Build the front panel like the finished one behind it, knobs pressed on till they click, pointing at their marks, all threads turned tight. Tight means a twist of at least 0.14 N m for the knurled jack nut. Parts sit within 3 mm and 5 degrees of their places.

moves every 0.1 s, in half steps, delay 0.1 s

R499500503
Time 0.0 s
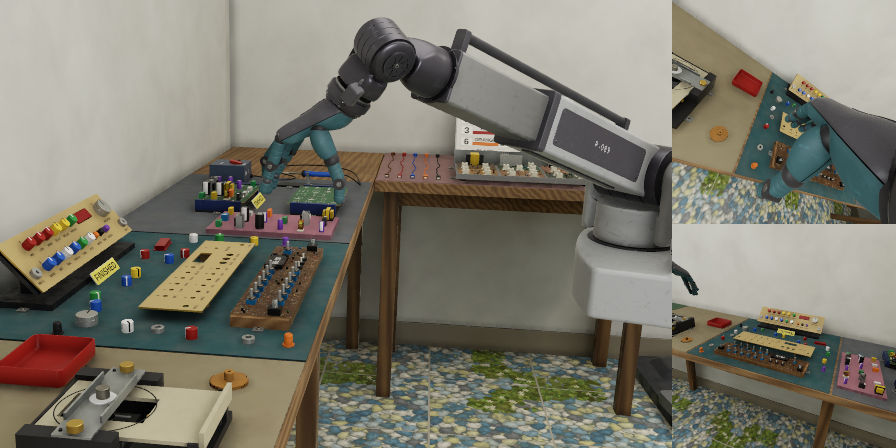C515 R490562526501600499406501533093t515490622i521603619m504605623r487605619l472601598e536521536

R499496503
R499484503e499486498
R499468503e499470498
R499456503e499458498
R499456503e499456498
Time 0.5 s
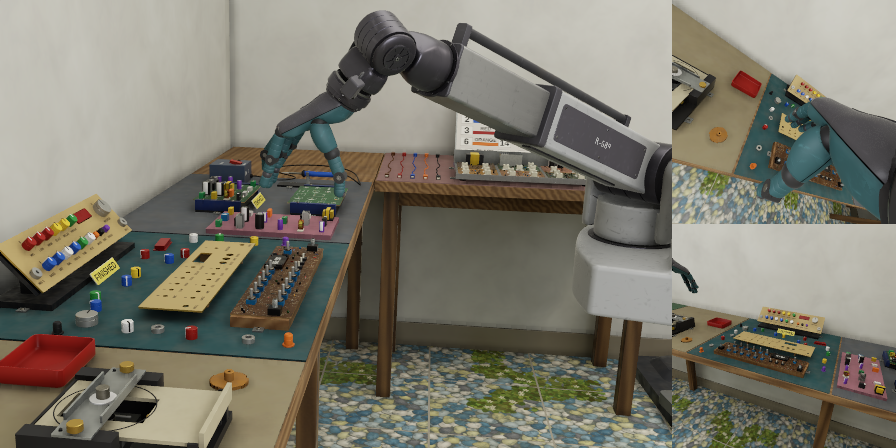C515 R490559526501600500406501533093t515490622i521603619m504605623r487605619l472601598e536518536

R499456503e499456498
R499454503e499456498
R497458503e499458498
R497458503e499458498
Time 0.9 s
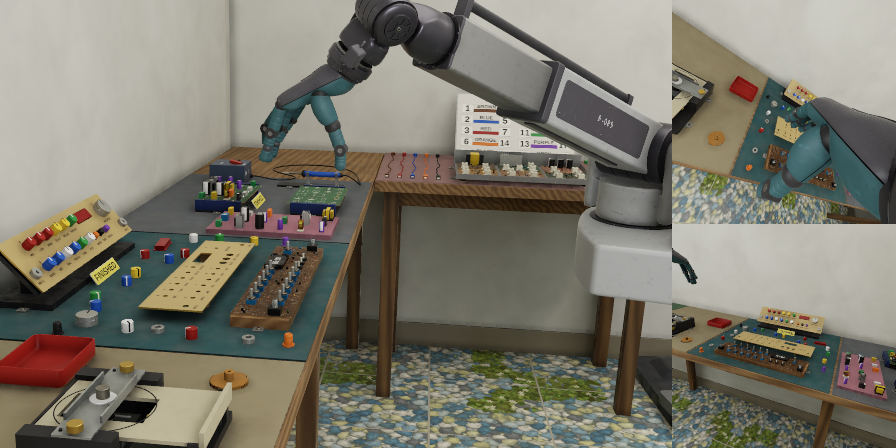C515 R490549526501600500406501533093t515490622i521603619m504605623r487605619l472601598e536508536

R499456503e499456498
R499452503e499454498
R499458503e499458498
R499458503e499458498
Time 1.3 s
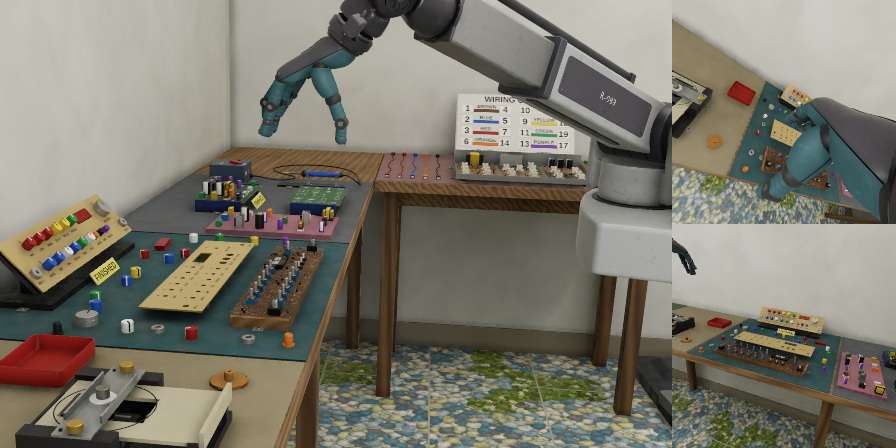C515 R490540526501600500406501533093t515490622i521603619m504605623r487605619l472601598e536499536

R499460503e499460498
R499470503e500468500
R498484505
hold
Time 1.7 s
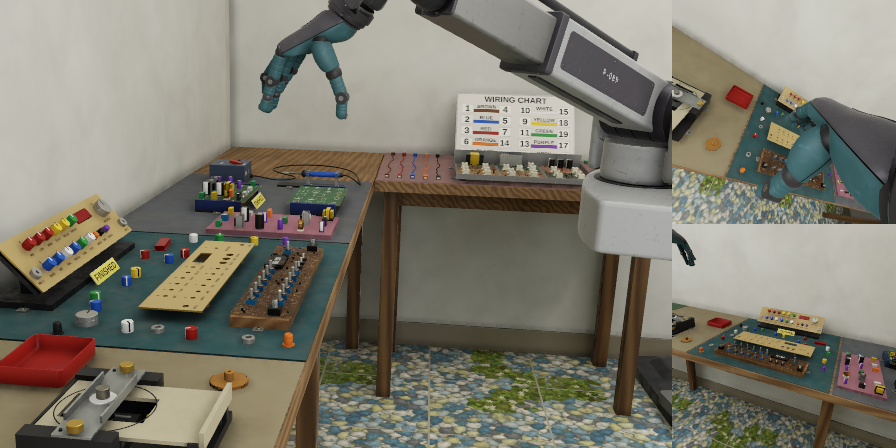C515 R490532526501600500406501533093t515490622i521603619m504605623r487605619l472601598e536491536

R499500503
hold
R499498503
hold
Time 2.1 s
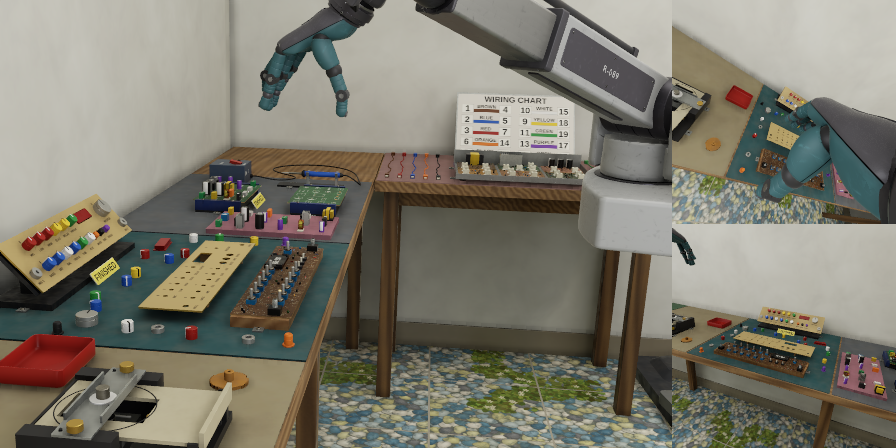C515 R490532526501600500406501533093t515490622i521603619m504605623r487605619l472601598e536490536

hold
Ri501500500m501500500r500487503l500496502
Ri502500500r500461499l501477507
Rm502500500r502435478l506449499
Ri502500500r503442462l509441480
Rr503464460l508453468
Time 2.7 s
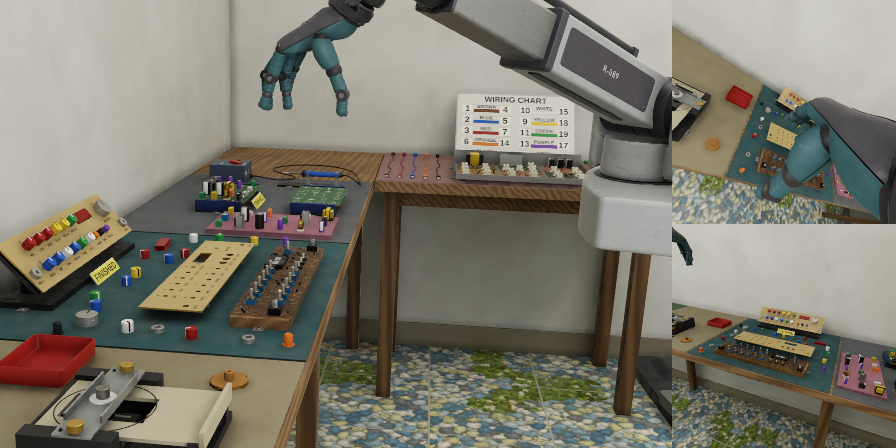C515 R490532526501600500406501533093t515490622i523603619m505605623r488568620l473579605e536490536

Rr502488478l505478475
Rr501497494l503494487
Rt500501500m500499500r501498495l502498493
Rt500505500i500496501m500496500
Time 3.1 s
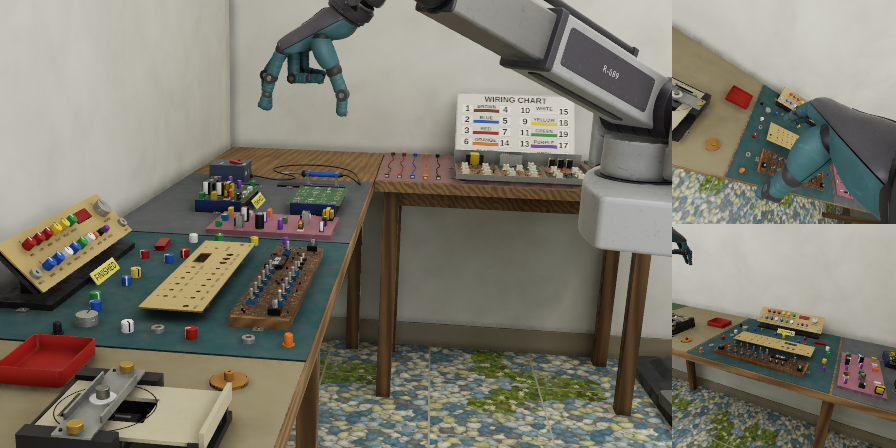C515 R490532526501600500406501533093t515490622i524603619m506605623r491533583l480533576e536490536

R498500505t500508500i500493502m500492500
Rt500510500i500491503m500490500
R497500508500498500500t500511500i500493502m500489500
R496508510500496500500t500511500i500493502m500489500
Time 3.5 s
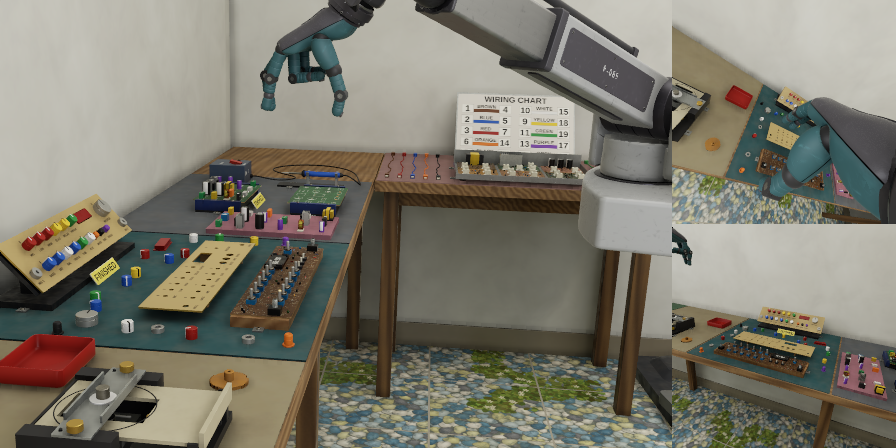C515 R490532527501600500406501533085t515497622i524597621m506598623r492531578l481532571e536490536

R496518512500496500500t500511500i500492501m500488500
R495532513500496500500t500510500i500490501m500488500
R495546515500496500500t500507500i500489501m500488500
R494560518500494500500t500506500i500489500m500489500
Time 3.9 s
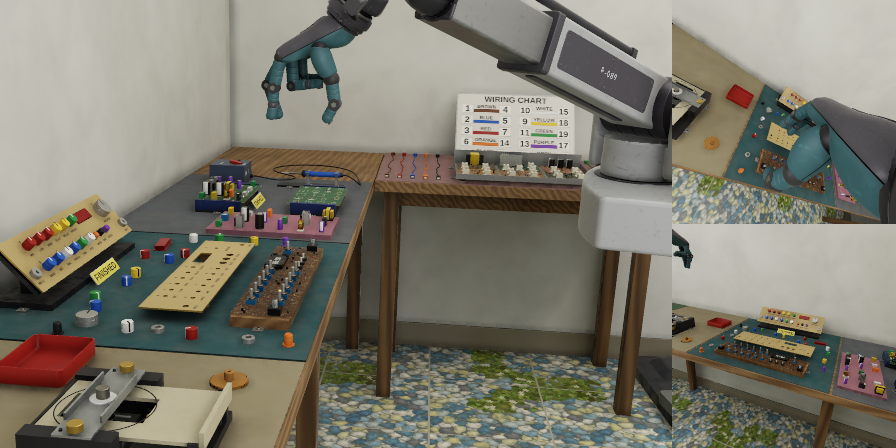C515 R490536528501600500405501530061t515510622i524587623m506584623r492531578l481532571e536494538

R493572520500494500500t500505500i500489500m500489500
R491580521498494501500t500505500m500495500
R494588522498492501500t500506500i500494500m500495500
R493594525500492500500t500507500i500494500m500496500
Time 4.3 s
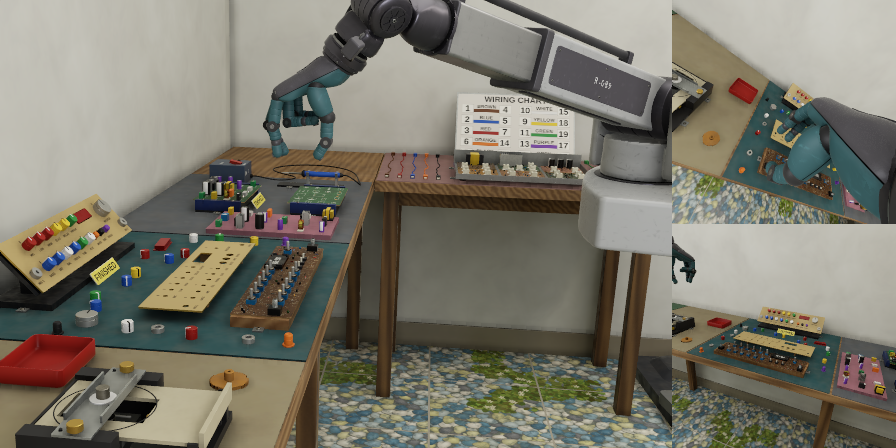C515 R488550532500600500404500526041t515517622i524574623m506571623r492531578l481532571e536506543

R492598527500492500500t500508500i500494500
R493600525500492500500t500504500
R494602522500490500500t500505500
R492602523500492500500t500504498i499497499m500497499l501500499
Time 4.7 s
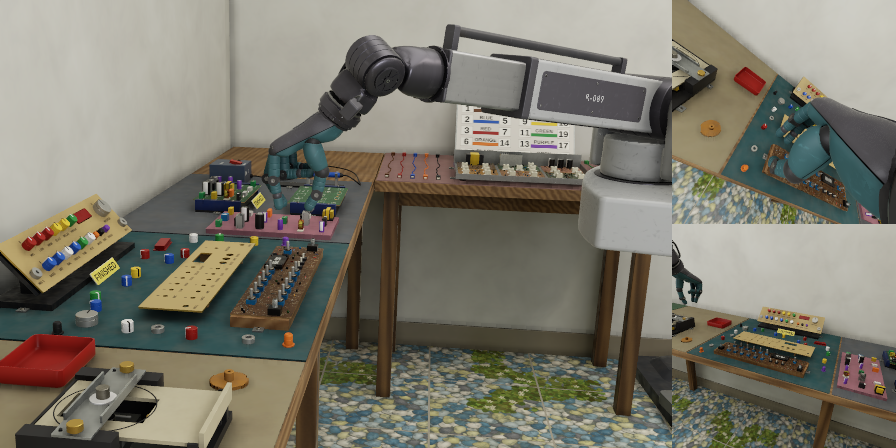C515 R487571536500600500402500520028t515525622i524568623m506568623r492531578l481532571e536524548

R494598522500494500500t500501500i500499500m501500500l501500500
R494596518500494500500t500501500
R495590515498494501500i500501500m500501500
R495584515498496501500
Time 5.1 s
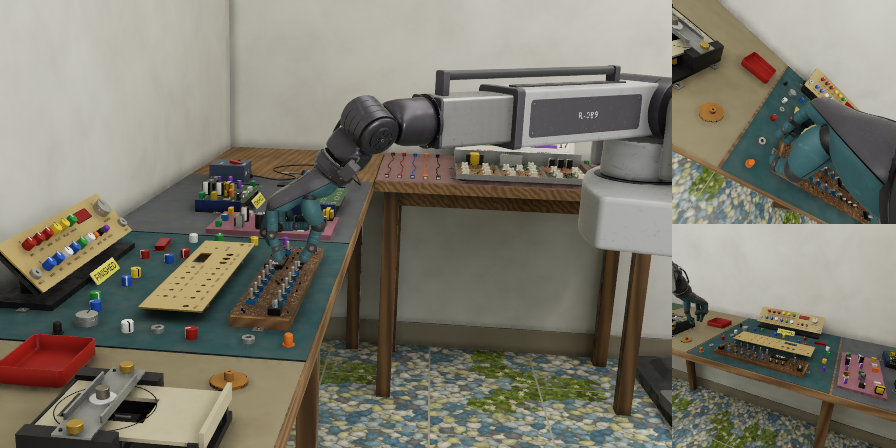C515 R486592540500600500401500515025t515527622i524566623m507567623r492531578l482532571e535542553

R497574514500496500500
R498564510
R497552508500498500500
R497538508500498500500
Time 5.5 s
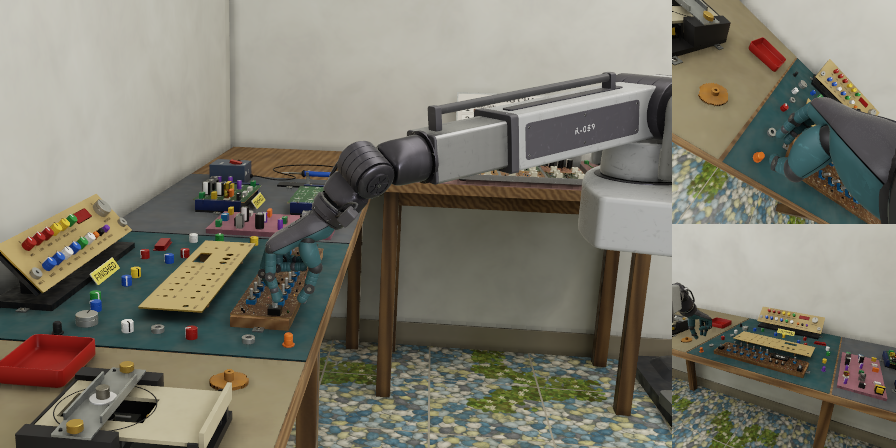C515 R485609542500600500401500512024t515528622i523567623m506567623r492531578l482532571e535555555

R498524505
R500512504
hold
hold
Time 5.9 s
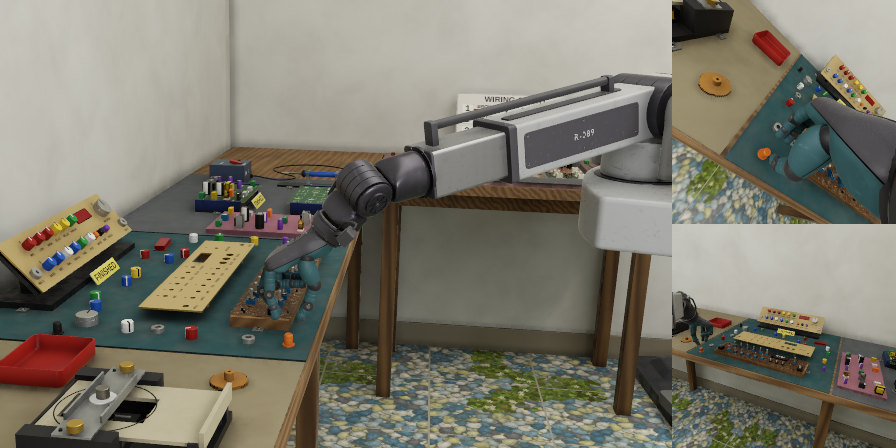C515 R485615543500600500401500511024t515528622i523567623m506567623r492531578l482532571e534561556

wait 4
R497498503
hold
hold
hold
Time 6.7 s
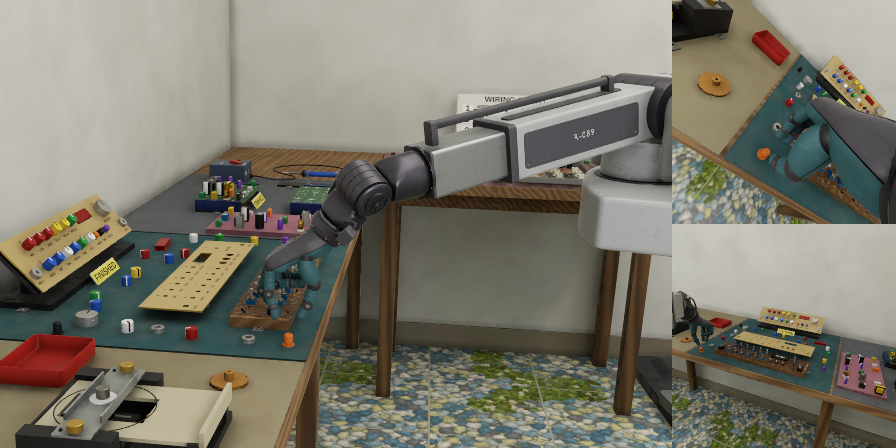C515 R485615543500600500401500511024t515528622i523567623m506567623r492531578l482532571e534560556

R500518500
R502536499t500502500m500499500
R502544499t500505500i500497500m500496500
R500540500t500505500
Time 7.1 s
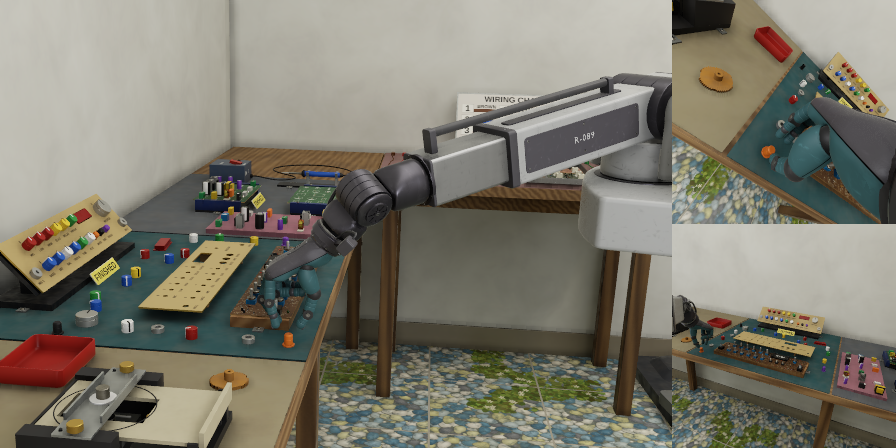C515 R485620543500600500401500511023t516529622i523567623m506567623r492531578l482532571e534563556

R500528500t499505500m500496500
R500518500t499505500i500497500m500496500
R499508503t500504500i500497500m500496500
R499502503t500504500i500497500m500496500
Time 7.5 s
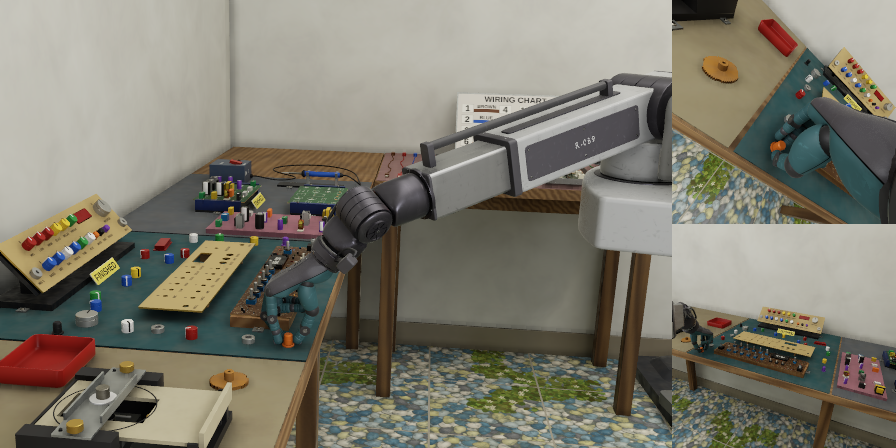C515 R485625543500600500401500512013t515535622i523563623m506561623r492531578l482532571e534569556

Rt500504500i500496499m500496500
Rt500504500i500496499m500496500
Rt500500499i500501500m500495500
Rt500499499i500503500m500495500
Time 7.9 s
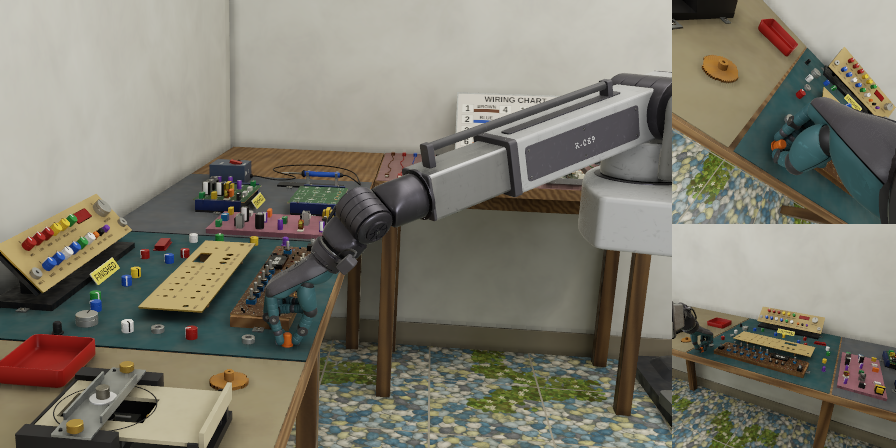C515 R485625543500600500401500512007t515537623i524560622m506557623r492531578l482532571e534569556

R499498503i500503501m500495500
R499482503t501505499i500501500m500499499
R500462504t501510497i499497499m500499498r500499497l501500497
R500444515t501511497i499496499m500499498r500499496l502499496
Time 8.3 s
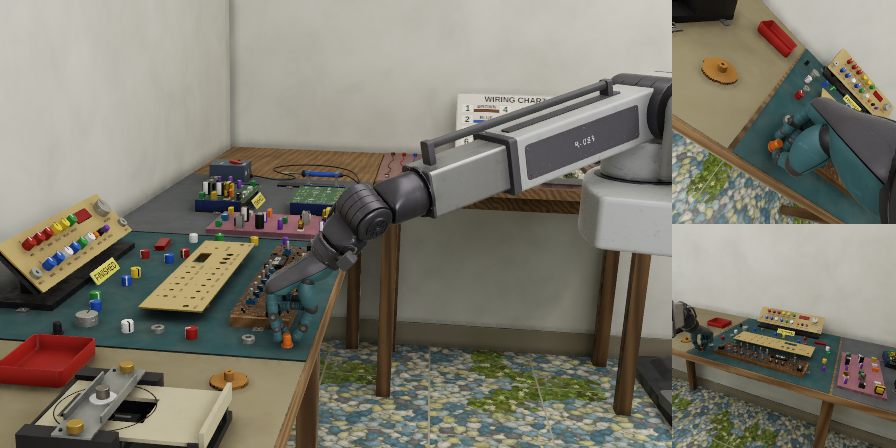C515 R485623543500600500401500511006t515538622i524563623m506553623r492531578l482532571e534568556

R498436531i499495499r500499496
R498446557t501506498i499494499r500499496l502499496
R498466585r500499496l501499496
R499484607i499492498m500499499r500499496l501499496
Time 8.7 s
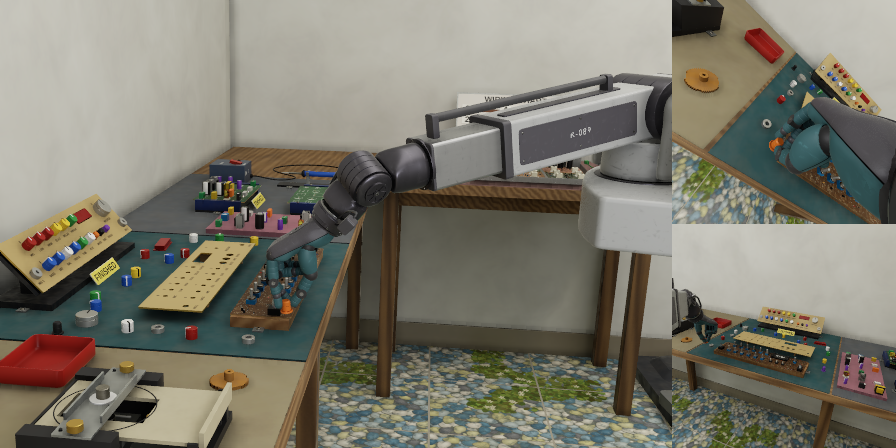C515 R485611551500600500401500511002t514541621i524564623m506552621r492530574l483531565e535558561

R498494620t502507497m500498499r500499496l501499496
R497500624r500499496l501500497
R498502626t502508497r500499496l501500497
R500502626r500499496
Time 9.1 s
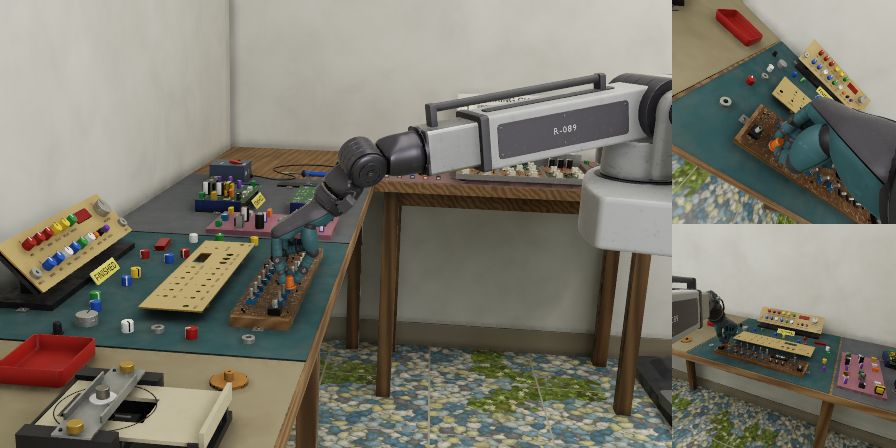C515 R485610576500600499401500511001t514541621i524564623m506551620r492529570l484530561e536556581

R499500624
R497500624r500500496l500501499
R497500624
R498502622
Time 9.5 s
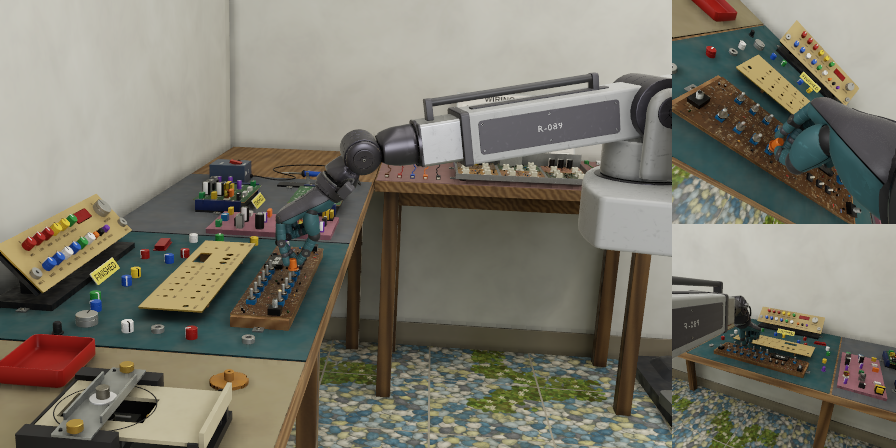C515 R485610602500600499401500511001t514541621i524564623m506551620r492528566l484530558e537556603

R500502615t503507497r499500497l500501499
R500504593
R499510570
R499522539
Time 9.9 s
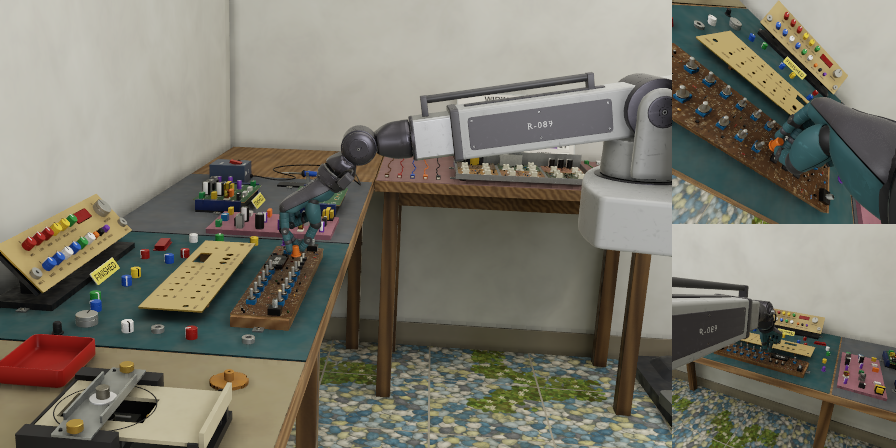C515 R485611623500600499401500511001t515541621i524564623m506551620r492528564l483531556e537557622

R499530520
R500520506
R499508503
hold
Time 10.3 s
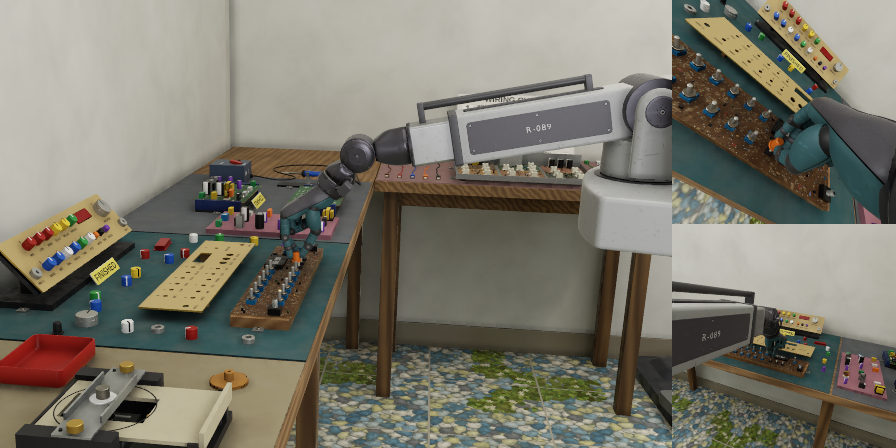C515 R484615627500600499401500511001t515541621i524564623m506551620r492528564l483531556e537561626

hold
R508500503495500509500
R513502505491500515500
R511506506492500512500
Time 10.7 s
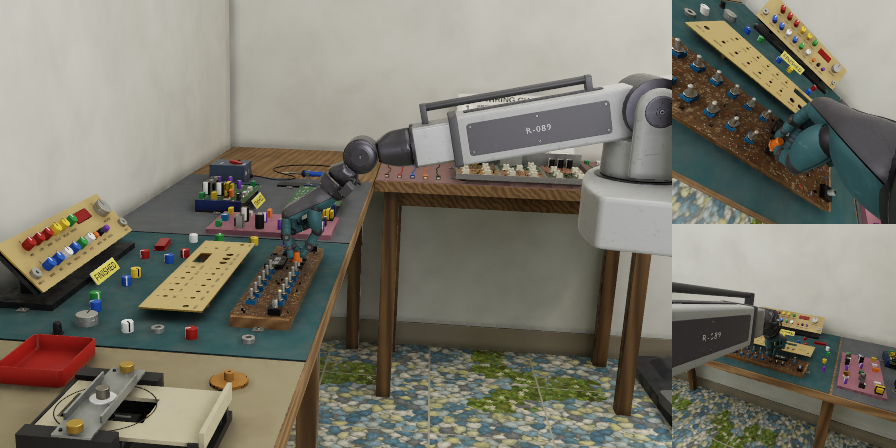C515 R485615627496600497401496511001t515541621i524564623m506551620r492528564l483531556e538561626

R504512505
R499514503
R498514501
hold
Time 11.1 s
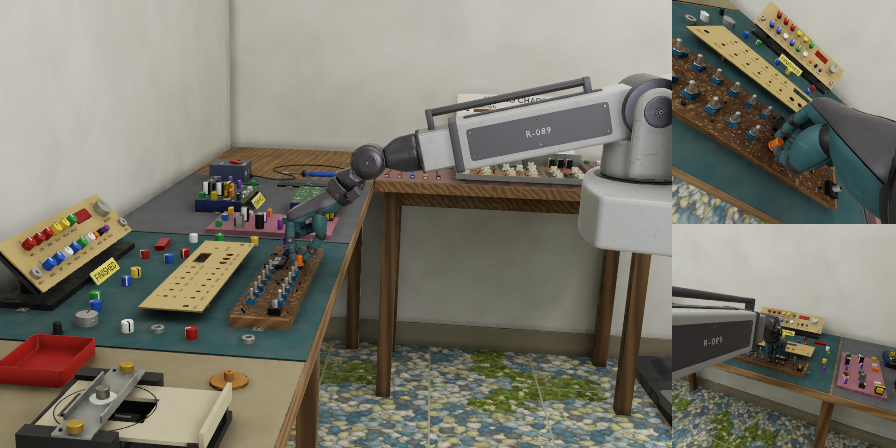C515 R486618627492600495401493511001t515541621i524564623m506551620r492528564l483531556e542564628

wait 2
Rt501505499i499494499r500501499
Rt500502500i500498500r500500499
Rt500499500i500501500m500501500r500499500
Rr500499500
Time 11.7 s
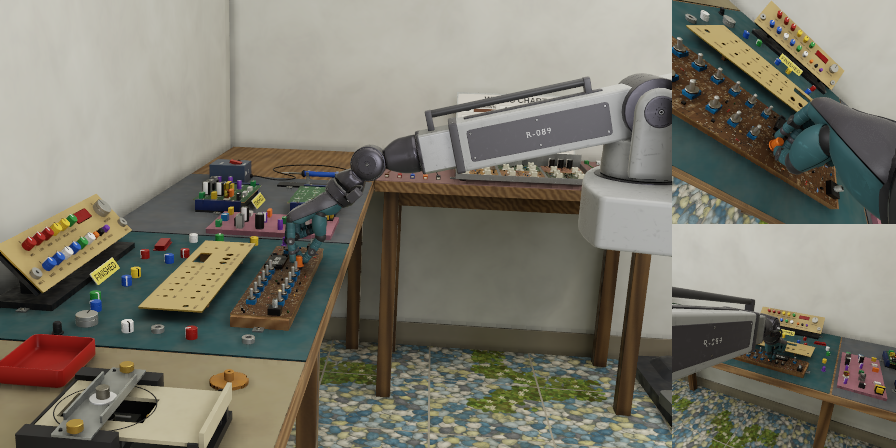C515 R486618627492600495401493511002t515541621i524564623m506551620r492528564l483531556e542564628

Ri500501500m500502500
Rt500499500i500501500
Rt500497500i500503500m500503500
Rt500490500i500506500m500510501r500500503l500499504
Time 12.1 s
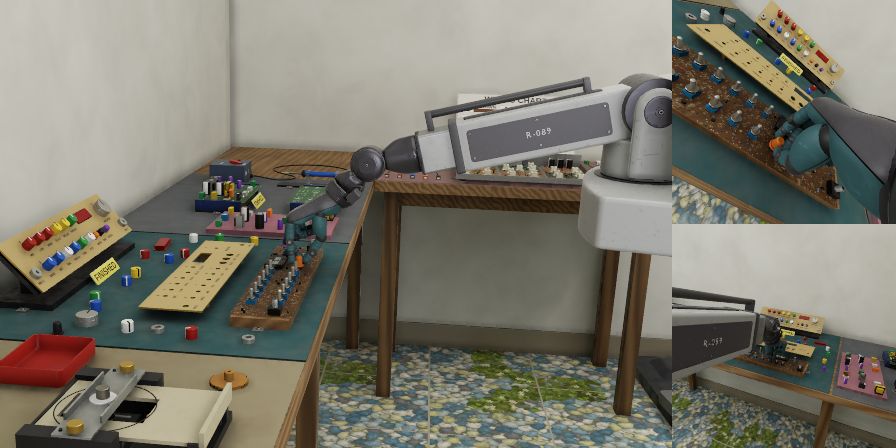C515 R486618627492600495401493511005t515540621i524566623m506553621r492528565l483531556e542565628

R499500503t500487501i500509500m500515502r499502507l499500505
Ri500506500m500513502l500500506
Rm500508501r500501506l500501509
Ri500499500r500501503
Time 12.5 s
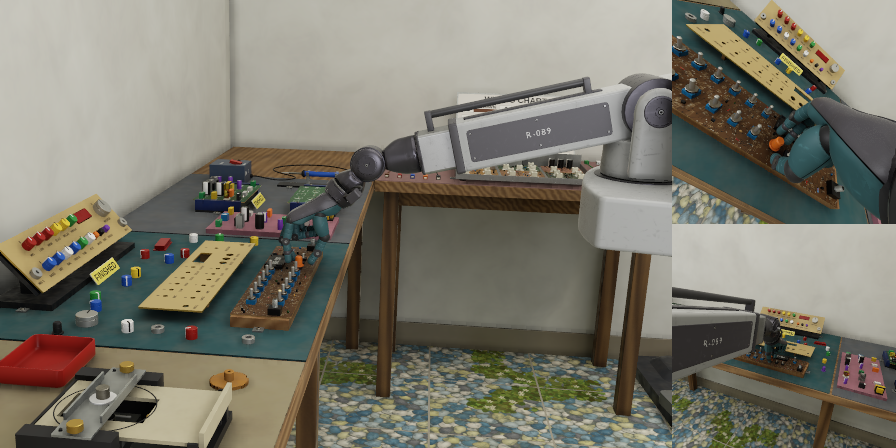C515 R486618627492600495401493511028t515528622i524574623m506567622r491529571l482531562e542565628

R499498503i500498500m500502500r500501503l500501505
R499482503t500499500i500497500r500501503
R500466504t500502500m500499500r500502503l500501504
R496460517i500495500m500498500
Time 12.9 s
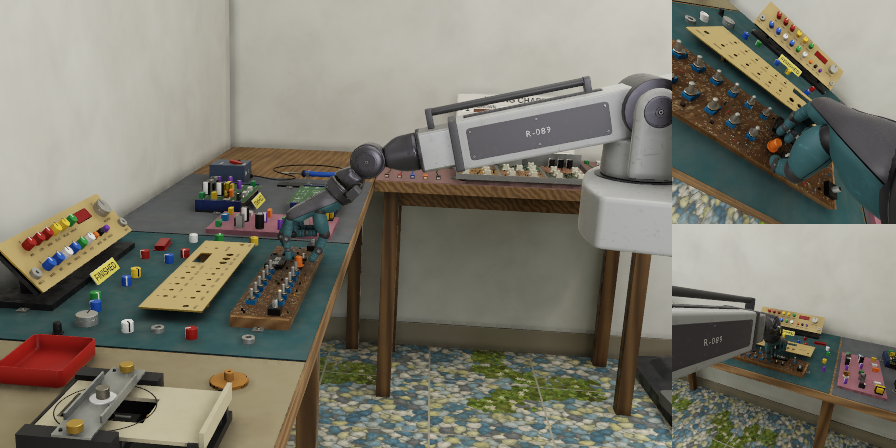C515 R486616627492600495401493511030t515526622i524572623m506569623r492530576l482532567e542564628

R493468535t501504500i499498500m500499500r500501501
R486482566501500497500t501508498i499496499m500497499r500499497l501500499
R481494595502500495500t500499500i500499500m500501500r500499500l500500501
R477500616504500494500t500498500i500498500m500499500
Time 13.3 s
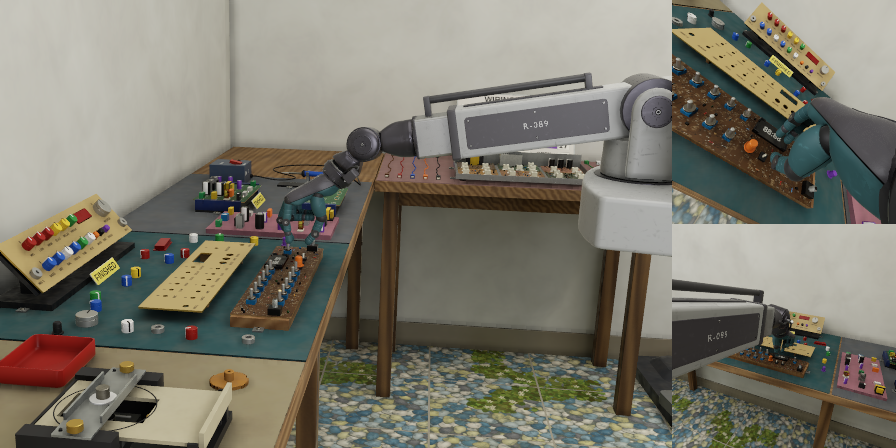C515 R484610637493600495401494511021t515532621i523568623m506567622r492531577l482532569e540558634

R476502625504502494500m500500501r500500501
R476508625
R476514625503500497500
R477526618505500496500
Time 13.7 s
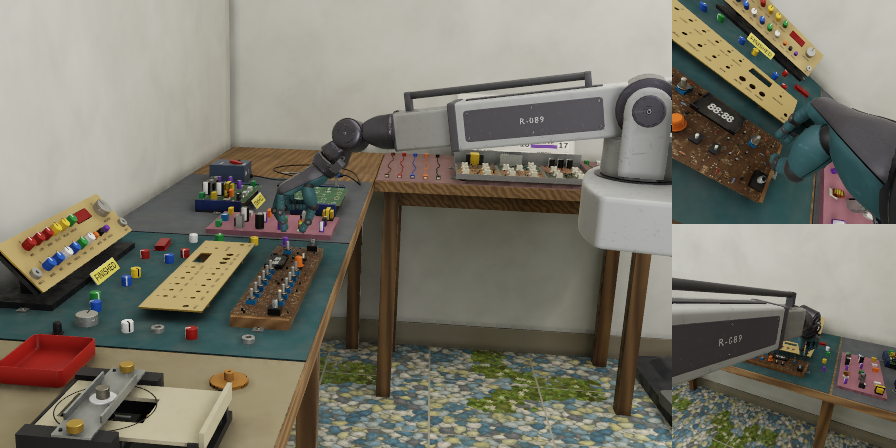C515 R479611663497600497401497511024t515528622i523567623m506567623r492531578l482532570e533558654

R480534603504502494500
R486532575
R490524550
R496514521502500499500
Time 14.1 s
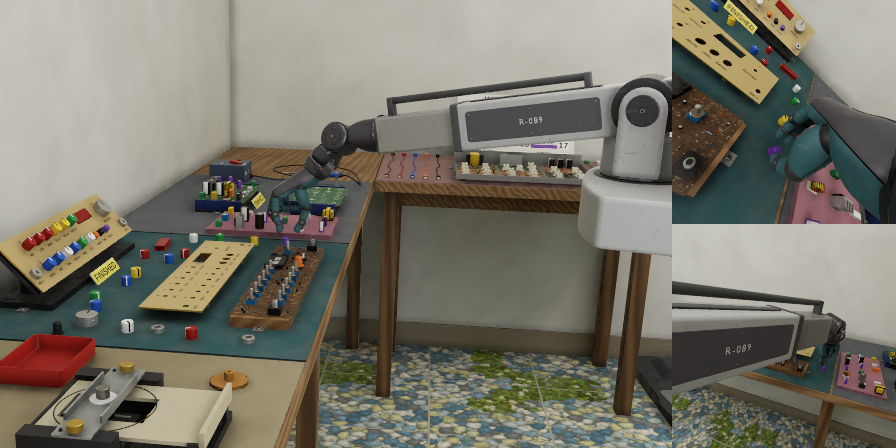C515 R475617682500600499401500512024t515528622i523567623m506567623r492531578l482532570e526563672

hold
hold
hold
hold
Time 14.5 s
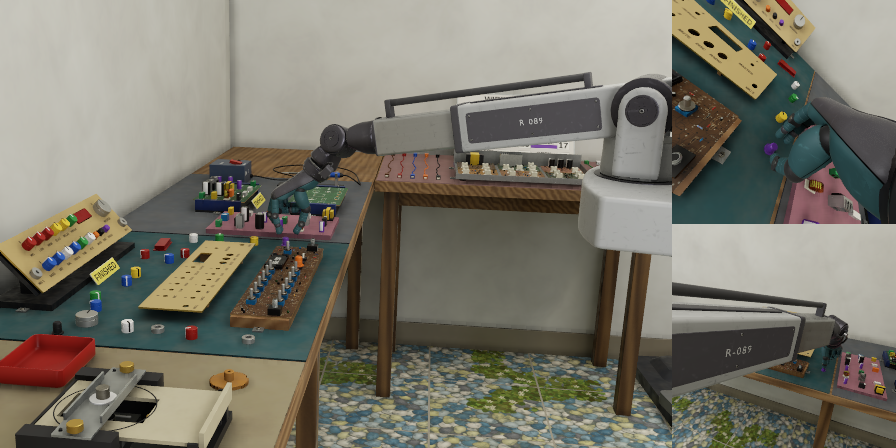C515 R475618684500600499401500512024t515528622i523567623m506567623r492531578l482532570e525564674

R500500500
hold
R500502500
hold
R500500500
hold
R498502501
R496510502
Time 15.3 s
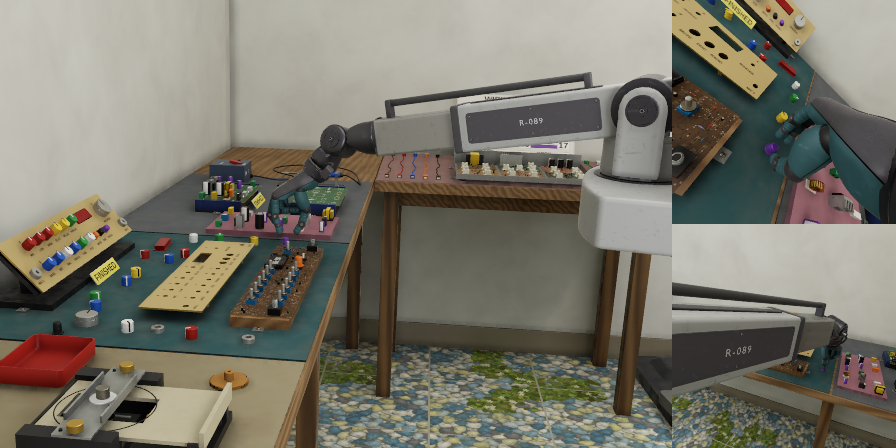C515 R475619683500600499401500512024t515528622i523567623m506567623r492531578l482532570e525564673

R496518500t500501500i500499500m500498500
R496522500t500504501i500495500m500495500
R498520501m500495500
R499514503t500504501i500495500m500495500
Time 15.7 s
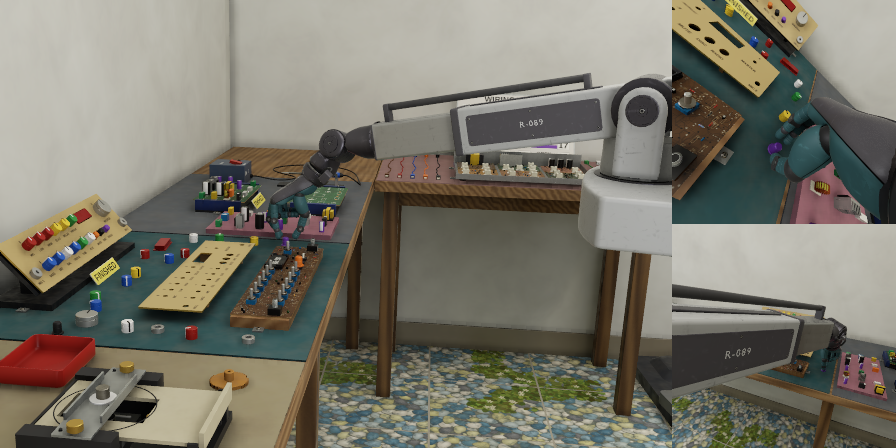C515 R475622683500600499401500512021t515529622i523565623m506565623r492531578l482532570e524567673

R499510503t500505500i500495499m500495500
Rt500506499i500495499m500495500
R500502500m500495500
Rt500501500m500494500
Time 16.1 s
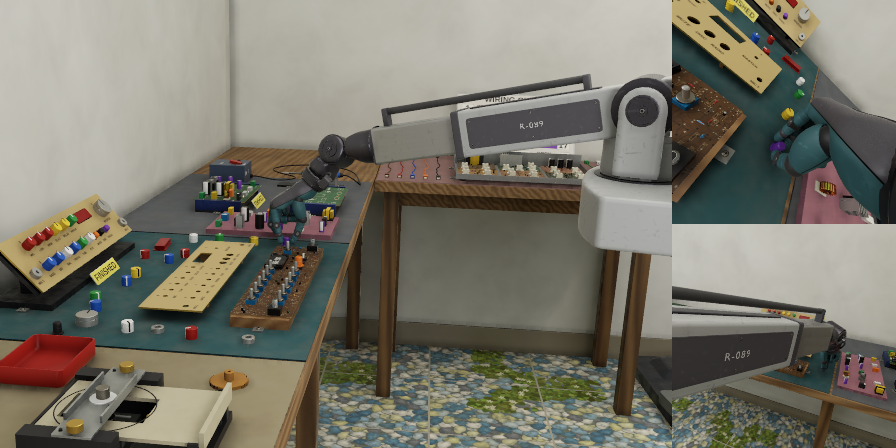C515 R474624683500600499401500512010t515534622i524559622m506559623r492531578l482532570e524569674

Rt500504499i499500500m500498499
Rt501509497i499498500m500497498r500500497l501500498
Rt501511496r500499496l502499496
R500498500t501509497m500496498r500499496
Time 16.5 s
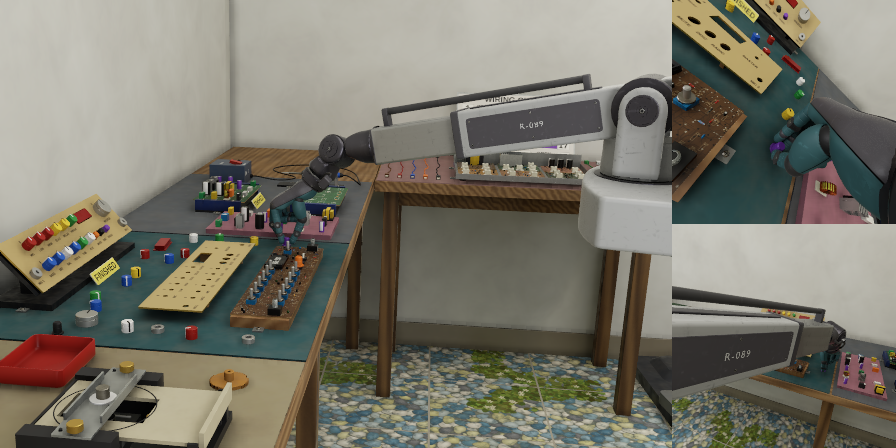C515 R474624683500600499401500512008t515535622i523558622m506557623r492531578l482532570e524569673

R500482500t500509497i500496499m500495498r500499496l502499496
R500464500r500499496l501499496
R502444490m499494498r500499496
R507436475r500499496l501499496
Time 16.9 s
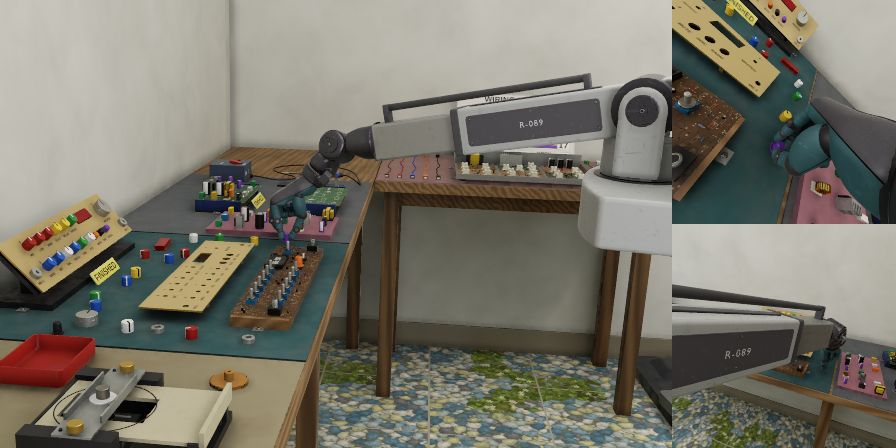C515 R475620683500600500401500512007t515537622i524558622m507557623r492530574l483530565e525566673

R514446449r500499496l501500497
R519464421
R525484399i499495499m500497498r500499496l501501498
R530494388t501510497m500496498r500499496
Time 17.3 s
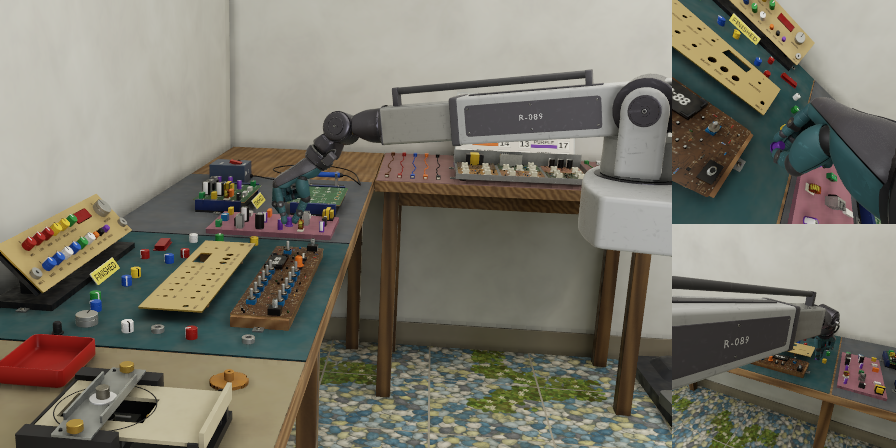C515 R477609673500600500401500512006t515537622i524558622m506556623r492529570l484530561e528556664

R531500386t501511496i499494499r500499496l500500498
R527502393t501512496m500495498l500500498
R522504413500498500500t501512495r500500497
R517510437l500501499
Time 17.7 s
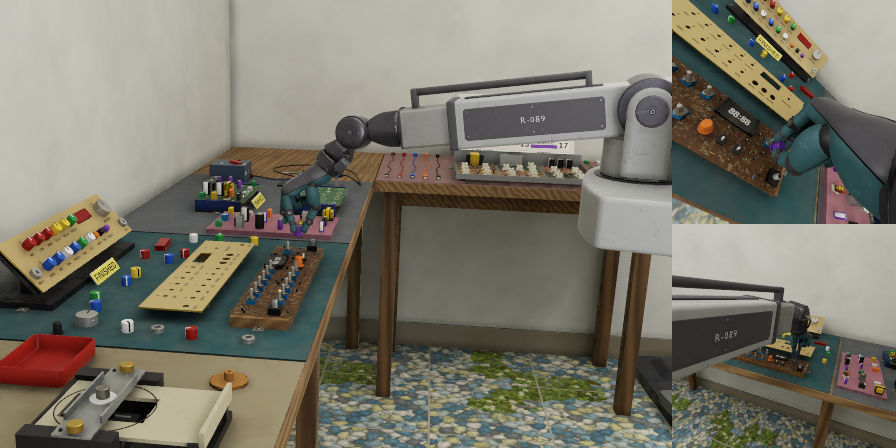C515 R484609649500600500401500512005t515537622i524558622m506556623r492528566l483530558e536555644

R510522466
R503530486
R499522498r499501498
hold
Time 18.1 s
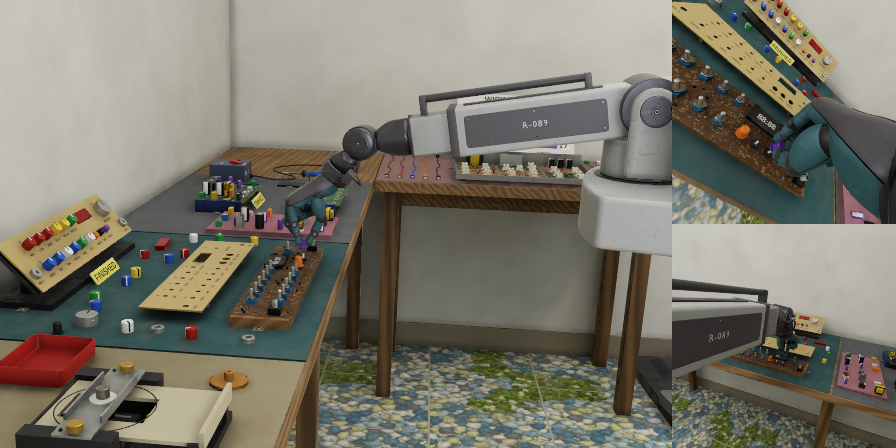C515 R486613640500600500401500511005t515537622i524558622m506556623r492528565l483531557e538558636

hold
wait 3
R500500504
hold
hold
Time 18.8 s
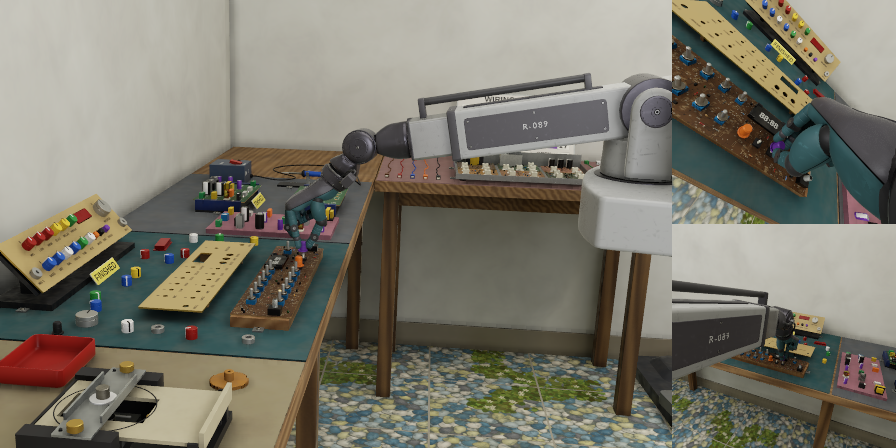C515 R486614640500600500401500511005t515537622i524558622m506556623r492529564l483531556e538559636

hold
R502502504
R502506506502500499500
R502510504
R501514502
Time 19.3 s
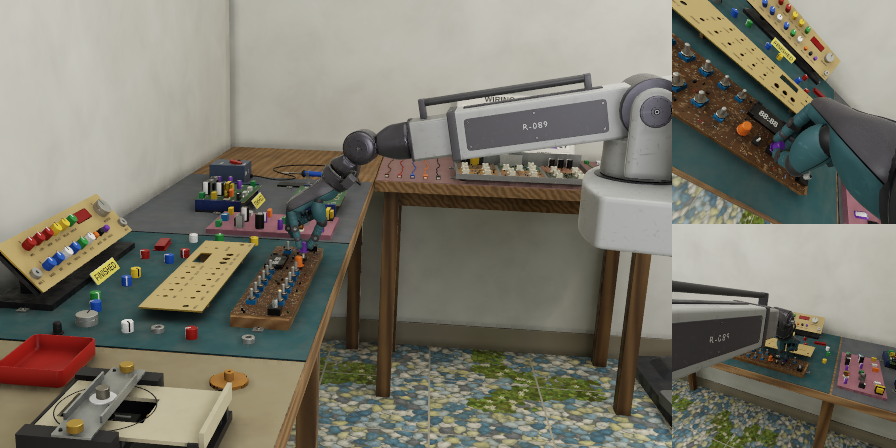C515 R487615640501600501401501511005t515537622i524558622m506556623r492529564l483531556e538560636

R499516503t502511496i498494498
R499514503
hold
R501504502
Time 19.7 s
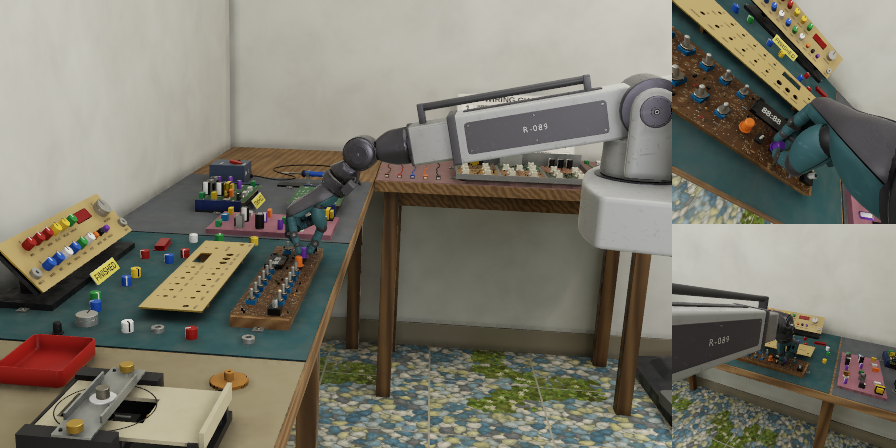C515 R487618640501600501401501511005t515537622i524558622m506556623r492529564l483531556e538562636

hold
hold
Rt501508497i499494498m500496498r500500499
Rt500503499i500498499m500499499
Rt500499500i500501500m500501500r499500500
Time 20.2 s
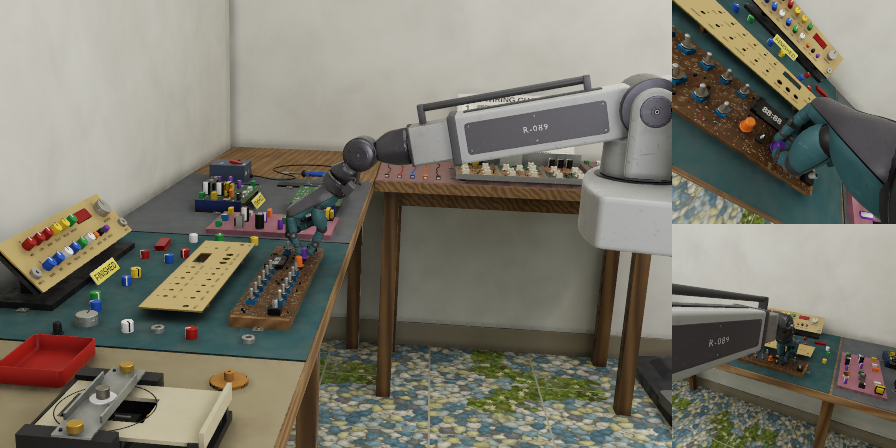C515 R487618640501600501401501511005t516537622i524558622m506556623r492529564l483531556e538562636

Rr499500500
Rt500499500i500501500m500501500r499500500
Rt500499500i500501500m500501500r500500499
Rt500497500i500503500m500503500
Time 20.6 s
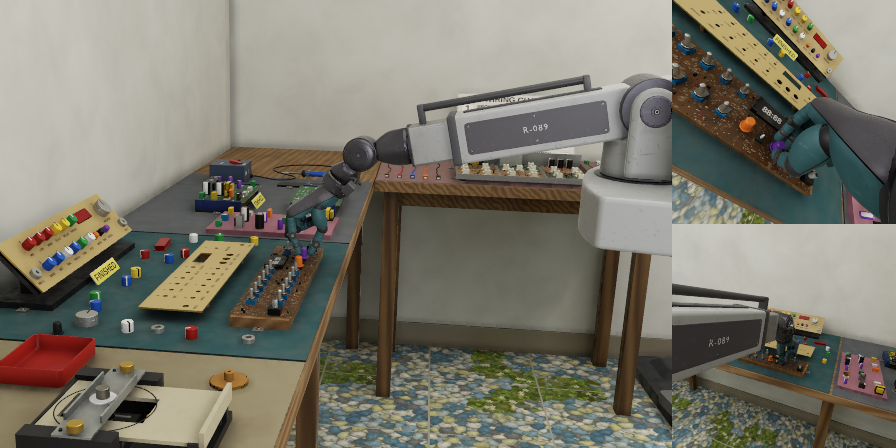C515 R487618640501600501401501511009t516535622i524560622m506557623r491528565l483531556e538562636

Rt500492500i500509501m500510500r500500503l500500504
Rt500491500i500512501m500513500r500501507l500500505
Ri500509501m500509500r500501505l500500506
Rr500503506l500501508
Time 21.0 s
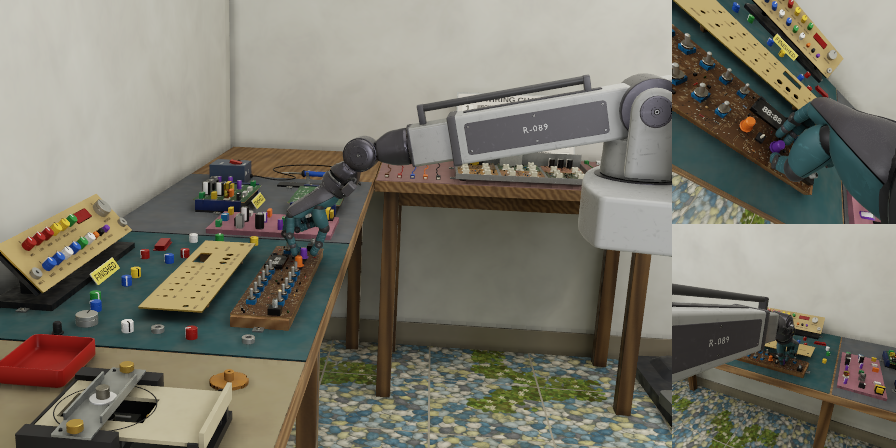C515 R487618640501600501401501511026t515528622i524570623m506568623r492529569l482531560e538562636

Ri499500500r500502505l500500504
R498498501i500498500
R498488501r500501503l500501502
R501478502i500498500r500500503l500501506
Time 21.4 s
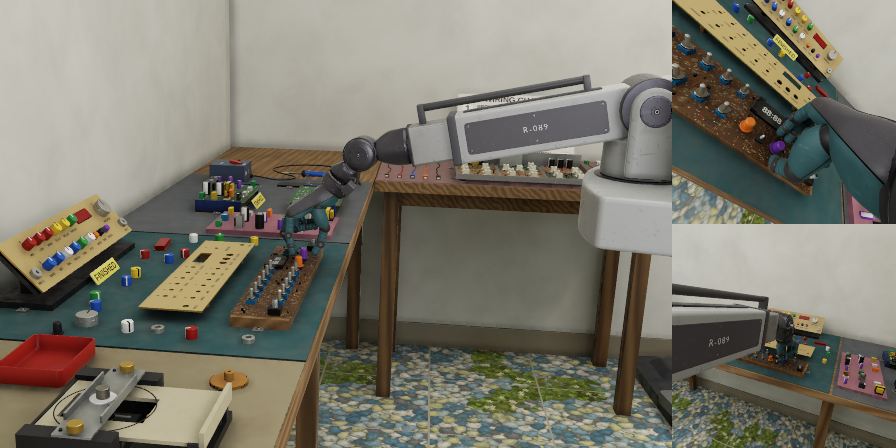C515 R487617640501600501401501511030t515526622i524571623m506569623r492531575l482531565e538562636

R501466502
R499458503
R499460503
R499470503
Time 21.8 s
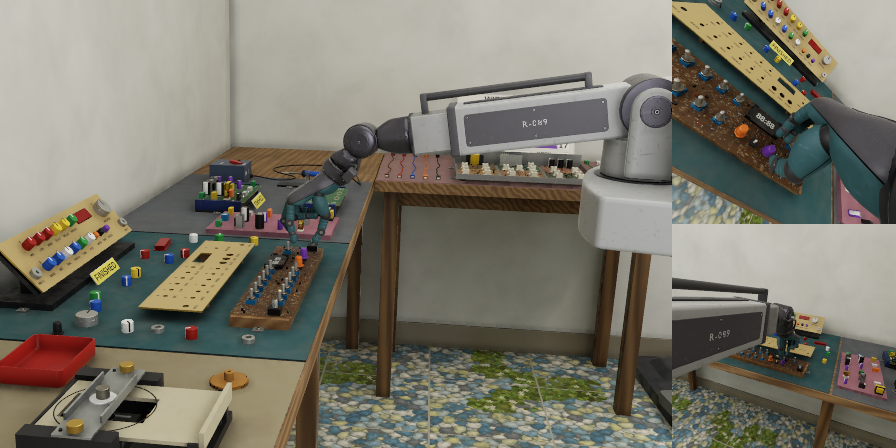C515 R487610640501600501401501511029t515526622i523570623m506569623r492531578l482532570e539557636

hold
R498496501
hold
hold
B501500500
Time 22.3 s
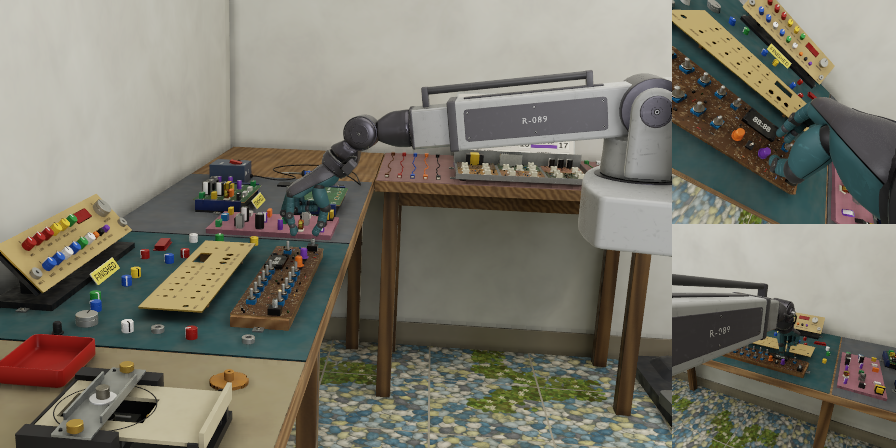C515 R487607640501600501401501511029t515526622i523570623m506569623r492531578l482532570e539554636

B509501500
B523503500
B538504500
B547505500
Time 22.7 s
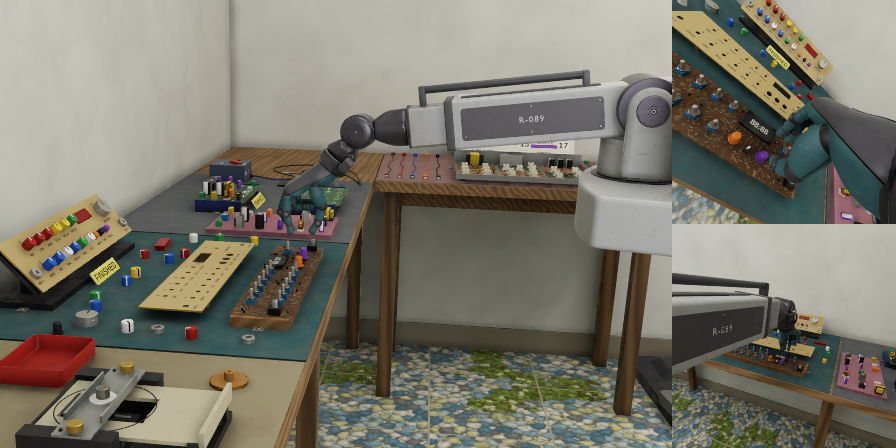C515 R483607641500600501401500511029t515526622i523570623m506569623r492531578l482532570e534554637

R497502503 B549505500
B545505500
B534504500
B518502500
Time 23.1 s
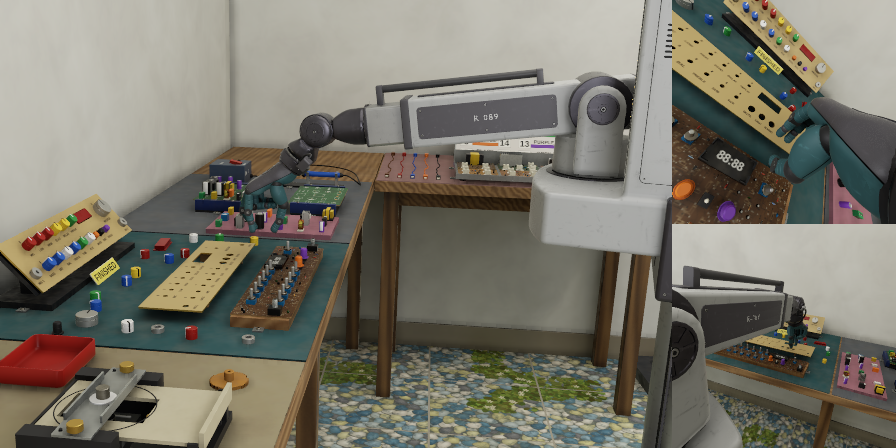C515 R463607646501600501401501511029t515526622i523570623m506569623r492531578l482532570e515554642

hold
hold
hold
hold
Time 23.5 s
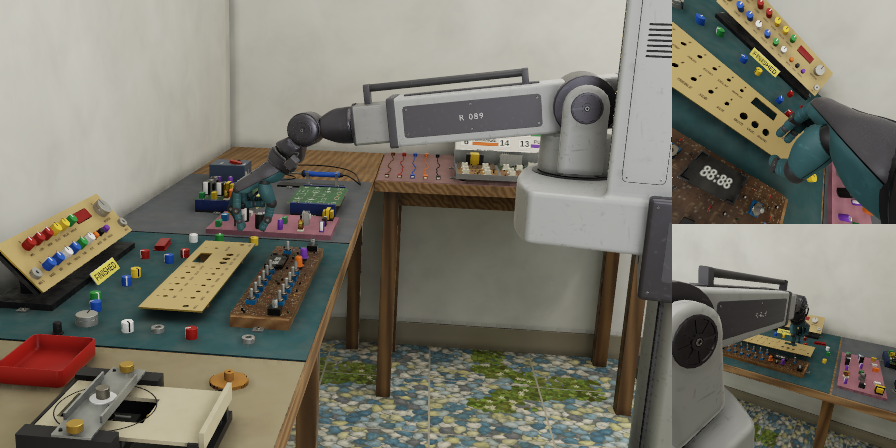C515 R459607647501600501401501511029t515526622i523570623m506569623r492531578l482532570e511554643

R486502508t500499500m500501500
R472500516500498500500t500496500i500504500m500504500
R448500530t500494500i500505500m500506500
R425500544500496500500i500505500
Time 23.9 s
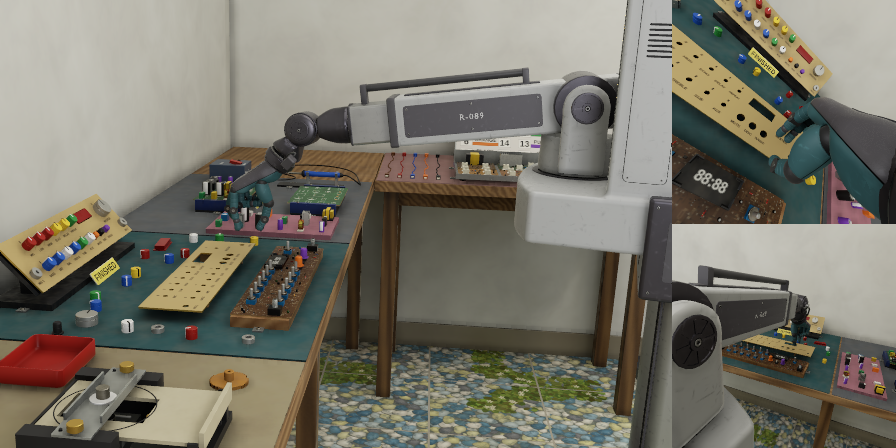C515 R456607648501600501401501511031t515525622i523570623m506571623r492531578l482532570e508554644

R406502554498494501500
R398502557498494501500
R394502559500494500500
R393502560501494502500
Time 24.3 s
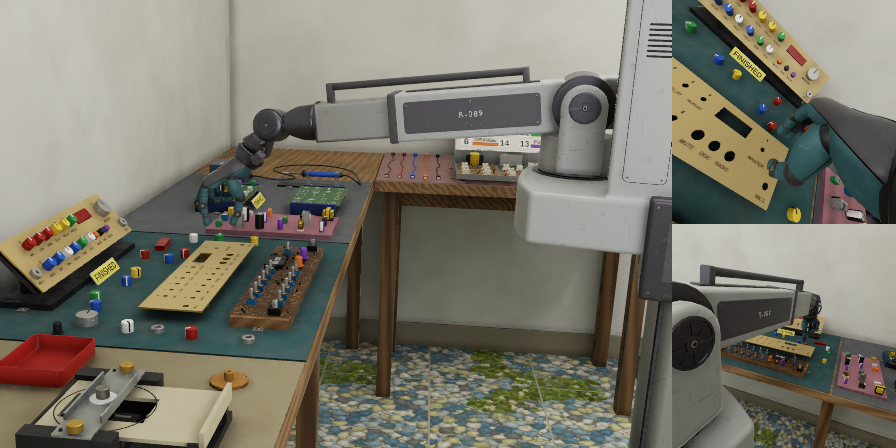C515 R438607658501600500400501507040t515520622i523575623m506575623r492531578l482532570e490554654

R393506560499496503500
R396516558499496503500
R412538549501496502500
R434558538501496502500
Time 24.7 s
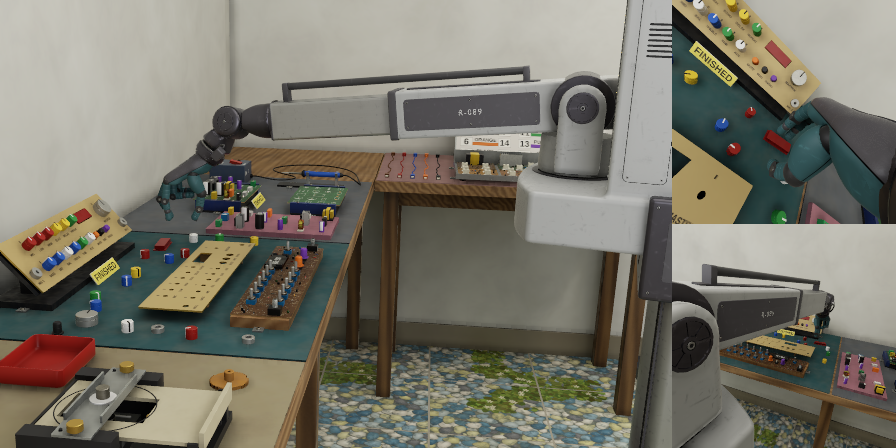C515 R416609670501600500400501503041t515520622i523575623m506576623r492531578l482532570e467556667

R460560523
R481546512
R495526504
hold
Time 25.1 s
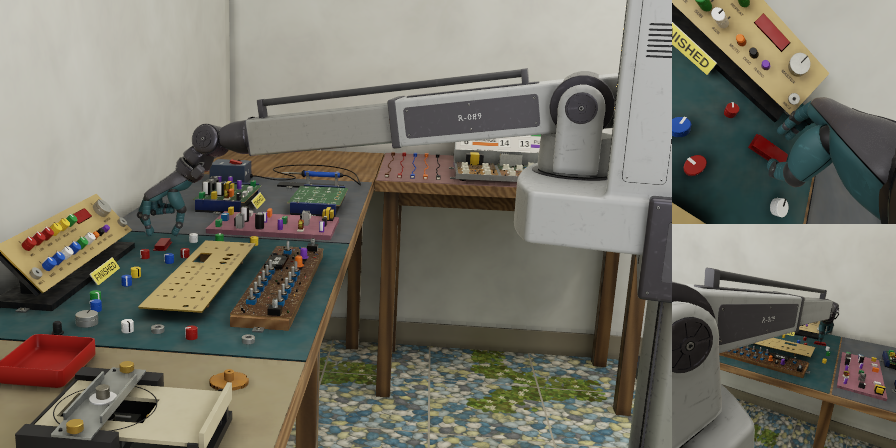C515 R406620676500600500400500501041t515520622i523575623m506576623r492531578l482532570e457566672

hold
hold
hold
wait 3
R499506498
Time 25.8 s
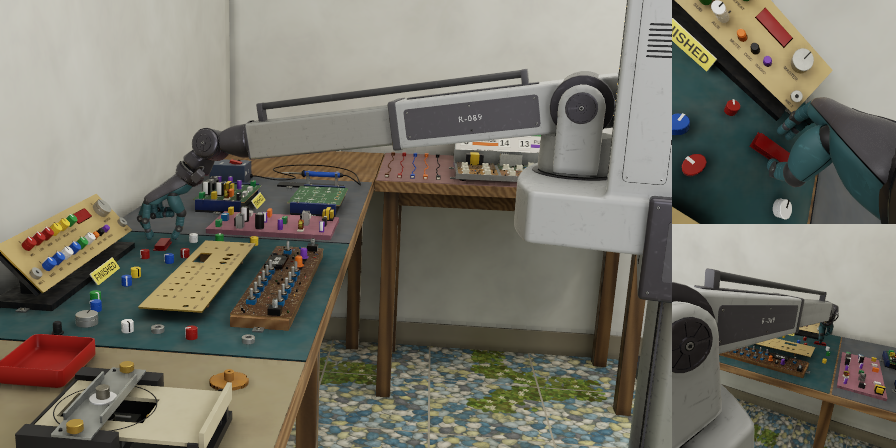C515 R406621676500600500400500501041t515520622i523575623m506576623r492531578l482532570e457567672

R498512496
R499514498
R500514500t500502500i500497500m500498500
R500512500t500506500i500494500m500495500
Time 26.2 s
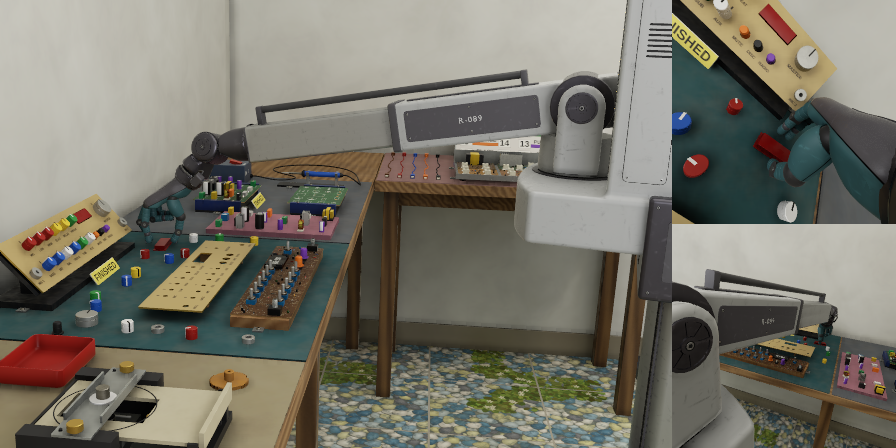C515 R405623675500600500400500501041t515520622i523575623m506576623r492531578l482532570e457569672

R500508500i500494500
Ri500493500m500495500
Rt500504500i500493500m500495500
Ri500493500m500495500
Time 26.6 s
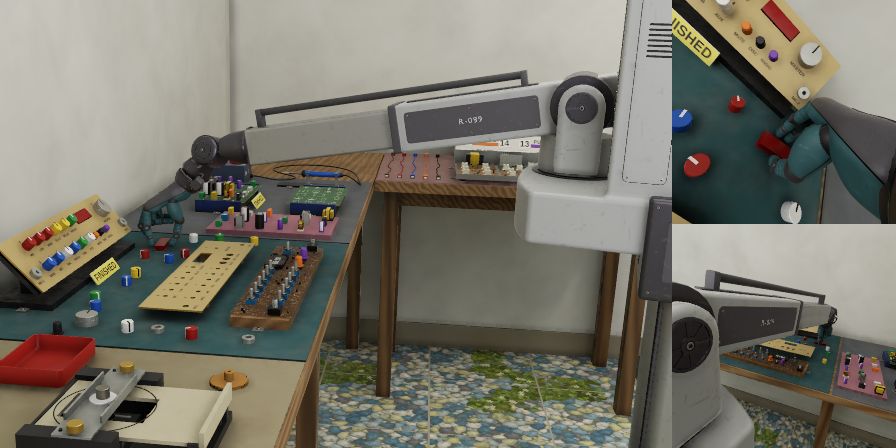C515 R405625675500600500400500501029t515525622i523568623m506570623r492531578l482532570e457570672

Rt500504500i500493499m500495500
Rt500504500i500494499m500495500
Rt500499500i500499500m500495500
Rt500499500m500495500
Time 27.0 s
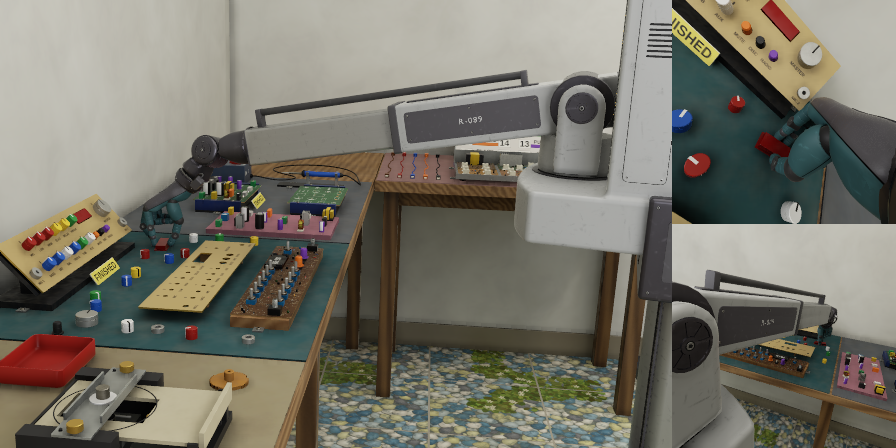C515 R405625675500600500400500501020t515528622i524562623m506564623r492531578l482532570e457570672

Rt500502500i500499500m500499500
Rt500509498i499496499m500499499r500500499l500500499
R501494502t501515496i499494499m500497498r500499496l501500497
R501486502t501516495i499493498m500494497l502499496
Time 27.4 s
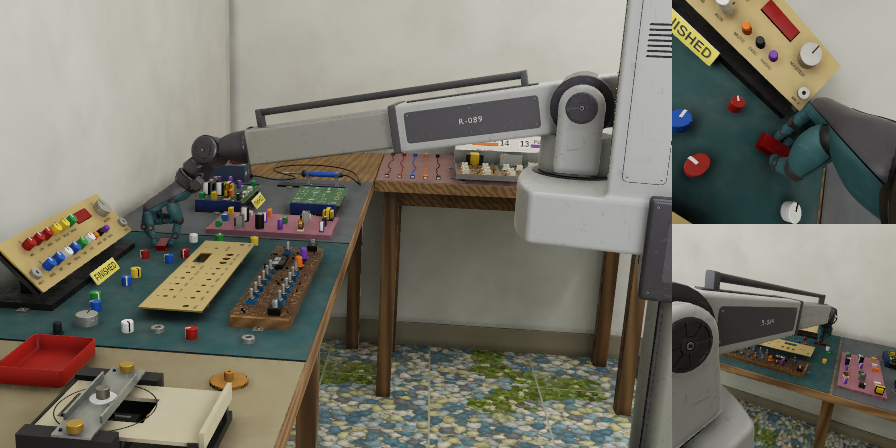C515 R405625675500600500400500501019t515528622i524561623m506563623r492531578l482532570e457570672

R501480502i499492498m500493497r500499496
R501474502i499491498r500499496l502500496
R499462503r500499496l501499496
R498450501r500499496
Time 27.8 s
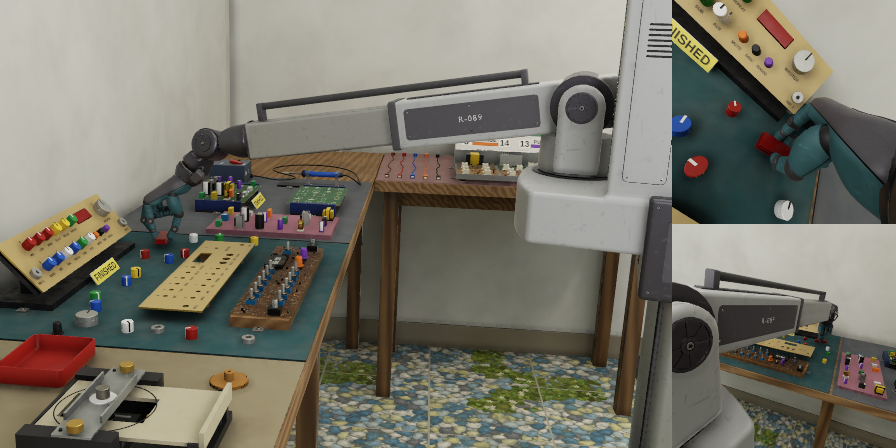C515 R405620675500600500400500501018t515529622i524561623m506563623r492530573l483531565e457567672

R500446500r500499496l501499496
R500448500t503514495i499493498r500499496
R499458503
R501470502r500499496l500500498
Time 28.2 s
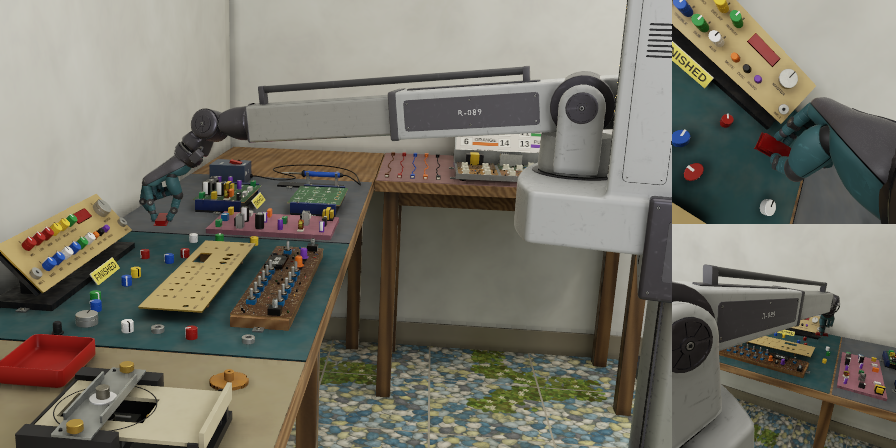C515 R405609675500600500400500501018t515529622i524560622m506562623r492529569l484530560e457558671

R501484502
hold
Rr500500497l501501499
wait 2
B498506500
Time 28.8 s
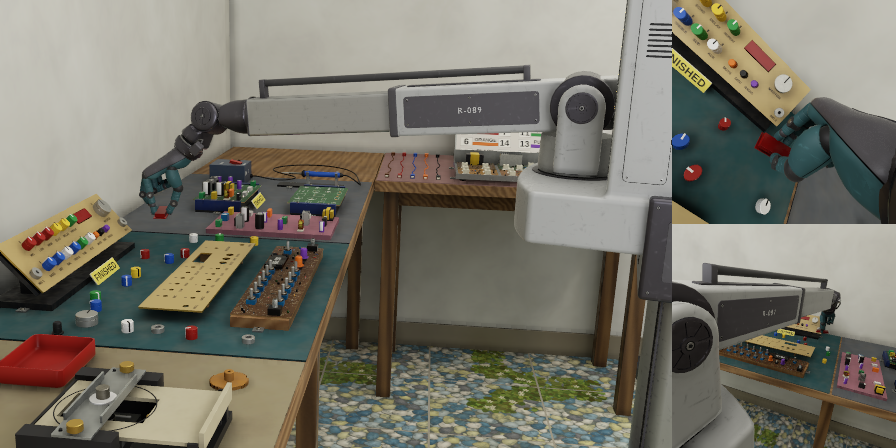C515 R405607675500600500400500501018t515529622i524560622m506562622r492528566l483530558e457555672

Ri498493498r499501498 B496516500
B494528500
B492538500
R498498496 B490546500
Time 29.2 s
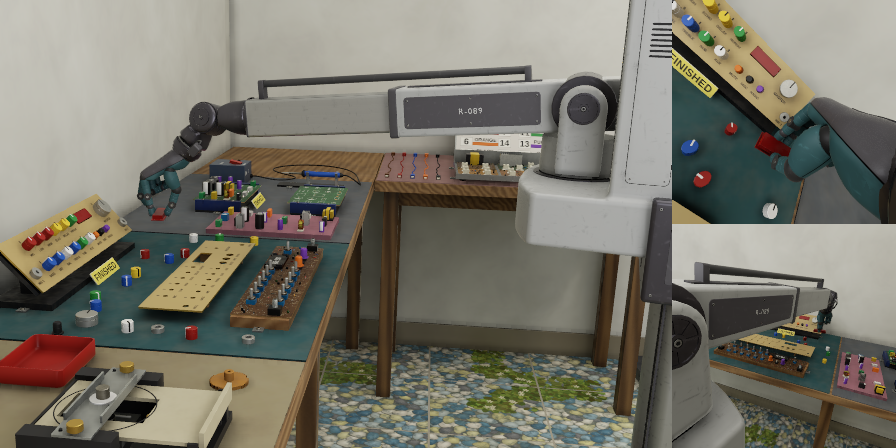C515 R405607670500600500400500501018t516529622i524561623m506562622r492529565l483531557e457555665

B489551500
B488554500
B487554500
B488553500
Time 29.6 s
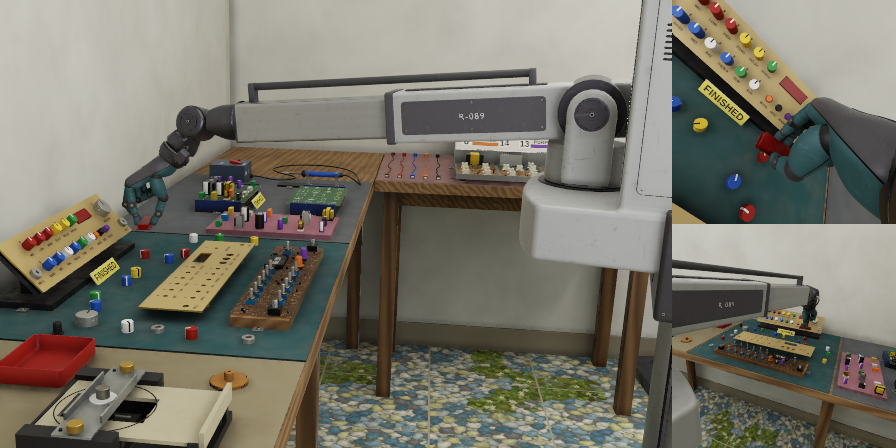C515 R402606648500600500400500501018t516529622i524561623m506562622r492529565l483531557e454554644

B490548500
B492539500
B493530499
B495519499
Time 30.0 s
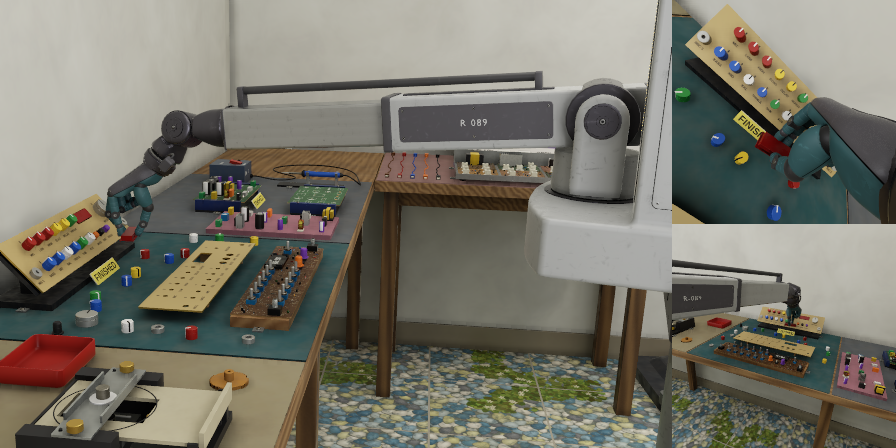C515 R399606627500600500400500501018t516529622i524561623m506562622r492529565l483531557e451554624

hold
hold
hold
hold
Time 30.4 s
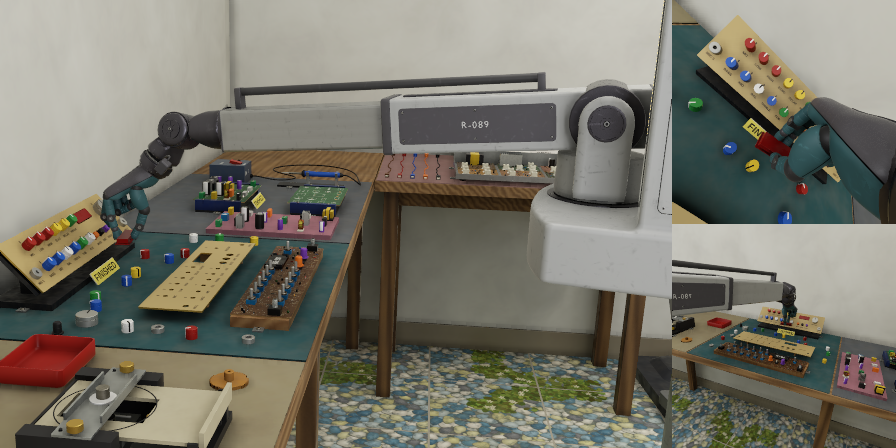C515 R399606623500600500400500502018t516529622i524561623m506562622r492529565l483531557e451554620

hold
hold
hold
R503500501
R514500503
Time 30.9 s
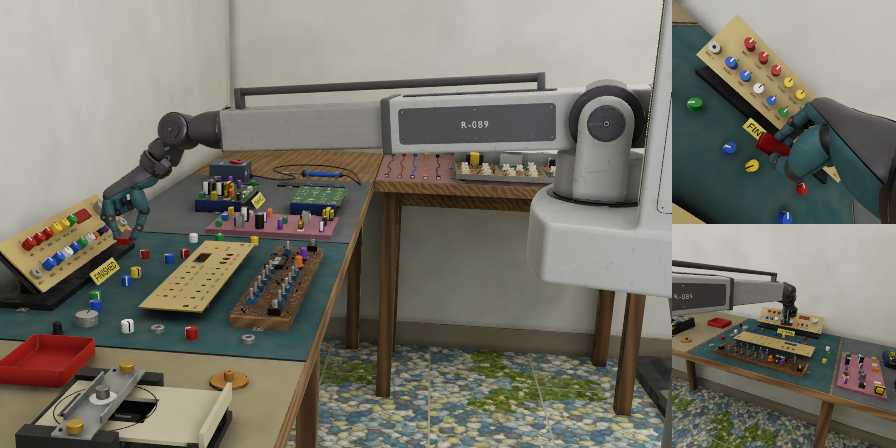C515 R399606623500600500400500502018t516529622i524561623m506562622r492529565l483531557e451554619

R531500507
R560498510500502500500
R586498514500504500500
R609498517500506500500
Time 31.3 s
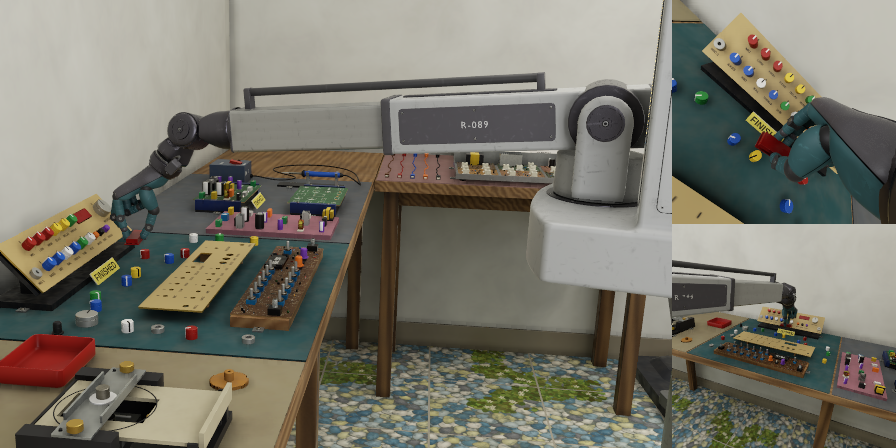C515 R406606624500600500400500502018t516529622i524561623m506562622r492529565l483531557e458554620

R621500519
R624500518499504498500
R622500518499506498500
R622500518499506498500
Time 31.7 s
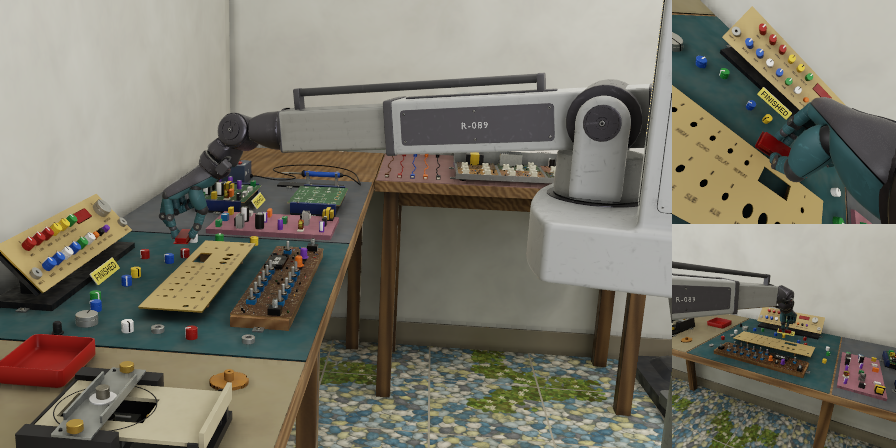C515 R430606627499600500400499506018t516529622i524561623m506562622r492529565l483531557e482554621

R623500520499504498500
R621500519499504498500t501514496r500500498
R615502517499504498500
R595516515501504497500
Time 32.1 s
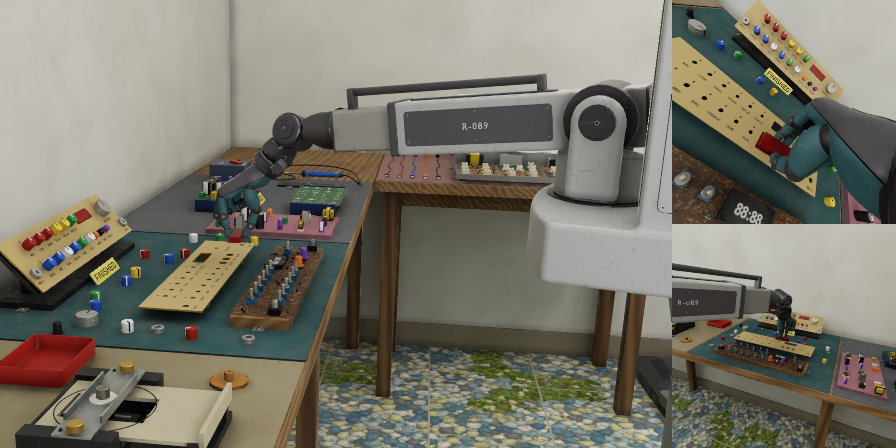C515 R456606631499600500400499509018t516529622i524561623m506562622r492529565l483531557e506554621

R570532512
R538542508
R515542505
R503528503499500498500
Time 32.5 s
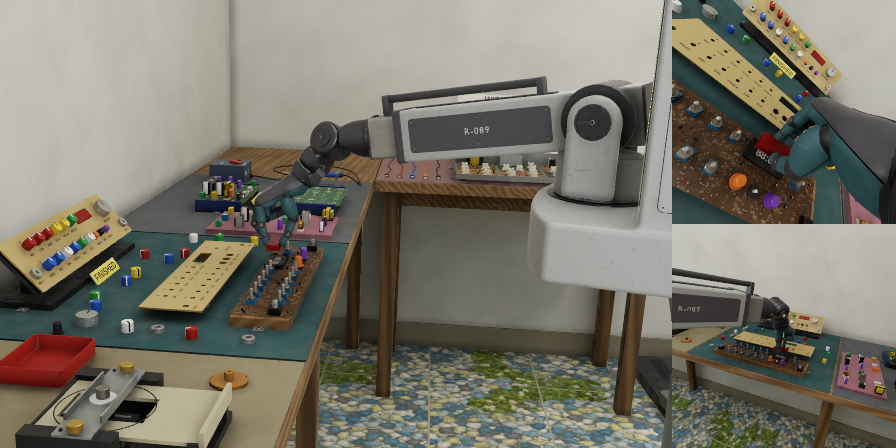C515 R471612633499600500401499511018t515529622i524561623m506562622r492529564l483531557e521558622

hold
hold
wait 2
R498500501
hold
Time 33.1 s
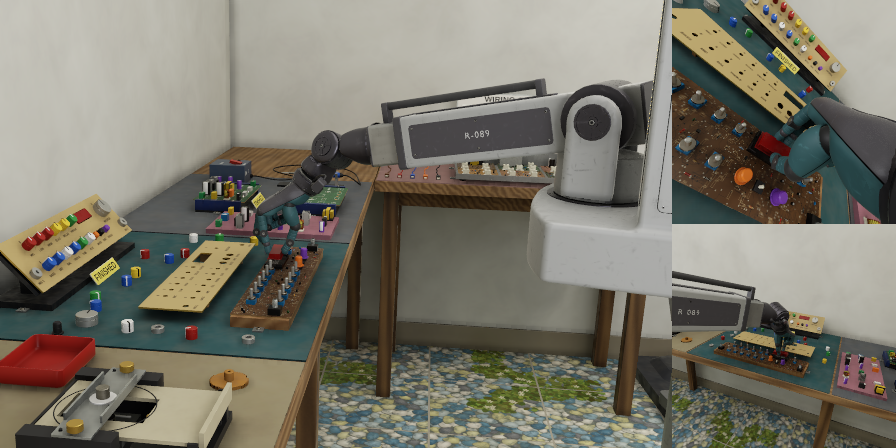C515 R472615633500600500401500511018t515529622i524561623m506562622r492529564l483531557e521560622

R496502502
hold
R498500501
hold
R500500500
R501506502496504500500
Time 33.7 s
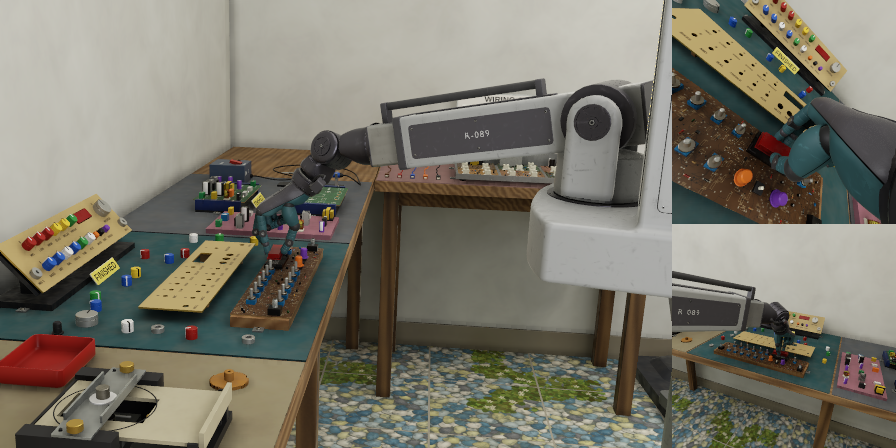C515 R472615633500600500401500511018t515529622i524561623m506562622r492529564l483531557e521560622

R502512504494506500500
R500514504
R499512503
R498510501
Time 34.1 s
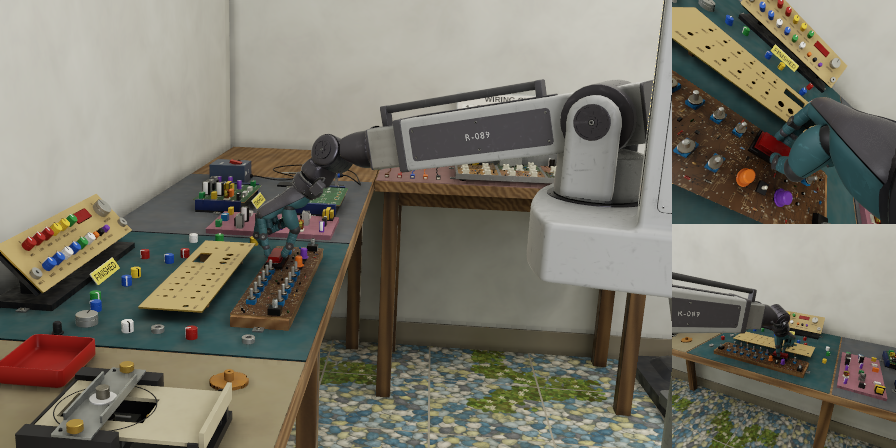C515 R472617634500600497401500514018t515529622i524561623m506562622r492529564l483531557e521562623

R500510500
hold
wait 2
Rt501510497i500494499m499496499l500501500
Rt500504499i500498499m500499499r500500499l500501500
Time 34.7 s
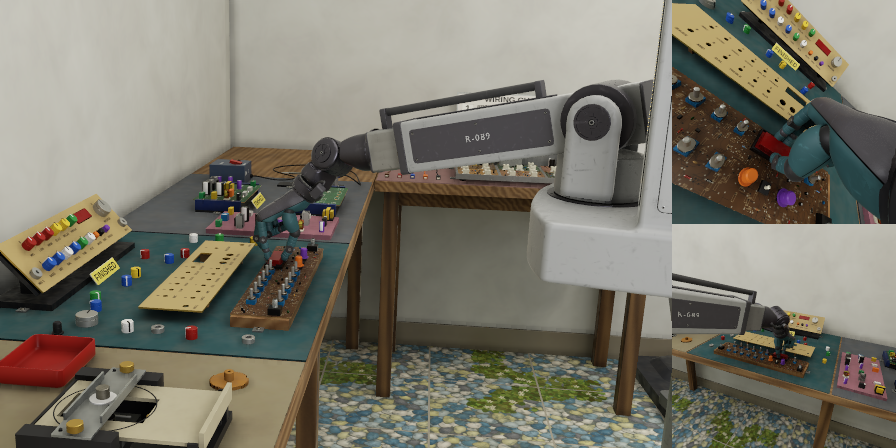C515 R472619633500600497401500514018t515529622i523561622m506562622r492529564l483531557e521563623

Rt500499500i500501500m500501500r500500501l500500501
Rr500500501l500499500
Rt500499500i500501500m500501500
Rt500499500i500501500m500501500r500500499
Rt500497500i500504500m500503500
Rt500494500i500508500m500508500r500500503l501500504
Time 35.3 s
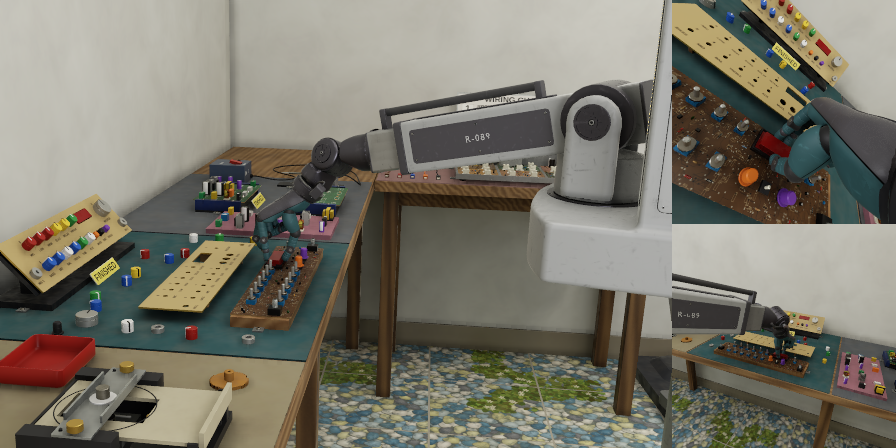C515 R472619633500600497401500514021t515527622i524563623m506564622r492529565l483530557e521563623

Rt500493500i500510500m500510500r499501506l500501508
Rt500495500i500508500l500500507
Rt500498500l499501509
Rr500501503
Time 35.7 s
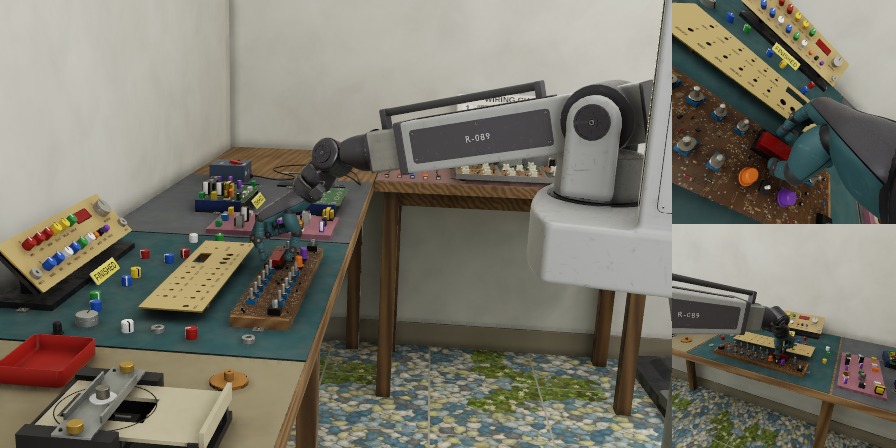C515 R472619633500600497401500514037t515521622i524572623m506573622r492529570l483531562e521563623

R499498503i500501500r500501503
R499482503r500501503l500502504
R498466501t500503500i500498500m500499500r499501504l501502503
R492458492t500505500i500495500m500496500
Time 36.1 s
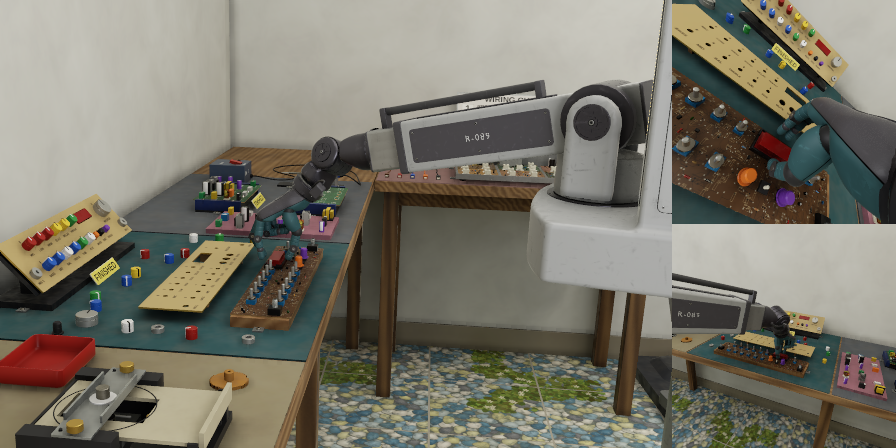C515 R472617634500600497401500514039t515520622i524574623m506574622r492531575l481531568e521562623

R482462482t500505500
R460476462t500505500i500495500m500496500
R442492444t500504500m500496500
R426500427t500503499m500499500
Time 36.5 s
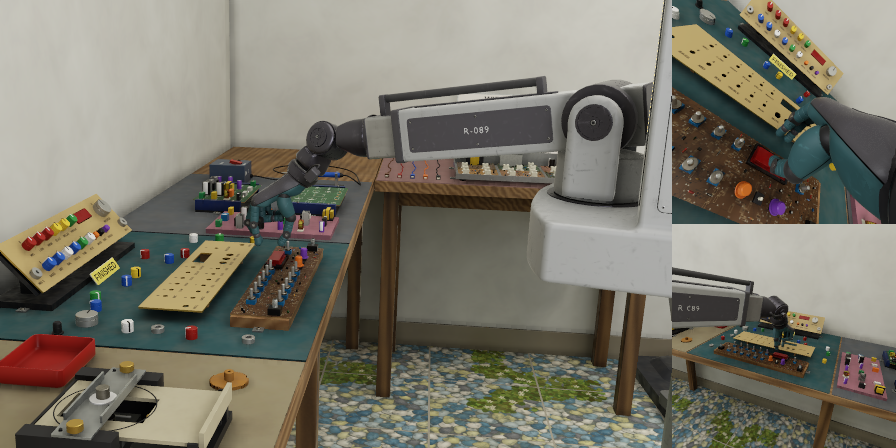C515 R468610629500600497401500514030t515525622i524569623m506570622r491531578l482533570e518556619

R420502416t500507498i499496499m500497499r500499497l501499498
R413500411t500501500i500499500m500499500r501500500l500500501
R413500411501498502500t500502500i500498500r500500499l500500501
R414500412t501505499i500497500m500497500r500499497l501500499
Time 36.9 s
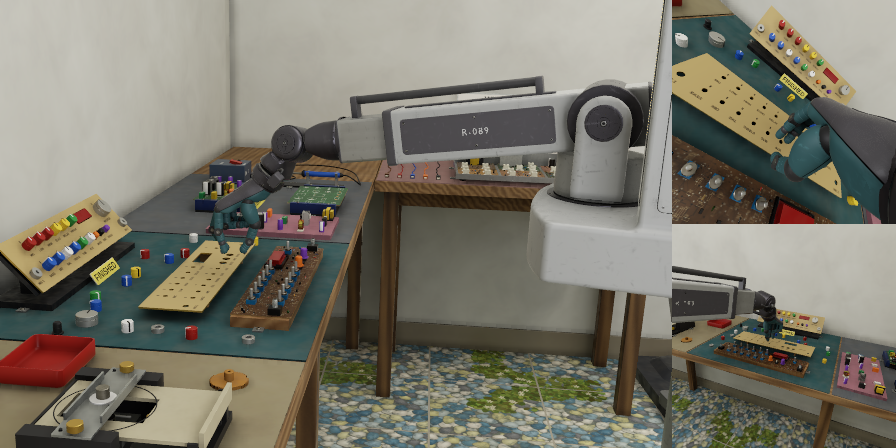C515 R452610612500600498401501514021t515531621i523566622m506567622r491531577l482532569e503556606

R414500412t500498500i500501500m500501500r500500501l501500501
R414500412t500497501m500500501r500500501
R416500412500498500500
R413502411
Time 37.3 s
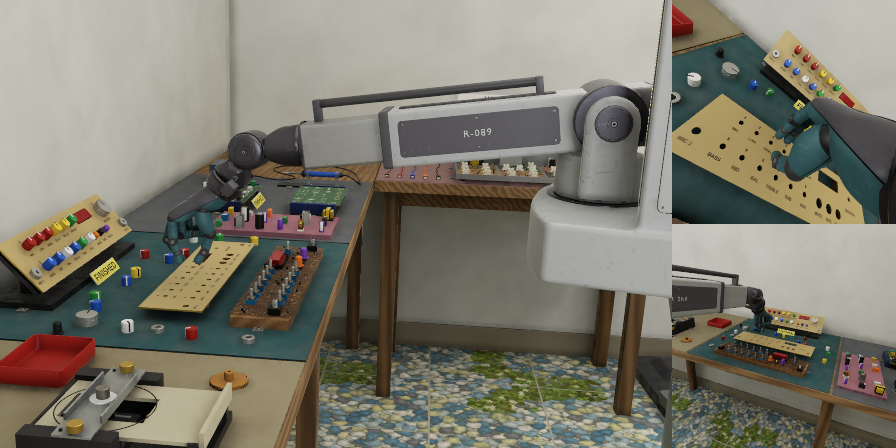C515 R434610594500600498401500513021t515530621i524566623m506567622r492531578l482532570e486557591

R415504414
R416510413501500502500
R416516413
R414520412
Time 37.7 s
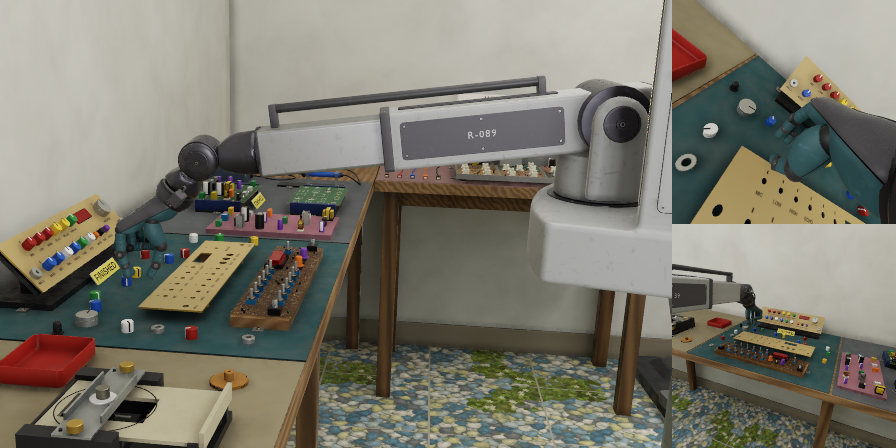C515 R416611575501600499401501513024t515528622i524567623m506567623r491531578l482532570e468558575

R417522415
R421522420501498502500
R432520431
R451514449
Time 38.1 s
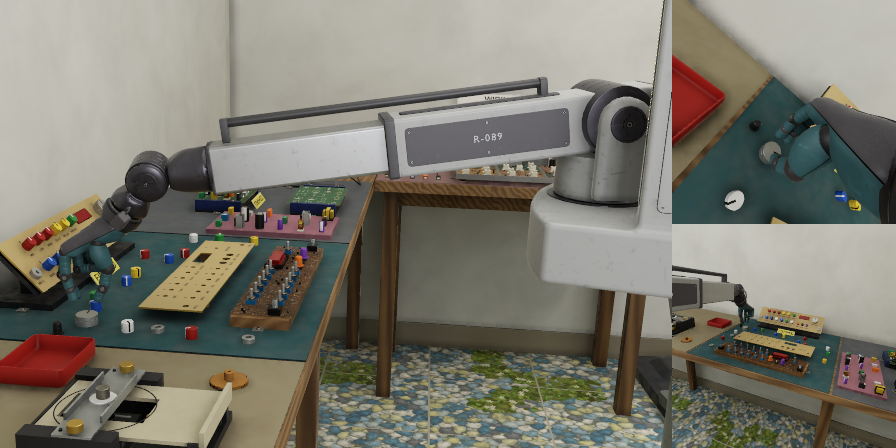C515 R398616556501600500401501512024t515528622i524567623m506567623r491531578l482532570e451562559

R470510469
R488504488
hold
hold
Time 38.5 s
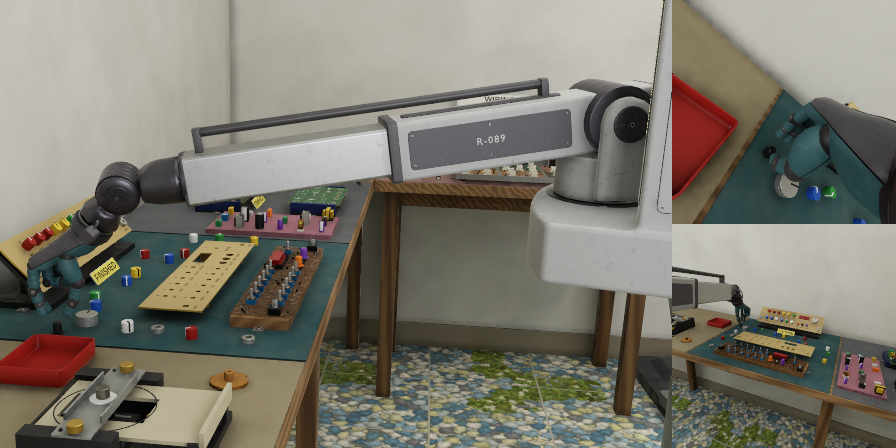C515 R391618548500600500401500512024t515528622i524567623m506567623r491531578l482532570e443564552

hold
R499500503
R501506502
R503514501
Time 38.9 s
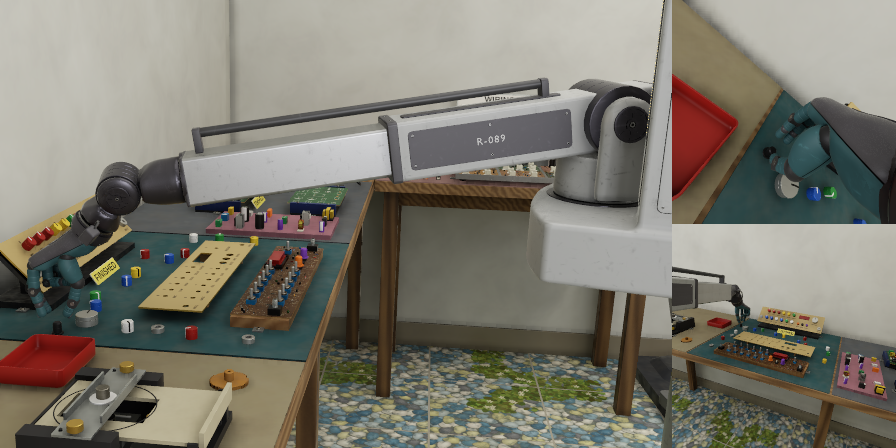C515 R391618548500600500401500512024t515528622i524567623m506567623r491531578l482532570e443564552

R504520500t500504500i500498500m500495500
R504522500t500506500i500496500m500494500
R503518501m500494500
R501512502t500505500i500496500m500494500
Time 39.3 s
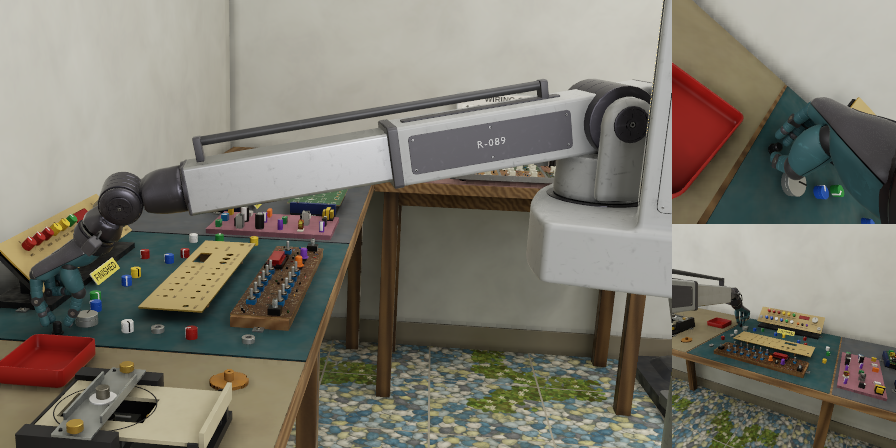C515 R392622548500600500401500512017t515532622i524565623m506562623r491531578l482532570e444568552

R499506503t500504500i500496500m500494500
Rt500504500i500496500m500494500
Rt500504500i500496499m500494499
Rt499500500i500495499m500499499
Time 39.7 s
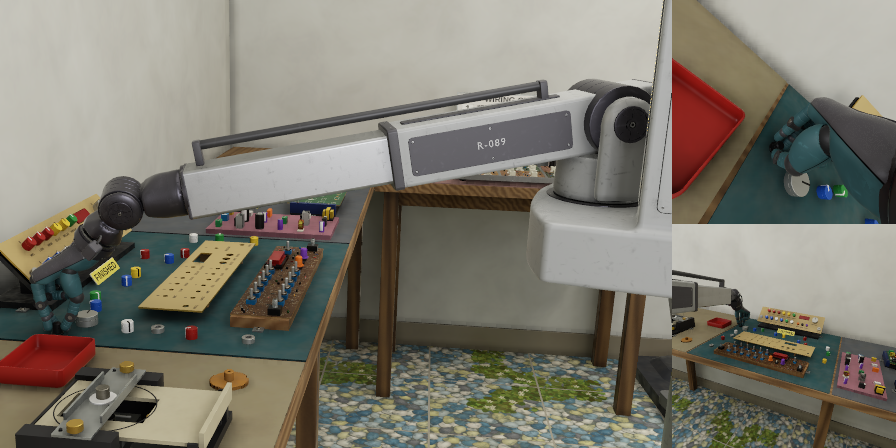C515 R391624548500600500401500512008t515536622i524560622m506557624r491531578l482532570e444569552

Rt500503499i500499500m500497499
R500500500t500508497i499498500m500496498r500500498l500500499
Rt501513495i499497499m499493497r500499496l501499497
Rt501510496m499494497l502499496
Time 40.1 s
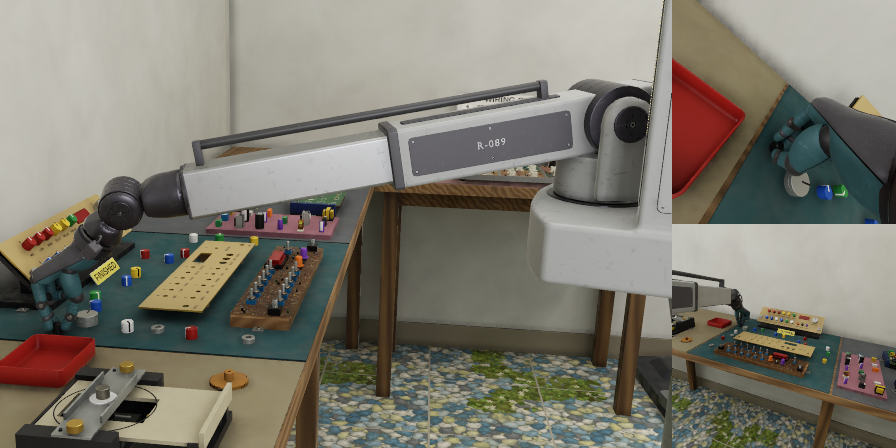C515 R391624548500600500401500512007t515536622i524559622m507556623r491531578l482532570e444569552

Rr500499496
R502498504t500508497i499495499m500495498r500499496l502500496
Rr500499496l501499496
hold
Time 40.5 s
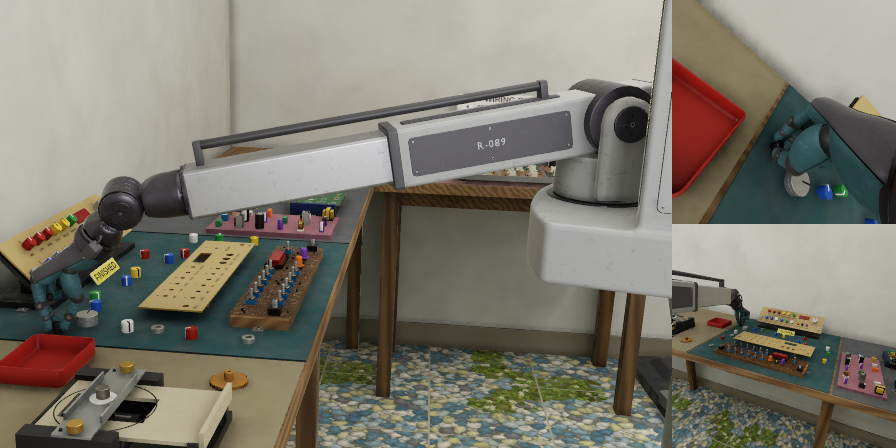C515 R392624548500600500401500512005t516538622i524560622m506555623r492530574l483531565e444569552

Rr500499496l501499496
hold
R501498502r500499496
R501490502r500499496l501501499
R501478502
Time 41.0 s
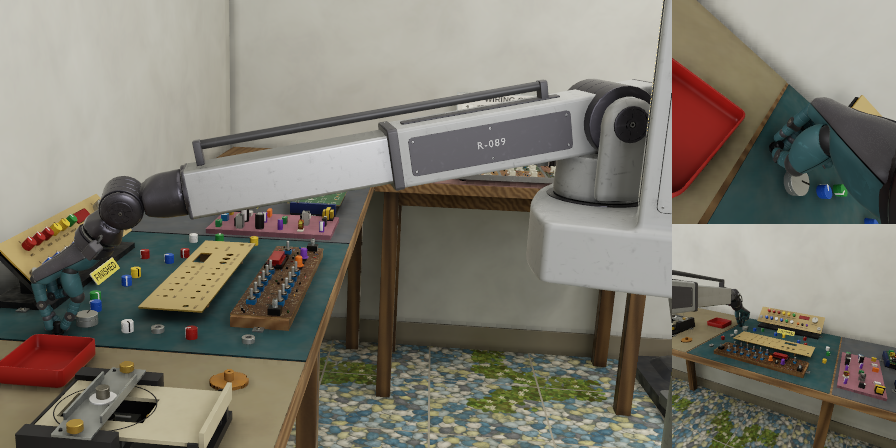C515 R392624548500600500401500512005t516537622i524559622m506554623r492529569l484530560e444569552

R498462501
R498448501m500496499r500500497l500501499
R501444502
R501446502
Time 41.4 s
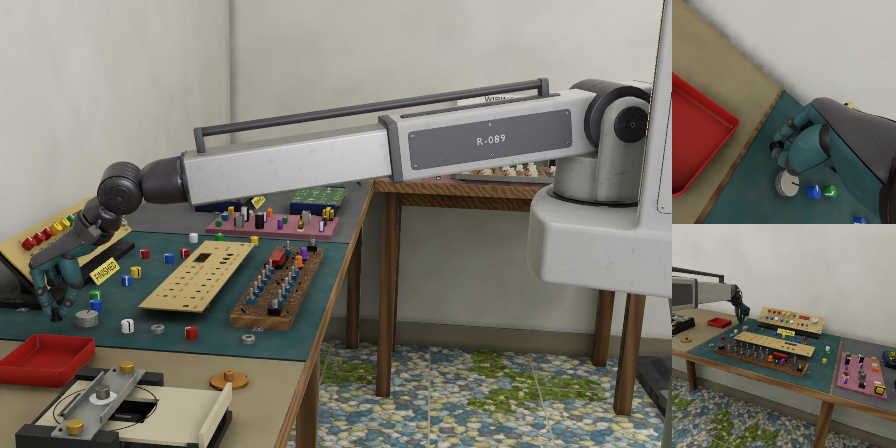C515 R392616548500600500401500512005t516537622i524559622m506554623r492528567l484530559e444563552

R501456502
R499470503r500501498
R499484503
hold
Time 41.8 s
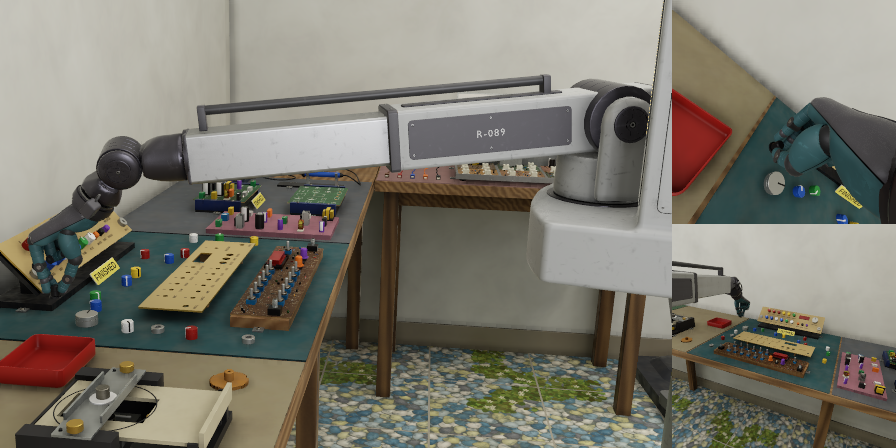C515 R392607548500600500401500512005t516537622i524559622m506554624r492528566l483531558e445555552

hold
hold
B495493500
B488481500
B480468500
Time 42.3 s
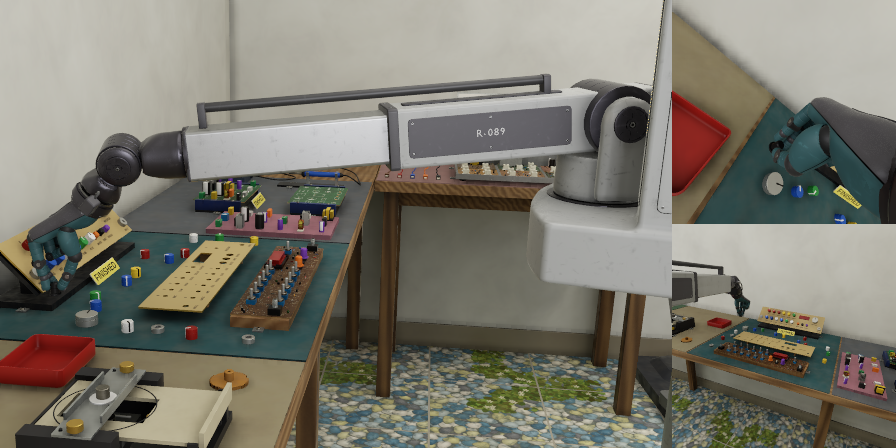C515 R392607548500600500401500512005t516537622i524559622m506554624r492529565l483531557e445554552

B475460500
B472457500
B474460500
B478467500
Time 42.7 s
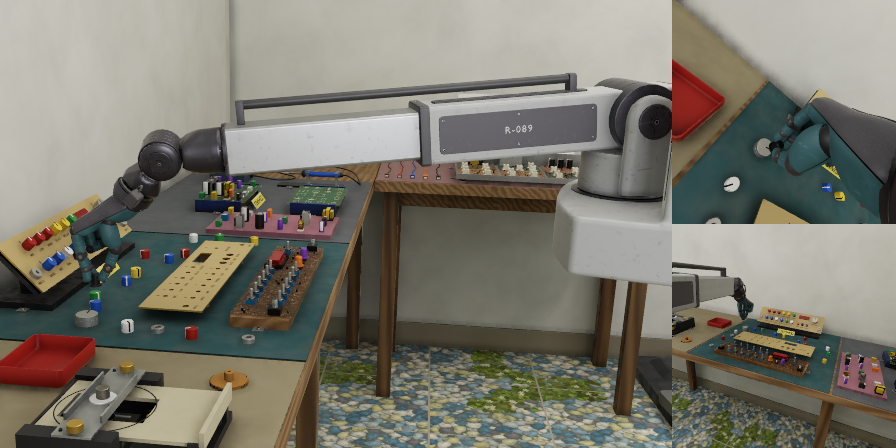C515 R407606560500600500401500512005t516537622i524559622m506554624r492529565l483531557e460554564

B486478500
hold
hold
hold
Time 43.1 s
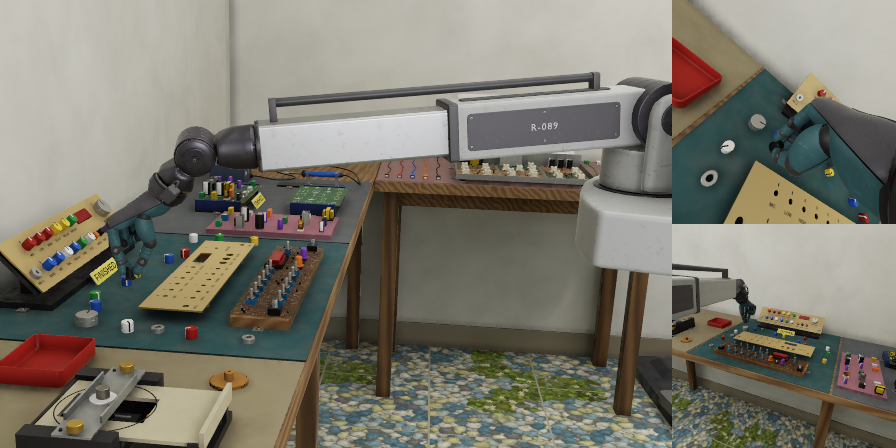C515 R417606568500600500401500512005t516537622i524559622m506554624r492529565l483531557e469555571

hold
hold
hold
hold
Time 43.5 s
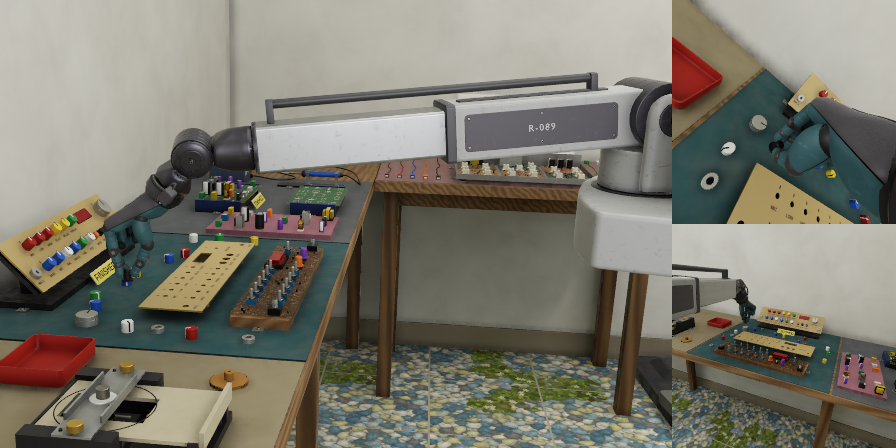C515 R416607567500600500401500512005t516537622i524559622m506554624r492529565l483531557e469555571

R512500512
R527500528
R551498550
R574498569
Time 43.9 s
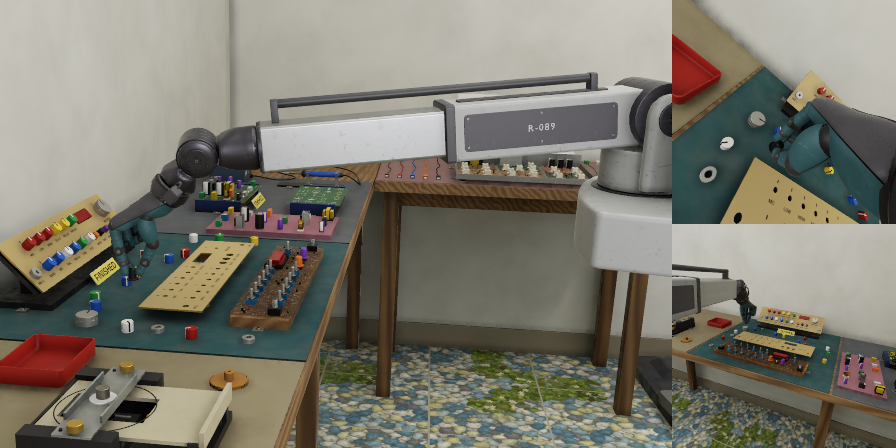C515 R418607569500600500401500512005t516537622i524559622m506554624r492529565l483531557e471555573

R591498583
R598500589
R597500592t500509497i499494498m500495497r499500498
R597500594t500511496i499493498m499494497l501500500
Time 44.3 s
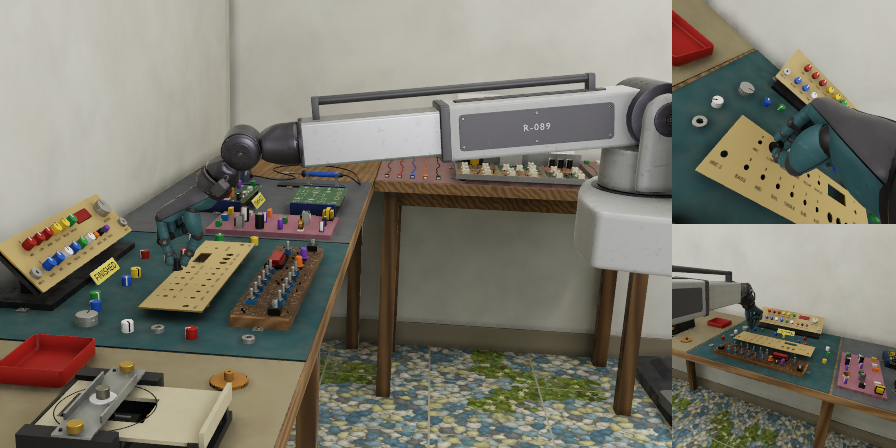C515 R436607585499600500401499512005t516537622i524559622m506554624r492529565l483531557e489554587

R597500594
R599500593
R599500593r500500498
R597500594m500497499
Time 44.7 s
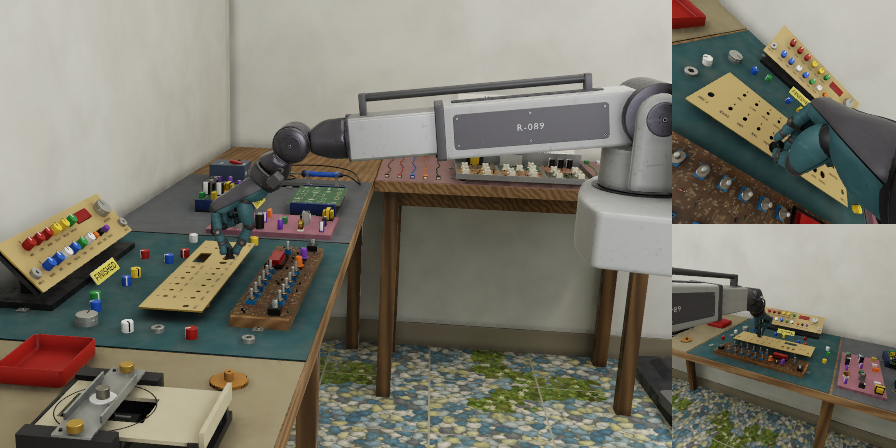C515 R457607604499600500401499512003t515538622i524559622m506552622r492529565l483531557e510554603

R597500594
R594502591
R582508578501500497500
R561516559
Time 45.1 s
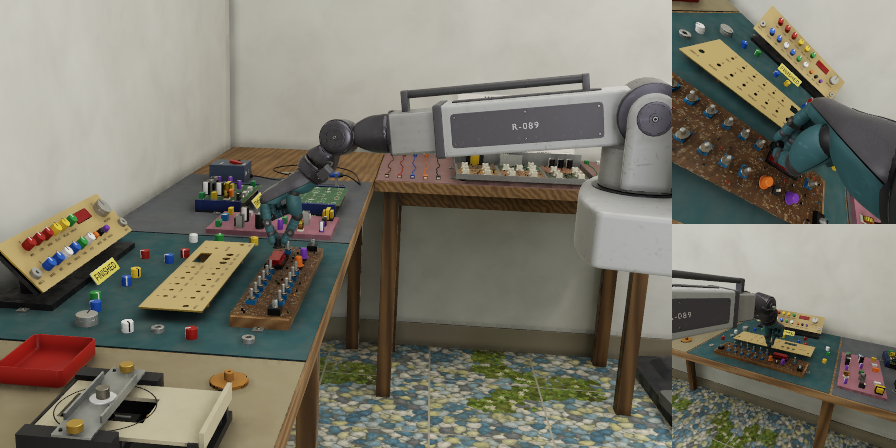C515 R477607624499600500401499512003t515538621i524559622m506552623r492529565l483531557e530554618

R537530537i498492498m500498499
R517540519t501508497m501499499
R505528507t501506498i498493498m501500500
Rl500500501
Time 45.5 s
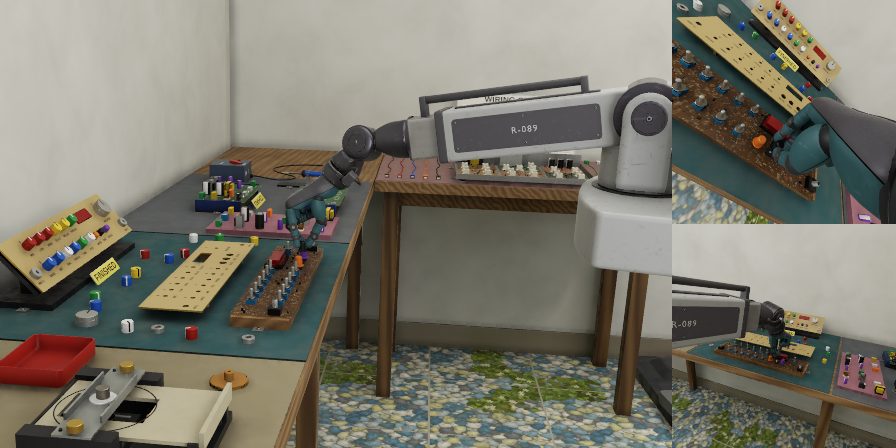C515 R487612632500600500401500512003t515538621i524559622m506552622r492529565l483531557e538558624

Rt500507498
R498500501
hold
hold
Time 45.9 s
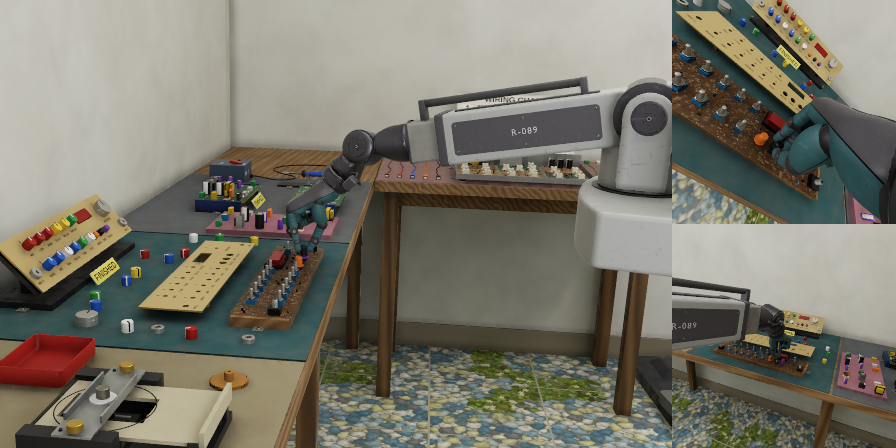C515 R487613632500600500401500512004t515537622i524559622m506552622r492529564l483531557e538559624

hold
R498502501
hold
hold
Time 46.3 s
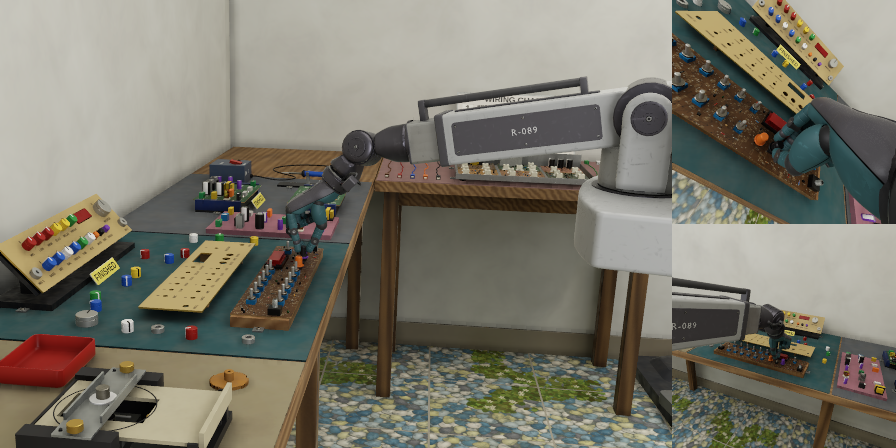C515 R487614632500600500401500512004t515537622i524559622m506552623r492529564l483531557e538559624

R499500503
Rt501509497m500501500
R498500505498500501500
R496502510497500503500
R496506510
R496512506
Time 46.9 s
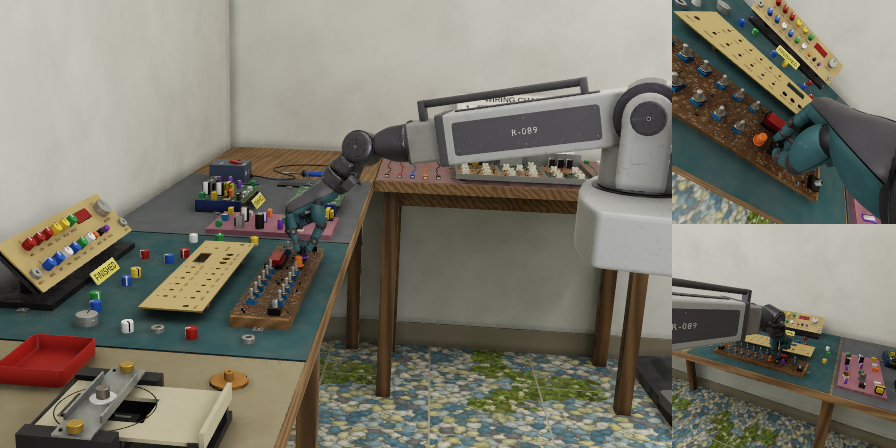C515 R486614633499600499401499512004t515537622i524559622m506553622r492529564l483531557e538559626

R498516501
R498516501
R500512500
R501506502
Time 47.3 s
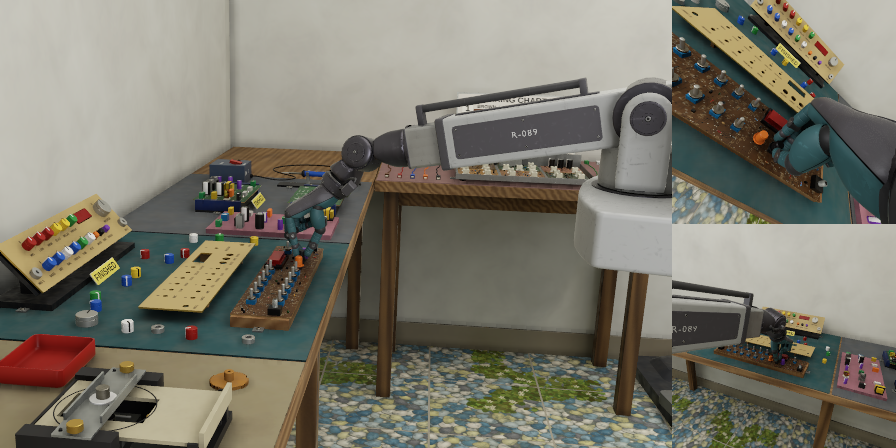C515 R486617634498600499401499512004t515537622i524559622m506553622r492529564l483531557e537562626

hold
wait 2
Rt500504498i499497499r500500499
Rt501500500i500499500r500499500l500499500
Rt500499500i500501500r500500499l500500499
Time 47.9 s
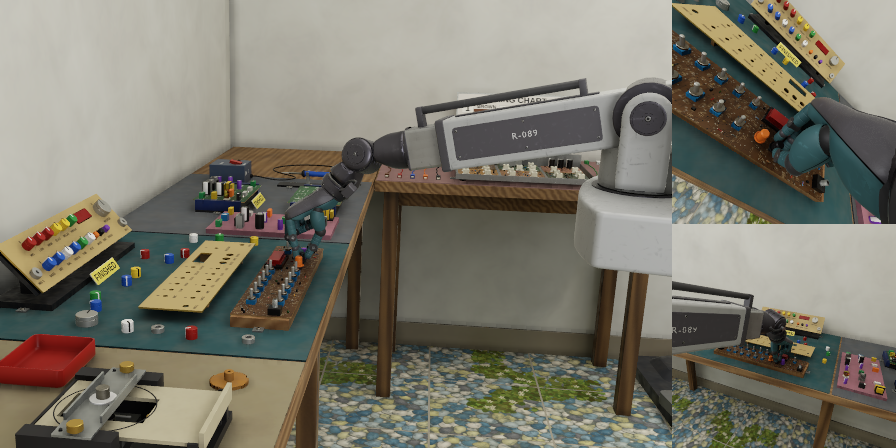C515 R486617634498600499401499512004t515537622i524559622m506553622r492529564l483531557e537562626

Rm500501500r500501500l500501500
Rt500499500i500501500m500502500r500501500l500501500
Rt500499500i500501500m500503500l500500501
Rt500495500i499505501m500507501r500500501
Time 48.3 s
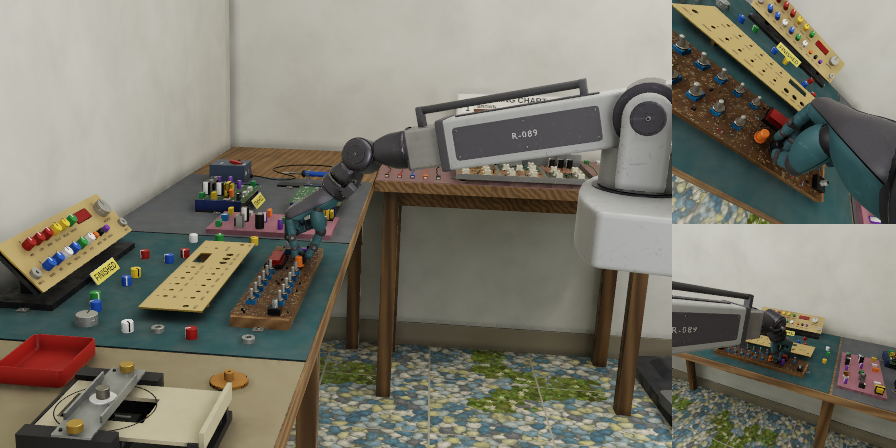C515 R486617634498600499401499512007t516536622i524561623m506553622r492529565l482531557e537562626

Rt500492500i499509500m500516500r499501504l501499505
Rt500490500i499510500m500518500r499501506l500500505
Rt500494500i500505500m500511500l500501507
Ri500501499m500503500l500501505
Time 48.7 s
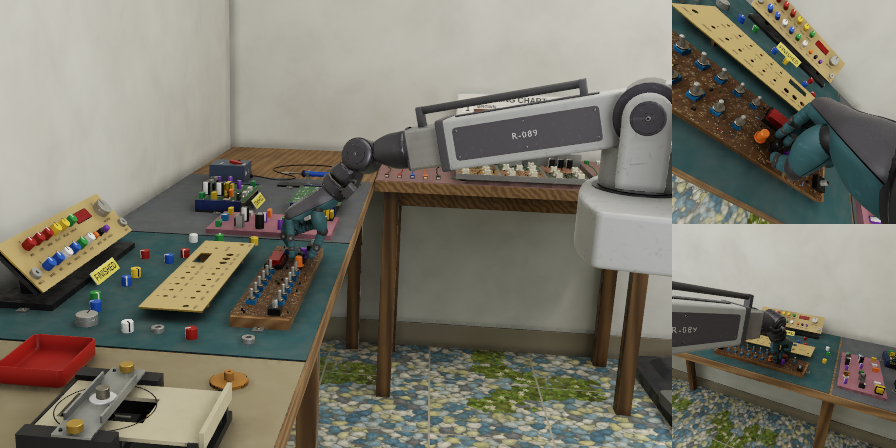C515 R486617634498600499401499512024t515529622i523569624m506567623r492530568l483530560e537562626

Rr500501503l501500506
Rr500501503l500500505
Rr500501503l500500505
R498496501r500501503l500501502
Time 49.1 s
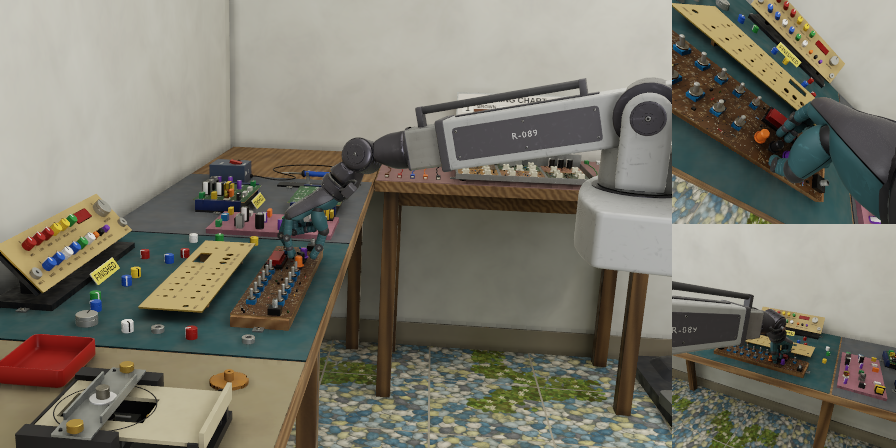C515 R486617634498600499401499512029t515526622i523570623m506570623r492531574l482531566e537562626

R498486501l500501502
R498472501r500500502l500501502
R499460503l500501502
R499458503
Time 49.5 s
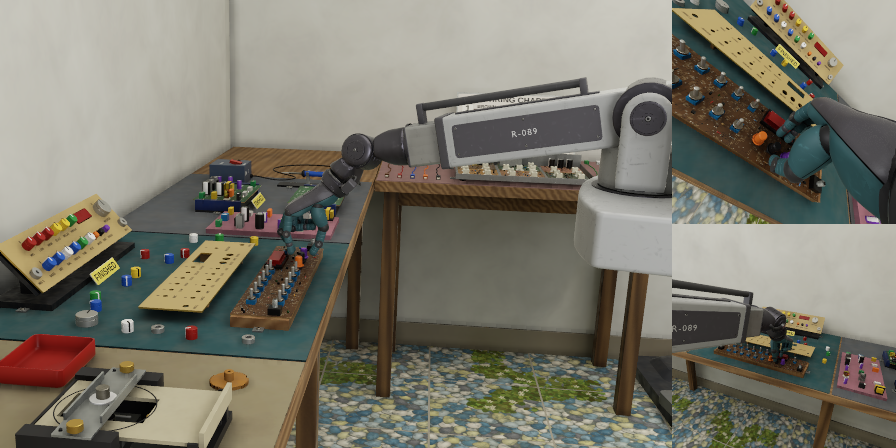C515 R486614633498600499401499512029t515526622i523570623m506570623r492532577l482532569e537560626

R501466502
R498478501
R498492501
hold
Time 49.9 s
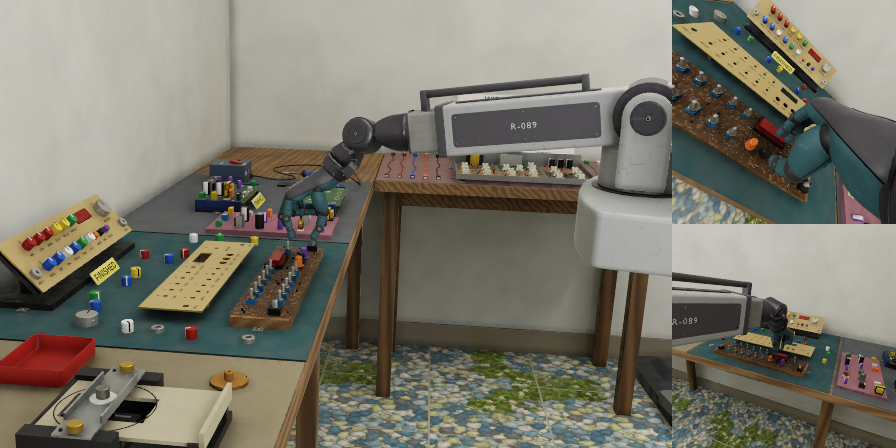C515 R486607634498600499401499512029t515526622i523570623m506570623r492532578l482532570e538554626

hold
Rt500498500i501503500
Rt499484503i501520499m500511501r499502506l500501502
Rt499462500i500542490m500533497r496521527l498508516
Rt500447488i498550481m499551487r495561537l491538532
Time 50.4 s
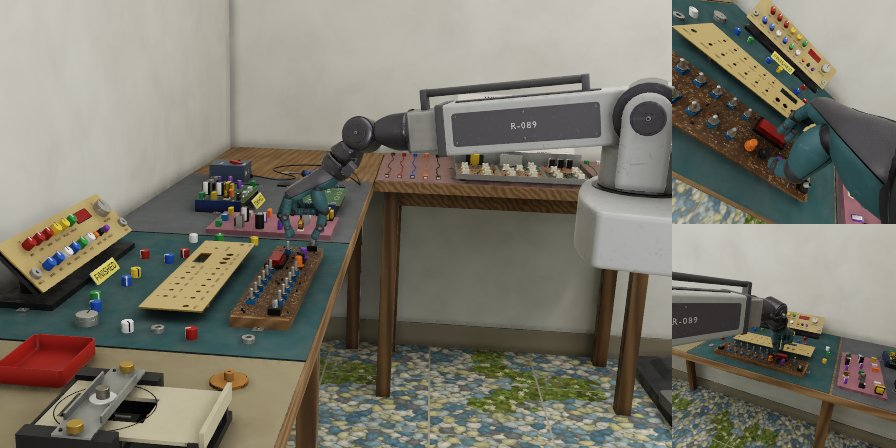C515 R486607634498600499401499512045t515518624i524580623m506575623r491532581l482533571e538554626

Rt498453482i497540478m498546483r494585522l487574520
Rt500470482i497522485m498533482r497576501l487579496
Ri499510491r502544488l492557478
Rt501495495r503518491l500523483
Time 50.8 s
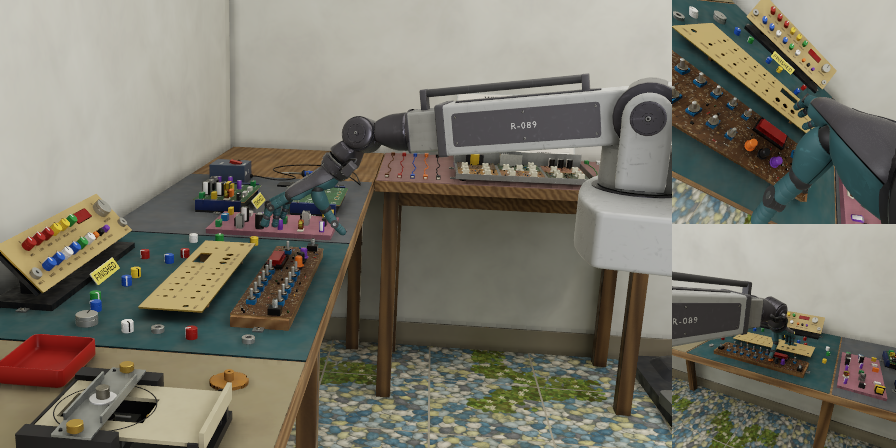C515 R486607634498600499401499512093t514465608i521627601m504628606r485617609l468607593e538554626

Ri500502498r502511492l502508491
R493500499t500503501i500496504m500496504r500499502l504498503
R482500494502500499500t500507504i500492507m500492507l503494506
R462500486506500498500t500509508i500489510m500489510r500491508l502494507
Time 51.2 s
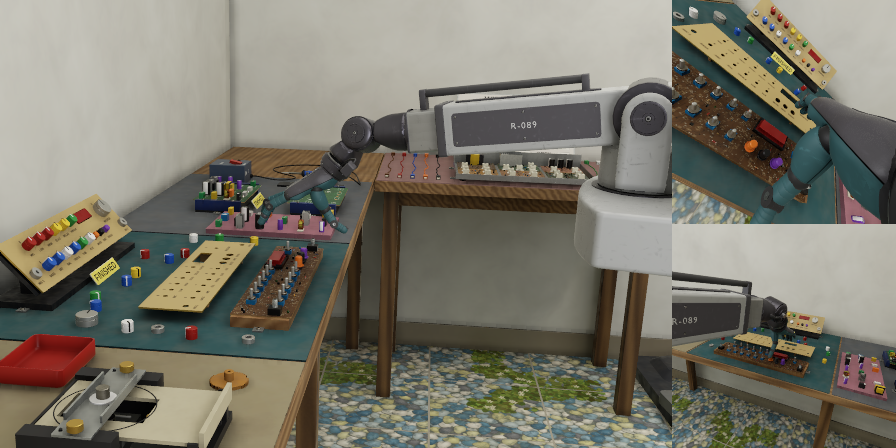C515 R485607633499600499401499512093t515464606i521628601m504630605r487628603l469620582e537554626

R435500475509500496500t500508508i500491508m500495505r500495504l501498502
R412500465513500495500t501504504i500497503m500496504r500495504l501499502
R397500461515500494500t500502502i500498502m500497502
R391502457517500493500t500503501i500499500m500499500
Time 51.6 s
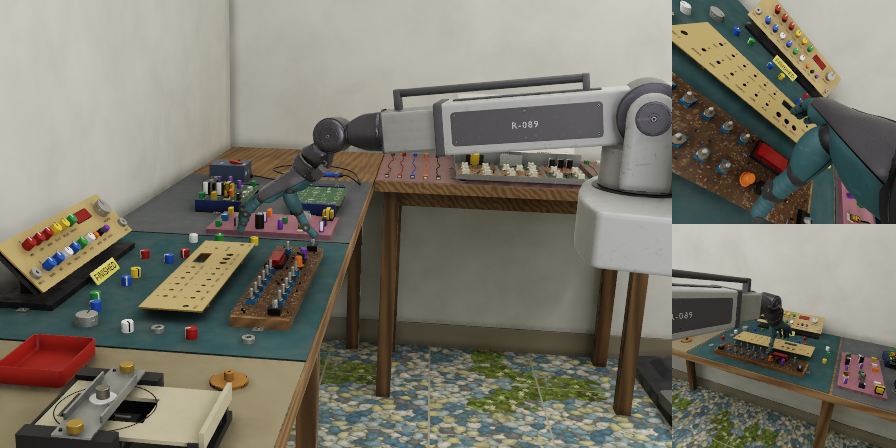C515 R470607627502600507401501512093t515473614i521619609m504622612r487621610l471615587e524554620

R388506454517500495500t500505502i500497502m500499500
R393518456516500496500t500501501i500499501m500499501
R403536460514498496500t500501501m500500501
R424546469512498497500t500502502i500498501m500498501
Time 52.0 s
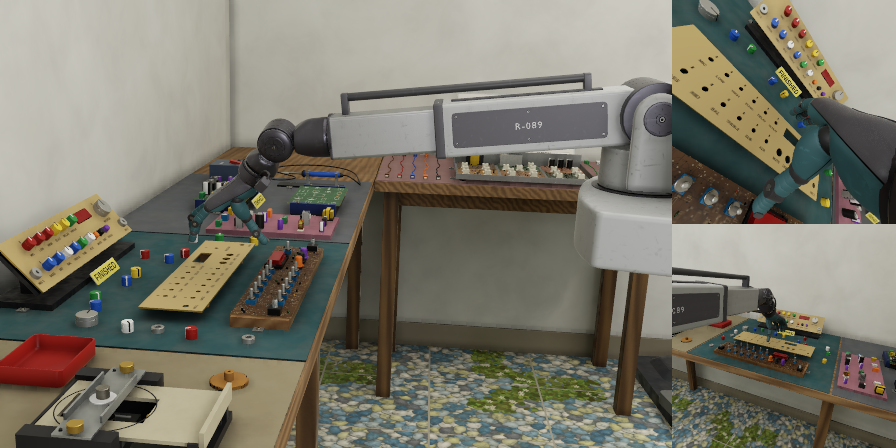C515 R448609618507598518401505512093t515476615i521617611m504620613r487619611l471614588e500555608

R448546480508500499500t500500499i500500499m500499501
R475530491t500499499
R492514497500500500500i500502499
Ri500501500
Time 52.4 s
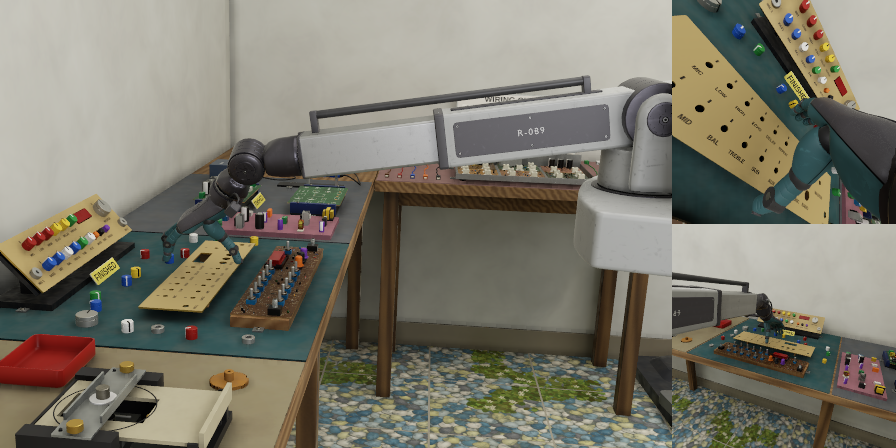C515 R438617614509597523401506513093t515476616i521617610m504619614r487619611l471614588e487562601

hold
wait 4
R502498504
hold
hold
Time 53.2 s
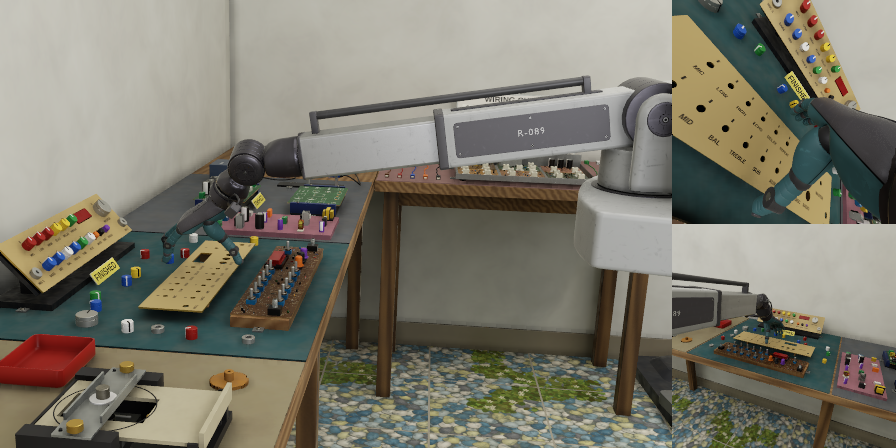C515 R439617614508597523401506512093t515476615i521618610m504619615r487619611l471614588e487563601

hold
R500514500
R500526500
R500530500
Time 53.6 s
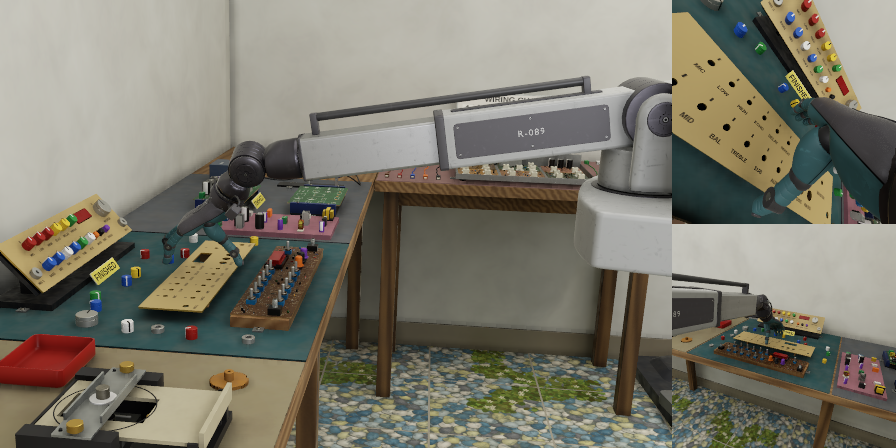C515 R439619614509597523401506512093t515476615i521618610m504619615r487619611l471614588e487564601

R501528502
R501522502
R501514502
hold
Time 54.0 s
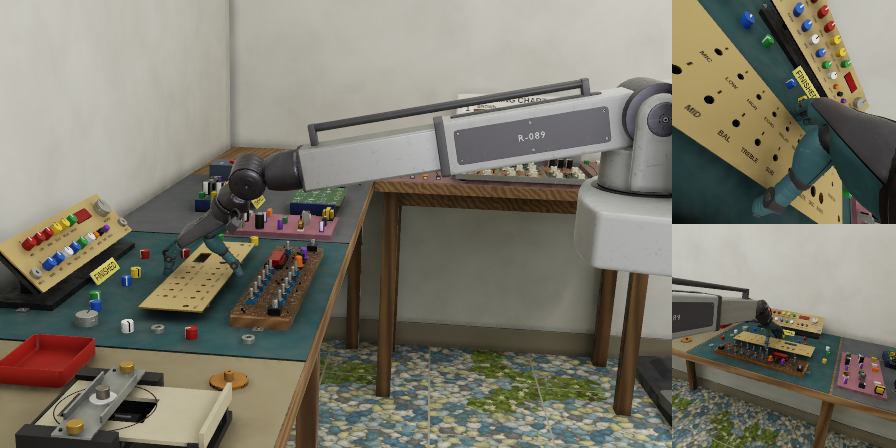C515 R439624614509597523401506513093t515476615i521618610m504619615r487619611l471614588e487569601

hold
Rt500502500i500498501m500498501r500498501l500498502
Rt500505502i500495504m500494504r500495503l500495504
Rt500505502l500495504
Rt500505502i500495503m500495503r500496503l500496504
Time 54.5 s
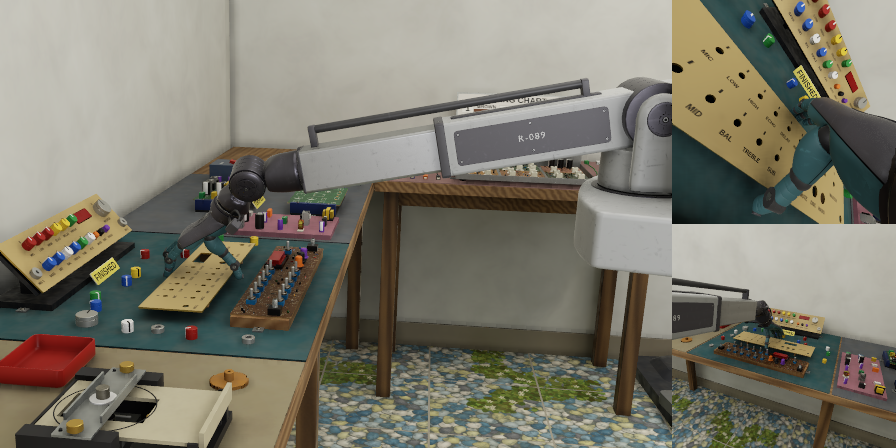C515 R439625614508597523401506512093t515477616i521616611m504617616r487618612l471612590e487569601

Rt500503501i500494503m500495503r500497502l500495504
Ri500495503m500495503r500497502l500495504
Rt500501501i500499500m500495503r500496503
Rt500502501i500501499m500495502l500495503
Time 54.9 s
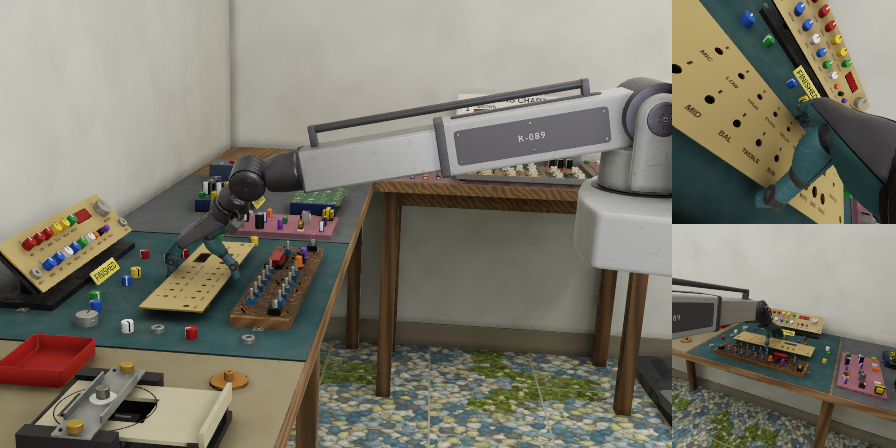C515 R439625614508597523401506512093t515482618i521611615m504610620r488613615l471606595e487569601

R501502502t500498499m500495502r500496503l500495503
Rt500503500i500498501m500499500r500494503l500497502
Rt500510503i500494503m500498501
Rt501519505i500491504m500497500r500495502
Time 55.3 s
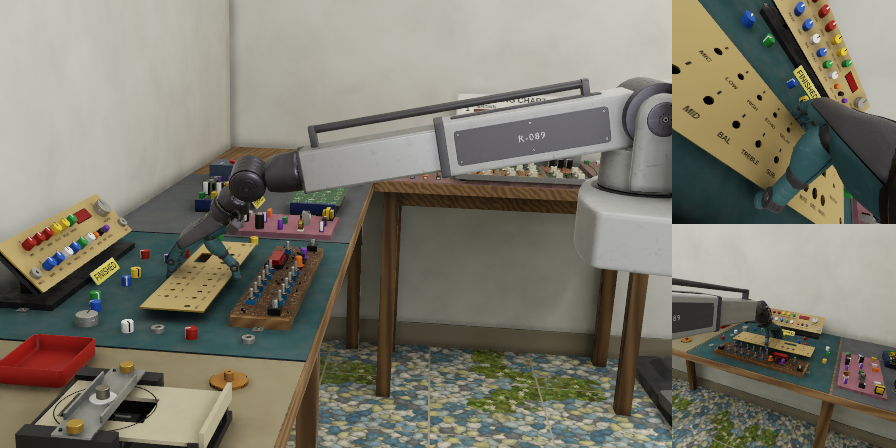C515 R439625614508597523401506512093t515481617i521611614m504607622r488609618l471601599e487569601

Rt501520505i500491503m500495501
Rt500519504i500490503m500493501r500494502
Rl500499500
Rt499518503
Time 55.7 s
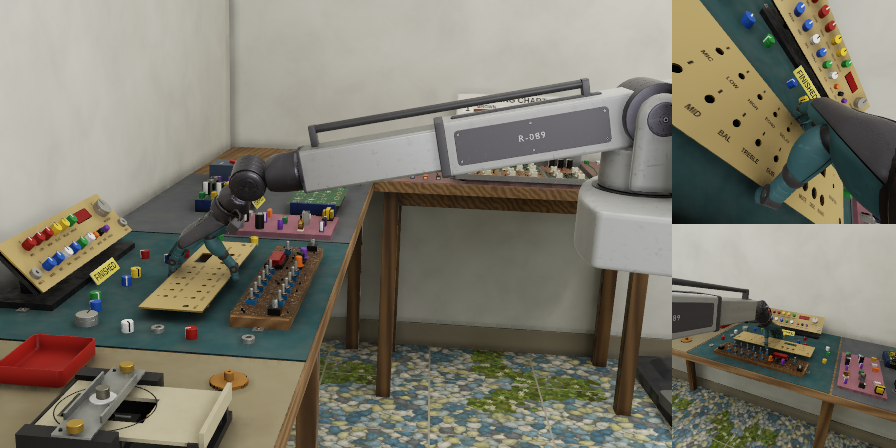C515 R439625614508597523401506512093t516486620i521609615m504607622r487609618l471601599e487569601

Rr501494502
hold
R499500503
R499498503
R499494503t497517503m500492502
R499488503
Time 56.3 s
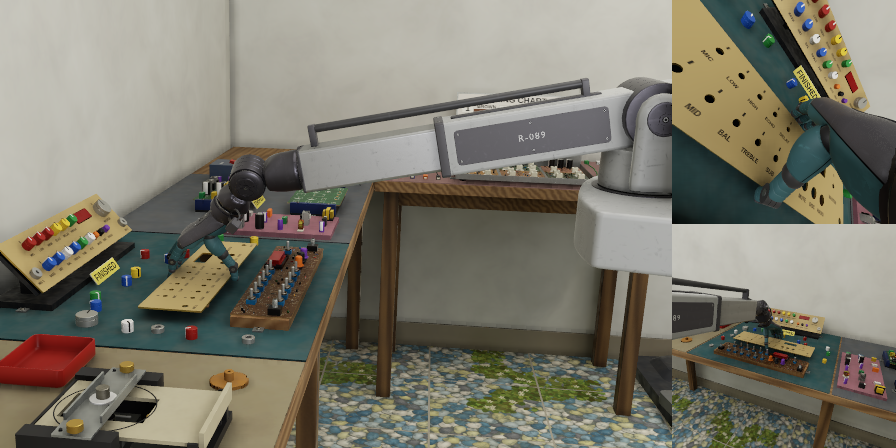C515 R439625614509597523401506512093t516486620i521609615m504607622r488608618l471600599e487569601

R501482502
R503476501
R506464500
R515450500
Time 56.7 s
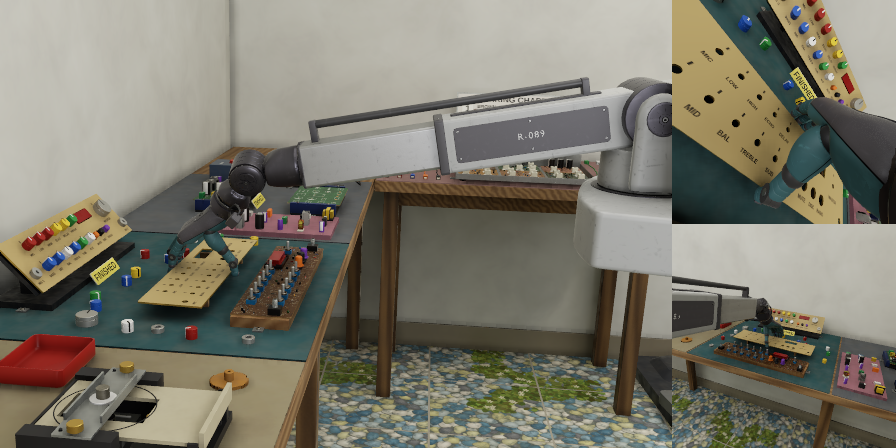C515 R439622614508597523401506512093t516485620i521609615m504607622r488608618l471600599e487566601

R540444496t496517502
R569446495
R596468491
R604490489
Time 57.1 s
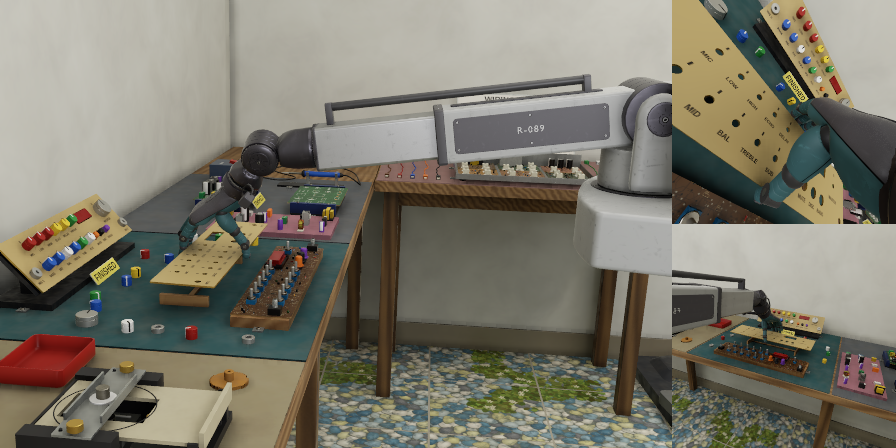C515 R447612613508597523401506512093t516486620i521609615m504607622r488608618l471600599e496557600

R581506492
R550508496
R523506499t495516502i500490504
hold
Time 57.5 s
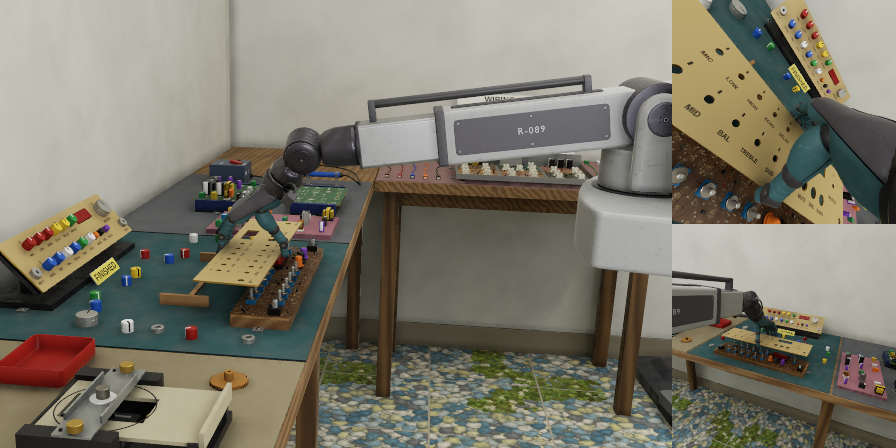C515 R464611611508597523401505512093t516486620i521609615m504607622r488608618l471600599e513557599

hold
hold
R513498501
R530498498499498498500
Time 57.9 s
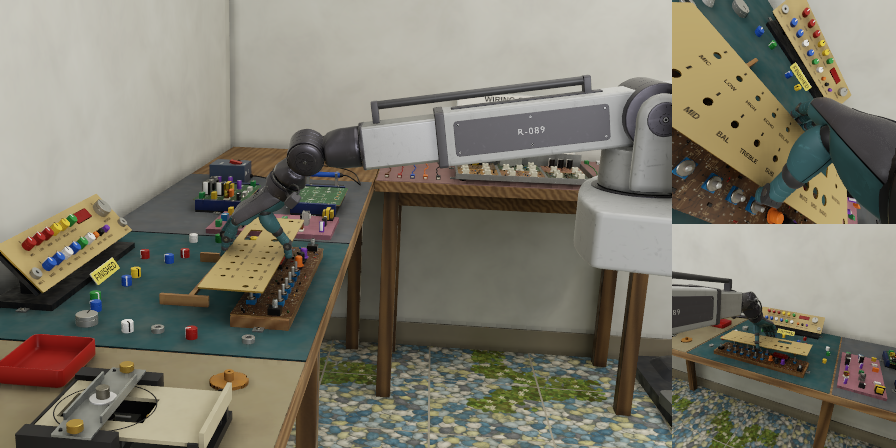C515 R465612611508597523401506512093t515486620i521610616m504607622r488608618l471600599e513557598

R544502497
R550508496
R544514497499500498500
R530516498t496515501i500489503m501492501r501493503
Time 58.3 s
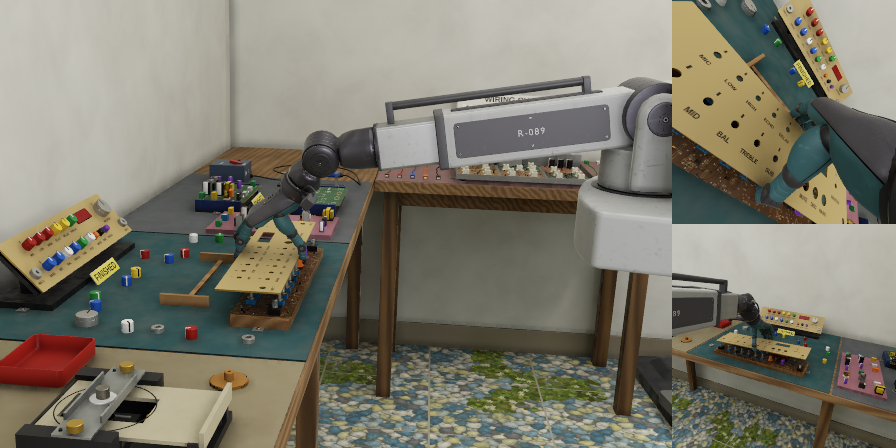C515 R473613610509597523401506512093t515486620i521610616m504607622r488608618l471600599e521558598

R513516501
R503514501r500491503
R498514501
R498512501
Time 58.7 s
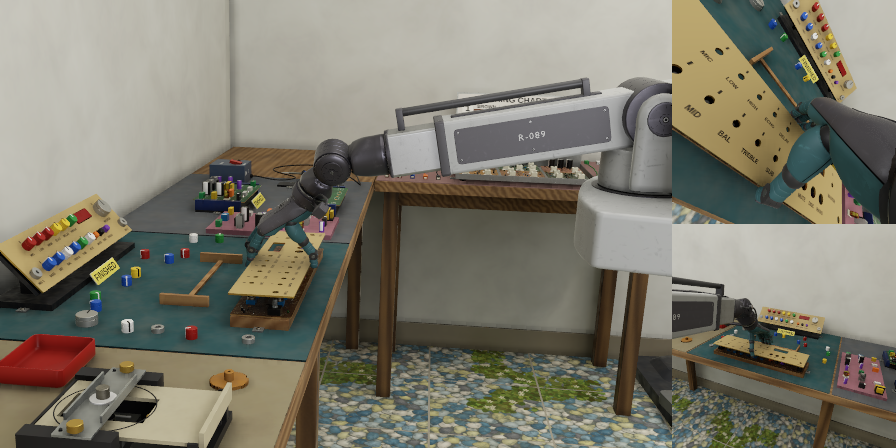C515 R477617610509597523401507511093t515486620i521609615m505608622r488609618l471600599e525561598

R501512502
R501514502
R501514502
R499512503
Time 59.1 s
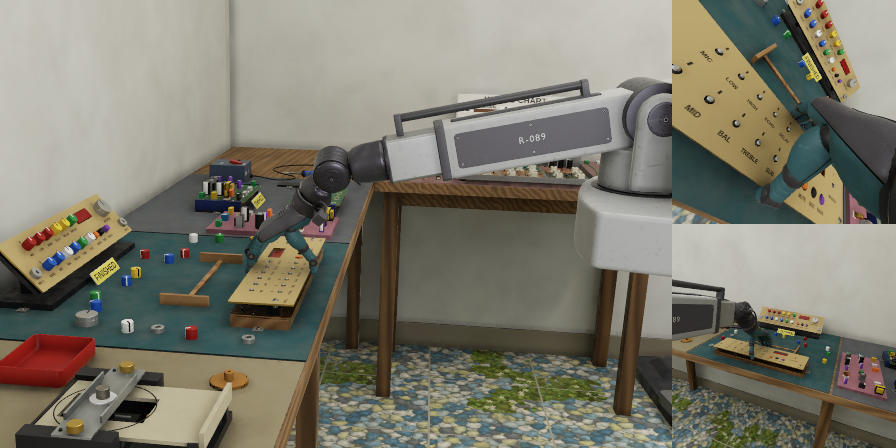C515 R477620610509597523401507512093t515486620i521609615m505607622r487608618l471600599e525563597

R499508503
hold
R500500500
Rt496513502i500489504m500491502r501491503
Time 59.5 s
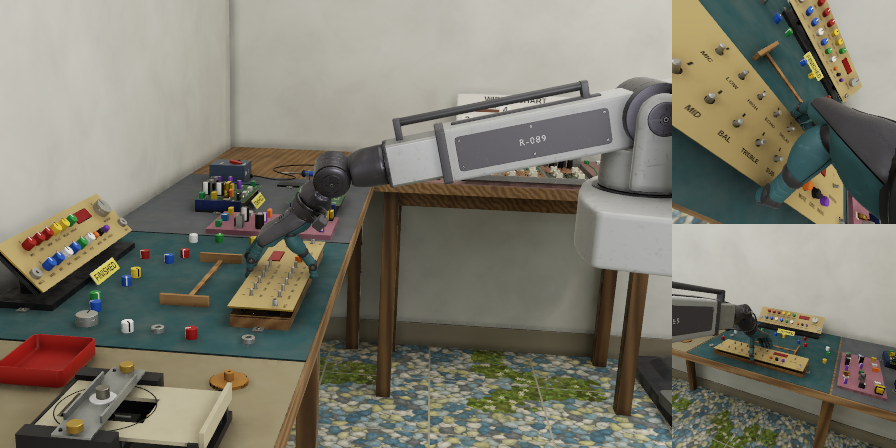C515 R477622610509597523401507512093t515486620i521609615m505607622r487608618l471600599e525565598

R501502502t497510501i500492503m500493501r501493502l501499501
Rt499503501i500497501m500498501r500498501l500500501
Rt500501500i500500499m500501500r500501500l500501500
R499502503t500500499i500501499m500501499l500501499
Rt500499499m500501499r500501499l500501499
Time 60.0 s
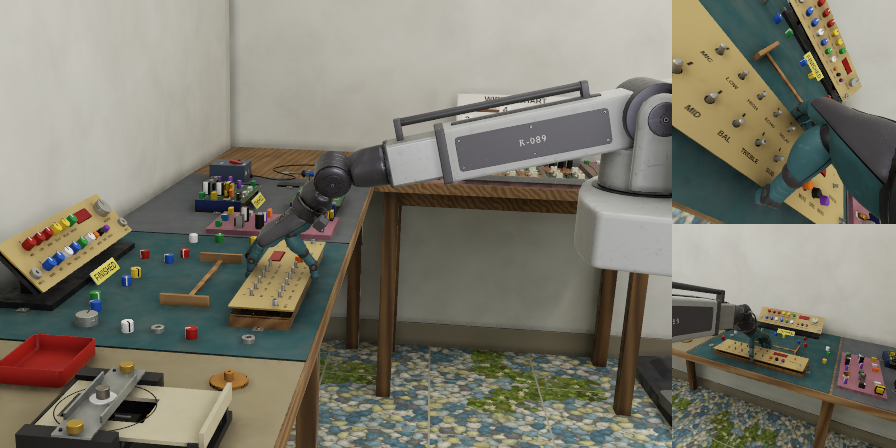C515 R477622610509597523401507512093t515485620i521610615m505608622r487610618l471600599e525565597

Ri500501500m500501499l500502498
Rt500497498i500503498m500503498r500503498l500504497
Rt504493496i500507495m500508495r500507494l500509494
Rt500490495i500509493m500509494r500510492l500510493
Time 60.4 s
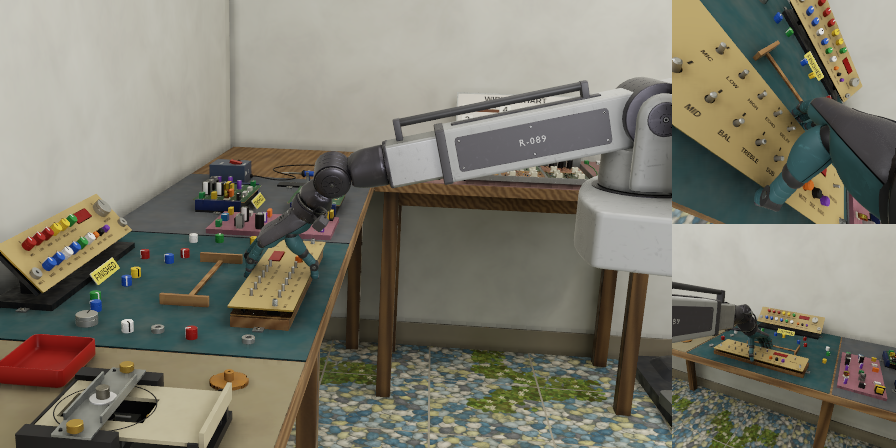C515 R477622610509597523401507512093t515483619i521612614m505610620r487612617l471602597e525565597

Rt498494497i500506496r500507494
Rt497497499i500501499r500503497l500505495
Ri500498502m499501499l500503497
R498498501
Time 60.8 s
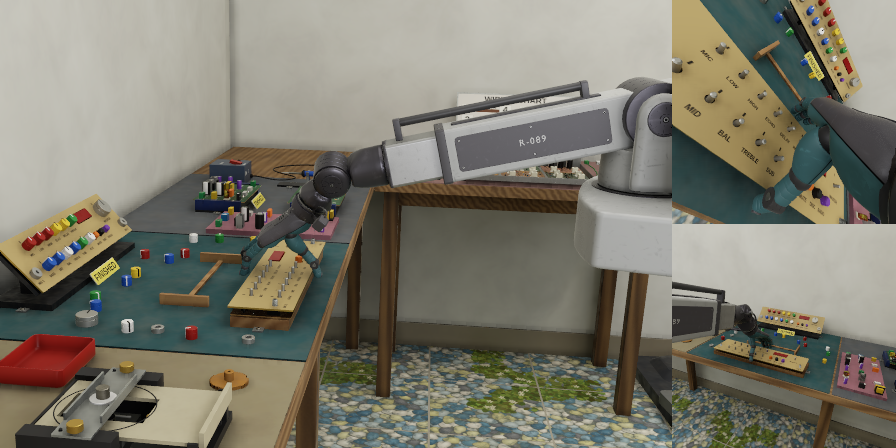C515 R477622610509597523401507512093t515477616i521620608m505619615r487620610l471612590e524565597

R498486501
R499470503
R501450502
R501442502
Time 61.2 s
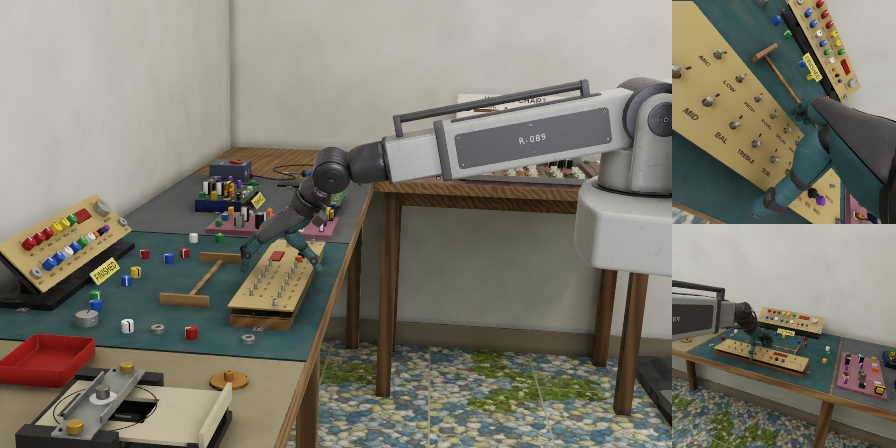C515 R477619610509597523401507511093t515475615i521618610m504619614r487620610l471614588e524562597

R499446503
R499458503
R499478503
hold
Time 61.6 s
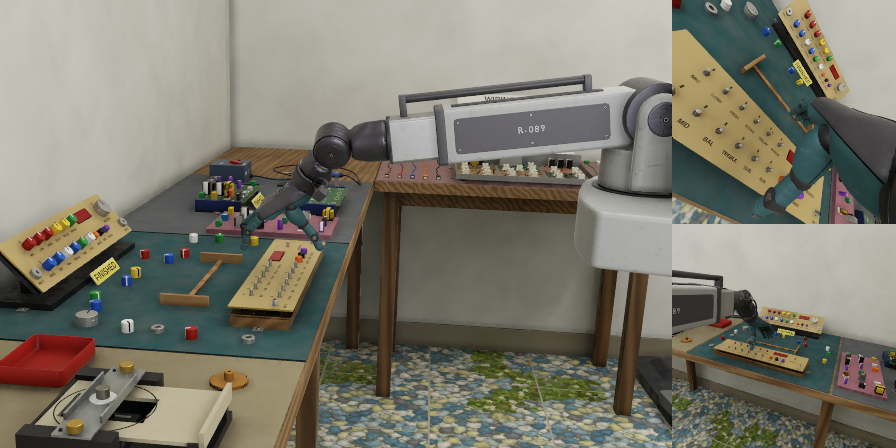C515 R477608610509597523401507511093t515475615i521618610m504619614r487620610l471614588e525553597

hold
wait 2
Rl500500501
Rt500502501i499498502m500494502r500498501
Rt501506504i497493505m500470505r500485506l500494505
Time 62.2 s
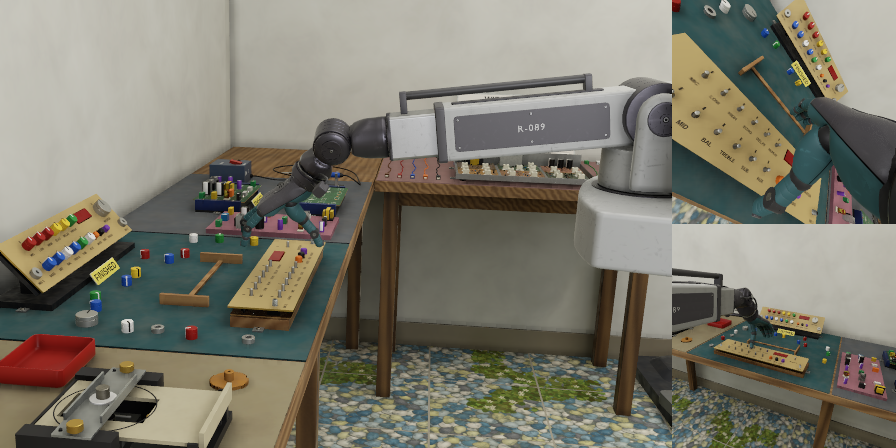C515 R477607610509597523401507511093t515475615i521618610m504619614r487620610l471614589e525553597

Rt502510506i496489507m501438494r500443503l502469515
Rt498513506i495488507m502428475r502424483l506437506
Rt500510504i497491504m502449473r504430463l509429483
Rr504463469l508449473
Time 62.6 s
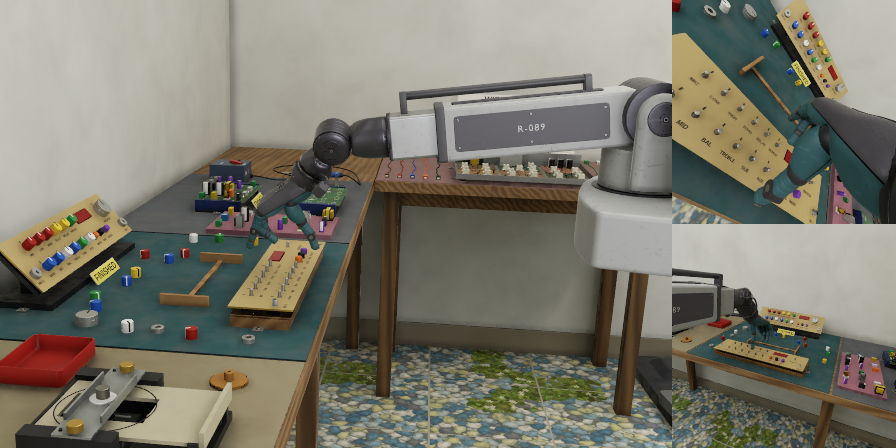C515 R477607610509597523401507511078t515486621i516606617m505552605r488556609l474570603e525553597

Rm501494492r502488483l505477476
Rm501495493l502494491
R500500500t500502500i500499501r500498493l502497492
R498500496t500505500i500496502r500498494
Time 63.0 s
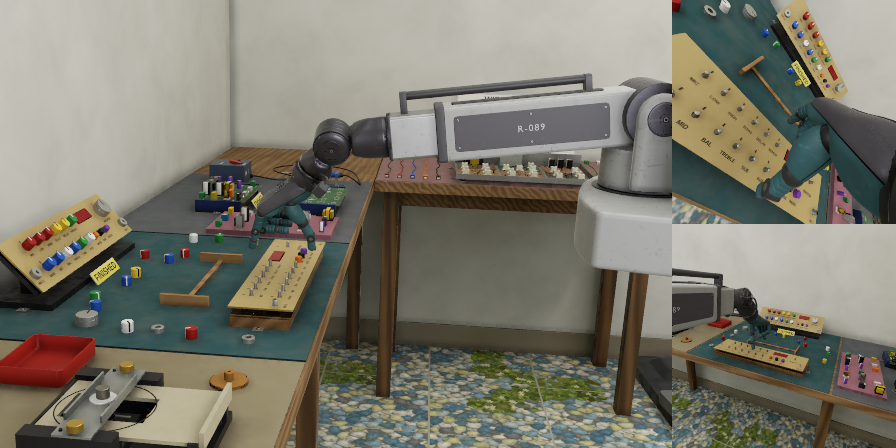C515 R477607610509597523401507511066t515490622i516603619m506538589r491534584l480534576e525553597

R498500490498498501500t500508500i500493502
R497500477496496502500t500510500i500490503
R496500465496496502500t499510499i499490502
R493500451494494502500t499510494i499492498
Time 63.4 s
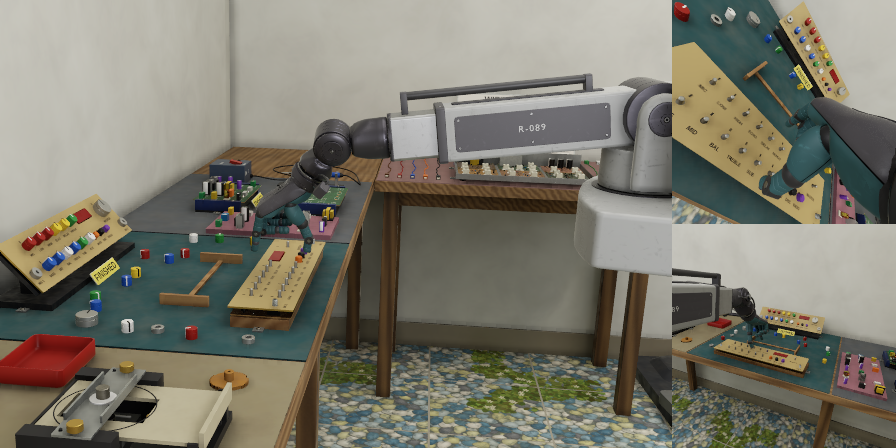C515 R477607606508597522401506510052t516499622i516595621m507536587r491532578l481532571e525553596

R490500439493492503500t500511488i500492493
R491500430493492503500t500510487i500491488
R490500424490492502500t501510489i501490486
R489500422490492502500t501509493i501490490
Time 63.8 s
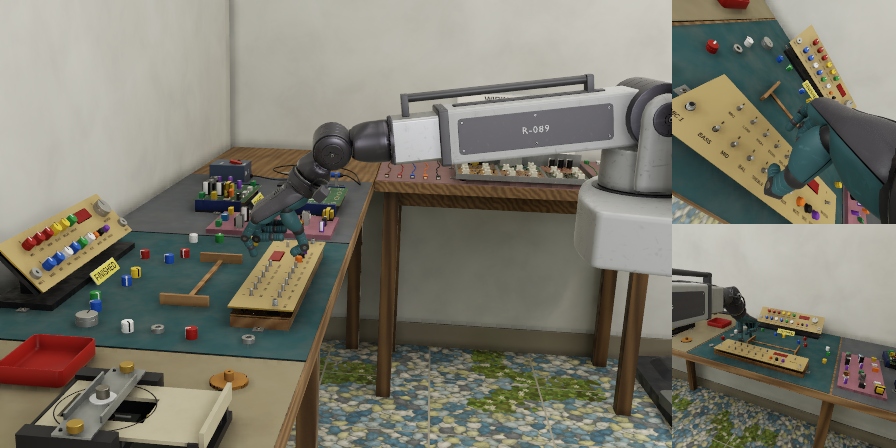C515 R475607592506598518400505504032t515513611i515583613m507536587r491532578l481532571e525553588

R488500425490490502500t502510495i502490494
R489500422491490504500t500503499i500499500l501500500
R489500422491490504500t501507498i501495498m500499497r500499497l501500498
R490500424490492502500t500501499i500497499m499500500r500500499l501500500
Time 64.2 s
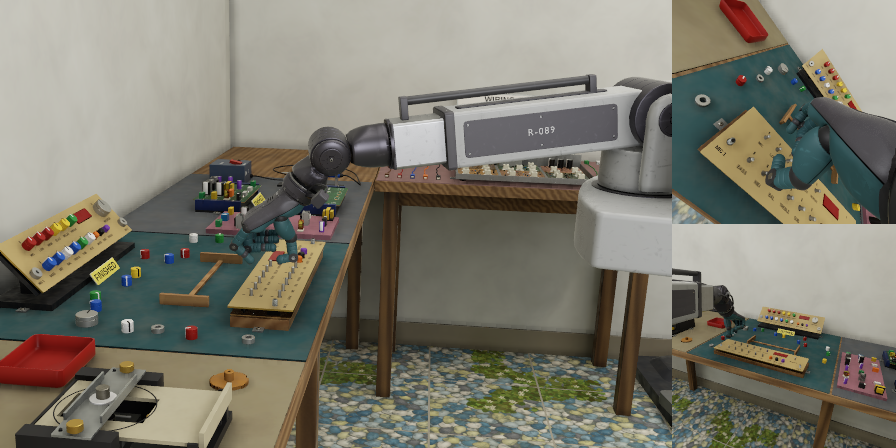C515 R473607575503599512400503497019t517521605i516575606m507536587r491532578l482532570e524553578

R488500425489492500500t500501499
R487498423490490502500t500504499i501493498m500500499r500499498l501500499
R489500427490490502500t500499500i500500501m500501501r500500501l500500501
R490504435490492502500t500504499i500496499m500500499r500499499l501500500
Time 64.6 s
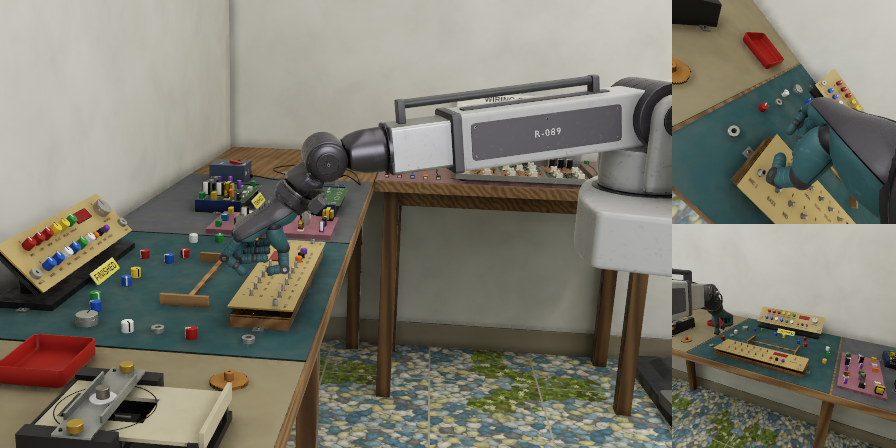C515 R470607558501600506400502491013t517525604i517569604m506536585r491531577l482532569e522553568

R492514445492494501500t500499500i499503501m500501502r500500501l500501502
R495538457494494500500t500499500
R496558469
R498560484496498502500i500501500
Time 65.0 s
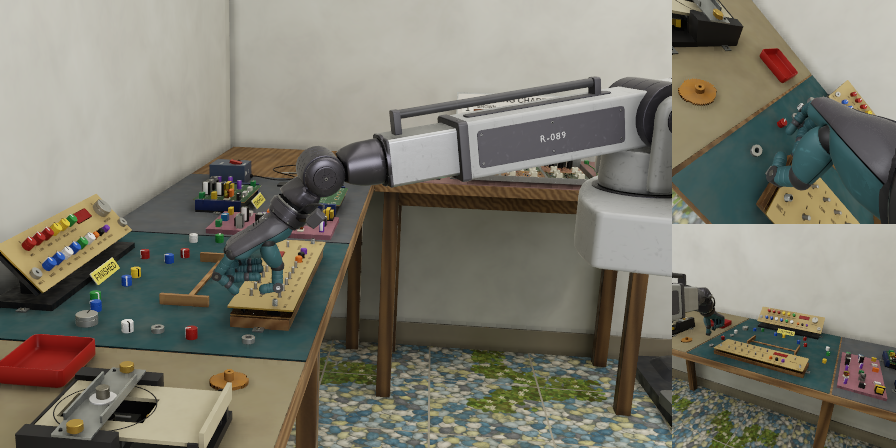C515 R469612547500600501401500486014t517525604i517571605m506536587r491531578l481532571e520557561

R497550493l501500500
R498528501
R499510503
hold
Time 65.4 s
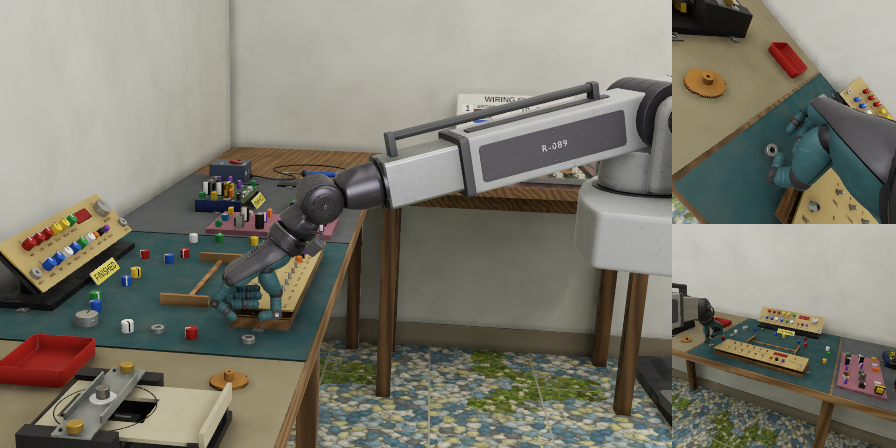C515 R468621545500600500401500486015t517524604i517572605m506537587r491531578l482532570e519566559

hold
R501514502
R502530504
R502536504
R501532502
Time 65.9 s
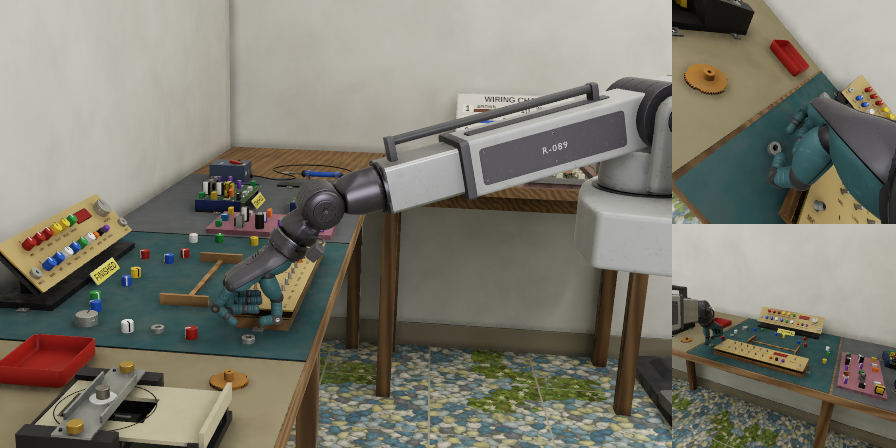C515 R469624545500600500401500486015t517524604i517572605m506537587r491531578l482532570e519568560

R499528503
R499520503
R499510503
R501504502
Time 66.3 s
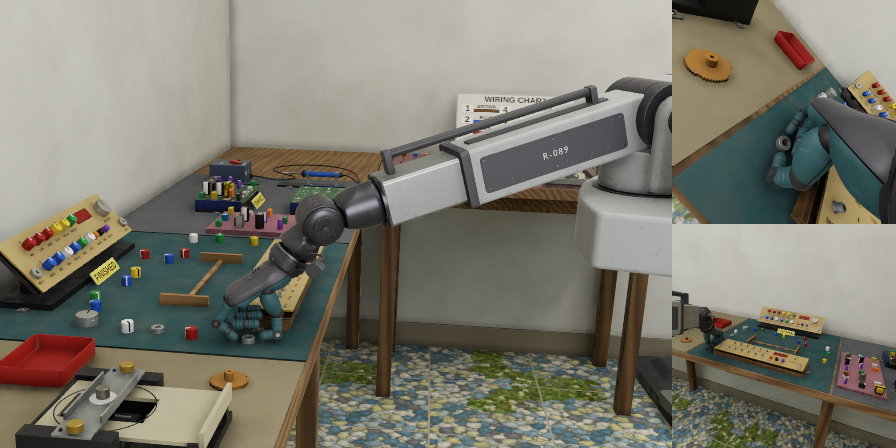C515 R469630545499600500401499486015t517524604i517571605m506537587r491531578l482532570e519573560

Rt500502500i500499501
Rt500505500i500496501
hold
hold
Rt501502500i501495500
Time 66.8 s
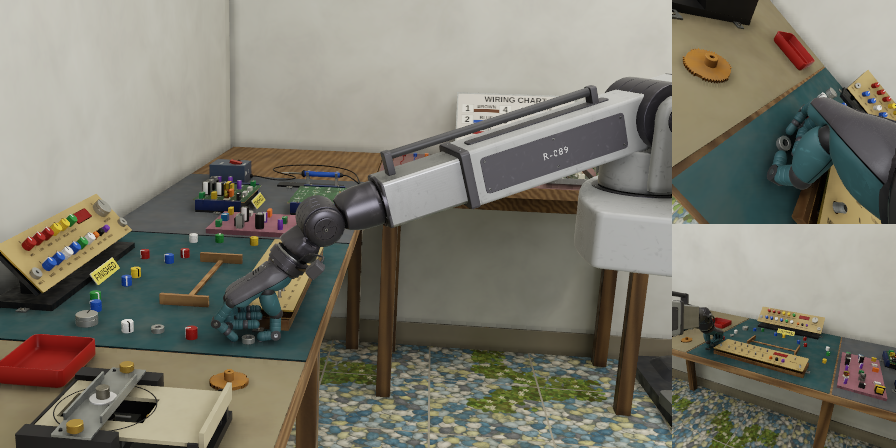C515 R469630545499600500401499486011t517528604i517571605m506537587r491531578l482532570e519573560

hold
Rt501502500
Rt500502500i501495500
hold
Rt499502500i500495500
Rt500502500i500495500
hold
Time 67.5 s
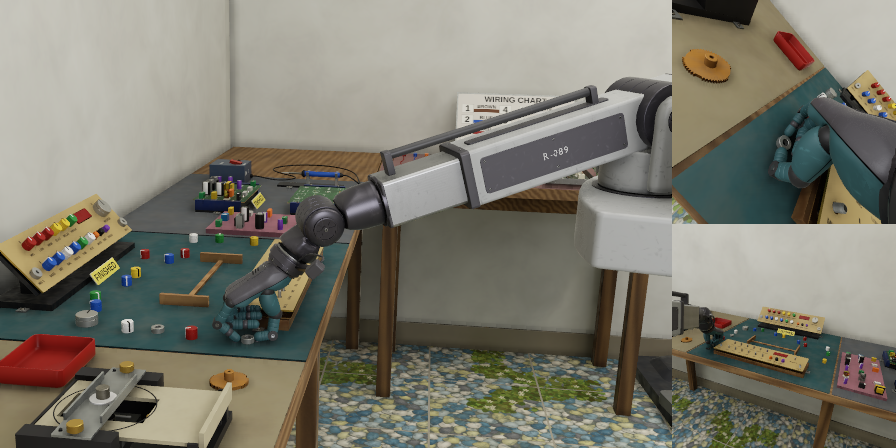C515 R469630545499600500401499486005t518531604i518567605m506537587r491531578l482532570e519573560

Rt500502500i501495499
Rt500499500i500499500
Rt500500499i500497499m500499498r500500498l501500499
Rt501502498i501495498m500498496r500499496l501499496
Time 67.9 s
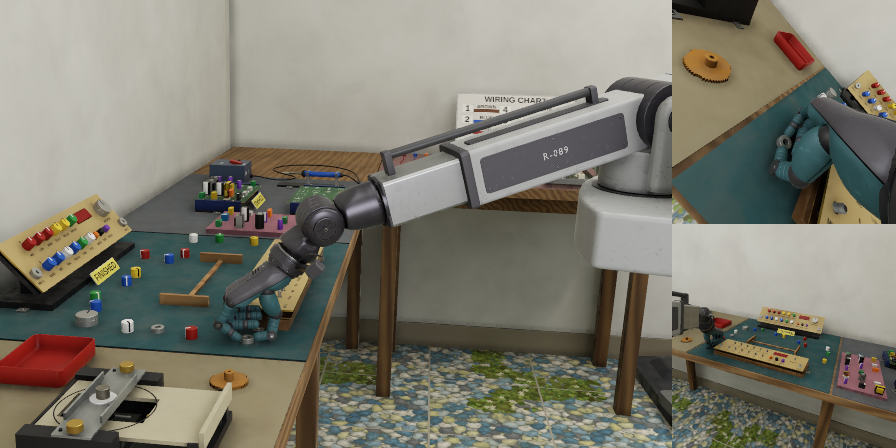C515 R469630545499600500401499486003t517533604i518565605m506537587r491531578l482532570e519573560

Rm500498496l502499496
Rt500504498i501495498m500498496r500499496l502499496
Rm500498496r500499496l502500496
Rm500498496r500499496l501499496
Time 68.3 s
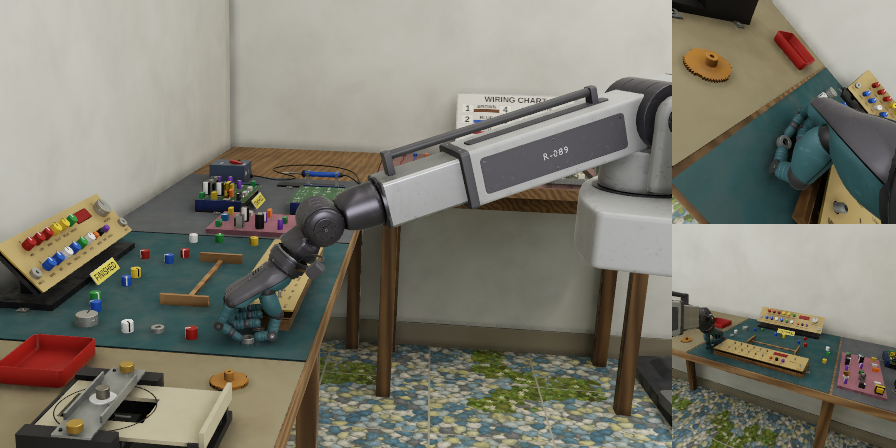C515 R469630545499600500401499486002t518533603i518564604m506535583r491530575l483531566e519573560

Rm500499496r500499496l501499496
Rm500499496r500499496l501499496
R501494502m500499496r500499496
R501484502m500499496r500499496l500500498
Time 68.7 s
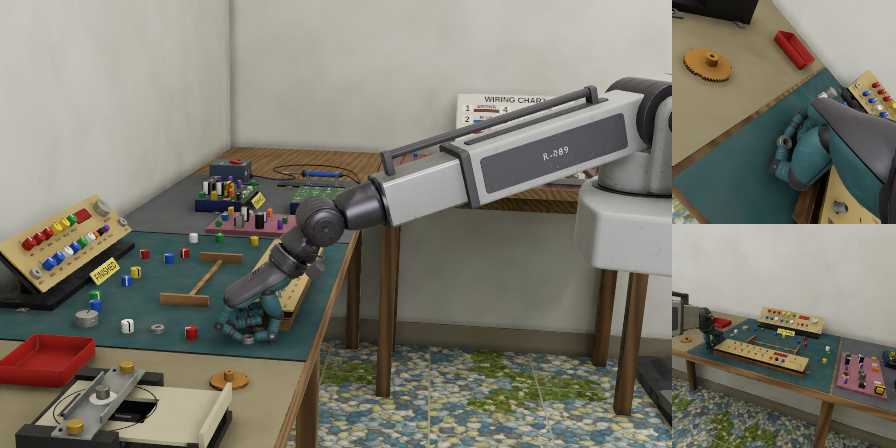C515 R469630545499600500401499486000t518533603i518564604m506533578r492529571l484530561e519573560

R499468503m500499496r500499496l500501498
R500454506
R510440524499502498500m500500497r500500496l500501499
R521438545499506498500
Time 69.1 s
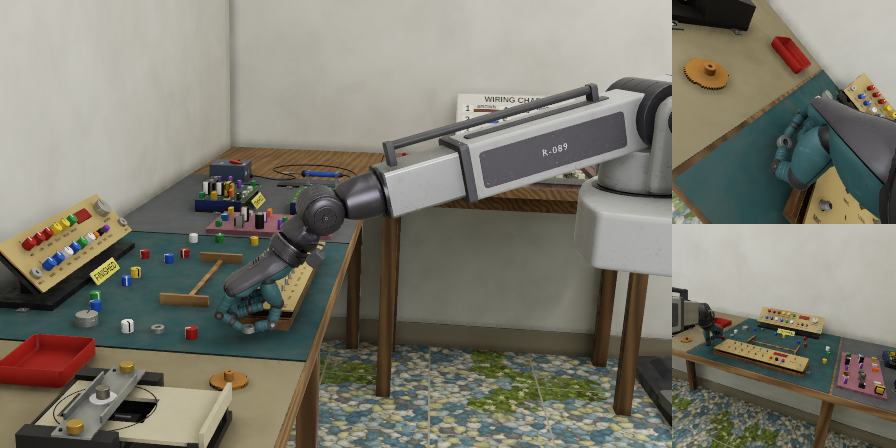C515 R469624546500600500401500486000t518533603i518563604m507532574r492528567l483531558e520568560

R531458569500510500500
R539484583500510500500m500501498r500501498l501500500
R532504571500508500500
R521510545502506499500
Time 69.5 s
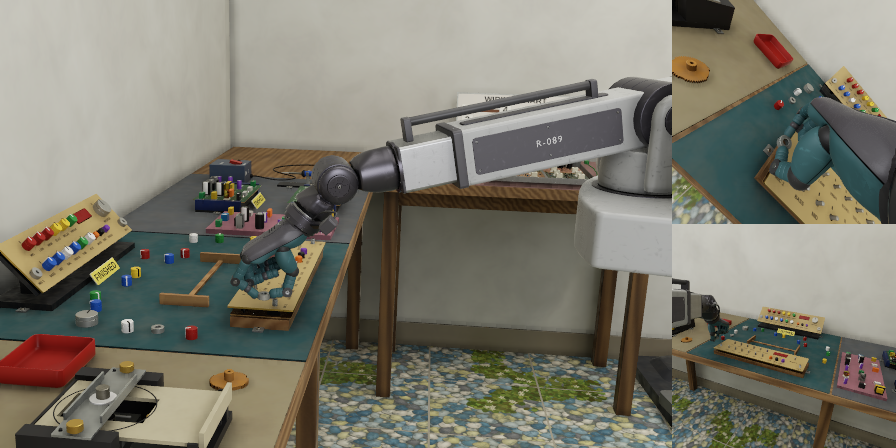C515 R475615558500600499400500491000t518533603i518563604m507532572r492528565l483531557e527561570

R509508522
R502504510
hold
hold
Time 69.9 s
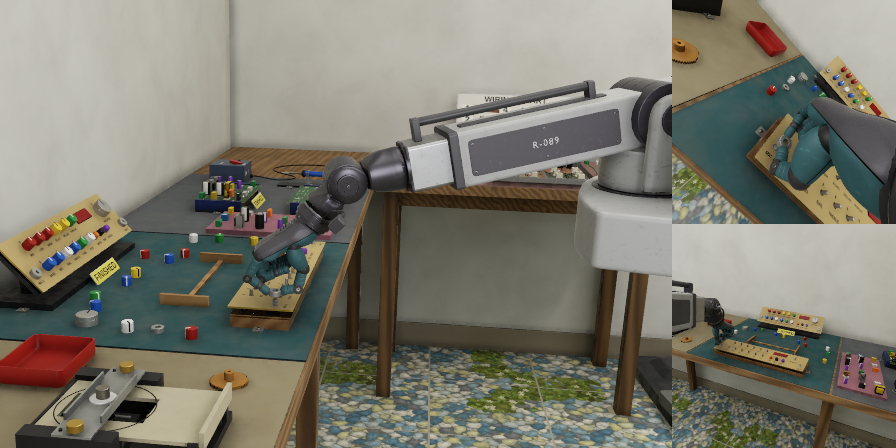C515 R478617564500600500400500494000t518533603i518563604m507533570r492529565l483531556e530562574

R501502502498500496500
R499506503498500494500
R499510503
R499514503
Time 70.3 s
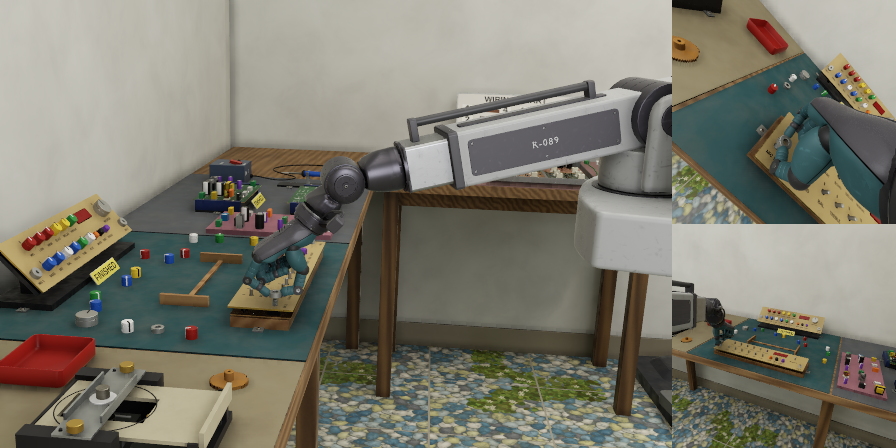C515 R478618565502600499400502494000t518533603i518563604m507533570r492529565l483531556e529562574

R501514502
R499514503
hold
hold
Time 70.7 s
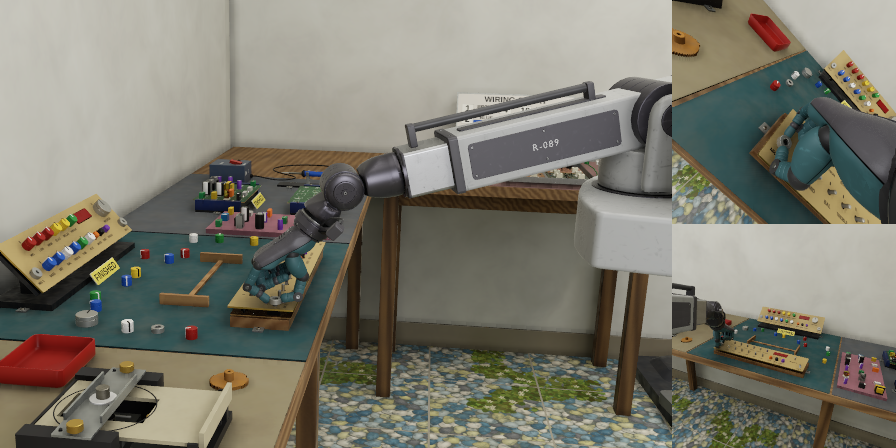C515 R478621565502600499400502494000t518533603i518564604m507533570r492529565l483531556e529564574

hold
R501500502500522500500t501505498i500495498r500500498
R501502502500544500500t501507497i501493497
R502502499500554500500
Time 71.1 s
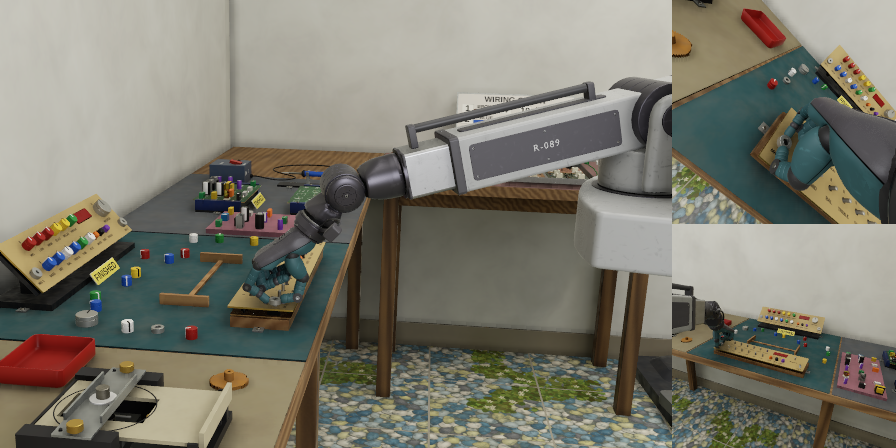C515 R478621565503600499400503504000t517533603i518564604m507533570r492529565l483531556e529564573

R502500499498552501500t501506498i501494498
R501500502501534502500t500502499i500498499r500500499
Rt500499500i500501500r500500501
R499500503500502500500r500500501
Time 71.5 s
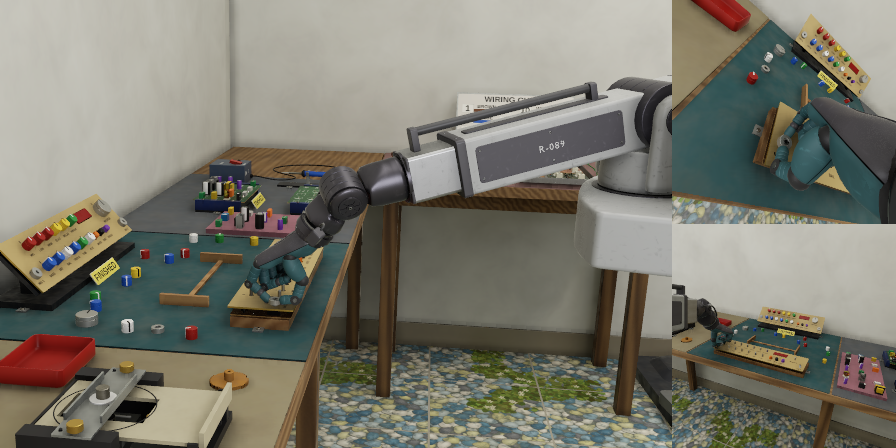C515 R478621564502600499406502533000t517534603i518564604m507533570r493529564l483531556e529565566

Rt500498500i500501500r499500500
Rt500498500i500501500r500500499
Rt500496501i499503500
Rt500493500i499507500m500500505r500500503l500500502
Rt500493501i499506501m500502509r499501506l499500505
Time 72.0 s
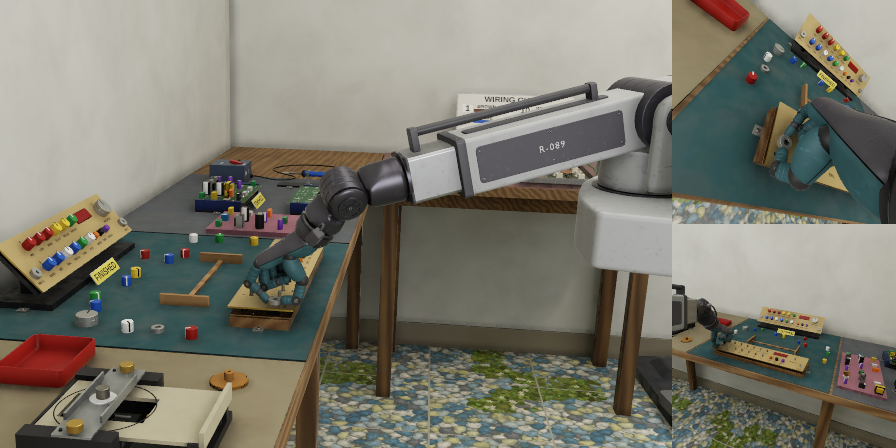C515 R478621564502600498406502533004t517531603i518566604m507533570r493528565l484531557e529565565

Rm500502509l499501510
R498500501m500503509l499500506
R495500493501500502500m500502507r500501503
R493498483503500503500m500501506r500501503l500501502
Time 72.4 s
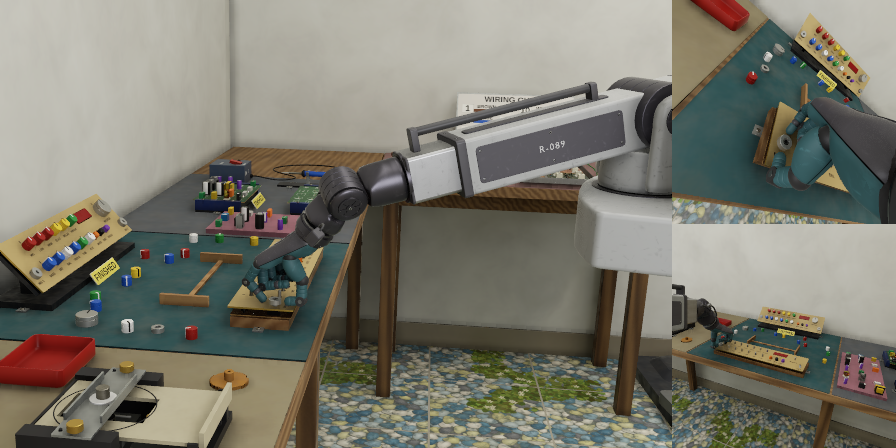C515 R478621564502600498406502533015t517524604i517572605m507535580r492529572l482531564e529565565

R506498472m500501504l500501502
R521500467r500501505l500501506
R523500482l500501505
R515500505
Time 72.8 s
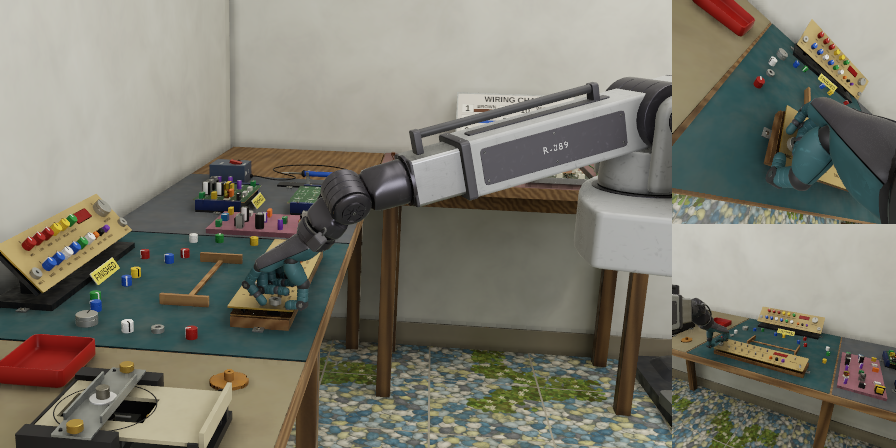C515 R480621559500600500406500533015t517524604i517572605m507536586r492530575l482532567e530565560

R502500521
R494500528
R500500532i499500500
R513500531
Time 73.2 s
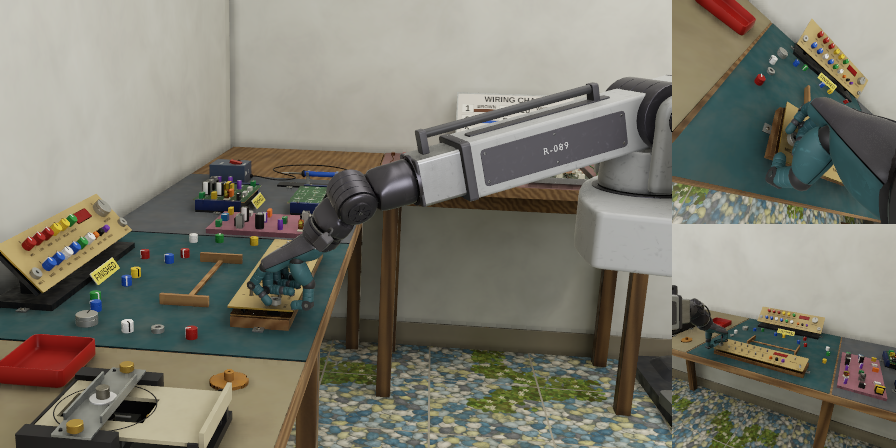C515 R481621561500600500406500533016t517524604i518573606m507536586r492531578l482532570e532565562

R526500520i499496499
R532500510
R522500512i501492498
R505502517i501491498
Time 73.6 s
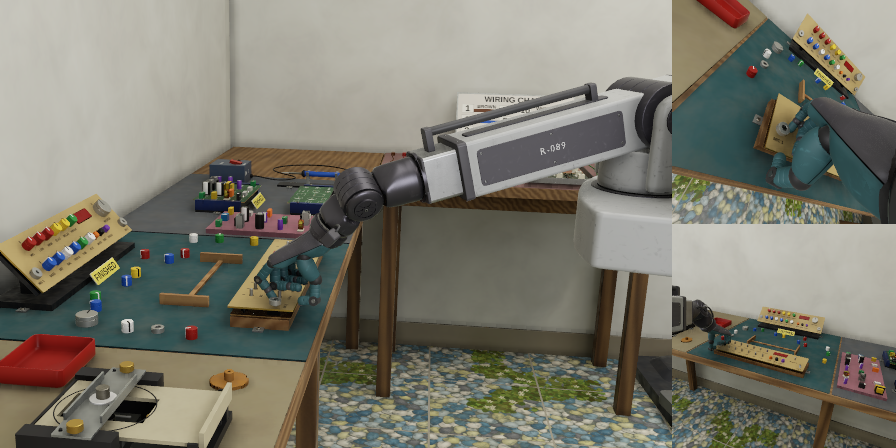C515 R485620565500600500406500533018t517524604i516577607m507536586r492531578l482532570e536564566

R467502505i501494498
R443500487i500500499
R464500461i500502501
R501500445i500503501
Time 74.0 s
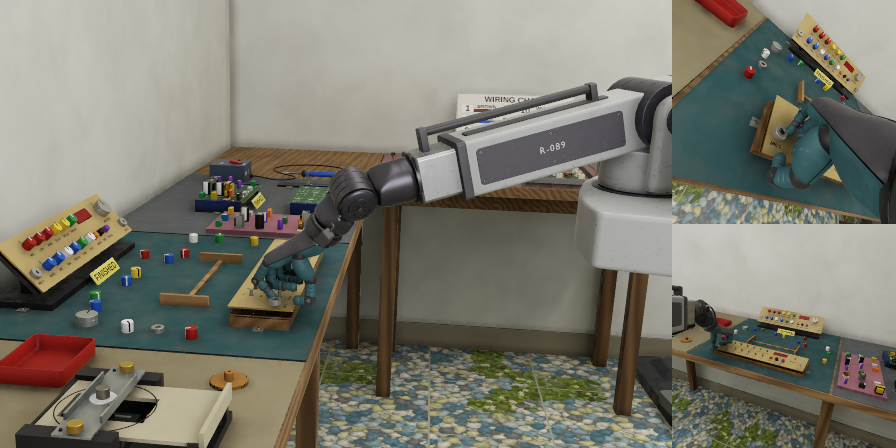C515 R480621566500600500406500533014t517524604i517569605m507536586r492531578l482532570e531565566

R520498466
R516498498
R503500523
R493500531
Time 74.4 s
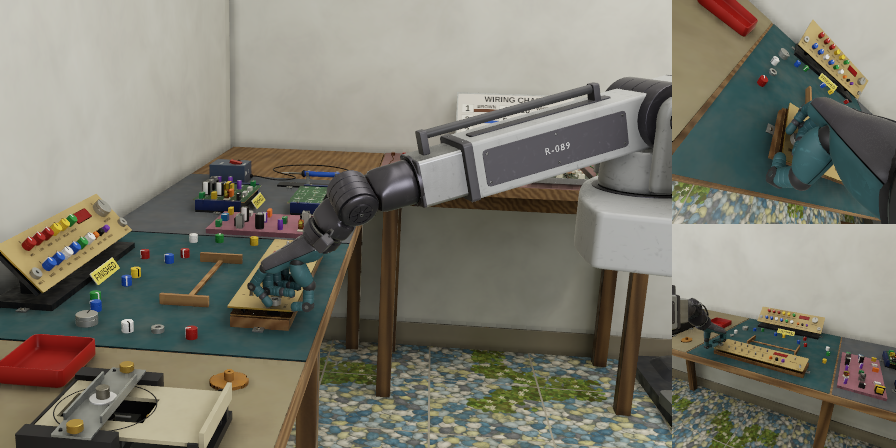C515 R482621559500600500406500533015t517524604i517572605m507536586r492531578l482532570e532565560

R499500533i499500500
R512500530
R526500520
R532500510i500494499
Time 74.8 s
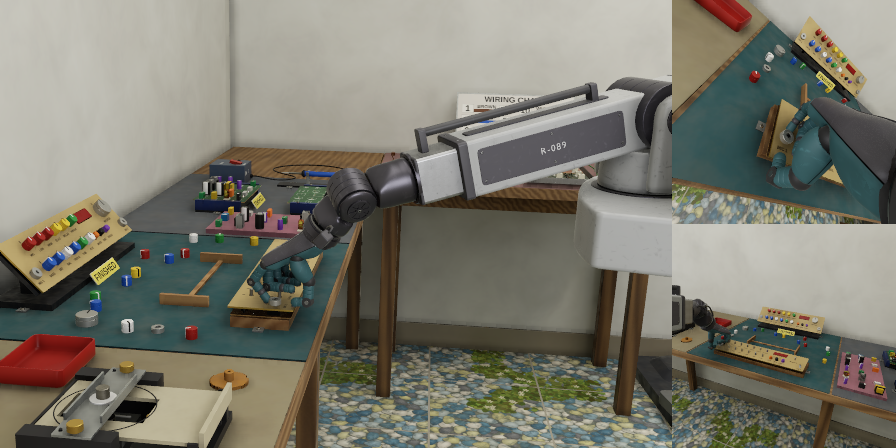C515 R482620564500600500406500533018t517524604i517576606m507536586r492531578l482532570e533564564

R524502512i501492498
R505502517i501491498
R468500507i501494498
R443500487i500501500
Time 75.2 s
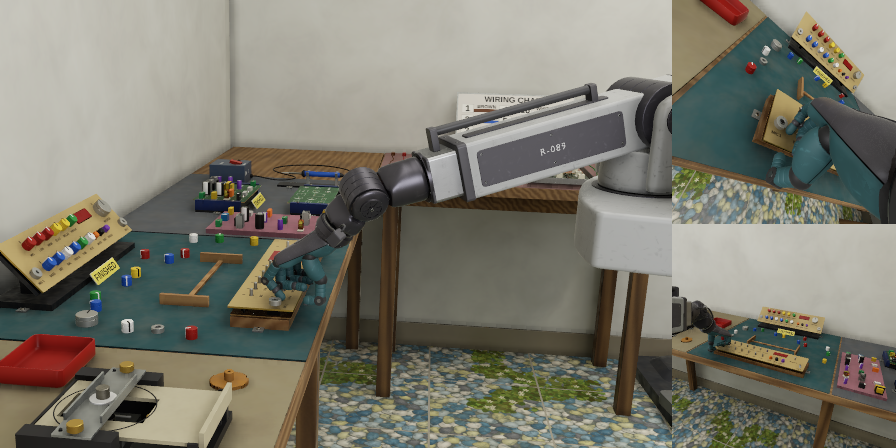C515 R486621567500600500406500533015t517524604i517570605m507536586r492531578l482532570e537565567

R462500460
R501500445i500503501
R520498466
R517500499i500501500
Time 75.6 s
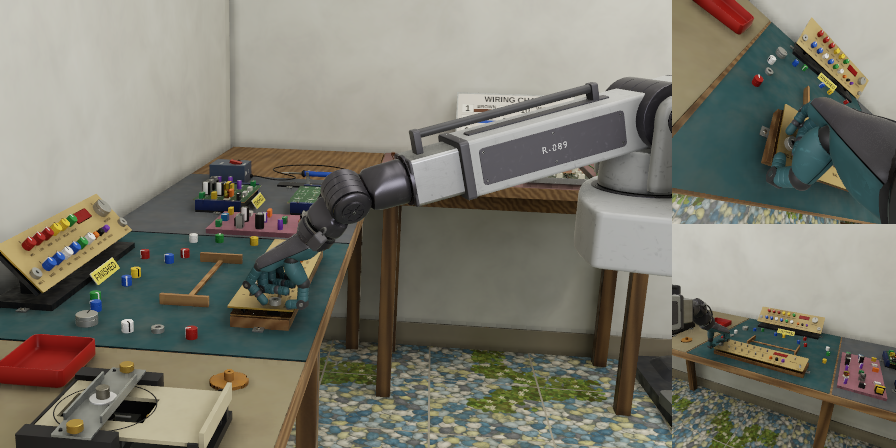C515 R480621560501600500406500533015t517524604i517571605m507536586r492531578l482532570e530565561

R503500523
R494500528
R499500533
R511500532
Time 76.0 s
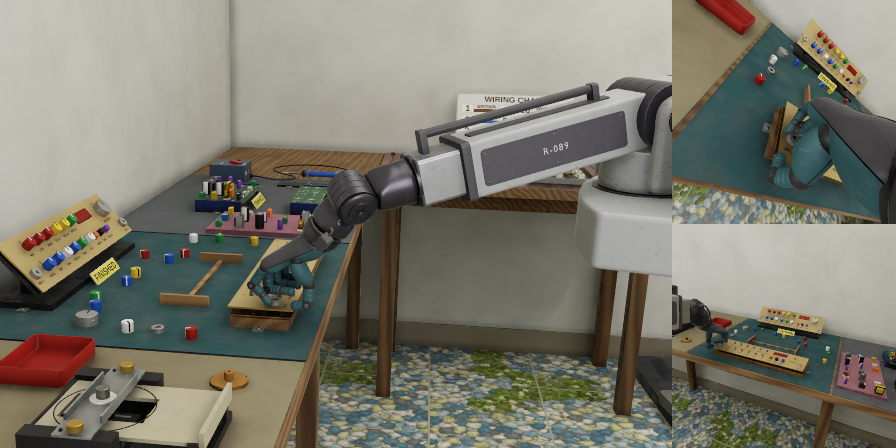C515 R481621561500600500406500533016t517524604i518573605m507536586r492531578l482532570e532565562

R526500520i499497500
R534500508i499495499
R524500512i500492498
R505500517i501491498
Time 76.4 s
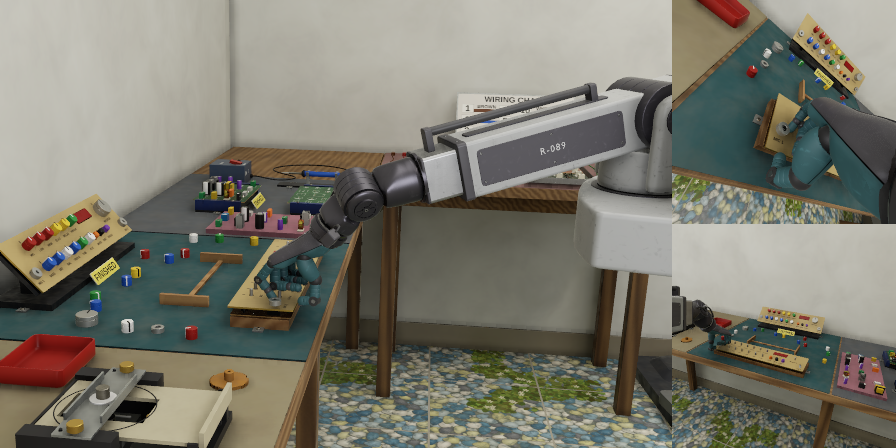C515 R485621565500600500406500533018t517524604i516578607m507536586r492531578l482532570e536564566

R466500508i500494498
R443500487i499500500
R464500461i500502501
R502500447
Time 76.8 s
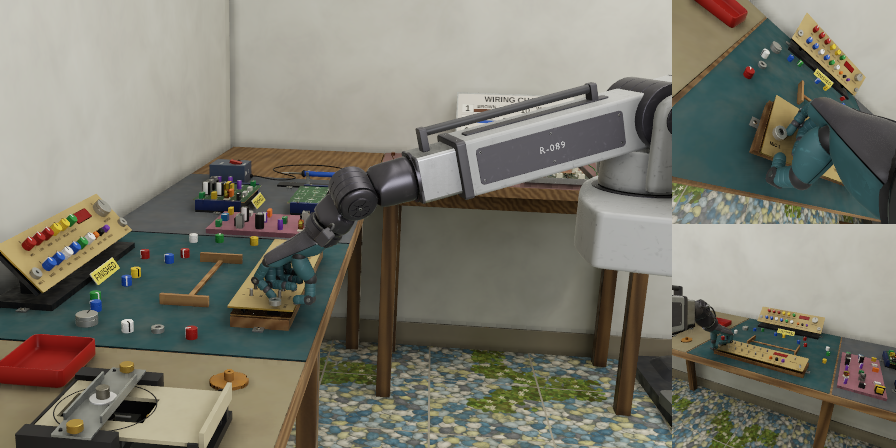C515 R480621566501600500406501533014t517524604i517569605m507536586r492531578l482532570e531565566

R518498466
R514500498i500501500
R504500520
R494500528
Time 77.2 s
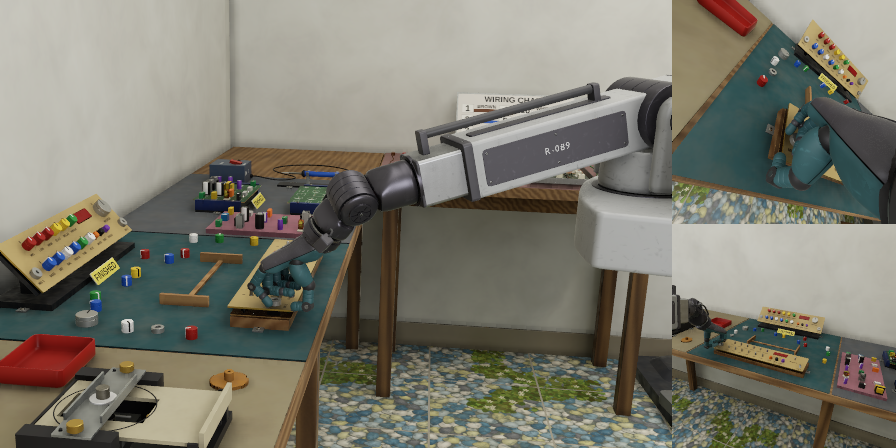C515 R482621559500600500406500533015t517524604i517571606m507536586r492531578l482532570e532565560

R500500532
R511500532
R526500522i499497499
R532500510i499494498
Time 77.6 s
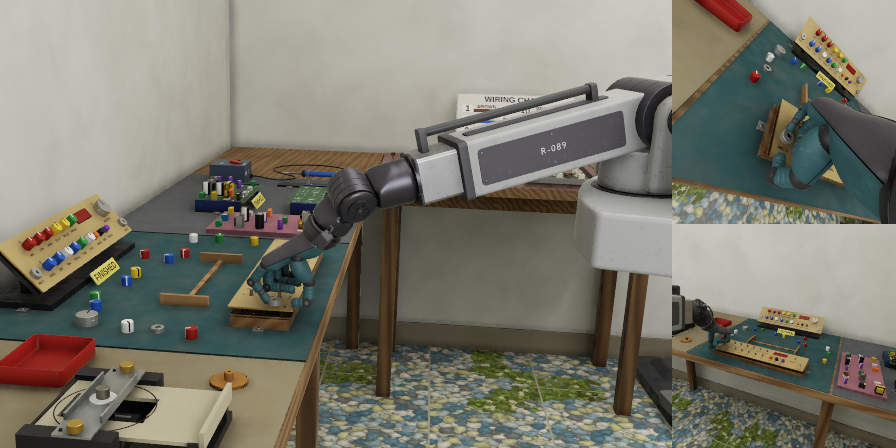C515 R482621564500600500406500533018t517524604i517576607m507536586r492531578l482532570e533565564

R524500512
R505500517i501492498
R468500507i500494498
R443500487i500499500
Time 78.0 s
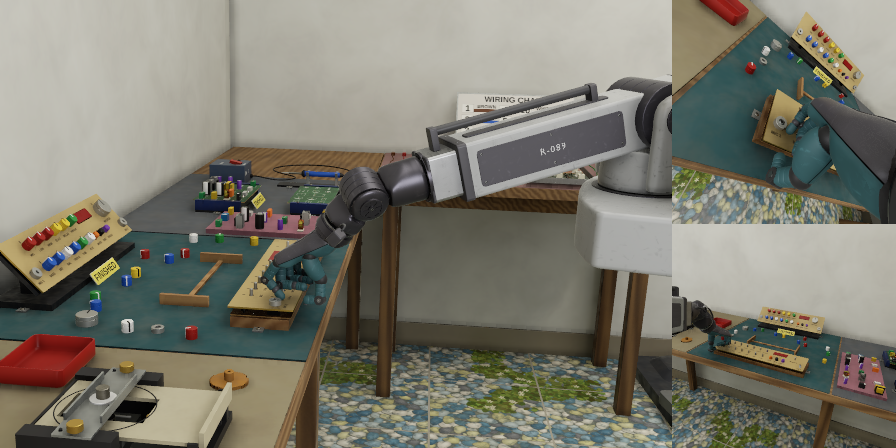C515 R486621567500600500406500533015t517524604i517571605m507536586r492531578l482532570e537564567

R462502462i500502501
R501500445
R520498466
R516498498
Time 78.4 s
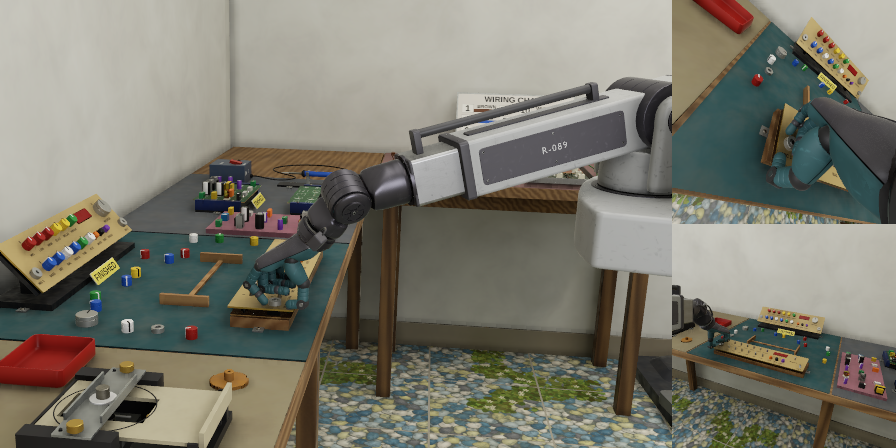C515 R480621560501600500406500533015t517524604i517571605m507536586r492531578l482532570e530565561

R502500521
R495500530
R499500533i499501500
R511500532
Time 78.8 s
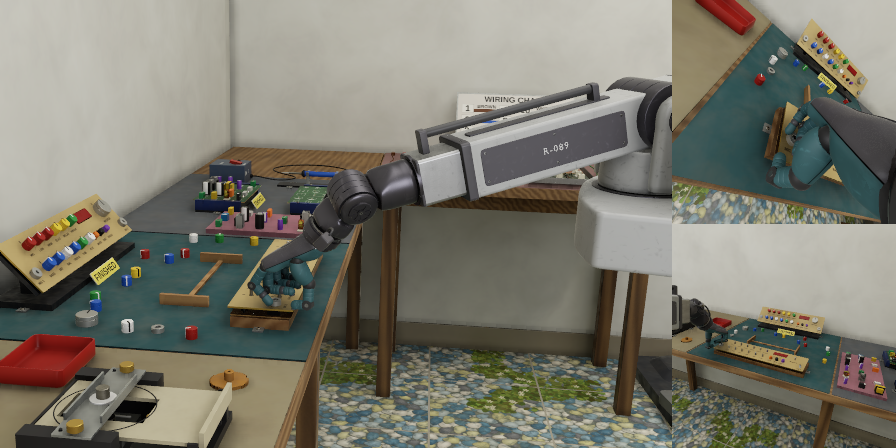C515 R481621561500600500406500533015t517524604i518572606m507536586r492531578l482532570e532565562

R526502522
R532500510i500495498
R524500512i500493498
R504500516i501492498
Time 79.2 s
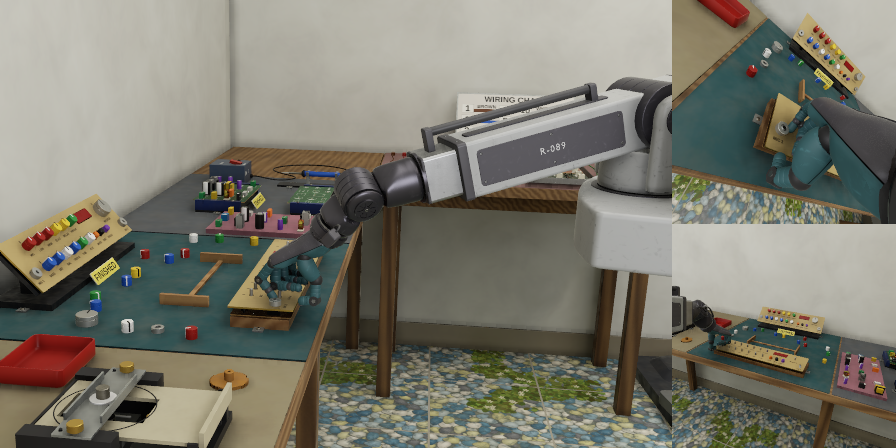C515 R485621566500600500406500533018t517524604i516577606m507536586r492531578l482532570e536564566

R469502504
R443500489i500499500
R454500489i500502501
R481500495
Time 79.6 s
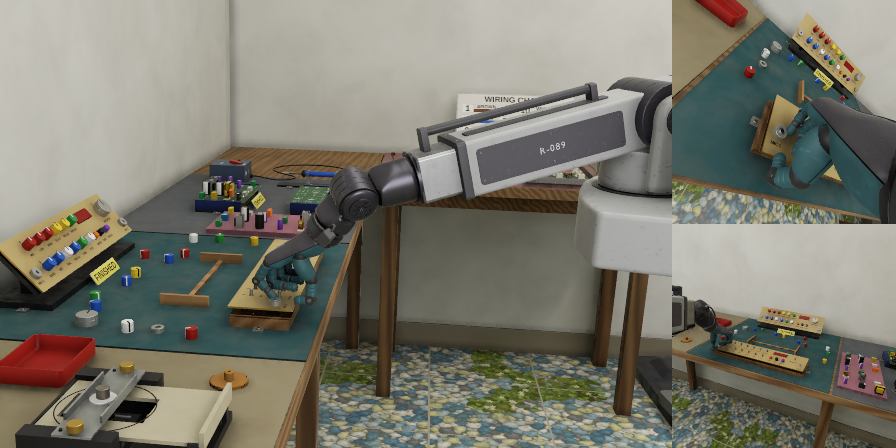C515 R480621566500600500406500533014t517524604i517570605m507536586r492531578l482532570e531565566

hold
hold
R495500493
R495500483
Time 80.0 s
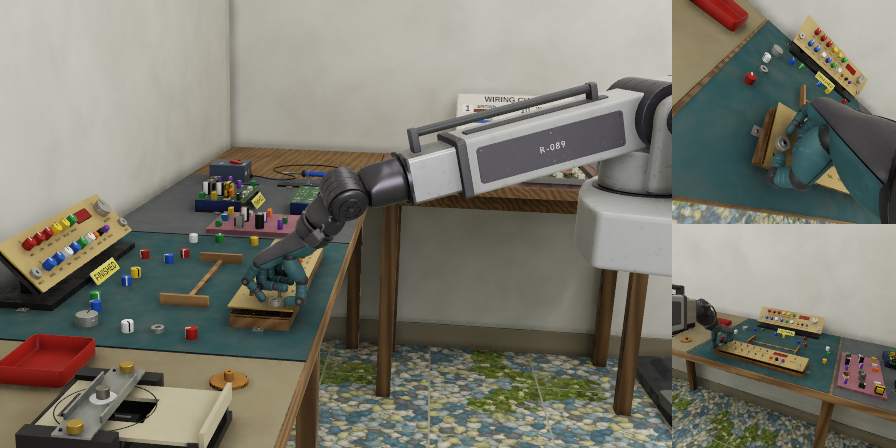C515 R478621565500600500406500533015t517524604i517572606m507536586r492531578l482532570e529565565

R507500469
R522500465
R523500482
R517500504
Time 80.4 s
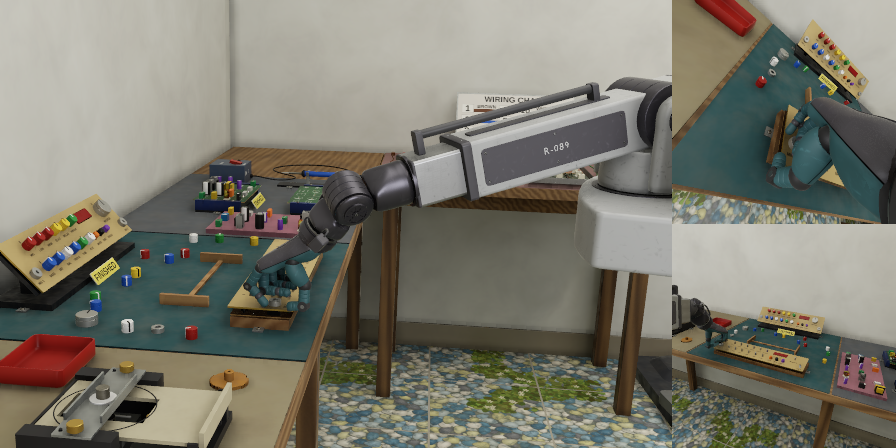C515 R480621558500600500406500533015t517524604i517572606m507536586r492531578l482532570e530565560

R503500523
R494500528
R499500533
R513500531
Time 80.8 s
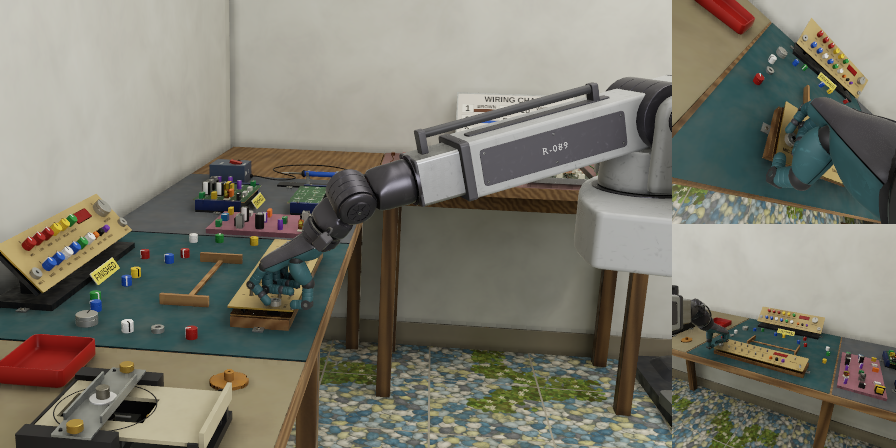C515 R481621562500600500406500533016t517524604i518573606m507536586r492531578l482532570e532565562

R526500520i499497499
R532500508i499495498
R524500512i500493498
R505500517i501491497
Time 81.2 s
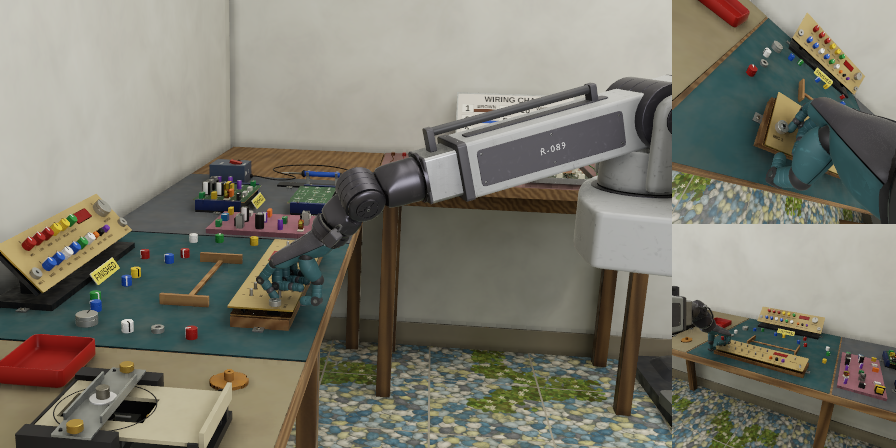C515 R485621566500600500406500534018t517524604i516576606m507536586r492531578l482532570e536564566

R468502507
R443502487i500499500
R462500462i500502501
R501500445
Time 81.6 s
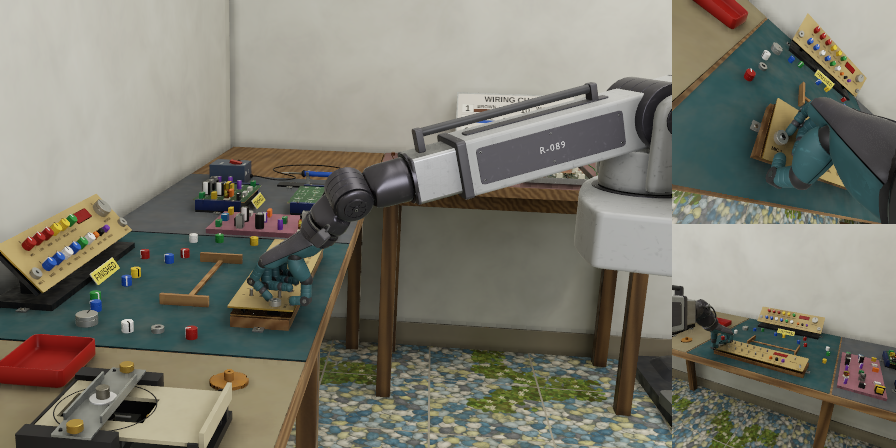C515 R479621565501600500406501533014t517524604i517570604m507536586r492531578l482532570e531565566

R520498466
R516498498
R503500523
R493500531
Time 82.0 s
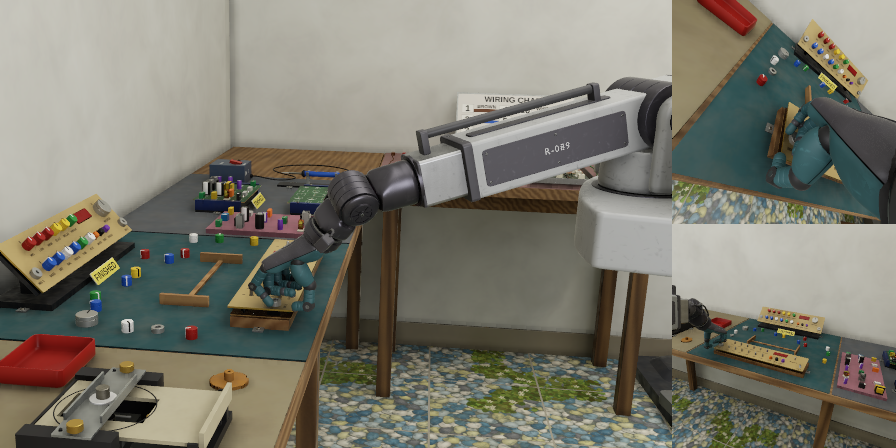C515 R482621559500600500406500533015t517524604i518571605m507536586r492531578l482532570e532565560

R499500533i499501500
R513500531500502500500
R526502522
R532502510i499495499
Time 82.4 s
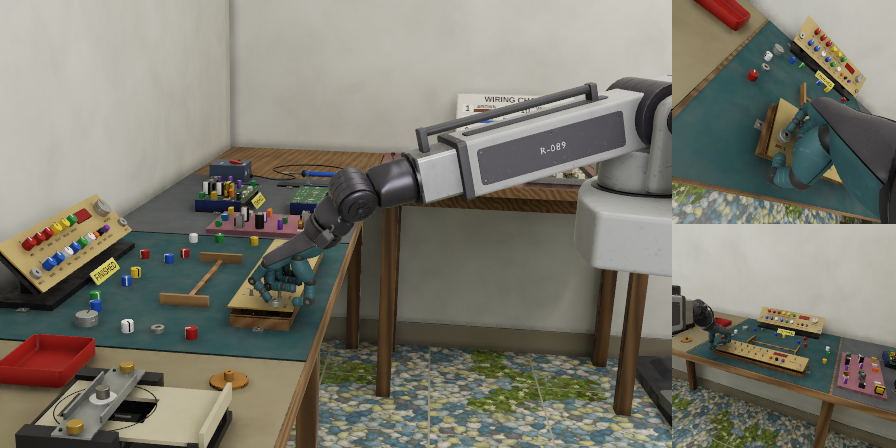C515 R482620565500600500406500533018t517524604i517576606m507536586r492531578l482532570e533564564

R524502512i500494499
R504500516i500493499
R466500506i500496499
R443500487i500500499
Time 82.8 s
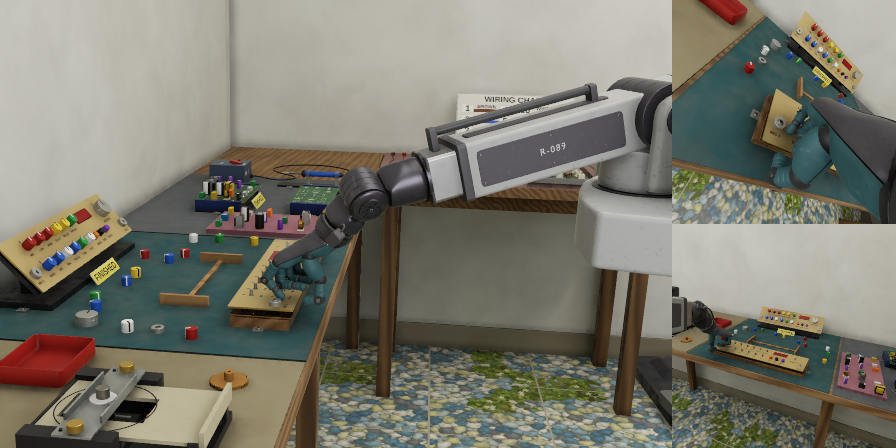C515 R485621567500600500406500534015t517524604i517571605m507536586r492531578l482532570e537565567

R464502461i500501500
R502500447
R521498467
R517498499
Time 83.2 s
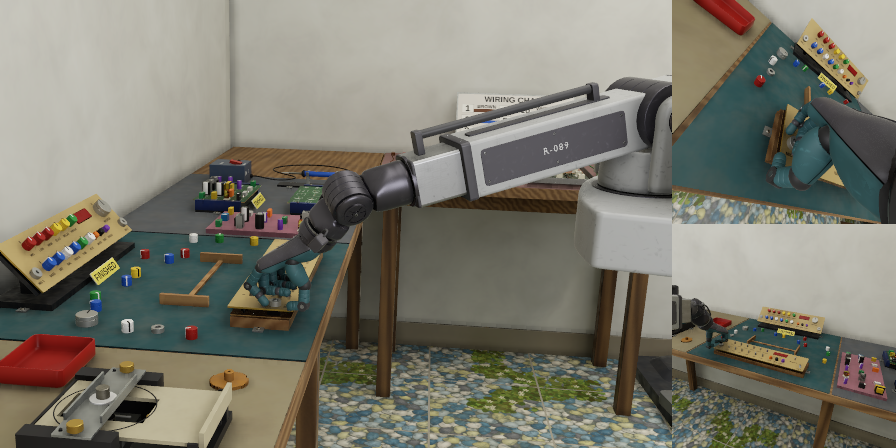C515 R480621559500600500406500534015t517524604i517571605m507536586r492531578l482532570e530565561

R502500521
R494500528
R499500535
R512500534i498501501
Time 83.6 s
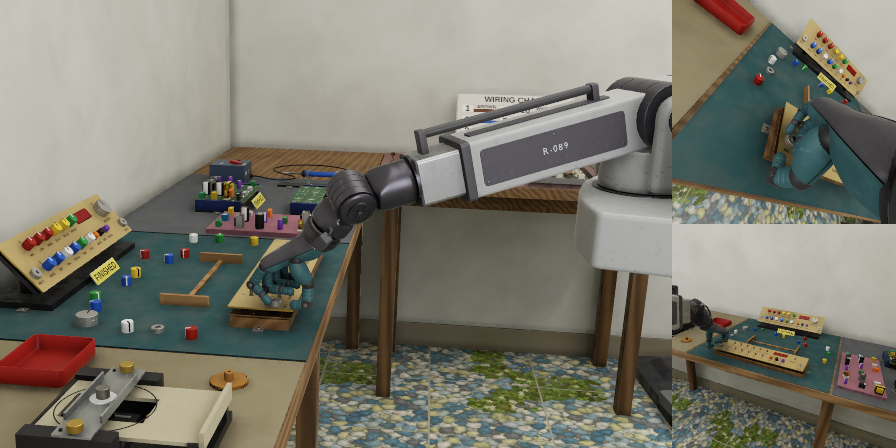C515 R481621561500600500406500533015t517524604i518572605m507536586r492531578l482532570e532565562

R526502522i498499500
R534504510i499497500
R524504512i500494499
R503502518i501492499
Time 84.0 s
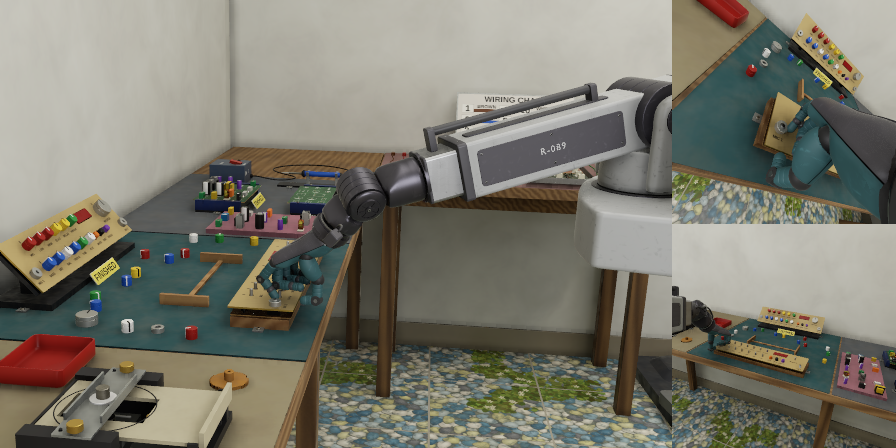C515 R486621566500600500406500534018t517524604i516577606m507536586r492531578l482532570e536564565

R466500508i500496499
R443500487i500500499
R464502461
R502500447i500501500
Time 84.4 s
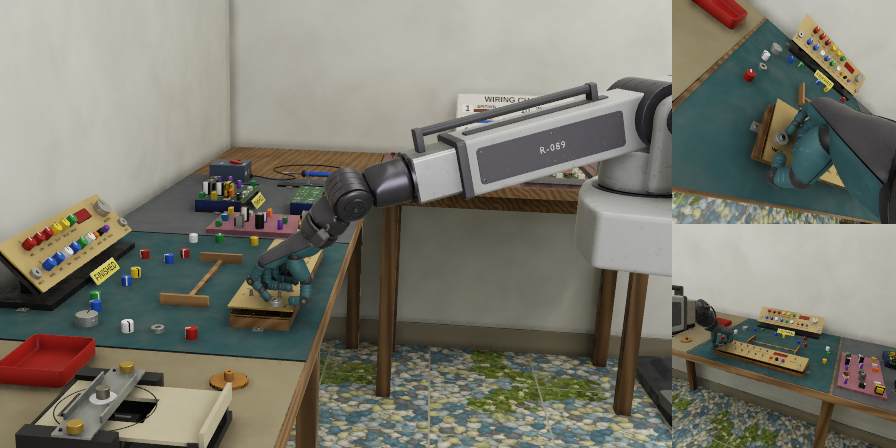C515 R479621565500600500406500534015t517524604i517571605m507536586r492531578l482532570e531565565

R519498468
R517498499
R504500520
R494500528
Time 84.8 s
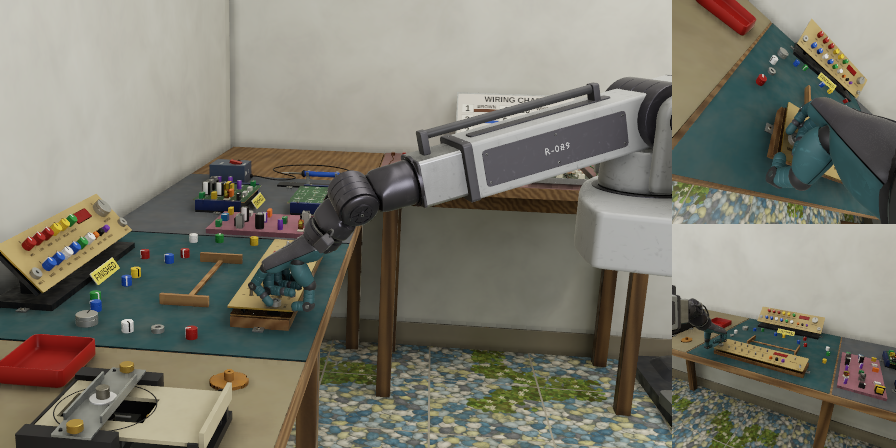C515 R482621559500600500406500534015t517524604i517572605m507536586r492531578l482532570e532565560

R499500533
R511500537i498504501
R525500535i497506502
R535500533i495506502
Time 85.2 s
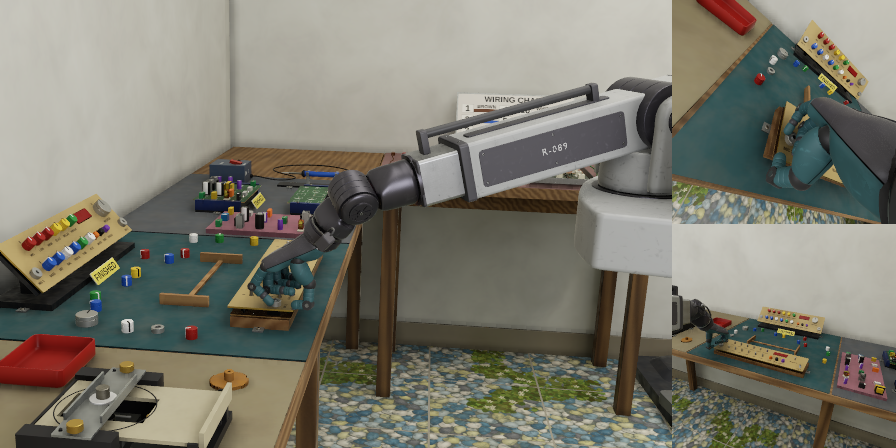C515 R482621561500600500405500532014t517524604i521569605m507536586r492531578l482532570e533565563

R528502542i493503501
R512504549i491498499
R475506539i487494498
R449506517i483492498
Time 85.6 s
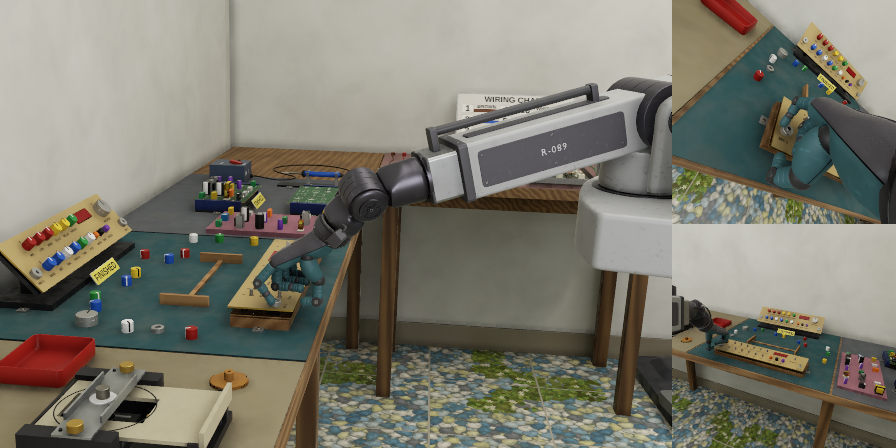C515 R484620563499600500404499529019t517524604i531578607m507536586r492531578l482532570e537564565

R467510479i485491498
R502504447i499497500
R519498462i500500499
R513498495
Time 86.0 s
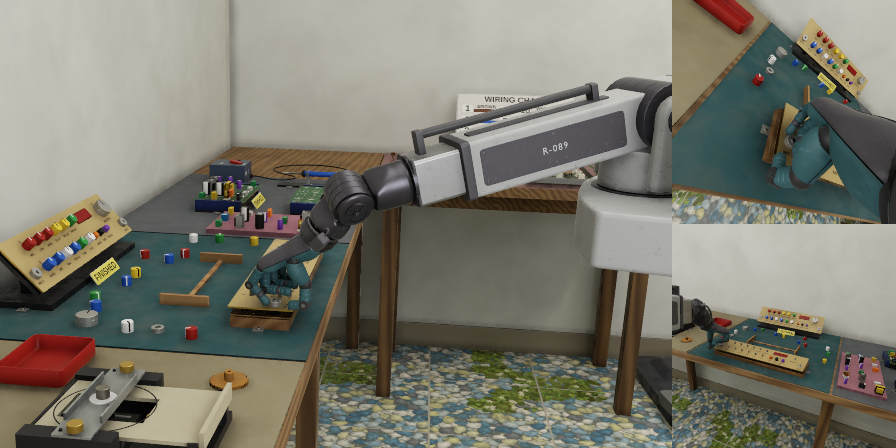C515 R481621559500600500406500533015t517524604i517571606m507536586r492531578l482532570e531565562

R502500521
R495500530
R501500534i499501501
R511500537
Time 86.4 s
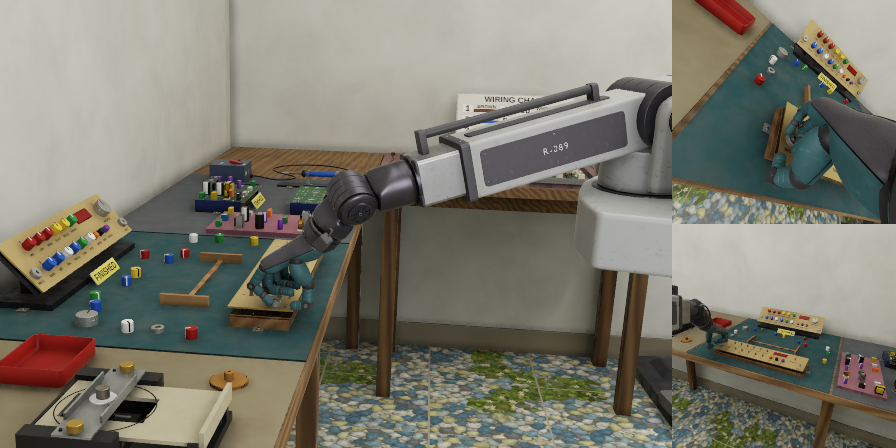C515 R481621560500600500406500533014t517524604i519568604m507536586r492531578l482532570e532565562

R527500534i498505502
R535500533i496504502
R529502540i494501501
R511504547i491496500
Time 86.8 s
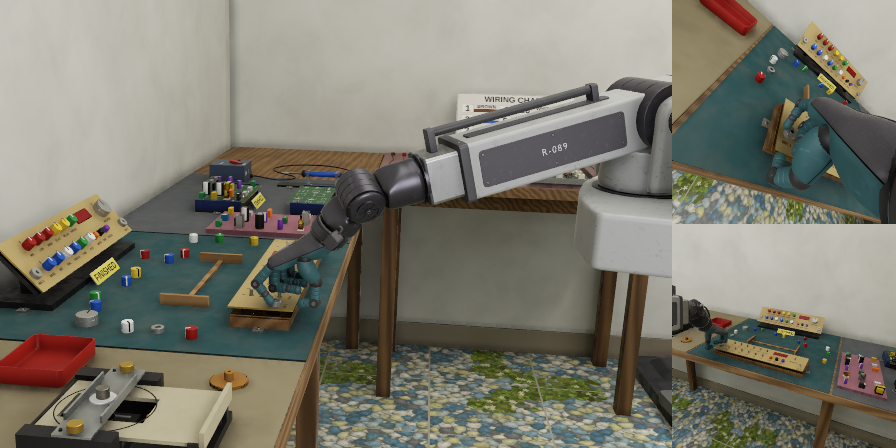C515 R484620561499600500405499530019t517524604i525579607m507536586r492531578l482532570e536564564

R479506537i488492499
R452508520i484489498
R457510496i493490498
R479502491i499497499
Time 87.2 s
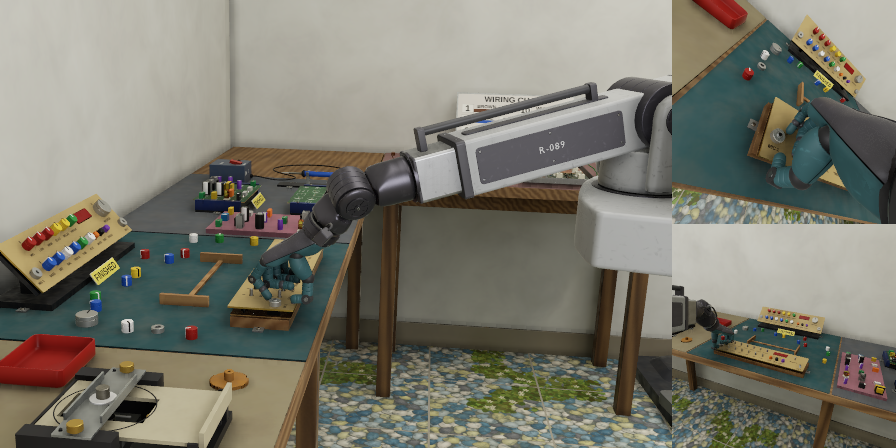C515 R479621567500600500406500533016t517524604i517572606m507536586r492531578l482532570e532565567

Ri500501499
hold
hold
hold
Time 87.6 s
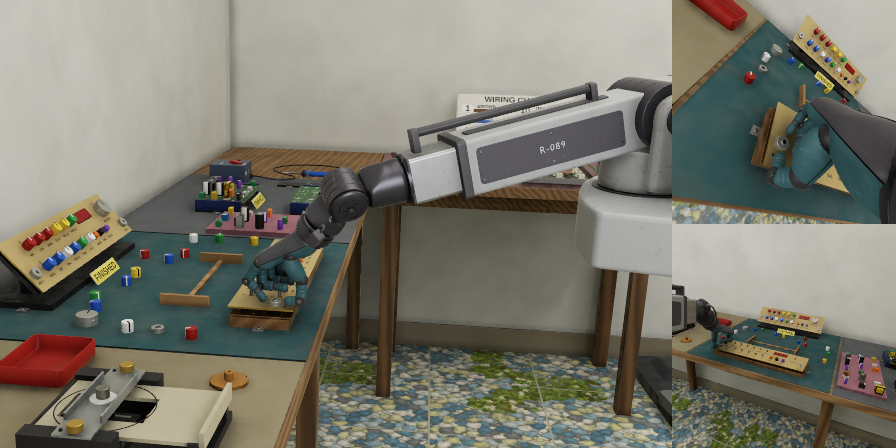C515 R478621565500600500406500534015t517524604i517571605m507536586r492531578l482532570e529565565

R498500501
hold
R498500501
hold
hold
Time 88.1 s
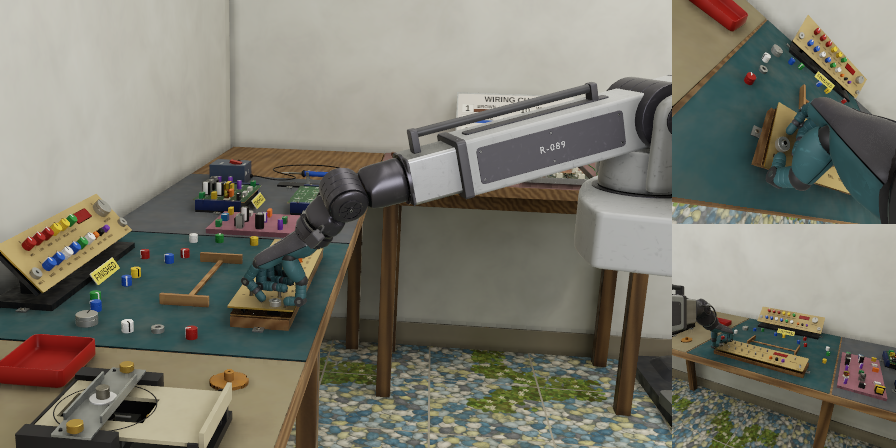C515 R478621565500600500406500534015t517524604i517572605m507536586r492531578l482532570e529565565

R514500512
R527500519
R524500512
R512502497
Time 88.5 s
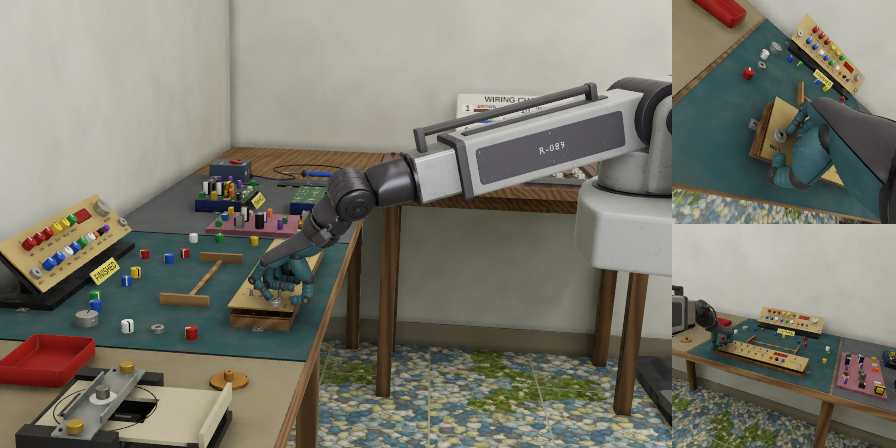C515 R481621567500600500406500534015t517524604i517572605m507536586r492531578l482532570e532565566

R510502492
R513500495
R517500495
R518500497
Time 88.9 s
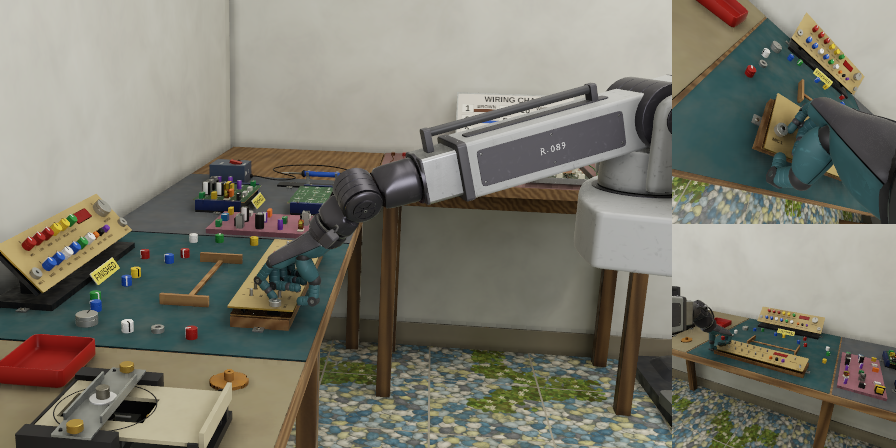C515 R484621566500600500406500534017t517524604i516575606m507536586r492531578l482532570e534565566

R512500508i501495499
R499500518i501493499
R466500508i501494499
R443500487i500499500
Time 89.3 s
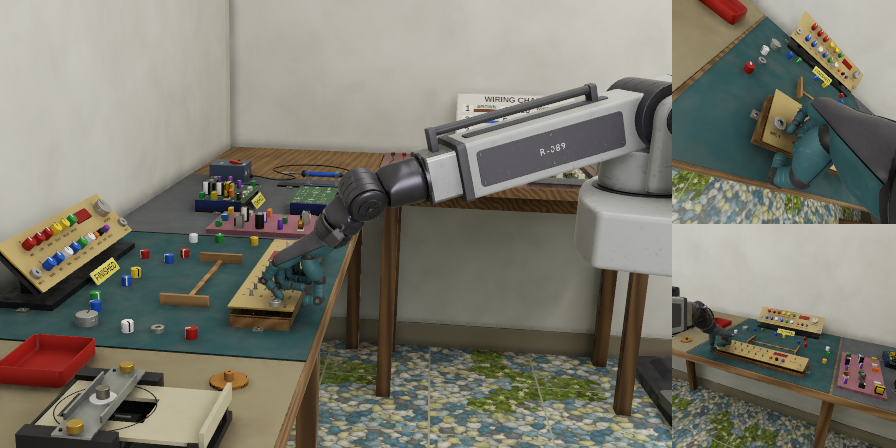C515 R485621567500600500406500534015t517524604i517571605m507536586r492531578l482532570e536565567

R464500461i500501500
R504500446
R520498466
R514500498
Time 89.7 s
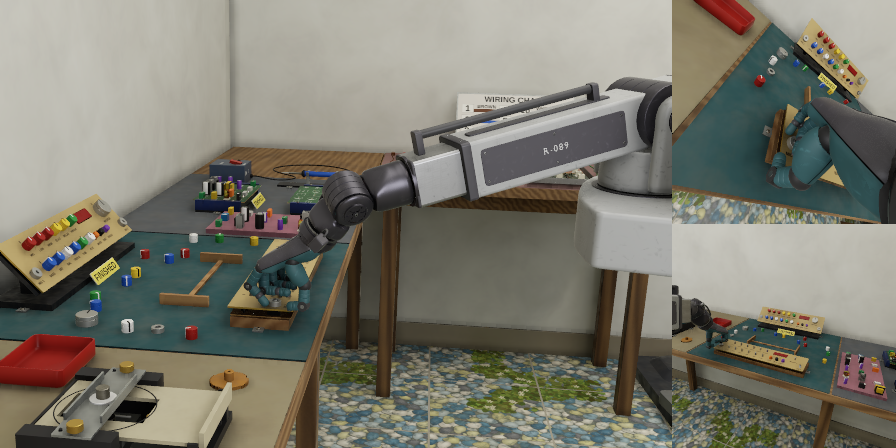C515 R480621558500600500406500534015t517524604i517571605m507536586r492531578l482532570e530565561

R503500523
R495500530
R499500533i499501500
R512500534
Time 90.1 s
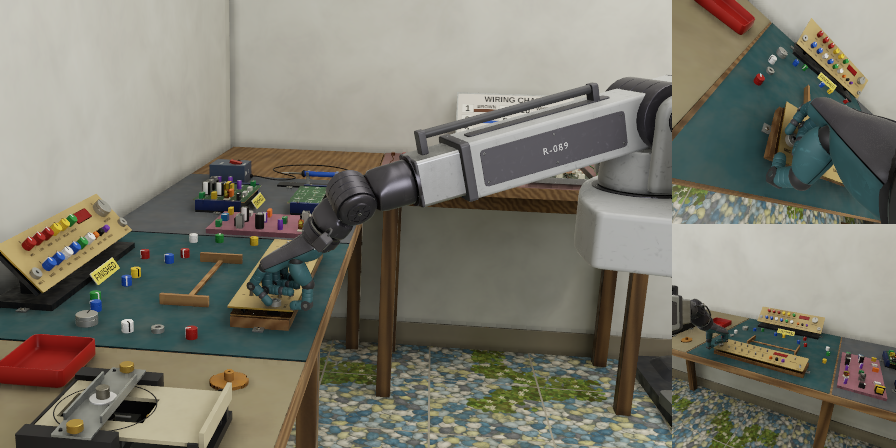C515 R481621561500600500406500533014t517524604i519569605m507536586r492531578l482532570e532565562

R526500531i498504501
R536500530i496503501
R529502538
R500498504500500500500t500498500i492494499 B500500500
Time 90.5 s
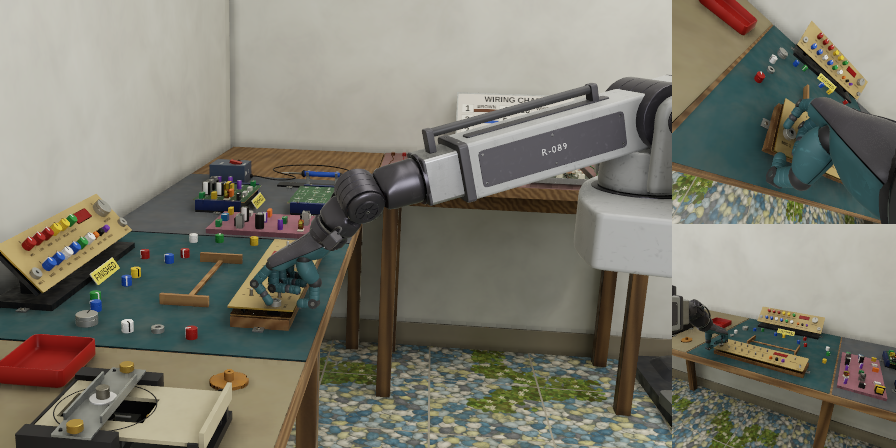C515 R484620562499600500405499530020t517524604i525581607m507536586r492531578l482532570e535564564

Rt499496501i488493498
Rt499497501i490492497
Ri495493497
Ri497491497
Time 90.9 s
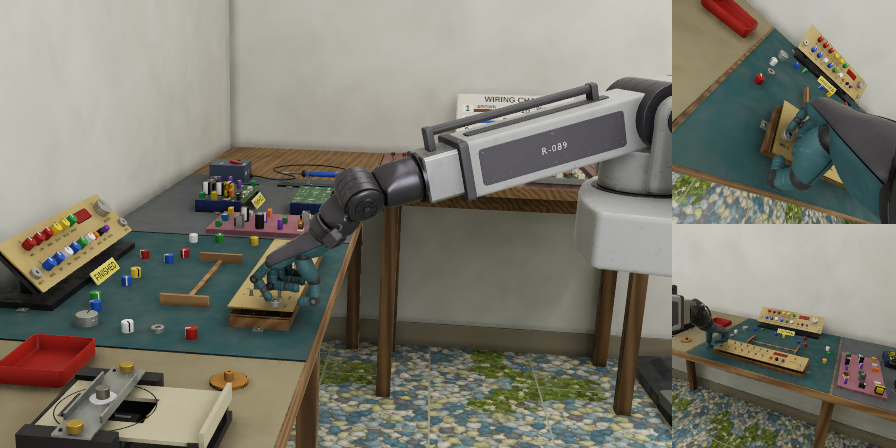C515 R483619562499600500404499529023t516521605i516580606m507536586r492531578l482532570e535564564

R503506503i496494499
Rt501503499i499498500
Rt501507498i501491498m500499499r500500498l501500499
Rt501515496i503482495m500498496r500499496l501499497
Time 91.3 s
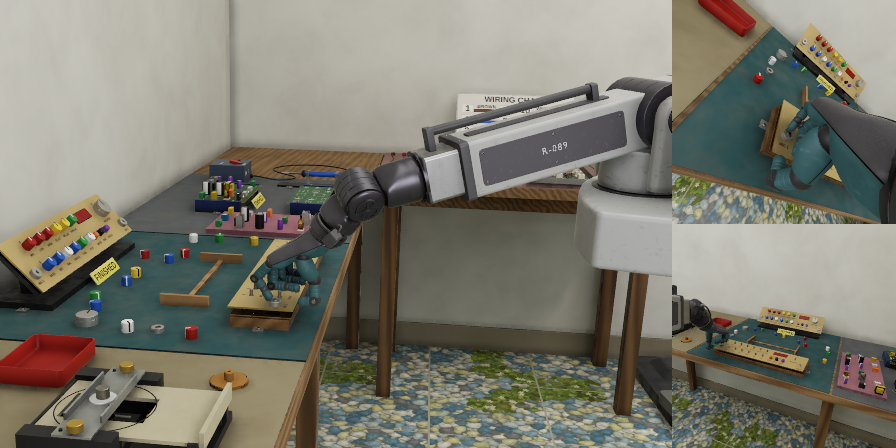C515 R483619562499600500405499530022t517522605i516581606m507536586r492531578l482532570e535564563

Rt502521493i505473489l501499496
Rt502519493i505472488m500498496r500499496l501499496
Rt502513494i505472487m500498496r500499496l502499496
Rt501504498i505474488m500499496r500499496l502500496
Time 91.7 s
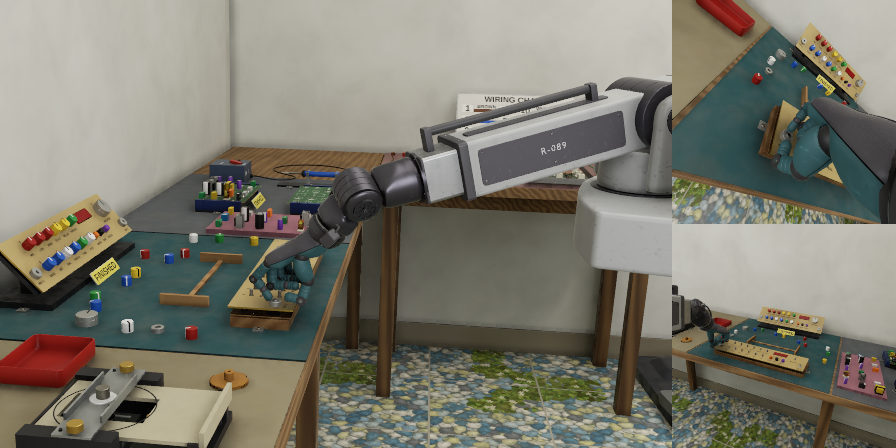C515 R482620562499600500405499531000t519543598i516577605m507534582r492530574l483531566e534564563

Rt500498502i504478490m500499496r500499496l501500496
R512500497t499494504i503481493m500499496r500499496l501499496
R512494497t498479507i500495501m500503508r499502505l499501505
R512490497t498481505i501494501
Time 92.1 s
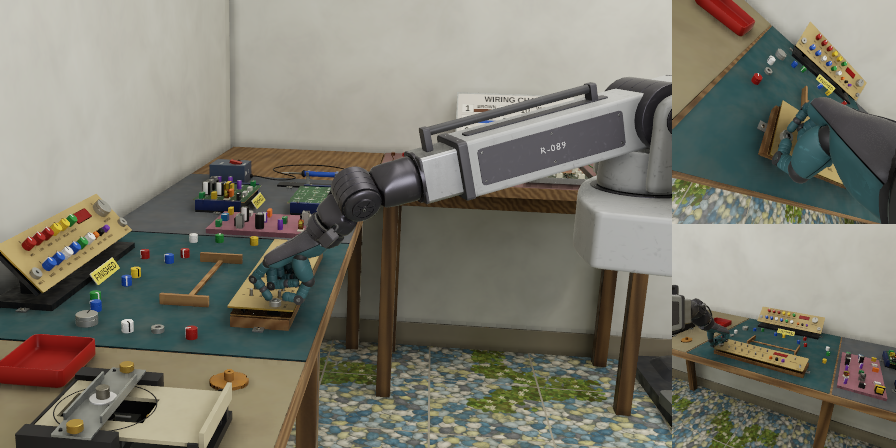C515 R482619562499600500405499531000t519542600i516577605m507533577r492529570l484531561e534564563

R510486498t499485503i501492499l499501507
R499486503500502500500i502488498r500501503l499500502
R486492508500504500500i501491497l499501502
R476500514499506498500i500499499l500501502
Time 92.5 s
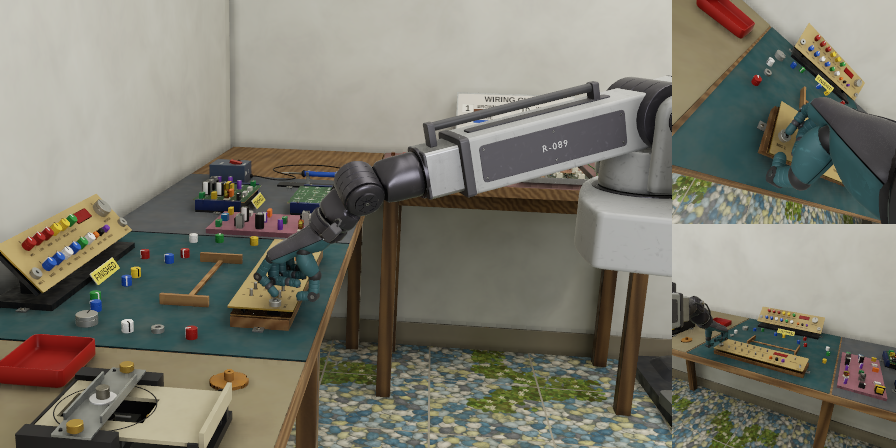C515 R483617562499600500405499532014t517524604i517570605m507536587r491531577l482531567e535562563

R474502515499506498500i500502500l500501503
R480500510499504498500i500503501
hold
R497500503
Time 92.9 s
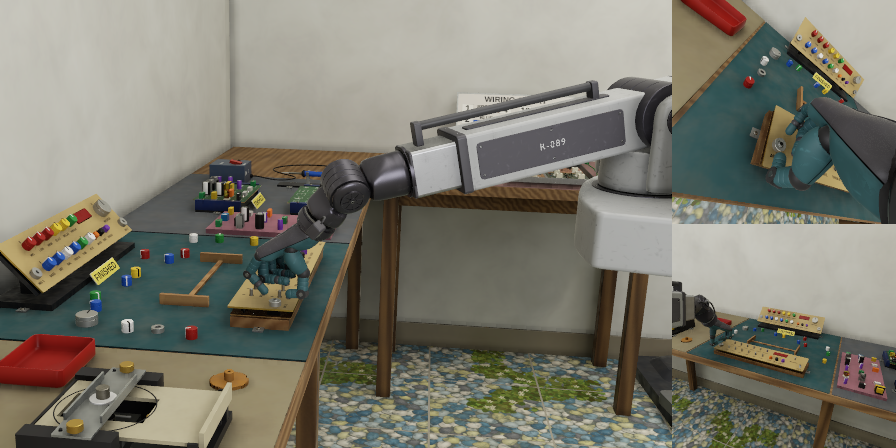C515 R479617564501600500406501535015t517524604i517571605m507536587r491531578l482532570e530562564

R499500503l500500501
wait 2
R499504503
R499510503
R499512503
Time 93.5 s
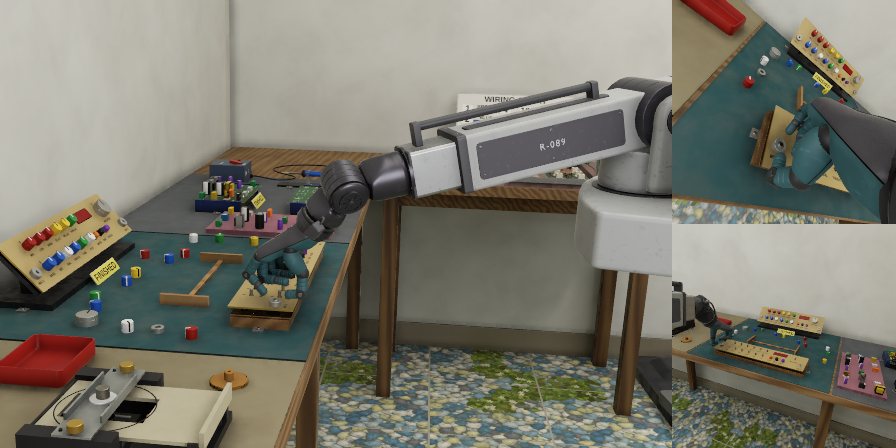C515 R479618564501600500406501535015t517524604i518571606m507536587r491531578l482532570e529562564

R497512503
R497512503
R499510503
R499506503
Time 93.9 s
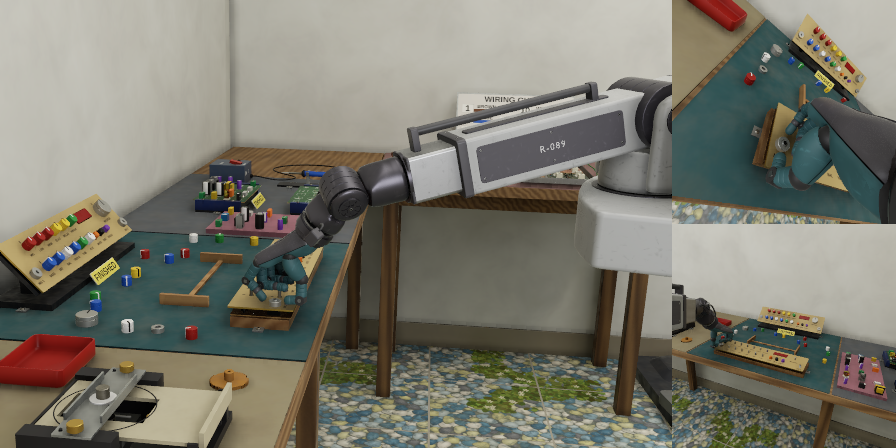C515 R478620564501600500406501535015t517524604i518571606m507536587r491531578l482532570e529564564

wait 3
Ri499501500
R499500503500498500500t500502500i500498500
Rt500505500i500495500
hold
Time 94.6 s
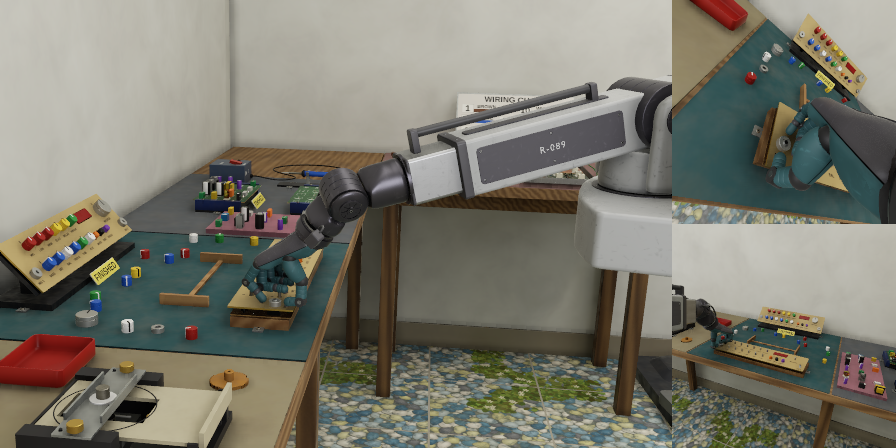C515 R478621564501600500406501534014t517524604i517571605m507536587r491531578l482532570e529565564

Rt500504500i500495499
Ri501495499
Rt500502500i501495499
Rt500502500i501495499
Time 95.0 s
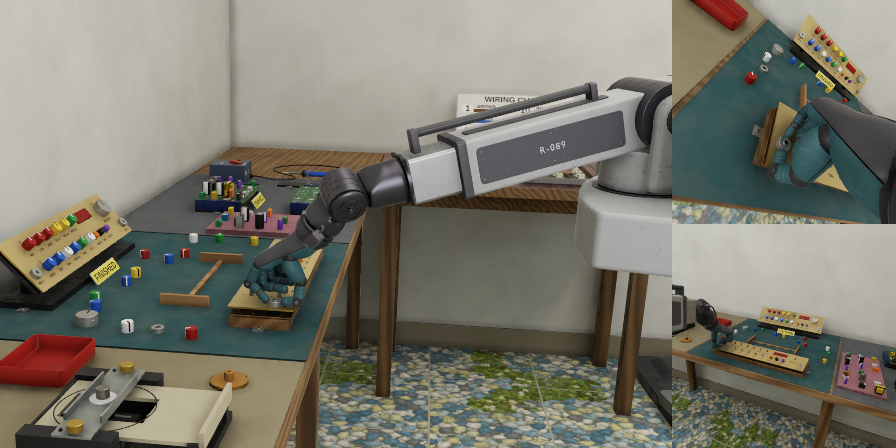C515 R478621565501600500406501534006t517530604i518564605m507536587r491531578l482532570e529565565

Rt500503500i500501500
Rt500503500
Rt501507497i501491496m500499498r500499498l501500499
Rt502514492i504482489m500498496r500499496l501499496
Rt502512493i504483490m500498496l502499496
R499500503498504501500t501510495i502488494m500498496r500499496l502499496
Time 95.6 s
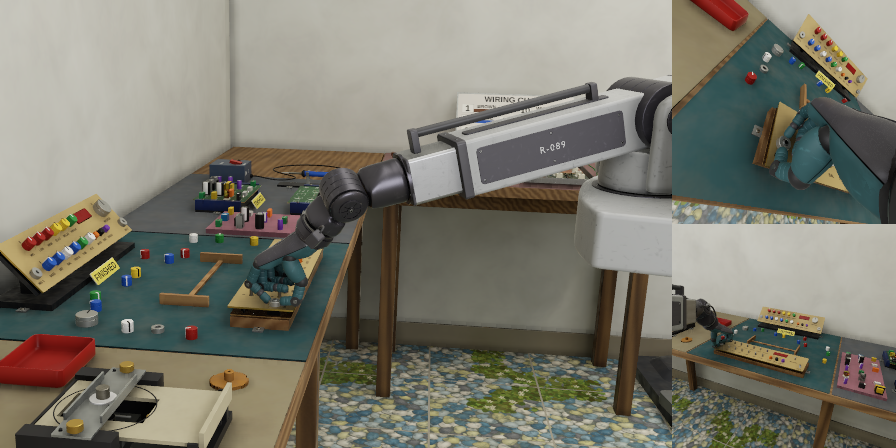C515 R478621564501600500406501534002t517532604i518563604m507535585r491531577l482532569e529565565

R501500502498528501500t501512494i502489495m500498496r500499496l502500496
R503502501500554500500t501515492i502488495m500498496r500499496l501499496
R502502499500566500500t501517490i503486493m500499496r500499496l501499496
R500504500500568500500t502519488i504484491m500499496r500499496l500499496
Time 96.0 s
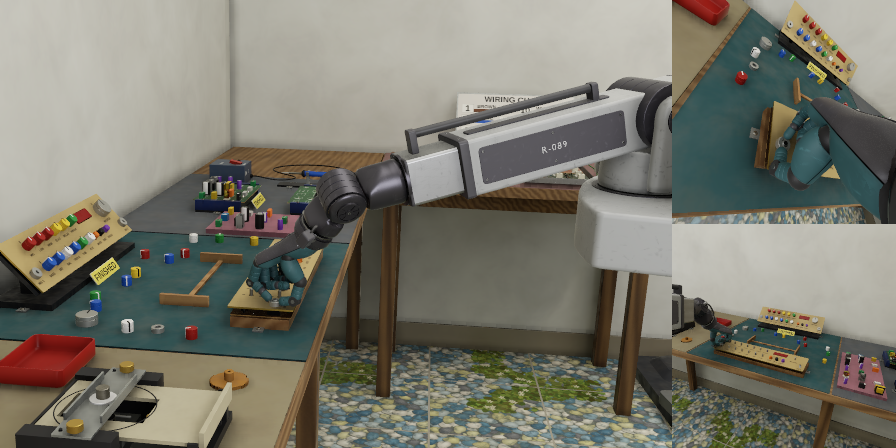C515 R478621564500600499414501551000t518532605i519561603m507533580r492530573l484531563e527565560

R501504502500570500500t503521485i504482488m500499496r500499496
R501504502500570500500t505523483i504480486m500499496r500499496l500500498
R503504503500572500500m500499496r500499496l500501498
R503504501499566498500t508523483i504481488r500500496
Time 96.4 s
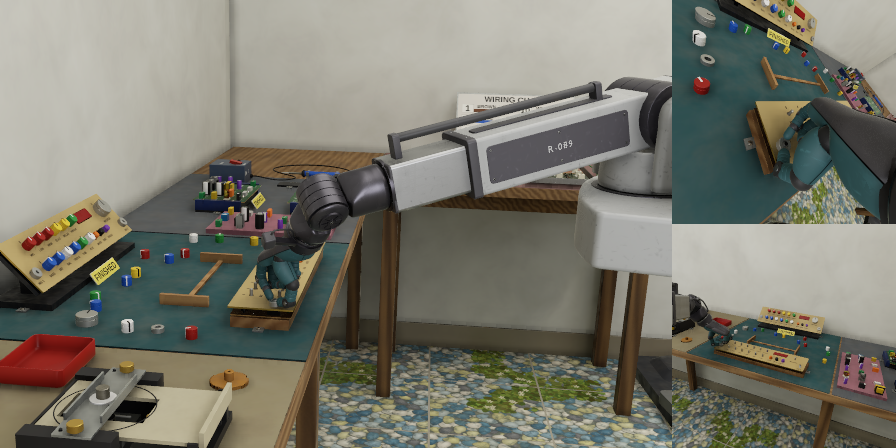C515 R478620564500600499448500586000t513533605i519560603m507532576r492528569l483530559e519565551

R501504502501544497500m500500497
hold
Rt510522482m500501498r500500497l501500500
hold
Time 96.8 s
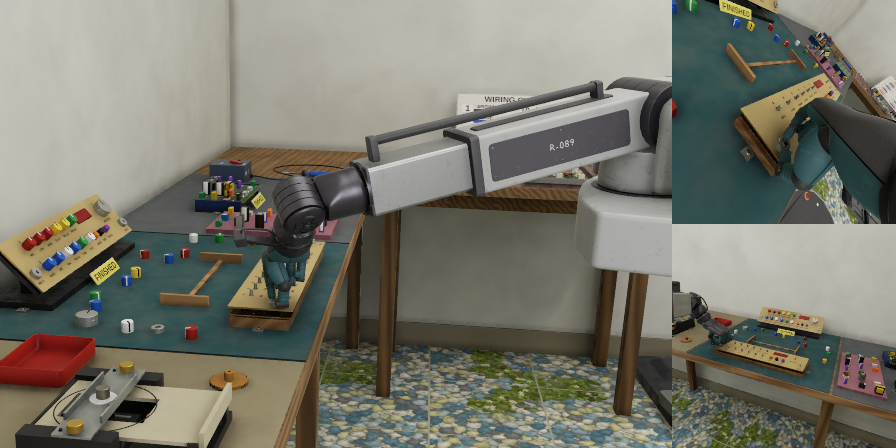C515 R478620564500600500477500597000t512534606i519560603m507531572r492528566l483531557e511565546

Rt509519487i503485491r500500498
Rt503507496i501495497r500501500l500500501
Rt500499500i501500500m500499501r500500501
Ri501501500
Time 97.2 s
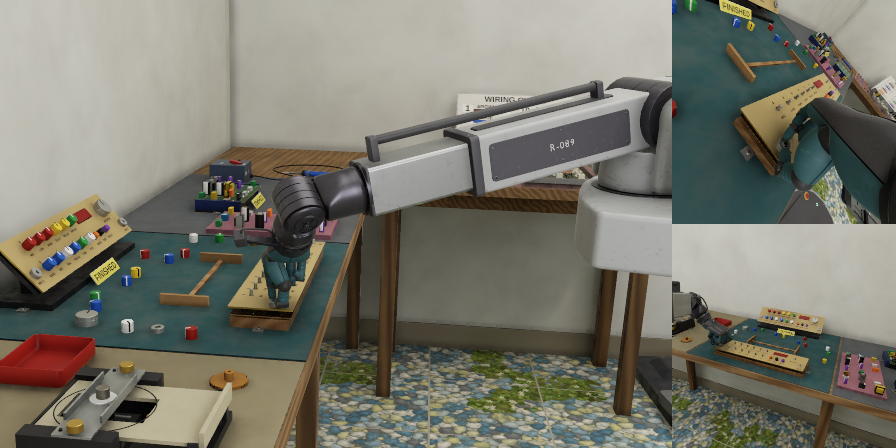C515 R478620564500600500477500597000t512534606i519561603m507532571r492528565l483531557e511565546

Rt500498500
Rt500498500i499502501
R501504502t500496500i499504502
Rt501493500i498509503m500501505r500500503l500500502
Rt503491500i497513502m500502509r499501506l500500505
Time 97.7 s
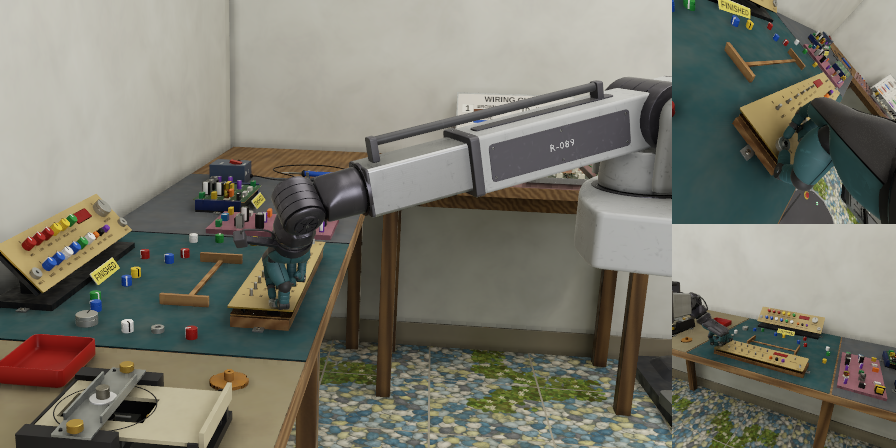C515 R479621564500600500477500597001t512531606i519562603m507531572r492528566l483531557e511566546

Rt504494500i497511501m500502509l500499507
Rt504498498i499504500m499503509r499502508l499501510
R499500503i500499500m499503507r500501503
R499496503r500501503l500502506
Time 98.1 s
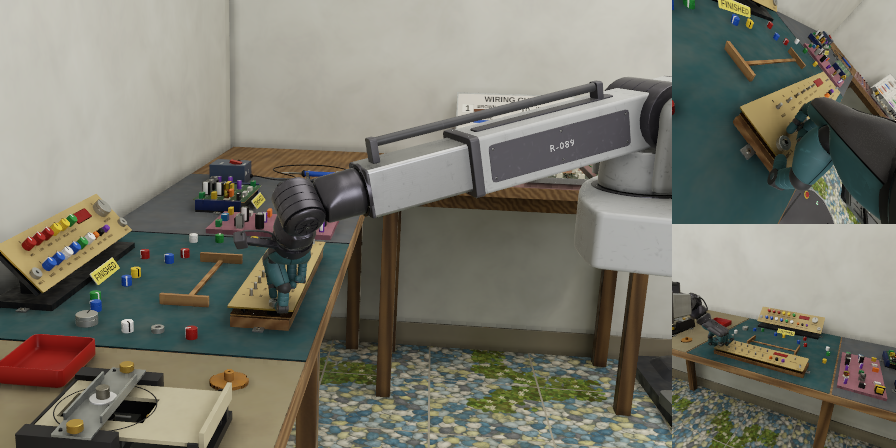C515 R479621564500600500477500597016t515523605i517574605m507533581r491529573l483530564e511566546

R499480503r500501502
R499460503i500499500m500501502r500501502l500501503
R494450502498494501500t500502500i500498499m500501500l500501501
R487452499498486501500t500501500i500499500m500501501l500501501
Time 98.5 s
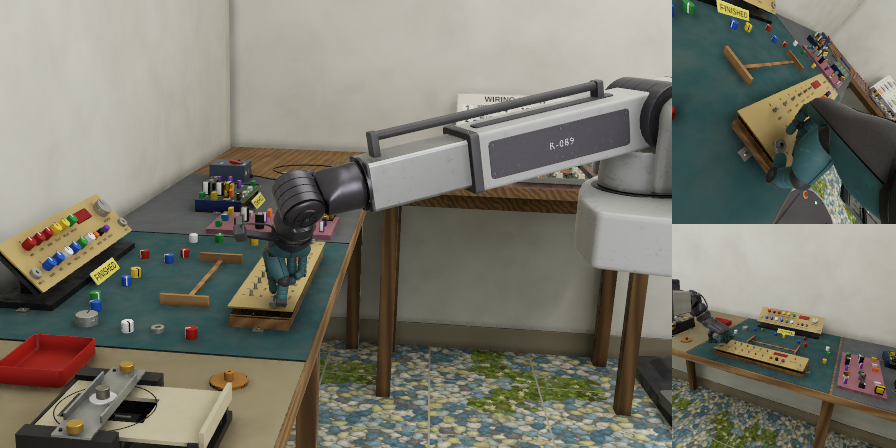C515 R479617564500600500477500597015t517524604i517572605m506535586r491531578l482532569e511562546

R470470495500466500500
R456490492500448500500
R442500490500432500500
R434500488500422500500t500499500
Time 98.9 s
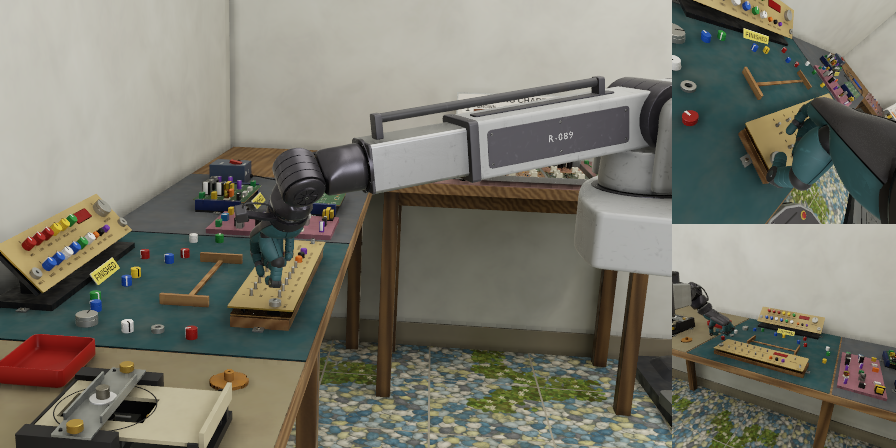C515 R473610563501600500456501590014t517525604i517572605m506536587r491531578l482532570e512557548

R430500488501416502500
R430500488499416503500
R431502490498418501500
R428500489498416501500
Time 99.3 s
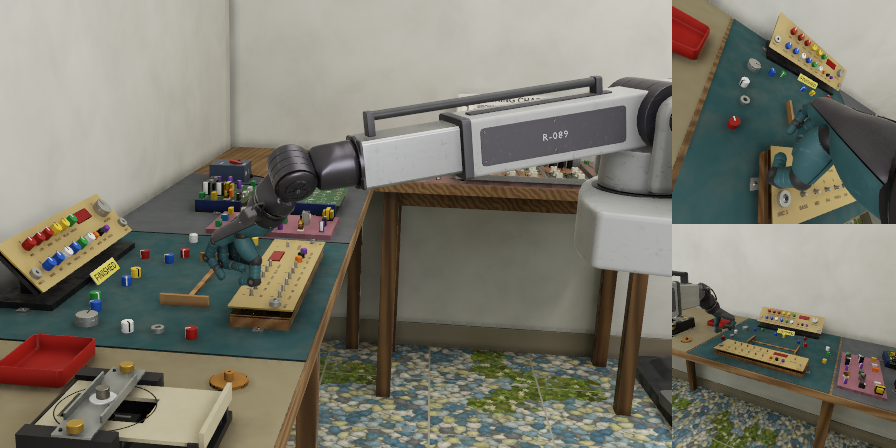C515 R459610560501600500414501551015t517524604i517572605m506536587r491531578l482532570e508557556

R428500489499416503500
R429500490497416503500
R429502490498416501500
R431504490498420501500
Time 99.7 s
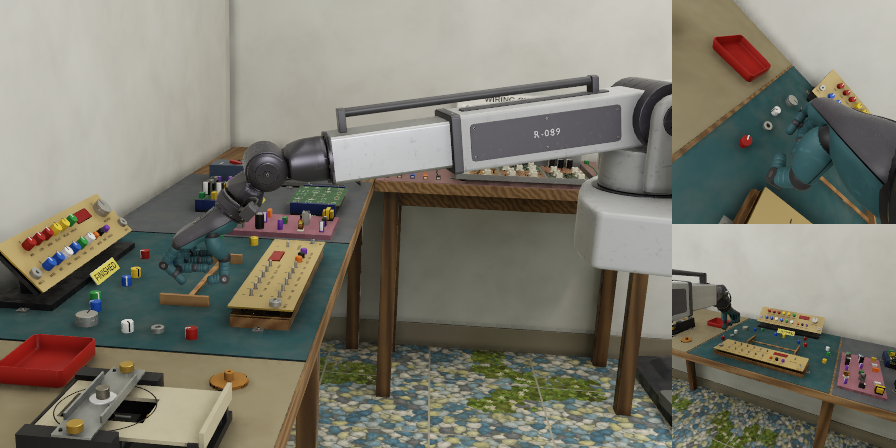C515 R445610557501600501400501493015t517524604i517572605m506536587r491531578l482532570e496557567

R440522490498430501500
R451542492496442502500
R470552495497462499500
R485548500497482499500
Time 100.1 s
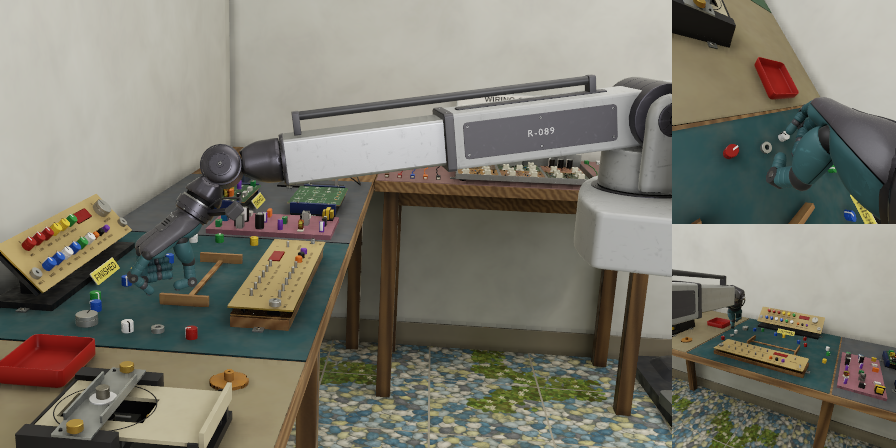C515 R432615554500600500416500445015t517524604i517572605m506536587r491531578l482532570e478561575

R496532500
hold
R501500502
hold
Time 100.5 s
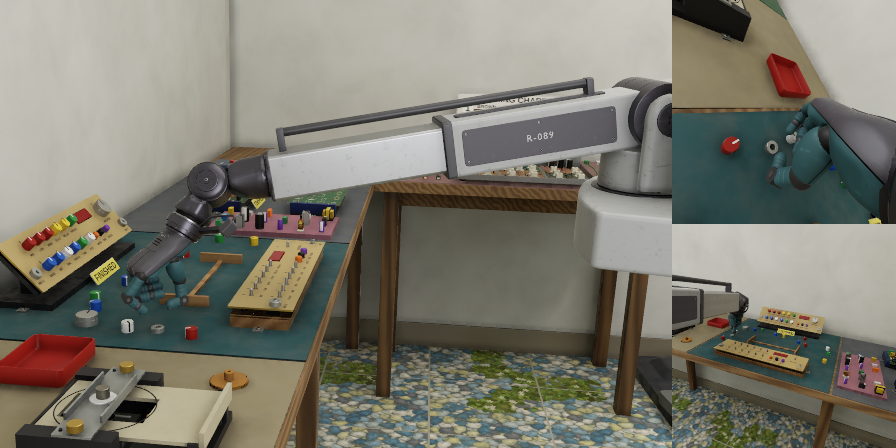C515 R430621554501600500421500439015t517524604i517572605m506536587r491531578l482532570e474567577

hold
hold
R499514498
R501528497
R501534497501498502500
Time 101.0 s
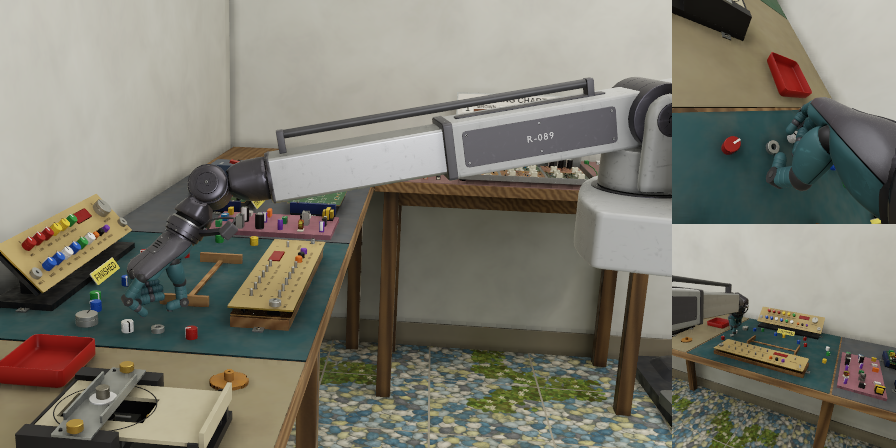C515 R430623554500600499421500439015t517524604i517572605m506536587r491531578l482532570e474568577

R500532500
R501526502500500500500
R501518502
R501510502
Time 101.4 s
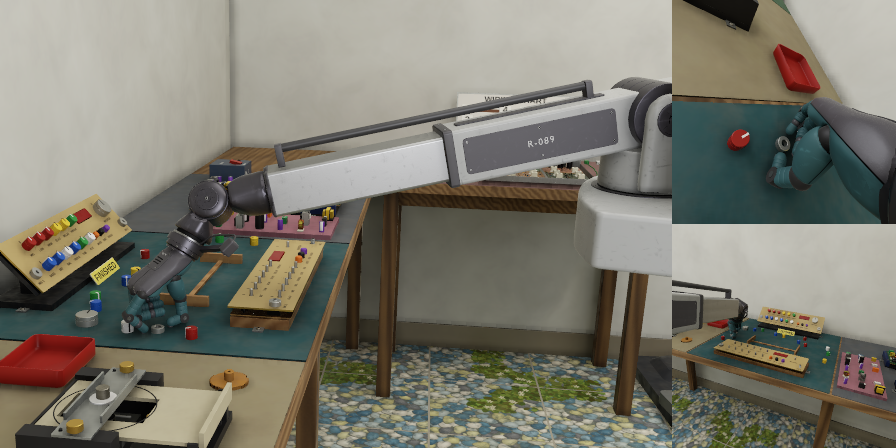C515 R430629553500600500421500438015t517524604i517572605m506536587r491531578l482532570e474574576

hold
hold
Rt500501500i500499501
Rt501505500i501496500
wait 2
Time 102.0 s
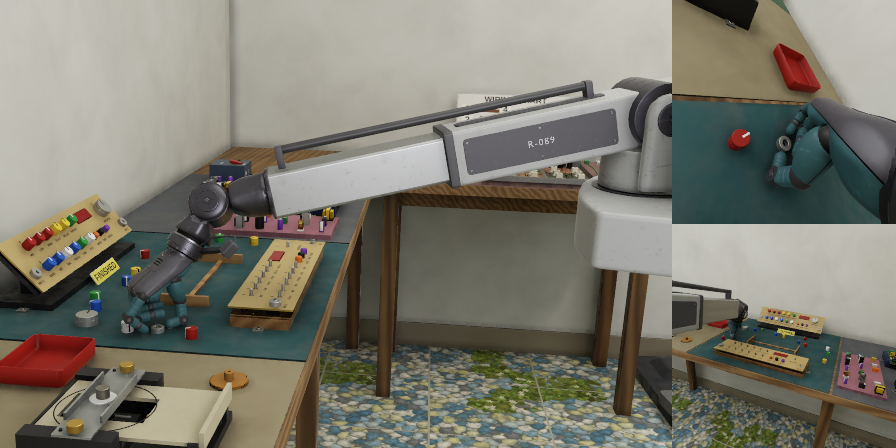C515 R430630553500600499421499439012t517526604i517571605m506536587r491531578l482532570e474575576

Rt500502500i500496500
Rt500502500
hold
R502504504t500502500i500496500
Rt500502500
Rt500502500
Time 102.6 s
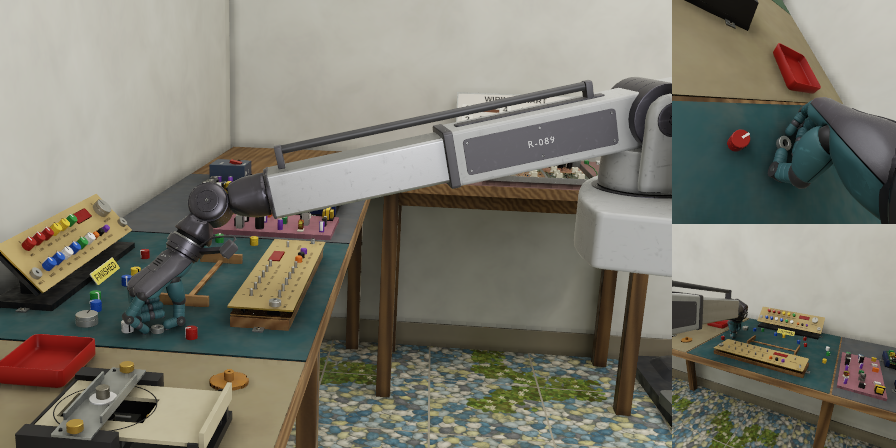C515 R430630553500600499421499439007t518530604i517569605m506536587r492531578l482532570e474575576

Rt500502500i500496500
Rt500502500
Rt500502500i500496500
Rt500502500i500496500
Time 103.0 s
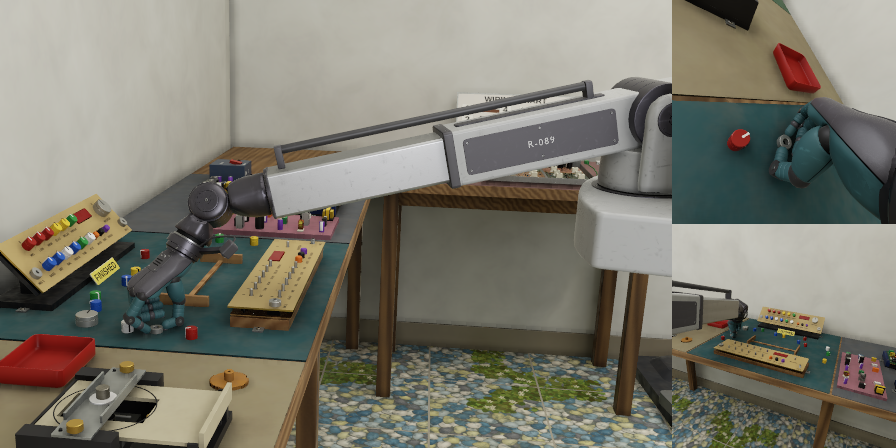C515 R430630553500600499421499438004t517532604i518566604m506536587r491531578l482532570e474575576

Rt500502500
Rt500499499i500498499m500500499r500500499
Rt501501498i501496498m500499496r500499496l501499497
Rt501502498m500498496l502499496
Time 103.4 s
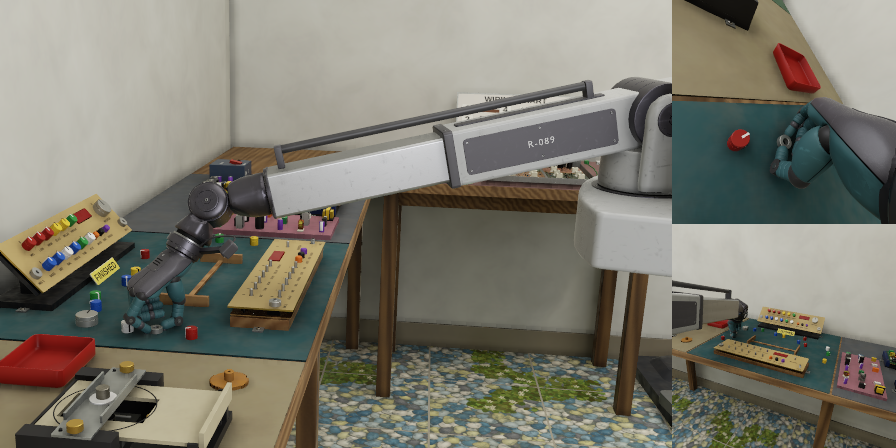C515 R430630553500600499421499438003t517533604i518566605m506536587r492531578l482532570e474575576

Rt501504499i501495499m500498496r500499496
Rm500498496r500499496l502500496
Rm500498496r500499496l501499496
Rm500499496r500499496
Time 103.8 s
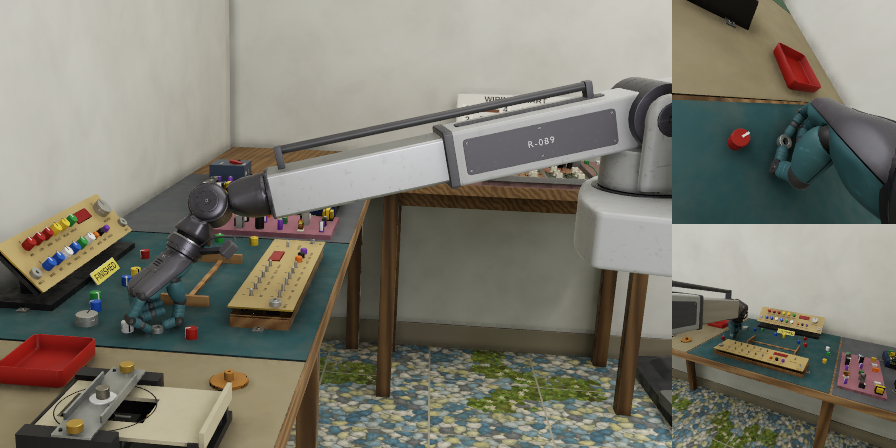C515 R430630553500600500421500438001t518533603i518564604m506534582r492530574l483531566e474575576

Rt500504498m501499496r500499496l501499496
Rm501499496r500499496l501500496
R501496502m500499496r500499496
R501486502m500499496r500499496l500500498
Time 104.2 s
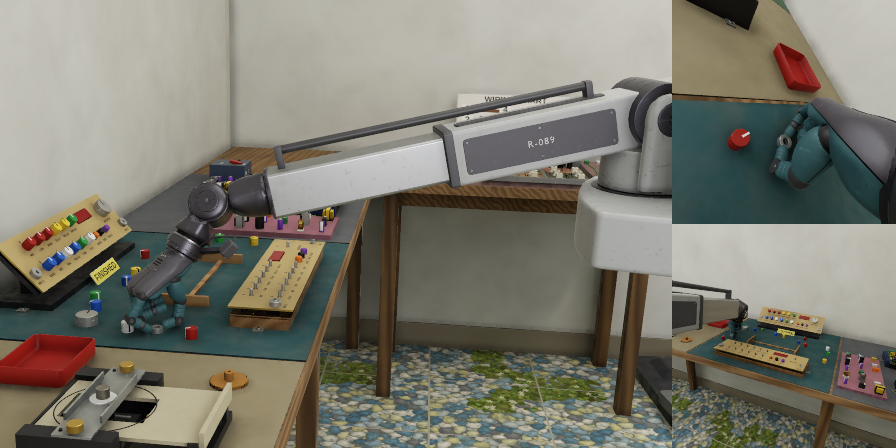C515 R430630553500600500421500438000t518534603i518564604m507532576r492529569l484530560e474575576

R501470502i500495498m500499496r500500496l500500498
R502458506
R509444518500502500500m500500497r500500497
R519438535500506500500
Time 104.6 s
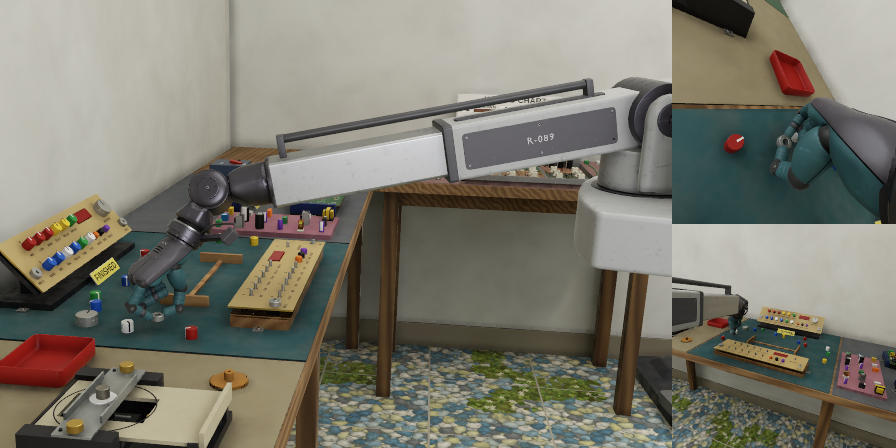C515 R431623554500600500421500438000t518533604i518564604m507531572r492528566l483531557e474570576

R535450563500510500500t501505498m500501498r500500497
R549472586500514500500
R557490602499516498500
R561498605499518498500
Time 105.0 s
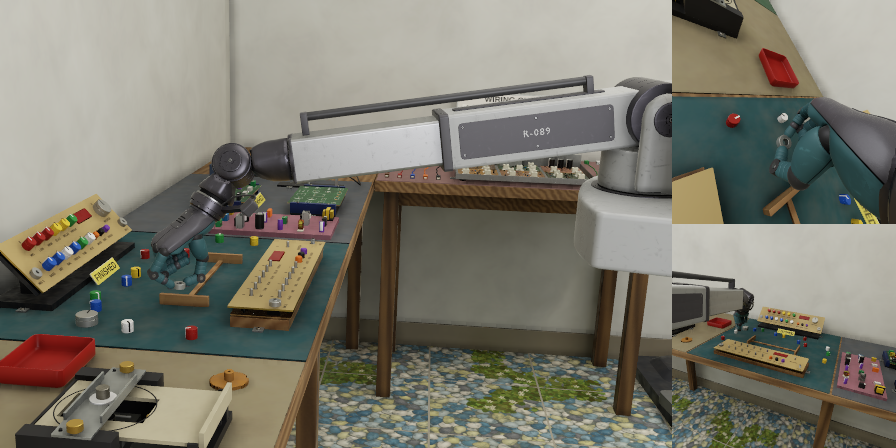C515 R439614568500600500416500445000t518533604i518564604m507532570r492528565l483531557e483561585

R562502608500518500500
R562502608502518499500
R562500608502518499500
R562500608500518500500
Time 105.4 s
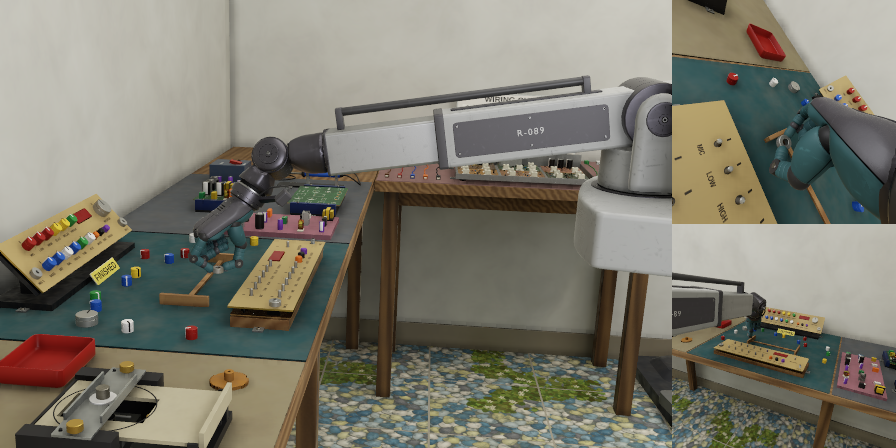C515 R452615590500600499410500457000t518533604i518564604m507532570r492528564l483531556e498561602

R562500608500518500500
R563500610501518497500
R563500610501518497500
R560502609502518499500
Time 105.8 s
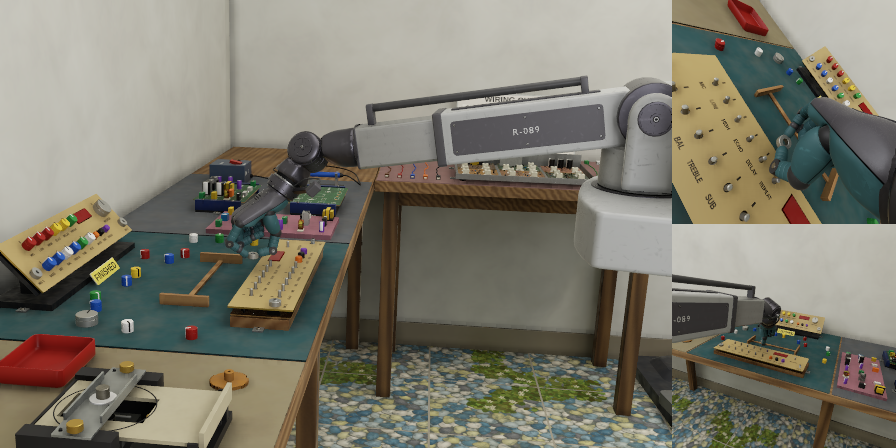C515 R465615613500600499405500469000t518533604i518564604m507532570r492528564l483531556e513561618

R560504609502518499500
R562506608501518497500
R562506608501516497500
R560506609502516499500
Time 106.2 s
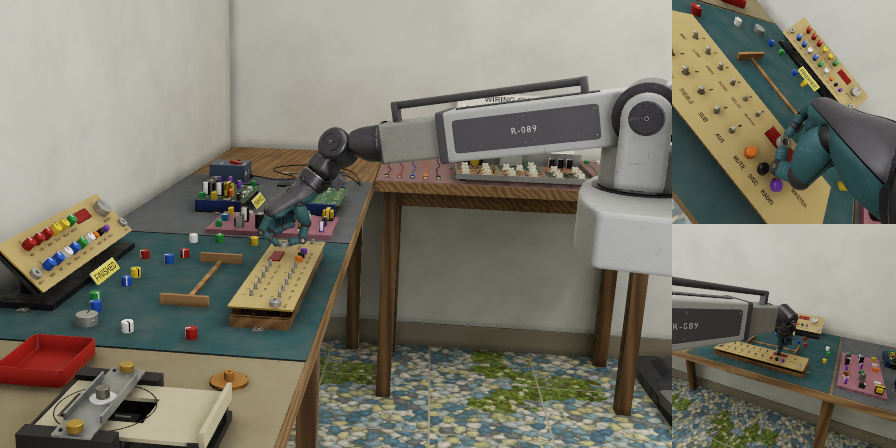C515 R478615636500600499402500482000t518533604i518564604m507532570r492528564l483531556e526561633

R557508602502516499500
R550508590500516500500
R535504563500512500500
R521502541
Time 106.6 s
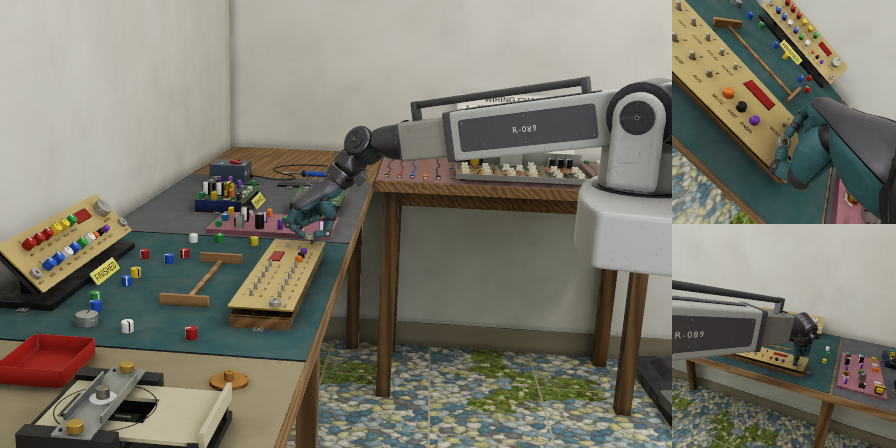C515 R490617656499600499400499493000t518533604i518564604m507532570r492528564l483531556e537562648

R508502520501502497500
hold
R498500501502500499500
hold
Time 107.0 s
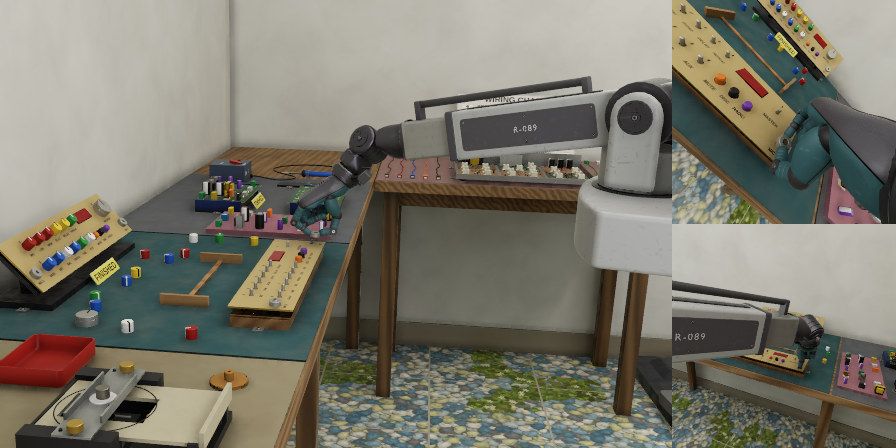C515 R492617659500600499400500494000t518533604i518564604m507532570r492528564l483531556e539562652

hold
R494502502498500496500
R491504504496500495500
R491510504
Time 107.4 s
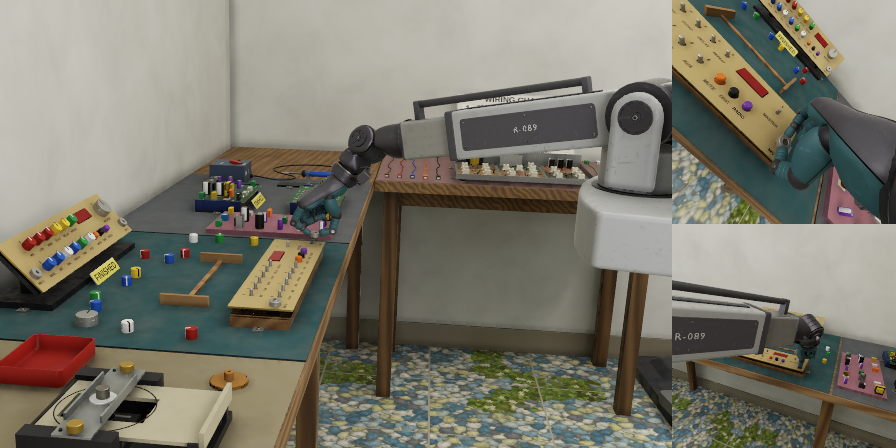C515 R491617659502600499400501494000t518533604i518564604m507532570r492528564l483531556e539562652

R496514502
R498514501
R500512500
R500510500
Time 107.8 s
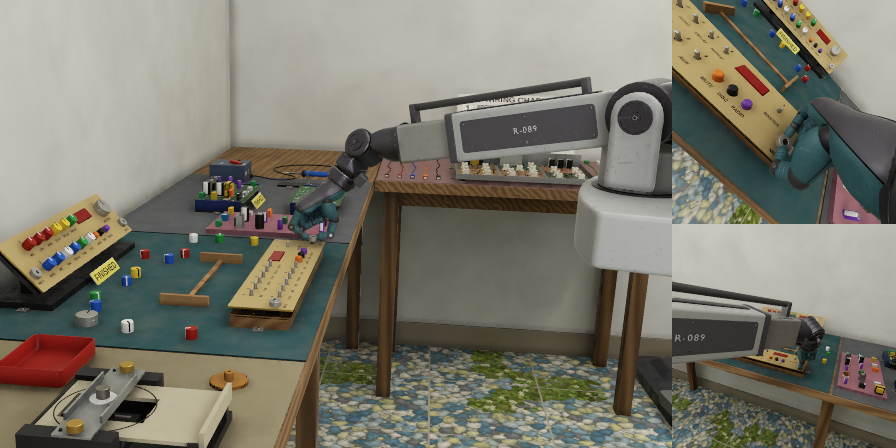C515 R490620660502600498400502494000t518533604i518564604m507532570r492528564l483531556e537564653

hold
hold
R500502500500522500500t500506498i501495498
R500502500500544500500t500508497i501493497
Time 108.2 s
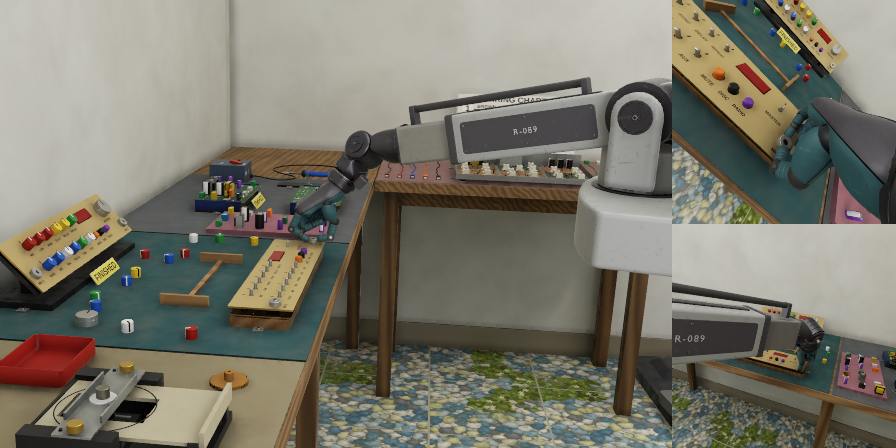C515 R490620660502600498400502496000t518533604i518564604m507532570r492528564l483531556e537565653

R500502500500554500500
R500500500500552500500t501506498i501494498
R500500500500534500500t500502499i500498499r500500499
Rt501499500i500501500r500500501l501500500
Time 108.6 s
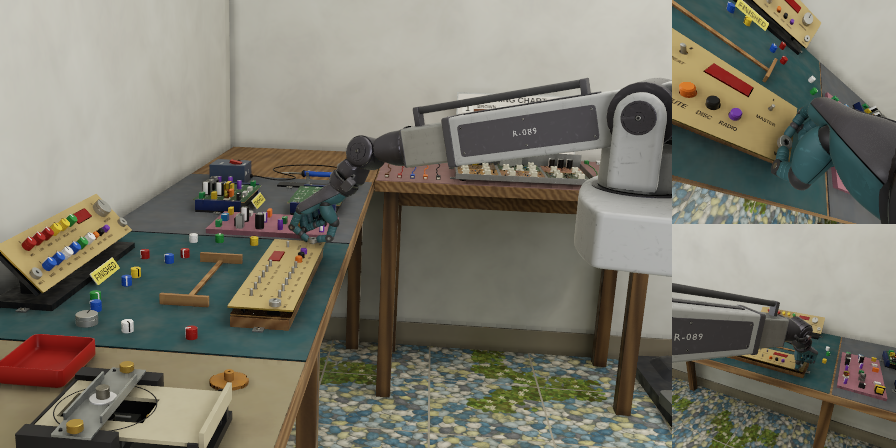C515 R491620659502600497405503531000t516534604i518564604m507532570r492528564l483531556e538565645

Rr499500500l500500499
Rt501499500i500501500r500500499l499500500
Rt500498500i500501500r500500499l500500501
Rt500496500i500503500l500500501
Rt500492501i499507500m500501505r500500503l500500502
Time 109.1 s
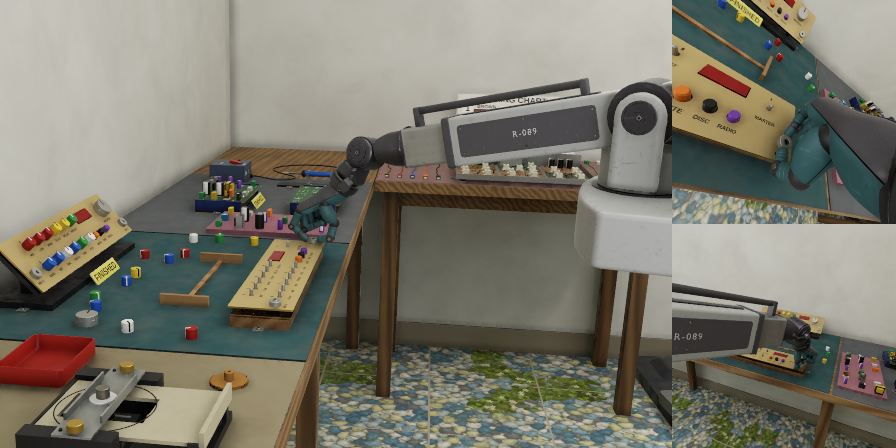C515 R491621659502600497406503534002t517532604i518566605m507532570r492528565l483530556e538564643

Rt500492502m500502509r500499505l500500508
Rt500495500r499502509l500500507
Ri500501500m499503509r499501506l500501510
Rm499502508r499501504
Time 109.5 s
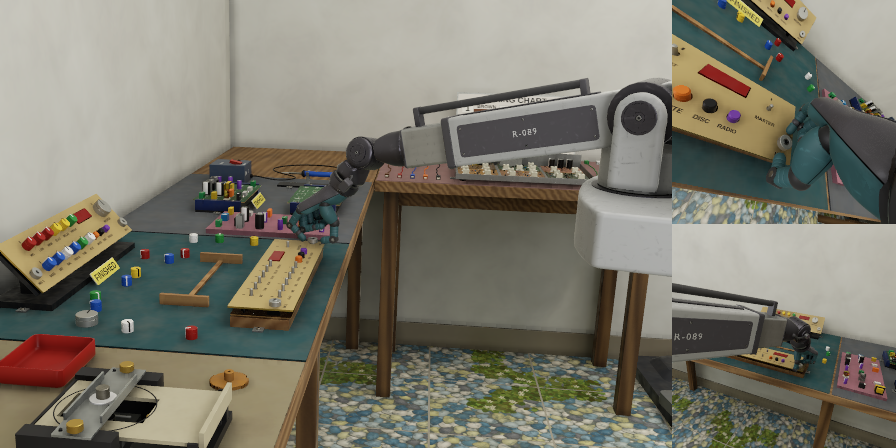C515 R491621659502600497406503534015t517524605i517572605m507534578r492529571l483530563e538565643

R498500501503500501500m499502507r500501503l500501505
R493500494503500503500m500501505r500501503l500502504
R491502484505500502500l500501502
R506502472r500501502l500501502
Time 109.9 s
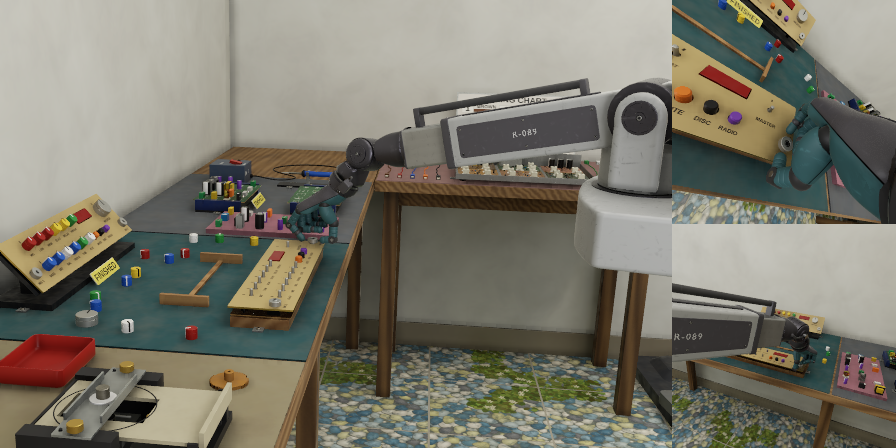C515 R490621658500600499406501534015t517524604i517572605m506536586r492530577l482532569e538565642

R520500466l500501502
R524500479
R516502502
R502502521
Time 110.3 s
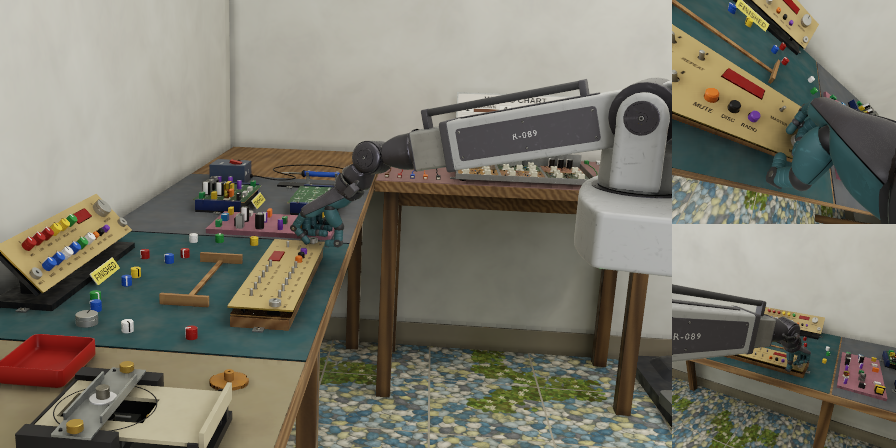C515 R493621653500600500406500534015t517524604i517572605m506536587r492531578l482533570e542565636

R494500528
R500500532i499500501
R512500530
R525500520i499497500
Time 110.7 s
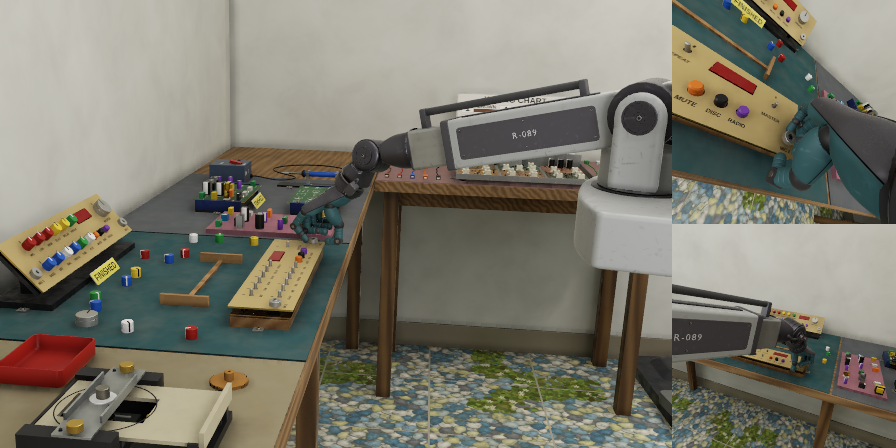C515 R493621658500600500406500533017t517524604i517575606m506536587r492531578l482533570e542565640

R532502509i499495499
R524502512i500492498
R505502517i501491498
R468502507i500493498
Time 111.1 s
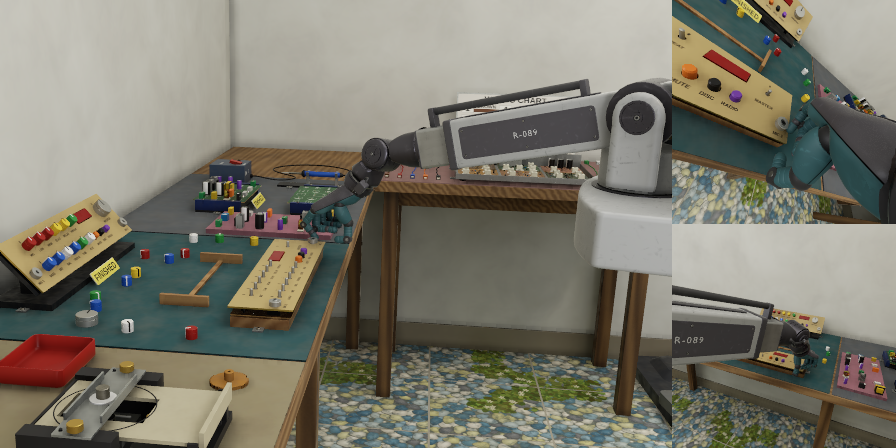C515 R498621661500600500406500534016t517524604i517572606m506536587r492531578l482533570e546565643

R442502485i500499500
R463500459i500502500
R501500445
R520500466
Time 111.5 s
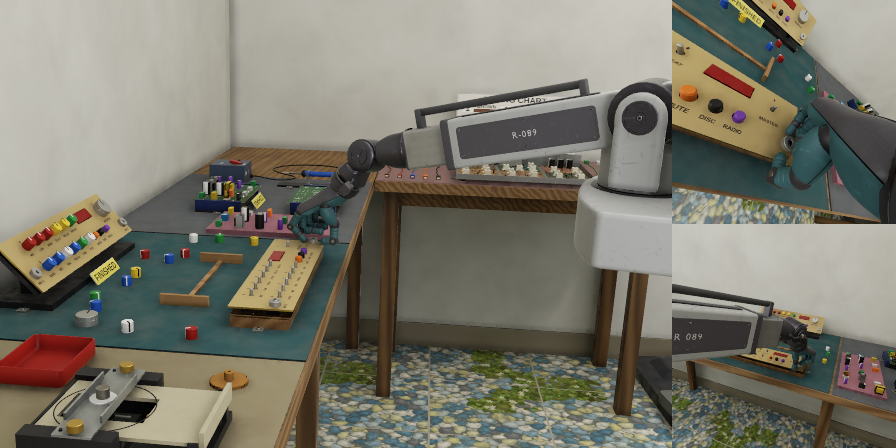C515 R491621656501600500406501534015t517524604i517570605m506536587r492531578l482533570e539565641

R516500496
R504500520
R494500528
R500500532
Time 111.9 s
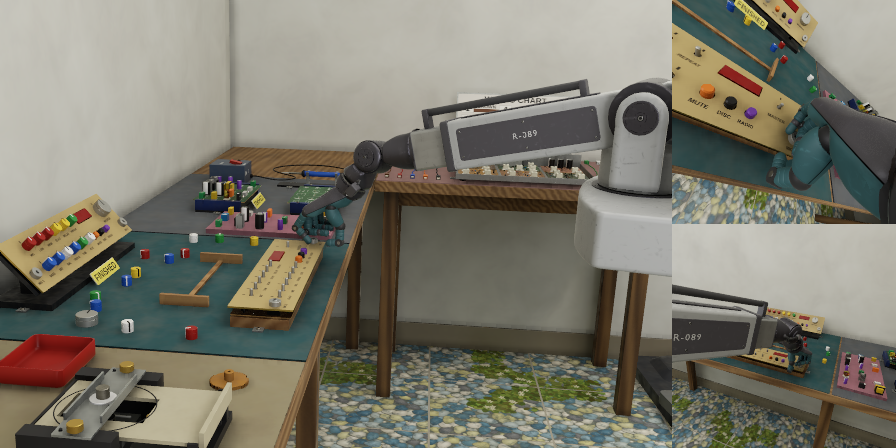C515 R493621655500600500406500534015t517524604i518571605m506536587r492531578l482533570e542565638

R511500532
R526502522i498498500
R532502510i499495499
R524502512i500493499
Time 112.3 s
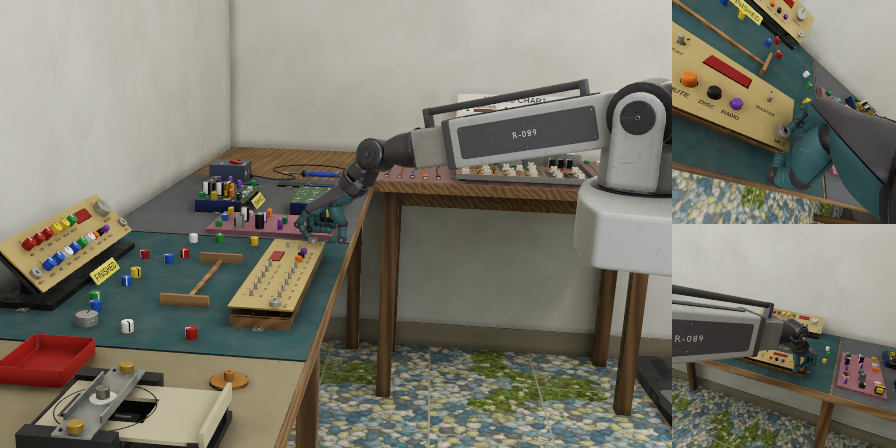C515 R496621660500600500406500534018t517524604i516578606m506536587r492531578l482533570e543565642

R505502517i501491498
R467502505i500493499
R442500485i500498500
R464500461i500501500
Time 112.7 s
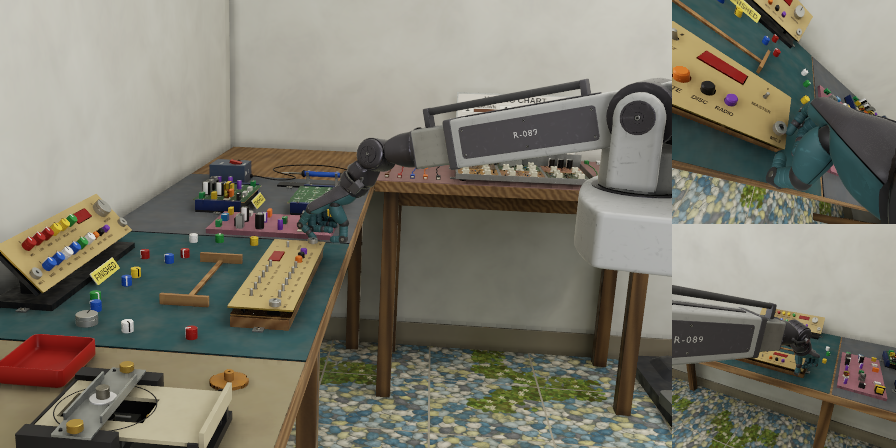C515 R494621661500600500406500534014t517524604i517569605m506536587r492531578l482533570e543565644

R501500445i500502500
R520500466
R516500496i500502500
R504500520
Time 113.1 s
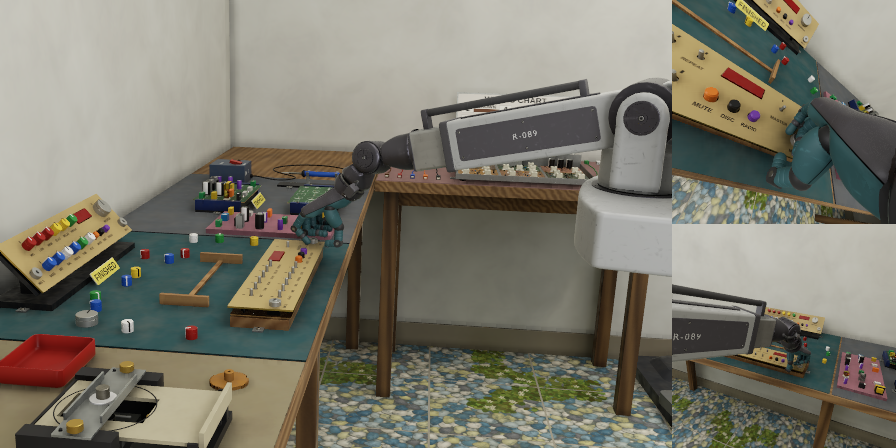C515 R493621654500600500406500534015t517524604i517571605m506536587r492531578l482533570e542565637

R494500528
R499500533
R511500532i498500500
R525500520
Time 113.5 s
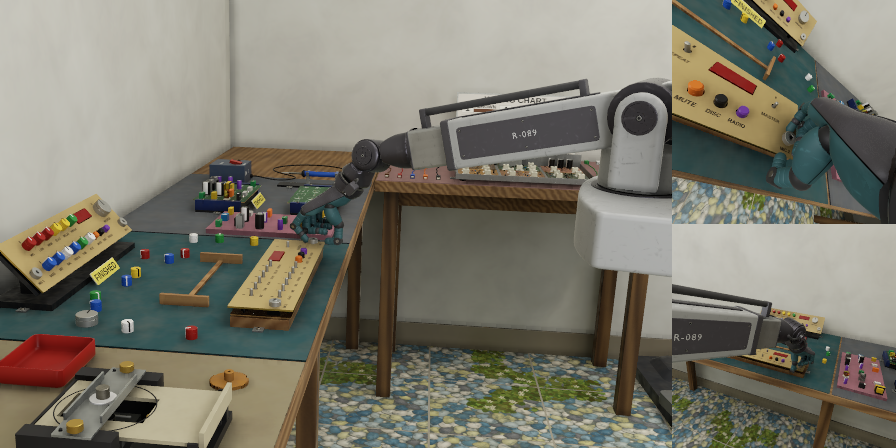C515 R493621658500600500406500533017t517524604i518575606m506536587r492531578l482533570e541565640

R534500508i499495499
R524502512i500493499
R505502517i501491498
R468502507i500493499
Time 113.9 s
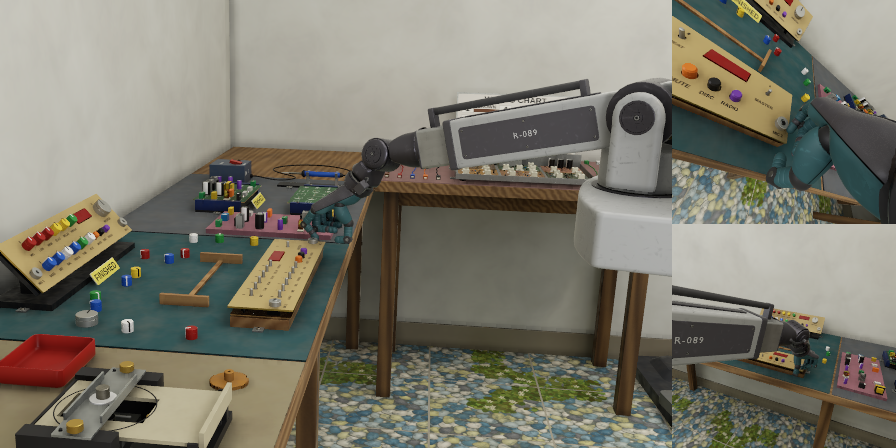C515 R498621661500600500406500534016t517524604i517572605m506536587r492531578l482533570e546565643

R442500485i500498500
R462500460i500501500
R501500445i500503500
R520500466
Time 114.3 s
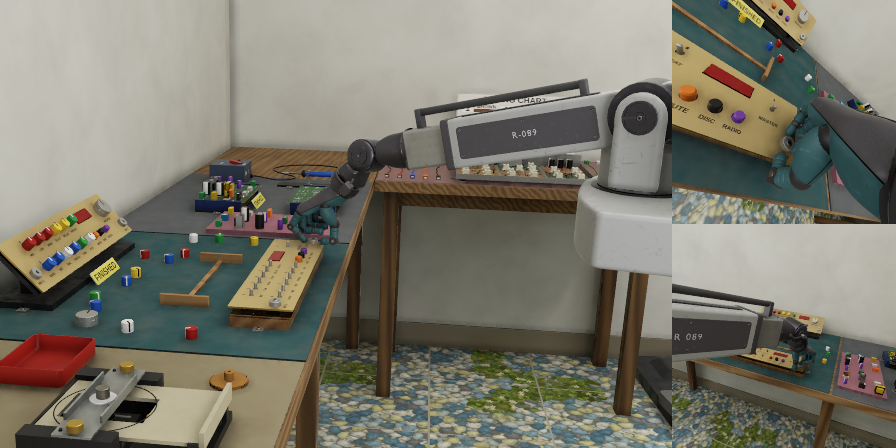C515 R491621656501600500406501534014t517524604i517570605m506536587r492531578l482533570e539565641

R516500496
R504500520
R494500528
R500502532i499500500
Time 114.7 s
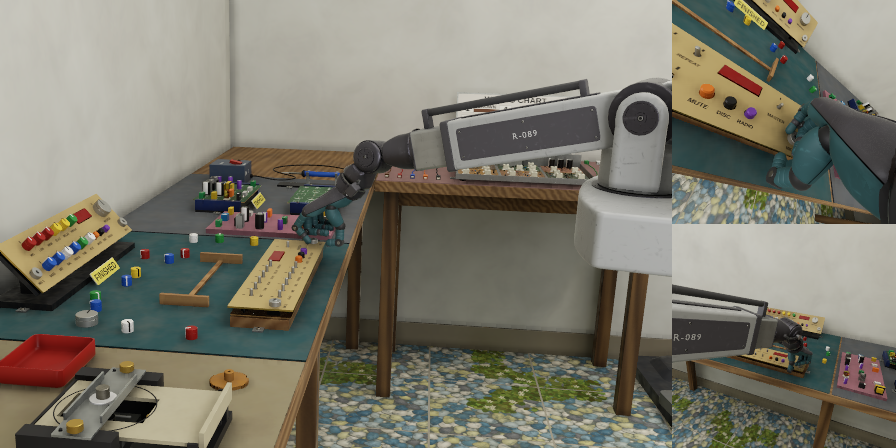C515 R493621655500600500406500534015t517524604i518572605m506536587r492531578l482533570e542565638

R513502531
R525500520
R532500509i499495499
R524502512i500492499
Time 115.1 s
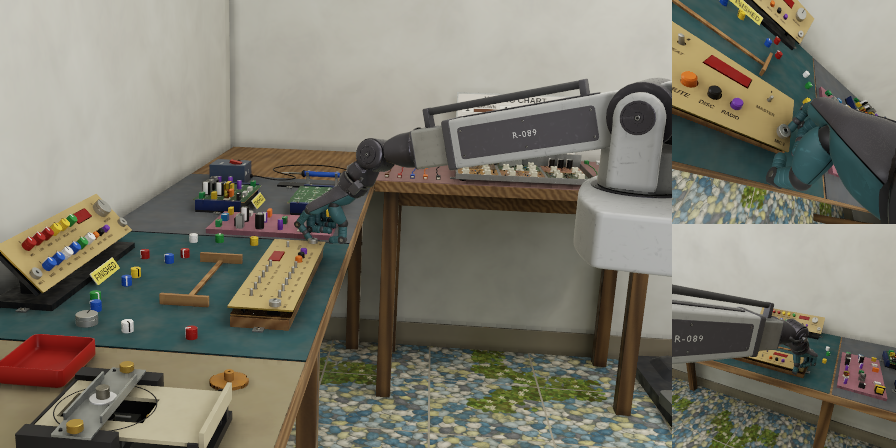C515 R496621660500600500406500534018t517524604i516578606m506536587r492531578l482533570e543565642

R505502517i501490498
R468502507
R442500485i500499499
R462500460i500502500
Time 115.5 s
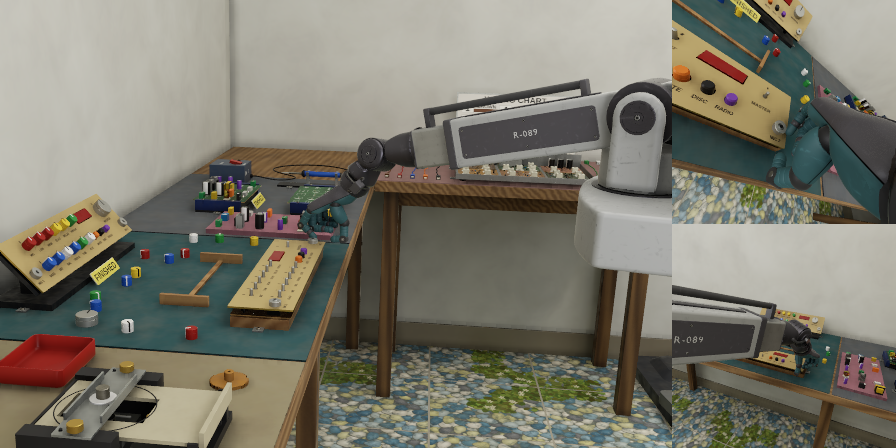C515 R494621661500600500406500534014t517524604i517569605m506536587r492531578l482533570e544565644

R501500445
R520500466
R516500496
R504500520
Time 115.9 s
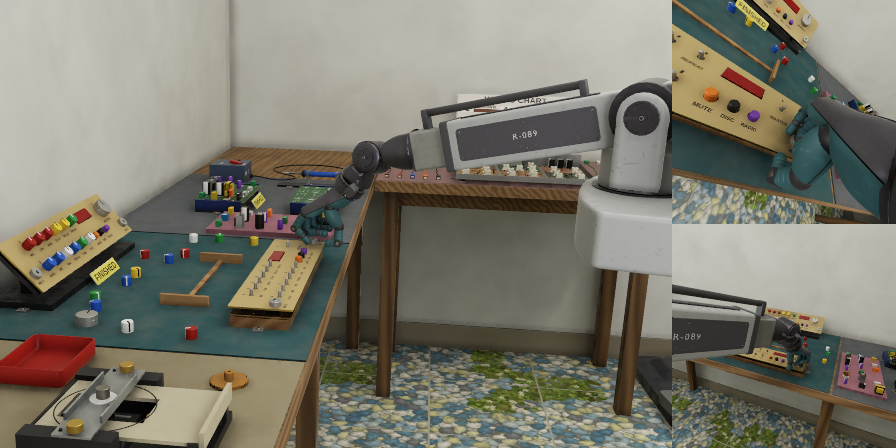C515 R493621654500600500406500534015t517524604i517571605m506536587r492531578l482533570e542565637

R494500528
R500500532i499502501
R512500534
R526502522i498498500
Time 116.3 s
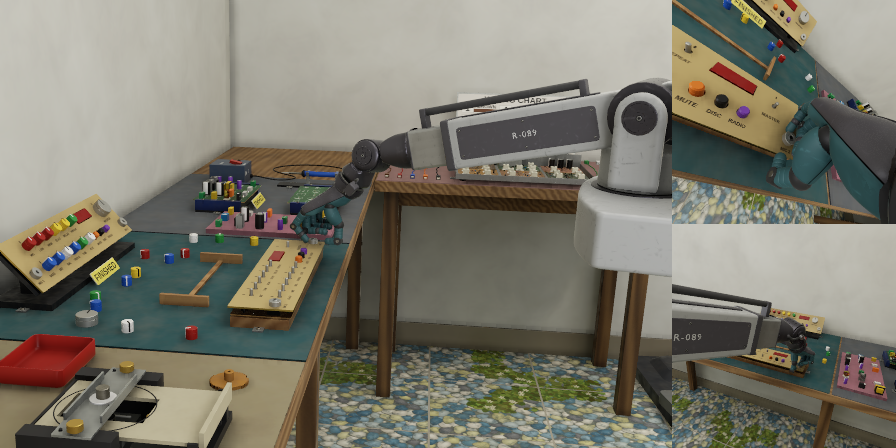C515 R493621658500600500406500533017t517524604i518575606m506536587r492531578l482533570e541565640

R532502509
R524502512i500493499
R505502517i500491498
R470502506500500500500i500493498
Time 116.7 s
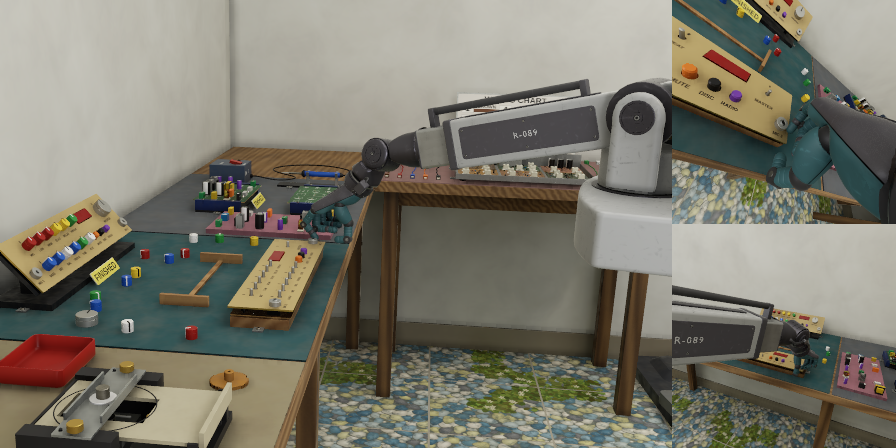C515 R498621662500600500406500534016t517524604i517573606m506536587r492531578l482533570e546565643

R443502489i500498499
R455500486i500501500
R480500493i500502500
hold
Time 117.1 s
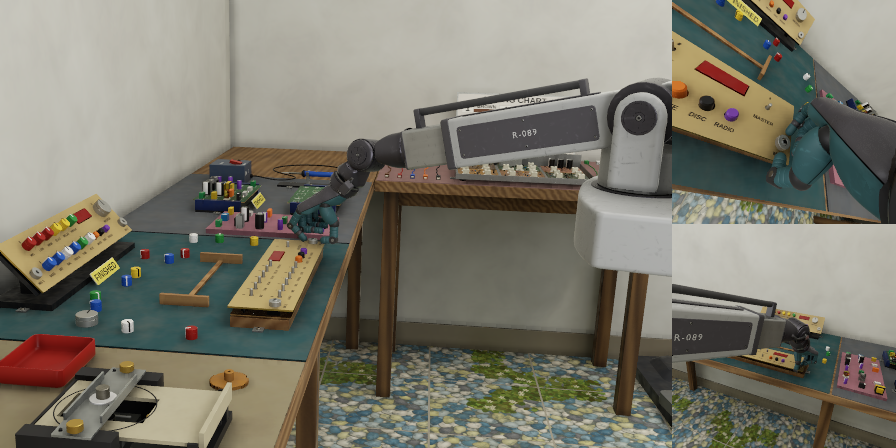C515 R490621660500600500406500534014t517524604i517570605m506536587r492531578l482533570e539565643

hold
R497500493
R493498483
R500498478
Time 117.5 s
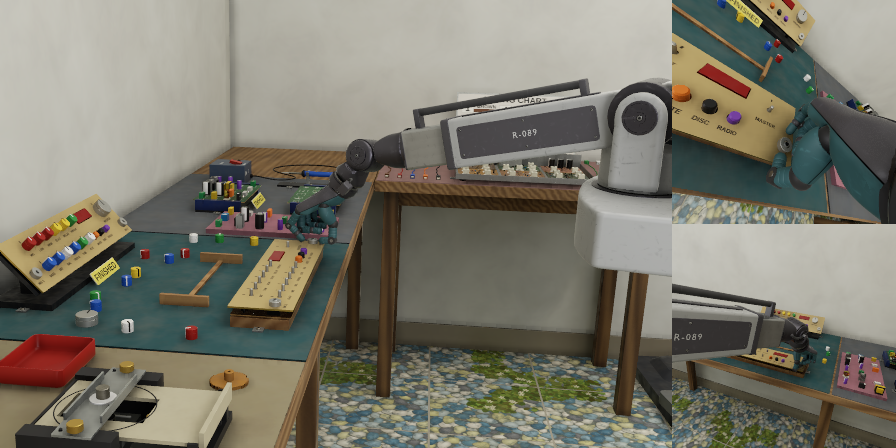C515 R490621659500600500406500534015t517524604i517571605m506536587r492531578l482533570e538565642

R509500481
R515502489
R515500500
R511500515
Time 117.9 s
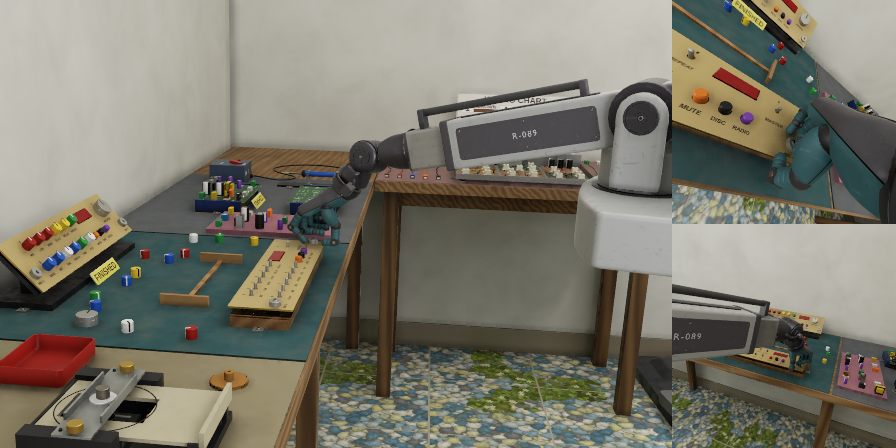C515 R492621655500600500406500534015t517524604i517571605m506536587r492531578l482533570e540565638

R507500523
R511502526
R517502521
R526502511
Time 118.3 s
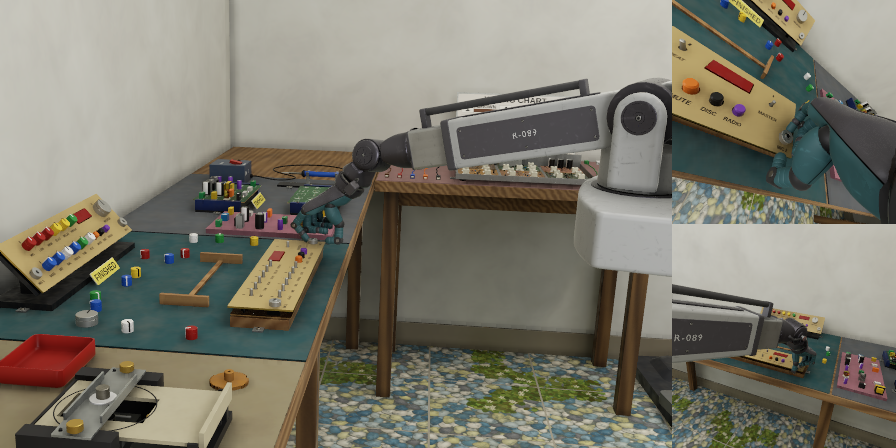C515 R494621659500600500406500534017t517524604i517575606m506536587r492531578l482533570e542565641

R529500503i500495499
R521500509i500493499
R502502516i501491498
R467502505i501493498
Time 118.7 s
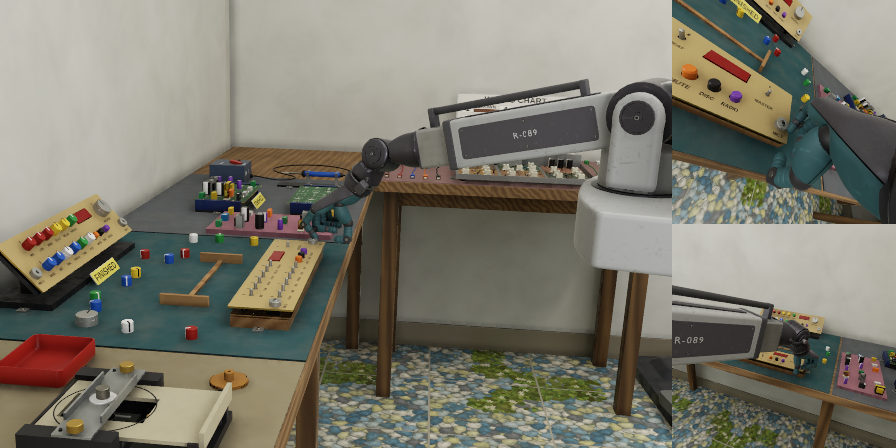C515 R498621661500600500406500534016t517524604i517572605m506536587r492531578l482533570e546565643

R442500485i500499500
R463500459i500502500
R501500445i499503501
R519500466
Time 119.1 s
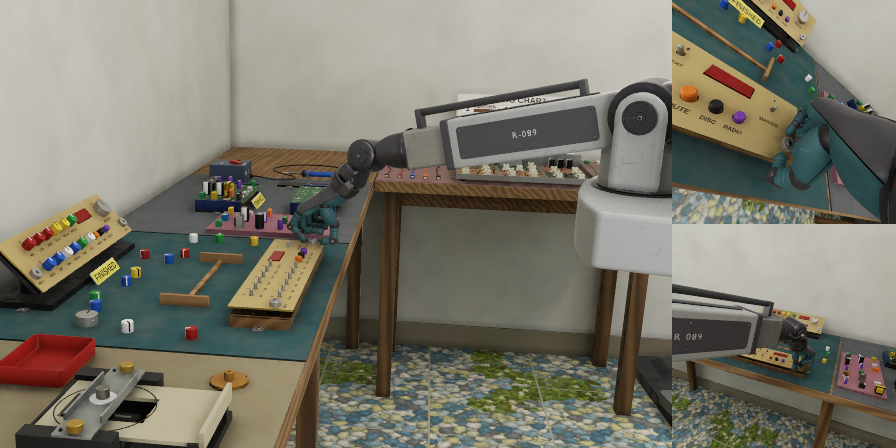C515 R491621656500600500406500534015t517524604i517570605m506536587r492531578l482533570e539565641

R514500498i500501500
R504500520
R496500528
R500500530
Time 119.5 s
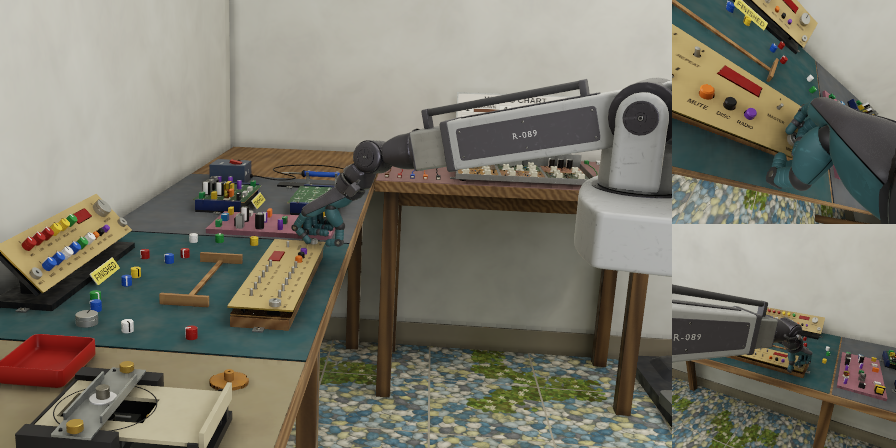C515 R493621655500600500406500534015t517524604i518572605m506536587r492531578l482533570e542565638

R510500530
R525500520i499498500
R532502510i499495499
R524502512i500493499
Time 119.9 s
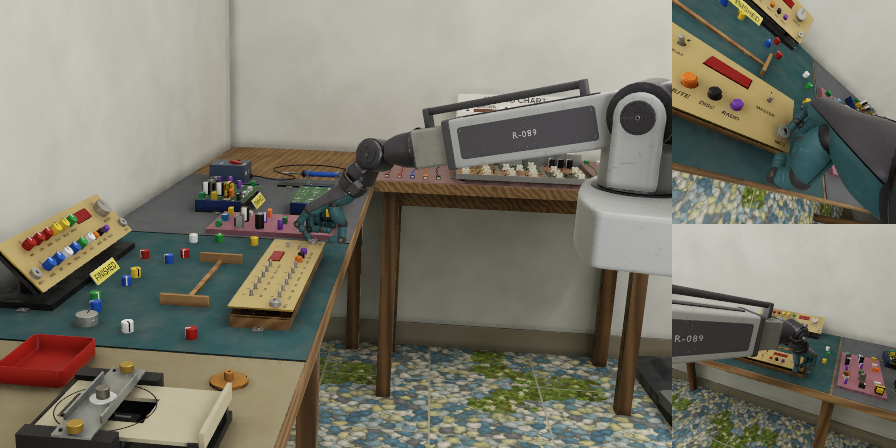C515 R496621660500600500406500534019t517524604i516578606m506536587r492531578l482533570e543565642

R505502517i501490498
R468500507i501492498
R442500485i500499499
R463500459i500502500
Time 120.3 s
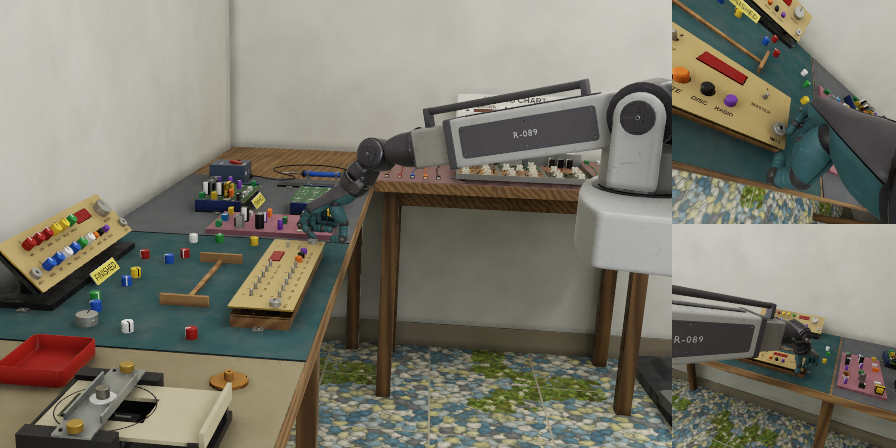C515 R494621661500600500406500534014t517524604i517569605m506536587r492531578l482533570e543565644

R501500445
R520500466
R516500496
R502502521
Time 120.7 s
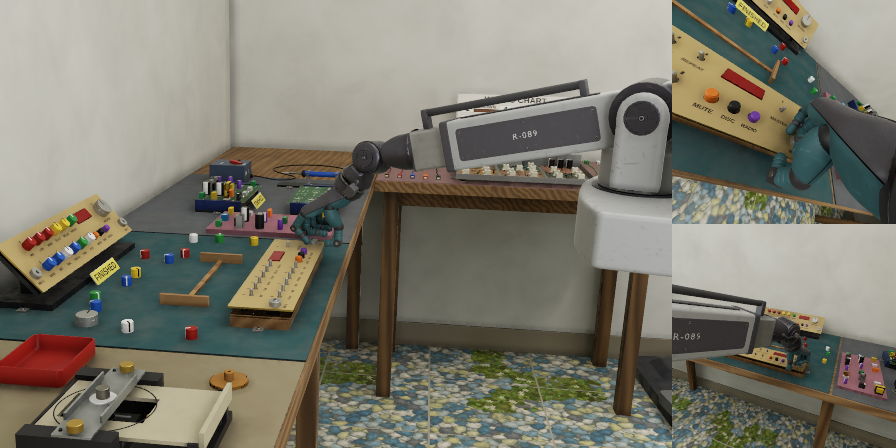C515 R493621653500600500406500534015t517524604i517571605m506536587r492531578l482533570e542565636

R495502530
R500500530i499501501
R512500530
R525502520
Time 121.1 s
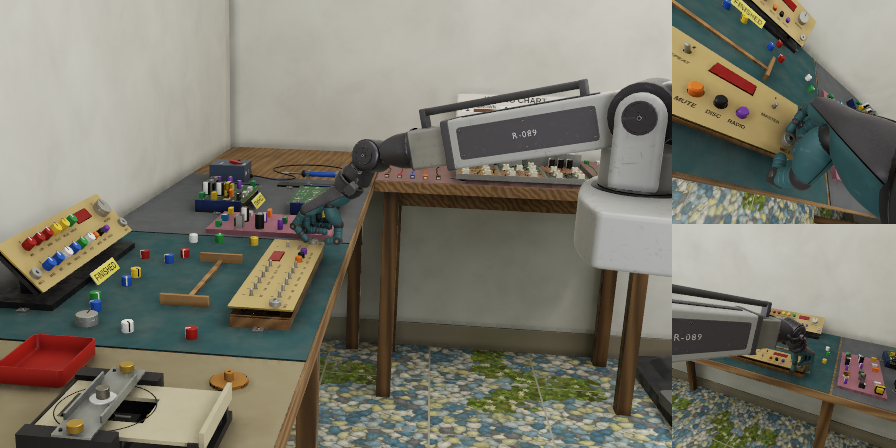C515 R493621658500600500406500533017t517524604i517575606m506536587r492531578l482533570e541565640

R532502510
R525502513i500494498
R508502518i501491498
R467502505i501493498
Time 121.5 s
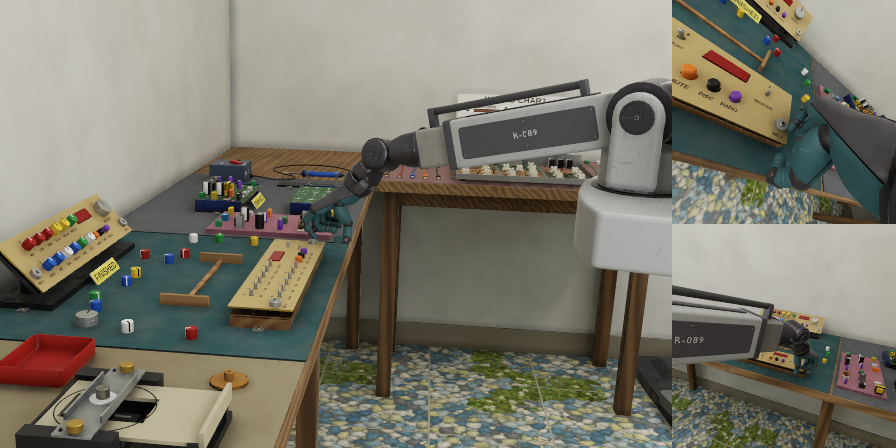C515 R498621662500600500406500534016t517524604i517574606m506536587r492531578l482533570e546565643

R442500485i500499500
R463500459
R504500446
R520498466i500501500
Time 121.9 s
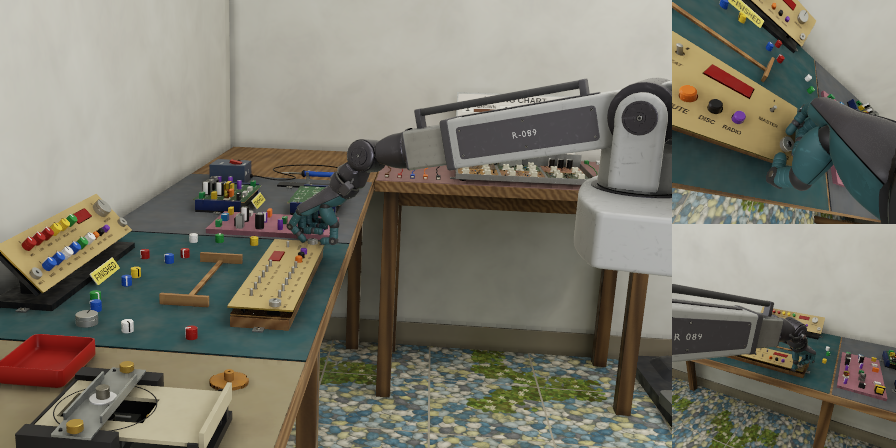C515 R491621656500600500406500534015t517524604i517571605m506536587r492531578l482533570e539565641

R514500496
R502502521
R494502528
R500500530
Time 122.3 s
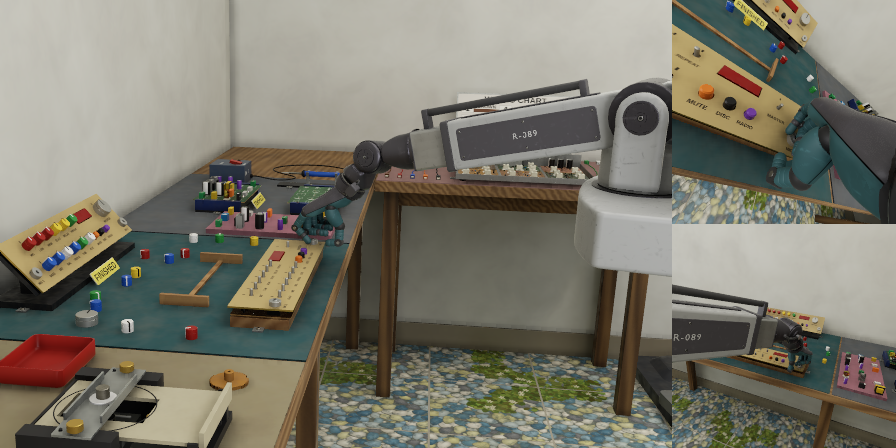C515 R493621655500600500406500534015t517524604i518571605m506536587r492531578l482533570e542565638

R512500530
R526500522i499499500
R533502512
R525502513i500493499
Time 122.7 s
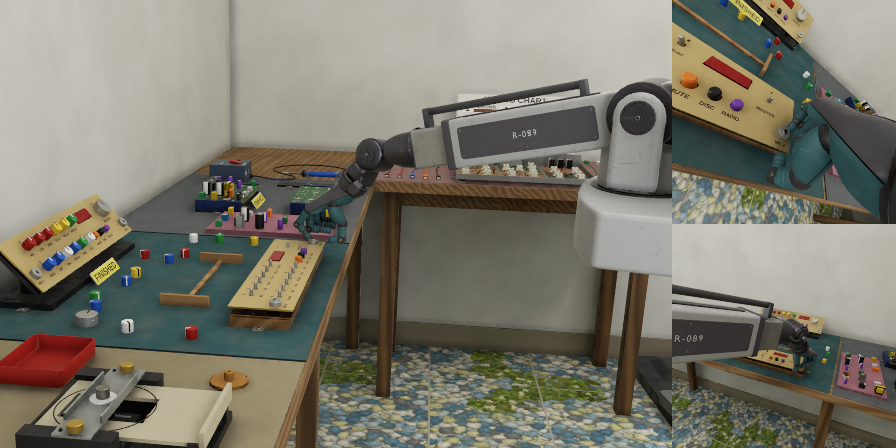C515 R496621660500600500406500534019t517524604i516578607m506536587r492531578l482533570e543565642

R507502517i501490498
R469500504
R443500489500496500500i500499499
R455500484500470500500i500501500
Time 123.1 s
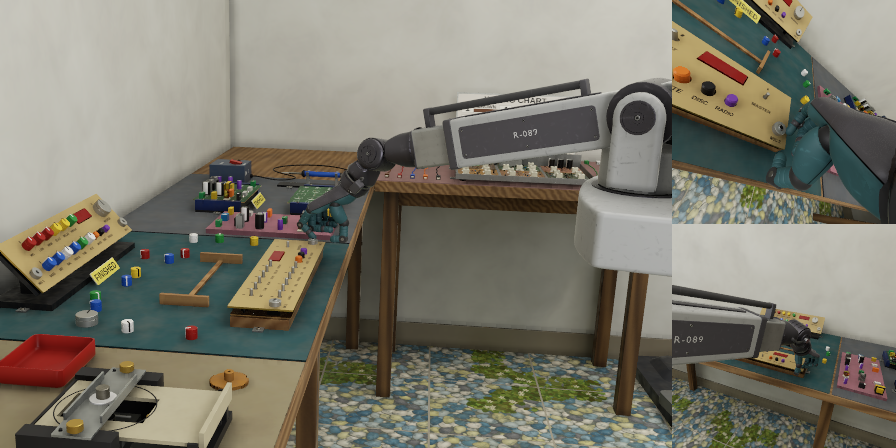C515 R494621661500600500406500534015t517524604i517570605m506536587r492531578l482533570e544565644

R484502492500444500500i500502500
R497500499500430500500
R499500503500426500500
R498502501498424501500
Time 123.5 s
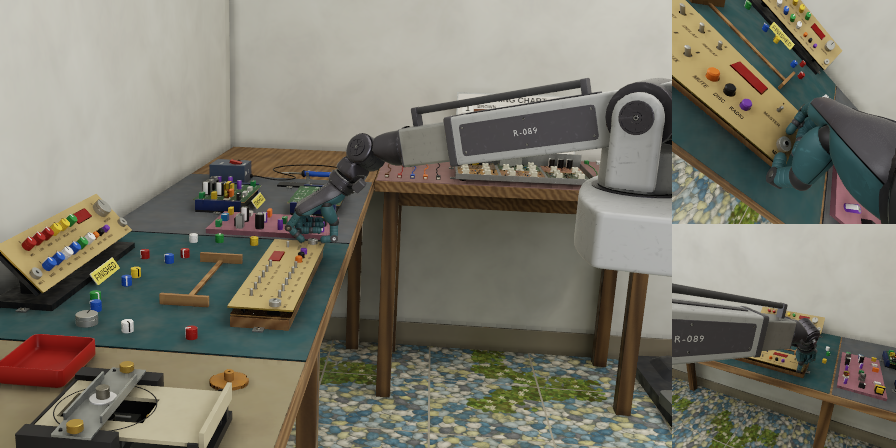C515 R490621659500600501400500495015t517524604i517572605m506536587r492531578l482533570e538565650

R498502501497428499500t500501500i500499500
R498500501497456499500t500505500i500496500
hold
Ri500496500
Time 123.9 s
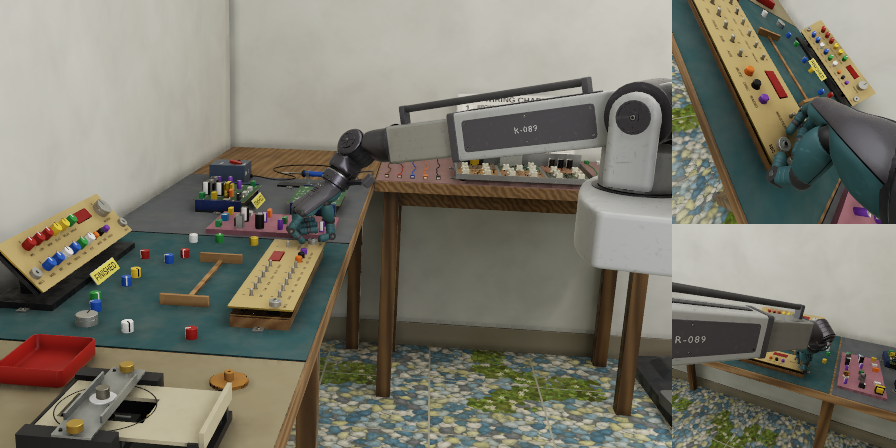C515 R489621659500600500410500456012t517526604i517570605m506536587r492531578l482533570e533566661

R501500502500500500500t501502500i501496500
Rt501502500i501496500
Ri501496500
Rt500502500i500495500
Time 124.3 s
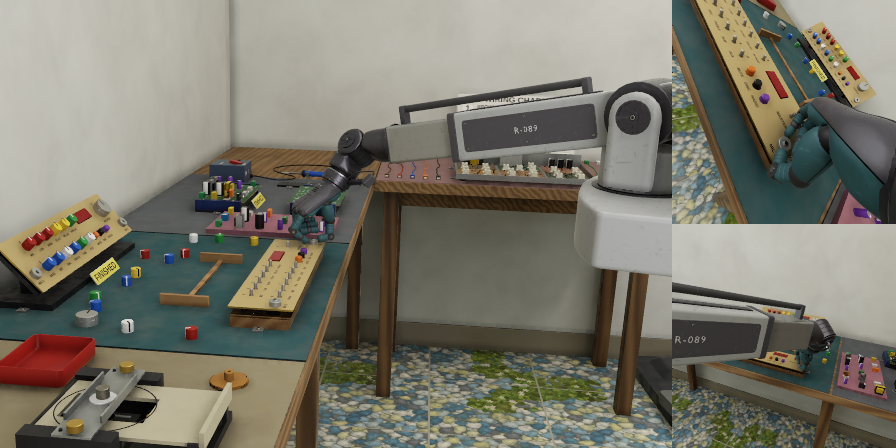C515 R490621659500600500410500456006t518530604i518565605m506536587r492531578l482533570e533566661

Rt500503500i500495499
Rt500499500i500499500
Rt501508496i502492495m500499498r500500497l501499499
Rt502517491i504484489m500498496r500499496l501499496
R498502501500506500500t503523487i505479484m500498496l502499496
R500502500500534500500m500498496r500499496l502499496
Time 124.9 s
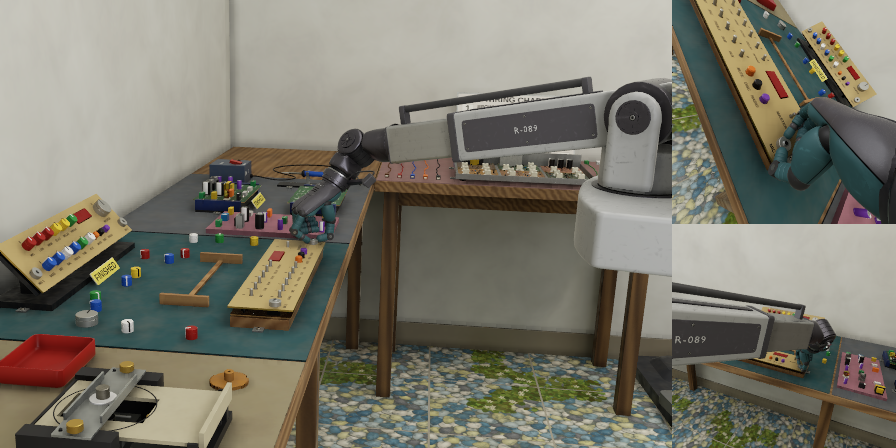C515 R490621659500600500410500456002t518531604i519561604m506535584r492531576l482532568e533566661

R501502502500564500500t503524485i505480486m500498496r500499496l502500496
R501502502500578500500m500498496r500499496l501499496
R501502502501584502500m500499496r500499496l501499496
R501502502501584502500t504524484m500499496r500499496l500499496
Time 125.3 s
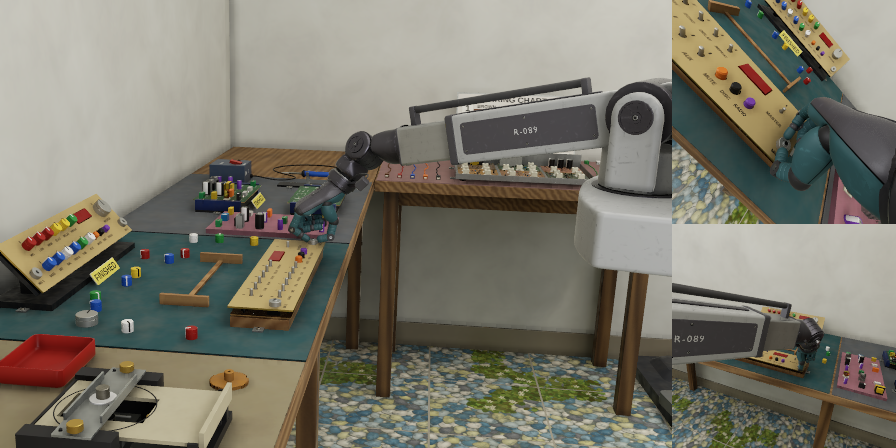C515 R490620659501600500400501499000t516532605i519560603m507533580r492530572l484531563e537565652

R501504502501582502500m500499496r500499496
R501504502501582502500t507524483m500499496r500499496l500500497
R501504502501584502500i504480487m500499496r500499496
R501504502500586500500
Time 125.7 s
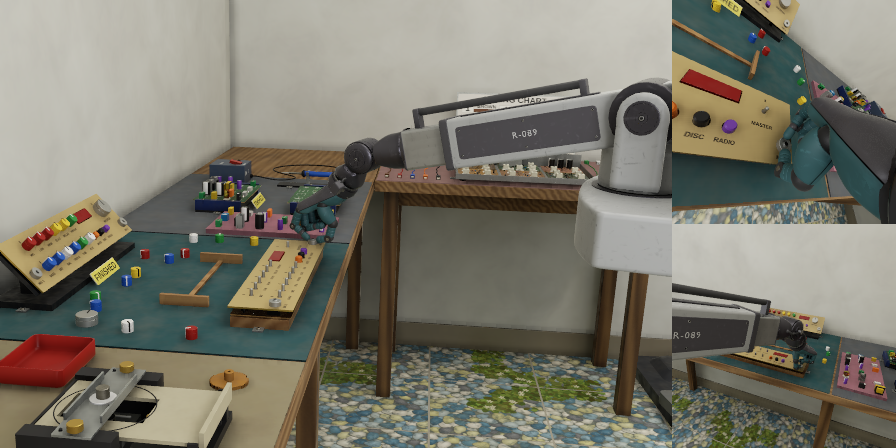C515 R490620659500600499416500555000t512533605i519560603m507532575r492528568l483530559e538565638

R500504500500584500500t510523482m500500497r500500497l500501499
R502504499502584499500
R502504499502580499500
R503504501502554499500t512523481m500501498r500501498
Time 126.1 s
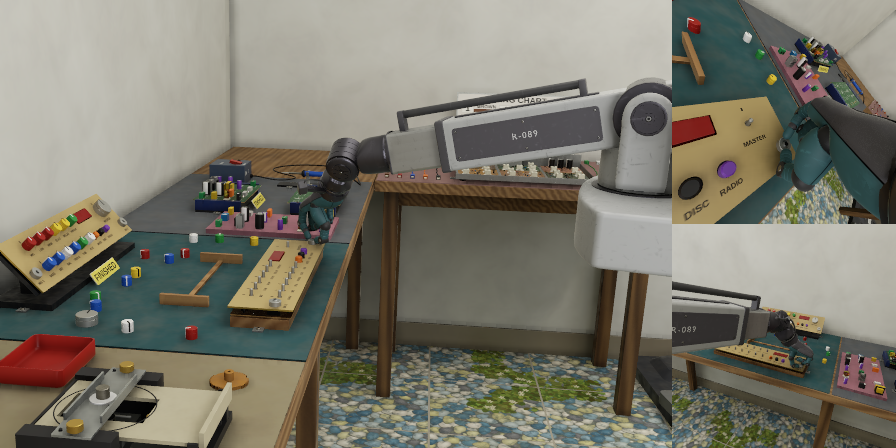C515 R490620659500600500461500592000t510534606i520560604m507531572r492528565l483531557e529565628

R503504501
hold
hold
Rt509513493i501489494
Rt500499500i500500499r500499500
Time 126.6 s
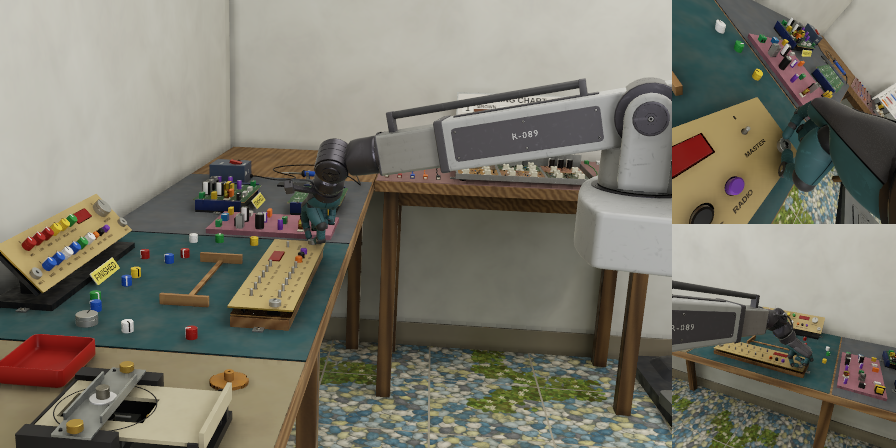C515 R490620659500600500476500597000t508535606i520561604m507532570r492529564l483531557e524565625

Ri500501500r500499500
Rr500499500
Rt500498500i500501501r500501500
Rt500498500i499502501r500501500
Rt500494500i499506502m500500501
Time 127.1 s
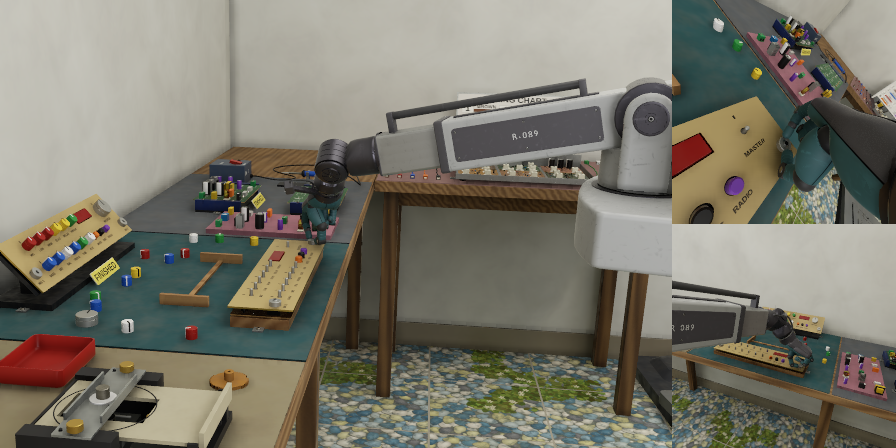C515 R490620659500600500477500597000t508534605i521562604m507532570r493528565l483531557e524565625

Rt504492501i498511502m500501508r499501506l499501504
Rt506491500i498513501m500502509r499501507l500500508
Rt507494500i497507500m500502509r499501505l500501510
Rt505497499i498501500m500503509r499502507l500501507
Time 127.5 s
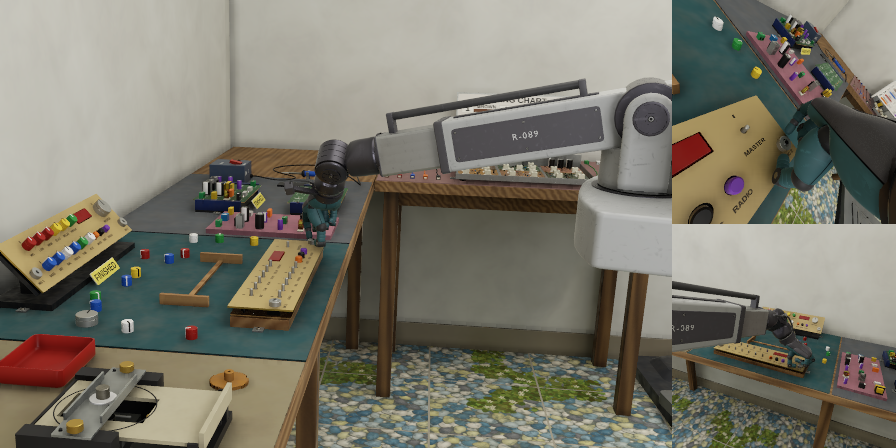C515 R491621659500600500477500597014t512525606i519573605m507533577r492530571l482531562e524565625

Rt503500499m500502507r500500504
R499492503m500502506r500501503
R499480503i500499500r500501502l500500502
R499464503r500501502l500500502
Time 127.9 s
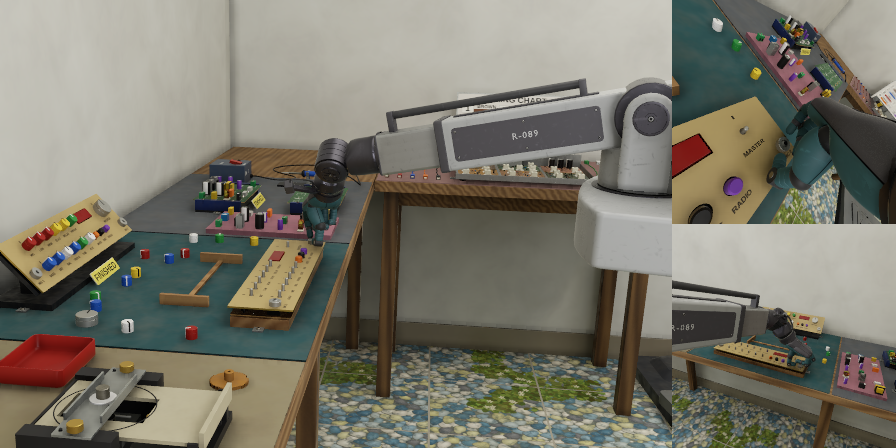C515 R491619659500600500477500597016t516524605i517572606m507536585r492531576l482532567e524565625

R500448500l500500503
R500444500
R501456502
R499472503
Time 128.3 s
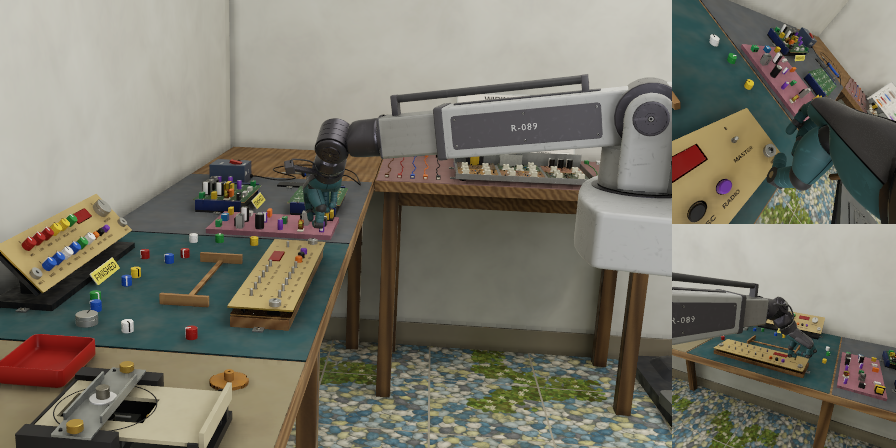C515 R491609659500600500477500597015t516524605i517572606m507536586r492531578l482532570e524557625

Rt501500500
hold
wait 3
Rt500497503i499503505
Rt502489511i498513512
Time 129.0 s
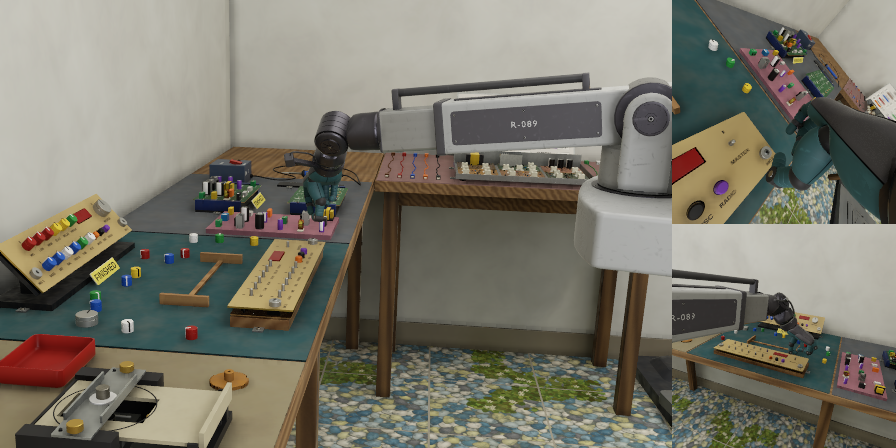C515 R491607659500600500477500597015t517524605i517572606m507536586r492532578l482532570e524554625

Rt501478516i498525513
Rt497471514i499527508
Rt498477507
Rt499486502
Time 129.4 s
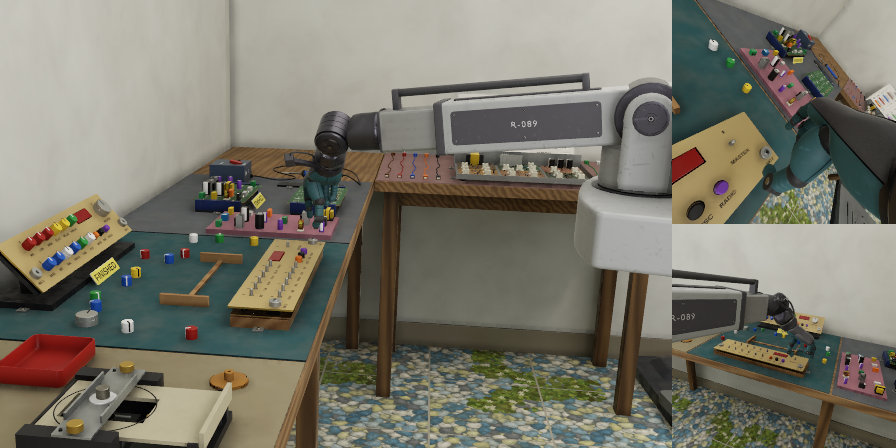C515 R491607659500600500477500597046t518504620i515595619m507536586r492532578l482532570e524554625

Rt501494500
hold
Rt498502500i500499501
R495500504500496500500t498506500i500496502
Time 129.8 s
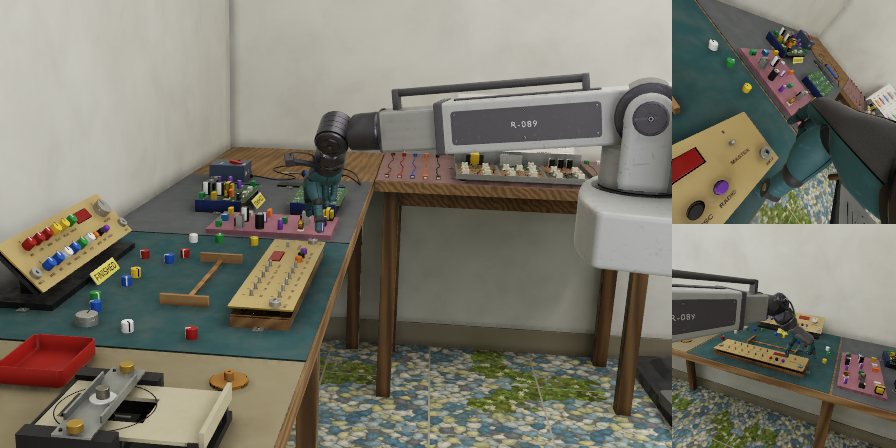C515 R491607659500600500477500597064t517491622i515603619m507536586r492532578l482532570e524554625

R492500506500492500500t498510500i500493502
R487500510500482500500t499511500i500491503
R480500515498474501500t500511500i500490503
R472500522498464501500t500511500i500491502
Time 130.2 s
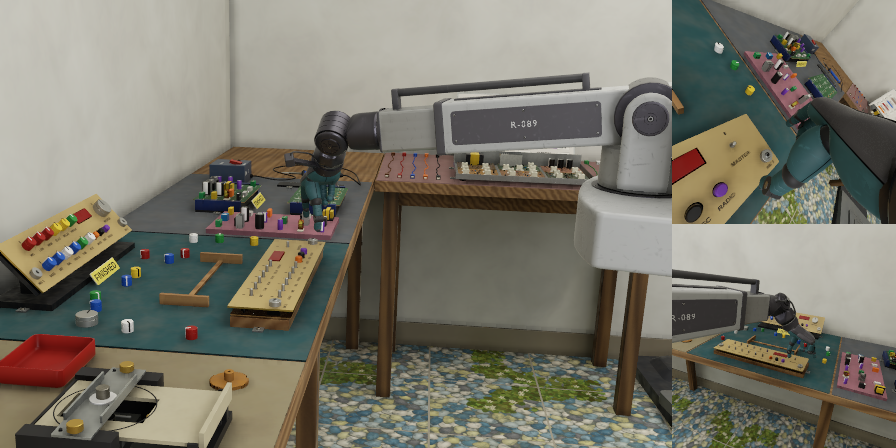C515 R489607660500600500470500596052t515499622i515597621m507536586r492532578l482532570e524554627

R468500526500456500500t500510500i500491502
R464500528500450500500t500508500i500490501
R460500529500448500500t500506500i500489501
R460502529501448502500t500505500i500488500
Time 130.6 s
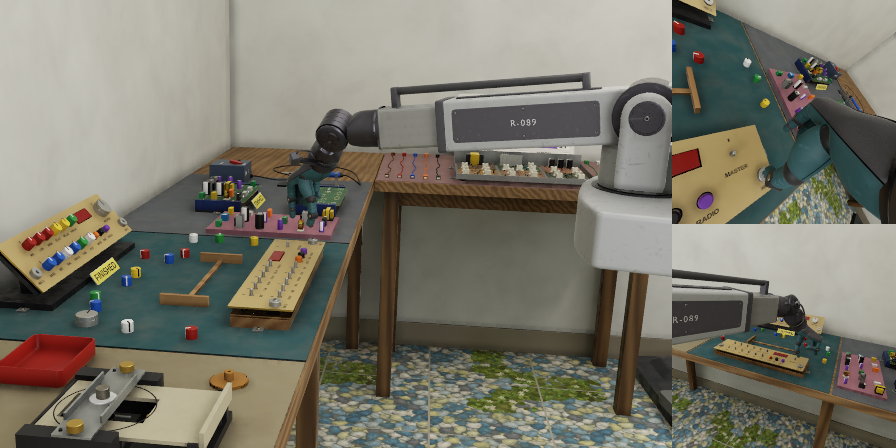C515 R483607665501600500443501582035t515511622i515585623m507536586r492532578l482532570e524554635

R460502529501448502500t500504500i500490500
R460502529498446501500t500505500
R461500531498446501500t500506500i500496500
R461500531500446500500t500507500
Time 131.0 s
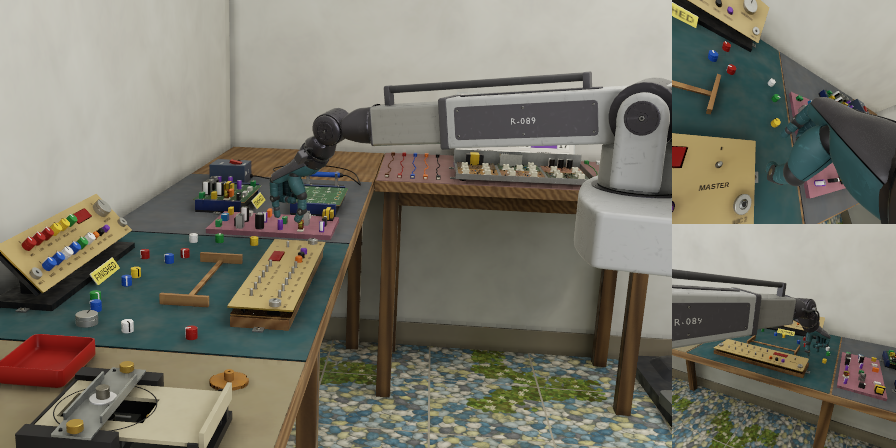C515 R474607670500600500416500555022t515517622i515572623m507536586r492532578l482532570e521554647

R460502529500448500500t501506498i501488498m500500499r500499498
R460502529498448501500t500499500i499500500m499500500r500500499
R460500529498448501500t500501500
R462500529500448500500t500508498i500496499r500500499
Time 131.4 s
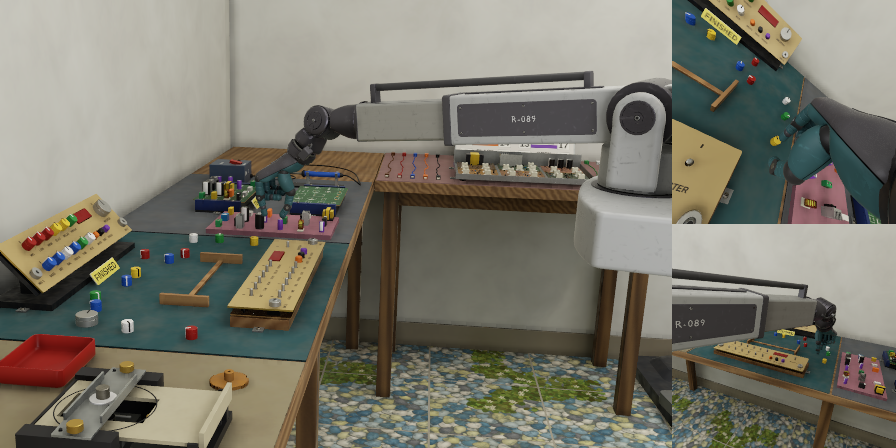C515 R466607676501600500402501519012t516524621i516565622m507536586r492531578l482532570e515554662

R463506526500450500500t500502500i500502500m500500501r499500500
R471526523498458501500
R475548519498468501500
R484556513500480500500
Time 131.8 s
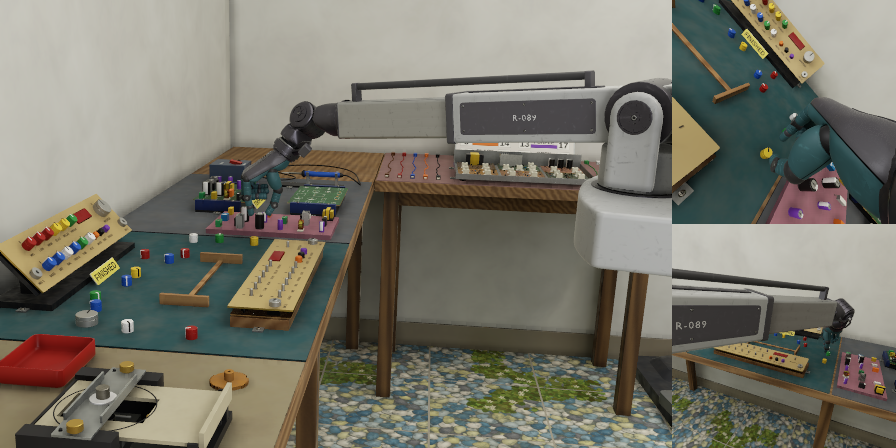C515 R458609682500600500401500484011t515526621i515568623m506536587r491531578l482532570e506556676

R492550506500488500500r501500500
R496530502500494500500
hold
hold
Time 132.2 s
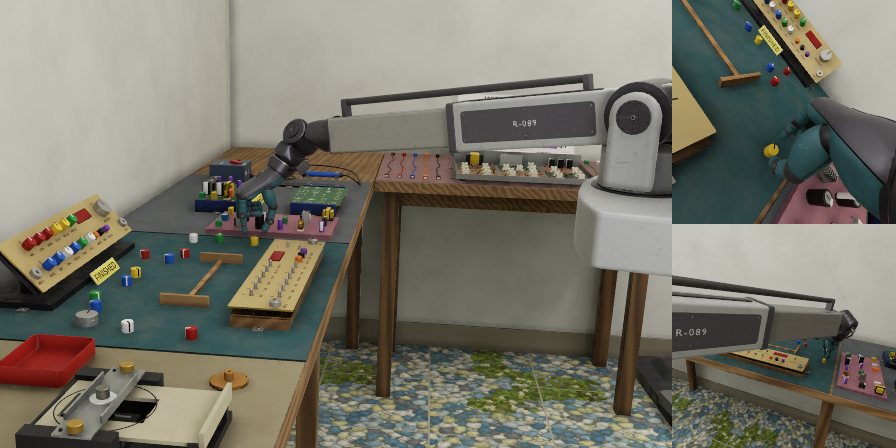C515 R456619683500600500404500473014t515524622i515570623m506536587r491532578l482532570e502565681

hold
R501508502500498500500
R501518502500496500500t500502500i500499500
R501522502t500505500i500496500
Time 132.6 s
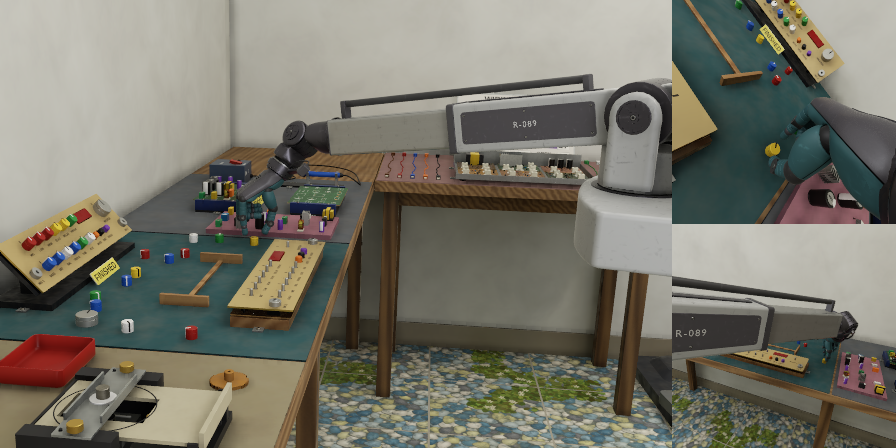C515 R456620684500600500404500472014t515524622i515570623m506536587r492532578l482532570e502566681

R500518500
R500514500t499505500i500496500
R500510500t500504500i501496499
Rt500504500i501495499
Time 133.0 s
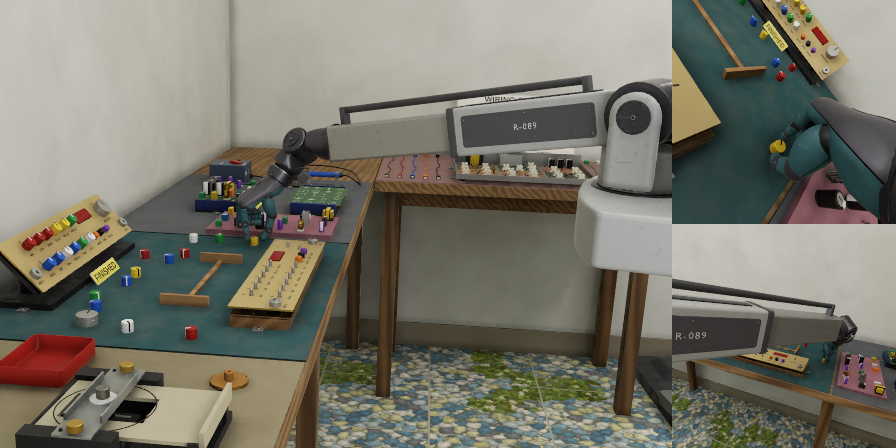C515 R456624684500600500404500471007t515530622i515566623m506536587r492532578l482532570e502569681

Rt500504500i500497500
Rt500500499i499505501
Rt501506498i500499500m500499498r500499498l501500500
Rt501512496i501491498m500498496r500499496l501499497
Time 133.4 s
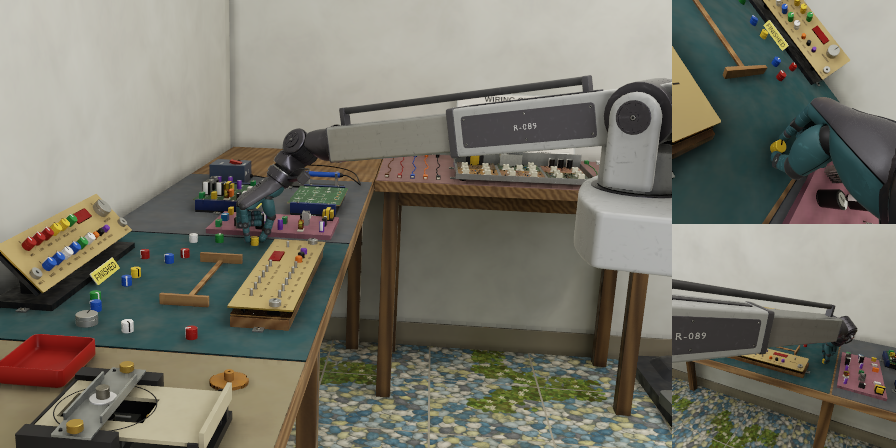C515 R456624684500600500404500471004t515532622i515566623m506536587r492532578l482532570e502570681

Rt502517494i503483496l502499496
R500498500m500498496r500499496
R500482500m501498496r500499496l502499496
R499462498t501514495m501498496r500499496l501499496
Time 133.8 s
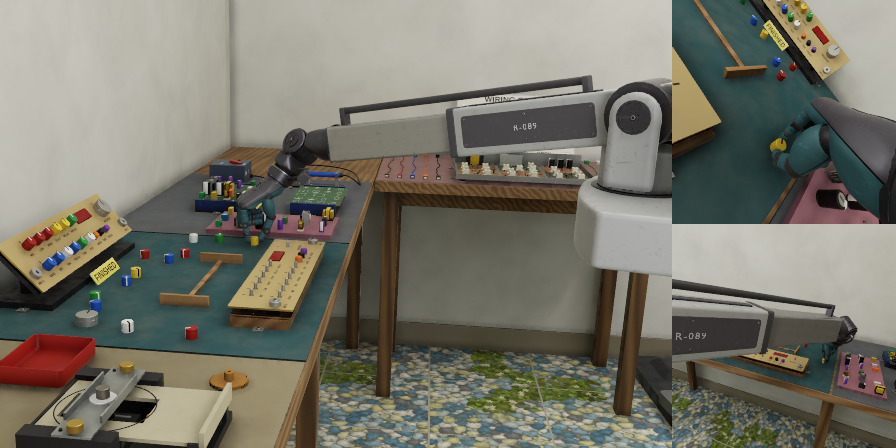C515 R456623683500600500404500471000t516535621i516564622m506534583r492530575l483531566e502569681

R501440487500504500500m501499496r500499496l501499496
R504432468500508500500m500499496r500499496l501499496
R511446437500514500500m500499496r500499496
R513468410500520500500t502514495m500499496r500499496l500500498
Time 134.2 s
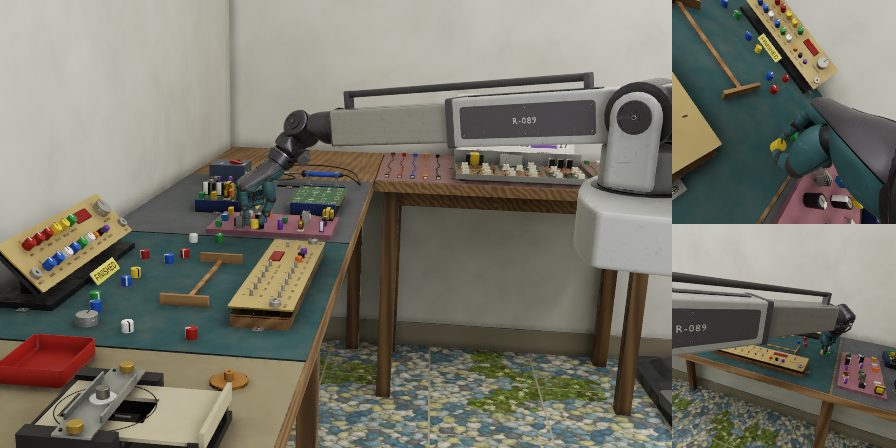C515 R457611679500600500403500475000t515535621i516564622m507532578r492529570l484530561e503560677

R516486387500526500500m500499496r500499496
R518496380500528500500
R519500373500530500500m500500497r500500496l500501499
R517500374500528500500
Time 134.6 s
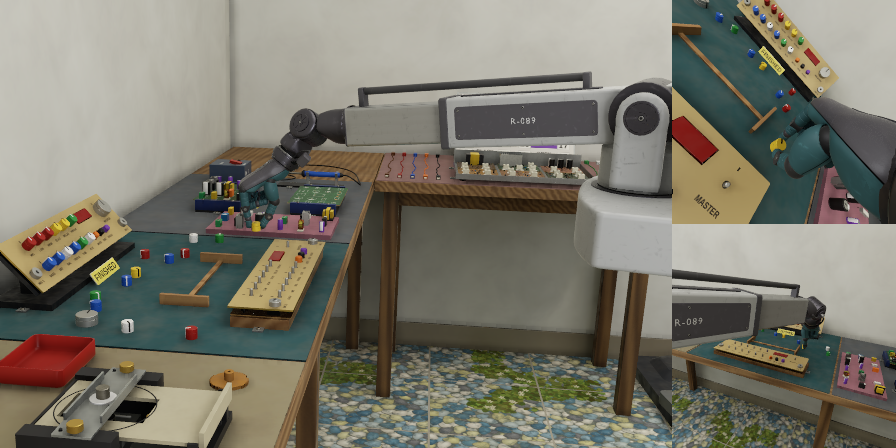C515 R461609655500600500400500494000t515535621i516564623m507531574r492528567l483530559e510556653

R517500374498528501500
R517500374498528501500m500501498r499500497l501501499
R518502376498528501500
R519504378500528500500
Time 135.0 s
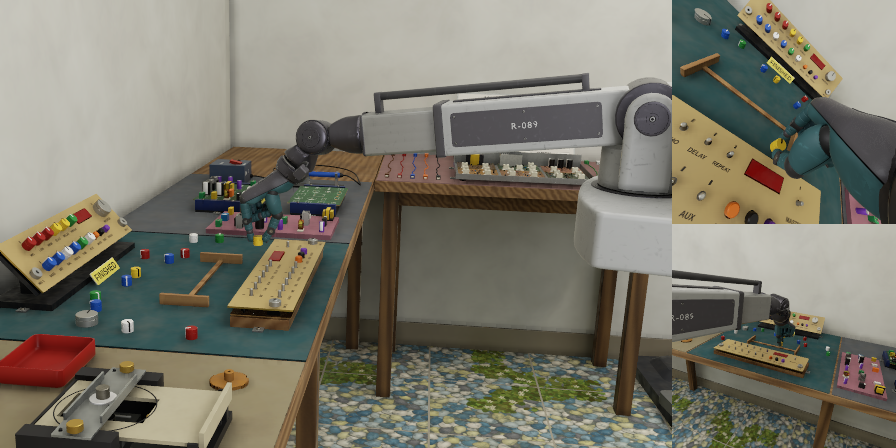C515 R465609628500600500401500515000t515535621i516564623m507532571r492528565l483531557e516556625

R517506385500528500500
R514508399498524501500
R509506427498518501500
R505504455497512499500
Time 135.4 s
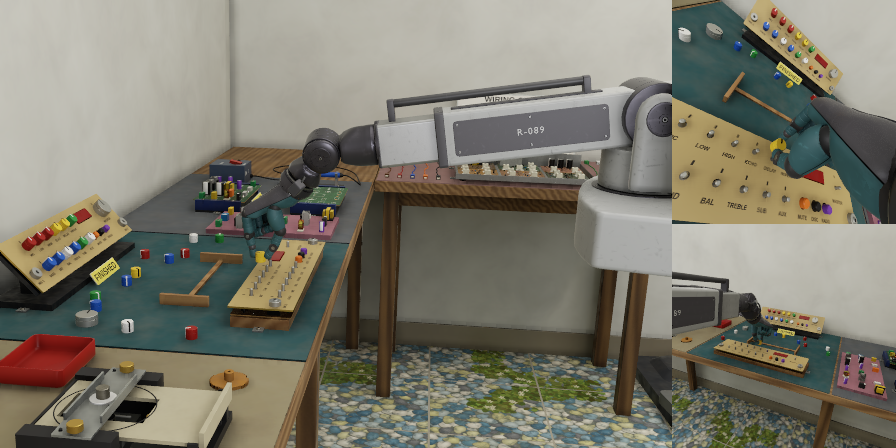C515 R468610605500600500406500533000t515535621i516564623m507533570r492528564l483531556e520557600

R502502480
hold
hold
R500500504500500500500
hold
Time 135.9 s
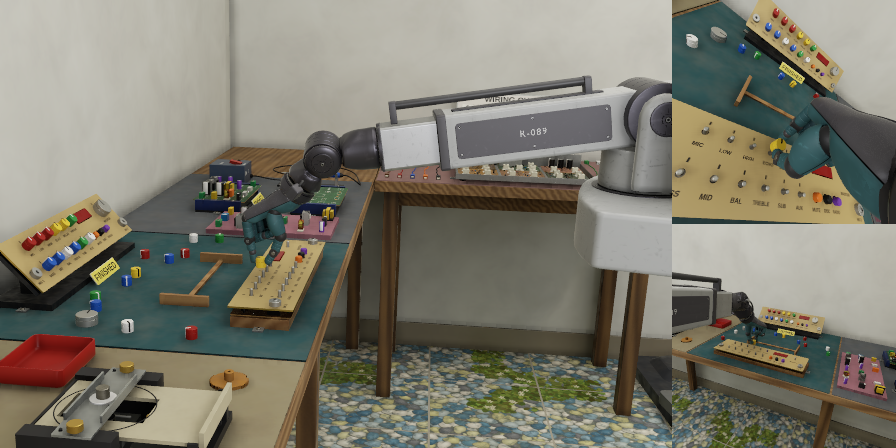C515 R469611601500600500407500537000t515535621i516564623m507533570r492528564l483531556e521557593

hold
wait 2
Rt503514495m500500499r500501498l500500501
hold
hold
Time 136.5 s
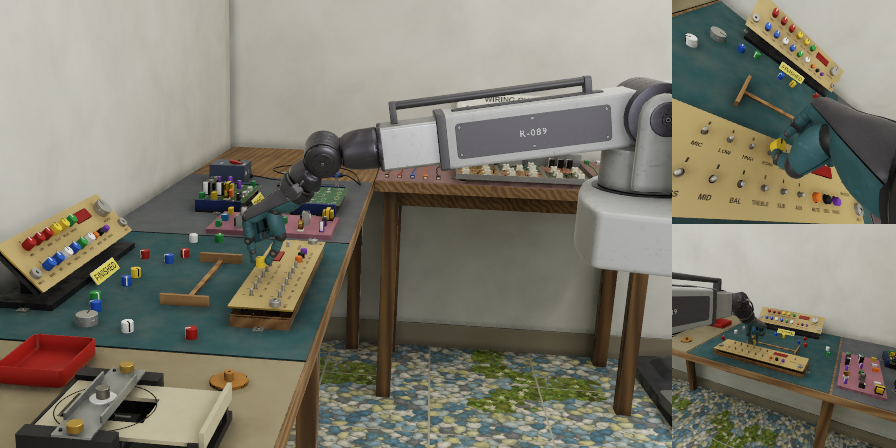C515 R469611601500600500407500537000t516535621i516564623m507533570r492529564l483531556e521557593

R504506505502498504500
R507510506505498507500
R506512504504498505500
R502512504
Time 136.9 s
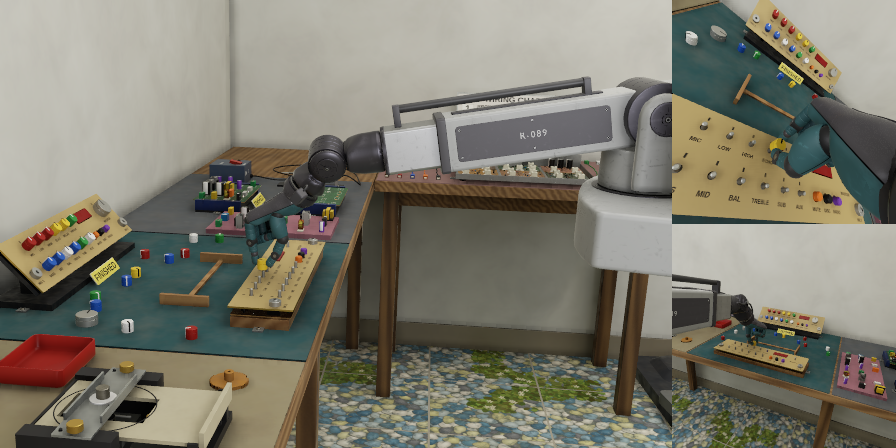C515 R470612601497600502407497536000t517535621i516564623m507533570r492529564l482531557e523558593

R499514503
R499514503
hold
hold
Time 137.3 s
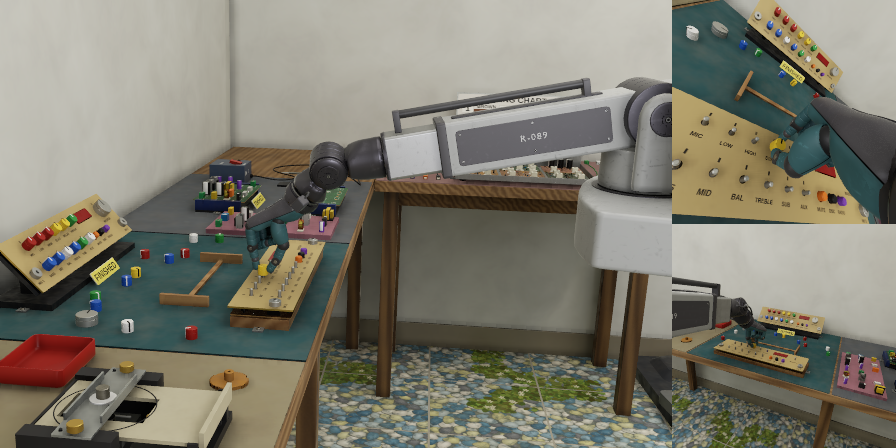C515 R470615601497600502407497536000t517535621i516564622m507533570r492529564l482531557e523561593

R501500502
hold
R499500503500498500500
R498500501500490500500
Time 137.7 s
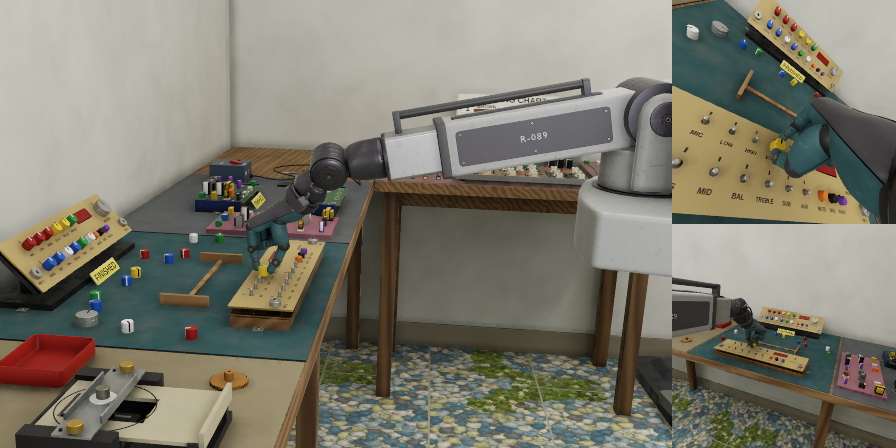C515 R470615601497600502407497535000t517535621i516564622m507533570r492529564l482531557e523561593

R498502501500484500500t501511496i501489498r500500499
R501502502500488500500t500504499i500496499r500500499
R501500502t500499500i500501500r499500500l499500500
Rr499500500l499500500
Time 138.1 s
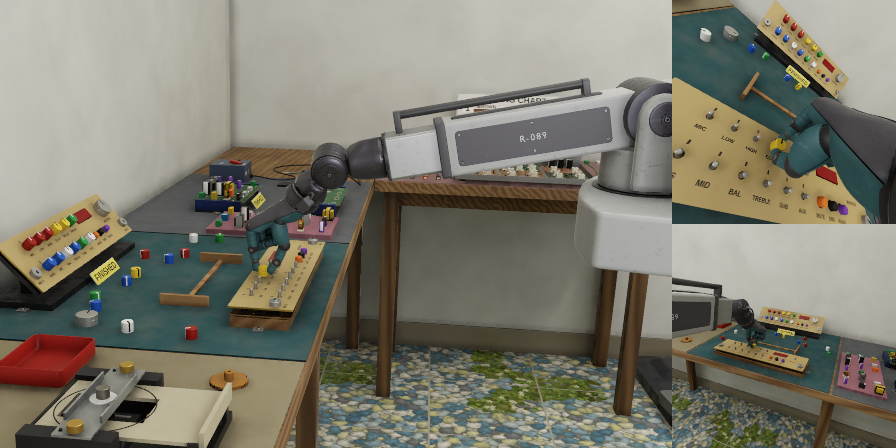C515 R470615601497600502404496528000t517535621i516564623m507533570r492529564l482531557e524561595

Rt500499500i500501500r500500499l501500500
Rt500499500i500501500r501500500l501500500
Rt500497500i500503500
Rt500490500i500508500m500500504r500500503l500500502
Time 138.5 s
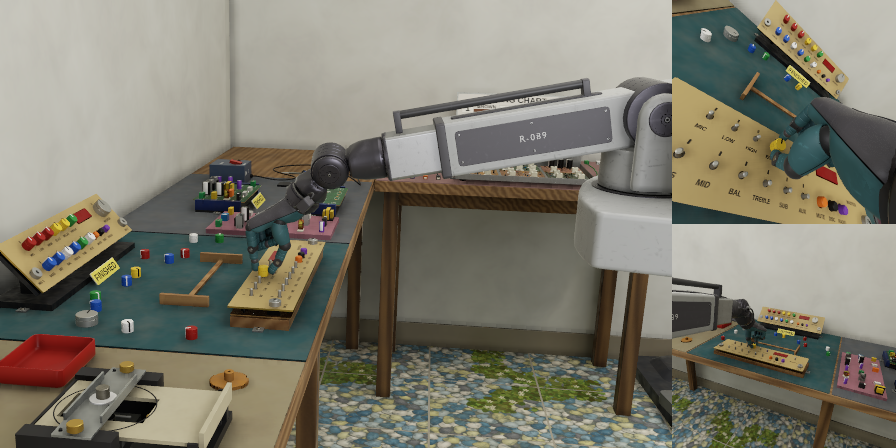C515 R470615601497600502404497528001t517533622i516566623m507533570r492529564l482531556e524561595

R499500503t499490500i500509500m500501507r499499506l500500508
Ri499506500m499502512r499501510l500501510
Rt499496500i499502500l500500506
Rt499498500i499499500m499503506l501500505
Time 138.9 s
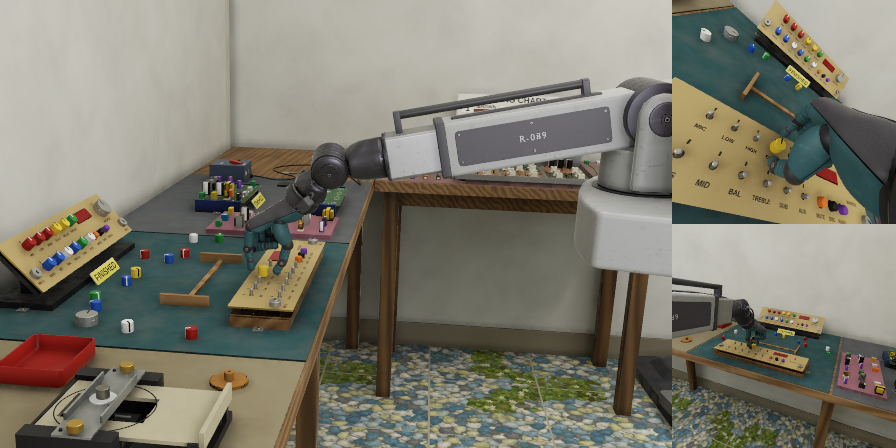C515 R470615601497600502404497528016t516523622i516574623m507534578r492529572l482531564e524561595

Rm500501503r500501503l500500505
R499492503m500501503r500501503
R499484503m500501503r500501503
R501474502m500501503l500501502
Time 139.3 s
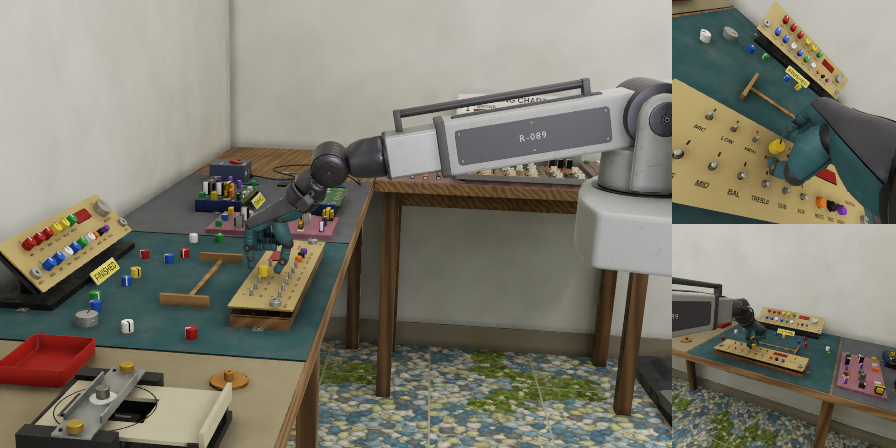C515 R470614601497600502404496528017t515522622i515573623m506535583r492531577l482531569e524561595

R501468502
R498470501m500500502
R498478501l500501501
hold
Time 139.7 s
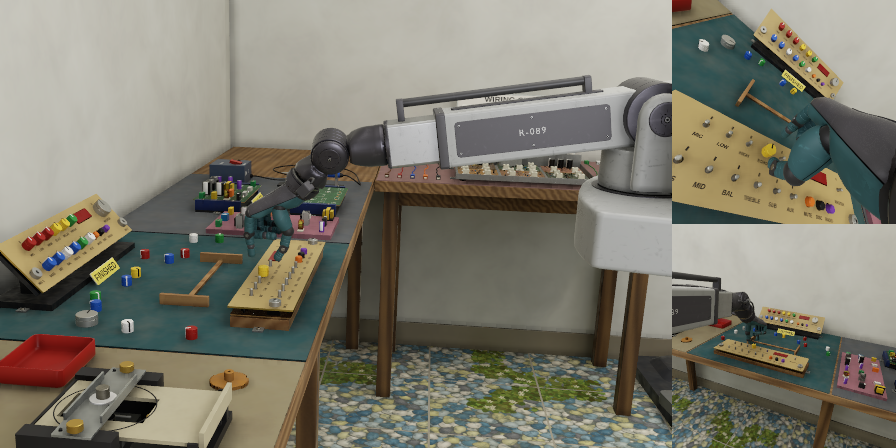C515 R470608601497600502404497528018t515522622i515573623m506536586r492531578l482532570e524556595

R501496502
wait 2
R499500503
B505495500
B513487500
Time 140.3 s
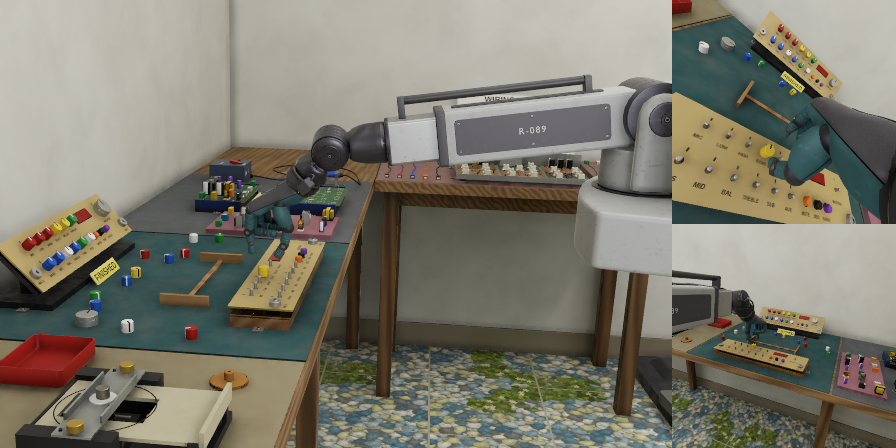C515 R470607601497600502404497528018t515522622i515573623m506536587r492531578l481532570e524555595

B523478500
B531470500
B538463500
B542459500
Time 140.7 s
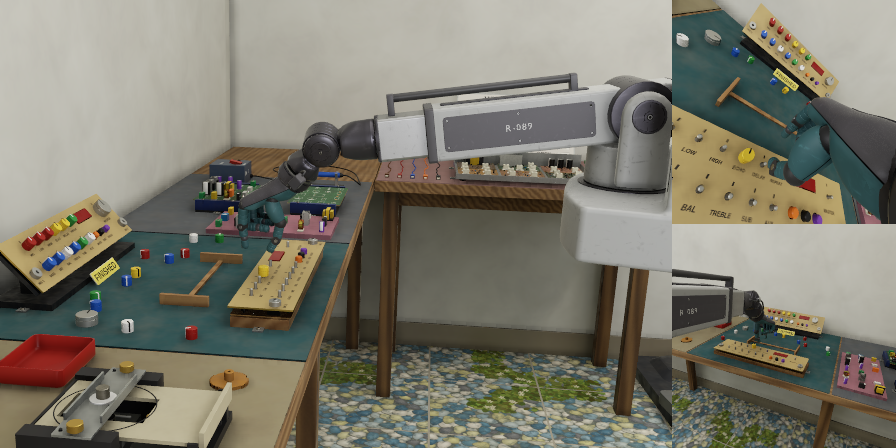C515 R465607612497600502404496528018t515522622i515573623m506536587r492531578l481532570e518555606

B546455500
B547455500
B547455500
B543459500
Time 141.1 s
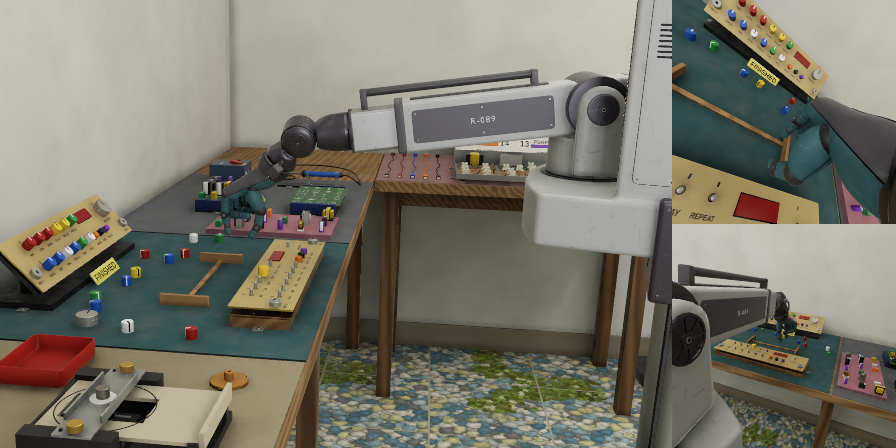C515 R453607636497600502404496528018t515522622i515573623m506536587r492531578l481532570e507555629

B538464501
B530471500
B522479500
B512488500
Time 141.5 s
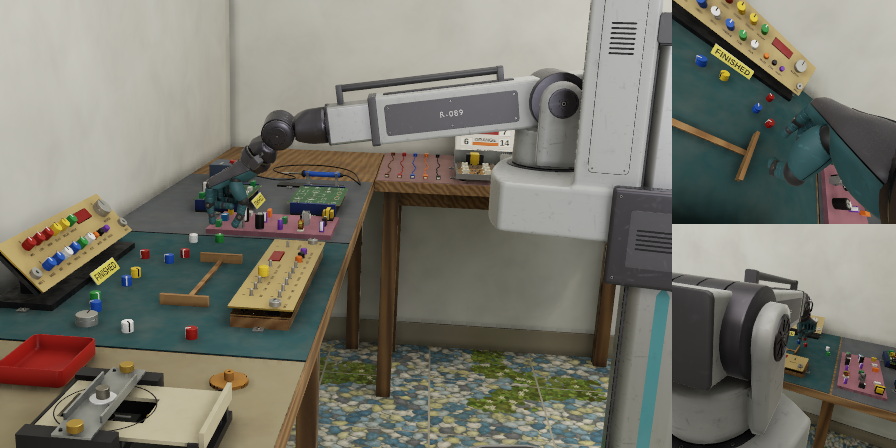C515 R443607656497600502404497528018t515522622i515573623m506536587r492531578l481532570e497555649

hold
hold
hold
hold
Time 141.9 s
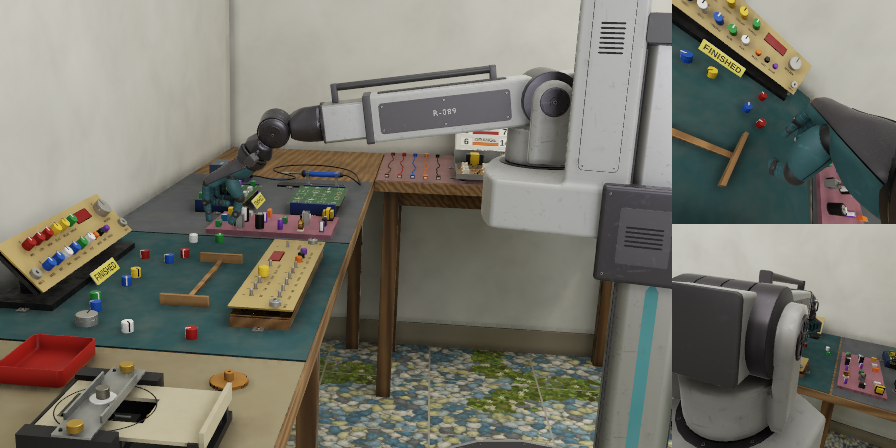C515 R441607659497600502404497528018t515522622i515573623m506536587r492531578l481532570e495555653

hold
R486500502500494500500t500502500i500498500
R469500498499486498500t500503500l501500500
R442500496499472498500t500508498i501492499m500499497r500500497l501500498
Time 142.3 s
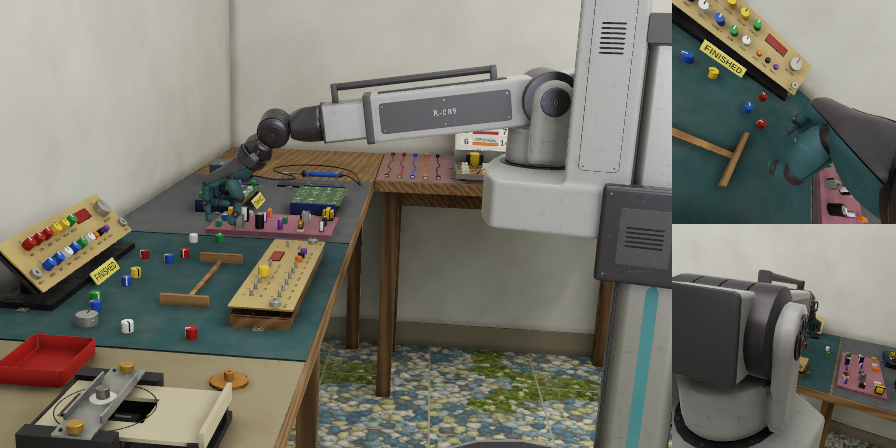C515 R440607659497600502404497526017t515522622i515573623m506536587r492531578l481532570e494555653

R415502494499458498500t500501500i500499500m500501500r499500500l501500500
R395504491499448498500t500503500i500496500m500500499r500500499
R385510489497444497500t499497501i499504500m500501502r500500501
R388530490497446497500t500502500i500499500m500500501
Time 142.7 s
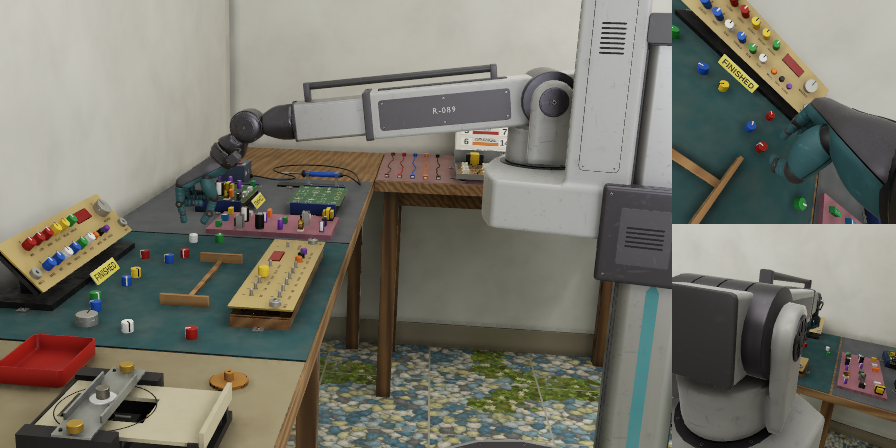C515 R424607657498600501400498499012t515526621i515569623m506536586r491531578l482532570e477555658

R399548492497452499500t500498501i500502500
R428554493499466498500
R459546495500480500500
R482528499498490501500t500499500
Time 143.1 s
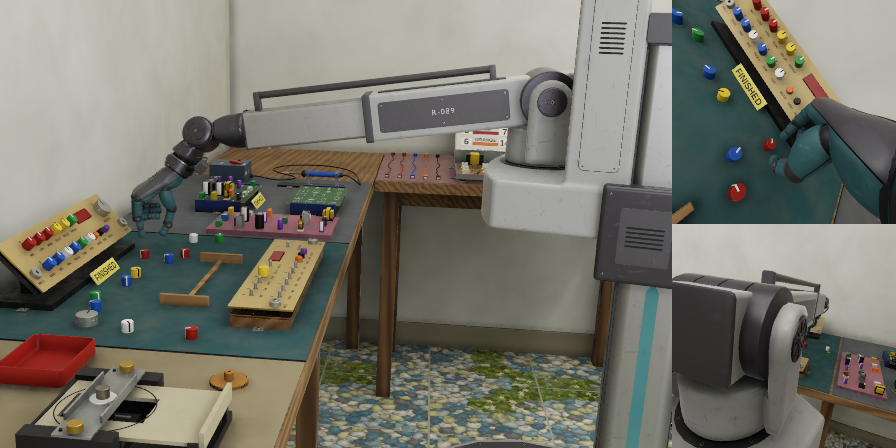C515 R404615654500600500406500466013t515525622i515570623m506536587r492531578l482532570e453562665

R496510502498496501500
hold
hold
R499508498500498500500
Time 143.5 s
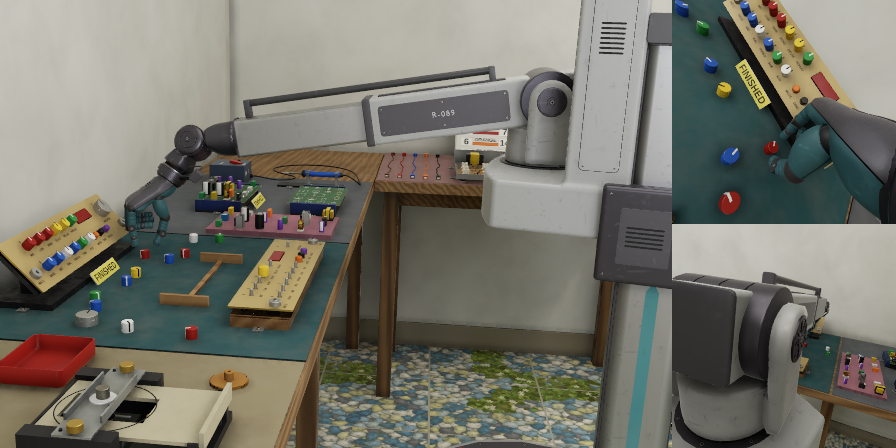C515 R402619654500600500408500462014t515525622i515570623m506536587r492531578l482532570e451565666

R498516496500496500500t500502500
R498520496500496500500t500505500i500496500
R500518500t500505500
R500514500t500505500i500496500
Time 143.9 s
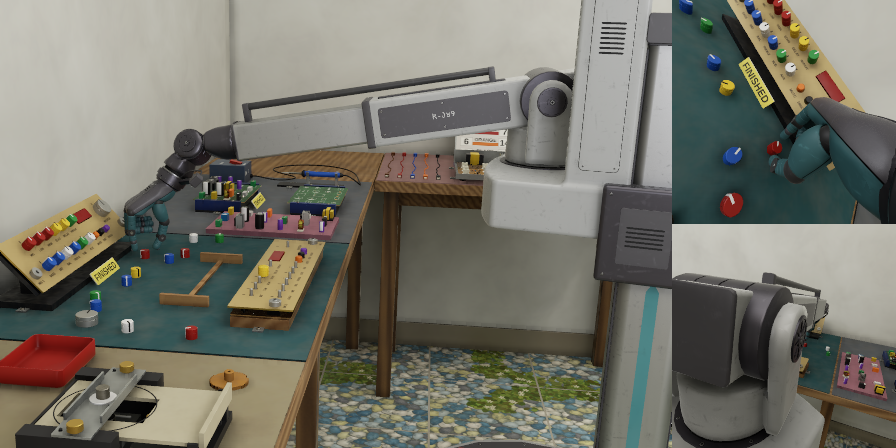C515 R402622653500600500408500460012t515526622i515570623m506536587r492531578l482532570e450567665

R501508502t500504500i501495500
Rt500504500i501495499
Rt500504500i501495499
Rt499500500i499501500
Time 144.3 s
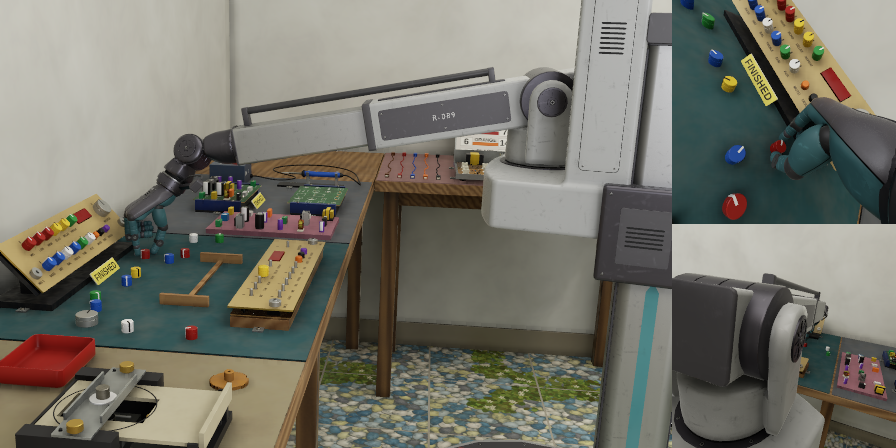C515 R402624653500600500409500460004t515531622i516564623m506536587r492531578l482532570e450569665

Rt500506497i500496499m500500499r500500499
Rt501512495i501489498m500498496r500499496l501499497
Rt502516494i503483496l502499496
R501496502t502514495m500498496r500499496
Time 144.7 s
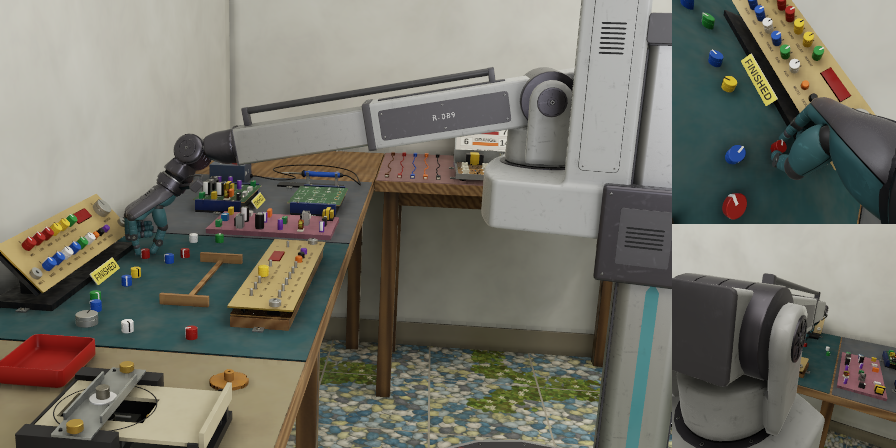C515 R402624653500600500409500460001t515533621i516563622m506536586r492531577l482532570e450569665

R501480502t502515495i503483495m500498496r500499496l502500496
R502460499m500498496r500499496l501499496
R511440489500504500500m500499496r500499496
R524428475500508500500t502516494m500499496r500499496l501499496
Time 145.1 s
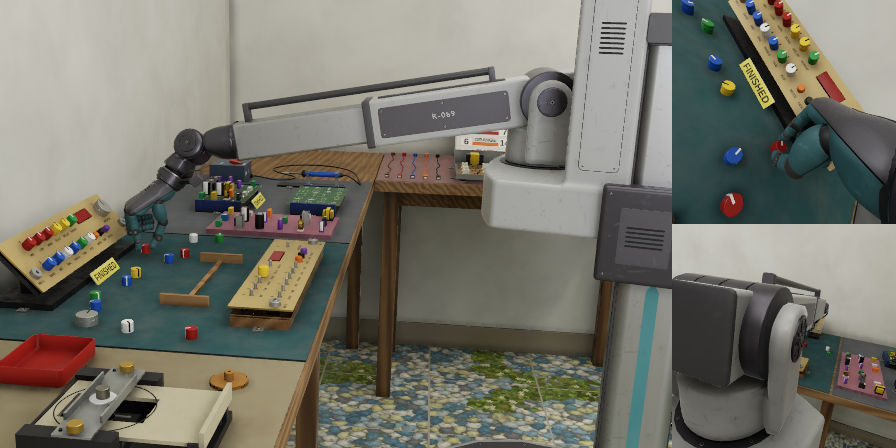C515 R402620653500600500409500460000t515533621i517562622m506533580r492530573l483531564e450566665

R547436452500516500500t501512497i500490498m500499496r500499496
R565456432498524501500t501510497i500492498m500499496r500499496l501500497
R580478417500528500500t502511497i501489498m501499496r500499496
R586492410500530500500t502513496i502487497m501500496r500499496l500501498
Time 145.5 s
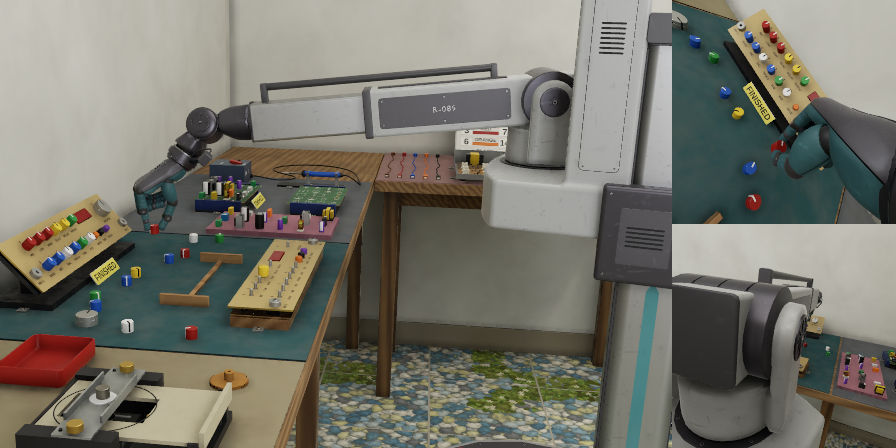C515 R411607643500600500405500470000t515534622i516562622m506532576r492529569l484530560e461555654

R589498407500530500500t502515494i502486496r500500496
R590500404498530501500t502517494i502485496m500500497
R589500405498532501500t502517493m500501498l500501499
R587500406499532498500m500501498r499501498
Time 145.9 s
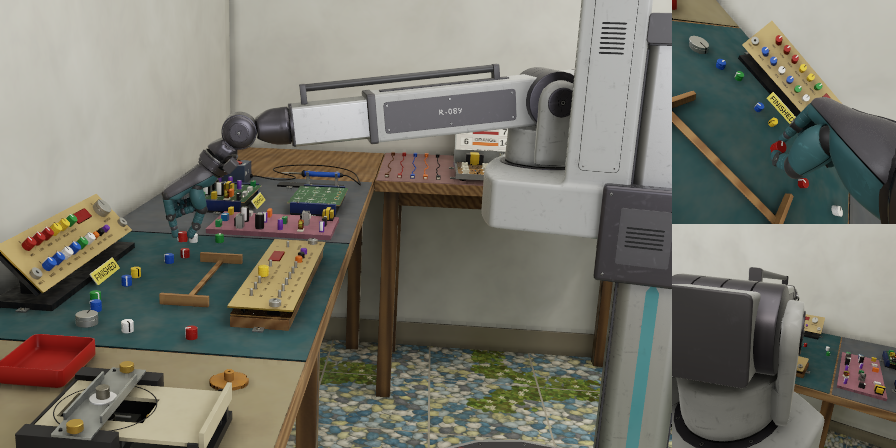C515 R430606624499600500400499492000t516533622i516562622m507532572r492528565l483530557e482554633

R588500405499530498500
R588500405499532498500
R589498407497532499500
R586498408497530499500
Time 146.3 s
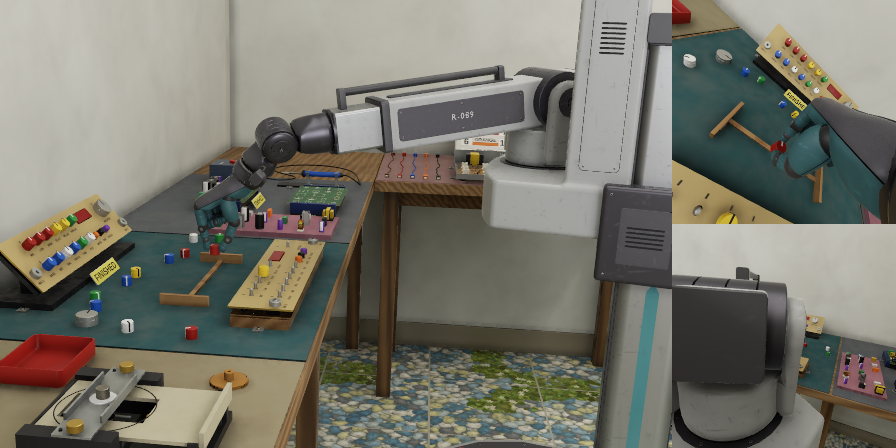C515 R449607604500600500401499515000t516533622i516561622m507533570r492529564l483531556e500553611

R574502422499526498500
R558506437499522498500
R536516461499514498500
R516526481499506498500
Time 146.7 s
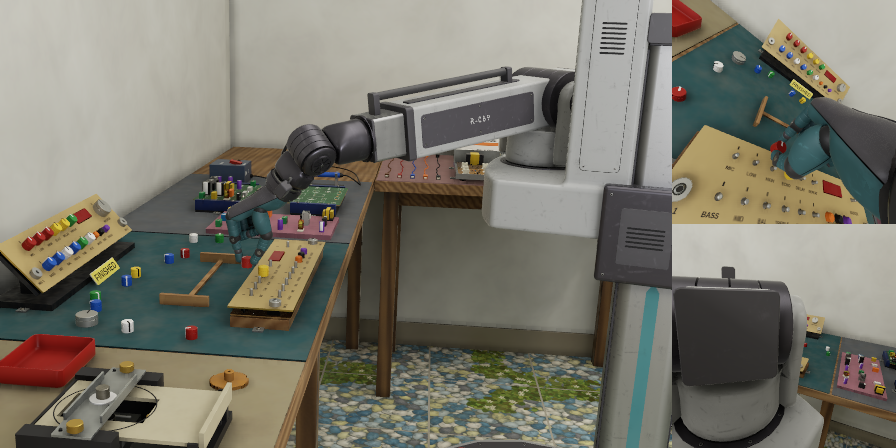C515 R465607587499600500406499534000t516533622i516561622m507533570r492529564l483531556e514554594

R504520494499502498500t501514495i502487497r500500498
R500508500t500509497i501493498
Rt500507498i501494499r500500499l501500501
Rm500500501l501500502
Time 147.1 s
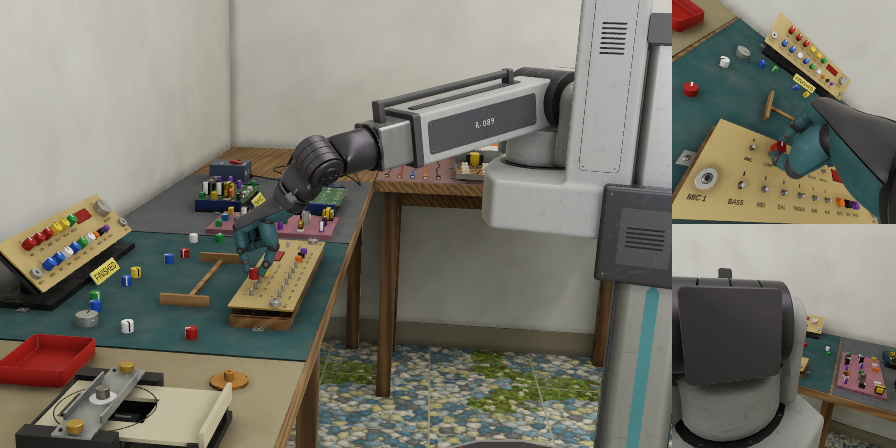C515 R467611584500600500407500537000t515533622i516562622m507533570r492529564l483531556e515557590

R500500504m500500502r500501500
R502504504t501509497i501495499l501500503
R502508506497498499500
R502510504
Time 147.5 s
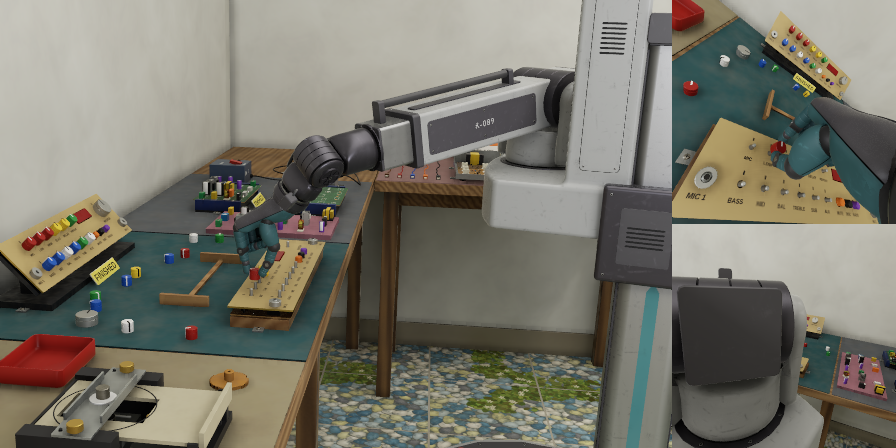C515 R467611584500600500407500537000t515532622i516562622m507533572r492529565l483531557e515557591

R500512504
R499514503
R499514503
hold
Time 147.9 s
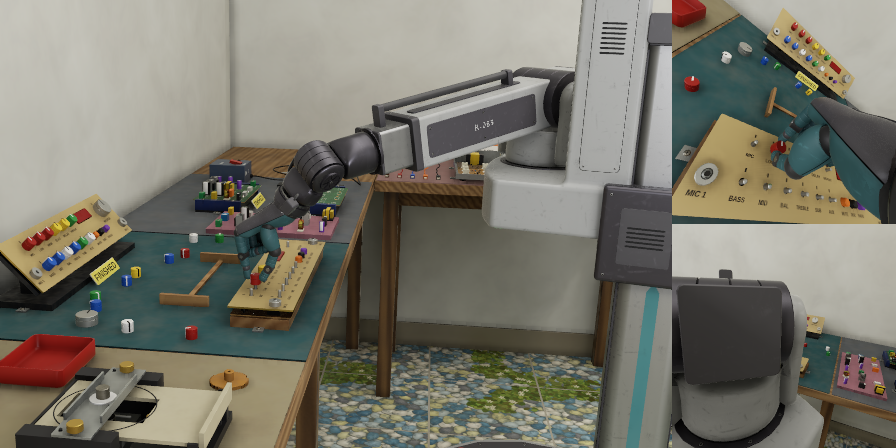C515 R468614584500600499407501536000t515533622i516562622m507533572r492529565l483531558e516559592

hold
hold
hold
R498500501
R498500501500502500500t501506498i500495499r500500499
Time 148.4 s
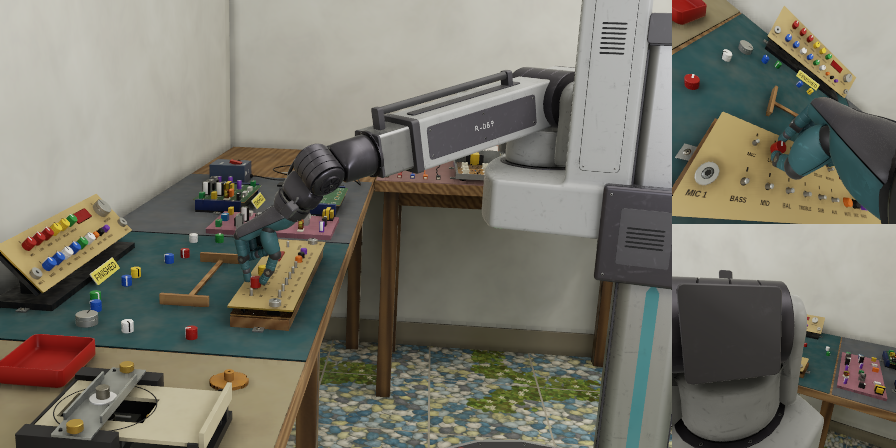C515 R468615584500600499407501536000t515533622i516562622m507533572r492529565l483531558e516560592

Rt500502500i500498500l500500501
Rt500499500i500501500r499500500l500500499
Rr500500499l500500499
Rt500500499i500501500r500500499l501500500
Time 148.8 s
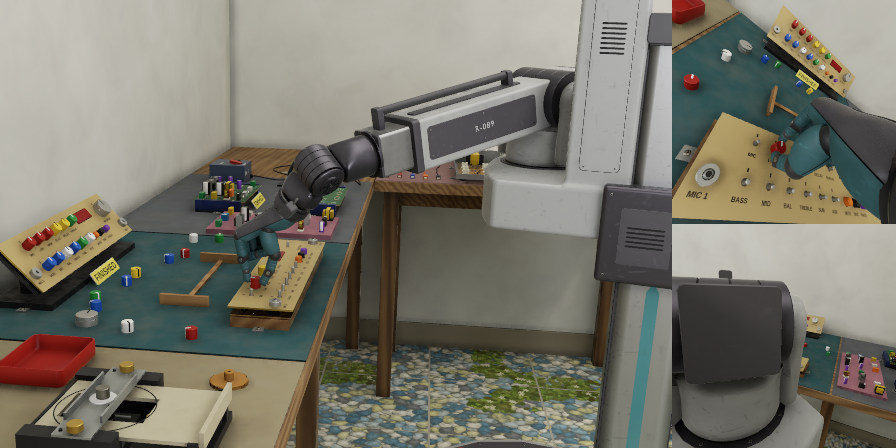C515 R468615584500600499407500537002t515531622i516563622m507533572r492529566l483531558e515560591

Rt500499499i500501500r501500500l500500501
Rt500497500i499503501
Rt500493500i499507500m500501505r499500503l500500502
Rt500492500i499509500m499502508r499500503l500500508
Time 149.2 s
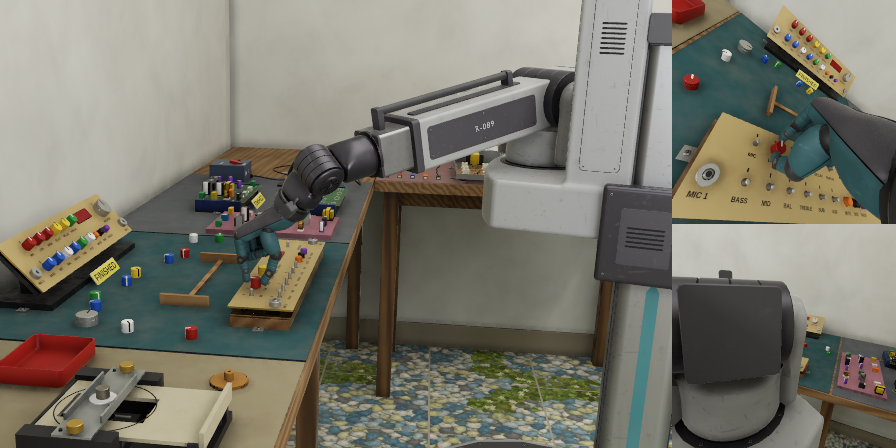C515 R468615584500600499407500537005t515529622i516565623m507533572r493529566l483531558e515560591

Rm499500507r499499506l500500505
Rm499501504r500500506l500501508
Rm500501503r500500505l500501505
Rm500501503l500501504
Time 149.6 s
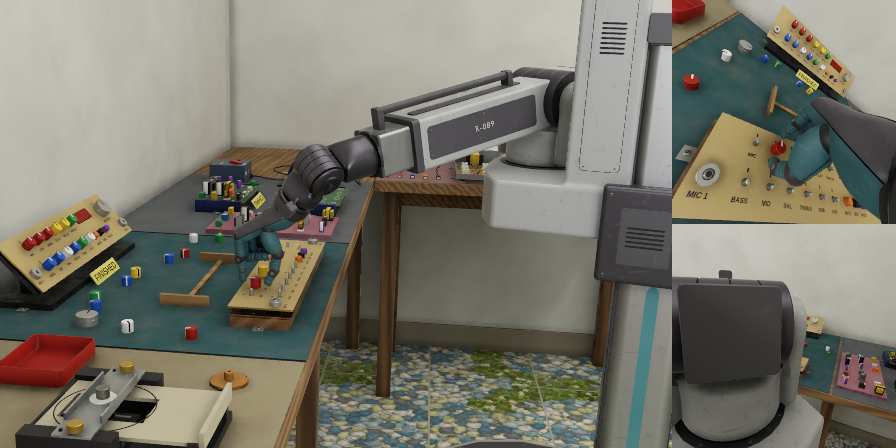C515 R468615584500600499407500537016t515523621i515573623m506534580r492529573l482531565e515560591

Rm500501503r499501502l500501502
Rm500501503r499501502l500501502
Rm500501503l500501502
Rm500501503r500501502
Rm500501503r500501501
Rl500500501
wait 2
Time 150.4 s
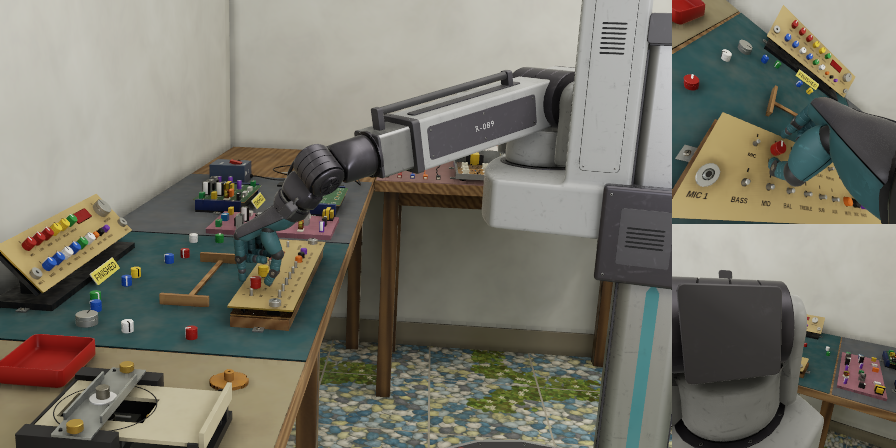C515 R468615584500600499407500537018t515522621i515573623m507536587r491531578l482532570e515560591

Rl500500501
hold
hold
Rl501500501
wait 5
R499496503
R499482503
R497468499t500502501i500497500
R489468485500496500500
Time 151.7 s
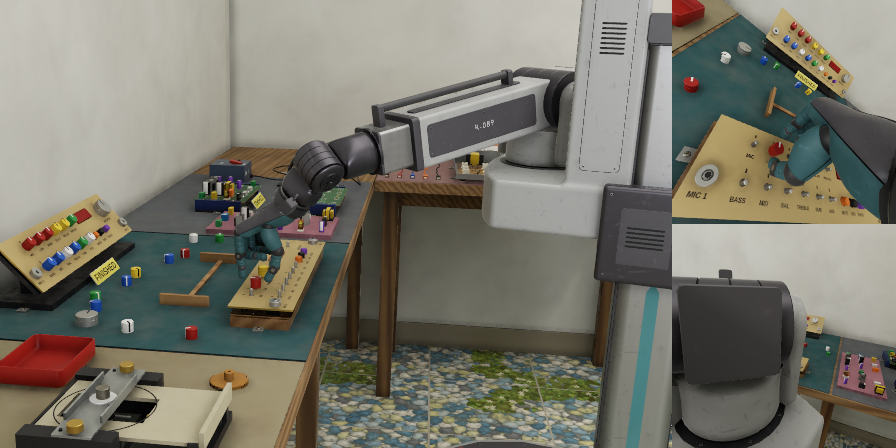C515 R468612584500600499407500537018t515522621i515573623m507536587r491531578l482532570e516558591

R478474468500490500500
R462488444500484500500t500501500
R450496421500478500500
R441500405500474500500
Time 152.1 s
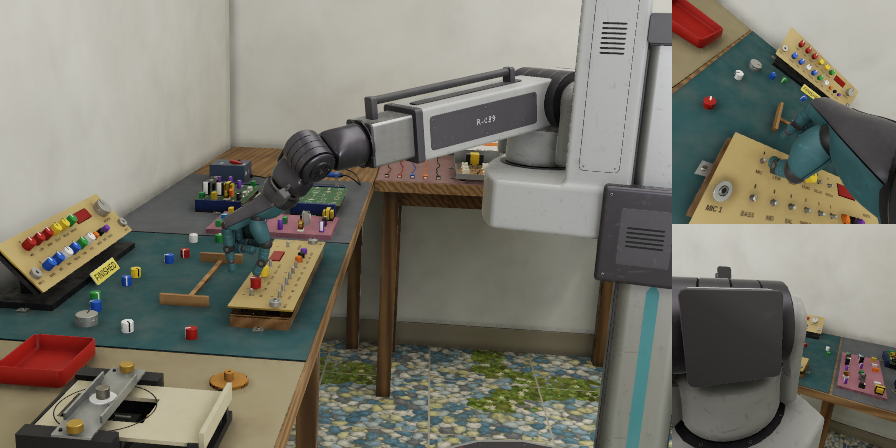C515 R462608575500600500404500529014t515524622i515570623m507536587r491531578l482532570e512554586

R437504400500472500500
R440522408498474501500
R449542417498476501500
R463550442498484501500
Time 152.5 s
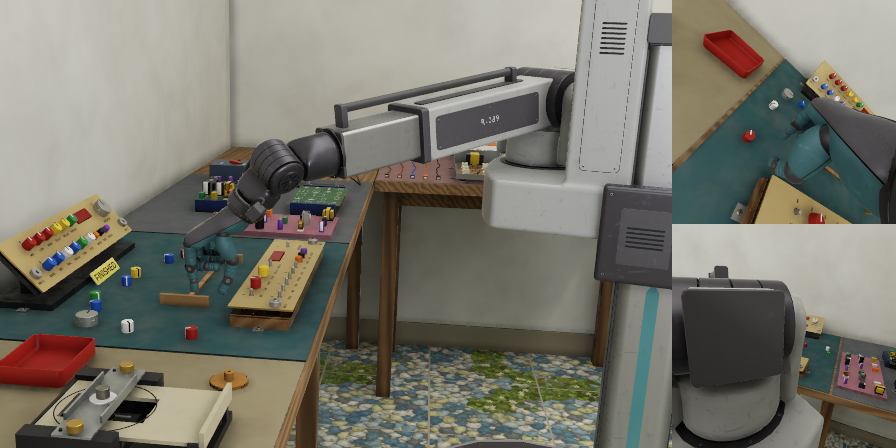C515 R450611555501600501401501510014t515524622i515570623m507536587r491531578l482532570e499556572

R477544466498490501500
R490528487
R497508497
hold
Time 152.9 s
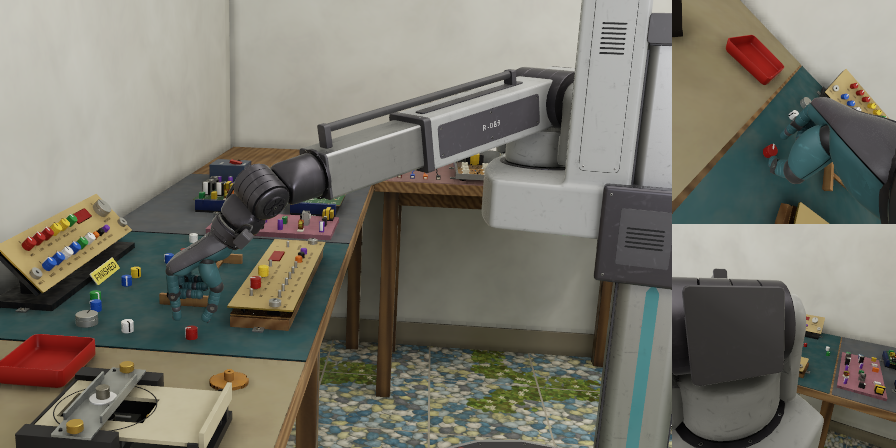C515 R446619548500600500400500504014t515524622i515570623m507536587r491531578l482532570e493564565

hold
R499510503500494500500
R501518502500492500500t500502500i500495500
R501522502500494500500t500505500i501492499
R501520502
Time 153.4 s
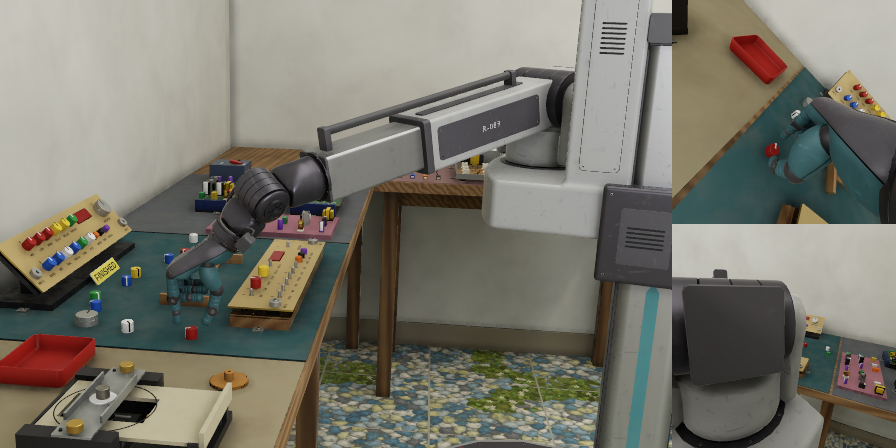C515 R446620547500600500400500501014t515524622i515570623m507536587r491531578l482532570e493566566

R499514503t500505500
R499508503t500505500i500499500
Rt500505500i500501500
Rt500505500
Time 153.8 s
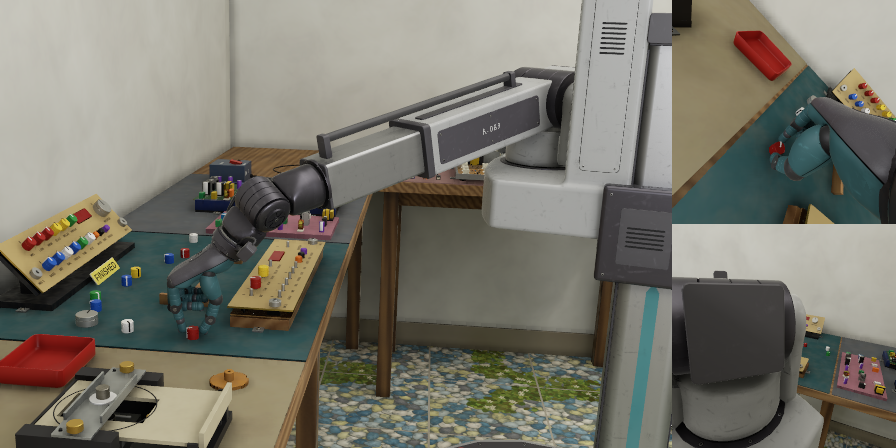C515 R446624547500600500400500500005t515530622i516563622m507536587r491531578l482532570e493568566

Rt500503499
Rt501508497i501492499m500499497r500499496l501500498
Rt501513494i502485496m500498496l501499496
Rt501514494i502484496m500498496r500499496l502499496
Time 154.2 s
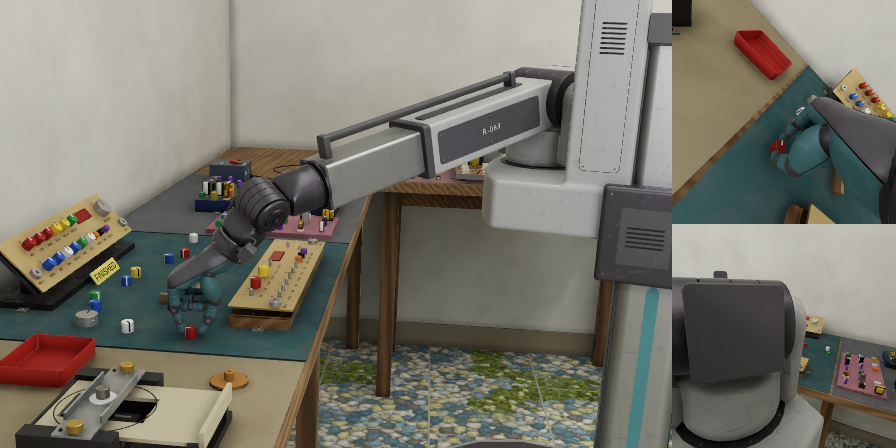C515 R446624547500600500400500500002t515534622i516564622m507536586r491531578l482532570e493569566

R498498501t501514495i502484496m500498496r500499496l502499496
R498482501m500498496r500499496l502500496
R500462504m500498496r500499496l501499496
R507442512500504500500m500499496r500499496l501499496
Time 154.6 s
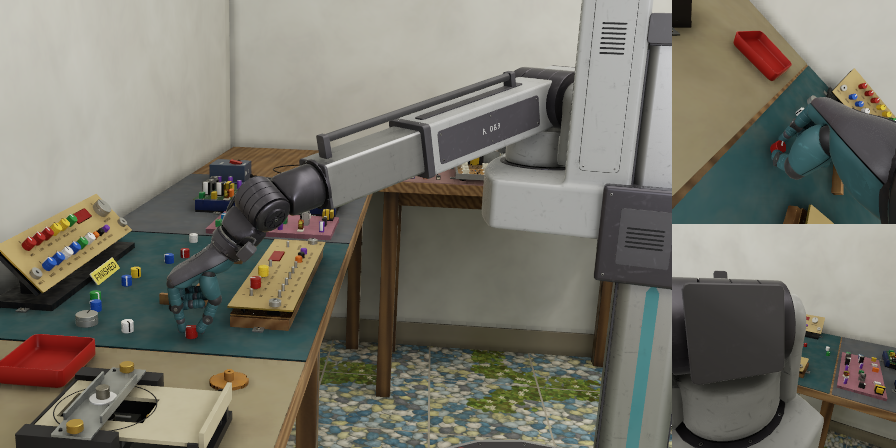C515 R446623547500600500400500500000t515534621i516562622m507534581r492530573l483531564e493567566

R517430525500510500500t502516494i502486496m500499496r500499496l500499496
R535436548500518500500m500499496r500499496
R551452570500526500500m500499496r500499496
R561474585500532500500m500499496r500500496l500501498
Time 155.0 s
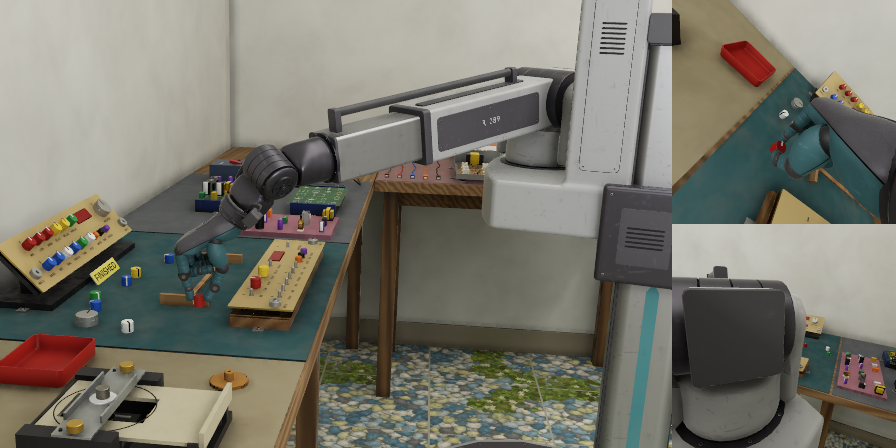C515 R450610552500600500400500507000t515534622i516562622m507532576r492529569l483530559e498557570

R567492594500536500500
R560502583500532500500m500500497r500500497
R546508565502526499500r500500497
R528518542501516497500
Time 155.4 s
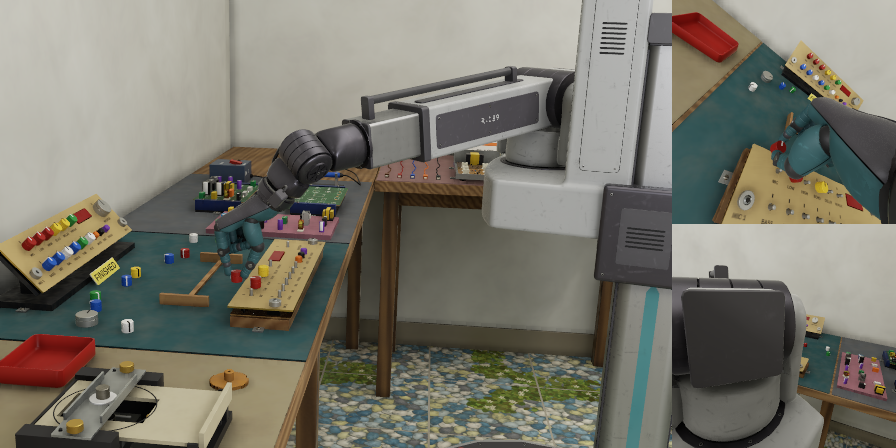C515 R463607570499600499404499529000t515534622i516562622m507532573r492528566l483531557e511554580

R514526523501508497500m500501498
R504520509
hold
R499500503500500500500
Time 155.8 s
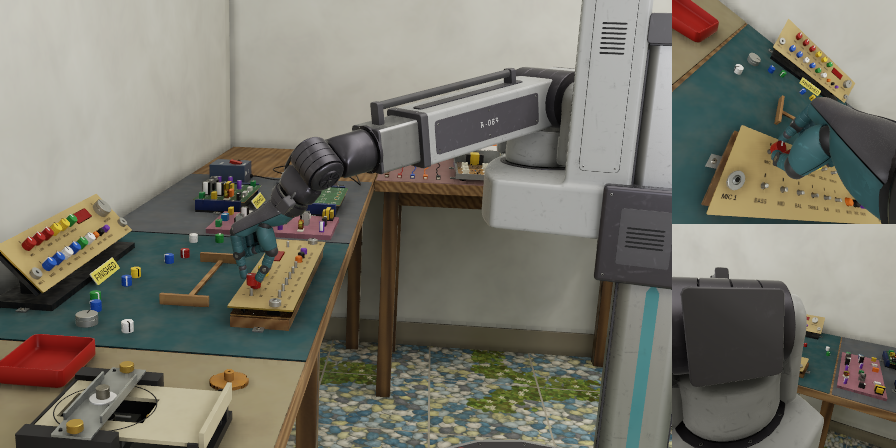C515 R467611576500600500407500537000t515534622i516562622m507533570r492528565l483531557e514557584

hold
R499500503500498500500
R499504503502488504500
R499506503500478506500
R499508503500482504500
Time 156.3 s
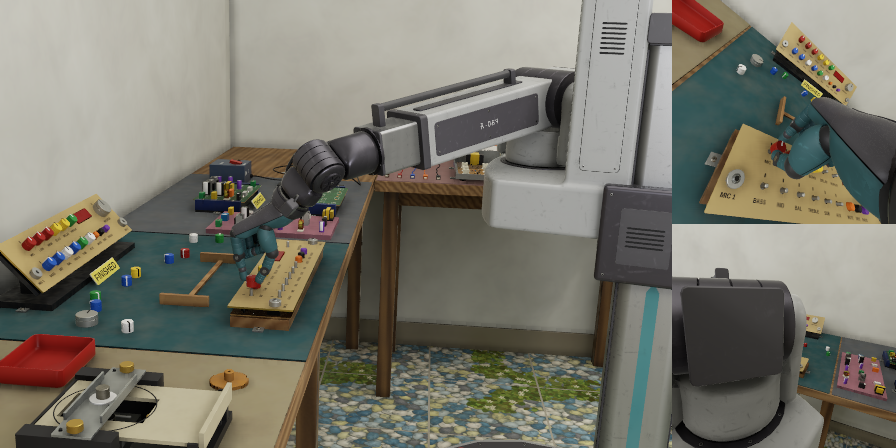C515 R467611576498600501405498532000t515534622i516562622m507533570r492528565l483531557e515557584

R499512503
R497514503
R499514503
R499508503
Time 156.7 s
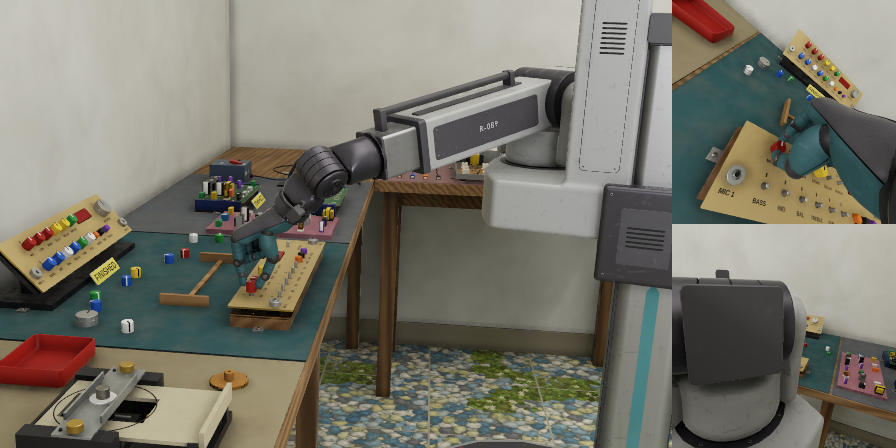C515 R467614576497600500403497526000t515534622i516562622m507533570r492528565l483531557e516560586

hold
hold
hold
hold
R499500503500498500500t501511496i501489497
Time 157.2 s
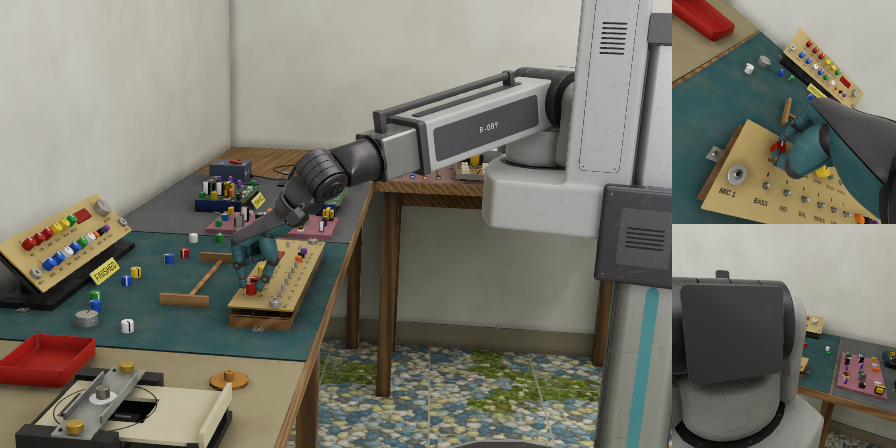C515 R467615576497600500404497526000t515534622i516562622m507533570r492528565l483531557e516560586

Rt500504499i500496499r500500499
Rt500499500i500501500r500500499
Rr499500500
Rt500499500i500501500r499500500
Rt500499500r500500499
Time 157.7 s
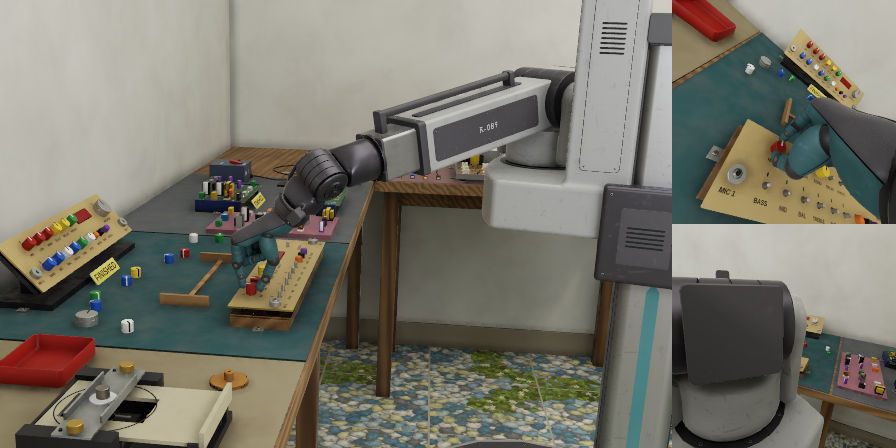C515 R467615576497600500403497525001t515532622i516564622m507533570r492528565l483531557e516561586

Rt500497500i500503500r500500499
Rt500490500i500509501m500500504r500500503l500500504
Ri499510501m500501506r500501505l500500505
Ri499507500m500502511r500501505l500501510
Rm500501506r500501503l500500506
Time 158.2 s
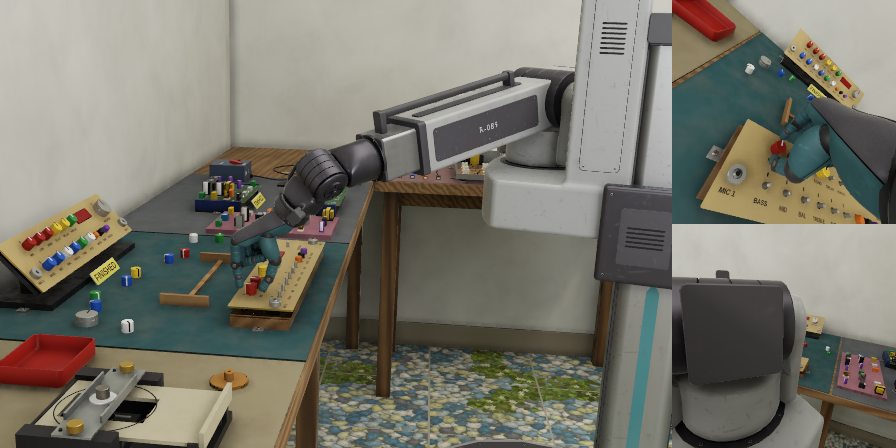C515 R467615576497600500403497525012t515525622i515571623m507533573r492528568l483531559e516561587

Ri500499500m500500507r500501503
R498496501m499502507r500501503l500500502
R496482502m499501505r500501503l500501502
R494468502t500502500i500497500m499502505r499501505l500502506
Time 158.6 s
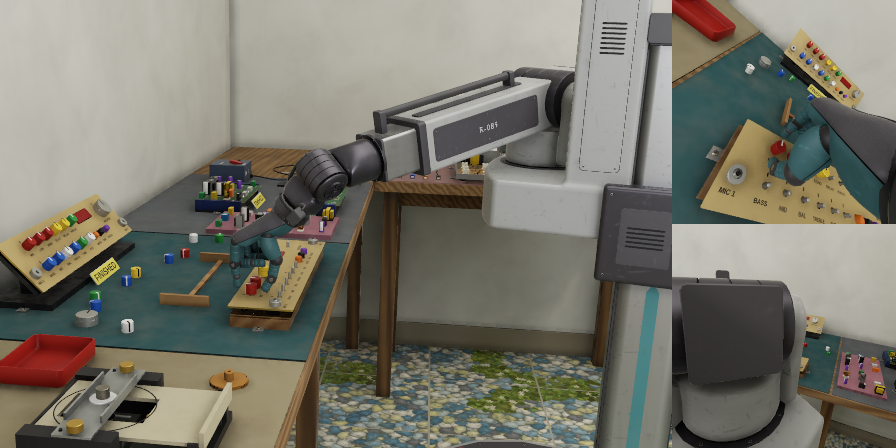C515 R467614576497600500403497525017t515522622i515573623m507534582r492530573l482531565e516560586

R480468504t500503500m500501502r499501503
R460476503l500501504
R429486501500502500500
R405496500
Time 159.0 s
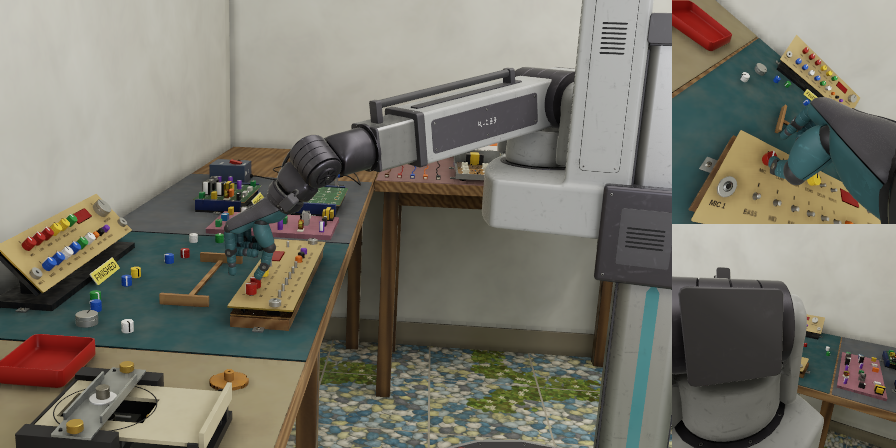C515 R463608576497600500403497525014t515524622i515571623m506536587r491531578l482532570e513556586

R389500503499502498500
R382500503499502498500
R378498503
R380500502500502500500
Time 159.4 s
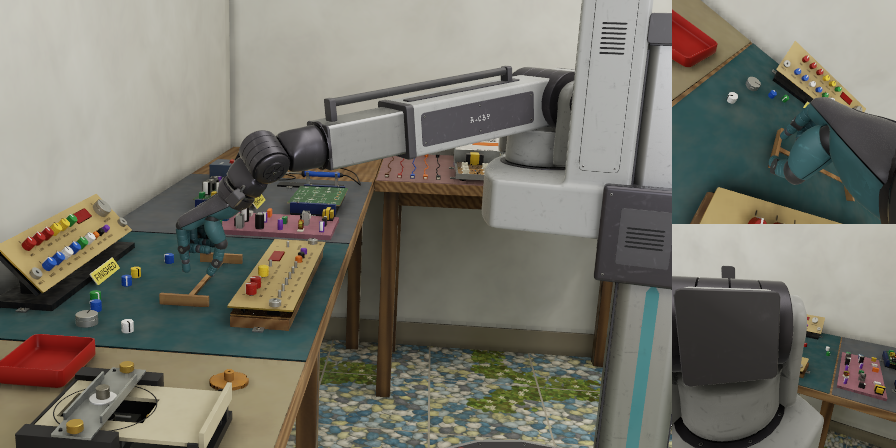C515 R441608576499600500404499527014t515525622i515570623m506536587r491531578l482532570e491555584

R378502503
R380506502498502501500
R388524501498502501500
R404542503500502500500
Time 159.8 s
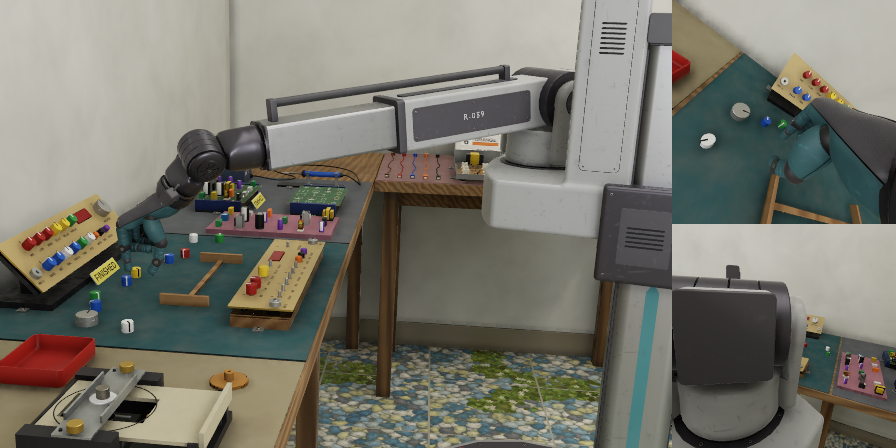C515 R416608576500600500404500528014t515525622i515570623m506536587r491531578l482532570e466556582

R432548502
R460544502
R484526502
R494508502
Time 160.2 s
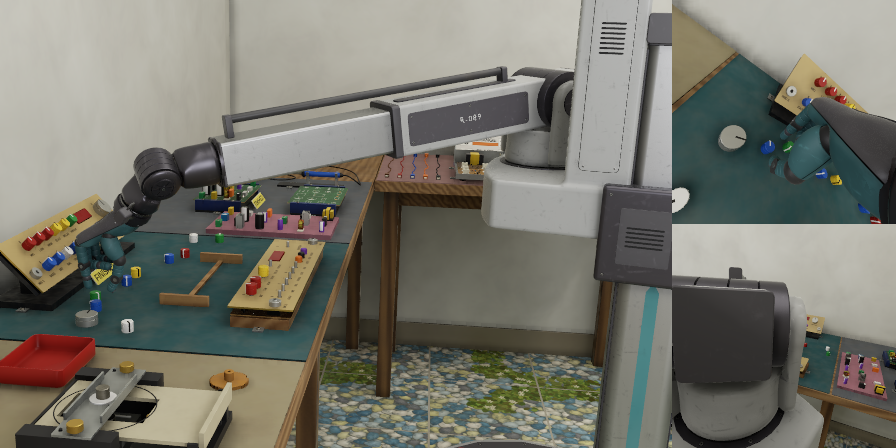C515 R400617576500600501404500529014t515525622i515570623m506536587r491531578l482532570e451564581

hold
hold
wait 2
R499510498499496498500
R497518497499492498500i500495499
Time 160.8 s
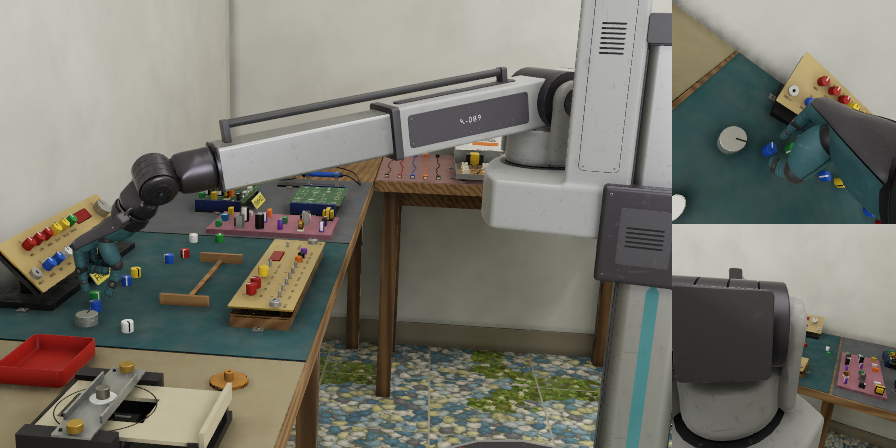C515 R399619576500600500404499529014t515525622i515570623m506536587r491531578l482532570e450565581

R497522499t500504500i501492499
R498518501i501494499
R500514500t500504500i500499500
R500508500t500504500
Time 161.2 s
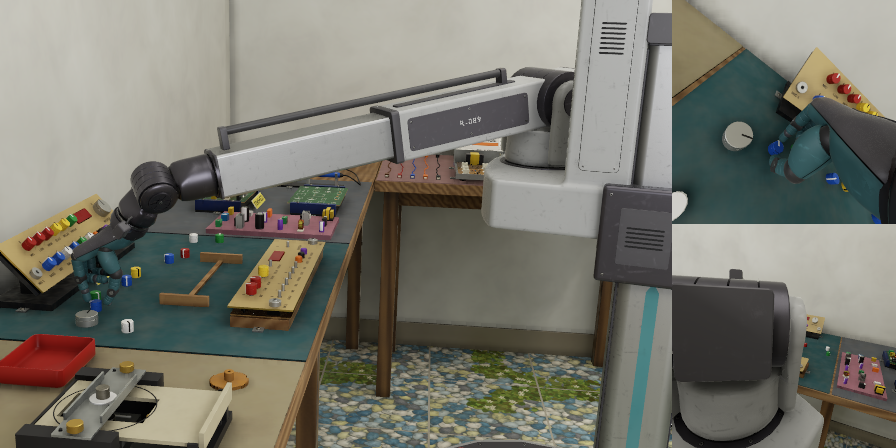C515 R399623575500600500403500525008t515527622i516564622m506536587r491531578l482532570e449568582

R501504502t500504500
Rt500504500i500499500
R499500503t500504500
Rt500504500
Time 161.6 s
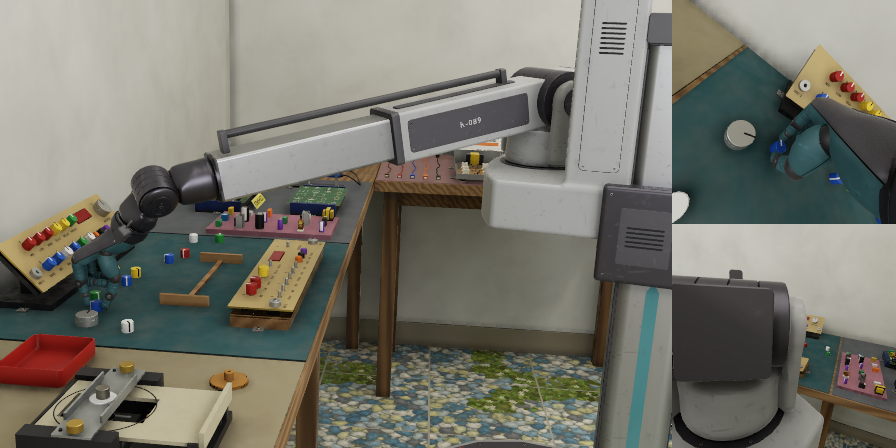C515 R399624575500600500403500525004t515531622i515565623m506536587r491531578l482532570e450570581

Rt500504500i500498500
Rt500503499i500497500
Rt501508497i502490498m500499497r501499496l501500498
Rt501514494i502484496m500498496l501499496
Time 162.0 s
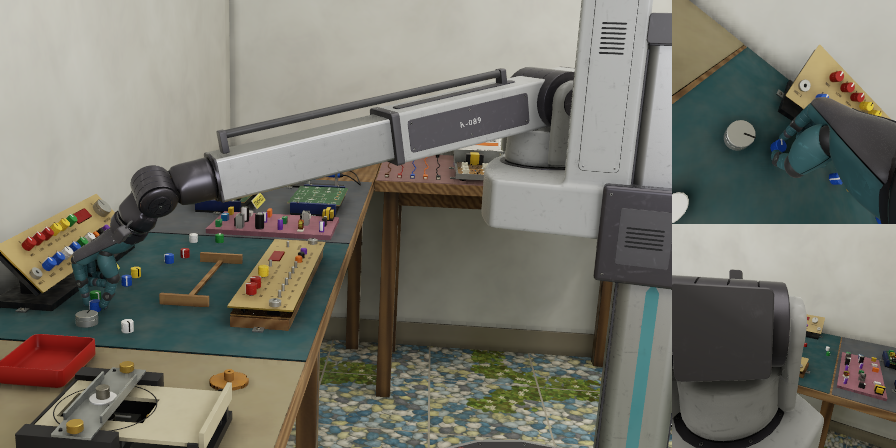C515 R399624575500600500403500525002t515534622i515565623m506536587r491531578l482532570e449570581

Rt502515494i503484496m500498496l502499496
Rt502516494m500498496r500499496l502499496
Rt502515494m500498496r500499496l502500496
R501496502m501499496r500499496l501499496
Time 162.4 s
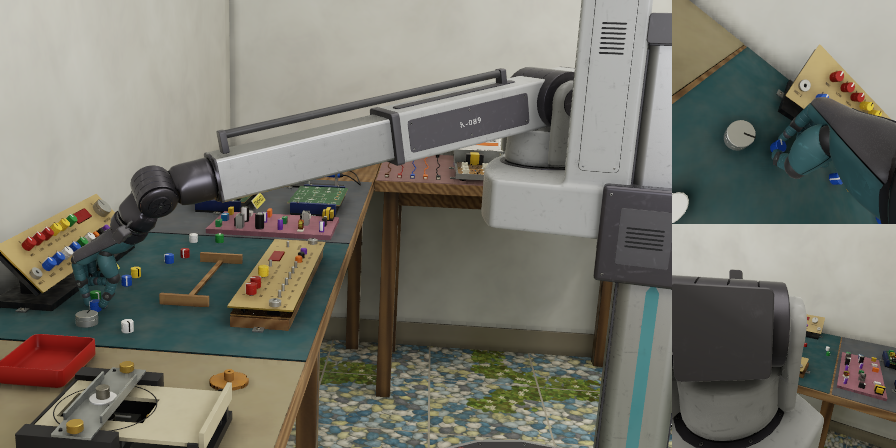C515 R399624575500600500403500525000t515535621i516563622m506534582r492530575l483531566e449570581

R501482502i501485496m501499496r500499496l501499496
R501462502m500499496r500499496l500499496
R512440502m500499496r500499496
R530426500500504500500m500499496r500499496
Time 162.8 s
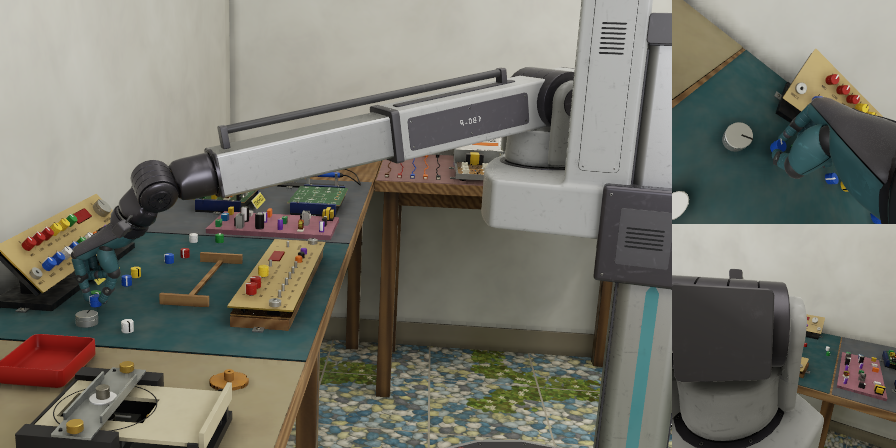C515 R399620575500600500403500525000t515535621i516563622m507532578r492529570l484530560e450566582

R563436500500508500500t502514495m500499496r500499496l500501498
R591456501500510500500
R613476501500512500500m500500497r500500497
R623490499500514500500
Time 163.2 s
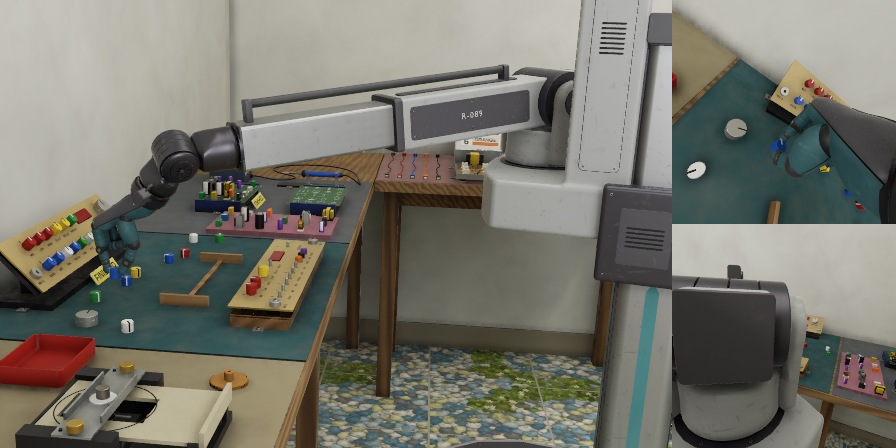C515 R411608575500600500405500530000t515535621i516563622m507531573r492528566l483531557e462555581

R629498499500514500500
R632502500499514498500m500501498r500501498
R630502500499514498500
R629500499499514498500
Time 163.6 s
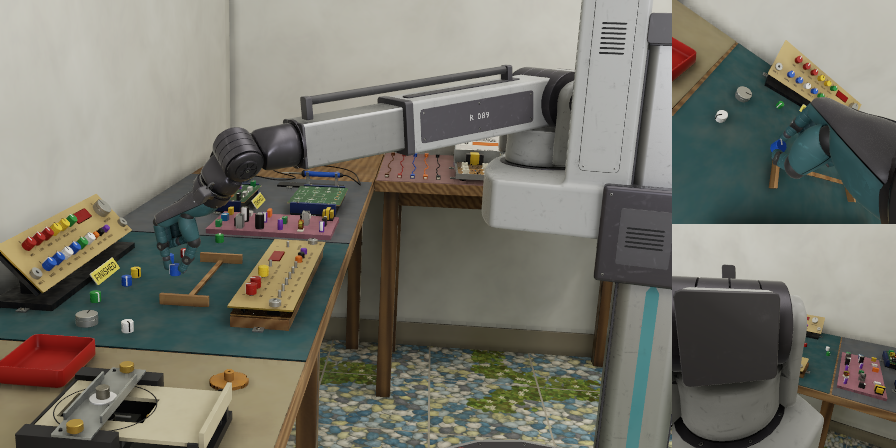C515 R438607574499600500408499539000t515535621i516563622m507532571r492528565l483531557e487554580

R627500499499514498500
R626502500501514497500
R611504502501512497500
R591506501499510498500
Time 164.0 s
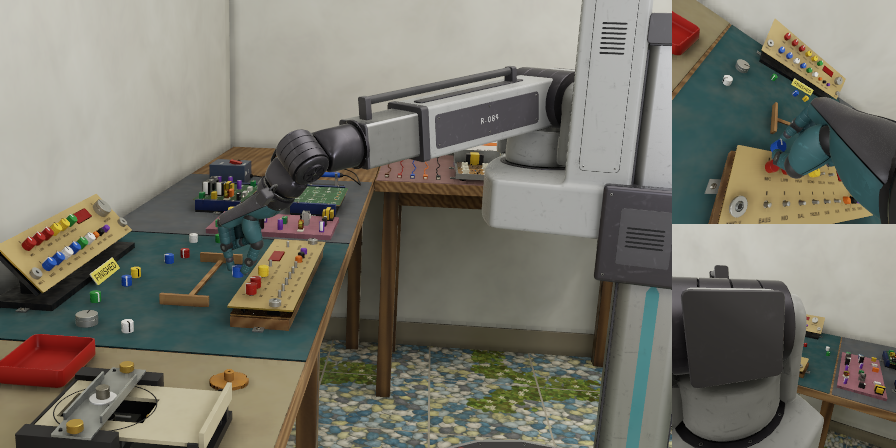C515 R465607574499600500412499548000t515535621i516563622m507533570r492529565l483531557e511554579

R556516501499506498500
R530526499
R509522501
hold
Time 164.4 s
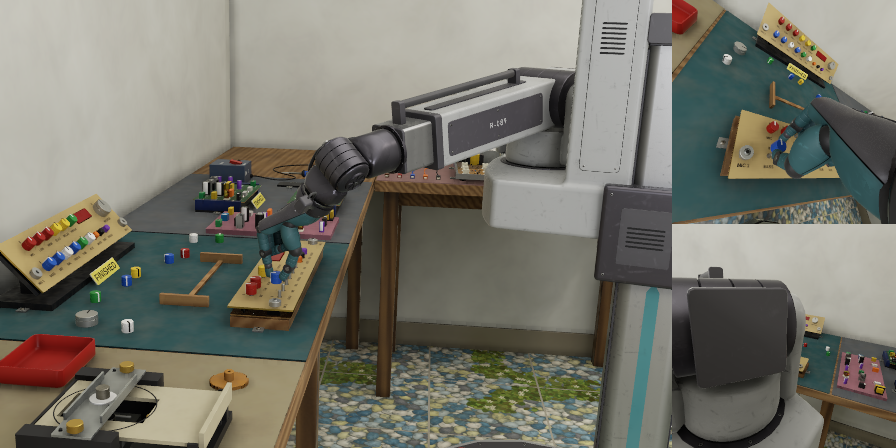C515 R479610574499600500415499552000t515535621i516563622m507533570r492529565l483531557e523556579

R499500503
hold
R499500503500502500500
R502502504503508501500
R505504507503512503500
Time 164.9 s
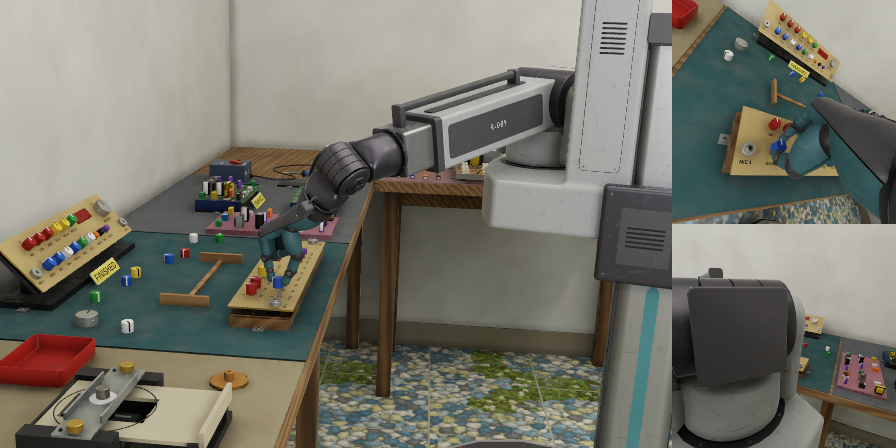C515 R479611574500600500415500553000t515535621i516563622m507533570r492529565l483531557e524557579

R504508505502510504500
R502512504
R499514503
R499514503
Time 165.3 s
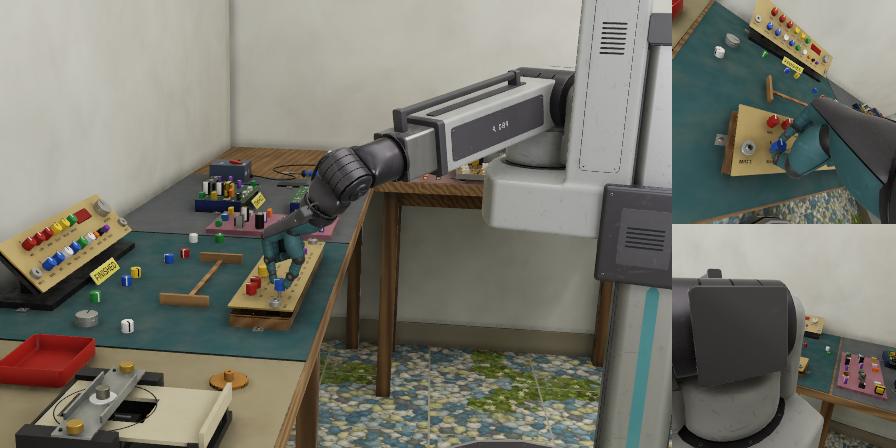C515 R480613574498600502419497558000t515535621i516563622m507533570r492529565l483531557e524559577

R499510503499500498500
hold
hold
hold
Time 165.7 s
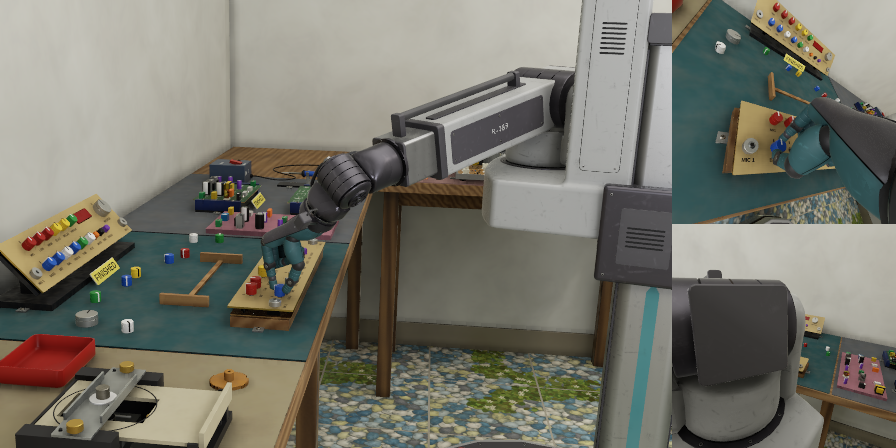C515 R480615574498600501419498558000t515535621i516563622m507533570r492529565l483531557e524560577

hold
Rt502511496i502488497
Rt501504499i501496499
Rt500499500i500501500r500500501
Rr500500501
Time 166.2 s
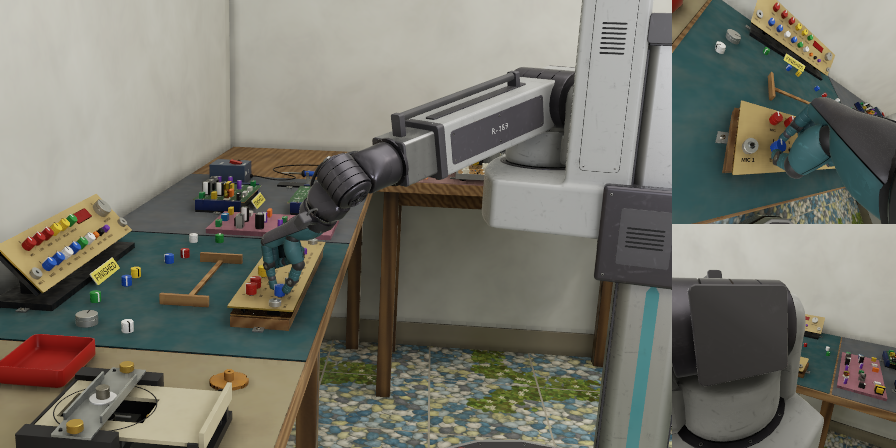C515 R480615574498600501419498558000t516535622i516564622m507533570r492529565l483531557e524560577

Rt500499500i500501500r500500499
Rt500499500i500501500r500500499
Rt500497499i500503500
Rt500492500i499507501m500500504r500500503l500500503
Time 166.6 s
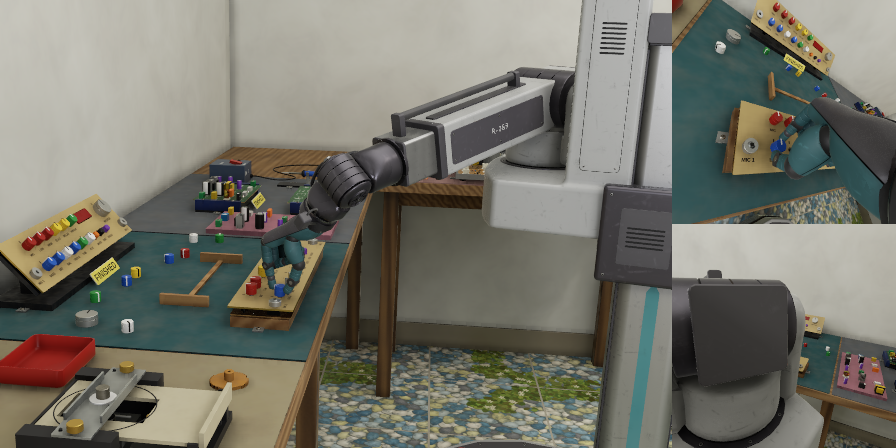C515 R480615574498600501419498558002t515533622i516566622m507533570r493529565l483531557e524560577

Rt500490500i499508500m500501505r499501505l499500505
Rm500502512r499501505l499501510
Ri500501500m500501507r499501504l499501506
Rm500501504r500501503
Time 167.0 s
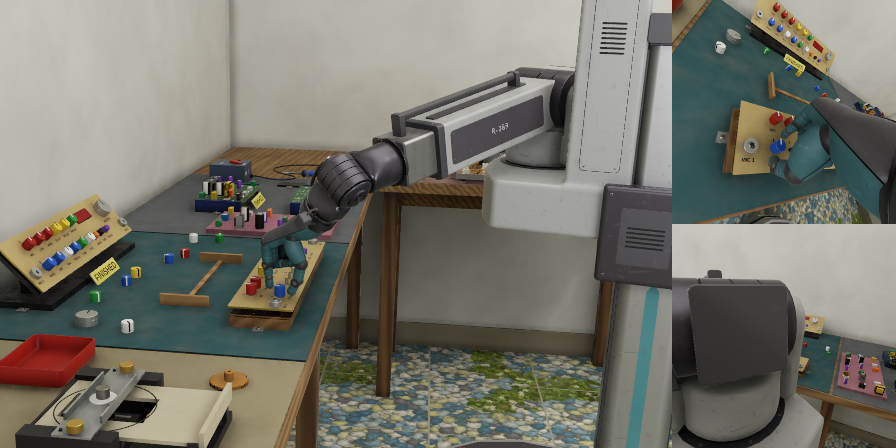C515 R480615574498600501419498558015t515524622i515574623m507534578r492530571l482531563e524560577

Rm499501503r500501503l500501502
Rr500501503l500501503
R496496502t500501501i500498500m499502507r499501505l500501506
R497482503t500502501m500501505r499501503
R496468506500498500500t500502500m500501503r500500502
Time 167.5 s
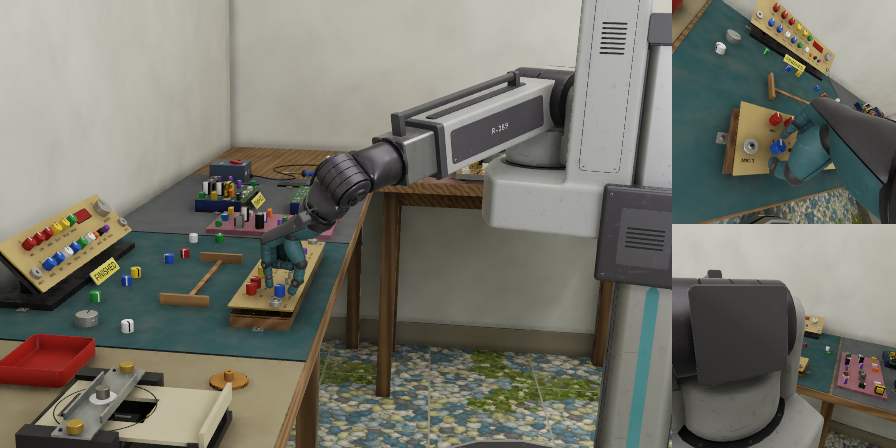C515 R480614574498600501419498558016t515523622i515572623m506535584r491531576l482532569e524560577

R488468522500490500500m500501501r500500501
R472476542500482500500
R455488568500472500500
R442496589500464500500
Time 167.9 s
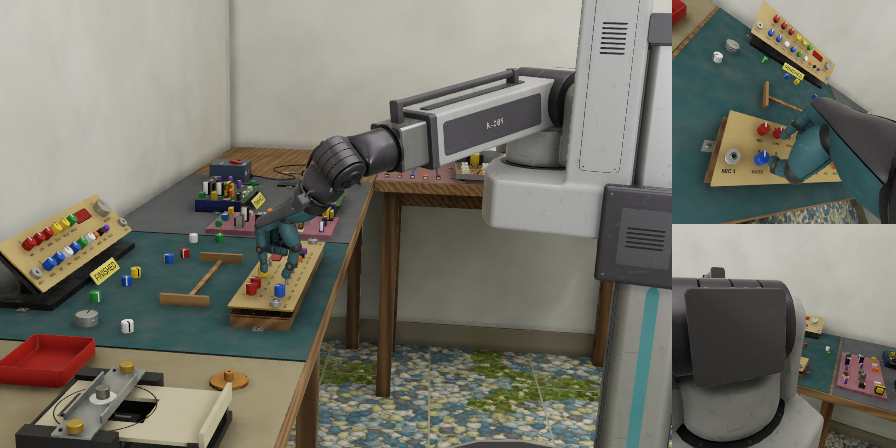C515 R476608580498600501414498550014t515525622i515570623m506536586r491531578l481533570e523555582

R433500601500458500500
R428500608500456500500
R427500610500456500500
R427500610500456500500
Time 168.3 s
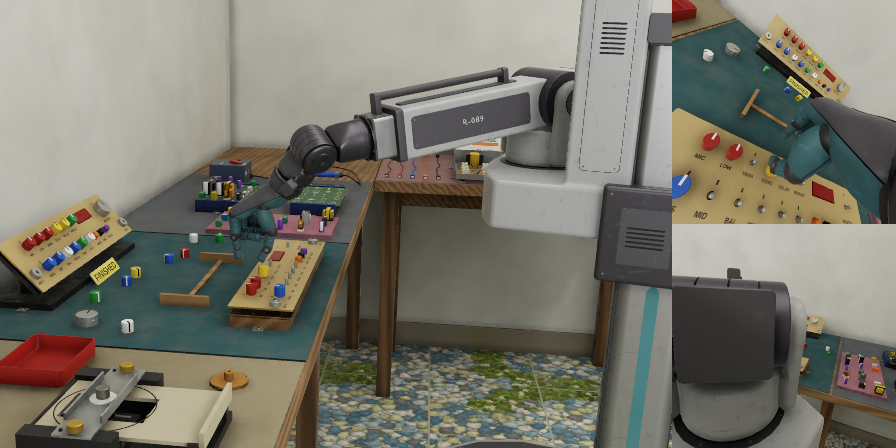C515 R462608601499600500402499522014t515525622i515570623m506536586r491531579l481533570e514555605

R427502610500454500500
R427502610500454500500
R427500610500456500500
R427500612500456500500
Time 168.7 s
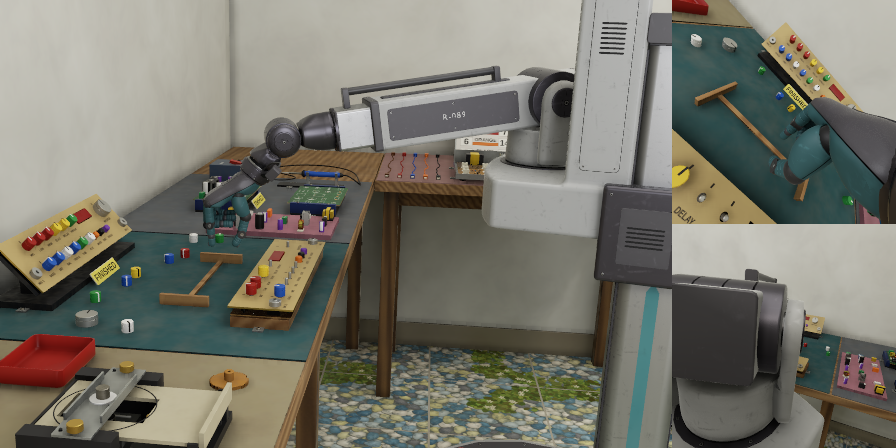C515 R446608623500600500401500489014t515525622i515570623m506536586r491531579l481533570e500555630

R428502610502454499500
R428504608502454499500
R433522601500458500500
R442542589500464500500
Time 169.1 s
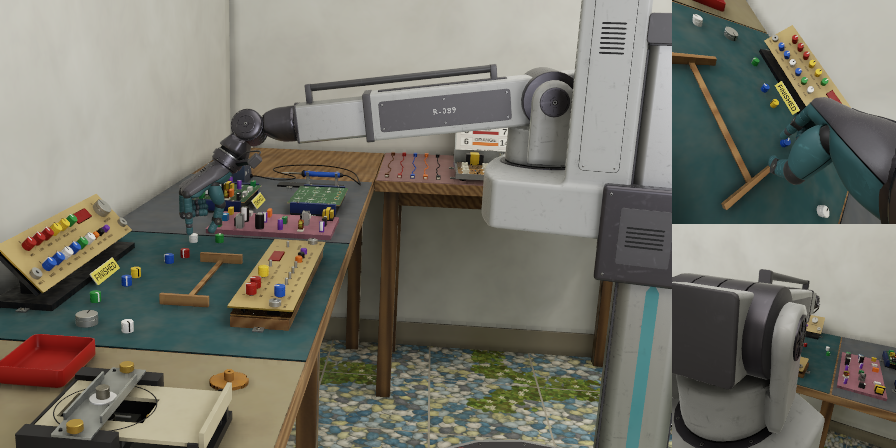C515 R431609645500600500409500458014t515525622i515570623m506536586r491531579l481533570e482555656

R459550564501474502500
R474546541501482502500
R490528517
R496510506
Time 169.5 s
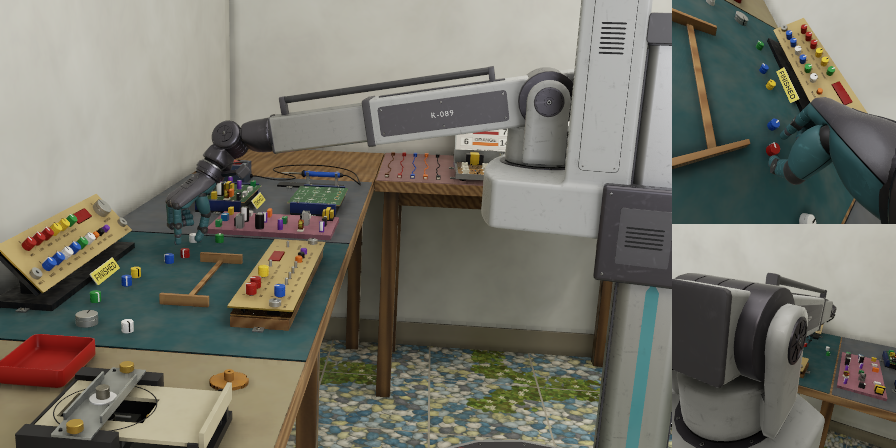C515 R423618657500600499418499442014t515525622i515570623m506536586r491531579l481533570e469564672

hold
hold
R497502499500498500500
R492504497
R493508499
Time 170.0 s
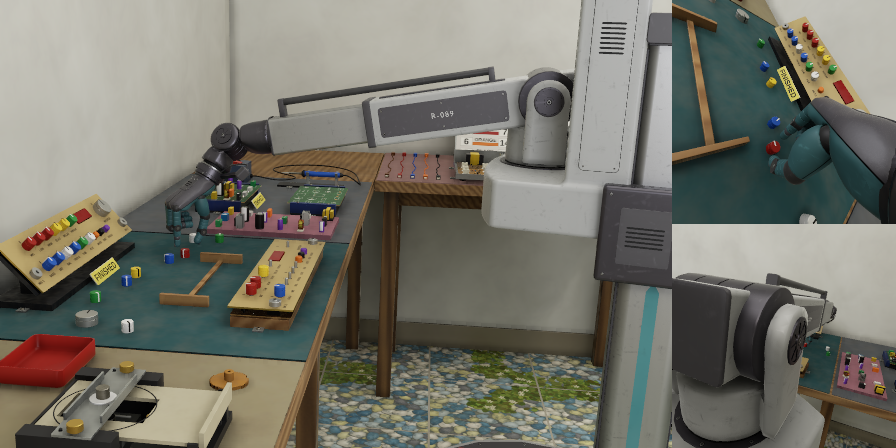C515 R423619657500600500419499442014t515525622i515570623m506536586r491531579l481533570e468565672

R498514501t500501500i500495499
R501518502t500504500i501492499
R501516502
R501512502t500504500i500499500
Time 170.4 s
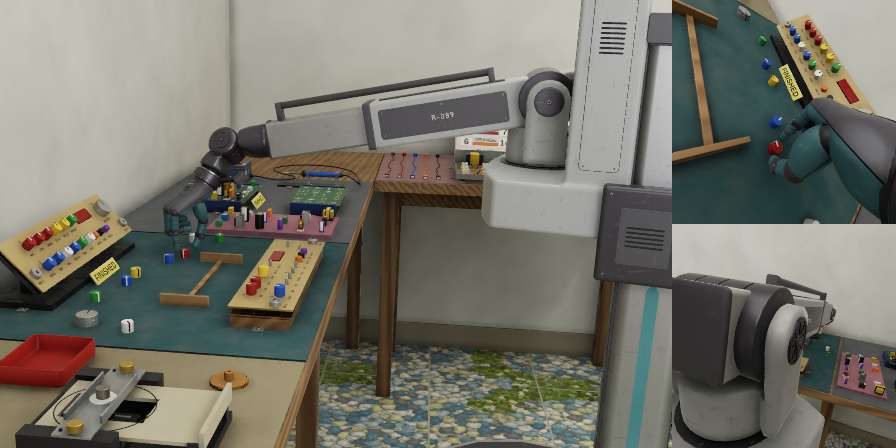C515 R422622657500600500419500442011t515525622i515566623m506536586r491531579l481533570e467567672

R500508500t500504500
R498504501t500504500i500501500
Rt500504500
Rt500504500i500499500
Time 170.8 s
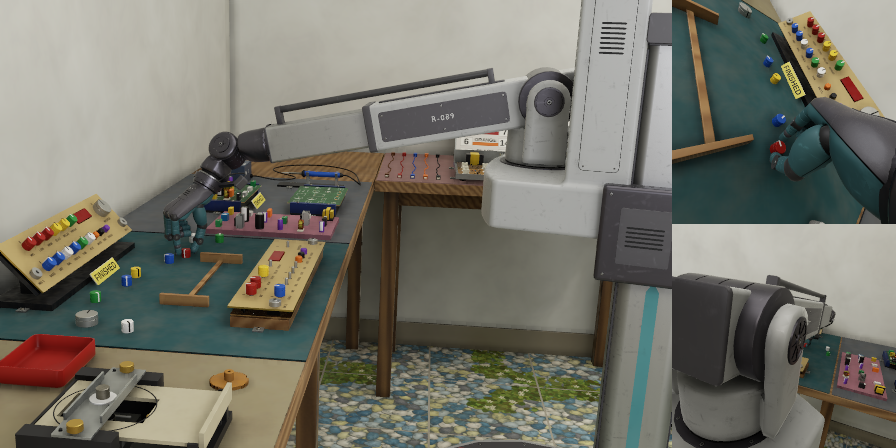C515 R422624657500600500419500442005t515530622i516565622m506536586r491531579l481533570e467569672

Rt499504500i499501500
Rt499500500i499503501
Rt500505498i500497499m500499499r500500498l501500499
Rt501511496i501490498m500498496r500499496l501499496
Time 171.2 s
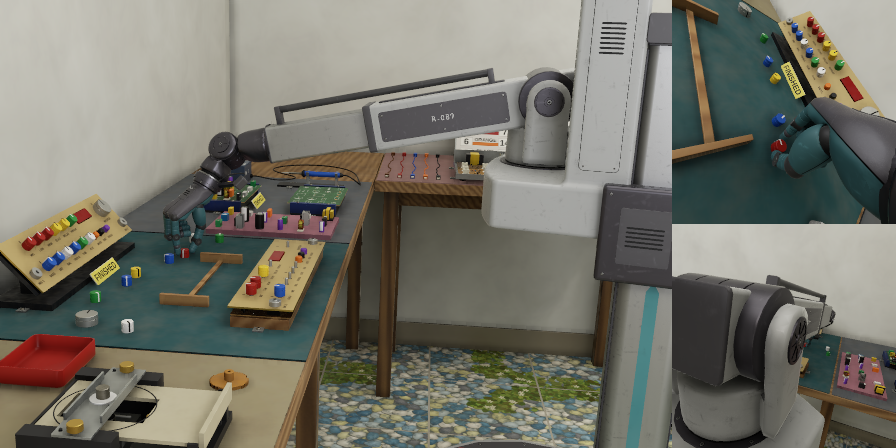C515 R422624657500600500419500442003t515533622i515566623m506536586r491531579l481533570e467569672

Rt502517493i503484496l502499496
R501496502t502516494i502486497m500498496r500499496l502499496
R501480502m500498496r500499496l502500496
R502460499t502514495i502486497m501498496r500499496l501500496
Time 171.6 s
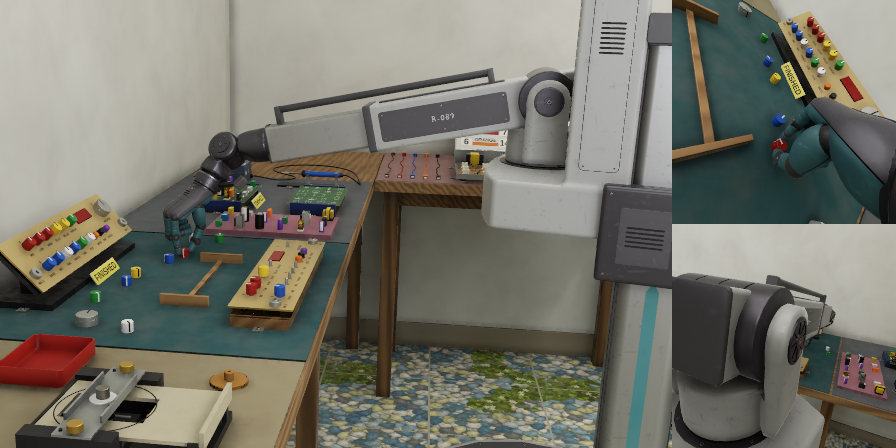C515 R422624657500600500419500442000t515536621i516564622m506535583r491531575l483532566e467569672

R509440490500506500500t502513495m501499496r500499496l501499496
R518428475500518500500i502485496m500499496r500499496l501499496
R537436448500536500500m500499496r500499496l501500496
R554456426500552500500m500499496r500499496l500500497
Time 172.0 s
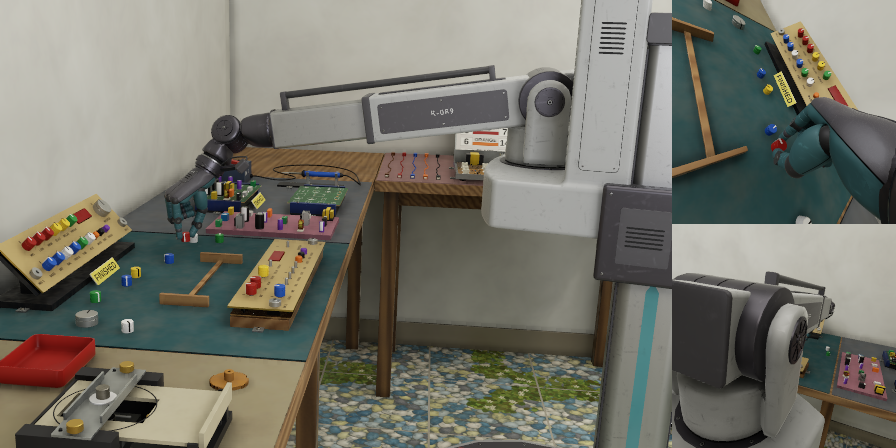C515 R424612654500600500416500446000t515536621i516564623m507533578r492529571l484531561e470559669

R566476408500562500500m500499496r500499496l500500498
R571492399500568500500m500499496r500500496l500500498
R574498396498570501500
R574500396498572501500i502486497m500500497r500500497
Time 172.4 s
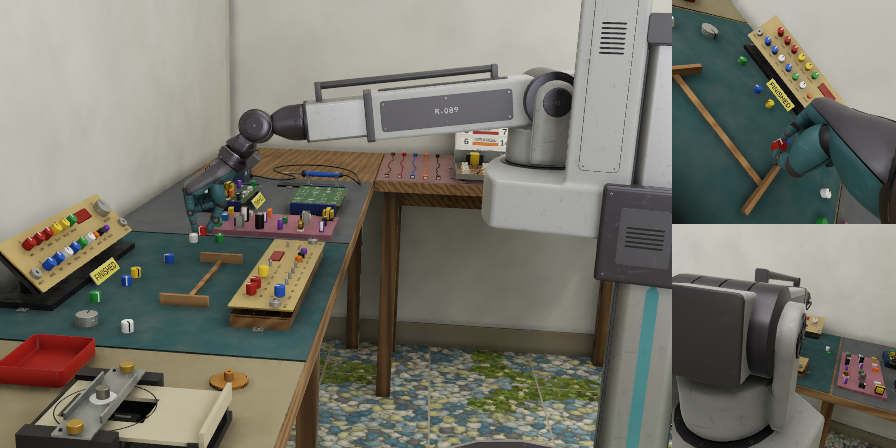C515 R437607636500600501401500486000t515536621i515564622m507532574r492528567l483531558e489553644

R572500397498572501500
R570498397500572500500t503513495m500501498r500500497
R571498399500572500500
R569500400500572500500
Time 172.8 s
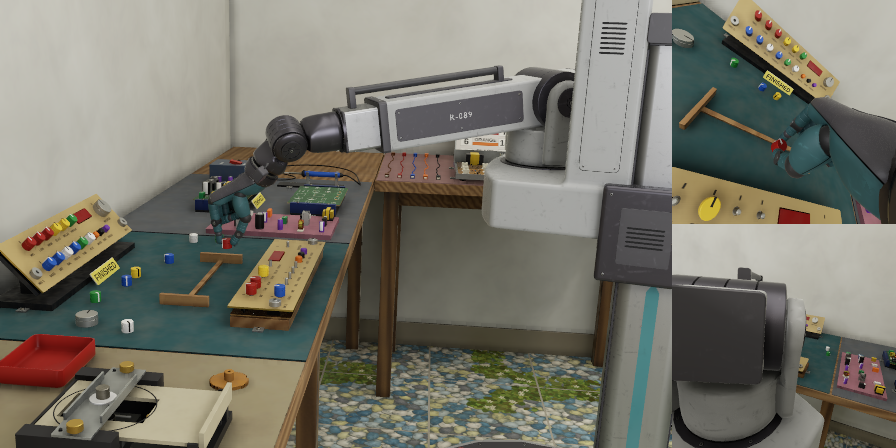C515 R453607614500600500407500537000t515536621i515564623m507532571r492528565l483531556e504553615

R560502415499564498500
R546506433499550498500
R528518458498532496500
R514526481498516496500
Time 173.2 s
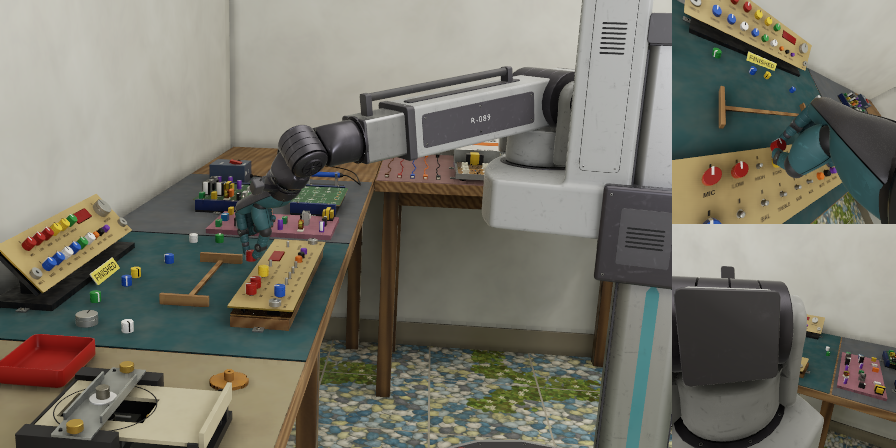C515 R466607595498600501433499574000t516536621i515564622m507532570r492528564l483531556e510554590

R502520495
hold
R499502503
hold
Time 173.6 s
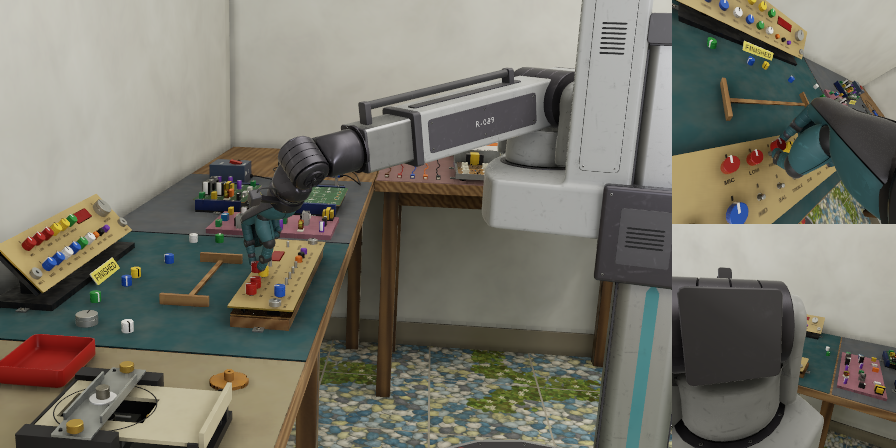C515 R468610592500600500438499579000t516536621i515564622m507532570r492528564l483531556e509557586

R499500503500502500500
R501502502502510499500
R504504500504518500500
R504506500504522500500
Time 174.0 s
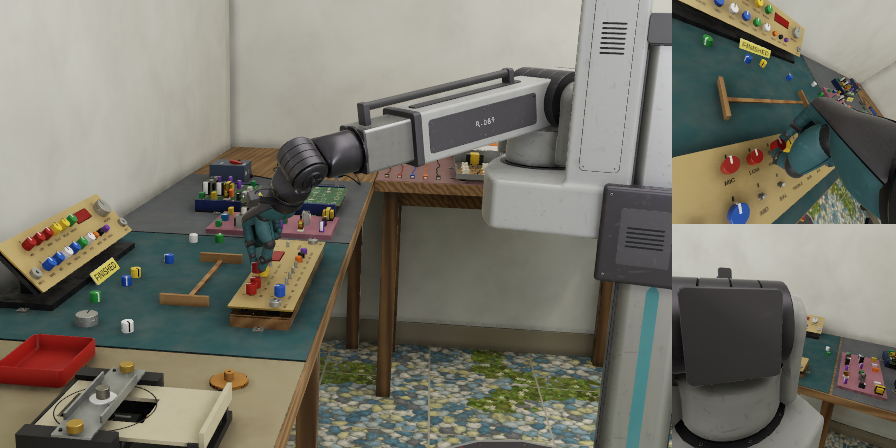C515 R469611592500600501442499581000t516536621i515564622m507532570r492528564l483531556e509557586

R504506500504522500500
R503510501503514501500
R501512502t500513495
R499514503
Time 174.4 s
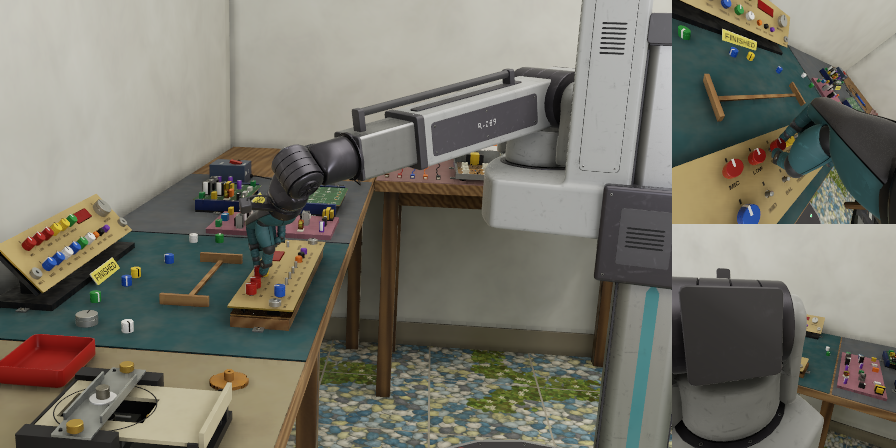C515 R470613592499600504453496588000t516536621i515564622m507532570r492528564l483531556e507559582

R498512501
R498508501
hold
R499500503
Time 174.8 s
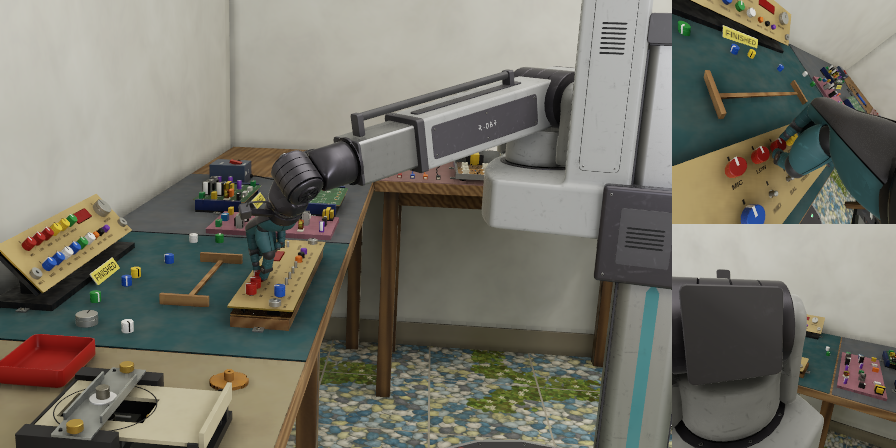C515 R469615592499600504452496588000t515536621i515564623m507532570r492528564l483531556e507561582

hold
R499500503500502500500
R499500503500508500500
R499500503500514500500t502510497i502489498
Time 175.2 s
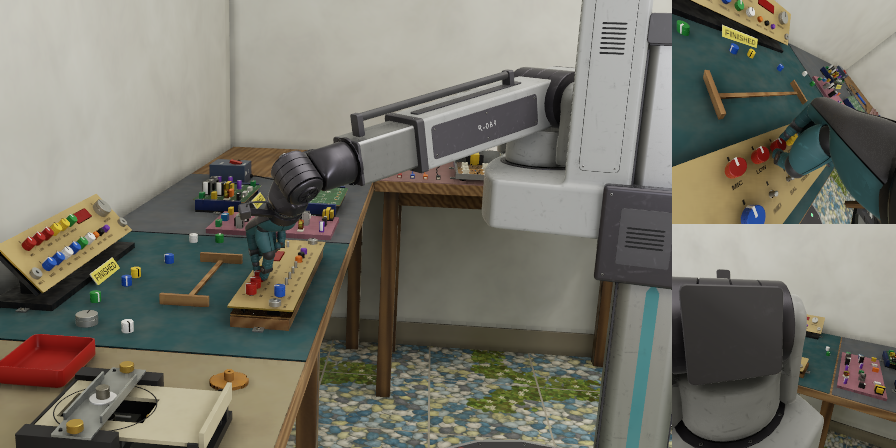C515 R470615592499600504454496588000t515536621i515564623m507532570r492528564l483531556e507561582

Rt501503499i501496499r500500499
R498500501500504500500t500499500i500501500r500500501l501500500
Rr499500500l500500499
Ri499501500r500500499l499500500
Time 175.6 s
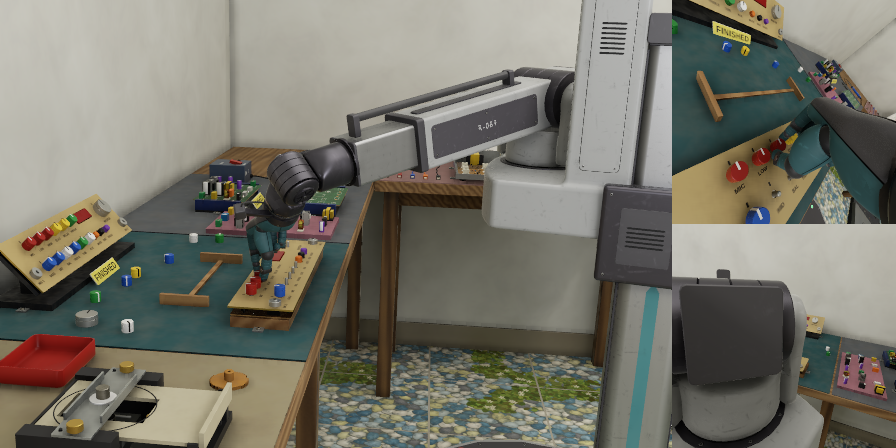C515 R469615592499600504459496591000t515535621i516565623m507532570r492528565l483531556e505561580

Rt500499500i500501500r500500499l500500501
Rt500497500i500503500l500500501
Rt500490500i500507500m500500504r500500503l501499504
Rt500489500i499509500m500500507r500499505l500500504
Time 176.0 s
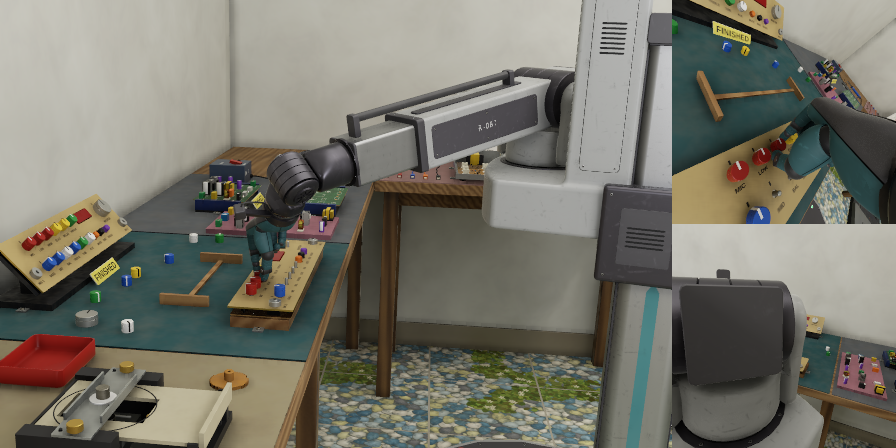C515 R469615592499600504459496591002t515533621i515567623m507532570r492528565l483531556e505561580

Ri499505500m499502512r500502508l500501507
Ri500501500r500501506l500501506
Rm500502505r499503507l499501510
R499496503t500501501i500497500m500503506r499502506l499501509
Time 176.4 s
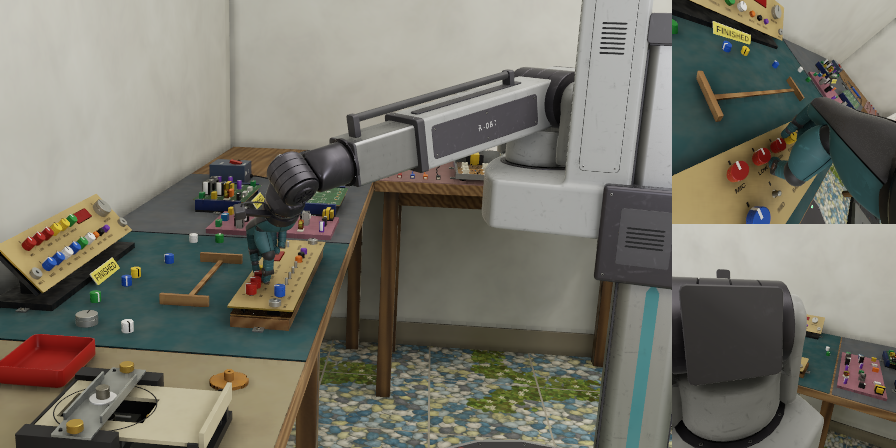C515 R469615592499600504459496591016t515523621i515574623m506534582r492529573l483531563e505561580

R497480503i500497500m500501503r500501503l499501506
R494466507m500501503r500501502
R482466520499494498500m500501502
R466476538499484498500
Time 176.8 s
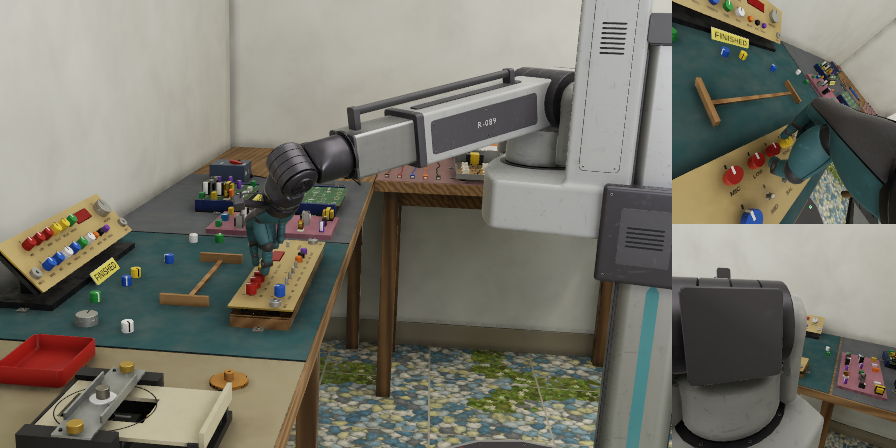C515 R469610593500600504458496591014t515524622i515571623m506536585r491531578l482532570e505558581

R443490560498474501500
R425496581498468501500
R413500594498462501500
R410500596498460501500
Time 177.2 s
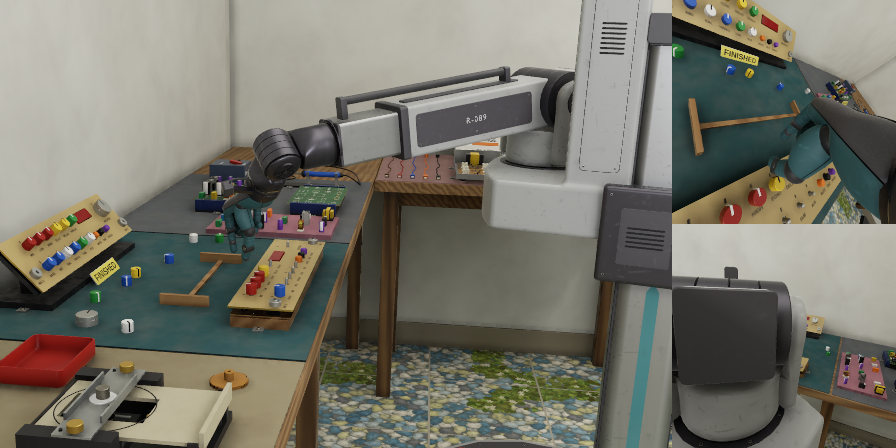C515 R456608606500600503442498581015t515524622i515571623m506537587r491532578l482532570e499556593

R409500598498458501500
R407500599498458501500
R409500598498460501500
R408502596498460501500
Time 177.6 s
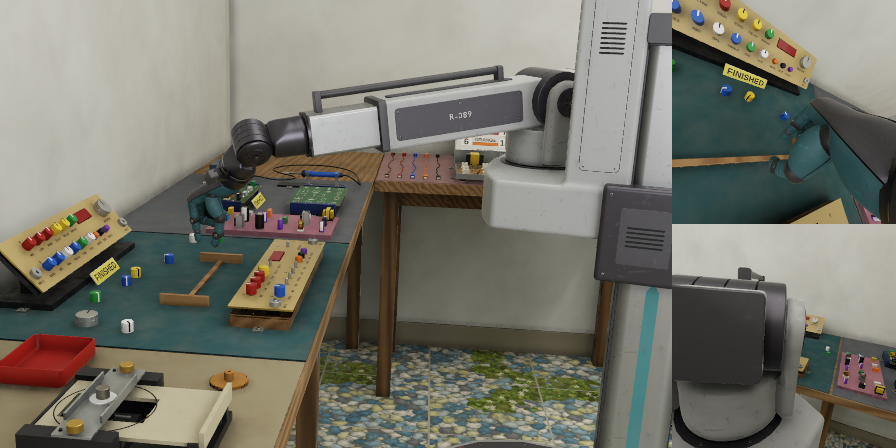C515 R437608626500600501420499560015t515524622i515571623m506537587r491532578l482532570e487555615

R413520592498462501500
R422540584498466501500
R443552562500476500500
R464548539501484502500
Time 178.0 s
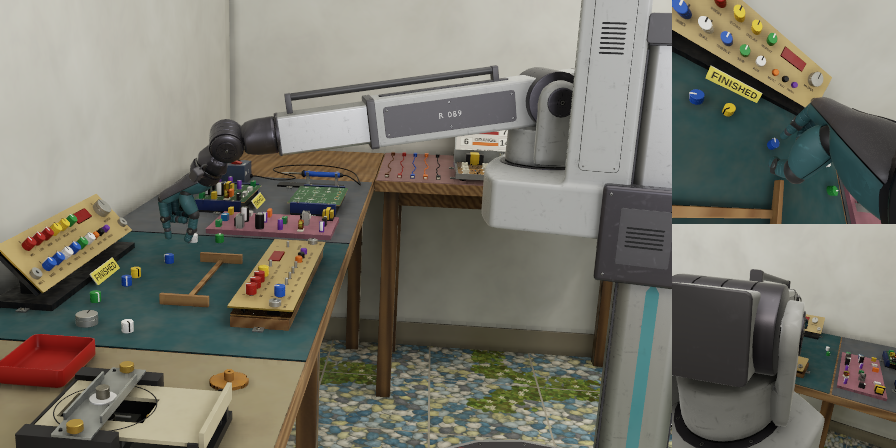C515 R420613643501600500407501538015t515524622i515571623m506537587r491532578l482532570e473559636

R483530518
R496510506
hold
R501500502
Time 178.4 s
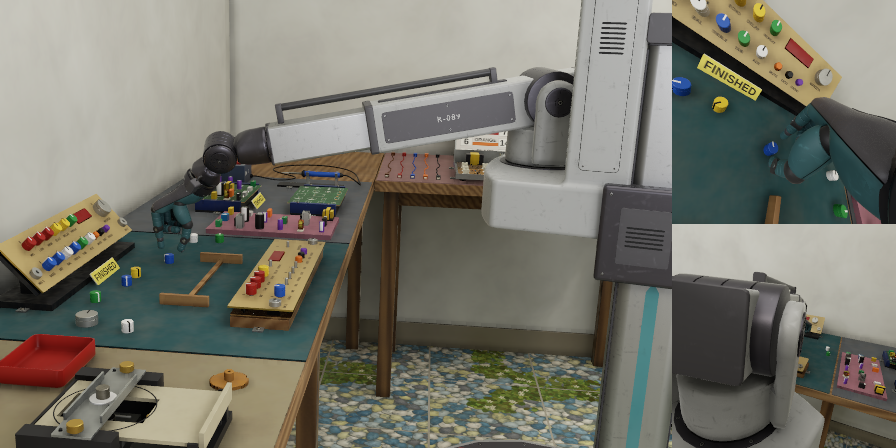C515 R417619647500600500406500533015t515524622i515571623m506537587r491532578l482532570e469564642

R499502503
R498510501500496500500
R496518500500494500500t500503500i500495500
R496520502t500506500i500492499
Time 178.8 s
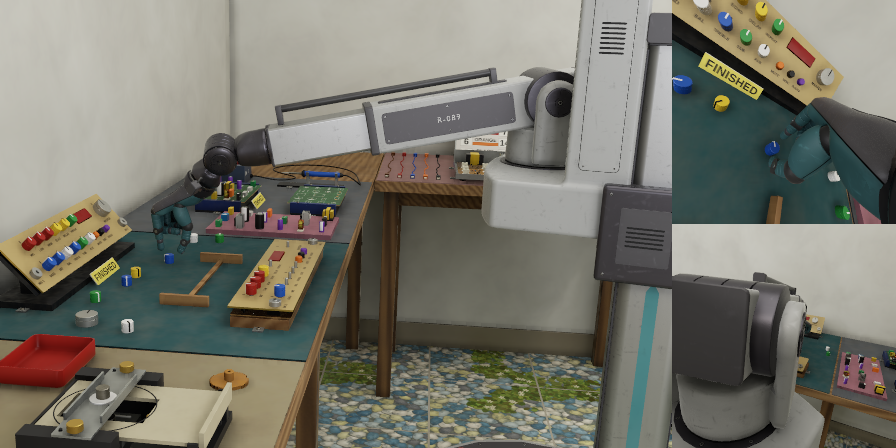C515 R417620646500600501405500532015t515524622i515570623m506537587r491532578l482532570e469565642

R499518503498498501500
R501514502t500506499i501495499
R501510502t500505500i500499500
Rt500505500
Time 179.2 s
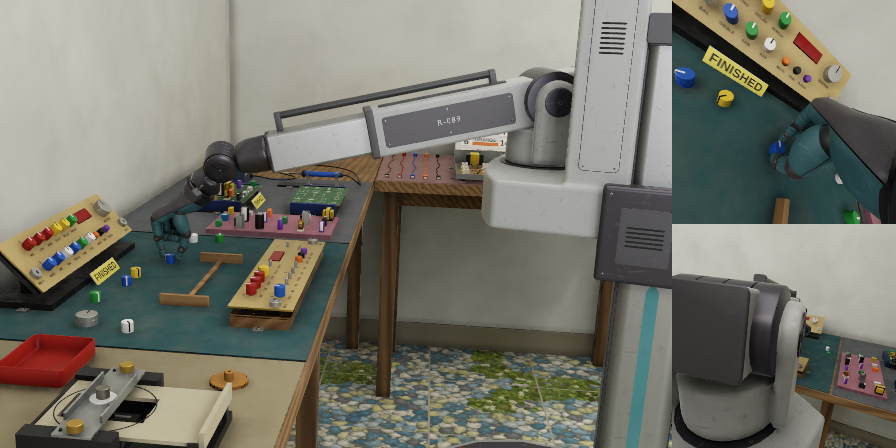C515 R416624646500600500405500530004t515530622i516563622m506537587r491532578l482532570e469569643

Rt501502499i500502500r500500499
Rt501507497i501494499m500499497r500499497l501500498
Rt501512495i502487497m500498496r500499496l502499496
Rt501512495i502485496m500498496r500499496
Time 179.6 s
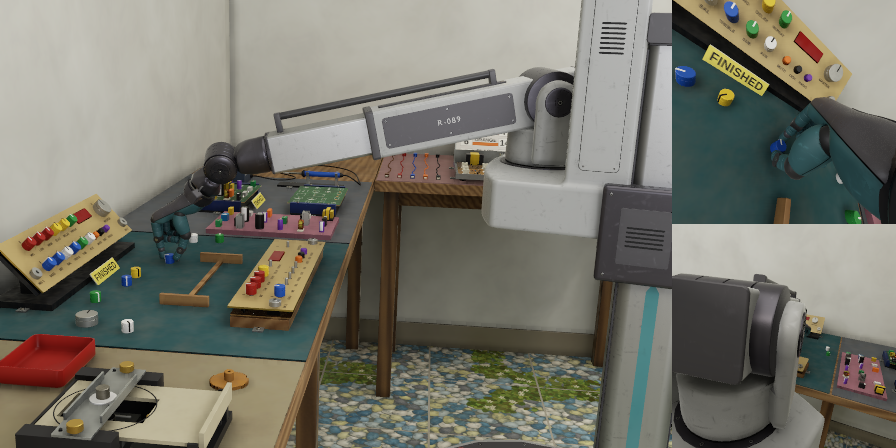C515 R416624646500600500405500530001t515534621i516564622m506536586r491531577l482532569e469569643

Rt501515495i502483495m500498496r500499496l502499496
Rm500498496r500499496l501499496
Rm500499496r500499496
R499496503i502485496m500499496r500499496l501500496
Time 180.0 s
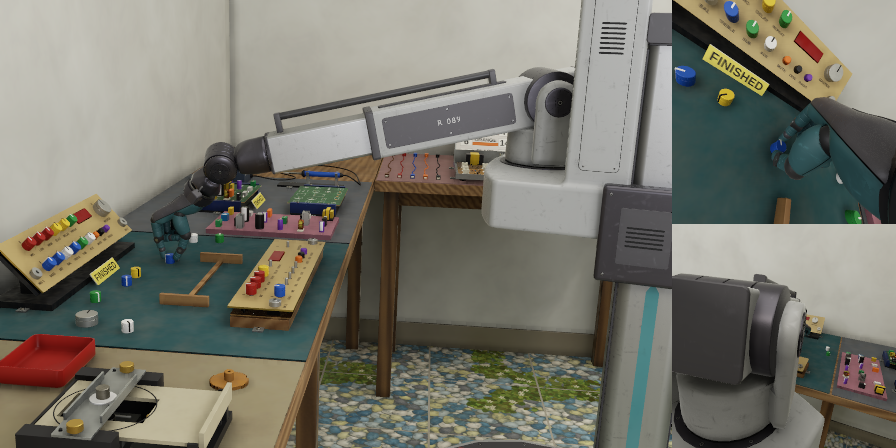C515 R416624646500600500405500530000t515534621i516562622m506534581r492530573l483531564e469569643

R499482503m500499496r500499496l501500496
R500462500m500499496r500499496
R510442492500502500500m500499496r500499496l500500497
R522428480500504500500t502515495m500499496r500499496
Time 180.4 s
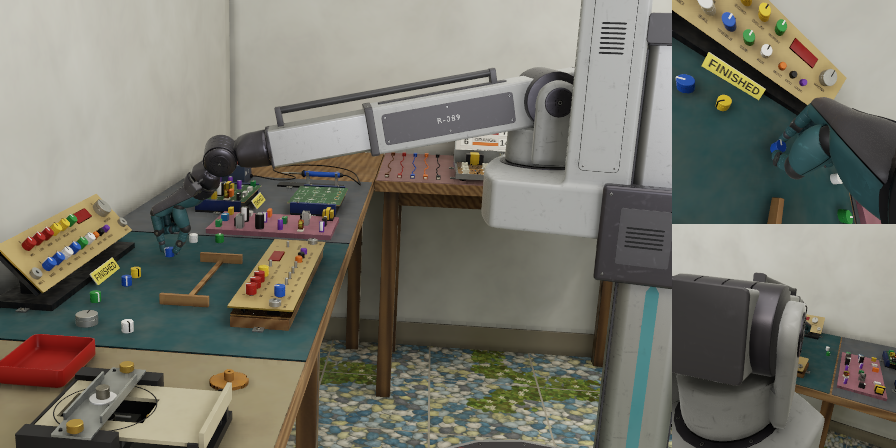C515 R416619646500600500405500530000t515534621i516562622m507533576r492529569l484530559e469566643

R542438459500508500500m500499496r500500496
R561454438499512498500
R576476423499514498500m500500497r500500497l500501499
R586492415500516500500
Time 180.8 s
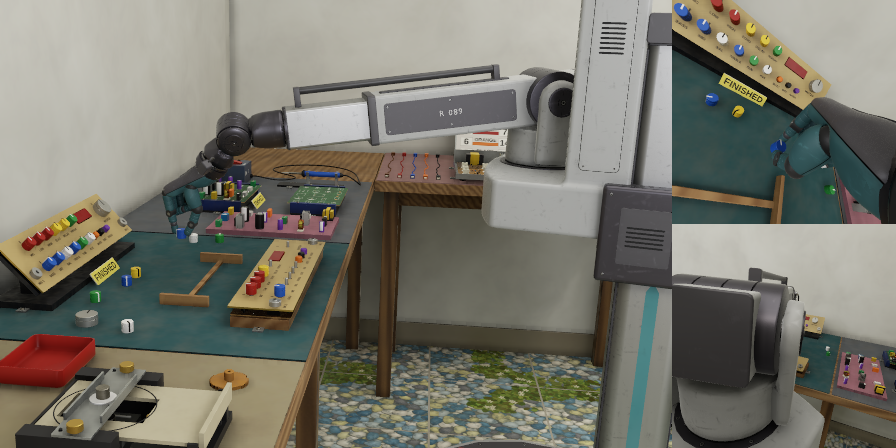C515 R427607636500600500407500537000t515534622i516562622m507532572r492528566l483530557e477555634

R588500414500516500500
R589500411499518498500
R586500410499518498500
R587502412499516498500
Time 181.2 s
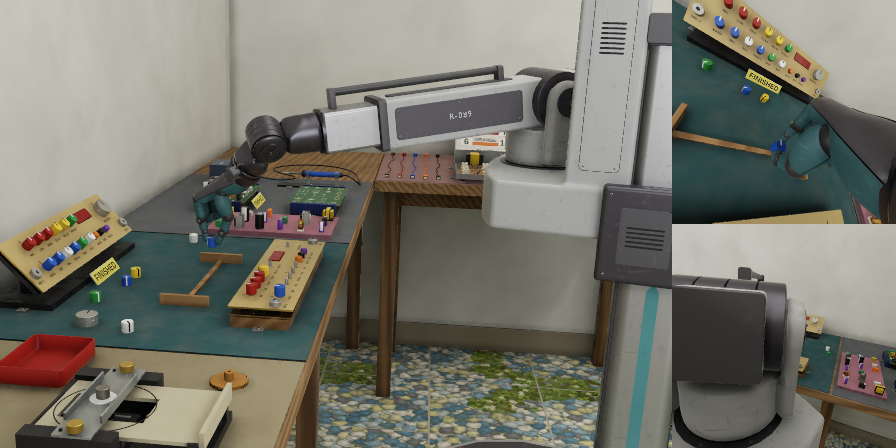C515 R445607617500600500412499548000t515534622i516562622m507532570r492528564l483531556e494554616

R587502412497516499500
R587500412497516499500
R586500410499518498500
R585502413499516498500
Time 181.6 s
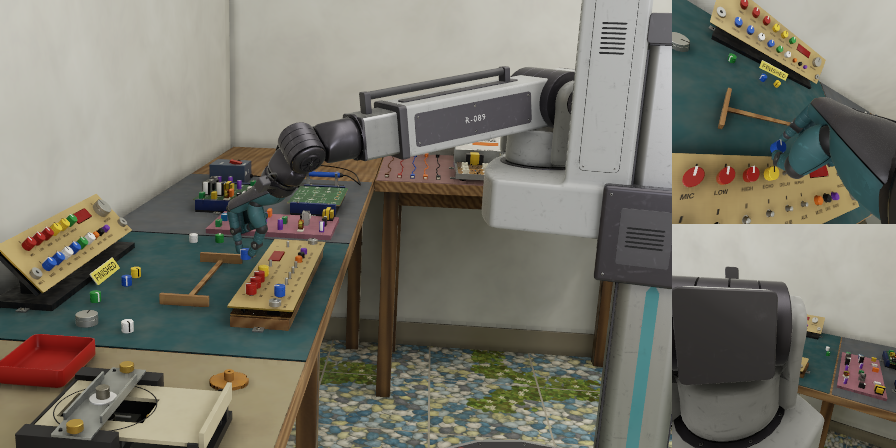C515 R464607598499600500419499558000t515534622i516562622m507532570r492528564l483531556e509554599

R574504426499514498500
R558506441499512498500
R533518465
R515526483
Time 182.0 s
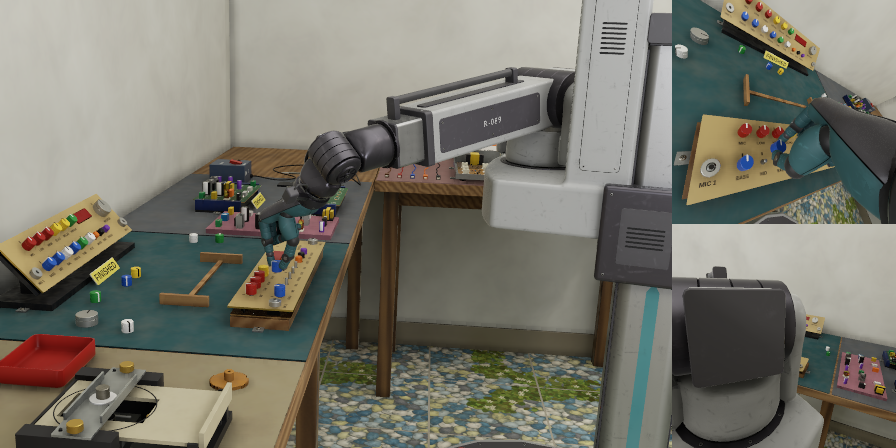C515 R478608584499600501425499566000t515534622i516562622m507532570r492528564l483531556e521554584

R504520494
hold
hold
R499500503
hold
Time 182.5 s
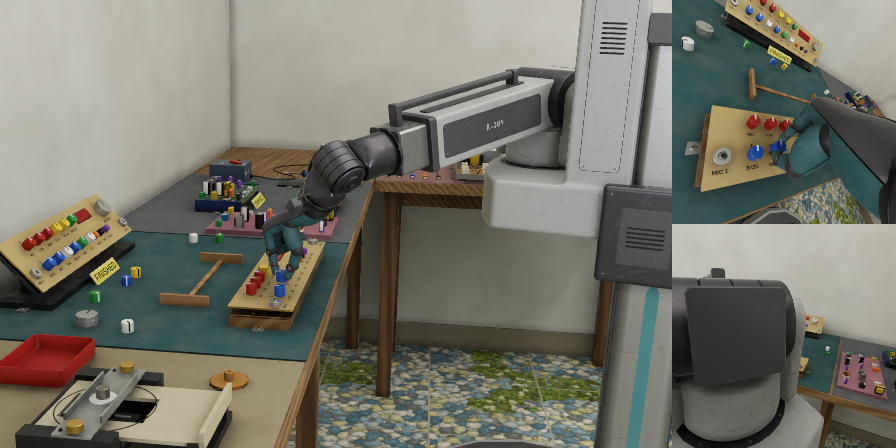C515 R480611582500600500425500566000t515534622i516562622m507532570r492528564l483531556e522557582

R502502506499496503500
R507504506500494504500
R504508505499494503500
R501514502
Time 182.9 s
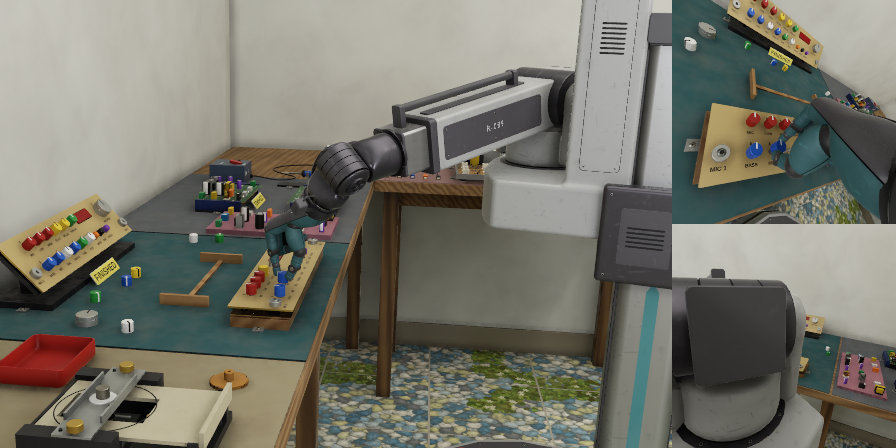C515 R481612583498600500423498564000t515534622i516562622m507532570r492528564l483531556e524557583

R499514503
R499512503
R499508503
hold
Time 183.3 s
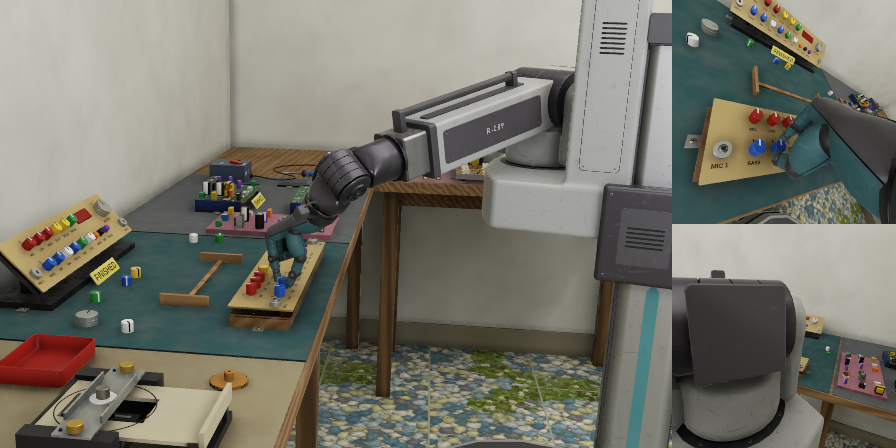C515 R481615583498600500423498563000t515534622i516562622m507532570r492528564l483531556e525560584

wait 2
R499498503500502500500
R499500503500504500500t502511496i502488497
R499500503500504500500t501504499i501496499
Rt500499500i500501500r500500501
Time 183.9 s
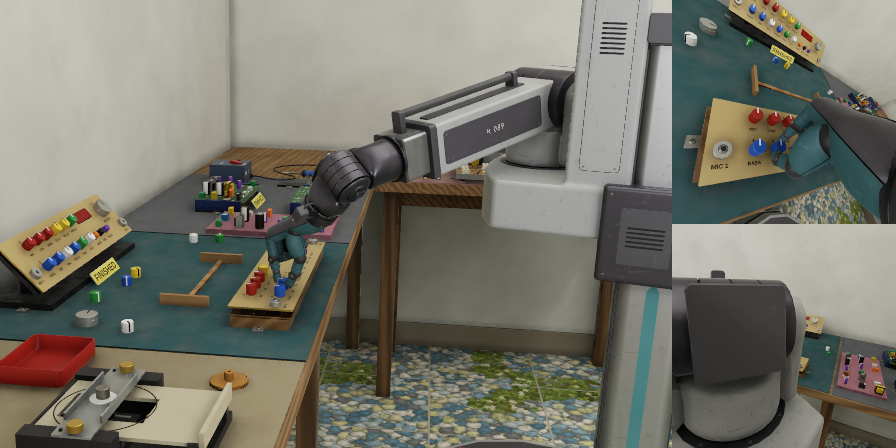C515 R481615583498600500424498565000t515534622i516562622m507532570r492528564l483531556e524560584

Rr500501500
Rt500499500i500501500r500500499
Rt500499500r500500499
Rt500497500i499503501m500500501r500500501
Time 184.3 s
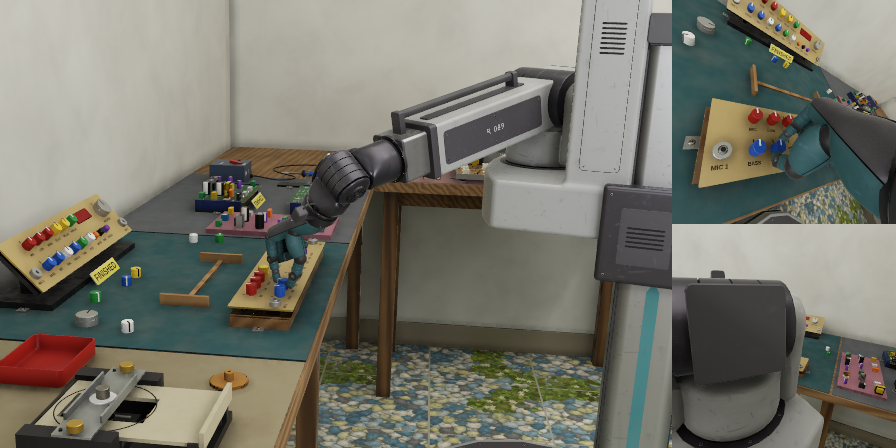C515 R481615583498600500424498565001t515532622i516564622m507532570r492529565l483531556e524560583

Rt500493500i499506501m500500505r500500503l500499504
Rt500491500i499509501m500502511r499501506l500500508
Ri500506500m500503508l500499508
Rm500501505r499503506l500501508
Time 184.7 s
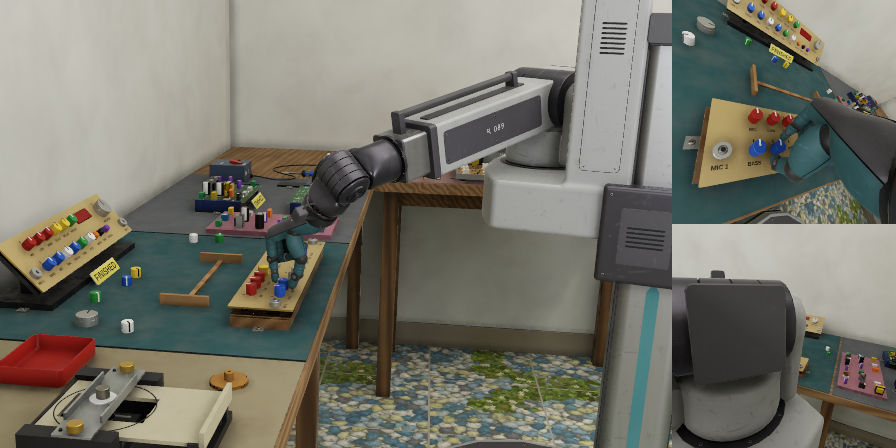C515 R481615583498600500424498565010t515526622i515570623m507532575r492529568l483531559e524560583

Rm500501503r500502505
Rm500501503r500502504l500502505
Rm500501503r500501503
R498496501m500501503r500500502
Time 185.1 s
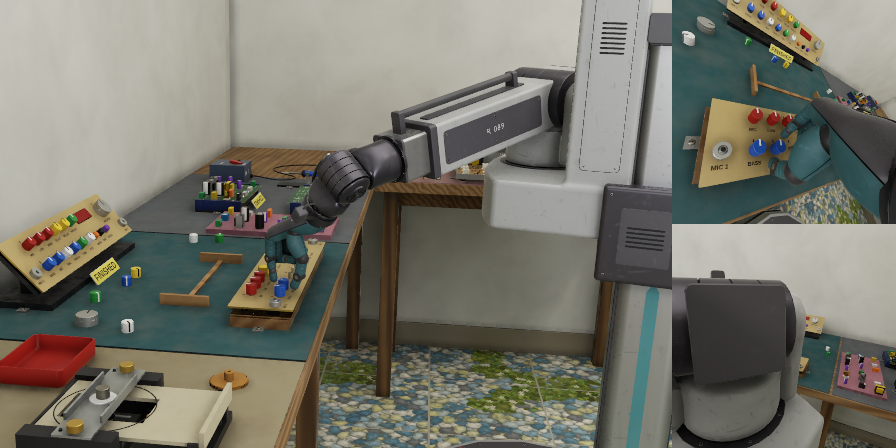C515 R481615583498600500424498565016t515523622i515573623m507534581r492531575l482531567e524560583

R498482501m500501503l500501502
R495470504500498500500t501502500m499502504r500500501l500500503
R480468510500490500500t501501500i500499500l500500502
R459476517500478500500t500506499i500496500m500500501r500500499l500500501
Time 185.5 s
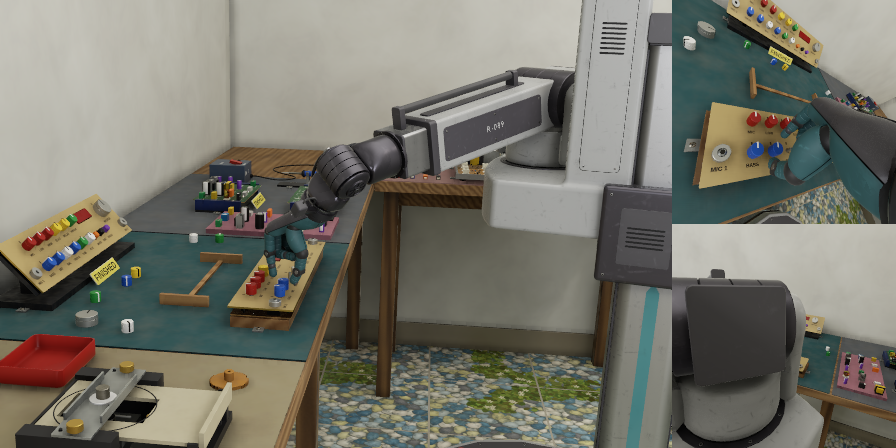C515 R480611583498600500424498565017t515523622i515573623m507536585r492531578l482532569e524557583

R433486526500462500500t500501500i500501500m500500501r500499500
R410496535499448498500i500499500
R396500541499438498500t500505499i500495499m500500499r500499499
R386500543500434500500t500499500i499500500m500501500r500500499
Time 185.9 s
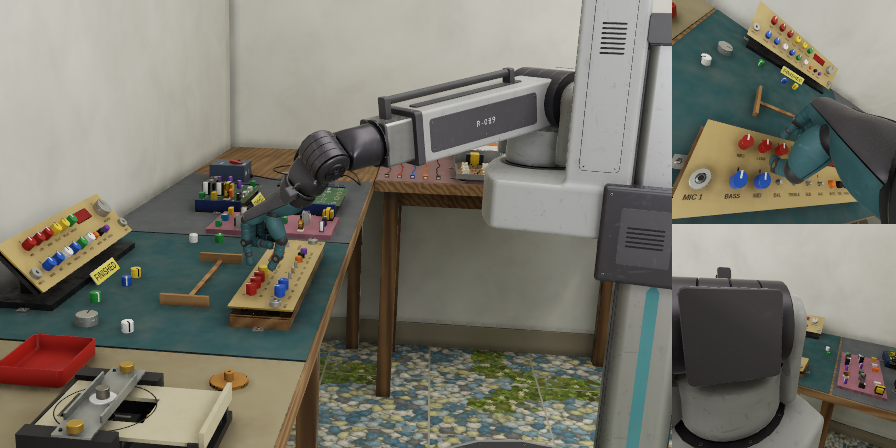C515 R468608587499600500410499544014t515525622i515572623m506536587r492531578l482532570e516555592

R384500544501432502500t500502500i500499500m500500499
R385500545501432502500t501506498i501495499m500499498r500500497l501500499
R381500547500432500500t500498500i500501500m500500501r499500500l500500501
R381500547500434500500i500501500m500500501
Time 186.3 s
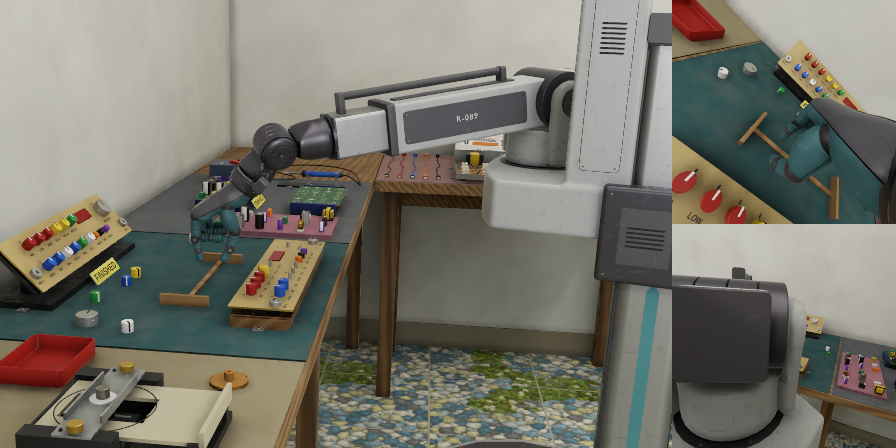C515 R444608596500600500400500496010t515528621i515569623m506536586r492531577l482532570e495555609

R382502544498434501500i499504501r500500501
R384506544498434501500t500497501
R393526540498438501500
R407544536500446500500
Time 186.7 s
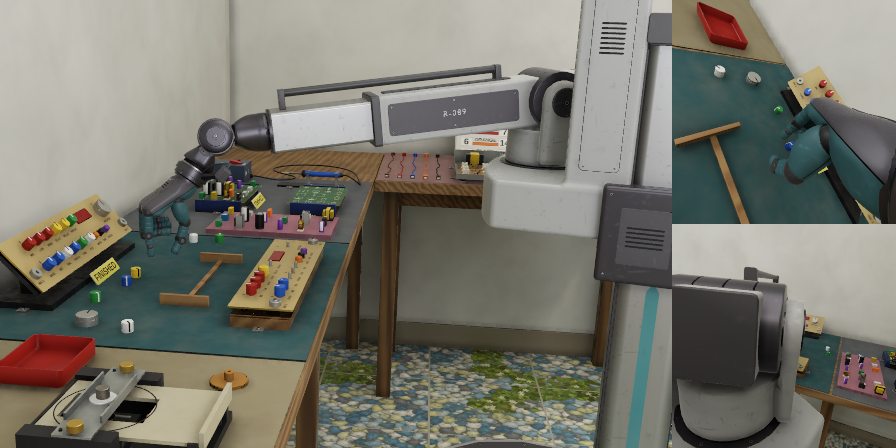C515 R420609604501600500413501450014t515525622i515571623m506536587r491531578l481532570e466556626

R433552527500460500500
R461542516498476501500
R482526508
R494510502501498502500
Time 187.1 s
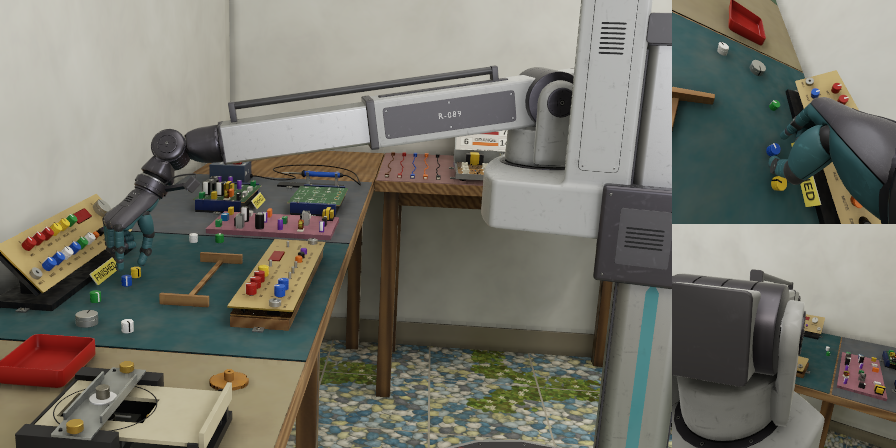C515 R405618610501600500433500426014t515524622i515571623m506536587r491531578l481532571e445564635

R501500502
R501498502500500500500
hold
hold
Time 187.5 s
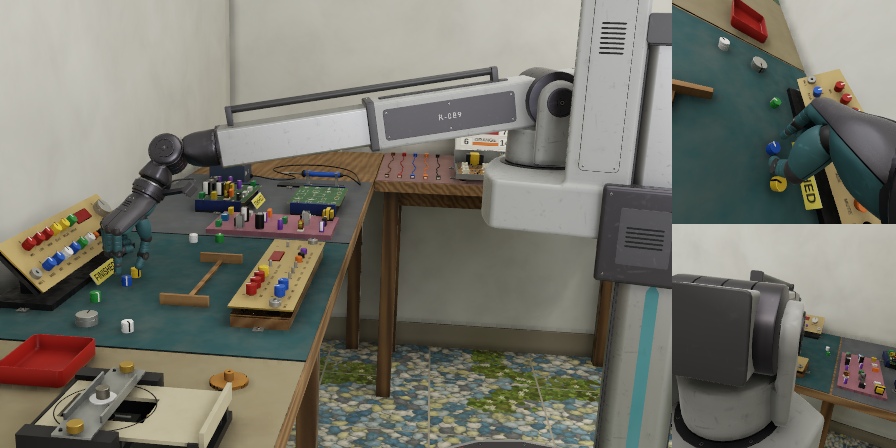C515 R404619610500600500433500425014t515524622i515571623m506536587r491531578l481532571e444565635

R498506501500496500500
R497514499500494500500t500502500i500495500
R497518499t500506500i501492499
R499516498
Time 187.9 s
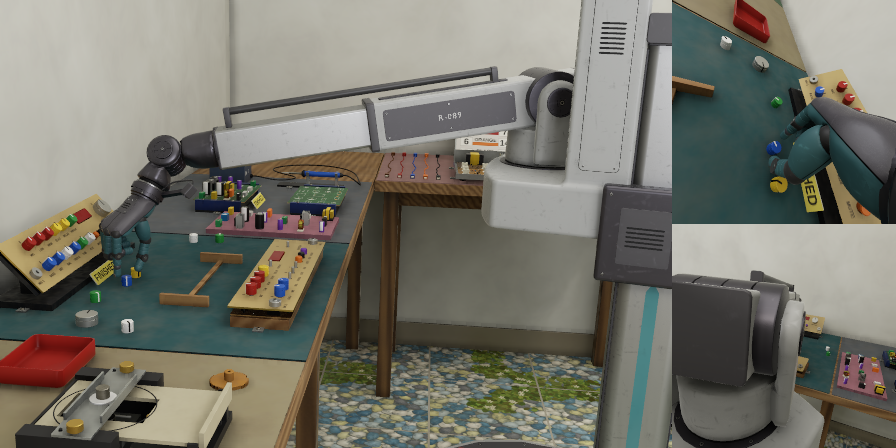C515 R404621610500600500435500424014t515525622i515570623m506536587r491531578l481532571e443567635

R500512500t500505500
R500508500t500504500i500499500
Rt500504500i500501500
Rt500505500
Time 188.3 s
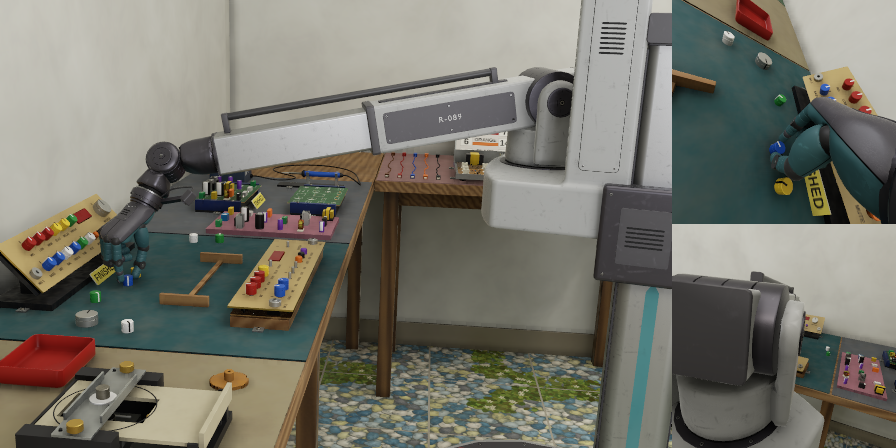C515 R404623609500600500435500424004t515530622i516563622m506536587r491531578l481532571e443569635

Rt500505500i500498500
Rt500499500i500499500
R499500503t501505498i501493499m500500499r500500499l501500499
Rt501512495i502487497m500498496r500499496l502499497
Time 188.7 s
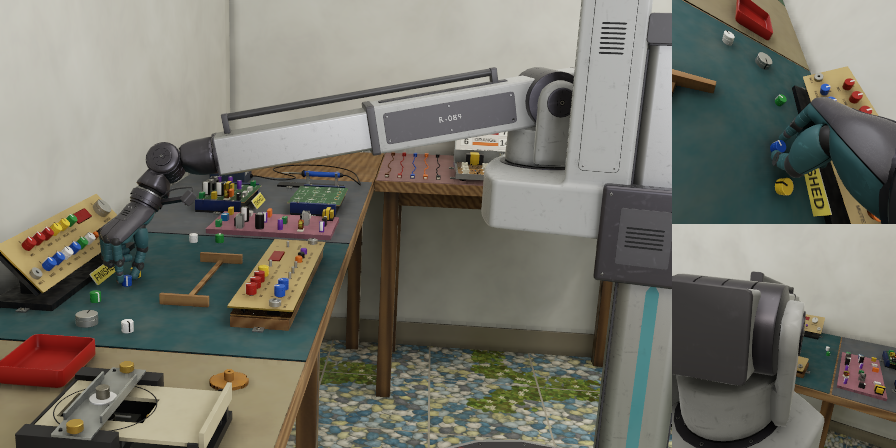C515 R404623609500600500435500424002t515533623i516564623m506536587r491531578l481532571e443569635

Rt502517493i503483496l502499496
Ri502484496m500498496r500499496
R501496502t502517494i502483496m500498496r500499496l502500496
R501480502m500498496r500499496l502500496
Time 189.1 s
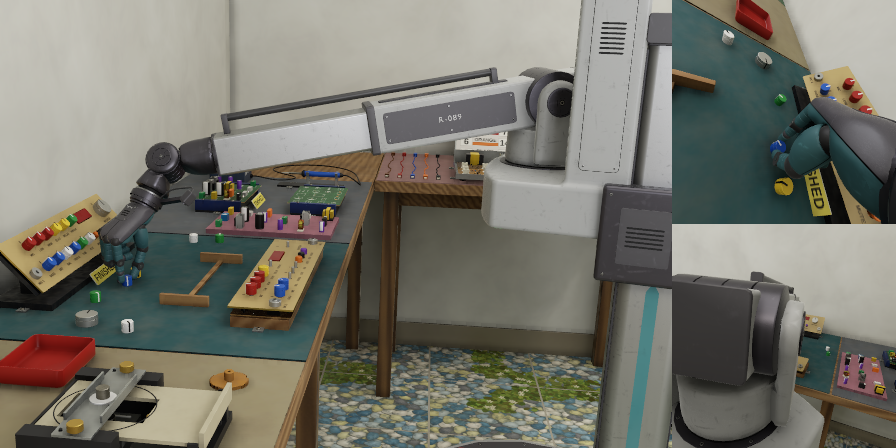C515 R403624609500600500435500424000t515534622i517562622m506534583r492530575l483531567e443569635

R503462501i502485496m500499496r500499496
R511440500500508500500i502486496m500499496r500499496l501499496
R527428497500520500500m501499496r500499496l500499496
R554436495500538500500m501499496r500499496
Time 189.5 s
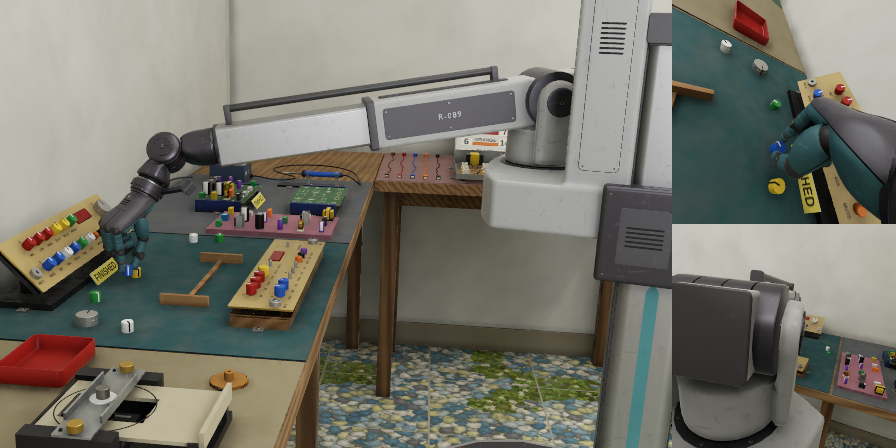C515 R404616609500600500434500425000t515533622i516561622m506533578r492529571l484531562e445563635

R577454492498554501500m500499496r500499496l500500498
R597474488498568501500m500500496r500499496l500501498
R607490486500576500500
R609498485500578500500
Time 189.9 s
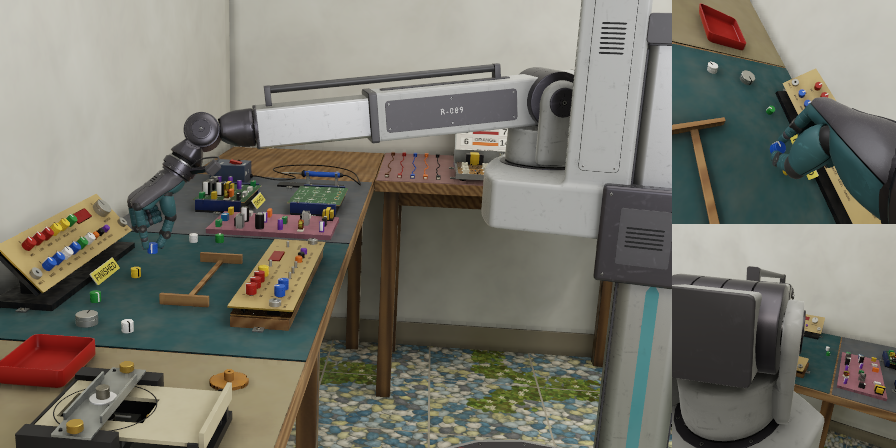C515 R419606607500600499411500454000t515533622i516561622m507532573r492528567l483530558e467554628

R607498486501578502500m500500497r500501498
R611500487500578500500
R611500487502578499500
R609502487502580499500r500501498l501500500
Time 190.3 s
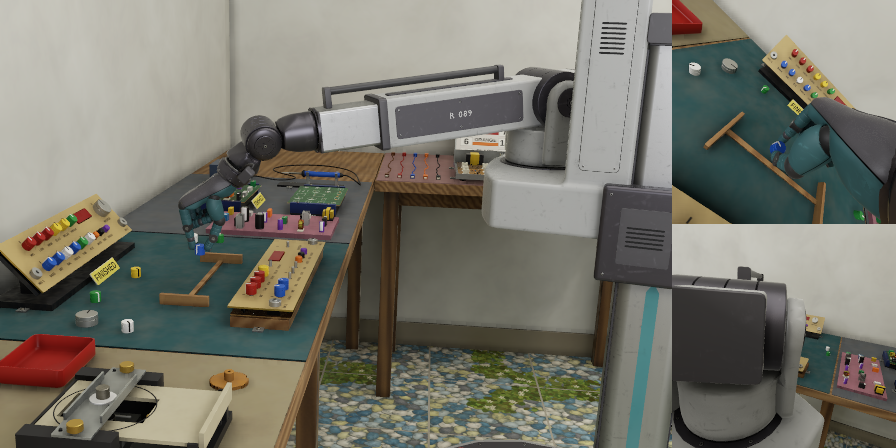C515 R442606604500600499400500509000t515533622i516561622m507532570r492528565l483531557e494553614

R607500486502580499500
R605500487499578498500
R603502488499576498500
R591504490501568497500
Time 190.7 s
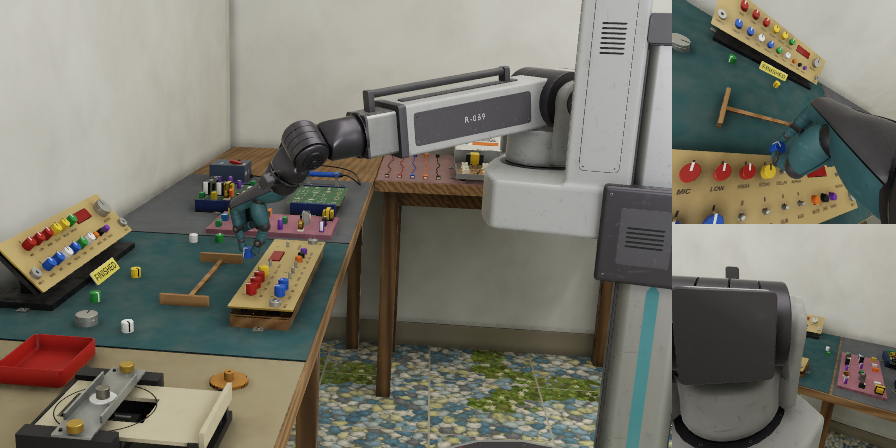C515 R465606601499600499421499561000t515533622i516561622m507532570r492529564l483531557e512553599

R570506493500554496500
R543518495500534496500
R521528498500516496500
R506522500500506496500
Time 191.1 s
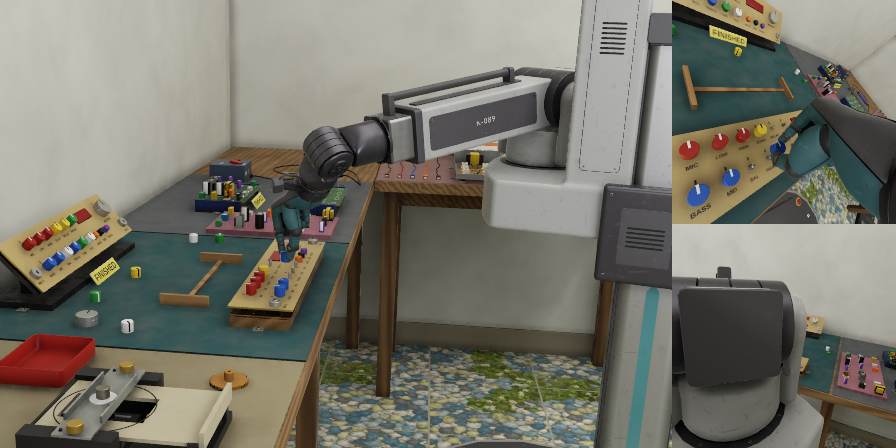C515 R481608599498600500451500587000t515533622i516561622m507532570r492529564l483531556e519554591

hold
hold
hold
R500504506499510498500
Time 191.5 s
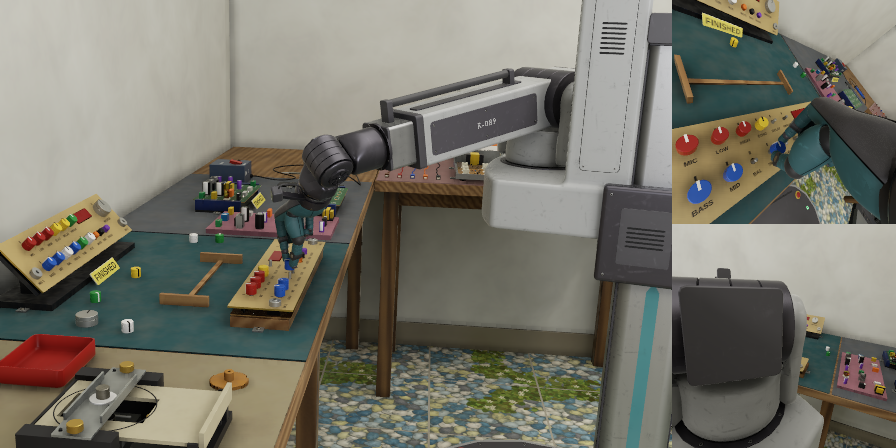C515 R482610599500600500453500588000t515533622i516561622m507532570r492529564l483531556e519556590

R499510509497520499500t503519493i502487496r499500498
R499514507497518499500
R500516504
R499514503
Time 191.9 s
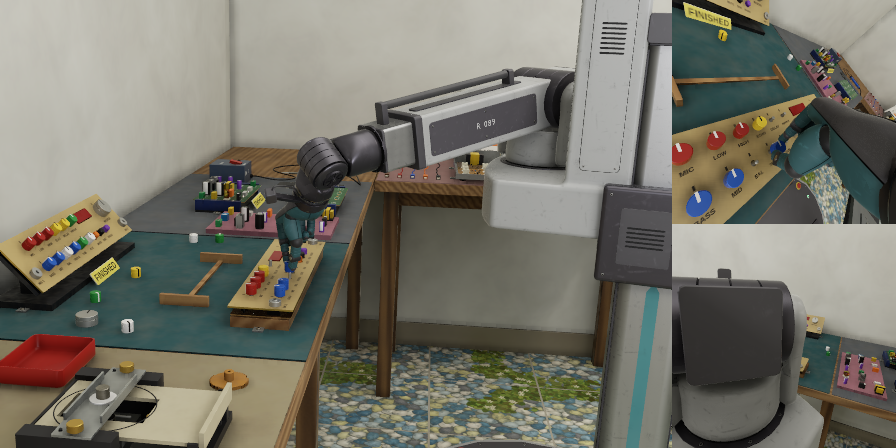C515 R482612600501600499462501592000t515534622i516562622m507532570r492529564l483531556e516557590

R499514503i503484495l500500501
R499510503
hold
hold
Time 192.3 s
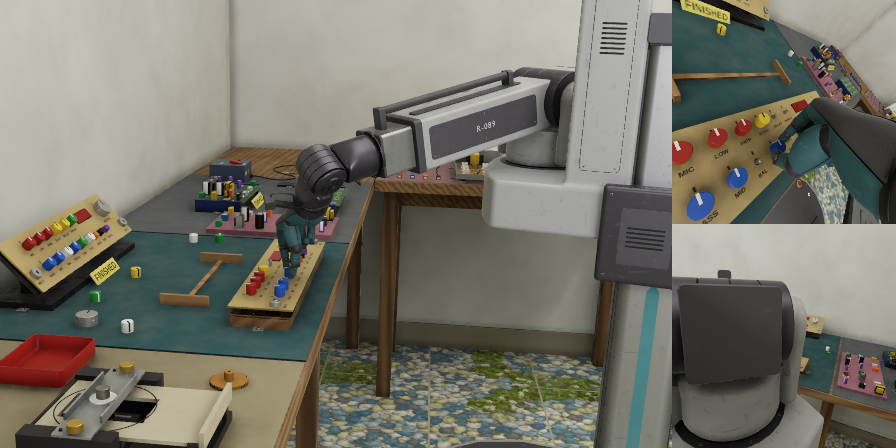C515 R482615600501600499462501593000t516535622i516562622m507532570r492529564l483531556e516560590

R497500503500496500500
R498500505500494500500t502513495i501488497r500500499
R498500505t500505498i500496499
Rt500500499i500501500r499500500l500500499
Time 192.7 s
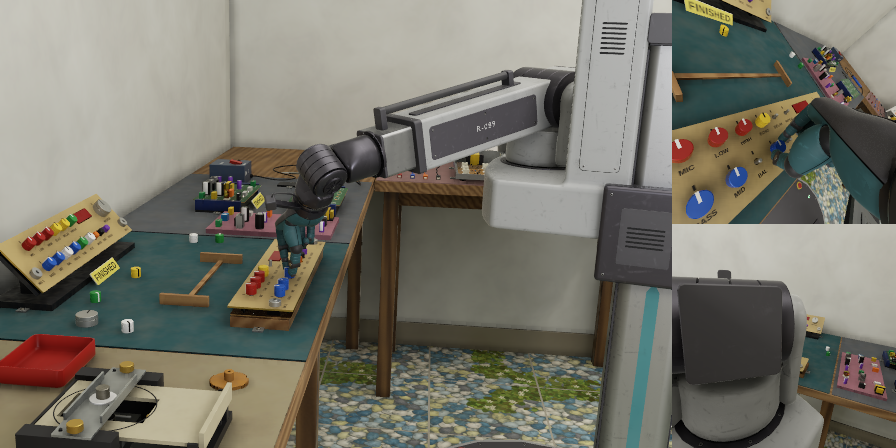C515 R482615600501600499460501592000t516534622i517562622m507532570r492529564l483531556e517560590

Rt500500499r499500500l500500499
Rt501500500i500502500r500500499l500500501
Rt500501500r501500500l500500501
Rt500498500i500503500
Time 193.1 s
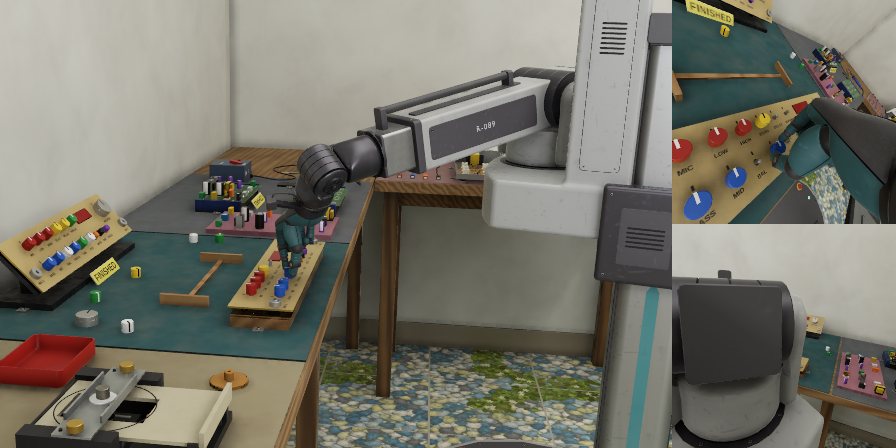C515 R482615600501600499460501592001t516531622i517563622m507532570r491529564l482531556e517560590

Rt500493500i500508501m500500504r500500503l500500502
Rt499489500i499509501m500501506l500500508
Rt500491500i499508501m499503512r499501509l501499508
Rt500496500i499504500m499503512r499501507l500501506
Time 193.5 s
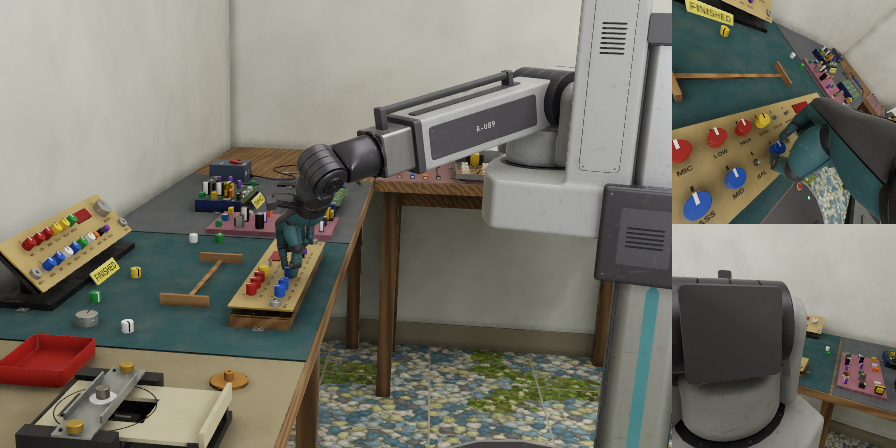C515 R482615600501600499460501592011t515526622i516570623m507532573r492529566l482531559e517560591

Ri499501500l501500505
R499498503t500503500i500497500m500502507r500502506l500502507
R499482503t500506499i500494500m500501503r500502504
R496466506t500502500i500498500m500501502r500501503
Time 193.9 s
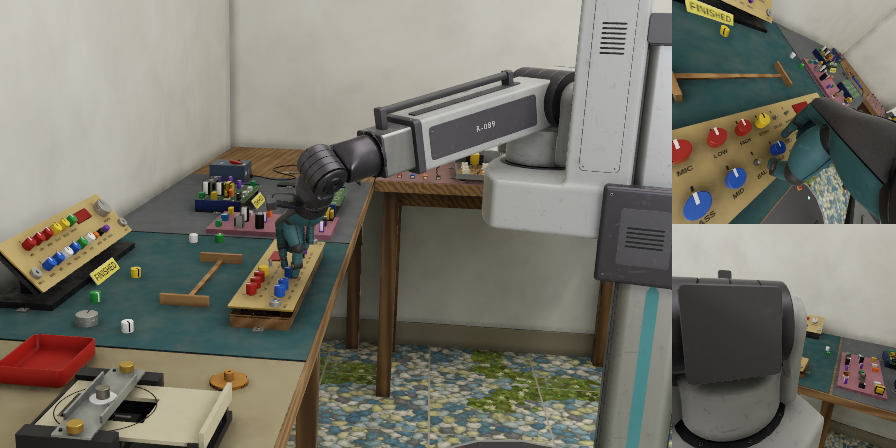C515 R482615600501600499460501592018t515522622i515574623m506535585r491530575l482531566e517559591

R484466524500498500500t500501500i500499500
R469478545500496500500
R452490572500494500500
R439496592500492500500
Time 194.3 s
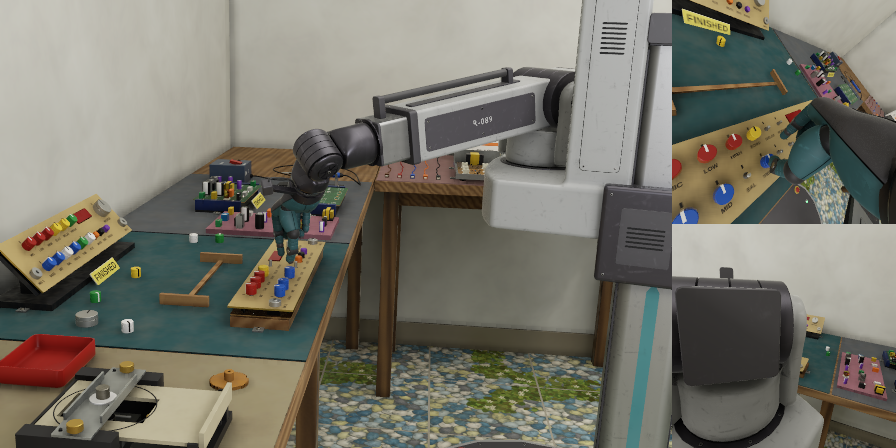C515 R479609605501600499459502591014t515525622i515571623m506536586r491531578l482532570e515555594

R427498606501490502500
R425500611501490502500
R425500611503492501500
R424500614503492501500
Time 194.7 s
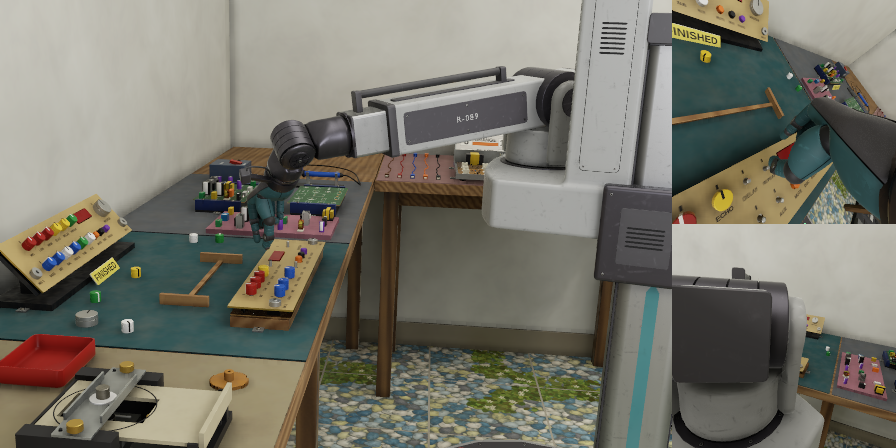C515 R465608625501600498453502588014t515525622i515570623m506536587r491531578l482532570e504554612

R425500611501490502500
R424500614501490502500
R423500612503490501500
R424500614503492501500
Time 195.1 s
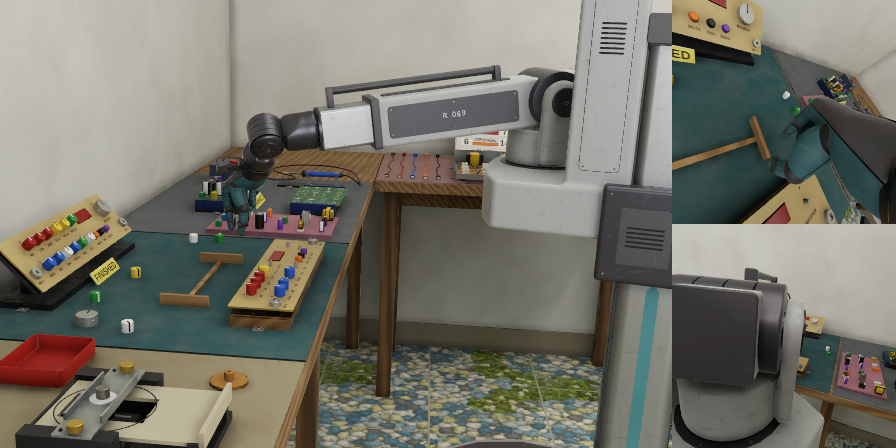C515 R449608648501600499447502585014t515525622i515570623m506536587r491531578l482532570e491554631

R424500614501492502500
R427504610502490504500
R429522605502490504500
R437542593501492502500
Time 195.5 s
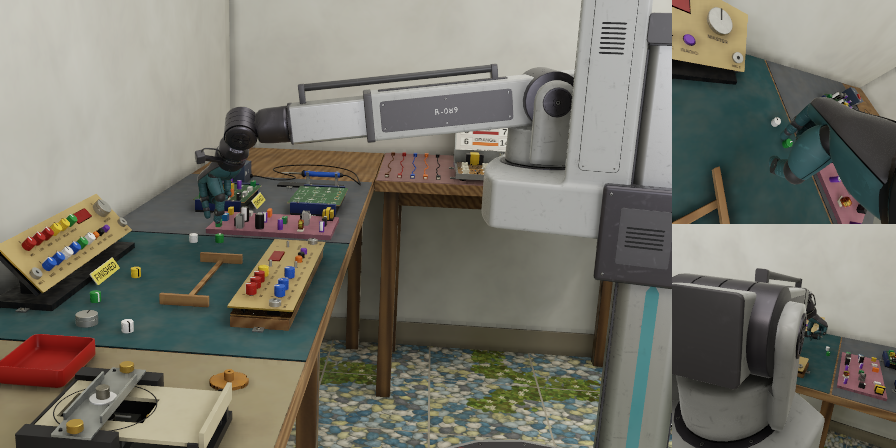C515 R433608671501600499442501581014t515525622i515570623m506536587r491531578l482532570e477555651

R453552569
R472548542503498501500
R486532519
hold
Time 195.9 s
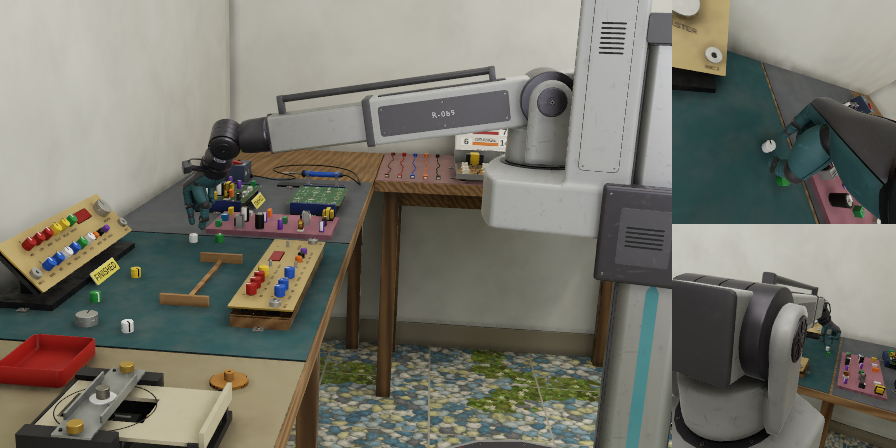C515 R423618686501600500439501579014t515525622i515570623m506536587r491531578l482532570e467563664

hold
hold
hold
R496502502
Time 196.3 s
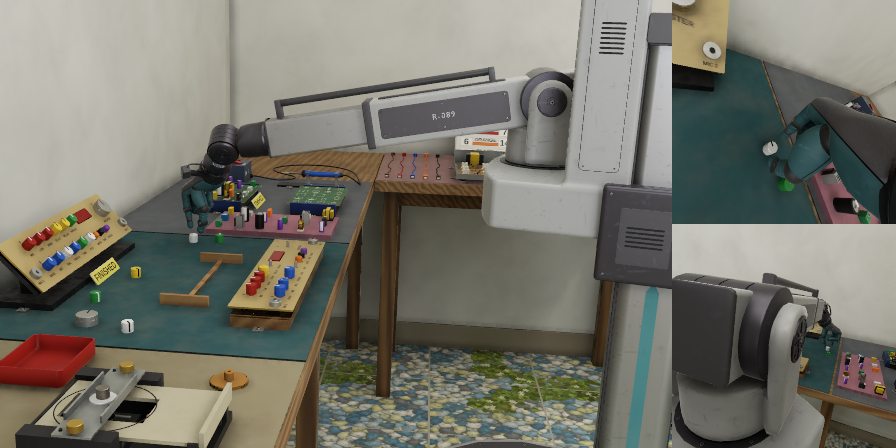C515 R422619686500600500438500579014t515525622i515570623m506536587r491531578l482532570e467565664

R492506501
R492510501
R496516502t500501500i500496500
R501518502t500504500i500493499
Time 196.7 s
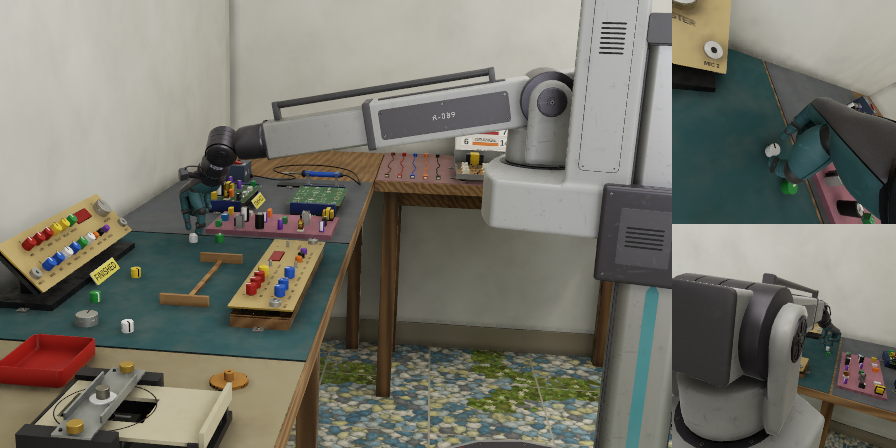C515 R421620686500600501439500579014t515525622i515570623m506536587r491531578l482532570e466566664

R501518502
R499514503t500504500i500495499
R498510501t500504500i500499500
Rt500504500i500501500
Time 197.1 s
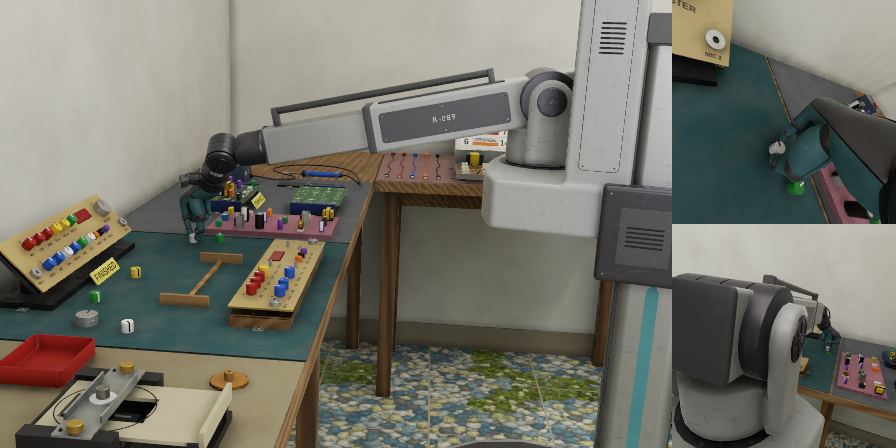C515 R421624687500600501439500579006t515529622i516563622m506536587r491531578l482532570e466569664

R501502502t500504500
Rt500505500i500499500
Ri500501500
Rt500502499i500503500
Rt501507497i501496499m500499498r500500497l501500499
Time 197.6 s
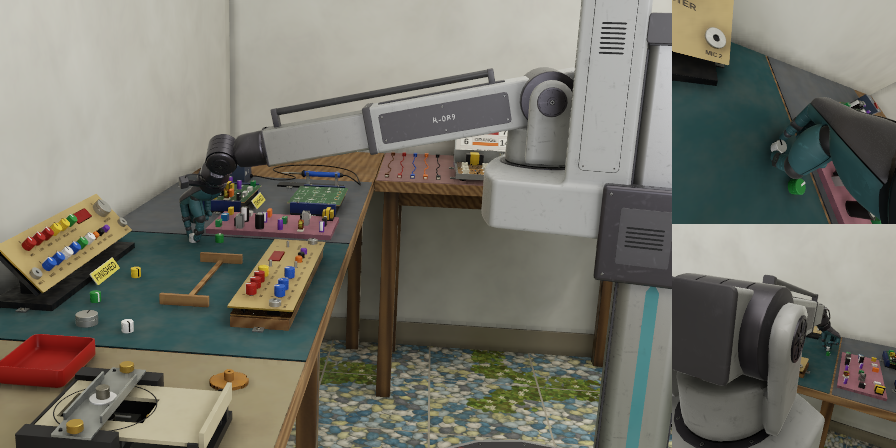C515 R421624686500600501439500579003t515533622i515565623m506536587r491531578l482532570e466569664

Rt501512495i502488497m500498496r500499496l502499496
Rt501512496i502488498r500499496
R500496500i501489498m500498496r500499496l502499496
R500480500t501511496m500498496r500499496l502499496
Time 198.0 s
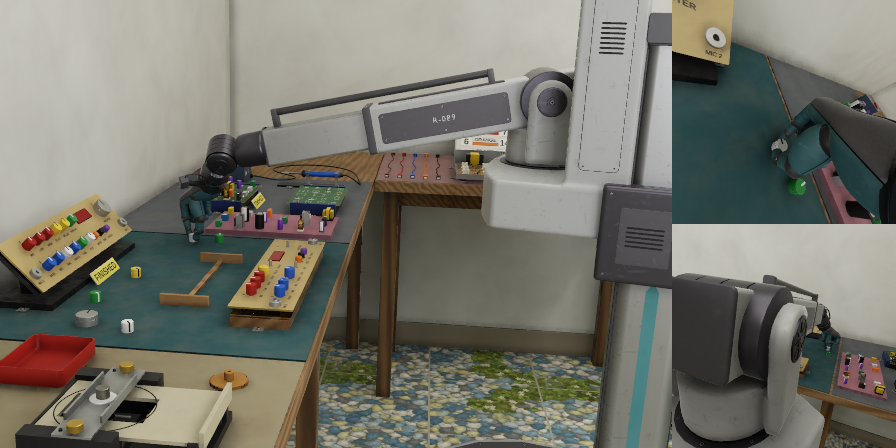C515 R421624687500600501439500579000t516536621i516565622m506534584r492531575l483531567e466569664

R502460499t500506498i500494499m500498496r500499496l501499496
R508438488t500503499i500497499m501499496r500499496l501499496
R518424471m501499496r500499496
R537438442i501496499m500499496r500499496l500501498
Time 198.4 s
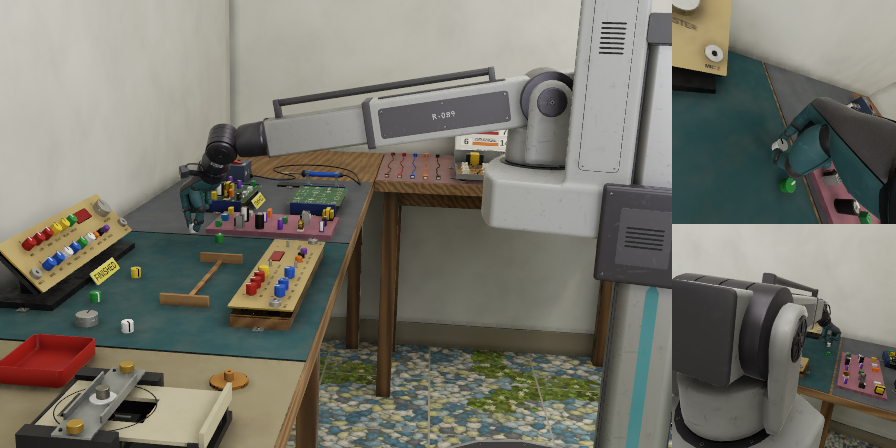C515 R422617685500600500439500579000t515536621i515566623m506532579r492529572l484530562e467563663

R554460415t500506498i501492499m500499496r500499496
R562482399t501508498i502491499m500500496r500499496l500501499
R567494390t501510497i501489498m500500497r500500496l500501498
R569500389t501512496i501488497m500500497
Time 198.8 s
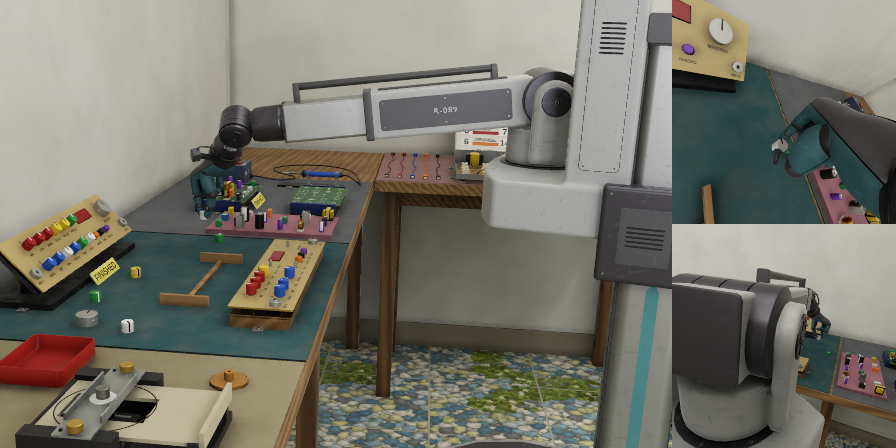C515 R432607669500600501438499579000t515536621i516565623m507532574r492528568l483530559e477554649

R569502389497500499500t502513495i502486497m500500497r500500497
R568502387t502514494r500500497l501500499
R572502386t502515494i502486496m500501498
R571502384t502516495i502484496
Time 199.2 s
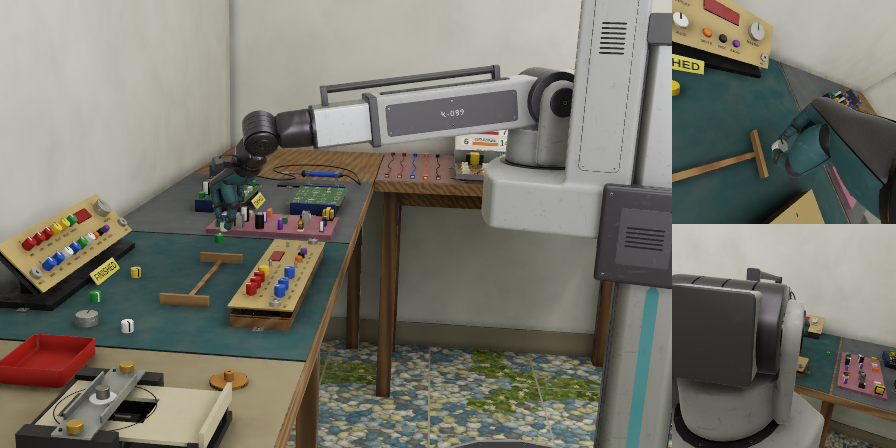C515 R447607645500600501439499579000t515536621i516565623m507532571r492528565l483531557e491554629

R568502387
R568500387
R568500387
R569500385497498499500
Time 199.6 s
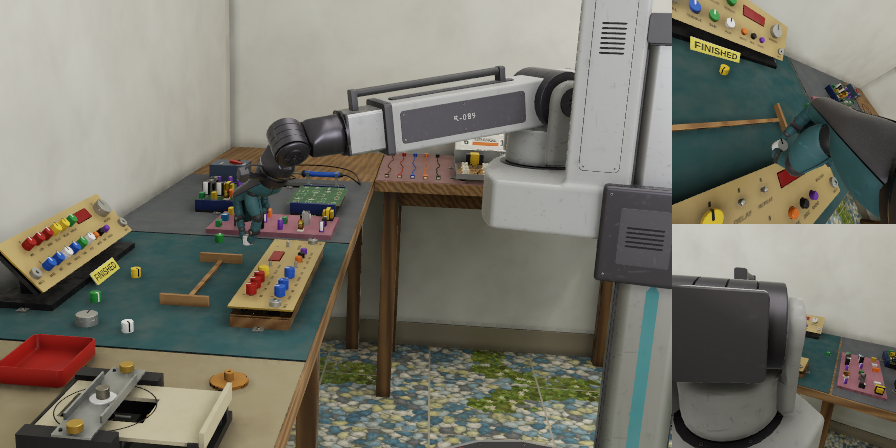C515 R462607621500600501439499579000t515537622i516565623m507533570r492528564l483531556e505554610

R567502390
R560504404
R546506423
R529516449
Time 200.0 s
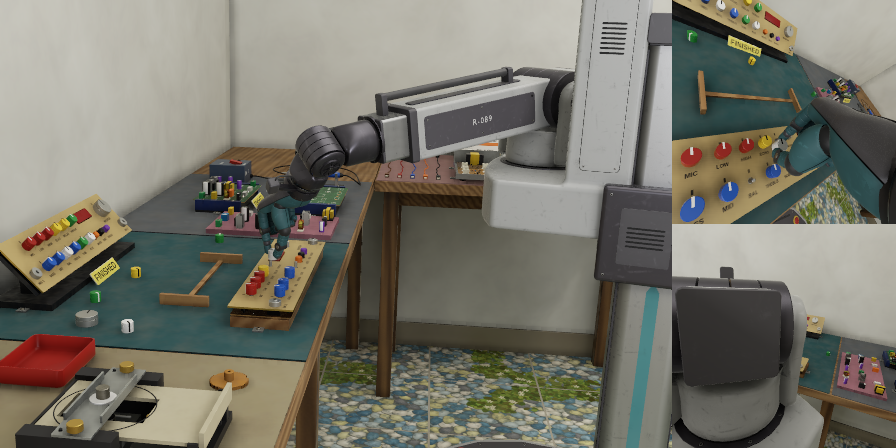C515 R476607599499600501438499578000t515537622i516565623m507533570r492528564l483531556e517554592

R515528474
R505522491t502513495i501485497
Rt501507497i500491498r500501498
Rt501506498i500492499m500500501l500500501
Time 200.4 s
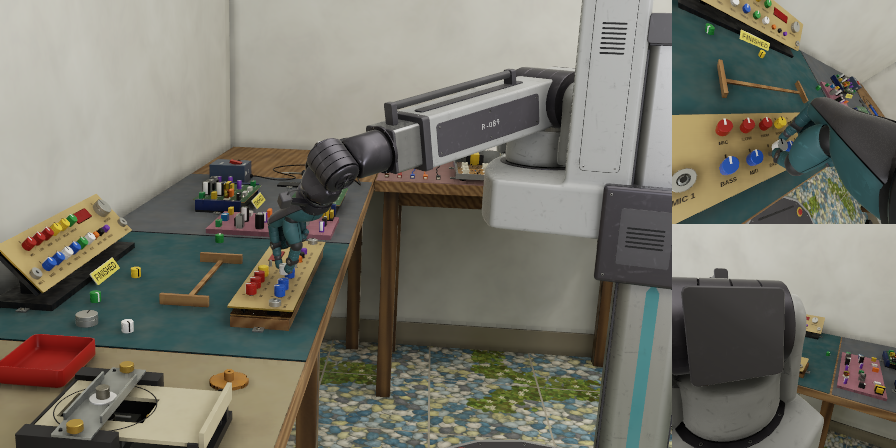C515 R481611591500600500438500578000t515537622i516565623m507533570r492528564l483531556e521557586

Ri501493499r499501499l500500502
R499500503500500500500m500500502
R503504501502500504500
R506506500502500506500
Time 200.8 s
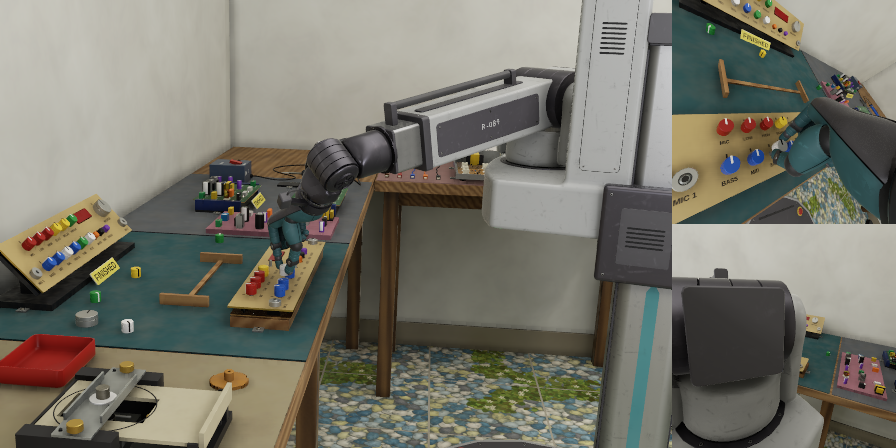C515 R480611591500600500438500578000t515535622i515564623m507533571r492529564l483531557e521557586

R506510500
R503512501501500502500
R499514503
R499514503
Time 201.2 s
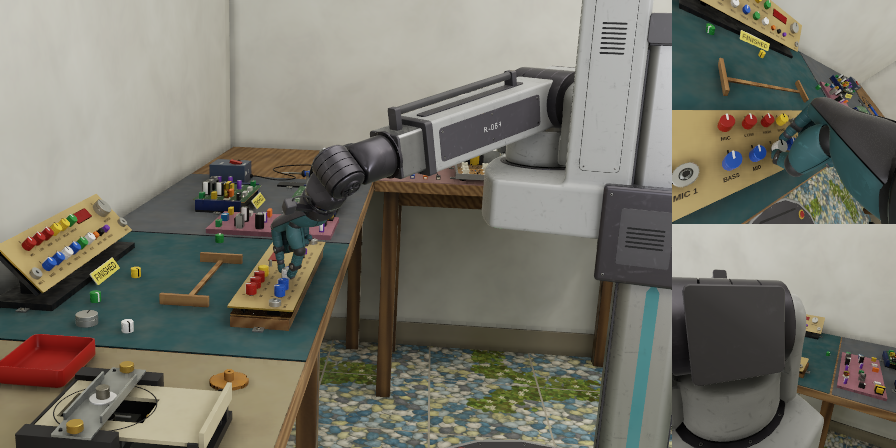C515 R482613591497600501438497578000t516535622i516564623m507533572r492529565l483531557e523559586

hold
hold
hold
R498502501
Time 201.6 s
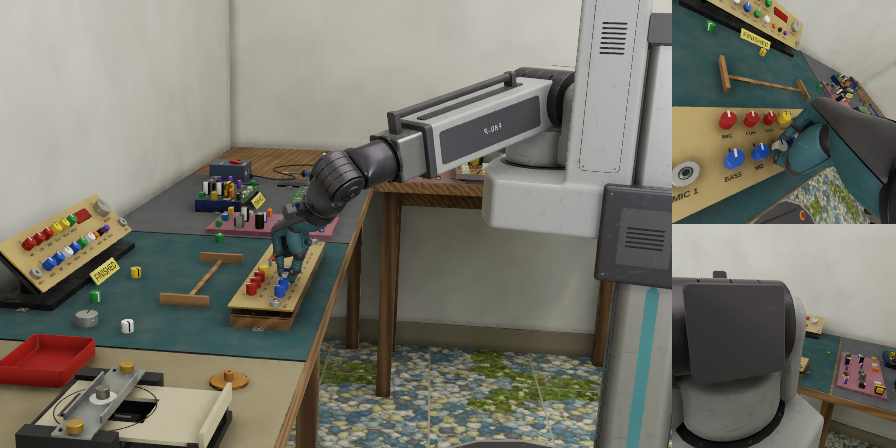C515 R482615591497600502438497578000t516535622i516564623m507533572r492529565l483531557e523561586

Rt501506498i501495499r500500499
R499502503t500502500i500498500r500500499l500500501
Rt500499500i500501500r500500499l500500499
R499502503r499500500l500500499
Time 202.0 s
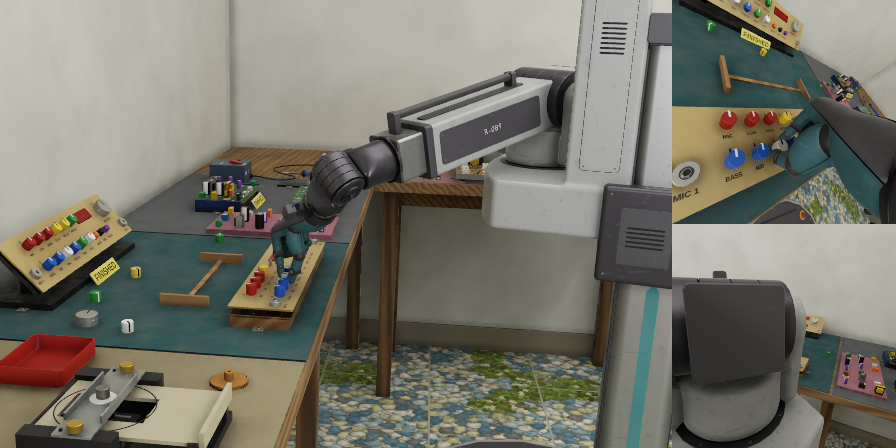C515 R481615591497600502438497578000t516535622i516565623m507533572r492529565l482531557e523561585

Rt500499500i500501500r499500500l501500500
Rt500499500i500501500r500500501l500500501
Rt500497500i499503500r501500500
Rt500491499i499507500m500501503r500500503l500500502
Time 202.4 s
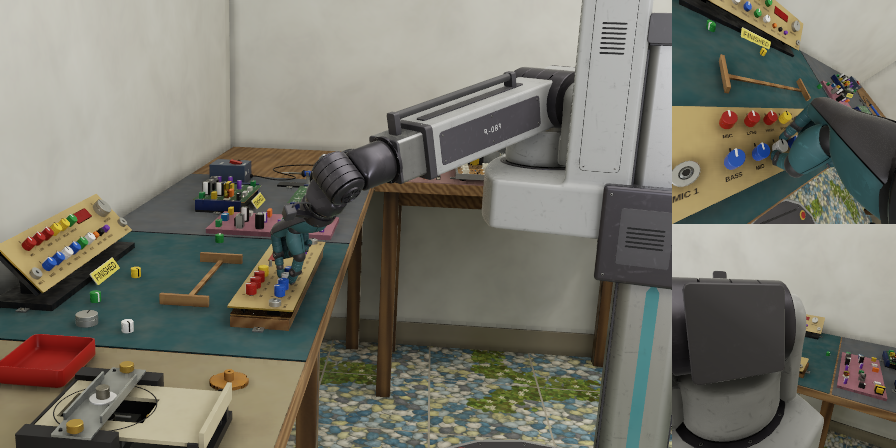C515 R481615591497600502438497578001t515534623i516566623m507533572r491529565l482531557e523561586

Rt500489499i500509500r500499505l500500508
Ri500506500m500500508r499502510l500500506
Ri500502500m499501506l500501508
Ri500499500l500502505
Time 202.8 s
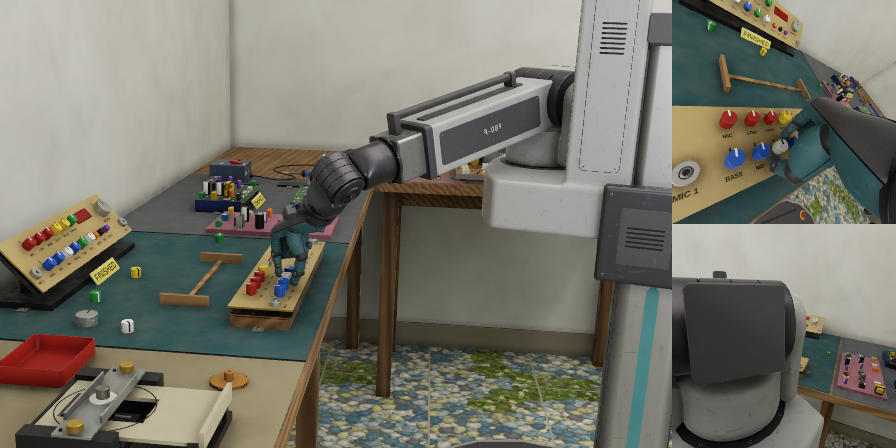C515 R481615591497600502438497578015t515524622i515574623m507534576r492529571l482531563e523561586

R499496503t500502500m499503508r500501504l500502507
R499480503t500501500i500498500
R497466508t500505500i500495500m500501505r500500501l501500503
R488466524500504500500t500500501i499500500m500501502r500500501
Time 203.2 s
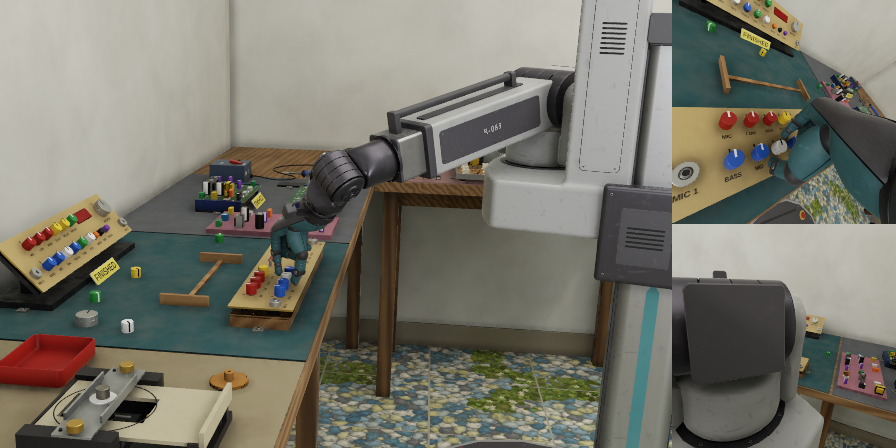C515 R481614591497600502438497578016t515524622i515573623m506535585r491531578l482532569e523560586

R477476549499510498500t499500500i500499500l500500501
R464488580499516498500t500499500
R452496604500520500500i500499500r500500499
R446500620500524500500r500500499
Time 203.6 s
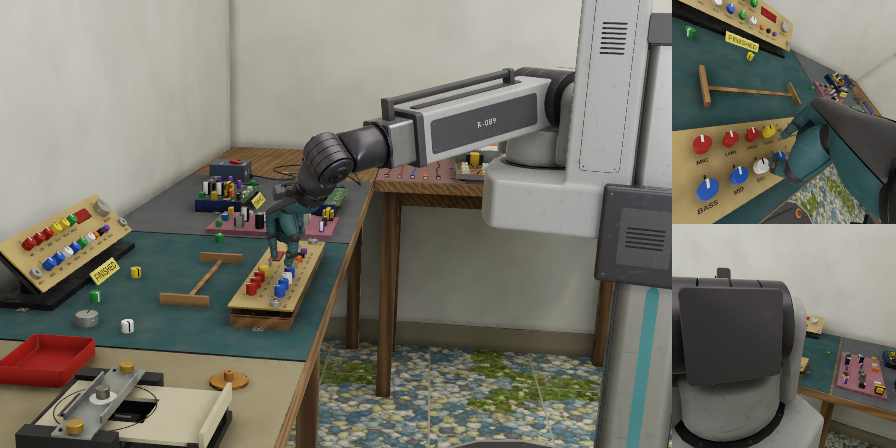C515 R477609600498600501443498582015t515524622i515571623m506536587r491531579l482532570e518555592

R445500624500526500500
R445500624500526500500
R443500625502524499500
R442500628502524499500
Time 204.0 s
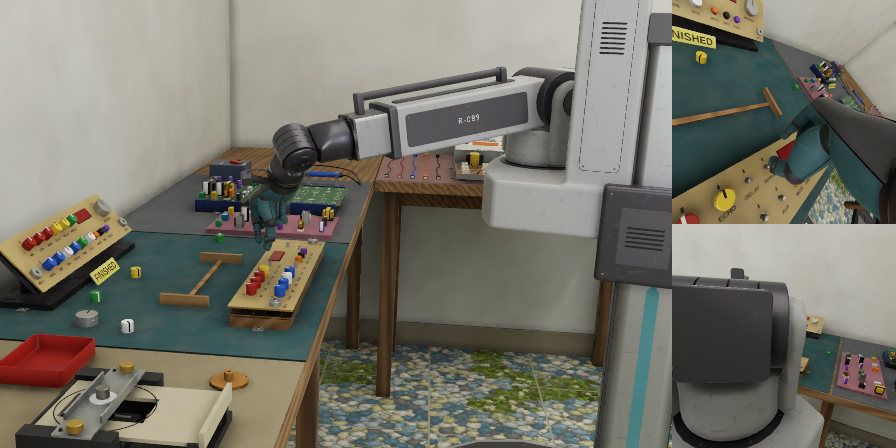C515 R466608625499600500459499591014t515524622i515571623m506536587r491531578l481532571e505555610

R442500628500526500500
R442500628500526500500
R443502625500526500500
R442502628501526502500
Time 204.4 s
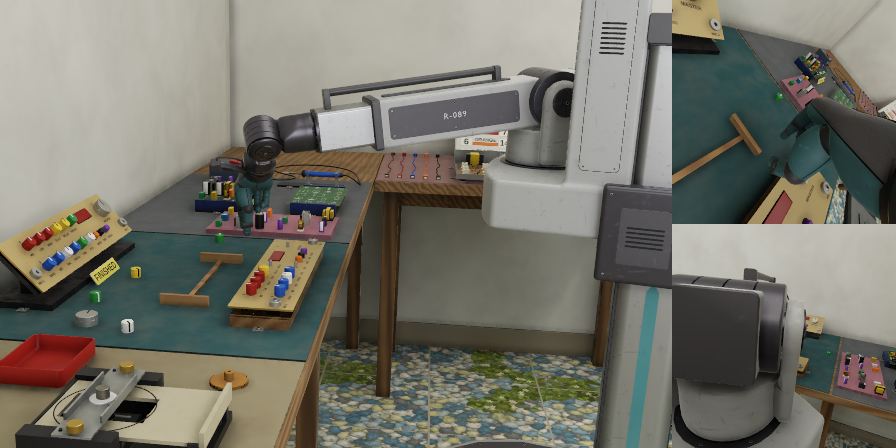C515 R454608651500600500476500597014t515524622i515571623m506536587r491531578l481532571e489555629

R443504625503524501500
R447520617502522499500
R453540606500522500500
R465550577500516500500
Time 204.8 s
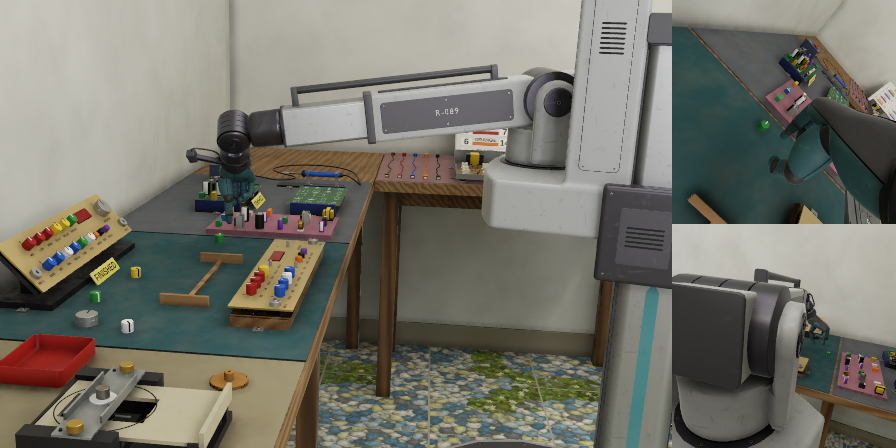C515 R443610676500600500493500600014t515524622i515571623m506536587r491531578l481532571e473557649

R478550550501510502500
R490532524
hold
R498500501502500499500
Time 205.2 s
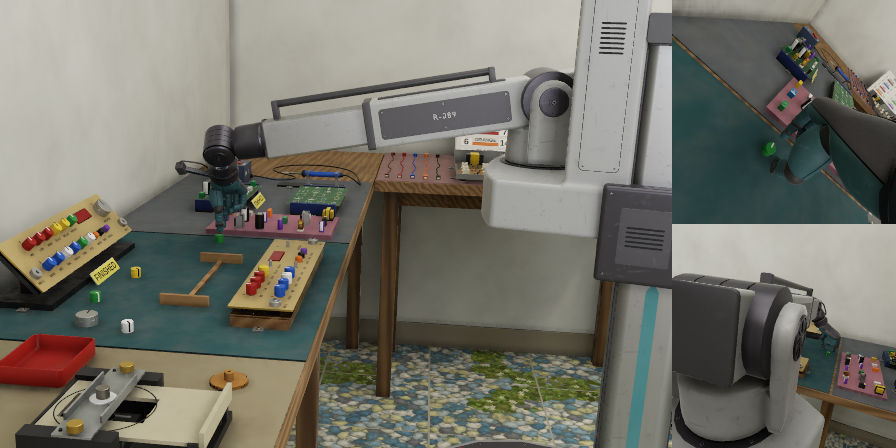C515 R437619688500600499501501600014t515524622i515571623m506536587r491531578l481532571e465565658

R498500501
hold
hold
R496502500
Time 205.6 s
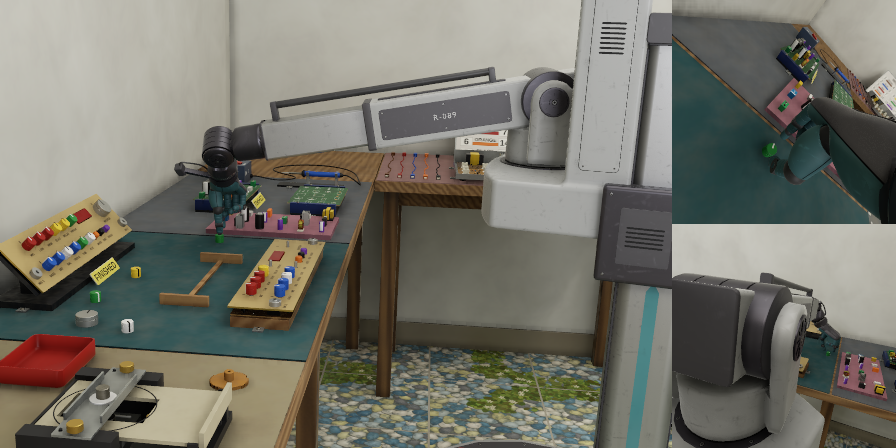C515 R437619688500600500501500600014t515524622i515571623m506536587r491531578l481532571e465565658

R491504499500502500500
R492510501
R496516502t500501500i500498500
R501518502t500504500i501495499
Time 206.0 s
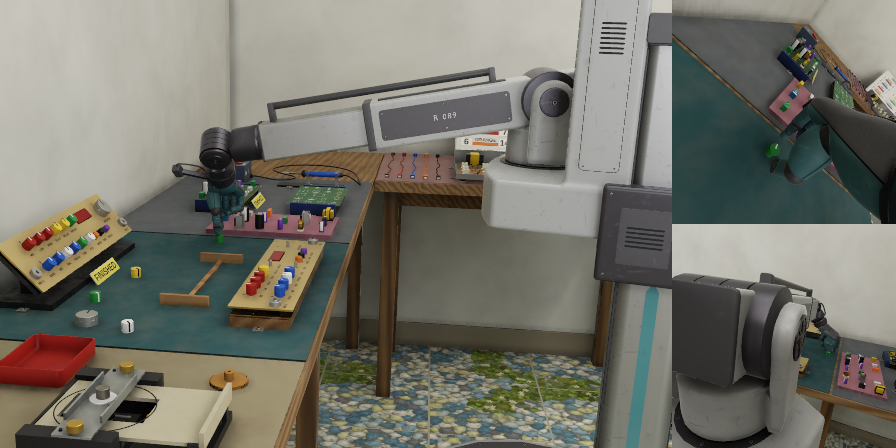C515 R436620687500600500502500600014t515524622i515571623m506536587r491531578l481532571e464566658

R501518502i501494499
R499514503t500504500
R499508503t500504500i499500500
Ri499502501
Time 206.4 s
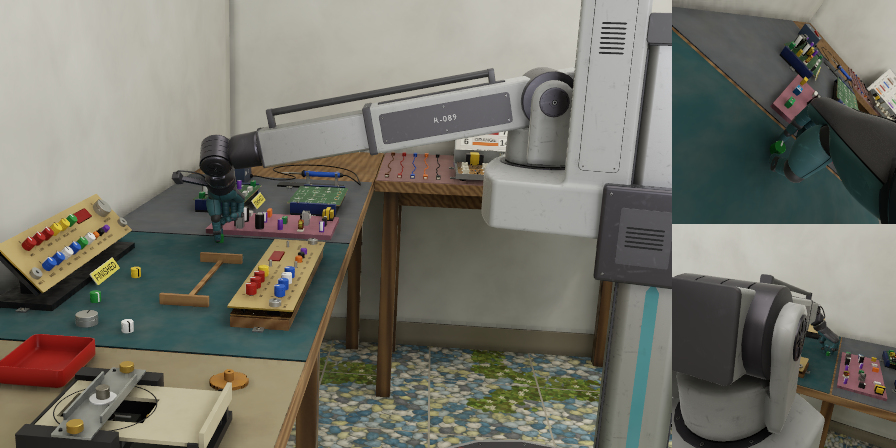C515 R436624687500600500502500600008t515528622i516565622m506536587r491531578l481532571e463569658

Rt499504500
Rt499504500i500499500
Rt500504500i501496499
Rt500504500
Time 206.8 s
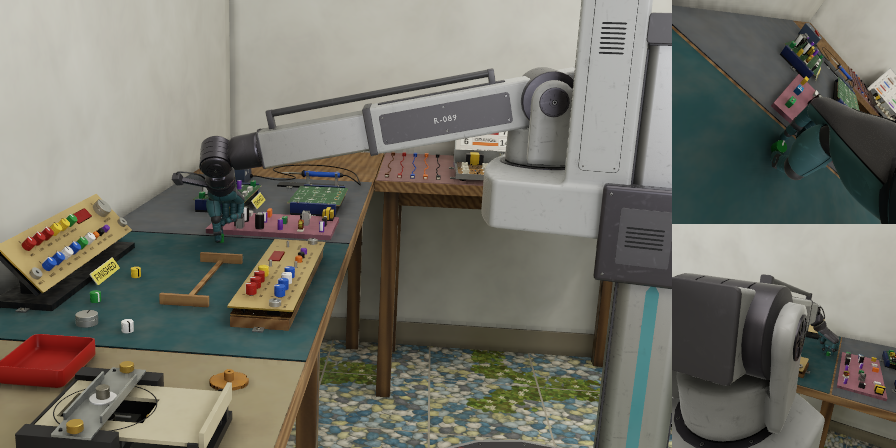C515 R436624687500600500502500600005t515532622i515567623m506536587r491531578l481532571e463569658

Rt500501500i500501500
Rt501505498i500498500m500499499r500500499l501500499
Rt501511496i501491499m500498496r500499496l501499497
Rt502515494i502484497l502499496
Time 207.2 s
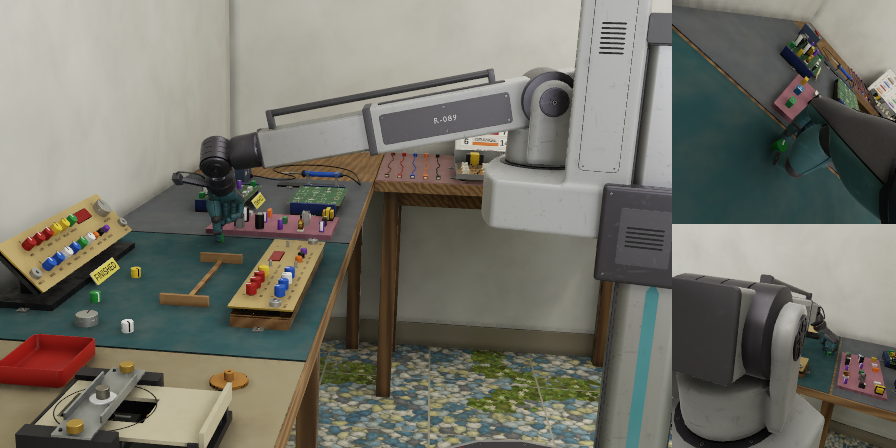C515 R436624687500600500502500600002t515534622i516566623m506536587r491531578l482532570e463569658

Rt501513495m500498496r500499496
Rt502516495i503483496m500498496r500499496l502500496
Rt502517494m501498496r500499496l502500496
Ri502485496m501499496r500499496
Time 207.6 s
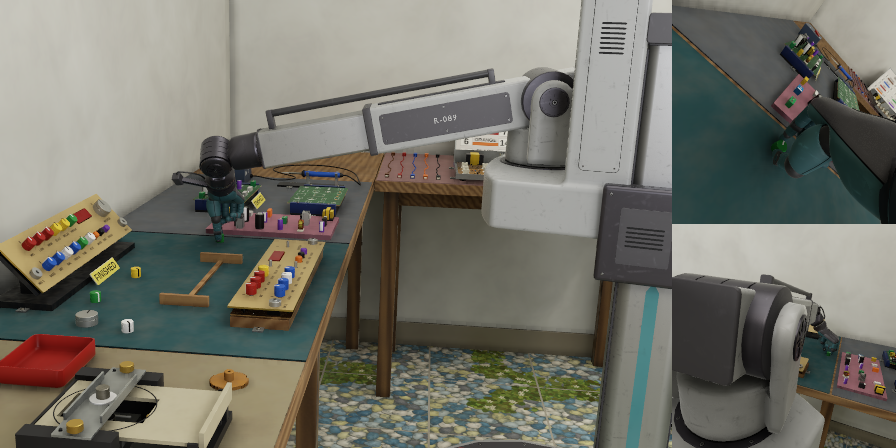C515 R436624688500600500502500600000t515535622i516563622m506534582r492530574l483531566e463569658

Ri501486496m501499496r500499496l501499496
R500492500m500499496r500499496l500499496
R500480500m500499496r500499496
R501464502m500499496r500499496l500500498
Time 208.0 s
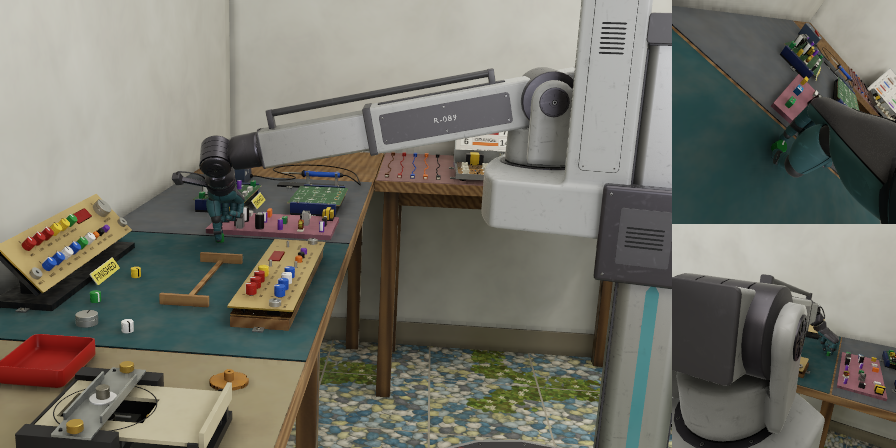C515 R436624687500600500502500600000t515536622i516564622m507532577r492529570l484530561e463569658

R499450503m500500496r500500496l500501498
R499444503
R499444503
R501454502m500500497r500500497
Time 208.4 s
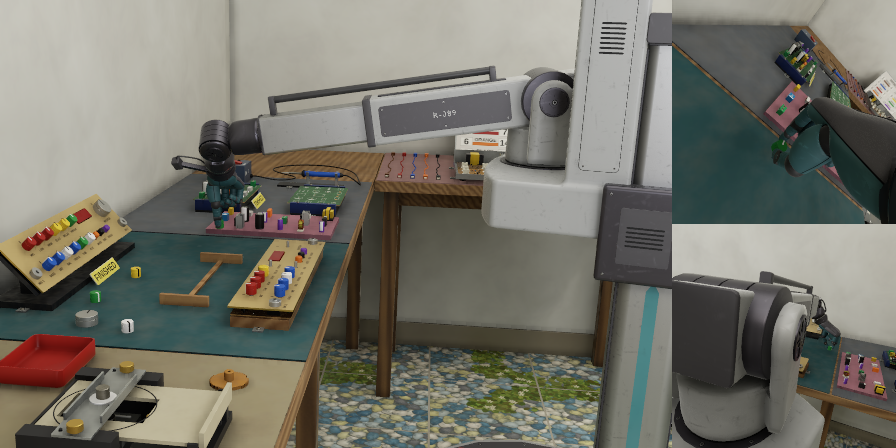C515 R436614687500600500502500600000t515536622i516564622m507532573r492528566l483531557e464561658

R501468502
R501484502
hold
hold
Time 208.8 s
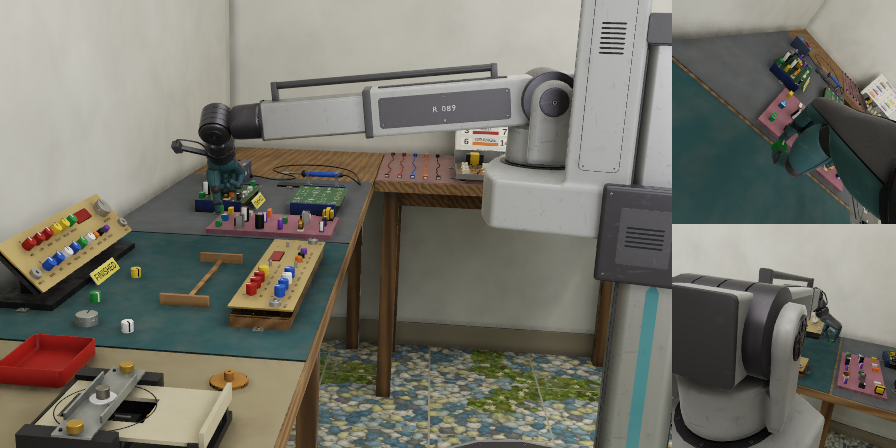C515 R436607687500600500502500600000t515536622i516564622m507532570r492528565l483531557e464555658

hold
B500501500
B499505500
R498500501 B497510500
B496516500
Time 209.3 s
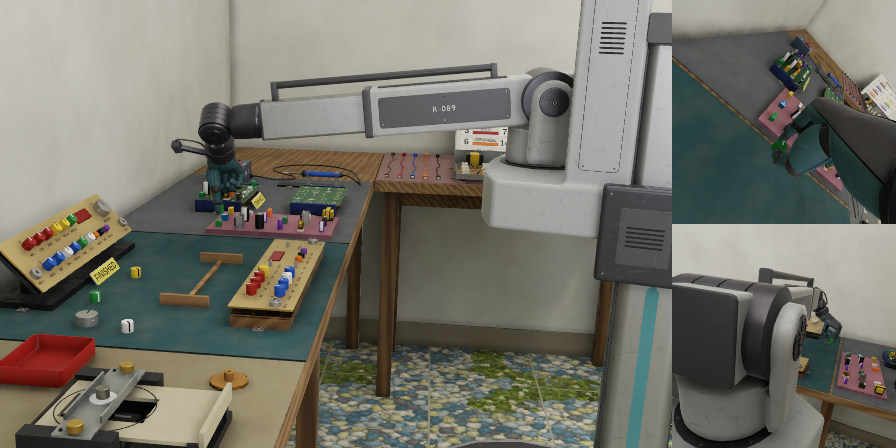C515 R436607687500600500502500600000t515536622i516564622m507532570r492528565l483531557e464555657

B495521500
B493527500
B491533500
B490537500
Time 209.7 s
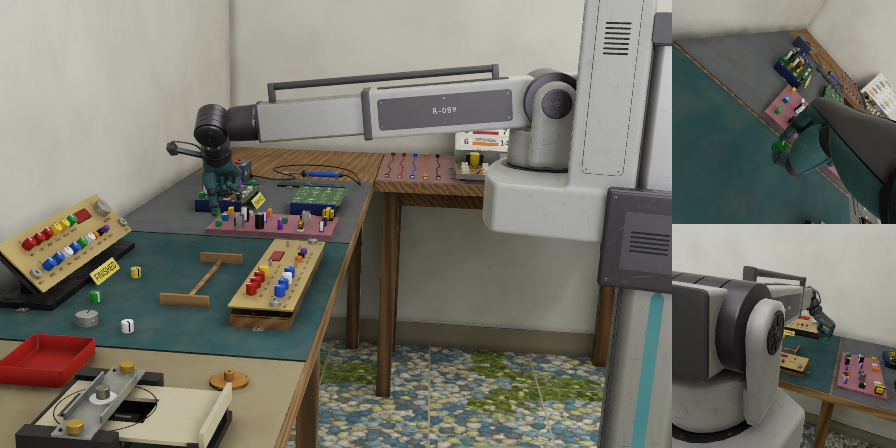C515 R435607678500600500502500600000t515536622i516564622m507532570r492528565l483531557e463555648

B490542501
B489546501
B487550500
B486553500
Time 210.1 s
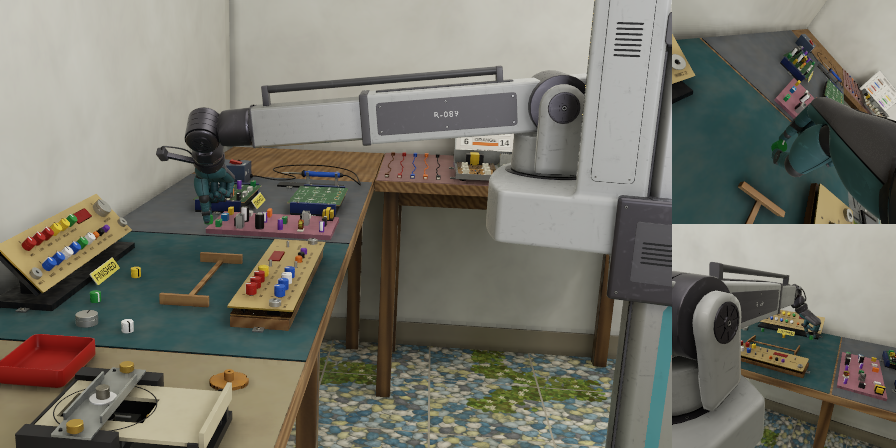C515 R433607660500600500502500600000t515536622i516564622m507532570r492528565l483531557e461555630

B486556500
B486558500
B485559500
B485560501
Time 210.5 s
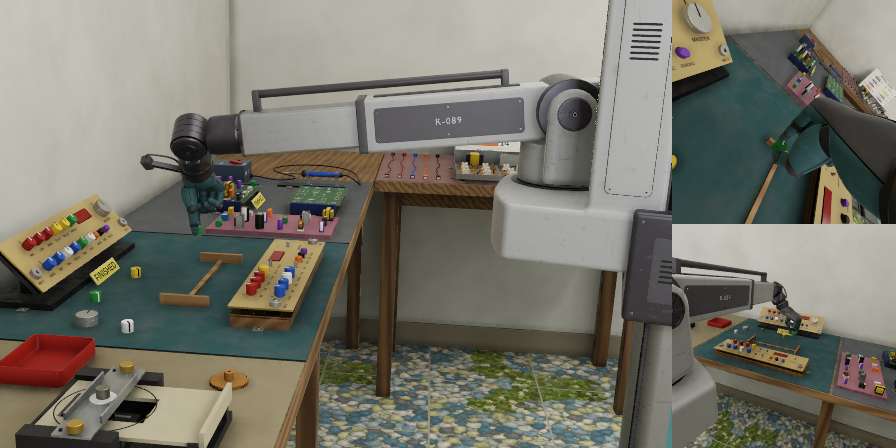C515 R431607636500600500502500600000t515536622i516564622m507532570r492528565l483531557e459555606

B484561501
B484561500
B485561500
B486559500
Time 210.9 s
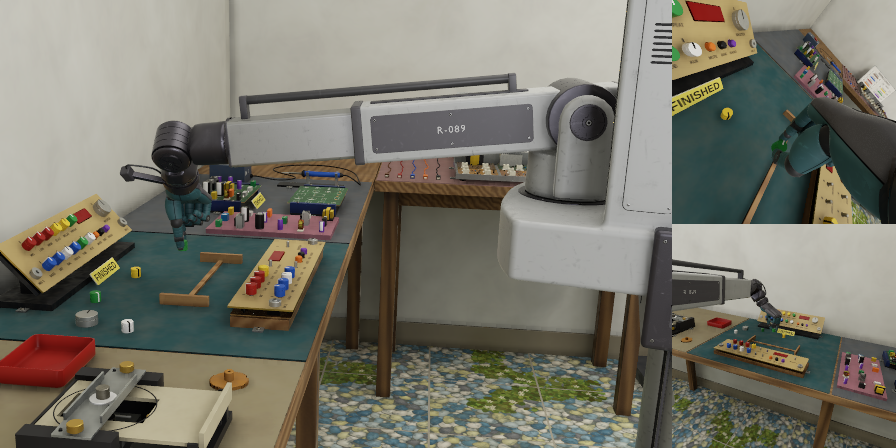C515 R429607609500600500502500600000t515536622i516564622m507532570r492528565l483531557e457555580

B486557500
B486555500
B486552501
B487549501
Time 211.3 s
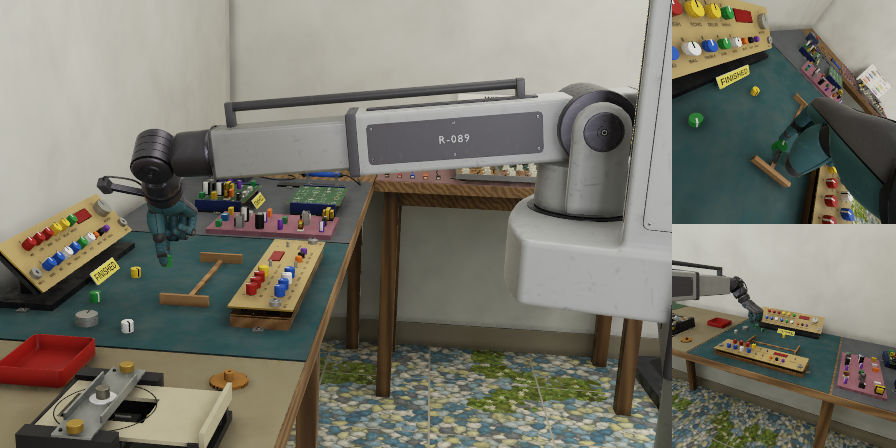C515 R427607584500600501502499600000t515536622i516564622m507532570r492528565l483531557e455555555

B489545500
B490541500
B491536500
B492531500
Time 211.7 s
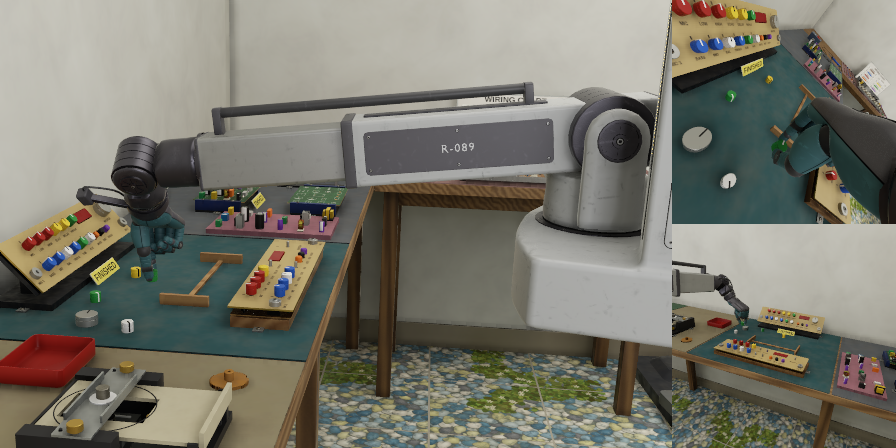C515 R425607564500600500502500600000t515536622i516564622m507532570r492528565l483531557e453555535

B493526500
B494521500
B496515500
B498509500
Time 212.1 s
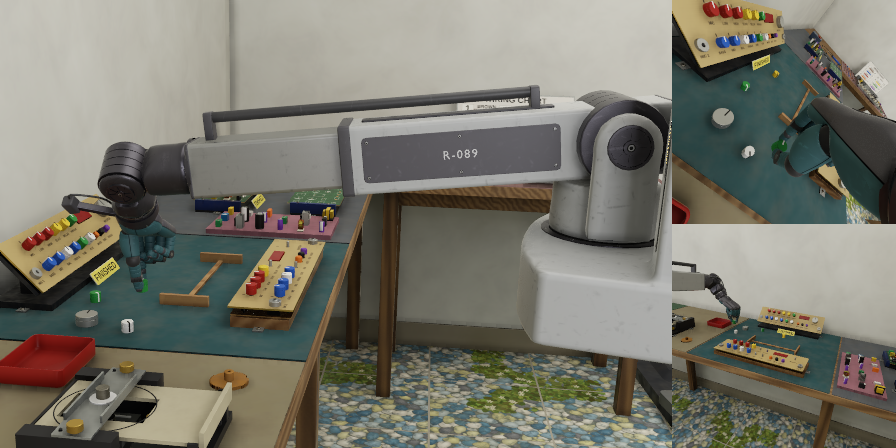C515 R424607552500600501502499600000t515536622i516564622m507532570r492528565l483531557e452555523

hold
hold
hold
hold
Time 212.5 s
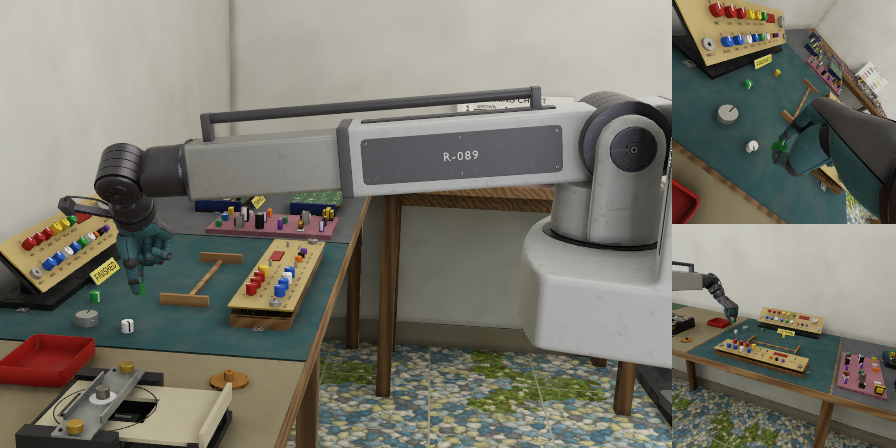C515 R424607550500600500502500600000t515536622i516564622m507532570r492528565l483531557e452555521

R501500502500498500500
R512500513500492500500
R526500526500482500500
R547500548500466500500
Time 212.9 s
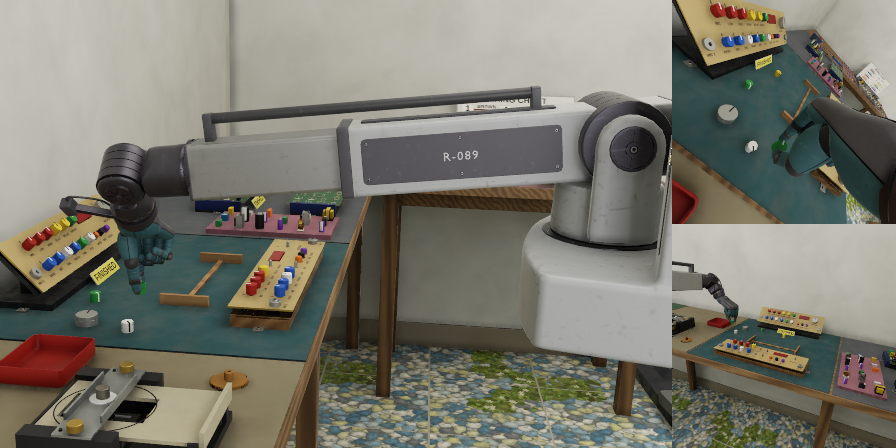C515 R425607551500600501499499600000t515536622i516564622m507532570r492528565l483531557e453555521

R568500567500452500500
R585500582500440500500
R593500590500434500500
R596500593500432500500
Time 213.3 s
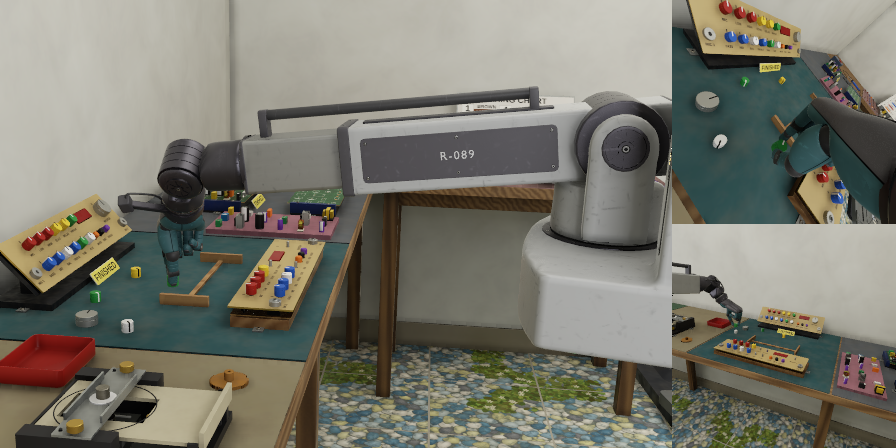C515 R438607563500600500467500594000t515536622i516564622m507532570r492528565l483531557e475554534

R596498593500432500500
R596498593502432499500
R596500593501432497500
R594502593501432497500
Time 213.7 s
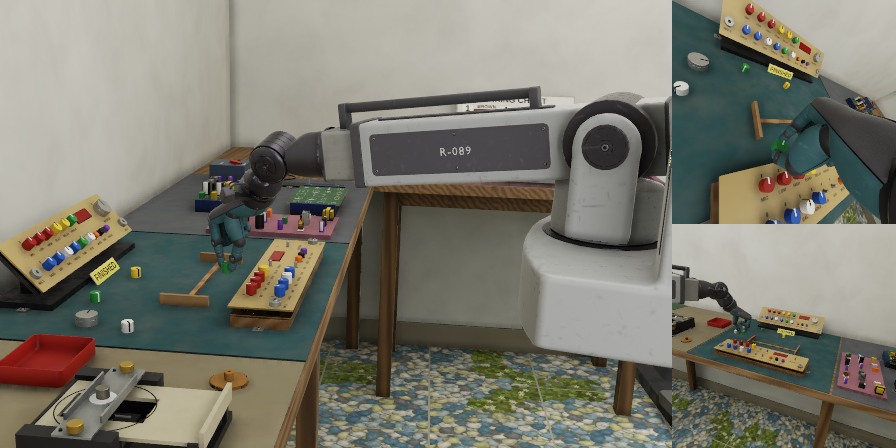C515 R458607583500600500426500567000t515536622i516564622m507532570r492528565l483531557e503554556

R591502590499434498500
R579504578500442500500
R562506561500452500500
R539518538501468497500
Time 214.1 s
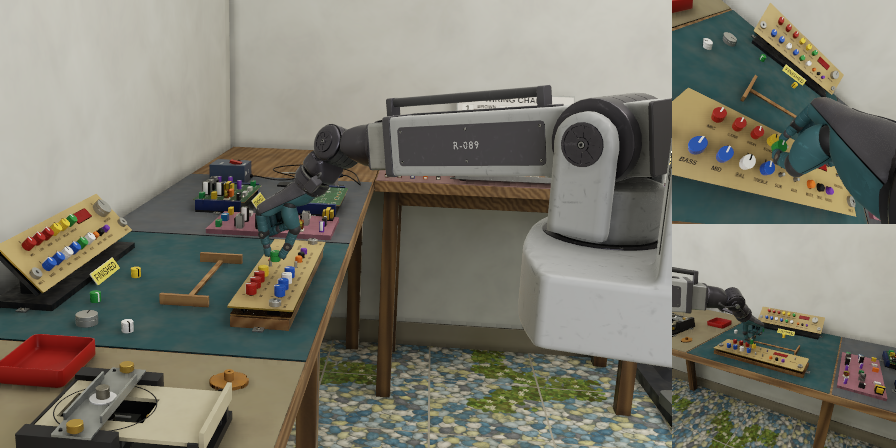C515 R477607601499600500404500527000t515536622i516564622m507532570r492528565l483531557e522554580

R518528518501484497500
R505522507
hold
hold
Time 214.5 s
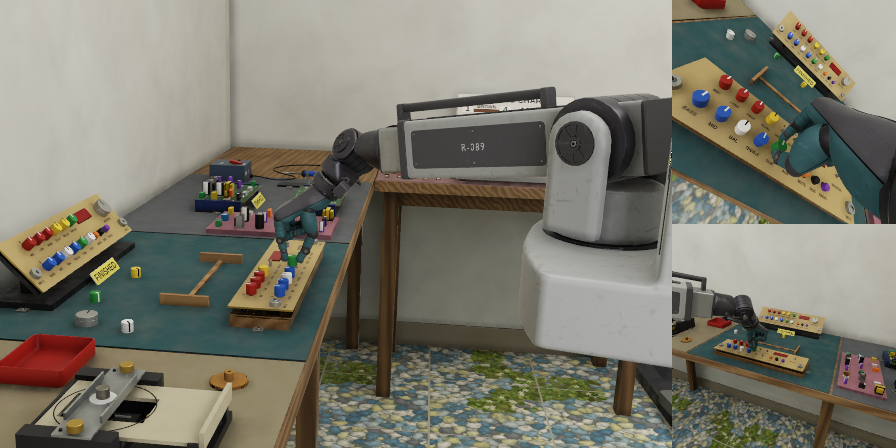C515 R482611606500600500401500512000t515536622i516564622m507532570r492528565l483531557e527557588

hold
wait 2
R497500499
hold
hold
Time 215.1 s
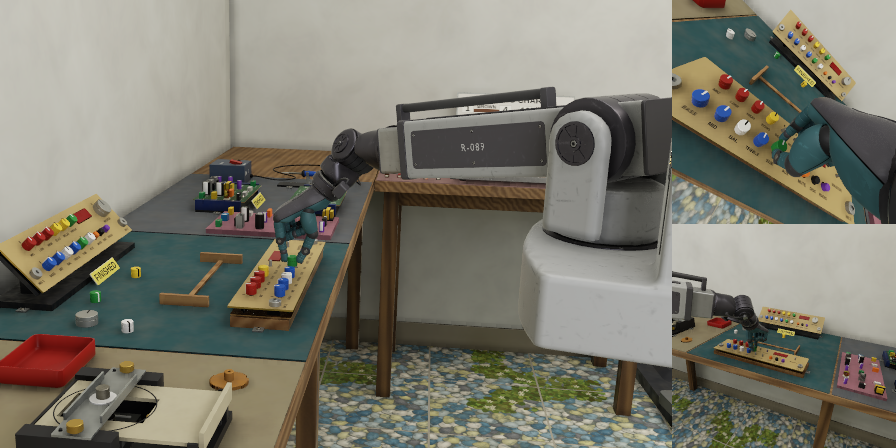C515 R482611606500600500401500512000t515536622i516564622m507532570r492528565l483531557e526557588

hold
R500502504498498501500
R500504511497498503500
R499508509
R499512503
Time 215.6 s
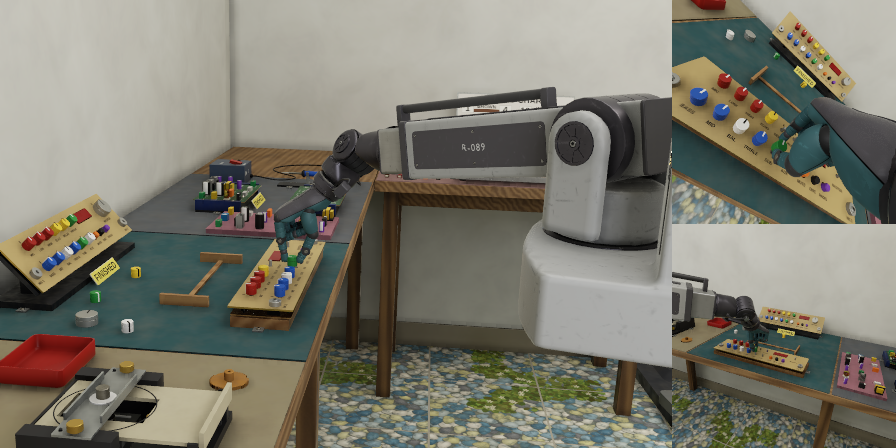C515 R482612607499600499401499511000t515536622i516564622m507532570r492528565l483531557e527557589

R500516500
R500516500
R499516503
hold
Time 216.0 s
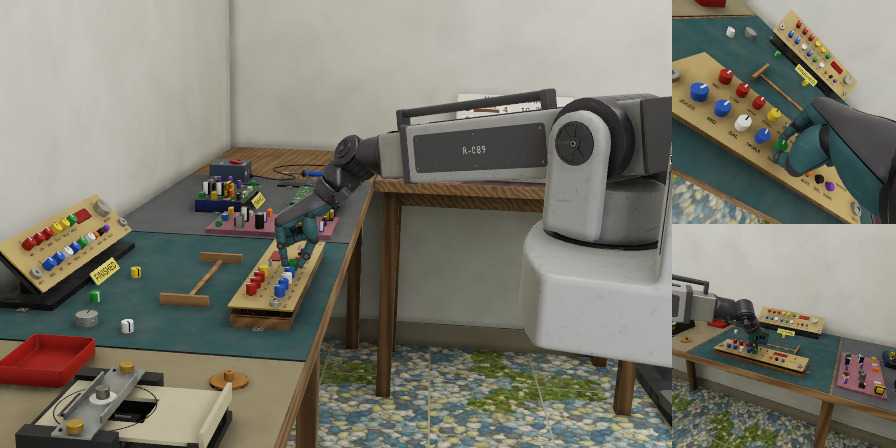C515 R483614607499600499401499511000t515536622i515564622m507532570r492528565l483531557e527560590

hold
hold
R498500501500502500500
R499502503500504500500t502512495i502488497
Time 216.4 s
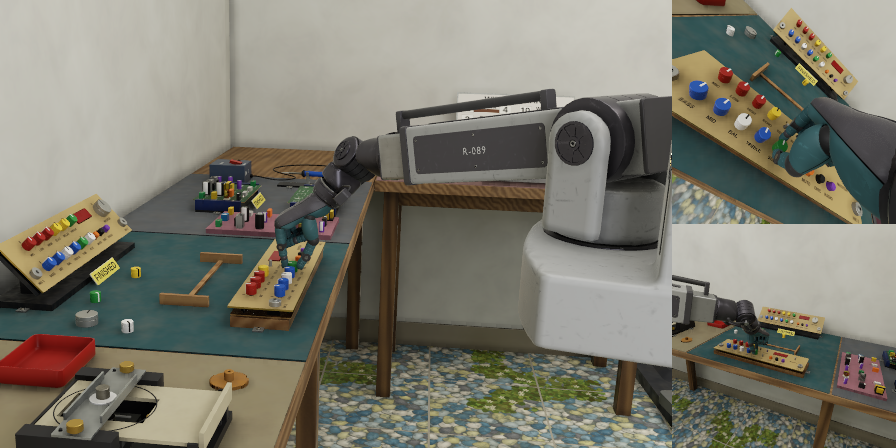C515 R483615608499600499401499512000t515536622i515564622m507532570r492528565l483531557e527560590

Rt501504499i501496500r500500499
Rt500499500i500501500r500500499
Rr499500500
Rt500499500i500501500r499500500
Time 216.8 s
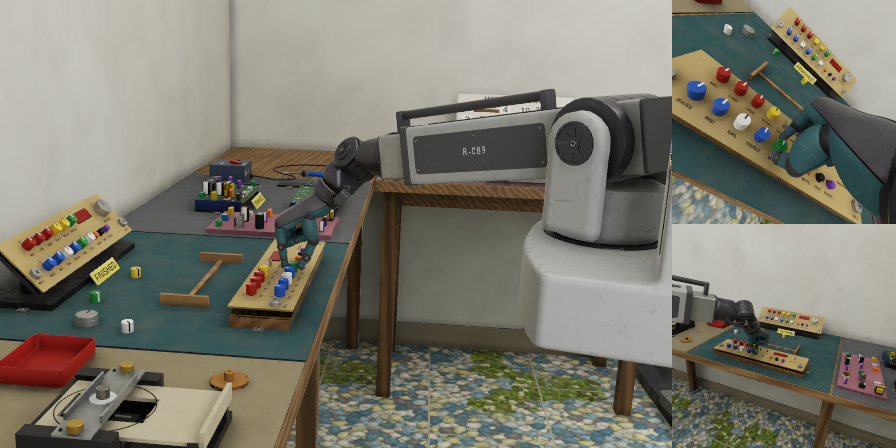C515 R483615608498600499401499513000t515535622i516566623m507532570r492528565l483531557e527560590

Rt500499500i500501500r500500499
Rt500497500i500503500r500500499
Rt500491500i499508500m500500504r500500503l500500504
Rt500488500i499509500m499502511r500501506l500500505
Rm499502508l500500509
Rt500495500i500502500m500501506l500500505
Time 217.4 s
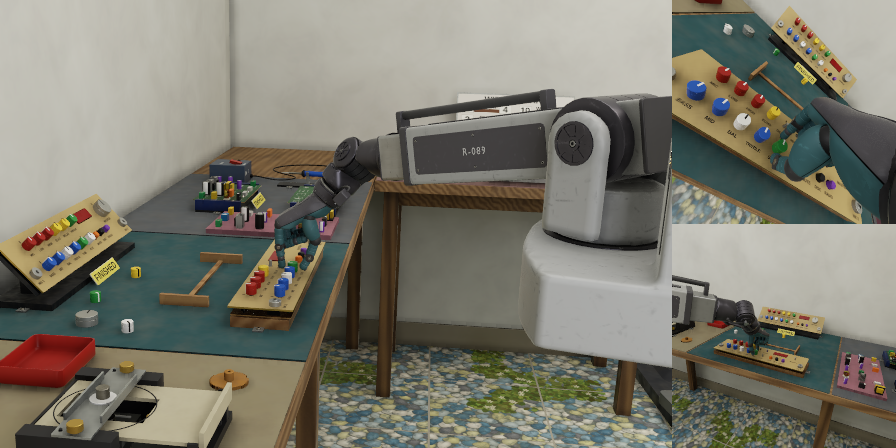C515 R483615608499600499401499513010t514527622i515572623m507532574r492528568l483531559e527560590

Rm500501506r500501503l500500506
R498498501i500498500m500501506r500501503l500500505
R497482499
R495468498500498500500t501503500m499503504r499501504l500502505
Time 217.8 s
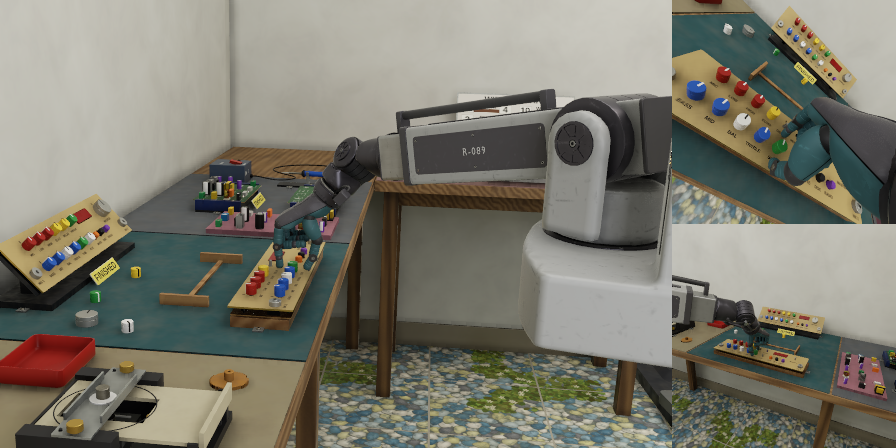C515 R483615608499600499401499513017t514522622i515574623m507534582r492530574l482531566e527560590

R481468486500488500500t501501500l500502503
R465478473500476500500t501506499i501494500m500501501r500501501l500501501
R440488453499460498500t500501500i500499500m500500501r500501500l500501501
R421496437499448498500t500501500i500499500
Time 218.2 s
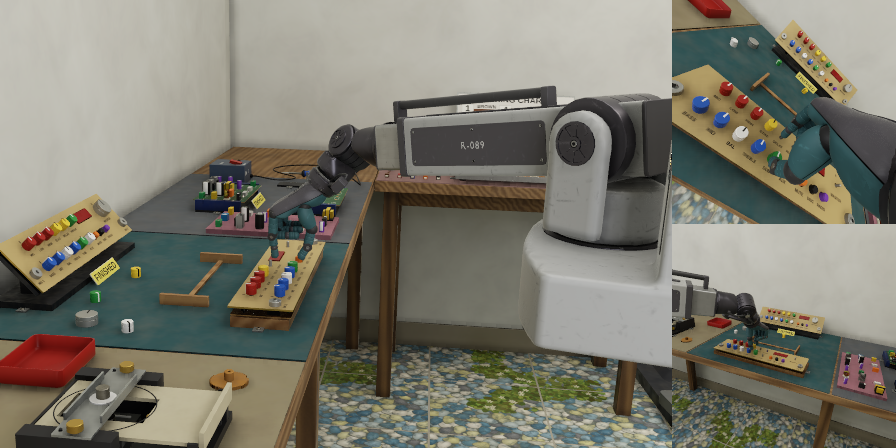C515 R479609605499600499400499504016t515524622i515573623m506536586r491531578l482532570e524555589

R406500424500438500500i499500500
R402502419500434500500t500499500
R402502419498432501500r500499500
R400500418498430501500
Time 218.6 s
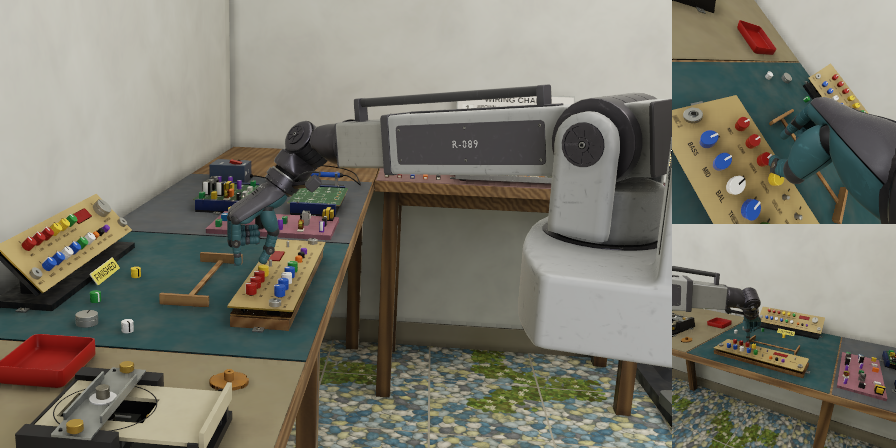C515 R461608590500600500407500463013t515525622i515571623m506536587r491532578l482532570e505555587

R400500420498432501500
R400502420500432500500
R400502420500432500500
R402506419498432501500
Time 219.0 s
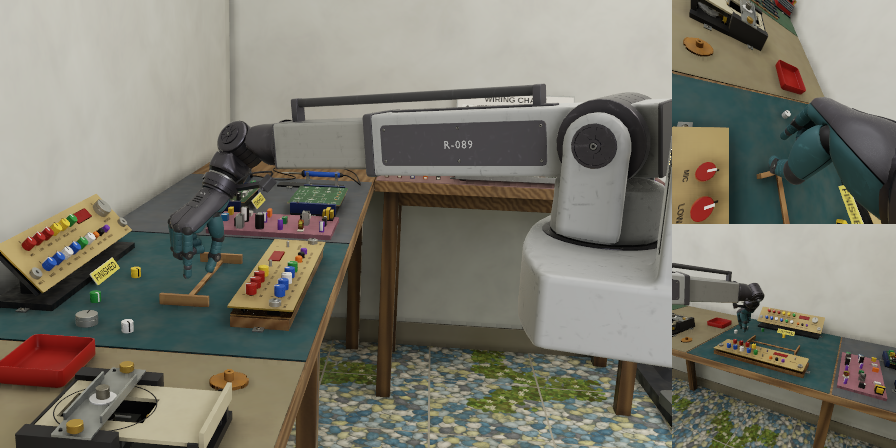C515 R441608573500600500436500423014t515524622i515570623m506536587r491531579l482533570e477555583

R409522425497436499500
R419542434498444501500
R442550452498460501500
R465546471500476500500
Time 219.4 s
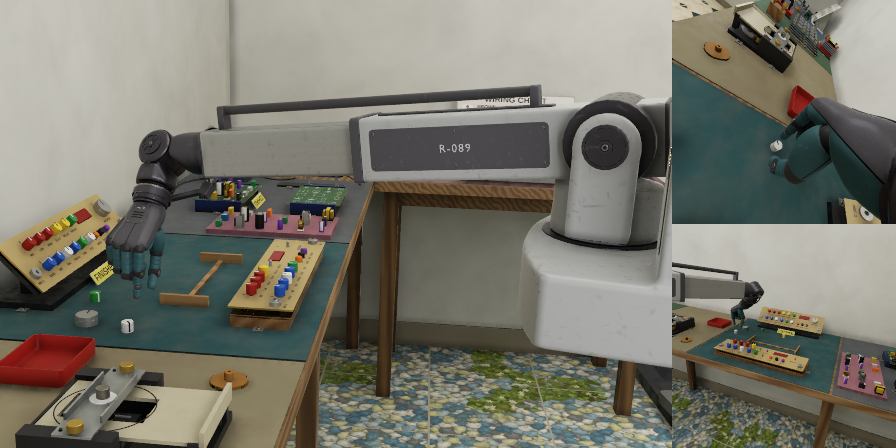C515 R422612557500600500477500403014t515524622i515570623m506536587r491531579l482533570e448559575

R484528487500490500500
hold
hold
hold
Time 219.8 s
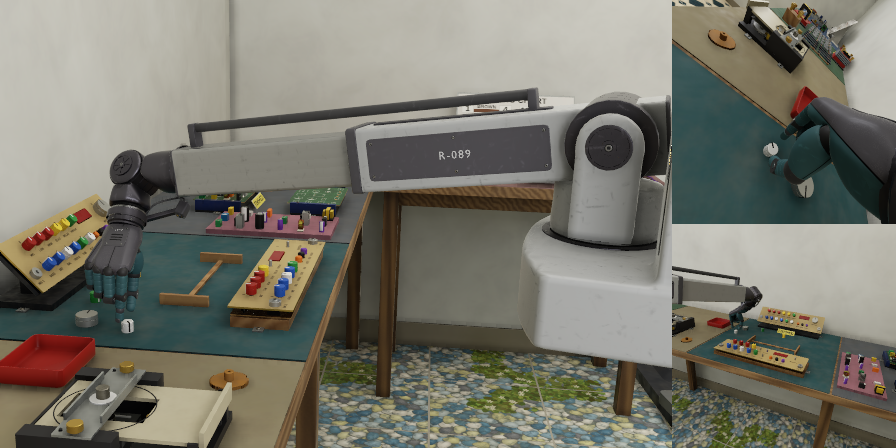C515 R417619552500600500488500401014t515524622i515570623m506536587r491531579l482533570e440565572

hold
hold
R502498504
hold
hold
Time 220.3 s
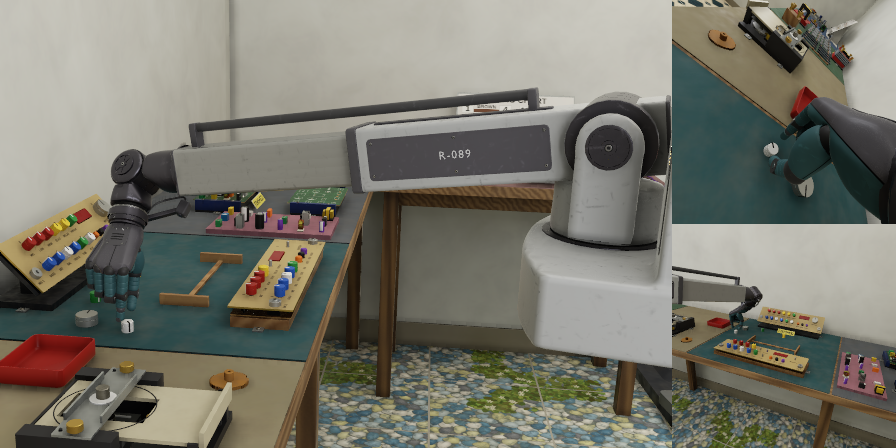C515 R418619553500600500487500401014t515524622i515570623m506536587r491531579l482533570e440565572

R501500502
hold
R501502502
R502510499500496500500
R501516497t500501500i501496500
R501520497t500505500i501493499
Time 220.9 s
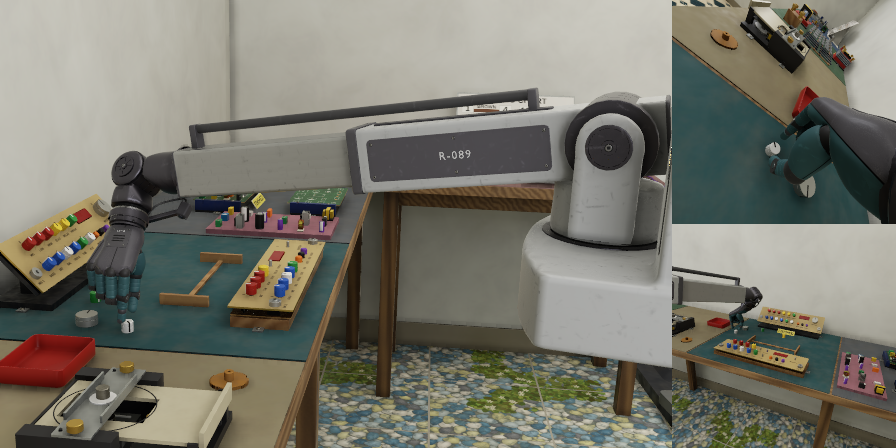C515 R418620553500600500489500401014t515524622i515570623m506536587r491531579l482533570e440566572

R500518500500498500500
R501514502
R501508502t500504500i500501500
R501504502t500504500
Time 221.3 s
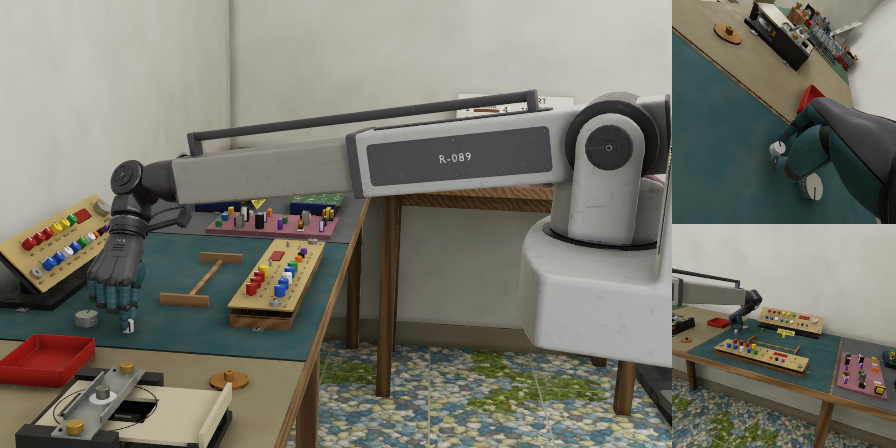C515 R418623552500600500490500400006t515529622i516563622m506536587r491531579l482533570e440569572

hold
Rt500504500
Rt500504500
Rt499504500i499505501
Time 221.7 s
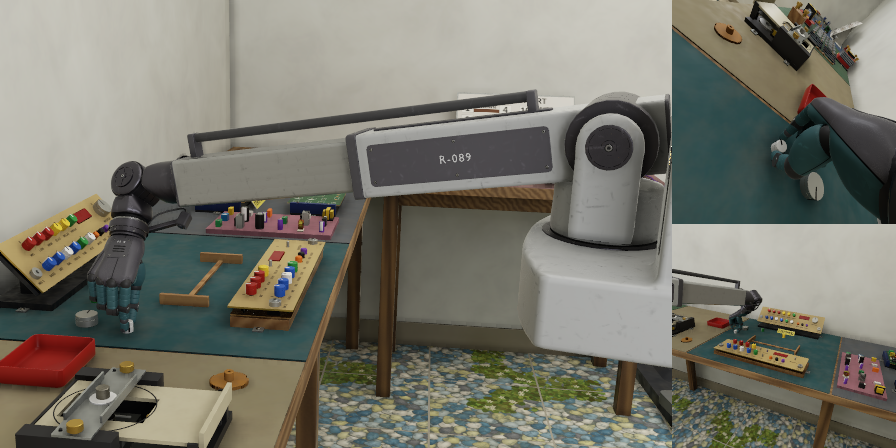C515 R418624553500600500490500400003t515533622i516565622m506536587r491531579l482533570e440569572

Rt500502499i500502500r500500499
Rt501508497i501494499m500499497r500499497l501499498
Rt502515494i502484497m500498496r500499496l501499496
Rt502515494i502484496m500498496r500499496l502499496
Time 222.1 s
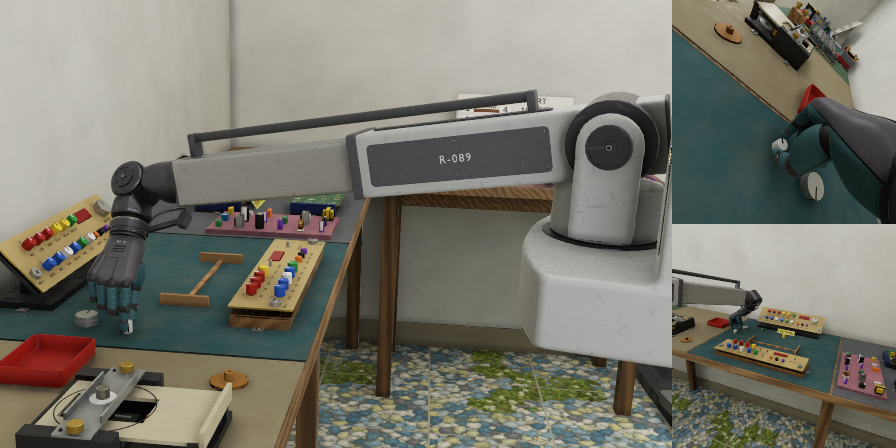C515 R418624553500600500490500400000t515537621i516567623m506536585r491531577l482532569e440569572

Ri502485497m501498496r500499496l502500496
Rm501498496r500499496l502500496
Rm500499496r500499496l501499496
Rm500499496r500499496l501499496
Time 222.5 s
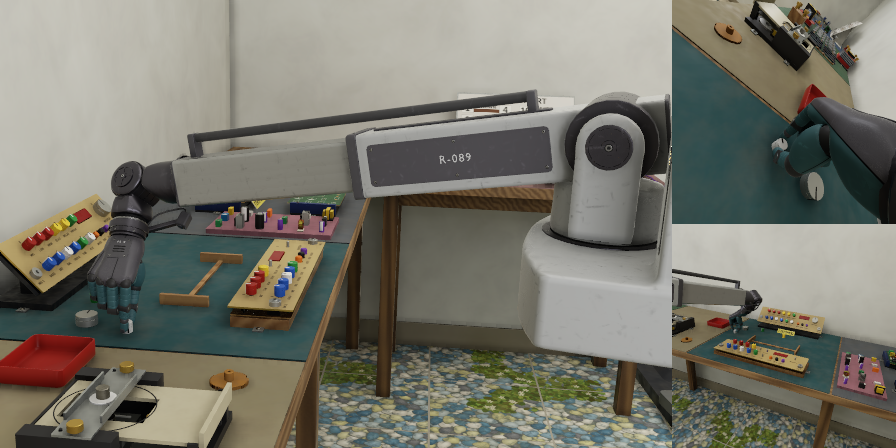C515 R418624553500600500490500400000t516538621i516566623m507533581r492530573l484531564e440569572

R500498500t501513495m500499496r500499496l500499496
R500484500m500499496r500499496
R501464502500502500500m500499496r500499496l500500497
R508442510500510500500m500499496r500499496
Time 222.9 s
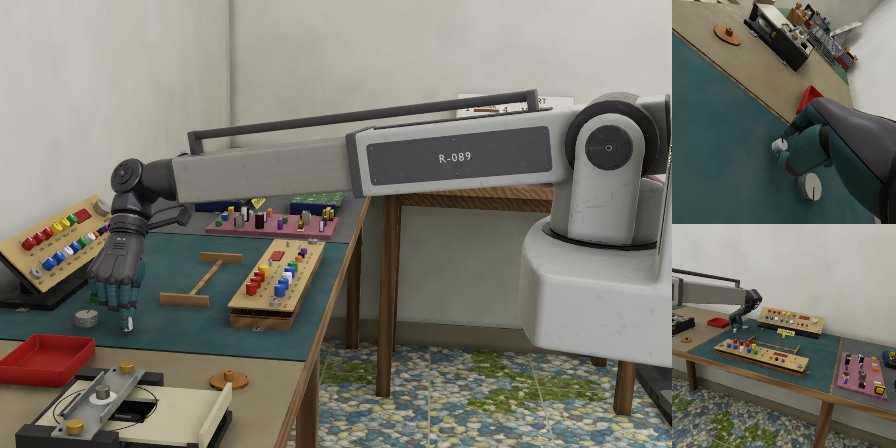C515 R418622552500600500490500401000t515538621i516566623m507532576r492528569l483530559e440568572

R519428520500520500500
R537436539500536500500m500500497r500500497l500501499
R555454555500554500500
R569476569498568501500
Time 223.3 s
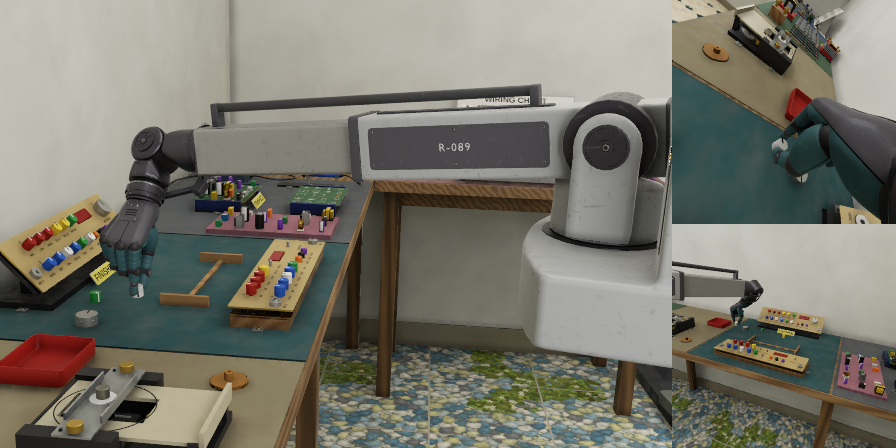C515 R424609558500600500471500404000t515538621i516566623m507532572r492528566l483531557e448557575

R578490574498576501500m500501498r500501498
R579498578500580500500
R579500578502580499500
R579500578503578501500
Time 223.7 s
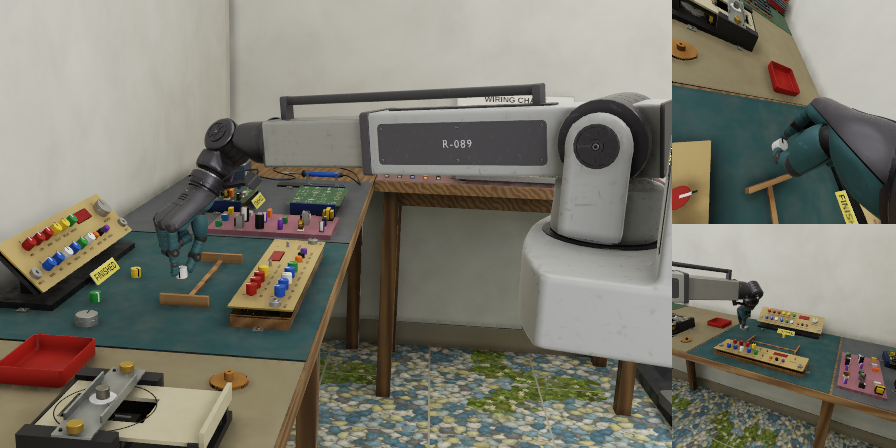C515 R440606574500600499424499435000t515538621i516566623m507533570r492528565l483531556e476554582

R579502578503580501500
R578502576502578499500
R579502578502580499500
R577500579502580499500
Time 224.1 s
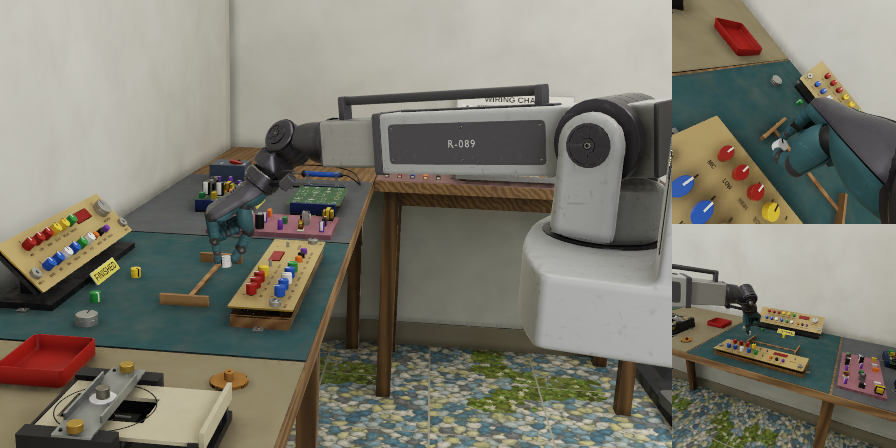C515 R456606590500600499401500486000t515538621i516565623m507533570r492529565l483531556e500554582

R580500580502580499500
R577500577502578499500
R577502577504578498500
R566502566504568498500
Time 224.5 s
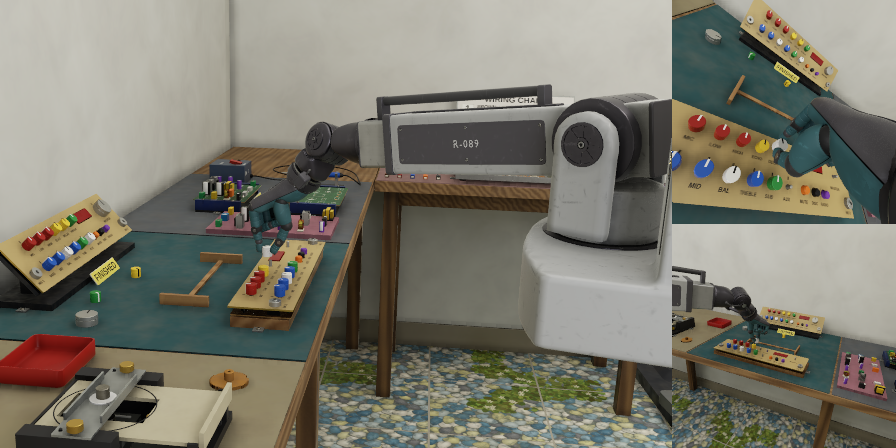C515 R473606606499600499410500543000t515538621i516565623m507533570r492529565l483531556e517553581

R552504552502554499500
R531516535501536497500
R515528520503518497500
R503524507
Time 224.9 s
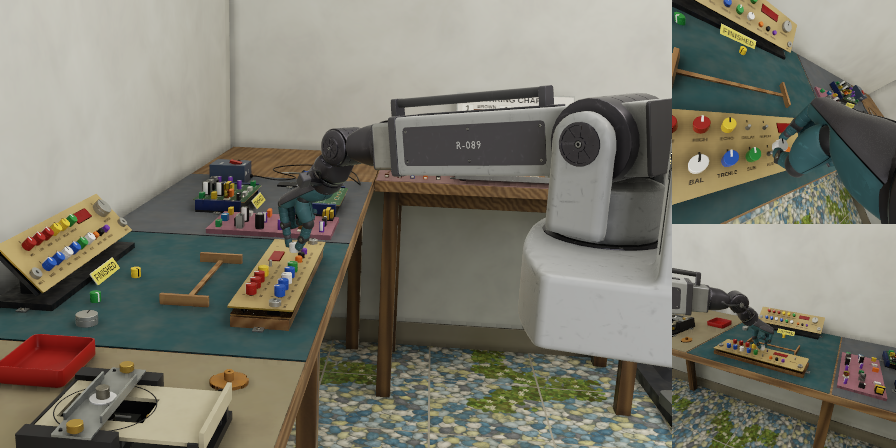C515 R483608616499600499430500572000t515538621i516565623m507533570r492529565l483531556e523554581

hold
hold
hold
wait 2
R498502501
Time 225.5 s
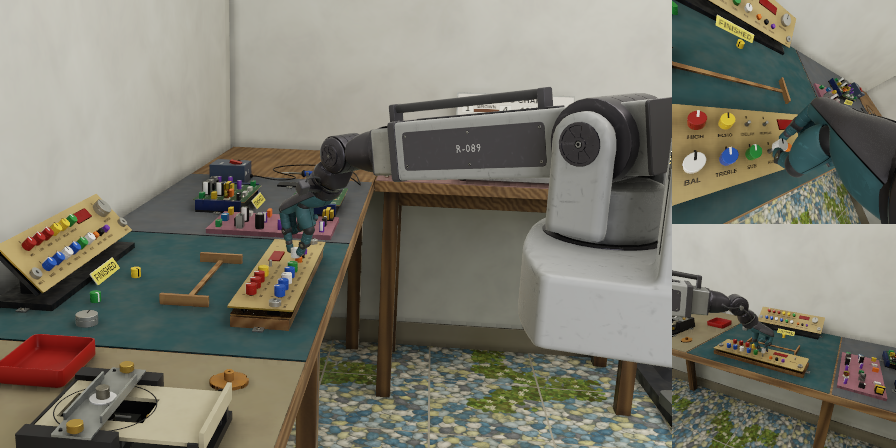C515 R483611616500600500431500572000t515538621i516565623m507533570r492529565l483531556e523556581

hold
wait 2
R499502498501494502500
R499506498504486505500
R501506497505480507500
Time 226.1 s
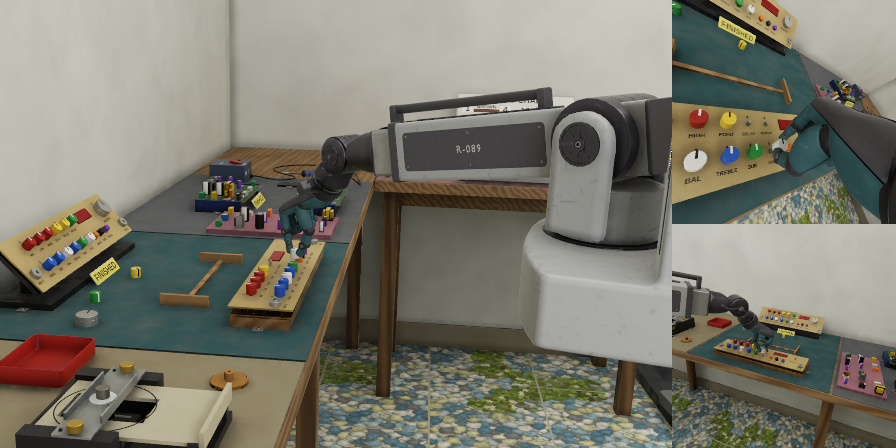C515 R483611616499600501429499570000t515538621i516565623m507533570r492529565l483531556e523557581

R501508497505480507500
R502510499
R500514500
R498516501
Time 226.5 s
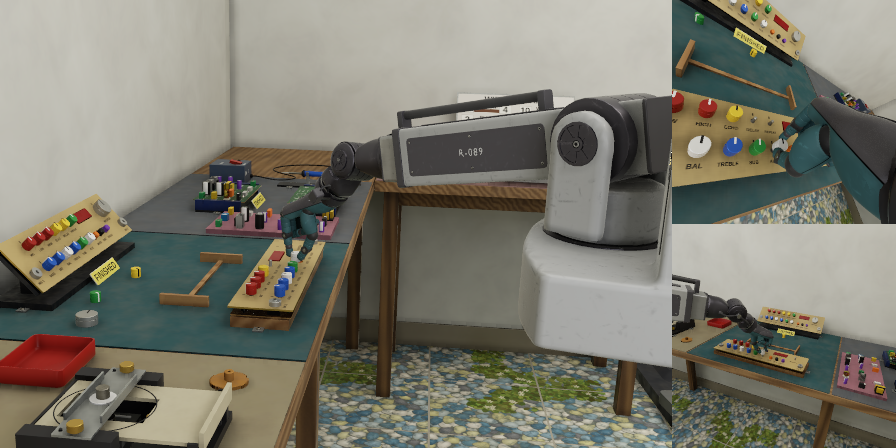C515 R484613616495600504422494562000t515538621i516565623m507533570r492529565l483531556e527559582

R498514501
R498510501
hold
hold
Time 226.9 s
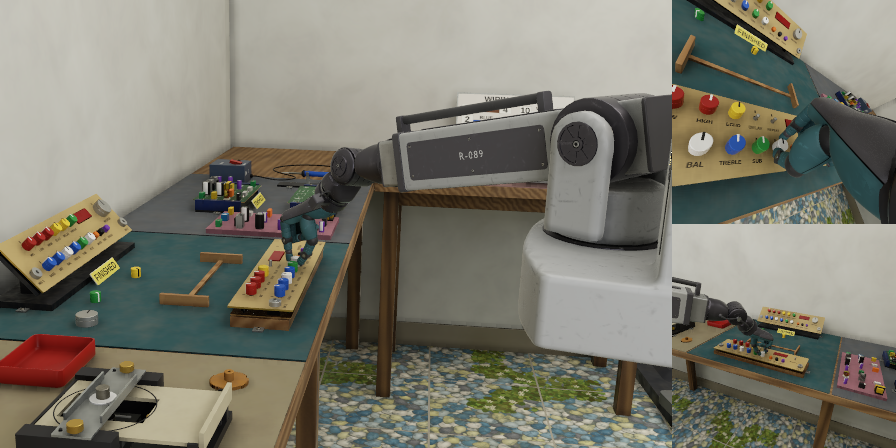C515 R484615616495600504422494562000t515537621i516565623m507533570r492529565l483531556e527561582

hold
Rt502510497i501489498
Rt501503499i501496499
Rt500499500i500501500r500500499
Rr500499500
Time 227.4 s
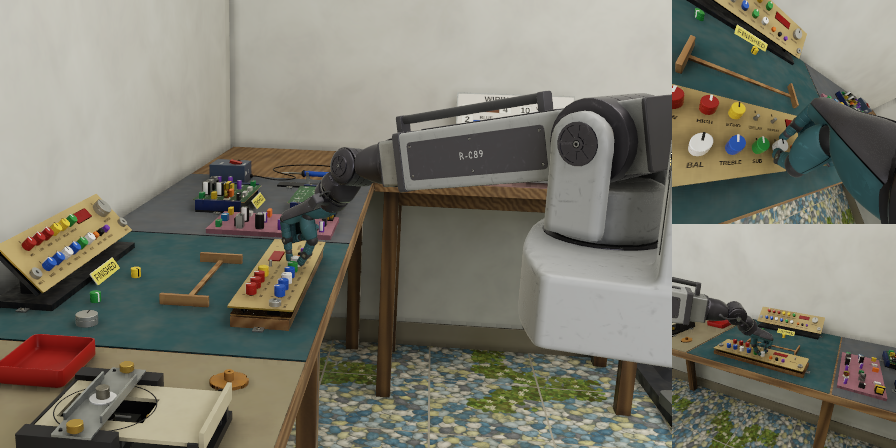C515 R484615616495600504422494562000t515537621i516565623m507533570r492529565l483531556e527561582

Ri500501500r499500500
Rt500499500i500501500r500501500
Rt500497500i500503500r500501500
Rt500490500i500508500m500500504r500500503l500499504
Rt500487500i499508500m500501506r500500503l500500504
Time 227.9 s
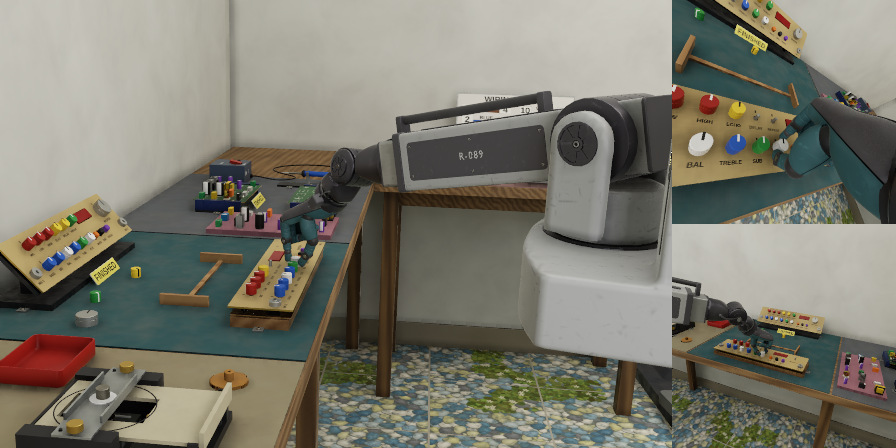C515 R484615616495600504422494562002t515534621i516569623m507533570r492529565l483531557e527562582

Ri499505500m500502511r499502509l499500507
Rt500494501i499501500m500501506l500500507
Ri500498500m500500507r500501506l500501508
Rm499502507r500501505l500501506
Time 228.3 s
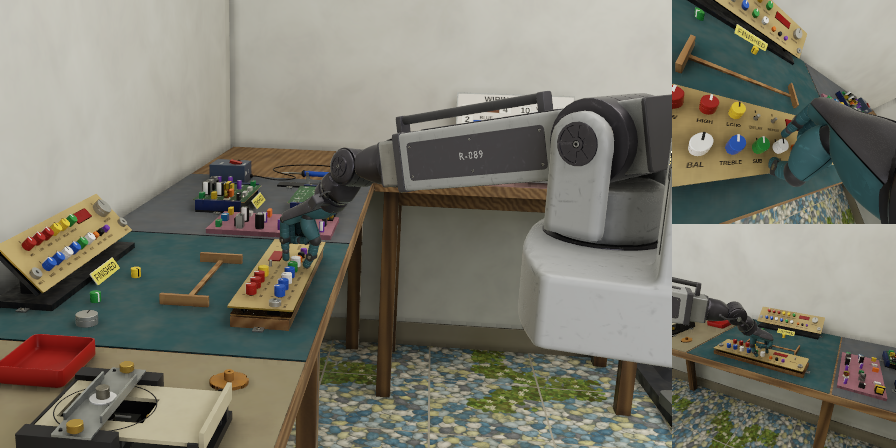C515 R484615616495600504422494562017t515522622i515575623m507534580r491530574l482531564e527562582

Rr500501503l500501505
Rm500501503l500501502
Rm500501502l500501502
hold
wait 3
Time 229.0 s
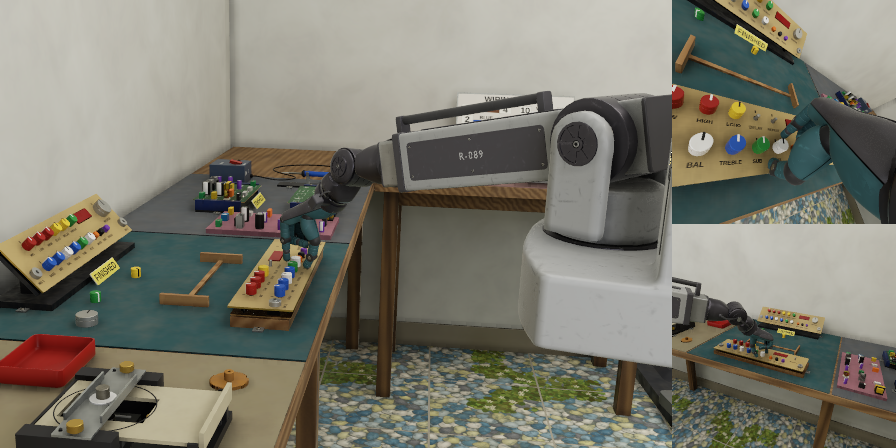C515 R484615616495600504422494562018t515522622i515573623m506536587r491532578l482532570e527562582

R500498500l500500501
R500484500
R496470500500498500500t501503500i500498500
R481466497500494500500
R461472490500490500500t500502500i500498500
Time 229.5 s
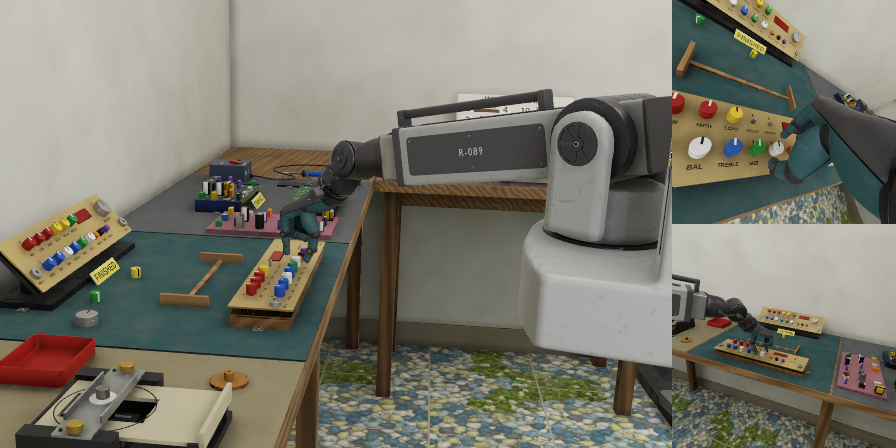C515 R483611615495600504421494561016t515523622i515572623m506536587r491532578l482532570e527559582

R434486481499484498500
R411496473499480498500
R394500468497476499500
R385500462497472499500
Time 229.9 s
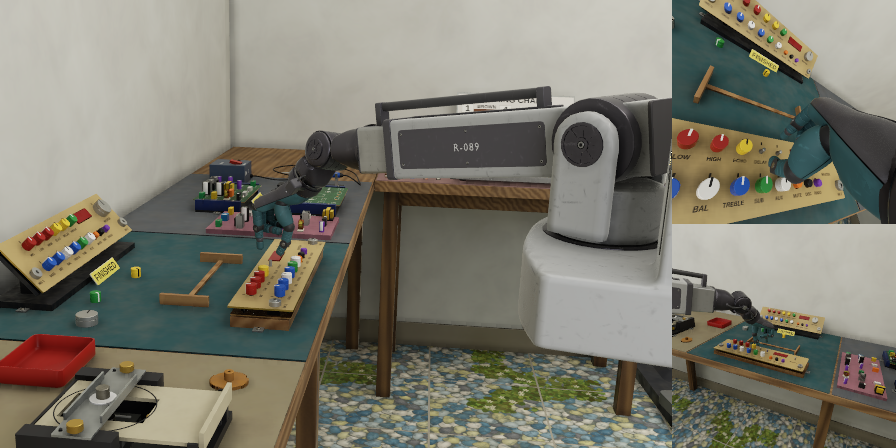C515 R468608611496600503414495551014t515524622i515571623m506536587r491532578l482532570e517556582

R381502462499470498500
R381502462499470498500
R382502464497472499500
R382500464497472499500
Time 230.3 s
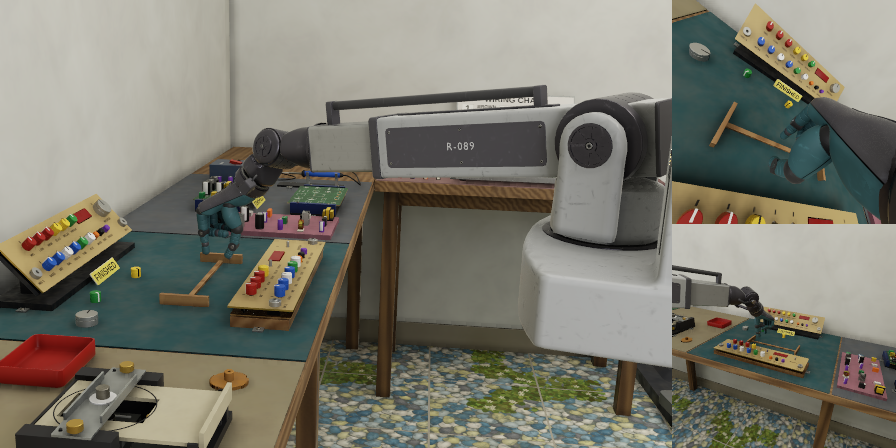C515 R444608602498600501405497532014t515524622i515571623m506536587r491532578l482532570e496556582

R381500462500470500500
R384502463500470500500
R384502463497472499500
R384506463497472499500
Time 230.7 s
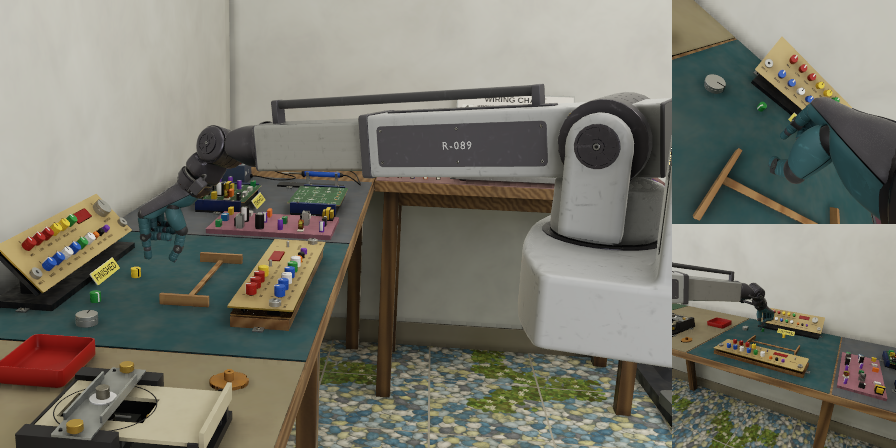C515 R419608594499600500401499511014t515524622i515571623m506536587r491532578l482532570e472556582

R393524466500474500500
R408544470500476500500
R433552480500484500500
R459546489500490500500
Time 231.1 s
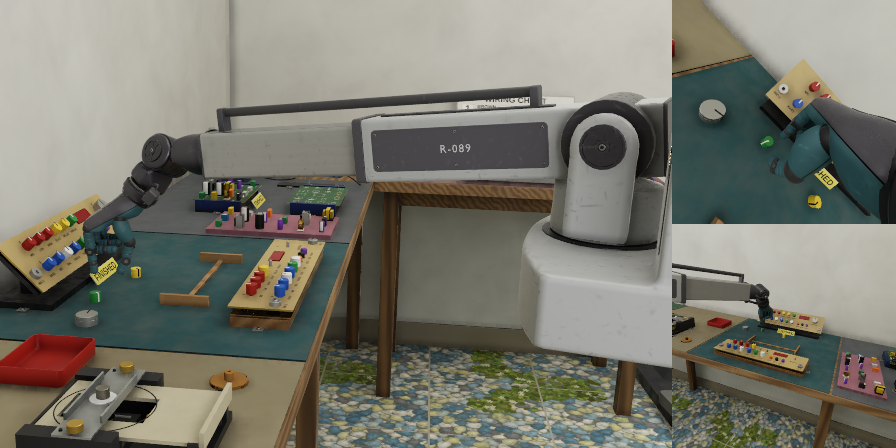C515 R398614587500600500400500493014t515524622i515571623m506536587r491532578l482532570e450560582

R481528495
hold
hold
hold
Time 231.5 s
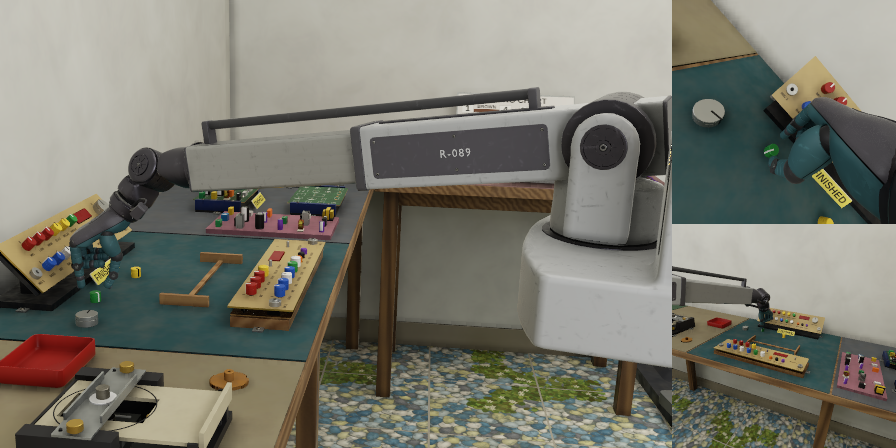C515 R395619586500600500400500490014t515524622i515571623m506536587r491532578l482532570e444565582

hold
hold
hold
R503498501
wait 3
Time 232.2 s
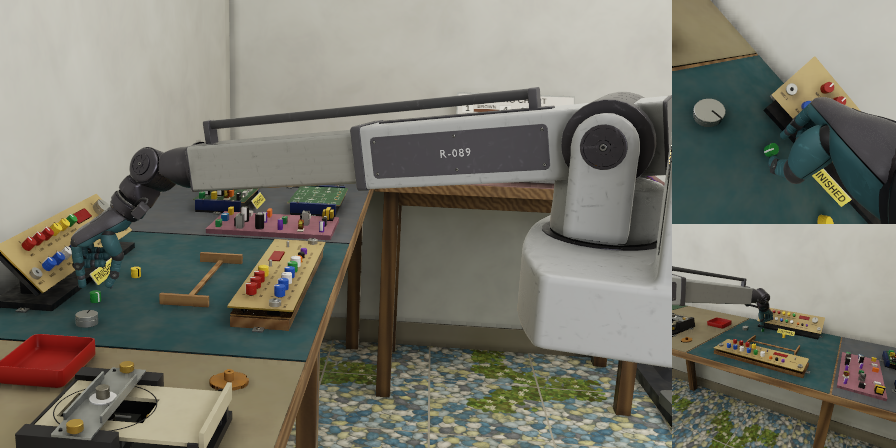C515 R395619586500600500400500490014t515524622i515571623m506536587r491532578l482532570e445565582

R500508500
R501518497t500502500i500495500
R501520497t500505500i500492499
R500518500
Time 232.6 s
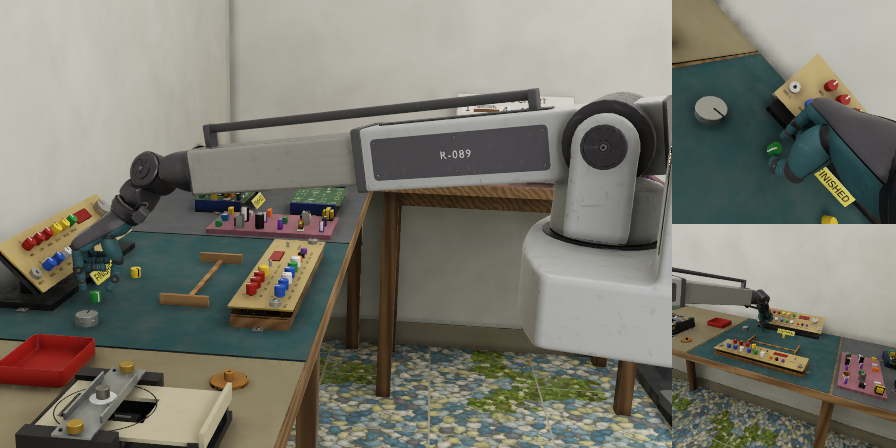C515 R395621586500600500400500490013t515525622i515569623m506536587r491532578l482532570e445567582

R501512502500498500500t500506499i500495499
R501508502t500505500i500499500
Rt500505500
Rt500499500i500501500
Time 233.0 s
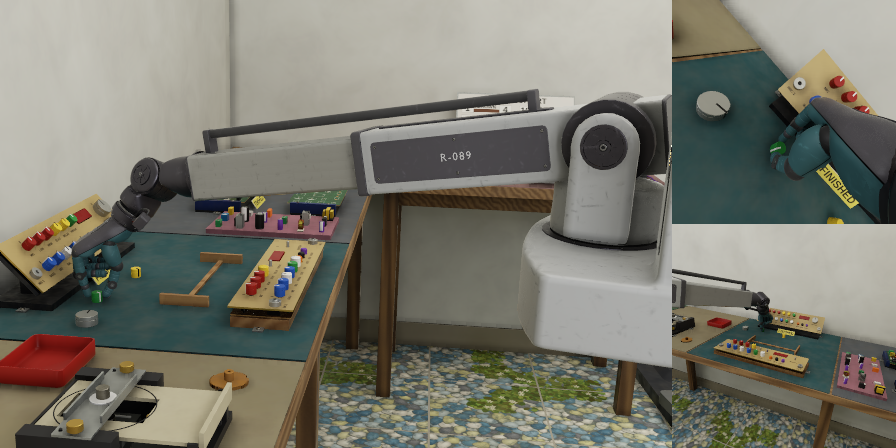C515 R395624586500600500401500490004t515531622i516563622m506536587r491532578l482532570e445569582

Rt500502499i500501500
Rt501507497i501495499m500499498r500499497l501500499
Rt501512497i501491498m500498496r500499496l501499496
Rt501509498i501493499l502499496
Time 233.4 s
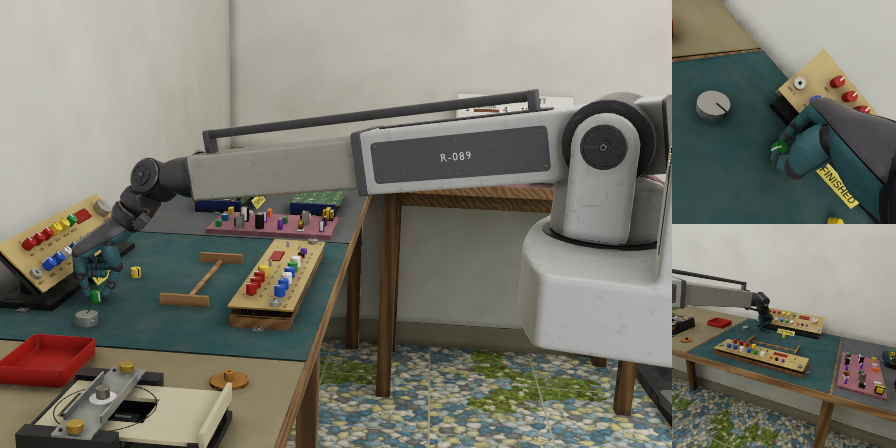C515 R395624586500600500401500490002t515533621i516564622m506536586r491531577l482532570e445569582

Ri501493499m500498496r500499496l502499496
Rm500498496r500499496l501500496
R500498500t500507498i501491498m500498496r500499496l501499496
R500482500i501492498m500499496r500499496l501499496
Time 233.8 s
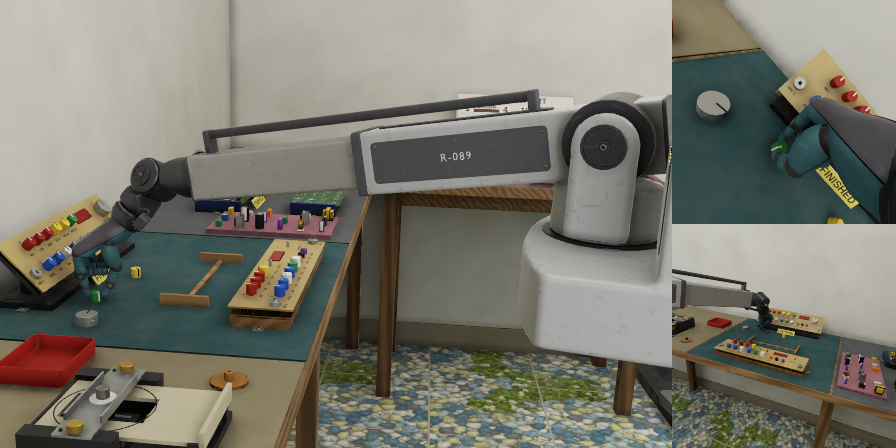C515 R395624586500600500401500490000t515534622i516563622m506533581r492530573l483531564e445569582

R501462502500502500500t501508497m501499496r500499496l501500496
R509440505498510501500m501499496r500499496l501500497
R521428509498520501500m500499496r500499496l500500498
R542436518500540500500m500499496r500499496l500500498
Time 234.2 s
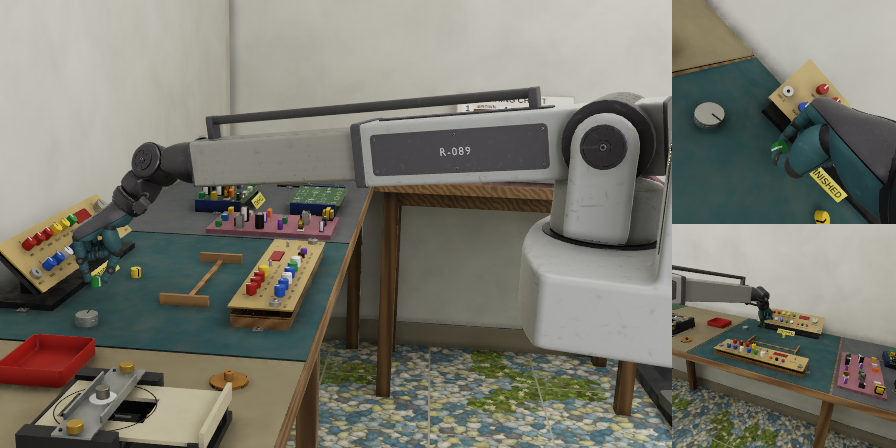C515 R396615586500600500400500494000t515534622i516563622m507532576r492529569l484531559e446563582

R558454526500558500500
R573476531500570500500t501510497i501491498m500500497r500500496
R578490533500576500500t501512496i501489498
R581500534502580499500t502513495i502487497m500501498
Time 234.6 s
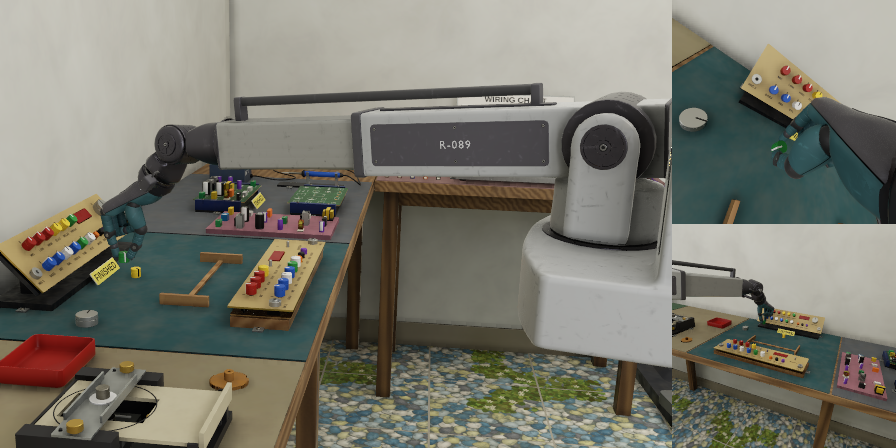C515 R409606592500600499407500536000t515534622i516563622m507531573r492528566l483531557e457554576

R581500534502580499500t502514495i503485496m500501498r500501497
R581500534502580499500t502515495i503484496m500501498
R583500535502582499500i502484496
R582502536502582499500t502515494
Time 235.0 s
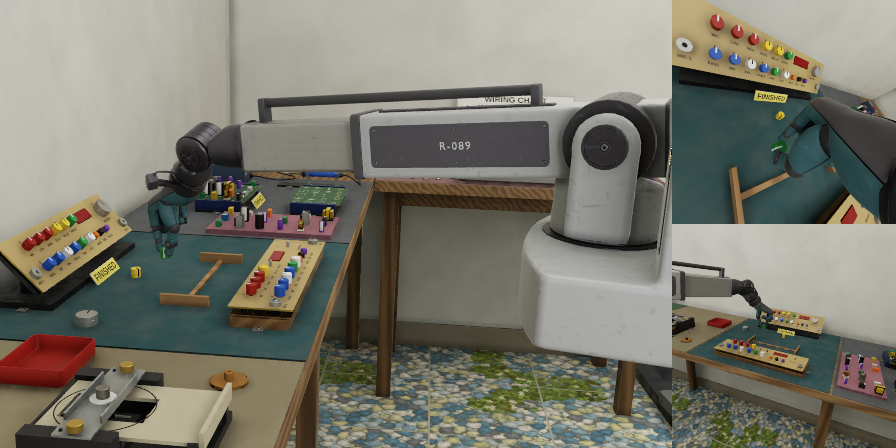C515 R426606599499600499442500581000t515535622i517563622m507533570r492529564l483531557e468554569

R582502536501582497500
R582502536501580497500
R582500536501580497500t503517493i502487496
R582500536499580498500
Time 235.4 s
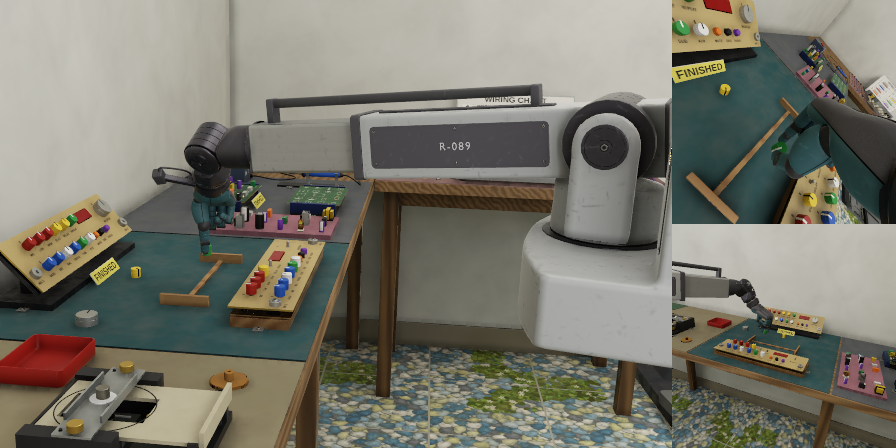C515 R444606606499600500497500600000t515534622i516561622m507533570r492529564l483531557e471554568

R582502536499582498500
R581502534501580497500
R579502535501578497500
R569504530499568498500
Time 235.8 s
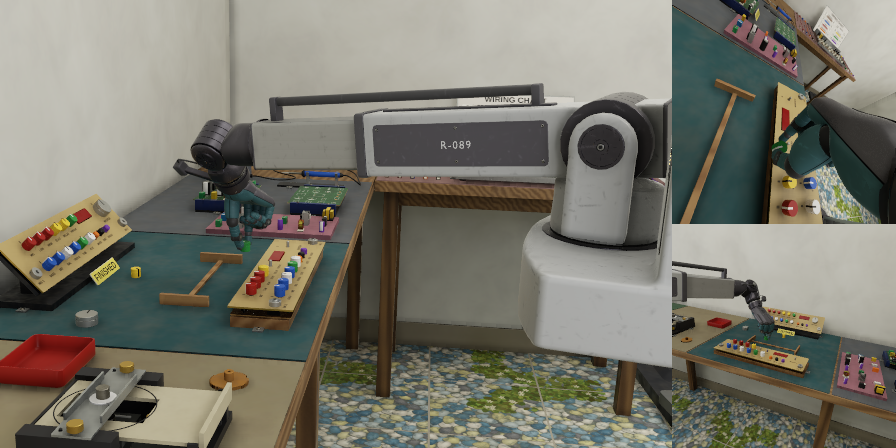C515 R461606613499600501552500586000t515535621i516563622m507533570r492529564l483531557e472554574

R555508525498556496500
R534518514498534496500
R516528508499518498500
R505522502
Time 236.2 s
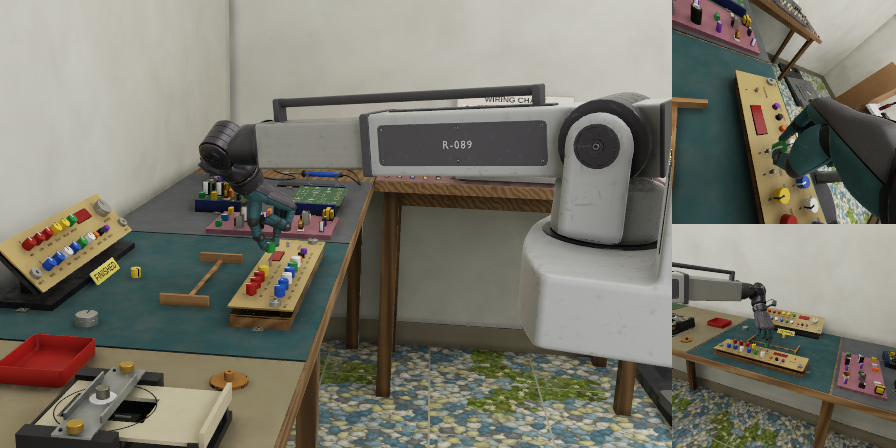C515 R471609617500600500577500564000t515535621i516563622m507533570r492529564l483531557e473555583

hold
R498500501
hold
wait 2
R497504503501498497500
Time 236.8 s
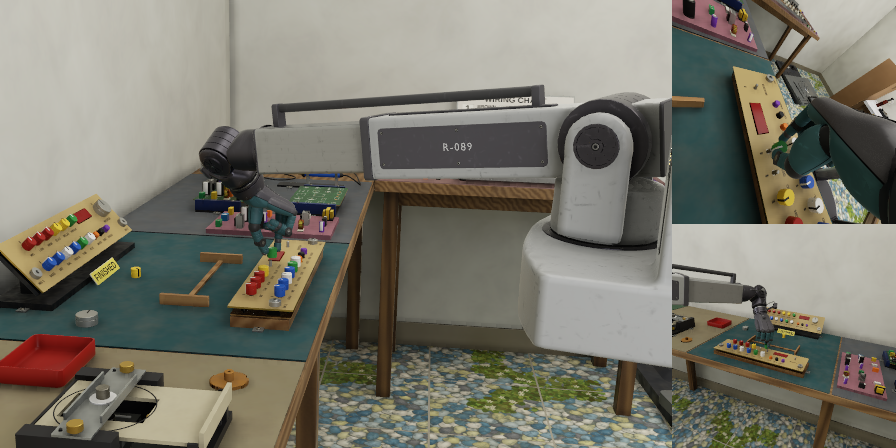C515 R471611617500600500578500562000t515535621i516563622m507533570r492529564l483531557e473558584

R493508505500496496500
R493512505501496497500
R497514503
R498516501
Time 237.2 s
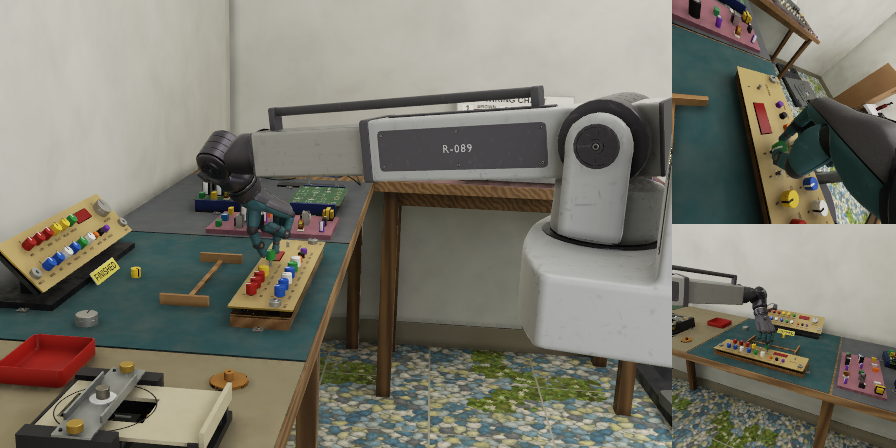C515 R470612618502600501577498564000t515535621i516563622m507533570r492529564l483531557e471559584

R500514500
R500510500
hold
hold
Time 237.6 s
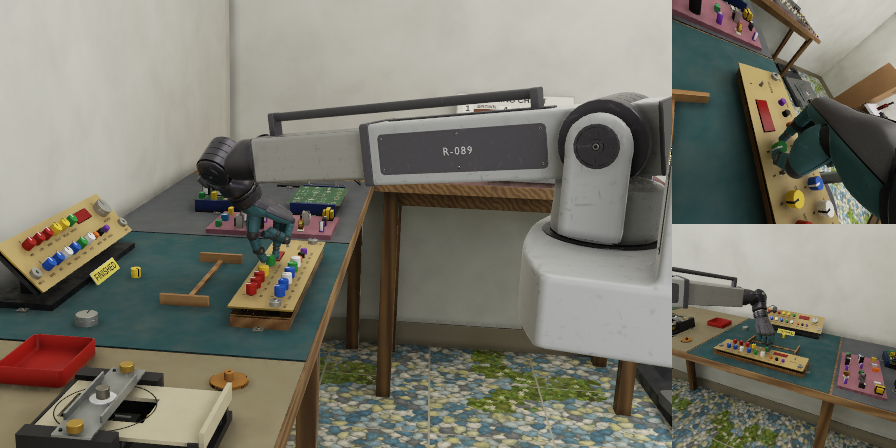C515 R470615618502600501577498564000t515535621i516563622m507533570r492529564l483531557e472562584

hold
Rt501508498i501492499r500500499l501500500
Rt499500500i500499500r500500499l501500500
Rt500499500i500501500r499500500l500500501
Rr499500500l500500501
Rt500500499i500501500r499500500
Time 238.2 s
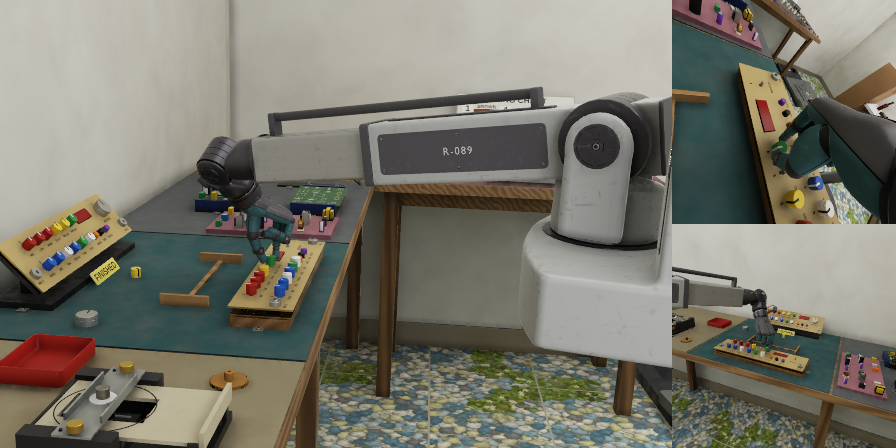C515 R470615618502600501577498564000t515533622i516564622m507533570r492529564l483531556e472562584

Rt500499500i500501500r500500499
Rt500495500i500505500m500500501r501500500
Rt501488500i500511500m500502505r500501505l500500502
Rt500490500m500501510r499501506l500501508
Ri499506500m499502512l500500506
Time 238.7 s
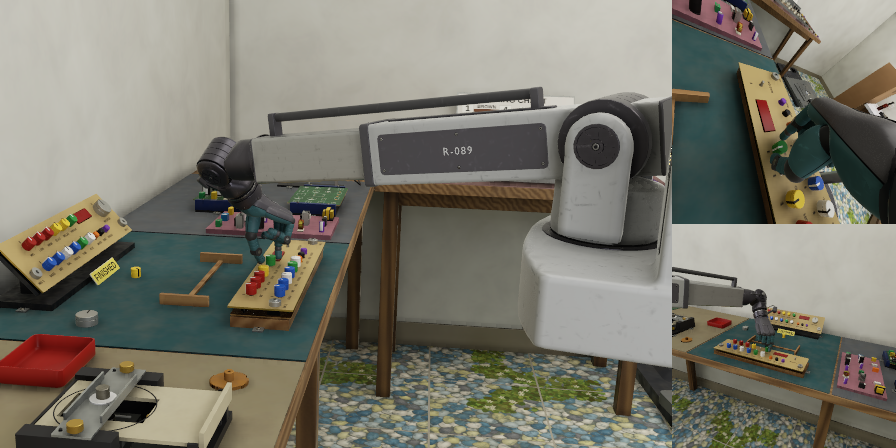C515 R470615618502600501577498564011t515526621i516571623m507534573r492529567l483530558e472562584

Rm499501507r499501508l500500507
Ri500499500m499502505r500501507l500500506
R498490501i500498500m500501503r500501505
R498474501m500501503r500501503
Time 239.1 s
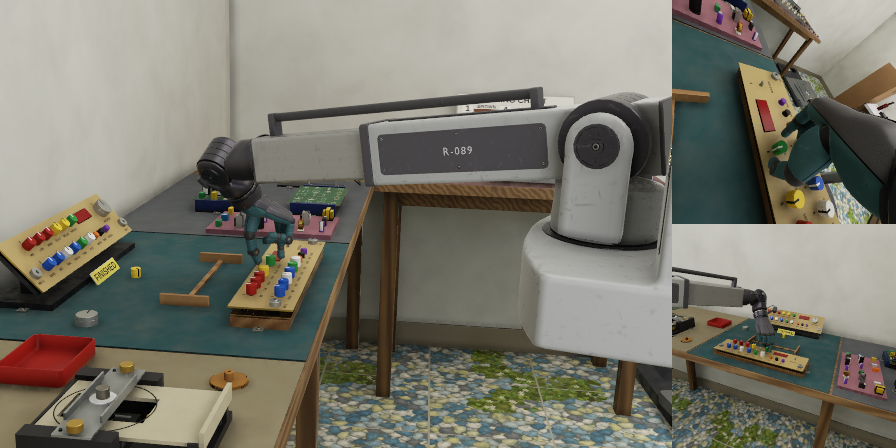C515 R470615618502600501577498564018t515522621i515575623m506535582r491530576l482531567e472562584

R492466501500492500500t500503501i500497500m500501504l500502504
R479470502500480500500t500502500i500498500l500502503
R458482504500462500500t501508499i501493499m500500499r500500498l500501500
R438492506500444500500t500501500i500499500m500500501r500500499l500501501
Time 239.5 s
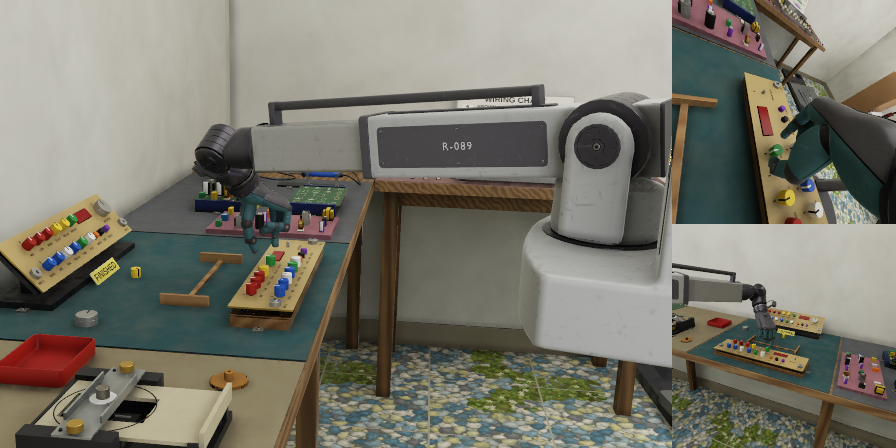C515 R467608618501600501570498571015t515524622i515572623m506536586r491531579l482532570e471557583

R424498505500432500500t500504499i500496499m500500499
R418500505498424501500t499498501i499504501m500500502
R415502504498420501500t500499500i500502500l500500501
R416502506501420502500t500506499i500496500m500500499r500499498l500500499
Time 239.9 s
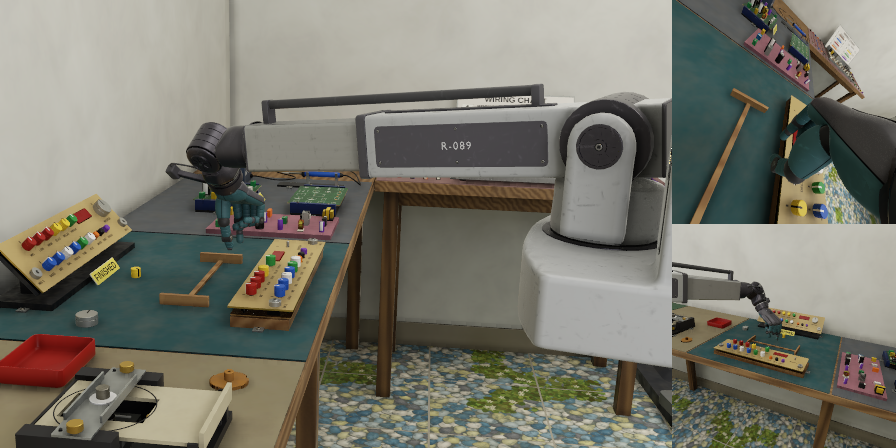C515 R451608619501600501527499596012t515526622i515570623m506536586r491532578l482532570e469556580

R416502506501422502500t500499500i500499500m500501500r500500499l500500501
R414500507499422503500r500499500
R414500507498420501500r500500501
R416500506498420501500
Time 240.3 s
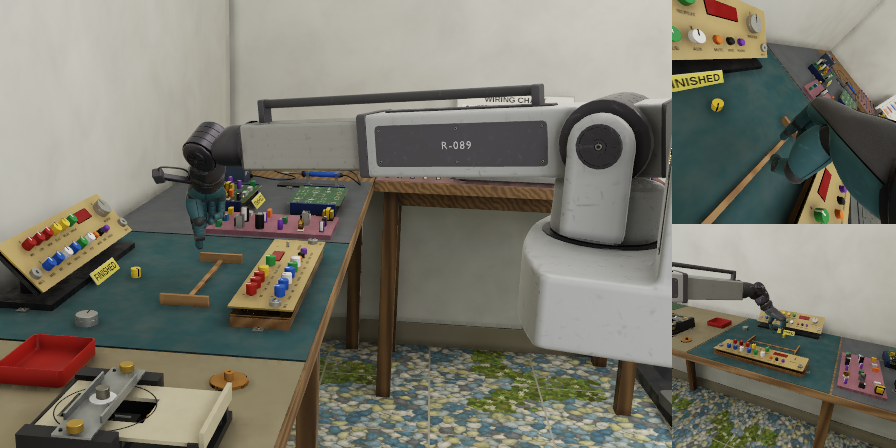C515 R434608620501600501471500596012t515526621i515570623m506537586r491531578l482532570e467556582

R416502506499420503500
R415502509499422503500t500499500r500500499
R419512509499426503500
R425532507499430503500
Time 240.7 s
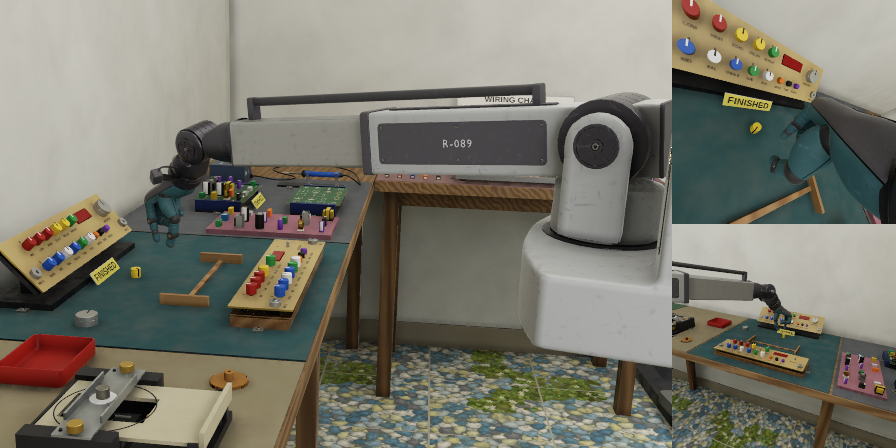C515 R416608621501600500424501565014t515525622i515570623m506537587r491531579l482532570e461556591

R438548506499444503500
R459552506498462501500
R479540502498478501500
R492518501
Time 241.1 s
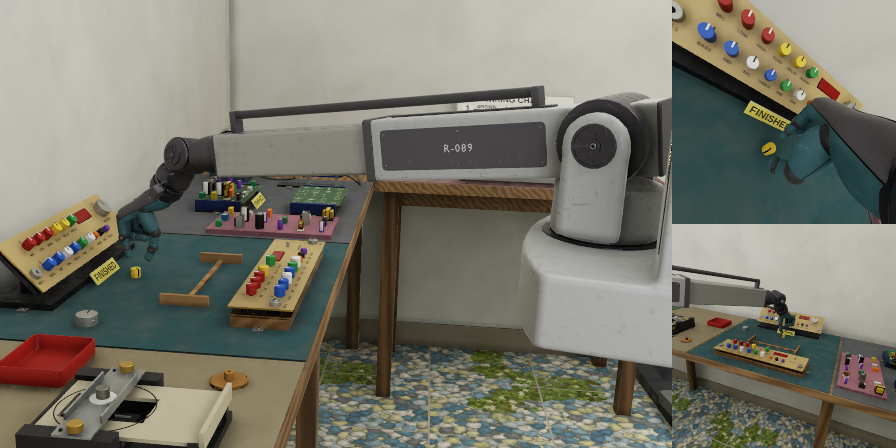C515 R405618622501600500406501534014t515525622i515570623m506537587r491531578l482532570e453563602

hold
hold
R499510498500502500500
R499518498500504500500t500501500i500498500
R499520498t500504500i500495499
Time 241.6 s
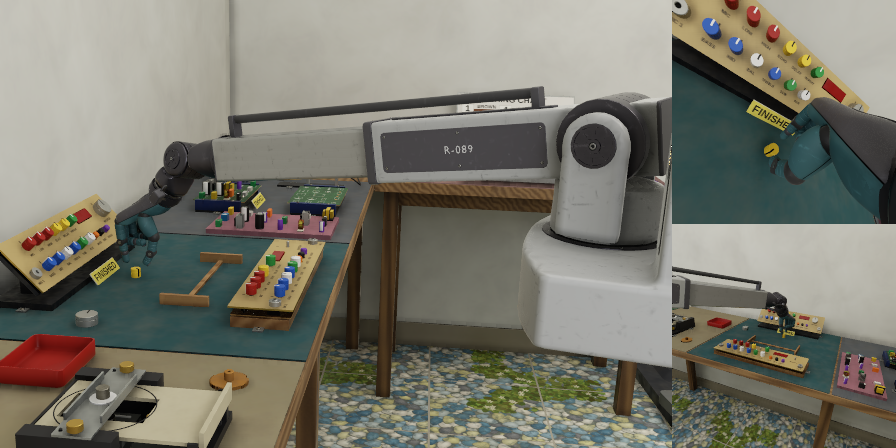C515 R404619622500600500405500532014t515525622i515570623m506537587r491531578l482532570e452566603

R499516498i500494499
R500512500t500504500
R500508500t500504500i500500501
hold
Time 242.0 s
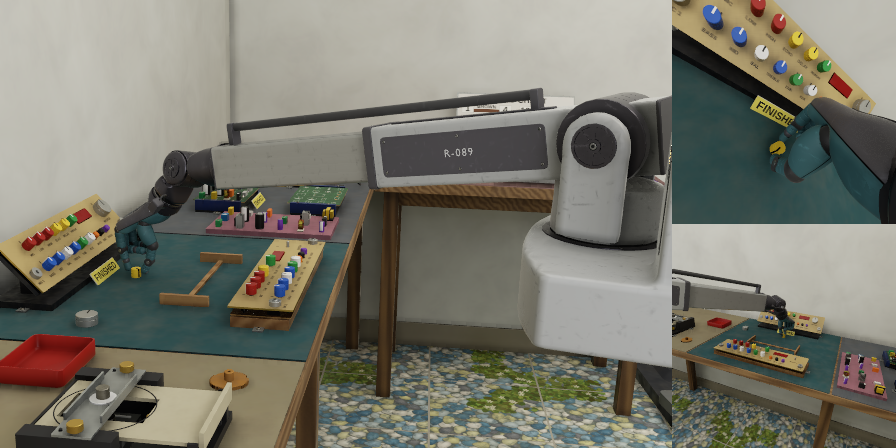C515 R404623622500600500406500533008t515528622i515565622m506537587r491531578l482532570e452569603

Rt500503500
Rt500504500i500497499
Ri501495499
Rt500504500i500497499
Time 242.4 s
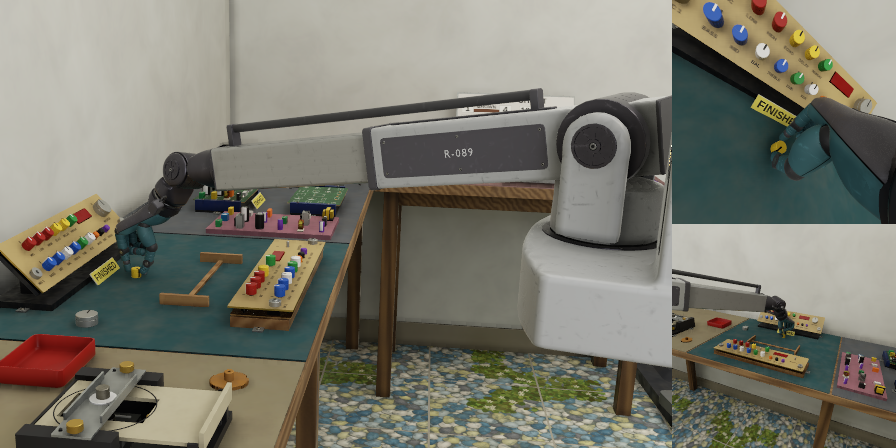C515 R404624622500600500406500533004t515532622i515565623m506537587r491531578l482532570e452569603

Rt500502499i500501500m500499500
Rt501509497i501495499m500498497r500499497l501500498
Rt502514494i502488497m500498496r500499496l502499496
R500498500t501514495i502485497m500498496r500499496
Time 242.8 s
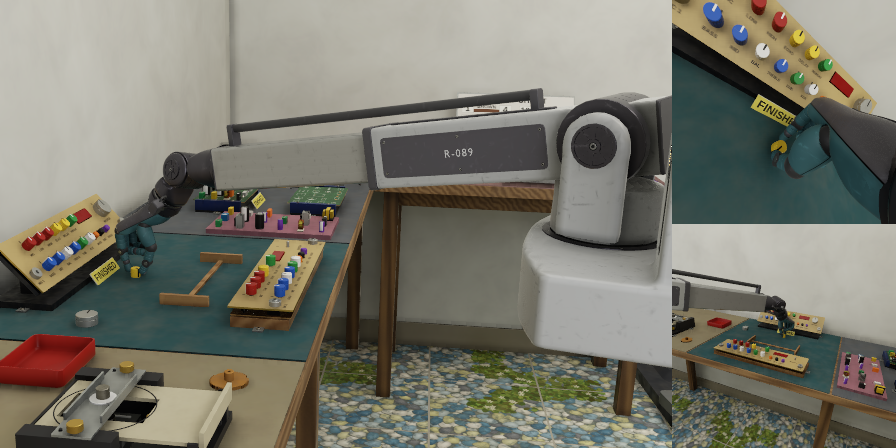C515 R404624622500600500406500533002t515534621i516565622m506536586r491531578l482532570e452569603

R500482500t501512495m500498496r500499496l502499496
R501462502500502500500m500498496r500499496l501499496
R506442500500508500500t501513495i502485496m500499496r500499496l501499496
R516430498500518500500m500499496r500499496l501499496
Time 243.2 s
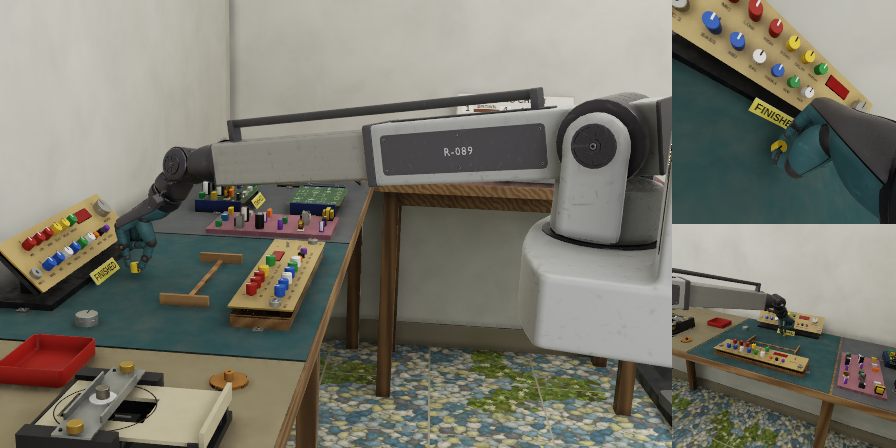C515 R404620622500600500406500534000t515535621i516563622m506534581r492530574l483531565e452566603

R534436493500536500500m501499496r500499496l501500496
R550452490500554500500m501499496r500499496
R562474488500568500500m500499496r500499496l500500498
R566492488500574500500m500499496r500499496l500500498
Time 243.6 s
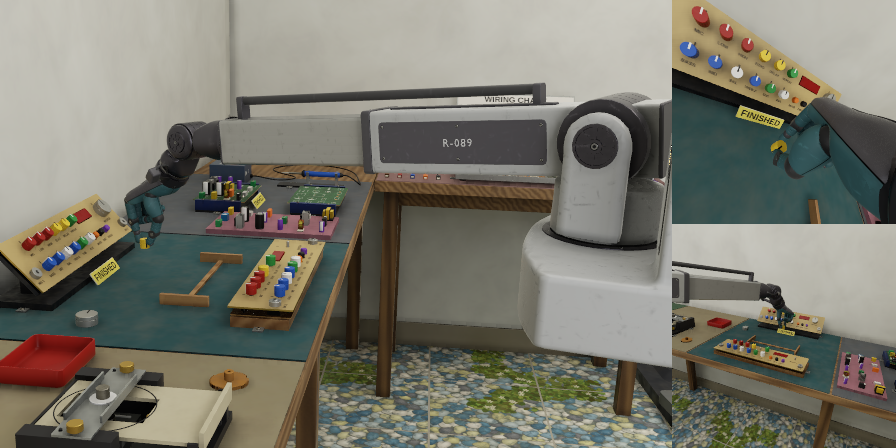C515 R411607620500600500417500556000t515535621i516563622m507532576r492529570l484530560e457555595

R570500487500576500500
R573502488502578499500m500500497r500500497l500501499
R573500488502580499500
R570502487501580497500
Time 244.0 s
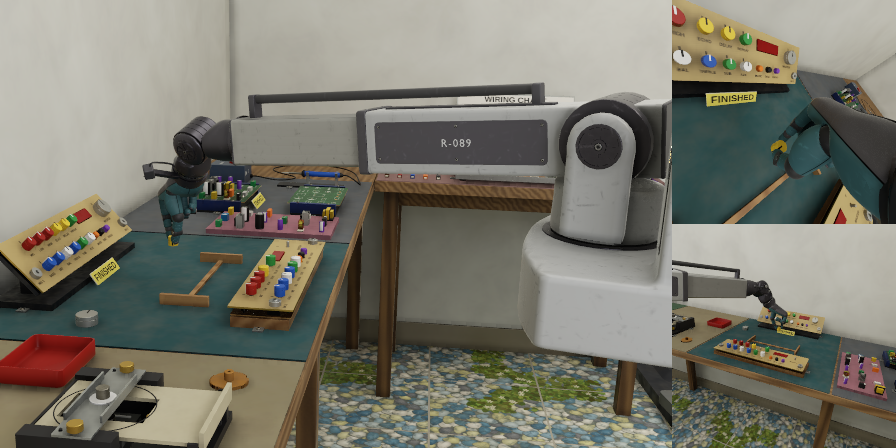C515 R426606618499600499458500591000t515535621i516563622m507532573r492528566l483530557e463554582

R571502488499580498500m500501498r500501497
R570502487499578498500
R573500488499578498500
R573502488499578498500
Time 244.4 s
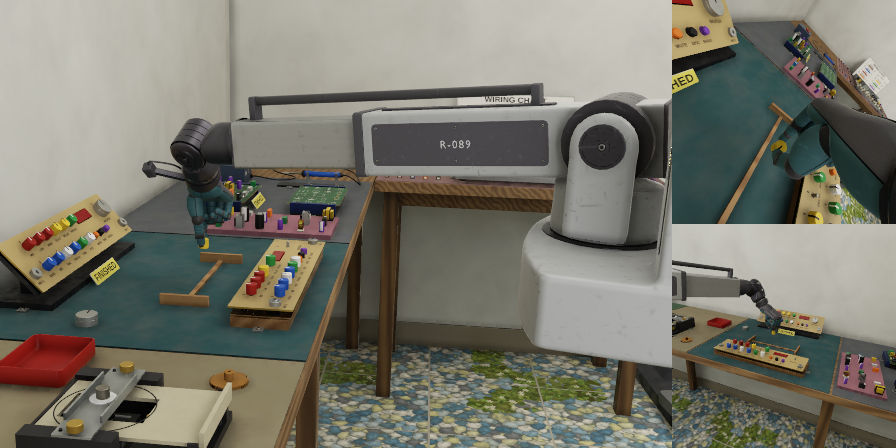C515 R441606615499600500514500599000t515535621i516563622m507533570r492529565l483531557e463554576

R571502488499578498500
R571502488499578498500
R571502488498580496500
R569502489498576496500
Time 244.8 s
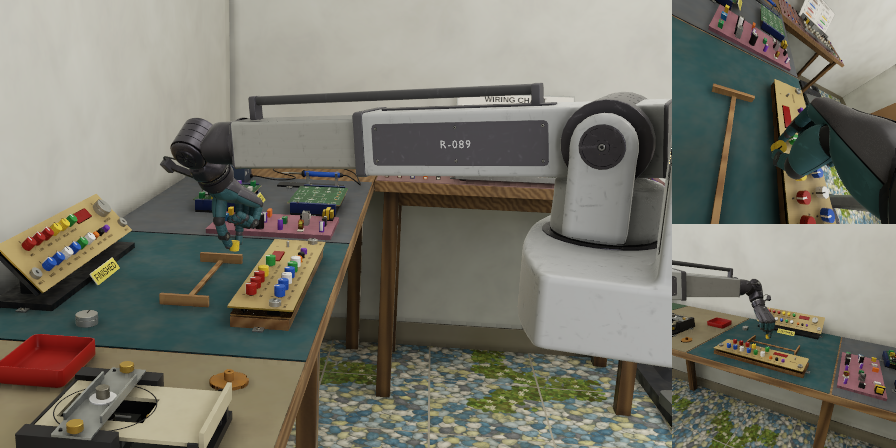C515 R456606612498600501565501576000t515535621i516563622m507533570r492529564l483531557e463554577

R558504489499564498500
R546508492497552499500
R530520494497534499500
R514528498497516499500
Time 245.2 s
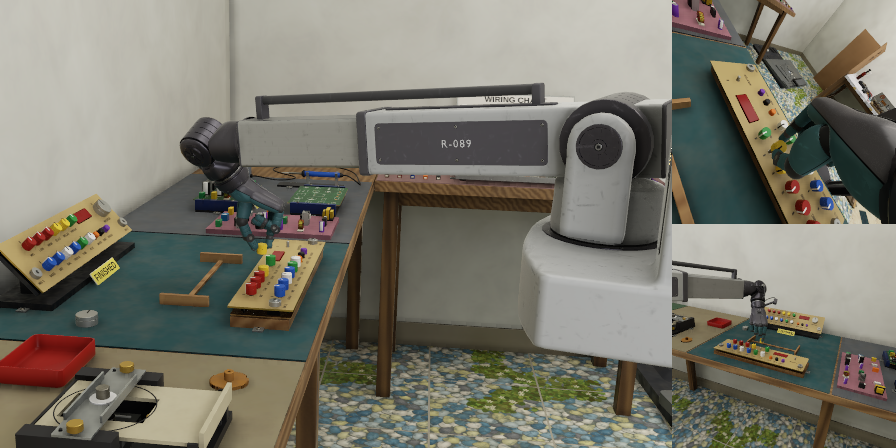C515 R468607610499600501592500538000t515535621i516563622m507533570r492529564l483531557e466554583

R504520500
hold
hold
hold
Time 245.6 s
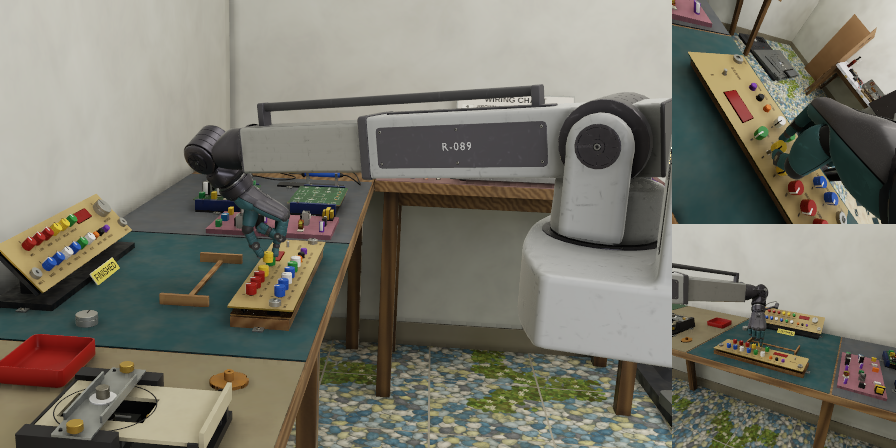C515 R470610609500600500595500532000t515535621i516563622m507533570r492529564l483531557e466557585

R496506502500500496500
R494512502499500492500
R494514502
R498514501
R500514500
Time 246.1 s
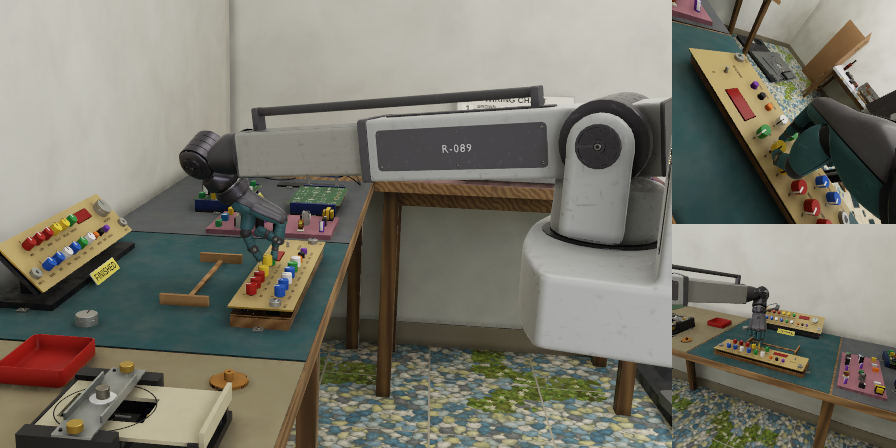C515 R469612609503600499595497532000t515535621i516563622m507533570r492529564l483531557e464560585

R500514500
hold
hold
hold
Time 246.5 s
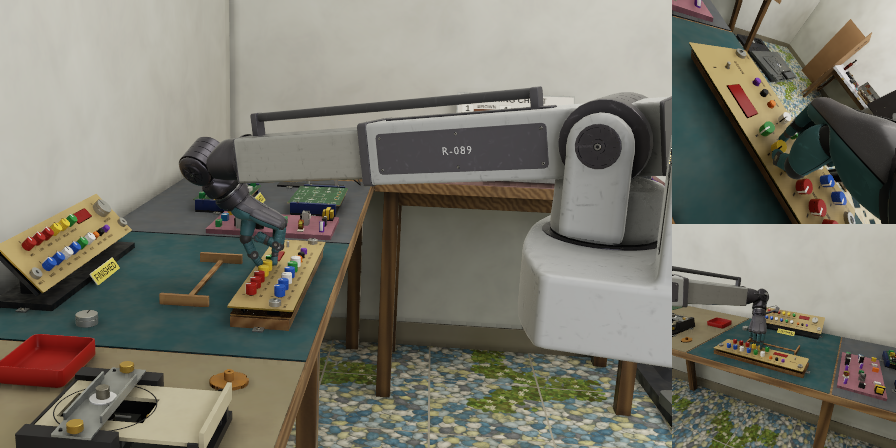C515 R470615609503600500595497532000t515535621i516563622m507533570r492529564l483531557e464562585

R498502501500498500500
R498502501500496500500t501510497i501489498
Rt500503499i500496499r500500499
Rt500499500i500500499r500499500l499500500
Ri500501500r499500500l499500500
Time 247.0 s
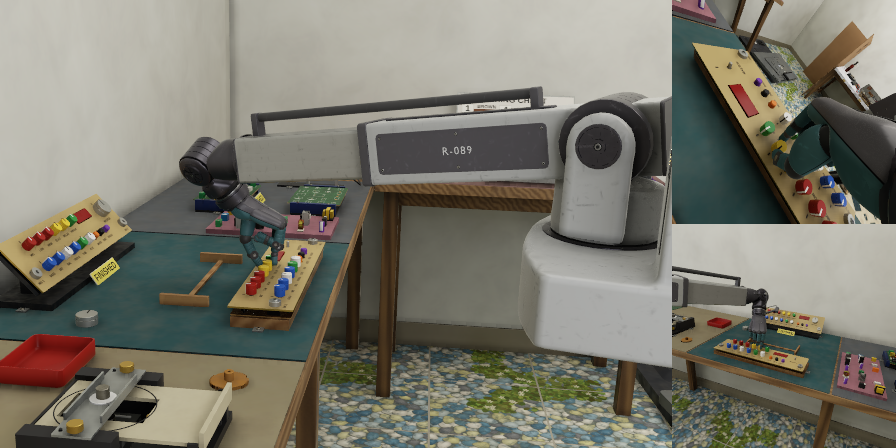C515 R469615609503600500594497534000t515535621i516563622m507533570r492529564l483531557e464562585

Rt500499500i500501500r500501500l501500500
Rt500499500i500501500r500501500l501500500
Rt500497500i500503500
Rt500491500i500509500m500500504r500500503l500500502
Rt500490500i500510500m500501506r499501507l500500508
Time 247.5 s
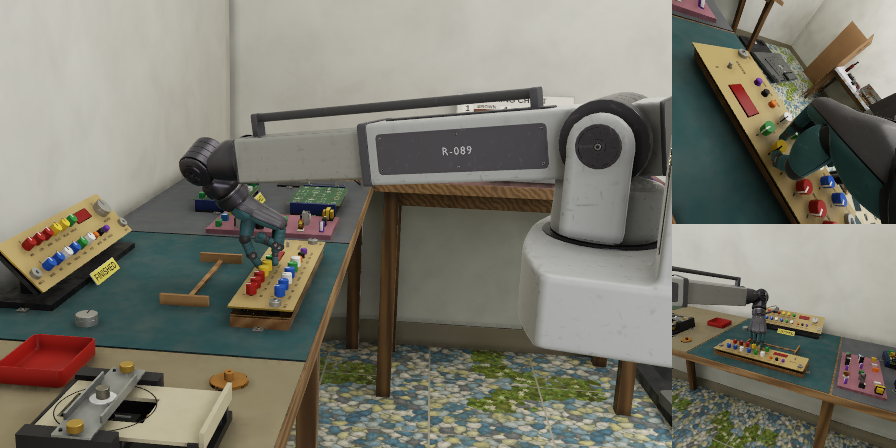C515 R469615609503600500594497534002t515532621i515566623m507533570r492529565l483531556e464562585

Rt500492501i500507500m499502511r499501506l500499508
Ri500502500m500501506l500501507
Ri499499500m500500507r500501503l500501503
R501498502m500501506r500501503l500501502
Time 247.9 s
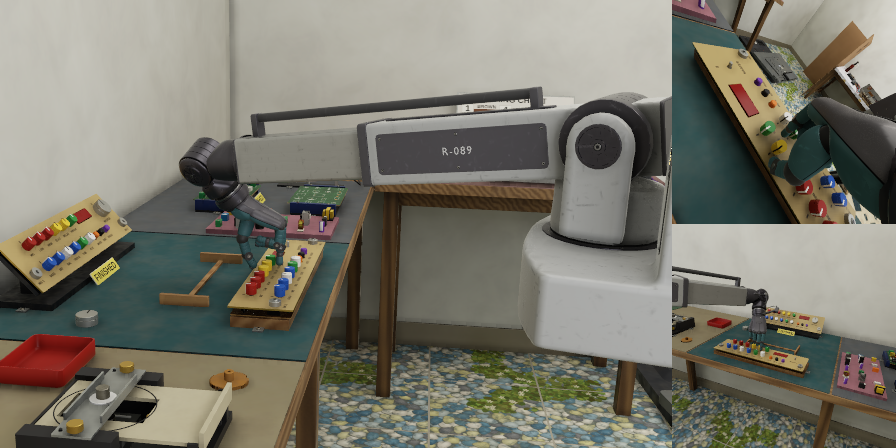C515 R469615609503600500594497534017t515523622i516575623m507534579r491530572l482530564e464562585

R501492502r500501503l500501503
R500484500i500499500r500501503
R500474500m500501502l500501502
R498468501m500501502r500500502l500501502
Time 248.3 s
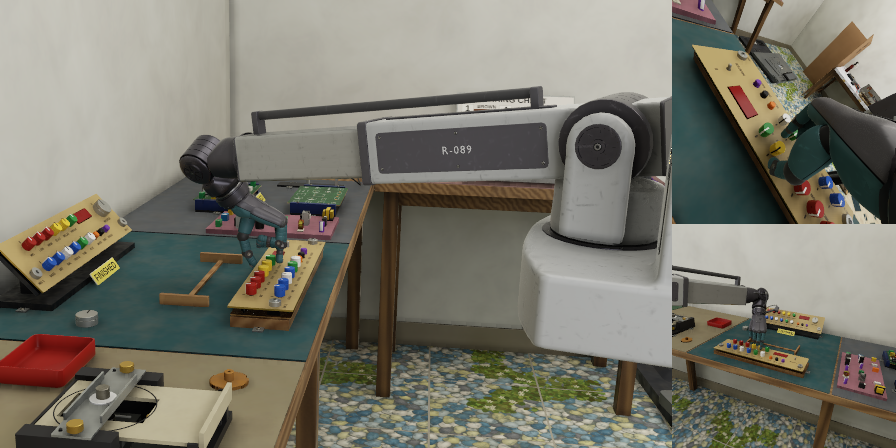C515 R470613609503600500594497534017t515522622i515573623m507535585r492531576l482532567e464561585

R498470501l500500504
R500480500l500500503
R500490500
hold
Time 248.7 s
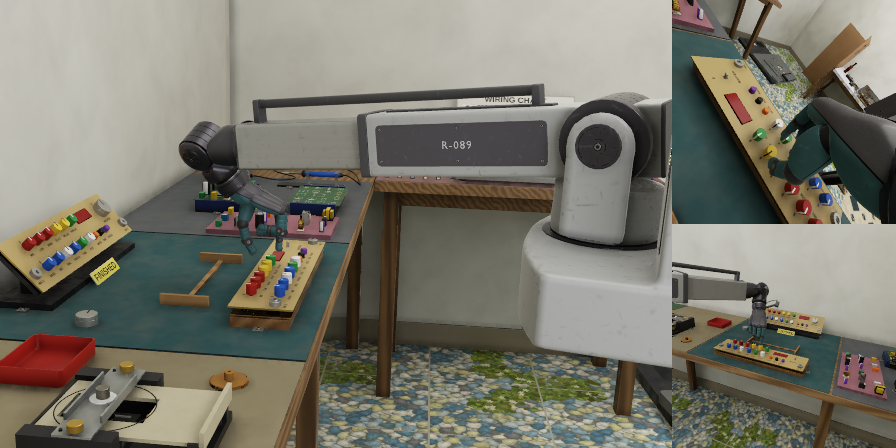C515 R469607609503600500594497534017t515522622i515573623m507536587r492531578l482532570e464556585

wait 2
Rt500499500i500502500m499501501
Rt500492501i501510500m499506511
Rt500481502i503520499m498525528
Rt500473500i507526497m498545533
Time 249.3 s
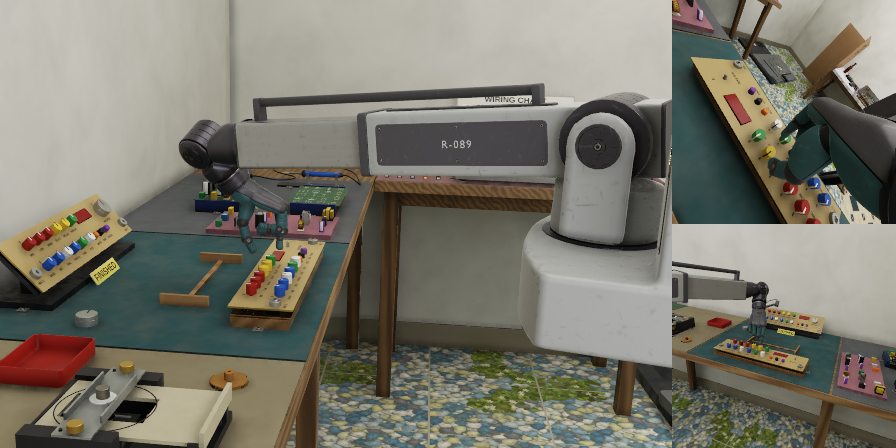C515 R469607609503600500594497534021t515521622i515575623m506537589r492531578l482532570e464555584

Rt500475499i506522496m500556525
Ri506513497m502543511
Rm502528502
Rm501514499
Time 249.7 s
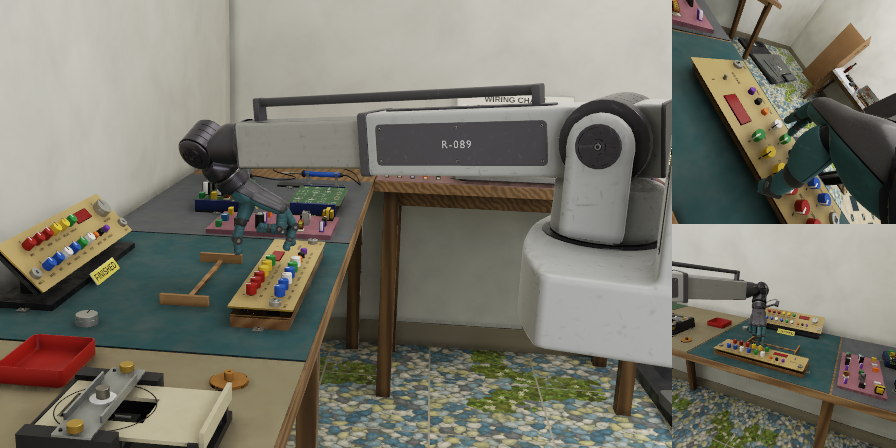C515 R469607609503600500594497534089t515493623i522602620m505591623r492531578l482532570e464555584

Rm500507500
R492500497500496500500t500503500i500497501m500494500
R480500489500490500500t500507500i500494502m500488500
R459500474500478500500t500510500i500491503
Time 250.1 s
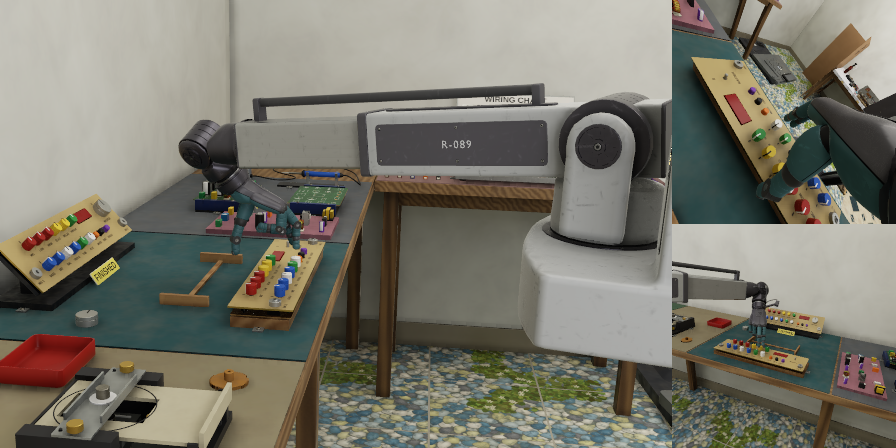C515 R469607609503600500594497535093t515491622i524603619m506604623r492531578l482532570e464555584

R434500454500464500500t500510500i500490503m500490500
R412500439500452500500t500510499i500489502m500491500
R399500431501446502500t500510499i500489501m500489500
R393500427499442503500t500510500i500489501m500494500
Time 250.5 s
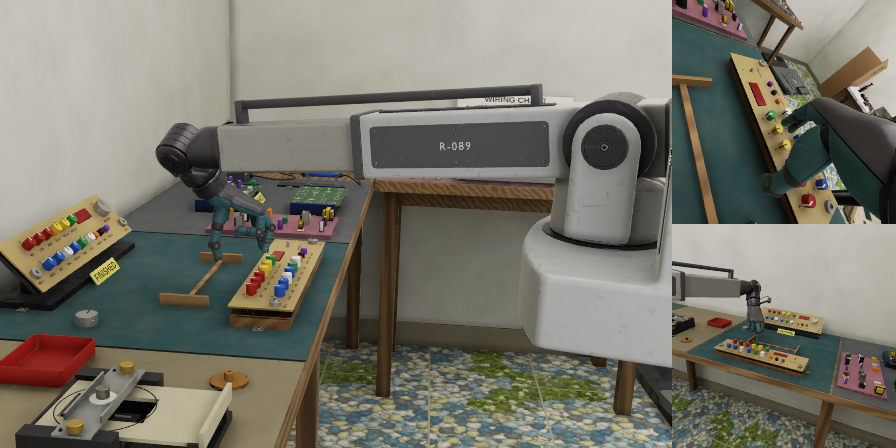C515 R456607600503600500583497556073t515502622i524592622m506589623r492531578l482532570e456555571

R394500425499442503500t500509500i500494500m500495500
R392498425499440503500t500505501i500499500m500499500
R392500425499440503500t501500500i500498500m500497500r500500499
R392500425499440503500t500495500i500499500m500499500r499500500
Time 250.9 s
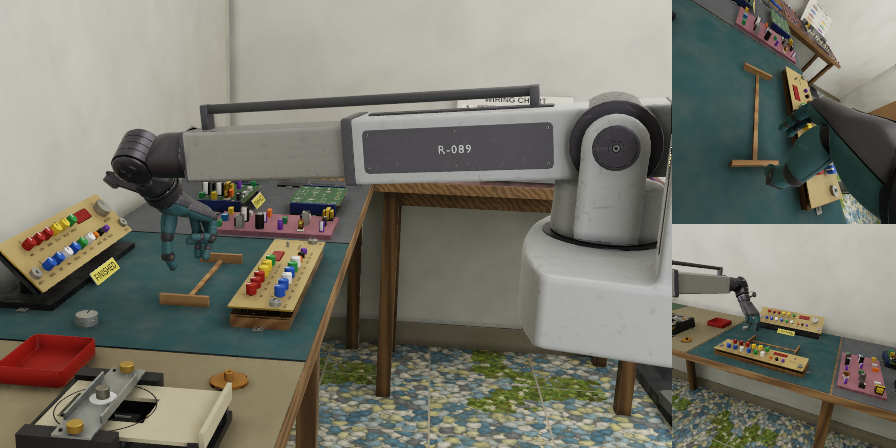C515 R434607584502600501553498585054t515513622i524582623m506582623r492531578l482532570e445555552

R392502425497442503500t500499500i500497500m500498500
R396514430497444503500t500504500
R405536435498448501500t500505500
R422552447498456501500i500498500m500497500r501500499
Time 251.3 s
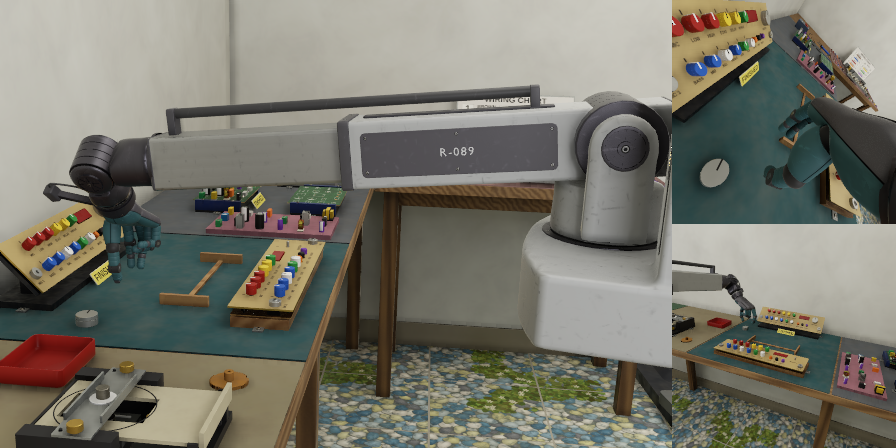C515 R412608569501600501514499599054t515512622i524580623m506580623r491531578l482532570e436556537

R447556465499470503500t500509499i500494500m500494499r501499497l501500498
R474542483499484503500t500501500i501500500m501500500r501500500l501500501
R490520496i500501500m500502500
Ri500503500r500500501
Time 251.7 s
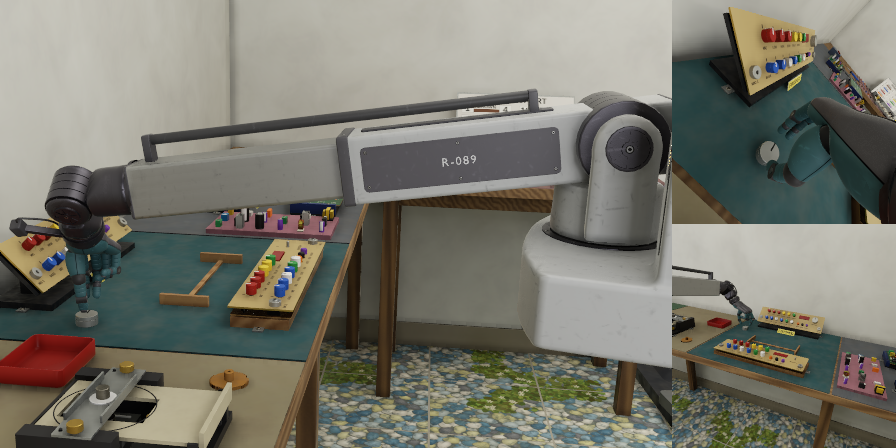C515 R399618560501600501490499599043t516519622i524576623m506576623r492531577l482532569e430565530

R501500502498500501500
hold
hold
R501510502500502500500
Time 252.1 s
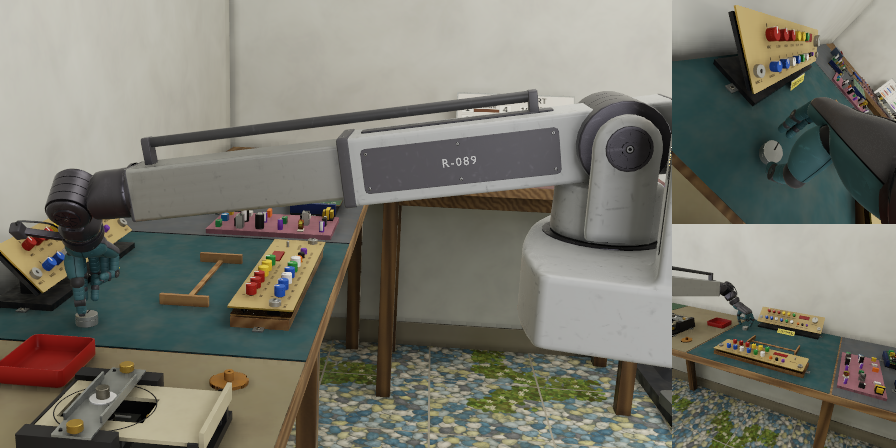C515 R399619560500600500489500599049t515516622i524579623m506579623r492531579l482532571e430565530

R502518499t500503500i500498500m500498500
R501522497500502500500t500506500i500495500m500495500
R500520500
R501514502i500495500m500495500
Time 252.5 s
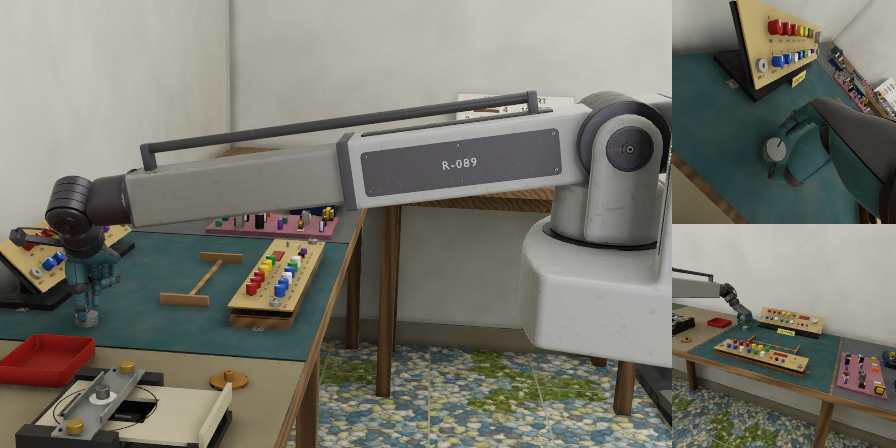C515 R399622559500600500491500600045t515518622i524577623m506578623r492531579l482532571e430568530

R501510502t500503500i500494500m500495500
Rt500503500m500495500
Rt500504500i500494500m500495500
Rt499505500i500494500m500495500
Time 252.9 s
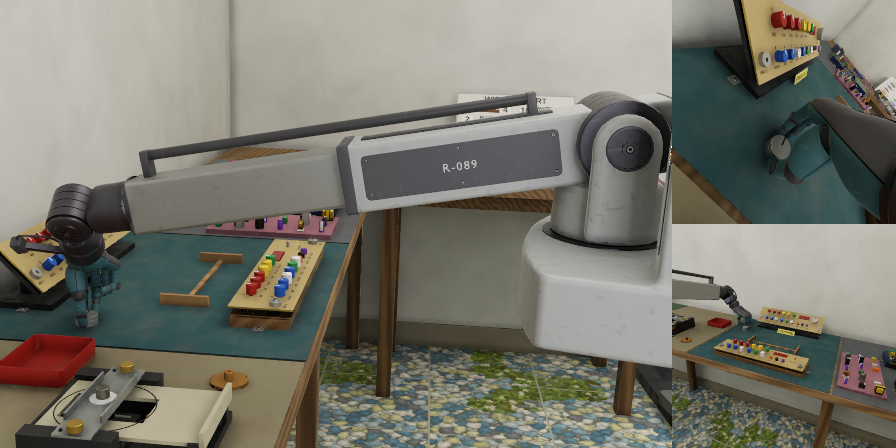C515 R399624560500600500491500600034t516522622i524571623m506571623r492531579l482532571e430570530

Rt499500500m500495500
Rt500506498i499497499m500498499r500500499l500501500
Rt502515496i499494499m500495498r500499496l501500498
Rt503524492i499491497m500492496l501499496
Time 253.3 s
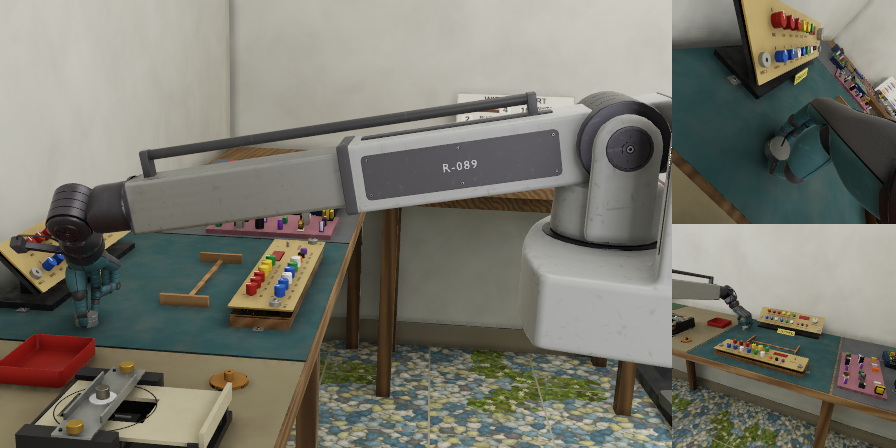C515 R399624560500600500491500600031t515522623i524567623m506568623r492531579l482532570e430570530

Ri499489497m500491496r500499496l502499496
R501496502t502522493i498487497m500489496r500499496l502499496
R501480502r500499496l502499496
R502462504r500499496l501499496
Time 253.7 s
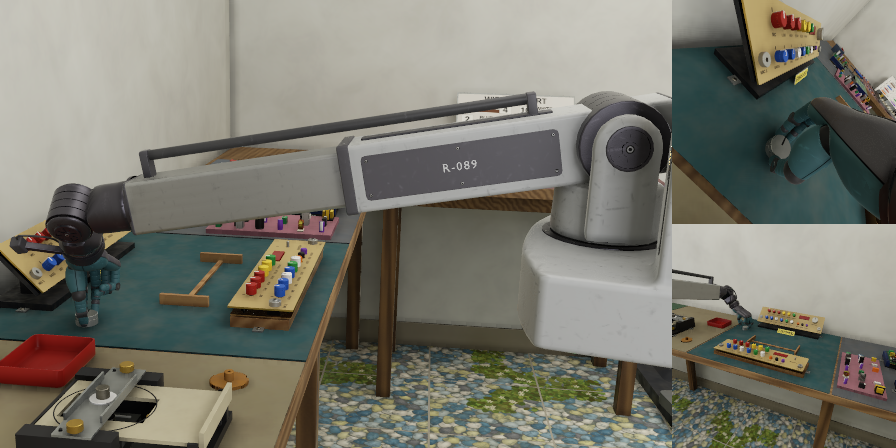C515 R399624559500600500491500600028t515525622i524568623m506568622r492530575l483531566e430570530

R510440513500496500500r500499496l501499496
R521426526500488500500r500499496
R543436552500478500500r500499496l500500498
R560456573500468500500t503522493r500499496l500500498
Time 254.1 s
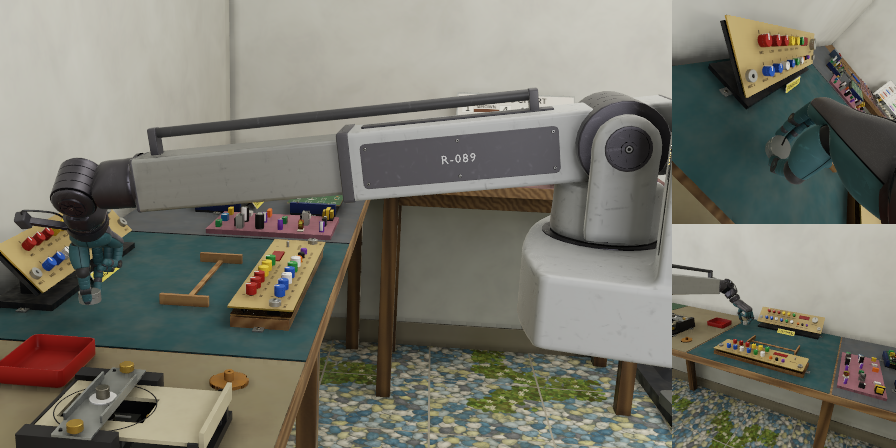C515 R401613562500600500487500599028t515525622i524568623m506568622r492529570l484530561e433560532

R575478588500460500500
R582492594500458500500r500500496l500501499
R586500601500456500500
R584500600500456500500
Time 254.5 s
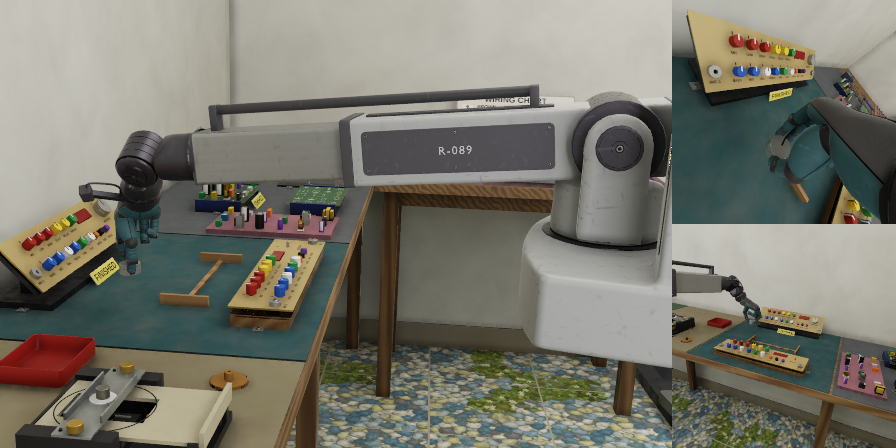C515 R416607579500600500461500592028t516525622i524568623m506568622r492528567l484530558e454554549

R584500600500456500500r500500497l500501499
R585500597500456500500
R586500599500454500500
R586502601502454499500
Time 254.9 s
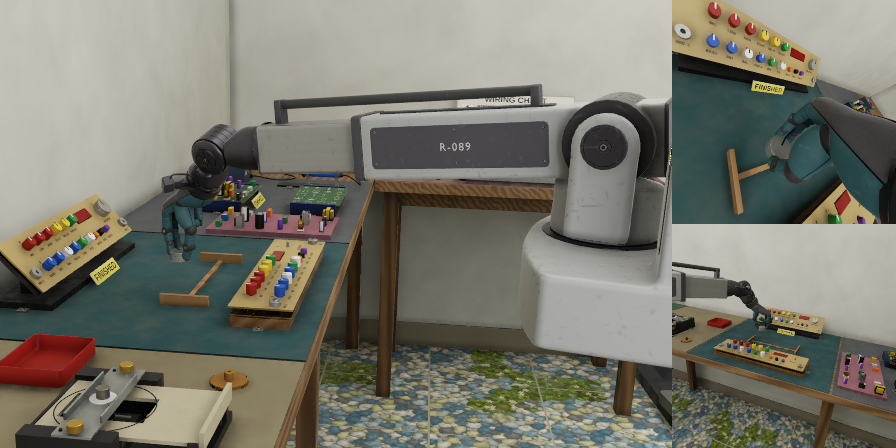C515 R434607600500600499434500575028t516525622i524568623m506568622r492528565l483531557e477554570

R585502602501456497500
R584502600501456497500
R583500598499454498500
R583502598500454500500
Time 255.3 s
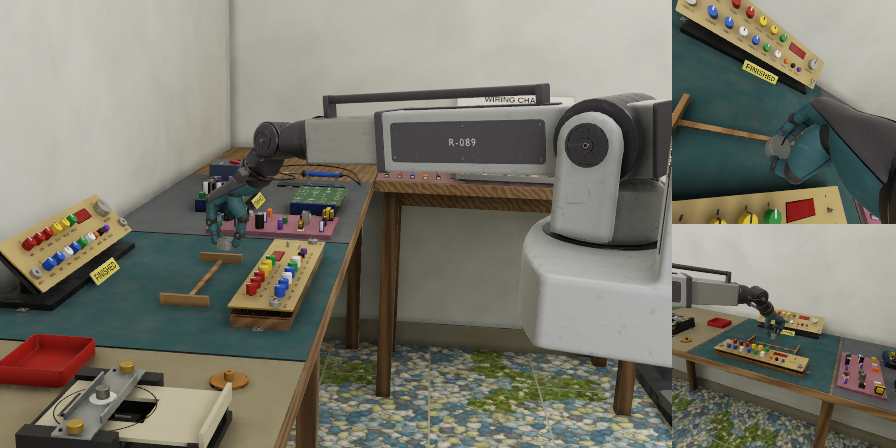C515 R452607621500600500413500549028t516525622i524568623m506568622r492528564l483531557e496554594

R582502596500456500500
R582502594499458498500
R570502582499462498500
R552506563502470499500
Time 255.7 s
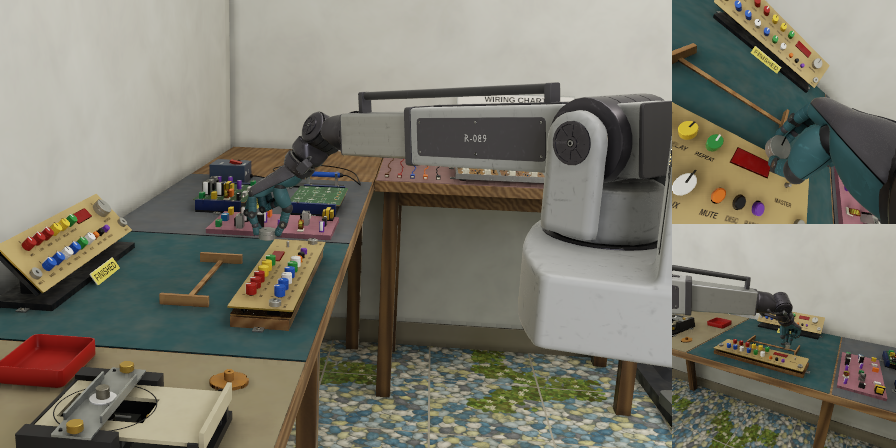C515 R469607641500600499402500519028t516525622i524568623m506568622r492528564l483531557e512555620

R531516539502480499500
R516526519499490498500
R505520507
hold
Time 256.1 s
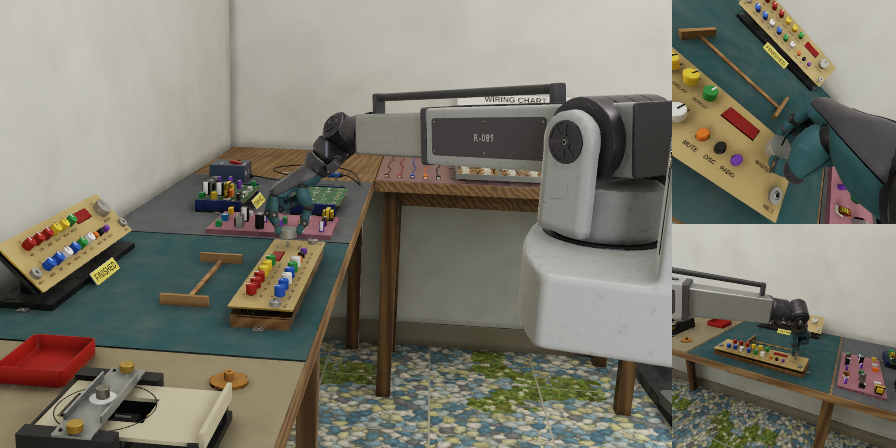C515 R477610651500600500400500503028t516525622i524568623m506568622r492528564l483531557e518557632

R497502499
hold
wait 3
R497498499
hold
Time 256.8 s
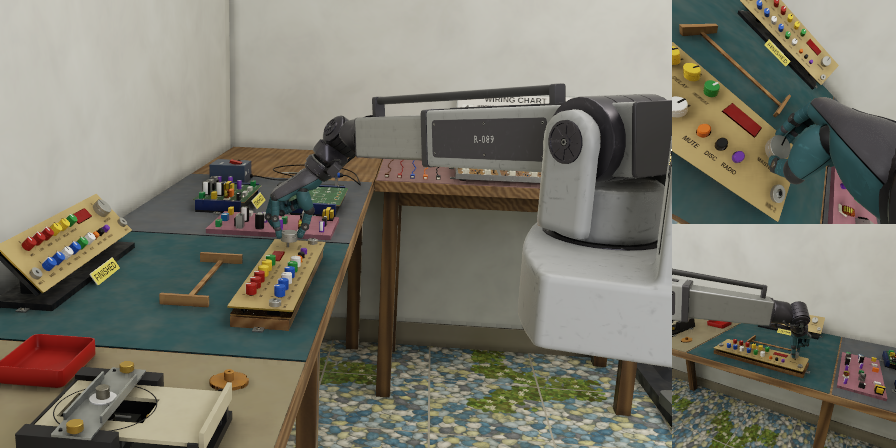C515 R477611651500600500400500503028t516525622i524568623m506568622r492528564l483531557e518558633

R497500499
hold
hold
R498502505498498501500
R495504509496498502500
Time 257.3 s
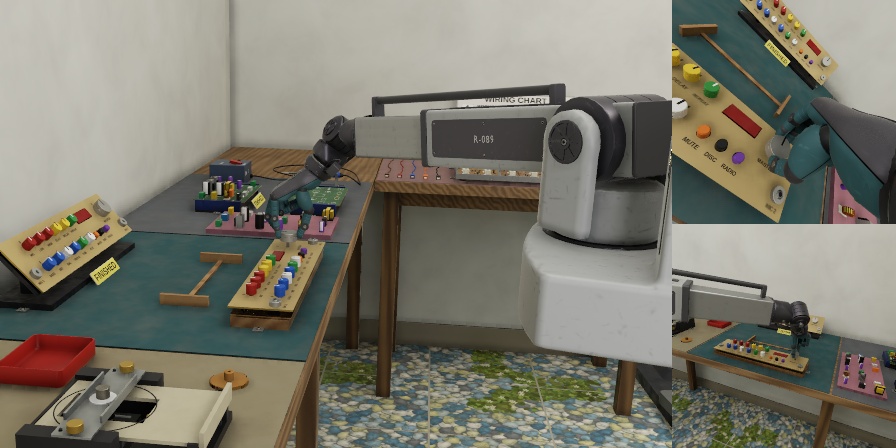C515 R477611651500600500400500503028t516525622i524568623m506568622r492528564l483531557e518558633

R495508509
R497512503
R498514501
R500514500
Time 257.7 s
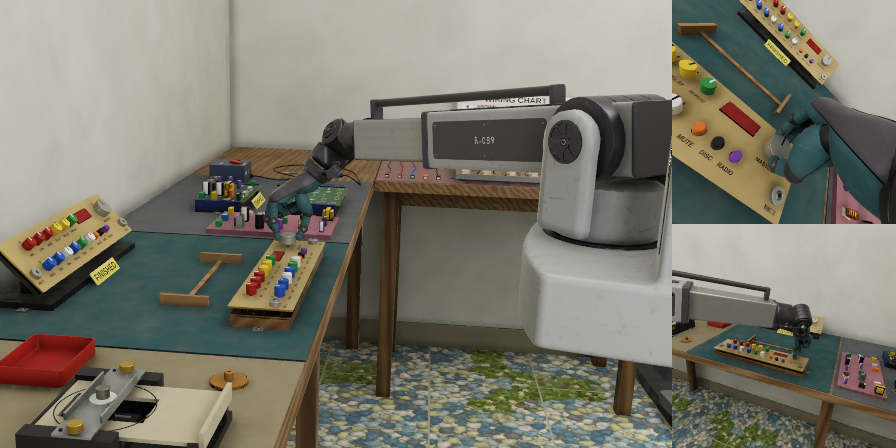C515 R477613652499600498400499502028t516525622i524568623m506568622r492528564l483531557e518560635

hold
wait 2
R497502499
Rt501517495i499490498m500493498
Rt500506499i499497500m500498500
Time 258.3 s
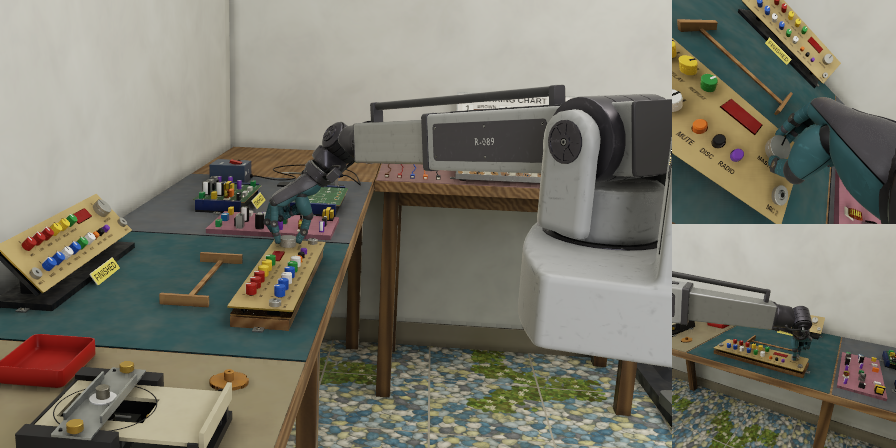C515 R477614652499600498400499503028t516525622i524568623m506568622r492528564l483531557e518561635

Rt500499500i500501500m500501500r500500501
Rr500500499
Rt500499500i500501500r500500499
Ri500501500m500501500r500500499
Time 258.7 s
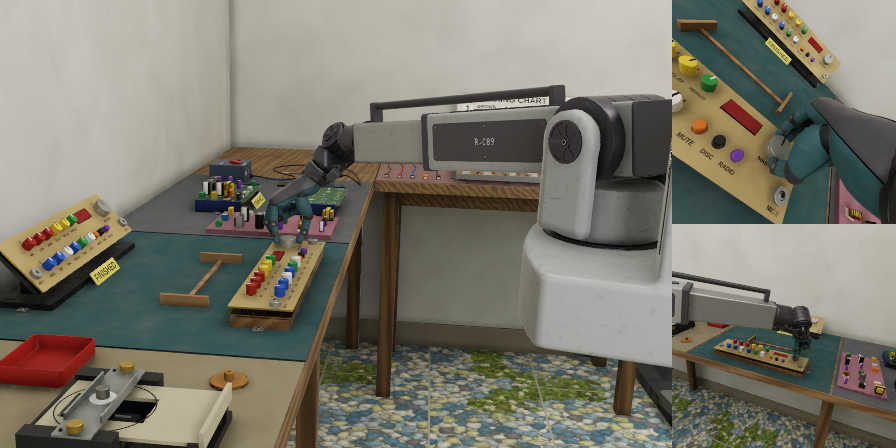C515 R477615652499600498400499502032t515523622i524570623m506569623r493528564l483531557e518561635

Rt500497500i500503500m500503500
Rt500494500i500507500m500508500r500500503l500499504
Rt500490500i500510500m500511500r500499505l499500505
Rt500492500i500509500r499502509l500500505
Rt500496500r499501506l500501509
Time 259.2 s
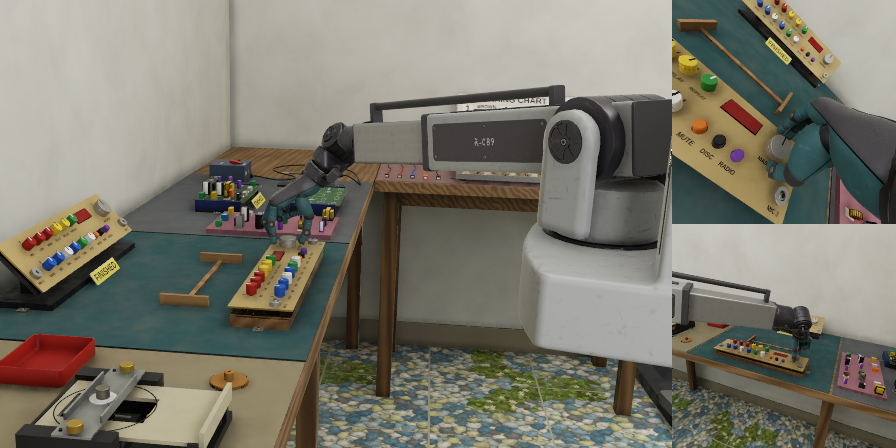C515 R477615652499600498400499502047t515516622i524578623m506578623r493528568l482531560e518561635

Rr499502507l500501509
Rr499502505
R498494501r500501503
R498484501r500501502l500501502
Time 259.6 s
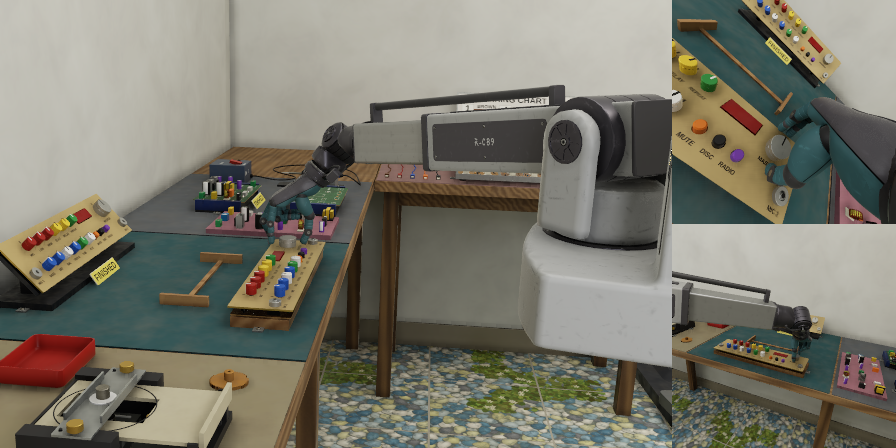C515 R477615652499600498400499502053t515514622i524581623m506581623r491531577l482531569e518561635

R500474500l500501502
R500468500
R498470501
R497478499
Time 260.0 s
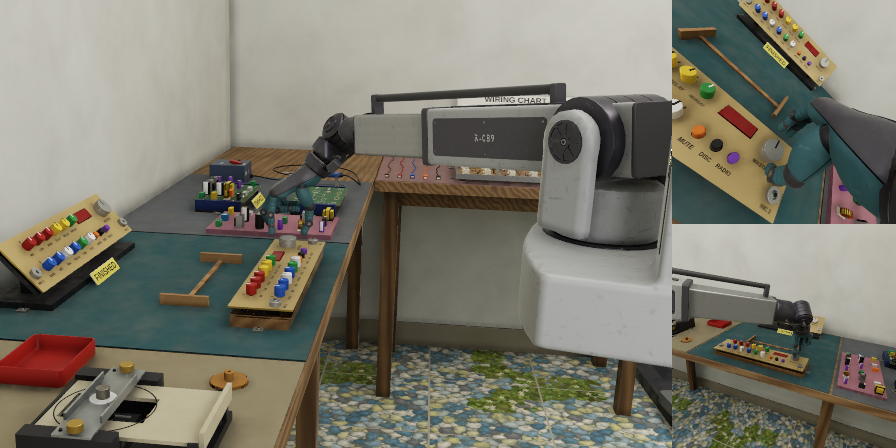C515 R477609652499600498400499502053t515514622i524581623m506581623r491531579l482532570e518557635

R497488499
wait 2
R500500500i499501500
Rt515506501i500507499m500505501r500500501
Rt541528494i501526494m500520500r499505514l500501505
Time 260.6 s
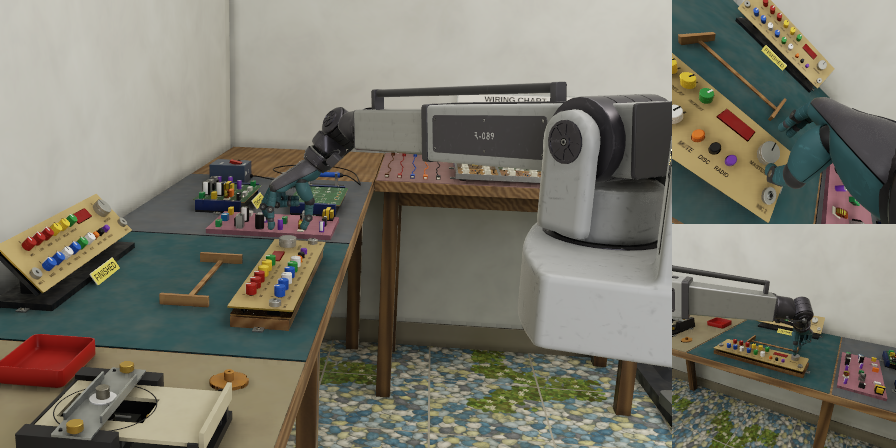C515 R477607652499600498400499502053t515514622i524581623m506581623r491531579l482532570e518555635

Rt553551479i503549478m499543494r493546539l492520526
Rt539568462i502547475m499557479r492585530l482557530
Rt503569454i502534475m498548475r492597504l477577511
Rt488546468m499527480r497568483l484570487
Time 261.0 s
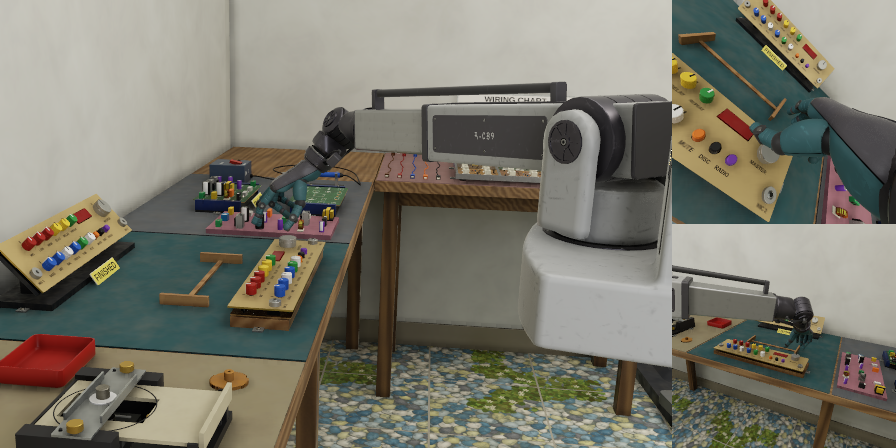C515 R477607652499600498400499502051t569557606i526625607m506621618r486568616l475550595e518555635

Rt483525481i500504496m499506494l491533486
Rt493506497i496490510m500493507r500510492l498508493
Rt497488508i491462526m499465521r501486510l499498502
Rt491471514i491433527m500417513r503439518l506468514
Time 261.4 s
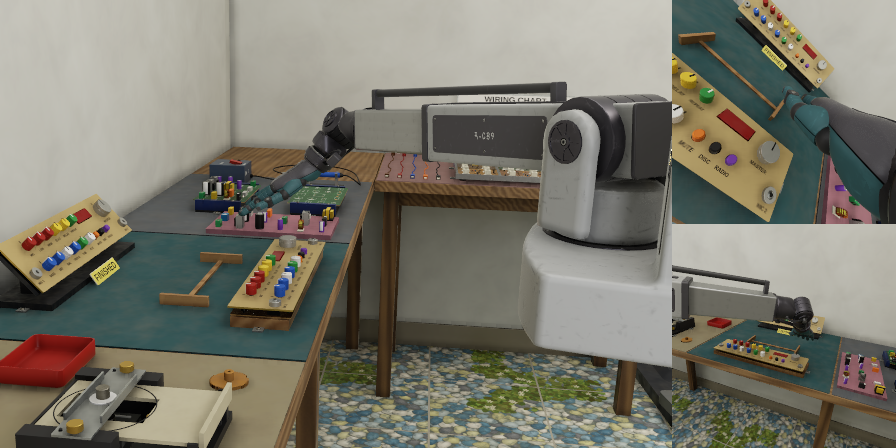C515 R477607652499600498400499502023t557603573i526637596m504644602r483635599l458614588e518555635

Rt479458510i495426515m501404486r506409498l516434505
Rt469455498i499445502m502427472r507415473l520426485
Rt476468493i500474497l514446470
Rt485482495i500493498
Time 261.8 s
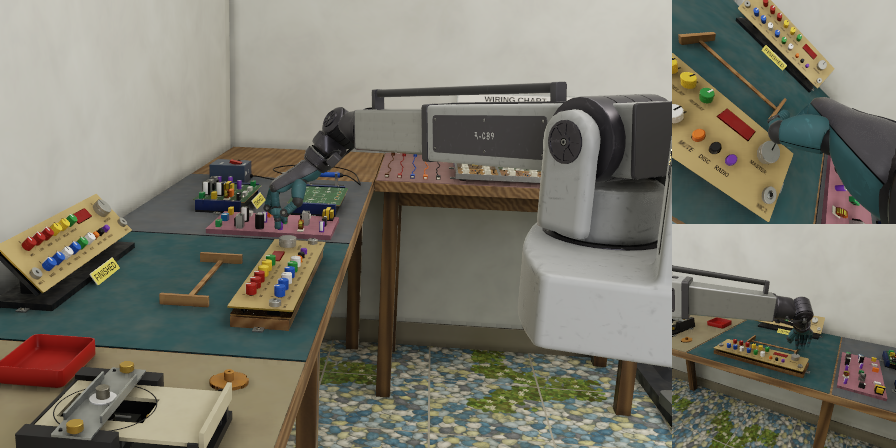C515 R477607652499600498400499502000t538566586i517561622m505548604r490551605l472555598e518555635

Rt493495496i500498499m501495492r502495492
R497500497t497498498m501497493r501497493l502499495
R496500484499492498500t498498498r501498493
R492500464499480498500i500498499
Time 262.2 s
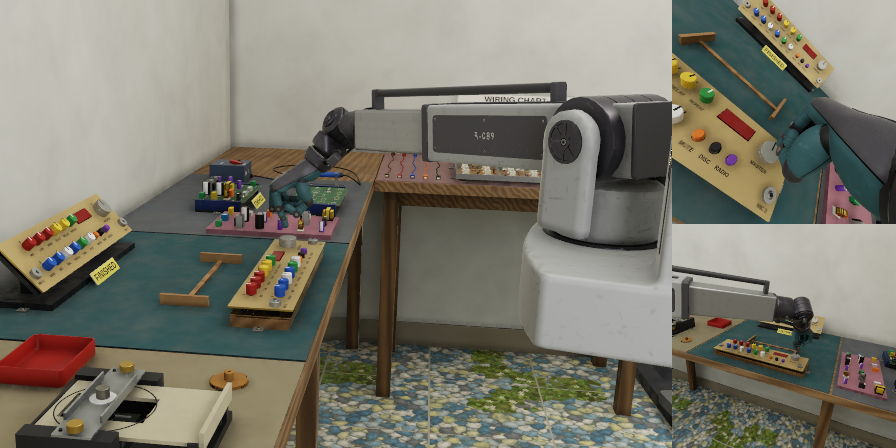C515 R477607652499600498400499502000t523547581i517552620m506537590r491532583l480532572e518555635

R485500431500462500500i500499500
R478500399502446499500t499499500m500499499
R476504387502440499500i500499500
R477508391500442500500
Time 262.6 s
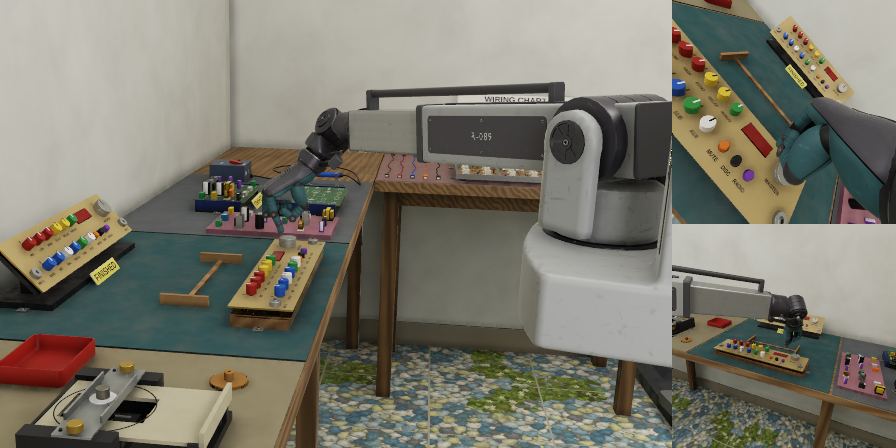C515 R474607638500600499403500477000t522546580i518551619m506537588r491531578l481532571e514554628

R481514417500454500500
R487518447500470500500
R494514474498486501500
hold
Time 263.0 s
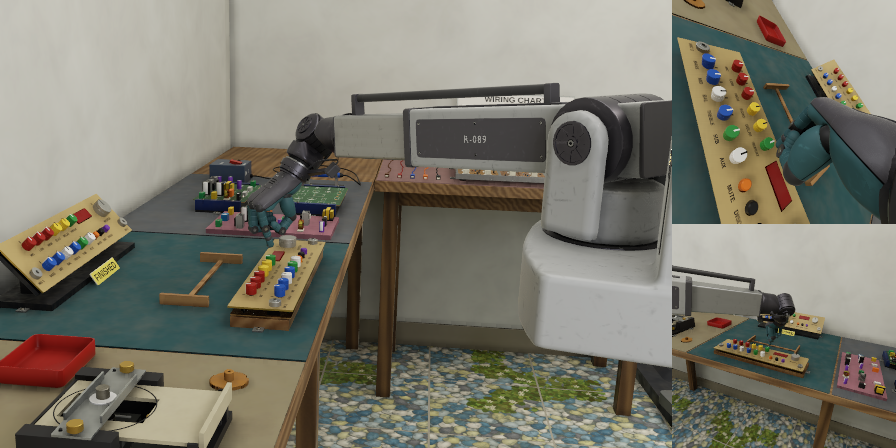C515 R470609620500600501415501447000t522545580i518550619m506537588r491531578l481532571e507556619

hold
hold
R500504500
R502506499
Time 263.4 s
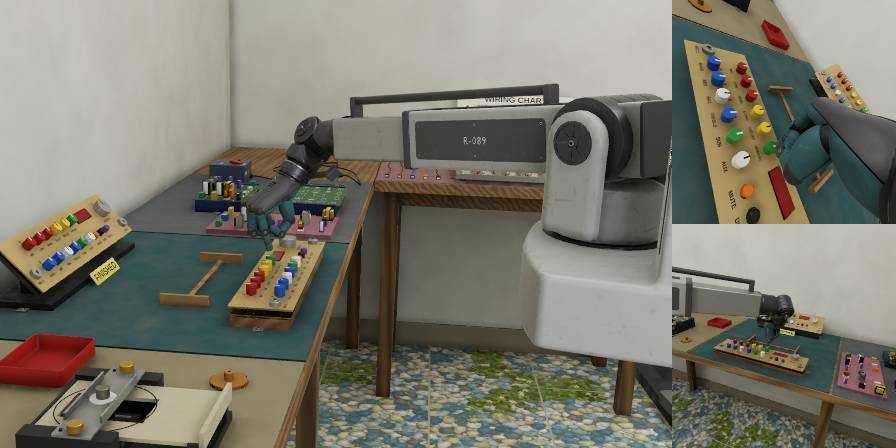C515 R470610619500600500416500445000t522545580i518550619m506537588r491531578l481532571e507557618

R502510499
R500514500
R498522501
R498526501
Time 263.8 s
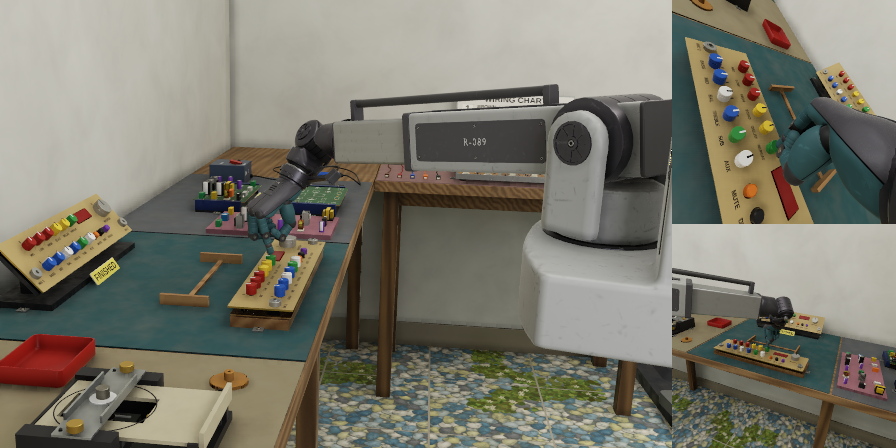C515 R471612619500600500416500445000t522545580i518550619m506537588r491531578l481532571e507559618

R501530502
R501526502
R503516503
R503504503i499503501
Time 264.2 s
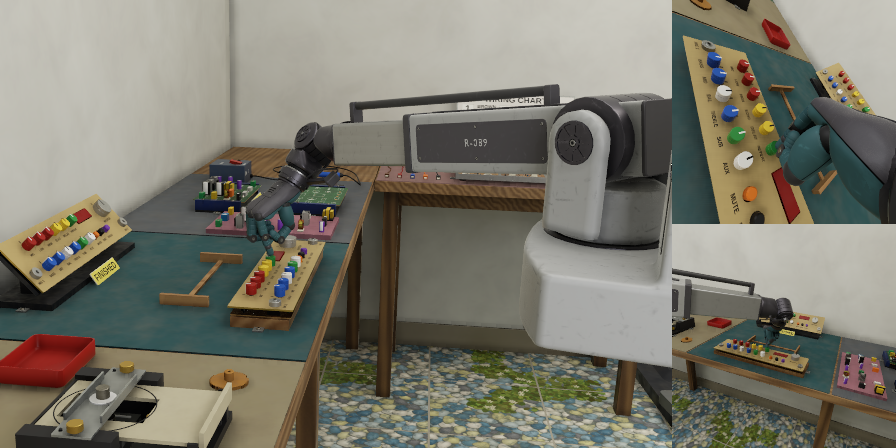C515 R470613619499600499416499445000t522545580i518547618m506537588r491531578l481532571e507560618

R503494503i499503501
R500486496
R495488467i500501500
R492498443
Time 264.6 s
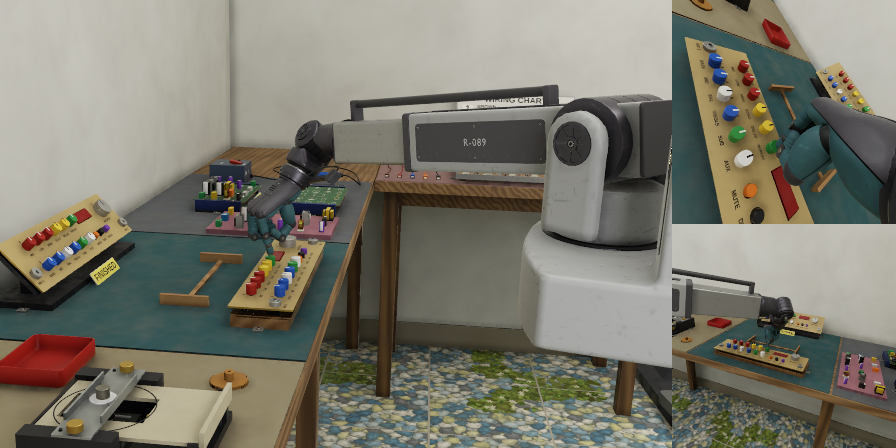C515 R471611619500600500416500445000t522545580i518550619m506537588r491531578l481532571e507558618

R495508455i500499500
R497512482
R497520499
R498528501
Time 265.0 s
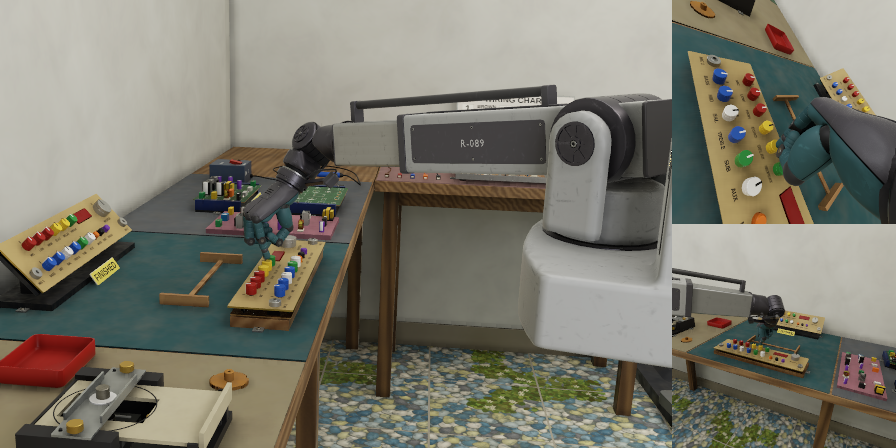C515 R470612610500600500416500445000t522545580i518550619m506537588r491531578l481532571e507559610

R501528502
Ri499503501
R502514504i499504501
R502502504i499505502
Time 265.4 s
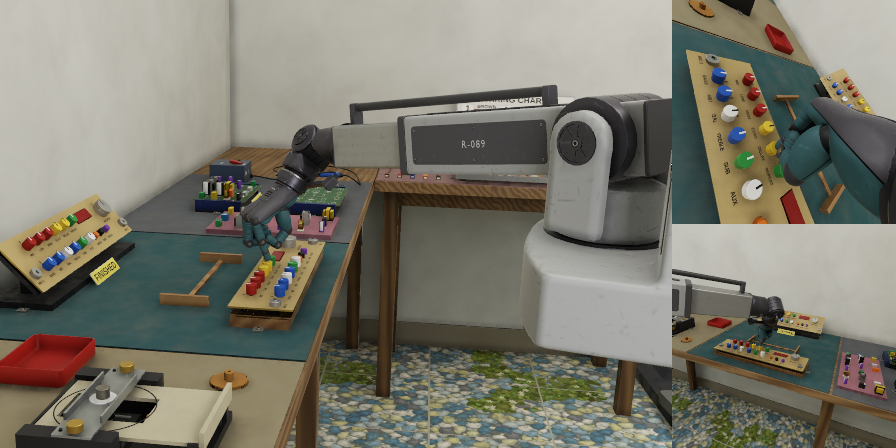C515 R469613610499600499416499445000t522545580i518546618m506536588r491531578l481532571e507560611

R502492504i499505502
R500486496
R495488467i500501500
R492498443i500499500
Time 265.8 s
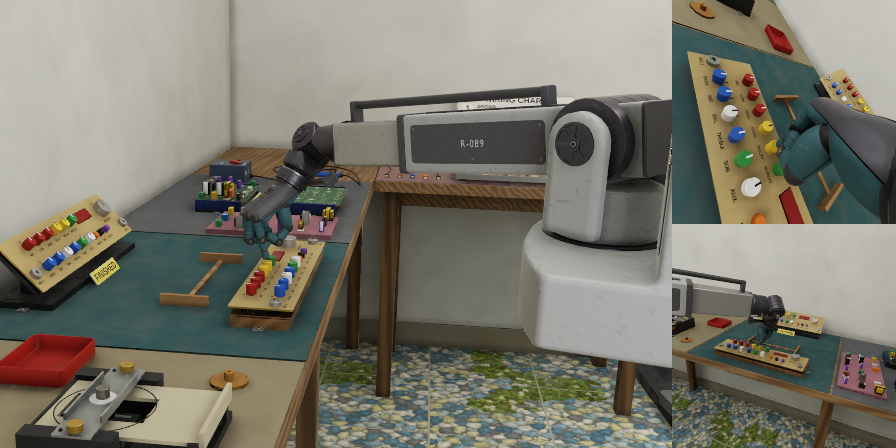C515 R470611610500600500416500445000t522545580i517551620m506536588r491531578l481532571e507558610

R495508455i500498499
R498514484
R498522501
R499526503
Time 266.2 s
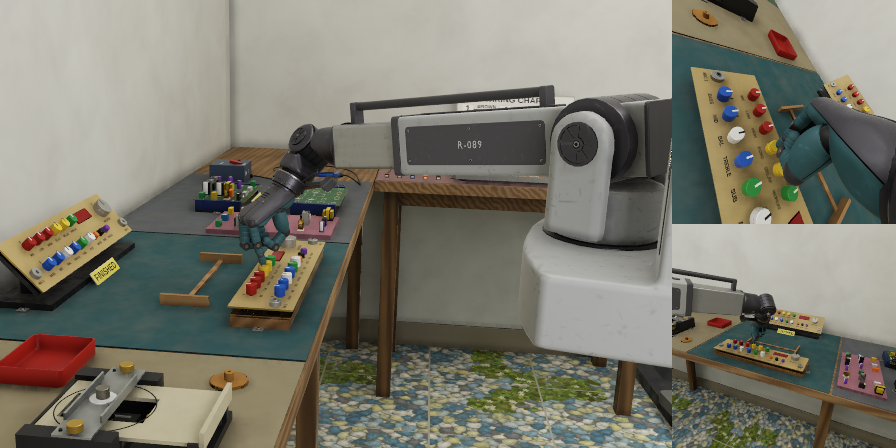C515 R469612602500600500416500445000t522545580i518550619m506536588r491531578l481532571e507559603

R501528502i499504502
hold
R503514503i499504502
R503502503i499503501
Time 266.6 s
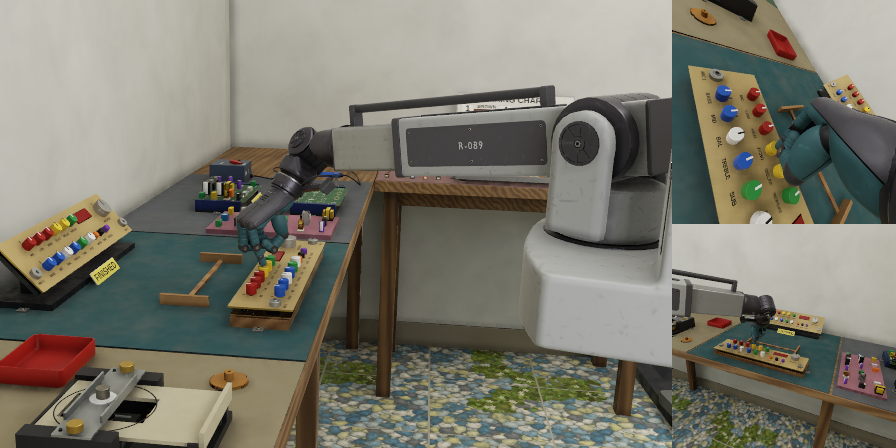C515 R468613602499600499416499445000t522545580i518547618m506536588r491531578l481532571e506559603

R501494502
R498486496i500502501
R496488469i500501500
R493498445
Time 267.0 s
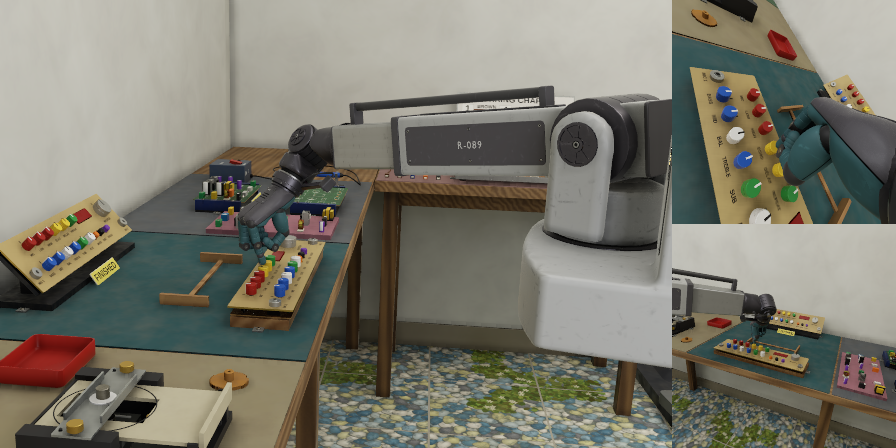C515 R468611602500600500416500445000t522545580i518550619m506536588r491531578l481532571e507558602

R494508453i500499500
R497514482
R498522501
R499526503
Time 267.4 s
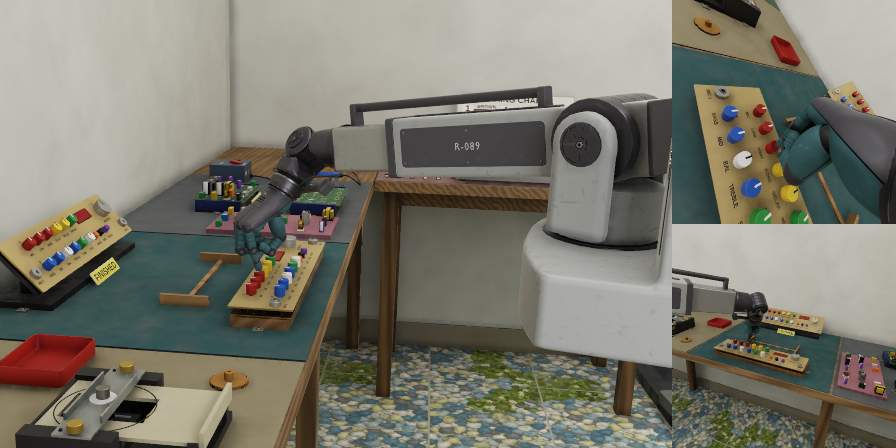C515 R468612593500600500416500445000t522545580i518550619m506536588r491531578l481532571e506558595

R501528502
Ri500502501
R502516504
R503502503i499504501
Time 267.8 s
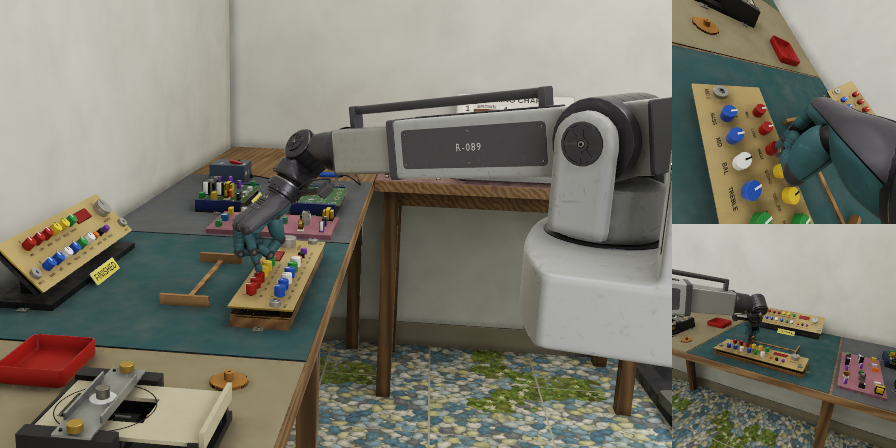C515 R467613593499600499416499445000t522545580i518547618m506536588r491531578l481532571e506559595

R503492503
R500486496i499503501
R495488467i500501500
R492498443i500499500
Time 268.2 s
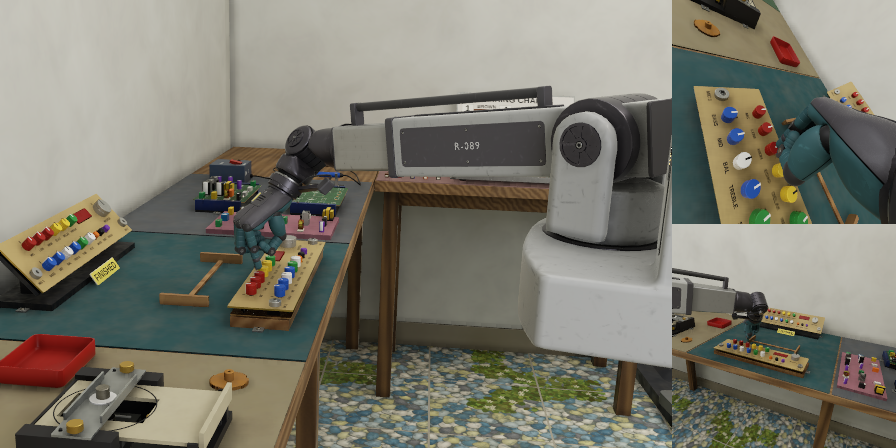C515 R468611592500600500416500445000t522545580i517551620m506536588r491531578l481532571e507558595

R493508455
R496514484
R498522501
R499526503
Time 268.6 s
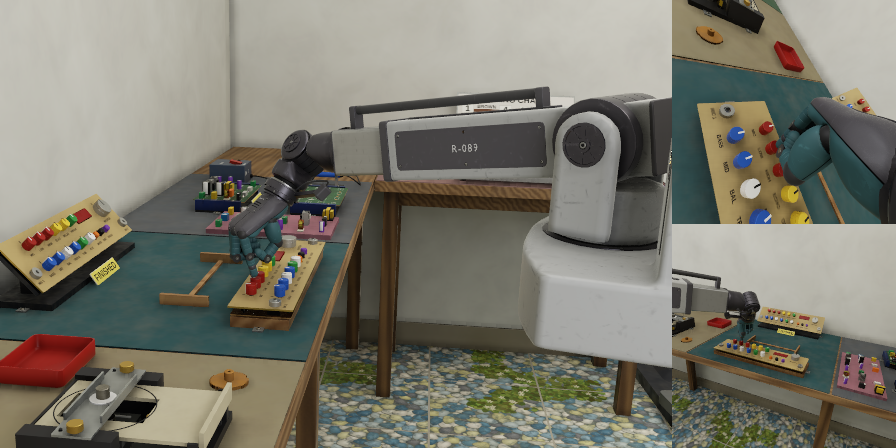C515 R466612585500600500416500445000t522545580i518550619m506536588r491531578l481532571e506558587

R502528504
hold
R502514506
R502502506
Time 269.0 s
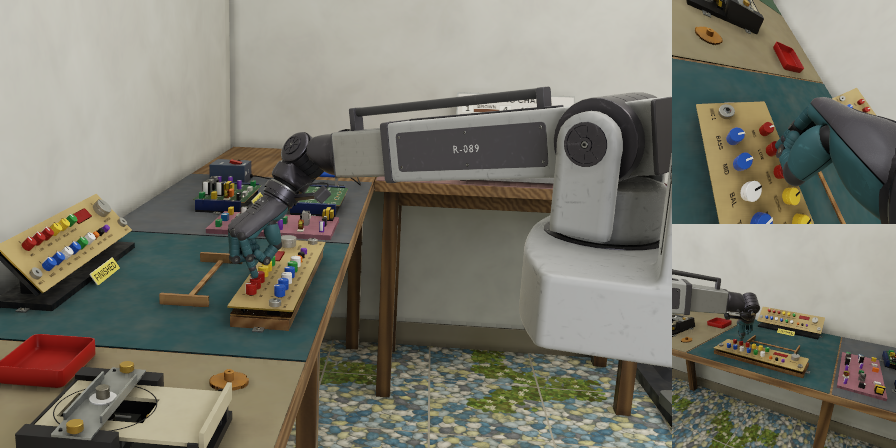C515 R466613585499600499416499445000t522545580i518548619m506536588r491531578l481532571e506559588

R502492504i500502501
R499484498
R496488469
R493498445
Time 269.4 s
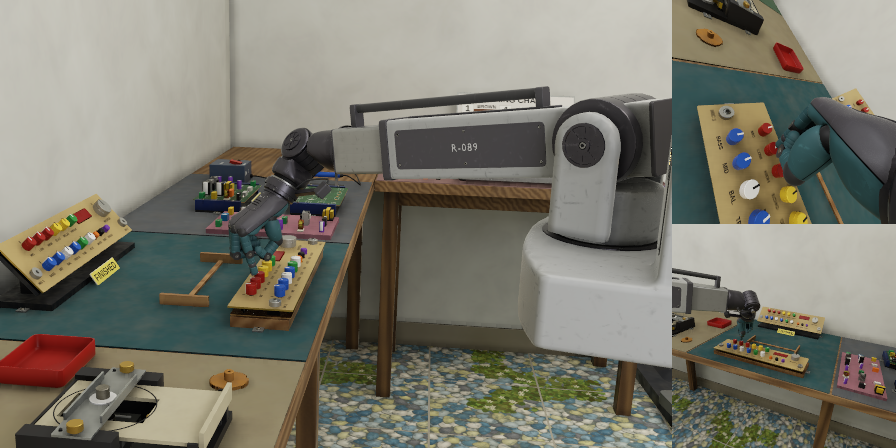C515 R466611584500600500416500445000t522545580i518550619m506536588r491531578l481532571e506557587

R495508455i500499500
R498514484
R497522499
R498526501
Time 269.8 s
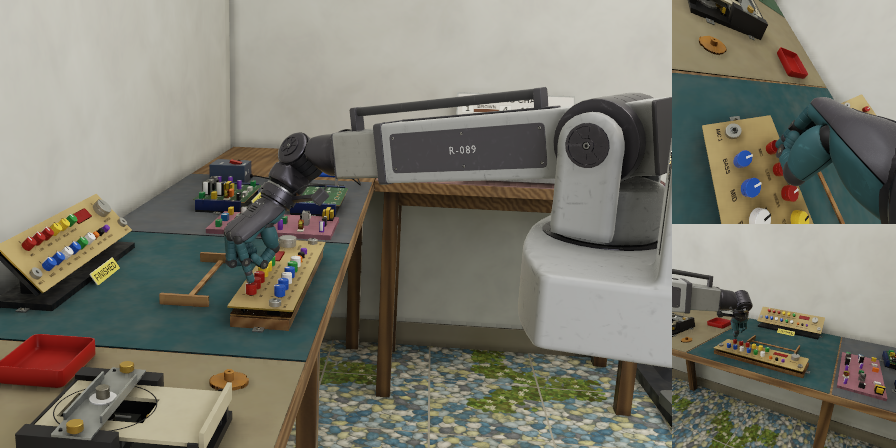C515 R466612577500600500416500445000t522545580i518549619m506536588r491531578l481532571e506558580

R499528503
Ri499502501
R502514504i499503501
R502502506i499504501
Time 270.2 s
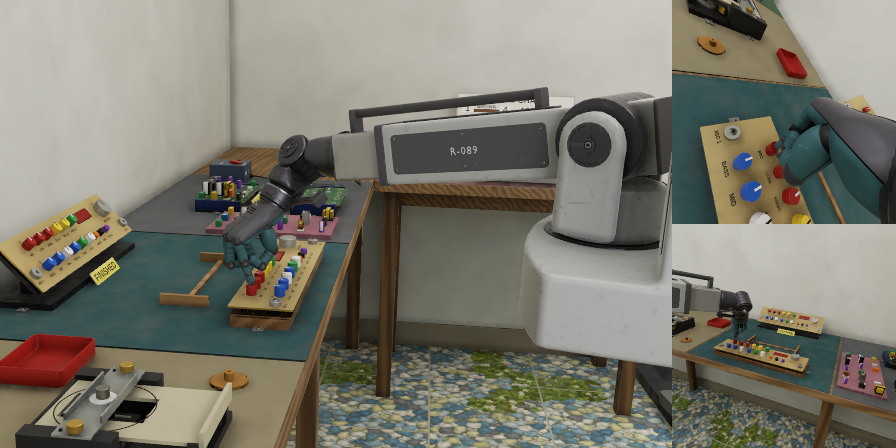C515 R465613576499600499416499445000t522545580i518547618m506536588r491531578l481532571e505559580

R502492504i499504501
R503484503i499504501
R523486499i500500501
R546494496
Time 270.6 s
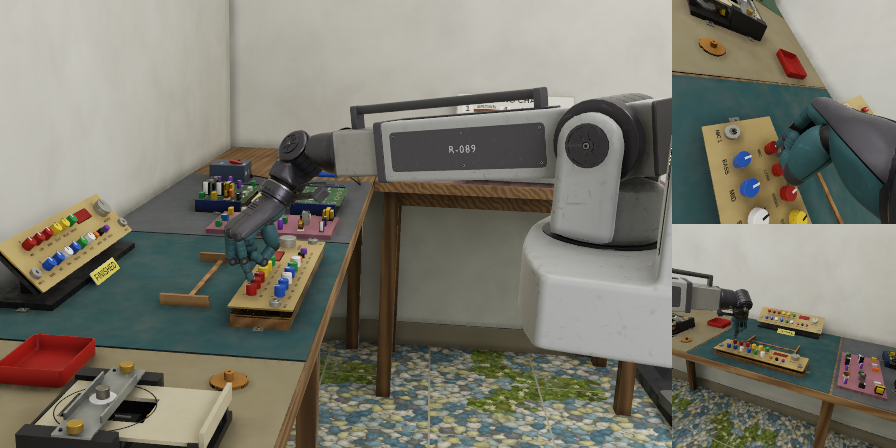C515 R466610577500600500416500445000t522545580i517551620m506536588r491531578l481532571e506557580

R558500494
R554500495
R533500497
hold
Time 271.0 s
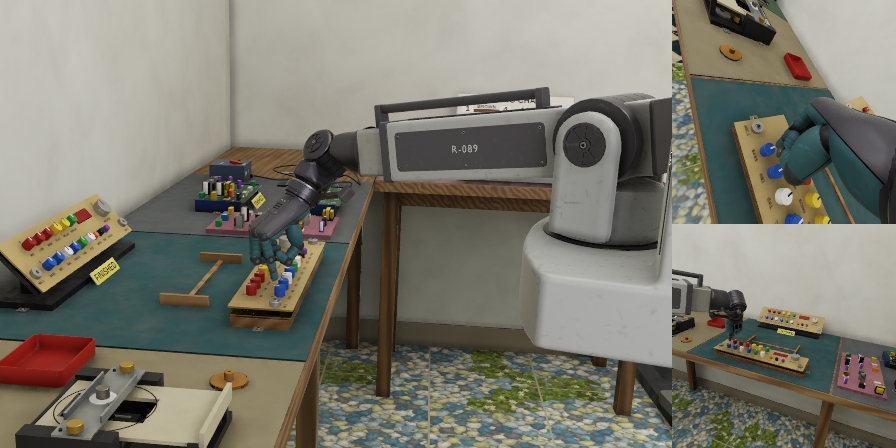C515 R478610575500600500416499445000t522545580i518550619m506536588r491531578l481532571e516556578

hold
hold
hold
hold
hold
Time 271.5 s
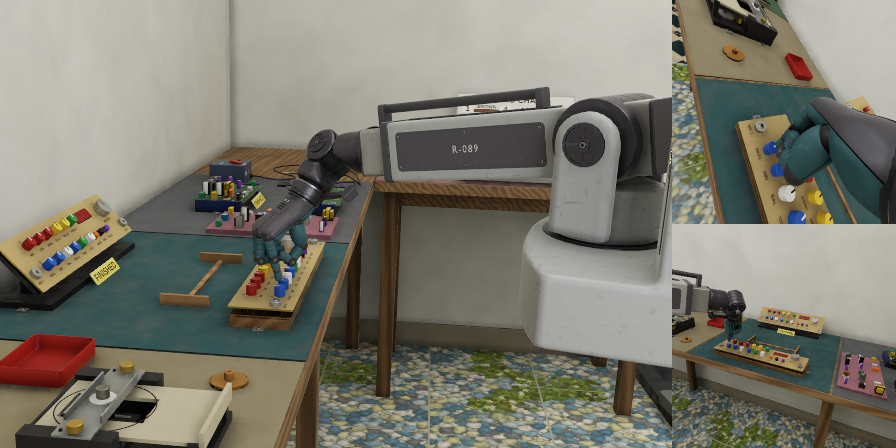C515 R478610575500600500416500445000t522545580i518550619m506536588r491531578l481532571e518556578

R499502503
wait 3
R500502500
R501506502
R501510502
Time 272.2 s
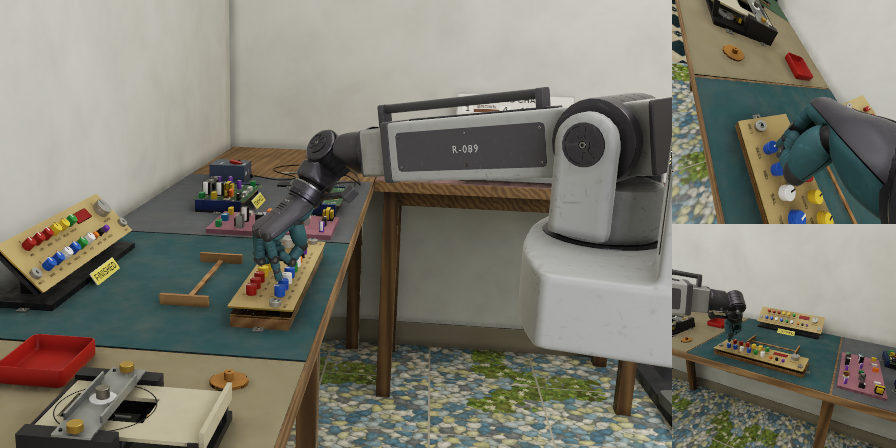C515 R478610575500600500416500445000t522545580i518550619m506536588r491531578l481532571e518556578

R499514503
R498522501
R498528501
R501530502
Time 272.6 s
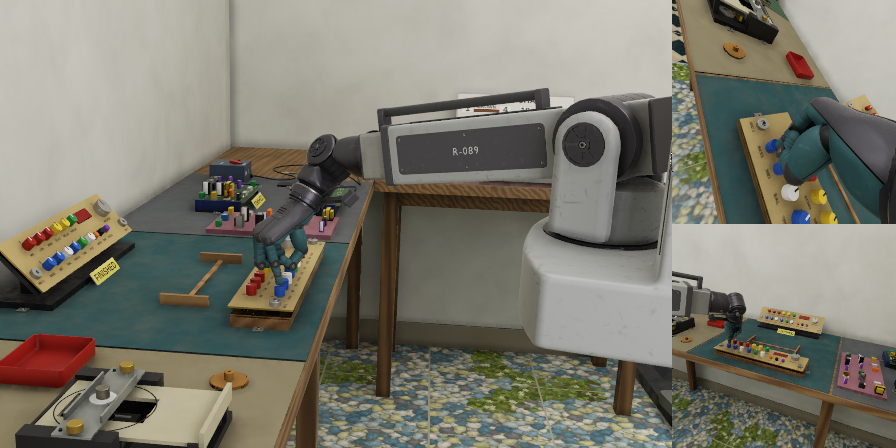C515 R478612576500600499416499445000t522545580i518549619m506536588r491531578l481532571e518558578

hold
R503516503
R503504503i499503501
R502494504
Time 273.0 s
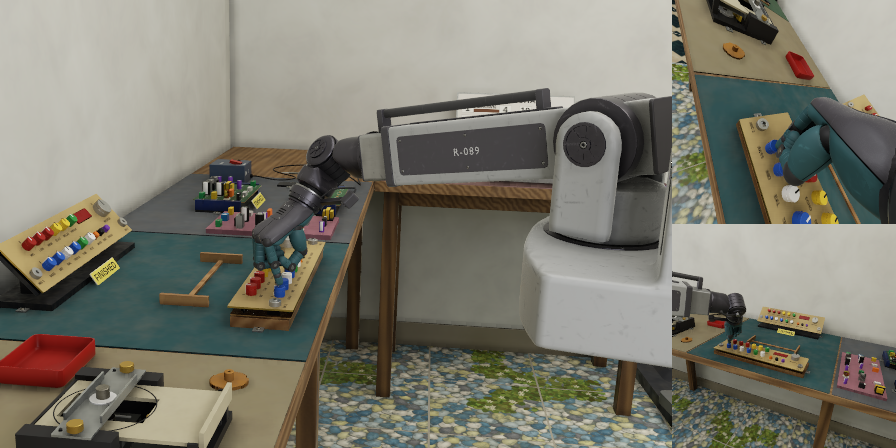C515 R478613576500600499416499445000t522545580i518549619m506536588r491531578l481532571e517559578

R500488506i500502501
R505490533i500501500
R506498558i500499500
R504508546
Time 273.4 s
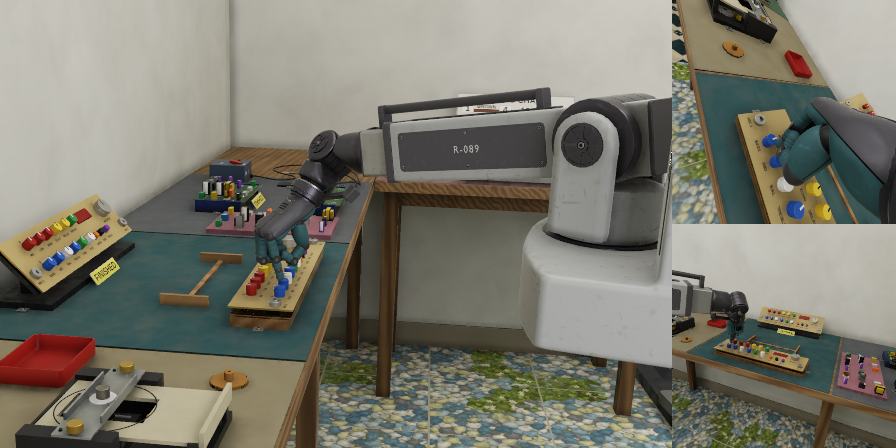C515 R479611580500600500416500445000t522545580i518551620m506536588r491531578l481532571e518557580

R499514520
R499522503
R500528500
R501530502
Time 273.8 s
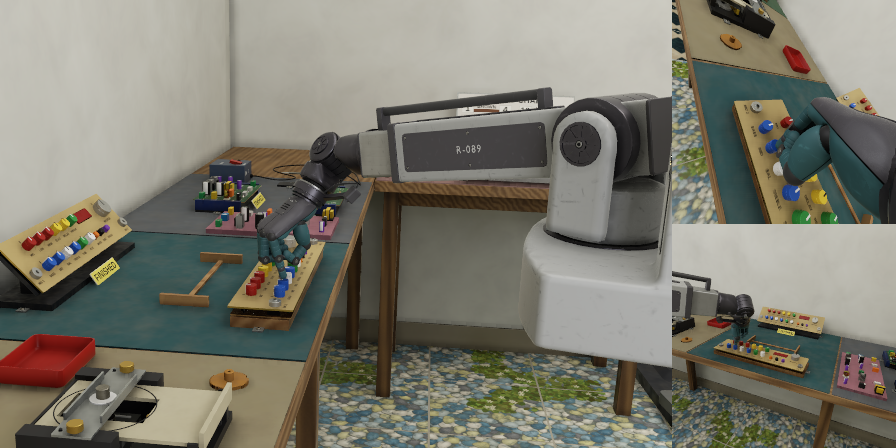C515 R479613584499600499416499445000t522545580i518549619m506536588r491531578l481532571e518558586

hold
R503518503i500503501
R503504503
R503494501
R502488506i499502501
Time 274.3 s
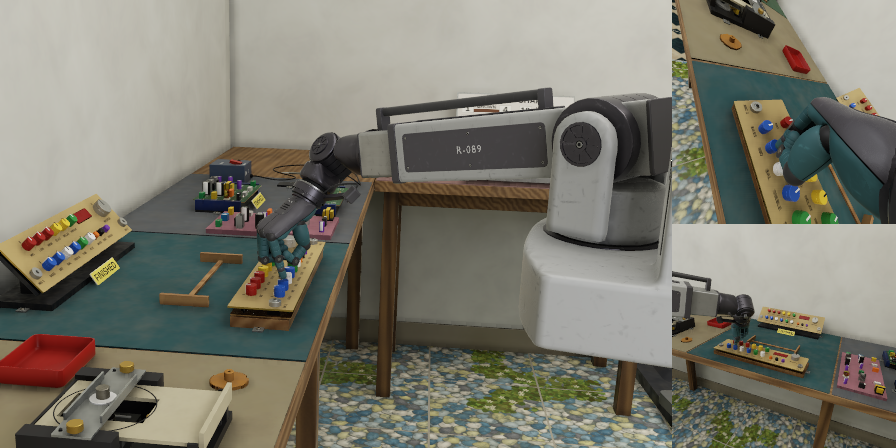C515 R479612584500600499416499445000t522545580i518549619m506536588r491531578l481532571e518559586

R505490533i499500500
R506498558i500499500
R502508547
R499514520
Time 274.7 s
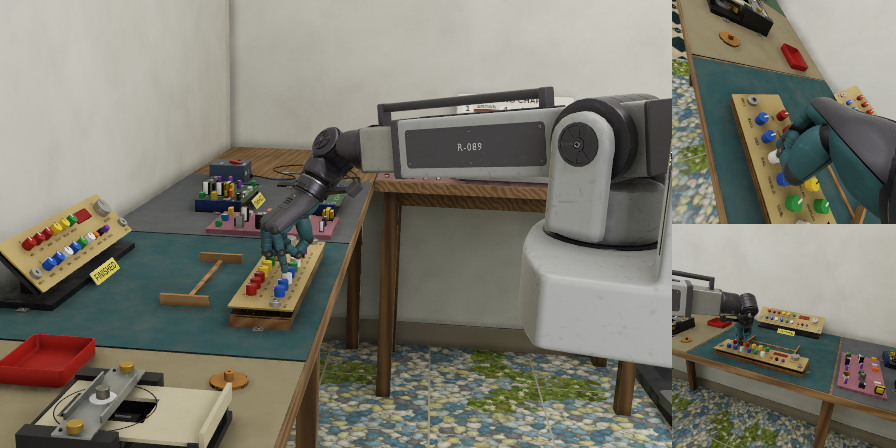C515 R480611590500600500416500445000t522545580i518550619m506536588r491531578l481532571e518557591

R499522503
R500528500
R500530500
hold
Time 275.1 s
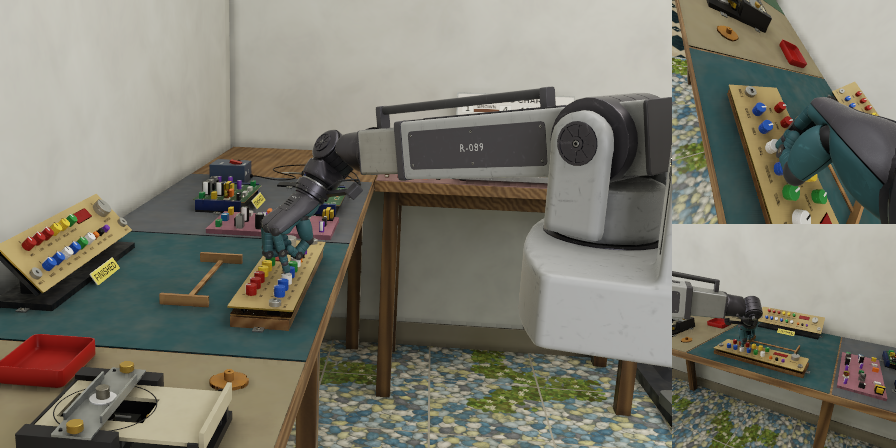C515 R480613593499600499416499445000t522545580i518548619m506536588r491531578l481532571e518559593

R503518501i499503501
R503504503
R503494501i499504501
R502488506
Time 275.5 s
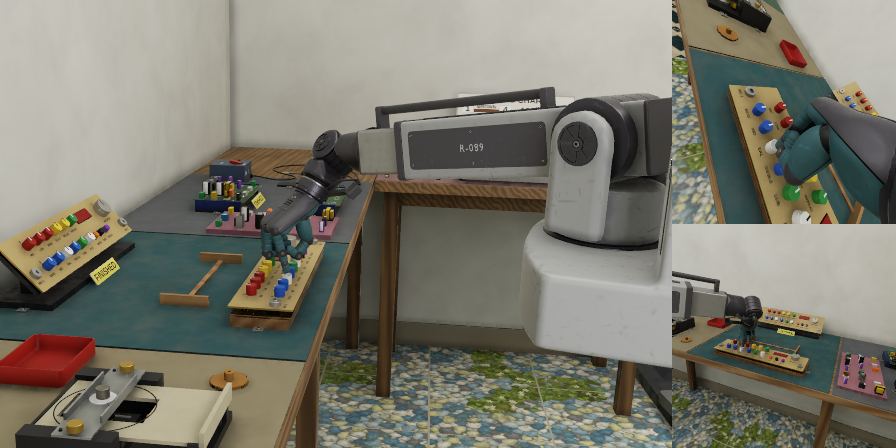C515 R480612593500600499416499445000t522545580i518549619m506536588r491531578l481532571e518559593

R505490533i500501500
R506498558i500499500
R504508546
R499514518
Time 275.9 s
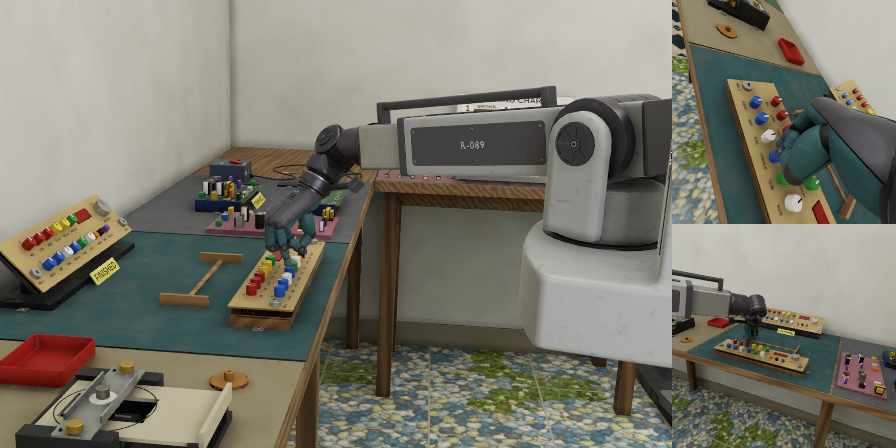C515 R481611599500600500416500445000t522545580i518551620m506536588r491531578l481532571e518557599

R499522503i500499500
R500528500
R501530502
hold
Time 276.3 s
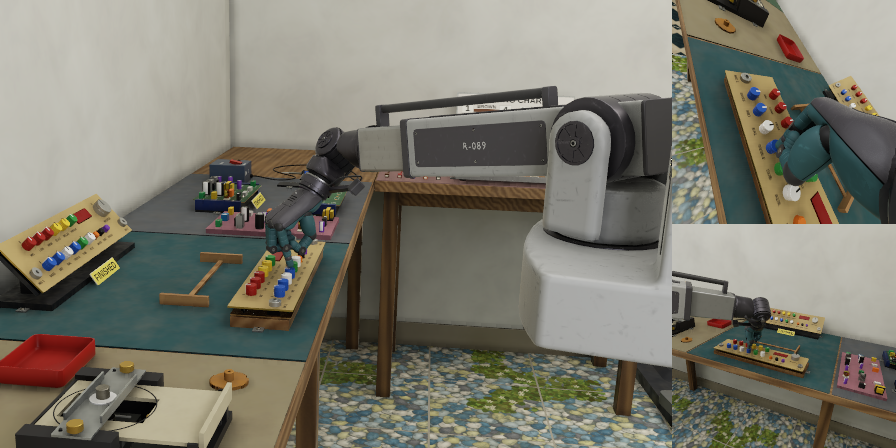C515 R481613601499600499416499445000t522545580i518548619m506536588r491531578l481532571e518559601

R502518504i500503501
R503506503i499504501
R503494503
R501488508
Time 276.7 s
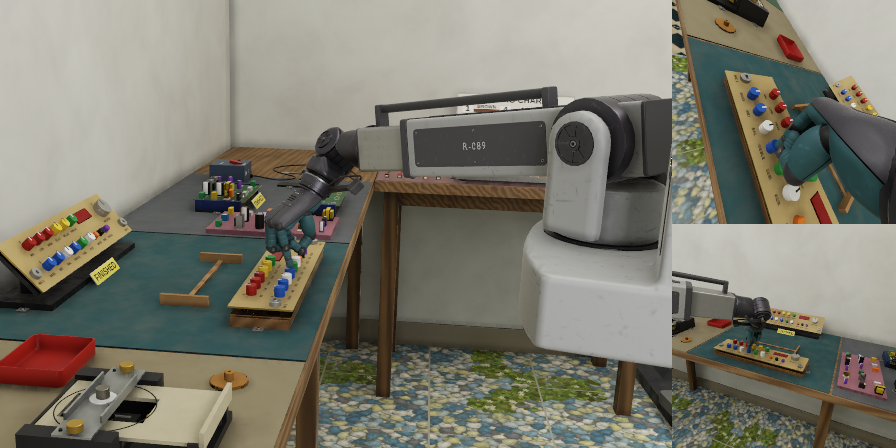C515 R481612601500600499416499445000t522545580i518550619m506536588r491531578l481532571e518559601

R503488533
R506494556i500499500
R504500546
hold
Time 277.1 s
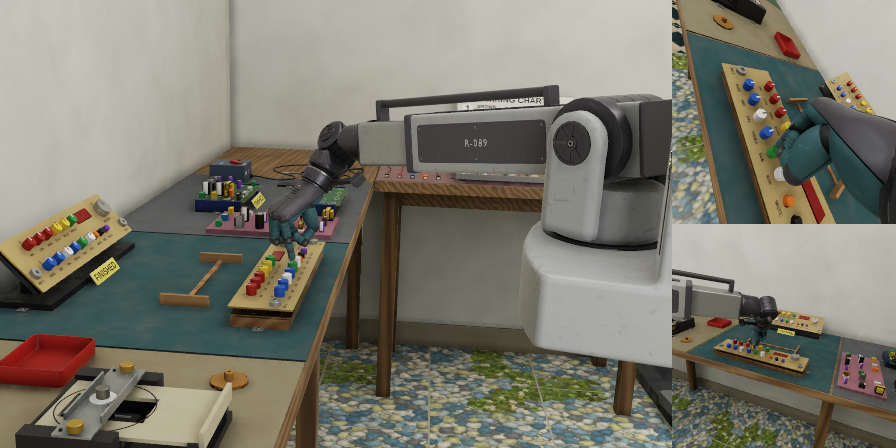C515 R482610609500600500416500445000t522545580i518551620m506536588r491531578l481532571e518557607

R499500503
hold
hold
R497502499
R497504499
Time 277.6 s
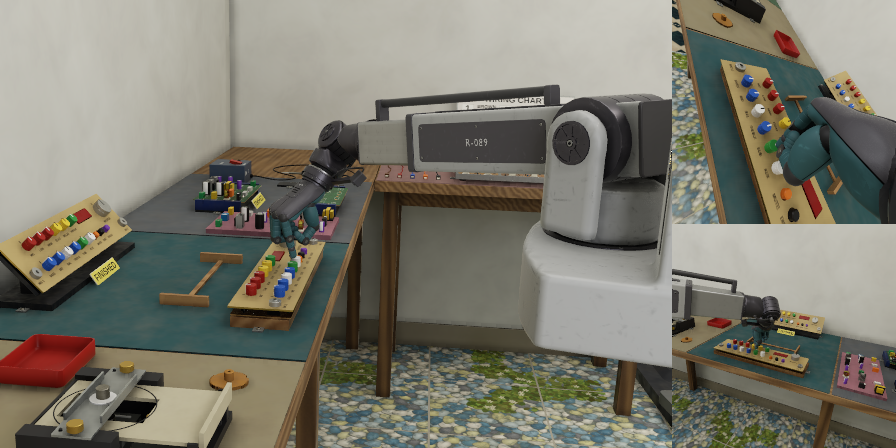C515 R482610610500600500416500445000t522545580i518550619m506536588r491531578l481532571e518557609

R497508499
R497514499
R500522500
R500528500
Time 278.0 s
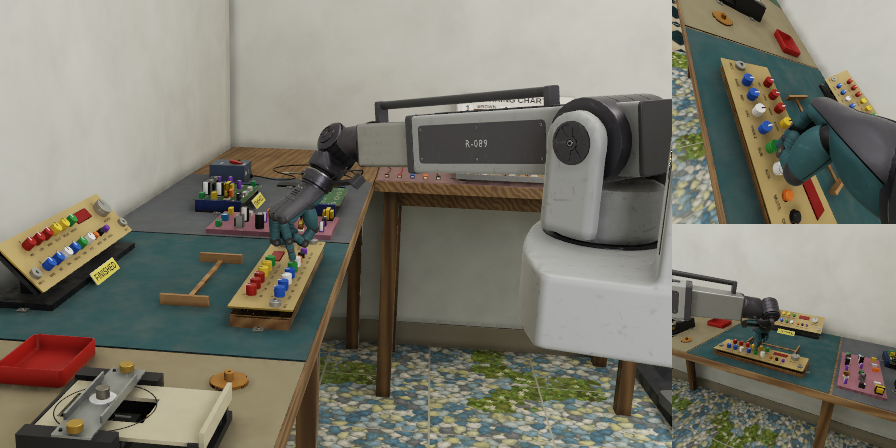C515 R482612609500600500416500445000t522545580i518550619m506536588r491531578l481532571e518558608

R501530502
hold
R502516504
R503504503i499504501
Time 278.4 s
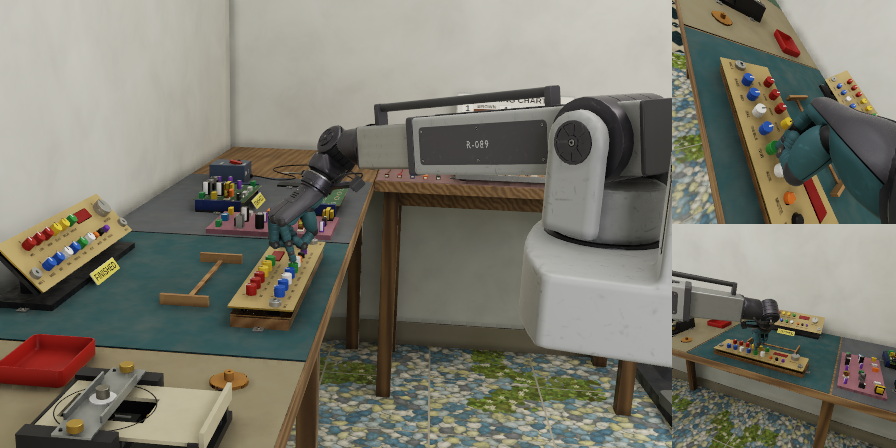C515 R481613609499600499416499445000t522545580i518547618m506536588r491531578l481532571e518559609

R502494504i499504501
R503486507
R505488533
R506498556i500499500
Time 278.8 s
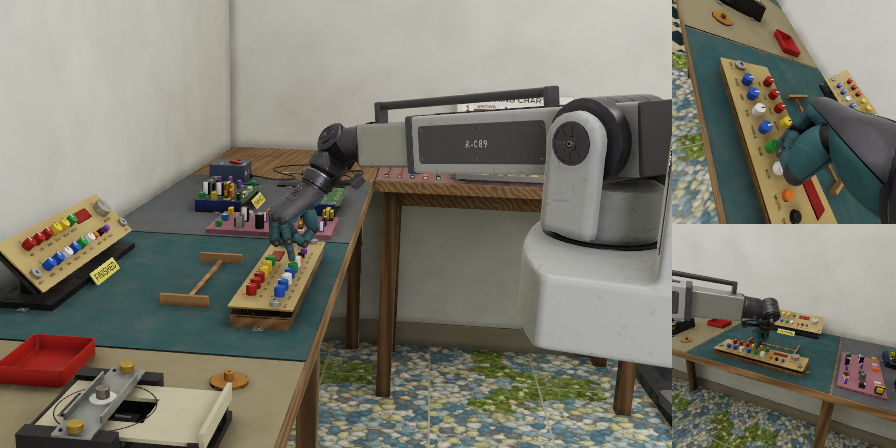C515 R482611610500600500416500445000t522545580i518551620m506536588r491531578l481532571e518558609

R502508547
R501514519
R499522503
R499526498
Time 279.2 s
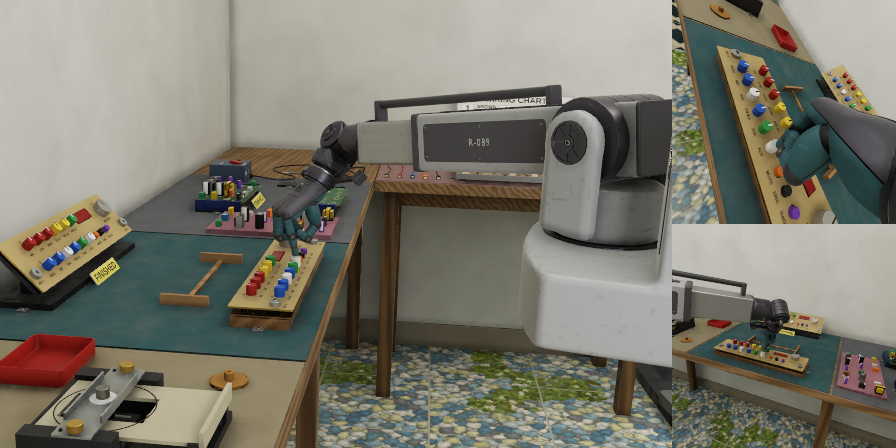C515 R483612618500600499416499445000t522545580i518550619m506536588r491531578l481532571e519559616

R500528500
hold
R503516501501498497500
R503504501i499503501
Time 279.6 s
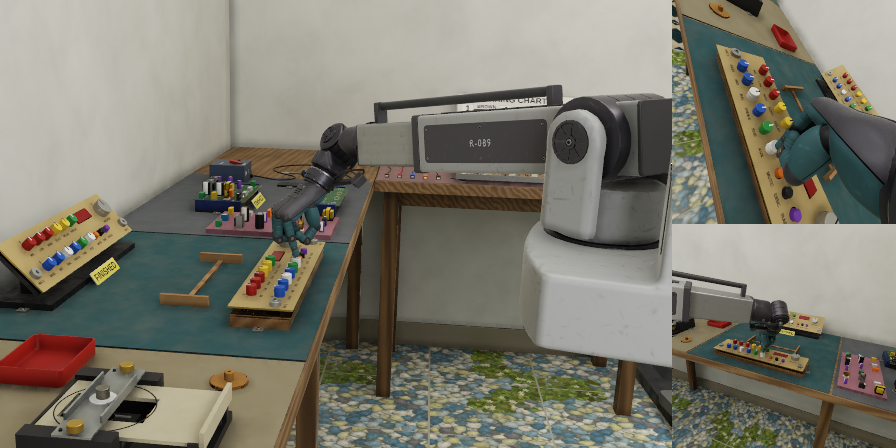C515 R483613618499600499416499445000t522545580i518547618m506536588r491531578l481532571e518560617

R501494502i499503501
R500486506
R494484533i500501500
R487492564i500499500
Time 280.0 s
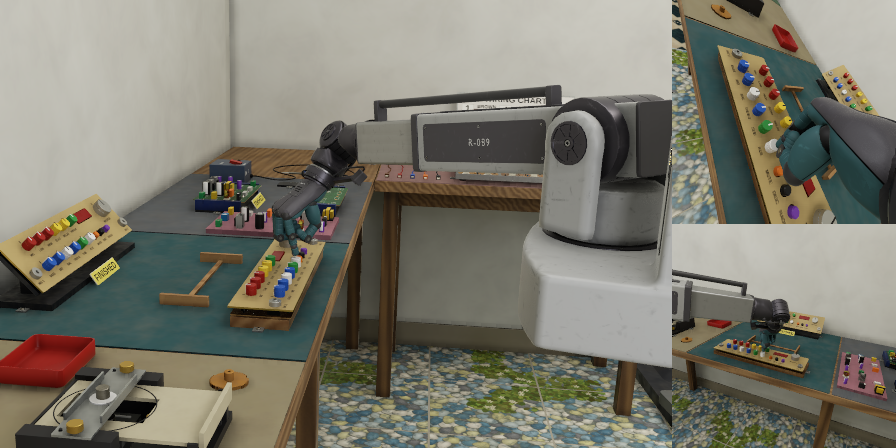C515 R483611618500600500417500445000t522545580i518551620m506536588r491531578l481532571e518558617

R485498584
R485500586
R485500584
R485502584
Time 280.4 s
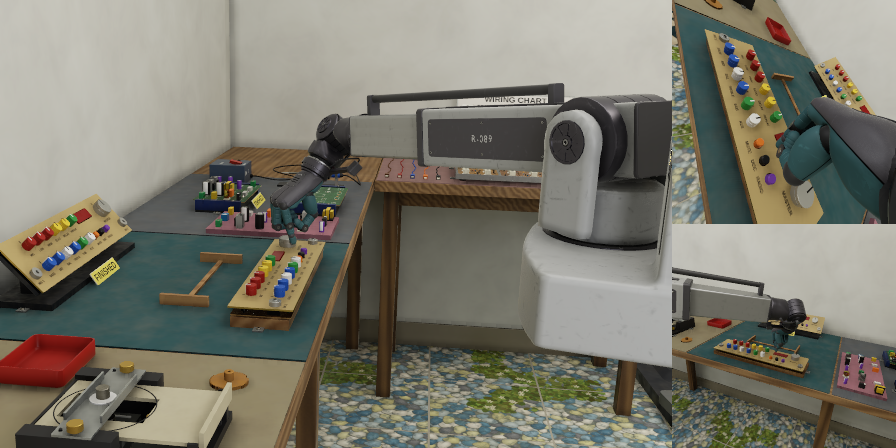C515 R481610634500600500417500445000t522545580i518550619m506536588r491531578l481532571e515557632

R485504584
R484508578
R489512548
R496516517
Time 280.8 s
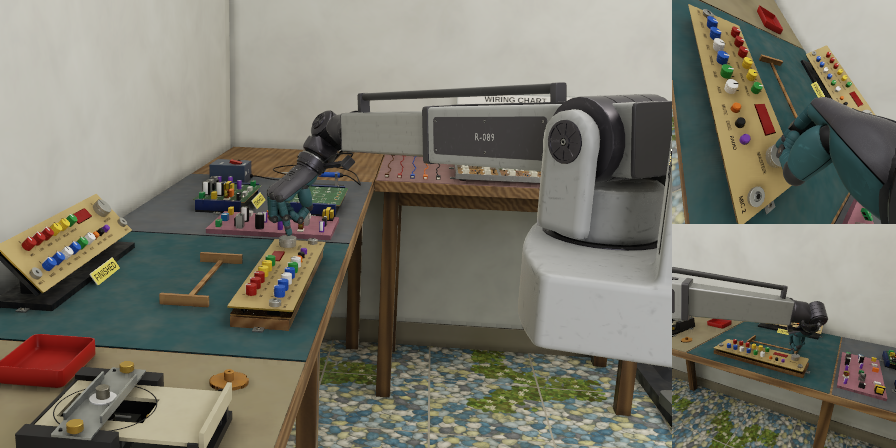C515 R477611651500600499417500444000t522545580i518550619m506536588r491531578l481532571e511558648

R500522500
R501528497
R502530499
hold
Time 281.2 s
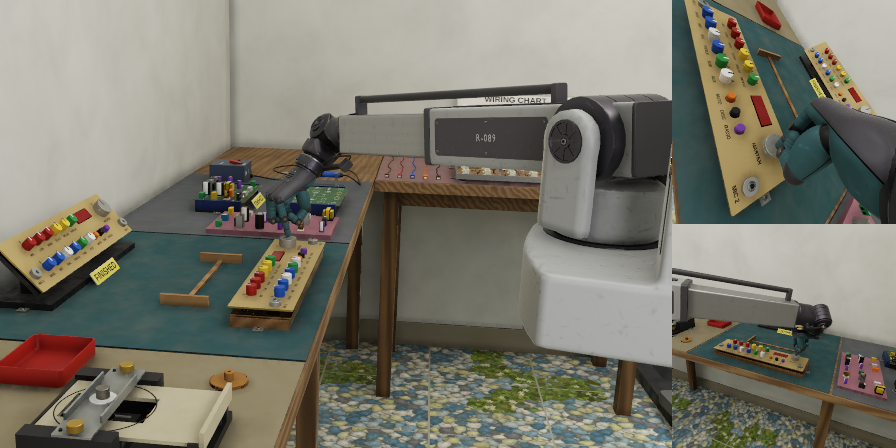C515 R476612653499600500417499445000t522545580i518548619m506536588r491531578l481532571e510560651

R503518501i499503501
R504504500i499504501
R503494501i499504501
R502488499i499503501
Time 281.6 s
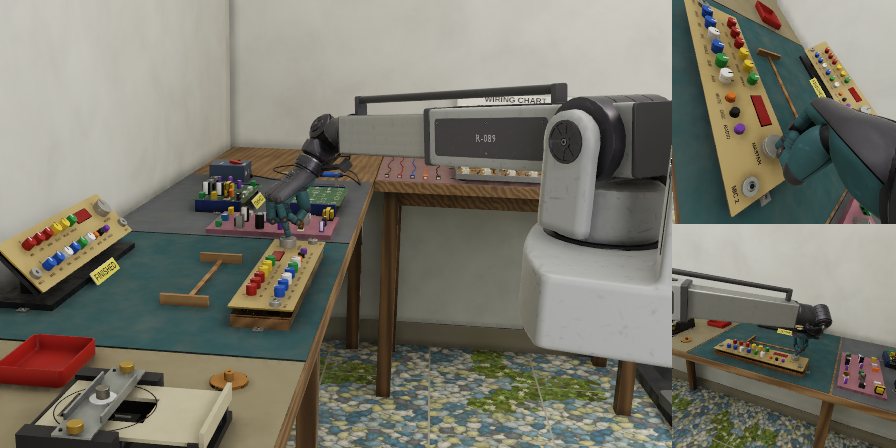C515 R477612653500600500417500445000t522545580i518549619m506536588r491531578l481532571e510560651

R499488498i500501500
R499494498i500499500
hold
hold
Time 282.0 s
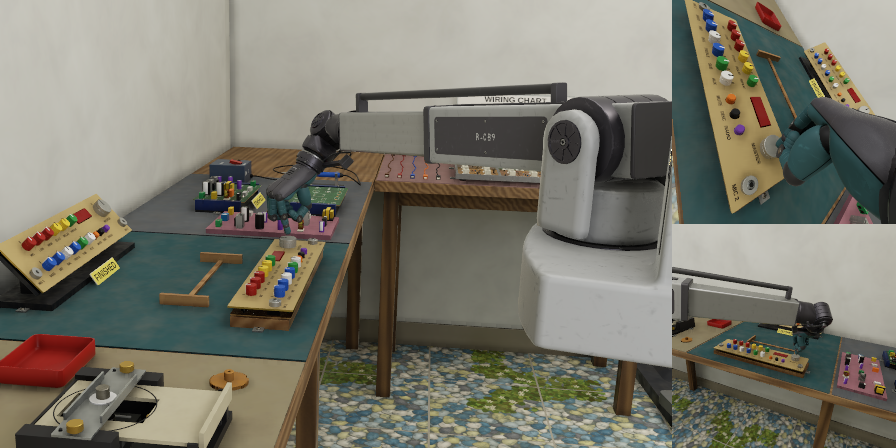C515 R477611653500600500417500445000t522545580i518551620m506536588r491531578l481532571e511558650

R503486497
R505468491
R512448482
R517436474
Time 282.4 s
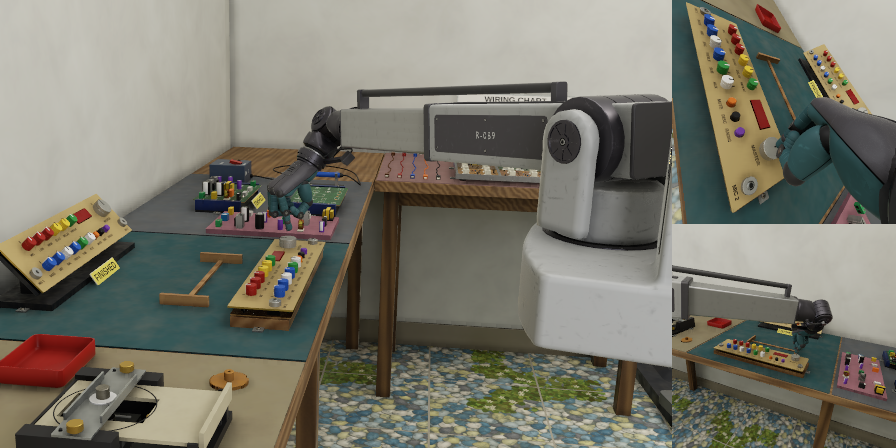C515 R478607652500600500417500445000t522545580i518550619m506536588r491531578l481532571e511555649

R522432469
R521436472
R515454479
R508474488
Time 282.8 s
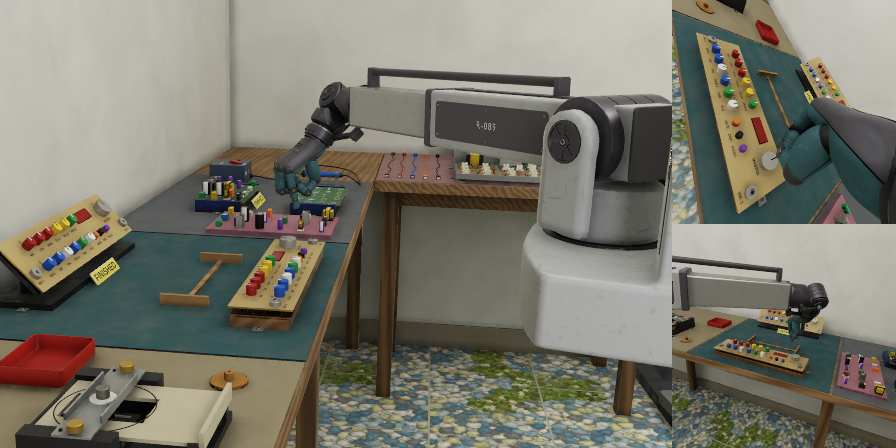C515 R482594647500600500417500445000t522545580i518550619m506536588r491531578l481532571e516543643

R502488495
hold
hold
hold
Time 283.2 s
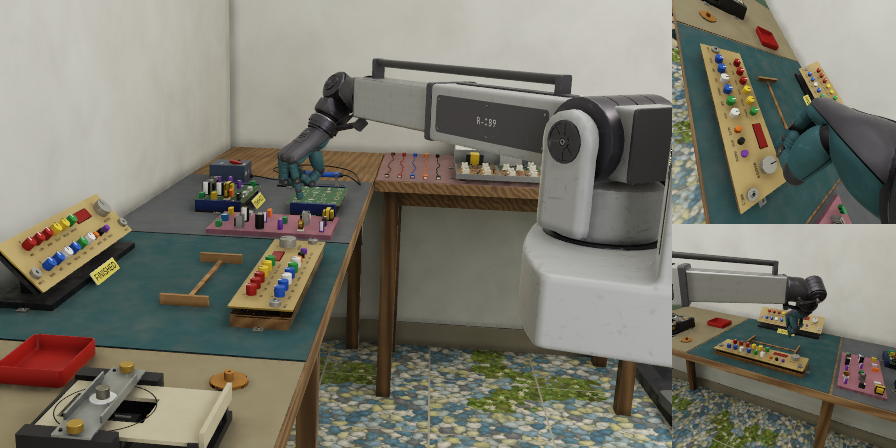C515 R483590645500600500417500445000t522545580i518550619m506536588r491531578l481532571e517540642

hold
hold
hold
hold
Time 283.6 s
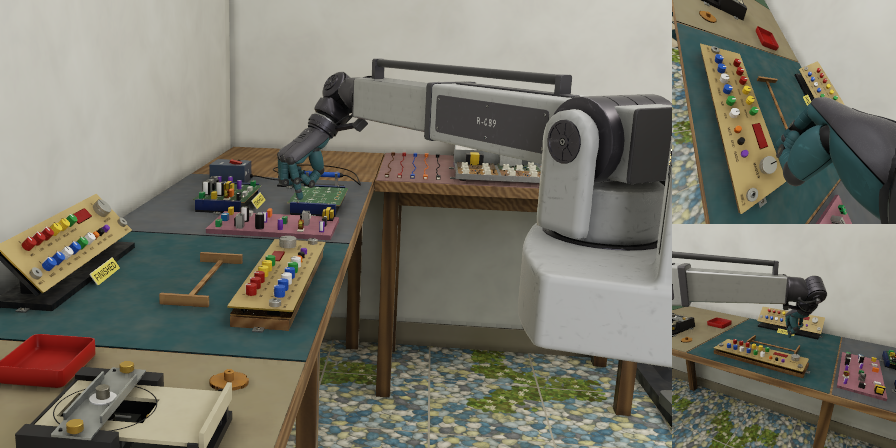C515 R483590645500600500417500444000t522545580i518550619m506536588r491531578l481532571e517540642

hold
hold
hold
hold
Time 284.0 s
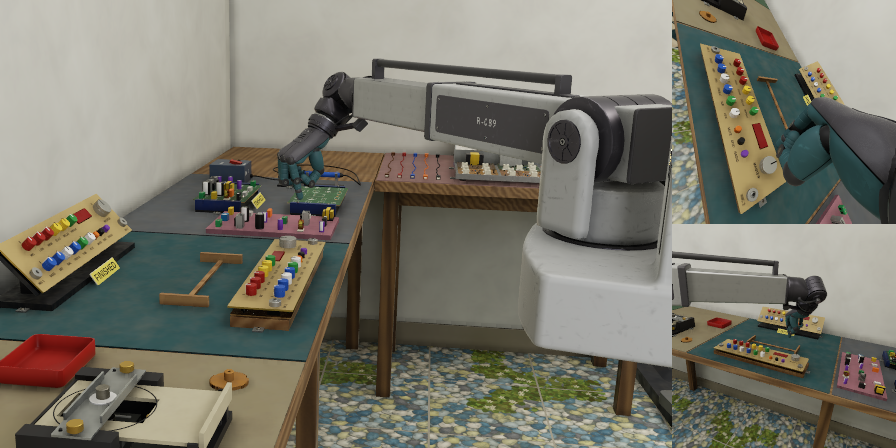C515 R483590645500600500417500444000t522545580i518550619m506536588r491531578l481532571e517540642

done
